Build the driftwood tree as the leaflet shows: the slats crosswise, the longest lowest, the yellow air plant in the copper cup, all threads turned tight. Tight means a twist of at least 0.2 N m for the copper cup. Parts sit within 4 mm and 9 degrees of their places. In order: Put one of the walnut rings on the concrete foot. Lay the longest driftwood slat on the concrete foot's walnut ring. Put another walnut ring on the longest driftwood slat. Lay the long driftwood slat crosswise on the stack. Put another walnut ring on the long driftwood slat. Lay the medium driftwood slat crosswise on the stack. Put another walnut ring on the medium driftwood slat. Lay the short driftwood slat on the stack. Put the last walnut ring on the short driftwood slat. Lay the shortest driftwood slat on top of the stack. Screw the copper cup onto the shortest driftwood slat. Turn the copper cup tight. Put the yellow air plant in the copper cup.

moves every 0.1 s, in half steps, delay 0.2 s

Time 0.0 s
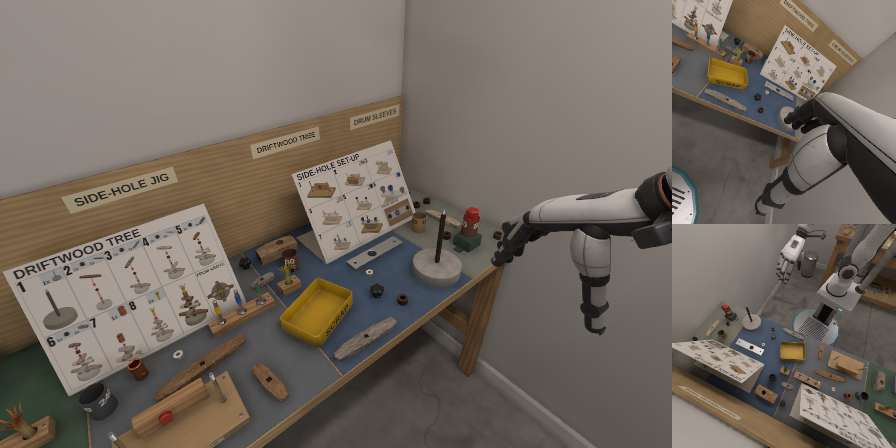C534 R577595345500600500459500591136t521485675i530648677m506649678r482650673l460647646e527502246

hold
Ri499500500m500497500
Ri497500500m500473498r500485502l500497502
Ri494500500m501438479r501441491l502469509
Ri493500499m502426446r502418458l509424494
Rm503449441r503434425l510416453
Rm502480461r502473443l505453435
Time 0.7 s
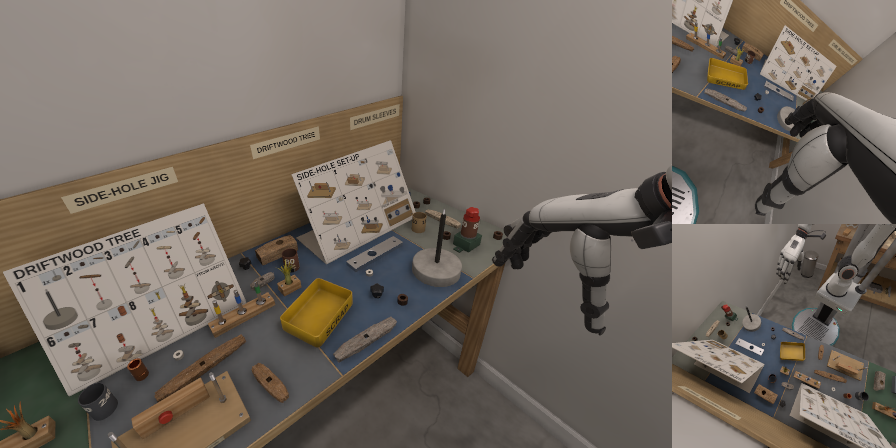C534 R577595345500600500459500591116t521484675i525648677m506596663r483603668l462622654e527502246

Rm501496486r501495474l502490452
Rm500499491r501500496l500501485
Rm500500493r501500497l501500497
Rr500500497l500500497 B502498500
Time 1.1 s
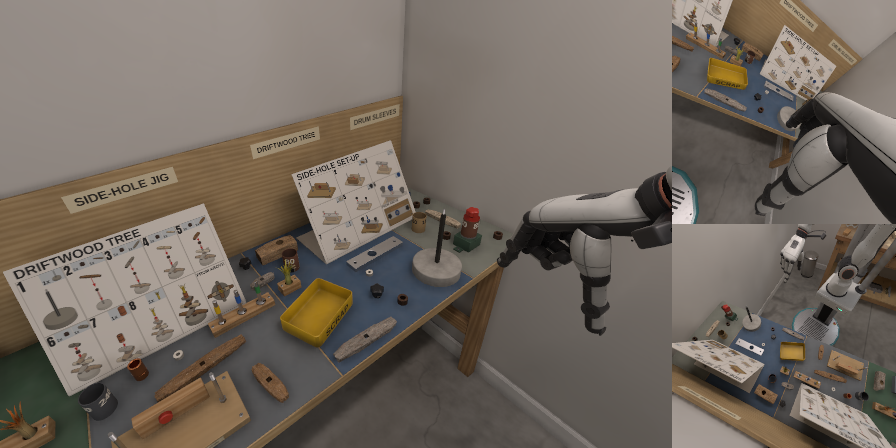C534 R577595345500600500459500591097t521484675i522643678m509562612r485556600l470555589e527502246

Rr500500497l501500497 B507492500
Rr500500497l500500498 B515484500
Rr500500497l500500499 B523477500
B529471500
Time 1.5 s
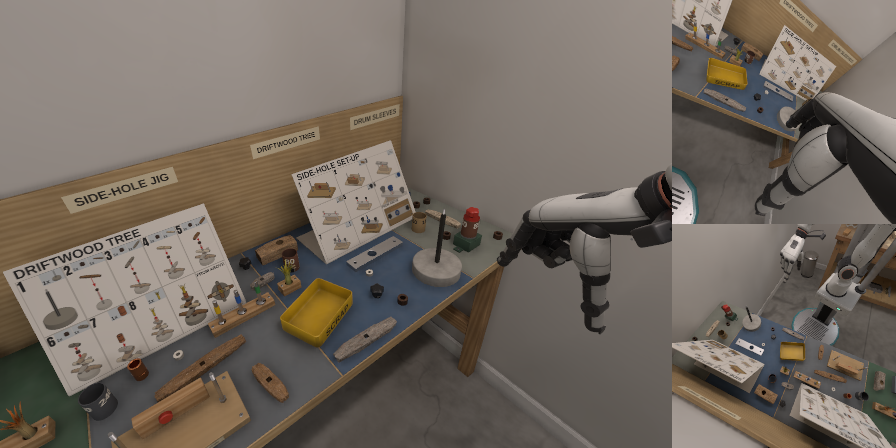C534 R578594347500600501459500591097t521484675i522643678m509562605r486556597l470555586e529502250

Rr500501499 B534464500
B538460500
B542456501
B545453501
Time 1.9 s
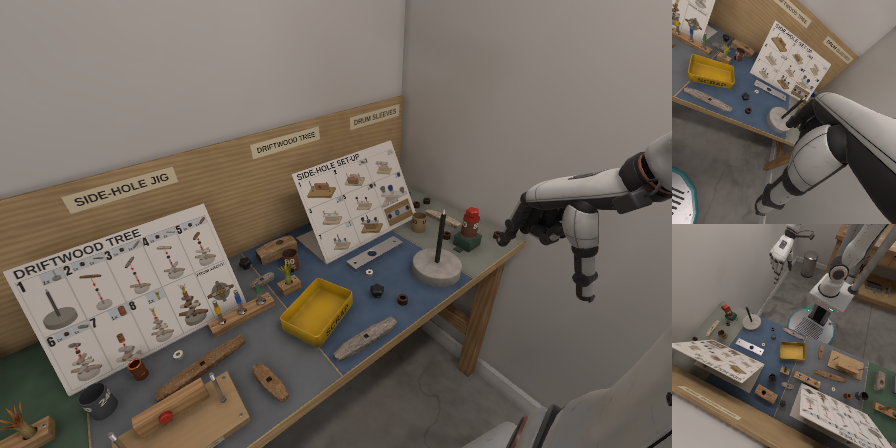C534 R585595365500600500459500591097t521484675i522643678m509562605r486557594l470555585e537502269

B545452500
B545453500
B544454500
B541458500
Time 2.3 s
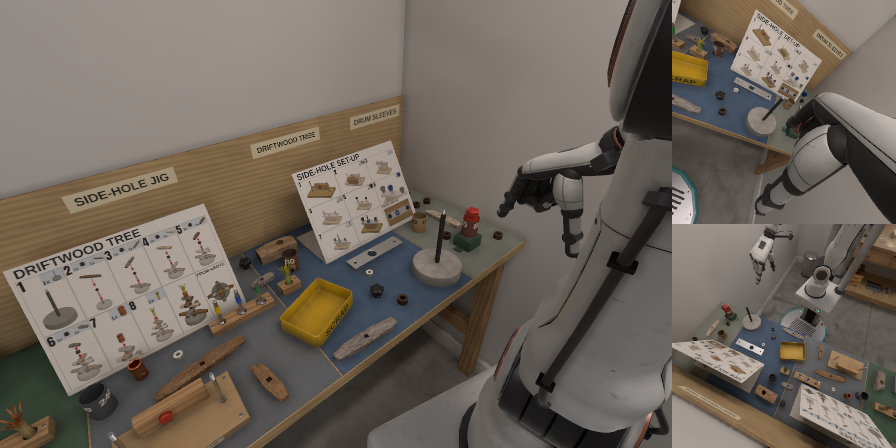C534 R596595392500600500459500591097t521484675i522643678m509562605r486557594l470555585e548502296

B538461500
B533465501
B527471501
B521478500
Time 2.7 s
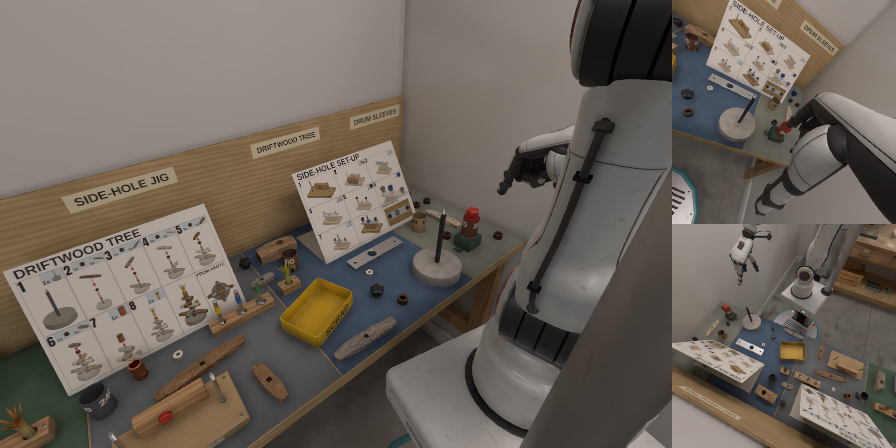C534 R606595416500600500459500591097t521484675i522643678m509562605r486557594l470555585e557502319

B514486500
B507493500
hold
hold
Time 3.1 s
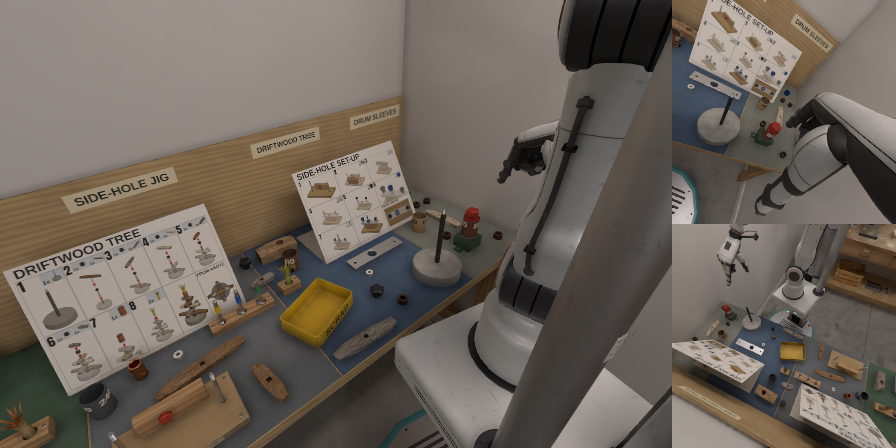C534 R611595427500600500459500591097t521484675i522643678m509562605r486557594l470555585e561502328

hold
hold
R493502500t500501500i500501500
R484504495500498500500t500506501i500495500
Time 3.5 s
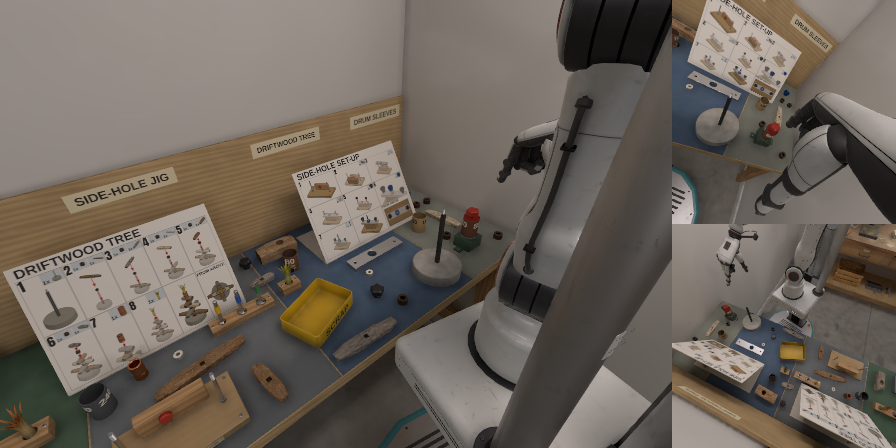C534 R611595427500600500459500591097t521484675i522643678m509562605r486557594l470555585e561502327

R470510493498492503500t500511501i500490500
R463514493498484506500t500515501i500488500
R466518495496474509500t500513501i500489500
R472520494493464510500t500512500i500488500
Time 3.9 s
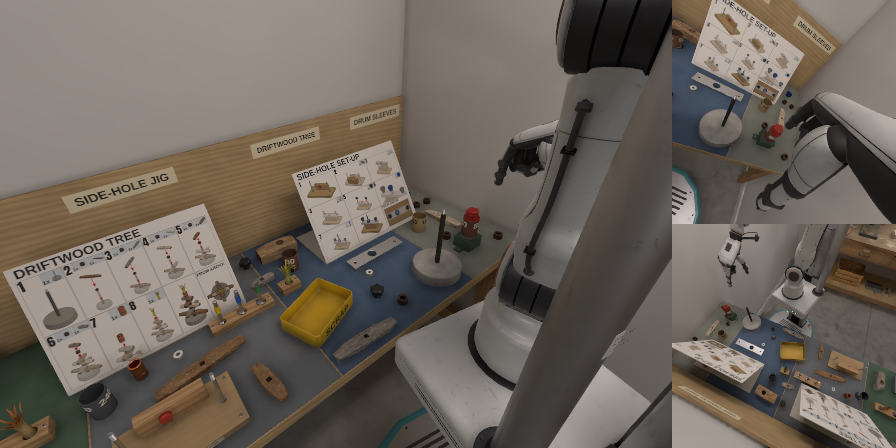C534 R606596426499600499455500589083t522494676i522634678m509562605r486557594l470555585e561502326

R464522489492456511500t500511500i500489500
R449522478493454510500t500510500i500489500
R438520467494454505500t500510500i500489500
R427520461495452504500t500510500i500488500
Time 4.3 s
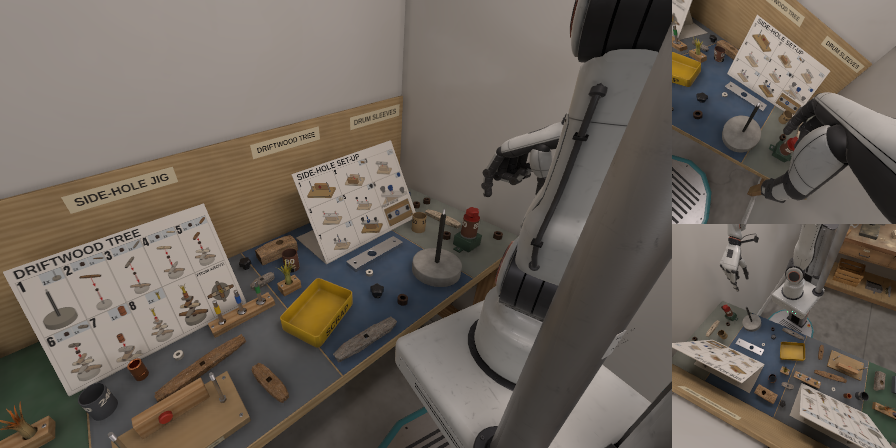C534 R598601423493600494432500573059t522510677i522619678m509562605r486557594l470555585e568500333

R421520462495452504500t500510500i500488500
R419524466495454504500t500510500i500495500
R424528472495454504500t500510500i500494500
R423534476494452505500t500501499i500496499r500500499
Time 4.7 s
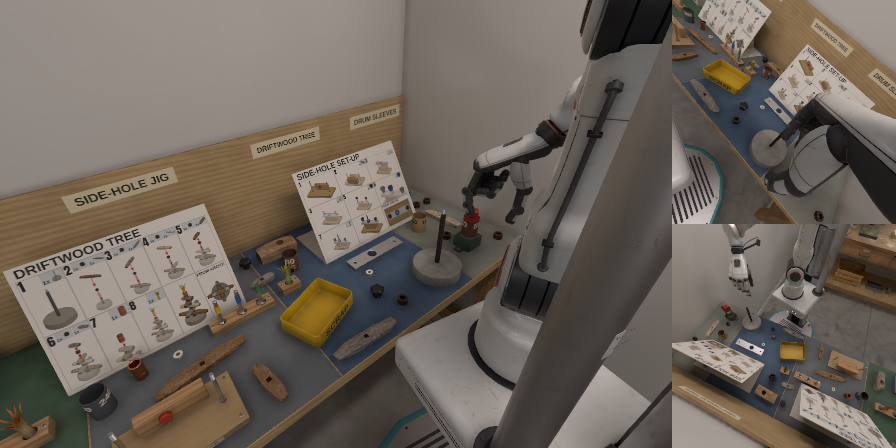C534 R582605415495599488410501544039t522523677i522604678m509562605r486557594l470555585e569500332

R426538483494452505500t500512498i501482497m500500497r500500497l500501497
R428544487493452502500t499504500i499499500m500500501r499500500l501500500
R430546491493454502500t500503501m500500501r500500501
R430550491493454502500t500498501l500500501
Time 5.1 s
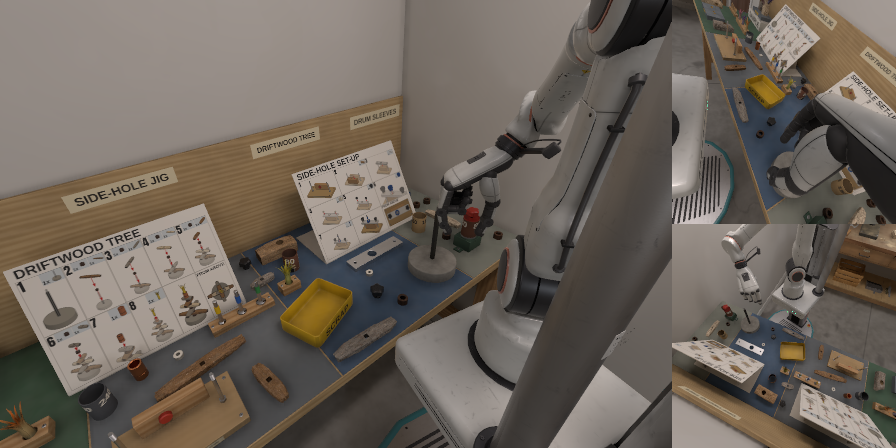C534 R565613410500598483400501509023t522533676i523592677m509562604r486557592l470556583e574499340

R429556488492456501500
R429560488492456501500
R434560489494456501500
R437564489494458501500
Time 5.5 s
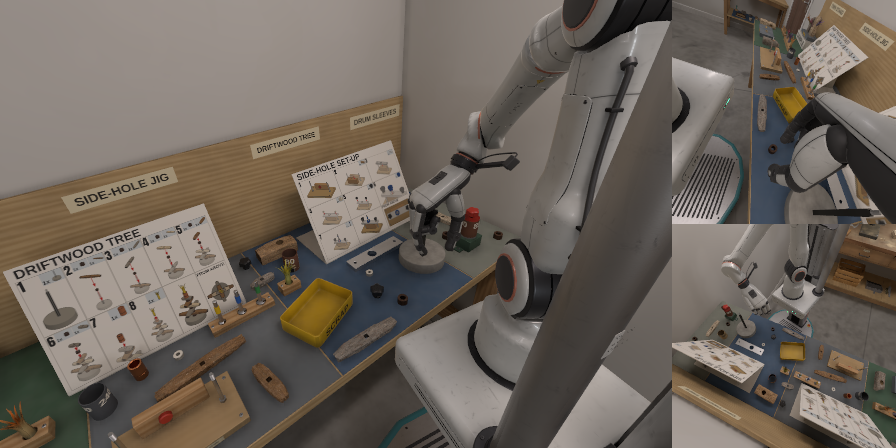C534 R550625408508597477403501474027t521533677i521600678m509562605r486557594l469556584e574501358

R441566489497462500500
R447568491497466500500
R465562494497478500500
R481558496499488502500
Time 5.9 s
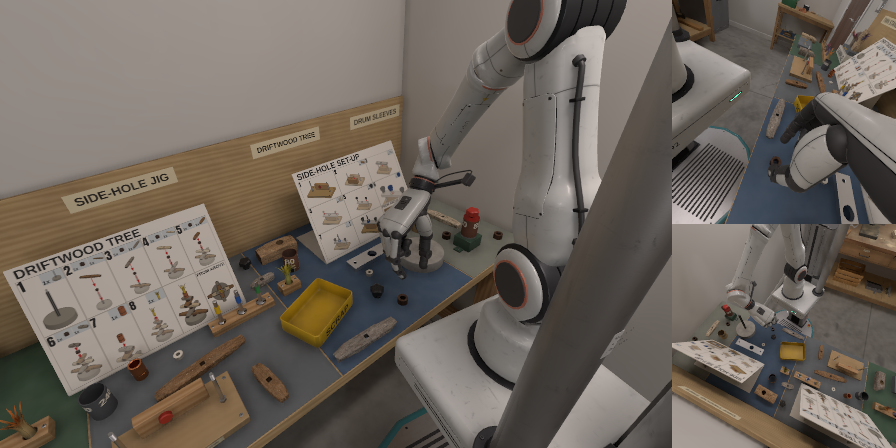C534 R537639406517596477417501445027t521533677i521600678m509562605r486557594l469556584e566506375

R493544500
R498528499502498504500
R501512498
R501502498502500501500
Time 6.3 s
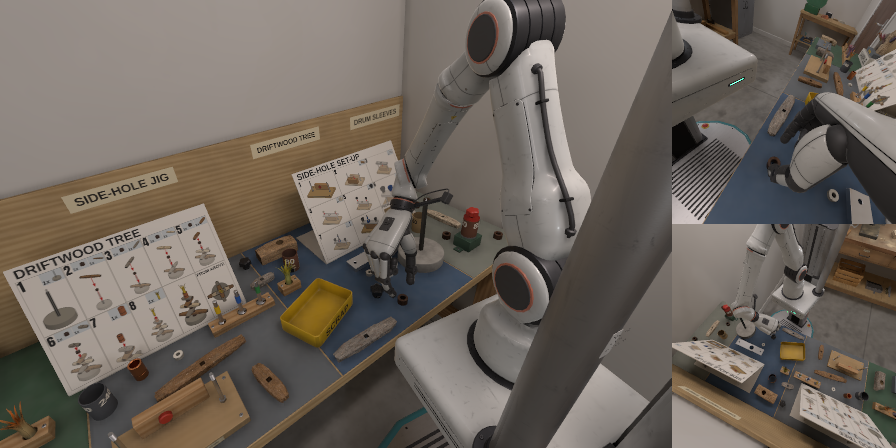C534 R533651405519595476422500438027t521533677i521600678m509562605r486557594l469556584e562511384

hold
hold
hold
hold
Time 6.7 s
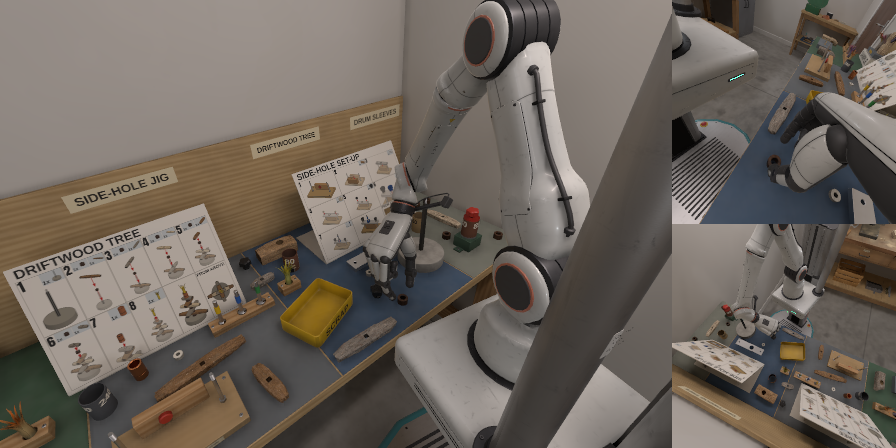C534 R533652405518596477422500437027t521533677i521600678m509562605r486557594l469556584e562511384

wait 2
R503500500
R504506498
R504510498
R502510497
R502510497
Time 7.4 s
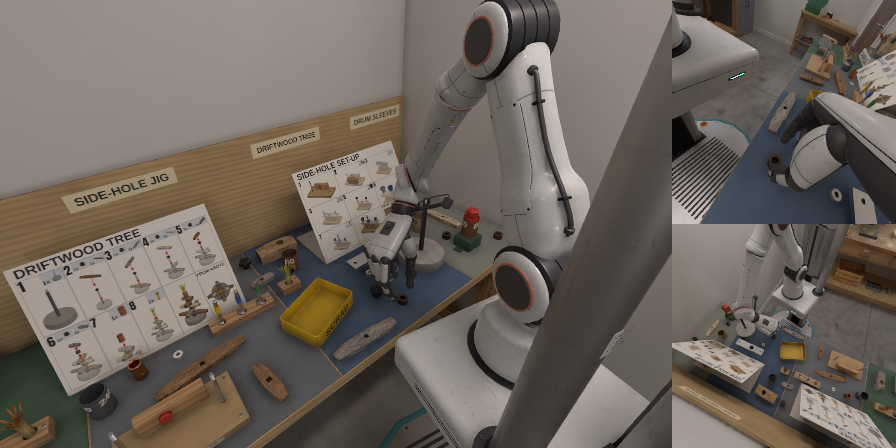C534 R533653405518596477422500437027t521533677i521600678m509562605r486557594l469556584e562512385

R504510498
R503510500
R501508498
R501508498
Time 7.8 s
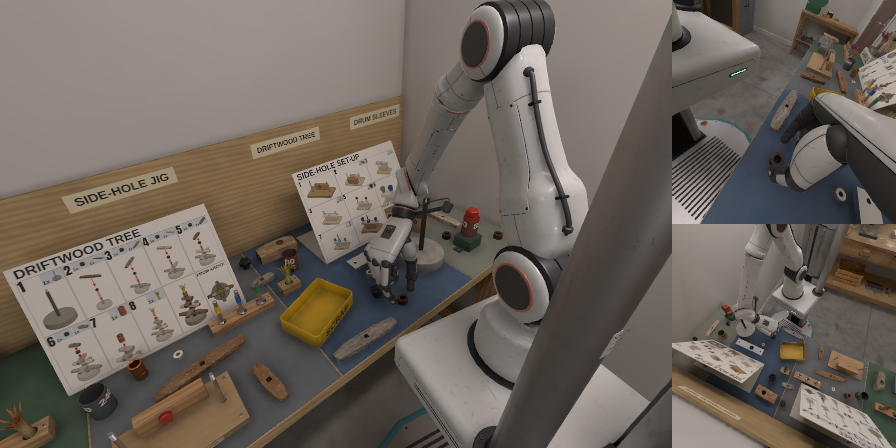C534 R533656405518596477422500437027t521533677i521600678m509562605r486557594l469556584e561513386

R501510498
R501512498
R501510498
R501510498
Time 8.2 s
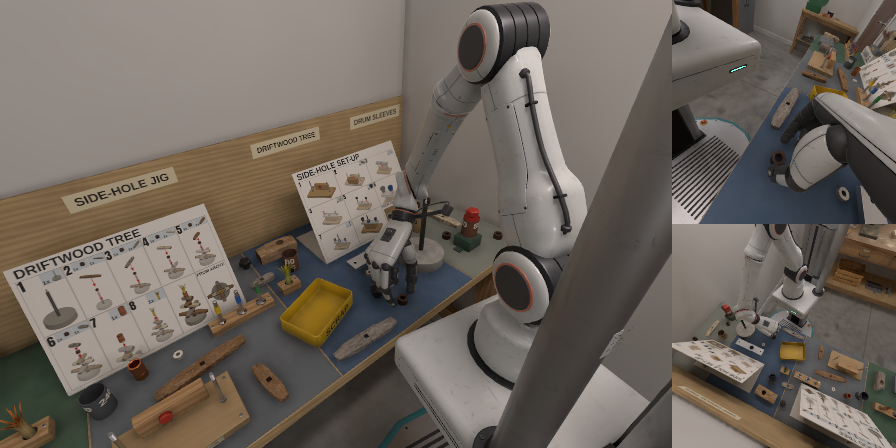C534 R533658405518596477422500437027t521533677i521600678m509562605r486557594l469556584e561514388

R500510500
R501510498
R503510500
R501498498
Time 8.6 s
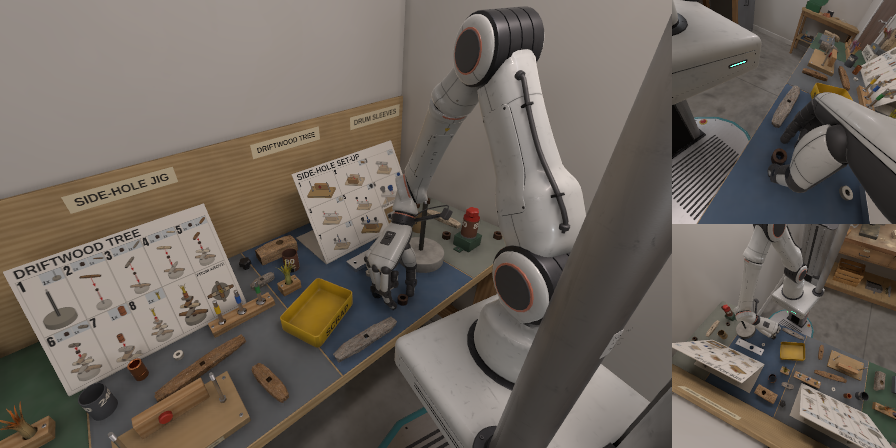C534 R533660405518596477422500438027t521533677i521600678m509562605r486557594l469556584e560515390

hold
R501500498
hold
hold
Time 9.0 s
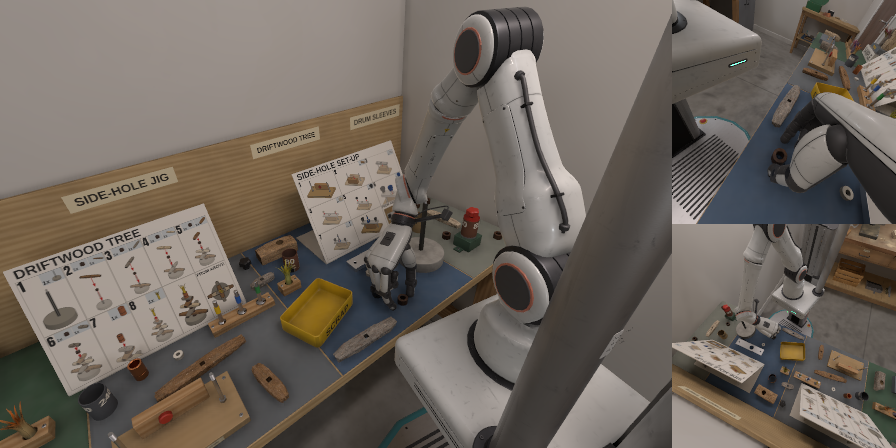C534 R533660405518596477422500437027t522533677i521600678m509562605r486557594l469556584e560515390

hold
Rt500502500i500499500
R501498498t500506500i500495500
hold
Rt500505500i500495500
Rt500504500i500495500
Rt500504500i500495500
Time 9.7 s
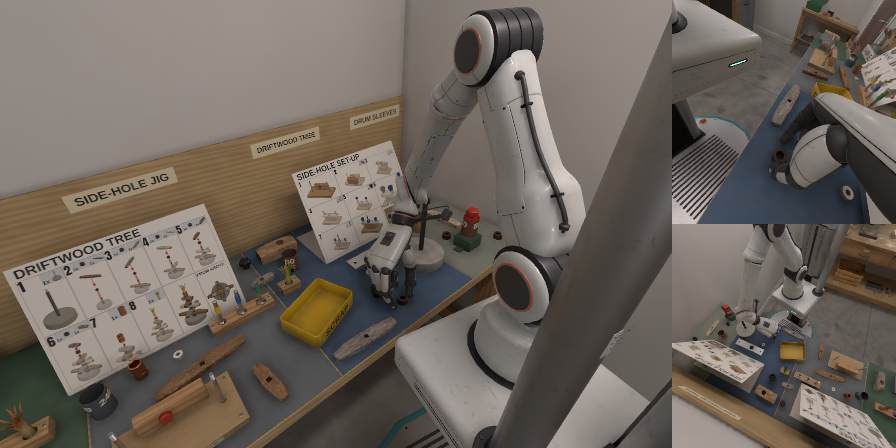C534 R533660405518596477422500437019t522538677i522596678m509562605r486557594l469556584e560515390

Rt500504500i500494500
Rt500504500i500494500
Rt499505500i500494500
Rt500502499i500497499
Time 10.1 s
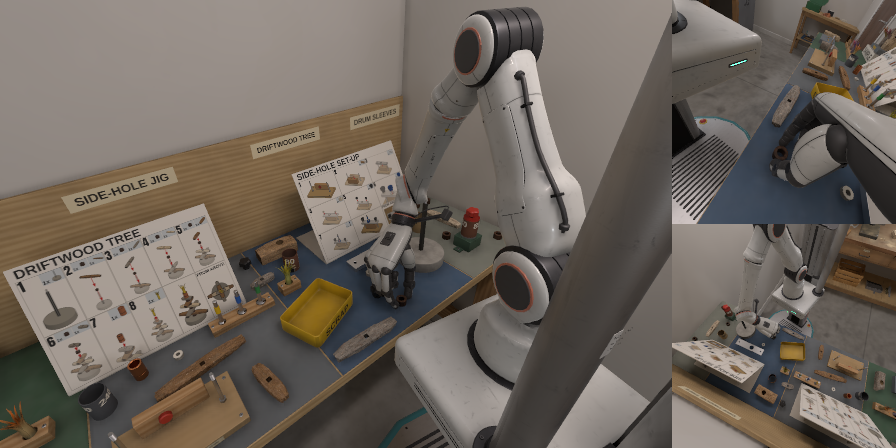C534 R533660405518596477422500437011t522543677i522590678m509562605r486557594l469556584e560515390

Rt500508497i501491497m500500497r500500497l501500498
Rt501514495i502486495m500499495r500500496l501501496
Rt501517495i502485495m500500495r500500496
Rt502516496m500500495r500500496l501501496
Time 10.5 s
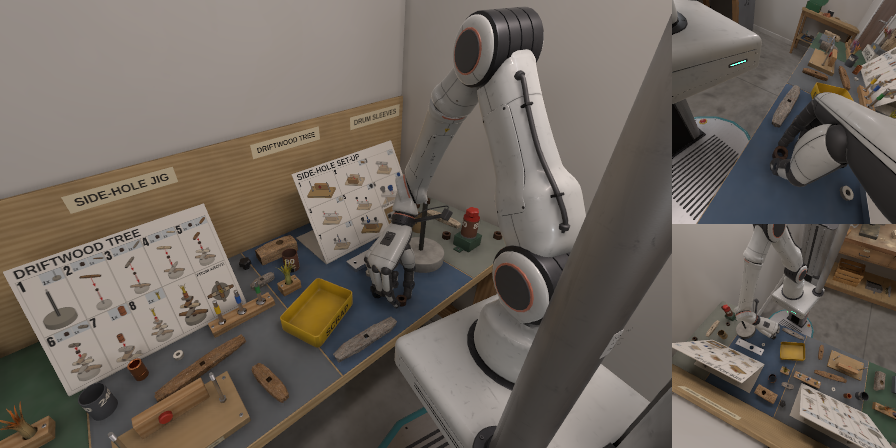C534 R533660405518596477422500437009t521544676i522587678m509562603r486557592l470556583e560515390

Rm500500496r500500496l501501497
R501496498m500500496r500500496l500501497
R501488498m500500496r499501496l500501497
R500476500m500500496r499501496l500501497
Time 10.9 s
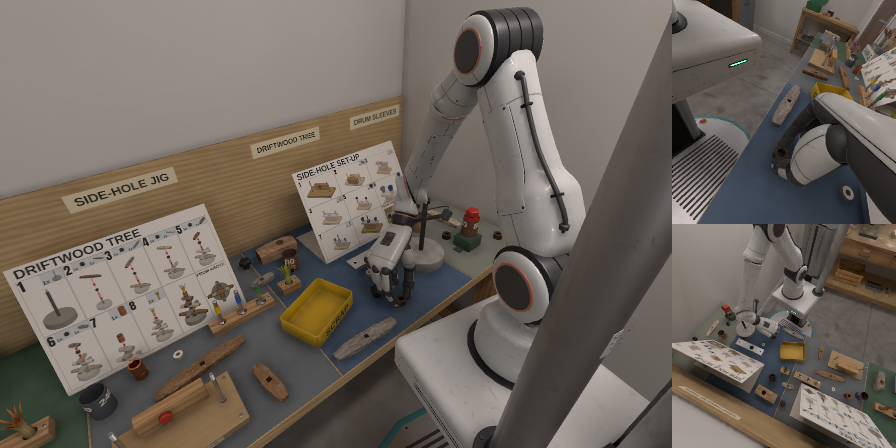C534 R533660405518596477422500437008t521545676i522586678m509562597r486557587l470557578e560515389

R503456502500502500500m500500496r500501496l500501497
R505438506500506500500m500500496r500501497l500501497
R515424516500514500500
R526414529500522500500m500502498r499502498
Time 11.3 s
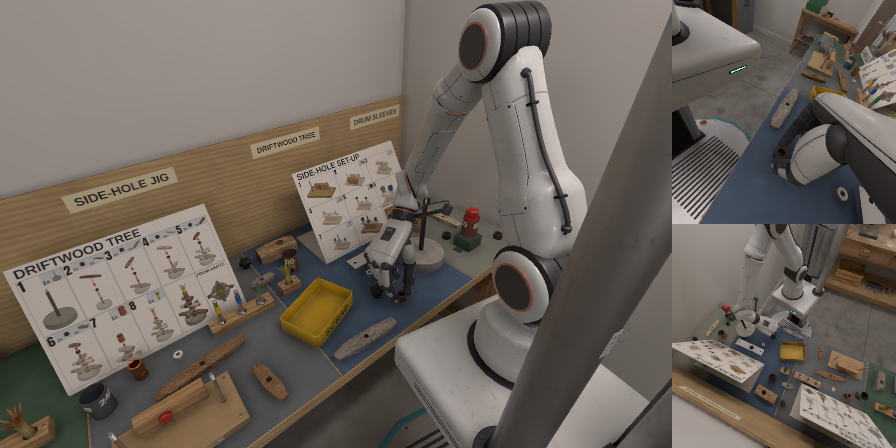C534 R534653405518596477421500438008t521545676i522586678m509562592r486558582l469559574e563510383

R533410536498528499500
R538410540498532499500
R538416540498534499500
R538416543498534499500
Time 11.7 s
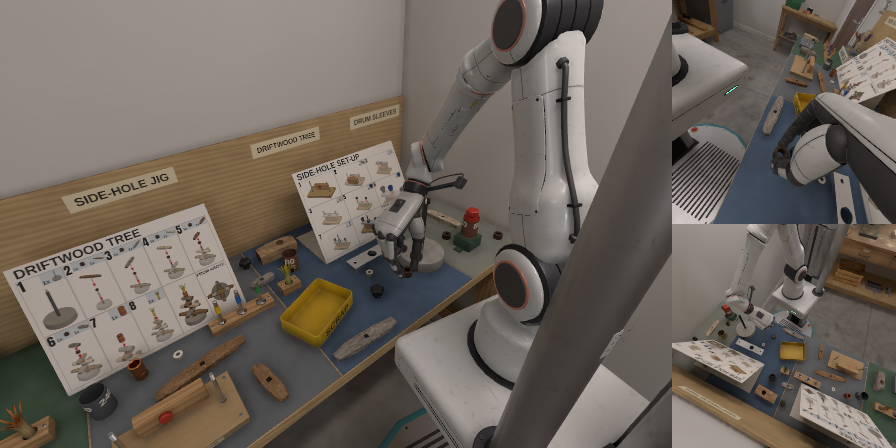C534 R539634411513596475412500453009t521545676i522587678m509564590r485560580l469559573e570504371

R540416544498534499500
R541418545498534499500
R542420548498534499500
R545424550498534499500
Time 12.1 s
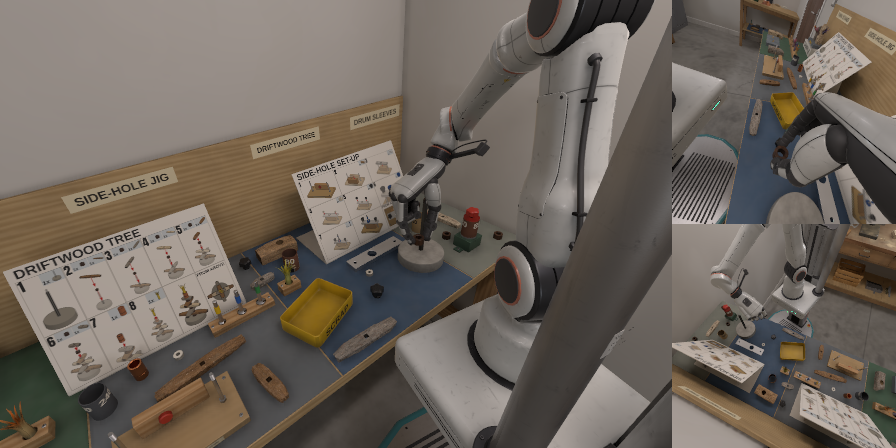C534 R547616420506596472402499478009t521545676i522587678m509564589r485560580l469559573e575502362

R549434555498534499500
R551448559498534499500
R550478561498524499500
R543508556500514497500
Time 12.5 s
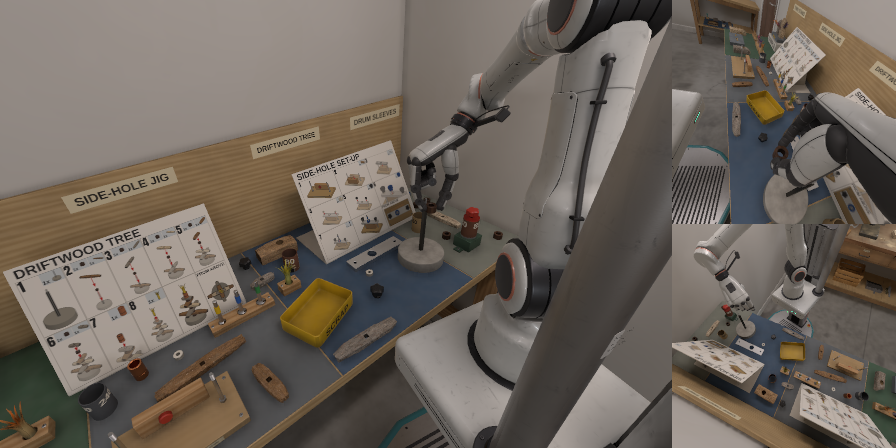C534 R557600432498596471400499504009t521545676i522587678m509564589r485560580l469559573e578501360

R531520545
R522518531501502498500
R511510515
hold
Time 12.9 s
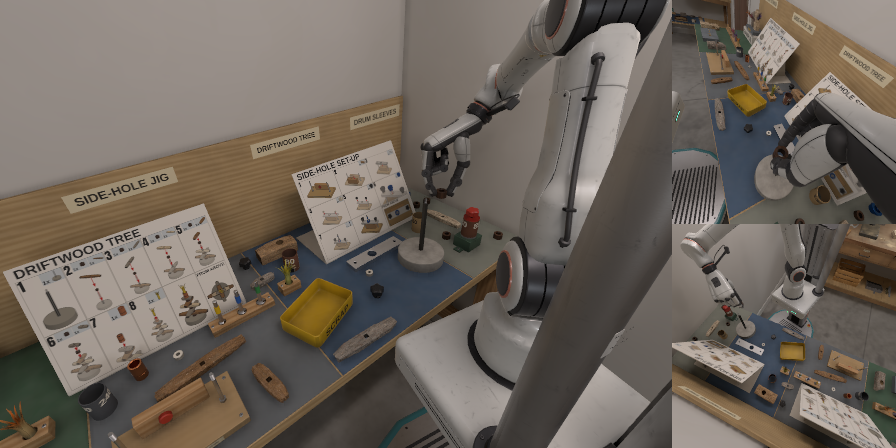C534 R565601443496595470401500514009t521545676i522587678m509564589r485560580l469559573e581504369

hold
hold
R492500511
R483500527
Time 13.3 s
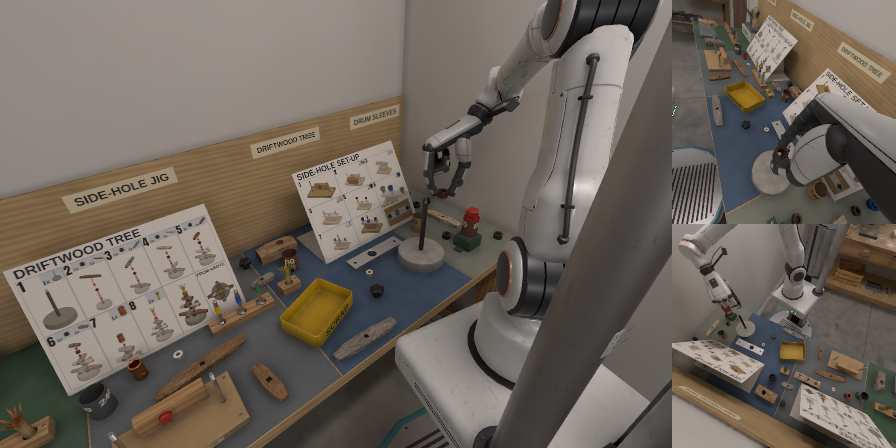C534 R566602444496596471401500514009t521545676i522587678m509564589r485560580l469559573e581504370

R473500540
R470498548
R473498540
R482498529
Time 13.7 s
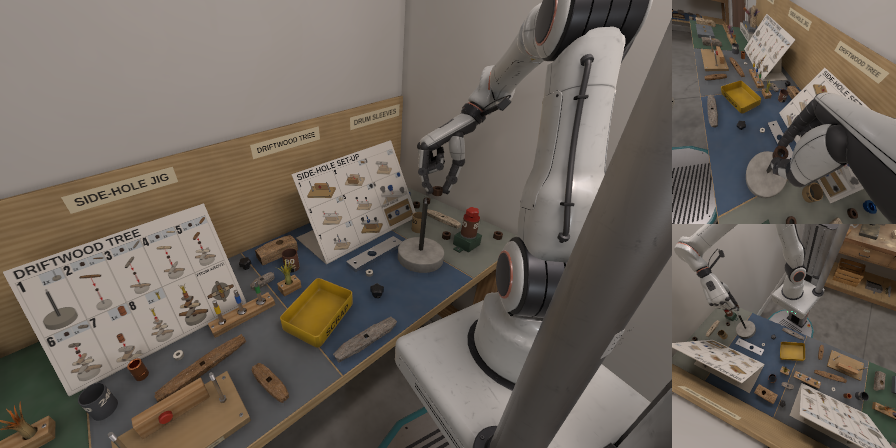C534 R561602451496596471401500514009t521545676i522587678m509564589r485560580l469559573e580507377

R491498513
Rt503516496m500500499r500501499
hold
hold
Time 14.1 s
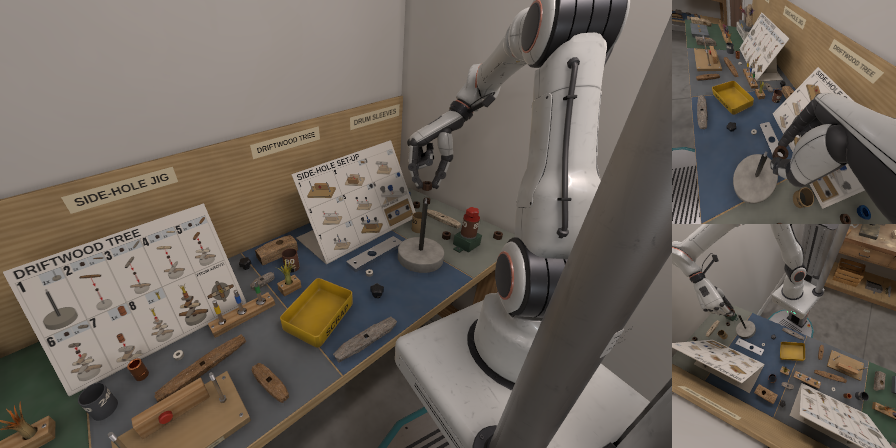C534 R558602457496595470401501514009t521545676i522587678m509564589r485560580l469559573e580508380

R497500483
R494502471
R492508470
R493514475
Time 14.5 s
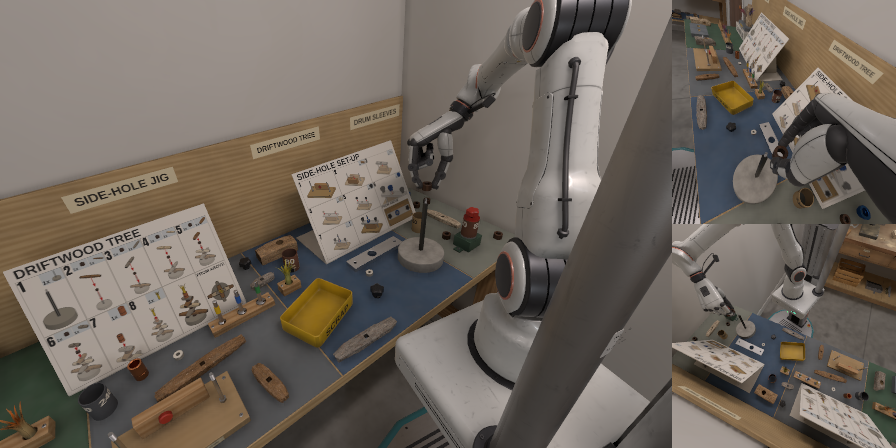C534 R557602454496596471401500514009t522545676i522587678m509564589r486561579l469559572e580507377

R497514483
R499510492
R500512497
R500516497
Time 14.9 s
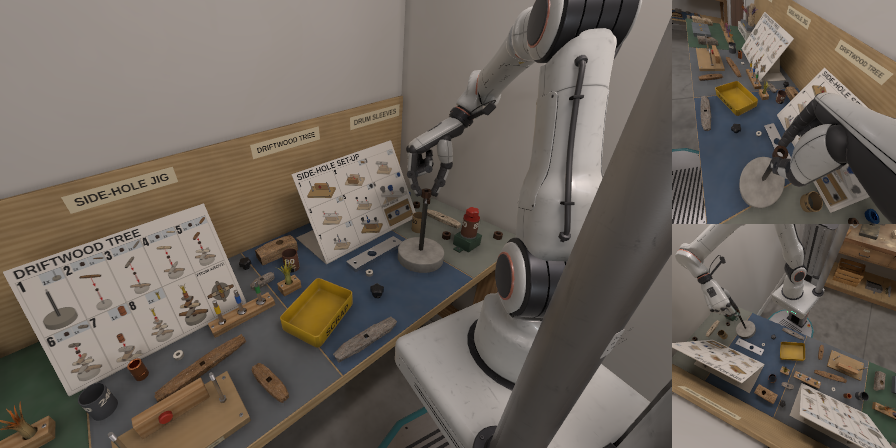C534 R556605450496596471401500514009t522545676i522587678m509564589r486561579l469559572e579506375

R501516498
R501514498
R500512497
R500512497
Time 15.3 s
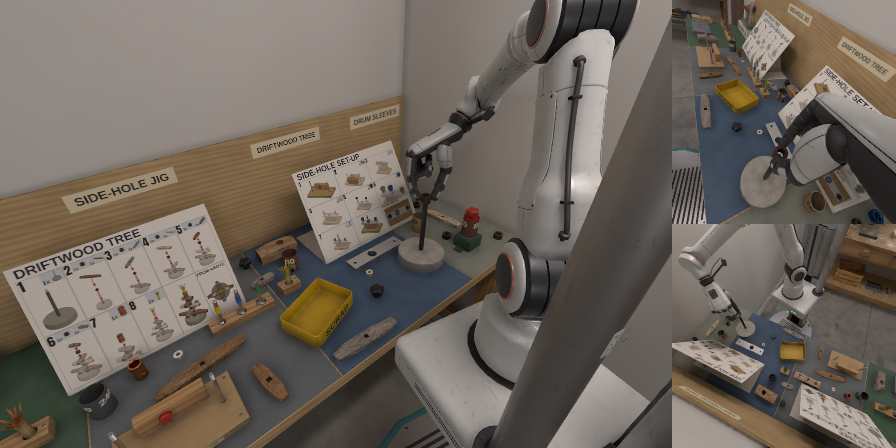C534 R556608450496596471401500514009t522545676i522587678m509564589r486561579l469559572e579507376

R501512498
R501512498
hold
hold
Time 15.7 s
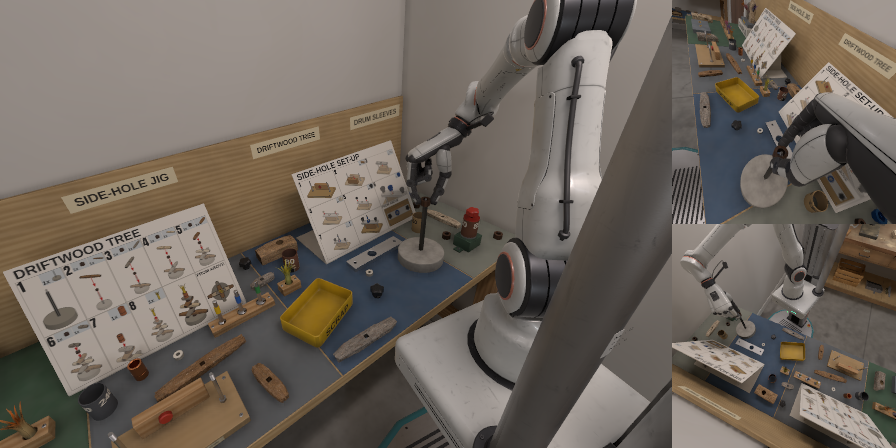C534 R556611450496596471401500514009t522545676i522587678m509564589r486561579l469559572e580507377

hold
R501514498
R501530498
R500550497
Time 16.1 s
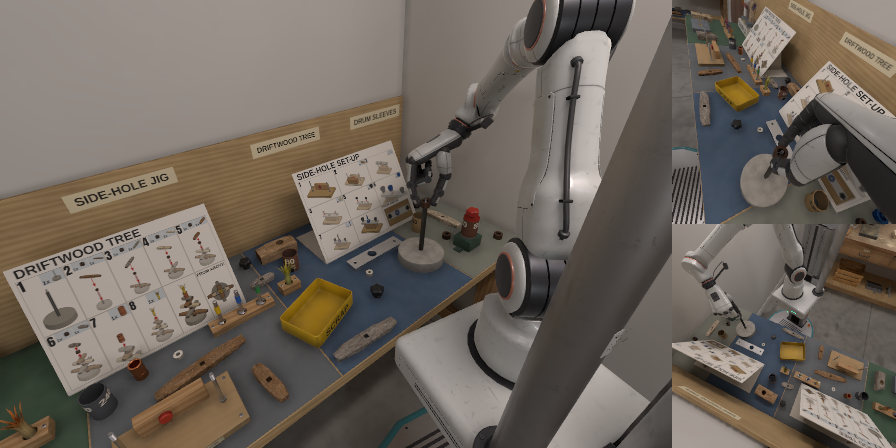C534 R556612450496596471401500514009t522545676i522587678m509564589r486561579l469559572e580507378

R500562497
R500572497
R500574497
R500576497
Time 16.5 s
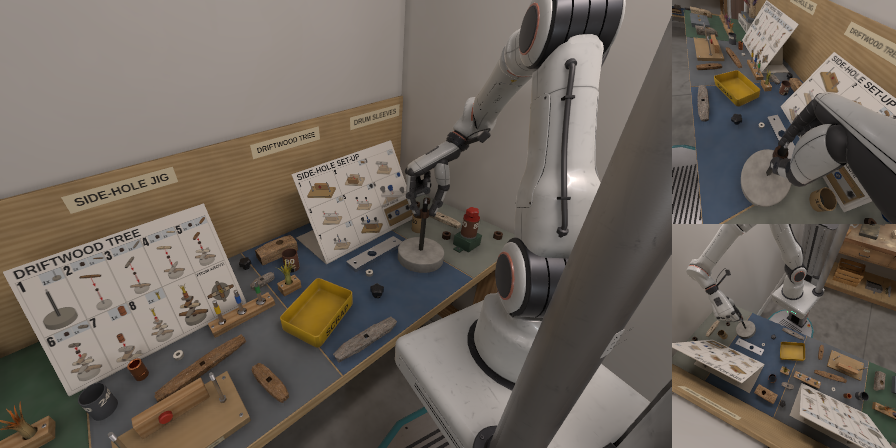C534 R556624450496595471401500514009t522545676i522587678m509564589r486561579l469559572e580510384

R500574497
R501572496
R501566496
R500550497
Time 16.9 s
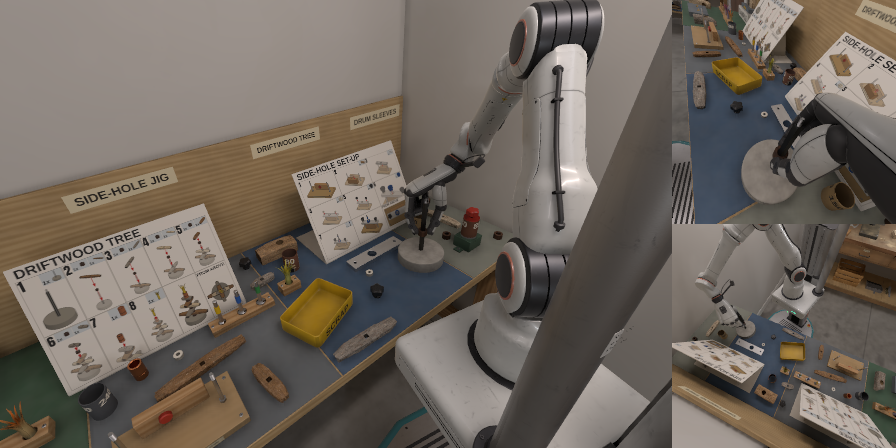C534 R556641450496595470401500514009t522545676i522587678m509564589r486561579l469559572e582516393

R500534497
R501522496
R501512496
R500506497
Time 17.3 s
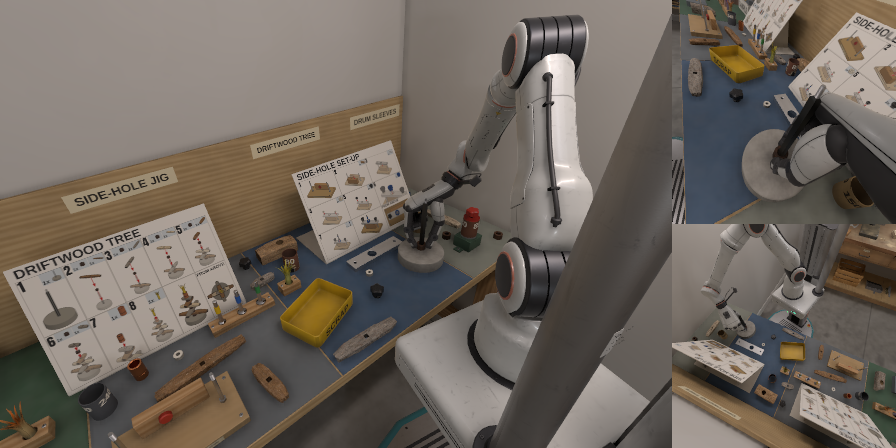C534 R556651450496595471401500514009t522545676i522587678m509564589r486561579l469559572e582519397

hold
hold
R501500496t501511497i502489497
R500496497t500504499i500496499
R501492498t500499500i500501500
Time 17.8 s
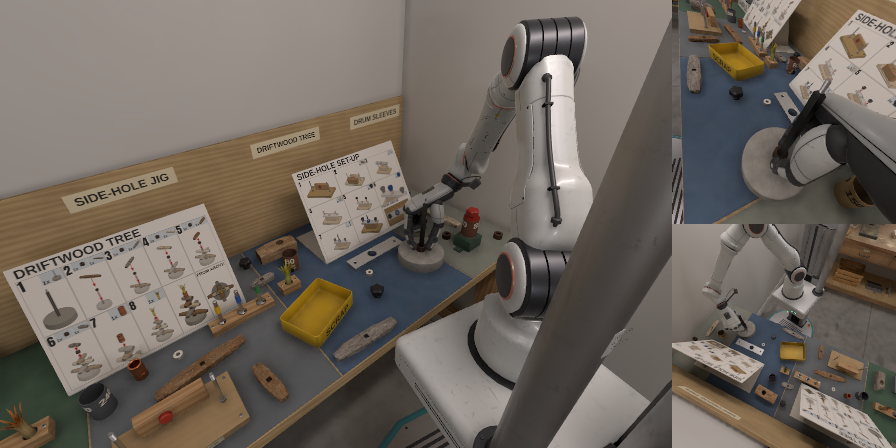C534 R556652450496596471401500514009t522545676i522587678m509564589r486561579l469559572e582519397

R500484503t501499500i500501500
R503472520t501498500i500501500
R503460537t500501500i500499500
R499450556500502500500t500498500i500502500
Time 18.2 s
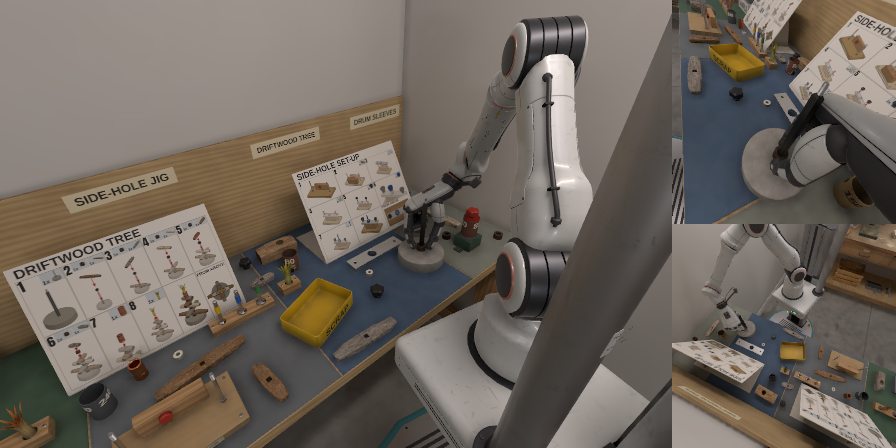C534 R556649451496596471401500514012t522543677i522589678m509564589r486561579l469559572e582519396

R486440564501504498500t500492500i500509500m500500503r500497504l500500503
R461432543503508500500t499491500i499510500m500498510r500497509l500499505
R435426515503512500500m500499507r500497509l502495506
R421428490506516499500m499499509r500500503l501497507
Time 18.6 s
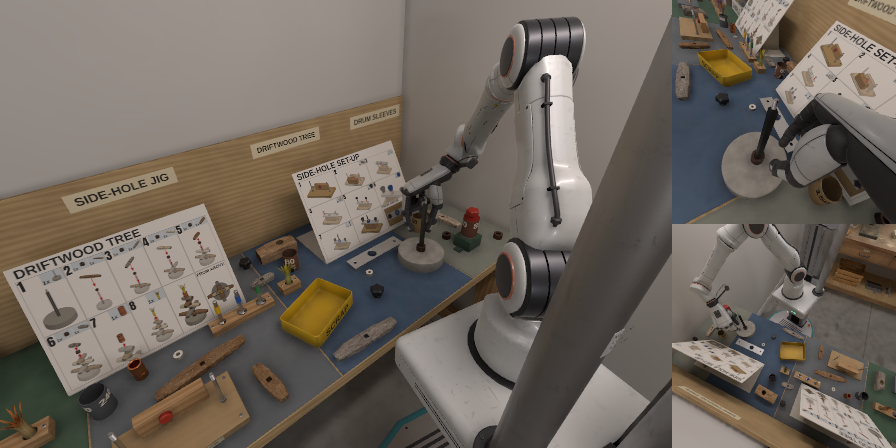C534 R554638463496596472401500516020t522538677i522595678m509564591r486558582l469559574e580518396

R417436472506516499500m499500508r500500503l500501504
R417444457506518499500m500500507r500500503l500501504
R418450450507518500500
R418456440507518500500m500500502r500500503
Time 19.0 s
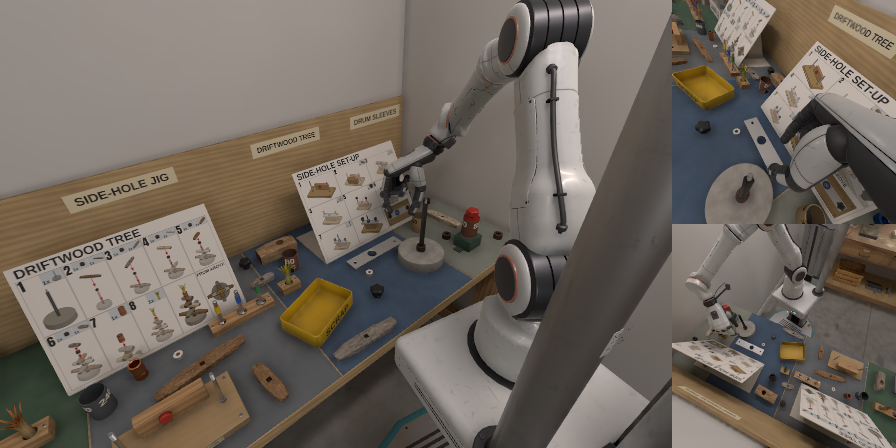C534 R537623461494597475404501527026t521534677i521600678m509562603r486557590l469557582e574509381

R420462437506518499500l501499501
R421468432506518499500r500500502
R423472429506516499500
R423474426506516499500
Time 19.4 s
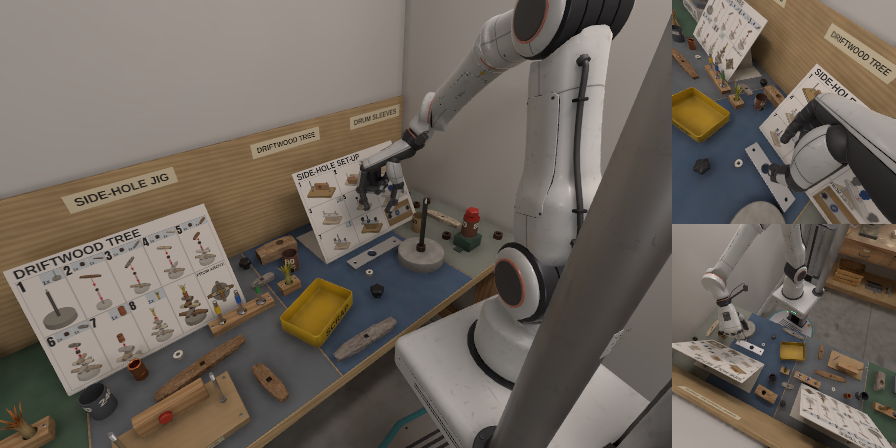C534 R518614448493598481408501540026t521534677i521600678m509562605r486557593l470556584e571502361

R423476426506516499500
R421478425506516499500
R421480428504516501500
R426484431504516501500
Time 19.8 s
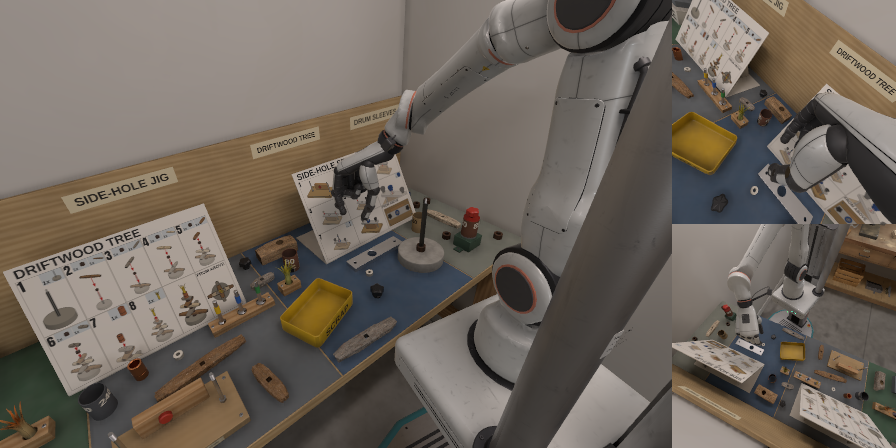C534 R501609432493599486414501552026t521534677i521600678m509562605r486557594l470555585e574499343

R428488435504514501500
R433492439503512500500
R438496445500510500500
R439500448499510502500
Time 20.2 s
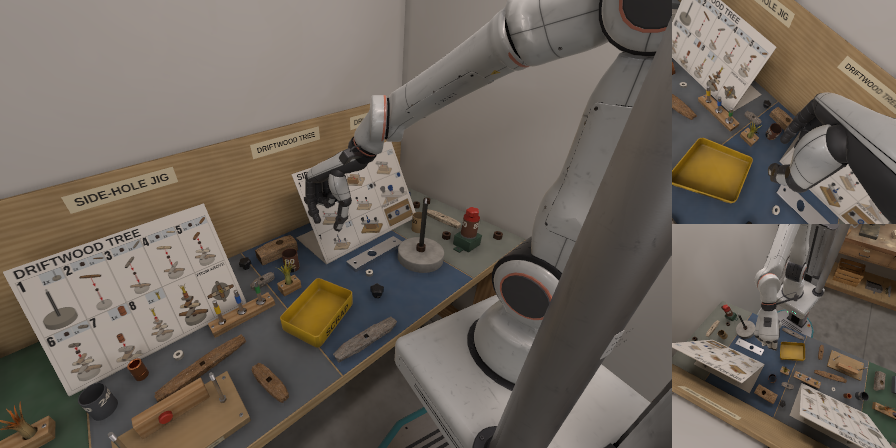C534 R484607418493599490421500561026t521534677i521600678m509562605r486557594l470555585e579500337

R438502450500512503500
R436506449500512503500
R436510449499510502500
R432516448499510502500
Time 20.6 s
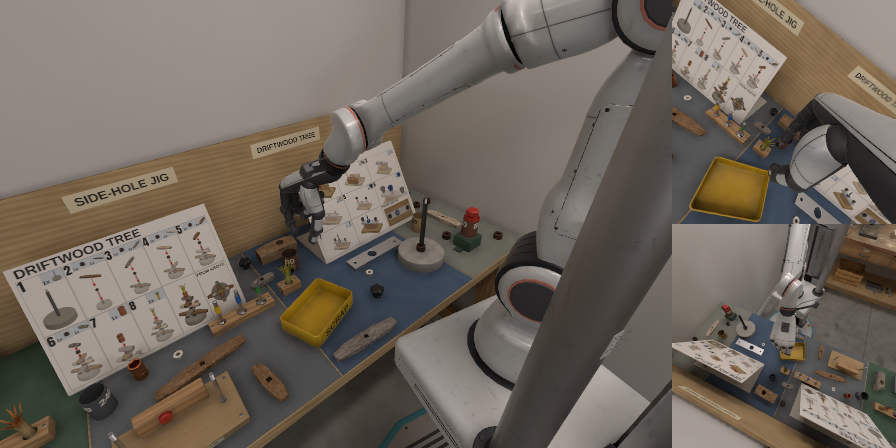C534 R470607407493599492427500568026t521534677i521600678m509562605r486557594l470555585e578499340

R428524445498512503500
R425532443498512503500
R422540444495512504500
R423546446494512505500
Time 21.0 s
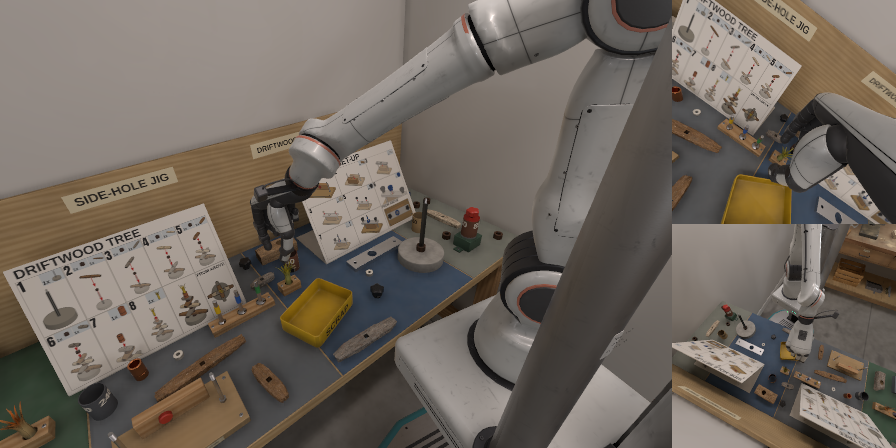C534 R454612396492599493433500574026t521534677i521600678m509562605r486557594l470555585e567500344

R426550446495510506500
R432552448495510506500
R434556447494510508500
R437560447493508510500
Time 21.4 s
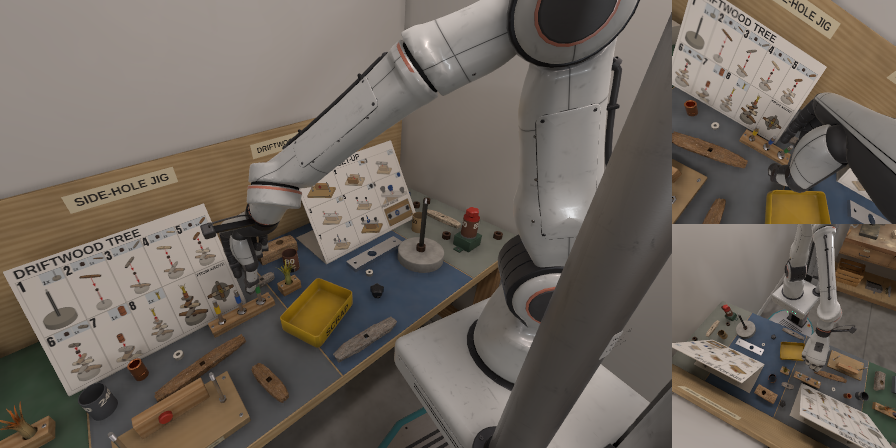C534 R436622383489599491439501580026t521534677i521600678m509562605r486557594l470555585e549503347

R440562446493506510500
R444566447495504511500
R449570448495504511500
R462570457493504510500
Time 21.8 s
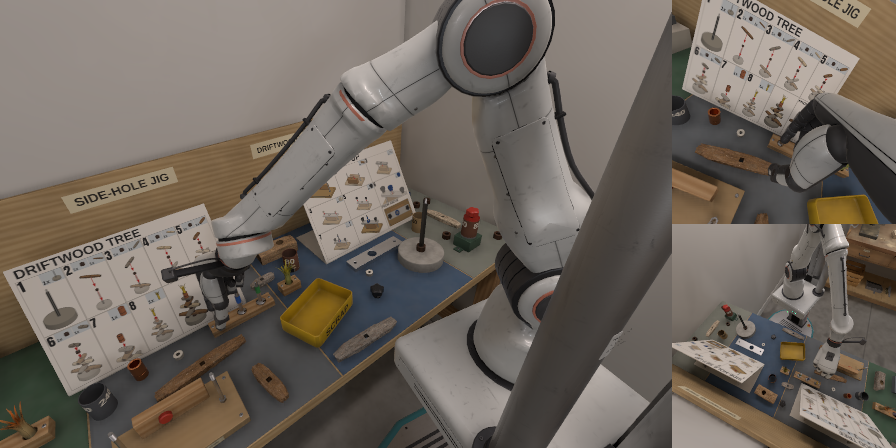C534 R421636371483598487444501583026t521534677i521600678m509562605r486557594l470555585e533510346

R474566468
R486554482496502505500
R496540492
R502520501
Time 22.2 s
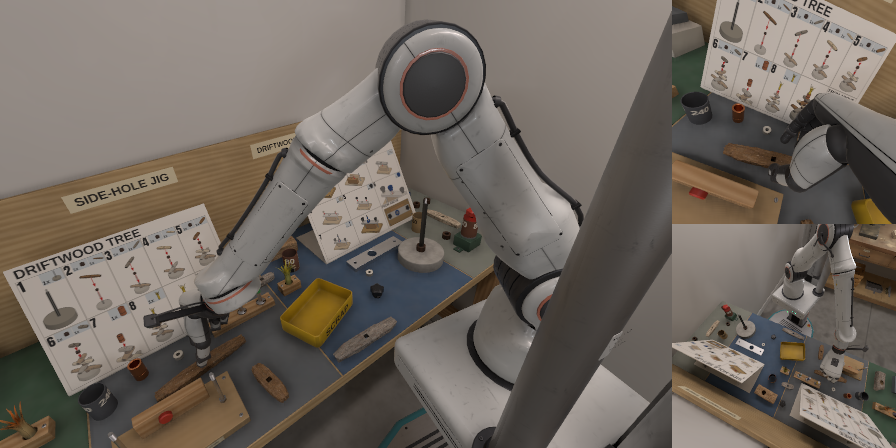C534 R412651362478596484445501583026t521534677i521600678m509562605r486557594l470555585e520518344

hold
hold
hold
R502498501
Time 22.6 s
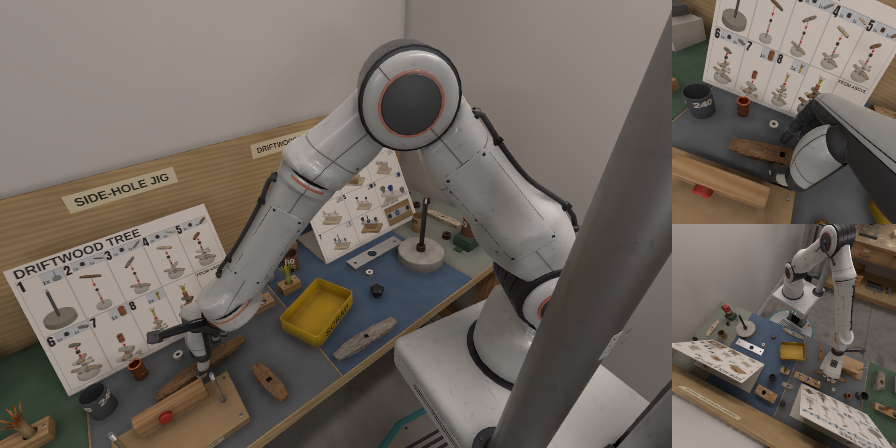C534 R412655362476596484445500584026t521534677i521600678m509562605r486557594l470555585e519519344

hold
hold
R503498502
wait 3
R502498501
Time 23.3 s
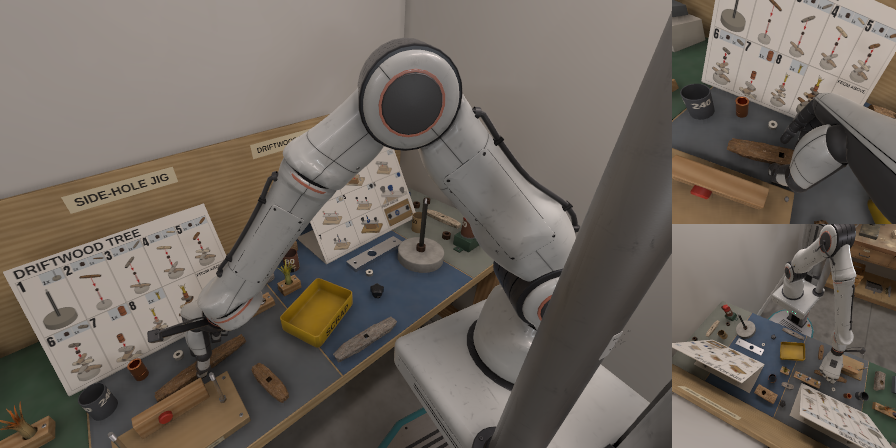C534 R412655362476596484445500584026t521534677i521600678m509562605r486557594l470555585e519519344

R501500506499494502500
R501502508499490502500
R503502510500492500500
R505504506502492501500
R504506505
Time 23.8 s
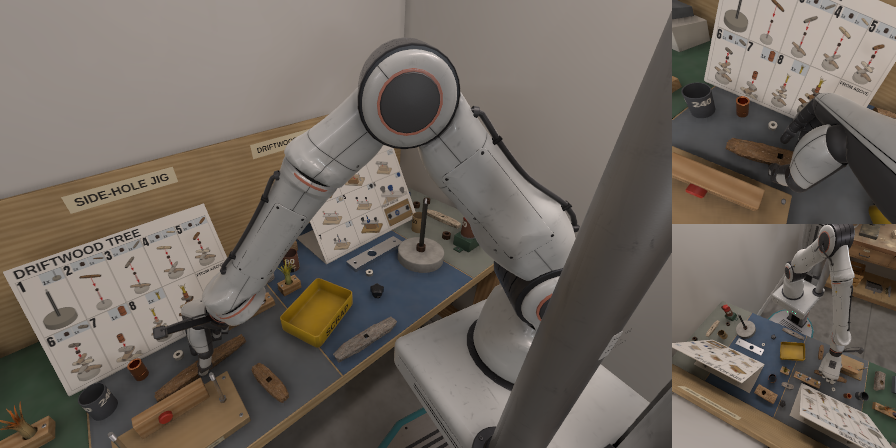C534 R411656363477596483441500581026t521534677i521600678m509562605r486557594l470555585e519519346

R502508504500496500500
R502508501
R504510501
R503510500
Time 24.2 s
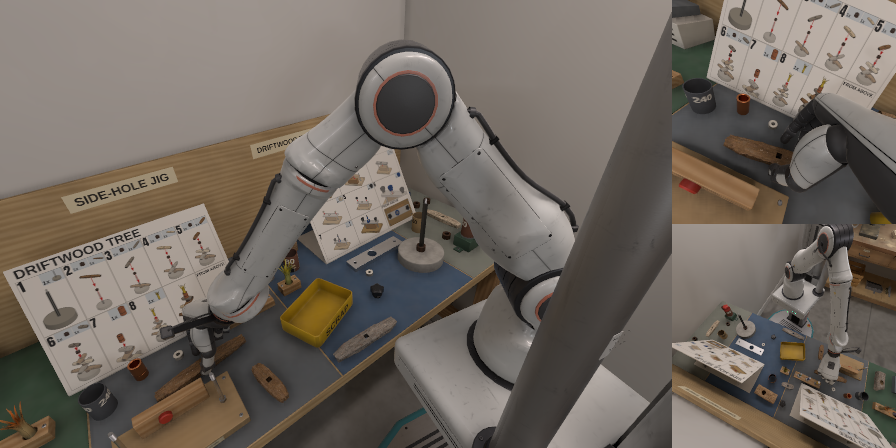C534 R412658364477596482438500579026t521534677i521600678m509562605r486557594l470555585e518520347

R502510501
R502510501
R503498500
Ri500501500
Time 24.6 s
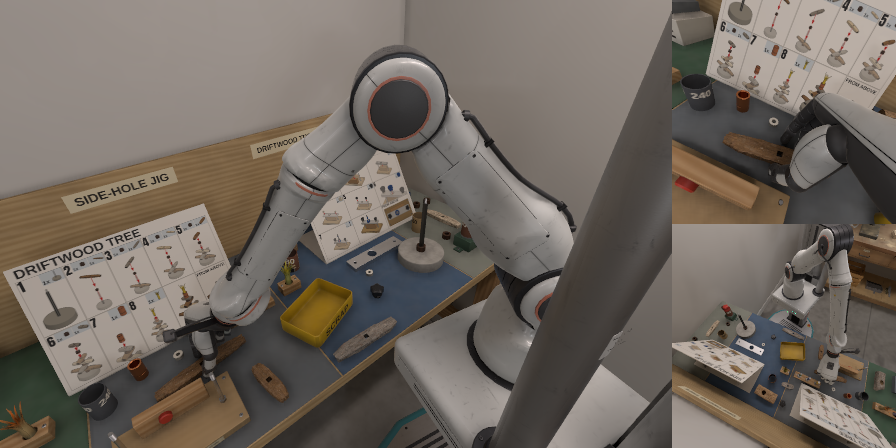C534 R411660365476596483438499579025t521534677i521598678m509562605r486557594l470555585e517521347

hold
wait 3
R502498501t500502500i500499500
Rt500505500i500495500
hold
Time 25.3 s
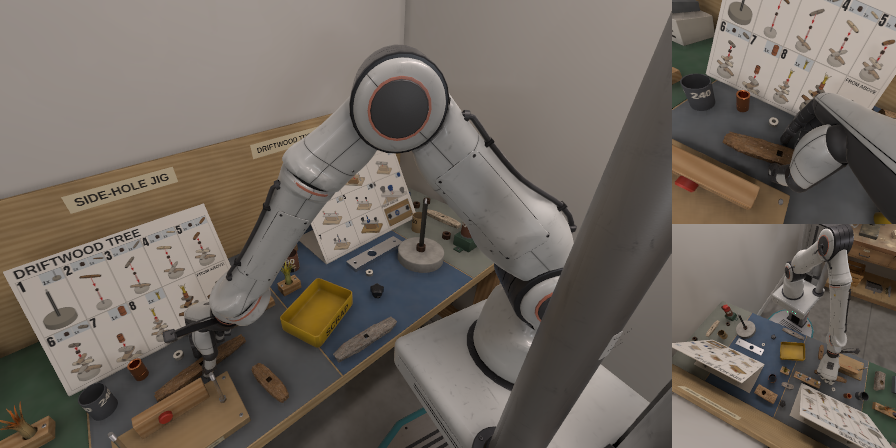C534 R412660364477596482438500579026t521534677i522599678m509562605r486557594l470555585e517521347

Rt500504500i500495500
Rt500504500i500495500
Rt500499500i500495500
R502498501t500505499i500495499m500500499r500501499l500500499
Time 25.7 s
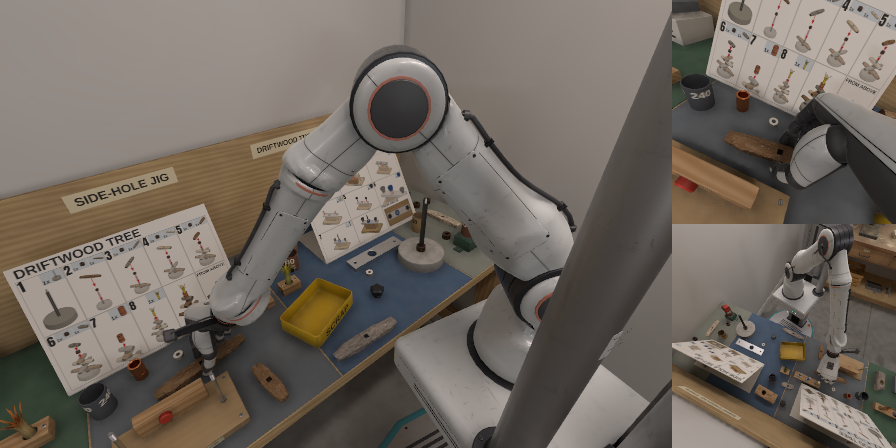C534 R412660364477596482438500579018t521539677i522595678m509562605r486557594l470555585e517521347

Rt501512497i501490497m500500496r500500496l500500497
Rt502518495i502486495m500499495r500500496l501501496
Rt501516496i502486496m500500495r500500496l501501496
Rt501516496i502485496m500500495r500500496l501501496
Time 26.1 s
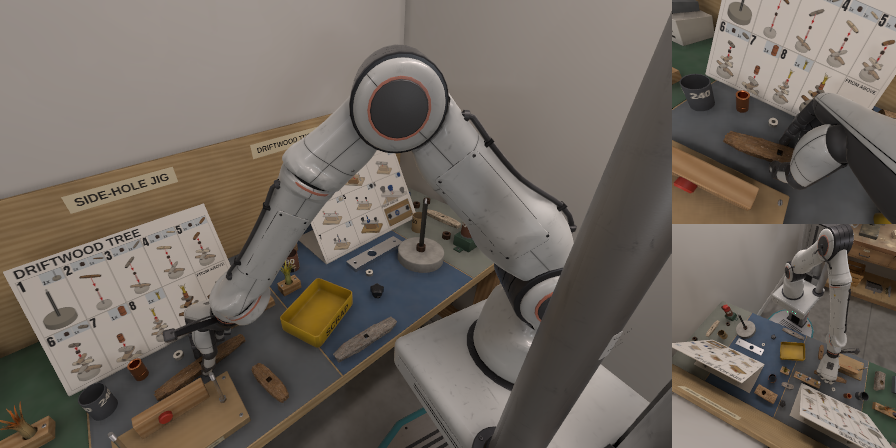C534 R412660365477596482438500579016t521540676i522592678m509562603r486557591l470556582e517521347

Ri502484496m500500496r500500496l501501497
R503496500m500500496r500501496l500501497
R503486500m500500496r500501496l500501497
R504472501m500500496r500501496l500501497
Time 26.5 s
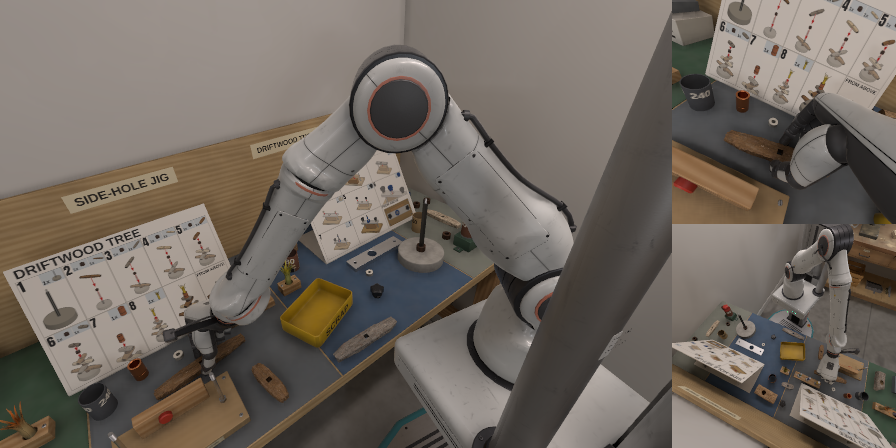C534 R412660365477596482438500579016t522540676i522592678m509562597r486557586l470557578e517521347

R513454502500502500500m500500496r499501497l500501497
R525442506501504498500
R545432516504506495500m500502498r499502498l500501498
R568432525506508492500
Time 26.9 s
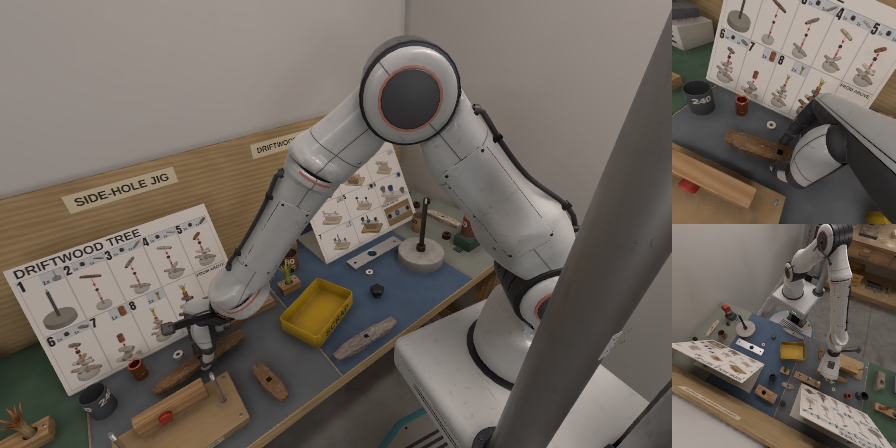C534 R413652365477596483439500579016t522540676i522592678m509562591r486558581l469559574e524516346

R578436532507508490500
R581442539506508492500m500501499r500502499
R580446546503506492500
R580448550503504492500
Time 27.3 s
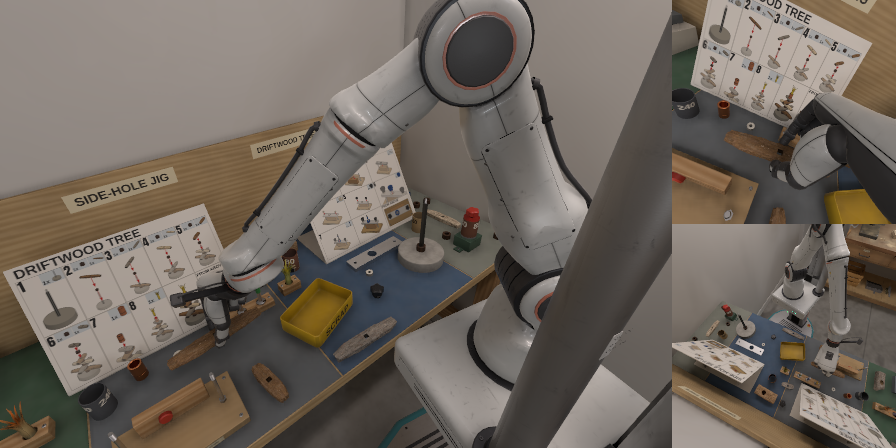C534 R428638371481597488444499583017t522540676i522592678m509564590r486560580l469559572e541506346

R577448554504504495500
R578450556502504497500
R579452562501502496500
R579452565
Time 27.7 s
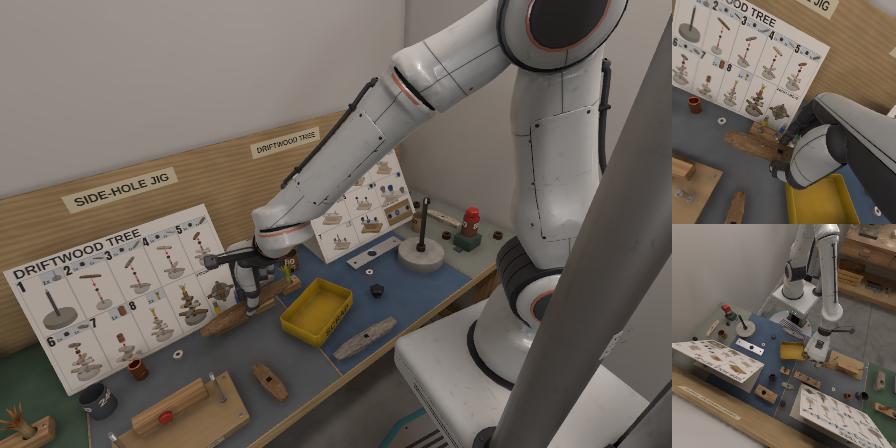C534 R446627382483598491447499585017t522540676i522592678m509564589r486561579l469559572e560501345

R577454564501502498500
R579456562
R582460564502502497500
R583460566
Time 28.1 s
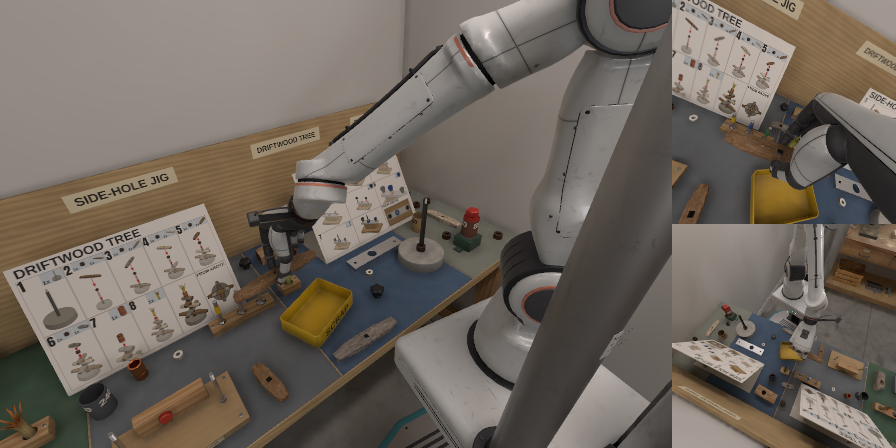C534 R463617395484598491448500586017t522540676i522592678m509564589r486561579l469559572e576499341

R585462564501502498500
R587466564
R590468563502502501500
R591470559502504501500
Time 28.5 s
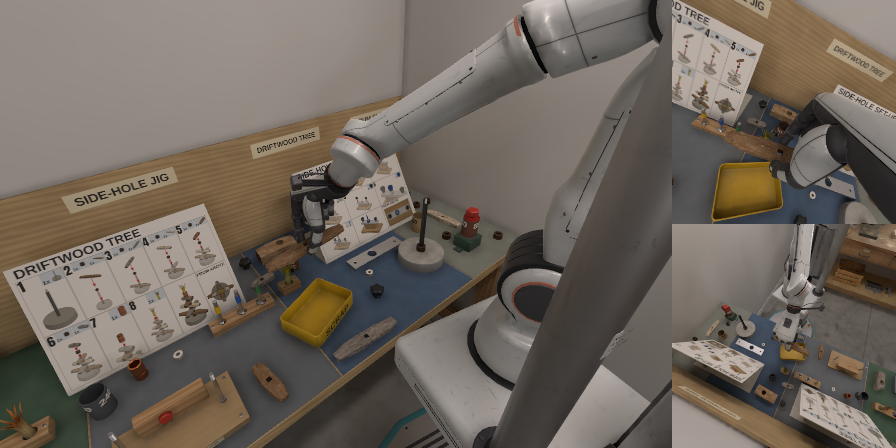C534 R481609408485598491449500586017t522540676i522592678m509564589r486561579l469559572e587501332

R596472558
R595474557498502499500
R598476556498502499500
R597478551500502500500
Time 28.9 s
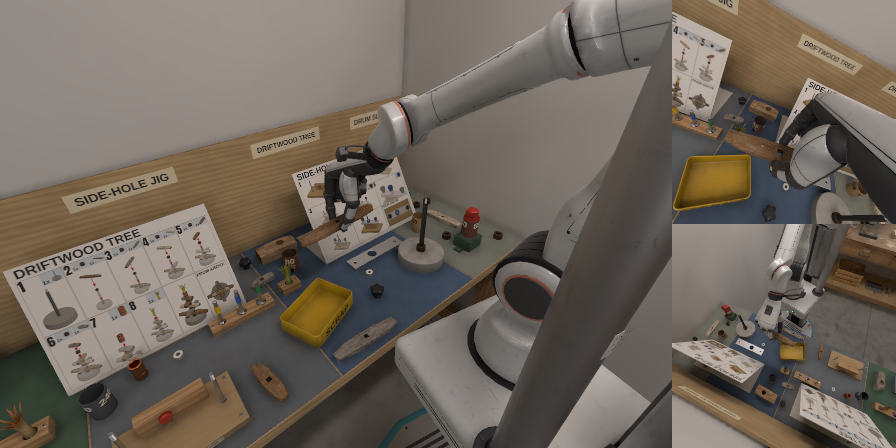C534 R500603420482598491449499586017t522540676i521592678m509564589r486561579l469559572e587503321

R601480549499502502500
R602482547497502500500
R603488545497502500500
R606492545496504502500
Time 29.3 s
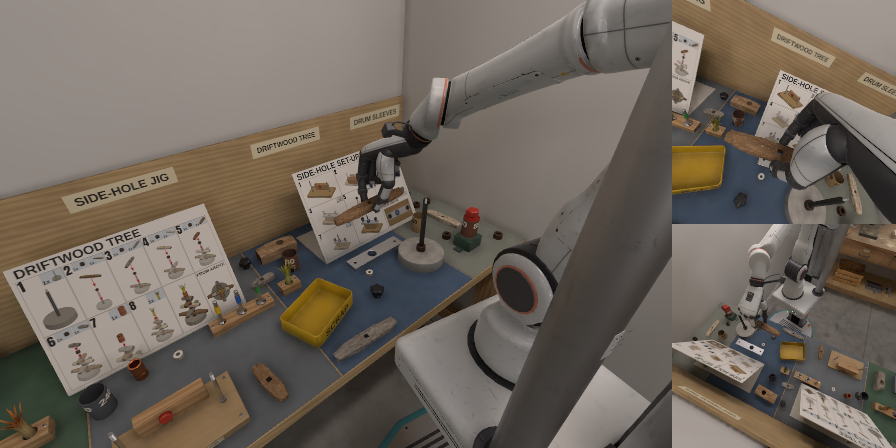C534 R521597431479597490450499587017t522540676i521592678m509564589r486561579l469559572e580503318

R603498543496504502500
R601502541496502502500
R603512545496502502500
R594520548
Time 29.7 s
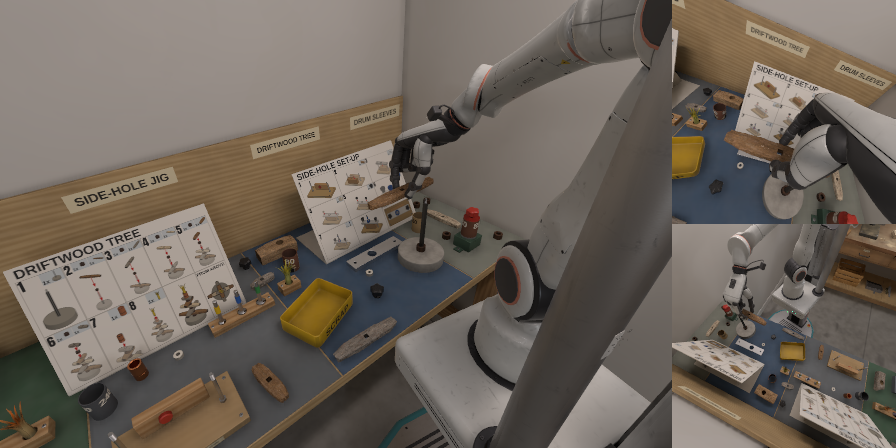C534 R543596440476596488452498588017t522540676i521592678m509564589r486561579l469559572e573501326

R573528553496502499500
R548532557
R519528549498502499500
R501518536
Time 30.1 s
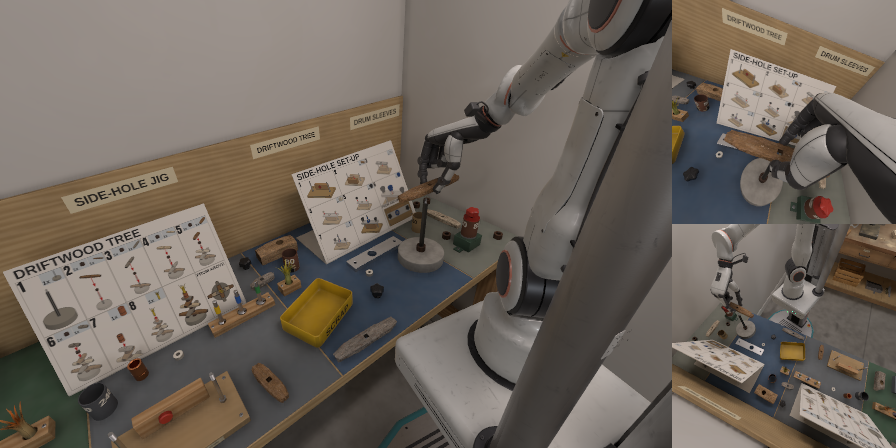C534 R561600451473595486453500588017t522540676i521592678m509564589r486561579l469559572e575499344

R497508518
R496502505
R498500499t500516496
hold
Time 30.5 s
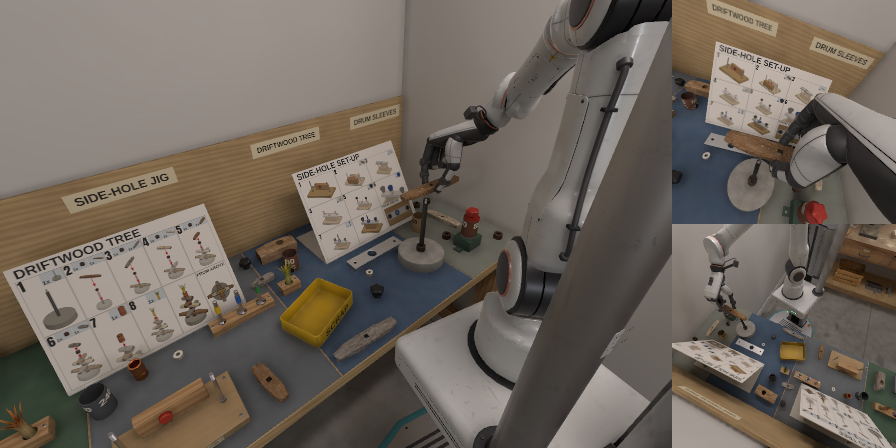C534 R562603458474595486453500588017t522540676i521592678m509564589r486561579l469559572e576500350

hold
hold
R500500497
hold
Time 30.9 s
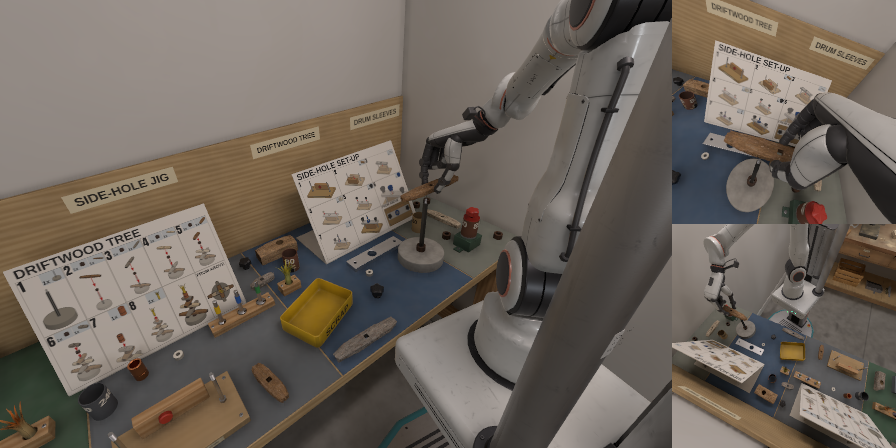C534 R562604458474596486453500588017t521540676i521592678m509564589r486561579l469559572e576500349

hold
hold
R491500481
R482500467
R481498464
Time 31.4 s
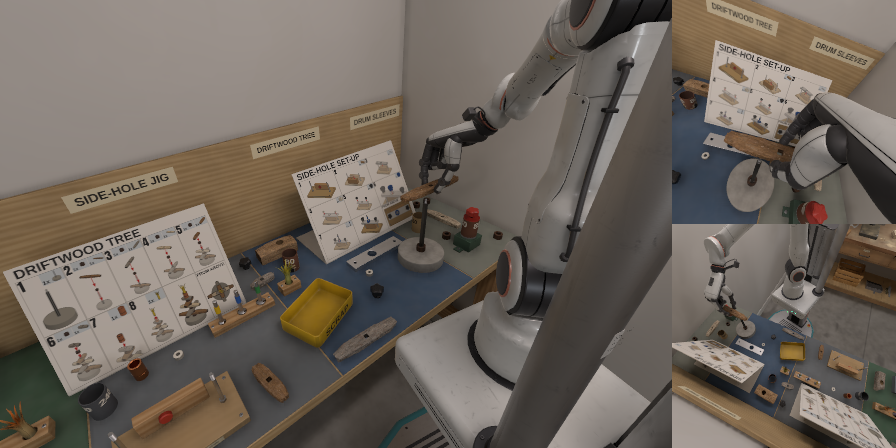C534 R561604456474595486453500588017t521540676i521592678m509564589r486561579l469559572e576500348

R486500472
R490504483
R494506491
R498512496
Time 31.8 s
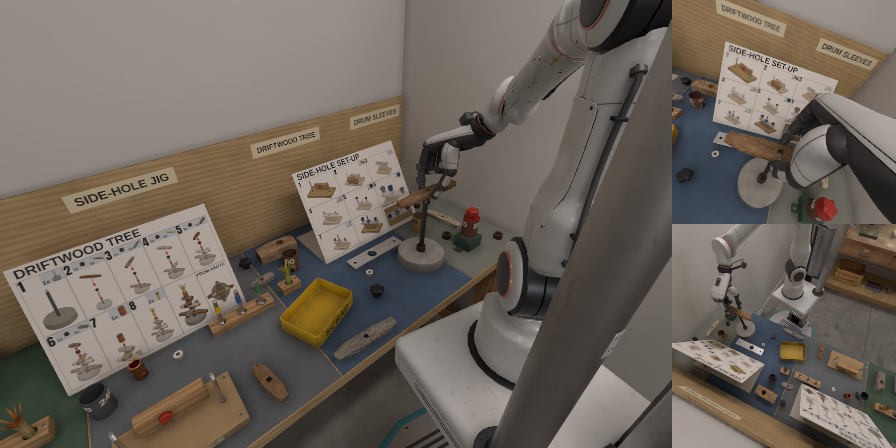C534 R557604450474596487453500589017t521540676i521592678m509564589r486561579l469559572e575499342

R501516498
R503516500
R500514500
R500514500
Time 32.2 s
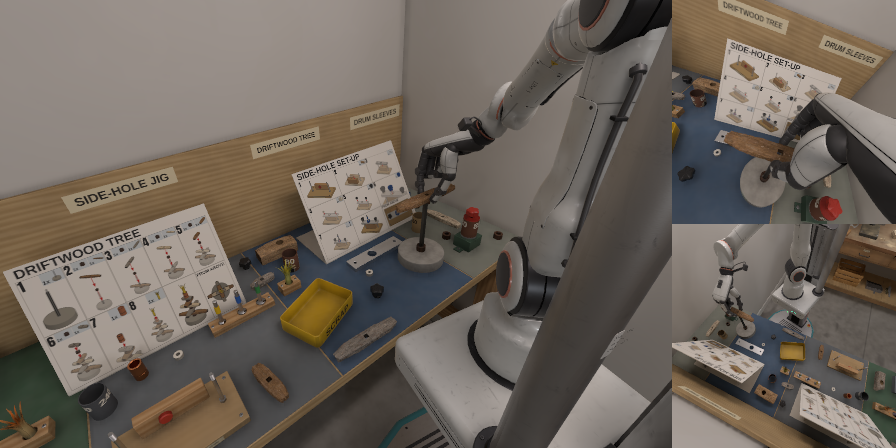C534 R557608450474596486453500588017t521540676i521592678m509564589r486561579l469559572e575499343

R501514498
R501512498
R500510497
R500508497
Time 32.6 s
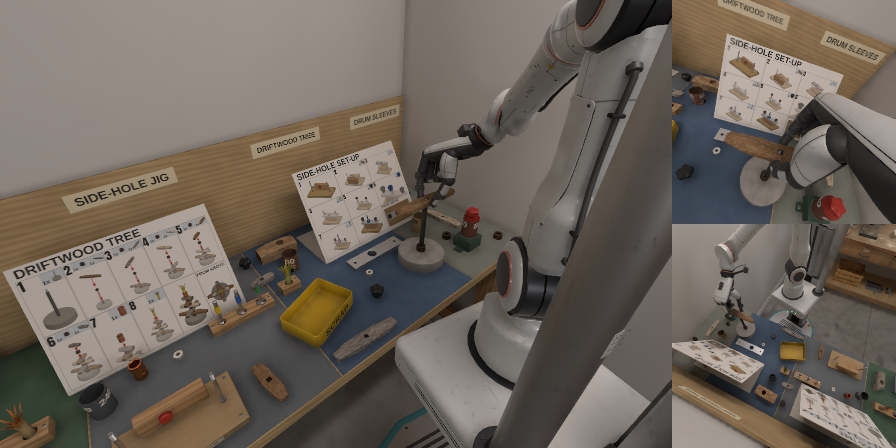C534 R557611450474595486453500588017t521540676i521592678m509564589r486561579l469559572e575499345

hold
hold
hold
R501516498
R501534498
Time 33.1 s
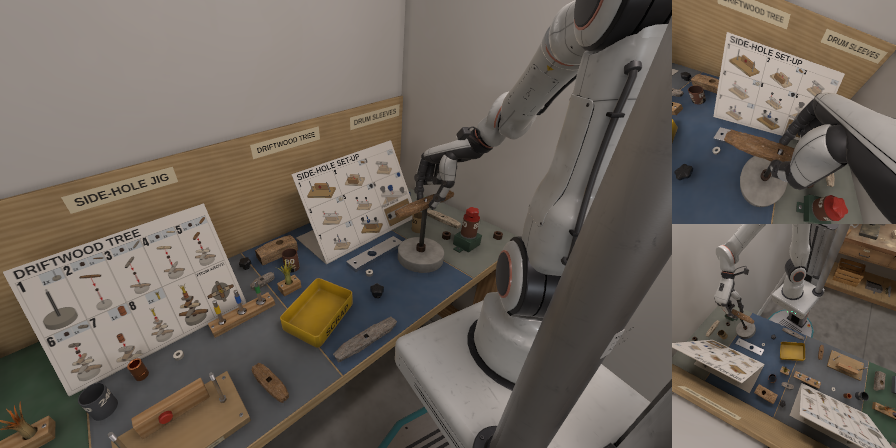C534 R557612450474595486453500588017t521541676i521593678m509564589r486561579l469559572e575499345

R501556498
R502574497
R502584497
R502586497500502497500
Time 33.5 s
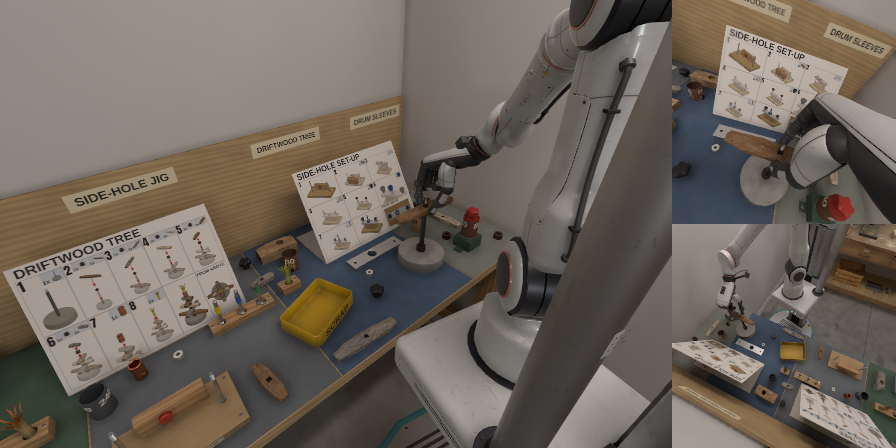C534 R557621450473595486453500588017t521541676i521593678m509564589r486561579l469559572e577500353

R504584495
R502576494
R502560494
R504542495
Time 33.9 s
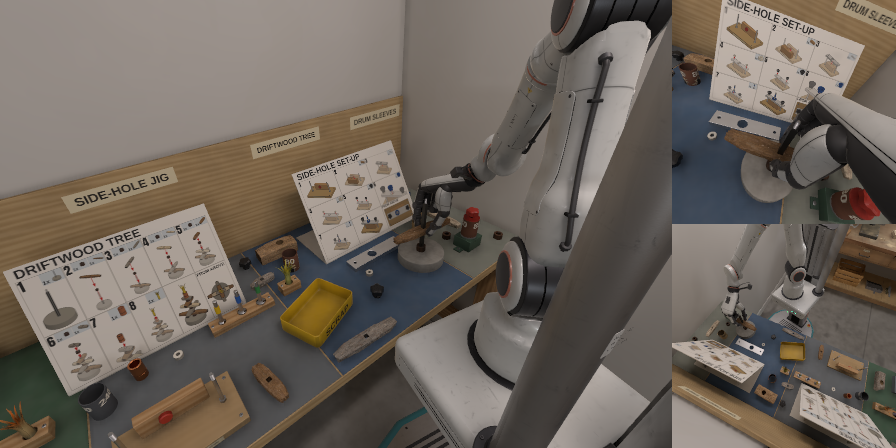C534 R557639450474595486454500589016t521541676i521593678m509564589r486561579l469559572e580503366

R504526495
R502514494
R502508494
hold
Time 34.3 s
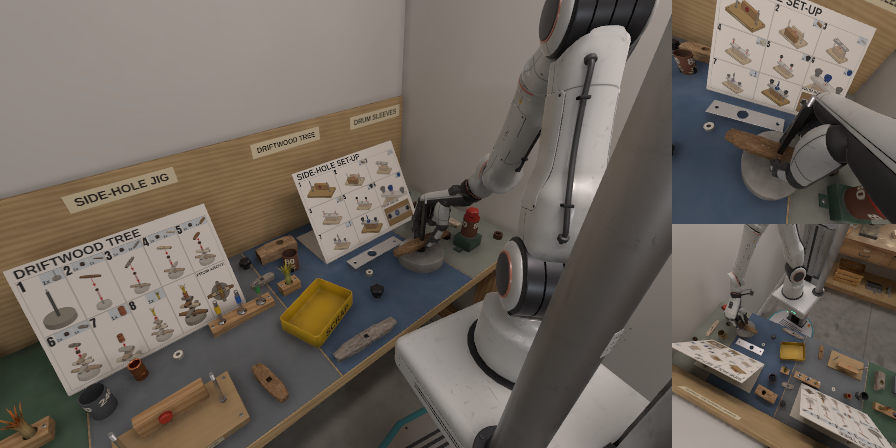C534 R557646451474596487454500589016t521542676i521594678m509564589r486561579l469559572e581505371

hold
R502500497t500510498i502487497
R502498497t500503499i501495499
R504492498t500499500i500501500
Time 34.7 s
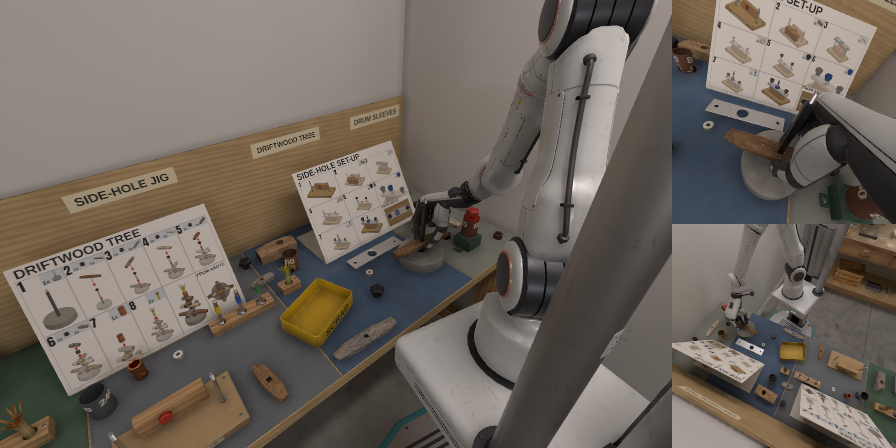C534 R557647451474596487454499589016t521542676i521594678m509564589r486561579l469559572e581505371

R508486499t500499500i500501500
R520474507t500498500i500501500
R534462518t500499500i500499500
R550452534500504500500t500497500i500500499m500499504r500499502l500499502
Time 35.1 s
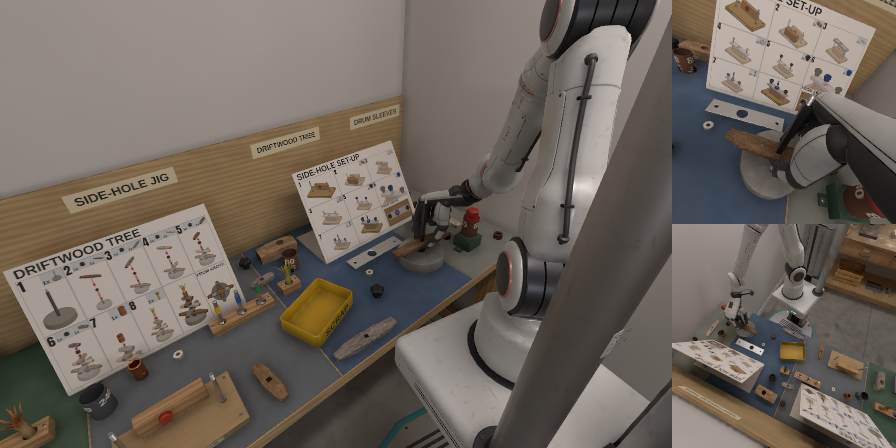C534 R558645451474596487454500589018t521541676i521596678m509564589r486561579l469559572e581504369

R562446547500508500500m500499508r500495505l501496504
R552440558500520497500m499499508r500499507l500499506
R534436562502530494500m499501506r500499505l501499504
R517434562503536492500t500499500m500502505l501499507
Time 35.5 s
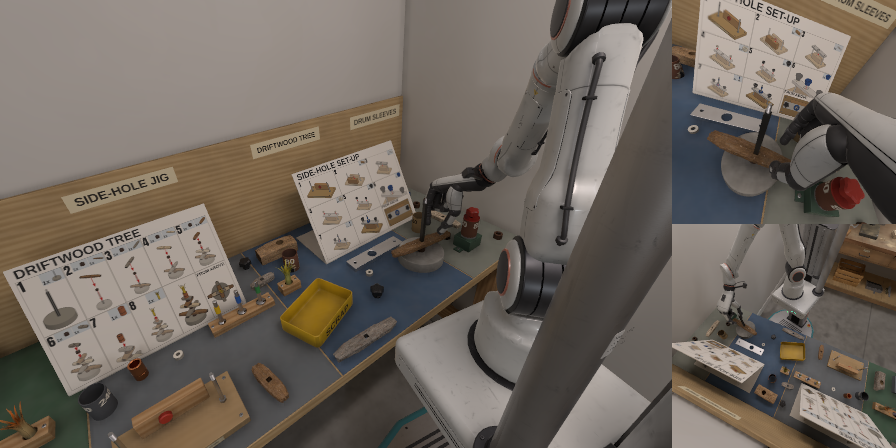C534 R570634459474596488458500591021t521538676i521596678m509563595r486558583l469557575e582503367

R511436560503536492500m500500503r500500503
R508440557503536492500m500500503r500500503l501499504
R507446555503536492500m500500503r500500503l501500502
R505454551503534492500m500500503r500500503
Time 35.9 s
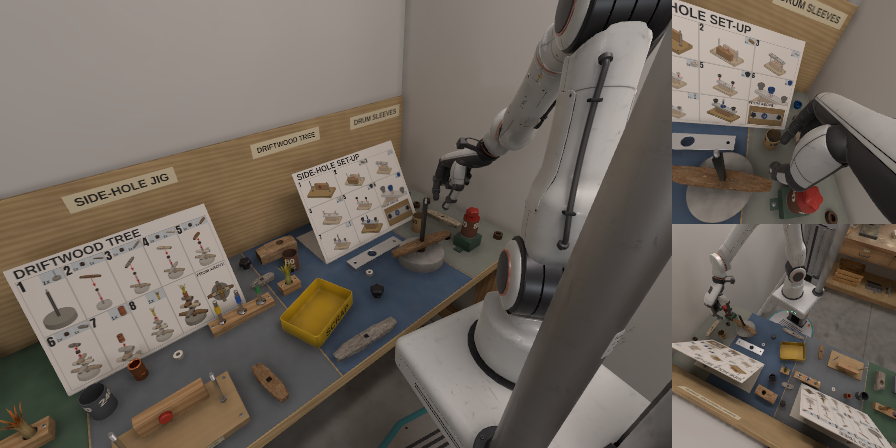C534 R574620473476597495484501599022t521537676i522597678m509563601r486558589l469556583e579502361

R501462546502532494500r500500503l500500501
R501472540502530494500m500499502
R500478537502528497500r500499502
R497484535501526498500
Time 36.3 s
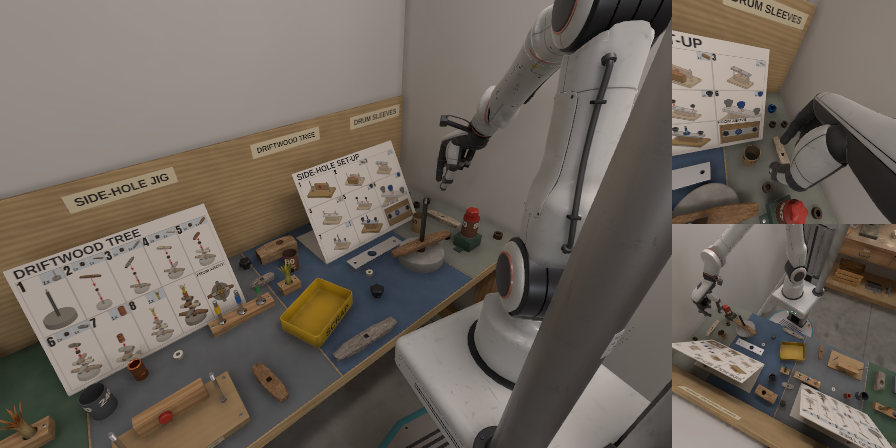C534 R576612484480598501510501599022t521537676i522597678m509563604r486558592l470555584e577501360

R498492533501528498500
R498498533501528498500
R498506530501528498500
R498512530502532501500
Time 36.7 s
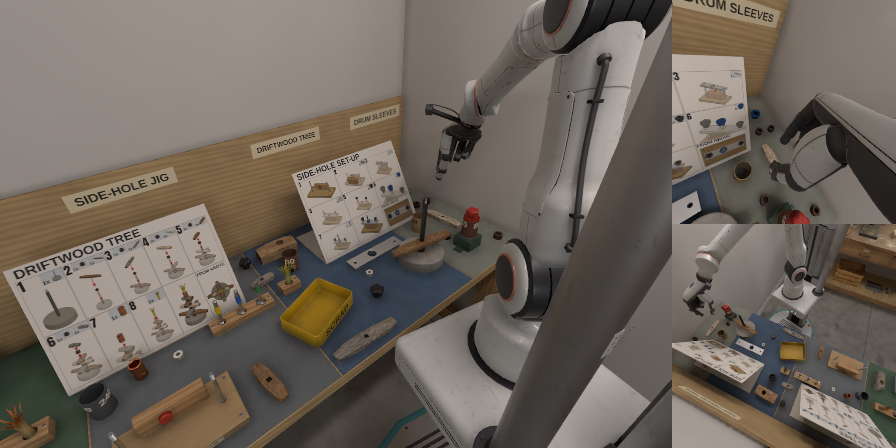C534 R577609491481598505531501595022t521537676i522597678m509562605r486557594l470555585e576502364

R496518529502534501500
R497524528502534501500
R497530528502534501500
R496536526503536502500
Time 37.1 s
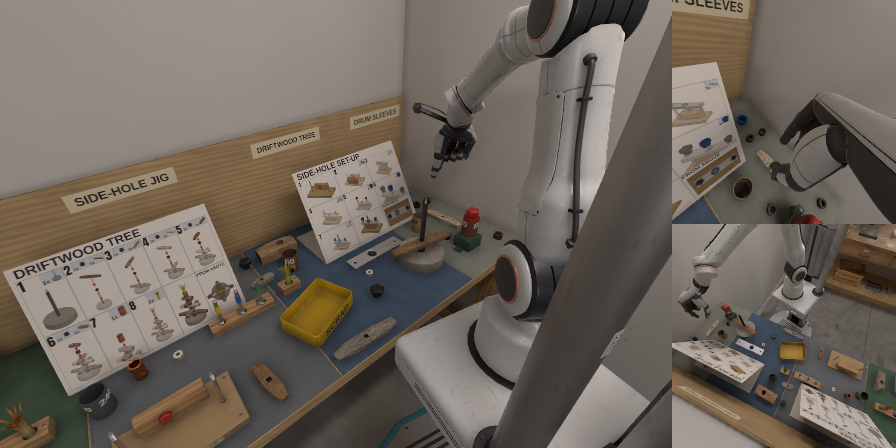C534 R577612499483598510554501584022t521537676i522597678m509562605r486557594l470555585e574504371

R495538524503538502500
R492542521503538502500
R492544521503538502500
R493546520504536501500
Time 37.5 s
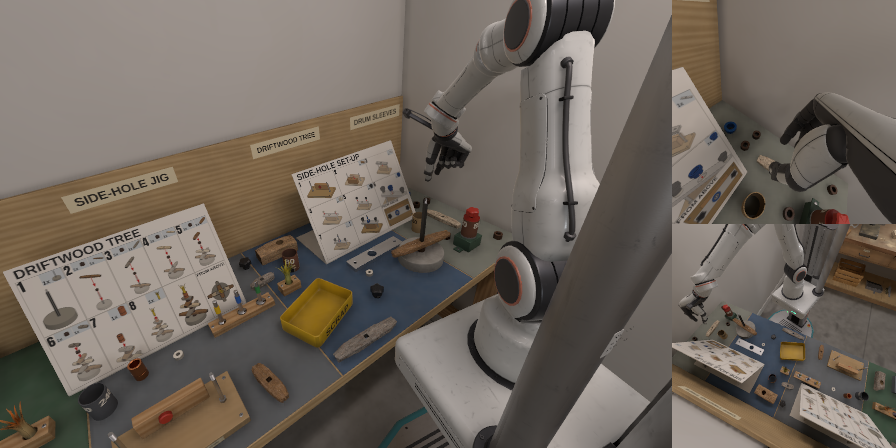C534 R577620506484597517575501566022t521537676i522597678m509562605r486557594l470555585e571509381

R493546520506536502500
R495546524506536502500
R499546529506538502500
R504546532504536501500
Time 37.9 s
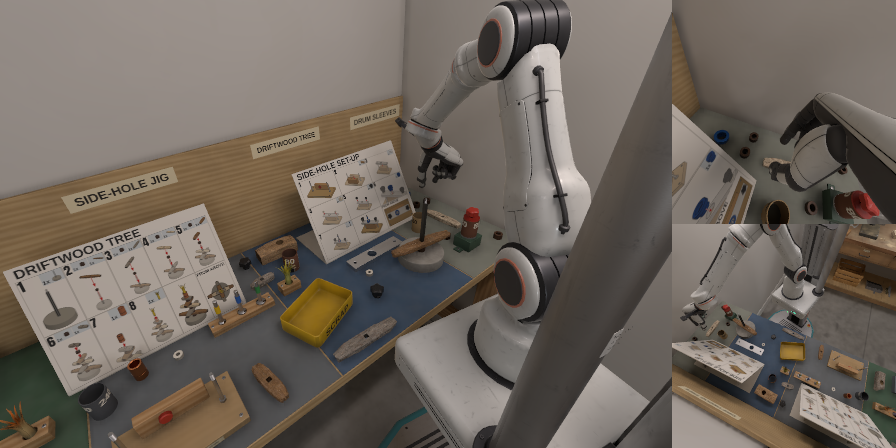C534 R575630512488596525591500542022t521537676i522597678m509562605r486557594l470555585e567516393

R510546537504536501500
R519542546506536499500
R524544552506534499500
R525552548506528499500
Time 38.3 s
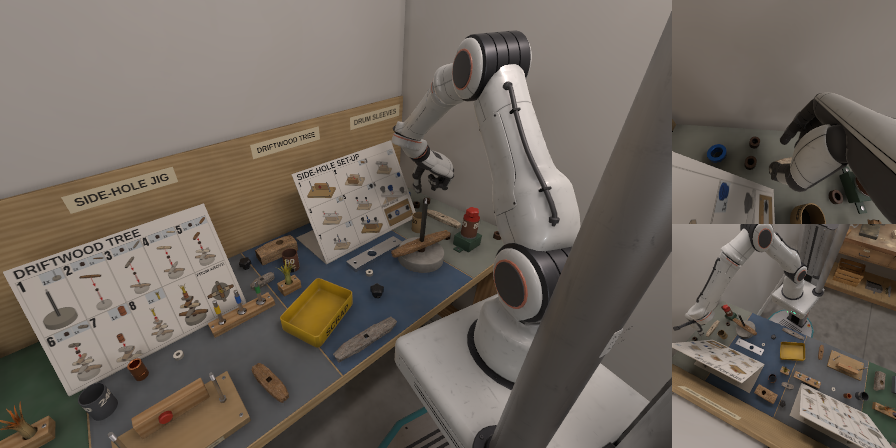C534 R577640520495595530599500515022t521537676i522597678m509562605r486557594l470555585e563529406

R523556536503522500500
R515548521503512500500
R505532506
R500514500
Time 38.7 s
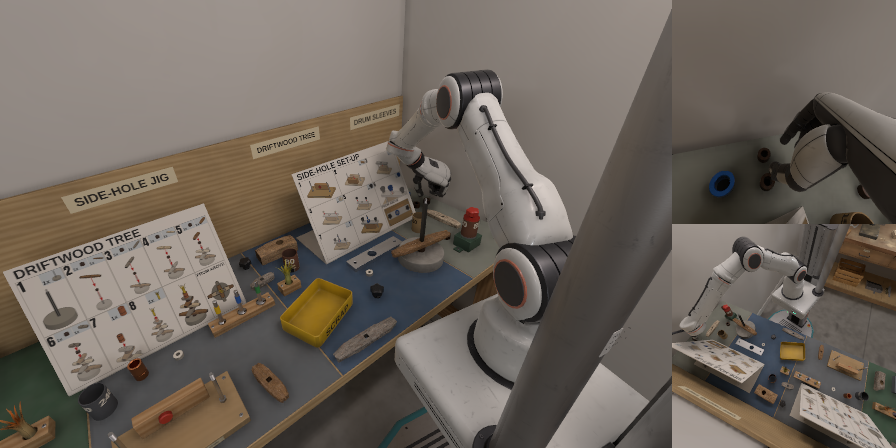C534 R582652530502595533600500495022t521537676i522597678m509562605r486557594l470555585e562543417

hold
hold
R500498497
R500500500
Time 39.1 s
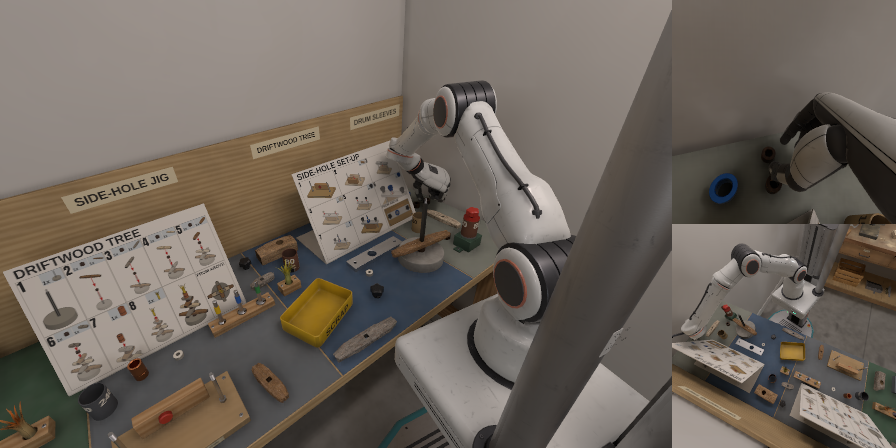C534 R583655531502594534600500495022t521537676i522597678m509562605r486557594l470555585e562544418

R502500504
R502498507
R501498508
R501500508
R501502508
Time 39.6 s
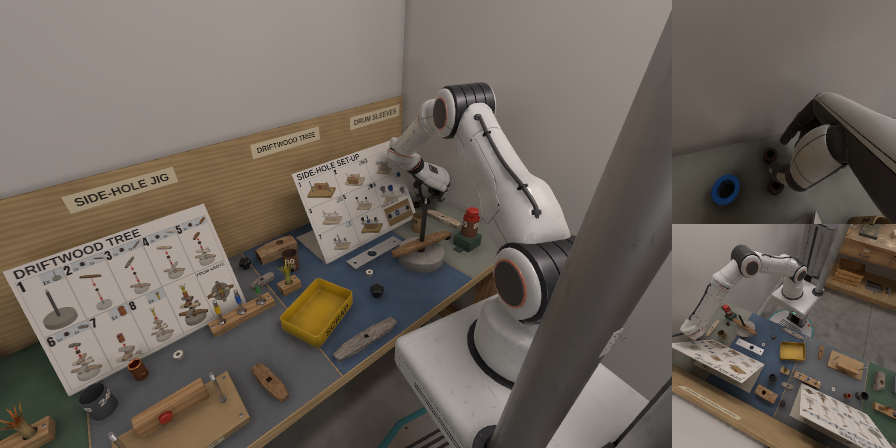C534 R583655532502594534600500495022t521537676i522597678m509562605r486557594l470555585e562546419

R501500508
R501500508
R501504506502500501500
R501504506
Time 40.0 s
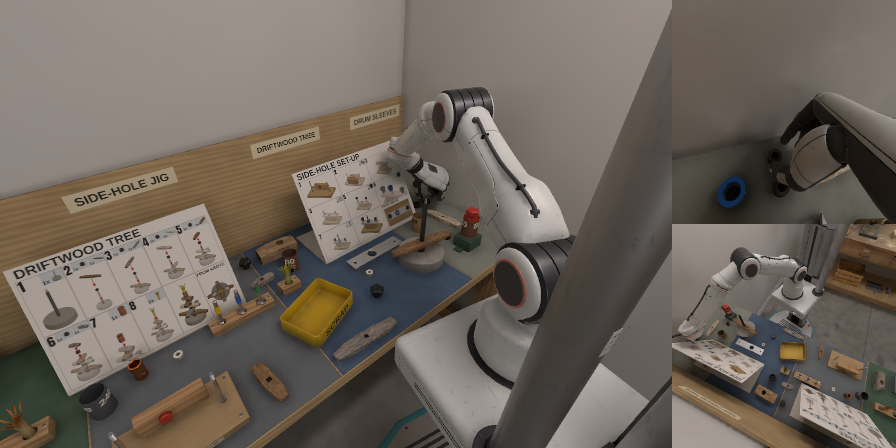C534 R583656535502594533600500495022t521537676i522597678m509562605r486557594l470555585e562548420

R500504503
R500506500
R500508500
R500508500
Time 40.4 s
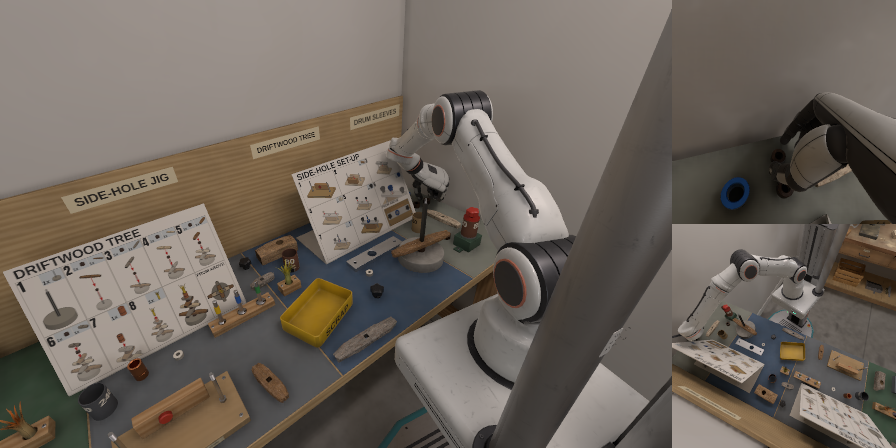C534 R583657536502594534600500495022t521537676i522597678m509562605r486557594l470555585e562550421

R501510498
R501510498
R501508498
R500498497t500499500i500502500
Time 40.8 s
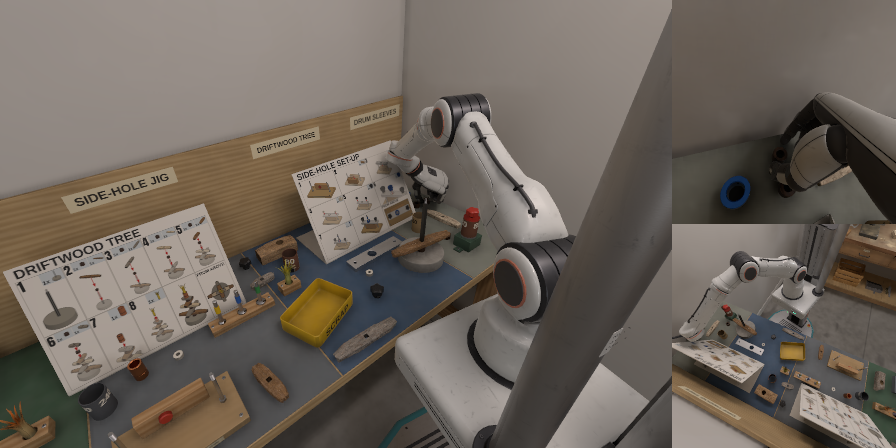C534 R583660536502594534600500495022t521537676i522597677m509562605r486557594l470555585e562551422

Rt501505499i501496499m500500499r500500498l501500499
Rt501511498i501489498m500500495r500500496l501501496
Rt501515497i501486497r500500496
Ri501490498m500500495r500500496l501501496
Rt500509498i501491498m500500496r500500496l501501496
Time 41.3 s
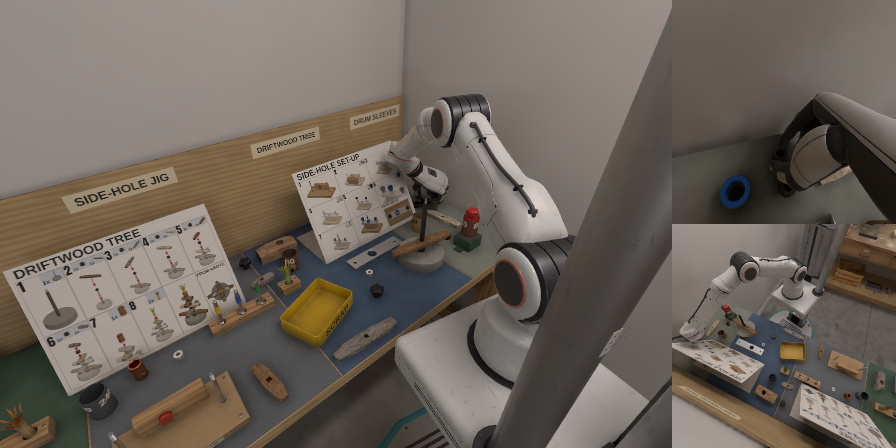C534 R583660536502594534600500495011t522544675i523590676m509562601r486557591l470556582e562551421

Rt500507499i501493499m500500496r500500496
Rt500500501i500500501m500500496r500501496l500501497
R501496498m500500496r500501496l500501497
Rt500504499i500496499m500500496r499501496l500501497
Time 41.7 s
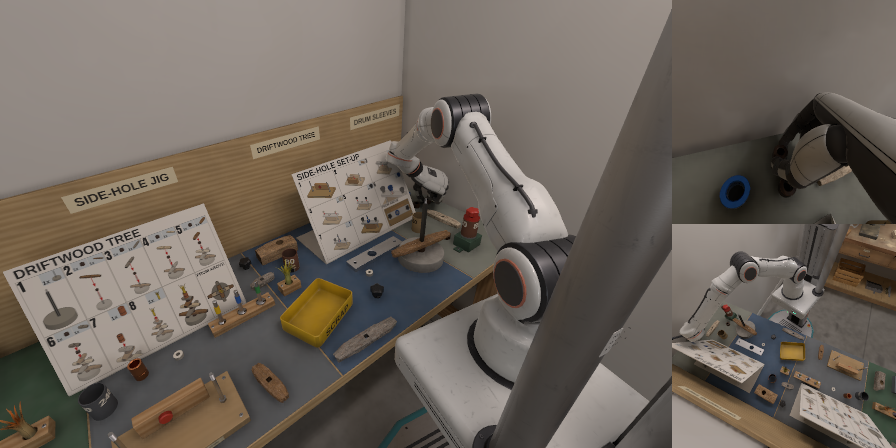C534 R583660536502594534600500495009t522545675i523589677m509562596r486557586l470557577e562551421

Rm500501496r499501497l500501497
Rt500505499r499502498
Rr500502498
Rr500502499
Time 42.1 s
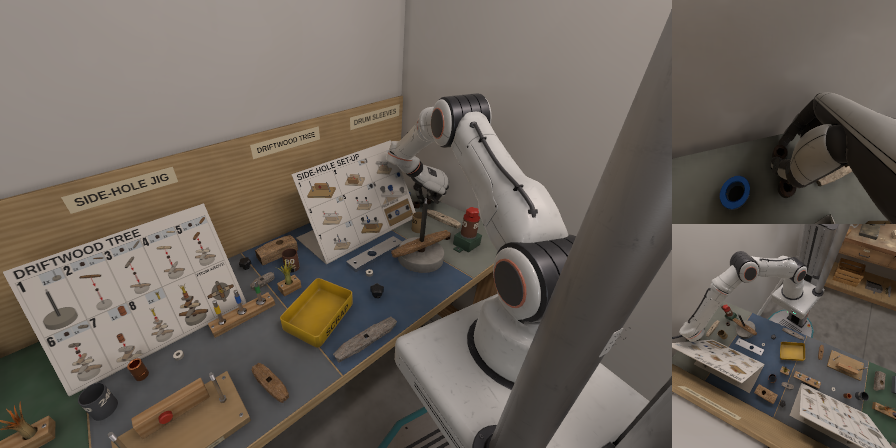C534 R583660536502594534600500495010t522545676i522589677m510563590r486558581l469559573e562551421

Rr500502499
hold
hold
R501486498t500506499i501494499
R501474496t500511497i501490497
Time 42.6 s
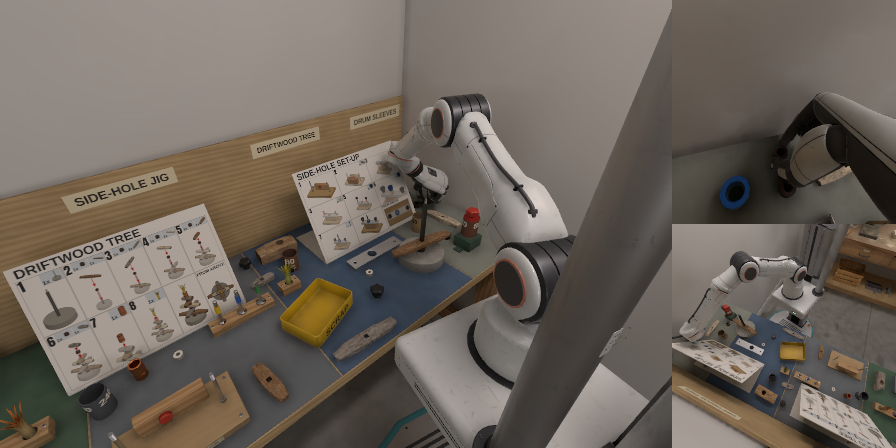C534 R583660536502594534600500495010t522545676i522589677m510563590r486561580l469559573e562551421

R499456484503498500500i501489497
R494444468503496500500t501512497i502488497
R486434448507490500500t501513496i502487496
R479436433507482500500t501516495i502483495
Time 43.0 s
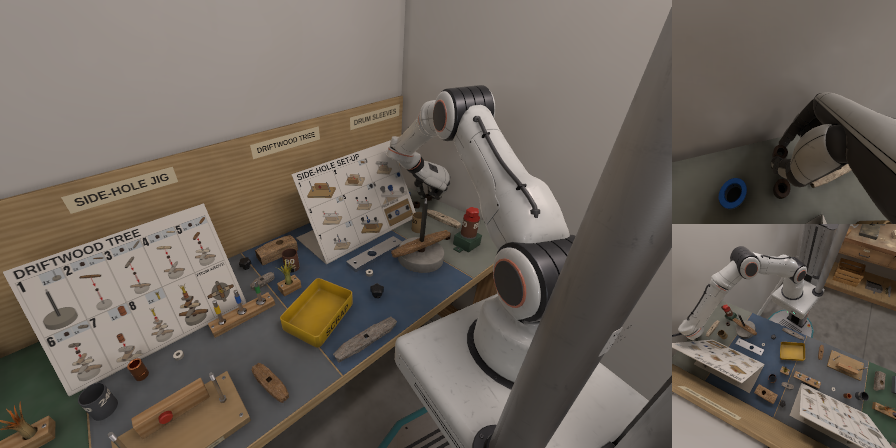C534 R583651533501593536600500496009t522546676i522589677m510563590r486561580l469559573e563543417

R474434447502474501500t501519494i503480494m500501499
R468430472496468499500t502522493i504477493
R462432477494464498500t502525491i504475491
R455434470493466500500t503528490i505472489
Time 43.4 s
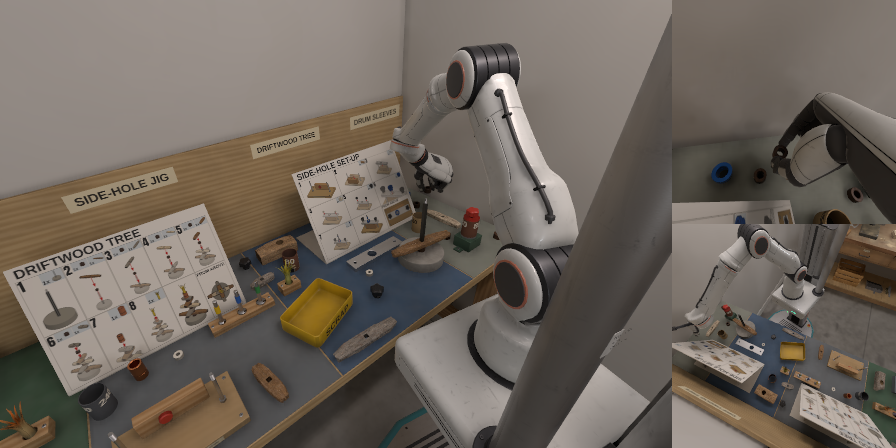C534 R577637523494592538599500515008t522547676i522588677m510564589r486561580l469559573e564525403

R457434464494472501500l500501499
R462434467497480500500t502528490
R471444472498490499500
R482462477497496500500
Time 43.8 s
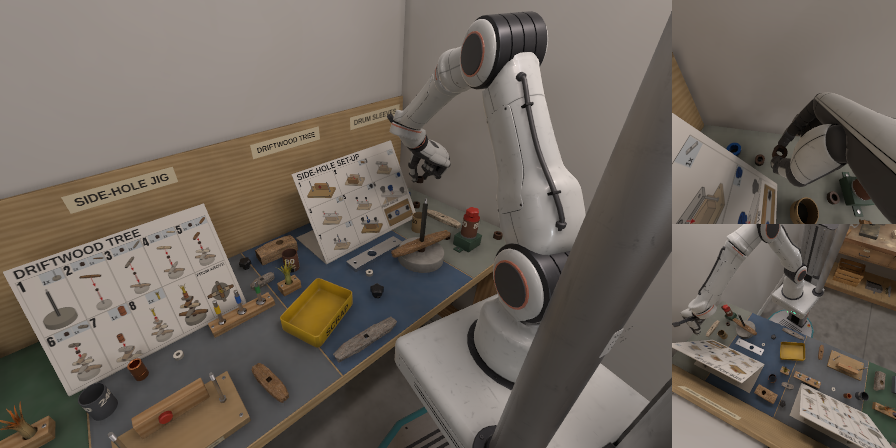C534 R567622515488594533593500536008t522547676i523587677m510564589r486561580l469560572e564514390

R489482487
R498494496
Rt503526491i503475491r499500499
Rt502518494i502482494m500500499r499501498
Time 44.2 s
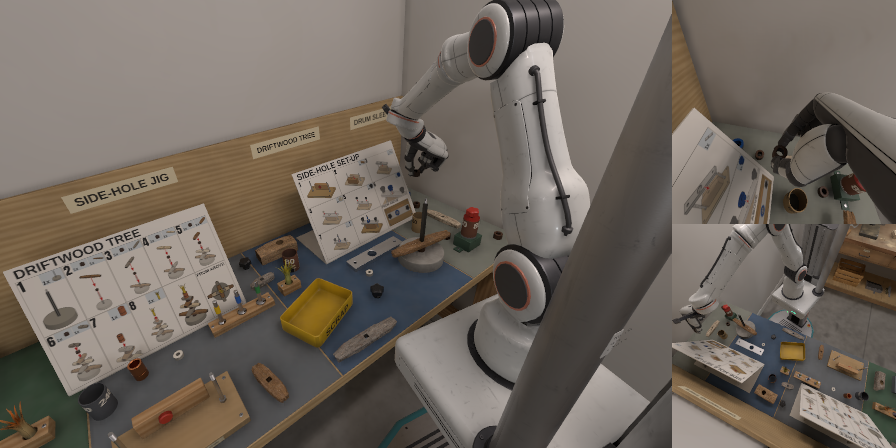C534 R564618512487594531593500538008t522547676i523587677m510564589r486561580l469560572e564512386

Rt501511497i501489497l500500499 B499500500
Rr500501499 B492501500
Rl501500500 B480501500
R502494494m500500501r500500501l501500501 B466502500
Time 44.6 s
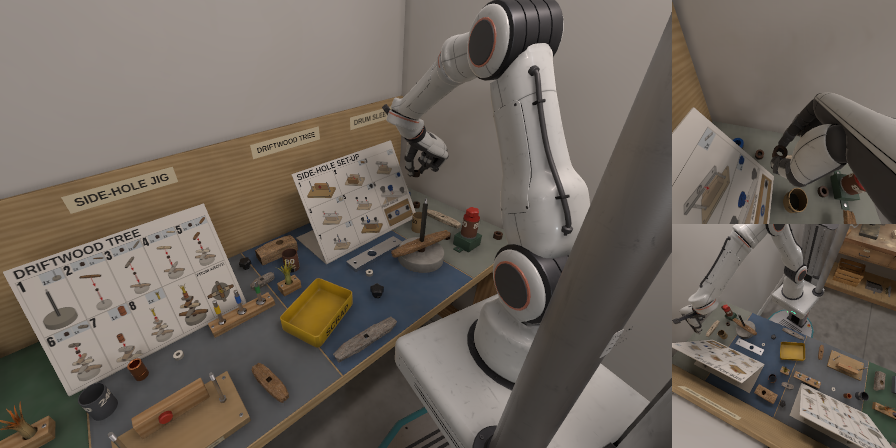C534 R565618512487594531593500538009t522546676i522588677m510564588r485562578l468560571e565512385

B454503501
B446504501
B441504501
B443504500
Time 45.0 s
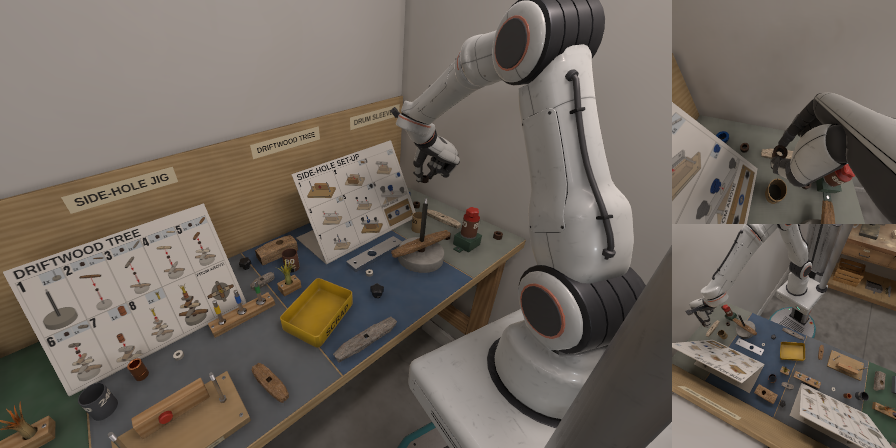C534 R571618493487594531593500538009t522546676i522588677m510564588r486562579l469560572e571512367

B447504500
B454503501
B464502501
B478502500
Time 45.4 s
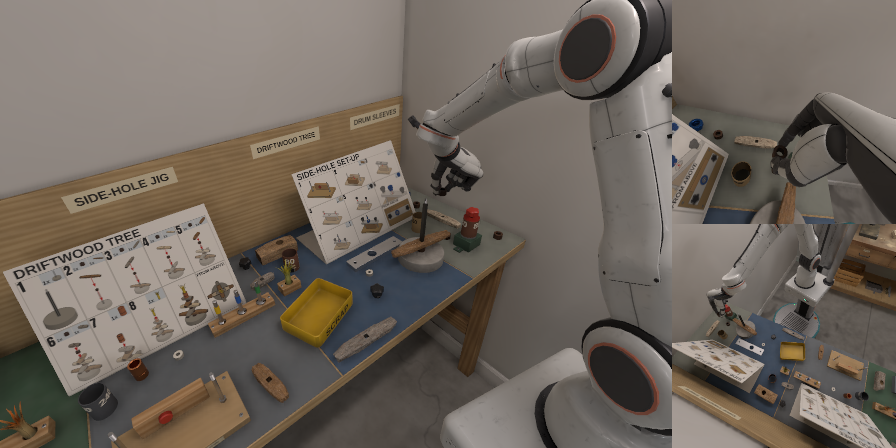C534 R579617471487594531592500538009t522546676i522588677m510564589r486562579l469560572e579512345

B492501500
hold
hold
hold
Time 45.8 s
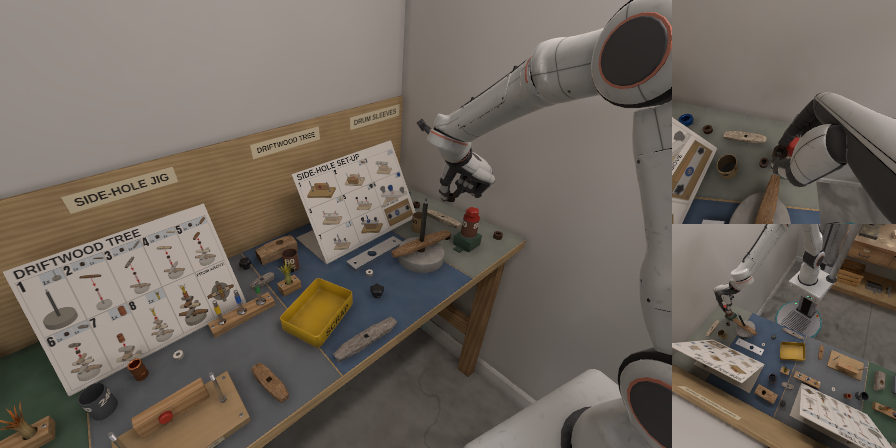C534 R580617466487594531592500538009t522546676i522588677m510564589r486562579l469560572e581512339

hold
R495496489
R488494479
R481486464500496500500
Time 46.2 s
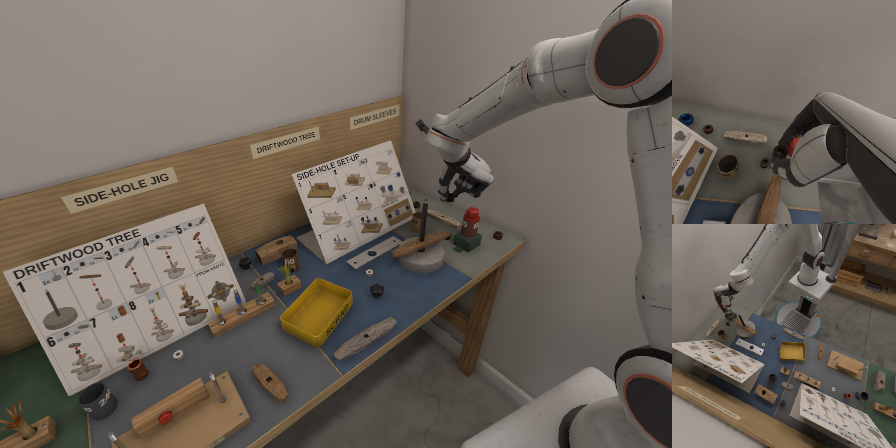C534 R580618466487594531592501538009t522546676i522588677m510564589r486562579l469560572e581512339

R483478453500492500500
R490466446500482500500t501513496i502487496
R497456446500472500500
R504452451500468500500t501516495i502484495
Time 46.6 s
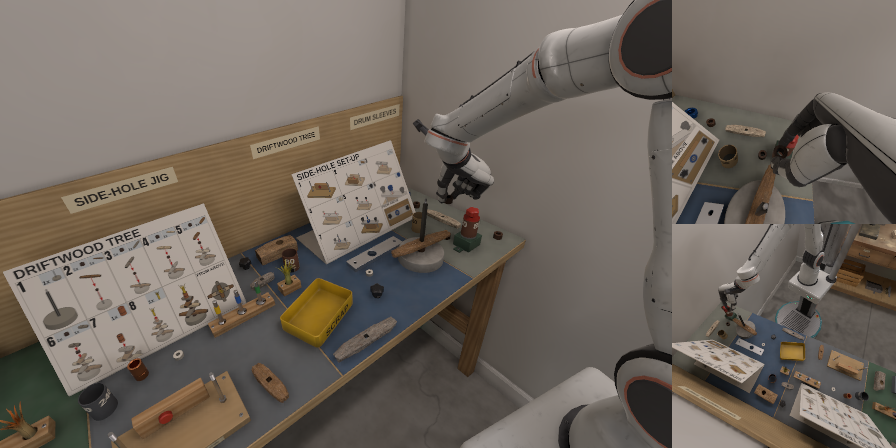C534 R576613456485594531589500545009t522546676i522588677m510564589r486562579l469560572e582507329

R503454458499468502500t502519494i503481493
R493458463499466502500t502523493i504478492
R479464465502468501500t502526491i504475491
R458480472500480500500t502529490i504473490
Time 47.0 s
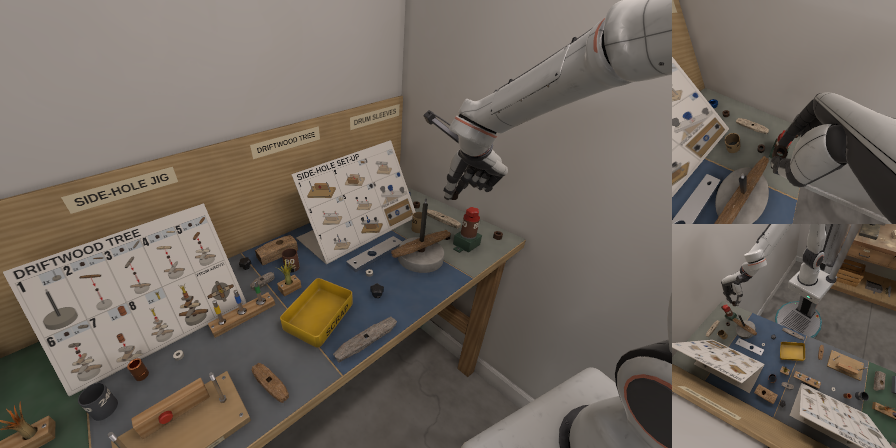C534 R575604446478594526575500566008t522546676i523588677m510564589r486562579l469560572e587501313

R443496483499488502500t503529490
R446506493
R464506499i505472489
R483504500
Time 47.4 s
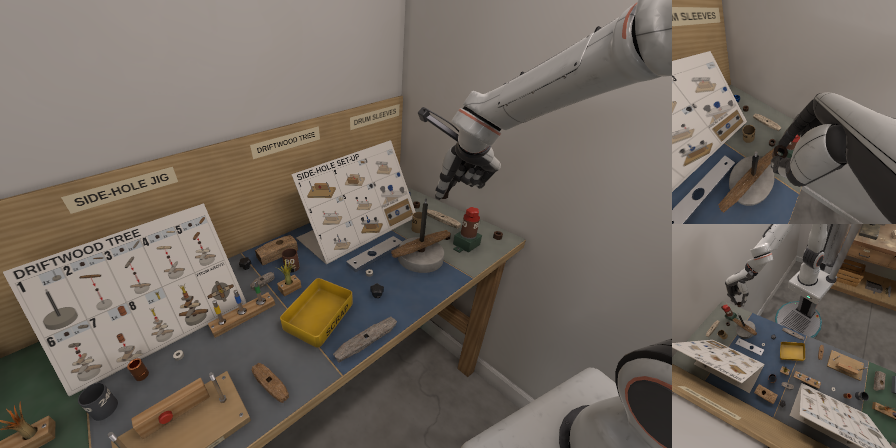C534 R564602442475594523568500574008t522547676i522588677m510564589r486562579l469560572e587501309

hold
R501498498t502525491i504475491
Rt501518494i503482494m499500499r500500499
Rt501511497i502489497l500500499
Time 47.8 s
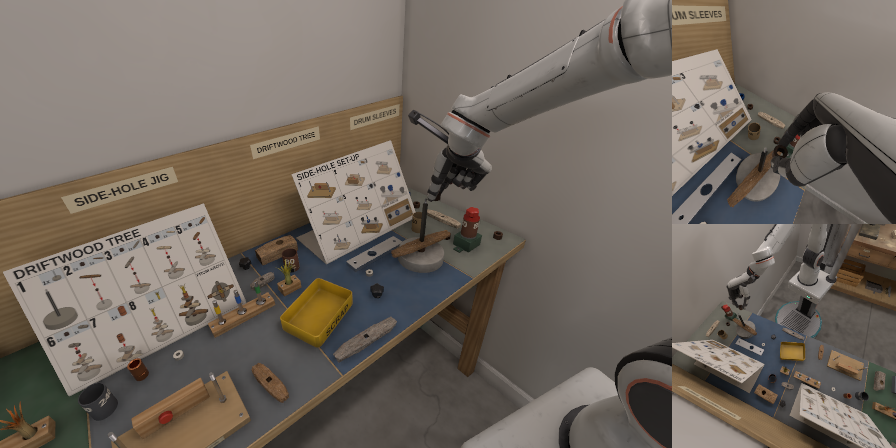C534 R562602442475594523568500574008t522547676i522588677m510564589r486562579l469560572e587501310

hold
R495500506m500500501l501500500
R489500519
R484504528
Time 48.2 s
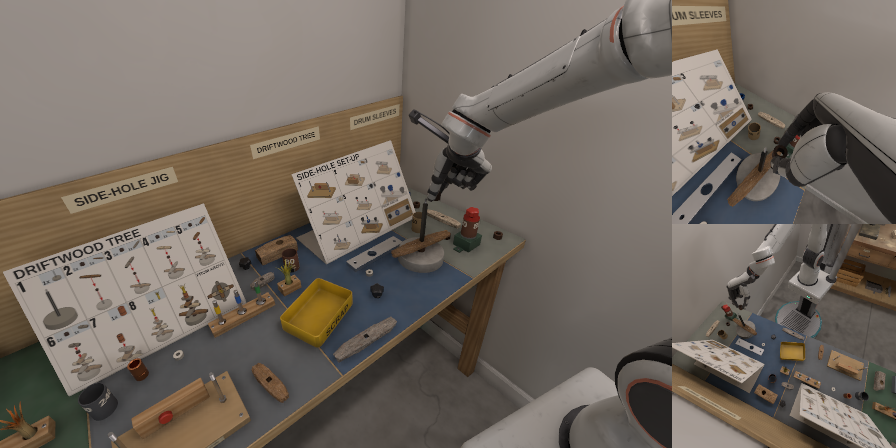C534 R562602443474594523568500574009t522546676i522588677m509564588r486561579l468560571e586501311

R486508527
R489508519
R496506509
R499508502
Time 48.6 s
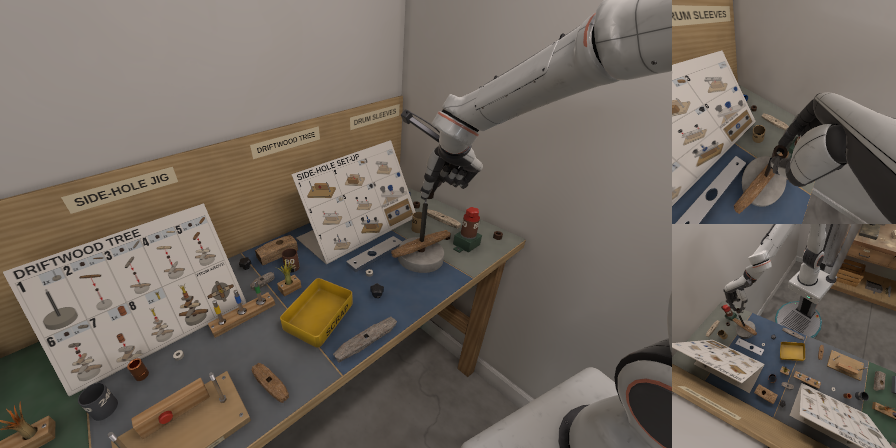C534 R558604449475594523568501574009t522546676i522588677m509564588r486561579l469560571e584502317

R501514498
R501516498
R501514498
R501514498
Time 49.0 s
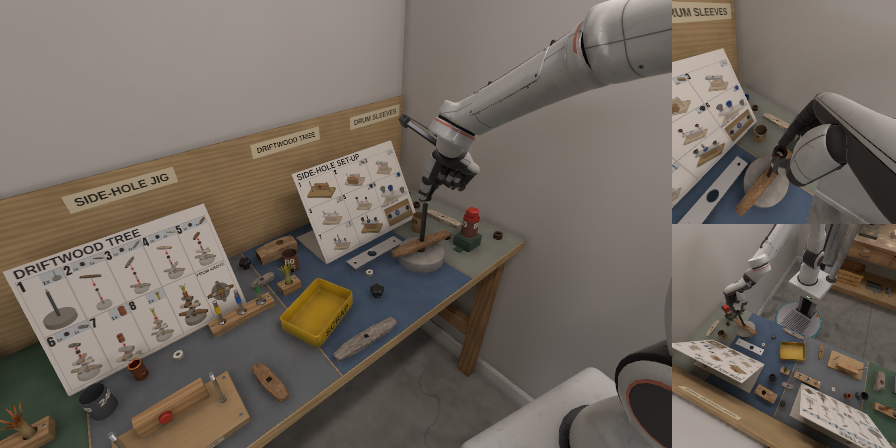C534 R558607449475594523568500574009t522546676i522588677m509564588r486561579l469560571e584503319

R501514498
R501512498
R501510498
R502508497
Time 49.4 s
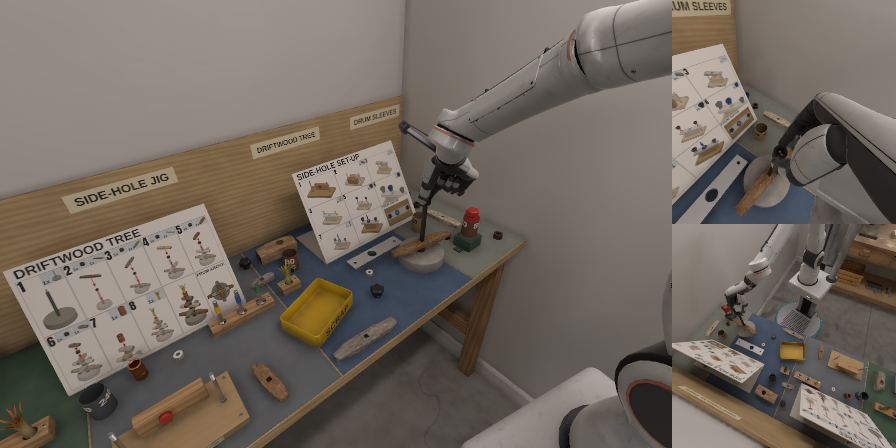C534 R558610449474594523568500574009t522546676i522588677m509564588r486561579l469560571e583503320

hold
hold
hold
hold
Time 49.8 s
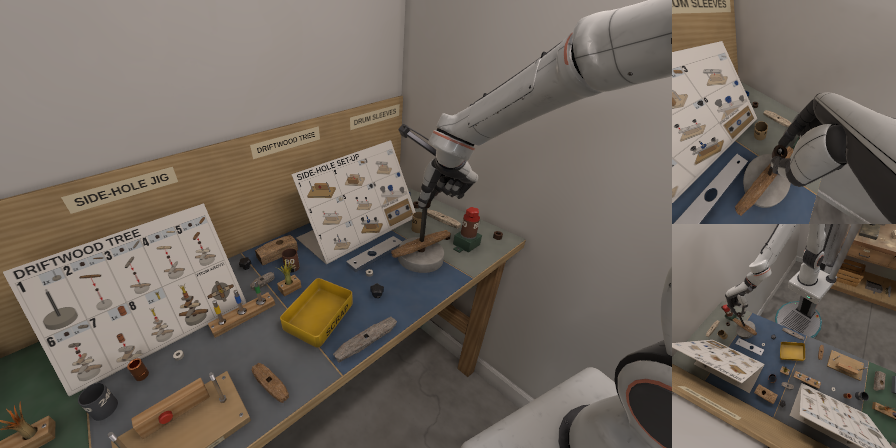C534 R558611449474594523568500574009t522546676i522588677m509564588r486561579l469560571e583503320

R501514498
R501530498
R500550497t500513496i501487496
R501564496t500516495i502484495
R501572496t501519494i503480494
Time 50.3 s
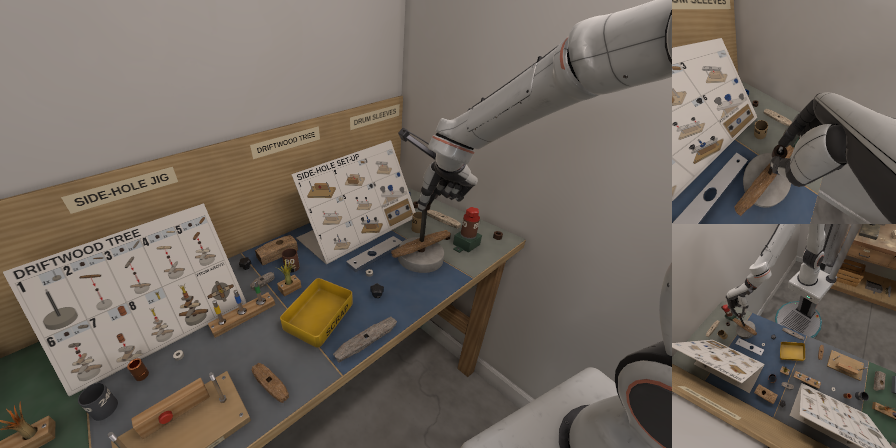C534 R558616449475594523568500574009t522546676i522588677m509564588r486561579l469560571e582505324

R501576496t501522493i504477492
R502574494498500499500t501525491i504474490
R502566494t502527490i505471489
R502552494
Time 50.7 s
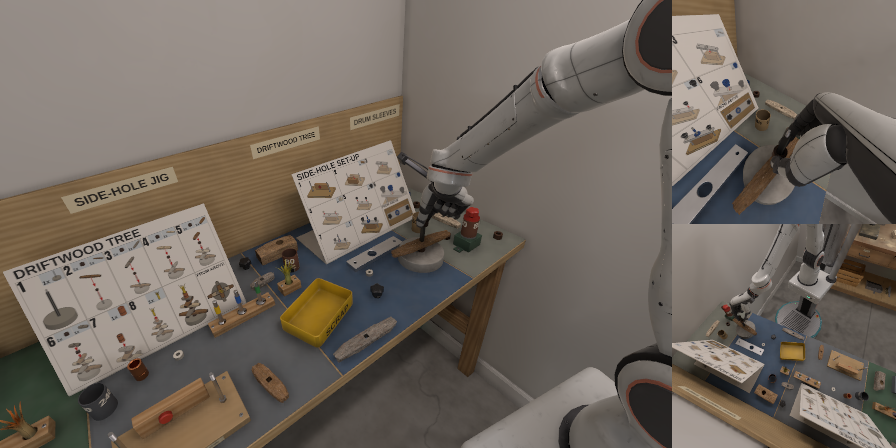C534 R558632450475594523567500574008t522547676i522588677m509564588r486561579l469560571e579508332

R502536494t501527490
R502522494
R502516494
hold
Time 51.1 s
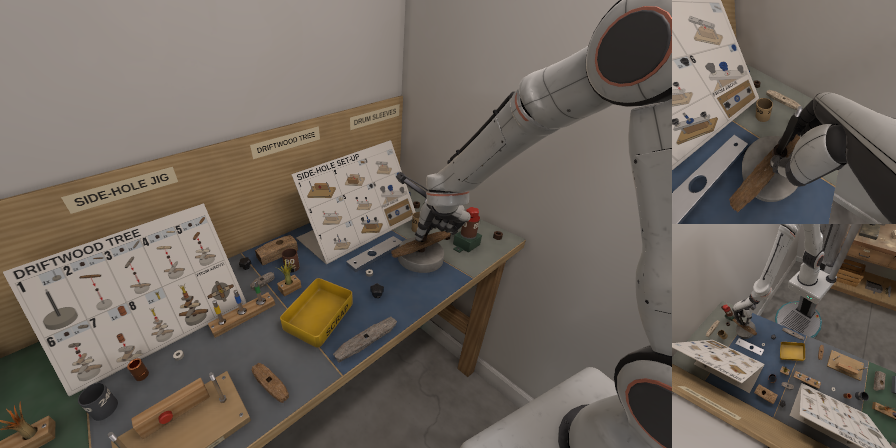C534 R558641450475594523567500574007t523548676i523588677m509564589r486561579l469560571e578511337

R502504494499500502500
hold
hold
R501500496t500520493i503478492
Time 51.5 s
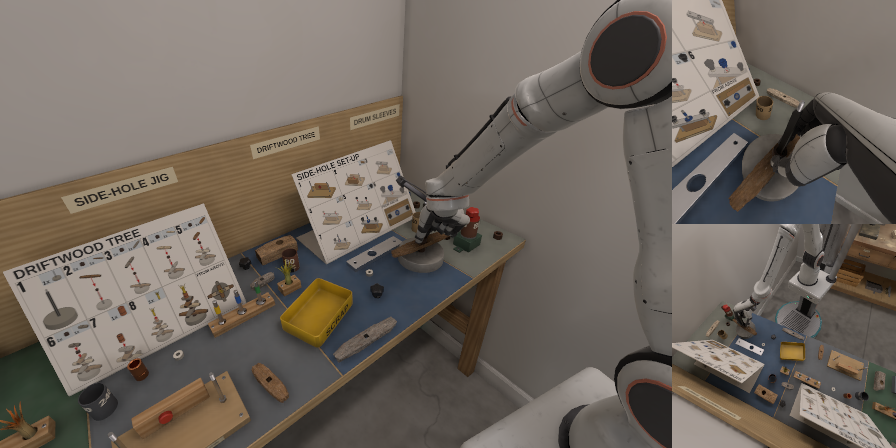C534 R558642450474594523567500574007t523548675i523588677m509564589r486561579l469560571e578511337

R502496494t500507498i501492498
R502492494t500499500i500501500
R506486492
R517472483t500498500i500501500
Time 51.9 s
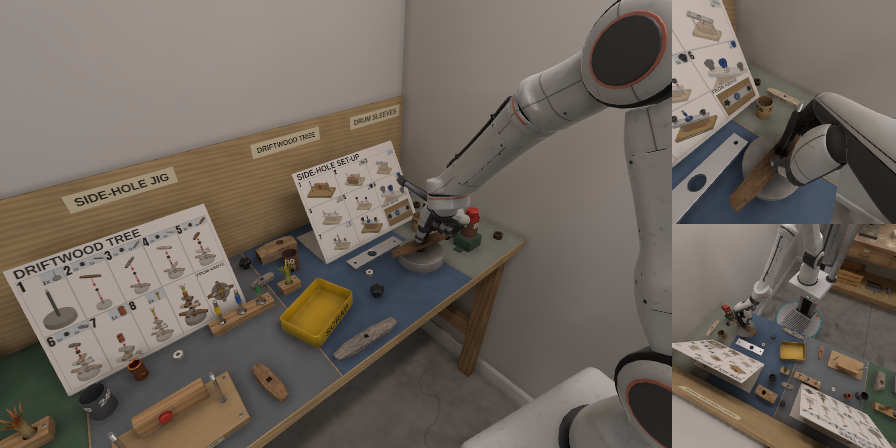C534 R558642450474594523567500574008t523548676i523590678m509564589r486561579l469560571e578511337

R528458471t500499500i500499500
R537448455498498499500t500495500i500503500m500499502r500499502l500499502
R537442443498492496500t499489501i499508500m500501506r500495505l501496504
R512434439496482495500t499490501i499507500m500499506r500499507l501498505
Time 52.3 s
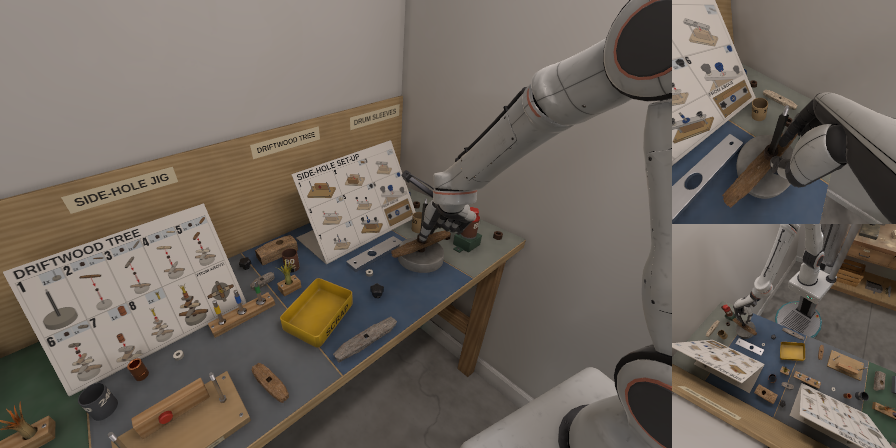C534 R562635445474594523567500574011t523546676i523591678m509564589r486561579l469560571e582506327

R481428444494472491500m500498507r500499505l501498508
R463428449493466490500t500497500m500499505r500499509
R458434452494464491500m500500503l500500504
R460442456495462494500t500499500m500500503r500499504l501500502
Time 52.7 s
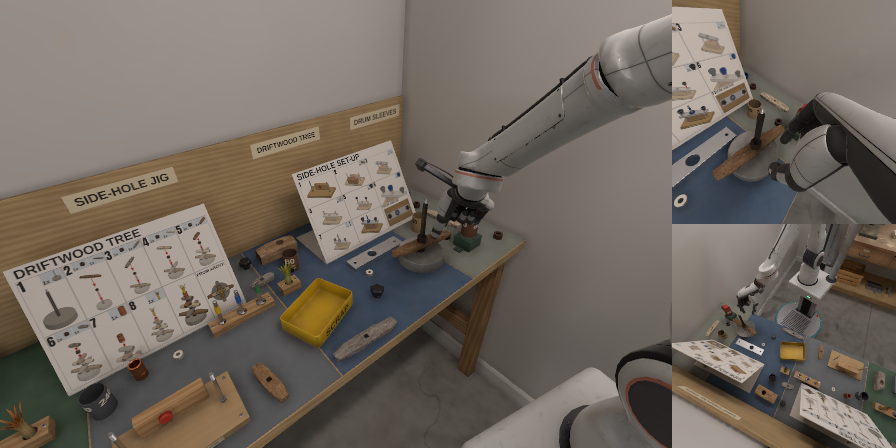C534 R563621432477596517555499583024t522535677i522599678m509562597r486558587l469556580e587500308

R461446459495462496500m500500503r500500502l501500502
R462454460498462499500m500500503l501500502
R461460459500460500500m500500503l500499502
R462470460499460502500m500500503
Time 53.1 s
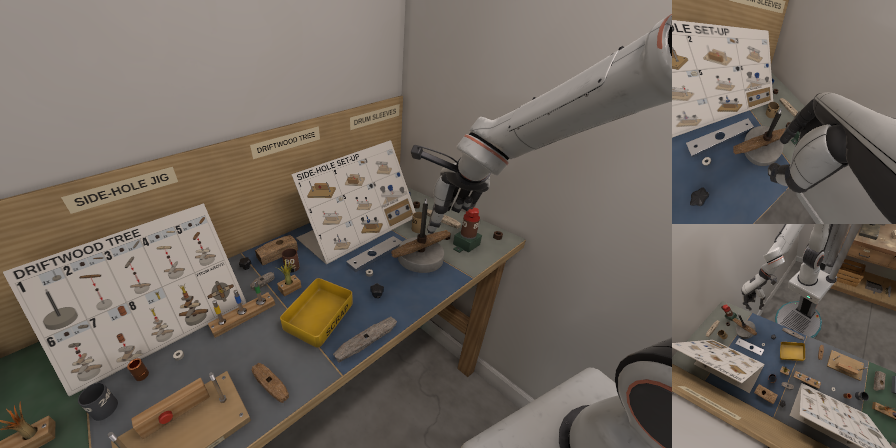C534 R554609421478597507531500595026t522534676i522599678m509562601r486557593l470556583e591499295

R461480459498462503500m500500503
R461494459499464504500
R458506459498462506500
R457520461497464508500
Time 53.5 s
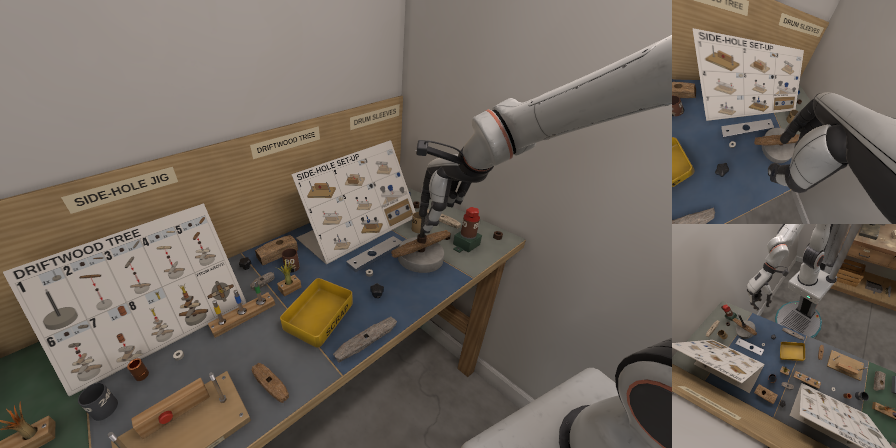C534 R546604412477597500502500600026t522534676i522599678m509562605r486557594l469555585e593500288

R454532464496466509500
R450546464497468510500
R448560462497470510500
R447572461496472509500
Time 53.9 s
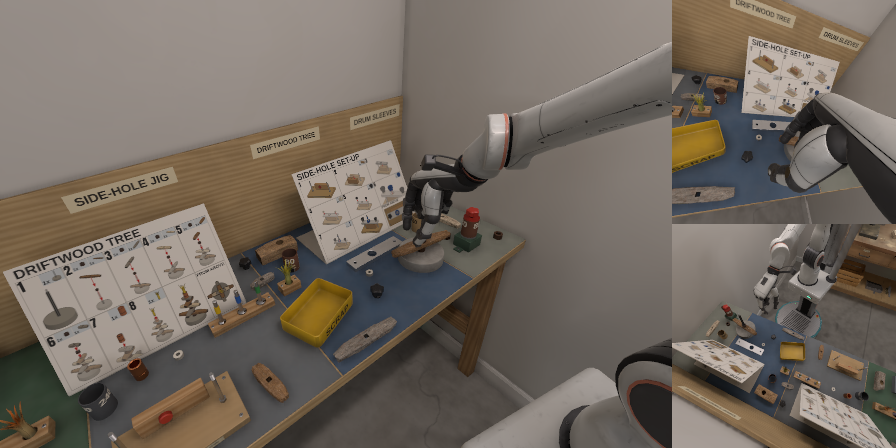C534 R535609403474596492475501597026t522534676i522599678m509562605r486557594l469555585e592499291

R445578460494474508500
R447580454495478506500
R449580448499482504500
R454572444502486501500
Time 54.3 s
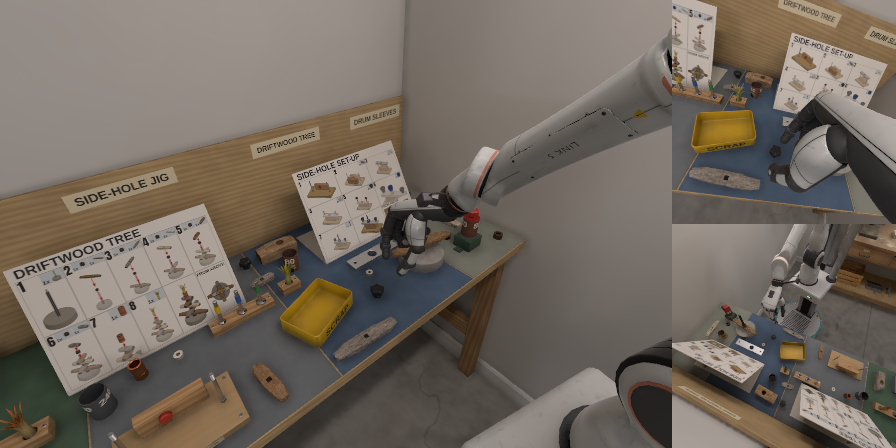C534 R523625394471594484455502589026t522534676i522599678m509562605r486557594l469555585e588500304

R460564443501490498500
R464556444502494497500
R473556448501496496500
R482554460501498496500
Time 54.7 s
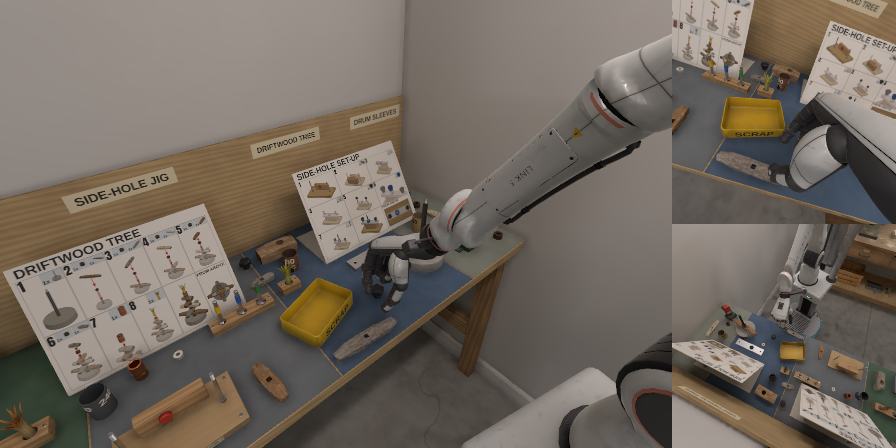C534 R512640382473595482446501584026t522534676i522599678m509562605r486557594l469555585e582501312

R488554469
R493544483
R500528493502500501500
R502512497
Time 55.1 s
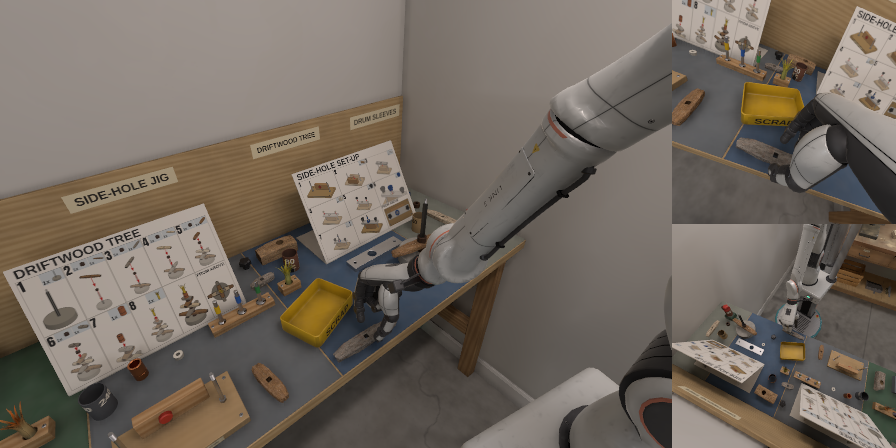C534 R508652375476596483446501584026t522534676i522599678m509562605r486557594l469555585e575504318

R503500500500500500500
R502498501
hold
R500500500
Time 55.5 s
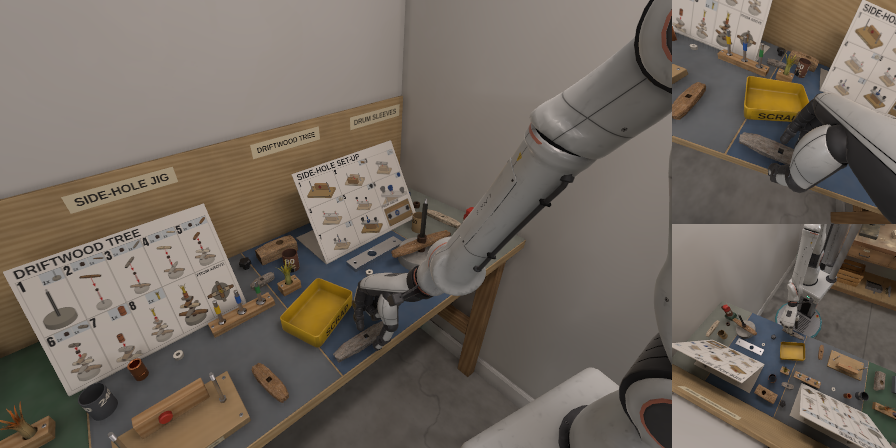C534 R508655375476596484446501584026t522534676i522599678m509562605r486557594l469555585e574504320

R498500503500498500500
R497500508
R496500509502498501500
R496502509
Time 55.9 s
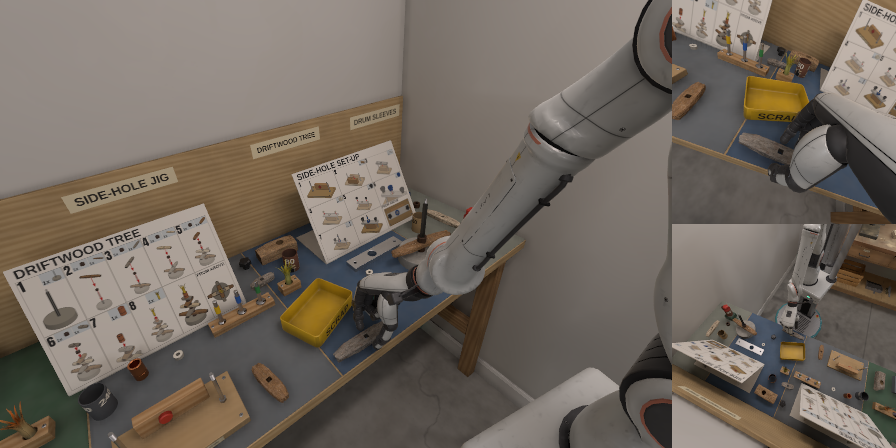C534 R508655375476596483445501583026t522534676i522599678m509562605r486557594l469555585e574505320

R497504508
R498506506
R499508504
R500508503500498500500
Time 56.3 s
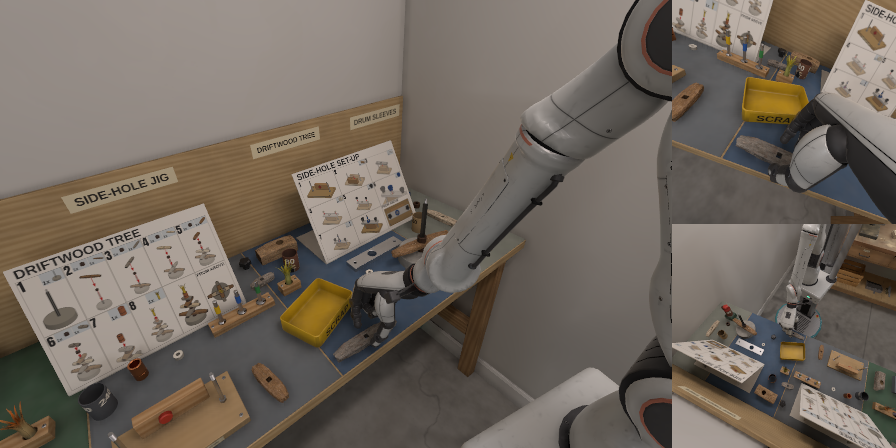C534 R507656377476596484444500583026t522534676i522599678m509562605r486557594l469555585e572506323

R502508501
R502508501
R503508500
R501508498
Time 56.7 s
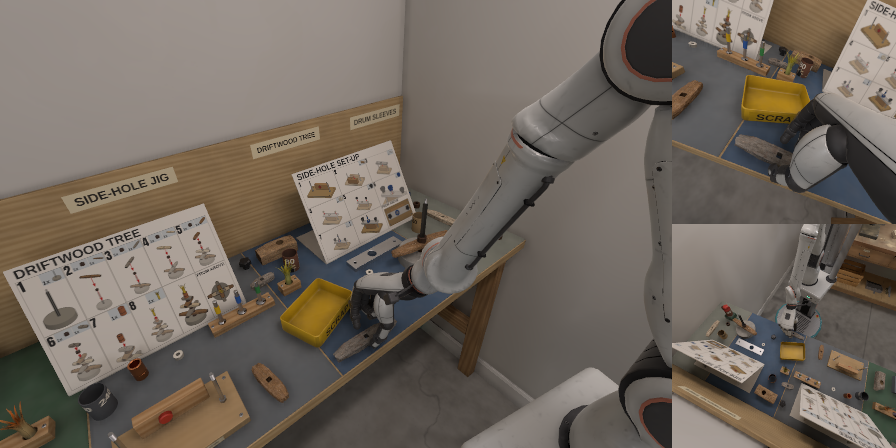C534 R506658378476596483444500583026t522534676i522599678m509562605r486557594l469555585e571507325

R501510498
R501510498
R501498498
Ri499502501
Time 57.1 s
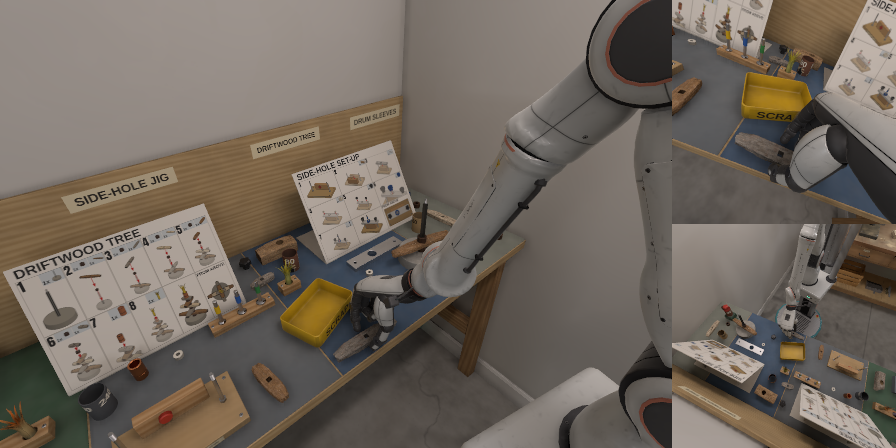C534 R506660378476596484444500583025t522534676i522598678m509562605r486557594l469555585e570508327

hold
hold
R503500500
hold
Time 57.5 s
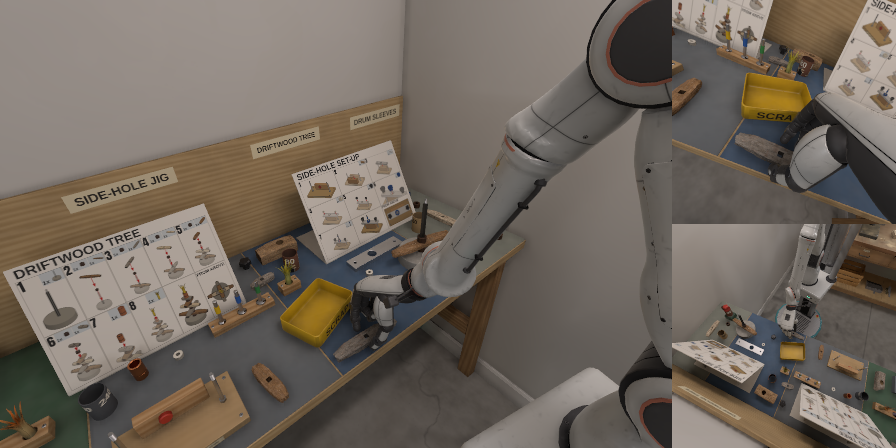C534 R506660378476596484444500583026t522534676i521599678m509562605r486557594l469555585e570508326

Rt500504500i500495500
R502498501t500505500i500494500
Ri500493499
Rt500504500i500493499
Rt500504500i500494500
Rt500501500i500499500
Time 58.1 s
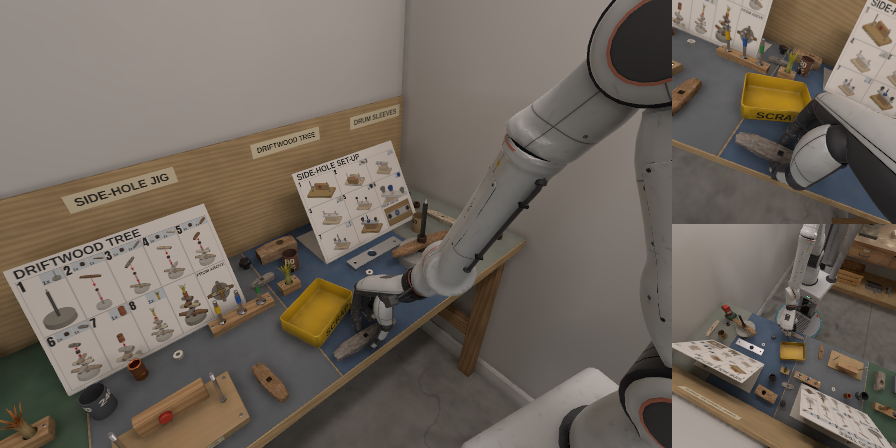C534 R506660378476596484444500583018t522538677i522593678m509562605r486557594l469555585e570508326

Rt500507498i501494498m500500498r500500498l501501498
Rt501513496i502488496m500499495r500500496l501501496
Rt501515496i502485496m500500495r500500496
Ri502486496m500500495r500500496l501501496
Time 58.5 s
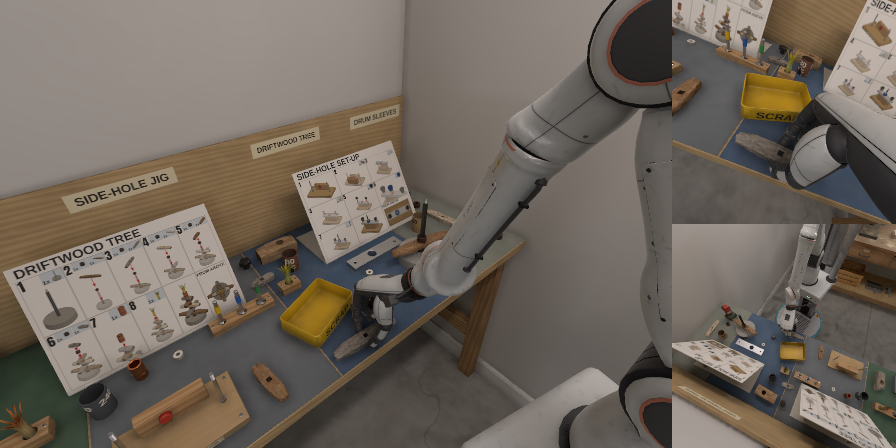C534 R506660378476596484444500583016t522539676i522591678m509562604r486557592l470556583e570508326

Rt501516496i502485496m500500496r500500496l501501497
Rm500500496r500501496l501501497
Rm500500496r500501496l500501497
Rm500500496r500501496l500501497
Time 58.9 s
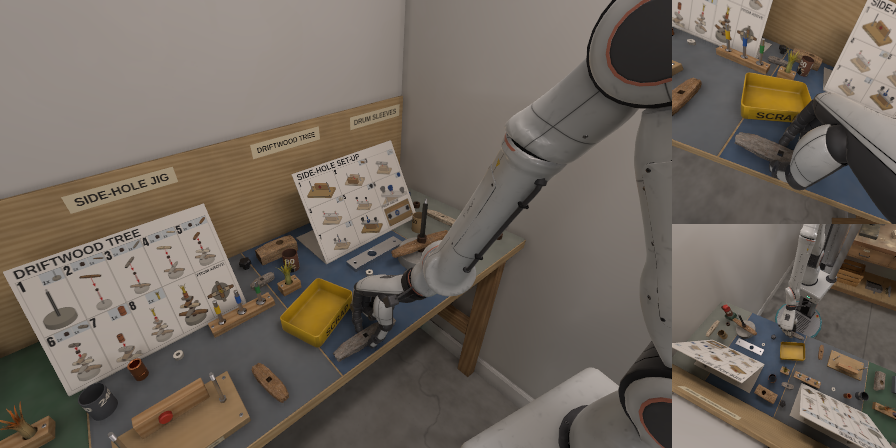C534 R506660378476596484444500583015t522540676i522590678m510562597r486557587l470557578e570508326

Rm500500496r499501496l500501497
R503498500m500501496r499501497l500501497
hold
Rm499502498r500502498
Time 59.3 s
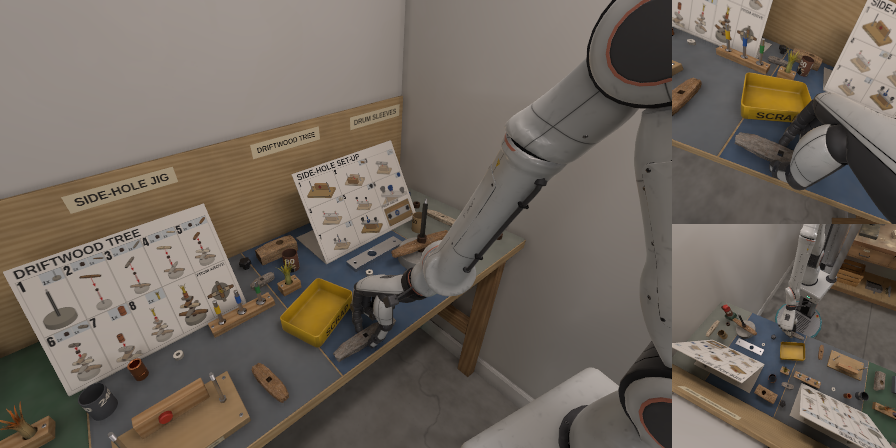C534 R506660378476596484444500583015t521540676i522590678m510562592r486558582l470558574e570508326

hold
hold
R502488501
R503474502
R509454509499502502500
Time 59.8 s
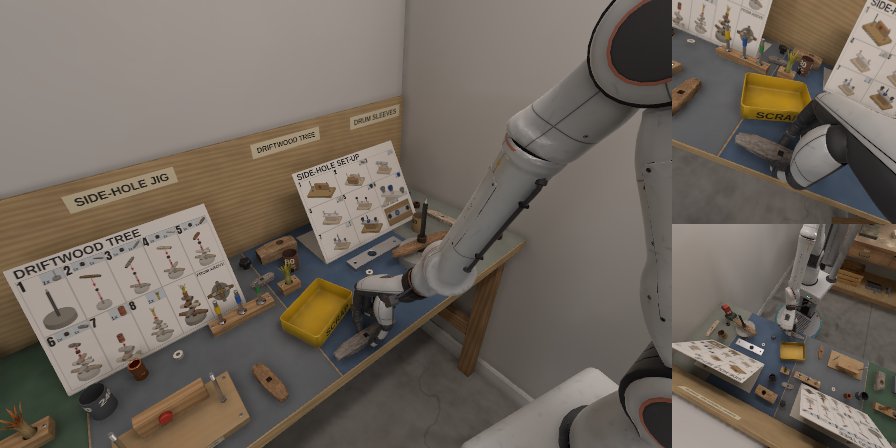C534 R506659378476596484444500583016t521540676i522590678m509564589r486560580l469559573e571507325

R514440518498504503500
R525432530498504506500
R533432539497506508500
R540430544495510506500
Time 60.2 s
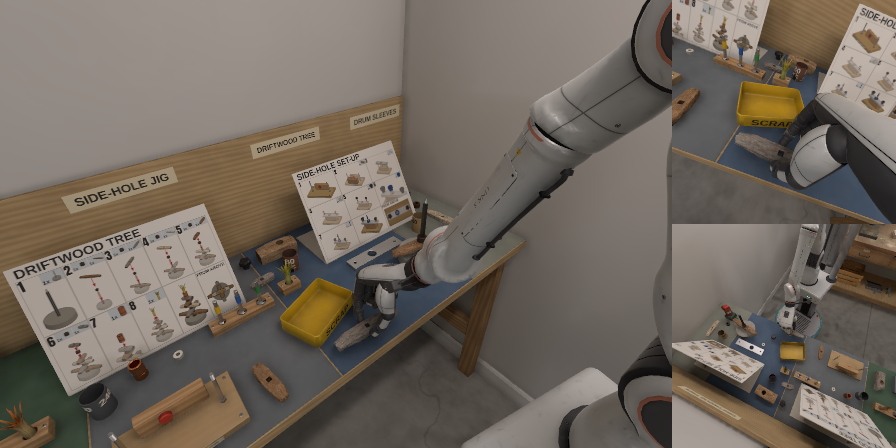C534 R509649381474595483445500583016t521540676i522590678m509564589r486560580l469559573e578503317

R545424547496512505500
R549420545499514504500
R550416544500518503500
R549414538500522500500
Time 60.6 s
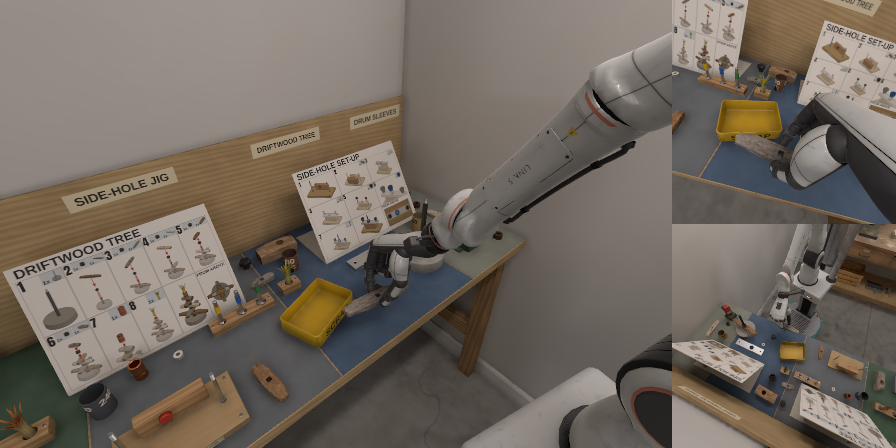C534 R518633390469593483451500587016t521540676i522590678m509564589r486560580l469559573e587500307

R549416535500526497500
R548418532501528496500
R543430529502528494500
R539438528504528495500
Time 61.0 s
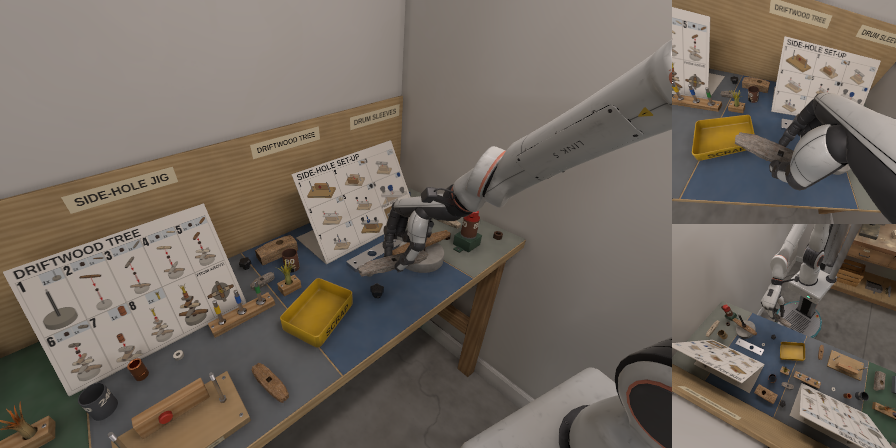C534 R529614398466593488468500595016t521540676i522590678m509564589r486560580l469559573e592499293

R537450527501530496500
R537460527500532497500
R535468530500534497500
R535478530500534497500t503516496r499501499
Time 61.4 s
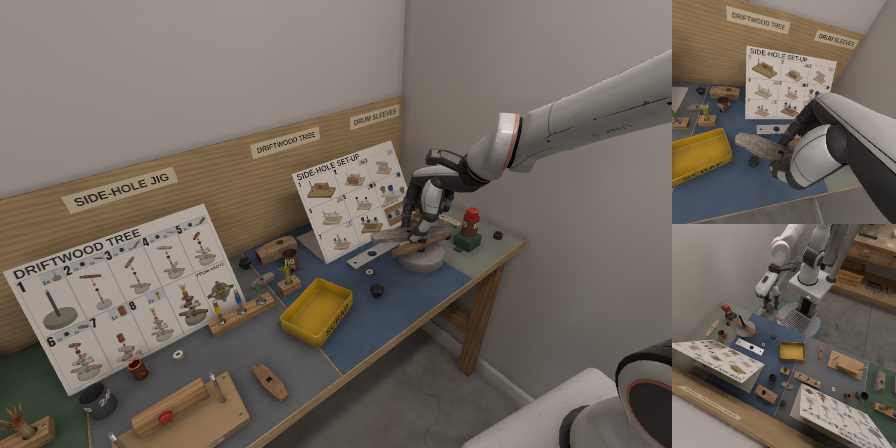C534 R538602405467594497491500600016t521540676i522590678m509564589r486560580l469559573e594500284

R532486531498534499500
R529488531500536500500
R528488533501536498500
R530486534500536497500
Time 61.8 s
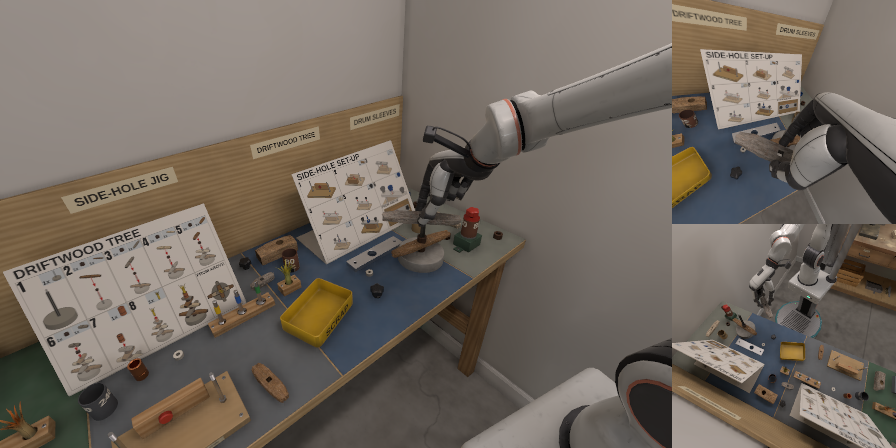C534 R546598412467594505518501598016t522540676i522590678m509564589r485560580l469559573e595500285

R529484536498536499500
R526482536498536499500
R526482536500536497500
R527484537500538497500
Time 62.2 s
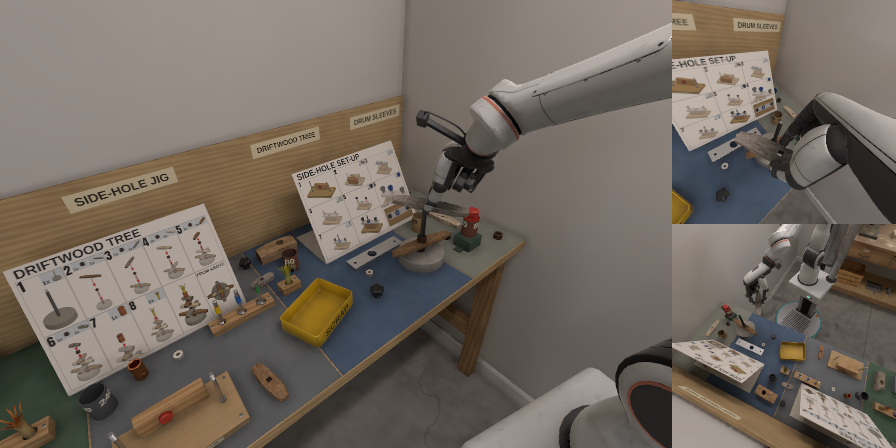C534 R553594420470594514544501590016t522540676i522590678m509564589r485560579l469559573e593500289

R527496537500538497500
R526508536498536496500
R527524537497536498500
R529540538497536498500
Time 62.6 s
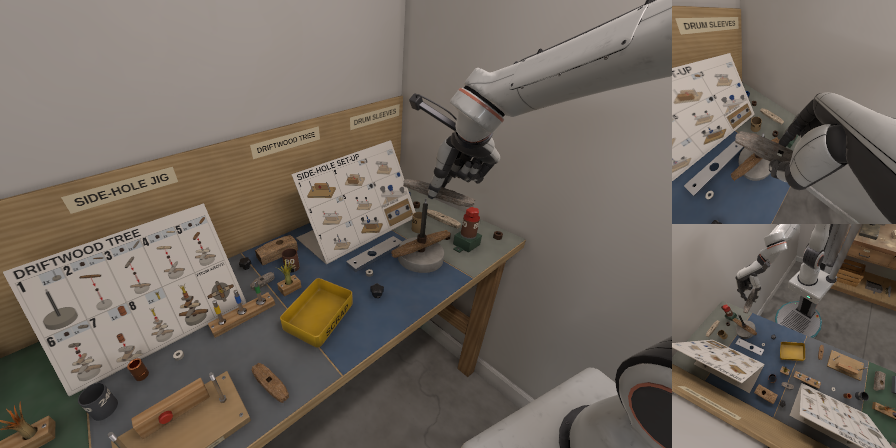C534 R560591429476595522568500573016t523540676i522590678m509564589r485560579l469559573e590499298

R523548546497530498500
R514544555498522496500
R508532550498512496500t501515496
R503516537
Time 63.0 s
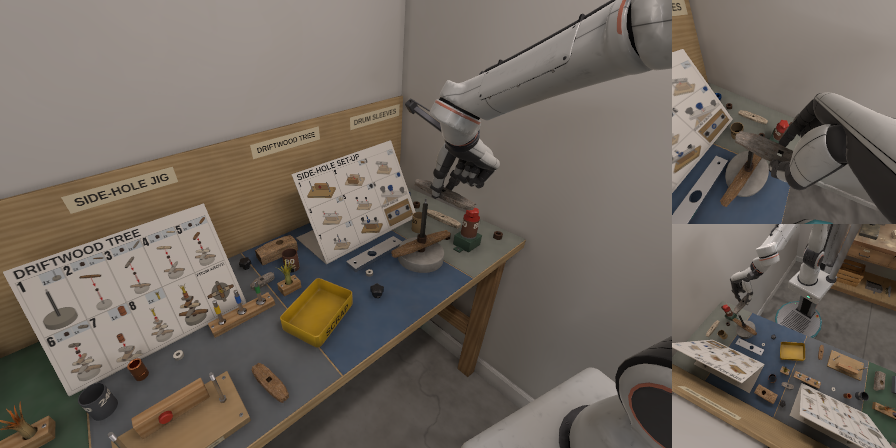C534 R566599439483595524584501555016t523540676i522590678m509564589r485560579l469559573e584502314

R501504518500502500500
R499500504
hold
hold
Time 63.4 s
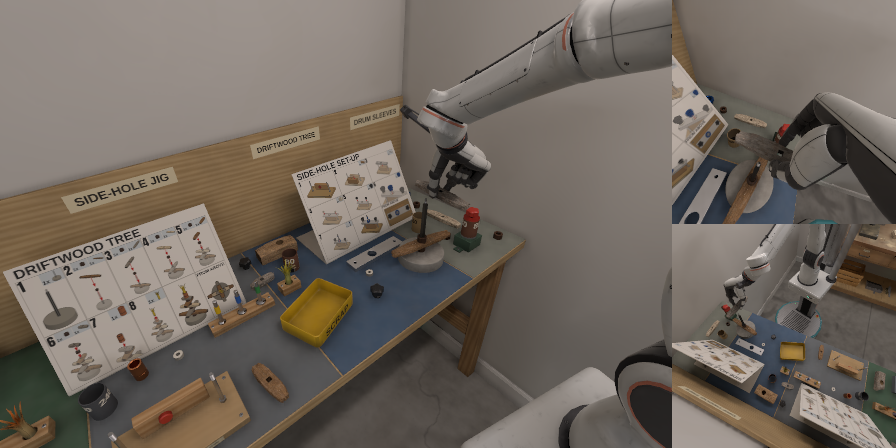C534 R566603447485596524586501551016t522540676i522590678m509564589r485560579l469559573e582503320

R501498498
hold
R494500501
R477500508
R466500512
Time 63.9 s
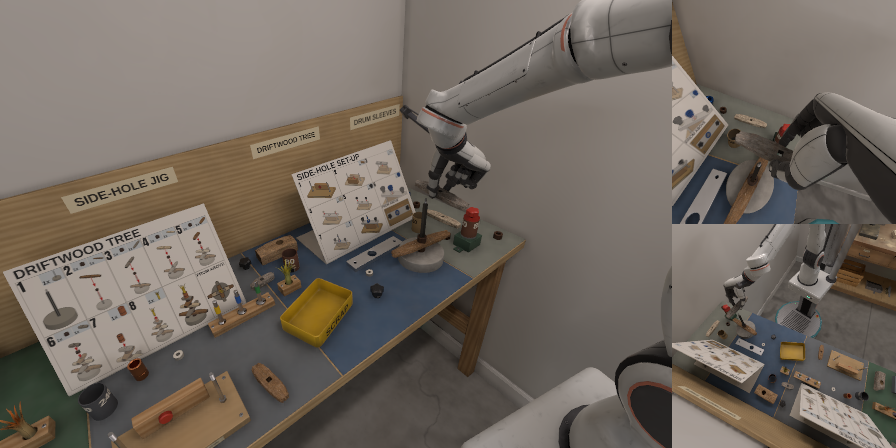C534 R566603447485596524586500552016t522540676i522590678m509564589r485560579l469559573e582504320

R468504514500502500500
R476506510
R486508505
R497508500
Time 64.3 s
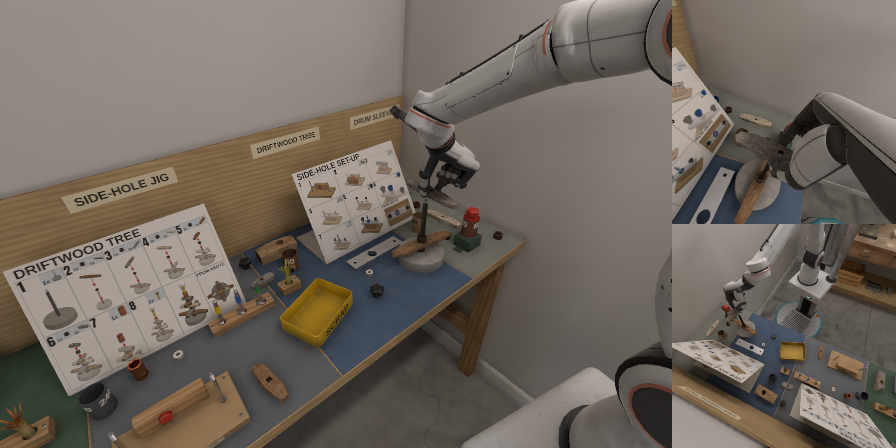C534 R560604450485596524586500551016t522540676i522590678m509564589r485560579l469559573e579505325

R502512497
R502516497
R501514498
R501512498
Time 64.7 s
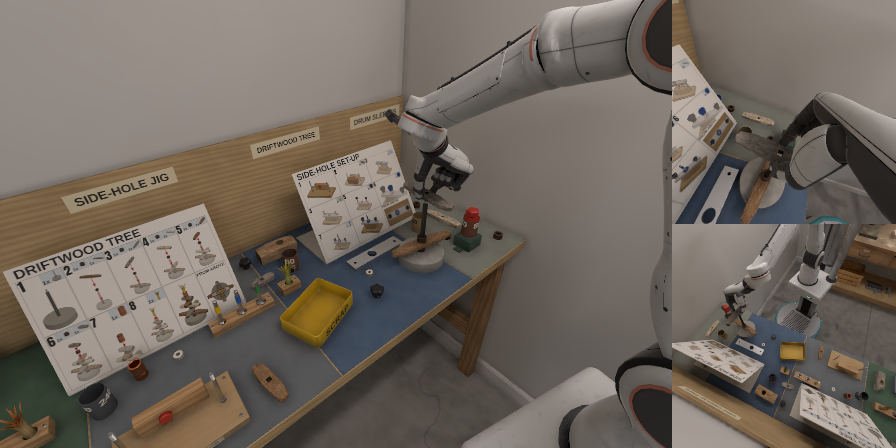C534 R558606450485596524586500551016t522540676i522590678m509564589r485560579l469559573e578506326

R501512498
R502512497
R501512498
R502518497
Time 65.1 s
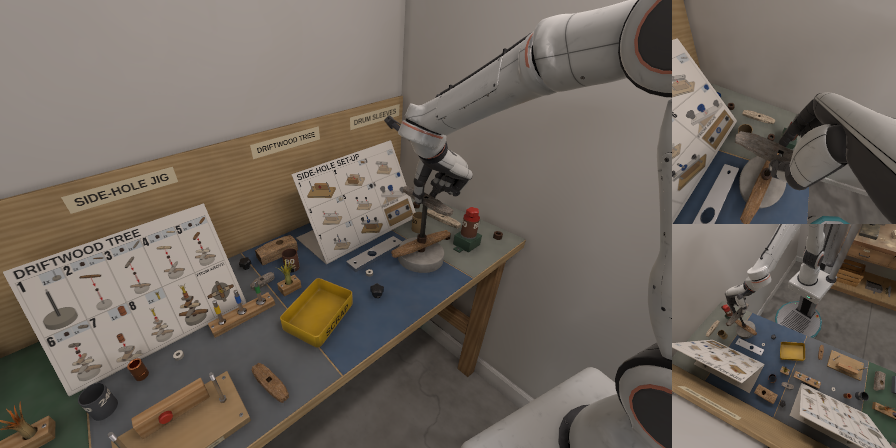C534 R558610450485596524586500551016t522540676i522590678m509564589r485560579l469559573e578506327

R502532497
R504554498
R503568500
R501574498
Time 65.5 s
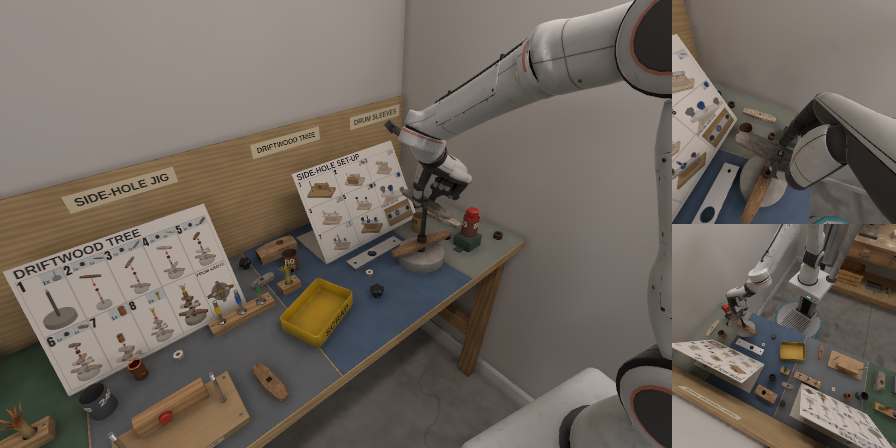C534 R558615450485596524586500551016t522540676i522590678m509564589r485560579l469559573e577508330

R502580497
R502570497
R502548497
R502528497
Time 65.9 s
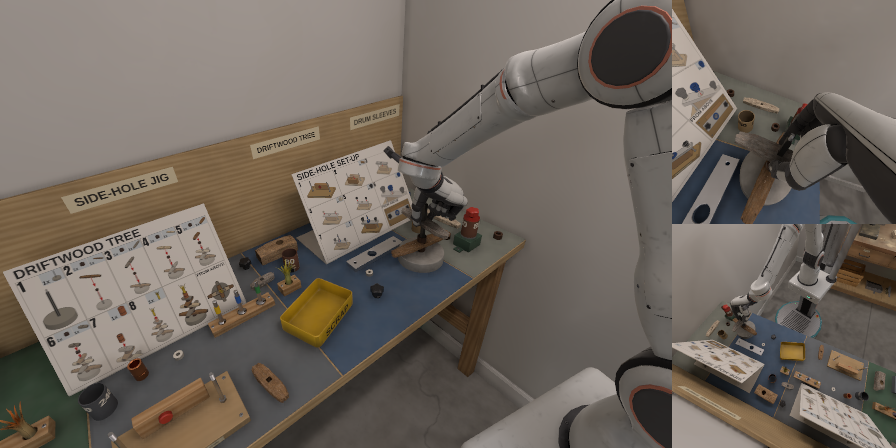C534 R558632450485596524586500551016t522540676i522590678m509564589r485560579l469559573e574512337

R501518498
R501510498
Rt500516497
hold
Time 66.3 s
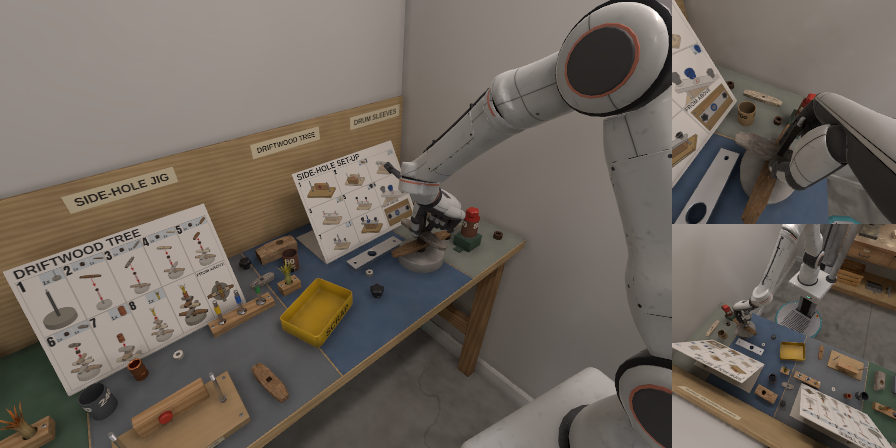C534 R558638450485596525586500551016t522540676i522590678m509564589r485560579l469559573e573513339

hold
hold
Rt500509498i501492498
R504496498t500501500i500499500
R502490497t500499500i500501500
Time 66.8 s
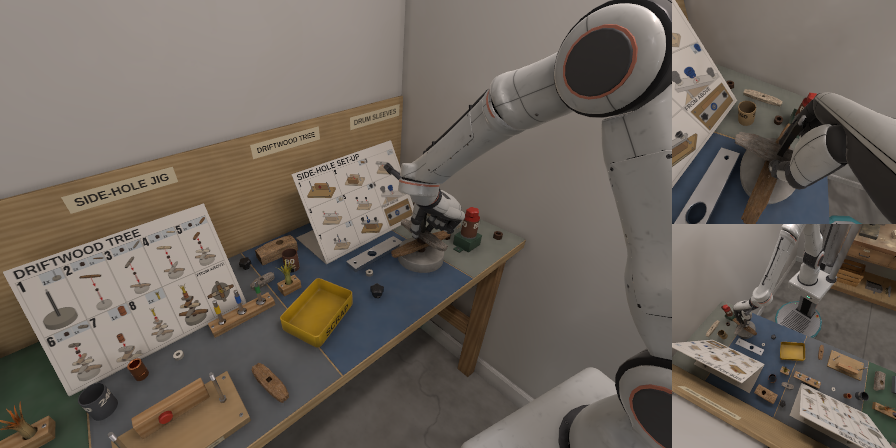C534 R558638450485596525586500551016t522540677i522590678m509564589r485560579l469559573e573513339

R505484494t500499500i500501500
R511472481t500498500i500502500
R522462466t500500499i500501500m500499502r500499501l500499501
R538458451500502500500t500499500i500504500m500497505r500500505l500499502
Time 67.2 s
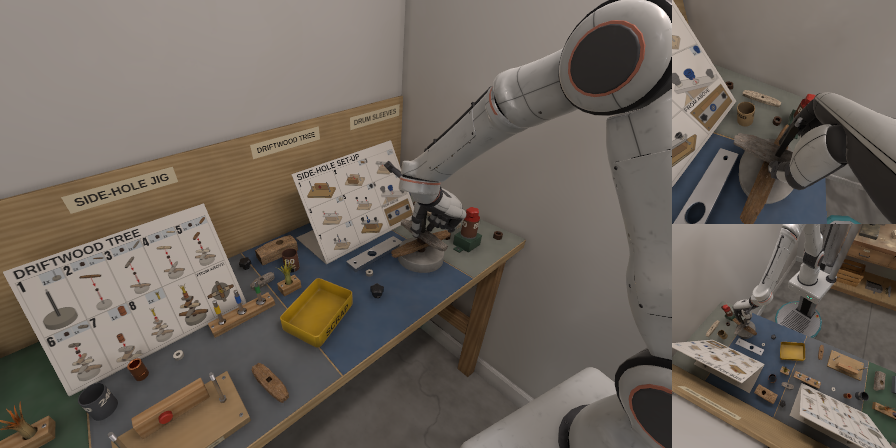C534 R559635448485596525586500551019t522538677i522592678m509564589r485560579l469559573e574511336

R556460444t499499500m500496508r500498505l501497507
R577476465499508502500m500499509r500498510l501499505
R597496496499514502500i499501500l501499503
R602512520500516500500m500500504r500499507l501500502
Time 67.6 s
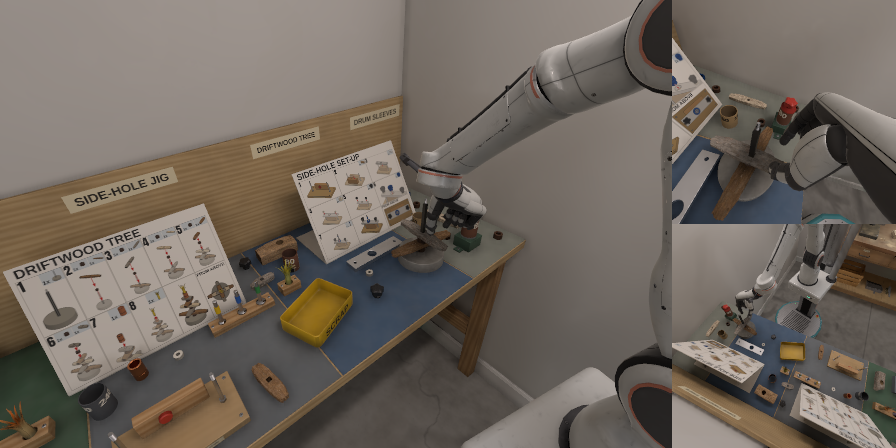C534 R571627439486596526588500548020t522537677i522596678m509560598r486558587l469556578e581505325

R602516527500516500500m500500503r500500503l500500502
R597518533501516498500m500500503r500500502l500500502
R595520539501516498500m500501503l501500502
R592524540501516498500i500499500m500501503l501500502
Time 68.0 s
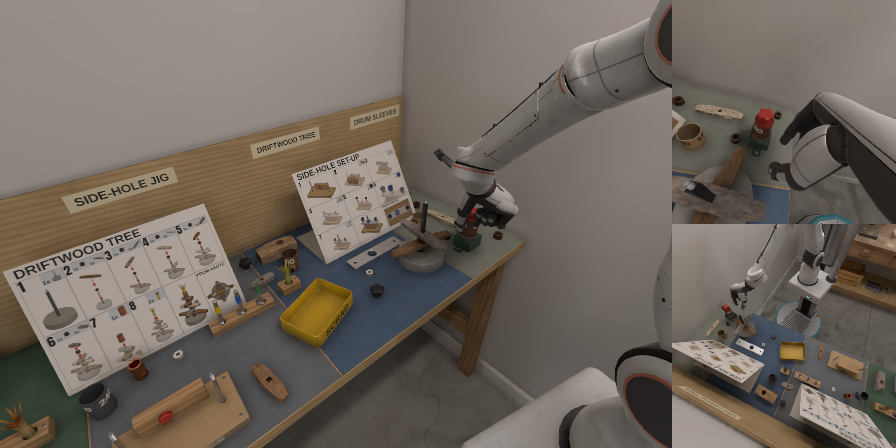C534 R593631444488596527593501538021t521537677i521597678m509561602r486557593l469556581e585507330

R593526538503518500500l501500502
R593530535504518498500l500500502
R589534538502516497500l500499502
R574538554501514498500
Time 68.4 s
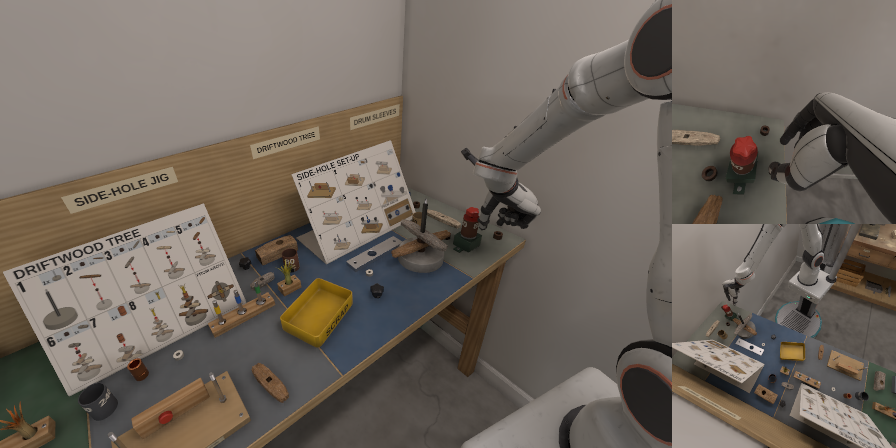C534 R614637453491595529596501526021t521537677i521597678m509561605r486557594l469556583e590512341

R557540571501514498500
R531546570500512497500l501500500
R513550554500510497500
R502548531
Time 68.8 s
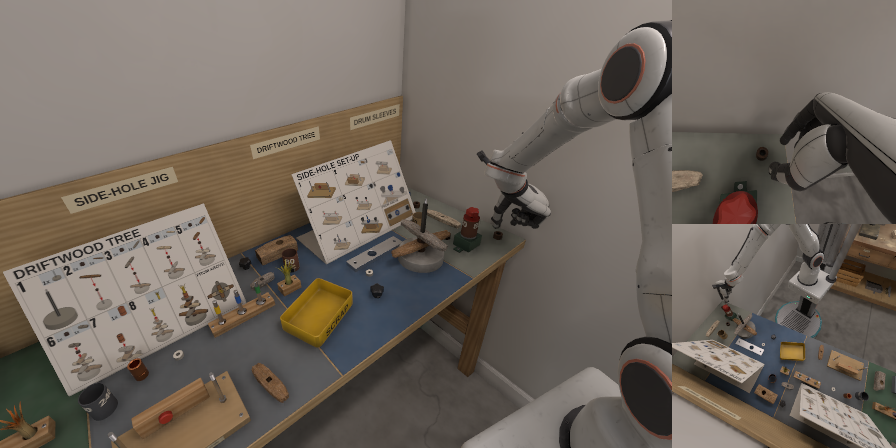C534 R627646466493596528599502517021t521537677i521597678m509561605r486557594l469555585e595523356

R498536513
R498518503
hold
hold
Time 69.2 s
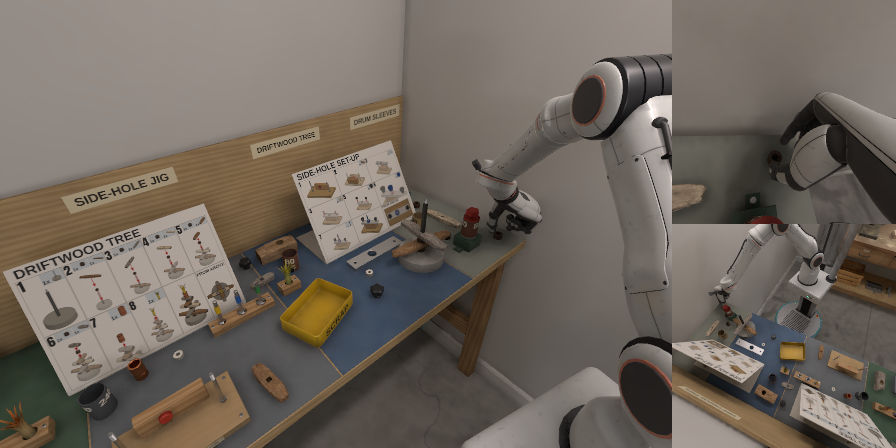C534 R628654471495596528599501515021t521537677i521597678m509561605r486557594l470555585e595530362

R498500499
hold
R498500499
R499502502
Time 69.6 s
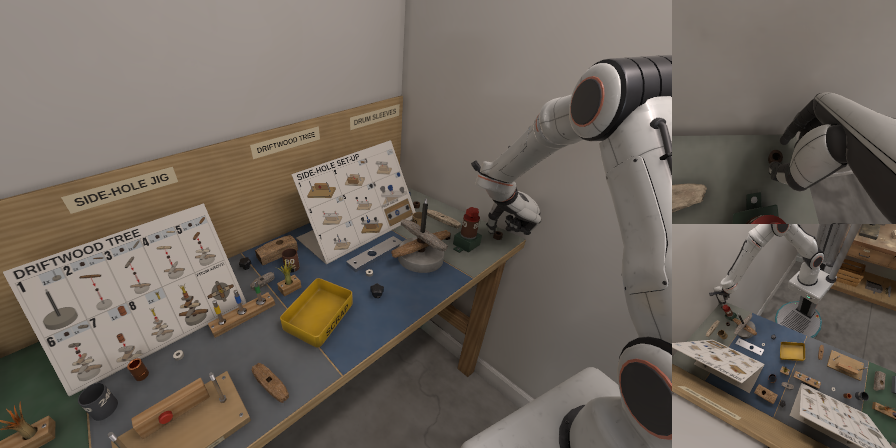C534 R628654471495596529599500515021t521537677i521597678m509561605r486557594l470555585e594530362

R500506503
R499508502
R500506500501500498500
R498506499
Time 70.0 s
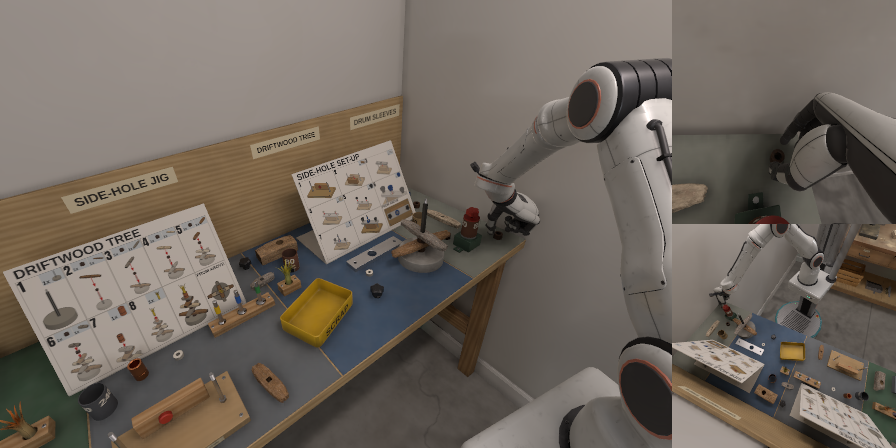C534 R628656472495596529599501515021t521537677i521597678m509561605r486557594l470555585e594531363

R500508497
R500508497
R501508498
R501508498
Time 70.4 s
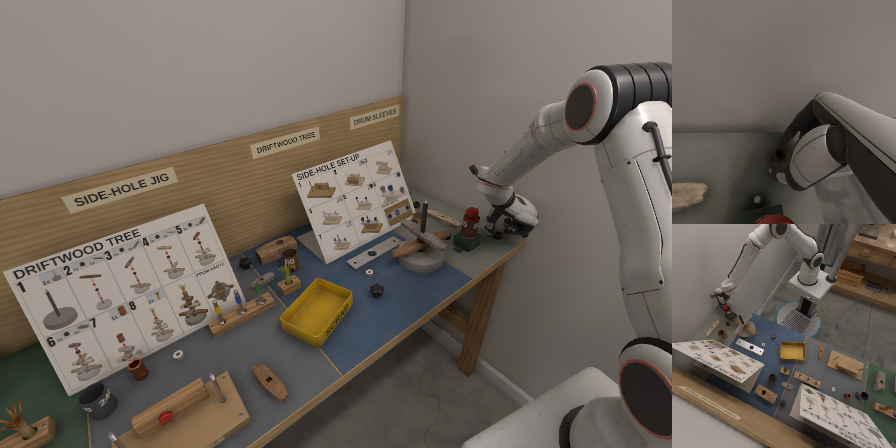C534 R627658472496596529599500515021t521537677i521597678m509561605r486557594l470555585e594532364

R501508498
R500508497
R500508497
R500498497
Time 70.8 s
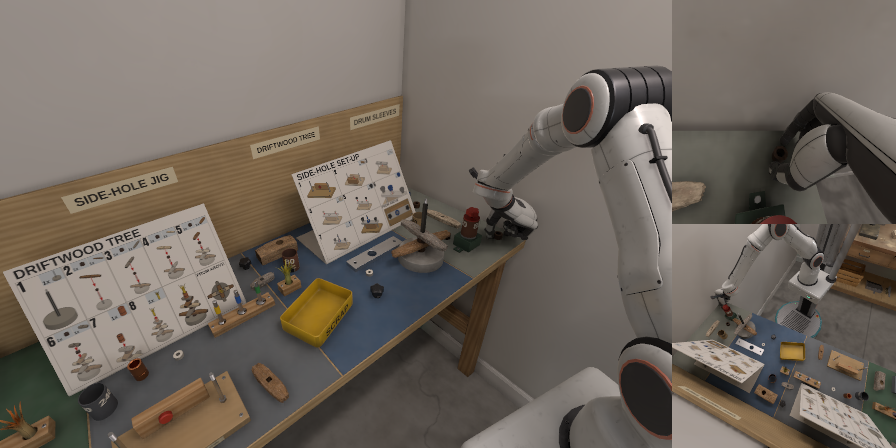C534 R628660472496596529599500515021t521537677i522596678m509561605r486557594l470555585e594533365

hold
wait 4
Rt500505500i500494500
R501496498
Rt500505500i500494500
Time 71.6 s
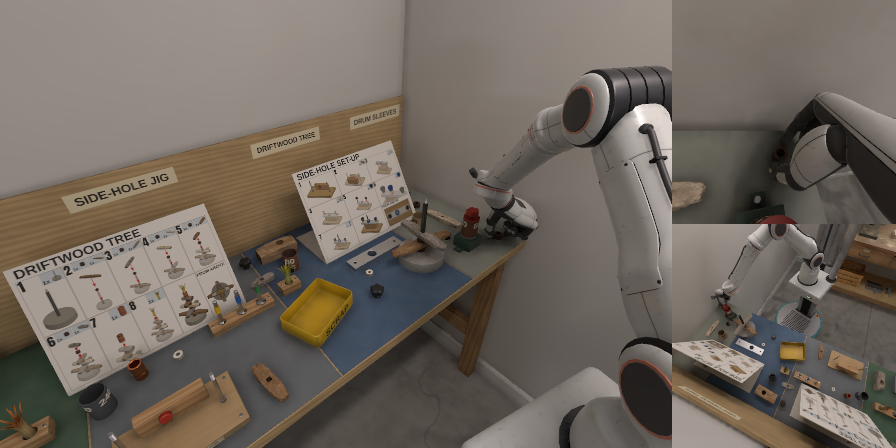C534 R628660472496596529599500515021t521537677i522596678m509561605r486557594l470555585e594533365

Rt500504500i500494500
Rt500504500i501494500
Rt500504500i501493500
Rt500505498i501494498m500500499r500500499l500500499
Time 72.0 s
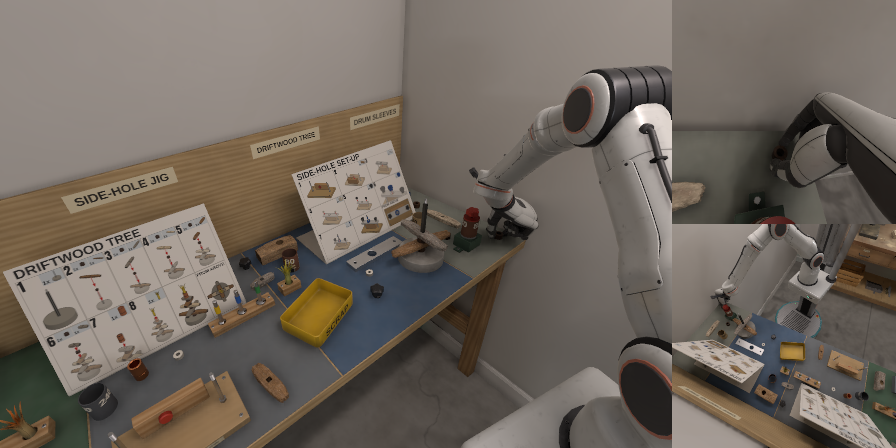C534 R628660472496596529599500515011t522543677i522589679m509561605r486557594l470555585e594533365

Rt500511497i501489496m500500496r500500496l501500497
Rt501517495i502484494m500500495l501501496
Ri502485495m500500495r500500496l501501496
Rt501517495i502485495m500500495r500500496l501501496
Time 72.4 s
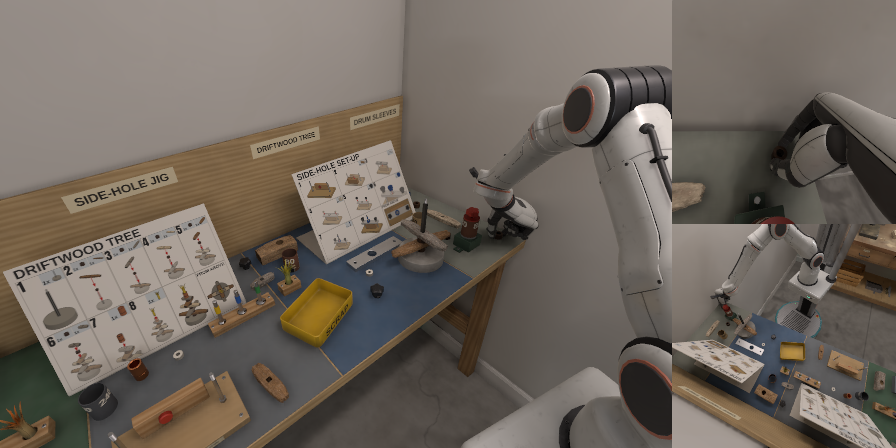C534 R628660472496596529599500515009t522543677i522586678m509562602r486557591l470556582e594533365

Rm500500496r500501496
Rm500500496r500501496l500501497
Rm500500496r500501496l500501497
R498498496m500500496r500501496l500501497
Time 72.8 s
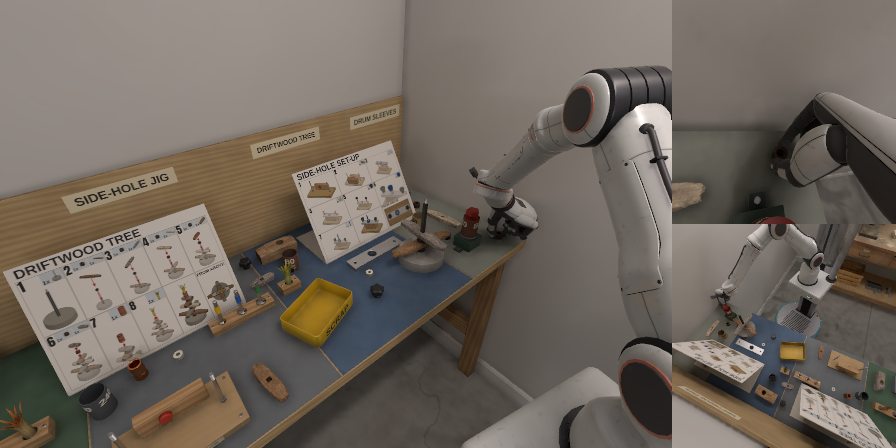C534 R628660472496596529599500515009t522544676i522586678m509562597r486558586l470557578e594533365

Rm500500496r500501496l500501497
hold
Rm500501497r499502498l500501498
hold
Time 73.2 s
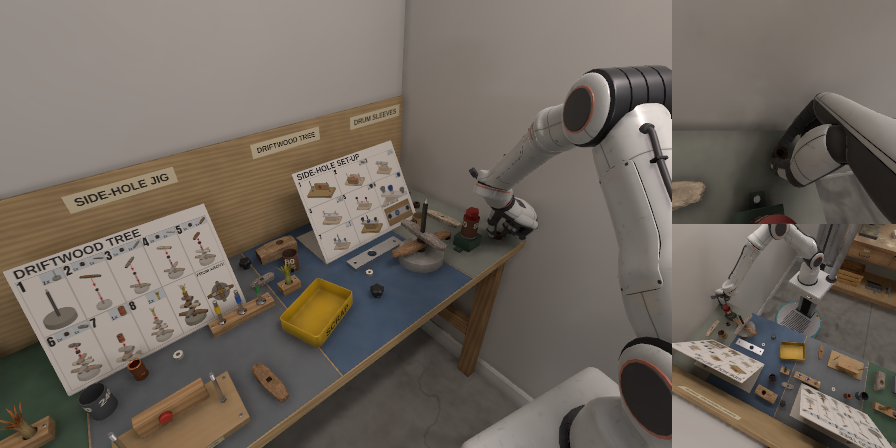C534 R628660472496596529599500515009t522544676i522586678m510562591r486559581l469559573e594533365

hold
R500486497
R500472497
R497454490
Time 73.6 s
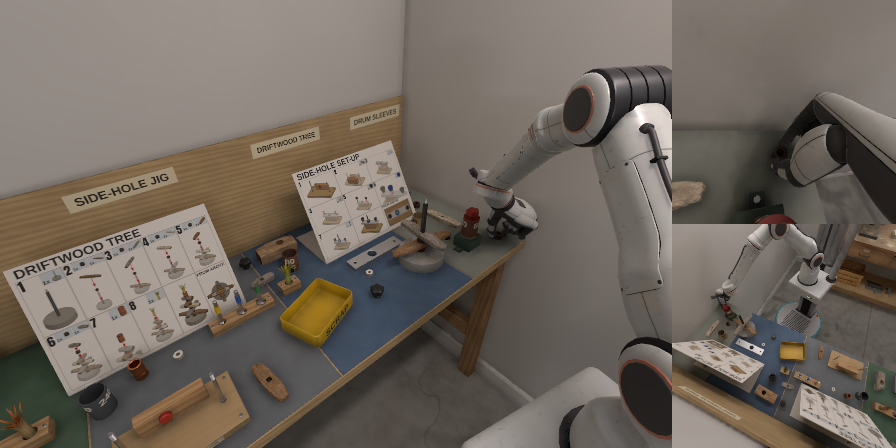C534 R628659471496596529599500515009t522544676i522586678m510563589r486560580l469559572e594532364

R494442478500498500500
R486430458500494500500
R475428440502492501500
R459428438502490501500
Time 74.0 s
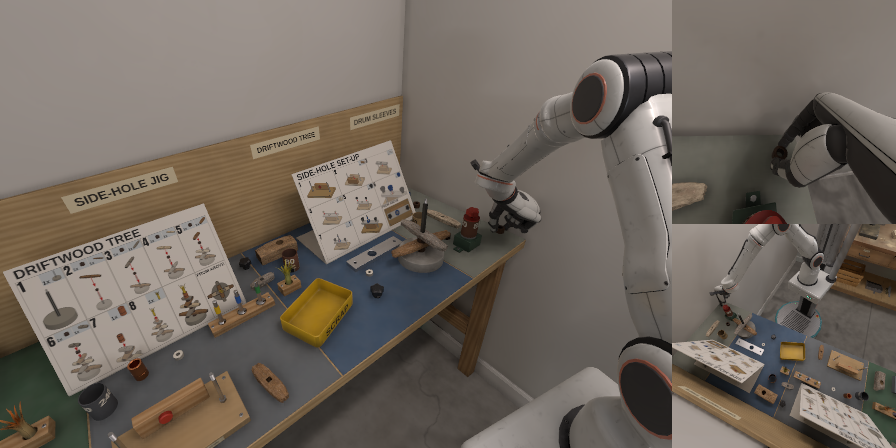C534 R627649468496595529599499516009t522544676i522586678m510563589r486560580l469559572e594524356

R447430447500488500500
R437432454497488500500
R432434458497488500500
R428436460497488500500
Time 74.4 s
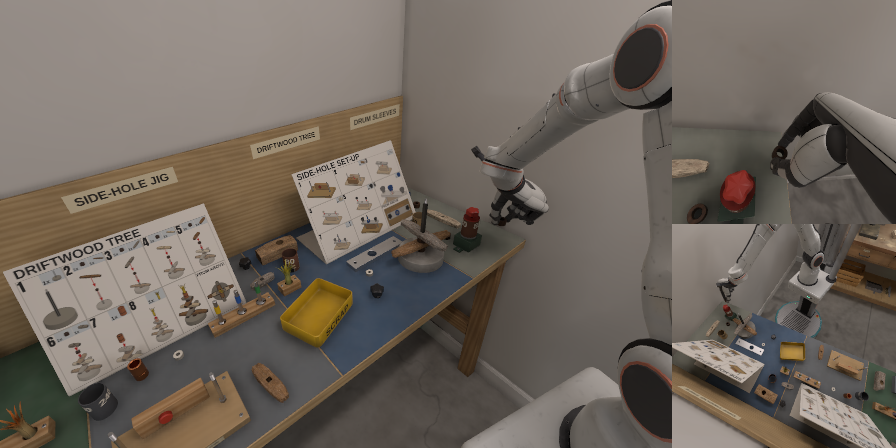C534 R617633456494595531597499524009t522544676i522586678m510563589r486560580l469559572e590511340

R425436460497486500500
R423440464497486500500
R420442467497488500500
R418444470499488502500
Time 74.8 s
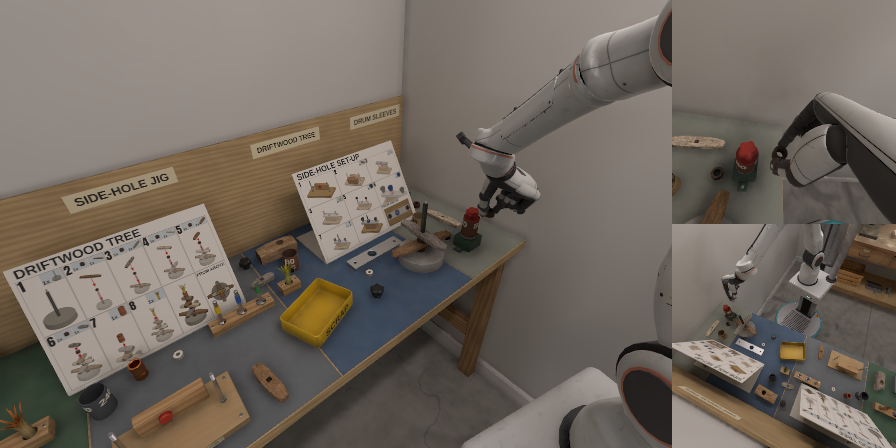C534 R601619447492595529595499532009t522544676i522586678m510563589r486560580l469559572e587505325

R414444475498486503500
R414450479496488502500
R409454486497488500500
R414470496499492502500
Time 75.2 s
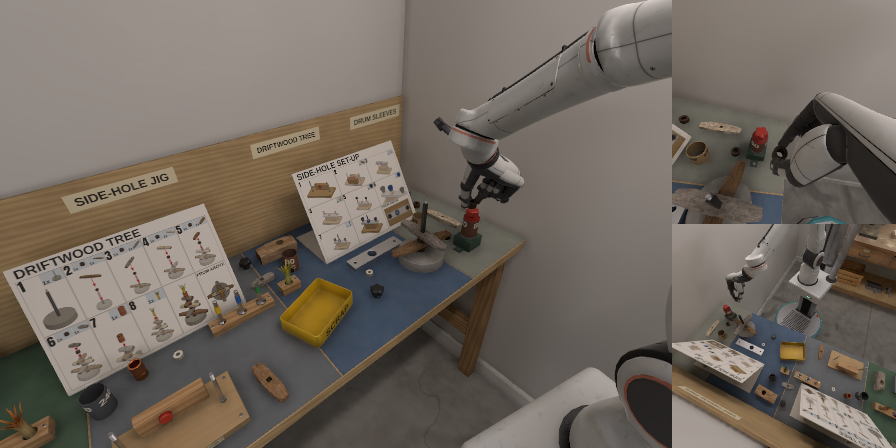C534 R583607441489595528591499541009t522544676i522586678m510563589r486560580l469559572e585502316

R424486509499494502500
R441498516
R461502513
R483500507
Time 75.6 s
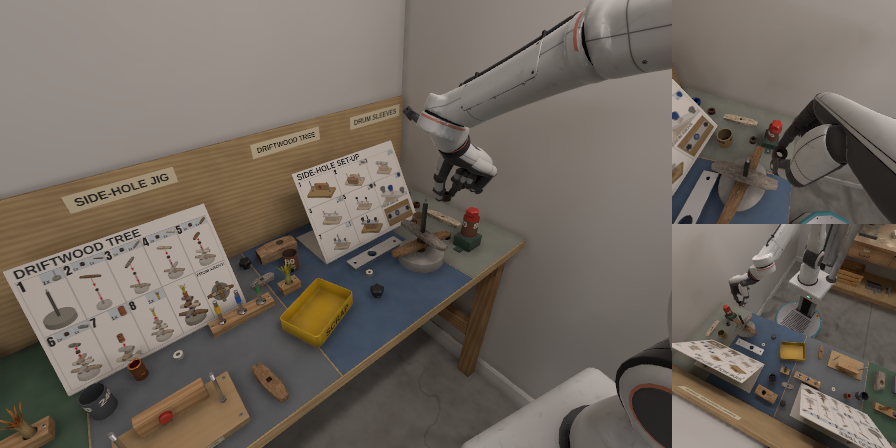C534 R565602441488596526589499545009t522544676i522586678m510563589r486560580l469559572e581503318

R494498501
hold
hold
hold
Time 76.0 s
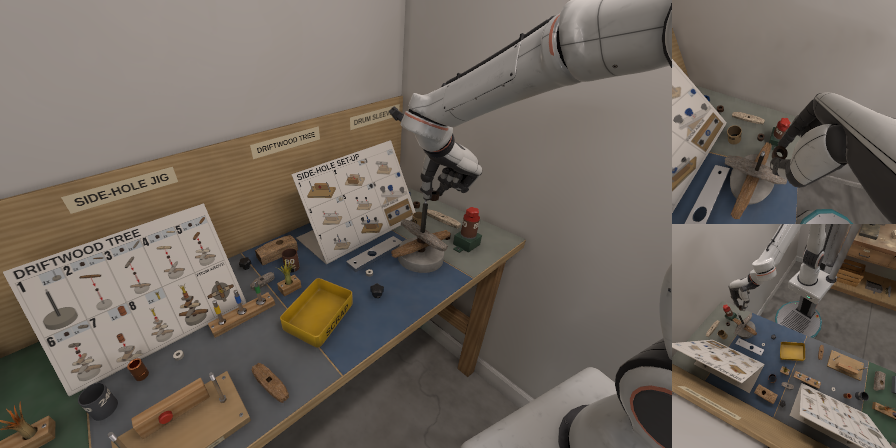C534 R561602443487596526589499545009t522544676i522586678m510563589r486560580l469559572e580503319

hold
R503500500
hold
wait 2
R495498514
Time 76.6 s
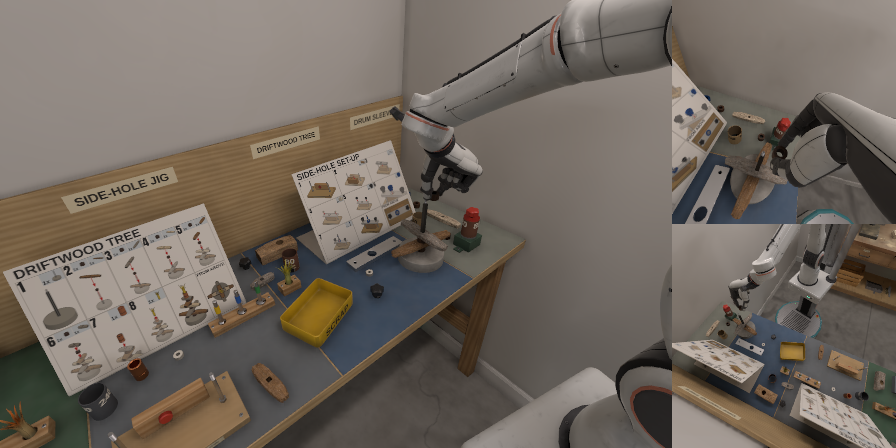C534 R561602443487596526589500545009t522544676i522586678m510563589r486560580l469559572e580503320

R490500527
R489506529
R491508523
R495508514
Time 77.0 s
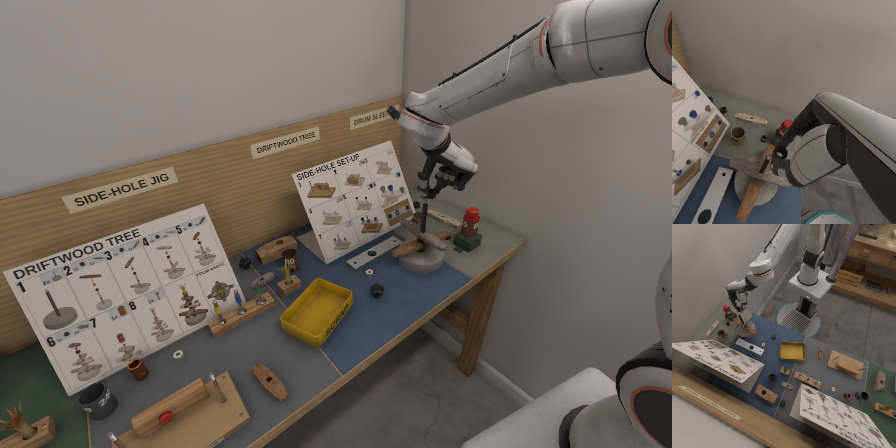C534 R559603448487596526589500546009t522544676i522586678m510563589r486560580l469559572e579505324

R499508504
R500510500
R501512498
R502514497
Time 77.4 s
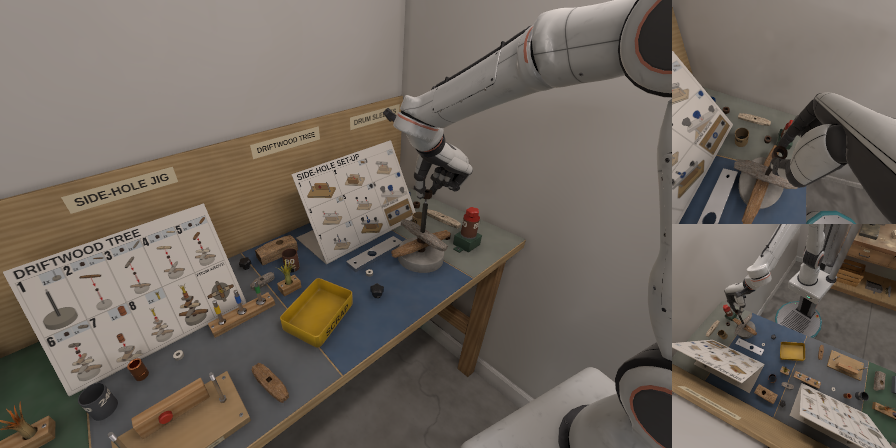C534 R558605450487596526589500545009t522544676i522586678m510563589r486560580l469559572e577506327

R502514497
R502514497
R501512498
R501512498
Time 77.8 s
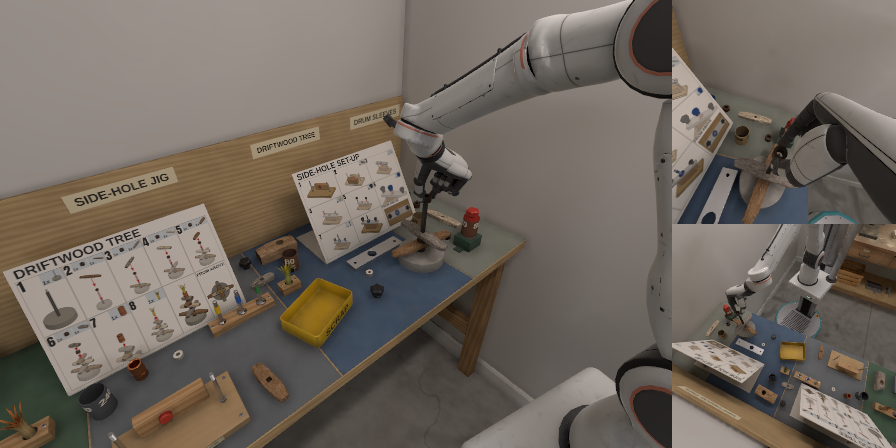C534 R558609450487596526589500546009t522544676i522586678m510563589r486560580l469559572e577507328

R501514498
R501520498
R502536497
R501550498
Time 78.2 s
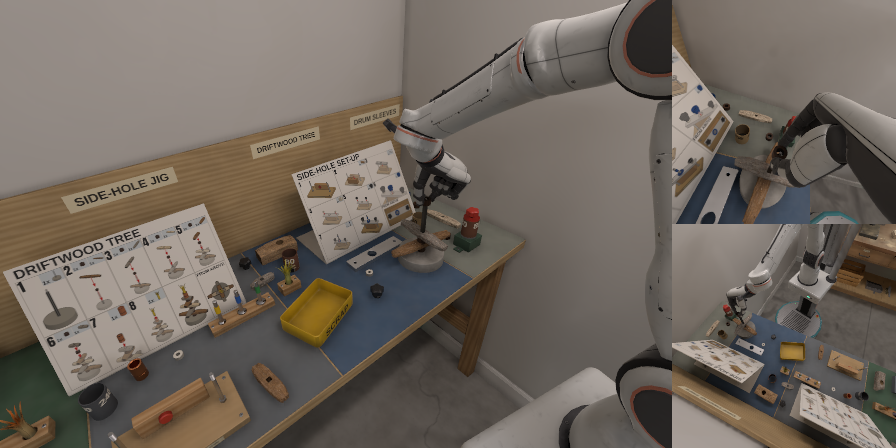C534 R558612450487596526589500546009t522544676i522586678m510563589r486560580l469559572e576507329

R501562498
R502566497
R502560497
R502546497
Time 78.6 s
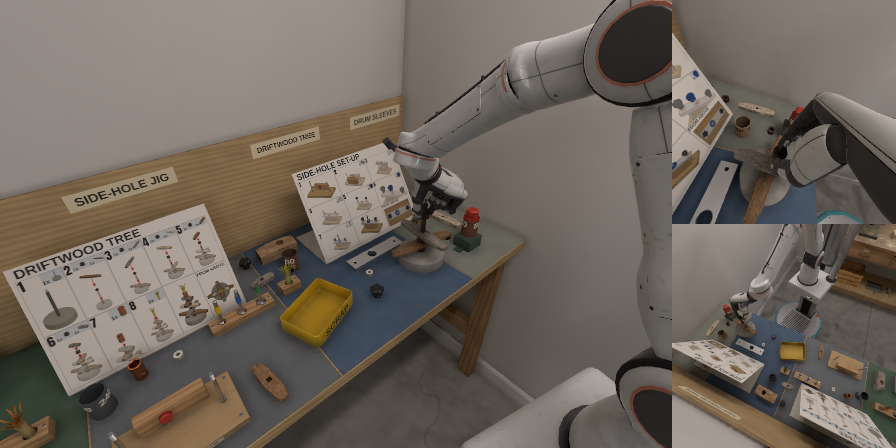C534 R558625450487596526589500546009t522544676i522586678m510563589r486560580l469559572e574510334

R502534497
R502518497
R502512497
hold
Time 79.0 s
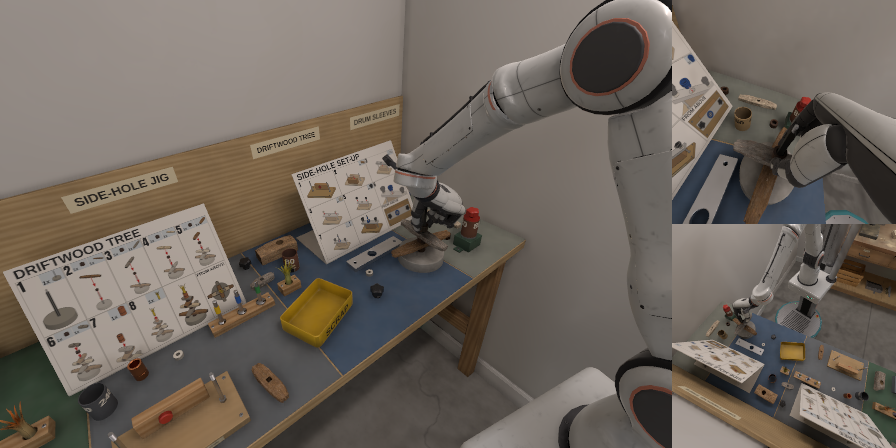C534 R558633450487596526589499546009t522544676i522586678m510563589r486560580l469559572e572512338

R503502500
hold
hold
R501496498t501512497i502489497m500501500r500501499
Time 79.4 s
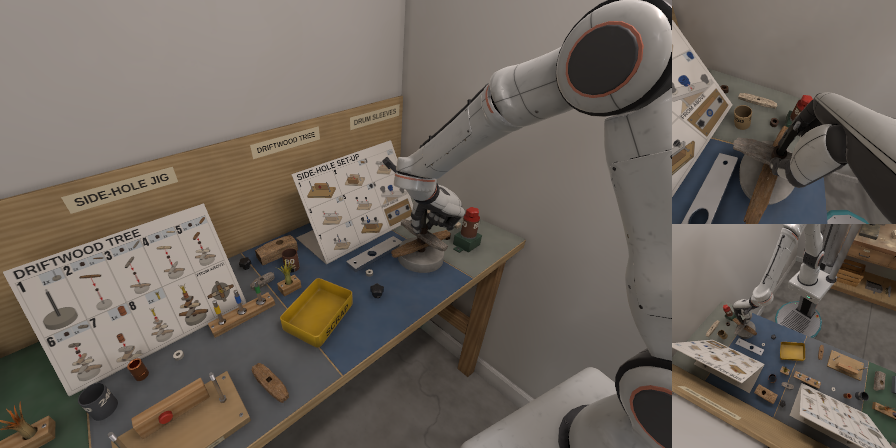C534 R558634450487596526589499546009t522544676i522586678m510563589r486560580l469559572e572513338

R501494498t500504499i500496499m500501500r500501500
R502490497t500499500i500501500m500499500r500499500
R505484494t500499500i500501500m500499500r500499500
R512472479t500499500i500502500
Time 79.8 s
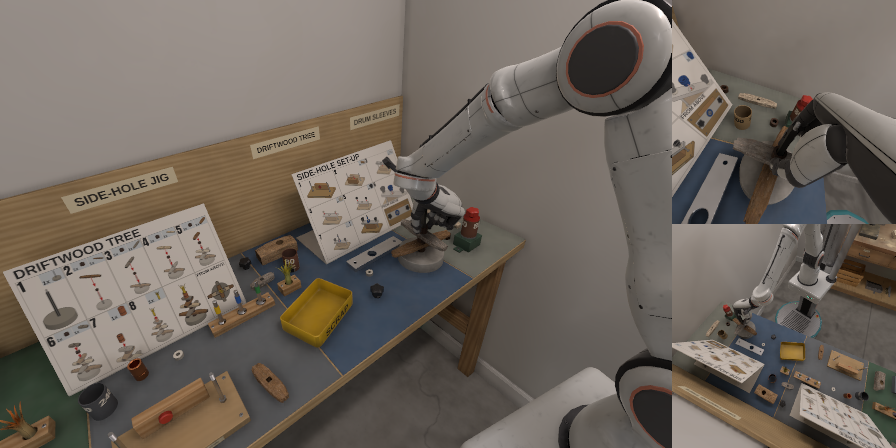C534 R558634450487596526589499546011t522543676i522587678m510564589r486560580l469559572e572512338

R522462466t500501500i500499500
R539454454t500497500i500503500m500500502r500500501l500499501
R554454453499498502500t499491500i499510500m499500505r500499506l501498505
R564466500499492502500t499492500i499511500m499499505r500499505l502496506
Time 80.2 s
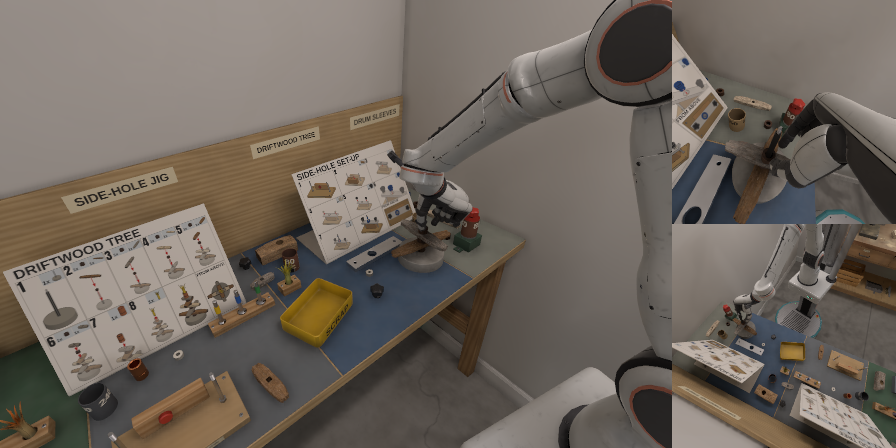C534 R563626443487596527589499546013t522542676i522588678m510563590r486560580l469559572e577507329

R566482558500490500500m499499510r500498509l501498507
R559494592500490500500m500500507l500499504
R546500600500490500500m500501506r500499506
R534506604501490498500m500500503l501500502
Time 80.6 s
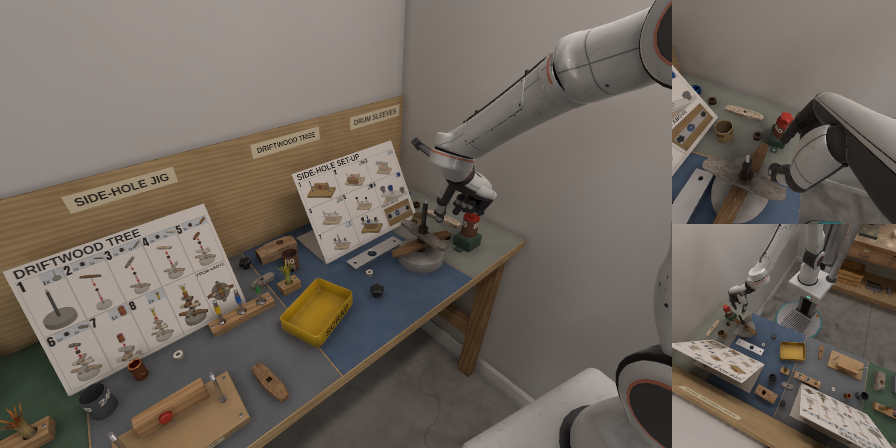C534 R576622451484596525586501552026t521534676i521600678m509562600r486557590l469556580e582507330

R525516605501492498500m500500503r500500503l501500502
R521526604503494500500m500500503l501500503
R521534600503494500500m500500503
R524542596503494500500l500500502
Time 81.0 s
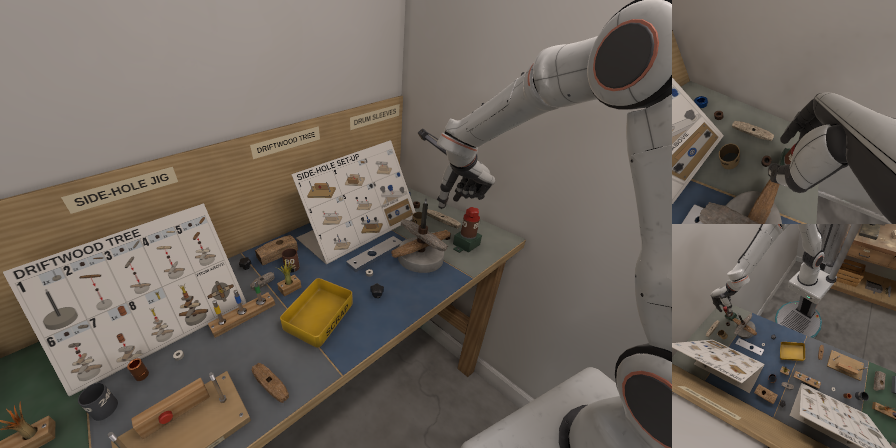C534 R583625474483596522582501557026t521534676i521600678m509562603r486557594l470555583e583516347

R527552592503496500500
R527562582506496499500
R526570573506496499500
R520574554504496501500
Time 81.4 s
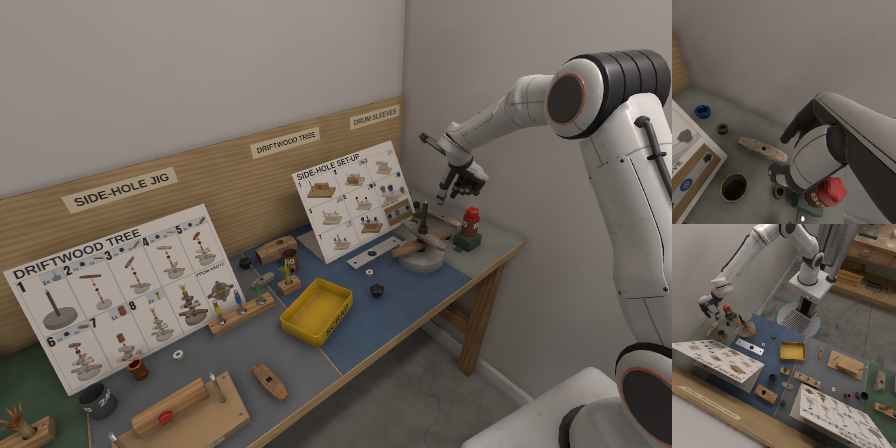C534 R588637494482596521579502561026t521534676i521600678m509561605r486557594l470555585e585531363

R511572533
R504560515
R499544504
R498520499
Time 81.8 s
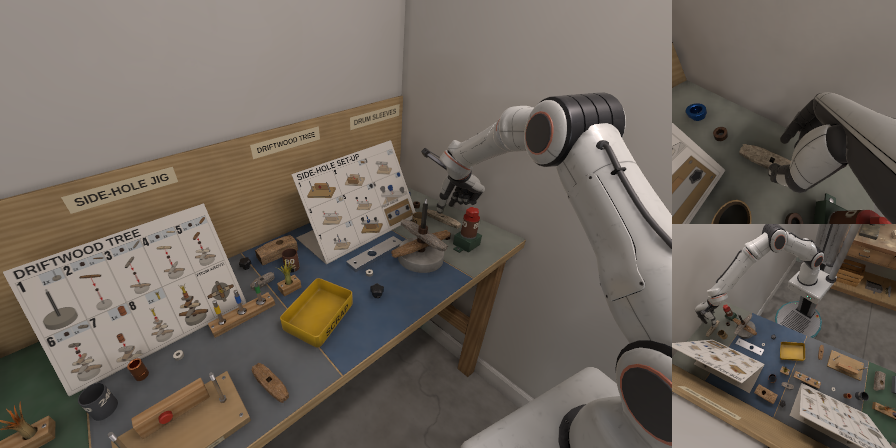C534 R591652502481596521578502563026t521534676i521600678m509561605r486557594l470555585e586544372

hold
R498498499
hold
R498500499
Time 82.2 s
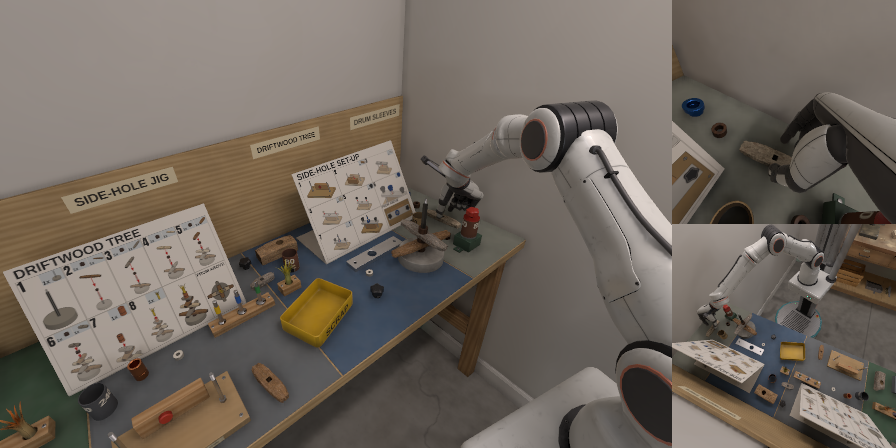C534 R591655503481596522578501562026t521534676i521600678m509561605r486557594l470555585e586545373

R496502499500498500500
R493504500501498498500
R493506500503498500500
R496506499
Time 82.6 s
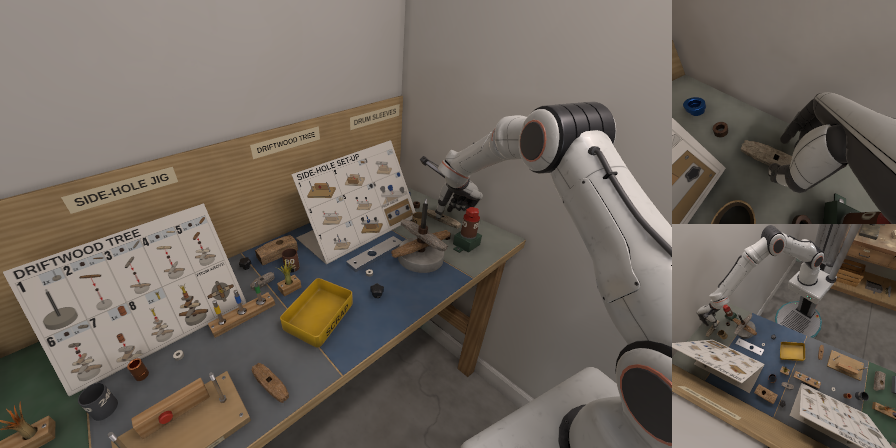C534 R591656503482596522578500563026t521534676i521600678m509561605r486557594l470555585e586546373

R500508497
R500508497
R500508497
R498508499
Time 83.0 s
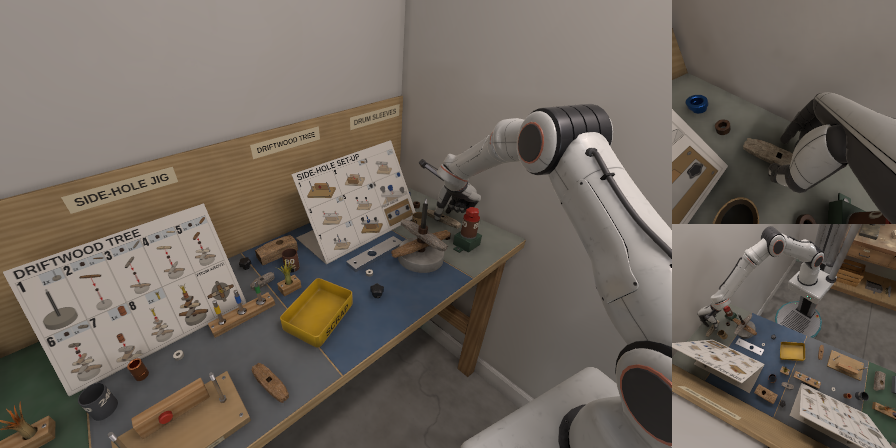C534 R590658503481596523577500563026t521534676i521600678m509561605r486557594l470555585e586547374

R500510500
R501510498
R500508497
R500498497
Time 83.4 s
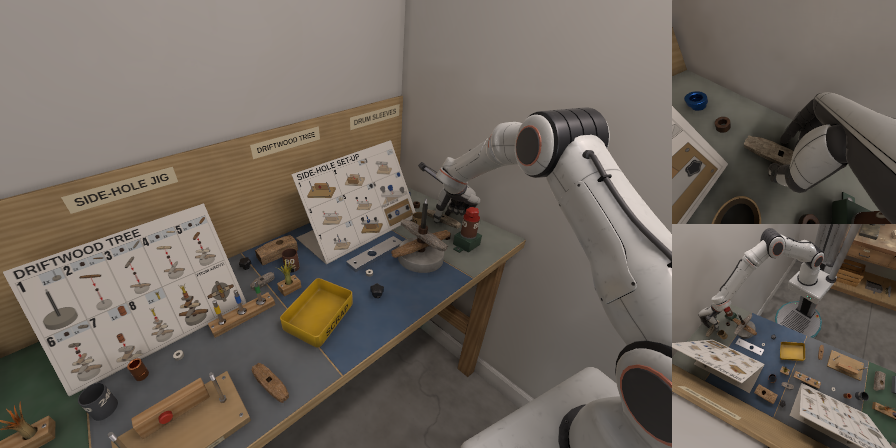C534 R590660504481595523577500563026t521534676i521599678m509561605r486557594l470555585e586548375

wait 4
Ri500499500
Rt500503500i500496500
Rt500504500i500494500
R501496498t500504500i500494500
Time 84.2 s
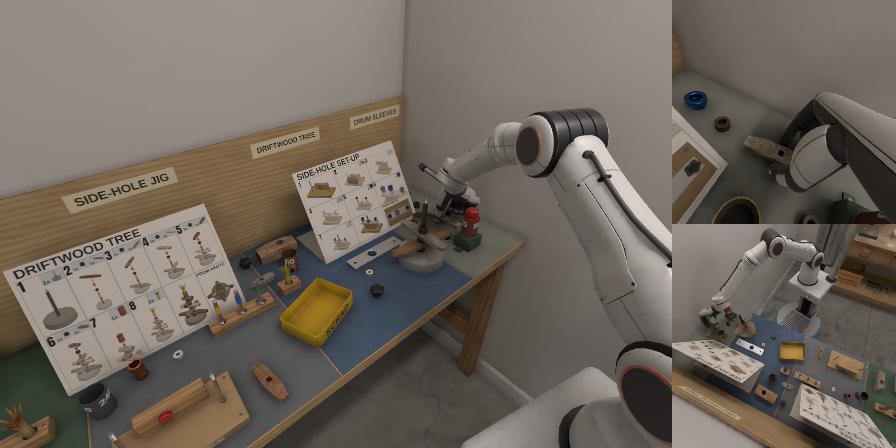C534 R590660503481595523577500563025t521534676i521600678m509561605r486557594l470555585e586548375

Rt500504500i500494500
Rt500503500i500494500
Rt500504500i500494500
Rt500502500i500495499r500500499
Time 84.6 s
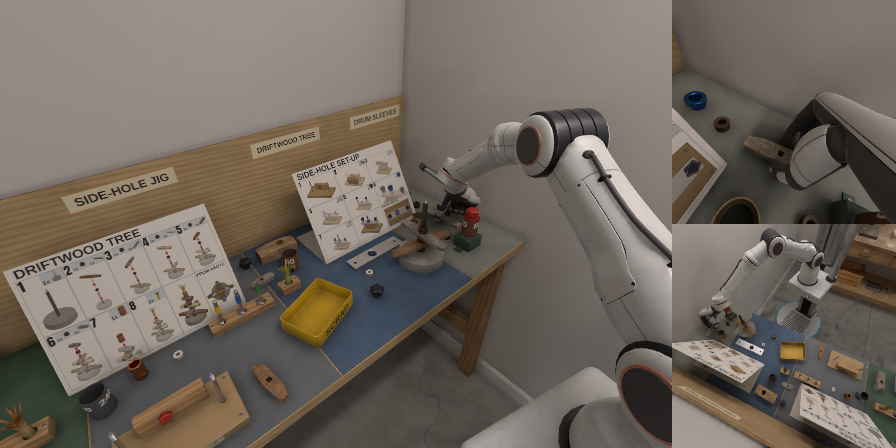C534 R590660503481595523577500563017t522539676i522593679m509561605r486557594l470555585e586548374

R500498497t500509498i501491497m500500497r500501497l501501497
Rt501515496i502485495m500499495r500500496l501501496
Rt501517495i502485495m500500495r500500496
Rt502517495i503484495m500500495r500500496l501501496
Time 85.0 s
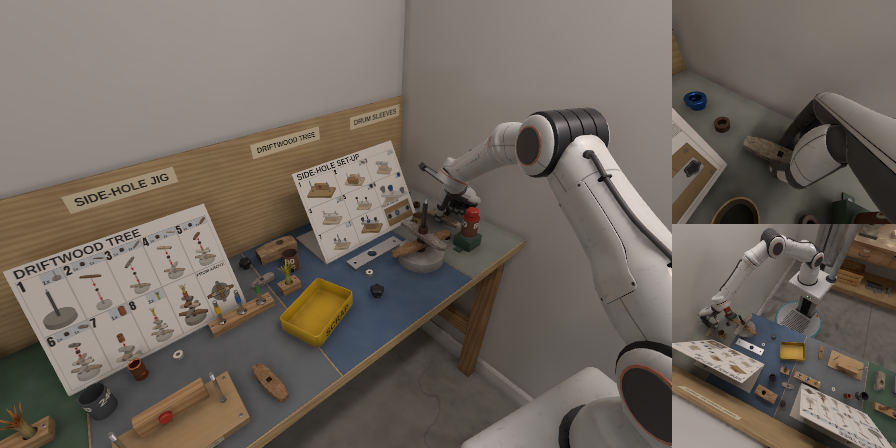C534 R590660503481595523577500563014t521540677i522589678m509561602r486557591l470556582e586548374

Rt501517496m500500495r500500496
Rm500500496r500500496l500501497
Ri502483495m500500496r499501496l500500497
Rm500500496r499501496l500501497
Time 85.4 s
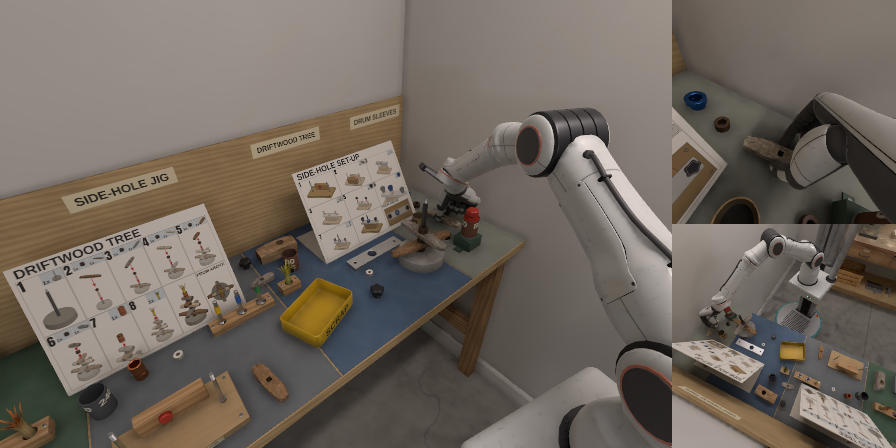C534 R590660503481595523577500563014t521541676i522590678m509562596r486557586l470557578e586548374

Rm500500496r500501496l500501497
Rt502517496m500501497r500501497l500501497
R500496497
Rm500502498r499502498
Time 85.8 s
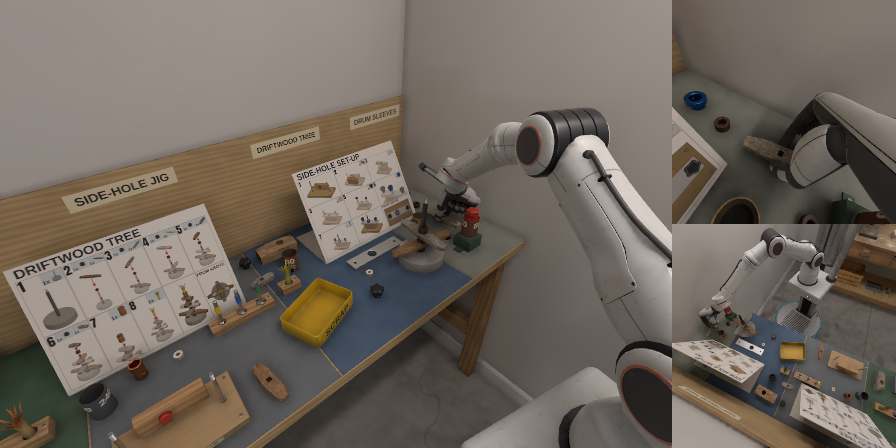C534 R590660503481595523577500563014t521541676i522589678m510562591r486558581l469559574e586548374

R500498497
hold
R500490497r500502499
R500478497
R498458496
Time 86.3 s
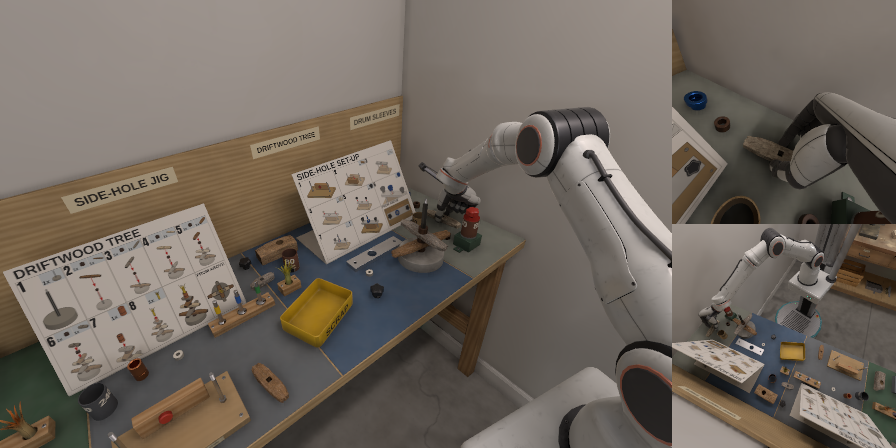C534 R590660503481595523577500563015t521541677i522590678m510564589r486560580l469559573e586548374

R495440494498504499500
R484420481498516499500
R467408464498530499500
R458404442497542498500
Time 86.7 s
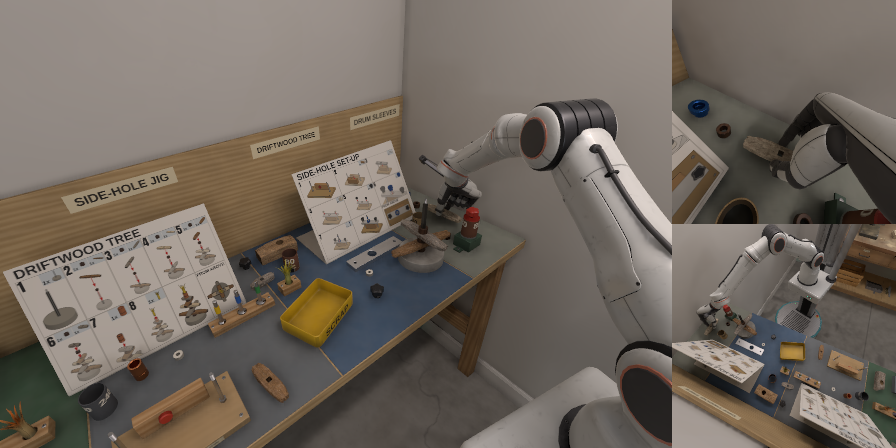C534 R589649502482596523579500561015t521541677i522590678m510564589r486561579l469559573e584541370

R454408420497550498500
R462420403497554498500
R473428391498554499500
R483434384497552500500
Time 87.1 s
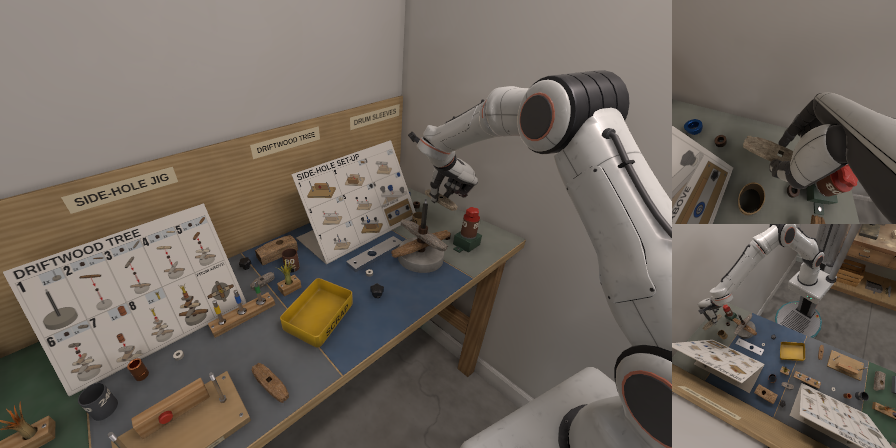C534 R581629488491595528595499532015t521541677i522590678m510564589r486561579l469559573e576529360

R489436383496550499500
R490440394496540499500
R488446412496528499500
R491454431496518499500
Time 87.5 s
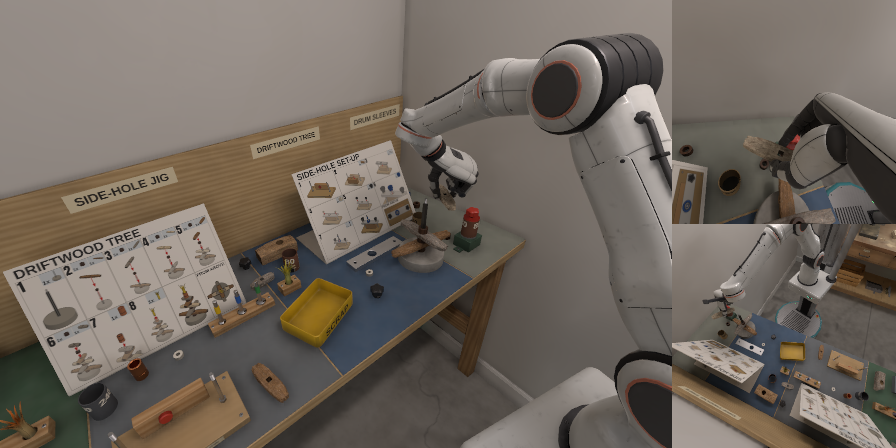C534 R577615464502595531600500495015t521541677i522590678m510564589r486561579l469559573e573519348

R493464453
R496478472
R498492489498502499500
hold
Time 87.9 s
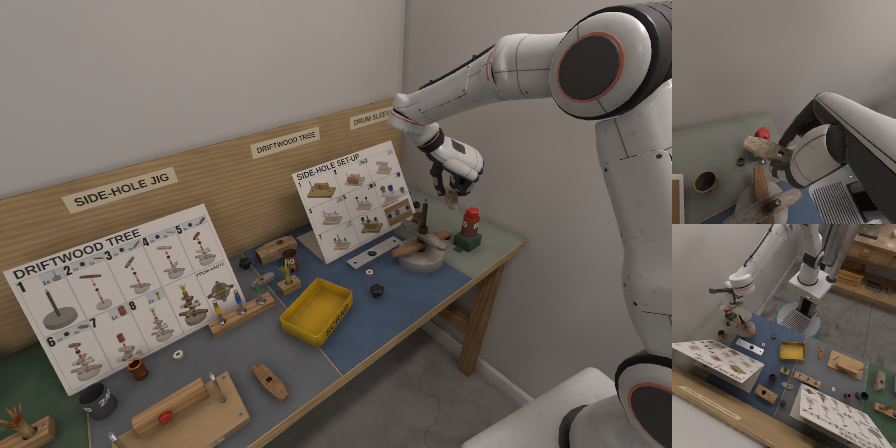C534 R575606451505595530599500484015t521541677i522590678m510564589r486561579l469559573e573514340

R501498498
hold
hold
hold
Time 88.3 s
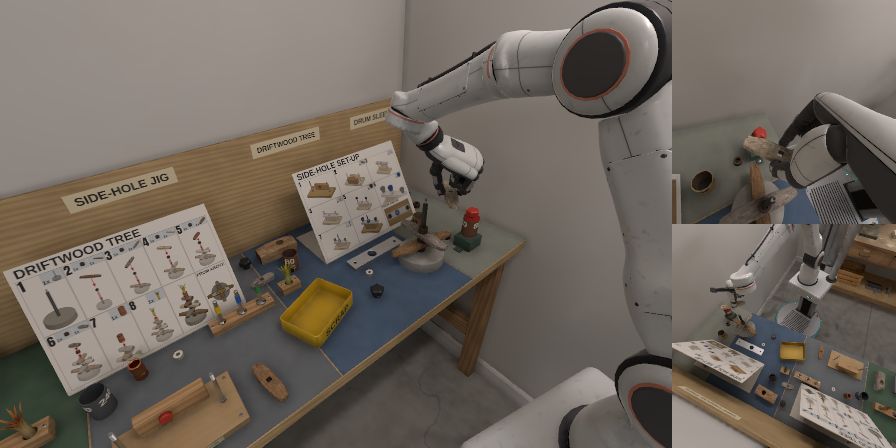C534 R575605450506595529599499483015t521541677i522590678m510564589r486561579l469559573e573514341

R503500500
hold
R502498497
hold
R501498498
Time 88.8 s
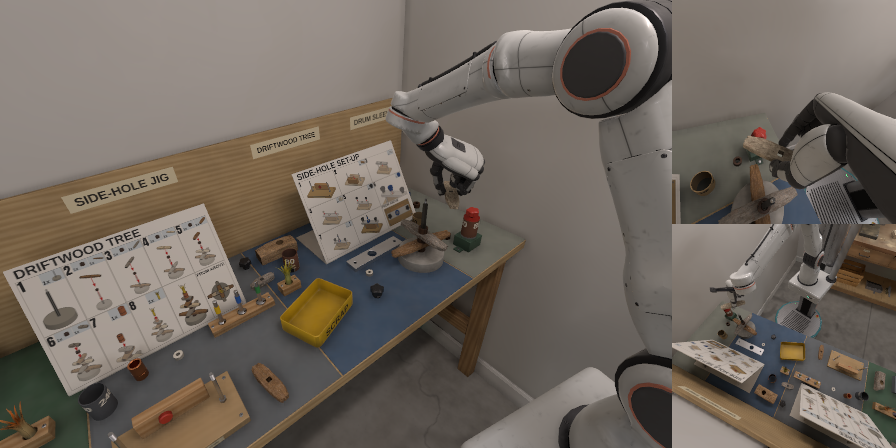C534 R575606450506595529599499484015t521541677i522590678m510564589r486561579l469559573e573514341

B501500500
B509497500
B522493500
B536489501
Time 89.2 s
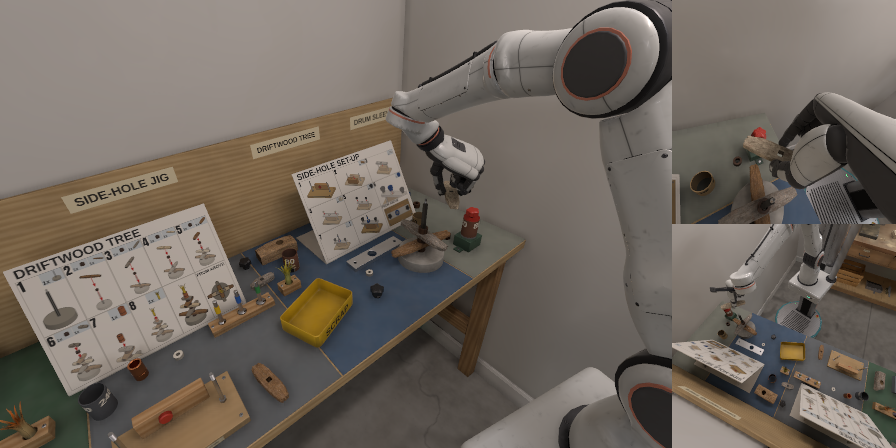C534 R575605451506595529599499484015t521541677i522590678m510564589r486561579l469559573e573514342

B546486501
B553484500
B555484500
B552485501
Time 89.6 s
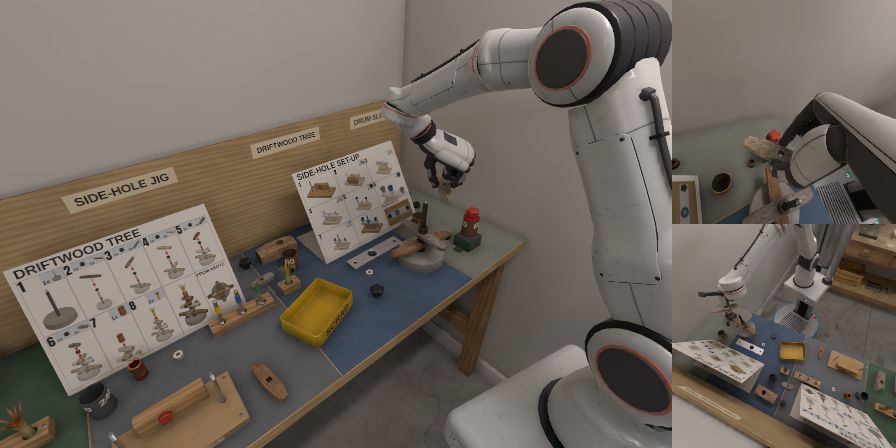C534 R572605468506595530599499484015t521541677i522590678m510564589r486561579l469559573e571514362

B545486501
B534489500
B521494500
hold
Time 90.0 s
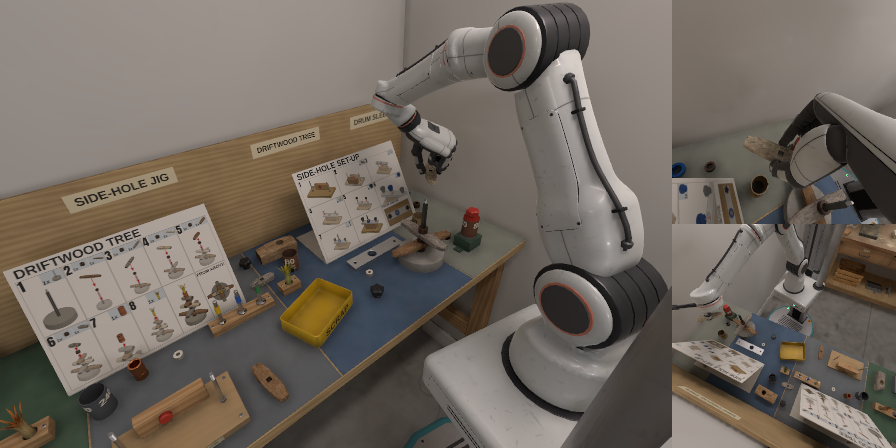C534 R569606491506596529599499484015t521541677i522590678m510564589r486561579l469559573e568514383

hold
hold
hold
hold
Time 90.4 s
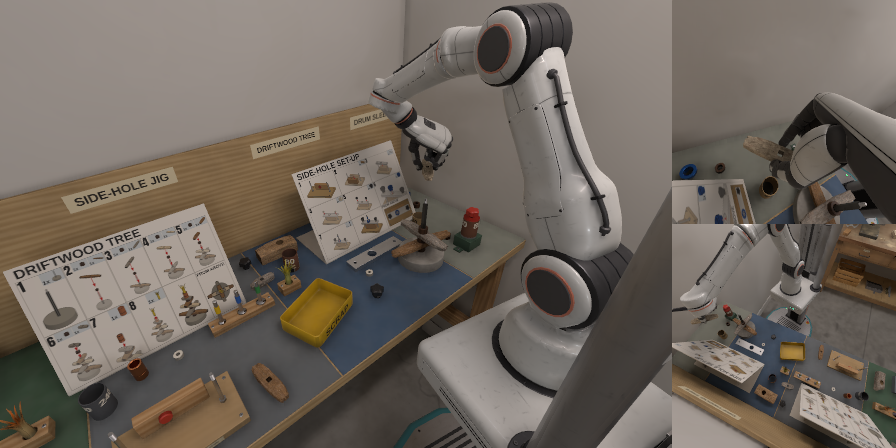C534 R569605493506595529599499484015t521541677i522590678m510564589r486561579l469559573e568514384

hold
hold
R501498496
R498498486
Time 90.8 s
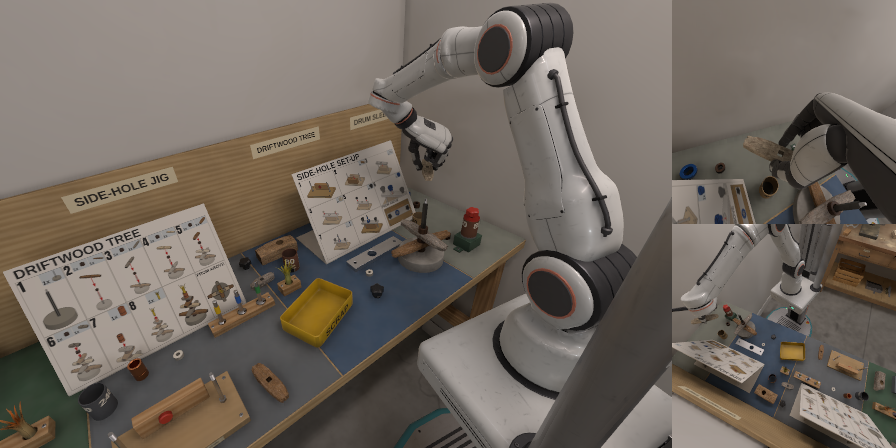C534 R569606494506595529599499484015t521541677i522590678m510564589r486561579l469559573e567514385

R494496474500502500500
R490492456500506500500
R485486435500514500500
R481470414500530500500i502484495
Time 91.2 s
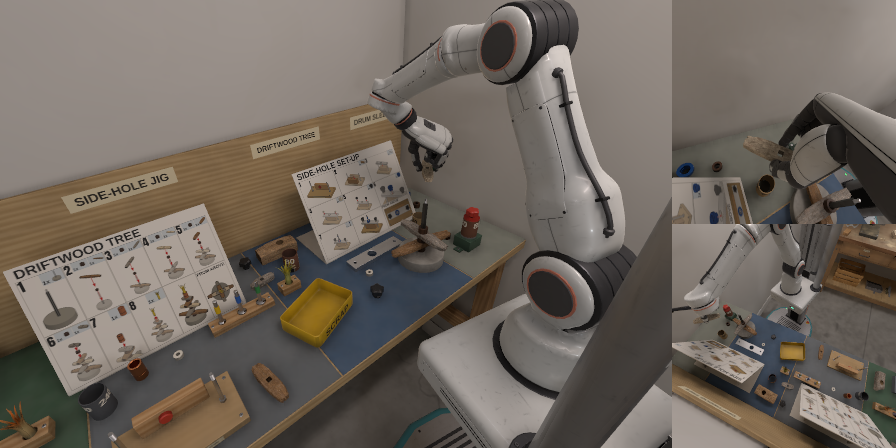C534 R567605489506595529598499482015t521541677i522590678m510564589r486561579l469559573e568512381

R480458401498546499500
R479454396497560500500
R478454390497568500500
R477468389497570500500
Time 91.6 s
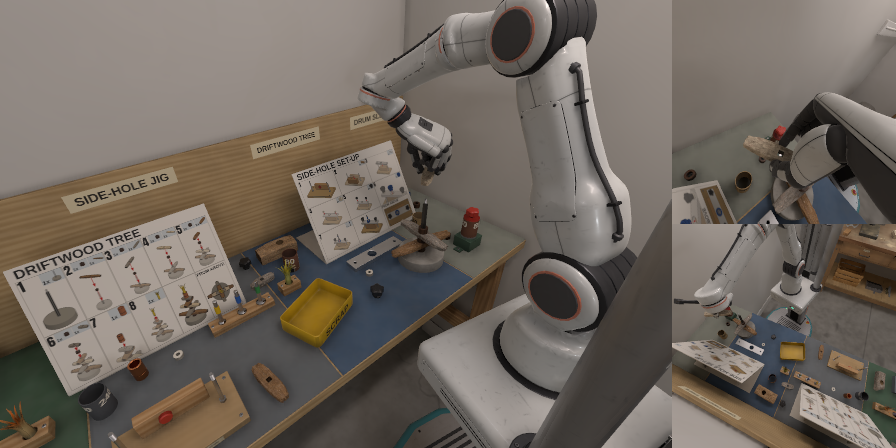C534 R563597468515595527588500452015t522541677i522590678m510564589r486561579l469559573e567509374

R474490392497566500500
R473522418497548500500
R473546446497532500500
R480548470494516501500
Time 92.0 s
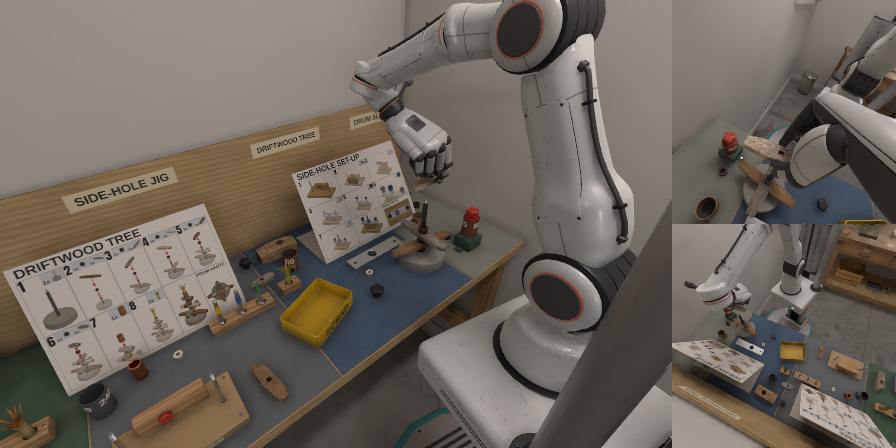C534 R557595446525595519558501418015t522541677i522590678m510564589r486561579l469559573e567508372

R488538486496506502500
R495522494
hold
hold
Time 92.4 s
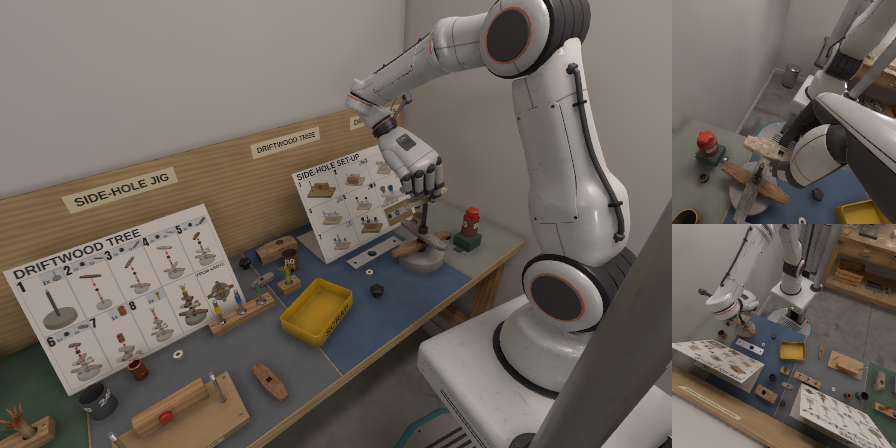C534 R554604442526595515551500414015t522541677i522590678m510564589r486561579l469559573e565509374

hold
R509498514
R516500529500498500500
R516502532
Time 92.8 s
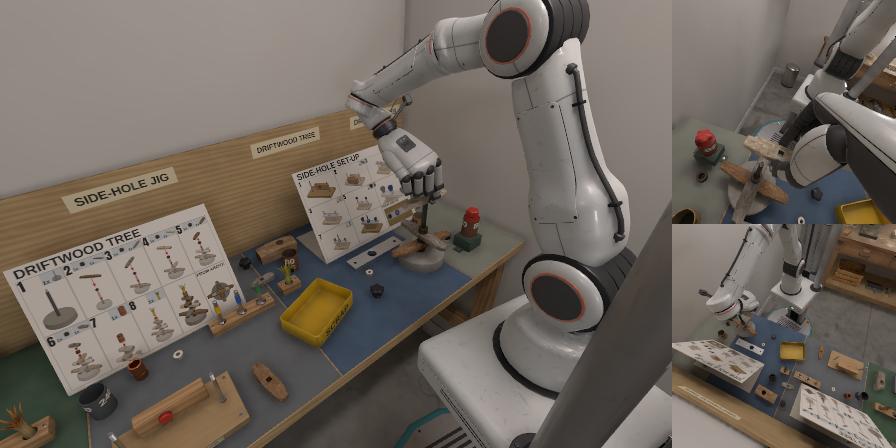C534 R554603443526595515551500414015t522541677i522590678m510564589r486561579l469559573e565510375

R511502525500498500500
R508504513
R505506506
R503512500
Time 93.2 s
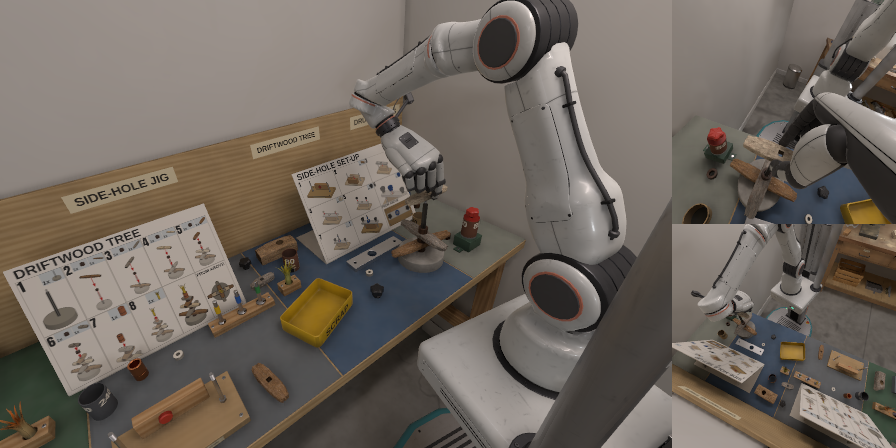C534 R557604449525596515552499415015t522541677i522590678m510564589r486561579l469559573e564512379

R501514498
R501514498
R501514498
R502514497
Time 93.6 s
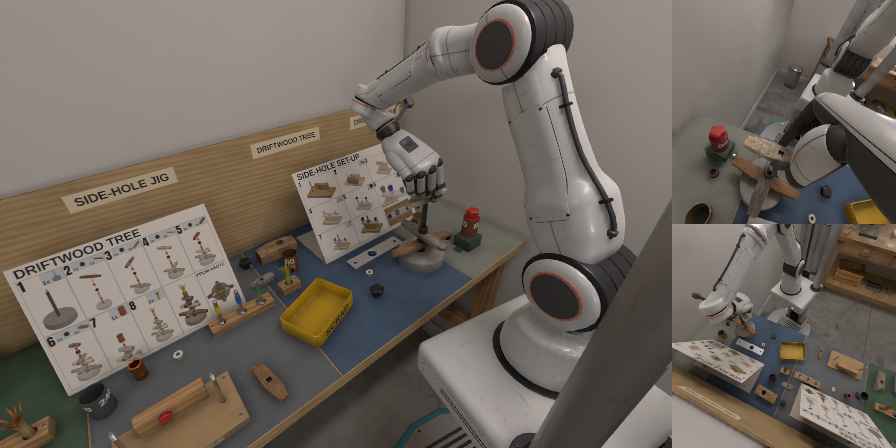C534 R557608449526595515553499415015t522541677i522590678m510564589r486561579l469559573e564512380

R502512497
R501512498
R501512498
R502520497
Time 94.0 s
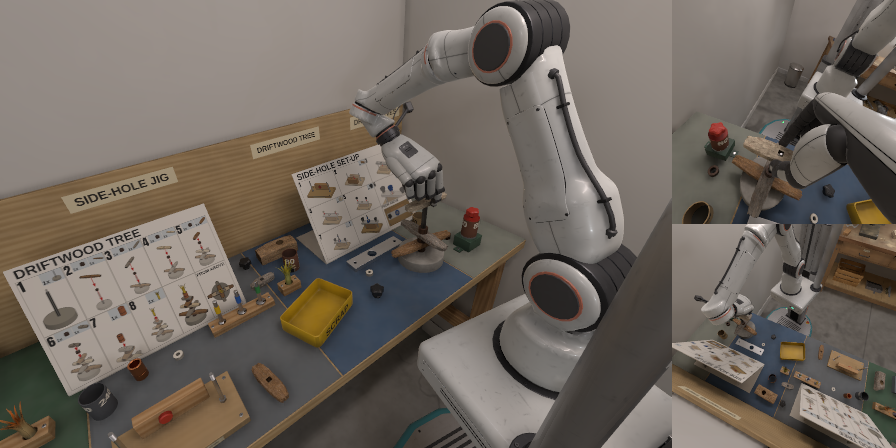C534 R557611449526595515553500415015t522541677i522589678m510564589r486561579l469559573e563513381

R502526497
R502536497
R502548497
R502554497
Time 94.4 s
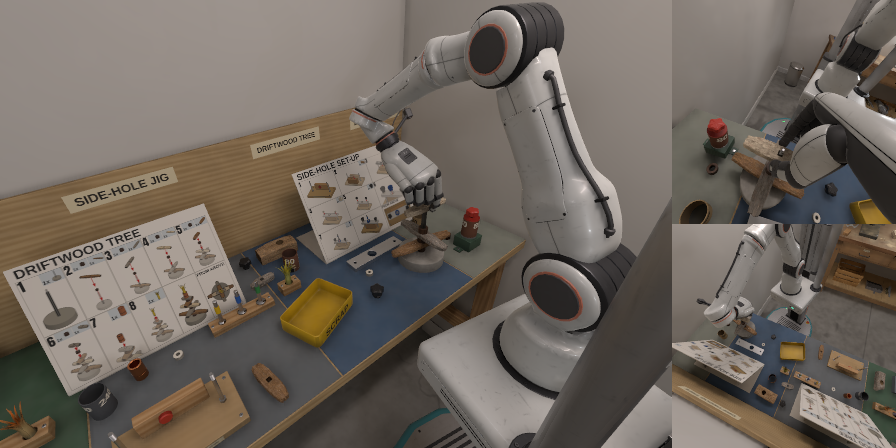C534 R557617449526595515553499415015t522540677i522589678m510564589r486561579l469559573e562514382

R502550497
R502538497500500503500
R502526497
R502516497
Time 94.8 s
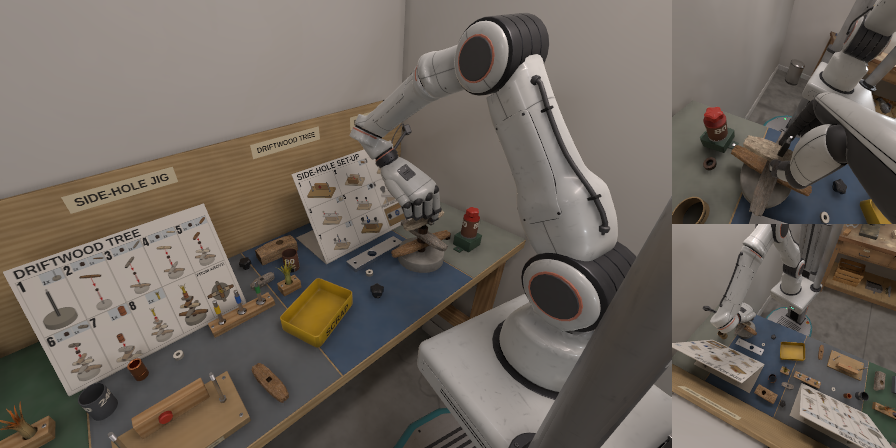C534 R556627449526595515552499415015t522540677i522589678m510564589r486561579l469559573e560517386

R502510497
R502506497
hold
hold
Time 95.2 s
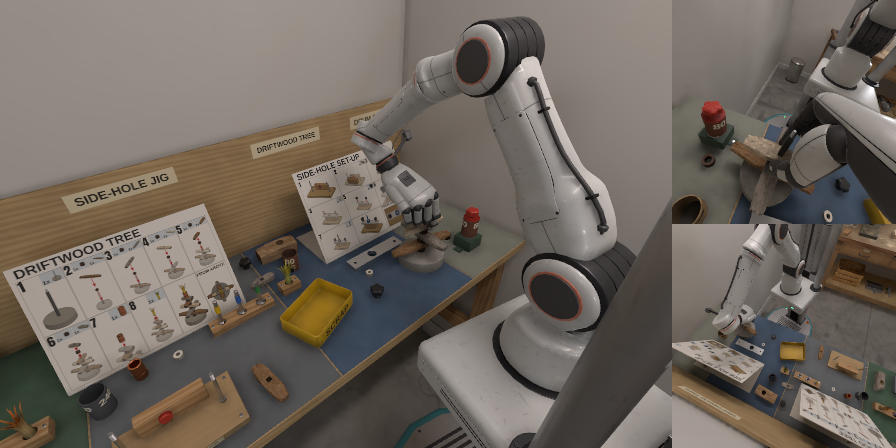C534 R556630449525596516553500415015t522540677i522589678m510564589r486561579l469559573e560518387

R502498497t500509498i501492498
R502494497t499500500i500499500
R501490496t500499500i500501500
R496484495t500499500i500502500
R484474488t501499500i500503500
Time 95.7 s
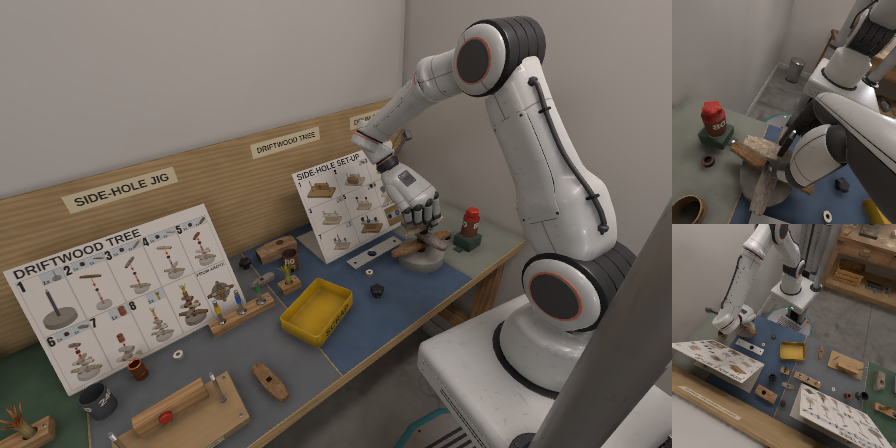C534 R556629449525596515553500415018t522538677i522590678m510564589r486561579l469559573e560517386

R470462480t500501500i499500500
R454450471500502500500t500496500i500506500m500497505r500498506l500499502
R451446472498504503500t499492500i500510500m500499505r500498505l501497508
R503452502494508508500t499493500m499499511r500497509l500498505
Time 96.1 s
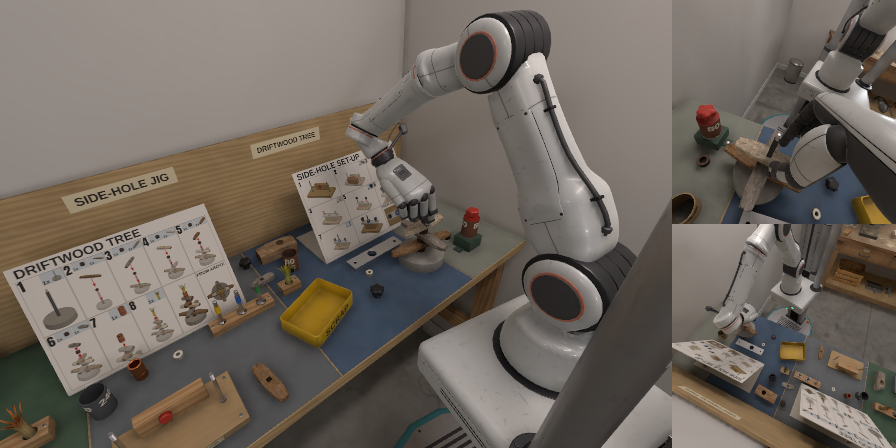C534 R550621445525596515552500415019t522537677i521593678m510563591r486560581l469559573e560515382

R563464536492512511500m499500509r500500505l500499503
R595476557493514512500m500500504r500501505l501500502
R596486562495516511500m500500503r500500503
R584496571496516509500m500500503r500500503l501500502
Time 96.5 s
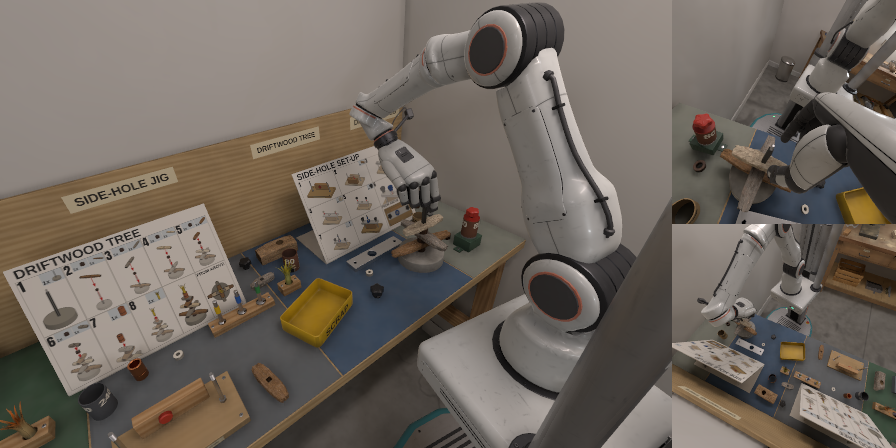C534 R558613450518598509545500411030t521531677i521602678m509562601r486559589l469556579e565514384

R573506580496516509500r500499502l500500502
R556526586497516508500m500500503r500499502l500500503
R541546587498516506500
R528566577499514504500l501500502
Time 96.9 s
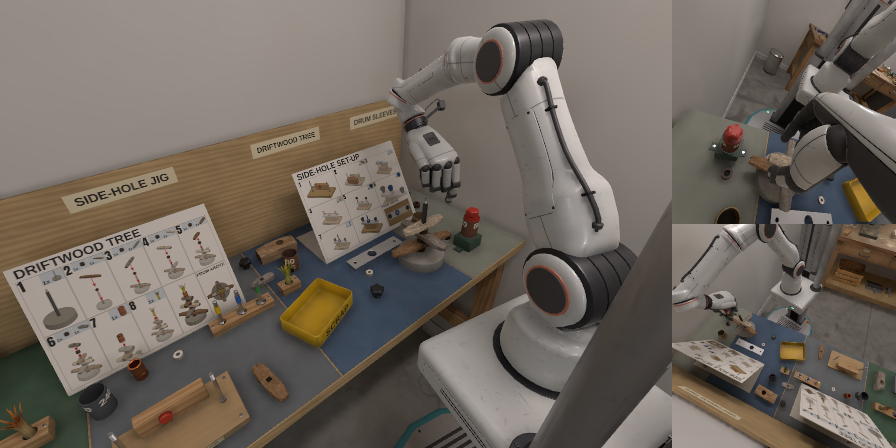C534 R573615467511599503533499406030t521530677i521602678m509561604r486558593l469556583e572523398

R525580565502514504500l501499501
R527590544504512505500
R532592528504510505500
R529588511502508504500
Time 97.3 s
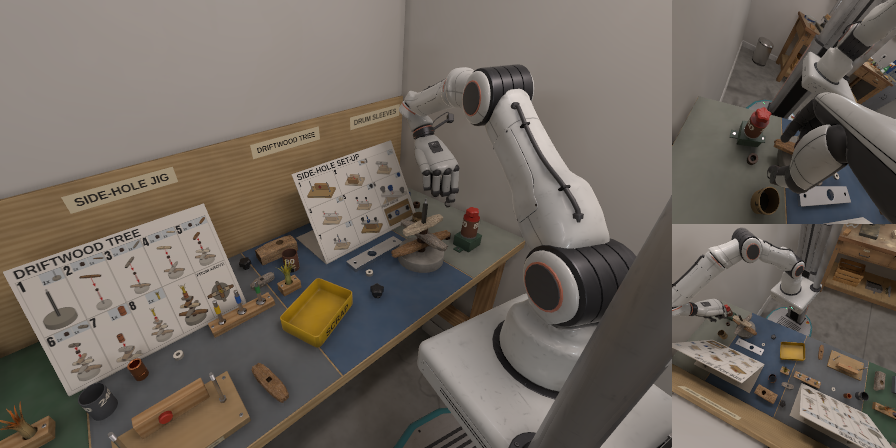C534 R578631481507600500523498403030t521530677i521602678m509561605r486557594l470555584e575541413

R522580501503504502500
R511560498504502501500
R504540495
R501520496
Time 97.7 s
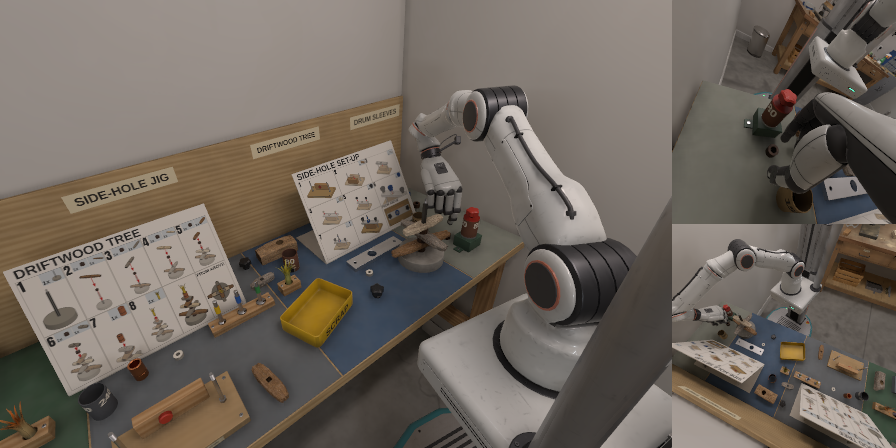C534 R583649482506600500518499402030t521530677i521602678m509561605r486557594l470555584e578549418

hold
hold
hold
hold
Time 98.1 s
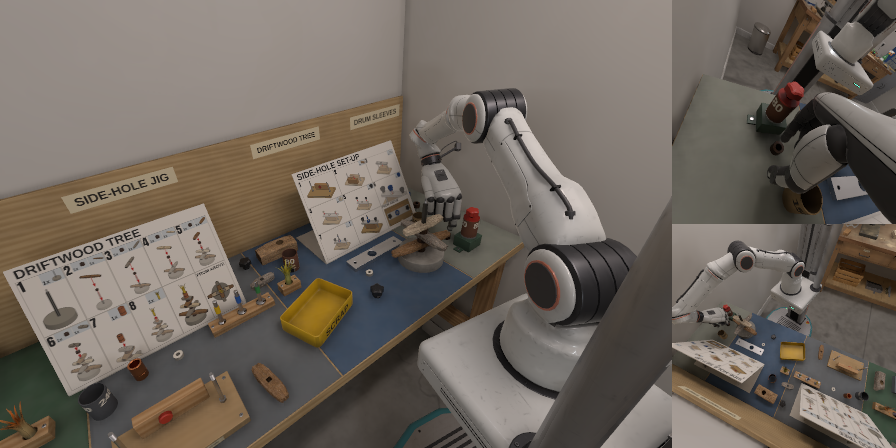C534 R584651482506600501518500402030t521530677i521602678m509561606r486557594l470555584e578549418

hold
R500500500
R498502503
R496506505
R496506505
R496506505500500503500
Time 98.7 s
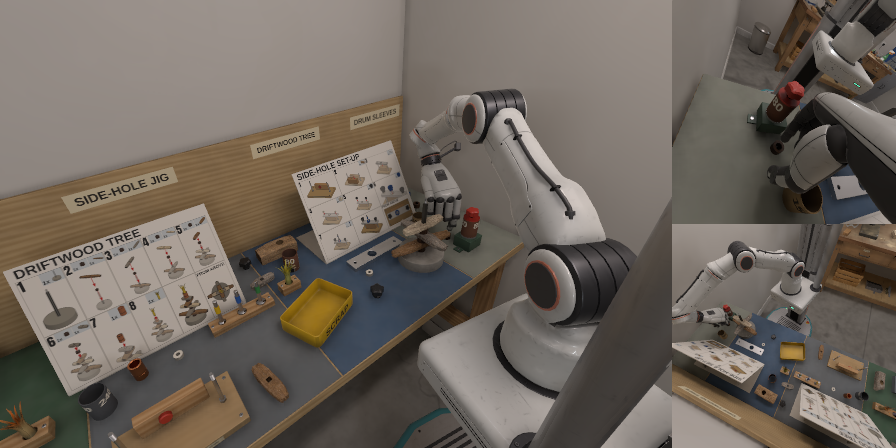C534 R583652483506600501518500402030t521530677i521602678m509561606r486557594l470555584e578550419

R498506503
R500508503
R500510500
R500510497
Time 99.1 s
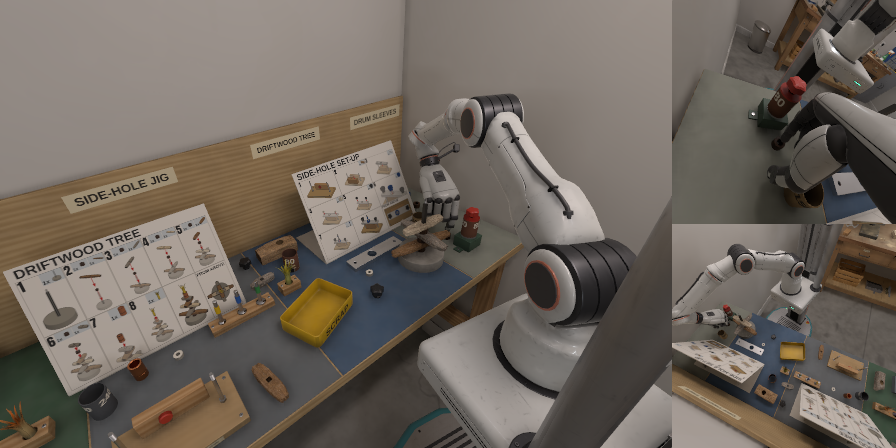C534 R582654484504600501518500402030t521530677i521602678m509561606r486557594l470555584e578552420

R501510496
R500510497
R501508498
R501508498
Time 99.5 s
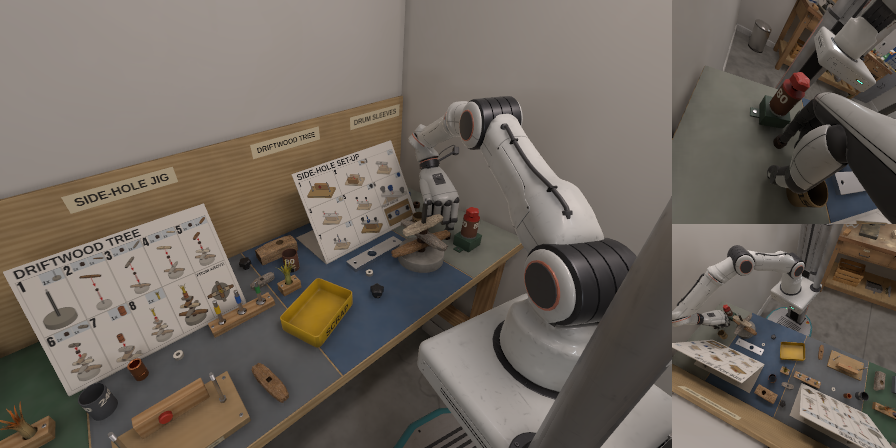C534 R583656484505600501518500402030t521530677i521602678m509561606r486557594l470555584e577554420

R501506498
R500498497
hold
hold
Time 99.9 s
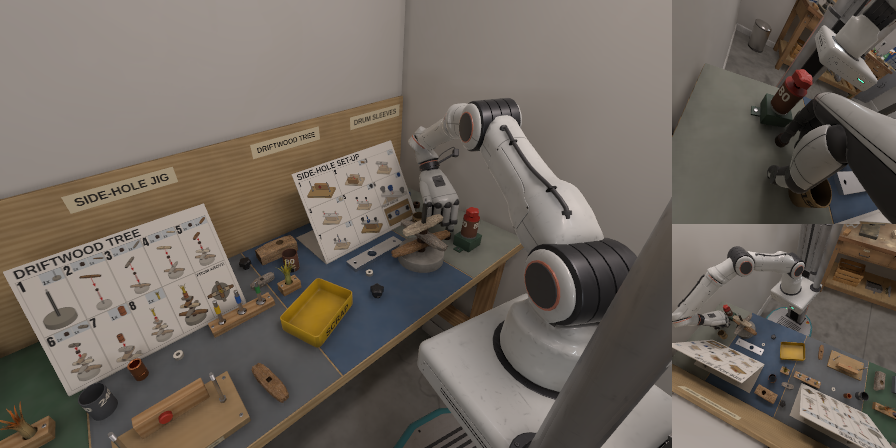C534 R583657484505600501518500402030t521530677i522601678m509561606r486557594l470555584e577554421

hold
Ri499501500
hold
R500498500
R499498502
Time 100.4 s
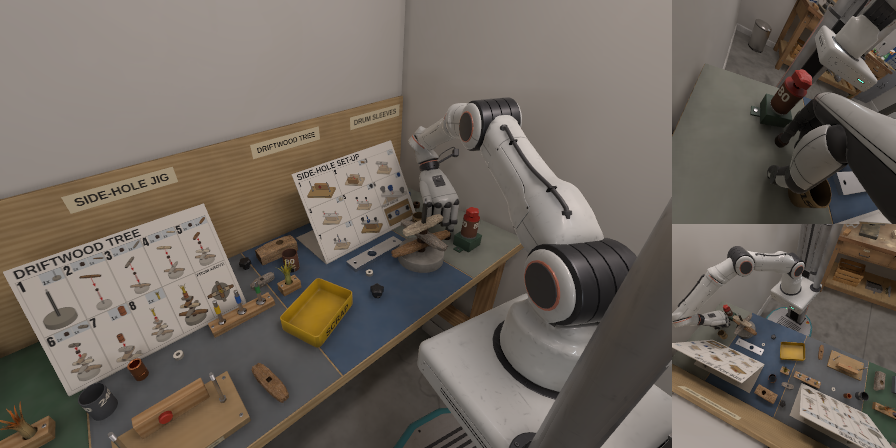C534 R583657484504600501518500402030t521530677i521602678m509561606r486557594l470555584e577554421

R499500504501498498500
R499500514501494498500
R498500523500492497500
R497500525501492496500i500499500
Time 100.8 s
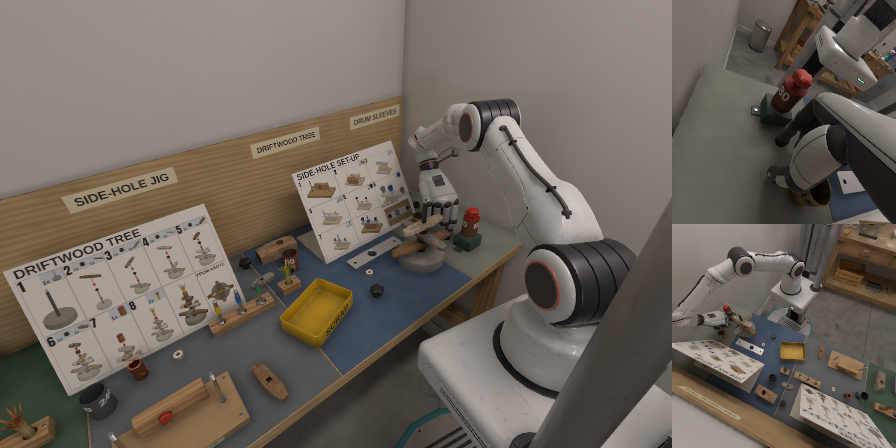C534 R582657485505600501520500402031t521530677i521603678m509561606r486557594l470555584e577556421

R495500524502492497500
R496500522502492497500
R498502523502490497500
R499500522501492498500
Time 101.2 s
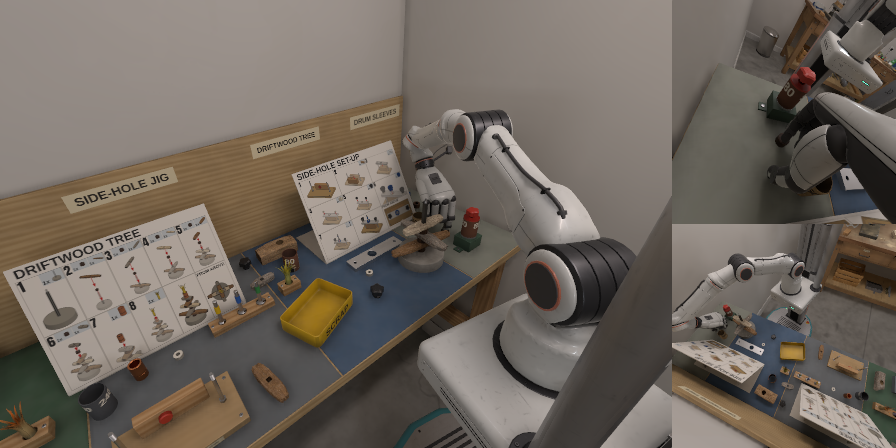C534 R582657491507600502525500403031t521530677i521603678m509561606r486557594l470555584e575563424

R498500516501494498500i501499500
hold
Ri500499500
Ri500499500
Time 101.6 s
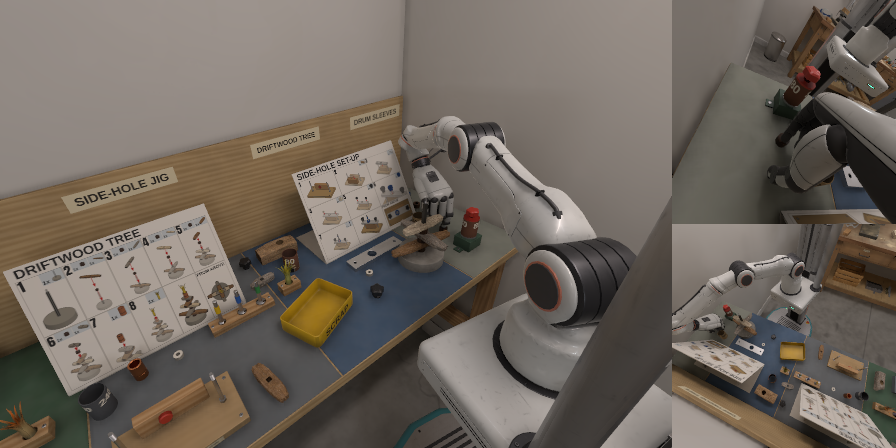C534 R581657495508600502530499405030t521530677i522602678m509561606r486557594l470555584e574568425

hold
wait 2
Ri499499500
hold
hold
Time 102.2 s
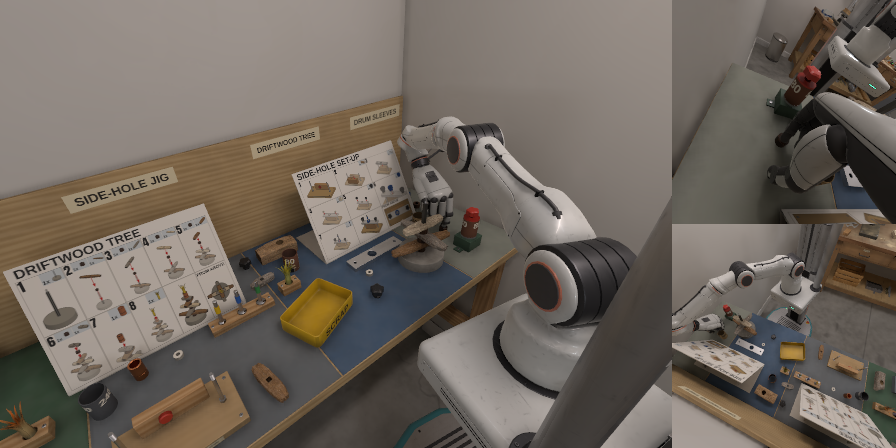C534 R581657495509600502530500405030t521530677i522602678m509561606r486557594l470555584e574568425

hold
hold
Ri500500501
hold
Ri500501500
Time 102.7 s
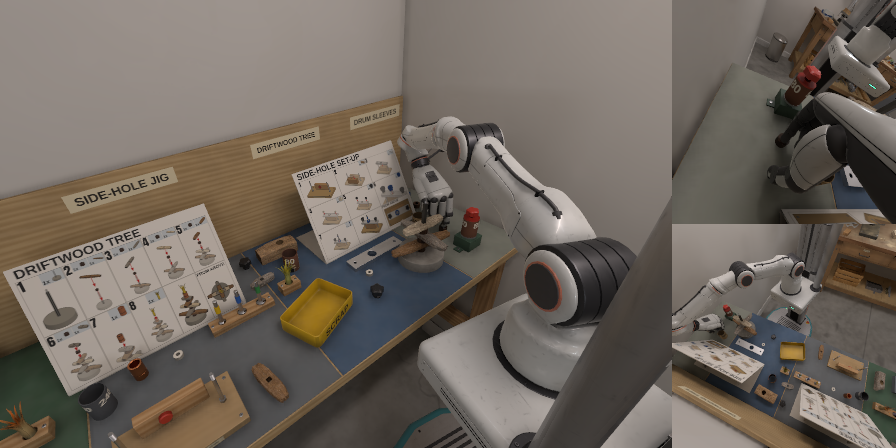C534 R581657495509600502530500405030t521530677i521601678m509561606r486557594l470555584e574568425

hold
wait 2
R501494498t500505500i499500500
R501490498t500504499i500497499m500500499
R503484490t501507499i501492499m500500497r500500498l500501498
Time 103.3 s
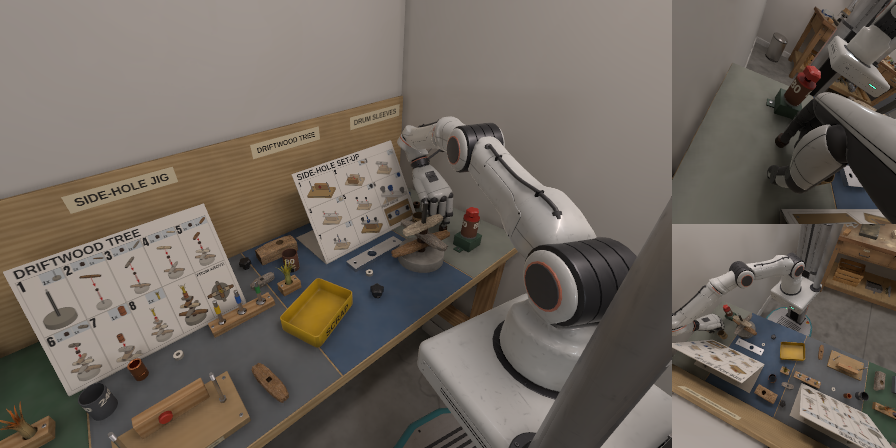C534 R581657495509600502530500405029t521532677i521602678m509561606r486557594l470555584e574567425

R504482481501502498500t500507499i501492499m500500496r500500496l500501497
R507486470502504497500t500500501i500501501m500500501r500500501l500500501
R510494463502502497500t499499500i499501500
R509496467502502497500t500506499i500494499m500501500r499500500l501500500
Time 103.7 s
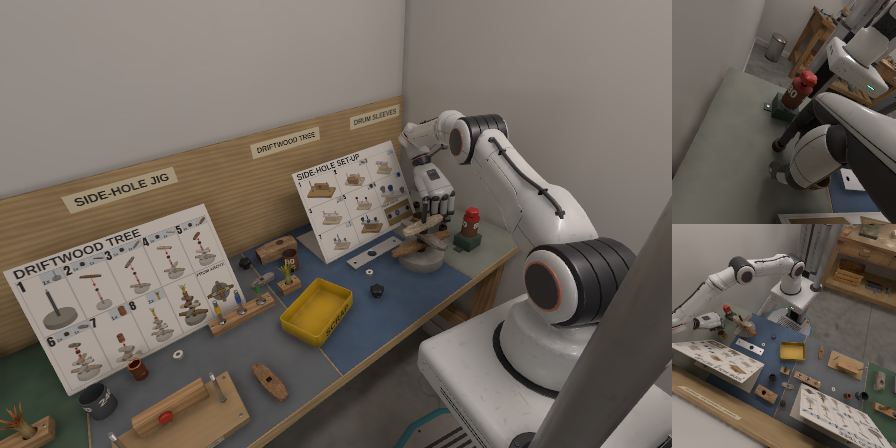C534 R582654492510599503529500404019t522538676i522595677m509561603r486557591l470556583e574560422

R506498475t500502500i500499500m500501501r499500500l500500501
Rt500505499i500496499m500500499r500500498l500500499
R502500494t500496501i499503501m499500502r500500501l500500501
R501498498
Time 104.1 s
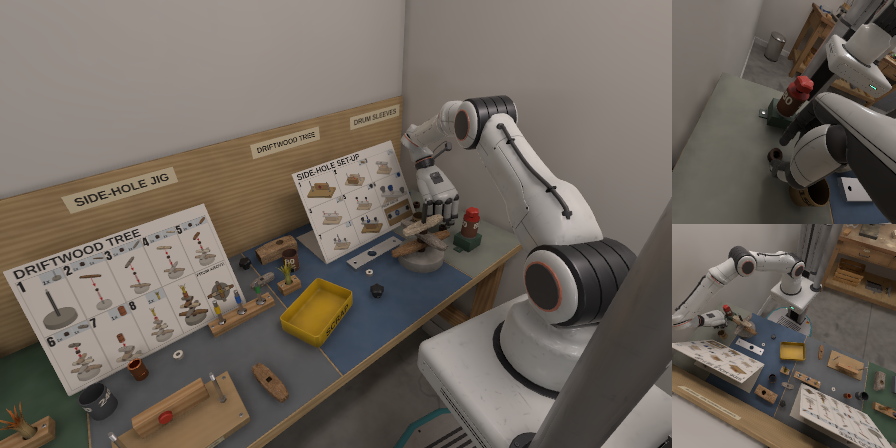C534 R584654487511599505528501404016t521541676i522594677m509562604r486557593l470556584e575552420

hold
Rt500498500
hold
R501500498
R502506497
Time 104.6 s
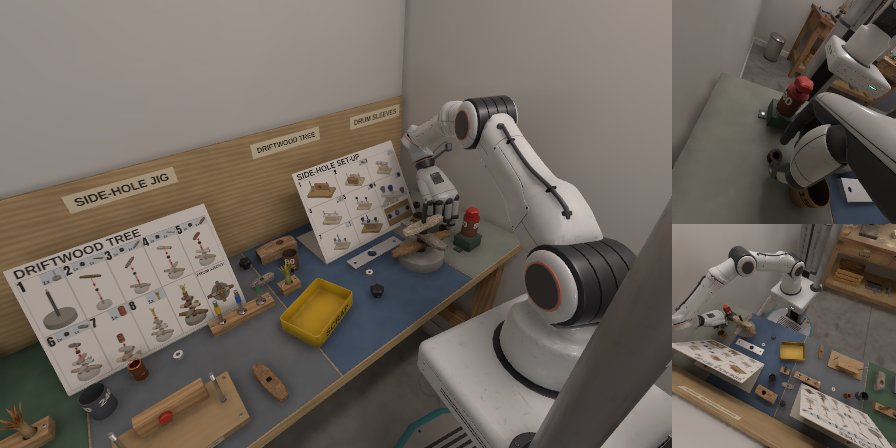C534 R584654487511599504528501404021t521537677i521596678m509562605r486557594l470556585e575552420

R502510497
R502510497498500499500i501500500
R501508498
R500510497
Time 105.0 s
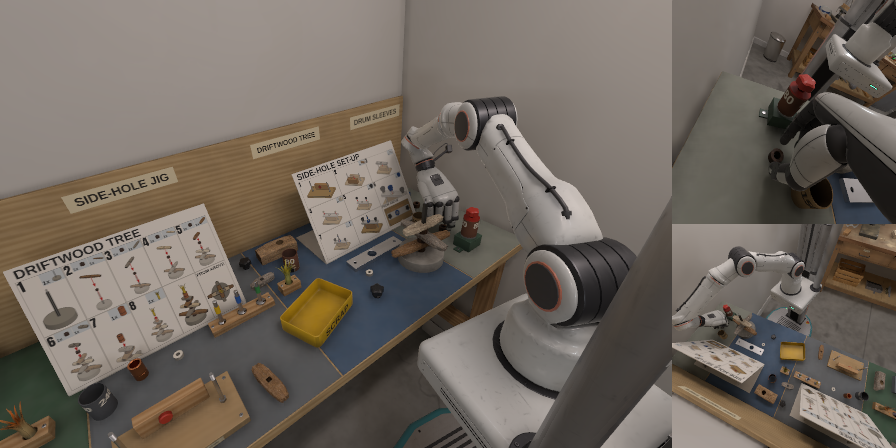C534 R584656487512599504528500404021t521537677i522597678m509562605r486557594l470556585e575554420

R500510497
R501508498
R501508498
R501510498i499500500
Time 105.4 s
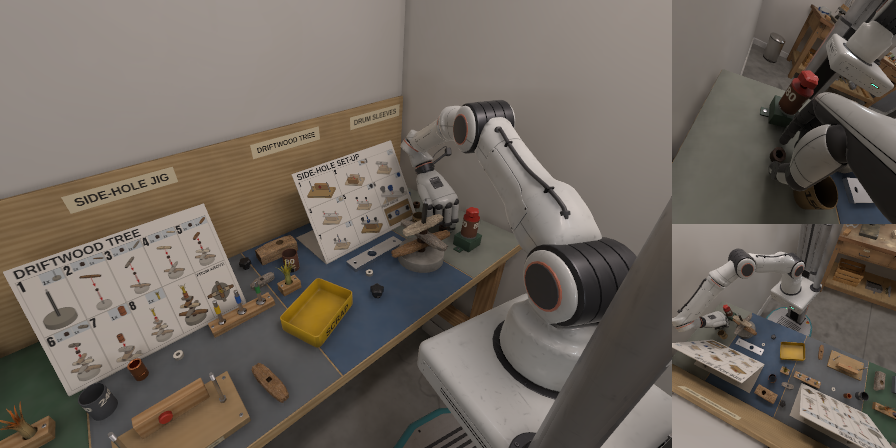C534 R584659486512599503528500404021t521537677i523597678m508562606r486557594l470556585e575555421

R500510497
R500510497
R501498498t500504500i499495500
hold
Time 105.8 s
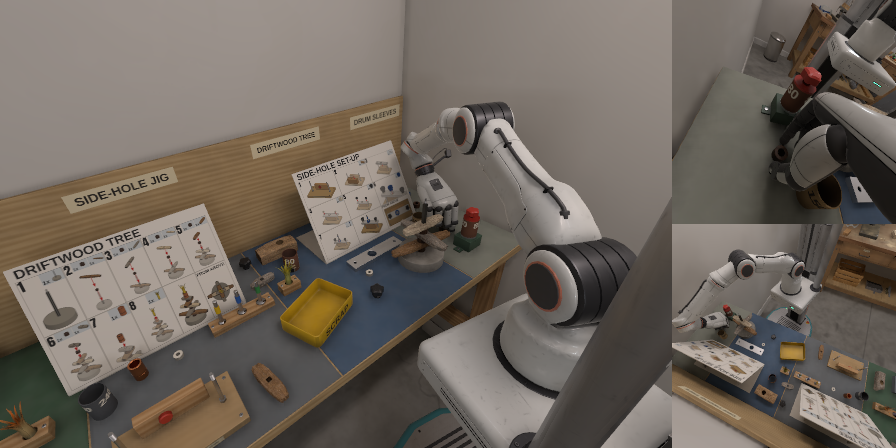C534 R584660487512599504528500404021t521537676i522597678m508562606r486557594l470556585e575556421

Rt500504500i500494500
Rt500504500i500494500
Ri501493499
Rt500504500i501493499
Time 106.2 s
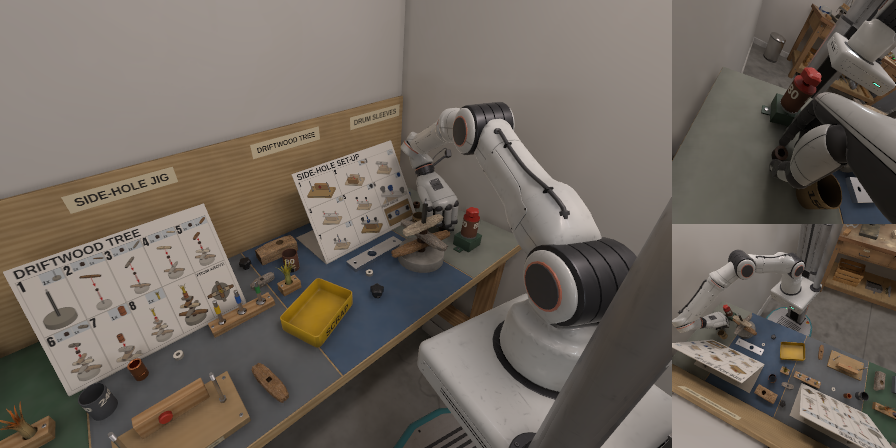C534 R584660487512599503528500404013t522542676i522591679m508562605r486557594l470556585e575556421

Rt500501499i500496499
Rt501507498i501491498m500500497r500500498l501500498
Rt501514496i502486495m501499495r500500496l501501496
R500498497t501516496i502485495r500500496
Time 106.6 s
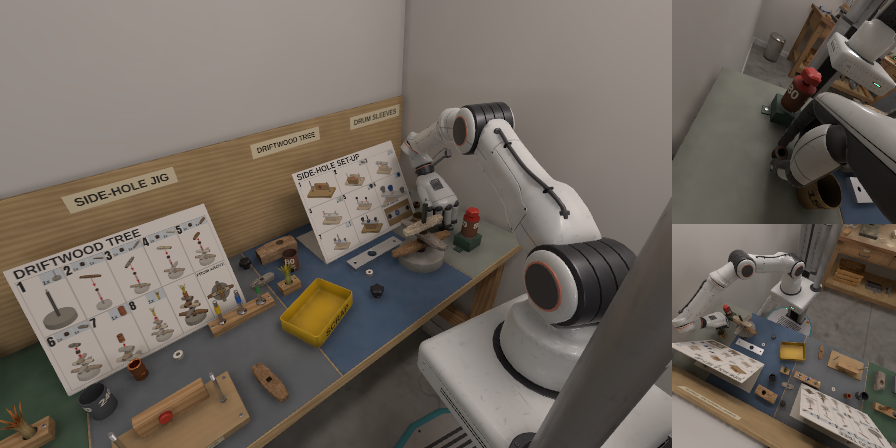C534 R584660487512599503528500404010t522543676i522587678m508562605r486557593l470556584e575556421

Rt501516496m500500495r500500496l501501496
Ri502486496m500500495r500500496l501501497
Rm500500496r500501496l501501497
Rm500500496r500501496l500501497
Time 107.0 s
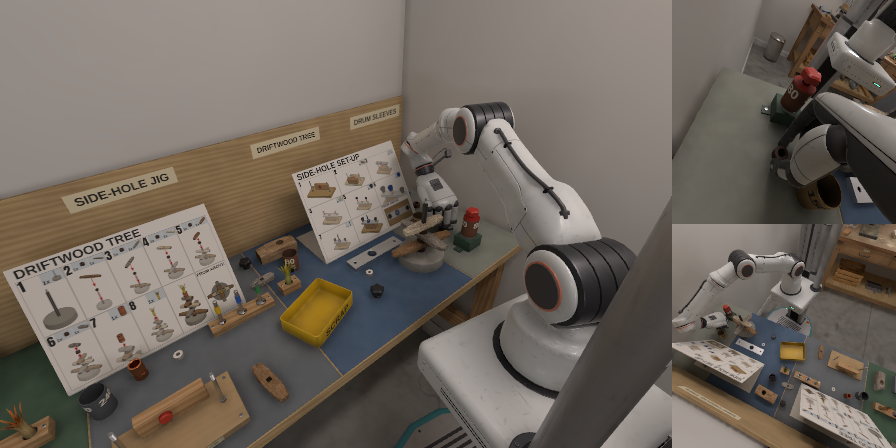C534 R584660487512599503528500404009t522544676i522586678m509562598r486557587l470557579e575556421

Rm500500496r500501496l500501497
Rm500500496r500501496l500501497
Rm500501496r500501497l500501497
R501494498
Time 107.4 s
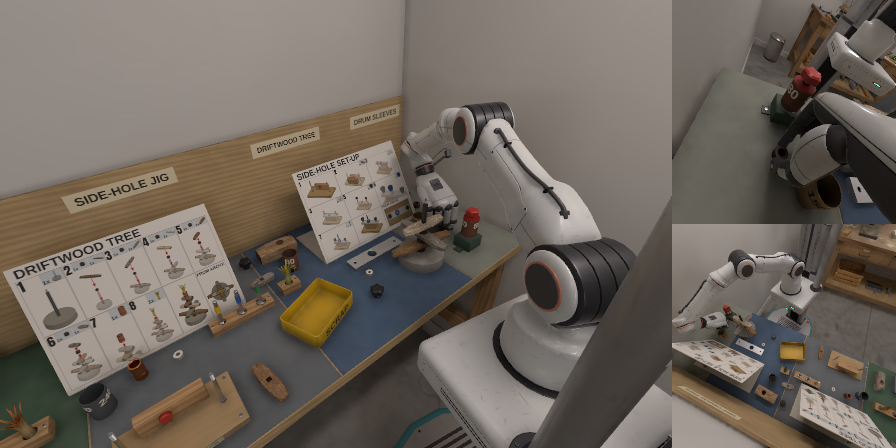C534 R584660487512599503528500404009t522544676i522586678m509562593r486558582l469559575e575556421

R501482498m500502498r499502498
R500464497
R497444498500498500500
R493424493500492500500
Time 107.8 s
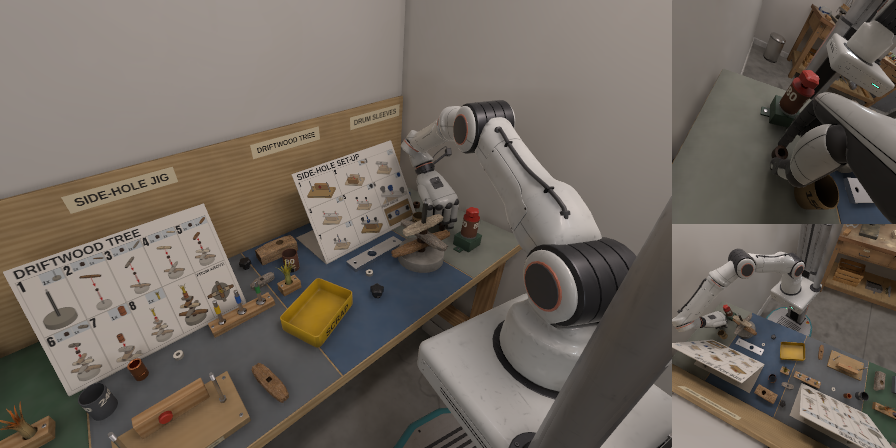C534 R584656486512599503528500404010t522544676i522586678m510564590r486560580l469559573e575554420

R489408482499484502500
R485398467499480502500
R485404449498476499500
R484410434498474499500
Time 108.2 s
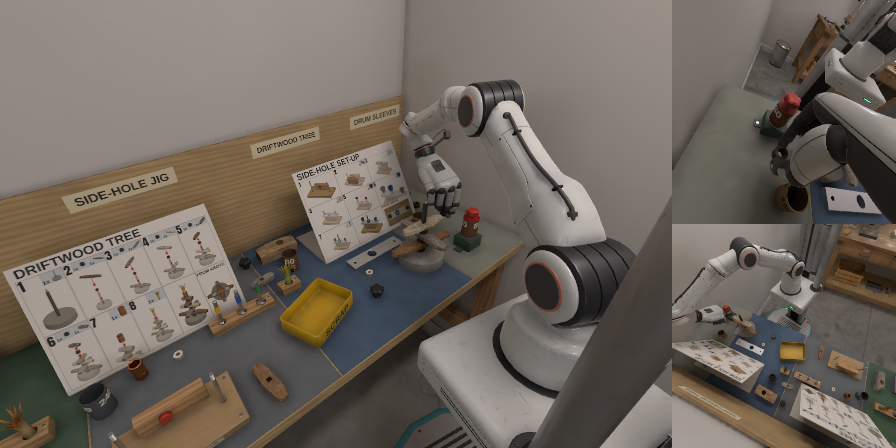C534 R582637483510599505538501408010t522544676i522586678m510564590r486560580l469559573e573540412

R483418425498474499500
R482420420498472499500
R477426419497472498500
R473428418497472498500
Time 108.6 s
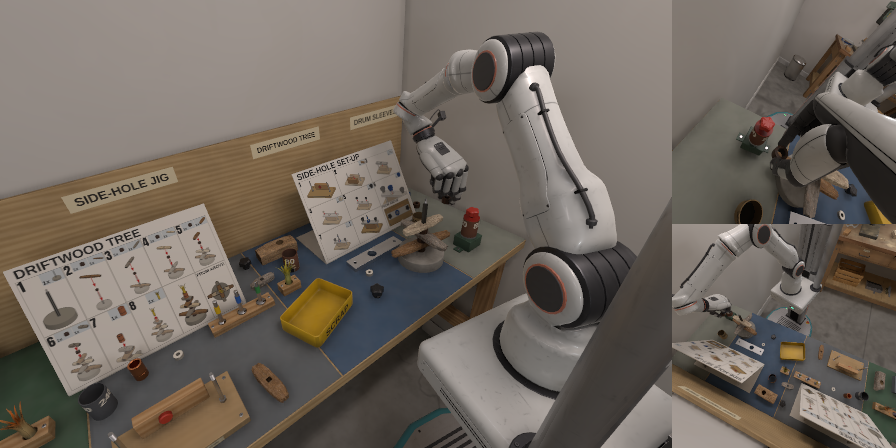C534 R578619468509599508557502418010t522544676i522586678m510564590r486560580l469559573e572519393

R467432416497472498500
R460438416497470498500
R447448420497470498500
R438466435498474499500
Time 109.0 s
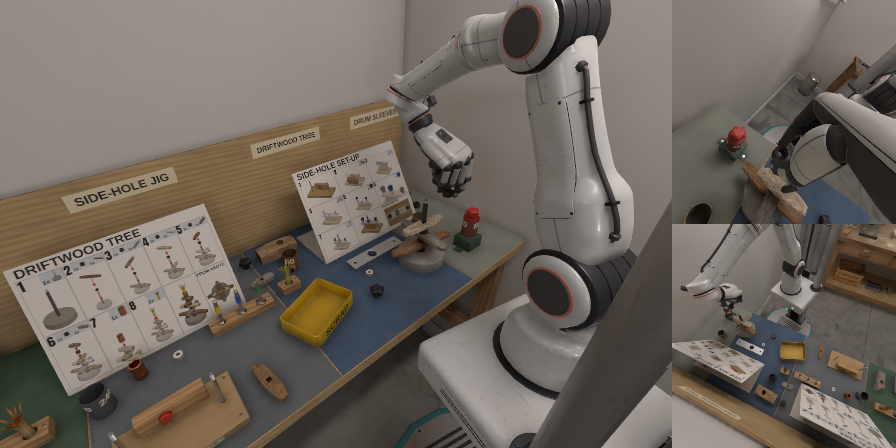C534 R570604450508599510574501433010t522544676i522586678m510564590r486560580l469559573e573507372

R430492467498480499500
R435510495498488499500
R451518509
R472514512
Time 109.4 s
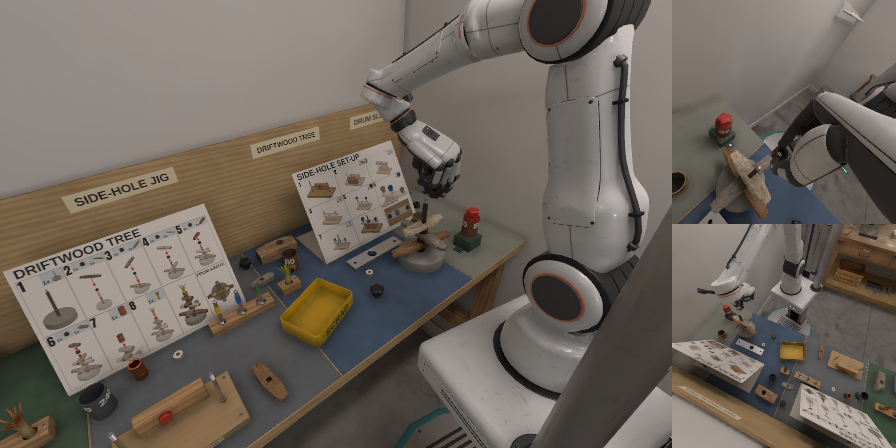C534 R556601442508599511584500445010t522544676i522586678m510564590r486560580l469559573e570505365

R488506506499500502500
hold
hold
hold
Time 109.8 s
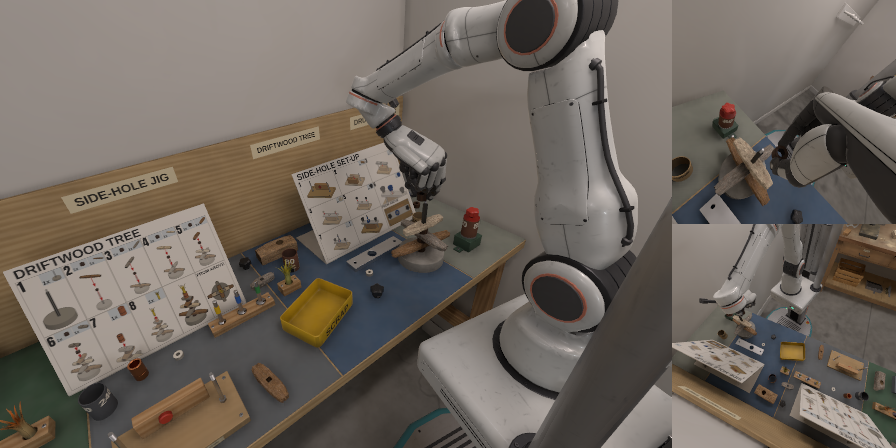C534 R552603443508599510584499446010t522544676i522586678m510564590r486560580l469559573e568506368

R515500511
R524502522
R524504525
R519506521
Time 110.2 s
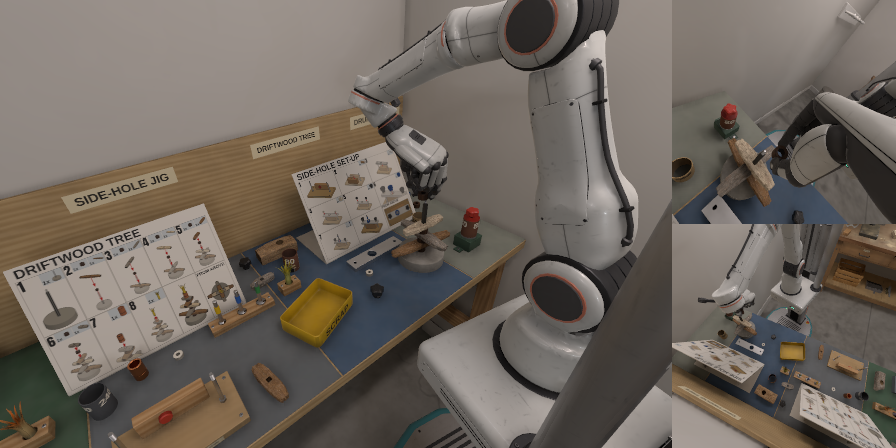C534 R554603446507599511584500446010t522544676i522586678m510564590r486560580l469559573e568506369

R512508511
R506508505
R503510500
R501514498
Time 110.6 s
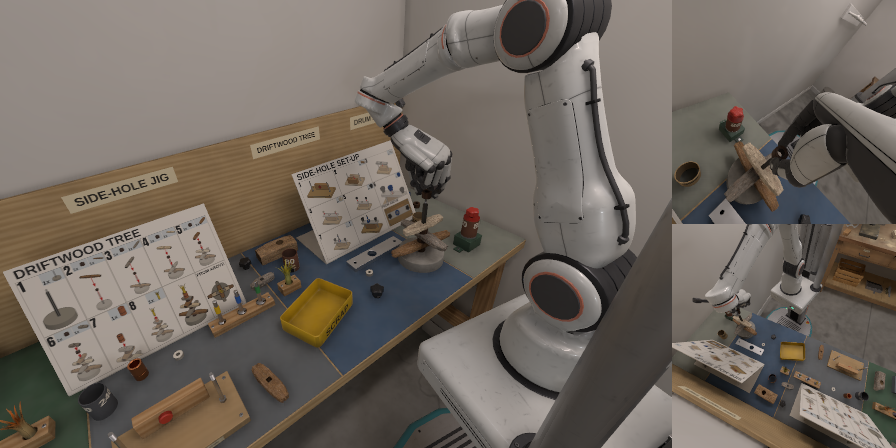C534 R557605449507599510584500446010t522544676i522586678m510564590r486560580l469559573e568507371

R501516498
R501514498
R501514498
R501512498
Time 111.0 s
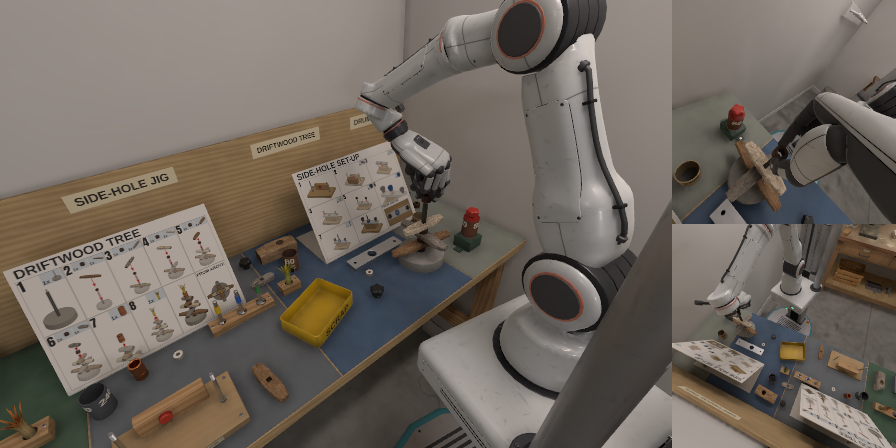C534 R557609449507599511584500446010t522544676i522586678m510564590r486560580l469559573e567508372

R501512498
R502514497
R502520497
R502530497
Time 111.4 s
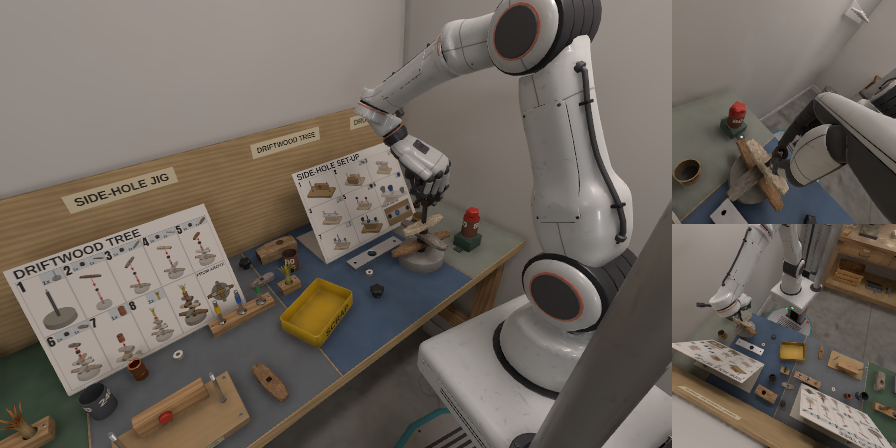C534 R557612449507599511584500446010t522544676i522586678m510564590r486560580l469559573e567508373

R502544497
R502552497
R502544497
R502532497
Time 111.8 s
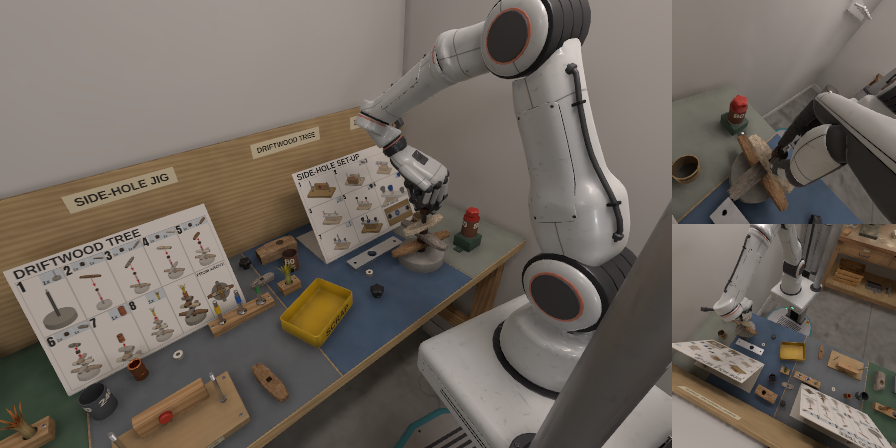C534 R557621449508599511584499446010t523544676i522586678m510564590r486560580l469559573e565510376

R502520497
R502512497
R502506497499500502500
Rt499516495m500500499r500501499
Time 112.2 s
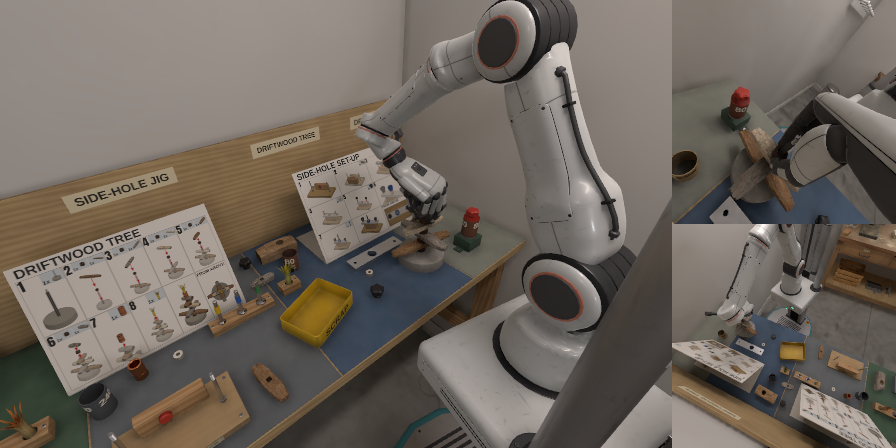C534 R557626449508599511584499446010t523544676i522586678m510564590r486560580l469559573e564511378

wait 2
R502498497t500508498i501493498
R502496497t500500501i500499500m500500501r500499500
R501492496t500499500i500501500
R498486493t500499500i500502500
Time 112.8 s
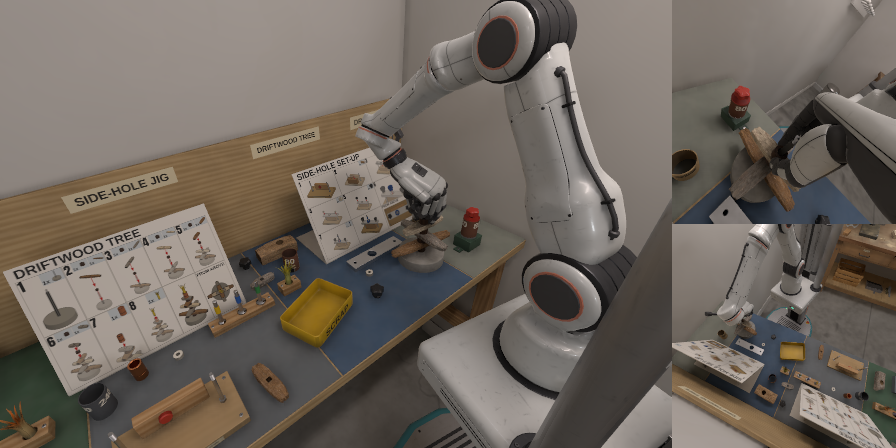C534 R557626449507599510584500446011t523543676i522586678m510564589r486561579l469559573e564511378

R491472481t500499499i500502499r500501500
R482462467t500501500i500499500
R466460445500498500500t500496500i500506500m500499501r500500501l500499501
R449464428501494498500t499491500i499510500m499501505r500496504l501497504
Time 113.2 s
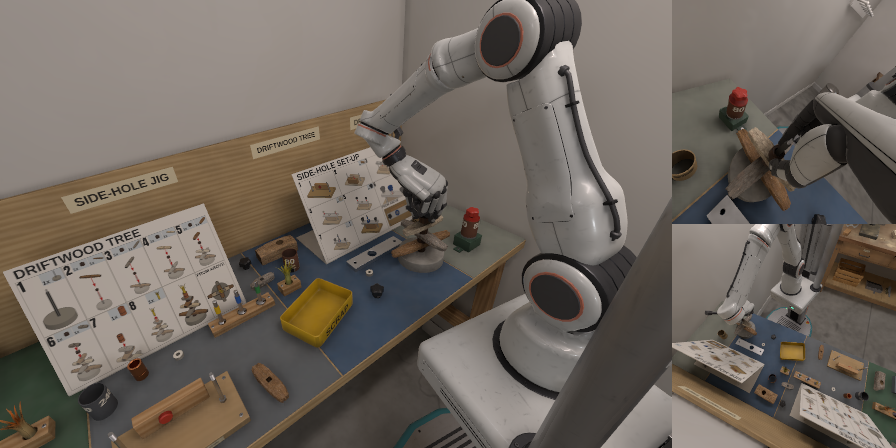C534 R555622447507599510584500446014t523541676i522588678m510564590r486560580l469559573e565509374

R431480415501482498500t499493500m499498509r500497509l501496505
R419500411501472498500i499505500m500499505r500499506l501498507
R413512412500468500500m500497507r500500504
R410518413500464500500m500498506r500500503
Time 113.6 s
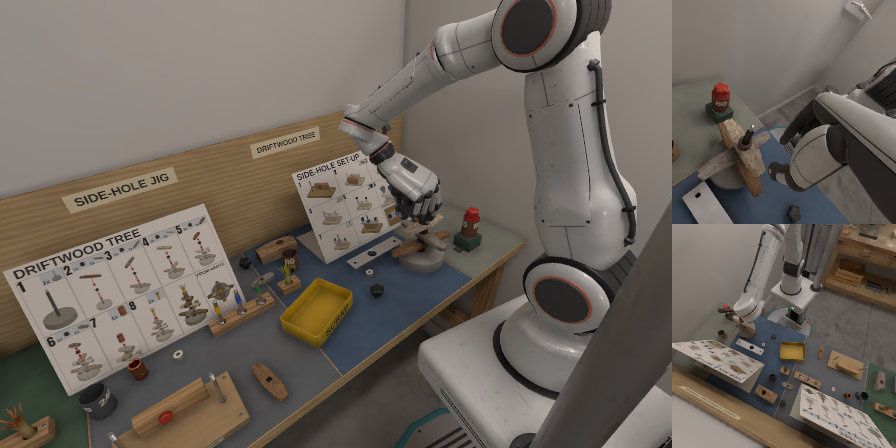C534 R542616430507599512589500454025t522534676i522598678m509562597r486557587l469555578e564505362

R408522413502462501500r500500503l501500503
R409524414502462501500m500501503r500500503
R411524418500460503500r500500503l500500503
R411524418500460503500m500501502
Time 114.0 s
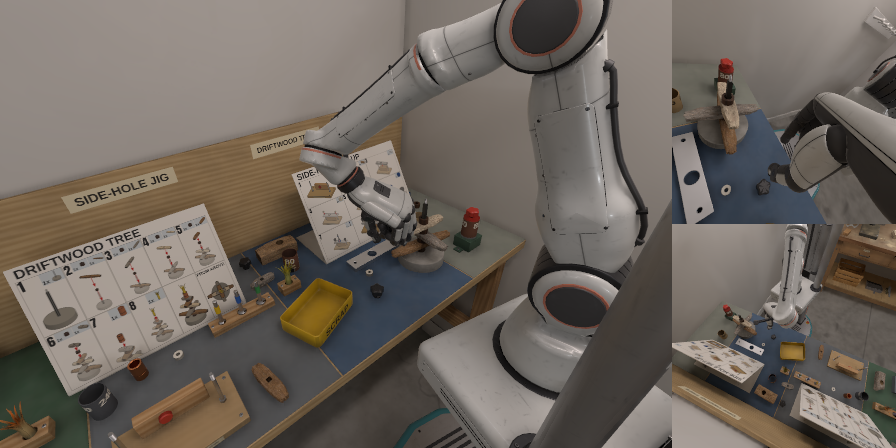C534 R522621412505599516598499480025t522534677i521599678m509560603r486557591l470555583e558505355

R410526417500460503500m500501502
R410528417500460503500
R410528420499460504500
R408528419501460506500
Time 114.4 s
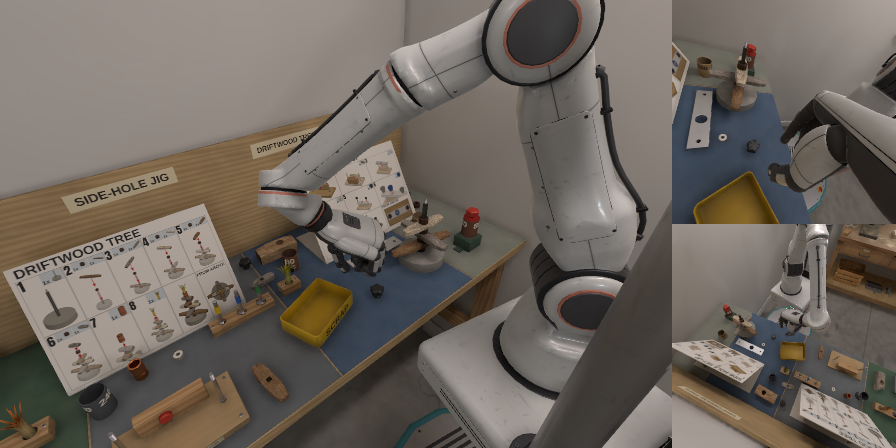C534 R501626394500598519599498510025t522534677i521599678m509561605r486557593l469555585e549508348

R408530419501460506500
R412532421500460503500
R412534421500458503500
R412538421501458506500
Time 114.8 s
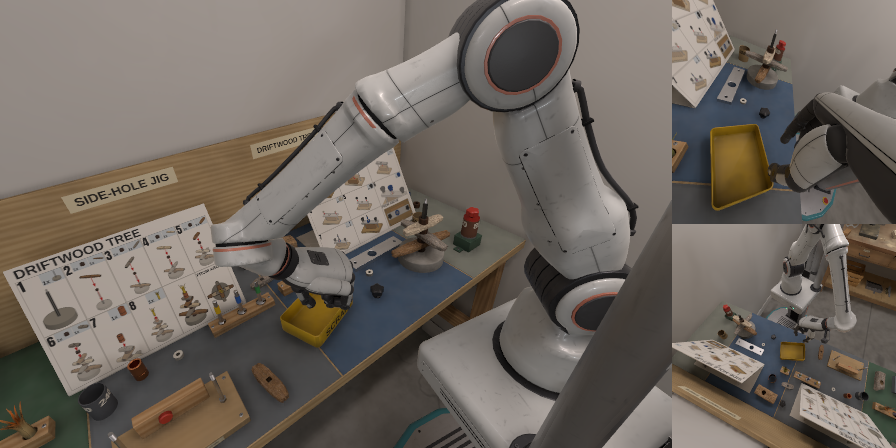C534 R480633376493598520592499539025t522534677i521599678m509562605r486557593l469555585e539513340

R412540424498460506500
R417544430499464504500
R436552446499470504500
R458556462499480504500
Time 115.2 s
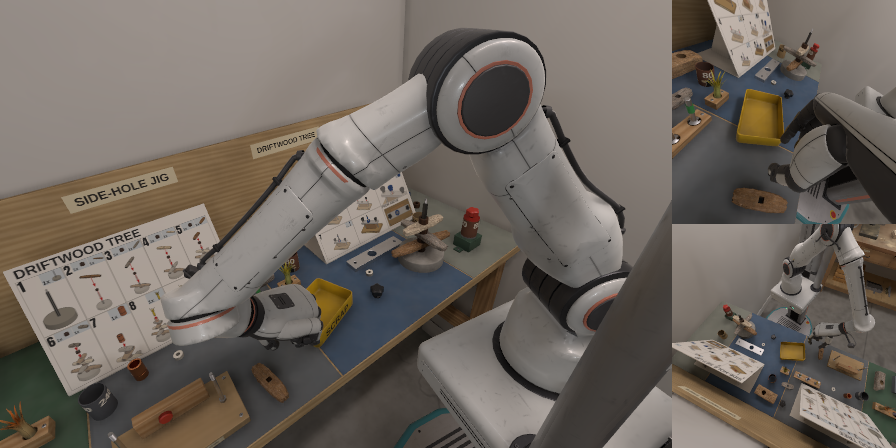C534 R461641358486597518576499565025t522534677i521599678m509562605r486557593l469555585e528521331

R477550481499488504500
R490538493498494503500
R499522502
R500506503
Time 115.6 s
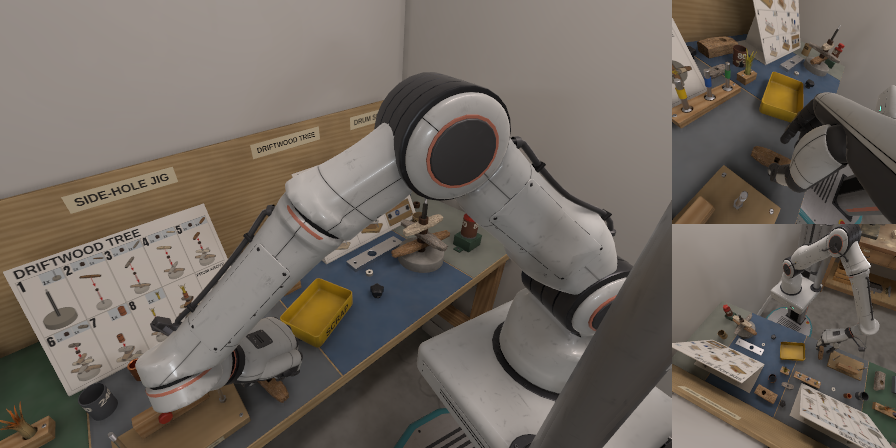C534 R452653351483597517567499574025t522534677i521599678m509562605r486557593l469555585e522527327

hold
hold
hold
hold
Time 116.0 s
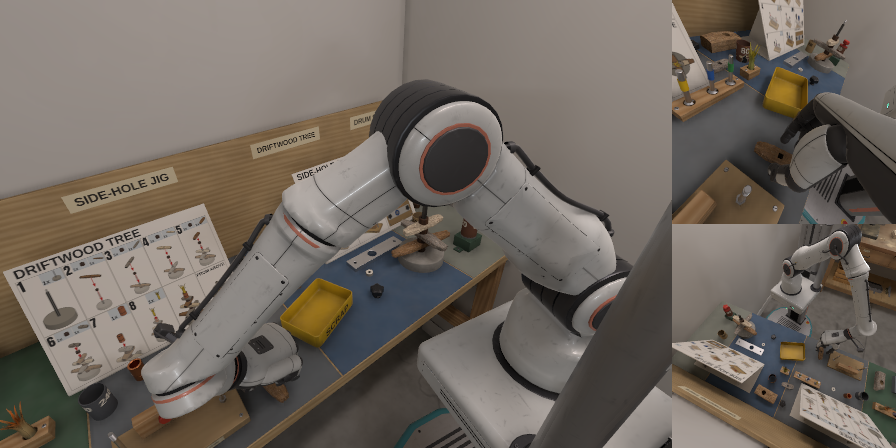C534 R452654351482597516567500575025t522534677i521599678m509562605r486557593l469555585e522527327

hold
R502500504
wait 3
R503498500500502500500
R507500500500504500500
R510502500500506500500
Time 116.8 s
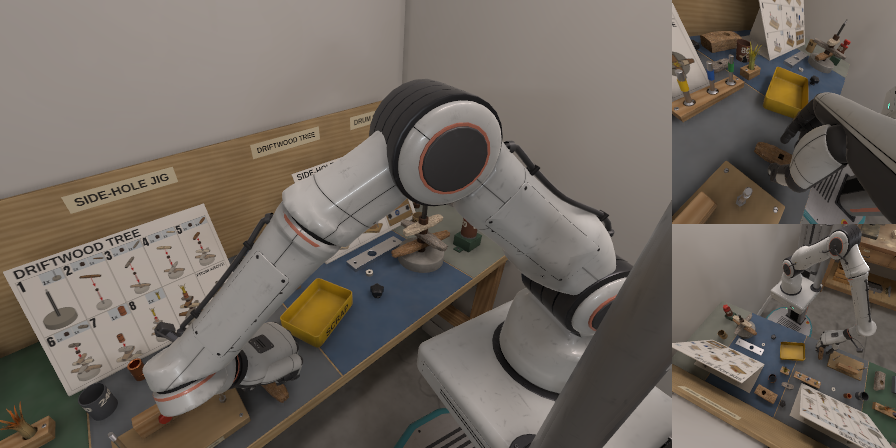C534 R452655351482597516567500574025t522534677i521599678m509562605r486557593l469555585e522527327

R510504500500506500500
R507506498502504501500
R506510499
R504510501500502500500
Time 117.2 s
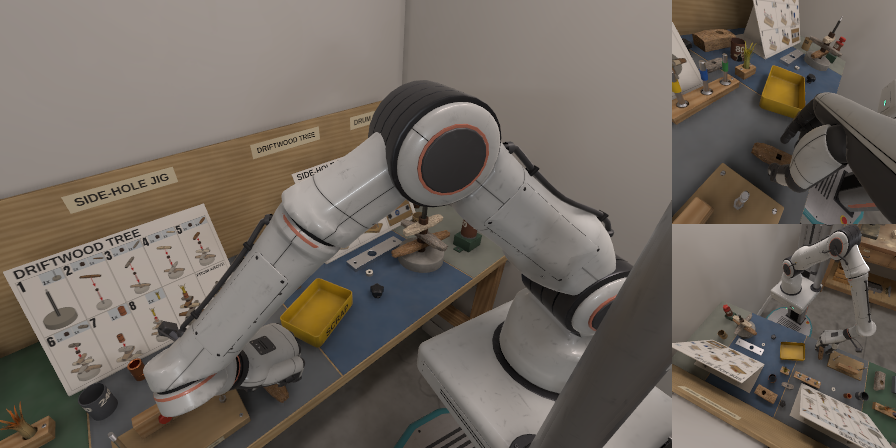C534 R453655351483597517570500572025t522534677i521599678m509562605r486557593l469555585e522528327

R502510501
R500508500
R503508500
R503510500
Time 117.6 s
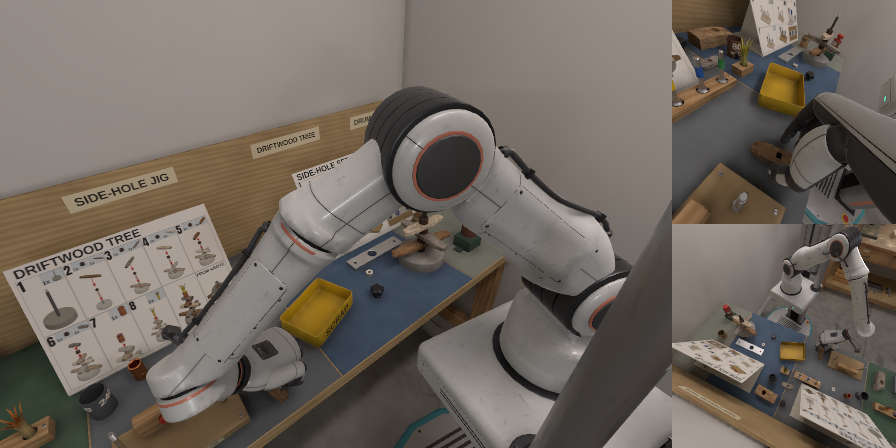C534 R454658351483597518571500571025t522534677i521599678m509562605r486557593l469555585e520529327

R502510501
R502510501
R503510500
R502498501t500504500i500496500
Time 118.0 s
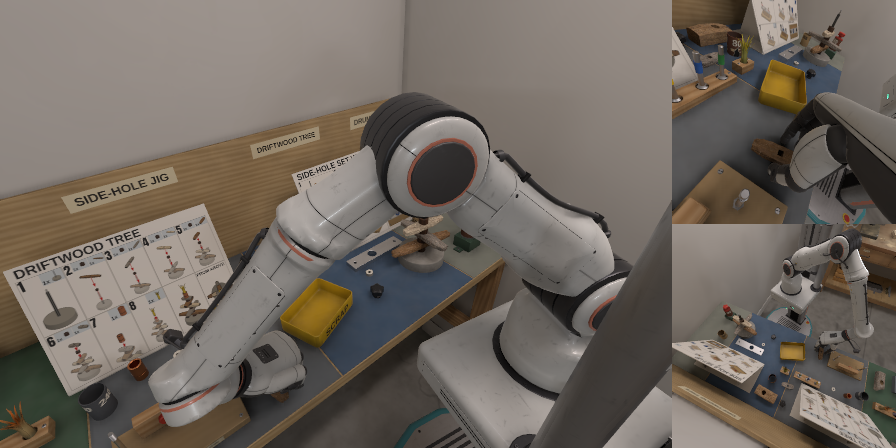C534 R453660351483597518571500571025t522534676i521599678m509562605r486557593l469555585e520530327

hold
Rt499504500i500496500
Rt500503500i500495500
Rt500503500
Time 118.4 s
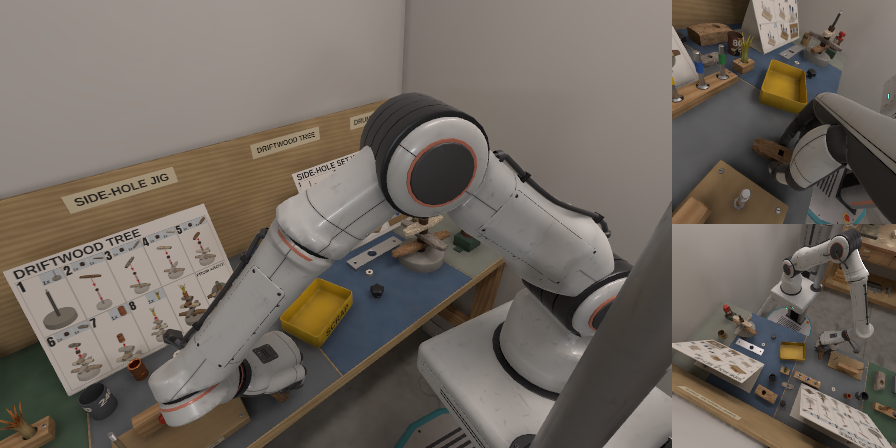C534 R453660351483597517571500571020t522538676i522596678m509562605r486557593l469555585e520530327

Rt500504500i500495500
Ri500495500
Rt500502499i500497499
Rt500508498i501492498m500500497r500500498l501500497
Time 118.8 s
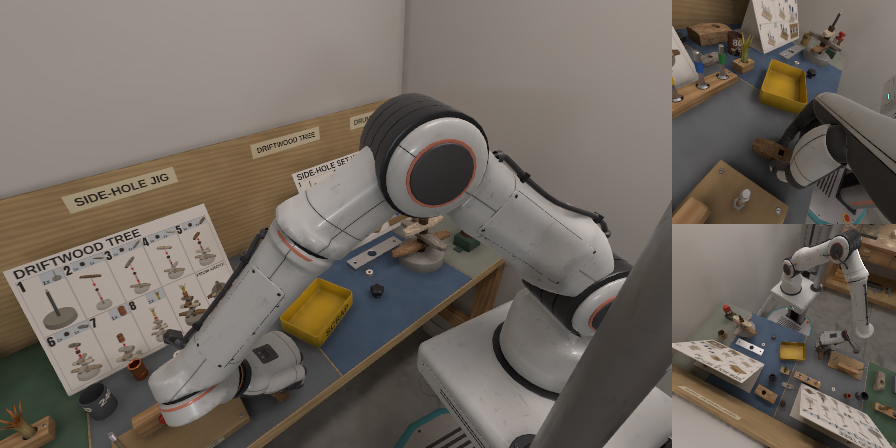C534 R453660351483597517571500571015t522540677i522592678m509562605r486557593l469555585e520530327

Rt501514496i502487496m500499495r500500496l501501496
Rt501516496i502485496r500500496
Rt501516496i502485496m500500495r500500496l501501496
Rm500500495r500500496
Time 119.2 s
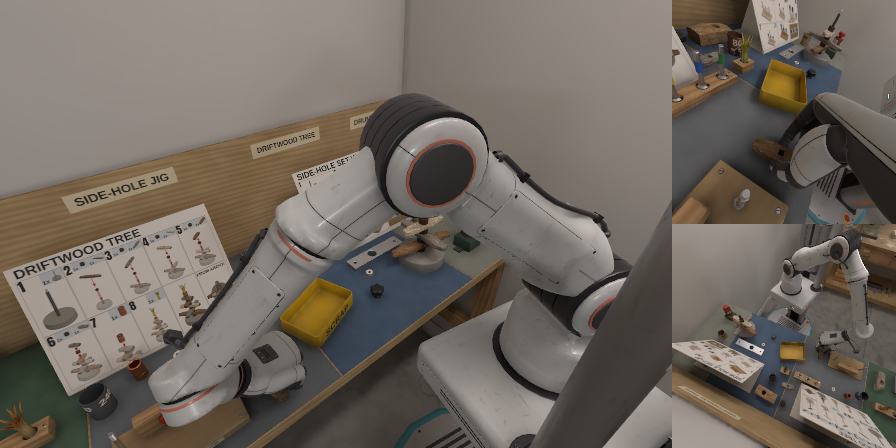C534 R453660351483597517571500571013t522541676i522590678m509561601r486557590l470556581e520530327

Rm500500496r500501496l501501497
Rm500500496r499501496l500501497
Rm500500496r499501496l500501497
Rm500500496r499501496l500501497
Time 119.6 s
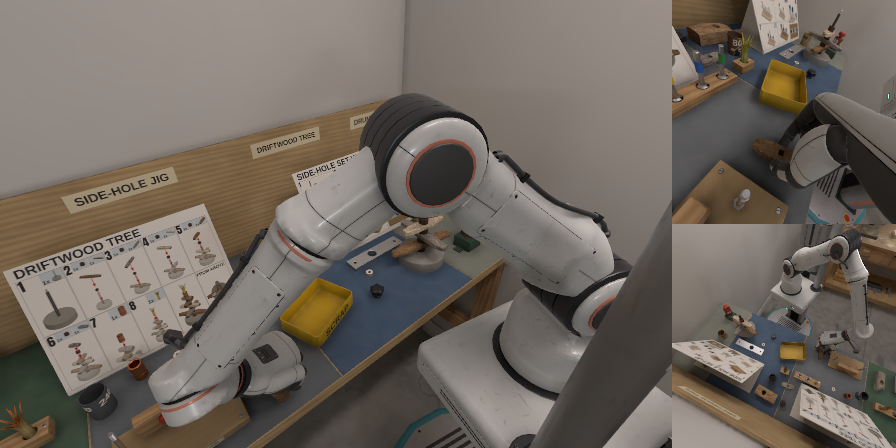C534 R453660351483597518571500571013t522541676i522590678m510561596r486558585l470558577e520530327

R503494500m500501496l500501497
R503482500
R506466505m499502498r500502498l500501498
R516450512
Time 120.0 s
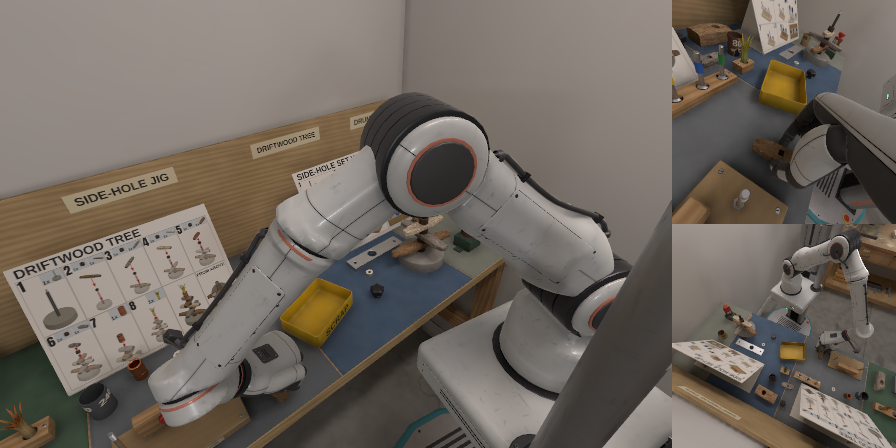C534 R454659351483597518571500571014t522542676i522590678m510562590r486559581l469559573e520529327

R531440522500502500500
R553436539500504500500
R571438552500506500500
R578444556501506498500
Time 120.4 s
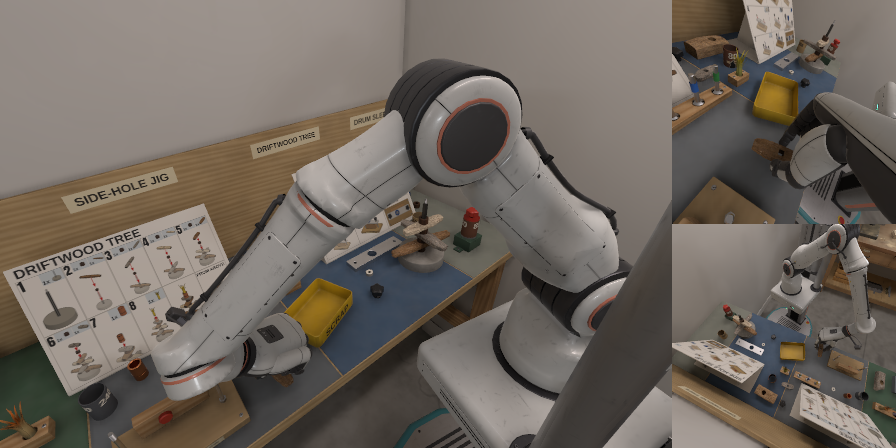C534 R460647356483597517571500570014t522542676i522590678m509564589r486560579l469560572e530520330

R578448556501506498500
R579450558503508500500
R581450559503508500500
R579454558501508498500
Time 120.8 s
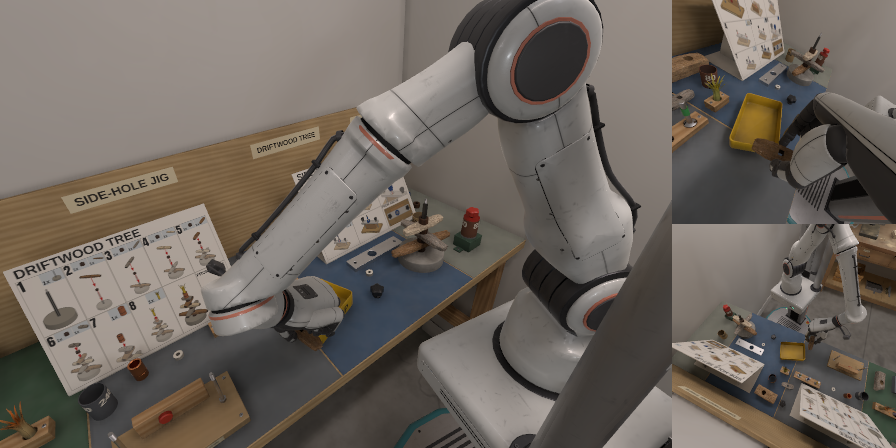C534 R478635368483597518574501567014t522542676i522590678m509564589r486560579l469560572e547508336

R581456559502508497500
R582456560502506497500
R582456560501506498500
R582458560501508498500
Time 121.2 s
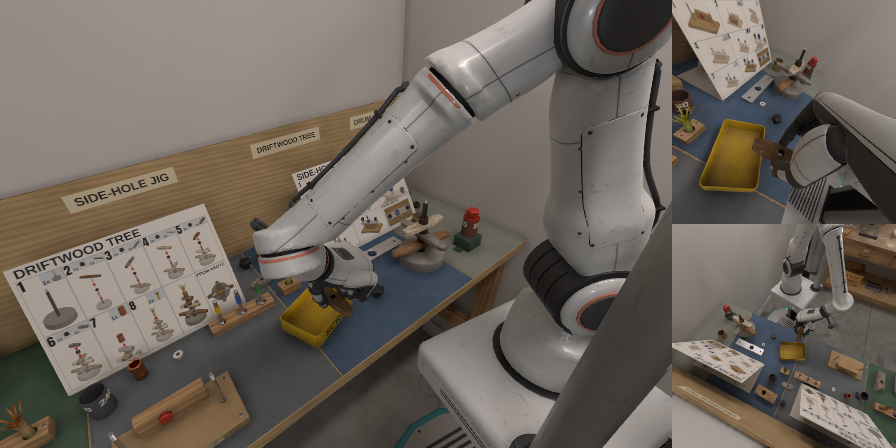C534 R495625381484597518577501564014t522542676i522590678m509564589r486560579l469560572e566502340

R584460561502508497500
R582460560504508498500
R582458560504508498500
R581456559502508497500
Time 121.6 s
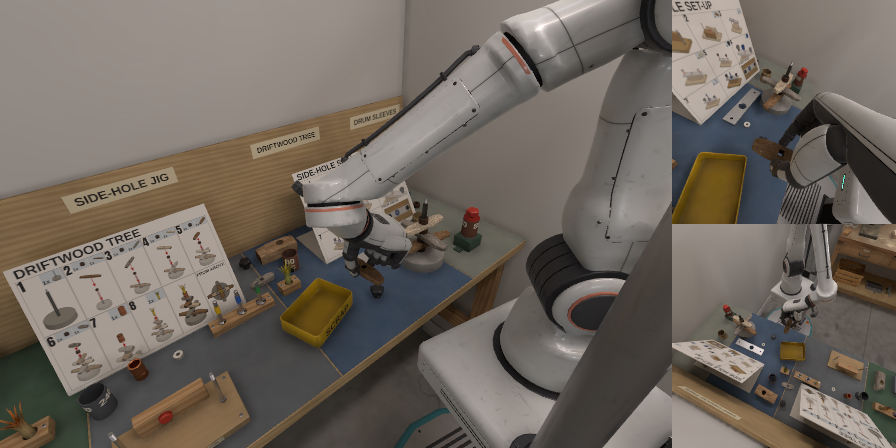C534 R513616394484597519580501560014t522542676i522590678m509564589r486560579l469560572e585499339

R580454560502506497500
R579454562504506498500
R580454563504508498500
R577458564504508498500
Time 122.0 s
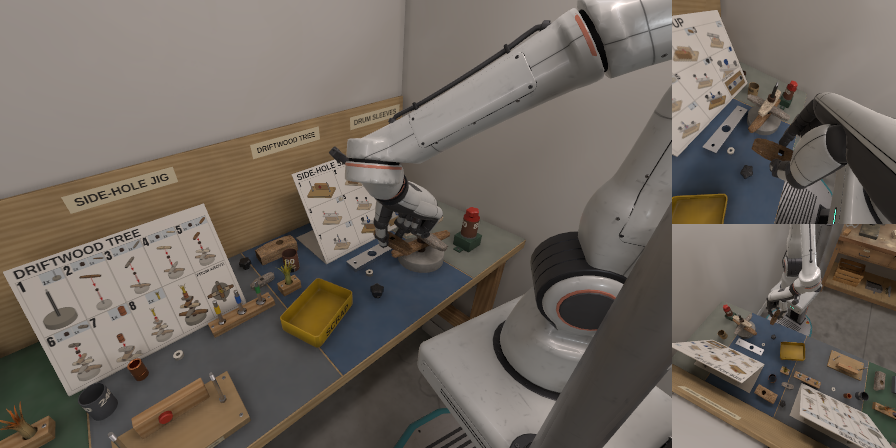C534 R531606407485597519582501557014t522542676i522590678m509564589r486560579l469560572e600501332

R579466568502508497500
R580476570502506497500
R577490574504506498500
R576504575504506498500
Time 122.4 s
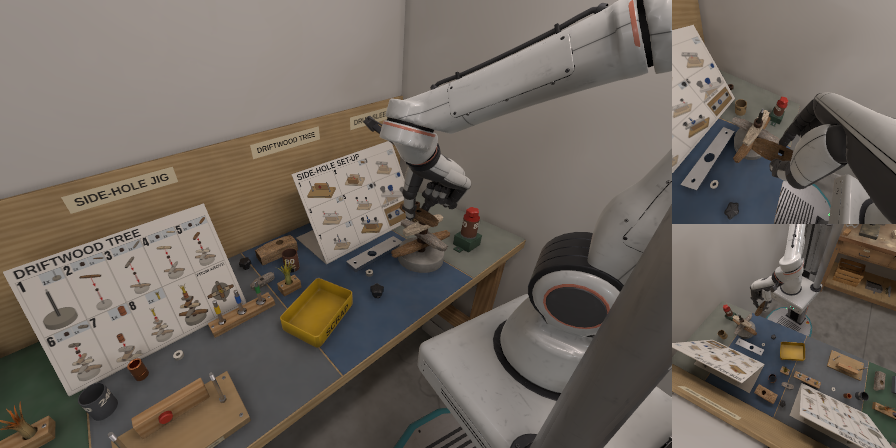C534 R549599421486597520585502553014t522542676i522590678m509564589r486560579l469560572e604503322

R568512579502506497500
R548516577
R531516570504504498500
R516510553
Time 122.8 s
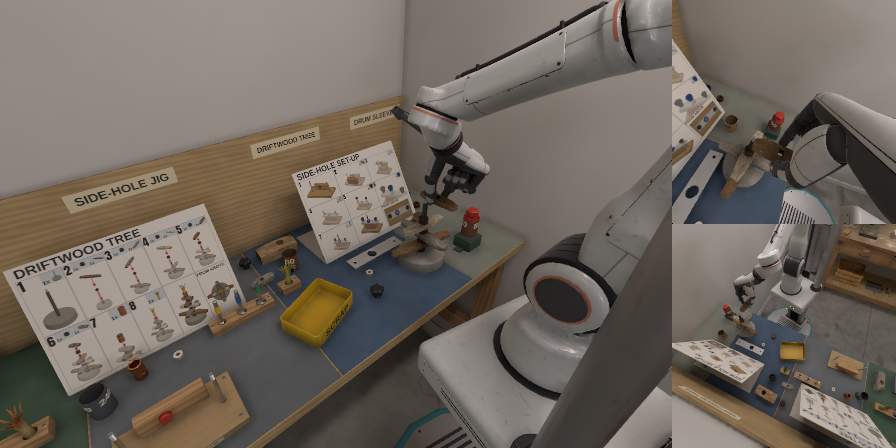C534 R563601438487597520586502551014t522542676i522590678m509564589r486560579l469560572e595501323

R506504536
hold
hold
R500500500
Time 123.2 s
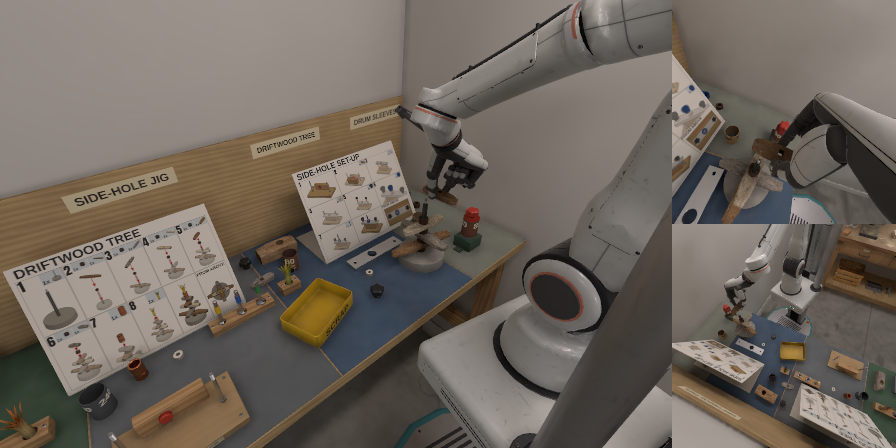C534 R565603446488597521587500550014t522542676i522590678m509564589r486560579l469560572e591500329

hold
R494500505
R479500512
R468502516
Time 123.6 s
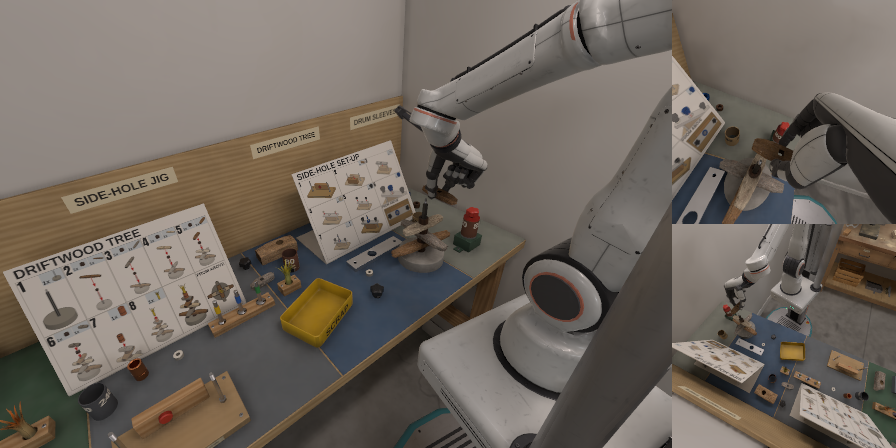C534 R565603446488597522587500550014t522542676i522590678m509564589r486560579l469560572e591500329

R467506518
R478508514
R490508507
R496508502
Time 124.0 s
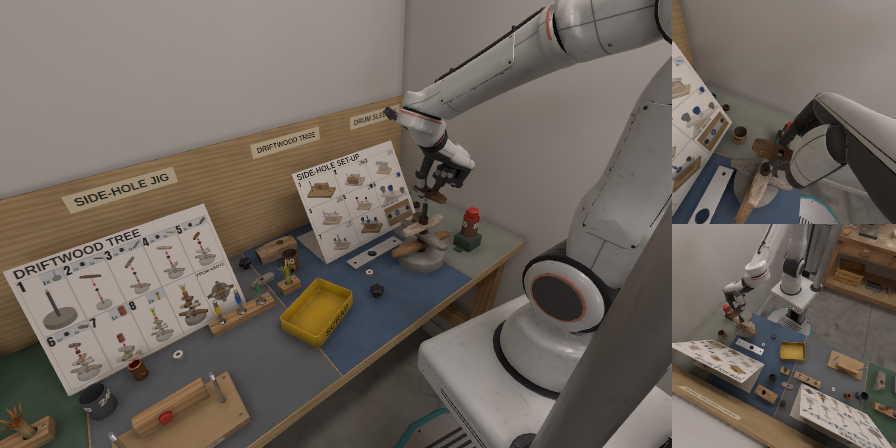C534 R558604450488597521587500549014t522542676i522590678m509564589r486560579l469560572e587499336

R498512499
R501516498
R501516498
R501514498
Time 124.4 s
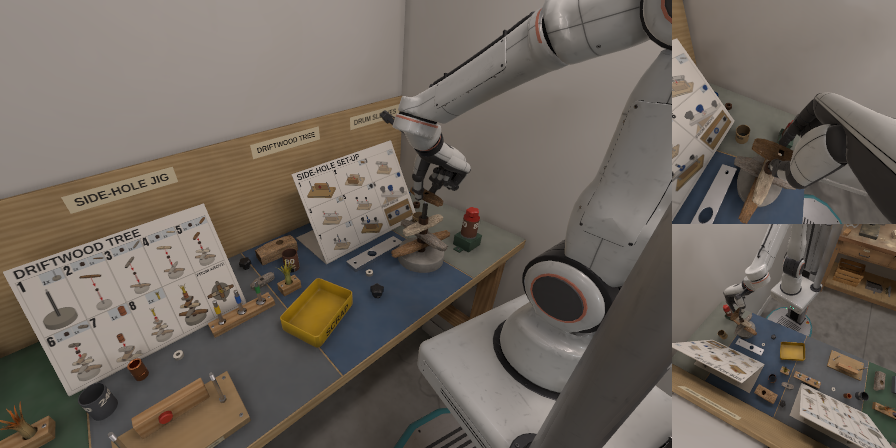C534 R558607450488597522587500550014t522542676i522590678m509564589r486560579l469560572e586499337

R500514500
R502512501
R503512500
R501514498
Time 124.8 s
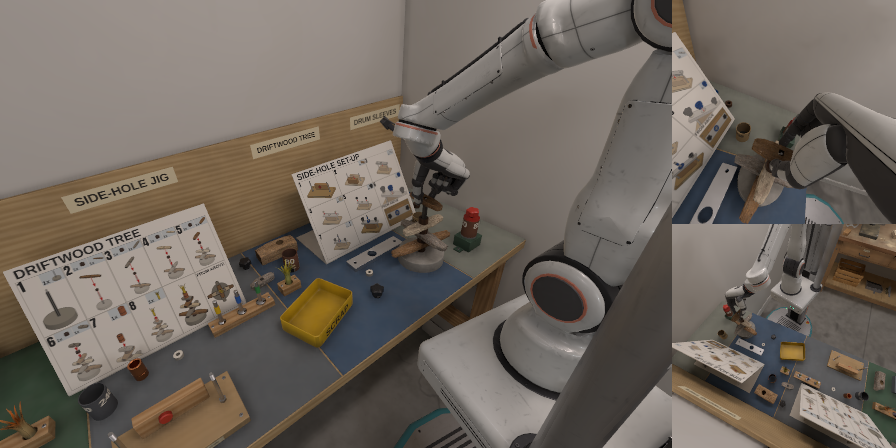C534 R557610451488597522587500550014t522542676i522590678m509564589r486560579l469560572e585499339

R501520498
R501530498
R503532500
R503532500
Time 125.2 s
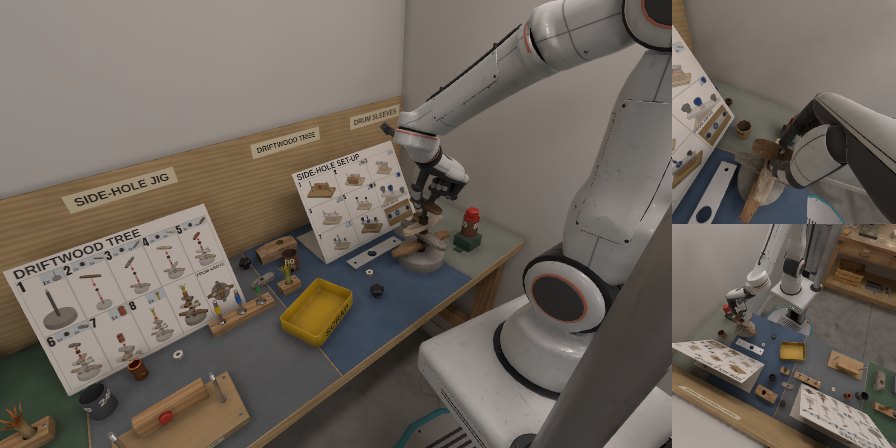C534 R557615450488597522587500550014t522542676i522590678m509564589r486560579l469560572e584499341

R501528498
R501518498
R503512500
R502506501
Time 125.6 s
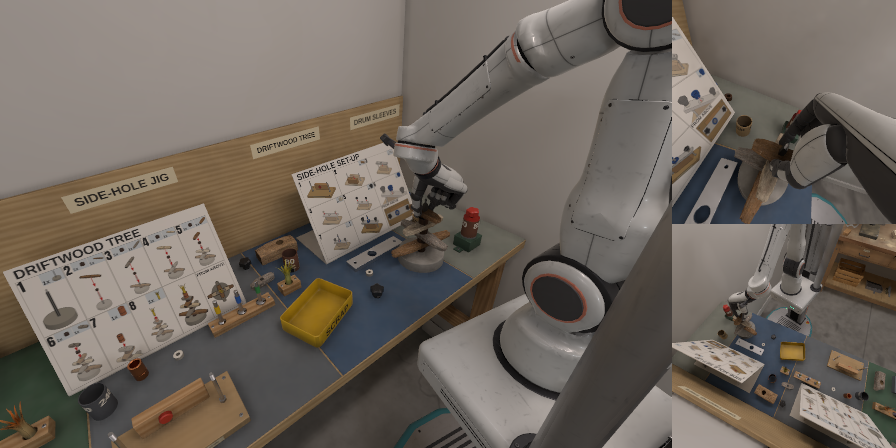C534 R557621450488597522587500550014t522542676i522590678m509564589r486560579l469560572e582500344

hold
hold
Rt502513497i502488497r500501500
R501496498t501505499i501495499
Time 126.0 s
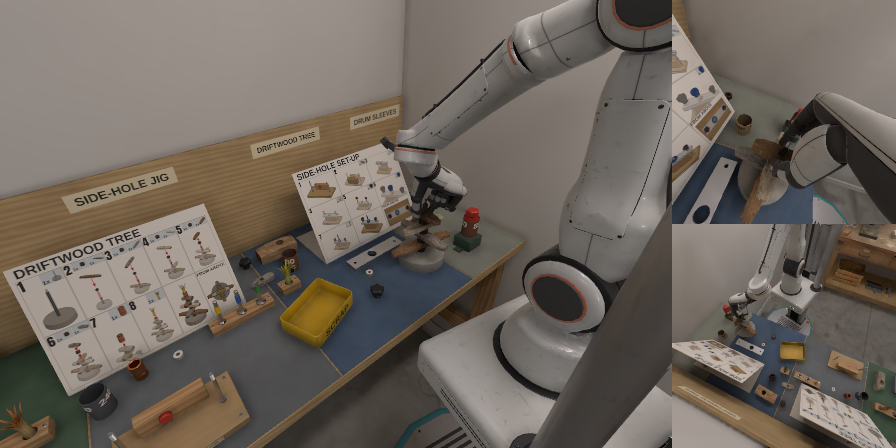C534 R558622450488597522587500550014t522541676i522590678m509564589r486560579l469560572e582500345

R501492498t500499500i500501500r500499500
R504486495r500499500
R512474484t500498500i500501500
R522464469t500501500i500499500
R539456457498498499500t500497500i500504500m500498504r500499505l501498505
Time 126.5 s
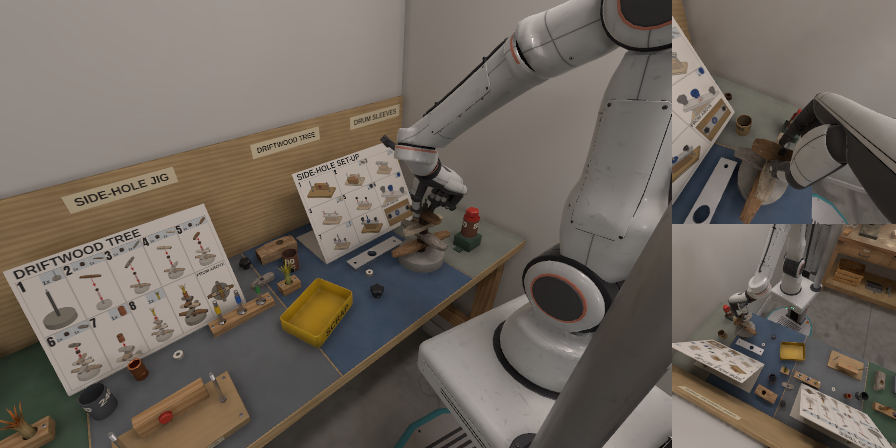C534 R558619450488597522587500550017t522540676i522591678m509564589r486560579l469560572e584499341

R555456461495494496500m500496506l500498504
R560474509491486496500m500501508r500498510l501497508
R559494562489480495500t500499500m500500505l500499505
R550514591490476493500m500500503r500499506l500500504
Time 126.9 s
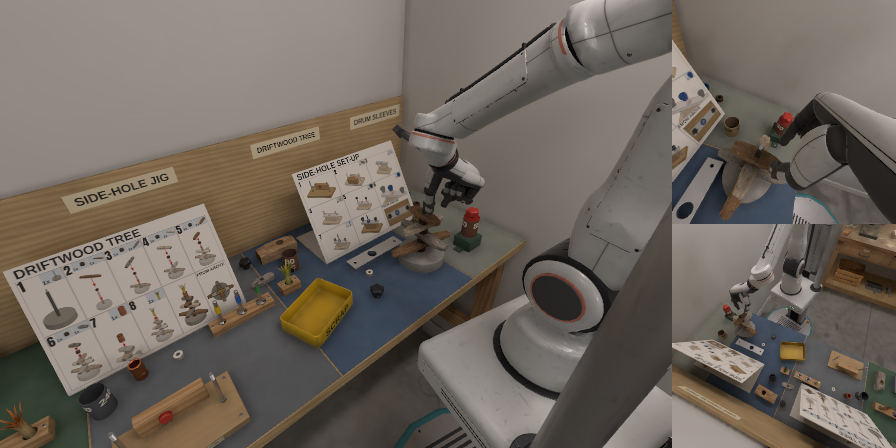C534 R567610442488597519585500553020t522537676i522595678m509561594r486558584l469558576e591500328

R538524597493474493500m500500503l500500502
R523532598498474493500i499500500m500500503r500500503l501500502
R510536601499474494500m500500503l501500502
R500538602499476494500m500500503l501500502
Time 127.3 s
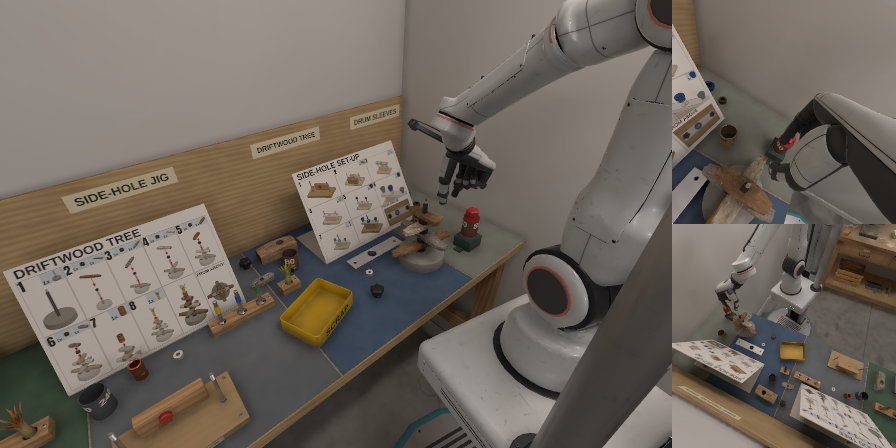C534 R577614461490599509573502568021t522537676i522596678m509561599r486557592l469556582e584500345

R494536600499478494500m500500503l500499501
R490538599500478493500m500500503l500499501
R487542599500480493500m500501503
R488542598500480493500
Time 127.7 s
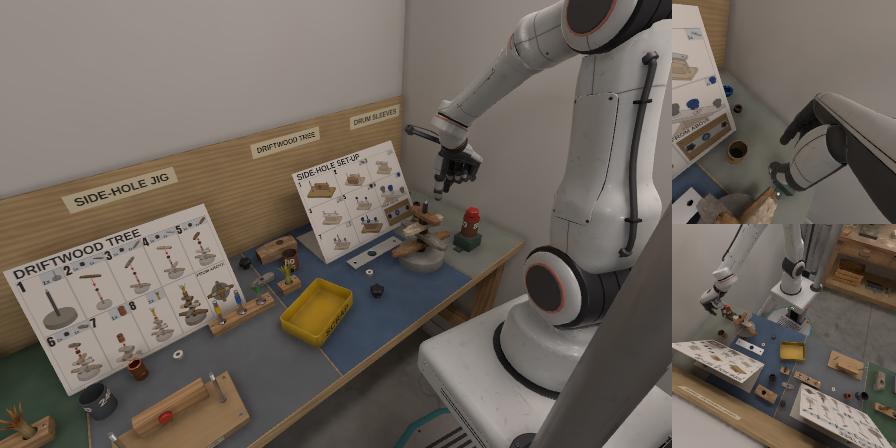C534 R577622483493600503559502581021t522537676i521596678m509561603r486557594l470556584e581504368

R491544597502478494500
R491546595501480496500
R491550595501480496500
R489552593502482497500
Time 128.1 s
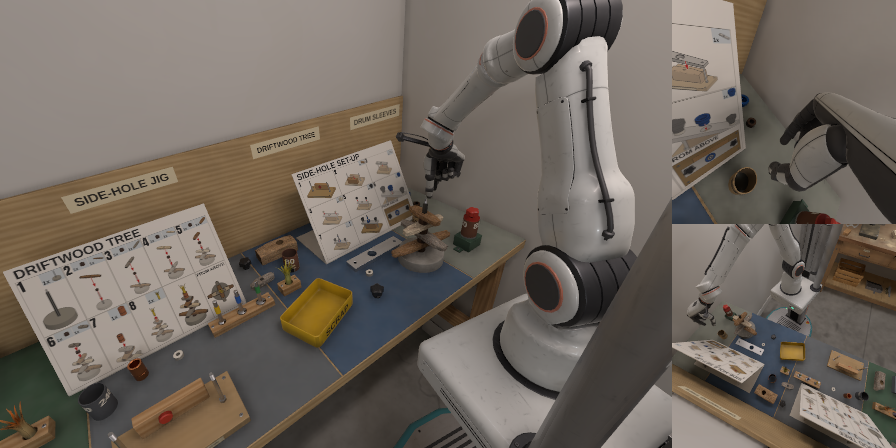C534 R575632504497600499546502589021t522537676i521596678m509562605r486557594l470555584e579514388

R488552588504484498500
R490556572506488499500
R494560550504492501500
R497552528504496501500
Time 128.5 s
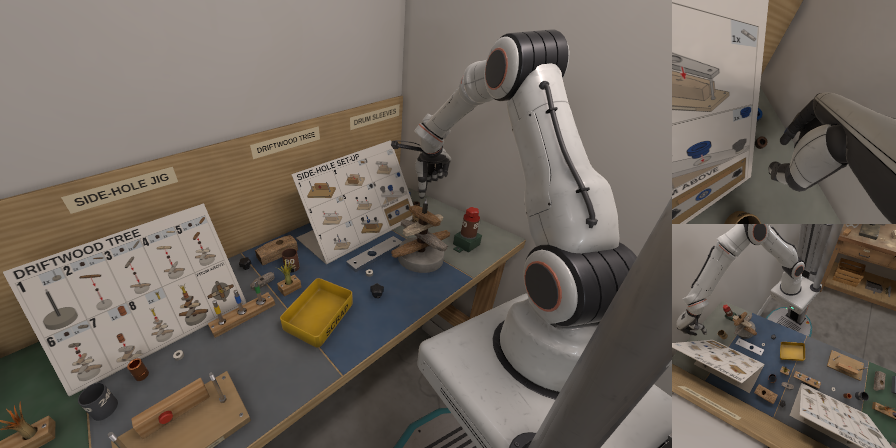C534 R573644523500600498533502594021t522537676i521596678m509562605r486557594l470555584e577529405

R499538512
R499520502
hold
hold
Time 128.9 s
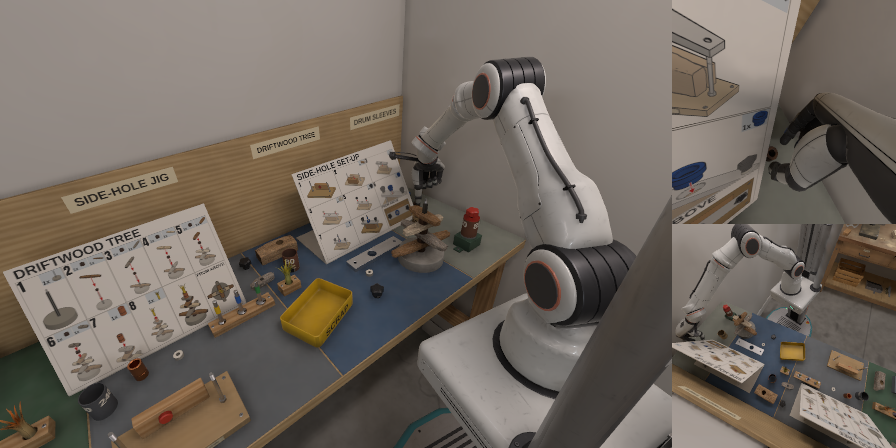C534 R572654529500600499531501595021t522537676i521596678m509562605r486557594l470555584e577535410

hold
hold
hold
R500498497
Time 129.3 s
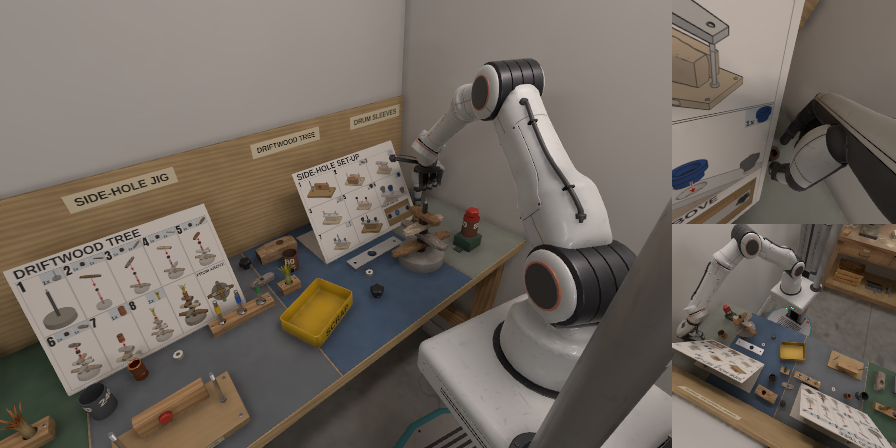C534 R572654529500600499531501595021t522537676i521596678m509562605r486557594l470555584e577535409

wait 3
R498498499
R496500502
R495502504
R496504505
R498506503
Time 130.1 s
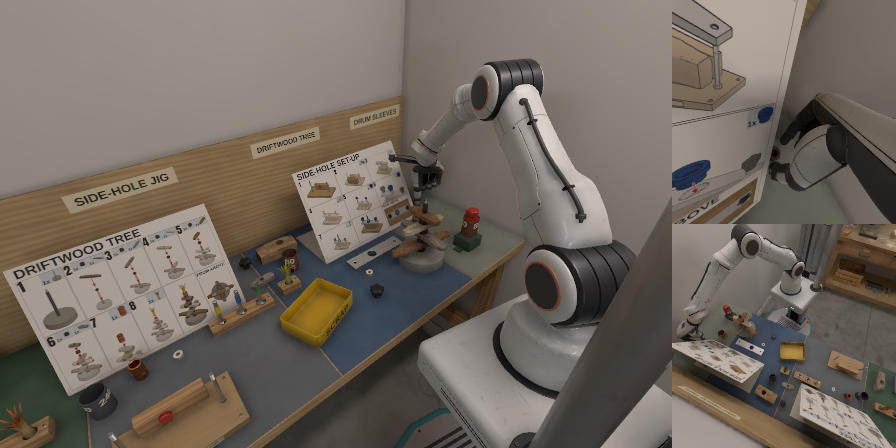C534 R572655529500600499531501595021t522537676i521596678m509562605r486557594l470555584e577535410

R497508500
R497508500
R500506500
R501506498
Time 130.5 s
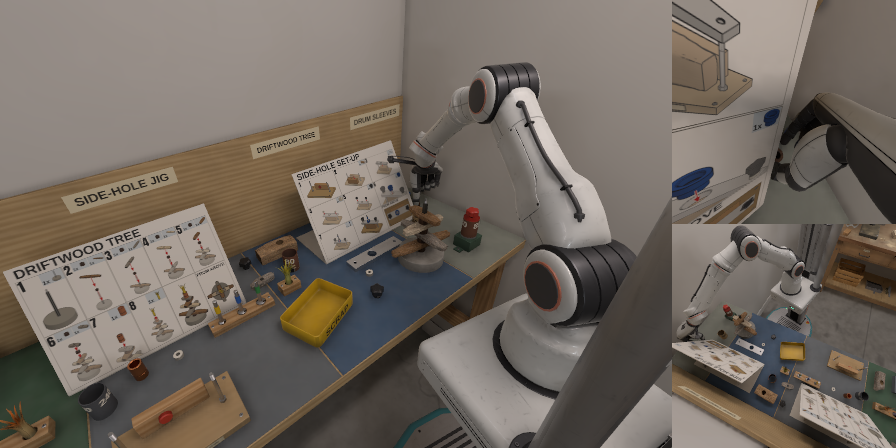C534 R571657530500600499531501595021t522537676i521596678m509562605r486557594l470555584e576537411

R501508498
R500510497
R500508497
R500508497
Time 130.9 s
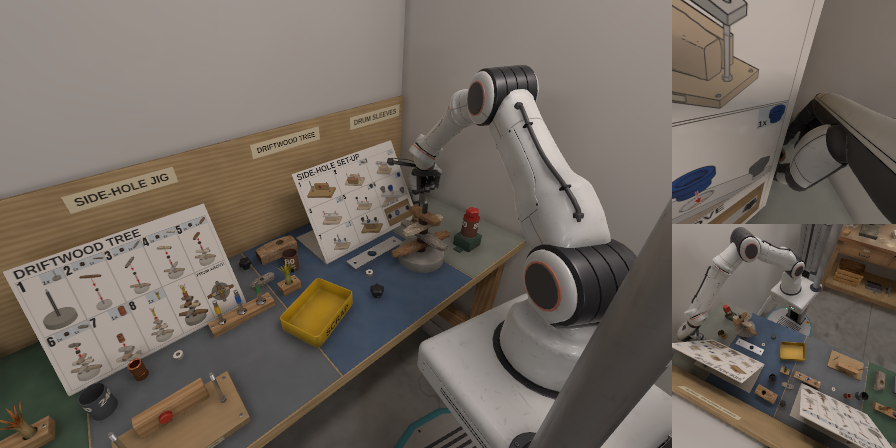C534 R571659530500600499531501595021t522537676i521596678m509562605r486557594l470555584e576538412

R501508498
R501498498t500504500i500494500
hold
R500498497t500504500i501494500
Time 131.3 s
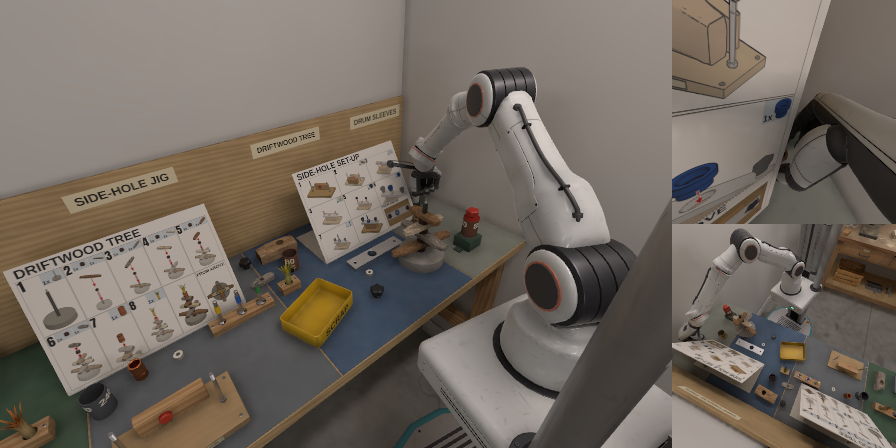C534 R571660531500600500531500595021t522537676i521595678m509562605r486557594l470555584e576538412

Rt500504500i501494500
Ri501494500
Rt499503500i500494499
Rt500502500i500496499
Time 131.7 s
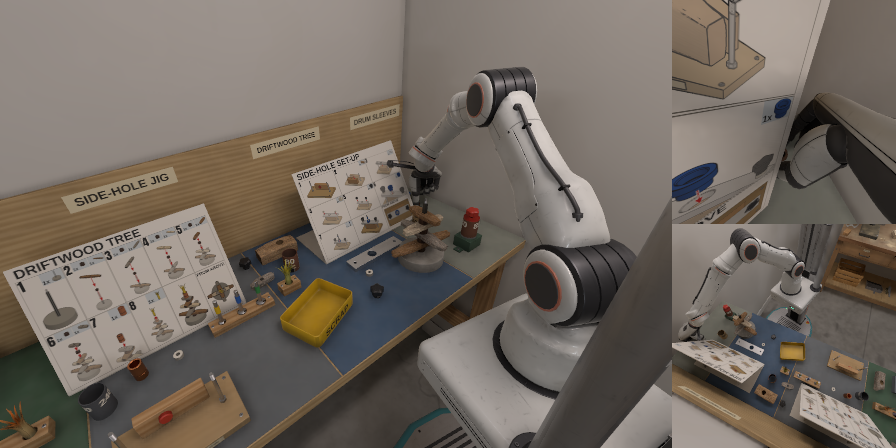C534 R571660530500600500531500595012t522542676i522588679m509562605r486557594l470555584e576538412

Rt501509498i501491497m500500497r499501497l501500498
Rt502515496i502486496m500499495r500500496l501501496
Rt502516495i502485495r500500496
Rt502517495i503484495m500500495r500500496l501501496
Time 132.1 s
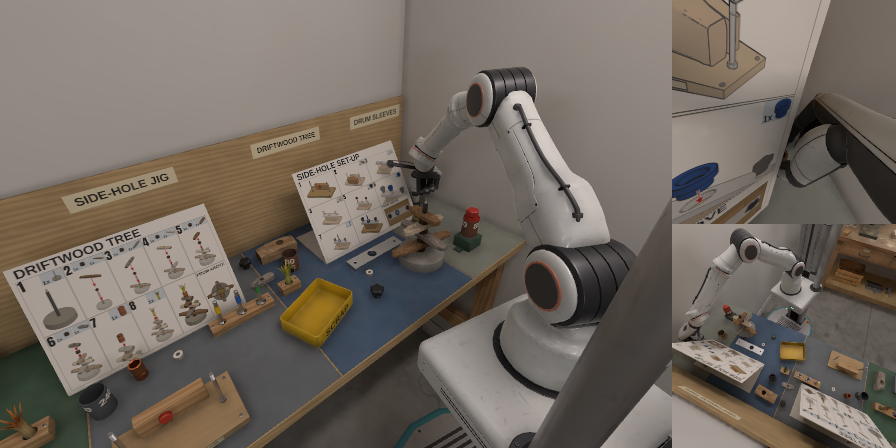C534 R571660530500600500531500595010t521543677i522585678m509562604r486557592l470556583e576538412

Rm500500495r500500496l501501497
Rm500500496r500500496l501501497
Ri502484495m500500496r500501496l500501497
Rm500500496r500501496l500500497
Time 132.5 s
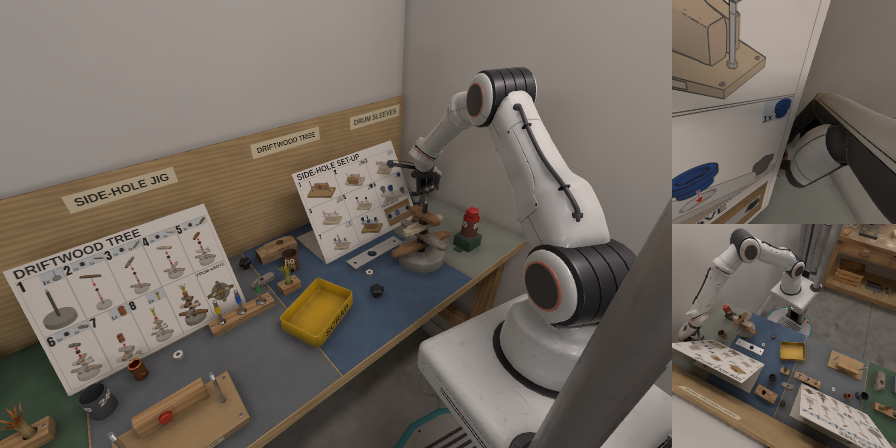C534 R571660530500600500531500595009t521544676i523585678m509562597r486557587l470557578e576538412

Rm500500496r499501496l500501497
Rm500501496r499501497l500501497
hold
R501490498m500502498r500502498l500501499
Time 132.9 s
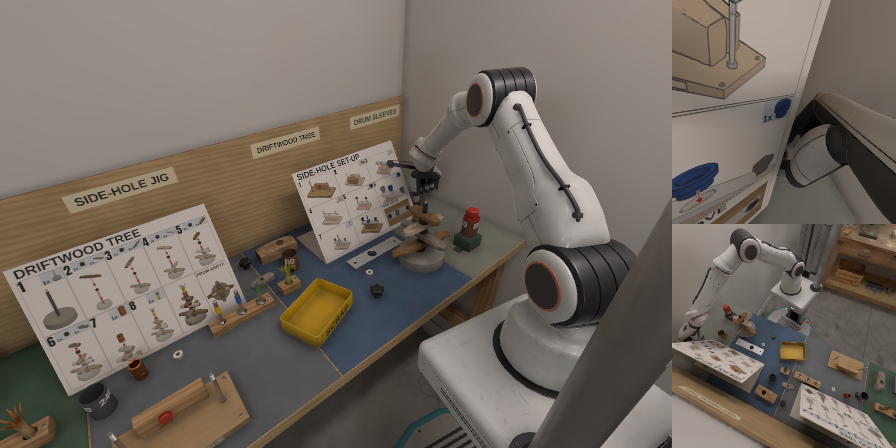C534 R571660530500600500531500595009t521544676i523585678m510562592r486558582l470558574e576538412

R500478497
R503460490
R505444479500498497500
R511432458500492497500
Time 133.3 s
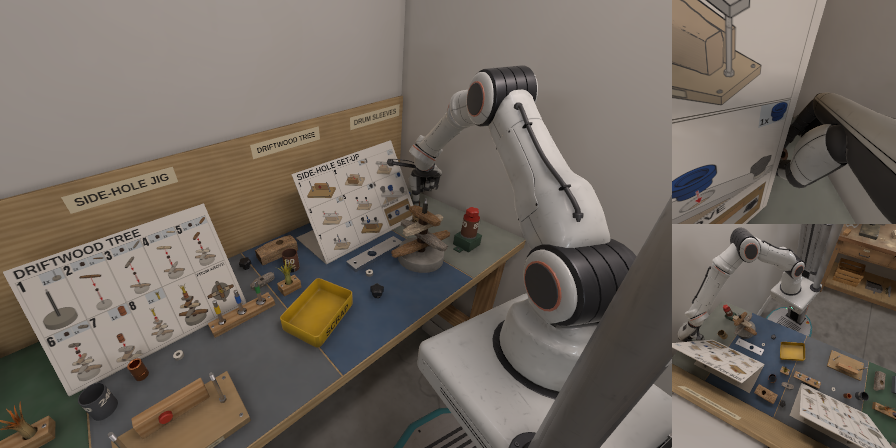C534 R571657530500600500531500595010t521544676i523585678m510564589r486560580l469560573e577536410

R513430435498488496500
R510428421496486495500
R505426422496484495500
R498420424498482496500
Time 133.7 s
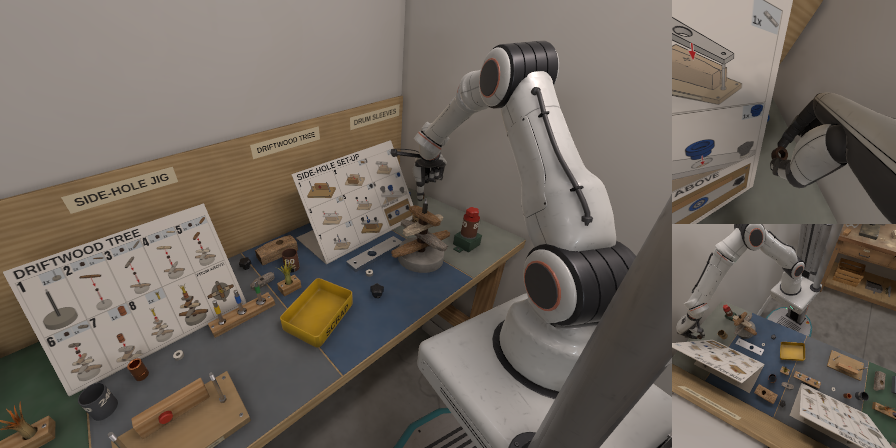C534 R573643520503600500525499597010t521544676i523585678m510564589r486560580l469560573e579522397

R496418428498480499500
R496420423497478500500
R502426420497478500500
R505434415497478500500
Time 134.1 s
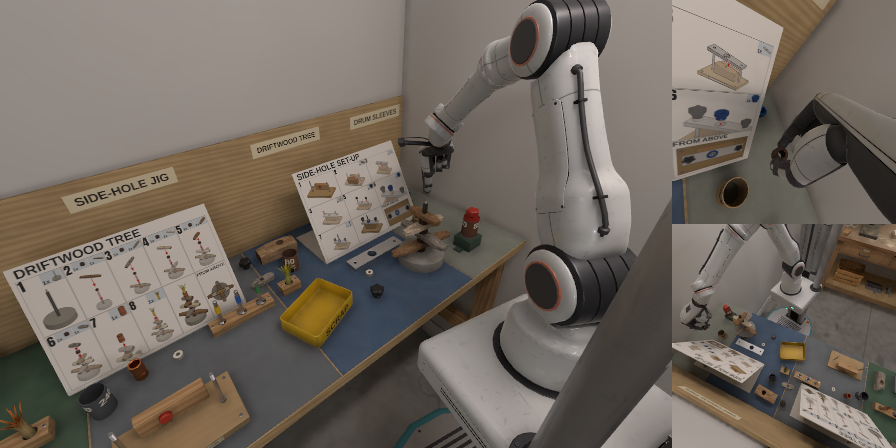C534 R573625503505600501511499599010t521544676i523585678m510564589r486560580l469560573e581508378

R509440410496476502500
R508446407496476502500
R505450402496474505500
R500458398496474505500
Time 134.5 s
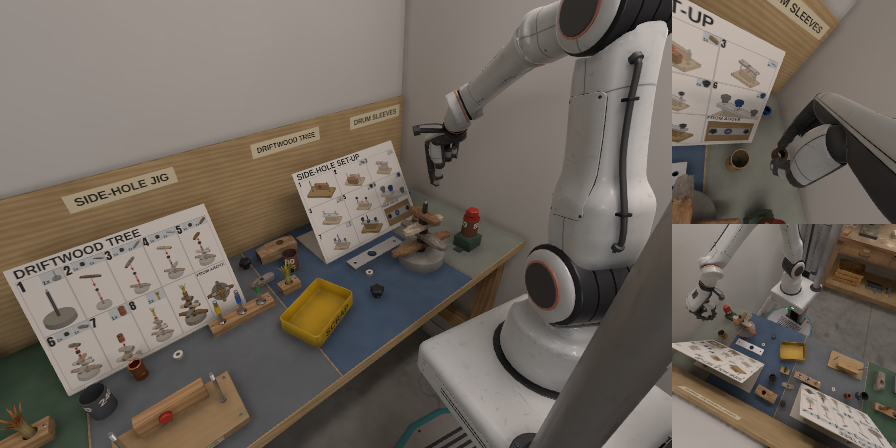C534 R574612484505600501493499600010t521544676i523585678m510564589r486560580l469560573e584501356

R494464399496476505500t503516496r499501499
R480476411495482504500
R465488425495488504500
R458498445493492502500
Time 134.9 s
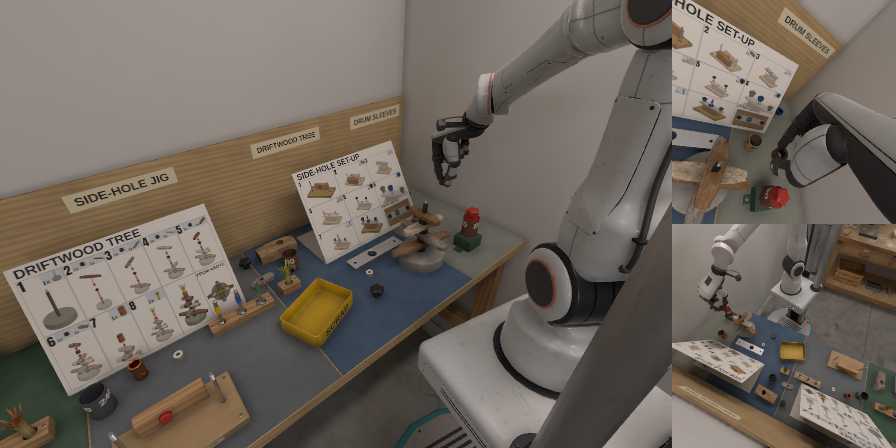C534 R572603463502600502475498597010t522544676i523585678m510564589r486560580l469560572e585500334

R464502464
R479504482
hold
hold
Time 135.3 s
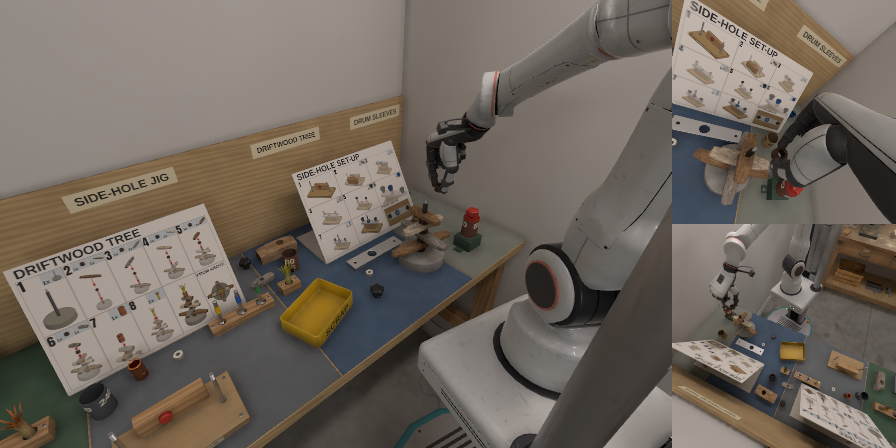C534 R564603452501600500471500596010t522544676i523585678m510564589r485561579l469560572e586500326

R500498500
hold
R496500499
R481500496
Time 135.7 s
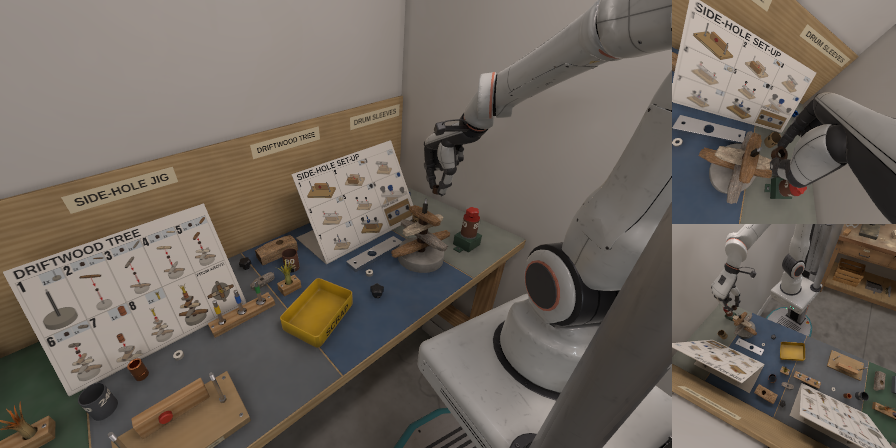C534 R564603452500600499471501596010t522544676i523585678m510564589r485561579l469560572e586500327

R466502492
R464504491
R473506493502498501500
R485508497
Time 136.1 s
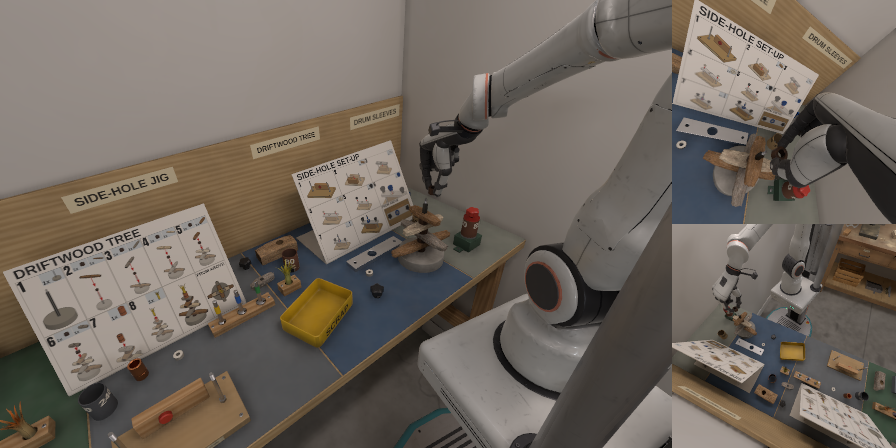C534 R559603451501600499471501596010t522544676i523585678m510564589r485561579l469560572e587500327

R494510498
R500514497
R501516498
R500516500
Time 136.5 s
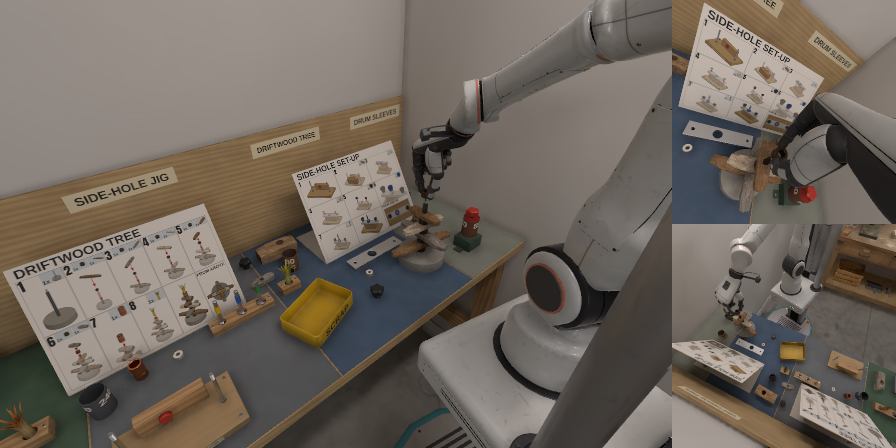C534 R556605450500600500470500595010t522544676i523585678m510564589r485561579l469560572e588500327

R500516500
R501514498
R501512498
R501512498
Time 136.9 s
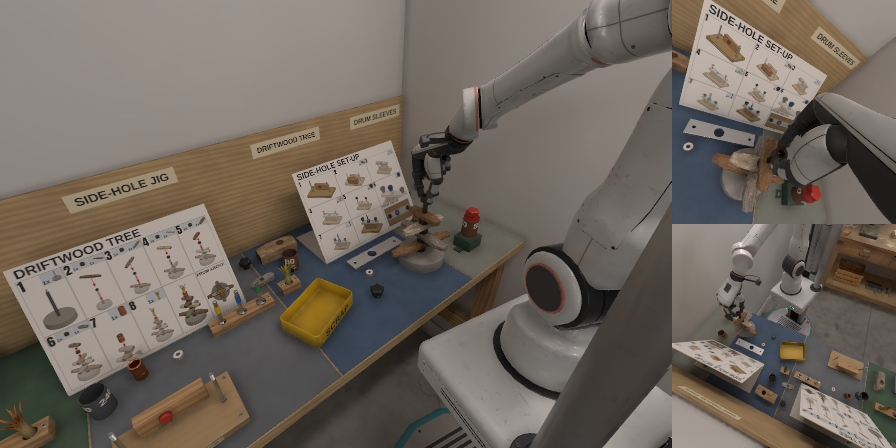C534 R556609450500600500470500595010t522544676i523585678m510564589r485561579l469560572e587500329

R501514498
R502518501
R500520500500502500500
R501520498
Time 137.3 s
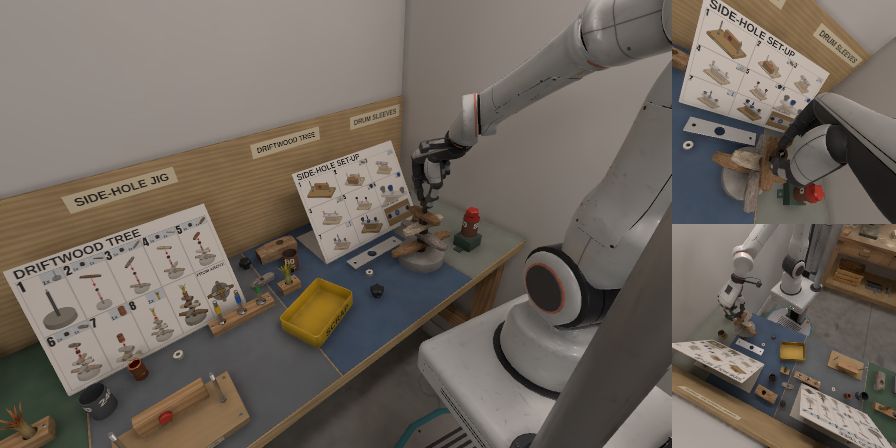C534 R556612450500600500470500595010t522544676i523585678m510564589r485561579l469560572e587500331

R501518498
R501514498
R501510498
hold
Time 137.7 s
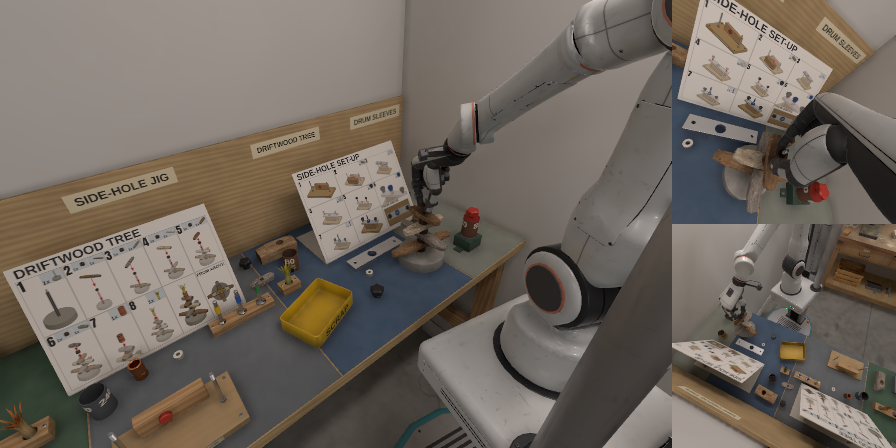C534 R556617450500600500470500596010t522544676i523585678m510564589r485561579l469560572e586500333

R500502500
R500500500
hold
Rt502511497i501490497
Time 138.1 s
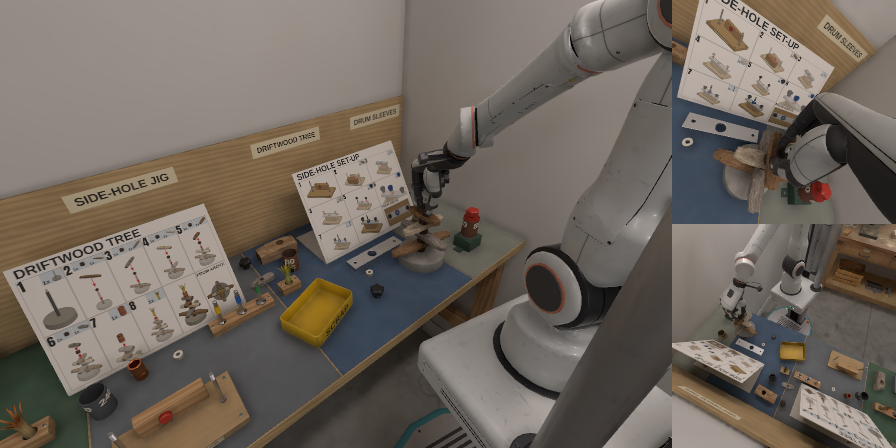C534 R556618450500600500470500596010t522544676i523585678m510564589r485561579l469560572e586500334

Rt500503499i500498499
R503494500t500499500i500501500
R503490500t500499500i500501500
R508484503t500498500i500501500
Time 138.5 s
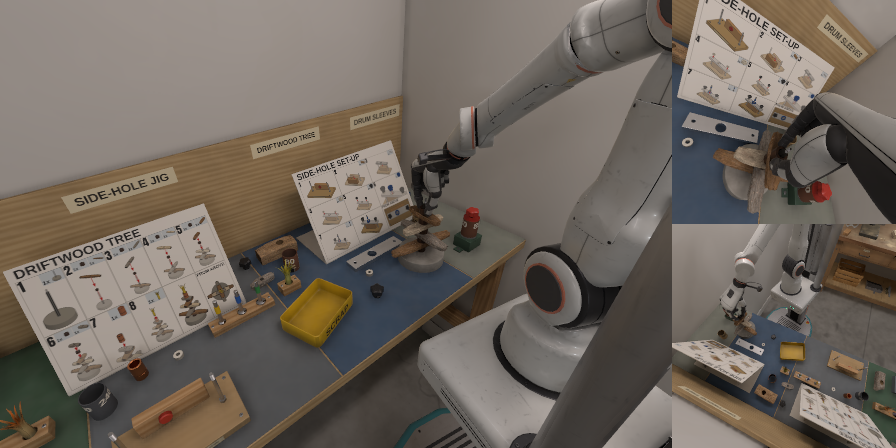C534 R556617450500600500470500596012t522543676i522587678m510564589r485561579l469560572e586500333

R524472508t500498500i500502500
R537458510t500497500i500503500
R537446510500498500500t500492500i499510500m500501504r500497504l500500503
R512446504498494499500i499510500m499498509r500497509l501497507
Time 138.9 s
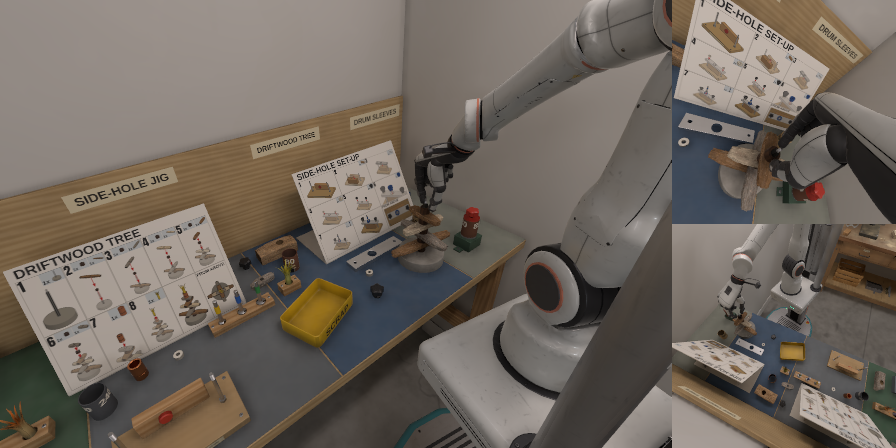C534 R560611451500600500470500596016t522540676i522590678m510564589r485561579l469560572e586500331

R451460489498492499500t500496500m500495508r501497509l502495506
R397480475500492500500m500498508r500500503l501498506
R374498473500490500500m500500507r500500503
R369510476500490500500m499502505r500500503l500500504
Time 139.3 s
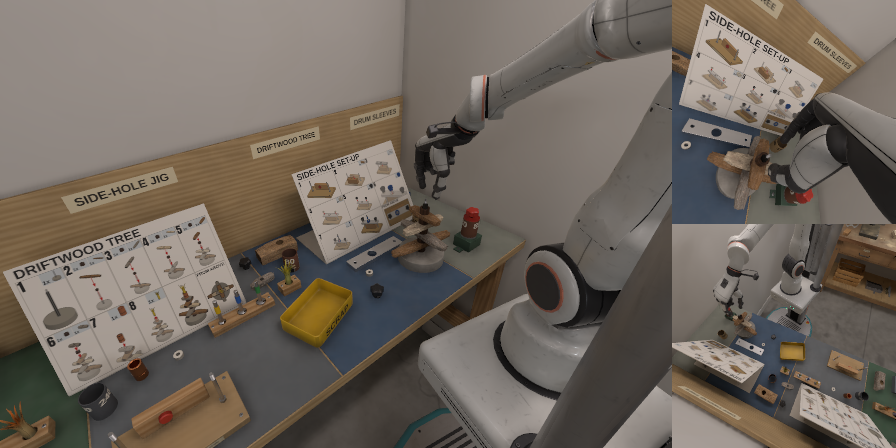C534 R552603449500600500466500594025t521534676i521599678m509560599r486557588l470555580e588500327

R370522482499490502500m499501503
R370530482499490504500r500500503
R373532484499490504500m500500501l501500501
R374532483500490503500r500500502
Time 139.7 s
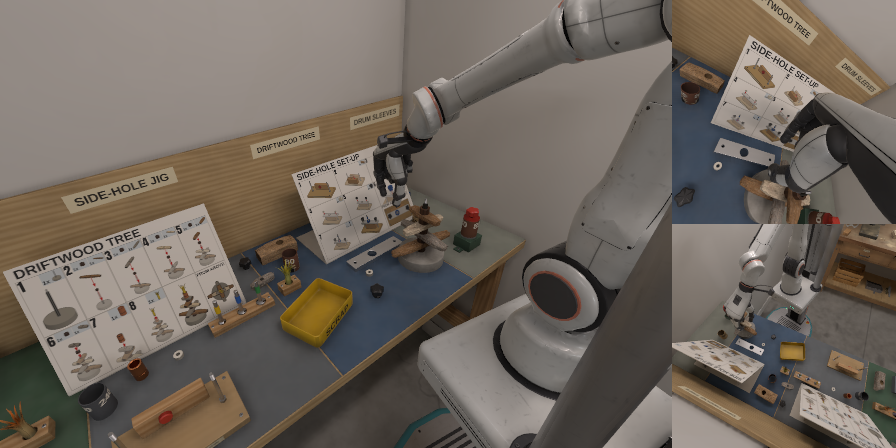C534 R524607446502600500459501591026t521534676i522600679m509562605r486557592l469555584e587499336

R371534483500490503500
R373534481499492504500
R373534481499492504500
R374532483500490503500
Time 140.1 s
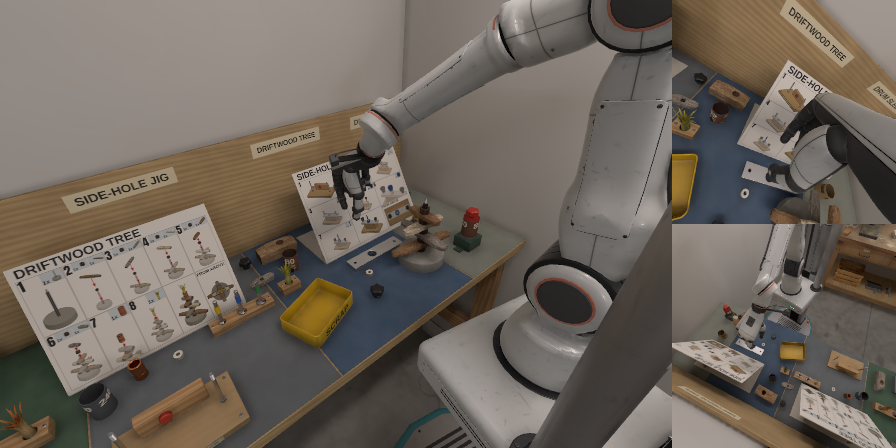C534 R496614443502600500454501589026t521534676i522600679m509562605r486557594l470555585e576500349

R373532484500490503500
R376532484499492504500
R374534483499492504500
R377536485502492504500
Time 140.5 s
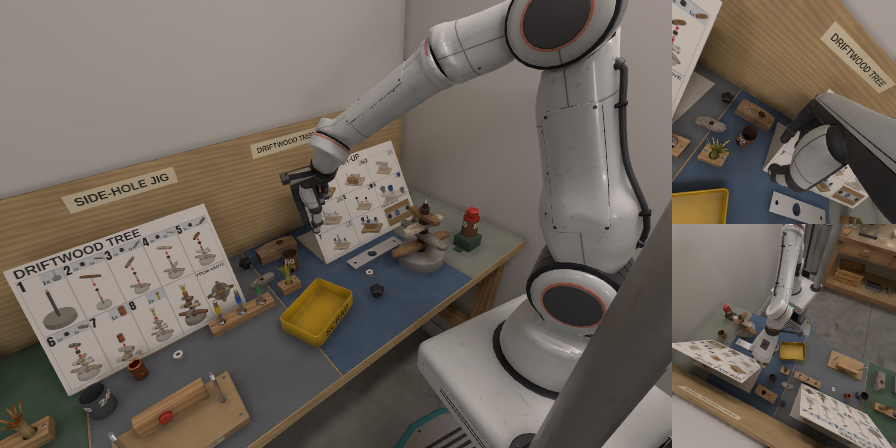C534 R468621440502600499448502586026t521534676i522600679m509562605r486557594l470555585e559506359

R380540485502492504500
R390552482502492504500
R412574475500488503500
R443590473499486504500
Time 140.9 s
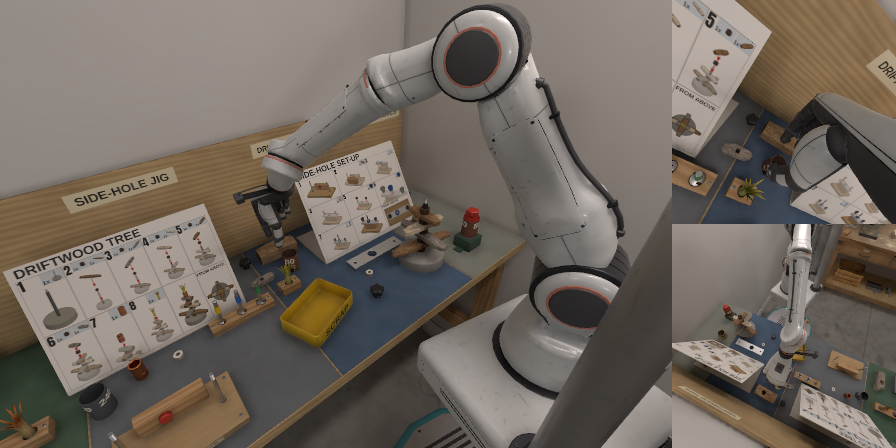C534 R442630436502600500443501582026t521534676i522600679m509562605r486557594l470555585e541516366

R478588479500490507500
R502578484501494506500
R509560491499496504500
R506540495
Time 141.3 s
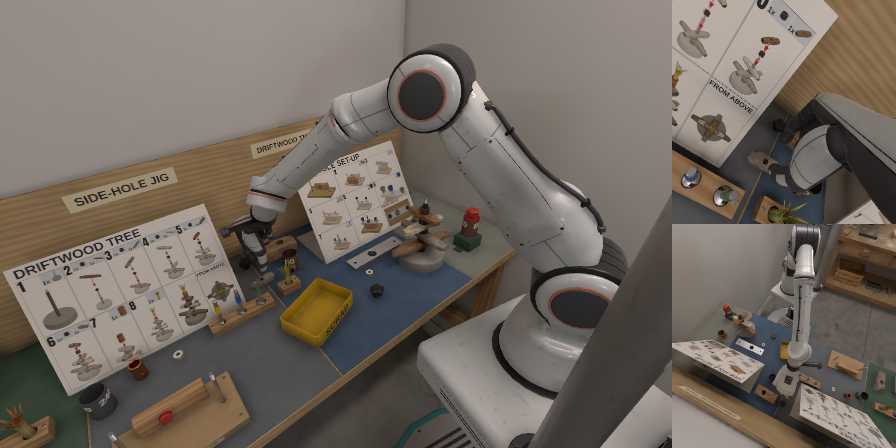C534 R434649432501600500437501578026t522534676i522600679m509562605r486557594l470555585e532524369

R503516500
hold
hold
hold
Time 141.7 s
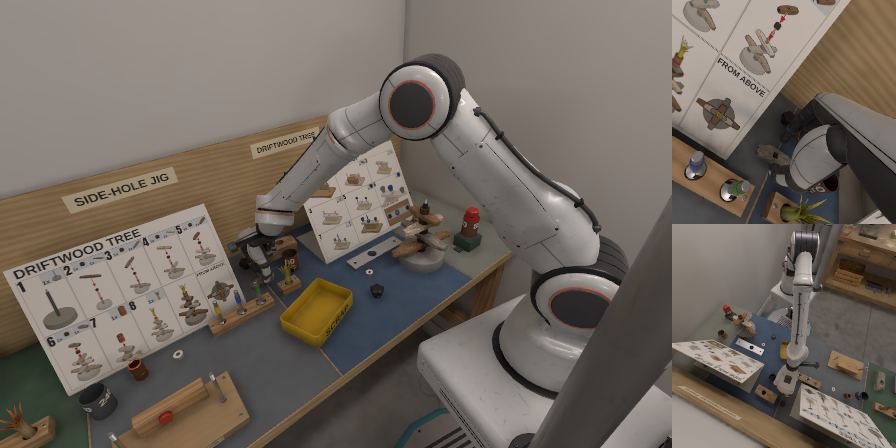C534 R434655432500600500436500577026t522534676i522600679m509562605r486557594l470555585e530526370

hold
hold
R506498499
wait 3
R501500498500498500500
R501504498500496500500
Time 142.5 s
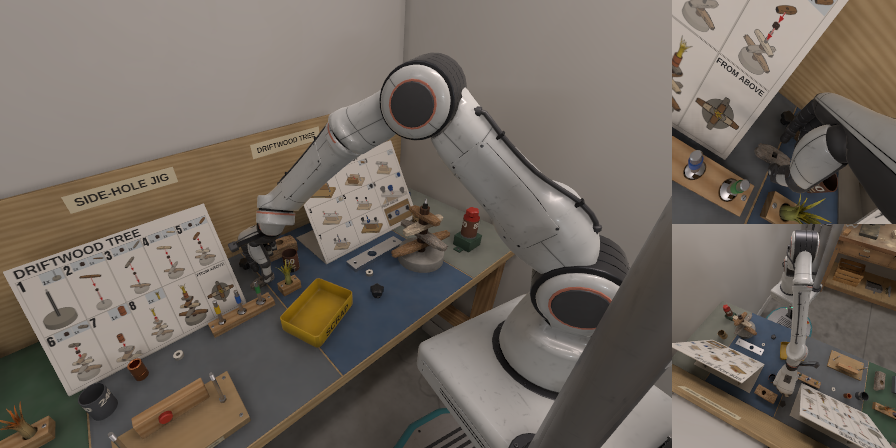C534 R435655432500600500436500577026t522534676i522600679m509562605r486557594l470555585e530526370

R501506498500494500500
R501508498502494501500
R501508498502496501500
R501508498500496500500
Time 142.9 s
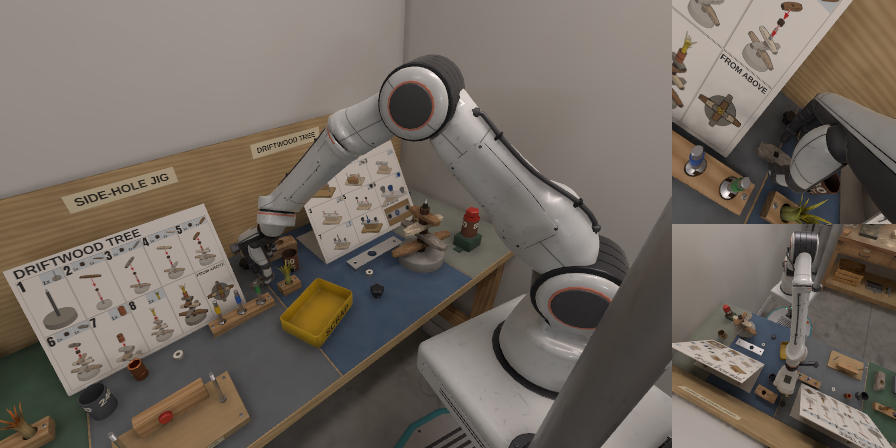C534 R434656432500600500433500575026t522534676i522600679m509562605r486557594l470555585e530527371

R500506500
R501508498
R502508497
R502508497
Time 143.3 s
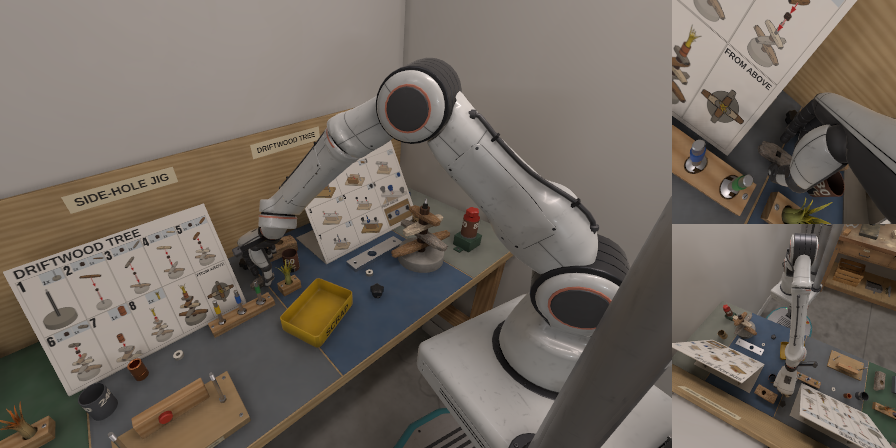C534 R434659432500600500432500573026t522534676i522600679m509562605r486557594l470555585e529528372

R503508500
R503508500i500497499
R503498500t500504500i500494500
R504496498i500495500
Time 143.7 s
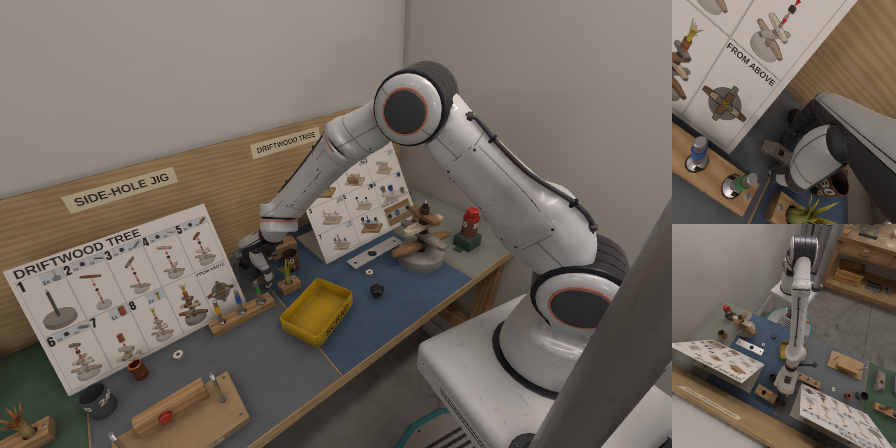C534 R434660432500600501432499573026t522534676i522599678m509562605r486557594l470555585e528529372

Rt500504500i500495500
Rt500503500i500494500
Rt500503500
Rt500503500i500494500
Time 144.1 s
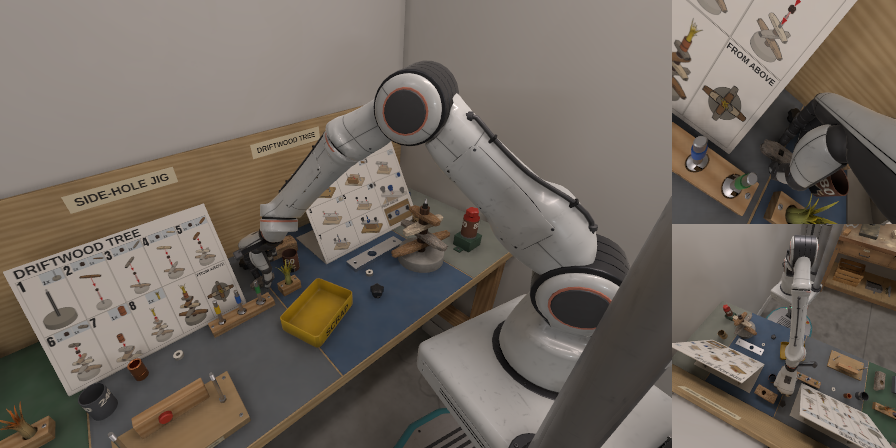C534 R434660432500600500432500573018t522538676i522593678m509562605r486557594l470555585e528529372

Rt499504500i500494500
Rt499500500i500498499
Rt501506498i501493497m500500499r500500498l500500499
Rt502513497i502488496m500500495r500500496l500500496
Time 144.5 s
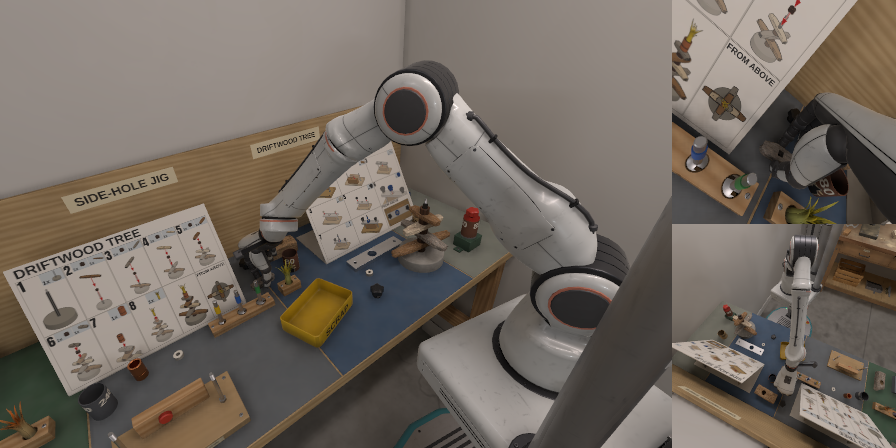C534 R434660432500600500432500573014t521540677i522589679m509562605r486557594l470555585e528528372

Rt502517496i502485496r500500496l501500496
Rm500500495r500500496l501501496
Ri502485496m500500496r500500496l501501496
Ri502485495m500500496r500501496
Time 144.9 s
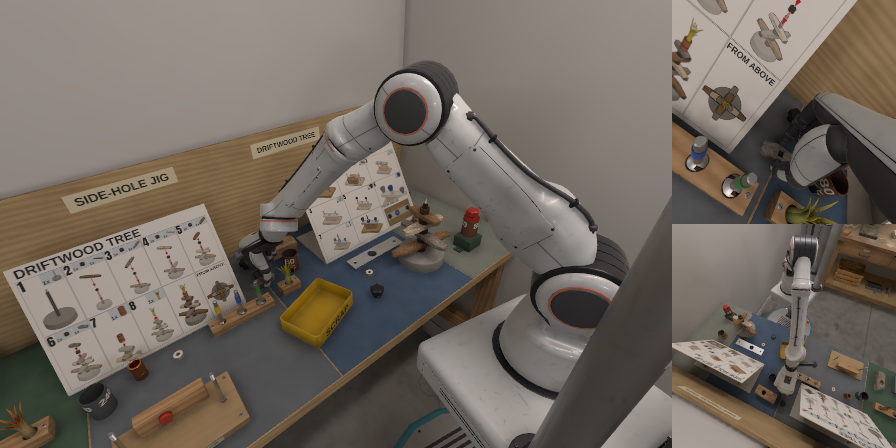C534 R434660432500600500432500573012t522541676i522587678m509562600r486557589l470556580e528529372

Rm500500496r500501496l500501497
Rm500500496r500501496l500501497
Rt501516496m500500496r499501496l500501497
R501496498m500500496l500501497
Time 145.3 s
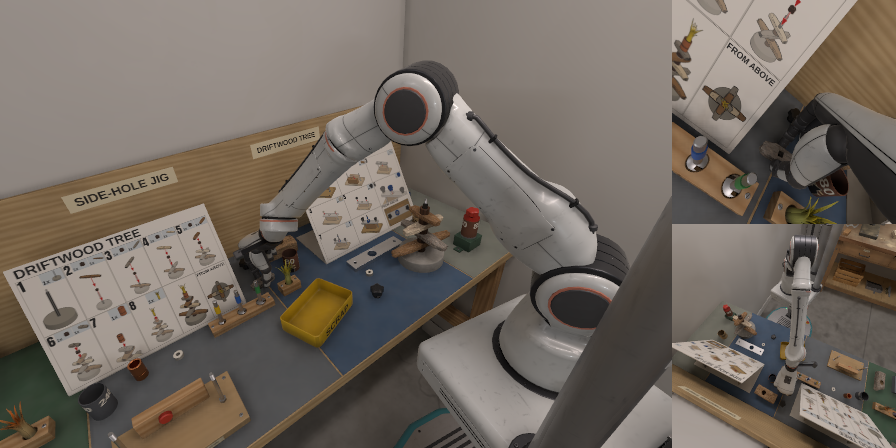C534 R434660432500600500432500573013t522541676i522587678m509562595r486558584l470557576e528529372

R501488498m500501496r499502498
R500474500
R498454503m500501498r500502498l500501499
R496436509501502498500
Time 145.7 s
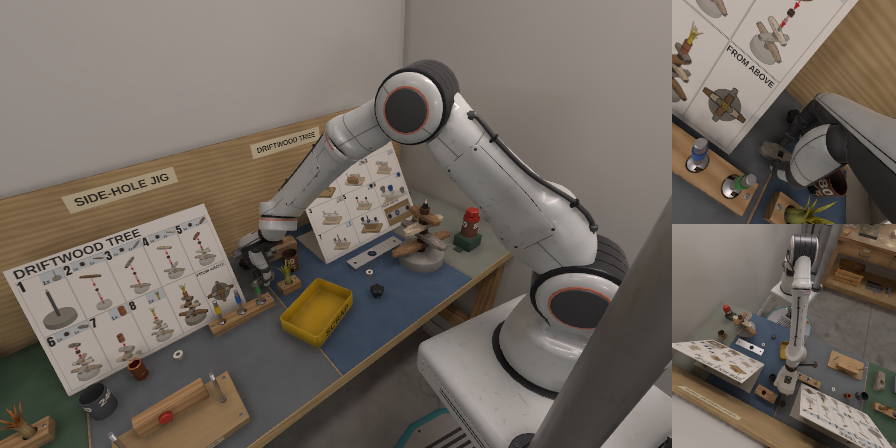C534 R434657432500600500432500573013t521541676i522587678m509563590r486559581l469559573e529527371

R496414522502508497500
R510404530502510497500
R552408530502510497500
R590420526501508498500
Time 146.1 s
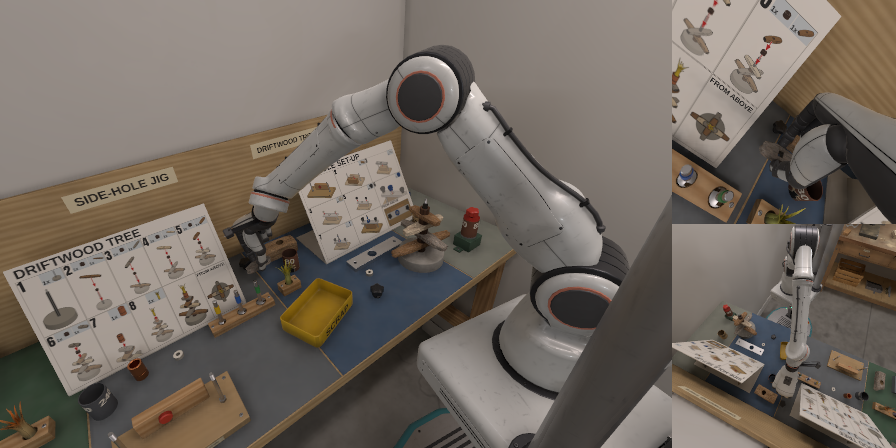C534 R434641436502600501436500577013t521541676i522587678m509564589r486560579l469559572e534522369

R610434518500506500500
R618446514501506498500
R622452512500506497500
R625452512500506497500
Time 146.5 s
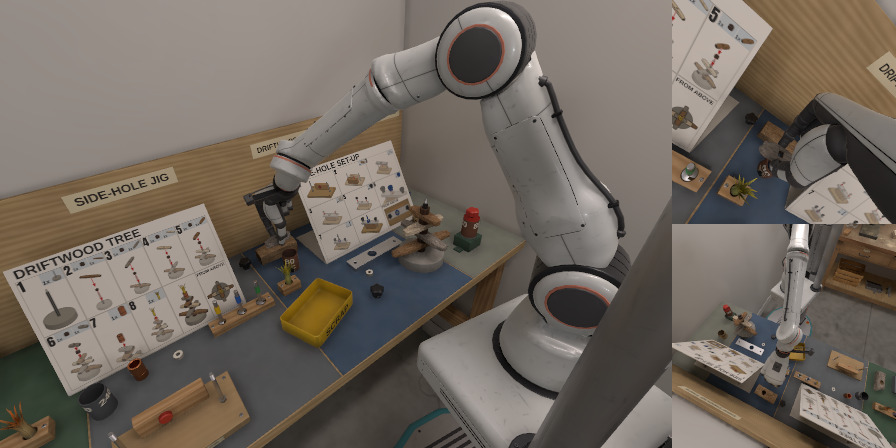C534 R456625440502600502440499580013t521541676i522587678m509564589r486560579l469559572e552510363

R625452512500506497500
R623456511500506497500
R626456510498504499500
R626458510498504499500
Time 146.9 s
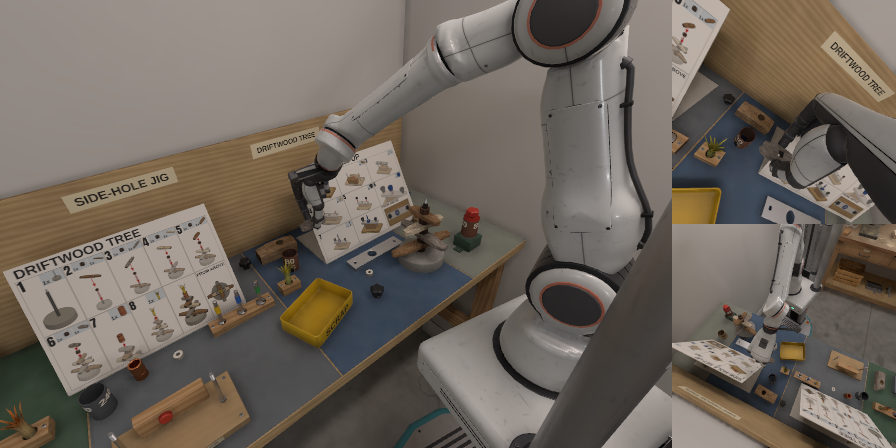C534 R483615443502600503443499582013t521541676i522587678m509564589r486560579l469559572e570502354

R627460513500506497500
R628462514498506496500
R627464516497506498500
R629464517498506499500
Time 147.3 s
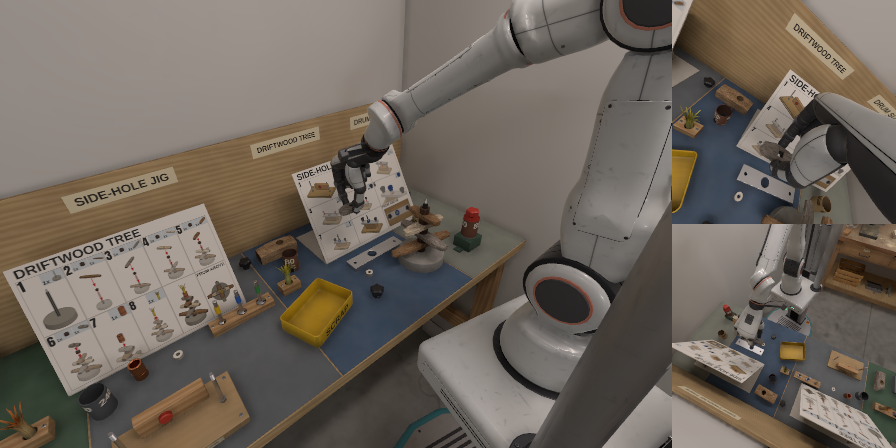C534 R510607445501600502446499584013t521541676i522587678m509564589r486560579l469559572e584499341

R629468517500506497500
R632472519
R632476519497504498500
R624482523497506498500
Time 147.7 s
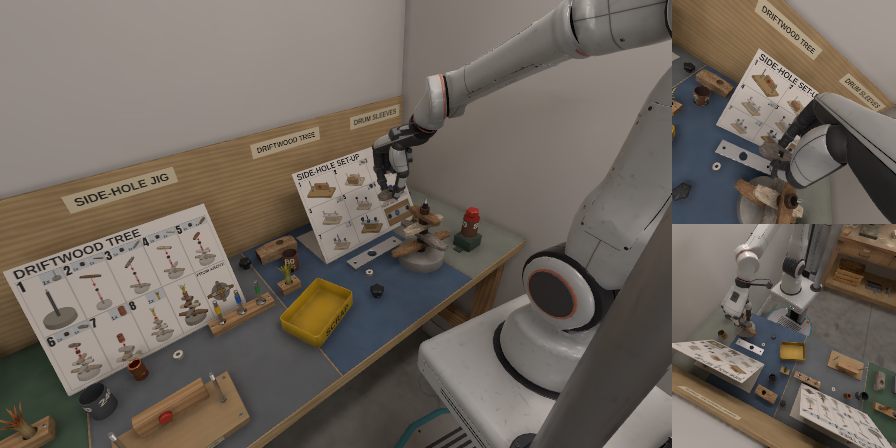C534 R537599448500600501449499586013t521541676i522587678m509564589r486560579l469559572e589500329

R598504532
R567522537500504497500
R535532533
R513530527
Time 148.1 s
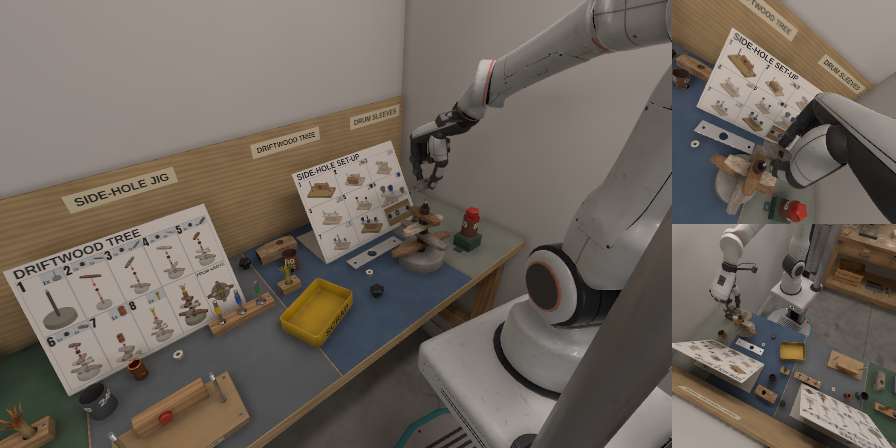C534 R558599454499600500451499587013t521541676i522587678m509564589r486560579l469559572e586500331

R502518514t502517496i502486496r500501500
hold
hold
hold
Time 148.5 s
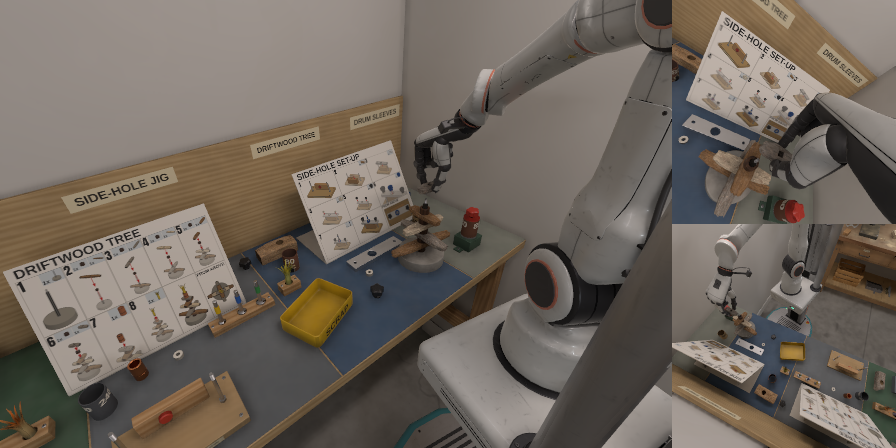C534 R560603458500600500452500588013t522542676i522587678m509564589r486561580l469559572e586499336

hold
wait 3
R492500484
R484502468
R481502464
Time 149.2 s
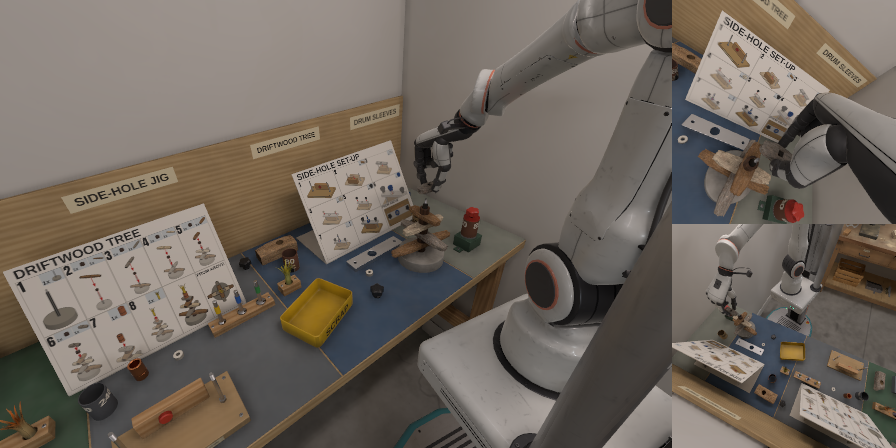C534 R560603457500600500452500588013t522542676i522588678m509564589r486561580l469559572e586500335

R486504472500498500500
R492506484
R496510492
R500512497
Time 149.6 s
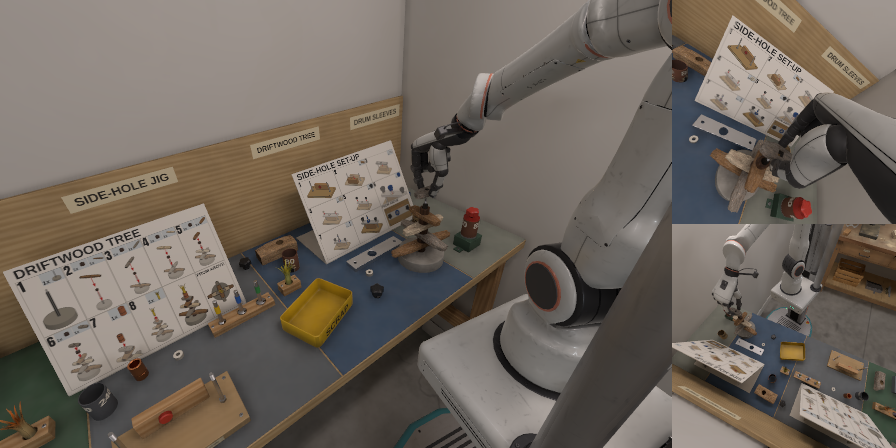C534 R556604451500600501451499587013t522542676i522588678m509564589r486561580l469559572e586500330

R501516498
R501516498
R501516498
R500514500
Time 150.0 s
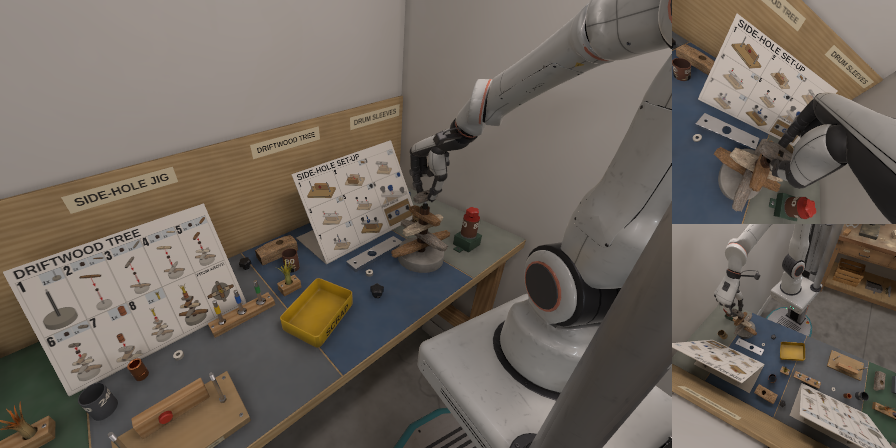C534 R556607450500600500451500587013t522542676i522588678m509564589r486561580l469559572e586500331

R500514500
R501514498
R501514498
R500512500
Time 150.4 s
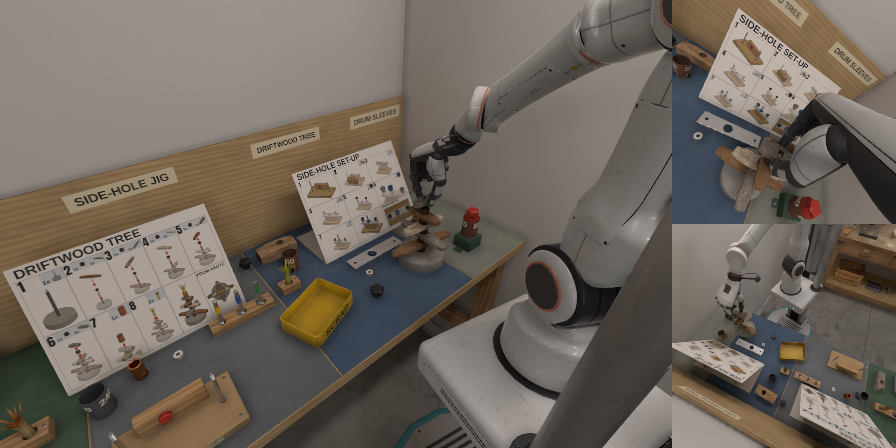C534 R556611450500600500451500587013t522542676i522588678m509564589r486561580l469559572e586500333

R500510500
hold
R501502498
hold
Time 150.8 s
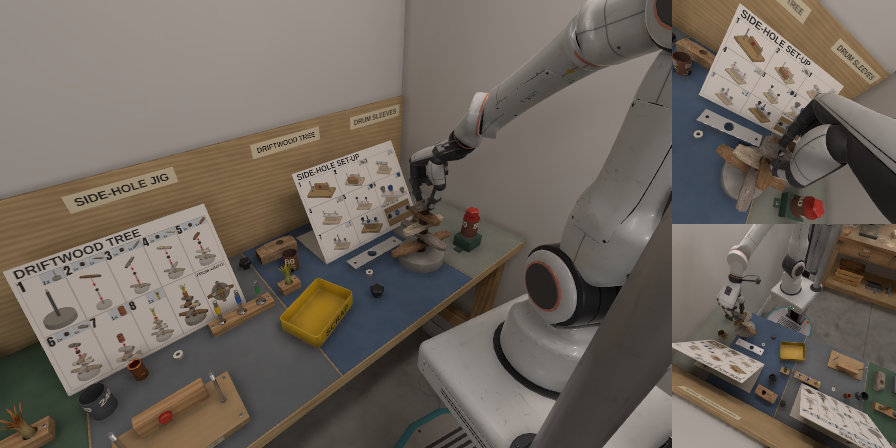C534 R556613450500600500451500587013t522542676i522588678m509564589r486561580l469559572e586500334

hold
Rt502515496i502488496
Rt501508498i502496499m500499504
Rt501492502i501515503m499498533r499499502l500500501
Rt499462503i503538504m497529574r500498506l501499502
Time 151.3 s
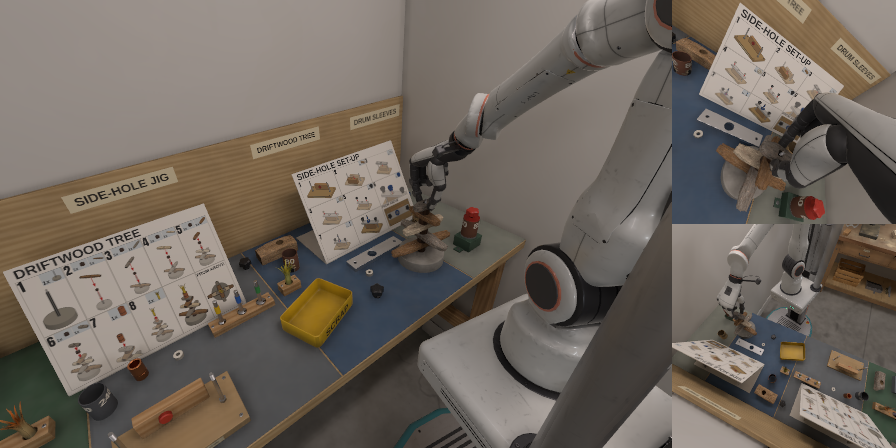C534 R556613450500600501451499587013t522542676i522588678m509564589r486561580l469559572e586500334

Rt497451501i508552500m496573578r500495507l502497507
Rt500461497i509530498m500575546r500499507l501497509
Rt501479496i508521495m503544511r500499504l500499505
Rt501489497m503522500r500499504l500500502
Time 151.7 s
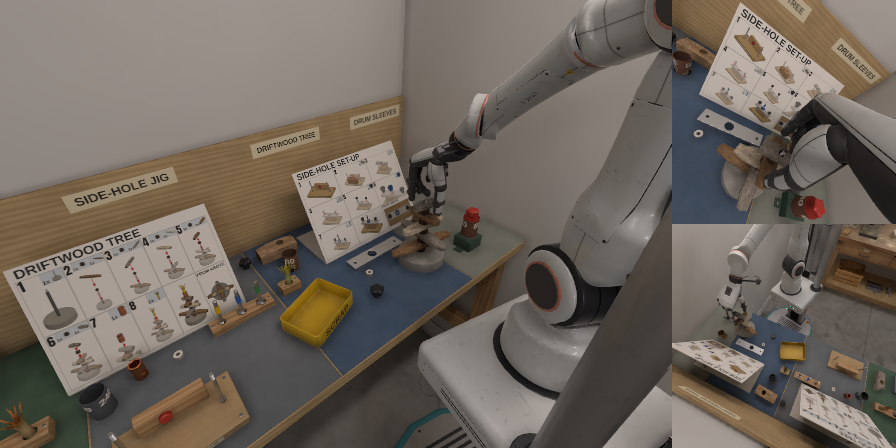C534 R556613450500600500451500587103t520500679i528635681m506613675r486557586l470557578e586500334

Rm501513500r500500503l500500503
Rr500500503l501499504
Rt500499500r500500503l501500502
Rr500500502l501500501
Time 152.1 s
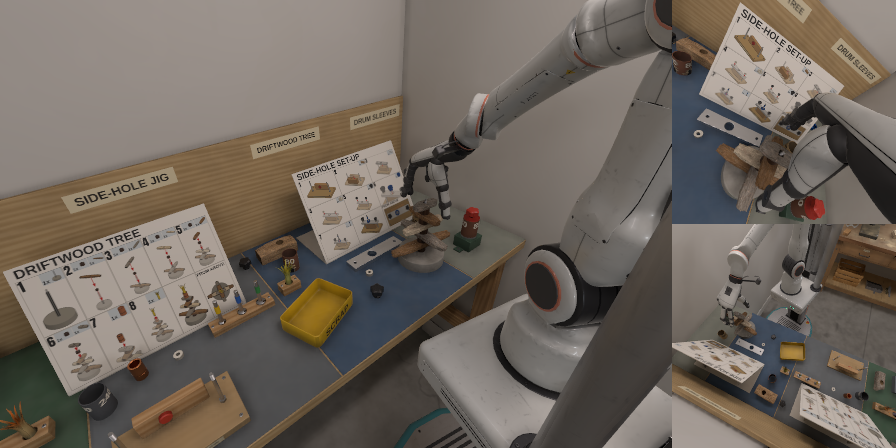C534 R556613450500600501451499587136t521485675i534644679m509648678r486557592l469556583e586500334

hold
hold
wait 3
R503488502t500510502i500498500m500496500
R503474502t500516502i500493500m500490500
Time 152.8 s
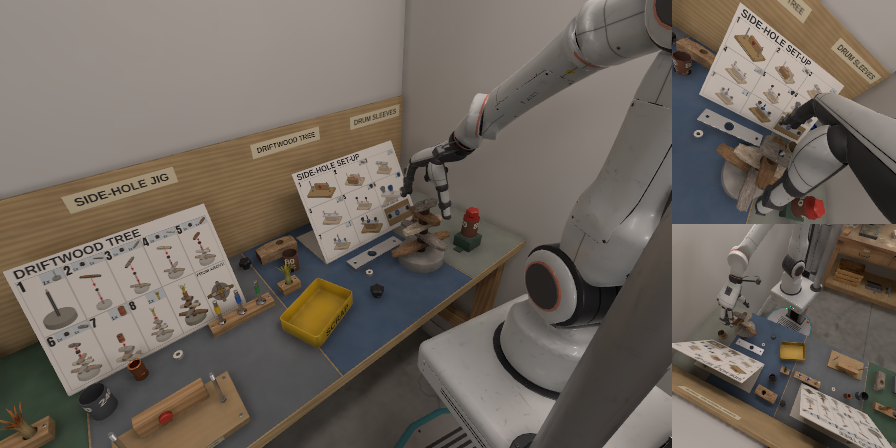C534 R556613450500600501451499587136t521484675i534644679m509649678r486557594l470556585e586500334

R498454499t500515501i500493499m500489500
R488444493498498499500t500510500m500489500
R450454476498492499500t500509500i500494499m500488500
R413476459500488500500t500510500i500490500m500488500
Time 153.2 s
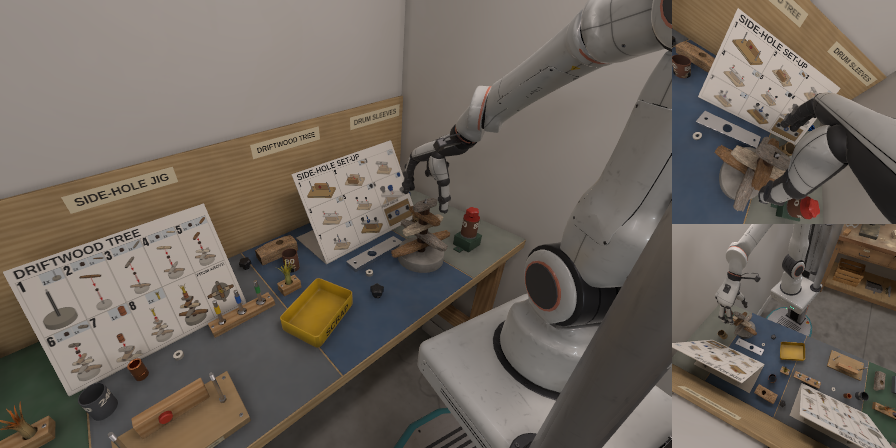C534 R555606450500600501451499587114t521501677i533634679m509638678r486557594l470556585e587500329

R393496447500486500500t500510500i500489500m500488500
R388506443500484500500t500509500i500490500m500488500
R383512440500484500500t500508500i500490500m500488500
R385512441500484503500t500508500i500489500m500488500
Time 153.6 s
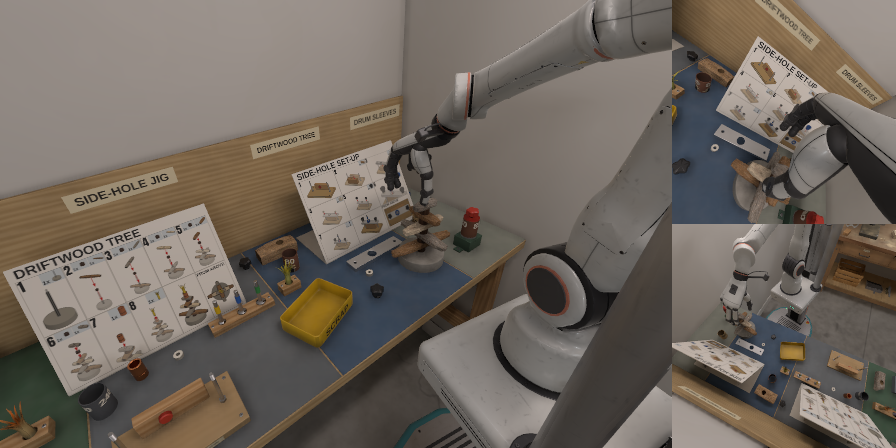C534 R537602441502600501444500583088t521513677i533623678m508622678r486557594l470556585e591501326

R381514439500484503500t500508500i500489500m500488500
R383516440499484502500t500509500i500488500m500488500
R381518439498484503500t500509500i500488500m500494500
R381518439499484504500t500510500i500494500m500495500
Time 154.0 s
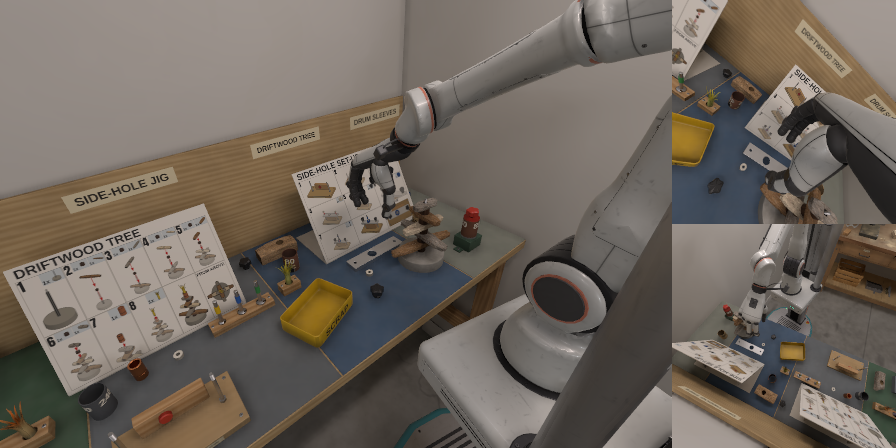C534 R511605428503600502435501576062t521524677i533609678m508605678r486557594l470556585e592500331

R387518438499484504500t500504500i500496500
R389518439498484503500m500499500
R384520438498484503500t500504499i500496499m500497499r500500499l500500499
R383522440499486502500t500502500i500499500m501499500r500501500l500499500
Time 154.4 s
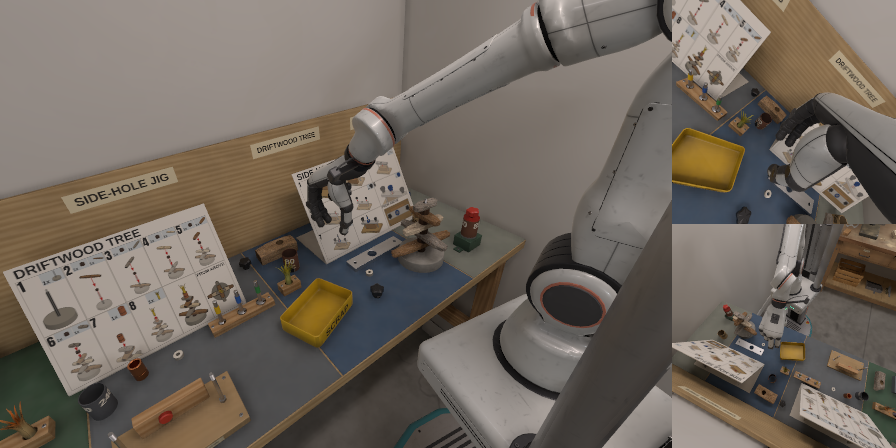C534 R486609416503600503426501568045t521533677i533599678m508599678r486557594l470556585e584499340

R388524440498486503500t500501500
R388524440499484504500m500501500
R388524440499482504500
R389526442498484503500
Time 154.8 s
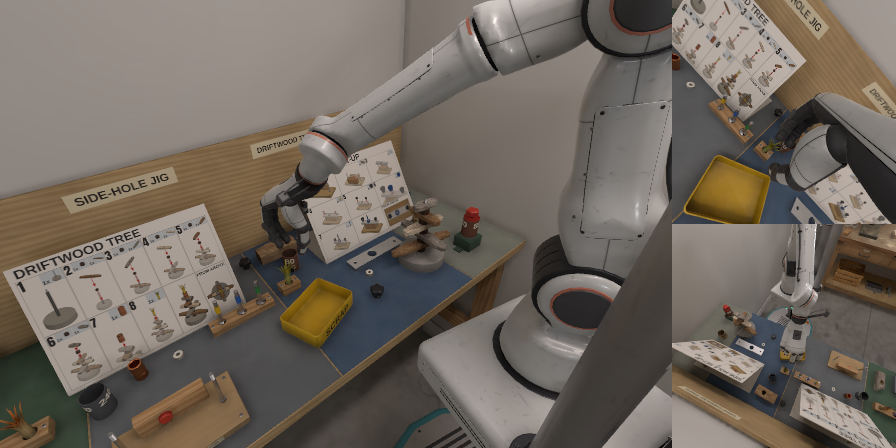C534 R460613403504600503419501559042t521535677i533598678m509598678r486557594l470555585e568501347

R391528443498484503500
R388530443499484504500
R388530443498484506500
R390532444496484505500
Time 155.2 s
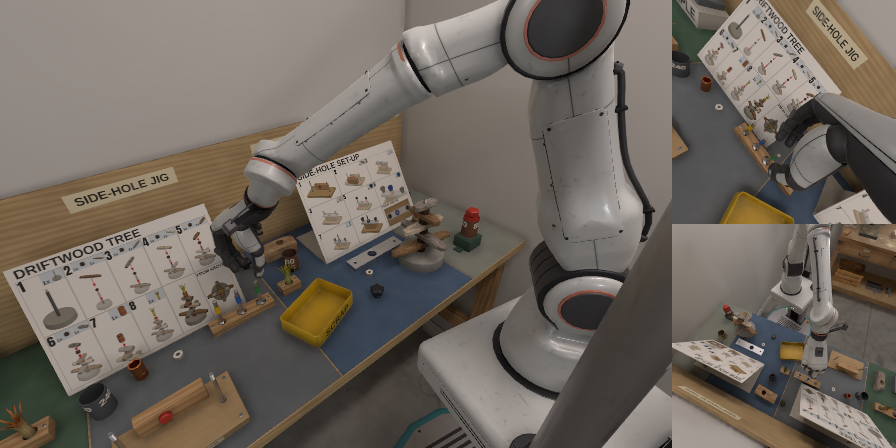C534 R435619391503600503413502549042t521535677i533598678m509598678r486558594l470555585e550508350

R393534447498484503500
R391536446499484504500
R390536444498484506500
R393538447496484505500
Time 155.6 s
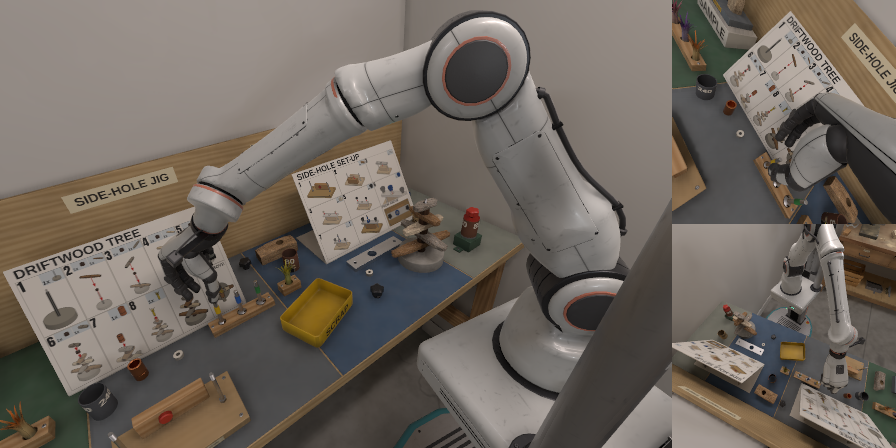C534 R410626378503600502407502538042t521535677i533598678m509598678r486558594l470555585e531519350

R396542449496484505500
R399546451498484506500
R418552460499488504500
R444554472499492504500
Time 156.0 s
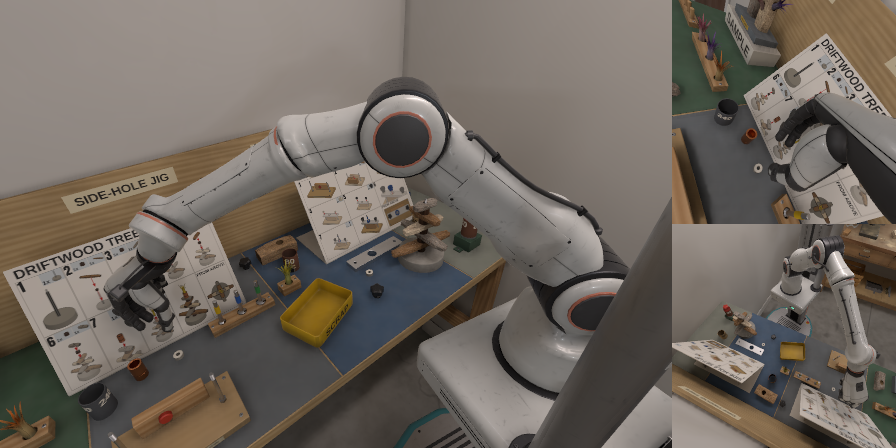C534 R387635366502600500403502526042t521535677i533598678m509598678r486558594l470555585e513538349

R469548485
R488538493498498506500
R497522500
hold
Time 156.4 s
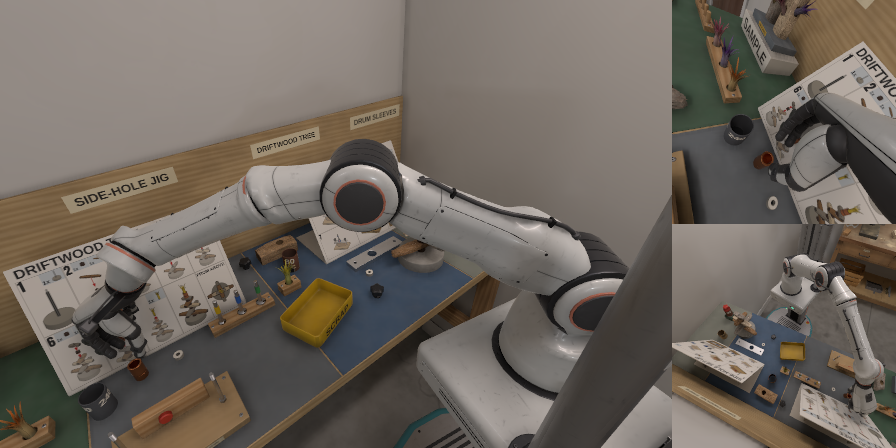C534 R375646361502600500402502521042t521535677i533598678m509598678r486558594l470555585e506550348

hold
hold
hold
hold
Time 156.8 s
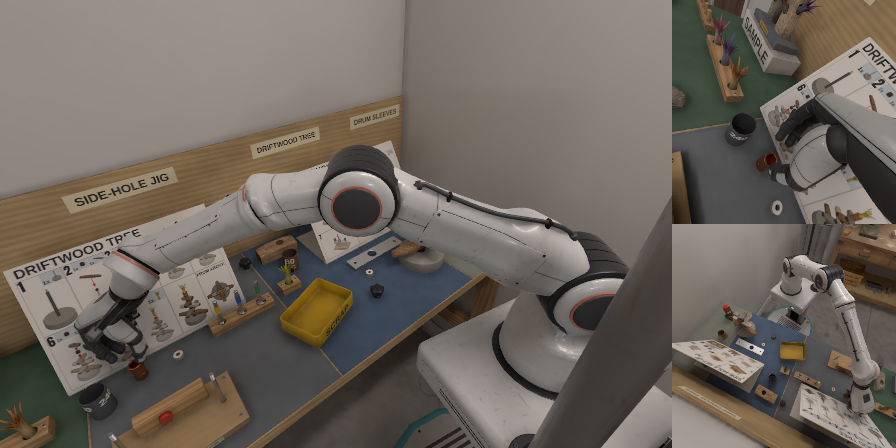C534 R375648361500600500402500520042t521535677i533598678m509598678r486558594l470555585e506550348

R504496501
hold
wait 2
R507500493
R512502487501500498500
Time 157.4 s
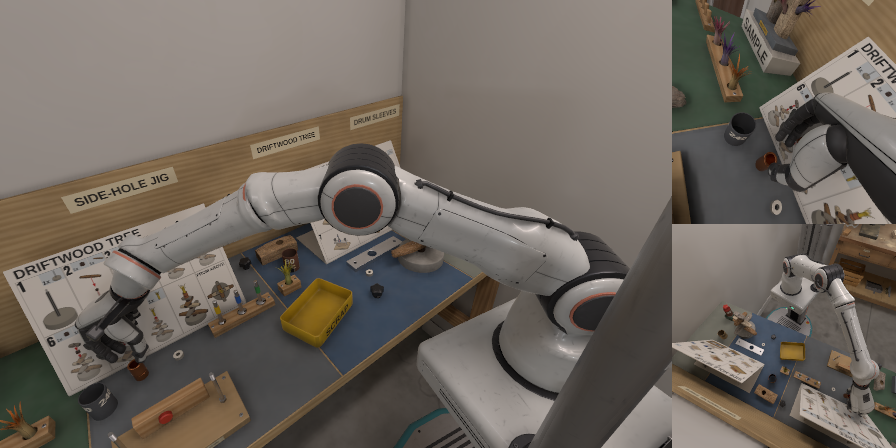C534 R375648361500600499402500520042t521535677i533598678m509598678r486558594l470555585e506550348

R513506485
R510512490
R508518496
R507520498
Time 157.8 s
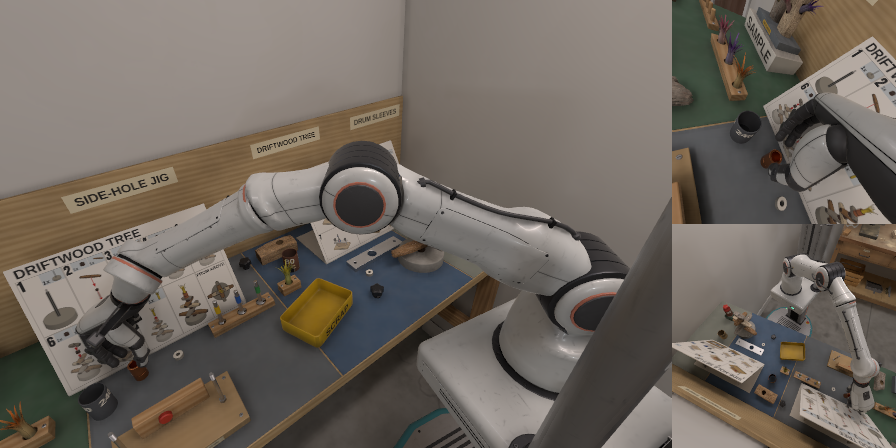C534 R377649358501600500402501520042t521535677i533598678m509598678r486558594l470555585e506548347

R504518498
R503516500t500504500i500496500m500498500
R502512501t500506500i500494500m500495500
R502506501t500506500i500494500
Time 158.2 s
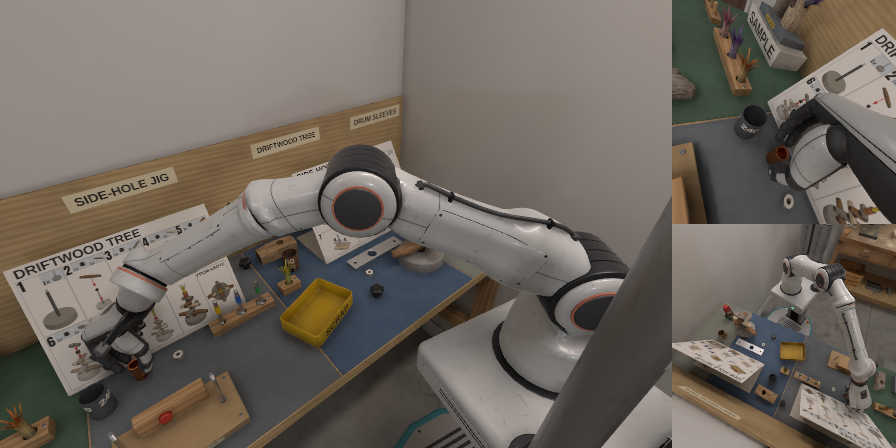C534 R377654358501600500402501520041t521536677i533597678m509598678r486558594l470555585e506550347

R503502500t500505500i500494500m500495500
Rt500505500i500494500m500495500
Rt500505500i500493500m500495500
Rt500505500i500493500m500495500
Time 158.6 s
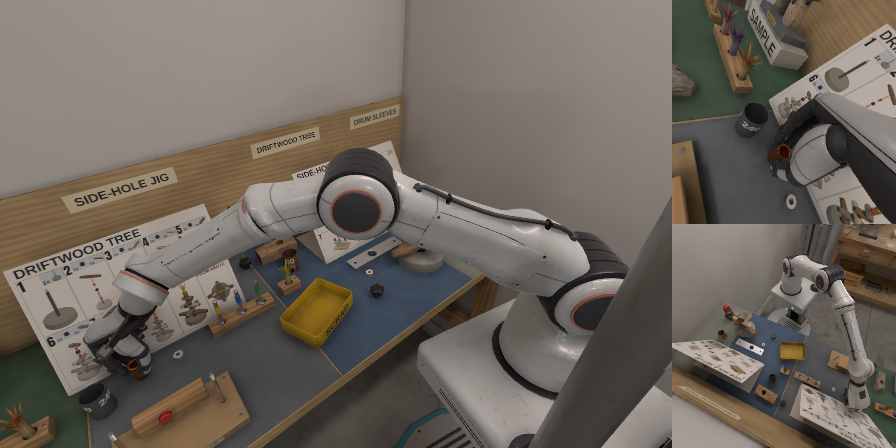C534 R377656358501600500402501520026t522543677i533588679m509591678r486558594l470555585e505550347

Rt500502499i500498499m500499500
Rt500505498i500498498m500499499r500500499l500501499
Rt501510497i499497498m500497498r500500496l501501496
Rt501511497i499495499m500496498r500500496
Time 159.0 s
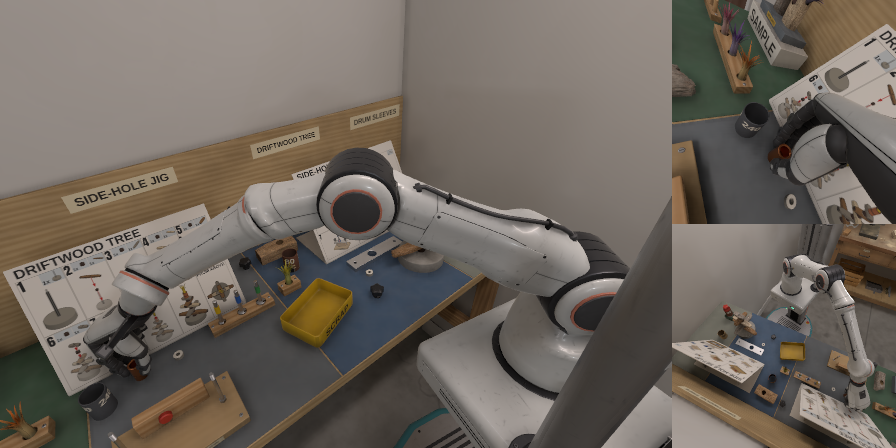C534 R377656358501600500402501520022t521544677i534585678m509589678r486558594l470555585e505550347

Ri499495499r500500496l501501496
Rr500500496l501501496
R503494500m500495498r500500496
R503484500r500501496l500501497
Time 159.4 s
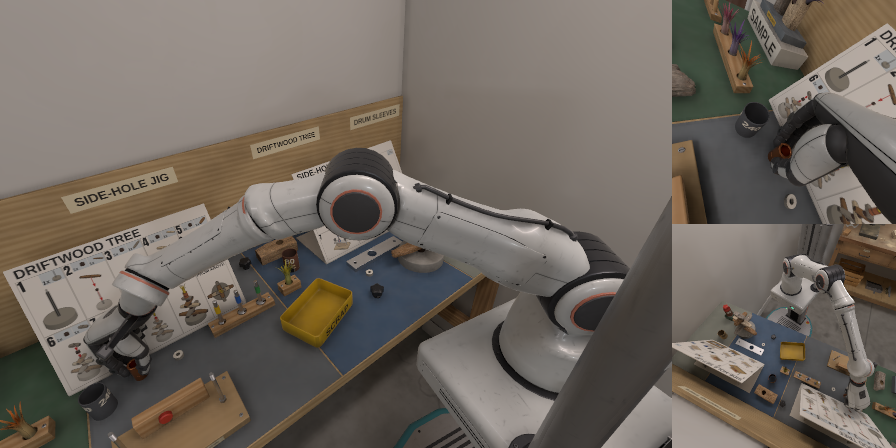C534 R377656358501600500402501520020t522546676i534585678m509589678r486558588l470557579e505550347

R504472501r500501496l500501497
R515454506500502500500
R532442514500506500500r499501496l500501497
R560436526502510501500
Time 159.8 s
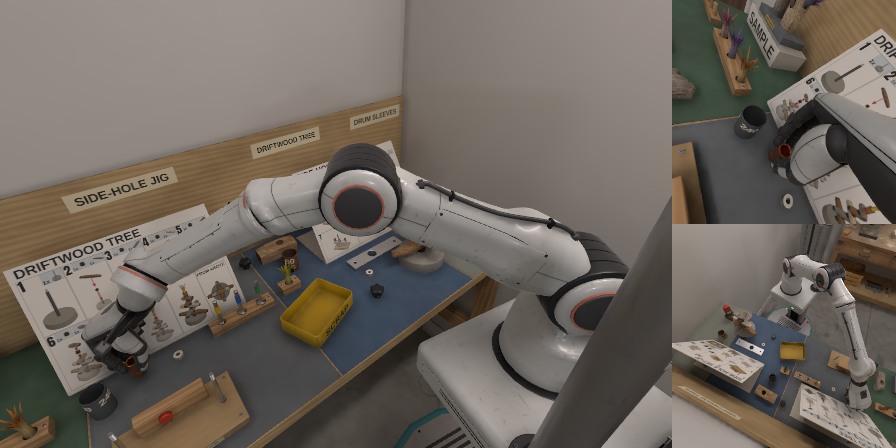C534 R379650359501600500402501521020t522546676i534585678m509589678r486558583l470558575e507547347

R586442535501514498500
R601446544501518498500r500502498l500501499
R609450547501520498500
R614456551501520496500
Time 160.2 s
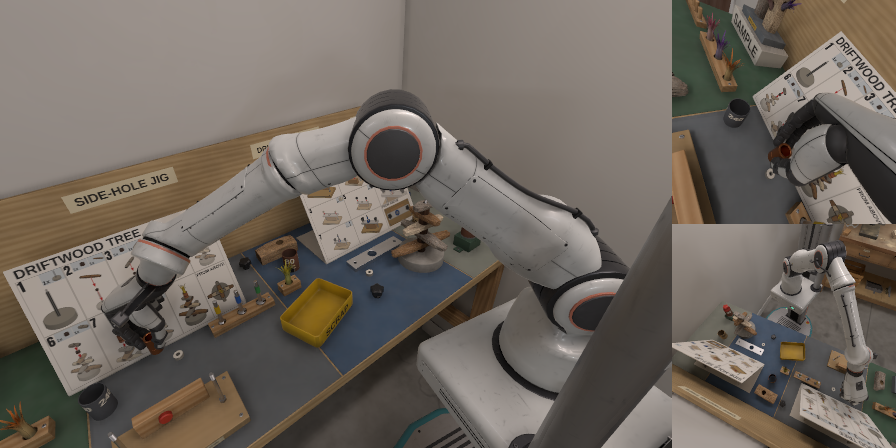C534 R395638366499600501405499531020t522546676i534585678m509589678r486559580l469559573e521528348

R614458551501518496500
R617462553501520496500
R617462553501520496500
R616466552502518494500
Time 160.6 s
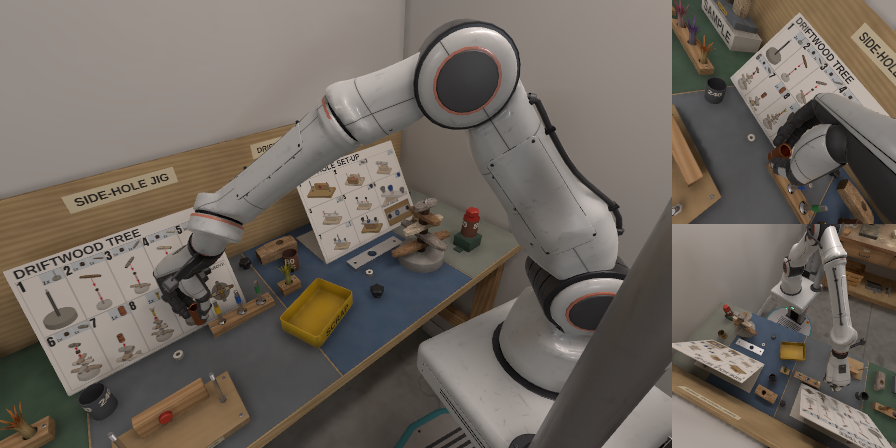C534 R420629378499600501411499545020t522546676i534585678m509589678r486560579l469560572e540513349

R617466553501518496500
R617468553501520496500
R614470554501518496500
R617470553498518496500
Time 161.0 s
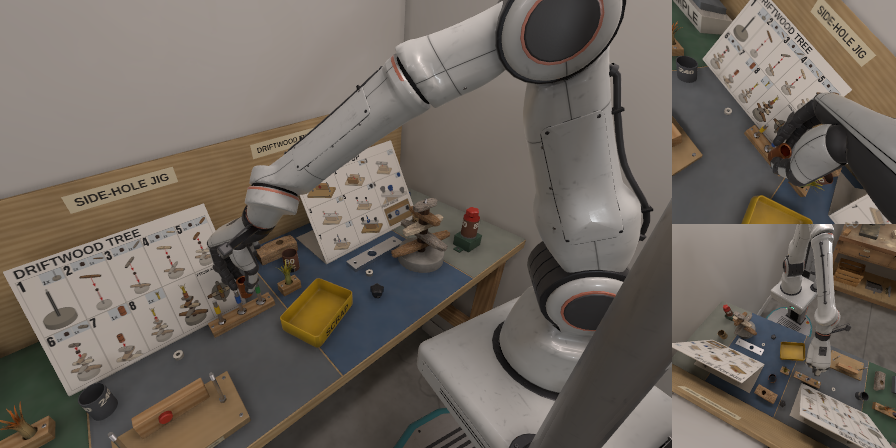C534 R446621390500600502418499558020t522546676i534585678m509589678r486560579l469560572e560504347

R617470553500518497500
R616472555500518497500
R618472556500520497500
R618472556500520497500
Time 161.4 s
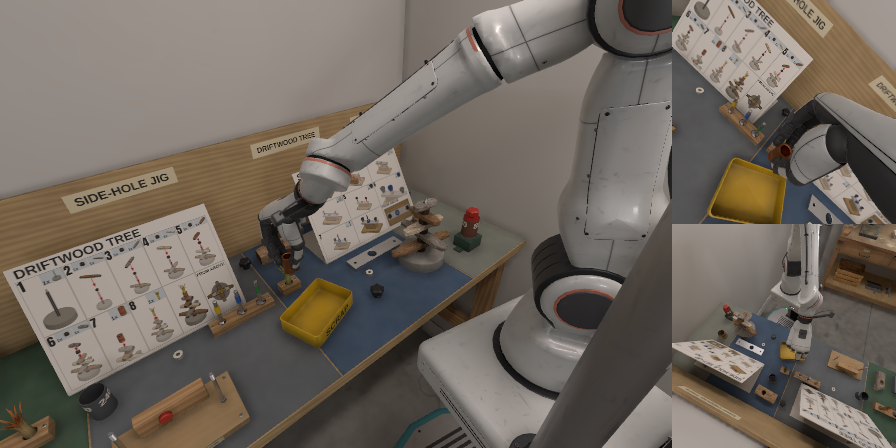C534 R471616401500600501427499568020t522546676i534585678m509589678r486560579l469560572e579500342

R619470557501518496500
R620470560501518496500
R619472561500518497500
R619472561500518497500
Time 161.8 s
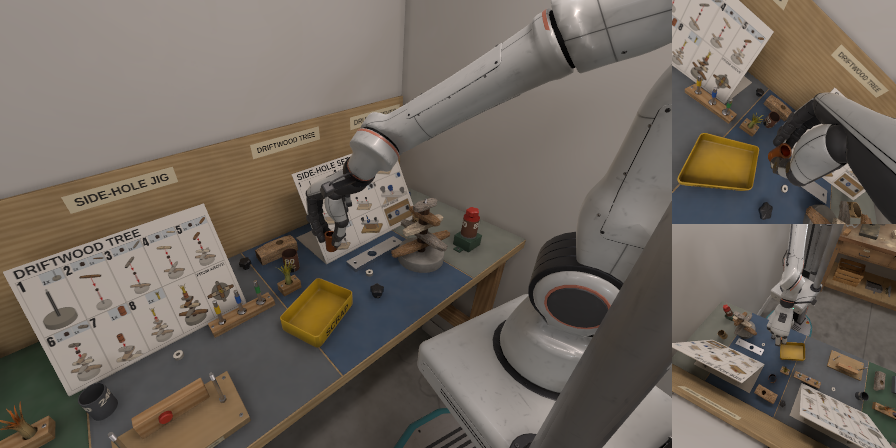C534 R496610413500600500437500578020t522546676i534585678m509589678r486560579l469560572e594500332

R617472560500518497500
R620474560500520497500
R621472561502520497500
R619472557502520497500
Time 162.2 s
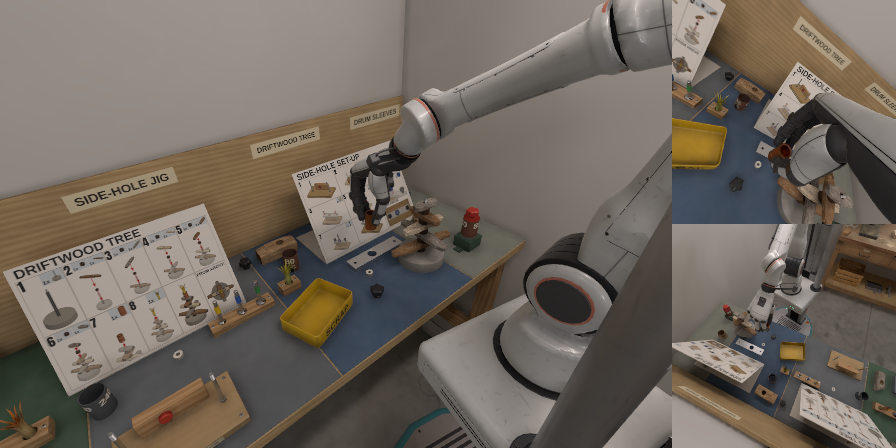C534 R522604425498600499448500586020t522546676i534585678m509589678r486560579l469560572e598502321

R623474552501520496500
R624476551501520496500
R618480549501520496500
R596490552501516496500
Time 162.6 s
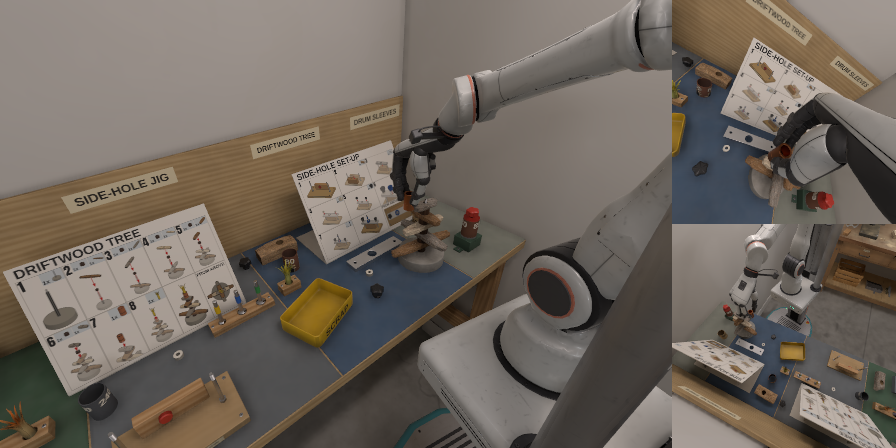C534 R548599436498600499461500592020t522546676i534585678m509589678r486560579l469560572e592503314

R563500556501512496500
R530508551
R508510540501502496500
R501506523
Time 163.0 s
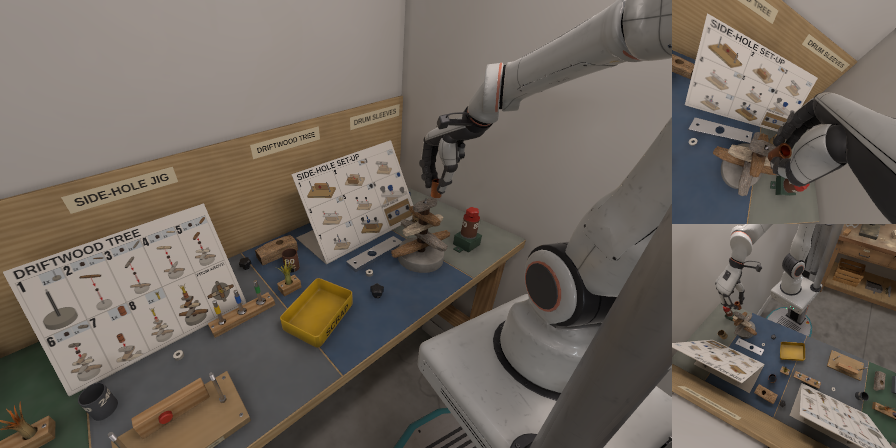C534 R562598447499600499469501595020t522546676i534585678m509589678r486560579l469560572e587501321

hold
hold
hold
R500500500
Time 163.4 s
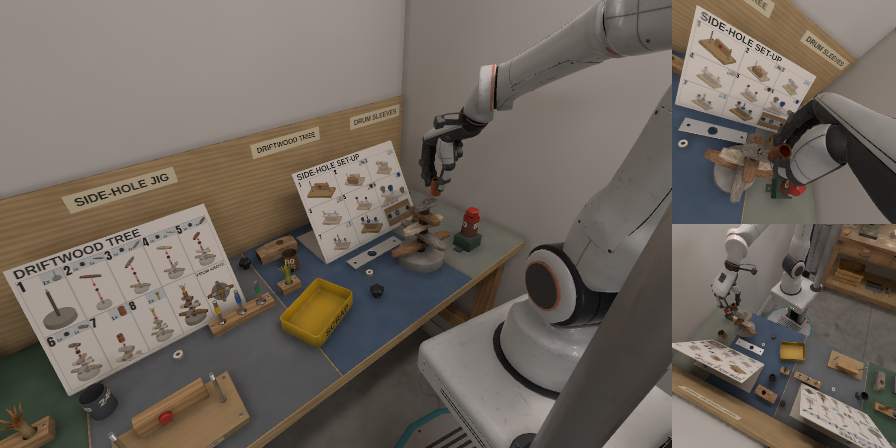C534 R563599450500600499470501595020t522546676i534585678m509589678r486560579l469560572e587501324

hold
R493500500
R480500497
R472502497
R474504498
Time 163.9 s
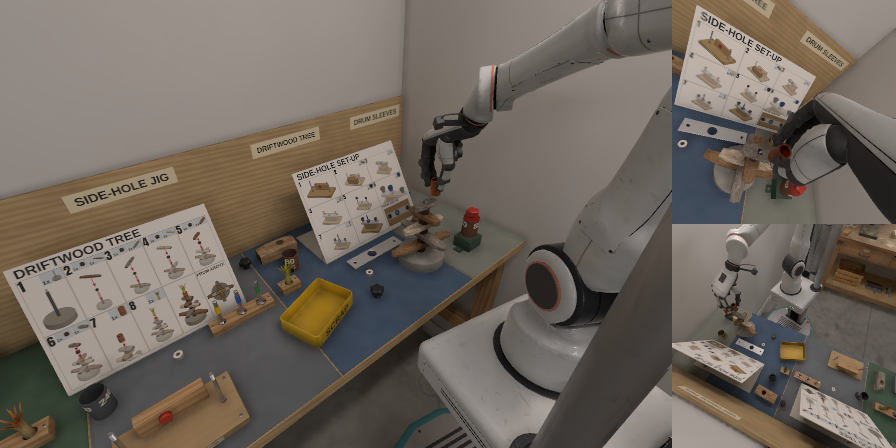C534 R561599450500600499470501595020t522546676i534585678m509589678r486560579l469560572e587501324

R480506500
R490506500
R498506499
hold
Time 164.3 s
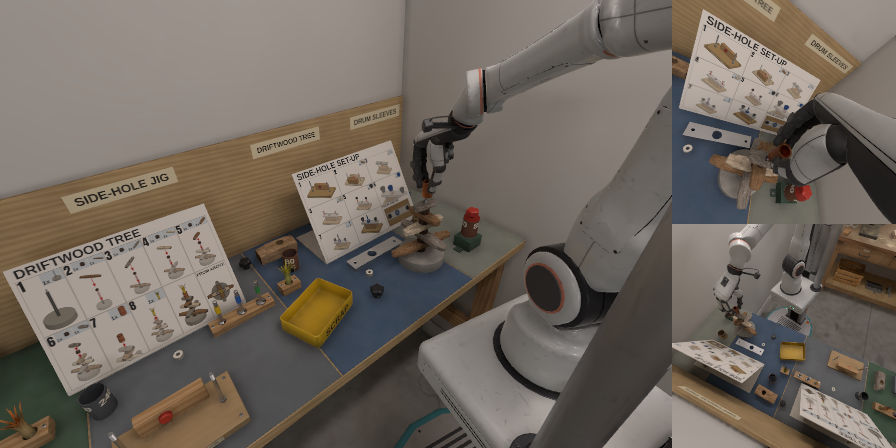C534 R556601450501600499470501595020t522546676i534585678m509589678r486560579l469560572e588500325

hold
R500498500
hold
R500502500
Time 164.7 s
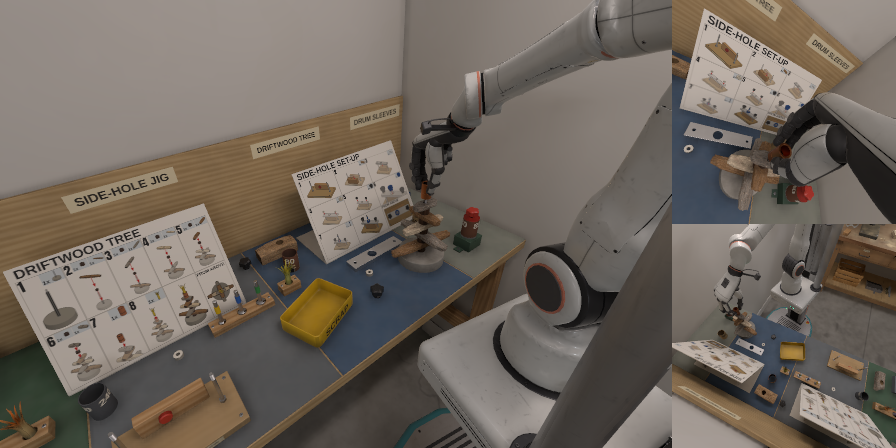C534 R556601450500600499470501595020t522546676i534585678m509589678r486560579l469560572e588500325

R501506498t501508498i499494498r499501500
R501508498
R501510498
R501498498
hold
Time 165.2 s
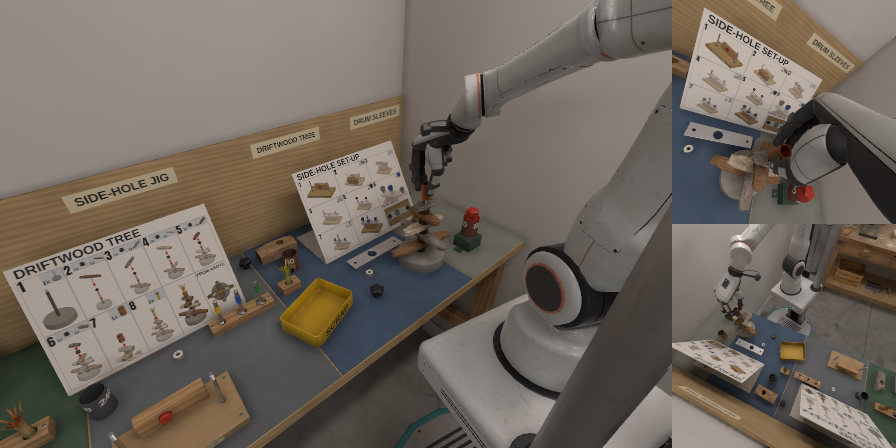C534 R556602450500600500470500595020t522546676i534584678m509589677r485561580l469560572e588500326

hold
hold
hold
hold
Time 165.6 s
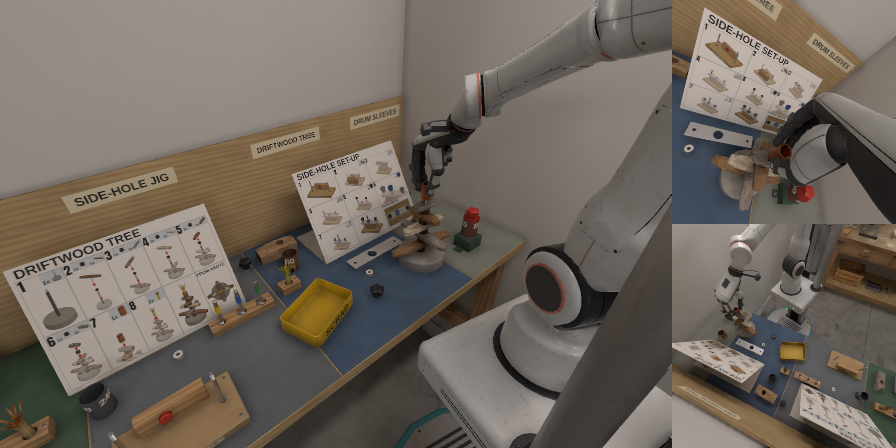C534 R556602450500600499470501595020t522545676i534584678m509589677r485561580l469560572e588500326

R500502500
R500506500
R501508498
R501498498
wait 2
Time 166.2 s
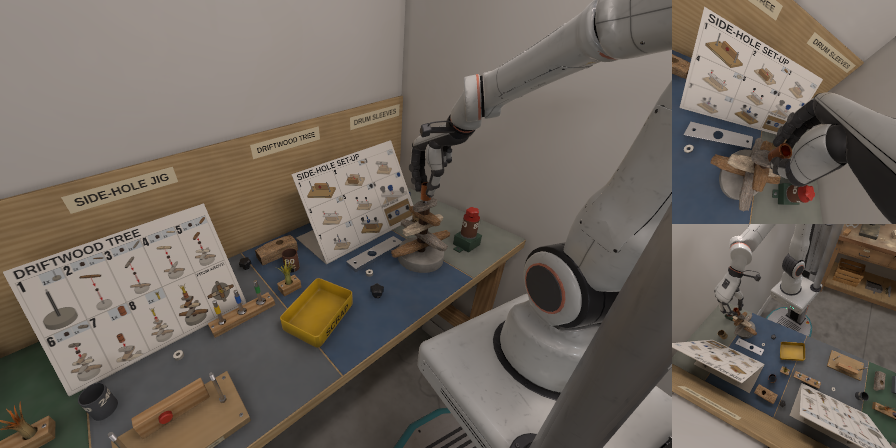C534 R556603449500600499470501595020t522545676i534584678m509589677r485561580l469560572e588500326

hold
hold
hold
hold
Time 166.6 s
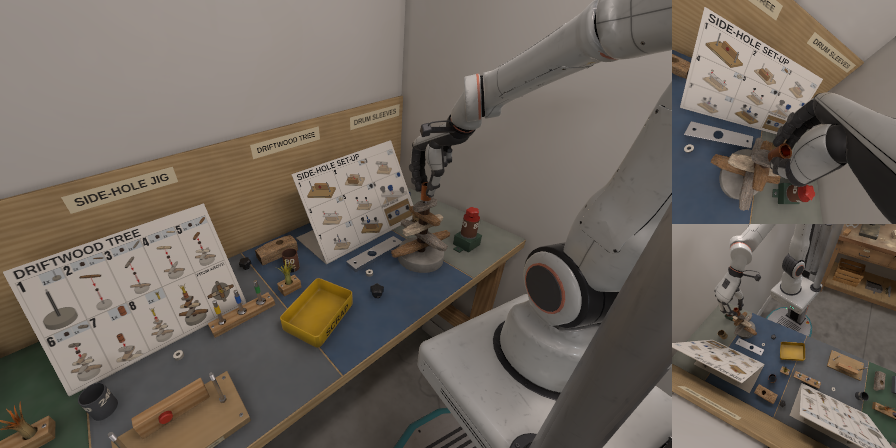C534 R556602450500600499470501595020t522545676i534584678m509589677r485561580l469560572e588500326

R501500498
R502500497
R502502497
R501504498
R500506500
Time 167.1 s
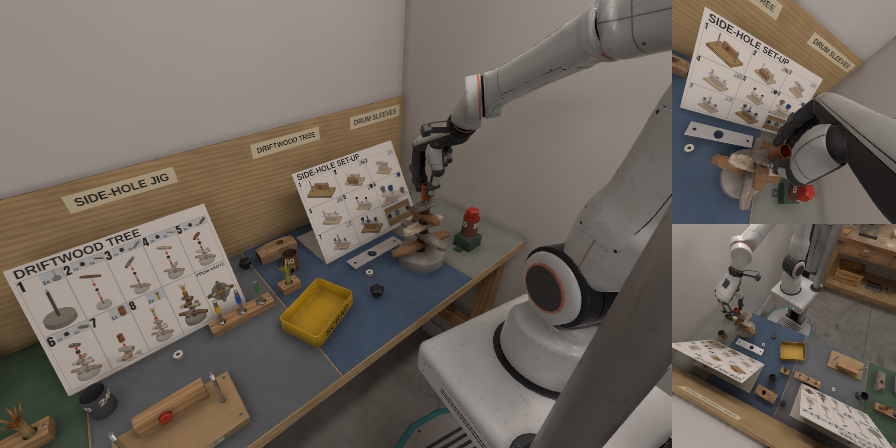C534 R556603449500600499470501595020t522545676i534584678m509589677r485561580l469560572e588500325

R500508500
R501508498
R501506498
hold
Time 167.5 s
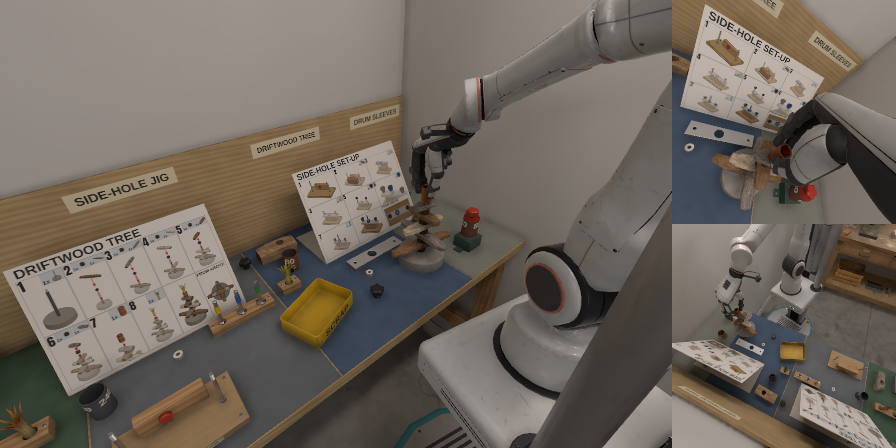C534 R556604449500600499470501595020t522545676i534584678m509588677r485561580l469560572e588500326

R500498500
Rt501510498i499496499
hold
R501500498
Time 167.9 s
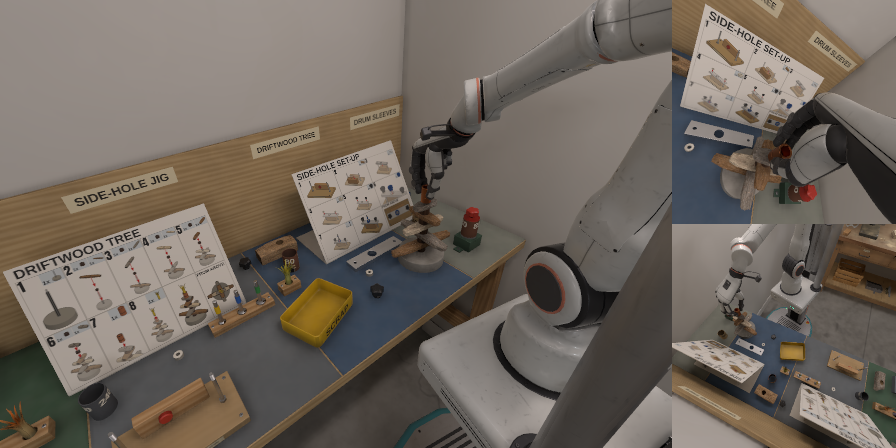C534 R556604449500600499470501595020t522545677i533584678m509588677r485561580l469560572e588500326

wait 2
R500500500499514502500
R498500499499528502500t501511497m500495498
R498500499500532500500
R498500499500532500500
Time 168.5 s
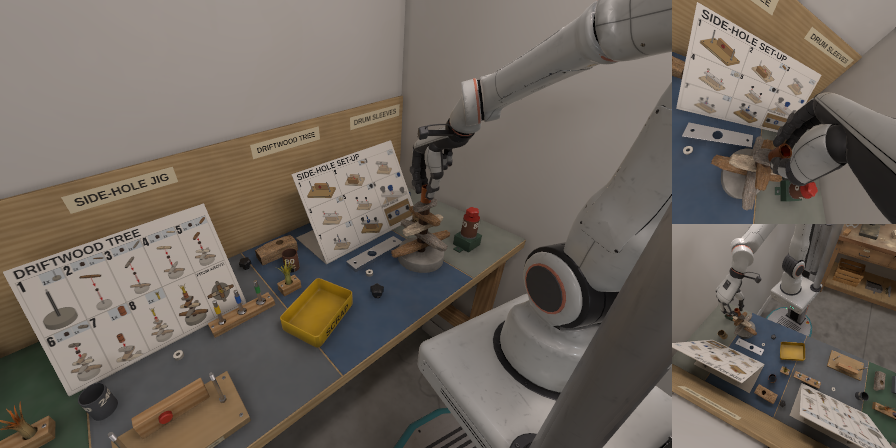C534 R556604449499600499480501598020t521545677i533584678m509589677r485561580l469560572e588500325

R497502498498532499500t503510497
R497502498498534499500
R497502498498542499500
R498502499498550499500
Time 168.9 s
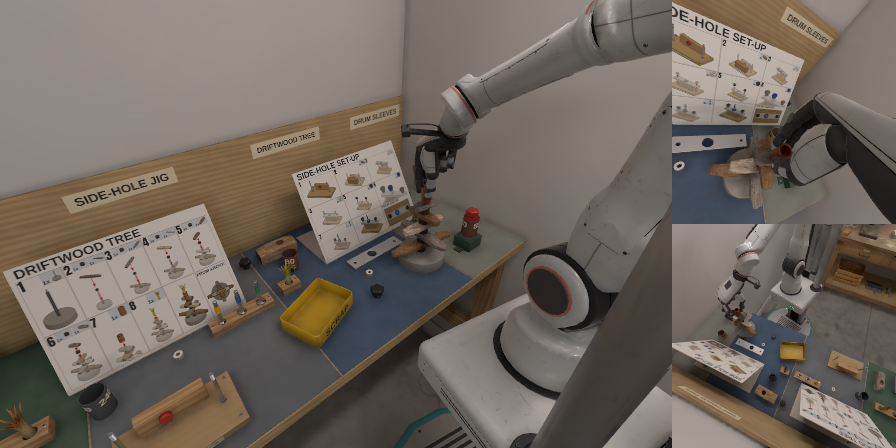C534 R556604449499600499506501600020t521546676i533584678m509589677r485561580l469560572e590500326

R497502500498552499500
R497502500498560499500
R498502499497578498500
R499504502497594498500
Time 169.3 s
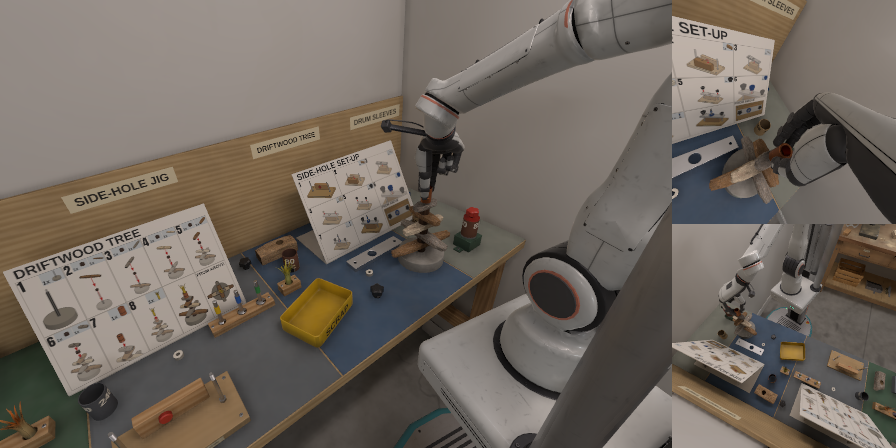C534 R556604450499600500546501589020t521546676i534585678m509589677r485561580l469560572e588500333

R500504503497600498500
R502502501497600498500
R502502501495600496500
R502502501497600498500
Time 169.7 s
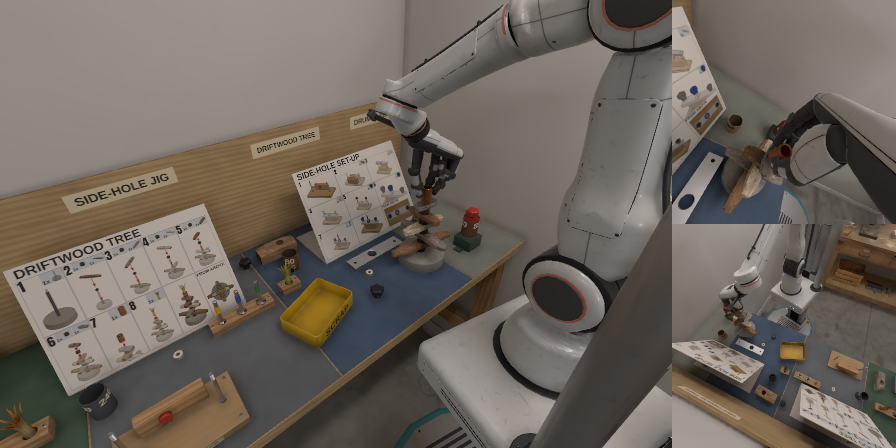C534 R556604450499600501594501535020t522546676i534585678m509589677r485561580l469560572e578501352

R503502500496598499500
R506502499496602499500
R506502499497602500500
R504502498497602500500
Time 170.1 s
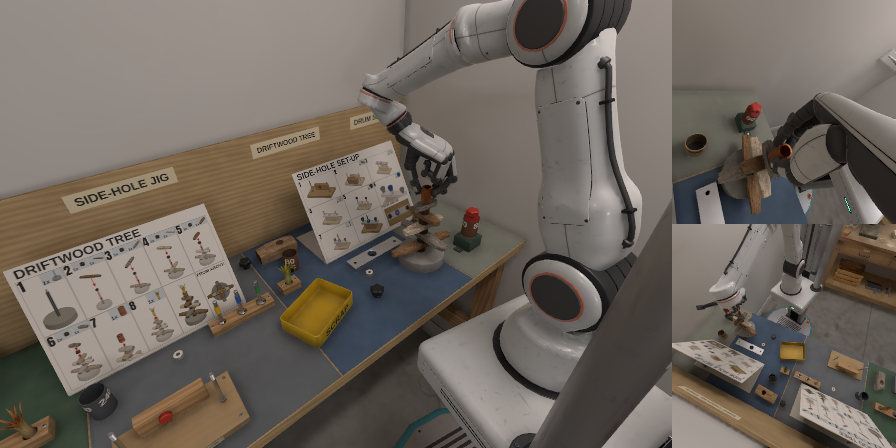C534 R557604450500600500592500461020t522546676i534584678m509589677r485561580l469560572e569507372

R505502496499600502500
R505502496499598502500
R504502495499602502500
R504502495499602502500t501506499i500497499m500497499
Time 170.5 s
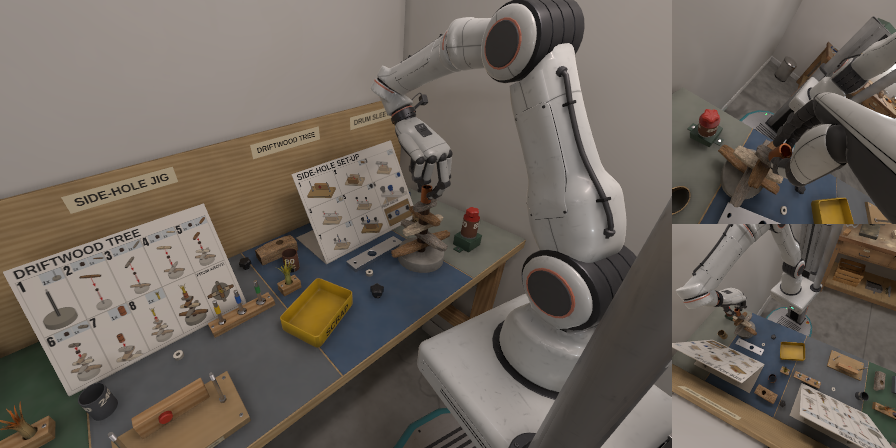C534 R557604450501600500539500408020t522545676i533584678m509588677r485561580l469560572e570513384

R504502495500600503500t500501500i500499500m500499500
R502502497500568503500t500499500i500501500m500501500
R503500500499488504500i500503500m500502500
R500500500499424504500t501499500i500504500m500502500
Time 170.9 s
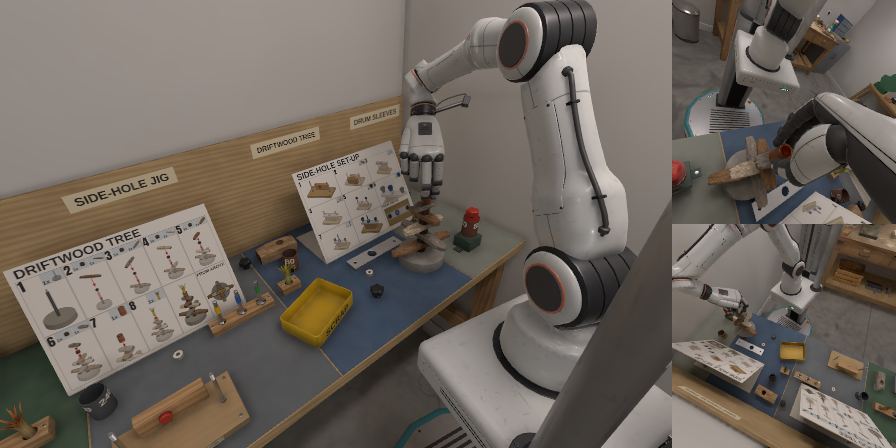C534 R557604450502600499473499404022t522544677i534584678m509589677r485561580l469560572e577513386

R497500500500398503500t500498500i500504500m500502500
R496498502502392501500t500493500i500509500m500506500r500498503l501498503
R497496500500392500500t499493500m500504500r501496505l500498504
R496496499498394499500t499496500r500498509l501497508
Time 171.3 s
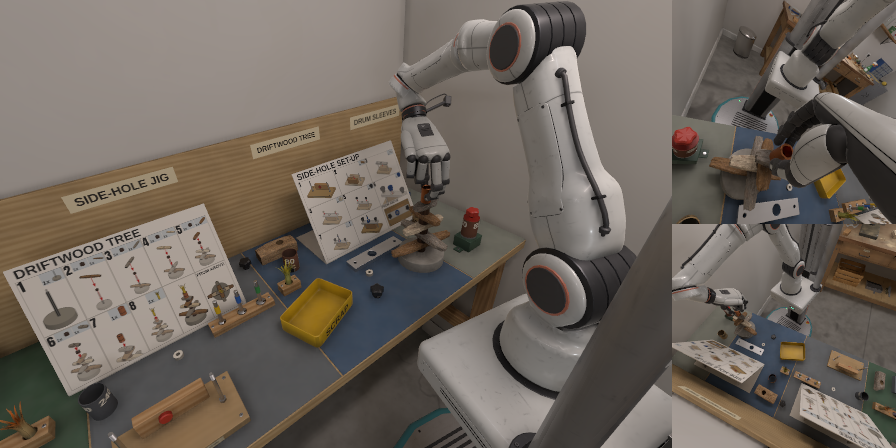C534 R557605450499600500540500408030t522541677i534590678m509593677r485560581l469559573e571513384

R496498499500392500500m500500501r500499506l500499505
R496498499501394498500t500501500l500500504
R497496498503394500500r500500503l501500502
R495496496502392501500l501500502
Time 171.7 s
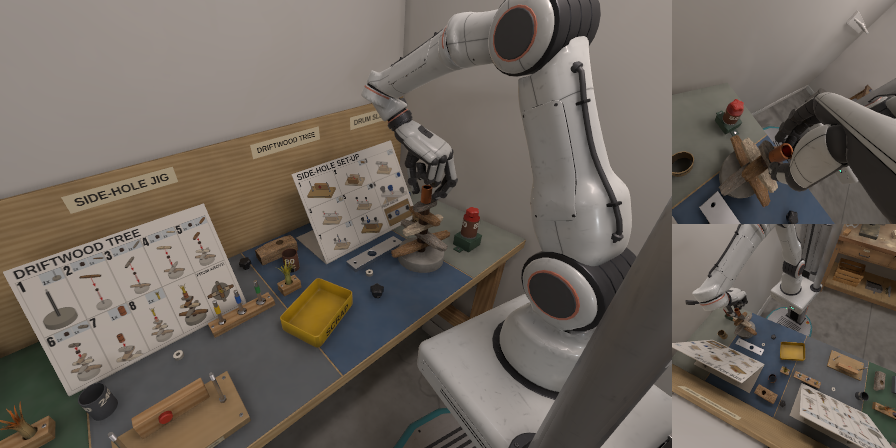C534 R557605451499600499594500465037t521537677i534595678m509596678r486558589l469557580e569507371

R496496495502392501500r500500503l501500502
R496496495502396501500t500504500i500497500m500496500r500499503l501499503
R498496493502406501500t500505500i500496500m500494500
R499496494503414502500t500505500i500496500m500494500r500500501
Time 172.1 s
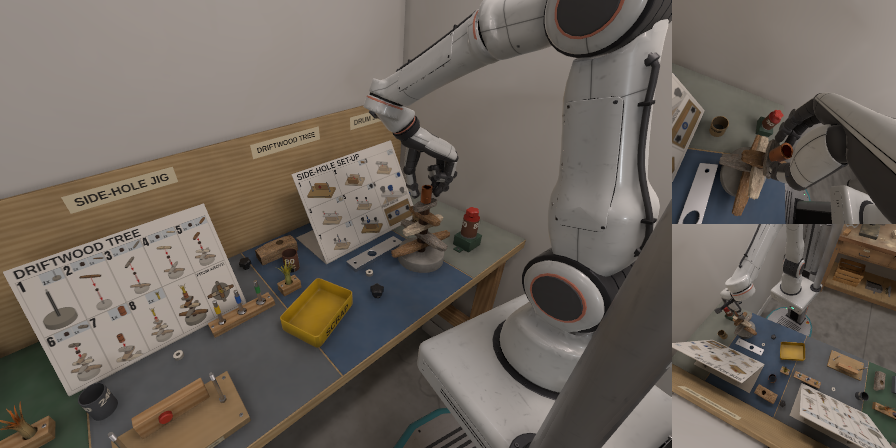C534 R556605450500600498590501544035t522538677i534594678m509594678r486557593l470556584e578501351

R499496494503416502500t500504500i500496500m500494500
R498496496503438502500t500504500i500496500m500500499
R498498499502508501500t500504500i500496500m500500499
R499500502500572500500t500504500i500496500
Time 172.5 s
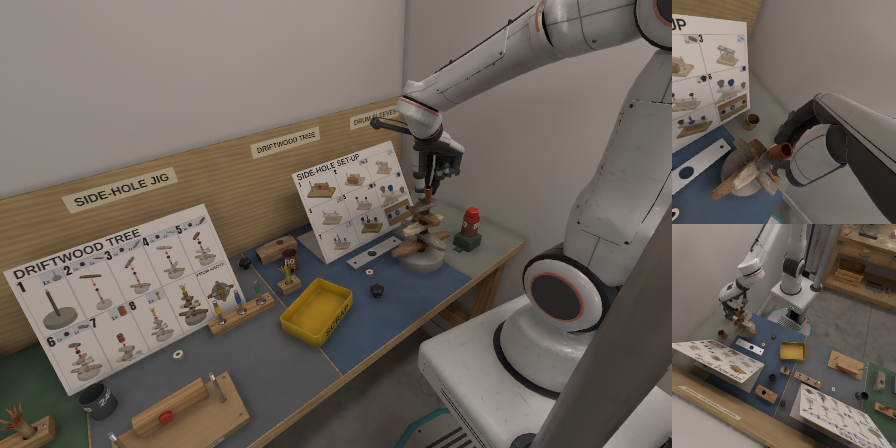C534 R556604450500600499551501586024t522545677i534589678m509591679r486557594l470556585e587499335

R499500504501598498500t499500500i499500500
R503500502500602497500t500504499i499499500m500496499r500500499l500500499
R504500501497602498500t501508497i499497499m500494498r500500496l500500496
R504502501497600498500t502512496i500495498r500500496l501500496
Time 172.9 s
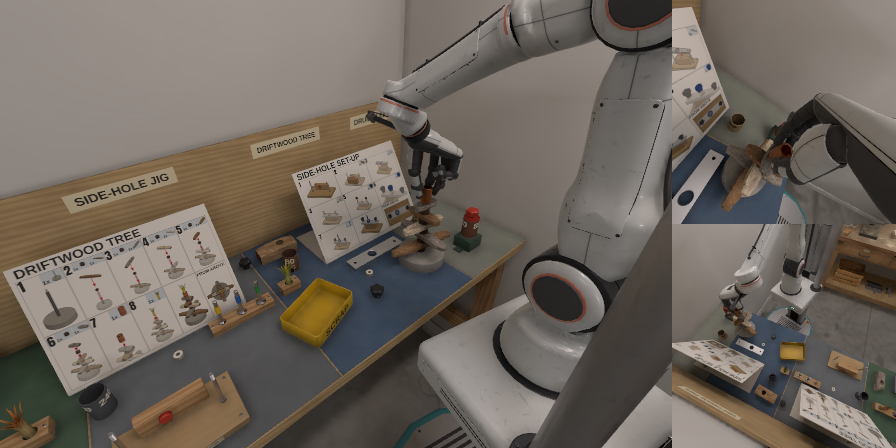C534 R556604450499600500592500539023t521545677i533588678m509591678r486557594l470556585e578501351

R504502501497602498500t502511497r500500496l501501496
R504500501498602499500t502512497i499495499m499495499r500500496l501501496
R507500500497600500500r500501496
R508500499497602500500r500501496l500501497
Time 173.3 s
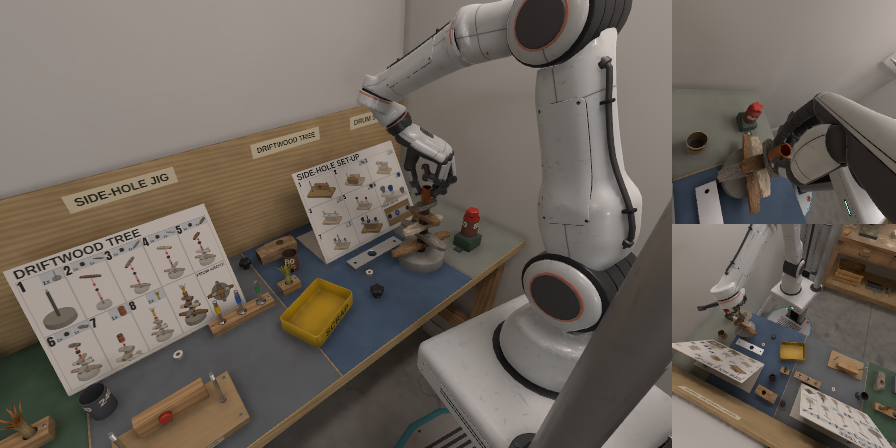C534 R556604450500600501593500463020t521547676i534586678m509589678r486557588l470557579e569507371

R507500498497600500500r500501496l500501497
R505500496499602502500
R506500495499600502500r500501497l500501497
R506500495499602502500
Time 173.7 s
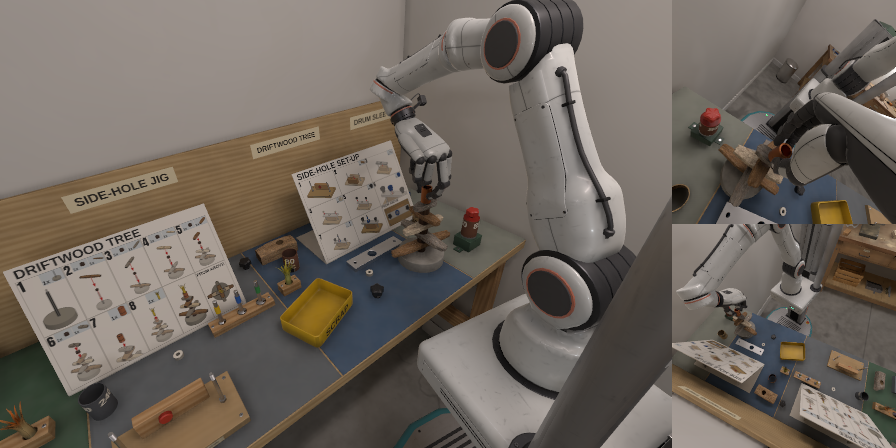C534 R557604450501600500542500409020t521546676i533586678m508589678r486558583l470558575e570513384

R504500495500600503500t503512497m500497498r499502498l500501498
R504500495500590503500
R502500497500552503500
R502500497500516503500m500496499r500502499
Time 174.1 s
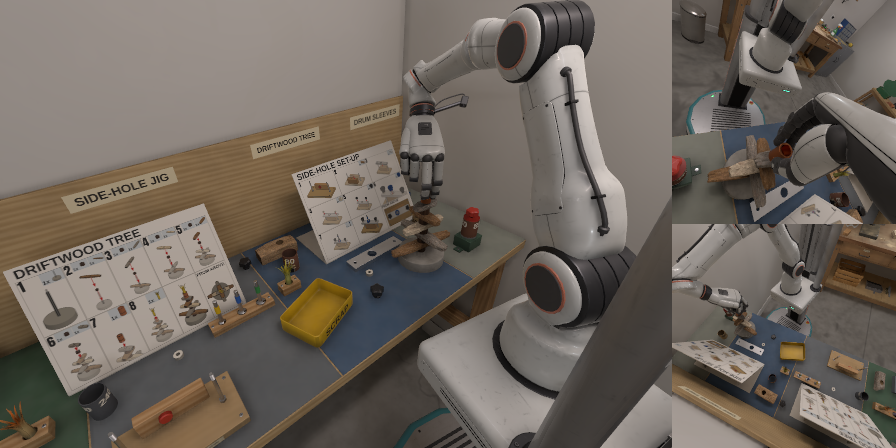C534 R557604450501600499470499405020t520546676i533586678m508589678r486560580l469559573e578513386

hold
hold
R501498498500500500500
hold
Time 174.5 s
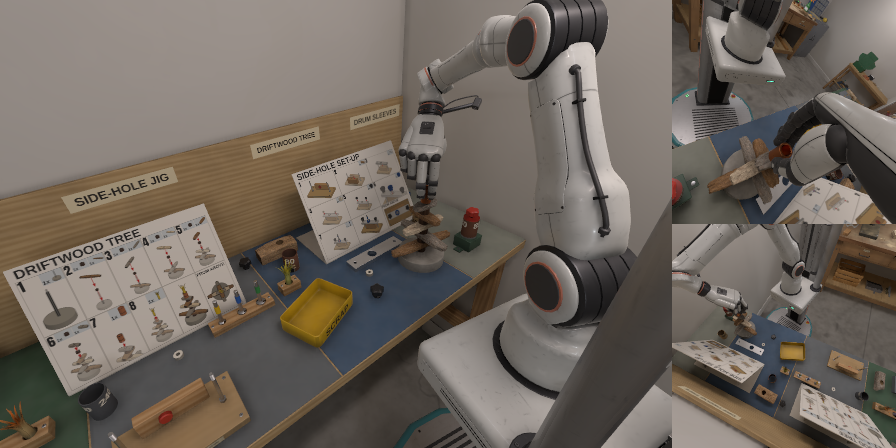C534 R557604450500600499463499407020t521546676i533586678m509589678r486561580l469559572e579513385

hold
hold
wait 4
R502500497502460501500t503510498i500496499m500497499
R502500497500422503500t501504499i500498499m500499499
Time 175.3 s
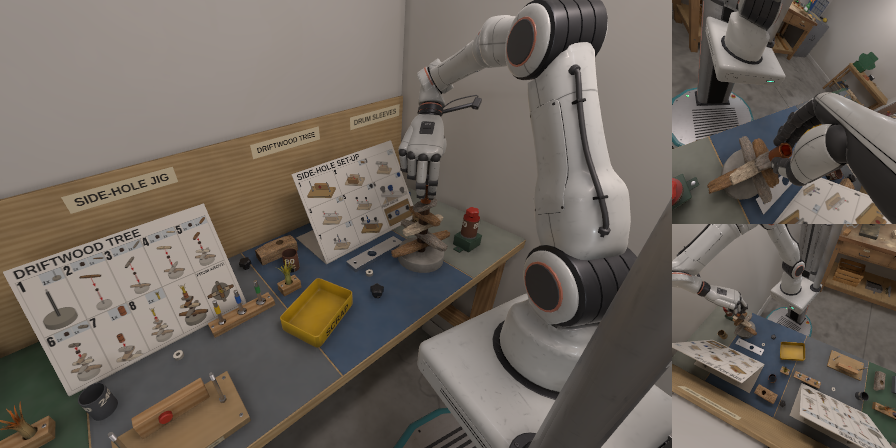C534 R557604450500600499463499407020t521546676i533586678m509589678r486561580l469559572e579513385

R498500499500424500500t499500500i500501500m500501500
R497500498498444499500t499499500
R497500498498440499500t499499499i500502500m500502500
R498500499500422497500t499498499i500503500m500503500
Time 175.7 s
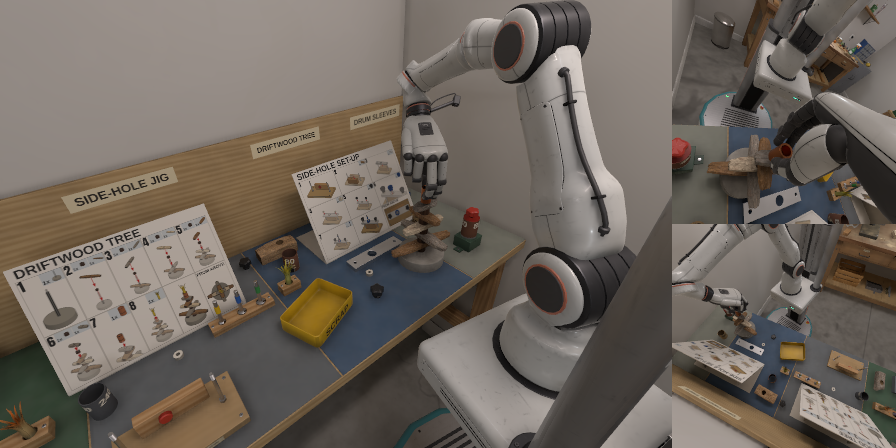C534 R557604450499600500513500401023t522544677i533587678m508590678r486561580l469559572e573514386

R497498498501410498500t499496500i500505500m500505500r500500501l500500501
R497498498500404500500t500493500i500507500m500505500r500500504l500499502
R498498499500404500500t500495500m500503500r500497508l500497507
R498498499501404498500r500498505l501498504
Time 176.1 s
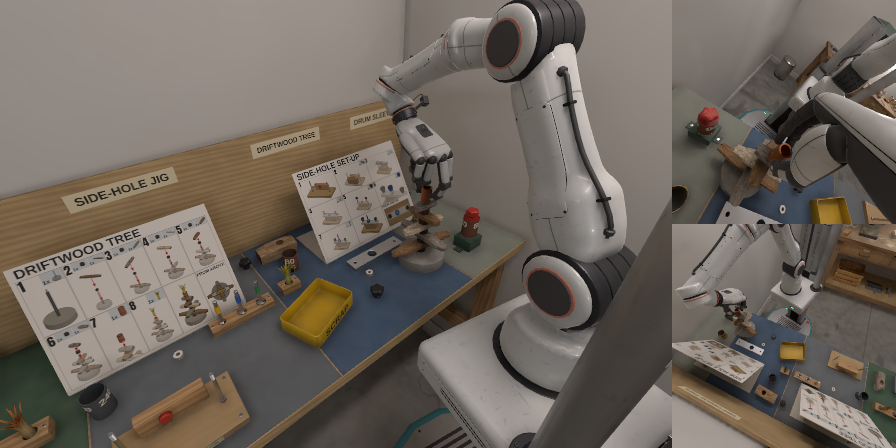C534 R557604450499600499570500429033t521540676i533593678m508595678r486561581l469559574e568511379

R497498498501404498500r500496506l502497505
R497496498502406501500r500497505l502498504
R500496497502406501500
R501496496502408501500i500499500m500499500r500501504l500501504
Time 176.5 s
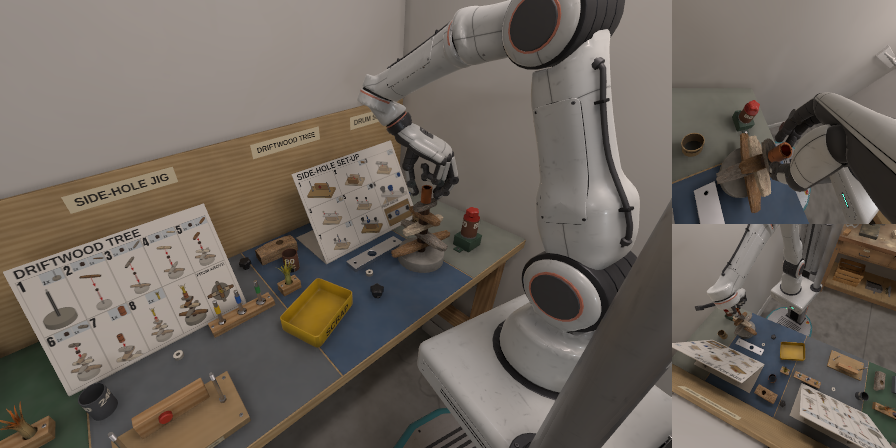C534 R556605450499600499600501494038t521537676i534595678m508596678r486556590l470554581e571504364

R498498496502408501500t500504500i500495500m500495500
R498498496503406502500
R499496494503406502500i500495500m500495500
R501496496503408502500t500503500i500495500m500495500
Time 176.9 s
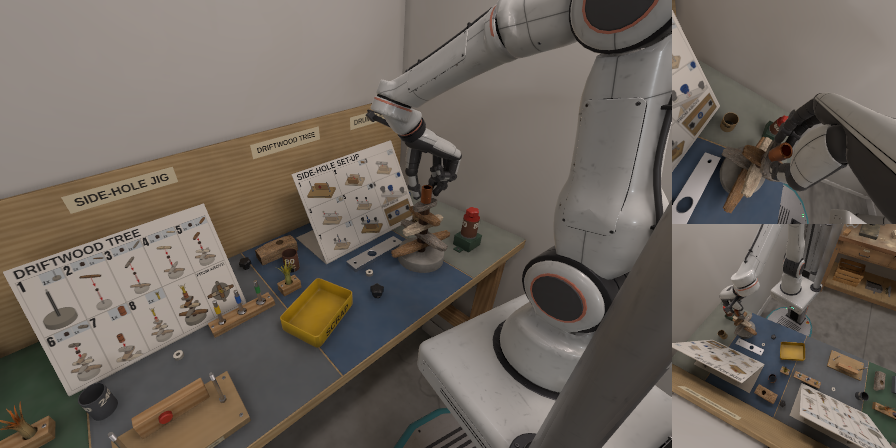C534 R556605450500600498579501561031t521540676i534591678m508592678r486557594l470555585e581500346

R501496498503466502500i500495500m501500500
R501498498503546502500t500503501i500495500
R499500502501590498500t500503501i500500499
R500500503500602497500t500504500
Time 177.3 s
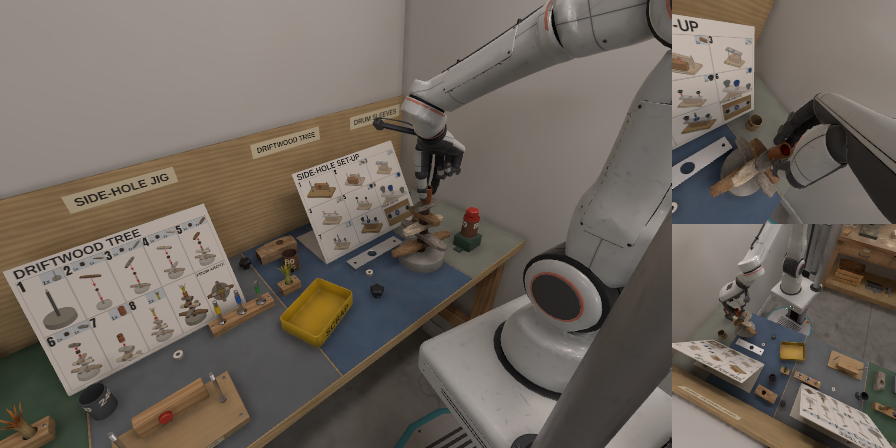C534 R556604450499600499564501577025t521543677i534587679m509591678r486557594l470555585e586499339

R502502501498602499500t500506500
R503502500498602499500t500502499
R504502501497602498500t501506498i499498500m499497499r500500498l500500499
R504502501497602498500t502510497i499495499m499495498r500500496l501500496
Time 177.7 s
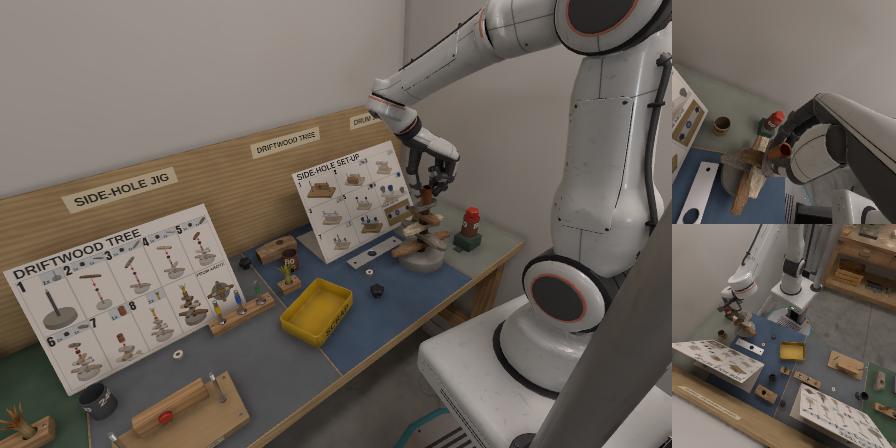C534 R556604450499600501599501511023t520545677i534588678m509592678r486557594l470555585e574502358

R504502501498600499500t502512497i499494499m500495498r500500496
R506500499497602500500t503512497r500500496l501501496
R506500499497600500500m500497499r500500496l501501496
R506502499497600500500r500500496
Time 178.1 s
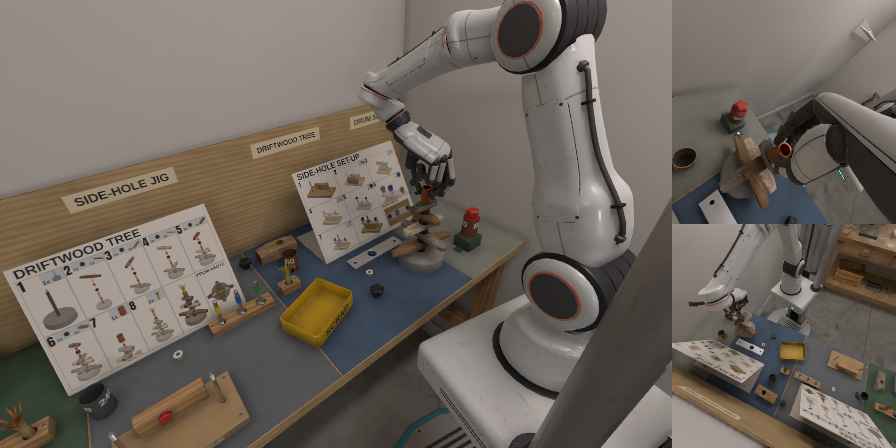C534 R556604450500600500578500438020t520546677i534587678m509589677r486557589l470556580e568510377

R505500496499602502500r499501496l500501497
R505500496499600502500t503510497r499500497
R504500495499602502500t501505499i500498500m500499500r500500499
R502500497500600503500t501500500i500501500m500501500r501500502l501499502
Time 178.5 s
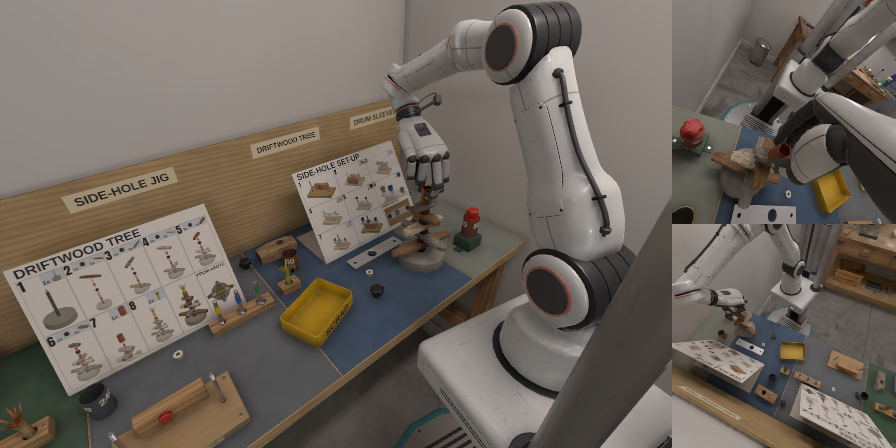C534 R556604450501600500514499401020t520546676i534587678m509588677r486557585l470557576e572514387

R502500497500542503500t500499500
R502500497500456503500t500499500i500502500m500502500
R498500499500408503500t500498500i500503500m500502500
R498498499499396502500t500497500i500504500m500504500
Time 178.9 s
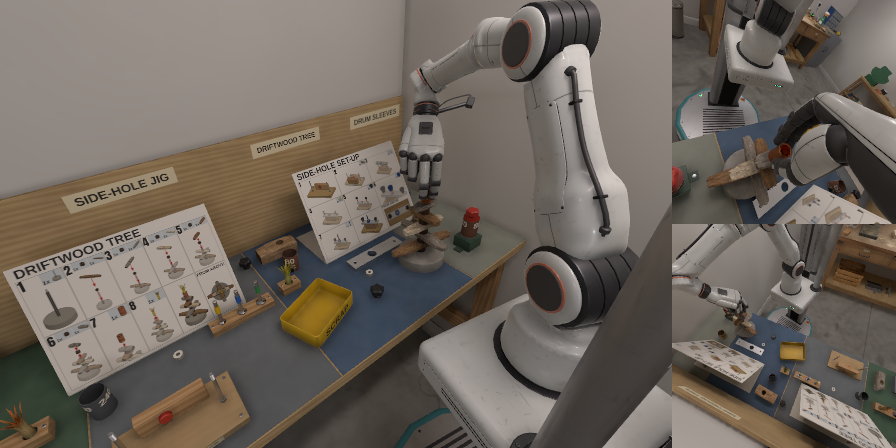C534 R557604450500600499489499401024t520544677i534588678m509590677r487557587l470556578e576514387

R498498499500394500500t501493500i500506500m500506500r499500503l500500502
R498498499501394498500t501494500i500505500m500503501l500499505
R498498499501392498500t501497500r499500503l500499505
R498496499501394498500r500500503
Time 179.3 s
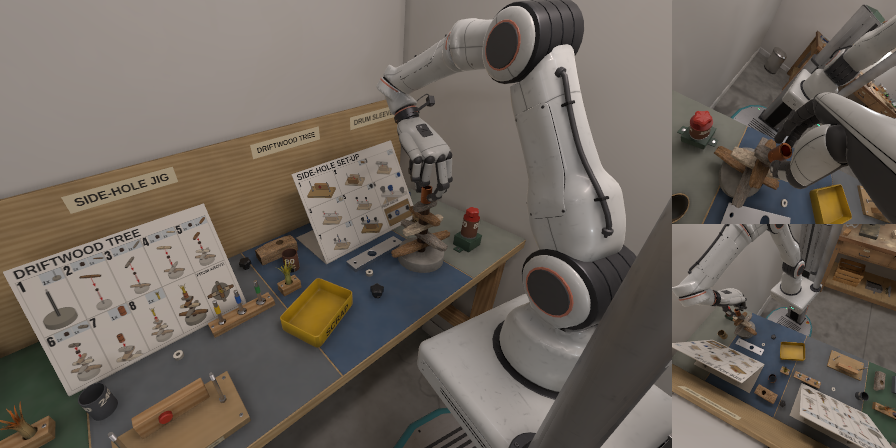C534 R557605450499600499564500423036t520538677i534594678m509596677r486557589l470556580e569512381

R498496499500396500500t501500500r500500503l500500502
R498498499502394501500r500500503
R500498497502394501500
R498496496502394501500t500501500m500499500
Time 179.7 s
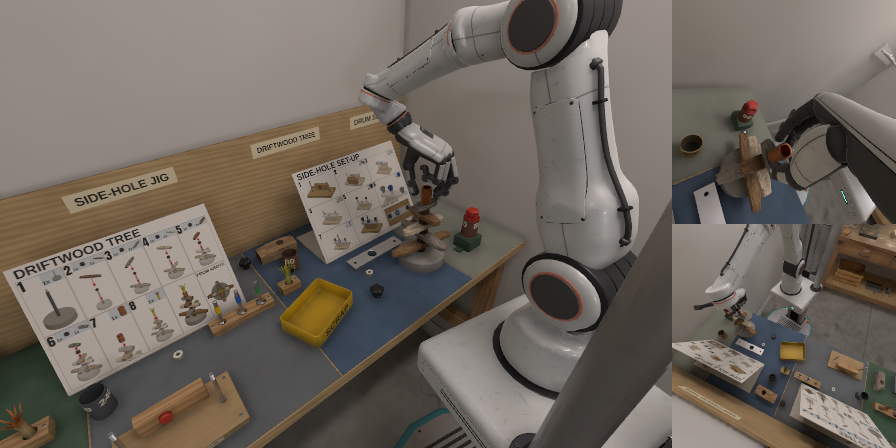C534 R556605450499600498600501493037t521537677i534595678m509595678r486557593l470555584e571504364

R498496496503398502500t500506500i500495500m500494500
R498496496503410502500
R499496494503414502500t500505500i500495500m500494500
R500496497505418504500t500504500i500495500m500499500
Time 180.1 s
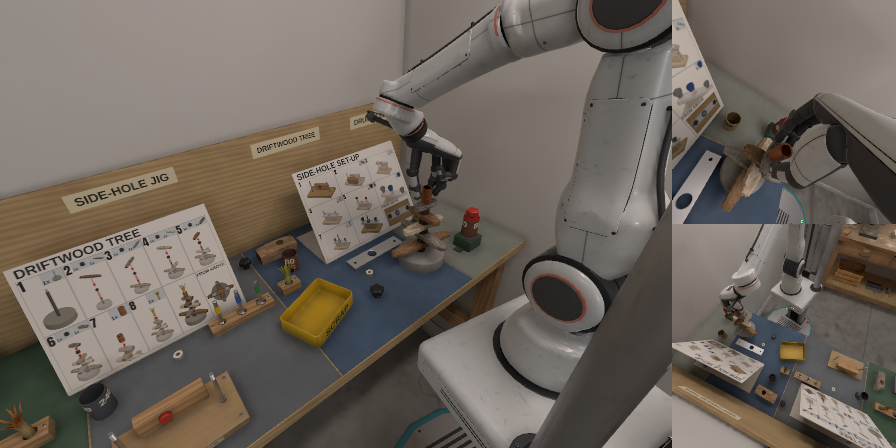C534 R556605450500600498576501564028t521542677i534592678m509591678r486557594l470555584e582500345

R501496498505466504500t500504500i500495500
R500498500502542501500t500505500i500495500m500500499
R499500502500588500500t500502500i500499500
R500502503500602497500t501504499i499497499m500496499r500500499
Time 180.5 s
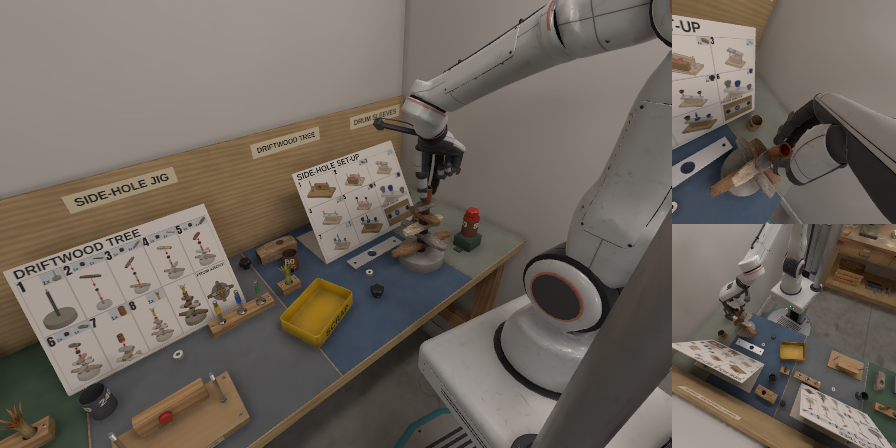C534 R557604450500600499562501578022t521546677i534588679m509590678r486557594l470555584e586499338

R503502502500602497500t502508497i499495498m500493498r500500496l501501497
R503502502498600499500t502512496i498494498m500493498l501501496
R504500501498602499500r500500496l501501496
R503500500497600498500r500500496l501501496
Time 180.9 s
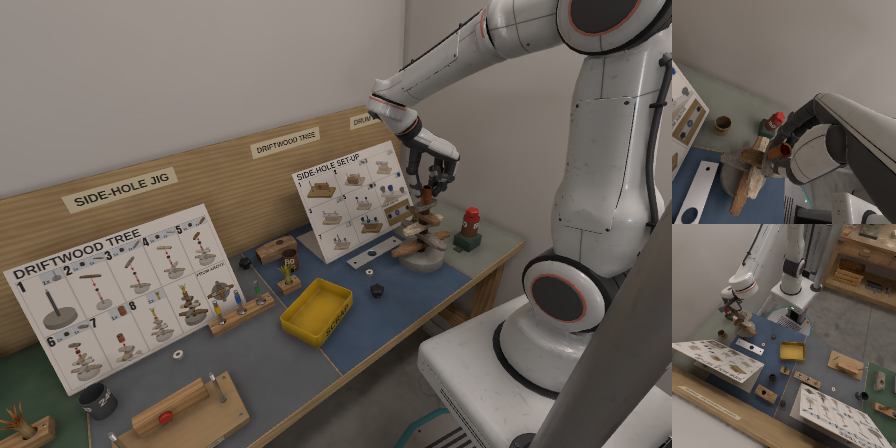C534 R556604450499600500599500512020t521546677i534586678m509588678r486557590l470556582e574502358

R504500501497602500500r500500496
R506500499497602500500i499494498r500501496l500501497
R504500498497602500500r500501496l500501497
R504500498499600502500
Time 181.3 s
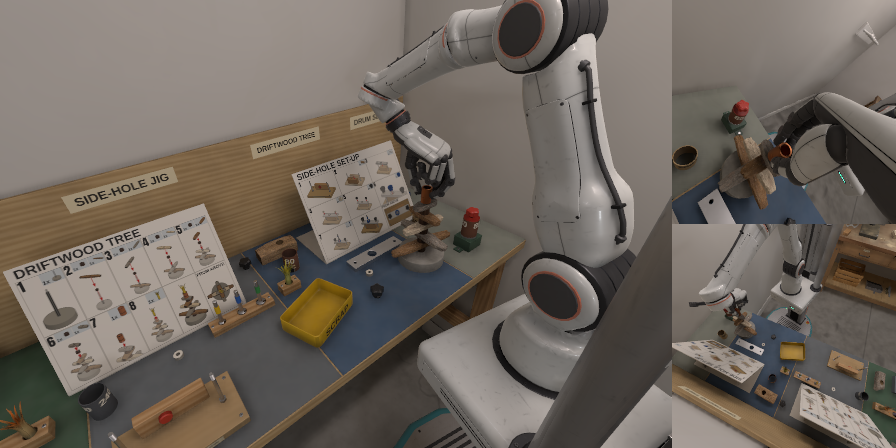C534 R556604450500600500580500440020t521546676i533586678m509588678r486557586l470557577e568510377

R505500496500602500500r499501496l500501497
R505500496499600502500
R502500497499602502500
R502500497500604503500r500502499l500501499
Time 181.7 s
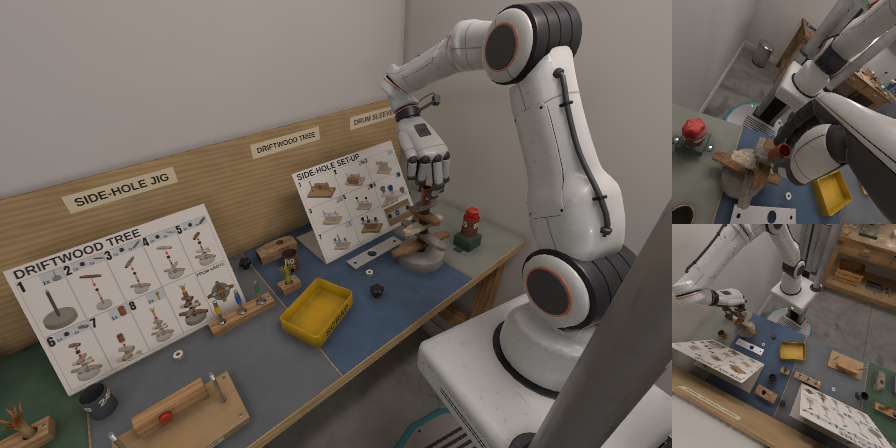C534 R557604450501600500517499401020t521546676i533586678m509588678r486558581l469559573e572514386

R502500497500574503500
R501498498500536503500
Rr499502499
hold
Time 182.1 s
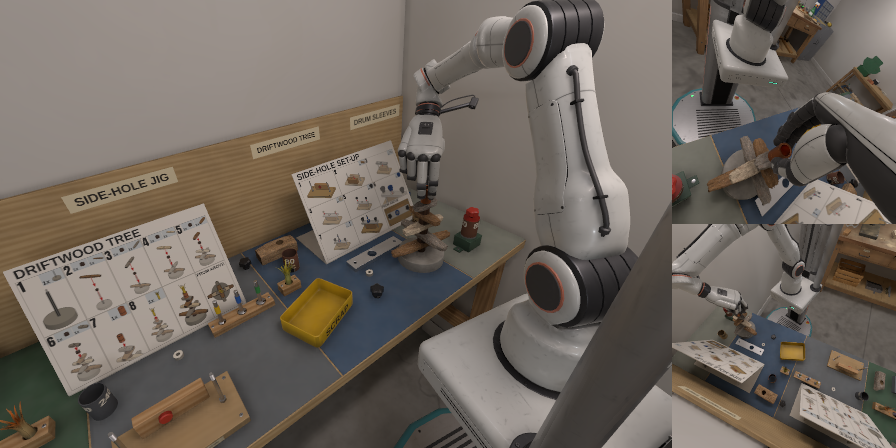C534 R557604450501600499464499407020t521546676i533586678m509588678r486560580l469560573e578513386

Rt501511497i499495499
R500500497502472501500t500505499i500498500m500498500r500499500
R501500498502430501500t500499500i500500499m500501500
R501500498500404500500i500501500
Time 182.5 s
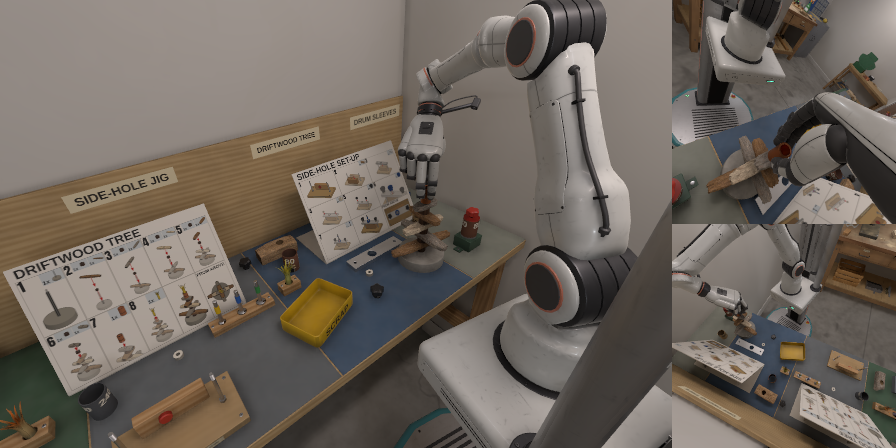C534 R557604450500600499471499404020t522546676i534586678m509588678r485561580l469560572e578513386

R501500498498396499500t500499500i500502500m500502500
R498498499498394499500t500498500i500502500m500502500
R498498499501392498500t499497500i500503500m500503500
R498498499501394498500t499494500i500507500m500505500r500499502l500500503
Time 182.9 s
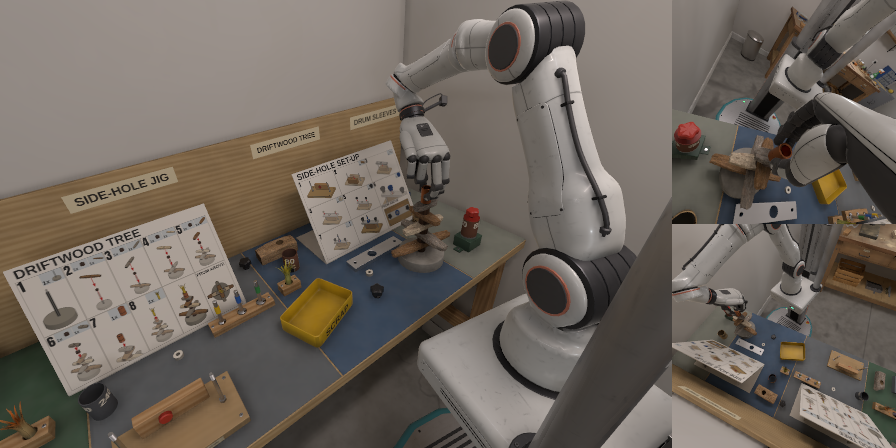C534 R557605450498600499545500411025t522543677i534588678m509590678r486560580l469560572e570513384

R498496499501394498500r500498509l501497506
R498496499501392498500t500497500r500499507l501496508
R500496497501394498500m500501500r500499504l501498505
R498498496502394501500r500500503
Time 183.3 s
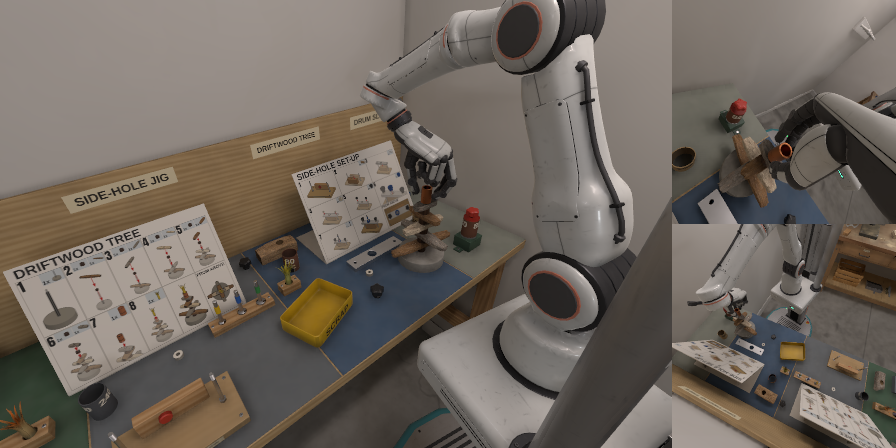C534 R556605450499600499596501471036t521538677i534595678m509595678r486558587l469557579e569506369

R498498496502394501500r500500503l501500502
R500496497503400500500t500506500i500495500m500494500r500499506l501499504
R500496497503408502500
R500496497503414502500t500505500i500495500m500494500
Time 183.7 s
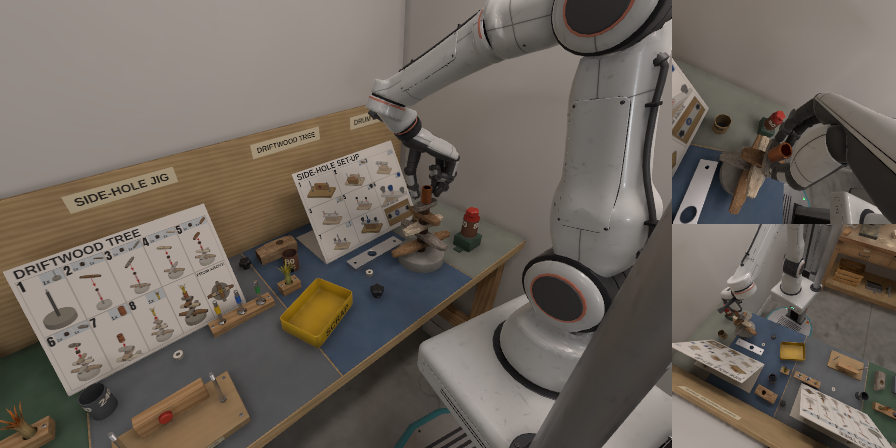C534 R556605450500600498587501549034t521539677i534594678m509594678r486558591l470556583e579500350

R501496496503416502500t500504500i500495500m500499500
R500496497503460502500t500504500i500495500
R500498500503534502500t500504500i500495500
R499500502501584498500t500505500i499500500
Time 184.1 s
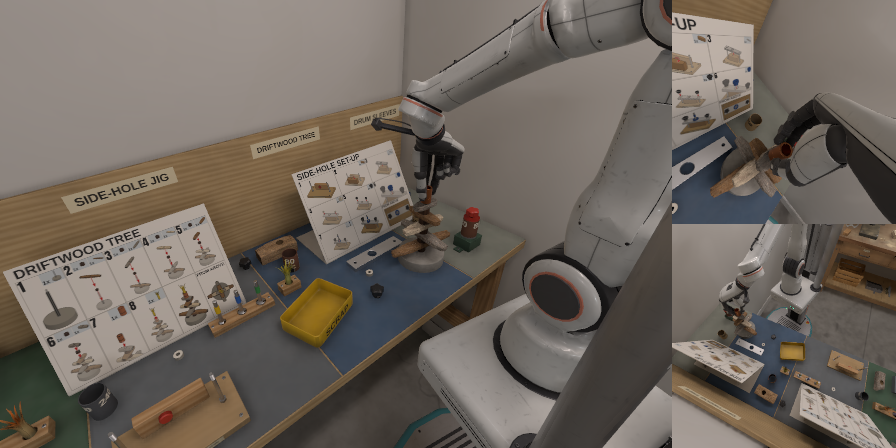C534 R557604450500600498551501586023t521545677i534588678m509591679r486557594l470555585e587499336

R500500503500598497500t501503499i499498499m500496499r500500499
R503500502500602497500t501507497i499496498m500494497r500500496l500501497
R504500501498600499500t502511496i499493498m499492497l501500496
R504500501497600498500m499494498r500500496l501501496
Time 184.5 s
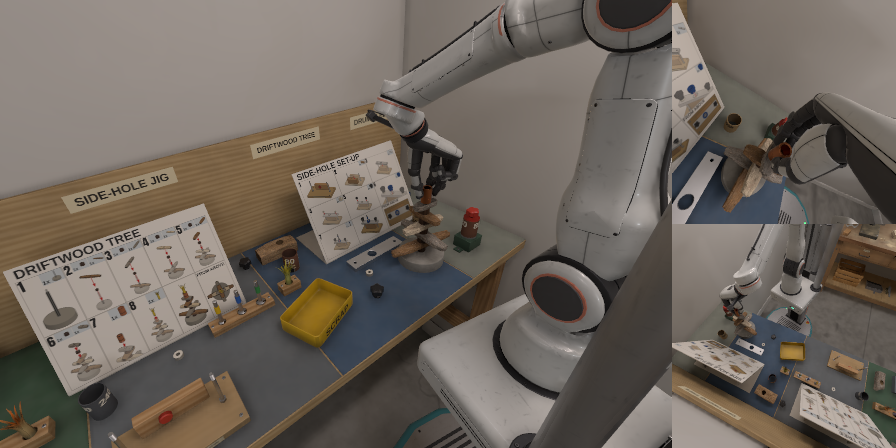C534 R556604450499600500594500533021t521546677i534587678m509590678r486557592l470556584e577501353

R504500501497602498500r500500496l501501496
R503500500498602499500r500500496
R504500498497602500500r500501496l500501497
R505500496497600500500r500501496l500501497
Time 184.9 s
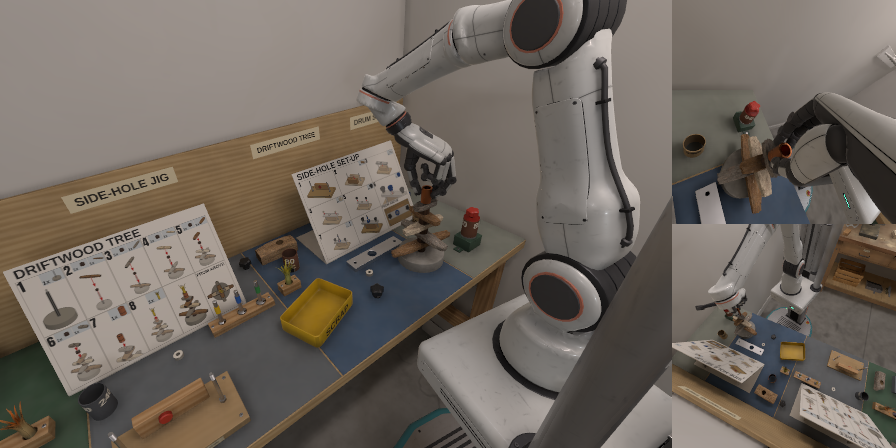C534 R556604450500600500591500458020t522546676i534586678m508589678r486557587l470557578e568508372

R505500496499600502500
R505500496499602502500t500511497r500501496l500501497
R504500498499600502500
R502500497499600502500t500506498i500498499m500498499r500500499l500500499
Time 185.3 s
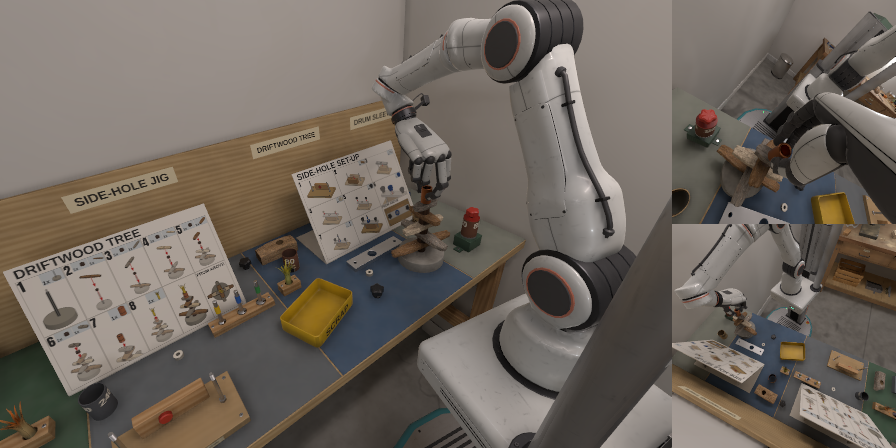C534 R557604450500600500535500406020t522546676i534586678m508588678r486558583l469558575e570514385

R501500496500600503500t501500500i500501500m500499500r500499502l500499502
R502498497500556503500t501499500m500501500
R501498498500472503500t501499500i500502500m500502500
R500500497500416503500t501498500i500502500m500502500
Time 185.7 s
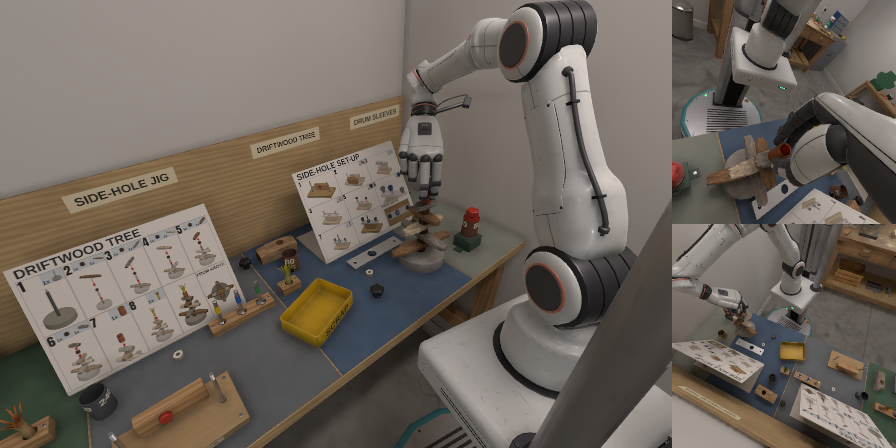C534 R557604450501600499474499403023t521544676i534587678m508589678r486557583l469558575e577513386

R498498499500396500500t500498500i500503500m500503500
R500496500500394500500t499493500i500507500m500505500r500499503l501500502
R498498499500392500500t499495500r500500506l500500504
R498498499501392498500r500499505l500501504
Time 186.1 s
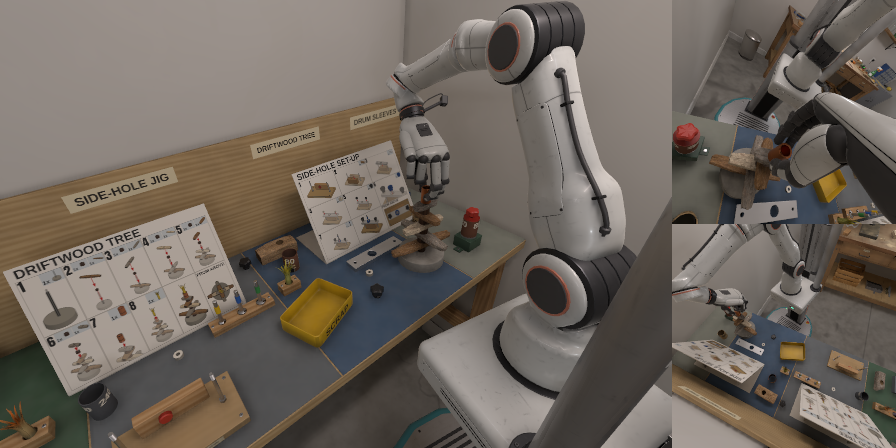C534 R557604450499600499543500410031t522540677i534591678m508593678r486557584l469558576e570513384

R498498499501392498500l500499502
R498496499501394498500r500500503l500500502
R500496497501394498500r499501504l500500502
R500496497502392501500r500500503l500500502
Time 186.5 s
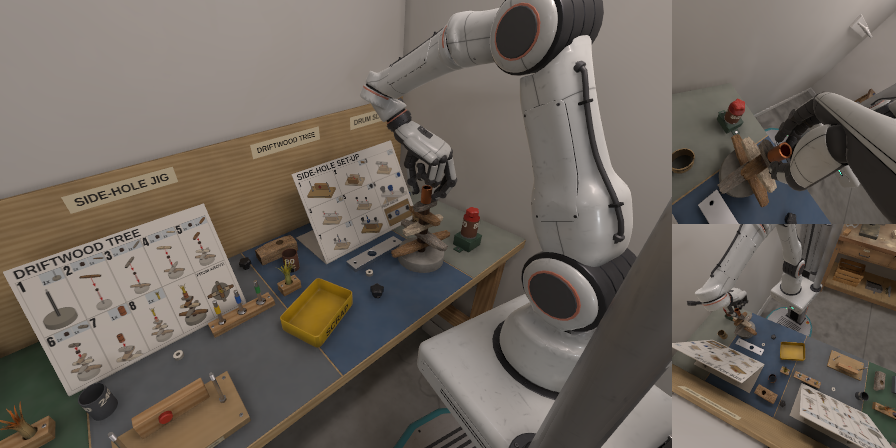C534 R556605450499600499595500469037t521537677i534595678m508595678r486556590l469557580e569507370

R500498497502392501500r500501502
R498498496502398501500t500505500i500496500m500495500l501498503
R498496496503408502500
R501496496503412502500t500505500i500495500m501495500
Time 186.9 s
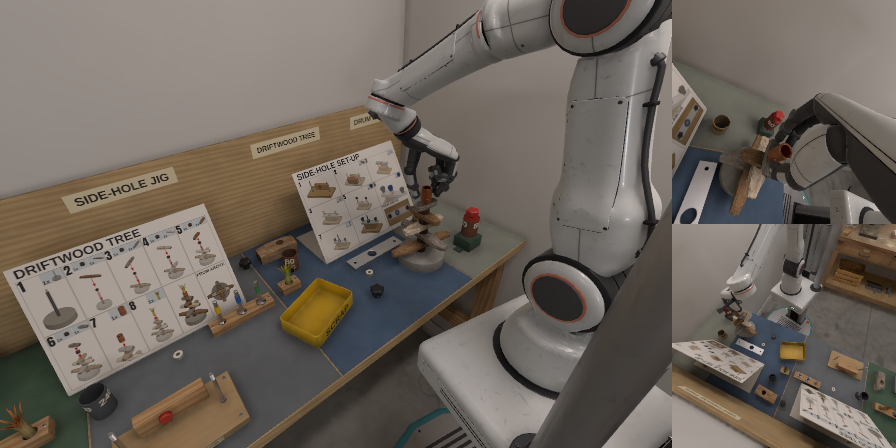C534 R556605450500600498588501547034t521538677i534594678m508594678r486557593l469557583e579500350

R501496496503416502500t500504500i500495500m501495500
R500496497503452502500t500504500i500495500m500500499
R500498500503526502500t500504500i500495500m500500499
R499500502502580501500t500504500i499500500
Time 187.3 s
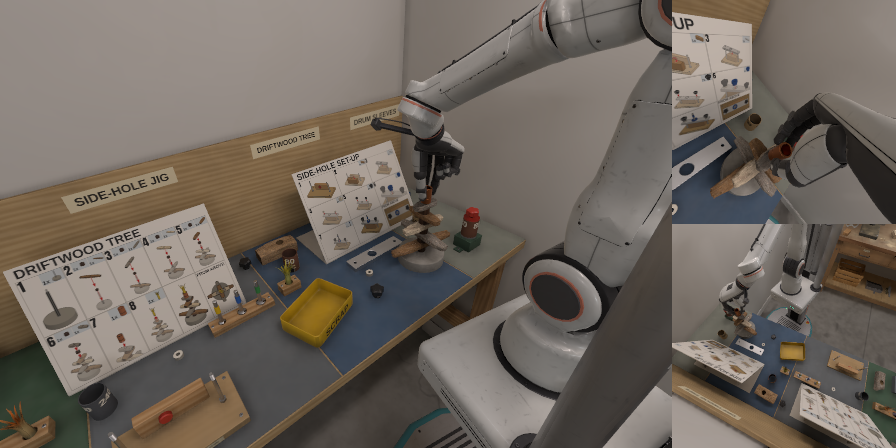C534 R557604450501600498551501586023t522545677i534589678m509590679r486557594l470556585e587499336

R500500503500600497500t500501500i499498500m500499500
R503500502500602497500t501505498i499496499m500496499r500500498l501500498
R503502502498600499500t502509497i499494498m500495498r500500496l501500496
R503502500497604498500t502511497i499494498m499495498r500500496
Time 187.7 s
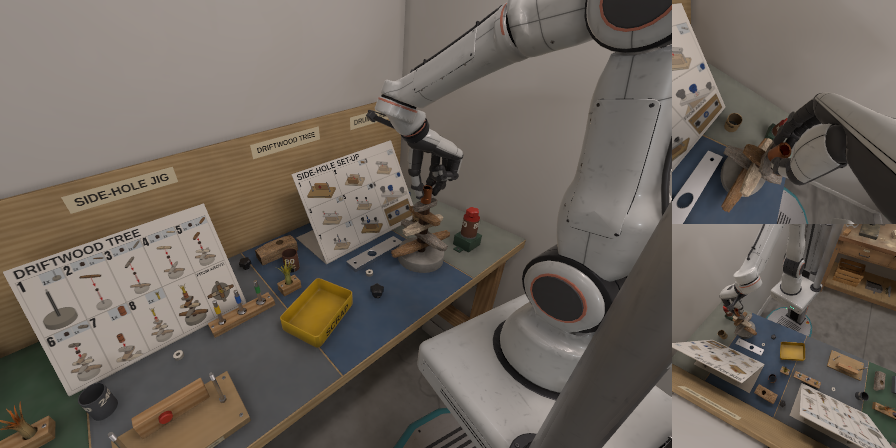C534 R556604450499600500593500536022t521545677i534587679m509590678r486557593l470556584e577501352

R503500500497600498500t502512497r500500496l501501496
R504500501498600499500r500500496l501501496
R506500499497602500500t501511497r500500496
R504500498497600500500r499501496l500501497
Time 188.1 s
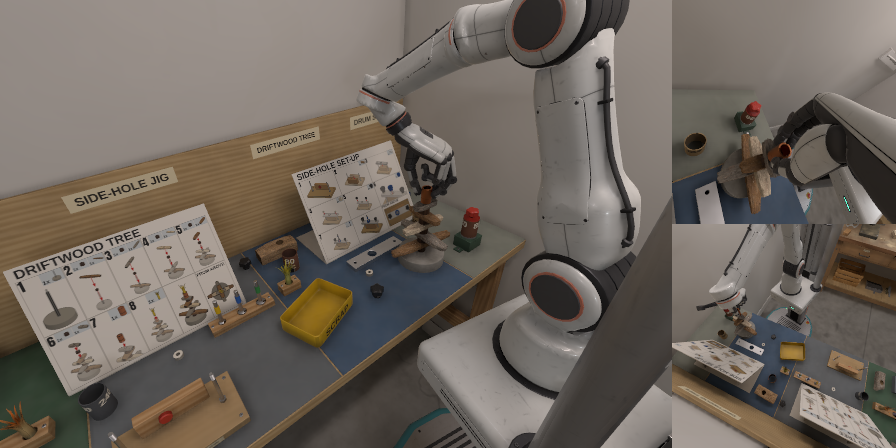C534 R556604450500600500592500460021t521546676i534586678m508589677r486557587l470557579e568507372

R505500496497602500500r499501496l500501497
R505500496499604502500
R504500495500602500500r500501497l500501497
R504500495500600500500
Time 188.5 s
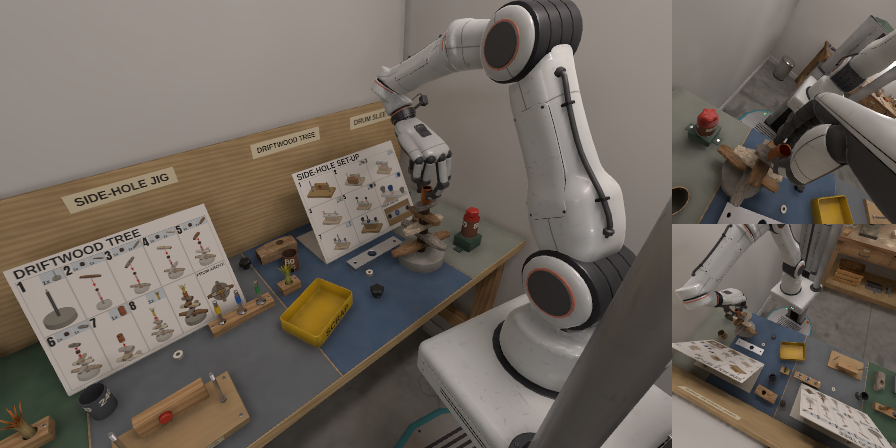C534 R556604450500600500537500407020t521546676i534586678m508589677r486558583l470558575e570514385

R502500497500600503500
R502500497500580503500r499502499l500501499
R501498496500540503500
R500500497500512503500
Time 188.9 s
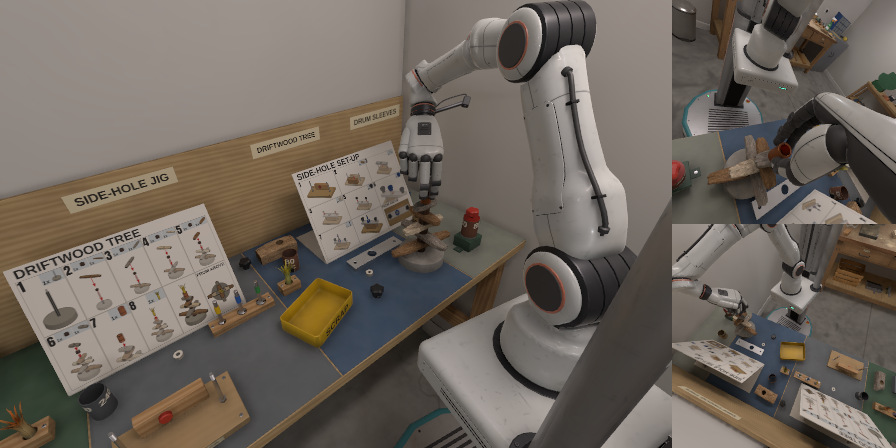C534 R557604450501600499468499405020t521546676i534586678m508589677r486559580l469559573e578513386

R500500497r500502499
hold
R501498498500500500500
hold
hold
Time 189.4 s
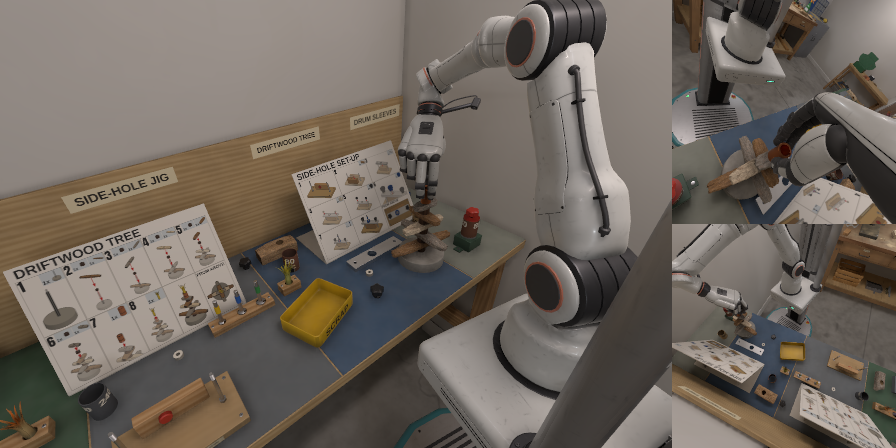C534 R557604450501600499463499407020t521546676i534586678m508589677r486561579l469560572e578513386

hold
R500500497500460503500t501507498i499496499m500498499
R500500497500422503500t500502500i500499500m500499500
R500500497500426500500t500499500i500501500m500501500
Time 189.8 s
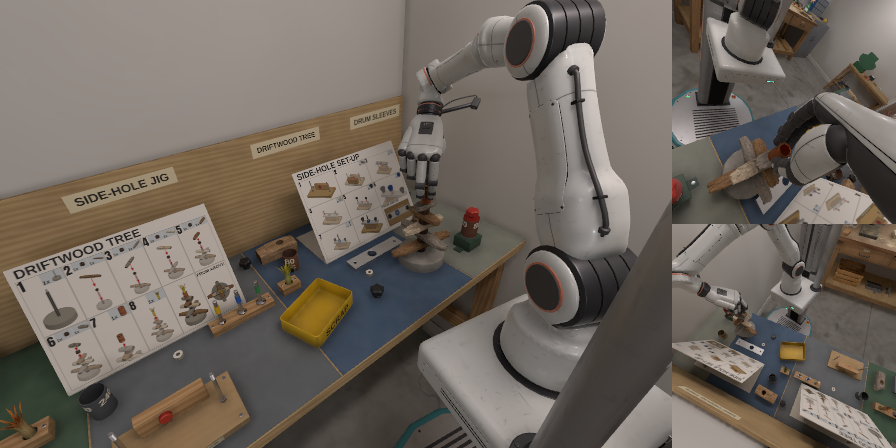C534 R557604450500600499475499403020t521546676i534586678m508589677r486561579l469560572e577514386

R501500498500446500500t499499500i500502500m500502500
R501500498500440500500t499498500i500502500m500503500
R501498498501420498500t499498500i500503500m500503500
R498498499501410498500t500494500i500507500m500506501r500499502l500499502
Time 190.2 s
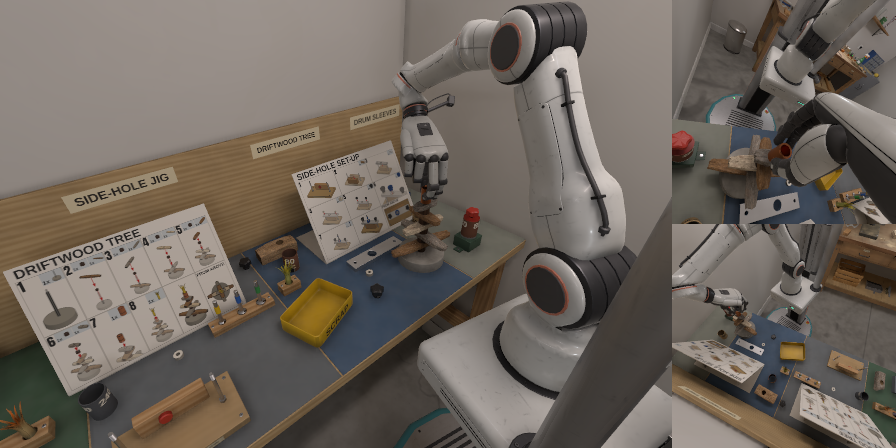C534 R557605450498600499526500403025t521544677i534588678m508591677r486561579l469560572e572514386

R498498499500406497500t500494500m500504501r500500505l501496504
R498498499500406497500t500496500m501502500r500499506l500498506
R498498499500406500500r500495507l501497505
R500496497502406501500r500496506l501499507
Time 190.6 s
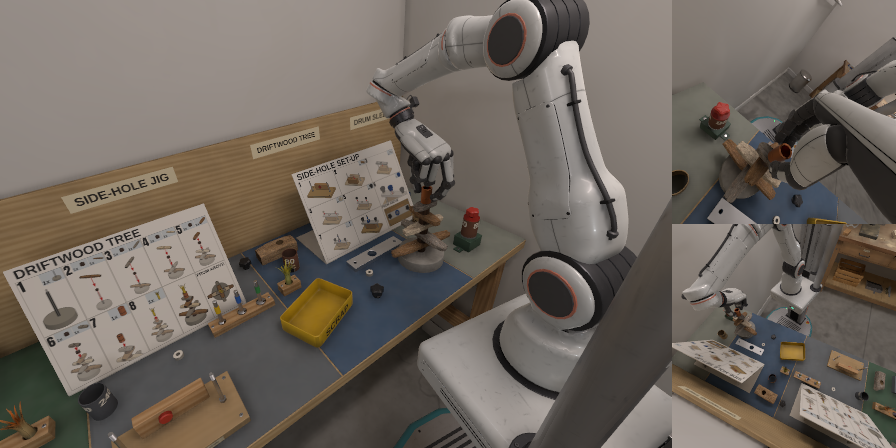C534 R557605450499600499582500443037t521538677i534595678m508596678r486561584l469557576e568510376

R500496497502406501500r500499506l501499506
R498496496503404500500r500501504l501501504
R498498496503406500500t500502500i500498500r500500503l501500502
R500498497503406502500t500505500i500494500m500496501
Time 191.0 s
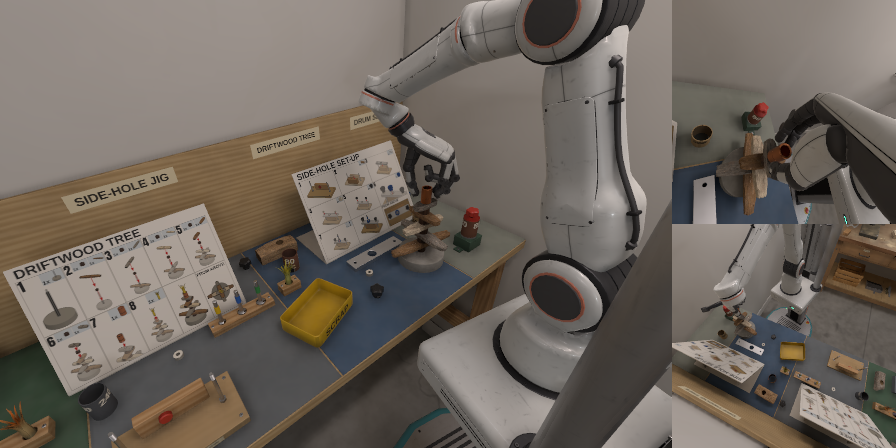C534 R557604450500600498599500511037t521537677i534595678m509596677r486557592l469555584e573503360

R500498497502406504500t500505500i500494500r500500501
R501496496503406502500t500505500i500494500m500495500
R501496496503408502500t500504500i500494500m500494500
R500496497503464502500t500504500i500494500m500494500
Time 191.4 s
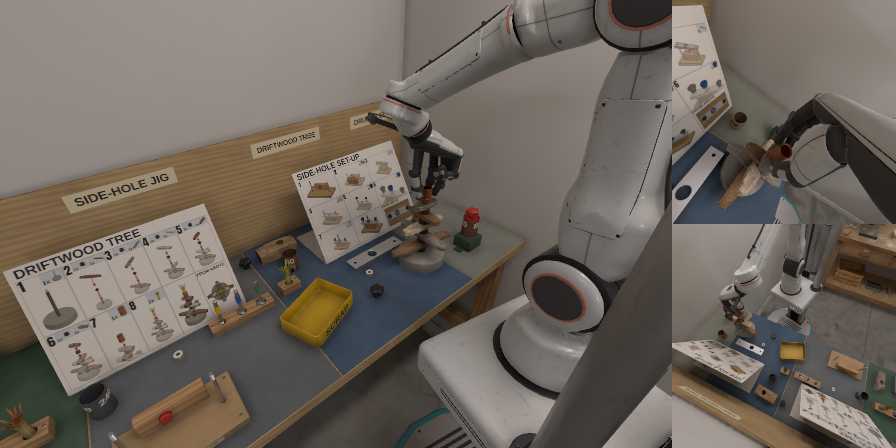C534 R556605450500600498567501574026t521543677i534589678m509591678r486557594l470555585e584499341

R501498498502544501500t500505500i500498500m500500499
R499500502501590498500t500503499i499496498m500497498
R500500503501602498500t501506498i499494498m499495498r500501497l500501497
R502500501500604497500t502510497i498492498m499492498r500500496l501500496
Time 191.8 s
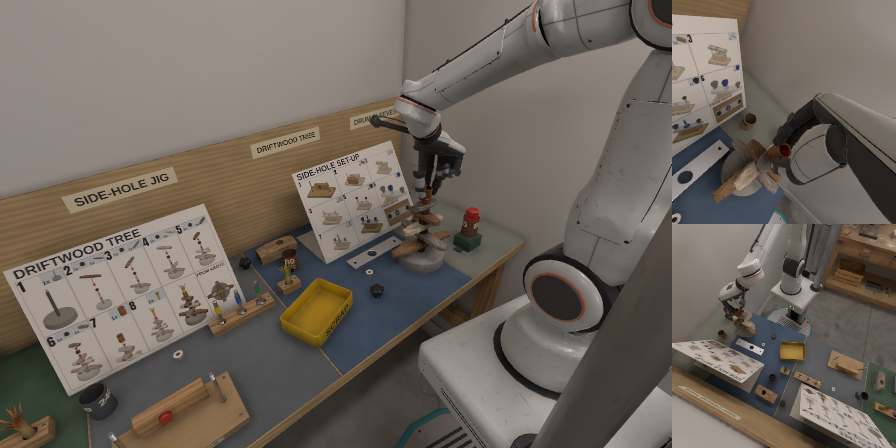C534 R557604450500600499577501564022t520545677i534586679m509590678r486557594l470555585e583500344

R502500501498602499500t503511497m500494498r500500496l501501496
R502500501498602499500t502512497m500494498r500500496l501501496
R504500501498604499500r500500496l501501496
R504500501498602499500r500501496l500501497
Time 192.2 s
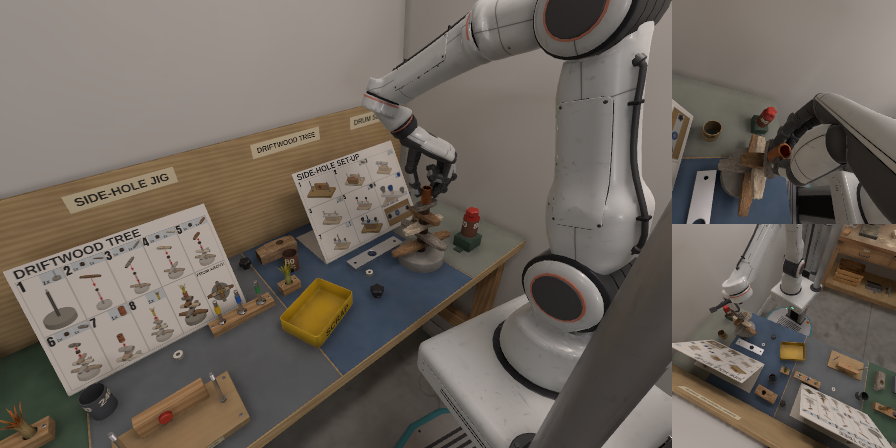C534 R556604450500600500600500492020t521545677i534585679m509588678r486557589l470557580e571504364

R504500501497602500500r500501496l500501497
R504500498497604500500
R504500498497602500500r499501496l500501497
R504500498500602500500
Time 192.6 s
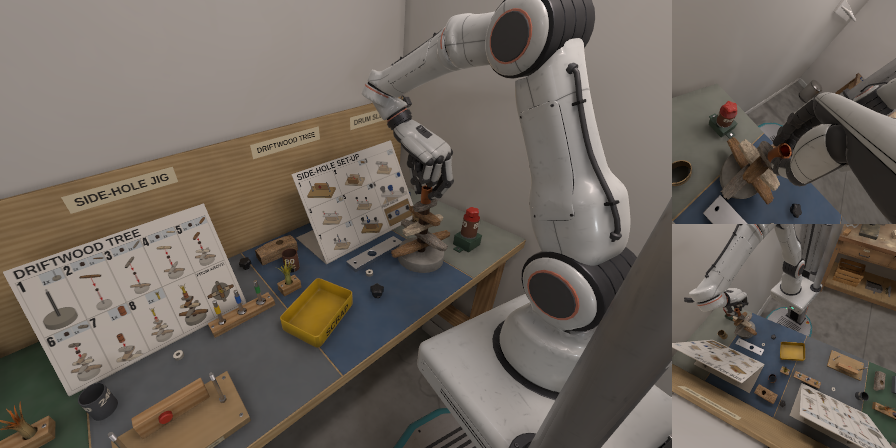C534 R557604450500600500566500425020t521545677i534585679m509587678r486558584l470558576e568512380

R504500498500604500500t502511497m500495498l500501498
R502500497499602502500t501505499i500497499m500498499r500500501l501500500
R504500498500598503500t500499500i500501500m500501500l500499502
R503498500500542503500t500499500
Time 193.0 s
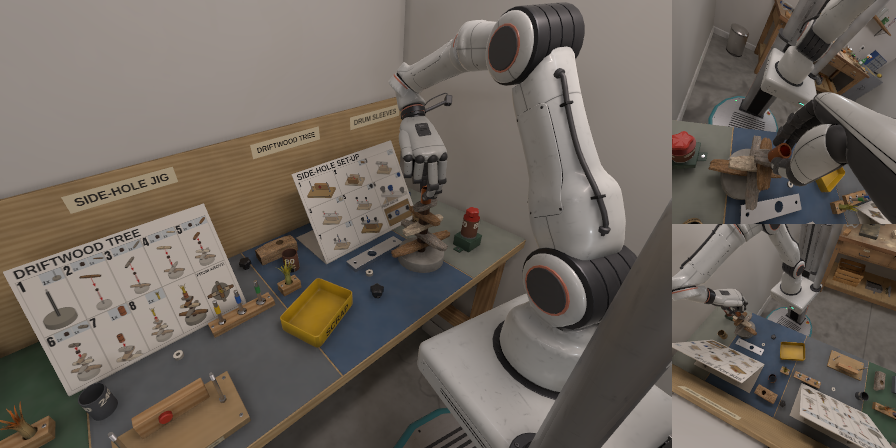C534 R557604450501600499495499400020t521545677i534585679m509588678r486559581l469559573e574514387

R501498498500458503500t500498500i499502500m500501500
R498500499500410503500t500498500i500502500m500502500l501500500
R498498499502394501500t500496500i500504500m500504500
R500498500500392500500t501493500i500509500m500507500r500500504l501498503
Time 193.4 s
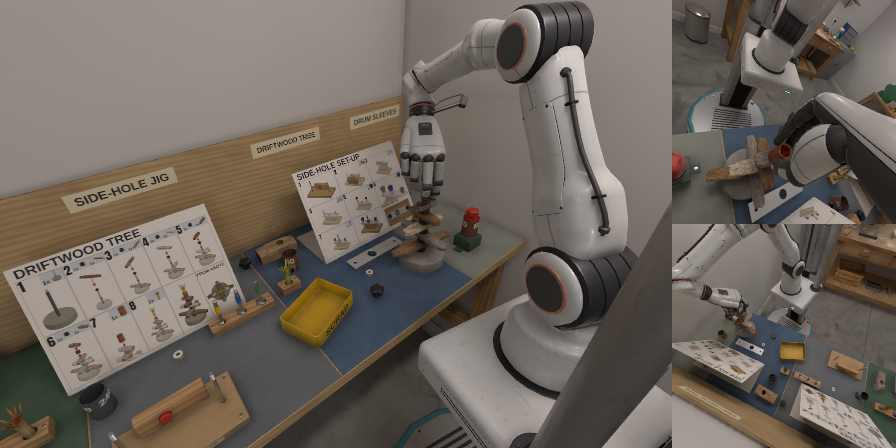C534 R557605450499600499508499400025t520543677i533588679m509590678r486559582l469558575e573514387

R498496499500392500500t501496500m500504500r500500505l501497504
R498498499501394498500i500504500r500499504l501497504
R500498497501396498500i500500499r500500503l501498504
R500498497501394498500r500500503l501500503
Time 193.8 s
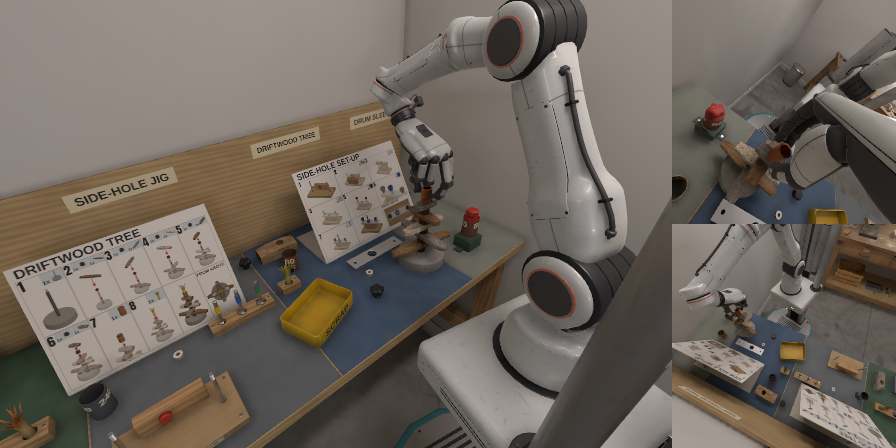C534 R557605450499600499578501438038t521537677i534596679m509596678r486558587l470555579e568510377

R498496499503396500500r500500503
R498496499502394501500r500500503l500501502
R500496497502396501500t500501500m500498499r500499504l500501503
R499498494503400502500t500505500i500495500m500494499
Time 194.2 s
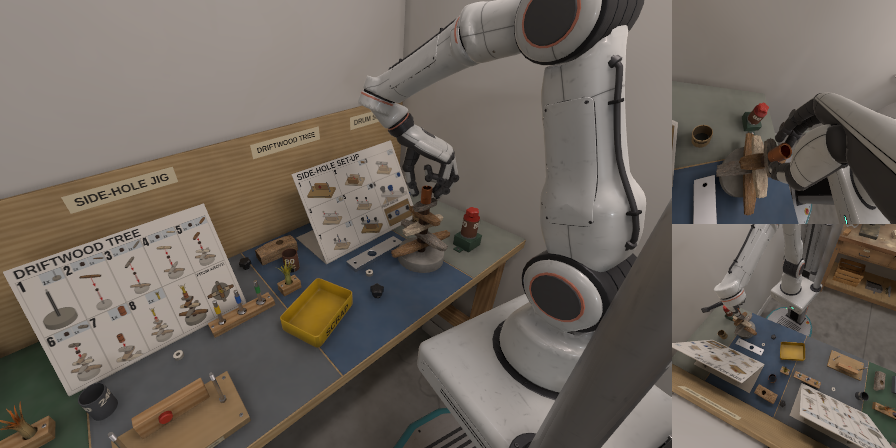C534 R556605450500600498599501514037t521537677i533596678m509596678r486558591l470555583e573503359

R499498494503410502500t500505500
R501496496503414502500t500505500i500495500m500496500
R500496497505418504500t500504500i500495500m500496500
R501496498503468502500t500504500i500495500m500501500
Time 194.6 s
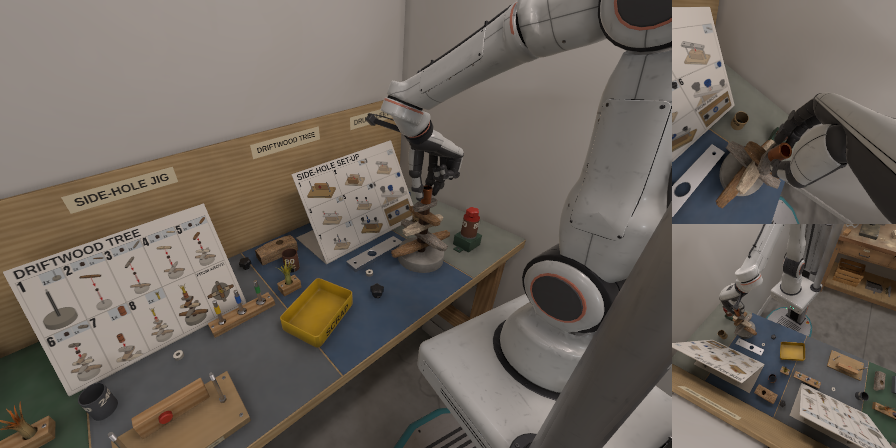C534 R556605450501600498565501576027t521543677i533590678m509590678r486557594l470556585e585499340

R501498498502540501500t500505500i500495500
R499500502502588501500t500502499i500499499m500498499
R500500503501602498500t501505498i499497498m500495499r500501498l500500498
R503502502500602497500t502509497i499495498m500494498r500500496l501500496
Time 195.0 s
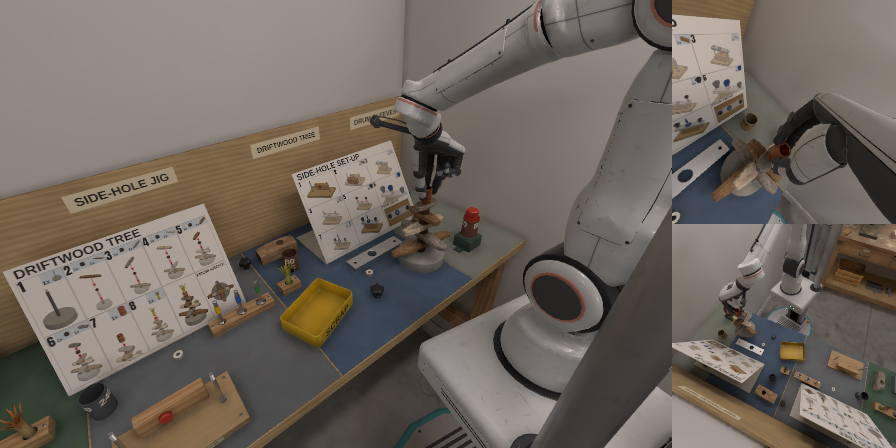C534 R556604450499600499576501565022t521546677i534587678m509590678r486557594l470556585e583500343

R503502502498602499500t502511497r500500496
R503500502498602499500m500496499r500500496l501501496
R504500501497602498500r500500496l501501496
R504500501497602500500r500500496
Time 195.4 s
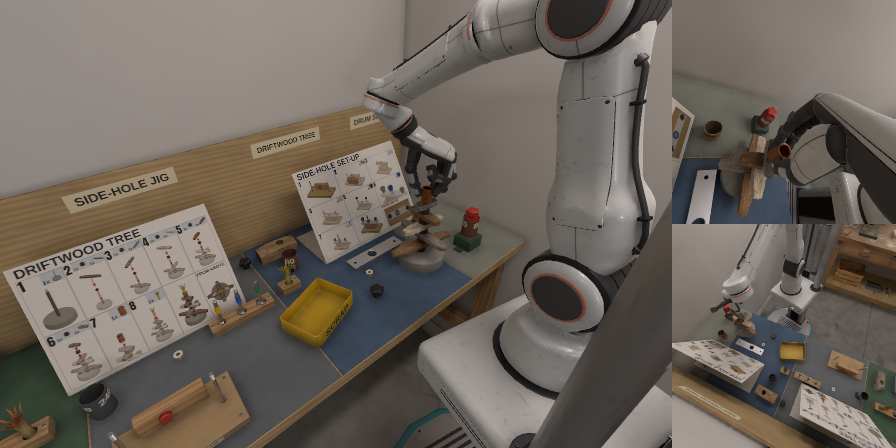C534 R556604450500600501600500493020t521546676i534586677m509588677r486557589l470556580e571504363

R506500499497602500500r499501496l500501497
R506500499497600500500r499501496l500501497
R506500499500600500500
R507500498500602500500r500501496l500501497
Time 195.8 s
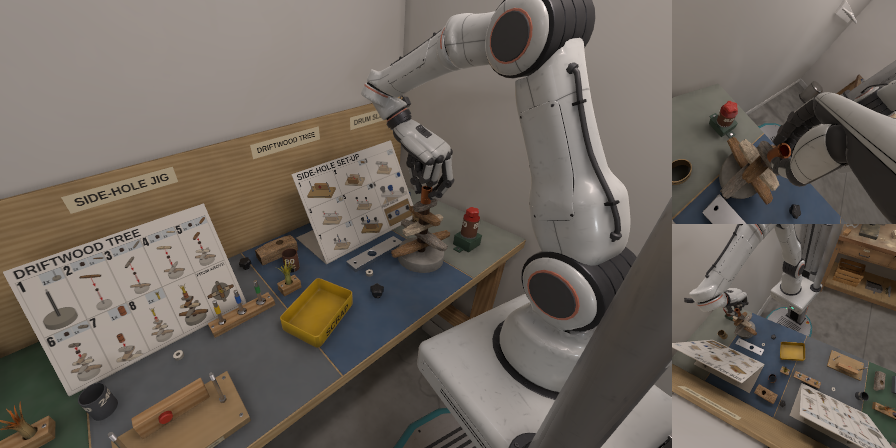C534 R556604450500600500567500426020t521546676i534586678m509588678r486558584l470558576e568511380

R505500496499604502500
R504500498499602502500
R504500498500600503500r499502499l500501499
R502500497500576503500
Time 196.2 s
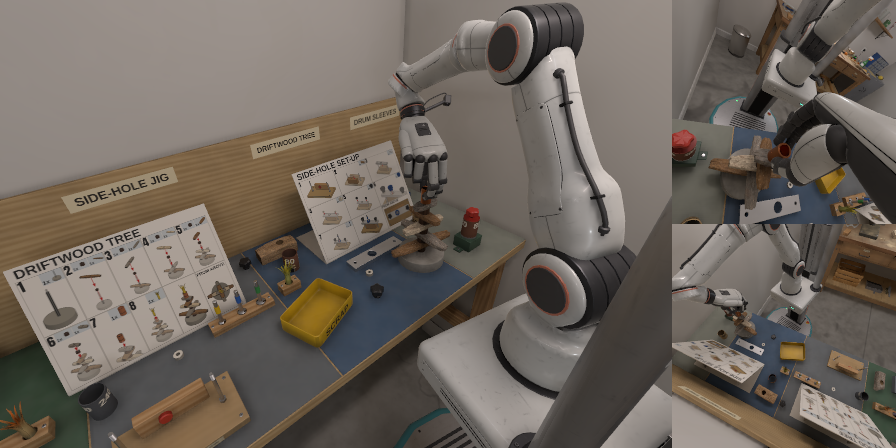C534 R557604450501600499497499400020t521546676i534586678m509588678r486558580l469559573e574514387

R502500497500536503500
Rt503510497m500495498r500502499
hold
hold
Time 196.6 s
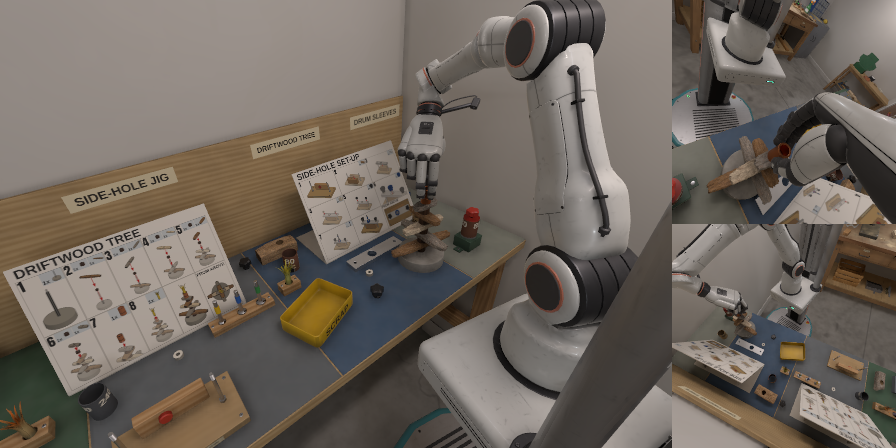C534 R557604450500600499463499407020t521546676i534586678m509588678r485560580l469560572e578513386

R501500498502472501500t500505499i499498499m500498499r499500500
R501500498502430501500t499500500i500501500m500501500r500499500
R501500498500404500500t499499500
R501500498498398499500t499498500i500501500m500502500
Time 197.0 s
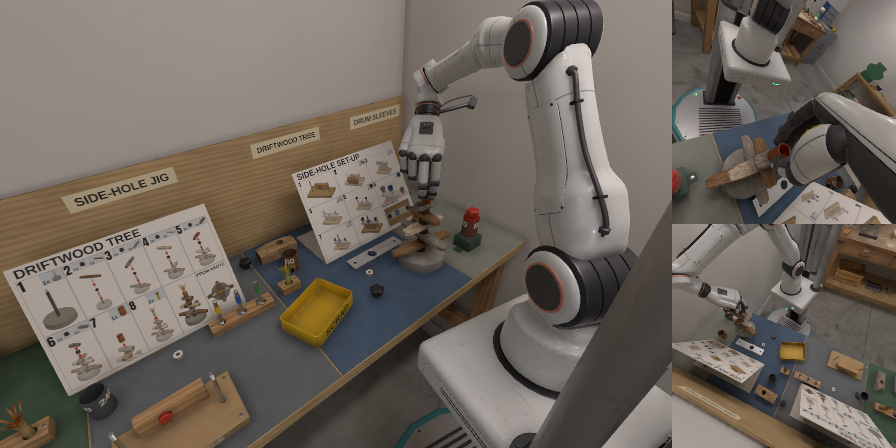C534 R557604450499600500488500401022t522545676i534587677m509589677r485561580l469560572e576514386

R500498500501394498500t500498500i500502500m500502500
R498496499501392498500t500497500i500504500m500503500
R498496499500392497500t500495500i500506500m500505500r500497504l500499502
R498498499501394498500i500505500r500498509l501497507
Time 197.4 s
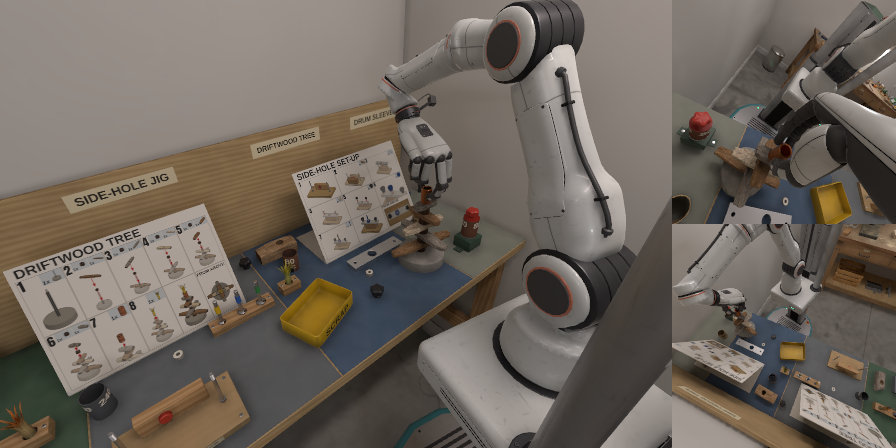C534 R557604450499600500562501422027t522542676i534590678m509591678r486560580l469560572e569512381

R498498499500392500500t500497500r500500507l501498505
R500496497500394500500i500502500r500499504l502497505
R498496496503394500500r500500503l501498504
R498496496504394501500r500500503l501498504
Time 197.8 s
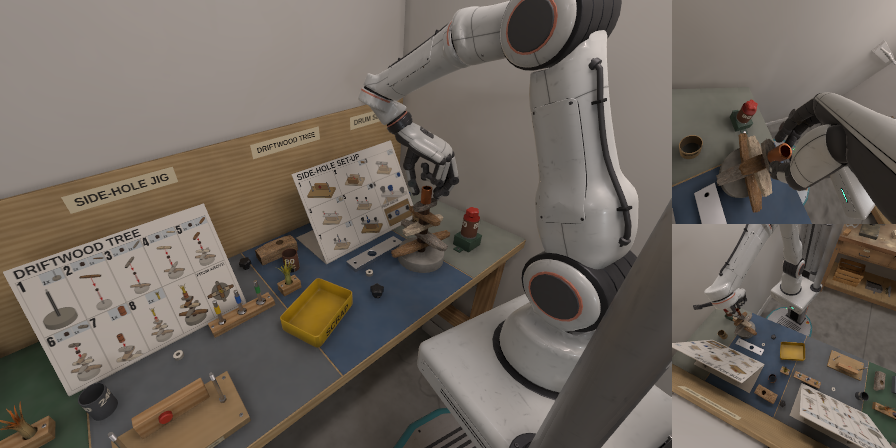C534 R557605450499600498600501491036t521538676i534595678m509595678r486558588l470556579e571505365

R498496496503400502500t500504500i500497500m500496500r500500505l500500504
R498498496502408501500l500501503
R500498497503414502500t500504500i500497500m500496500
R500496497503416502500t500503500i500497500m500496500
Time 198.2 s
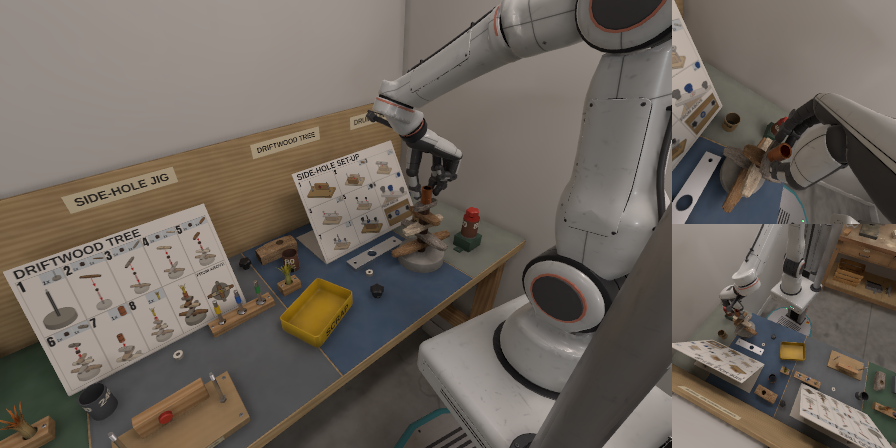C534 R556605450500600498578501563031t521541676i534593678m509592678r486557593l470555584e582500345

R502494497503460502500t500503500i500497500m500496500
R503496500502534501500t500503500i500497500m500501500
R500500503500584500500t500503501i500497501m500501500
R499502504501600498500t500503500i500496500
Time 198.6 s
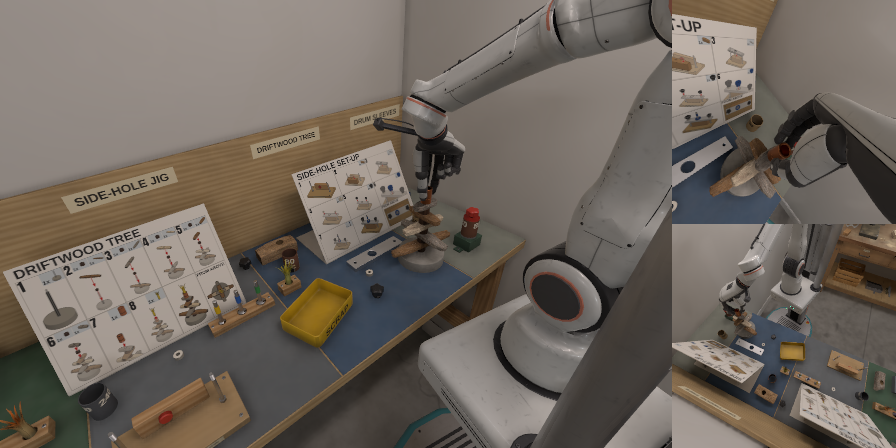C534 R557604450500600499561501579024t522544676i534590678m509590678r486557594l470555585e586499338

R500500503500602497500t500499500i500495500
R502500501497600498500t500503499i500499500m500499500
R504502501497600498500t501508498i499498499m500497499r500500499l500500499
R504502501497602498500t501512497i499496498m499495498r500500496l501500496
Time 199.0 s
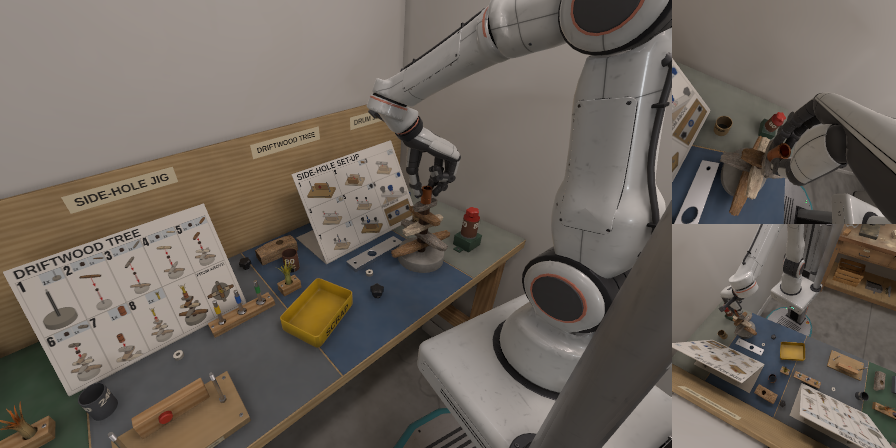C534 R556604450499600500599501515023t521544677i534586678m509591678r486557594l470555585e574502358

R504502501498600499500t502513497i499494498m499495498l501501496
R506502499498600499500r500500496l501501496
R506500499497600500500r500500496l501501496
R506502499497602500500r500500496
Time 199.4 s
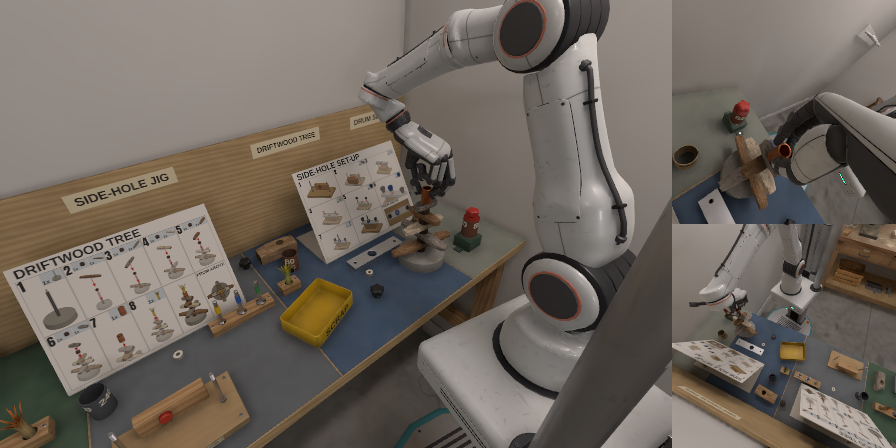C534 R556604450500600500581500442020t520546677i534586678m508589677r486557589l470556580e568509376

R505502496499602502500r500501496l500501497
R505502496499600502500r500501496l500501497
R504502495499604502500t502506498i499497499m500498499r500500499l500500499
R502500497500602503500t500501500i500501500m500501500r500499502l500499502
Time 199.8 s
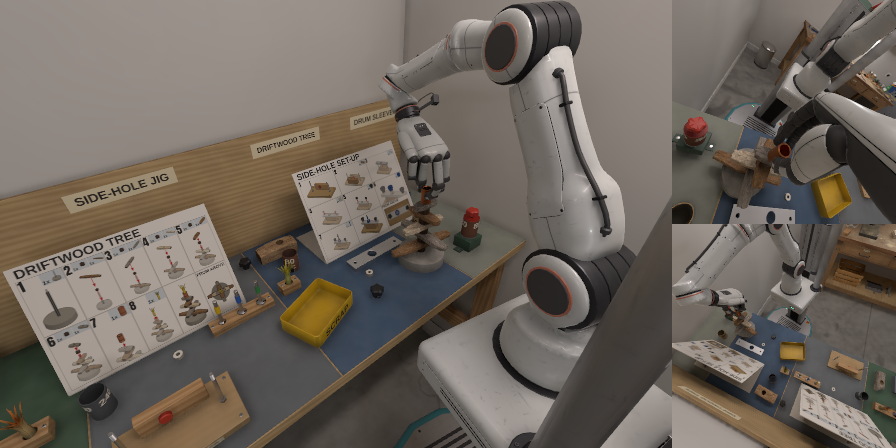C534 R557604450501600500518500402020t520547677i534586678m508588677r486558584l470558576e572514386

R502500497500556503500t500499500
R502500497500474503500t500499500i500502500m500502500
R500500497500420503500t500498500i500502500m500502500l501500500
R498498499499404502500t500498500i500503500m500503500l501500500
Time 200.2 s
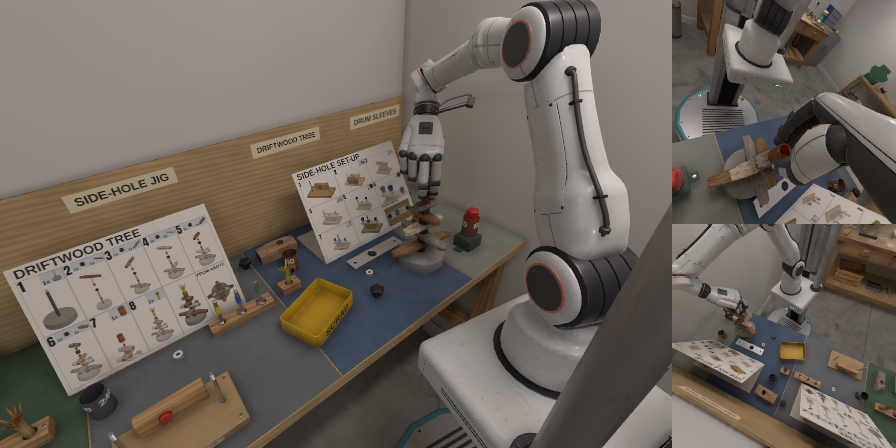C534 R557604450500600499485499401023t520544677i534588678m508590677r487557586l469557578e576514387

R498498499500400500500t501493499i500507500m500506500r500500503l501500502
R498498499500400500500m500504500r499501505l501498503
R500496500501400498500t501496500r499501505l500498504
R500498500501400498500m500500501r500500503l500500502
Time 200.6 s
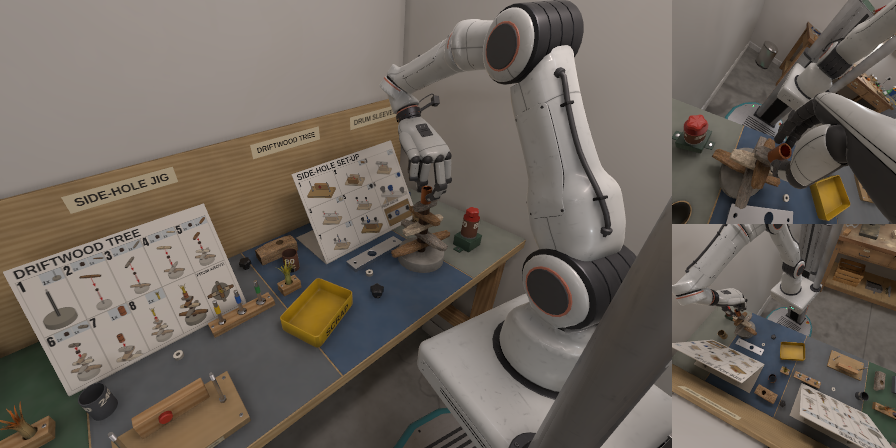C534 R557605450499600499555500417036t521538676i534594678m508596677r486557589l470556580e569512382

R498498499501404498500r500500503l500500502
R498498499500402500500l500500502
R498496499502400501500l500500502
R500496497502402501500
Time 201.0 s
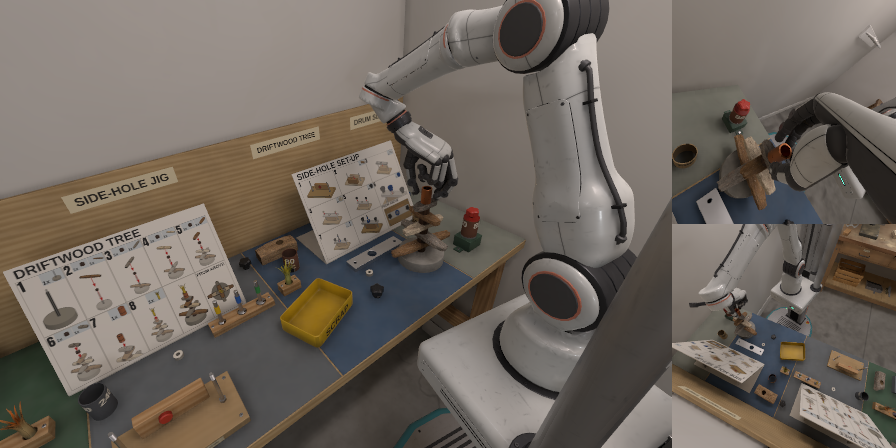C534 R556605450499600498597500477038t521537676i534595678m508596678r486557593l470555583e570506368

R499496494502402501500
R498496496503402502500l501500501
R498496496503404502500
R501496496503402502500
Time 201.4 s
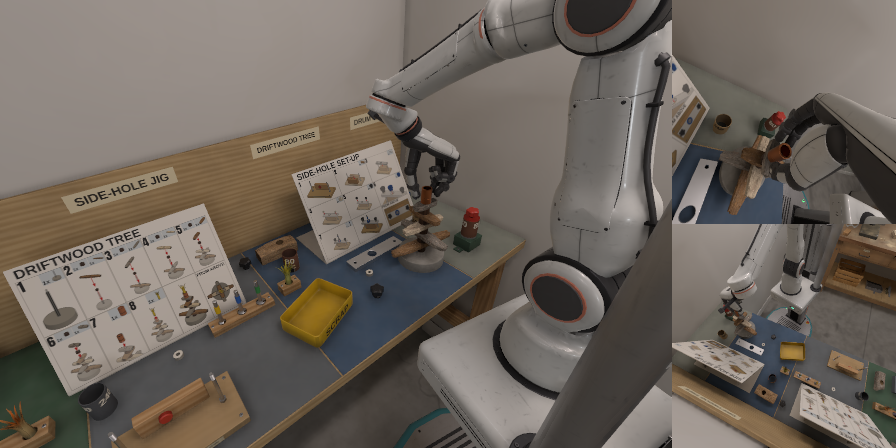C534 R556605450500600498587501550037t521537676i534595678m508596678r486557594l470555584e579500349

R501496496503408502500t500505500i500496500m501495500
R501496498505422504500
R501496498505438504500t500504500i500496500m500494500
R503496500503464502500t500504500i500496500m500494500
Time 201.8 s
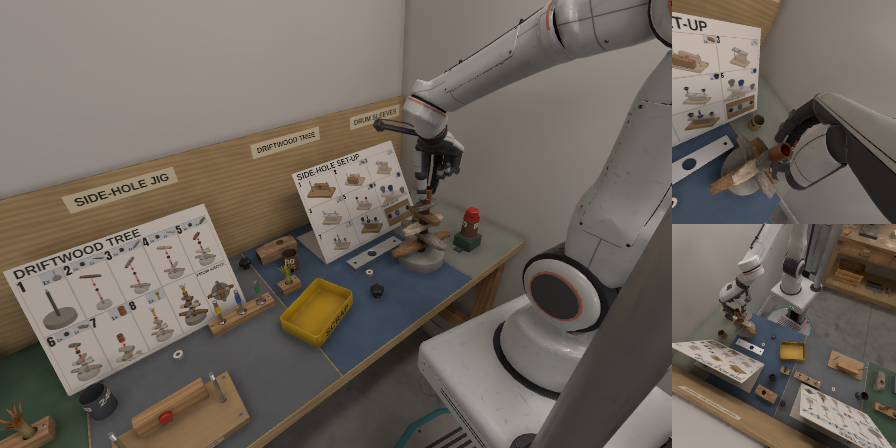C534 R556605450501600498535502593030t521541676i534592678m509592678r486557594l470555585e589500332

Rt500504500i500496500m500499499
Rt500504500i500495500
R500498500502500501500t500499500i500495500m500501499
Ri500495500
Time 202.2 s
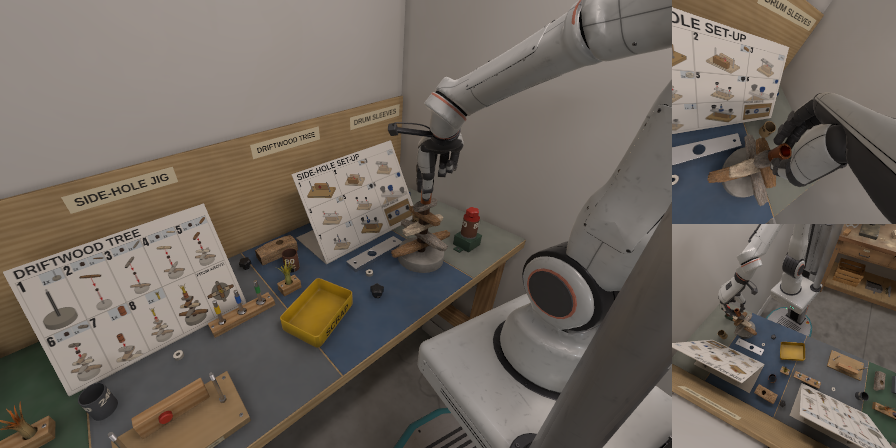C534 R556605450500600499520501598023t521545677i534587678m509590678r486557594l470555585e590500329

Rt501503500i499500500m500499500
Rt501507499i499499499m500497499r500500498l500501498
Rt501507498i499498499r500500496l501500496
Rr500500496l501501496
R501500498r500500496l501501496
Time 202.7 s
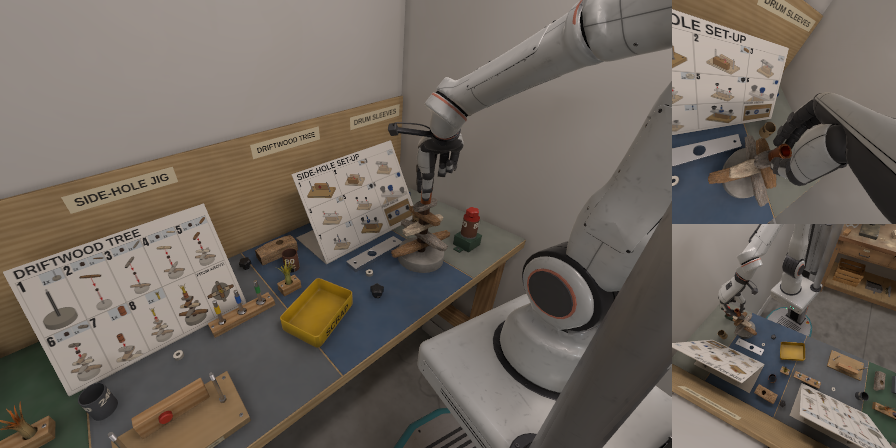C534 R556604450500600499520501598021t521546677i534586678m509590678r486557592l470556583e590500328

Rt500507499i499497499m500497499r500500496l501501496
Rr500500496
Rr500501496l500501497
Rr500501496l500501497
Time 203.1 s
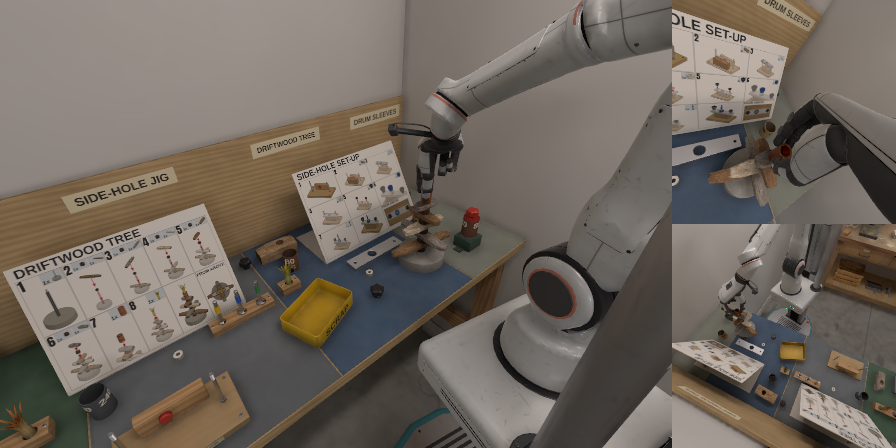C534 R556605450500600499520501598021t521546677i533586678m509590678r486557586l470557577e590500328

R500500500500516500500t501512496i499493498m499494498
R500500500498542499500t502521493i499489496m499490496r499502498l500501498
R500500500498560499500t503527490i498486495m499486494r499502498
R500502500500558500500t503529489i497485494m499485493r499502498l500501498
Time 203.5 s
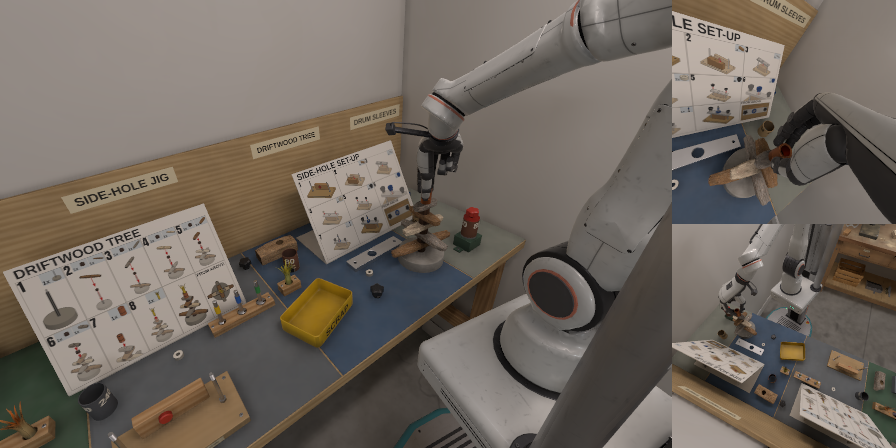C534 R556604450500600499534501594019t521547676i534585678m509590678r486559582l470558574e589500331

R501502498498544499500t503531488i497485494m499484493r500502498
R503504500498536499500m500484494
R503504500498536499500r500501499
R503506500498536499500
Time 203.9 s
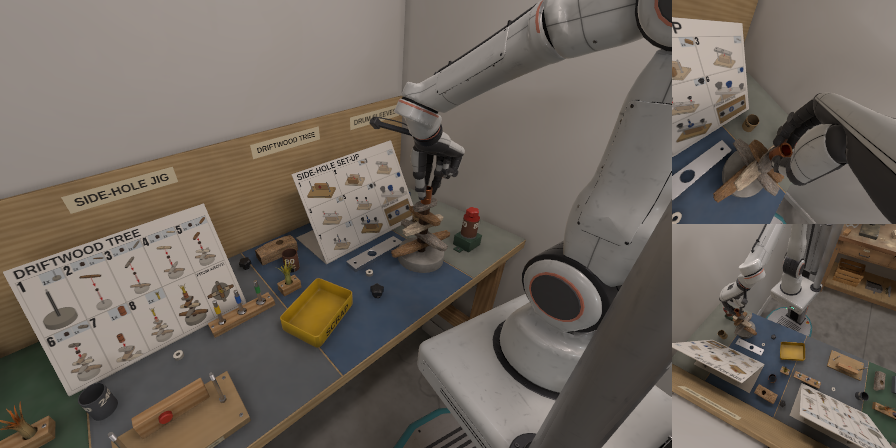C534 R556605450499600500566500575017t521548676i534584677m508589677r486561580l469559572e585499339

R503508500497536498500
R504508498496536499500
R504508498497536500500
R504508498498536499500
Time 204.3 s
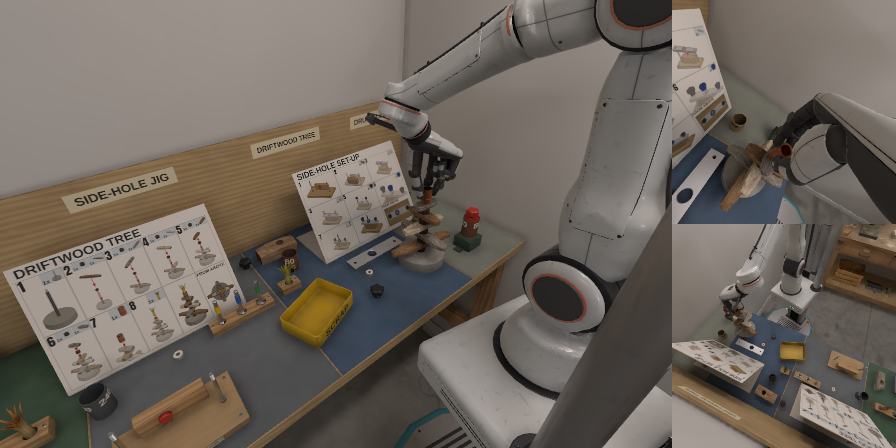C534 R556605450500600500584500554017t521548676i534584677m509589677r486561580l469559572e580500347

R502508497498536499500
R504508498497536500500
R505510496497536500500
R505510496497536500500
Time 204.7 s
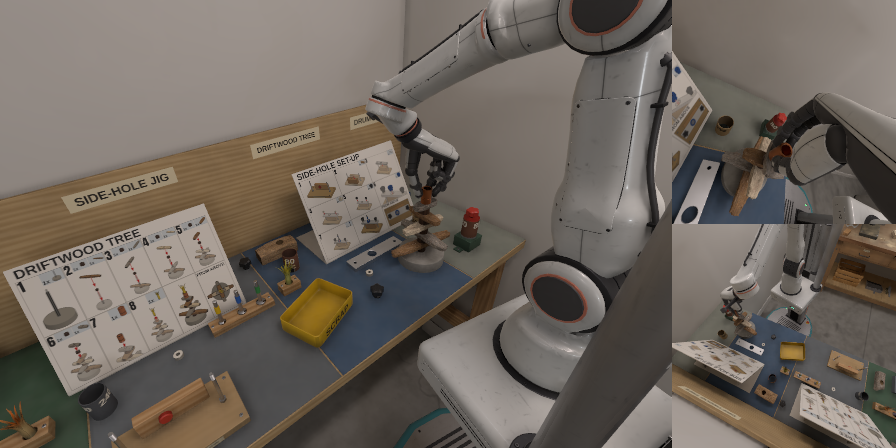C534 R556605450500600501596500528017t521548676i534584677m509589677r486561580l469559572e576501355

R504510495497536500500
R504510495497538500500
R504510495497538500500
R504510495497536500500
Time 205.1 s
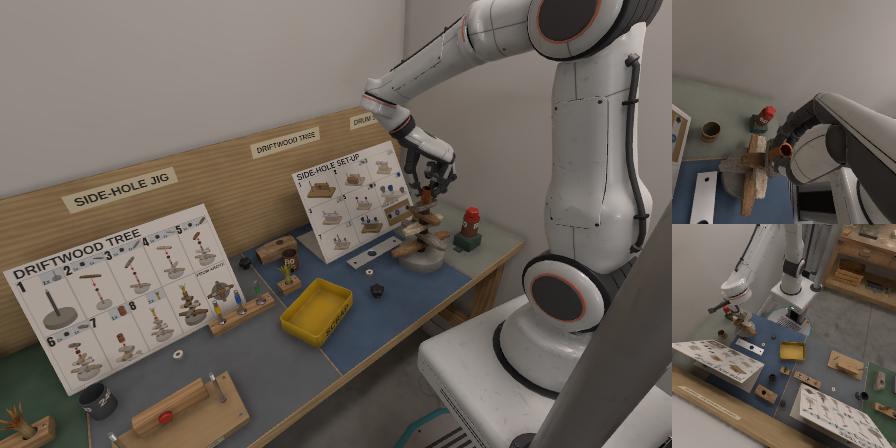C534 R556605451500600501600500500017t522548676i535584677m509589677r486561580l469559572e572504362

R504510495497536500500
R504512495497536500500
R504512495497536500500
R505512494497536500500
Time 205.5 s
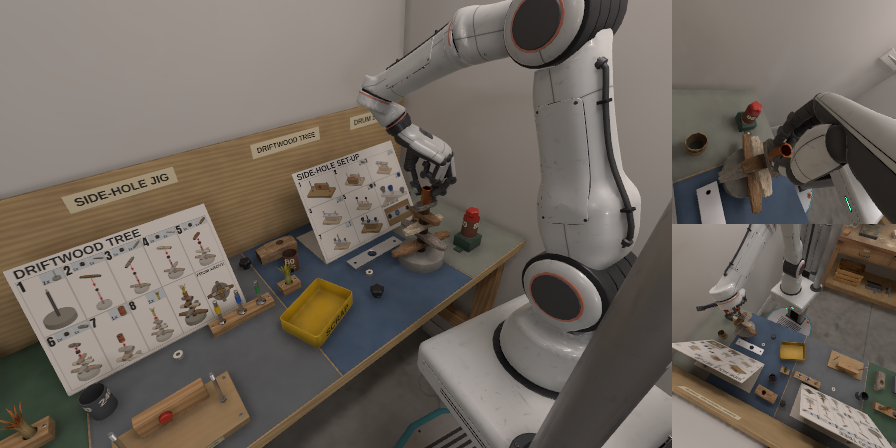C534 R556605451500600501596500472017t522549676i535584677m509589677r486561580l469559572e569506369

R505512494497536500500
R504512495497536500500
R502512494499538502500
R503512492499538502500
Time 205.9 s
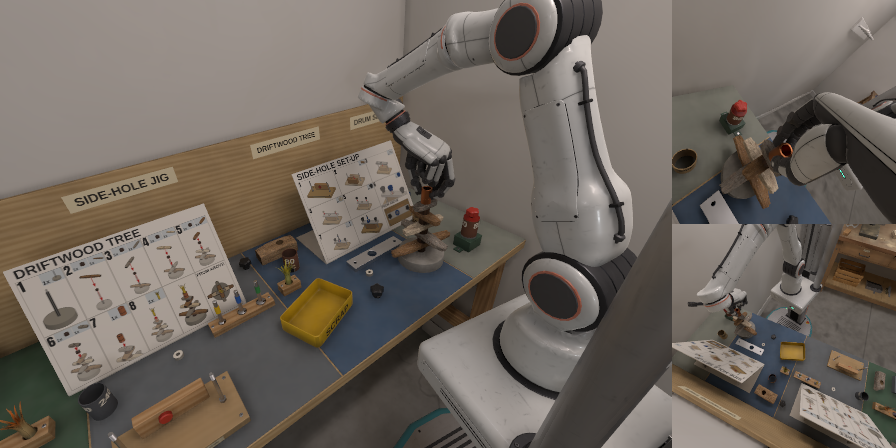C534 R556605451501600500585500447017t522548676i534583677m509589677r486561580l469559572e568509376

R502514494497536500500
R502514494496536502500
R504514495498536503500
R504514495499536502500
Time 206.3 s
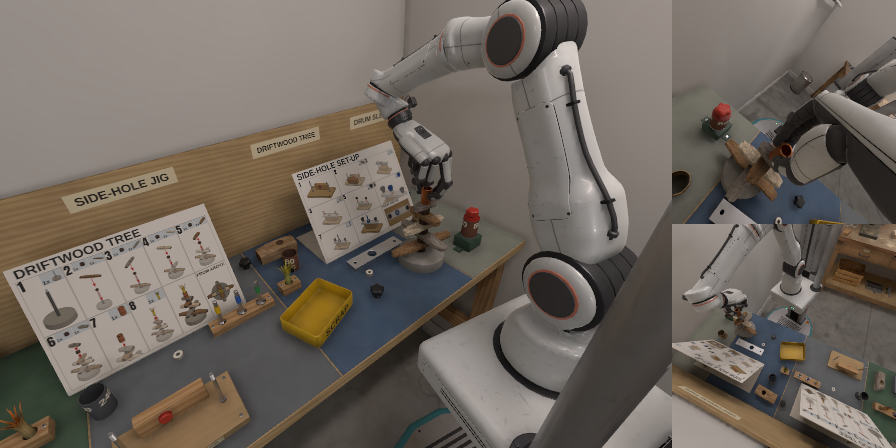C534 R556605450501600500566500425017t522548676i534583677m509589677r486561580l469559572e568512381

R501514496499536502500
R501514496499536502500
R501514496499536502500
R501516496499536502500
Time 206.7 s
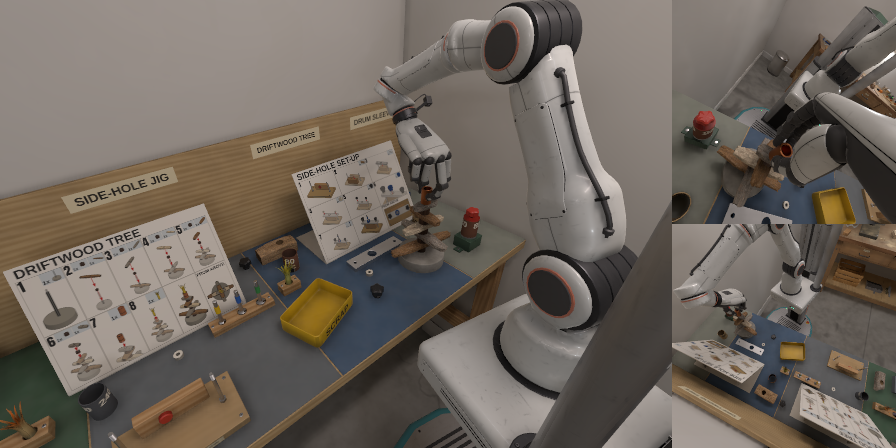C534 R557605450501600500543500410017t522548676i534583677m509589677r486561580l469559572e570514385

R501516496499536502500
R501516496499538502500
R498516496499536502500
R498516496500536503500
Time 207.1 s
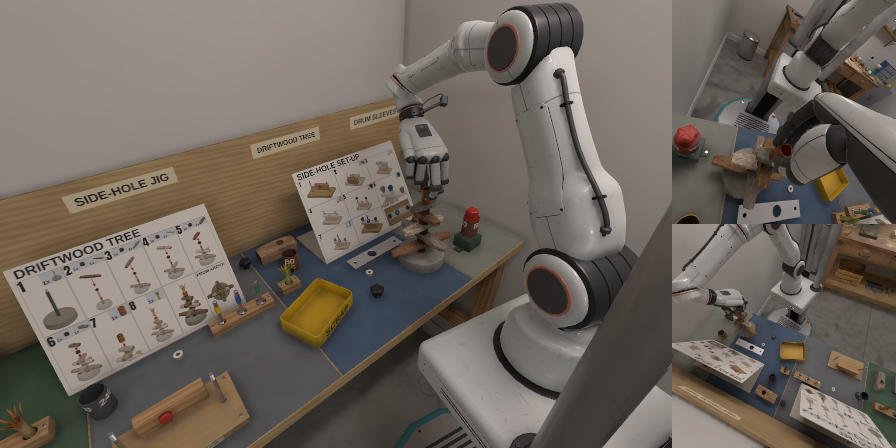C534 R557605450501600500515500401017t522548676i534583677m509589677r486561580l469559572e572514387

R498516496500536503500
R500516497500536503500
R498518499500536503500
R497518498500536503500
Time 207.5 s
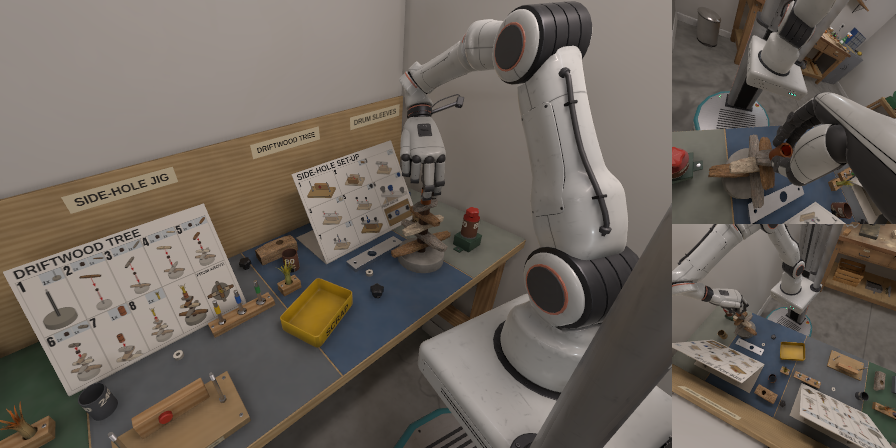C534 R557605450501600500487500401017t522548676i534583677m509589677r486561580l469559572e576514387

R497518498500536503500
R498518499500524503500
hold
hold
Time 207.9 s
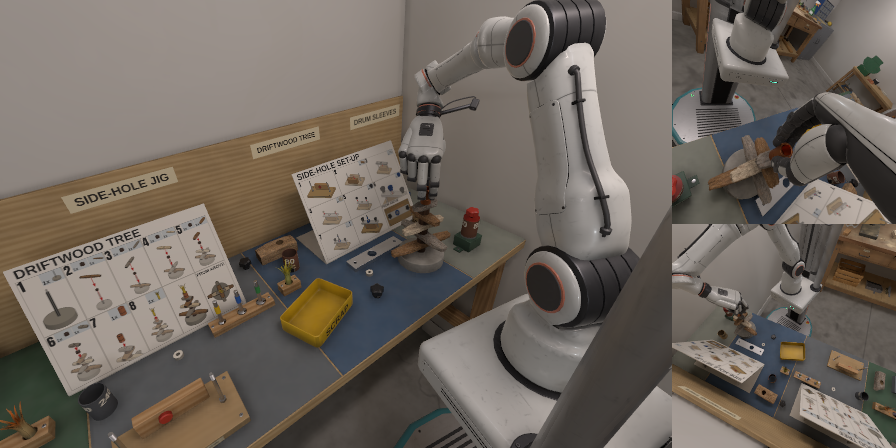C534 R557605450500600499463499407017t521548676i534583677m509589677r486561580l469559572e579513386

R497508500502488501500t503527490i497489496m499488495
R497498500500476500500t501512497i499495499m500495499
R497498500500470500500t499500500i501500500m501500500
R498498499500466503500t499500500i500499500m501500500
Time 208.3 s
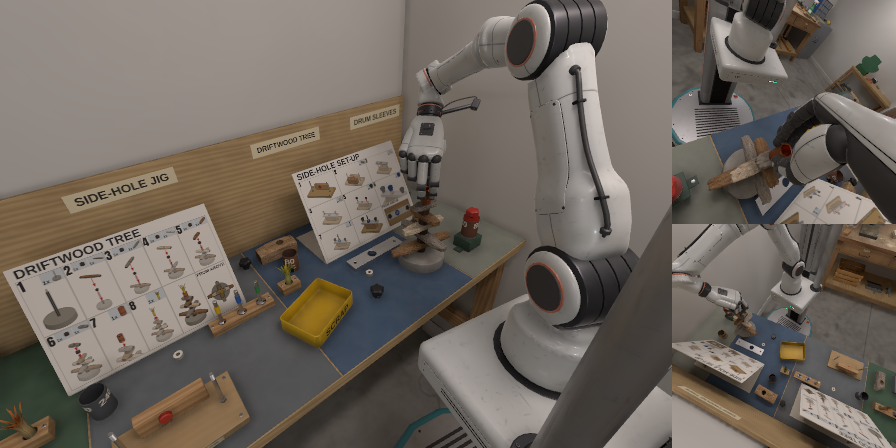C534 R557605450500600499471499404018t523548676i534584677m508589677r486561580l469559572e578513386

R500498500500438503500t498499499i499500499m500501499
R500500500502408501500t498500499i499501499m500502499
R497500500500396500500t498497500i500504500m500504500
R498498499500394500500t499493500i500509500m500507501r500500504l500499502
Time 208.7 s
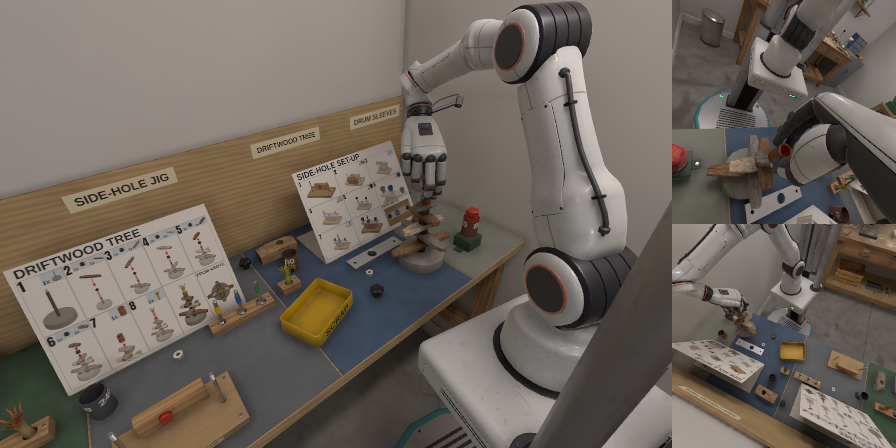C534 R557605450499600500516500401023t522545676i535586677m509591676r486561580l469559572e573514386

R500498500500394500500t499491500i499509501m500505501r500497508l501497508
R500498500500394500500t500495501i499505501m500501501r500498505l500498505
R498498499500394500500r500496506
R498498499502394501500t500501500r500497505l501498504
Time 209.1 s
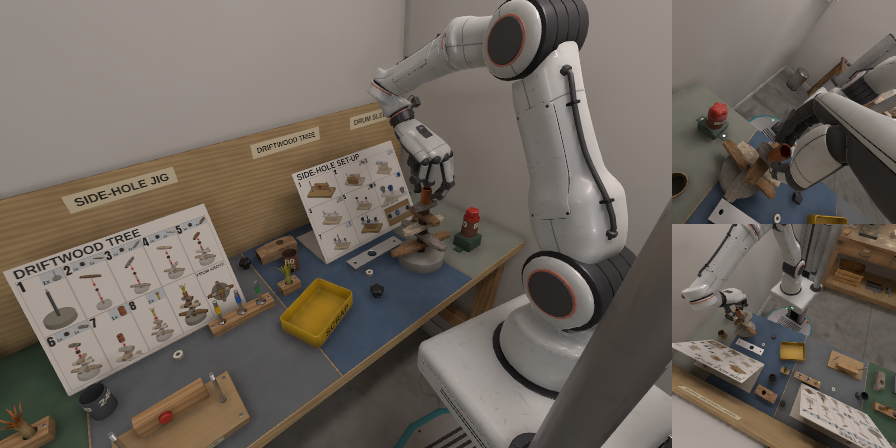C534 R556605450499600499581500442039t521536676i534595678m509597678r486559587l469556578e568510377

R498498499502392501500
R500498497503392500500r500500503l501499504
R498496496502394501500r500501502
R498496496502394501500r500501502l500501502
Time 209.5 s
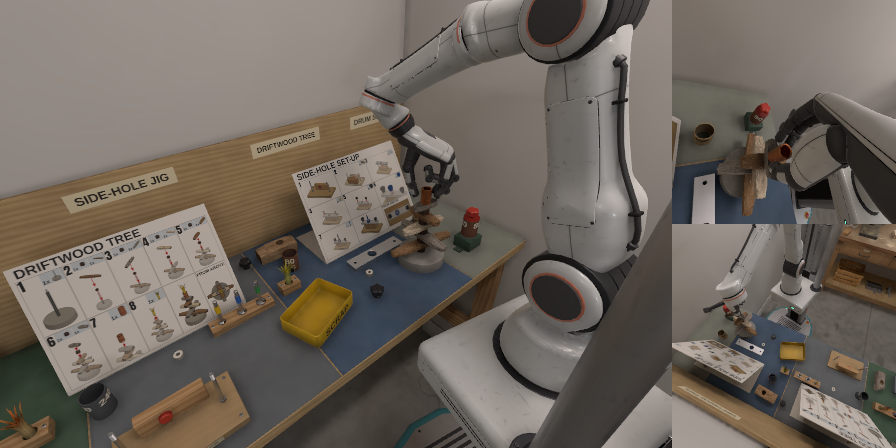C534 R556605450500600499598500518037t521537676i534595678m509596678r486556592l470554582e574502358

R498498496503394502500
R499498494502398504500t500501500i500498500m500498500
R501496496503414502500t500504500i500495500m500495500
R501496498503424502500m500495500
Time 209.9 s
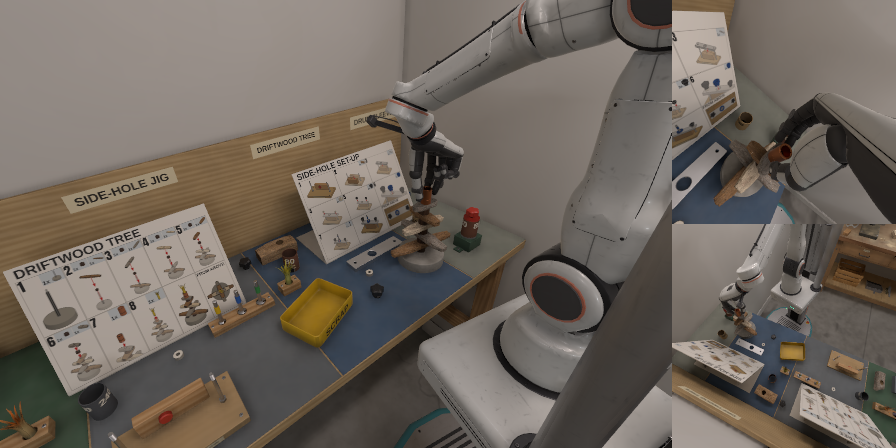C534 R556605450500600498557502582036t521538676i534595678m509595678r486557594l470555584e586499338

R501496498503444502500t500504500i500495500m500495500
R502496501505472504500t500503500i500495500m500499500
R502496501503492502500t500503500i500495500
Rt500503500i500495500m500501500
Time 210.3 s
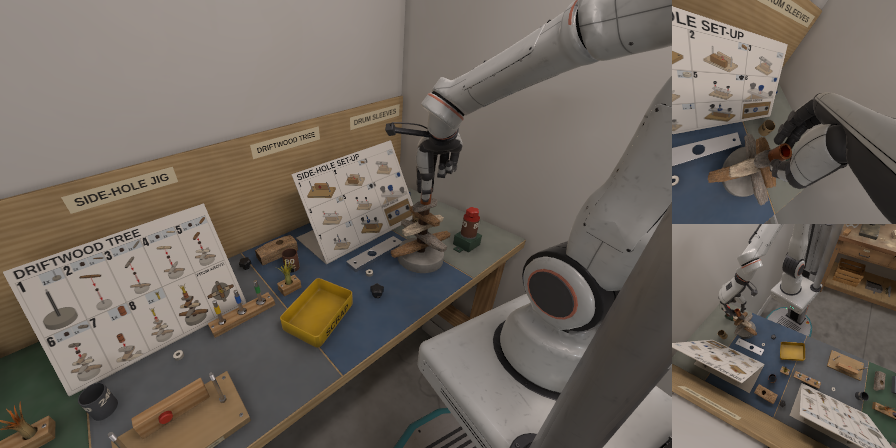C534 R556605449500600499520501598025t521543676i534588678m509590678r486557594l470555584e590500329

Rt500504500i500495500
R501500498500508500500t500499500i500495500
R501502498500522500500t500506499i499497499m500496499r500500499
R500504500500532500500t501517495i498493497m499491497r500500496l501501497
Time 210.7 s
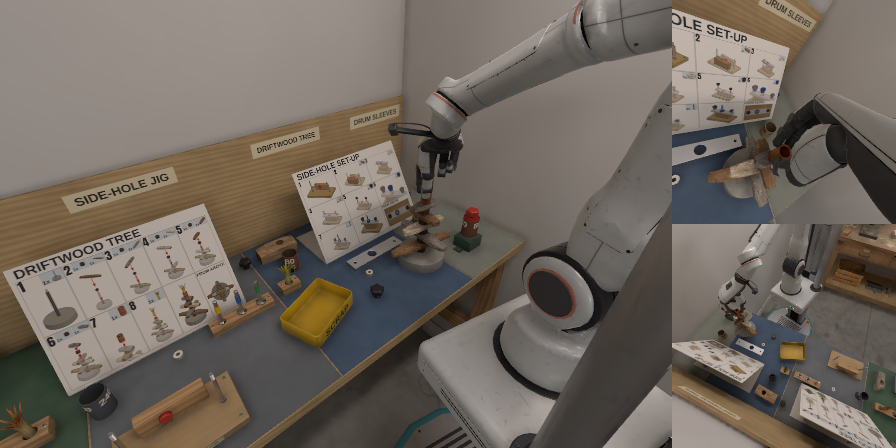C534 R556604450500600499521501598022t522544677i534584679m509591678r486557594l470555584e590500329

R500506500500536500500t503528490i497487494m499486494l501501496
R501506498498536499500t505533488i497485494m499484493r500500496
R503506500498536499500r500500496l501501497
R503506500498536499500i497485494m500484493r500500496l501501497
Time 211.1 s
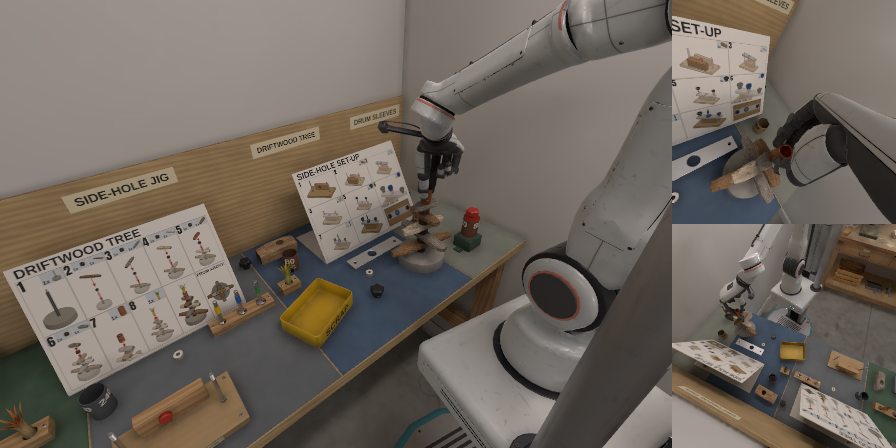C534 R556605450499600500546500589017t520547676i534582677m508589677r486557590l470556581e588500334

R503506500498538499500r500501496l500501497
R503508500497538498500r500501496l500500497
R501508498497538498500t506532488r500501496l500501497
R501508498498538499500
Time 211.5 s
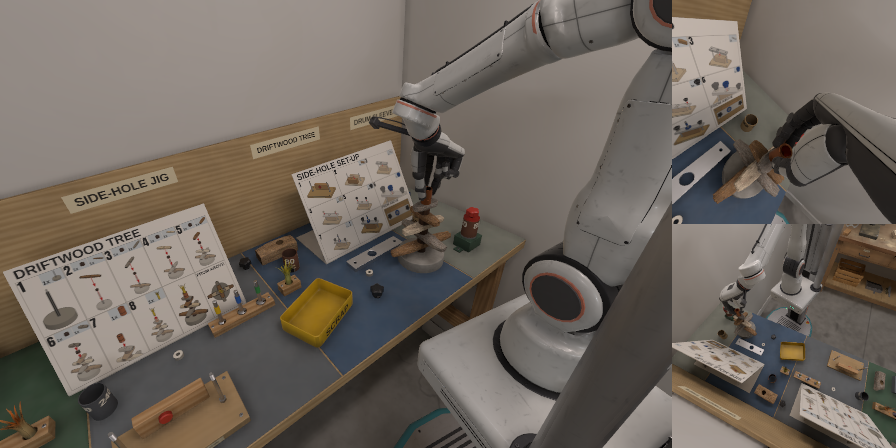C534 R556605450500600500569500572017t520547676i534581677m509589677r486558585l470558577e584499341

R503508500498538499500t507532488r499501497l500501497
R504508498497538500500
R502508497497538500500r499502498l500501498
R502510497497538498500
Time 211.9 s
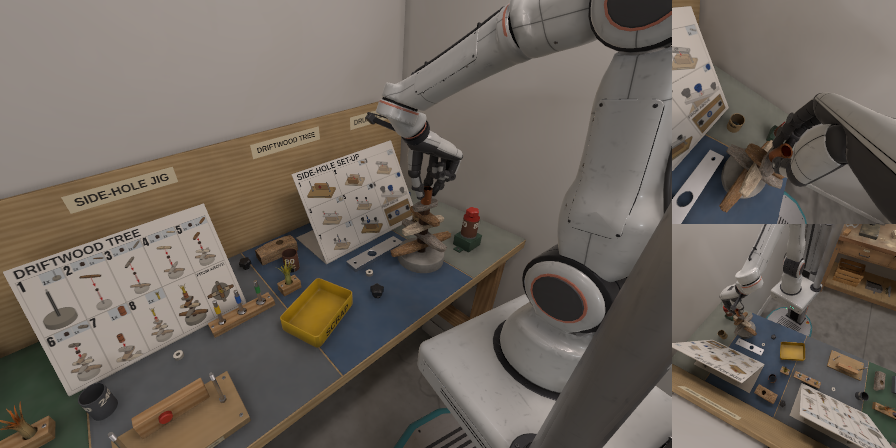C534 R556605450499600501587500550017t519547676i534581677m509589677r486558581l469559573e580500348

R502510497497538498500
R504510498497540500500t508532488m498483493r500502499
R504510498497538500500
R502510497497538500500
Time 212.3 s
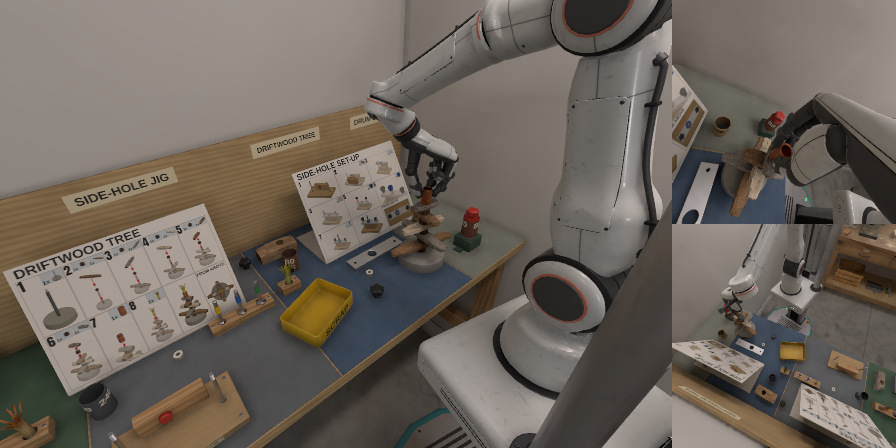C534 R556605450500600501597500523017t519547676i534581677m509589677r486560580l469560572e575502356

R504510495497538500500
R504510495497540500500t510531488
R504512495497540500500
R504512495497534500500
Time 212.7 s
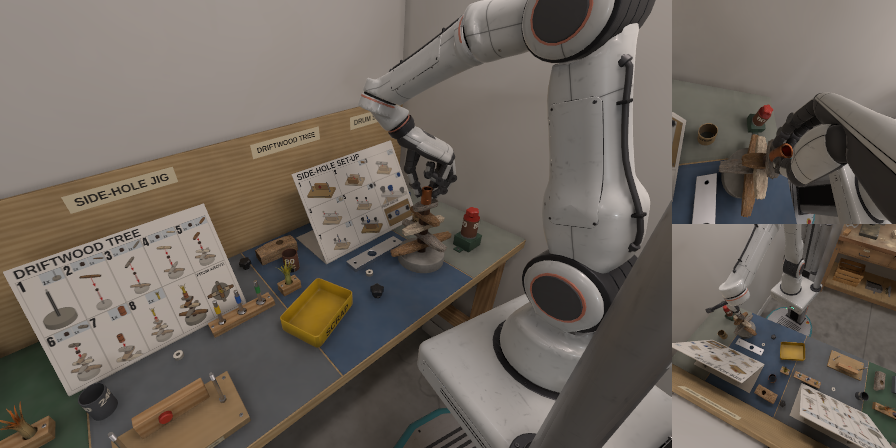C534 R556605451500600500600500494016t518548675i534581677m508589677r486561579l469560572e571504364

R502512494497526500500
R501510496497518500500
R502510494497514500500t512531488i496485495
R501498498500496500500
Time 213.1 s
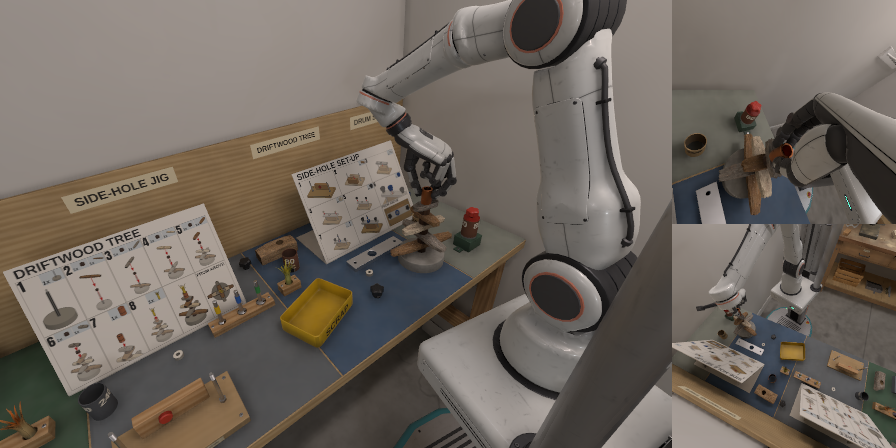C534 R556605451500600500597500475016t518548675i535581677m508589677r486561579l469560572e569506369

hold
hold
hold
hold
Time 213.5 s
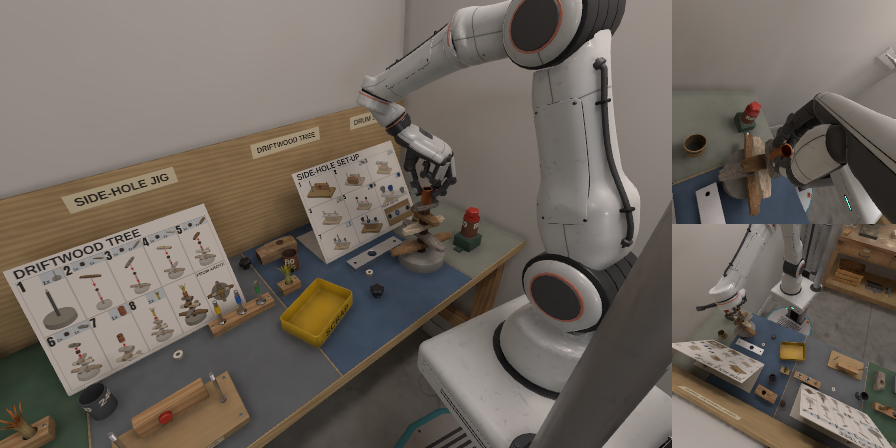C534 R556605451501600500597499478016t520548675i534582678m508589678r486561579l469560572e569506368

Ri496483493
hold
hold
R501500498500490500500t508524492i497487495m500487495
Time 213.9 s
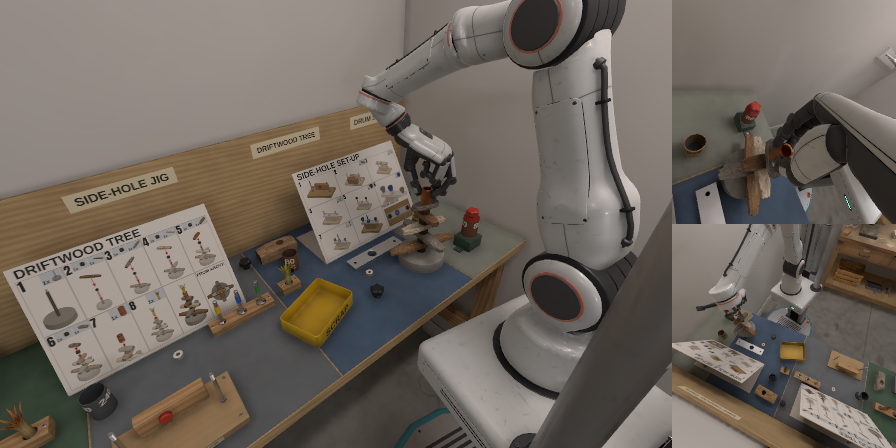C534 R556605451501600500597500477016t520548675i534582678m508589677r486561579l469560572e569506368

R501500498500478500500t503508498i499496499m500496499
R501500498500474500500t499500500i500501500m500501500
R500498500500476503500t498499500i500501500m500502500
R501500498502484501500t498499500i500501500m500502500
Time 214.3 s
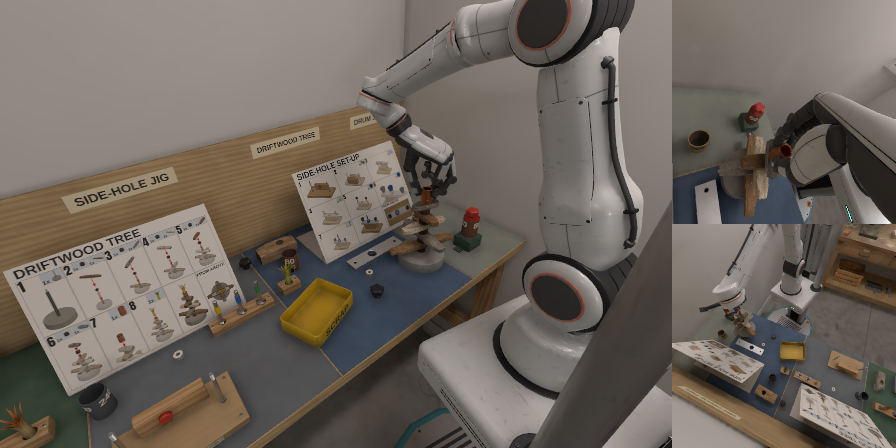C534 R556605450501600500600499491019t522547676i535584678m507589678r486561579l469560572e570505365

R501498498500494500500t499498500i500501500m500502500
Rt499494500i500507500m500505500r500499502l500499502
Rt500490500i500514499m501508500
Rt500493500i499511500m501506500r500497508l501497507
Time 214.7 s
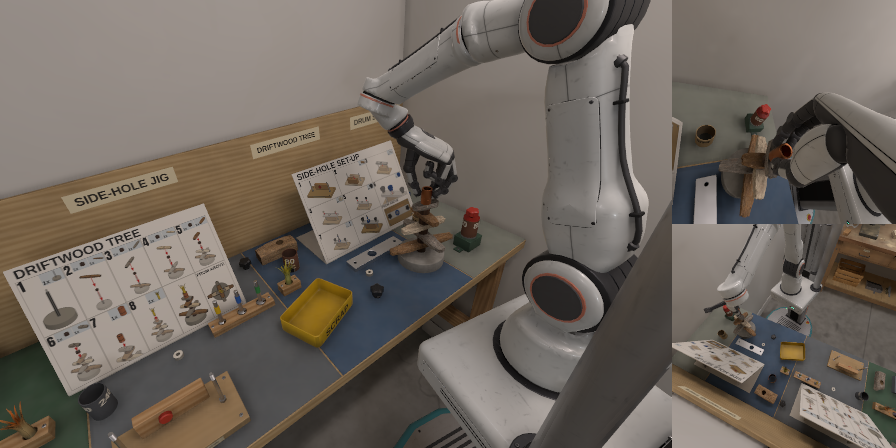C534 R556605451500600500600500498026t521543676i535587678m508593678r486561580l469559572e571504363

Rt501496500i499505500m501502500r500498505l501498504
Rt501497500i499502500m501501500r500496506l501498507
Rt501497501i500503500r500497505l501499506
R503496500m500501500l501499505
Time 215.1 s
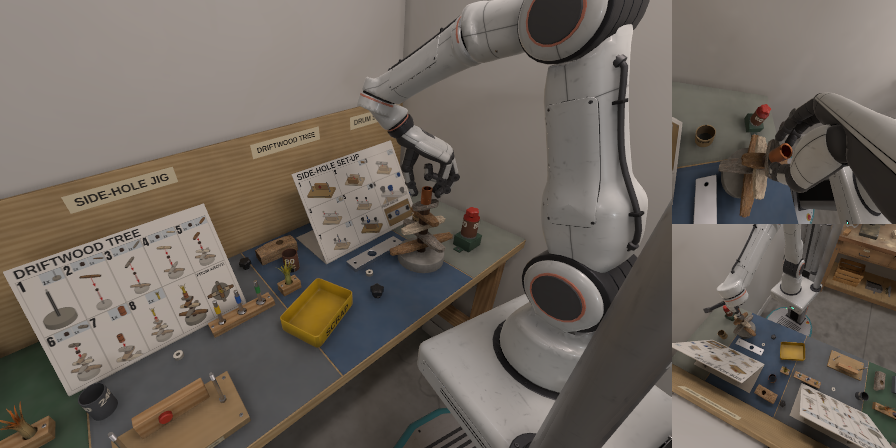C534 R556605451500600500600500498042t521535676i534598678m509599678r486557587l469556579e571504363

R501492498t500499500i500501500r500500502
R501484498r500501502l500500501
R498466496
R492448494t500497500i500503500m500503500r500501502
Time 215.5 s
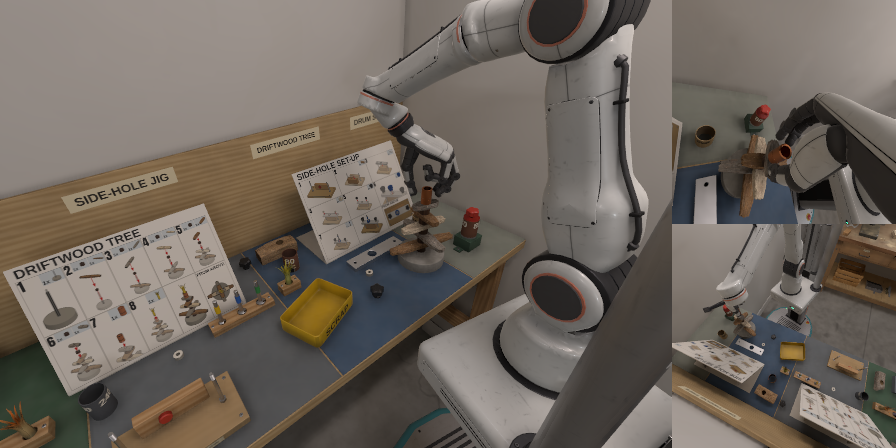C534 R556603451500600500600500498046t521533676i534600678m509600678r486556592l470555584e572504362

R467440488500498500500t500492500i500508500m500508500
R438450480500496500500t500488500i500511500m500511500
R414478475500492500500t500491500
R401510473500490500500m500504500
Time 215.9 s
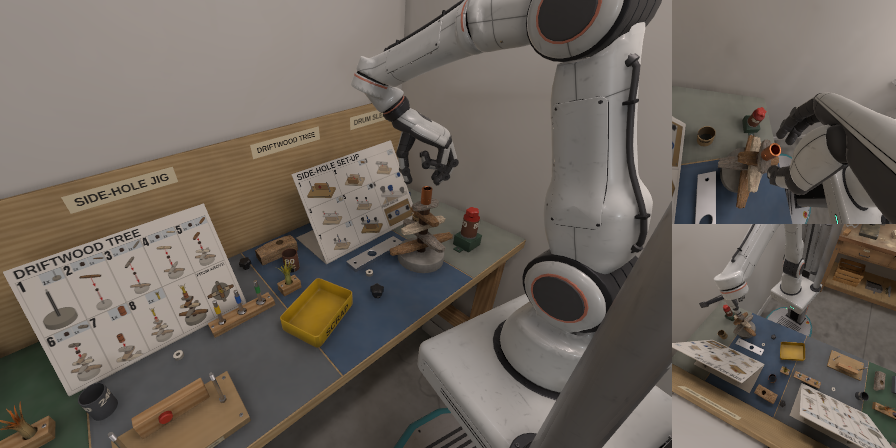C534 R549591448500600501600500499061t521526676i534608678m509608678r486556594l469555584e571503360

R400528471500490500500
R400530471499490502500
R398532470499490502500
R400536471499490502500
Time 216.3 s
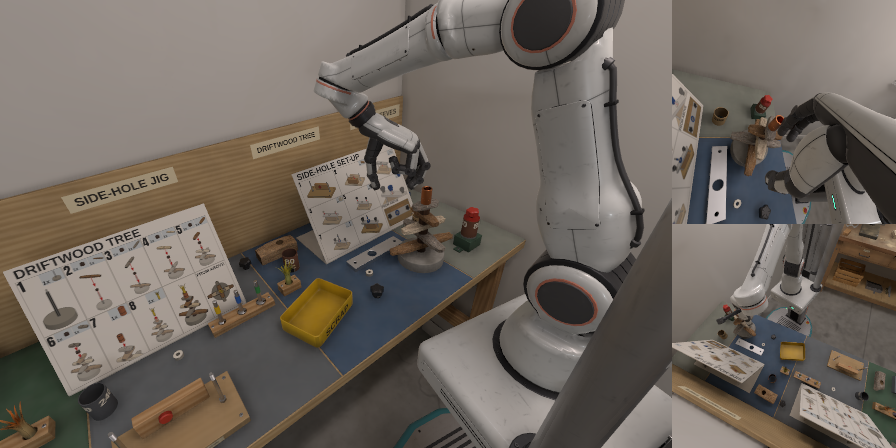C534 R527595442501600501600499506070t521521676i534612678m509612678r486557594l469555584e563506363

R400538471499488502500
R403538474500488503500
R401540473499490504500
R404540472499490504500
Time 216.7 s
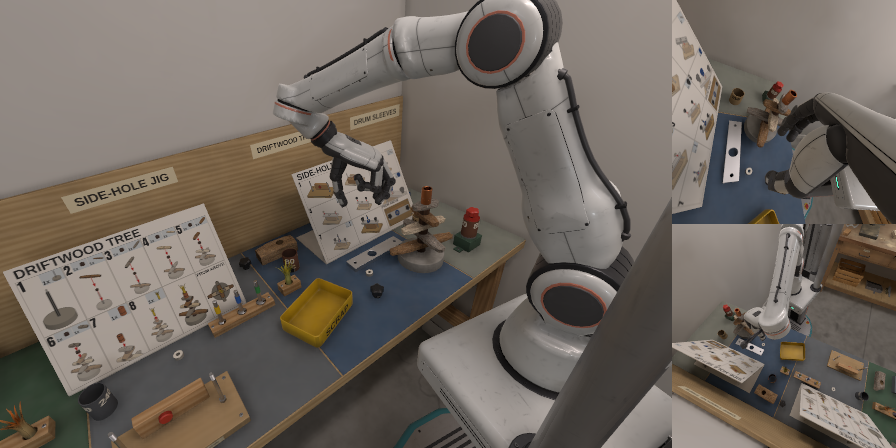C534 R504603437502600501599498514070t521521676i534612678m509612678r486557594l469555584e550511366

R404540472500490503500
R404542472500490503500
R406546473499488504500
R406548473499488504500
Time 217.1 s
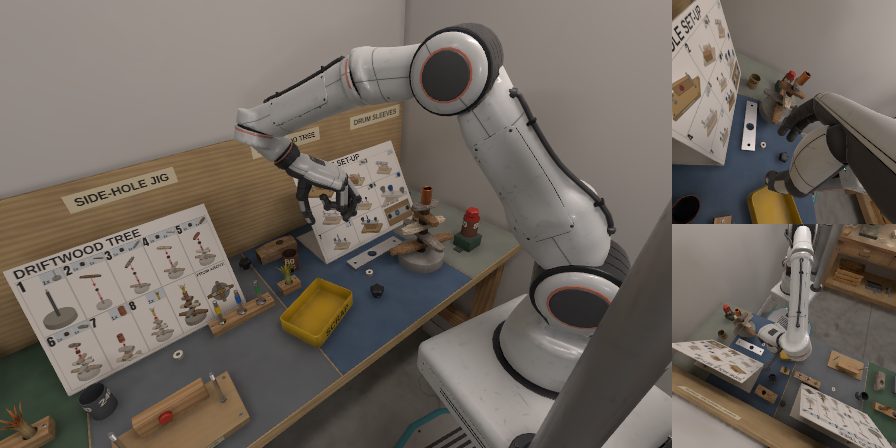C534 R483612431502600501598498521070t521521676i534612678m509612678r486557594l469555584e536520368

R407548475500490503500
R412554475500490503500
R430560481500492503500
R452564487499494504500
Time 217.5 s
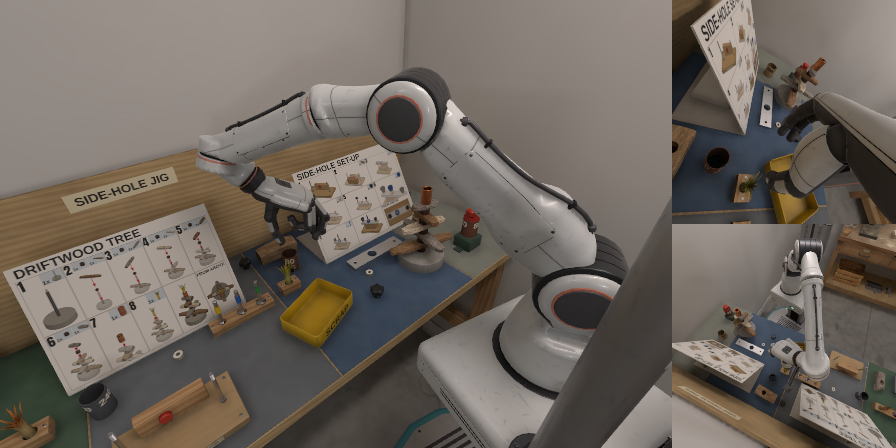C534 R462623426502600500596498529070t521521676i534612678m509612678r486557594l469555584e522534369

R476554492
R491540496
R500520497
R503506500
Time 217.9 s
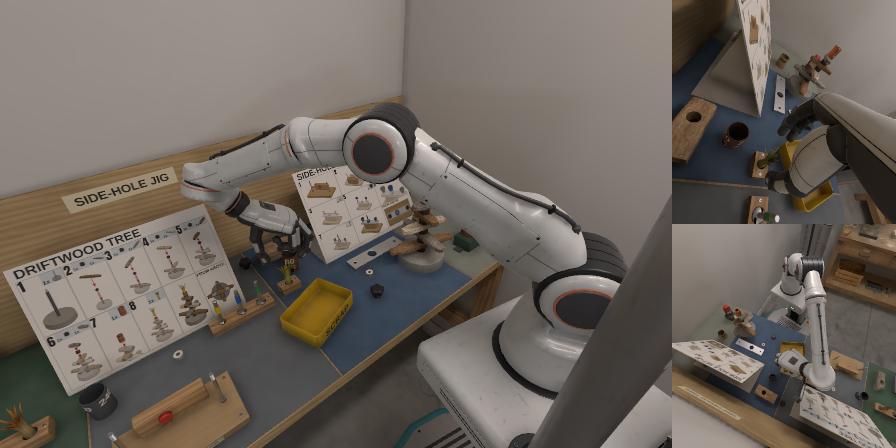C534 R455635424501600500595499531070t521521676i534612678m509612678r486557594l469555584e516542369

hold
hold
hold
hold
hold
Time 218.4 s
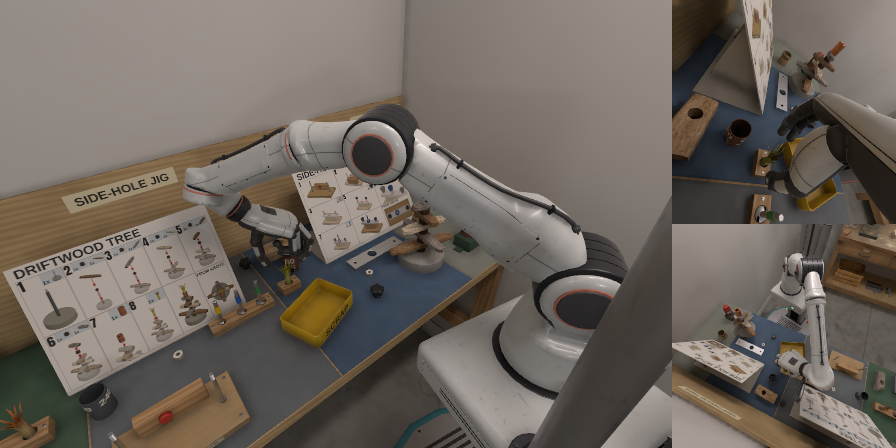C534 R455636424500600500595500531070t521521676i534612678m509612678r486557594l469555584e516542369

R503496500
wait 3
R504508498
R505518496t500504500i500497500m500497500
R505526496t500506500i500495500m500495500
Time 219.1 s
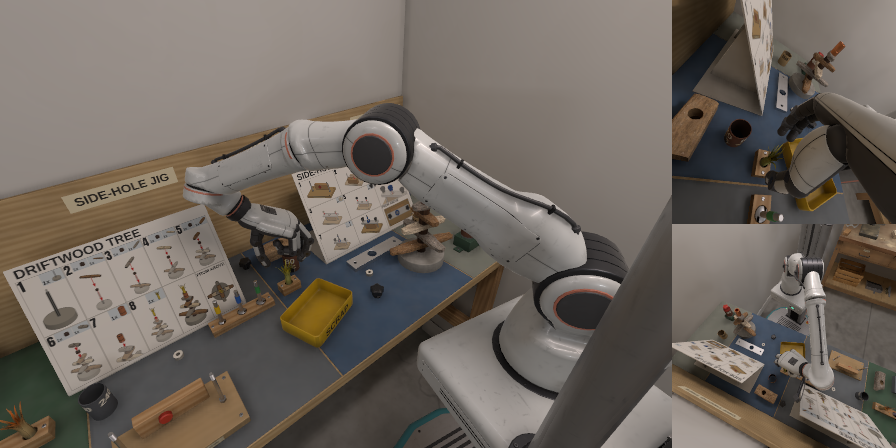C534 R455636424500600500595500531070t521521676i534612678m509612678r486557594l469555584e516542369

R504530498i500495500m500495500
R504534498t500504500i500495500m500495500
R504536498t500503500i500495500m500495500
R501534498t500503500i500495500m500495500
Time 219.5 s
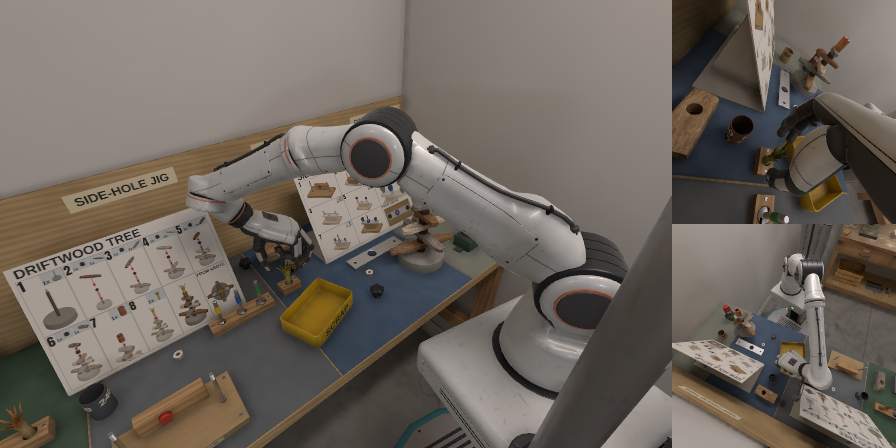C534 R455643424500600500595500531059t521526676i534607678m509607678r486557594l469555584e515544370

R503530500t500504500i500495500m500495500
R503520500t500504500i500495500m500495500
R503510500t500504500i500495500m500495500
Rt500504500i500495500m500495500
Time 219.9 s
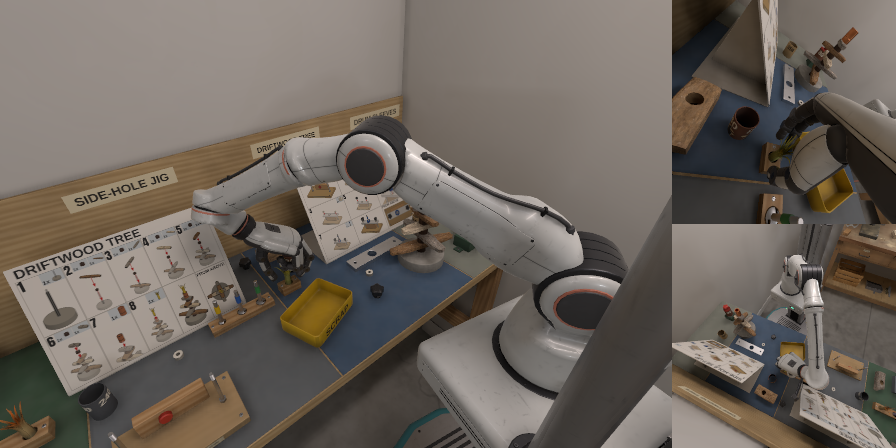C534 R456650424500600500595500531048t522531677i534600678m509600678r486557594l469555584e513547370

Rt500504500i500495500m500495500
Rt500504500i500495500m500495500
Rt500504500i500495500m500495500
Rt500504500i500495500m500495500
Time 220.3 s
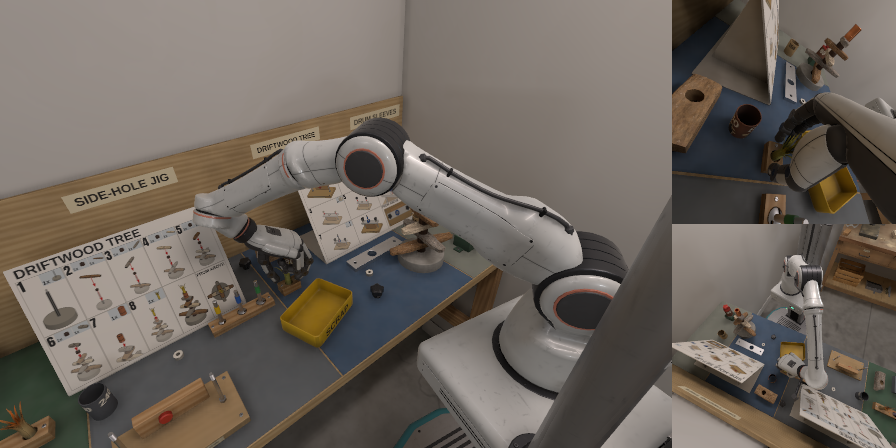C534 R455651424500600500595500531037t522536677i534593678m509593678r486557594l469555584e513547370

Rt499505500i500495500m500495500
Rt499505500i500495500m500495500
Rt500505500i500495500m500495500
Rt500505500i500495500m500495500
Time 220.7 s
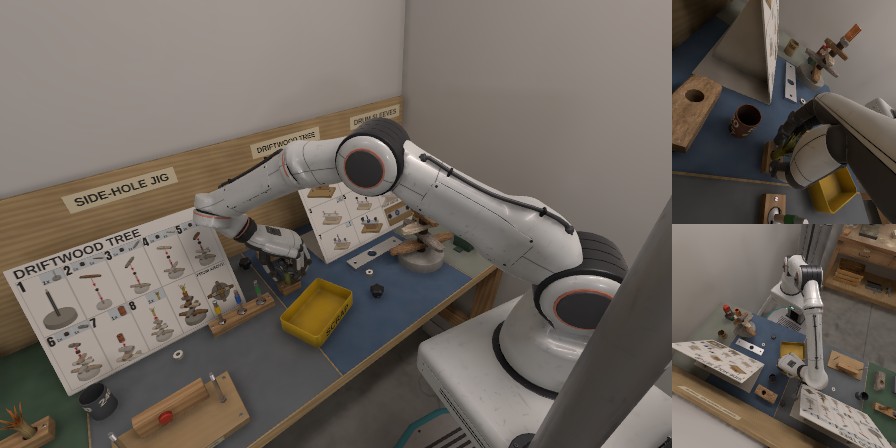C534 R455651424500600500595500531024t521541677i534587678m509587678r486557594l469555584e513547370

Rt500505500i500495500m500494500
Rt500505500i500495500m500498500
Rt500499500i500495500m500500499
Ri500494500
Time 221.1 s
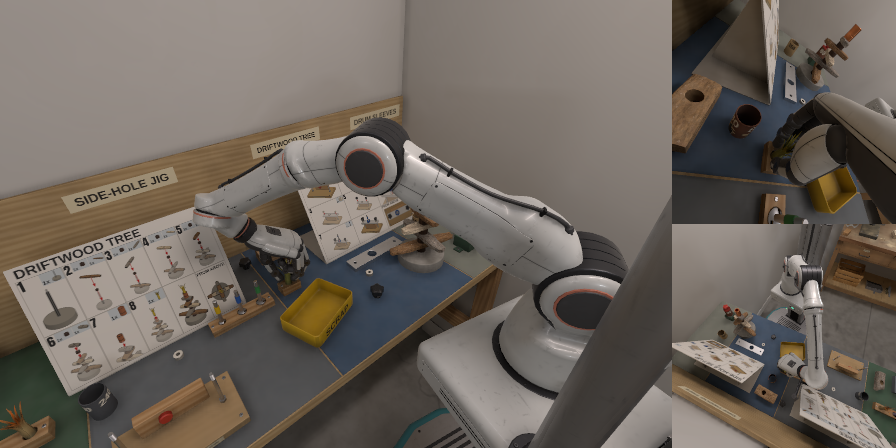C534 R456651424500600500595500531013t521547677i534580678m509582679r486557594l469555584e513547370

Rt500503499i499499499m500497499
Rt500507499i499500499m500496499r500501497l501501498
Rr500500496l501501496
Ri500498499r500500496
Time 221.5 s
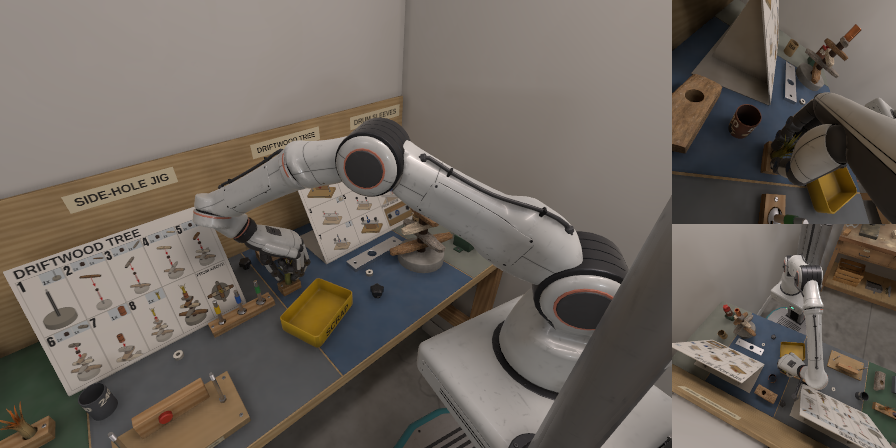C534 R456651424500600500595500531011t521547676i534577678m509582678r486557593l470555584e513547370

Rr500501496l500500497
R501496498t500503499l500500498
R501486498r499501498
R503472500
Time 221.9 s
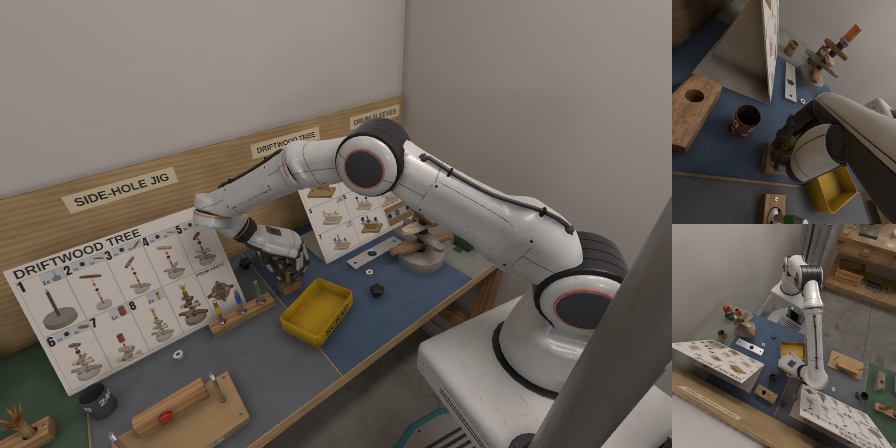C534 R456651424500600500595500531010t522549677i534578678m509582679r486557588l470556580e513547370

R503450500
R508434499
R532422501
R558420502
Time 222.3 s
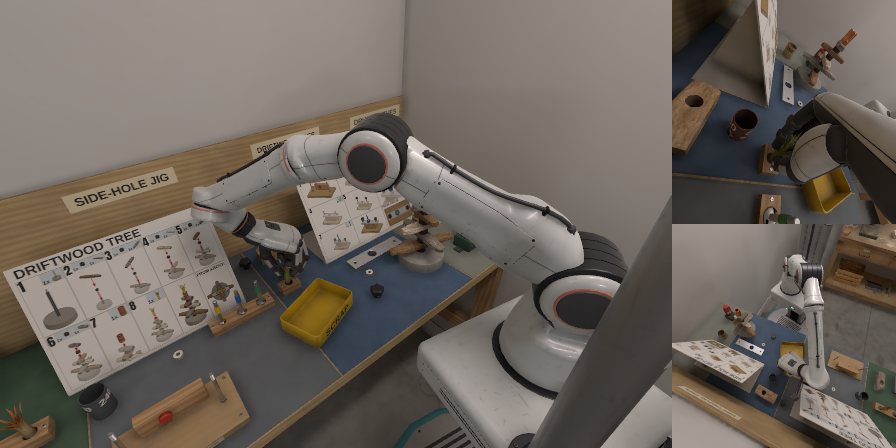C534 R456644424500600500595500531010t522549676i534577678m509582679r486558587l470556579e516542369

R578424505
R589436503
R595442502
R598444505
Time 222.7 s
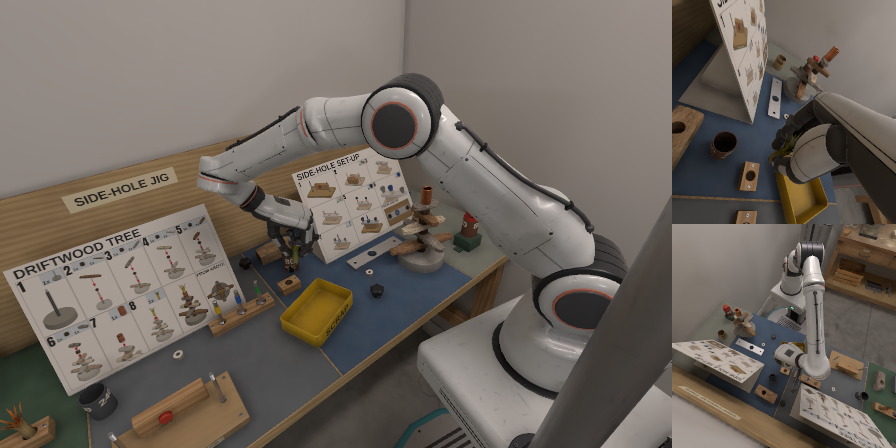C534 R469627424499600500595501532010t522549677i534577678m509582679r486558587l470556579e529525366

R599446503
R601446504501502496500
R601446504
R601450504
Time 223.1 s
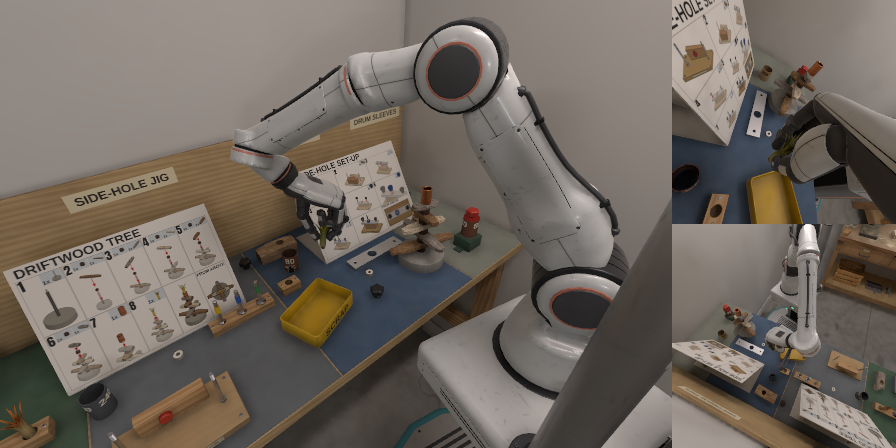C534 R489615425498600500595501531010t522549677i534577678m509582679r486558587l470556579e546512362

R601452504500502497500
R600452506
R600452509
R603452511
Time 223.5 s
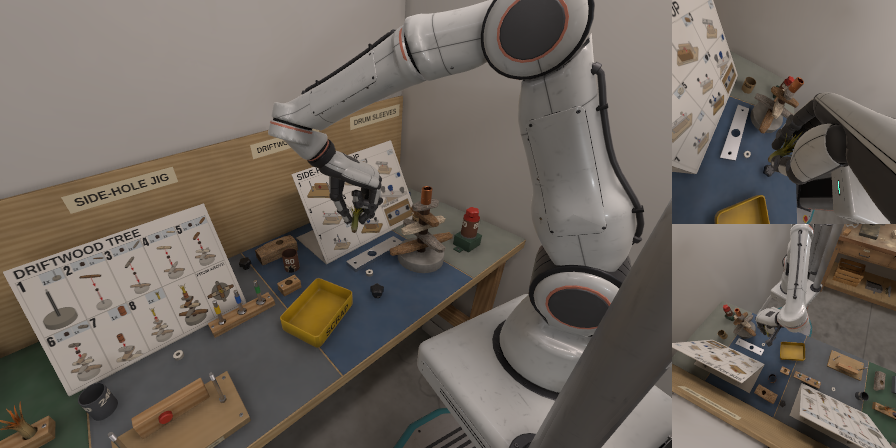C534 R511604426498600500595501531010t522549677i534577678m509582679r486558587l470556579e564504355

R602452513
R603454515
R599456520
R594460527
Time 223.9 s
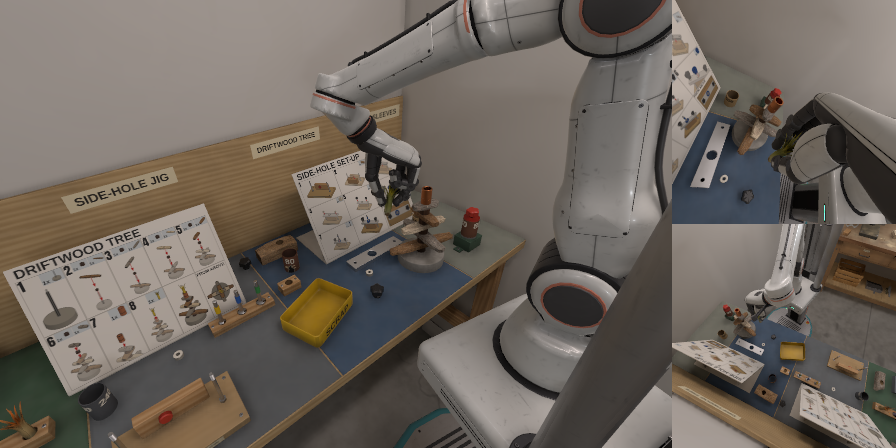C534 R533594428498600500595501531010t522549677i534577678m509582679r486558587l470556579e579500346

R581472542
R564486551
R541498549
R521504540
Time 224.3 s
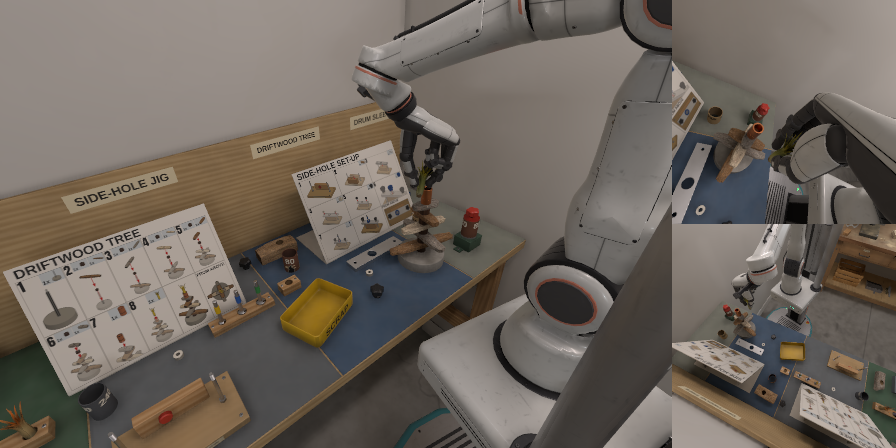C534 R552587435499600500595501530010t522549677i534577678m509582679r486558587l470556579e584499341

R509502521
hold
hold
Rt500504499i499500500r500501499l501501499
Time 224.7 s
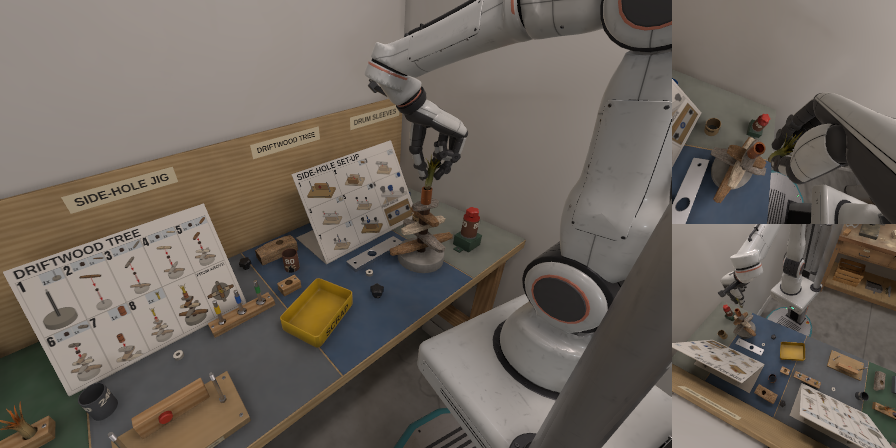C534 R556587442500600500595500530010t522549677i534577678m509582679r486558587l470556579e582500344

hold
hold
R500500500
R500502500
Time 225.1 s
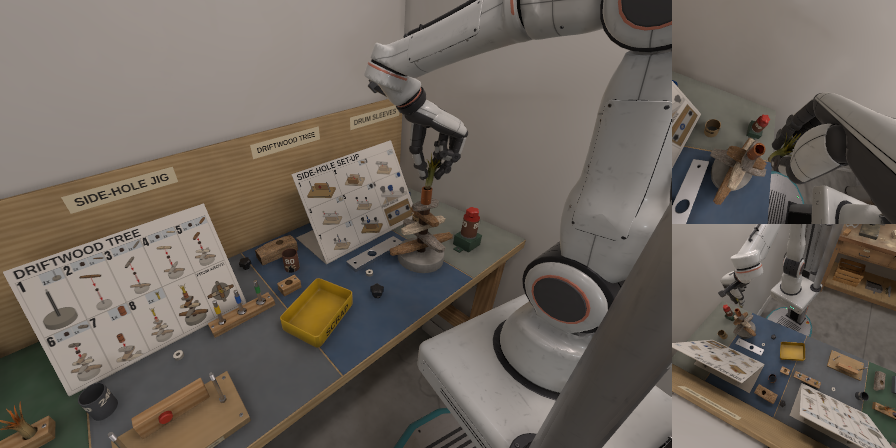C534 R556587442500600500595500530010t522549676i533578678m509582679r486558586l470557578e582500344

hold
hold
hold
R507500515
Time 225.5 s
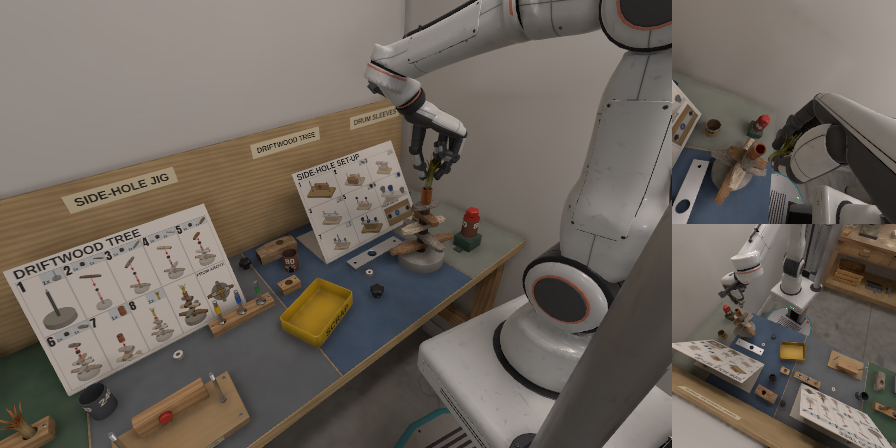C534 R556587442500600500595500530010t522549676i533578678m509582679r486558586l470557578e582500344

R512502531
R512506534
R511508525
R508508516
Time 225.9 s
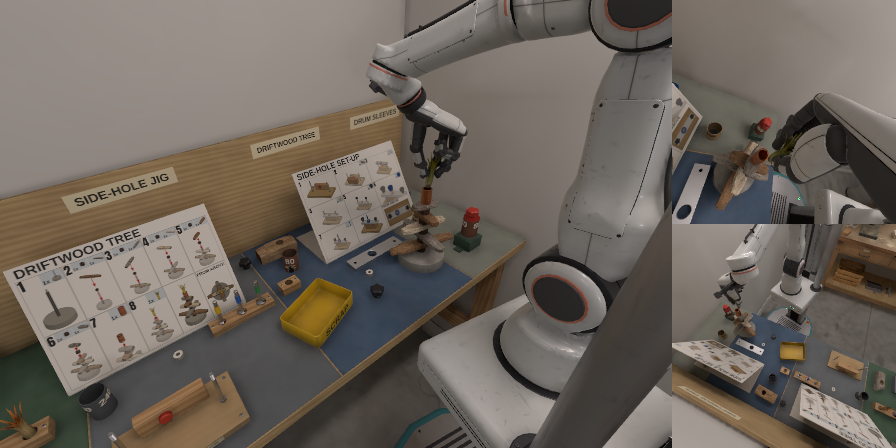C534 R558588447500600500595500530010t522549676i533578678m509582679r486558586l470557578e580500348

R504508505
R502504501
hold
hold
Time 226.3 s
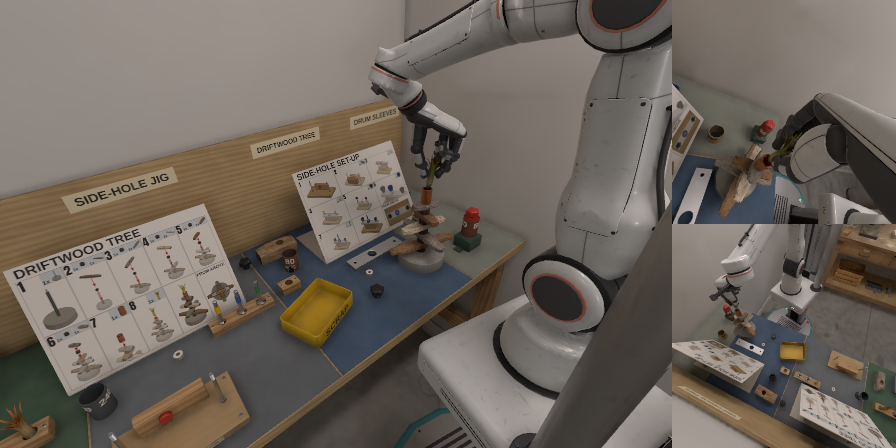C534 R558590450500600500595500530010t522549676i533578678m509582679r486558586l470557578e579500349

hold
R501502498
R501506498
R501510498
R501510498
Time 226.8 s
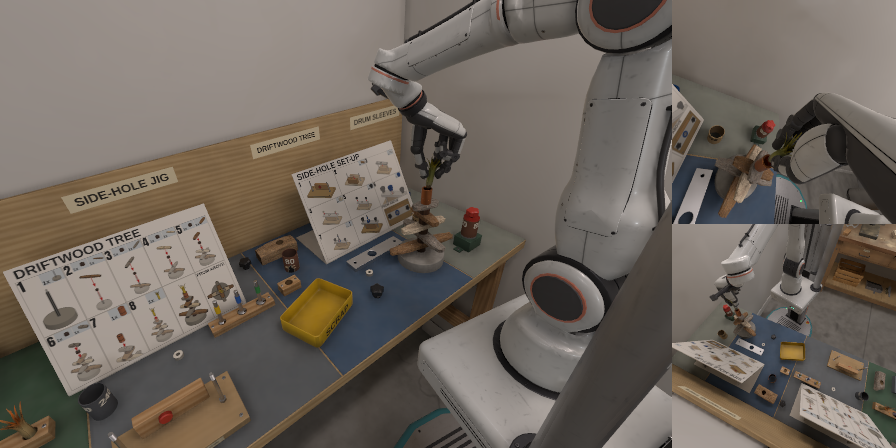C534 R558591450500600500595500530010t522549676i533578678m509582679r486558586l470557578e579500349

R500510500
R500510500
R501510498
R501510498
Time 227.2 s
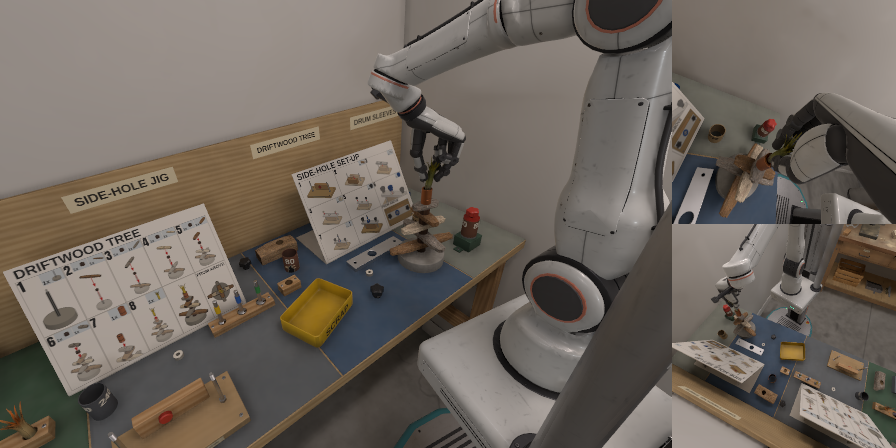C534 R558593450500600500595500530010t522549676i533578678m509582679r486558586l470557578e579500350

R501510498
R501510498
R503510500
R503510500t498504499i500499500m500496498
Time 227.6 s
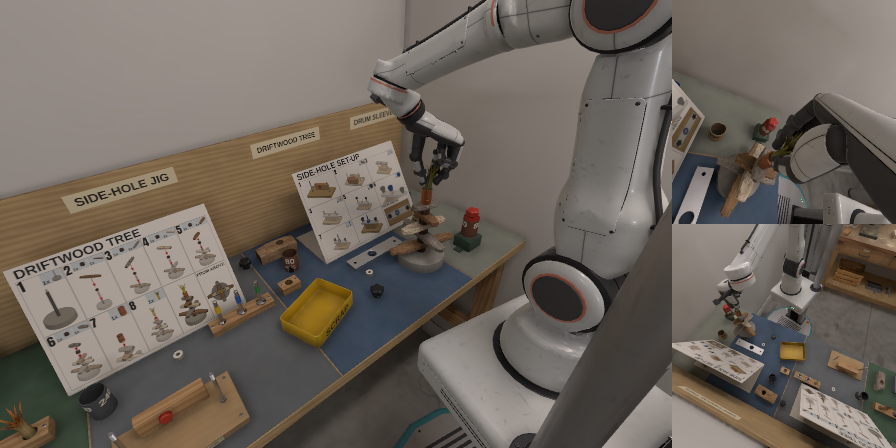C534 R558595450500600500595500530010t522549676i533578678m509582679r486558586l470557578e578500351

R503510500500502500500
R502510497
R503496500500500500500
hold
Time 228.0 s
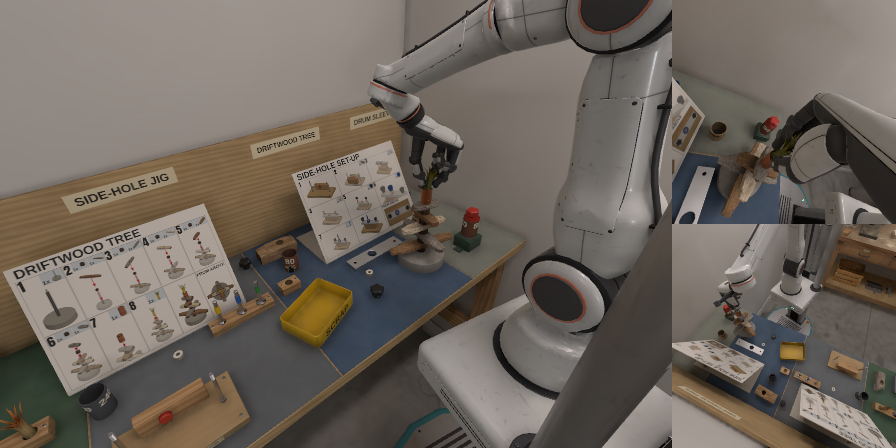C534 R558597450500600500596500529010t521548677i533578678m509581678r486558586l470557578e578501351

hold
hold
hold
hold
R502498497t500503500m500498500
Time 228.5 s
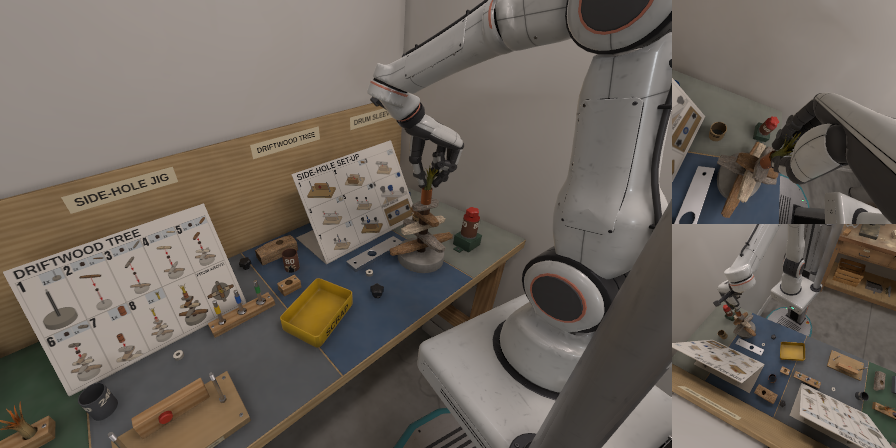C534 R558597450500600500595500530011t521548677i533578678m509581678r486558586l470557578e578501351

R502496497t500501500m500499500
Rt500499500i500501500m500501500
R503496500t500499499i500502500m500501499
R503494500t500498499i500503500m500502499
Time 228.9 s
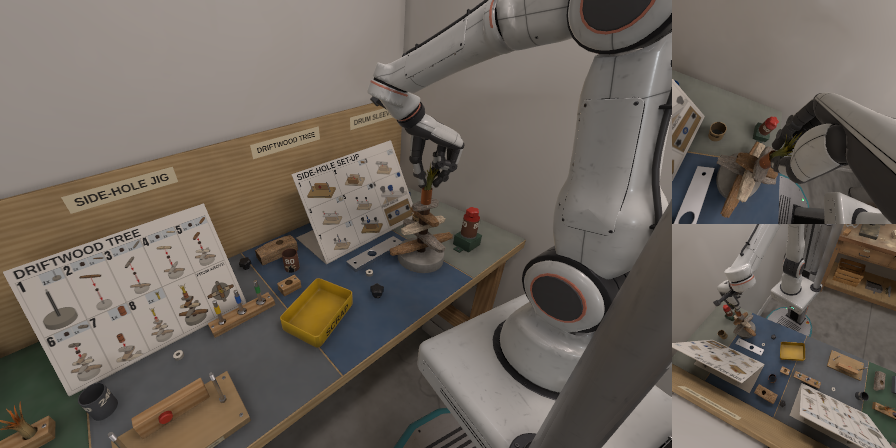C534 R558596450500600500595500530012t521547677i533578678m509582679r486558586l470557578e578500351

R501492498t500497500i500503500m500503500
R500490500t500493500i500510500m500508500r500499502l500499502
R500486500t500489500i500515500m500512500r500498504l500498503
R501482498t500486500i500518500m500515500r500498504l501498504
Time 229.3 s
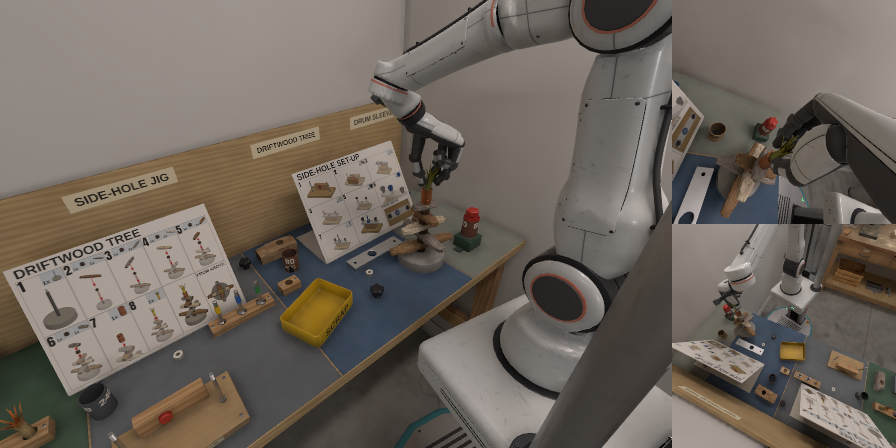C534 R558595450500600500595500530021t521542677i533583678m509586678r486558587l470557579e578500351

R501478498t500484500i500518500m500516500r500500503l500500502
R503472500t500484500i500517500m500517500r500500503l500500503
R503466500t500483500i500517500m500517500
R503460500i500512500m500512500r500500502l501500502
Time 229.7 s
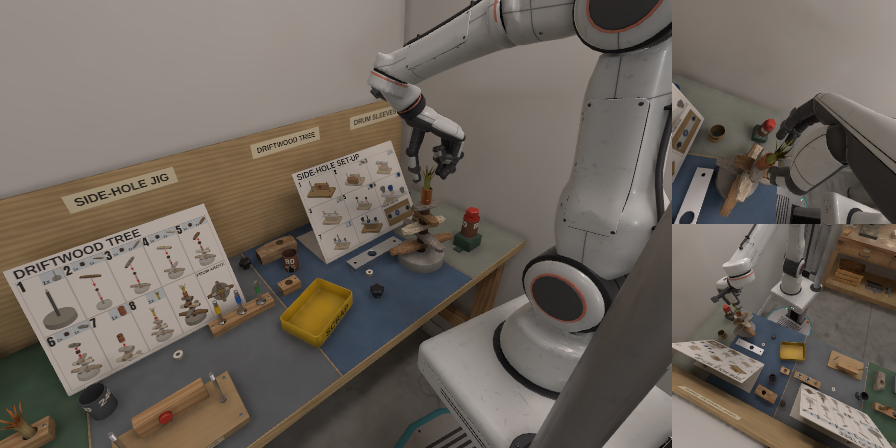C534 R558590450500600500595500530063t521523677i533608678m509607678r486557591l469556583e579500349

R500454500t501495500
R501450498
R506446492
R523444472
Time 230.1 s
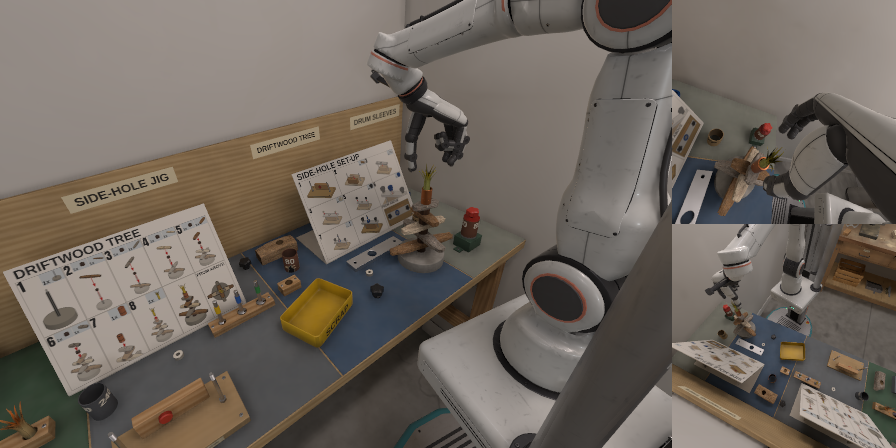C534 R558580450500600500596500530085t521513677i534619678m509619678r486557593l470556585e580500347

R540450448
R555462431
R560478425
R559488426
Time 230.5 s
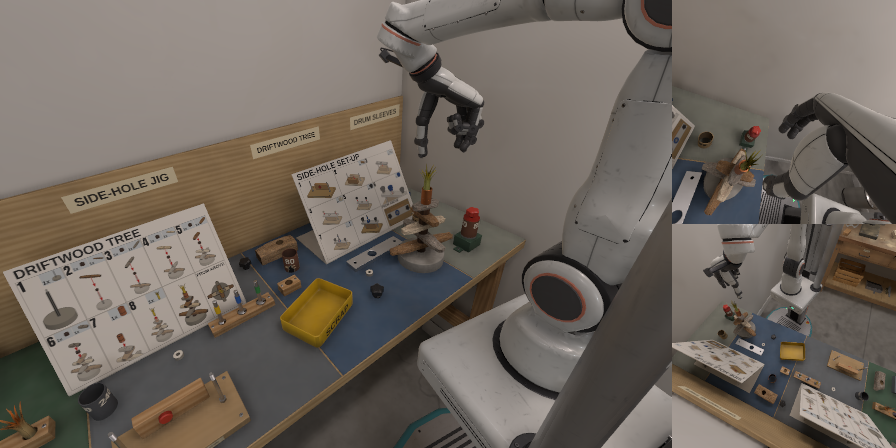C534 R565570440499600501595500530085t522513677i534619678m509619678r486557593l470556585e587499336

R549492436500500497500
R537494453
R525496466
R512498484
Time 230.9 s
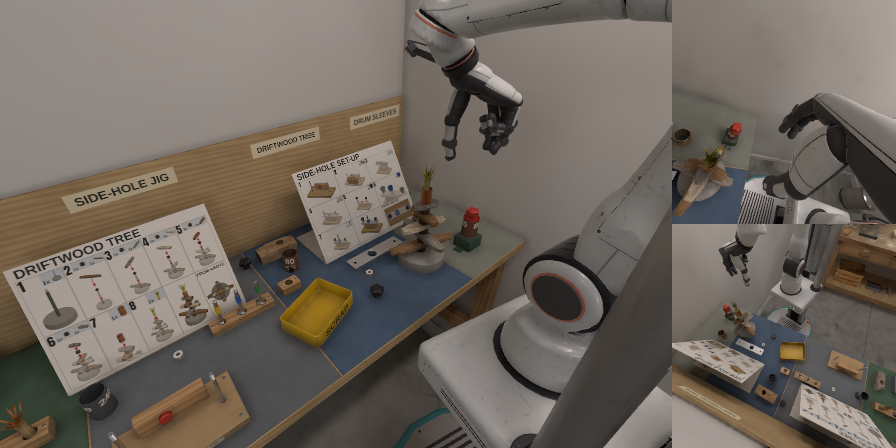C534 R576568426500600502595500530085t522513677i533619678m509619678r486557593l470556585e596502320

R505500496
hold
hold
hold
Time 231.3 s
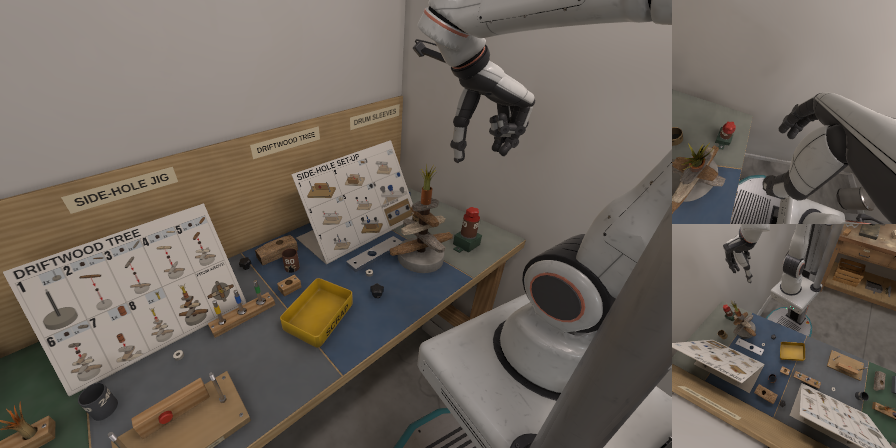C534 R578568424500600501595500530085t522513677i533619678m509619678r486557593l470556585e597503318

hold
hold
hold
hold
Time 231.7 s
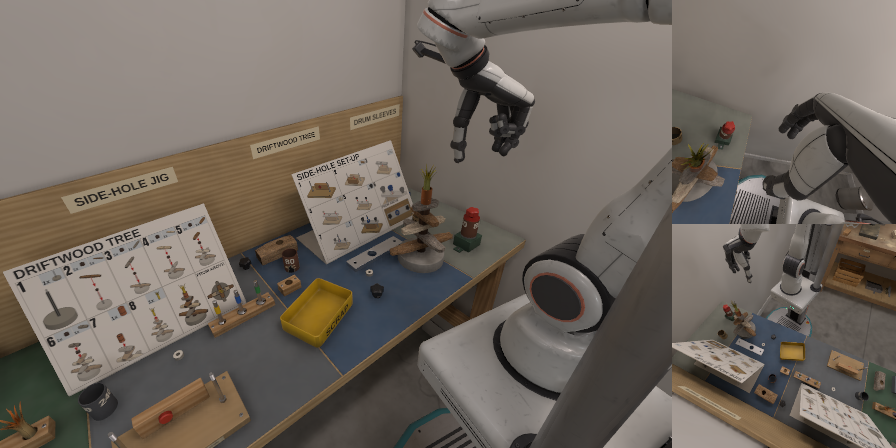C534 R578568424500600501595499530085t522513677i533619678m509619678r486557593l470556585e597503318

hold
hold
hold
hold
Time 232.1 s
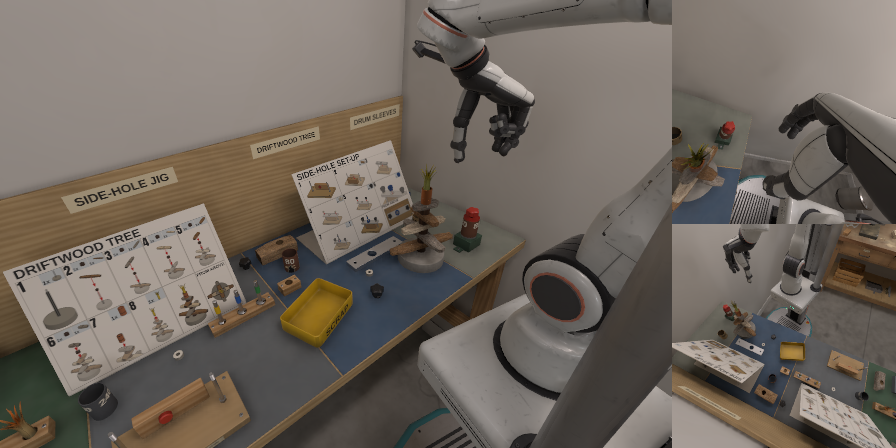C534 R578568424500600501595499530085t522513677i533619678m509619678r486557593l470556585e597503318

done
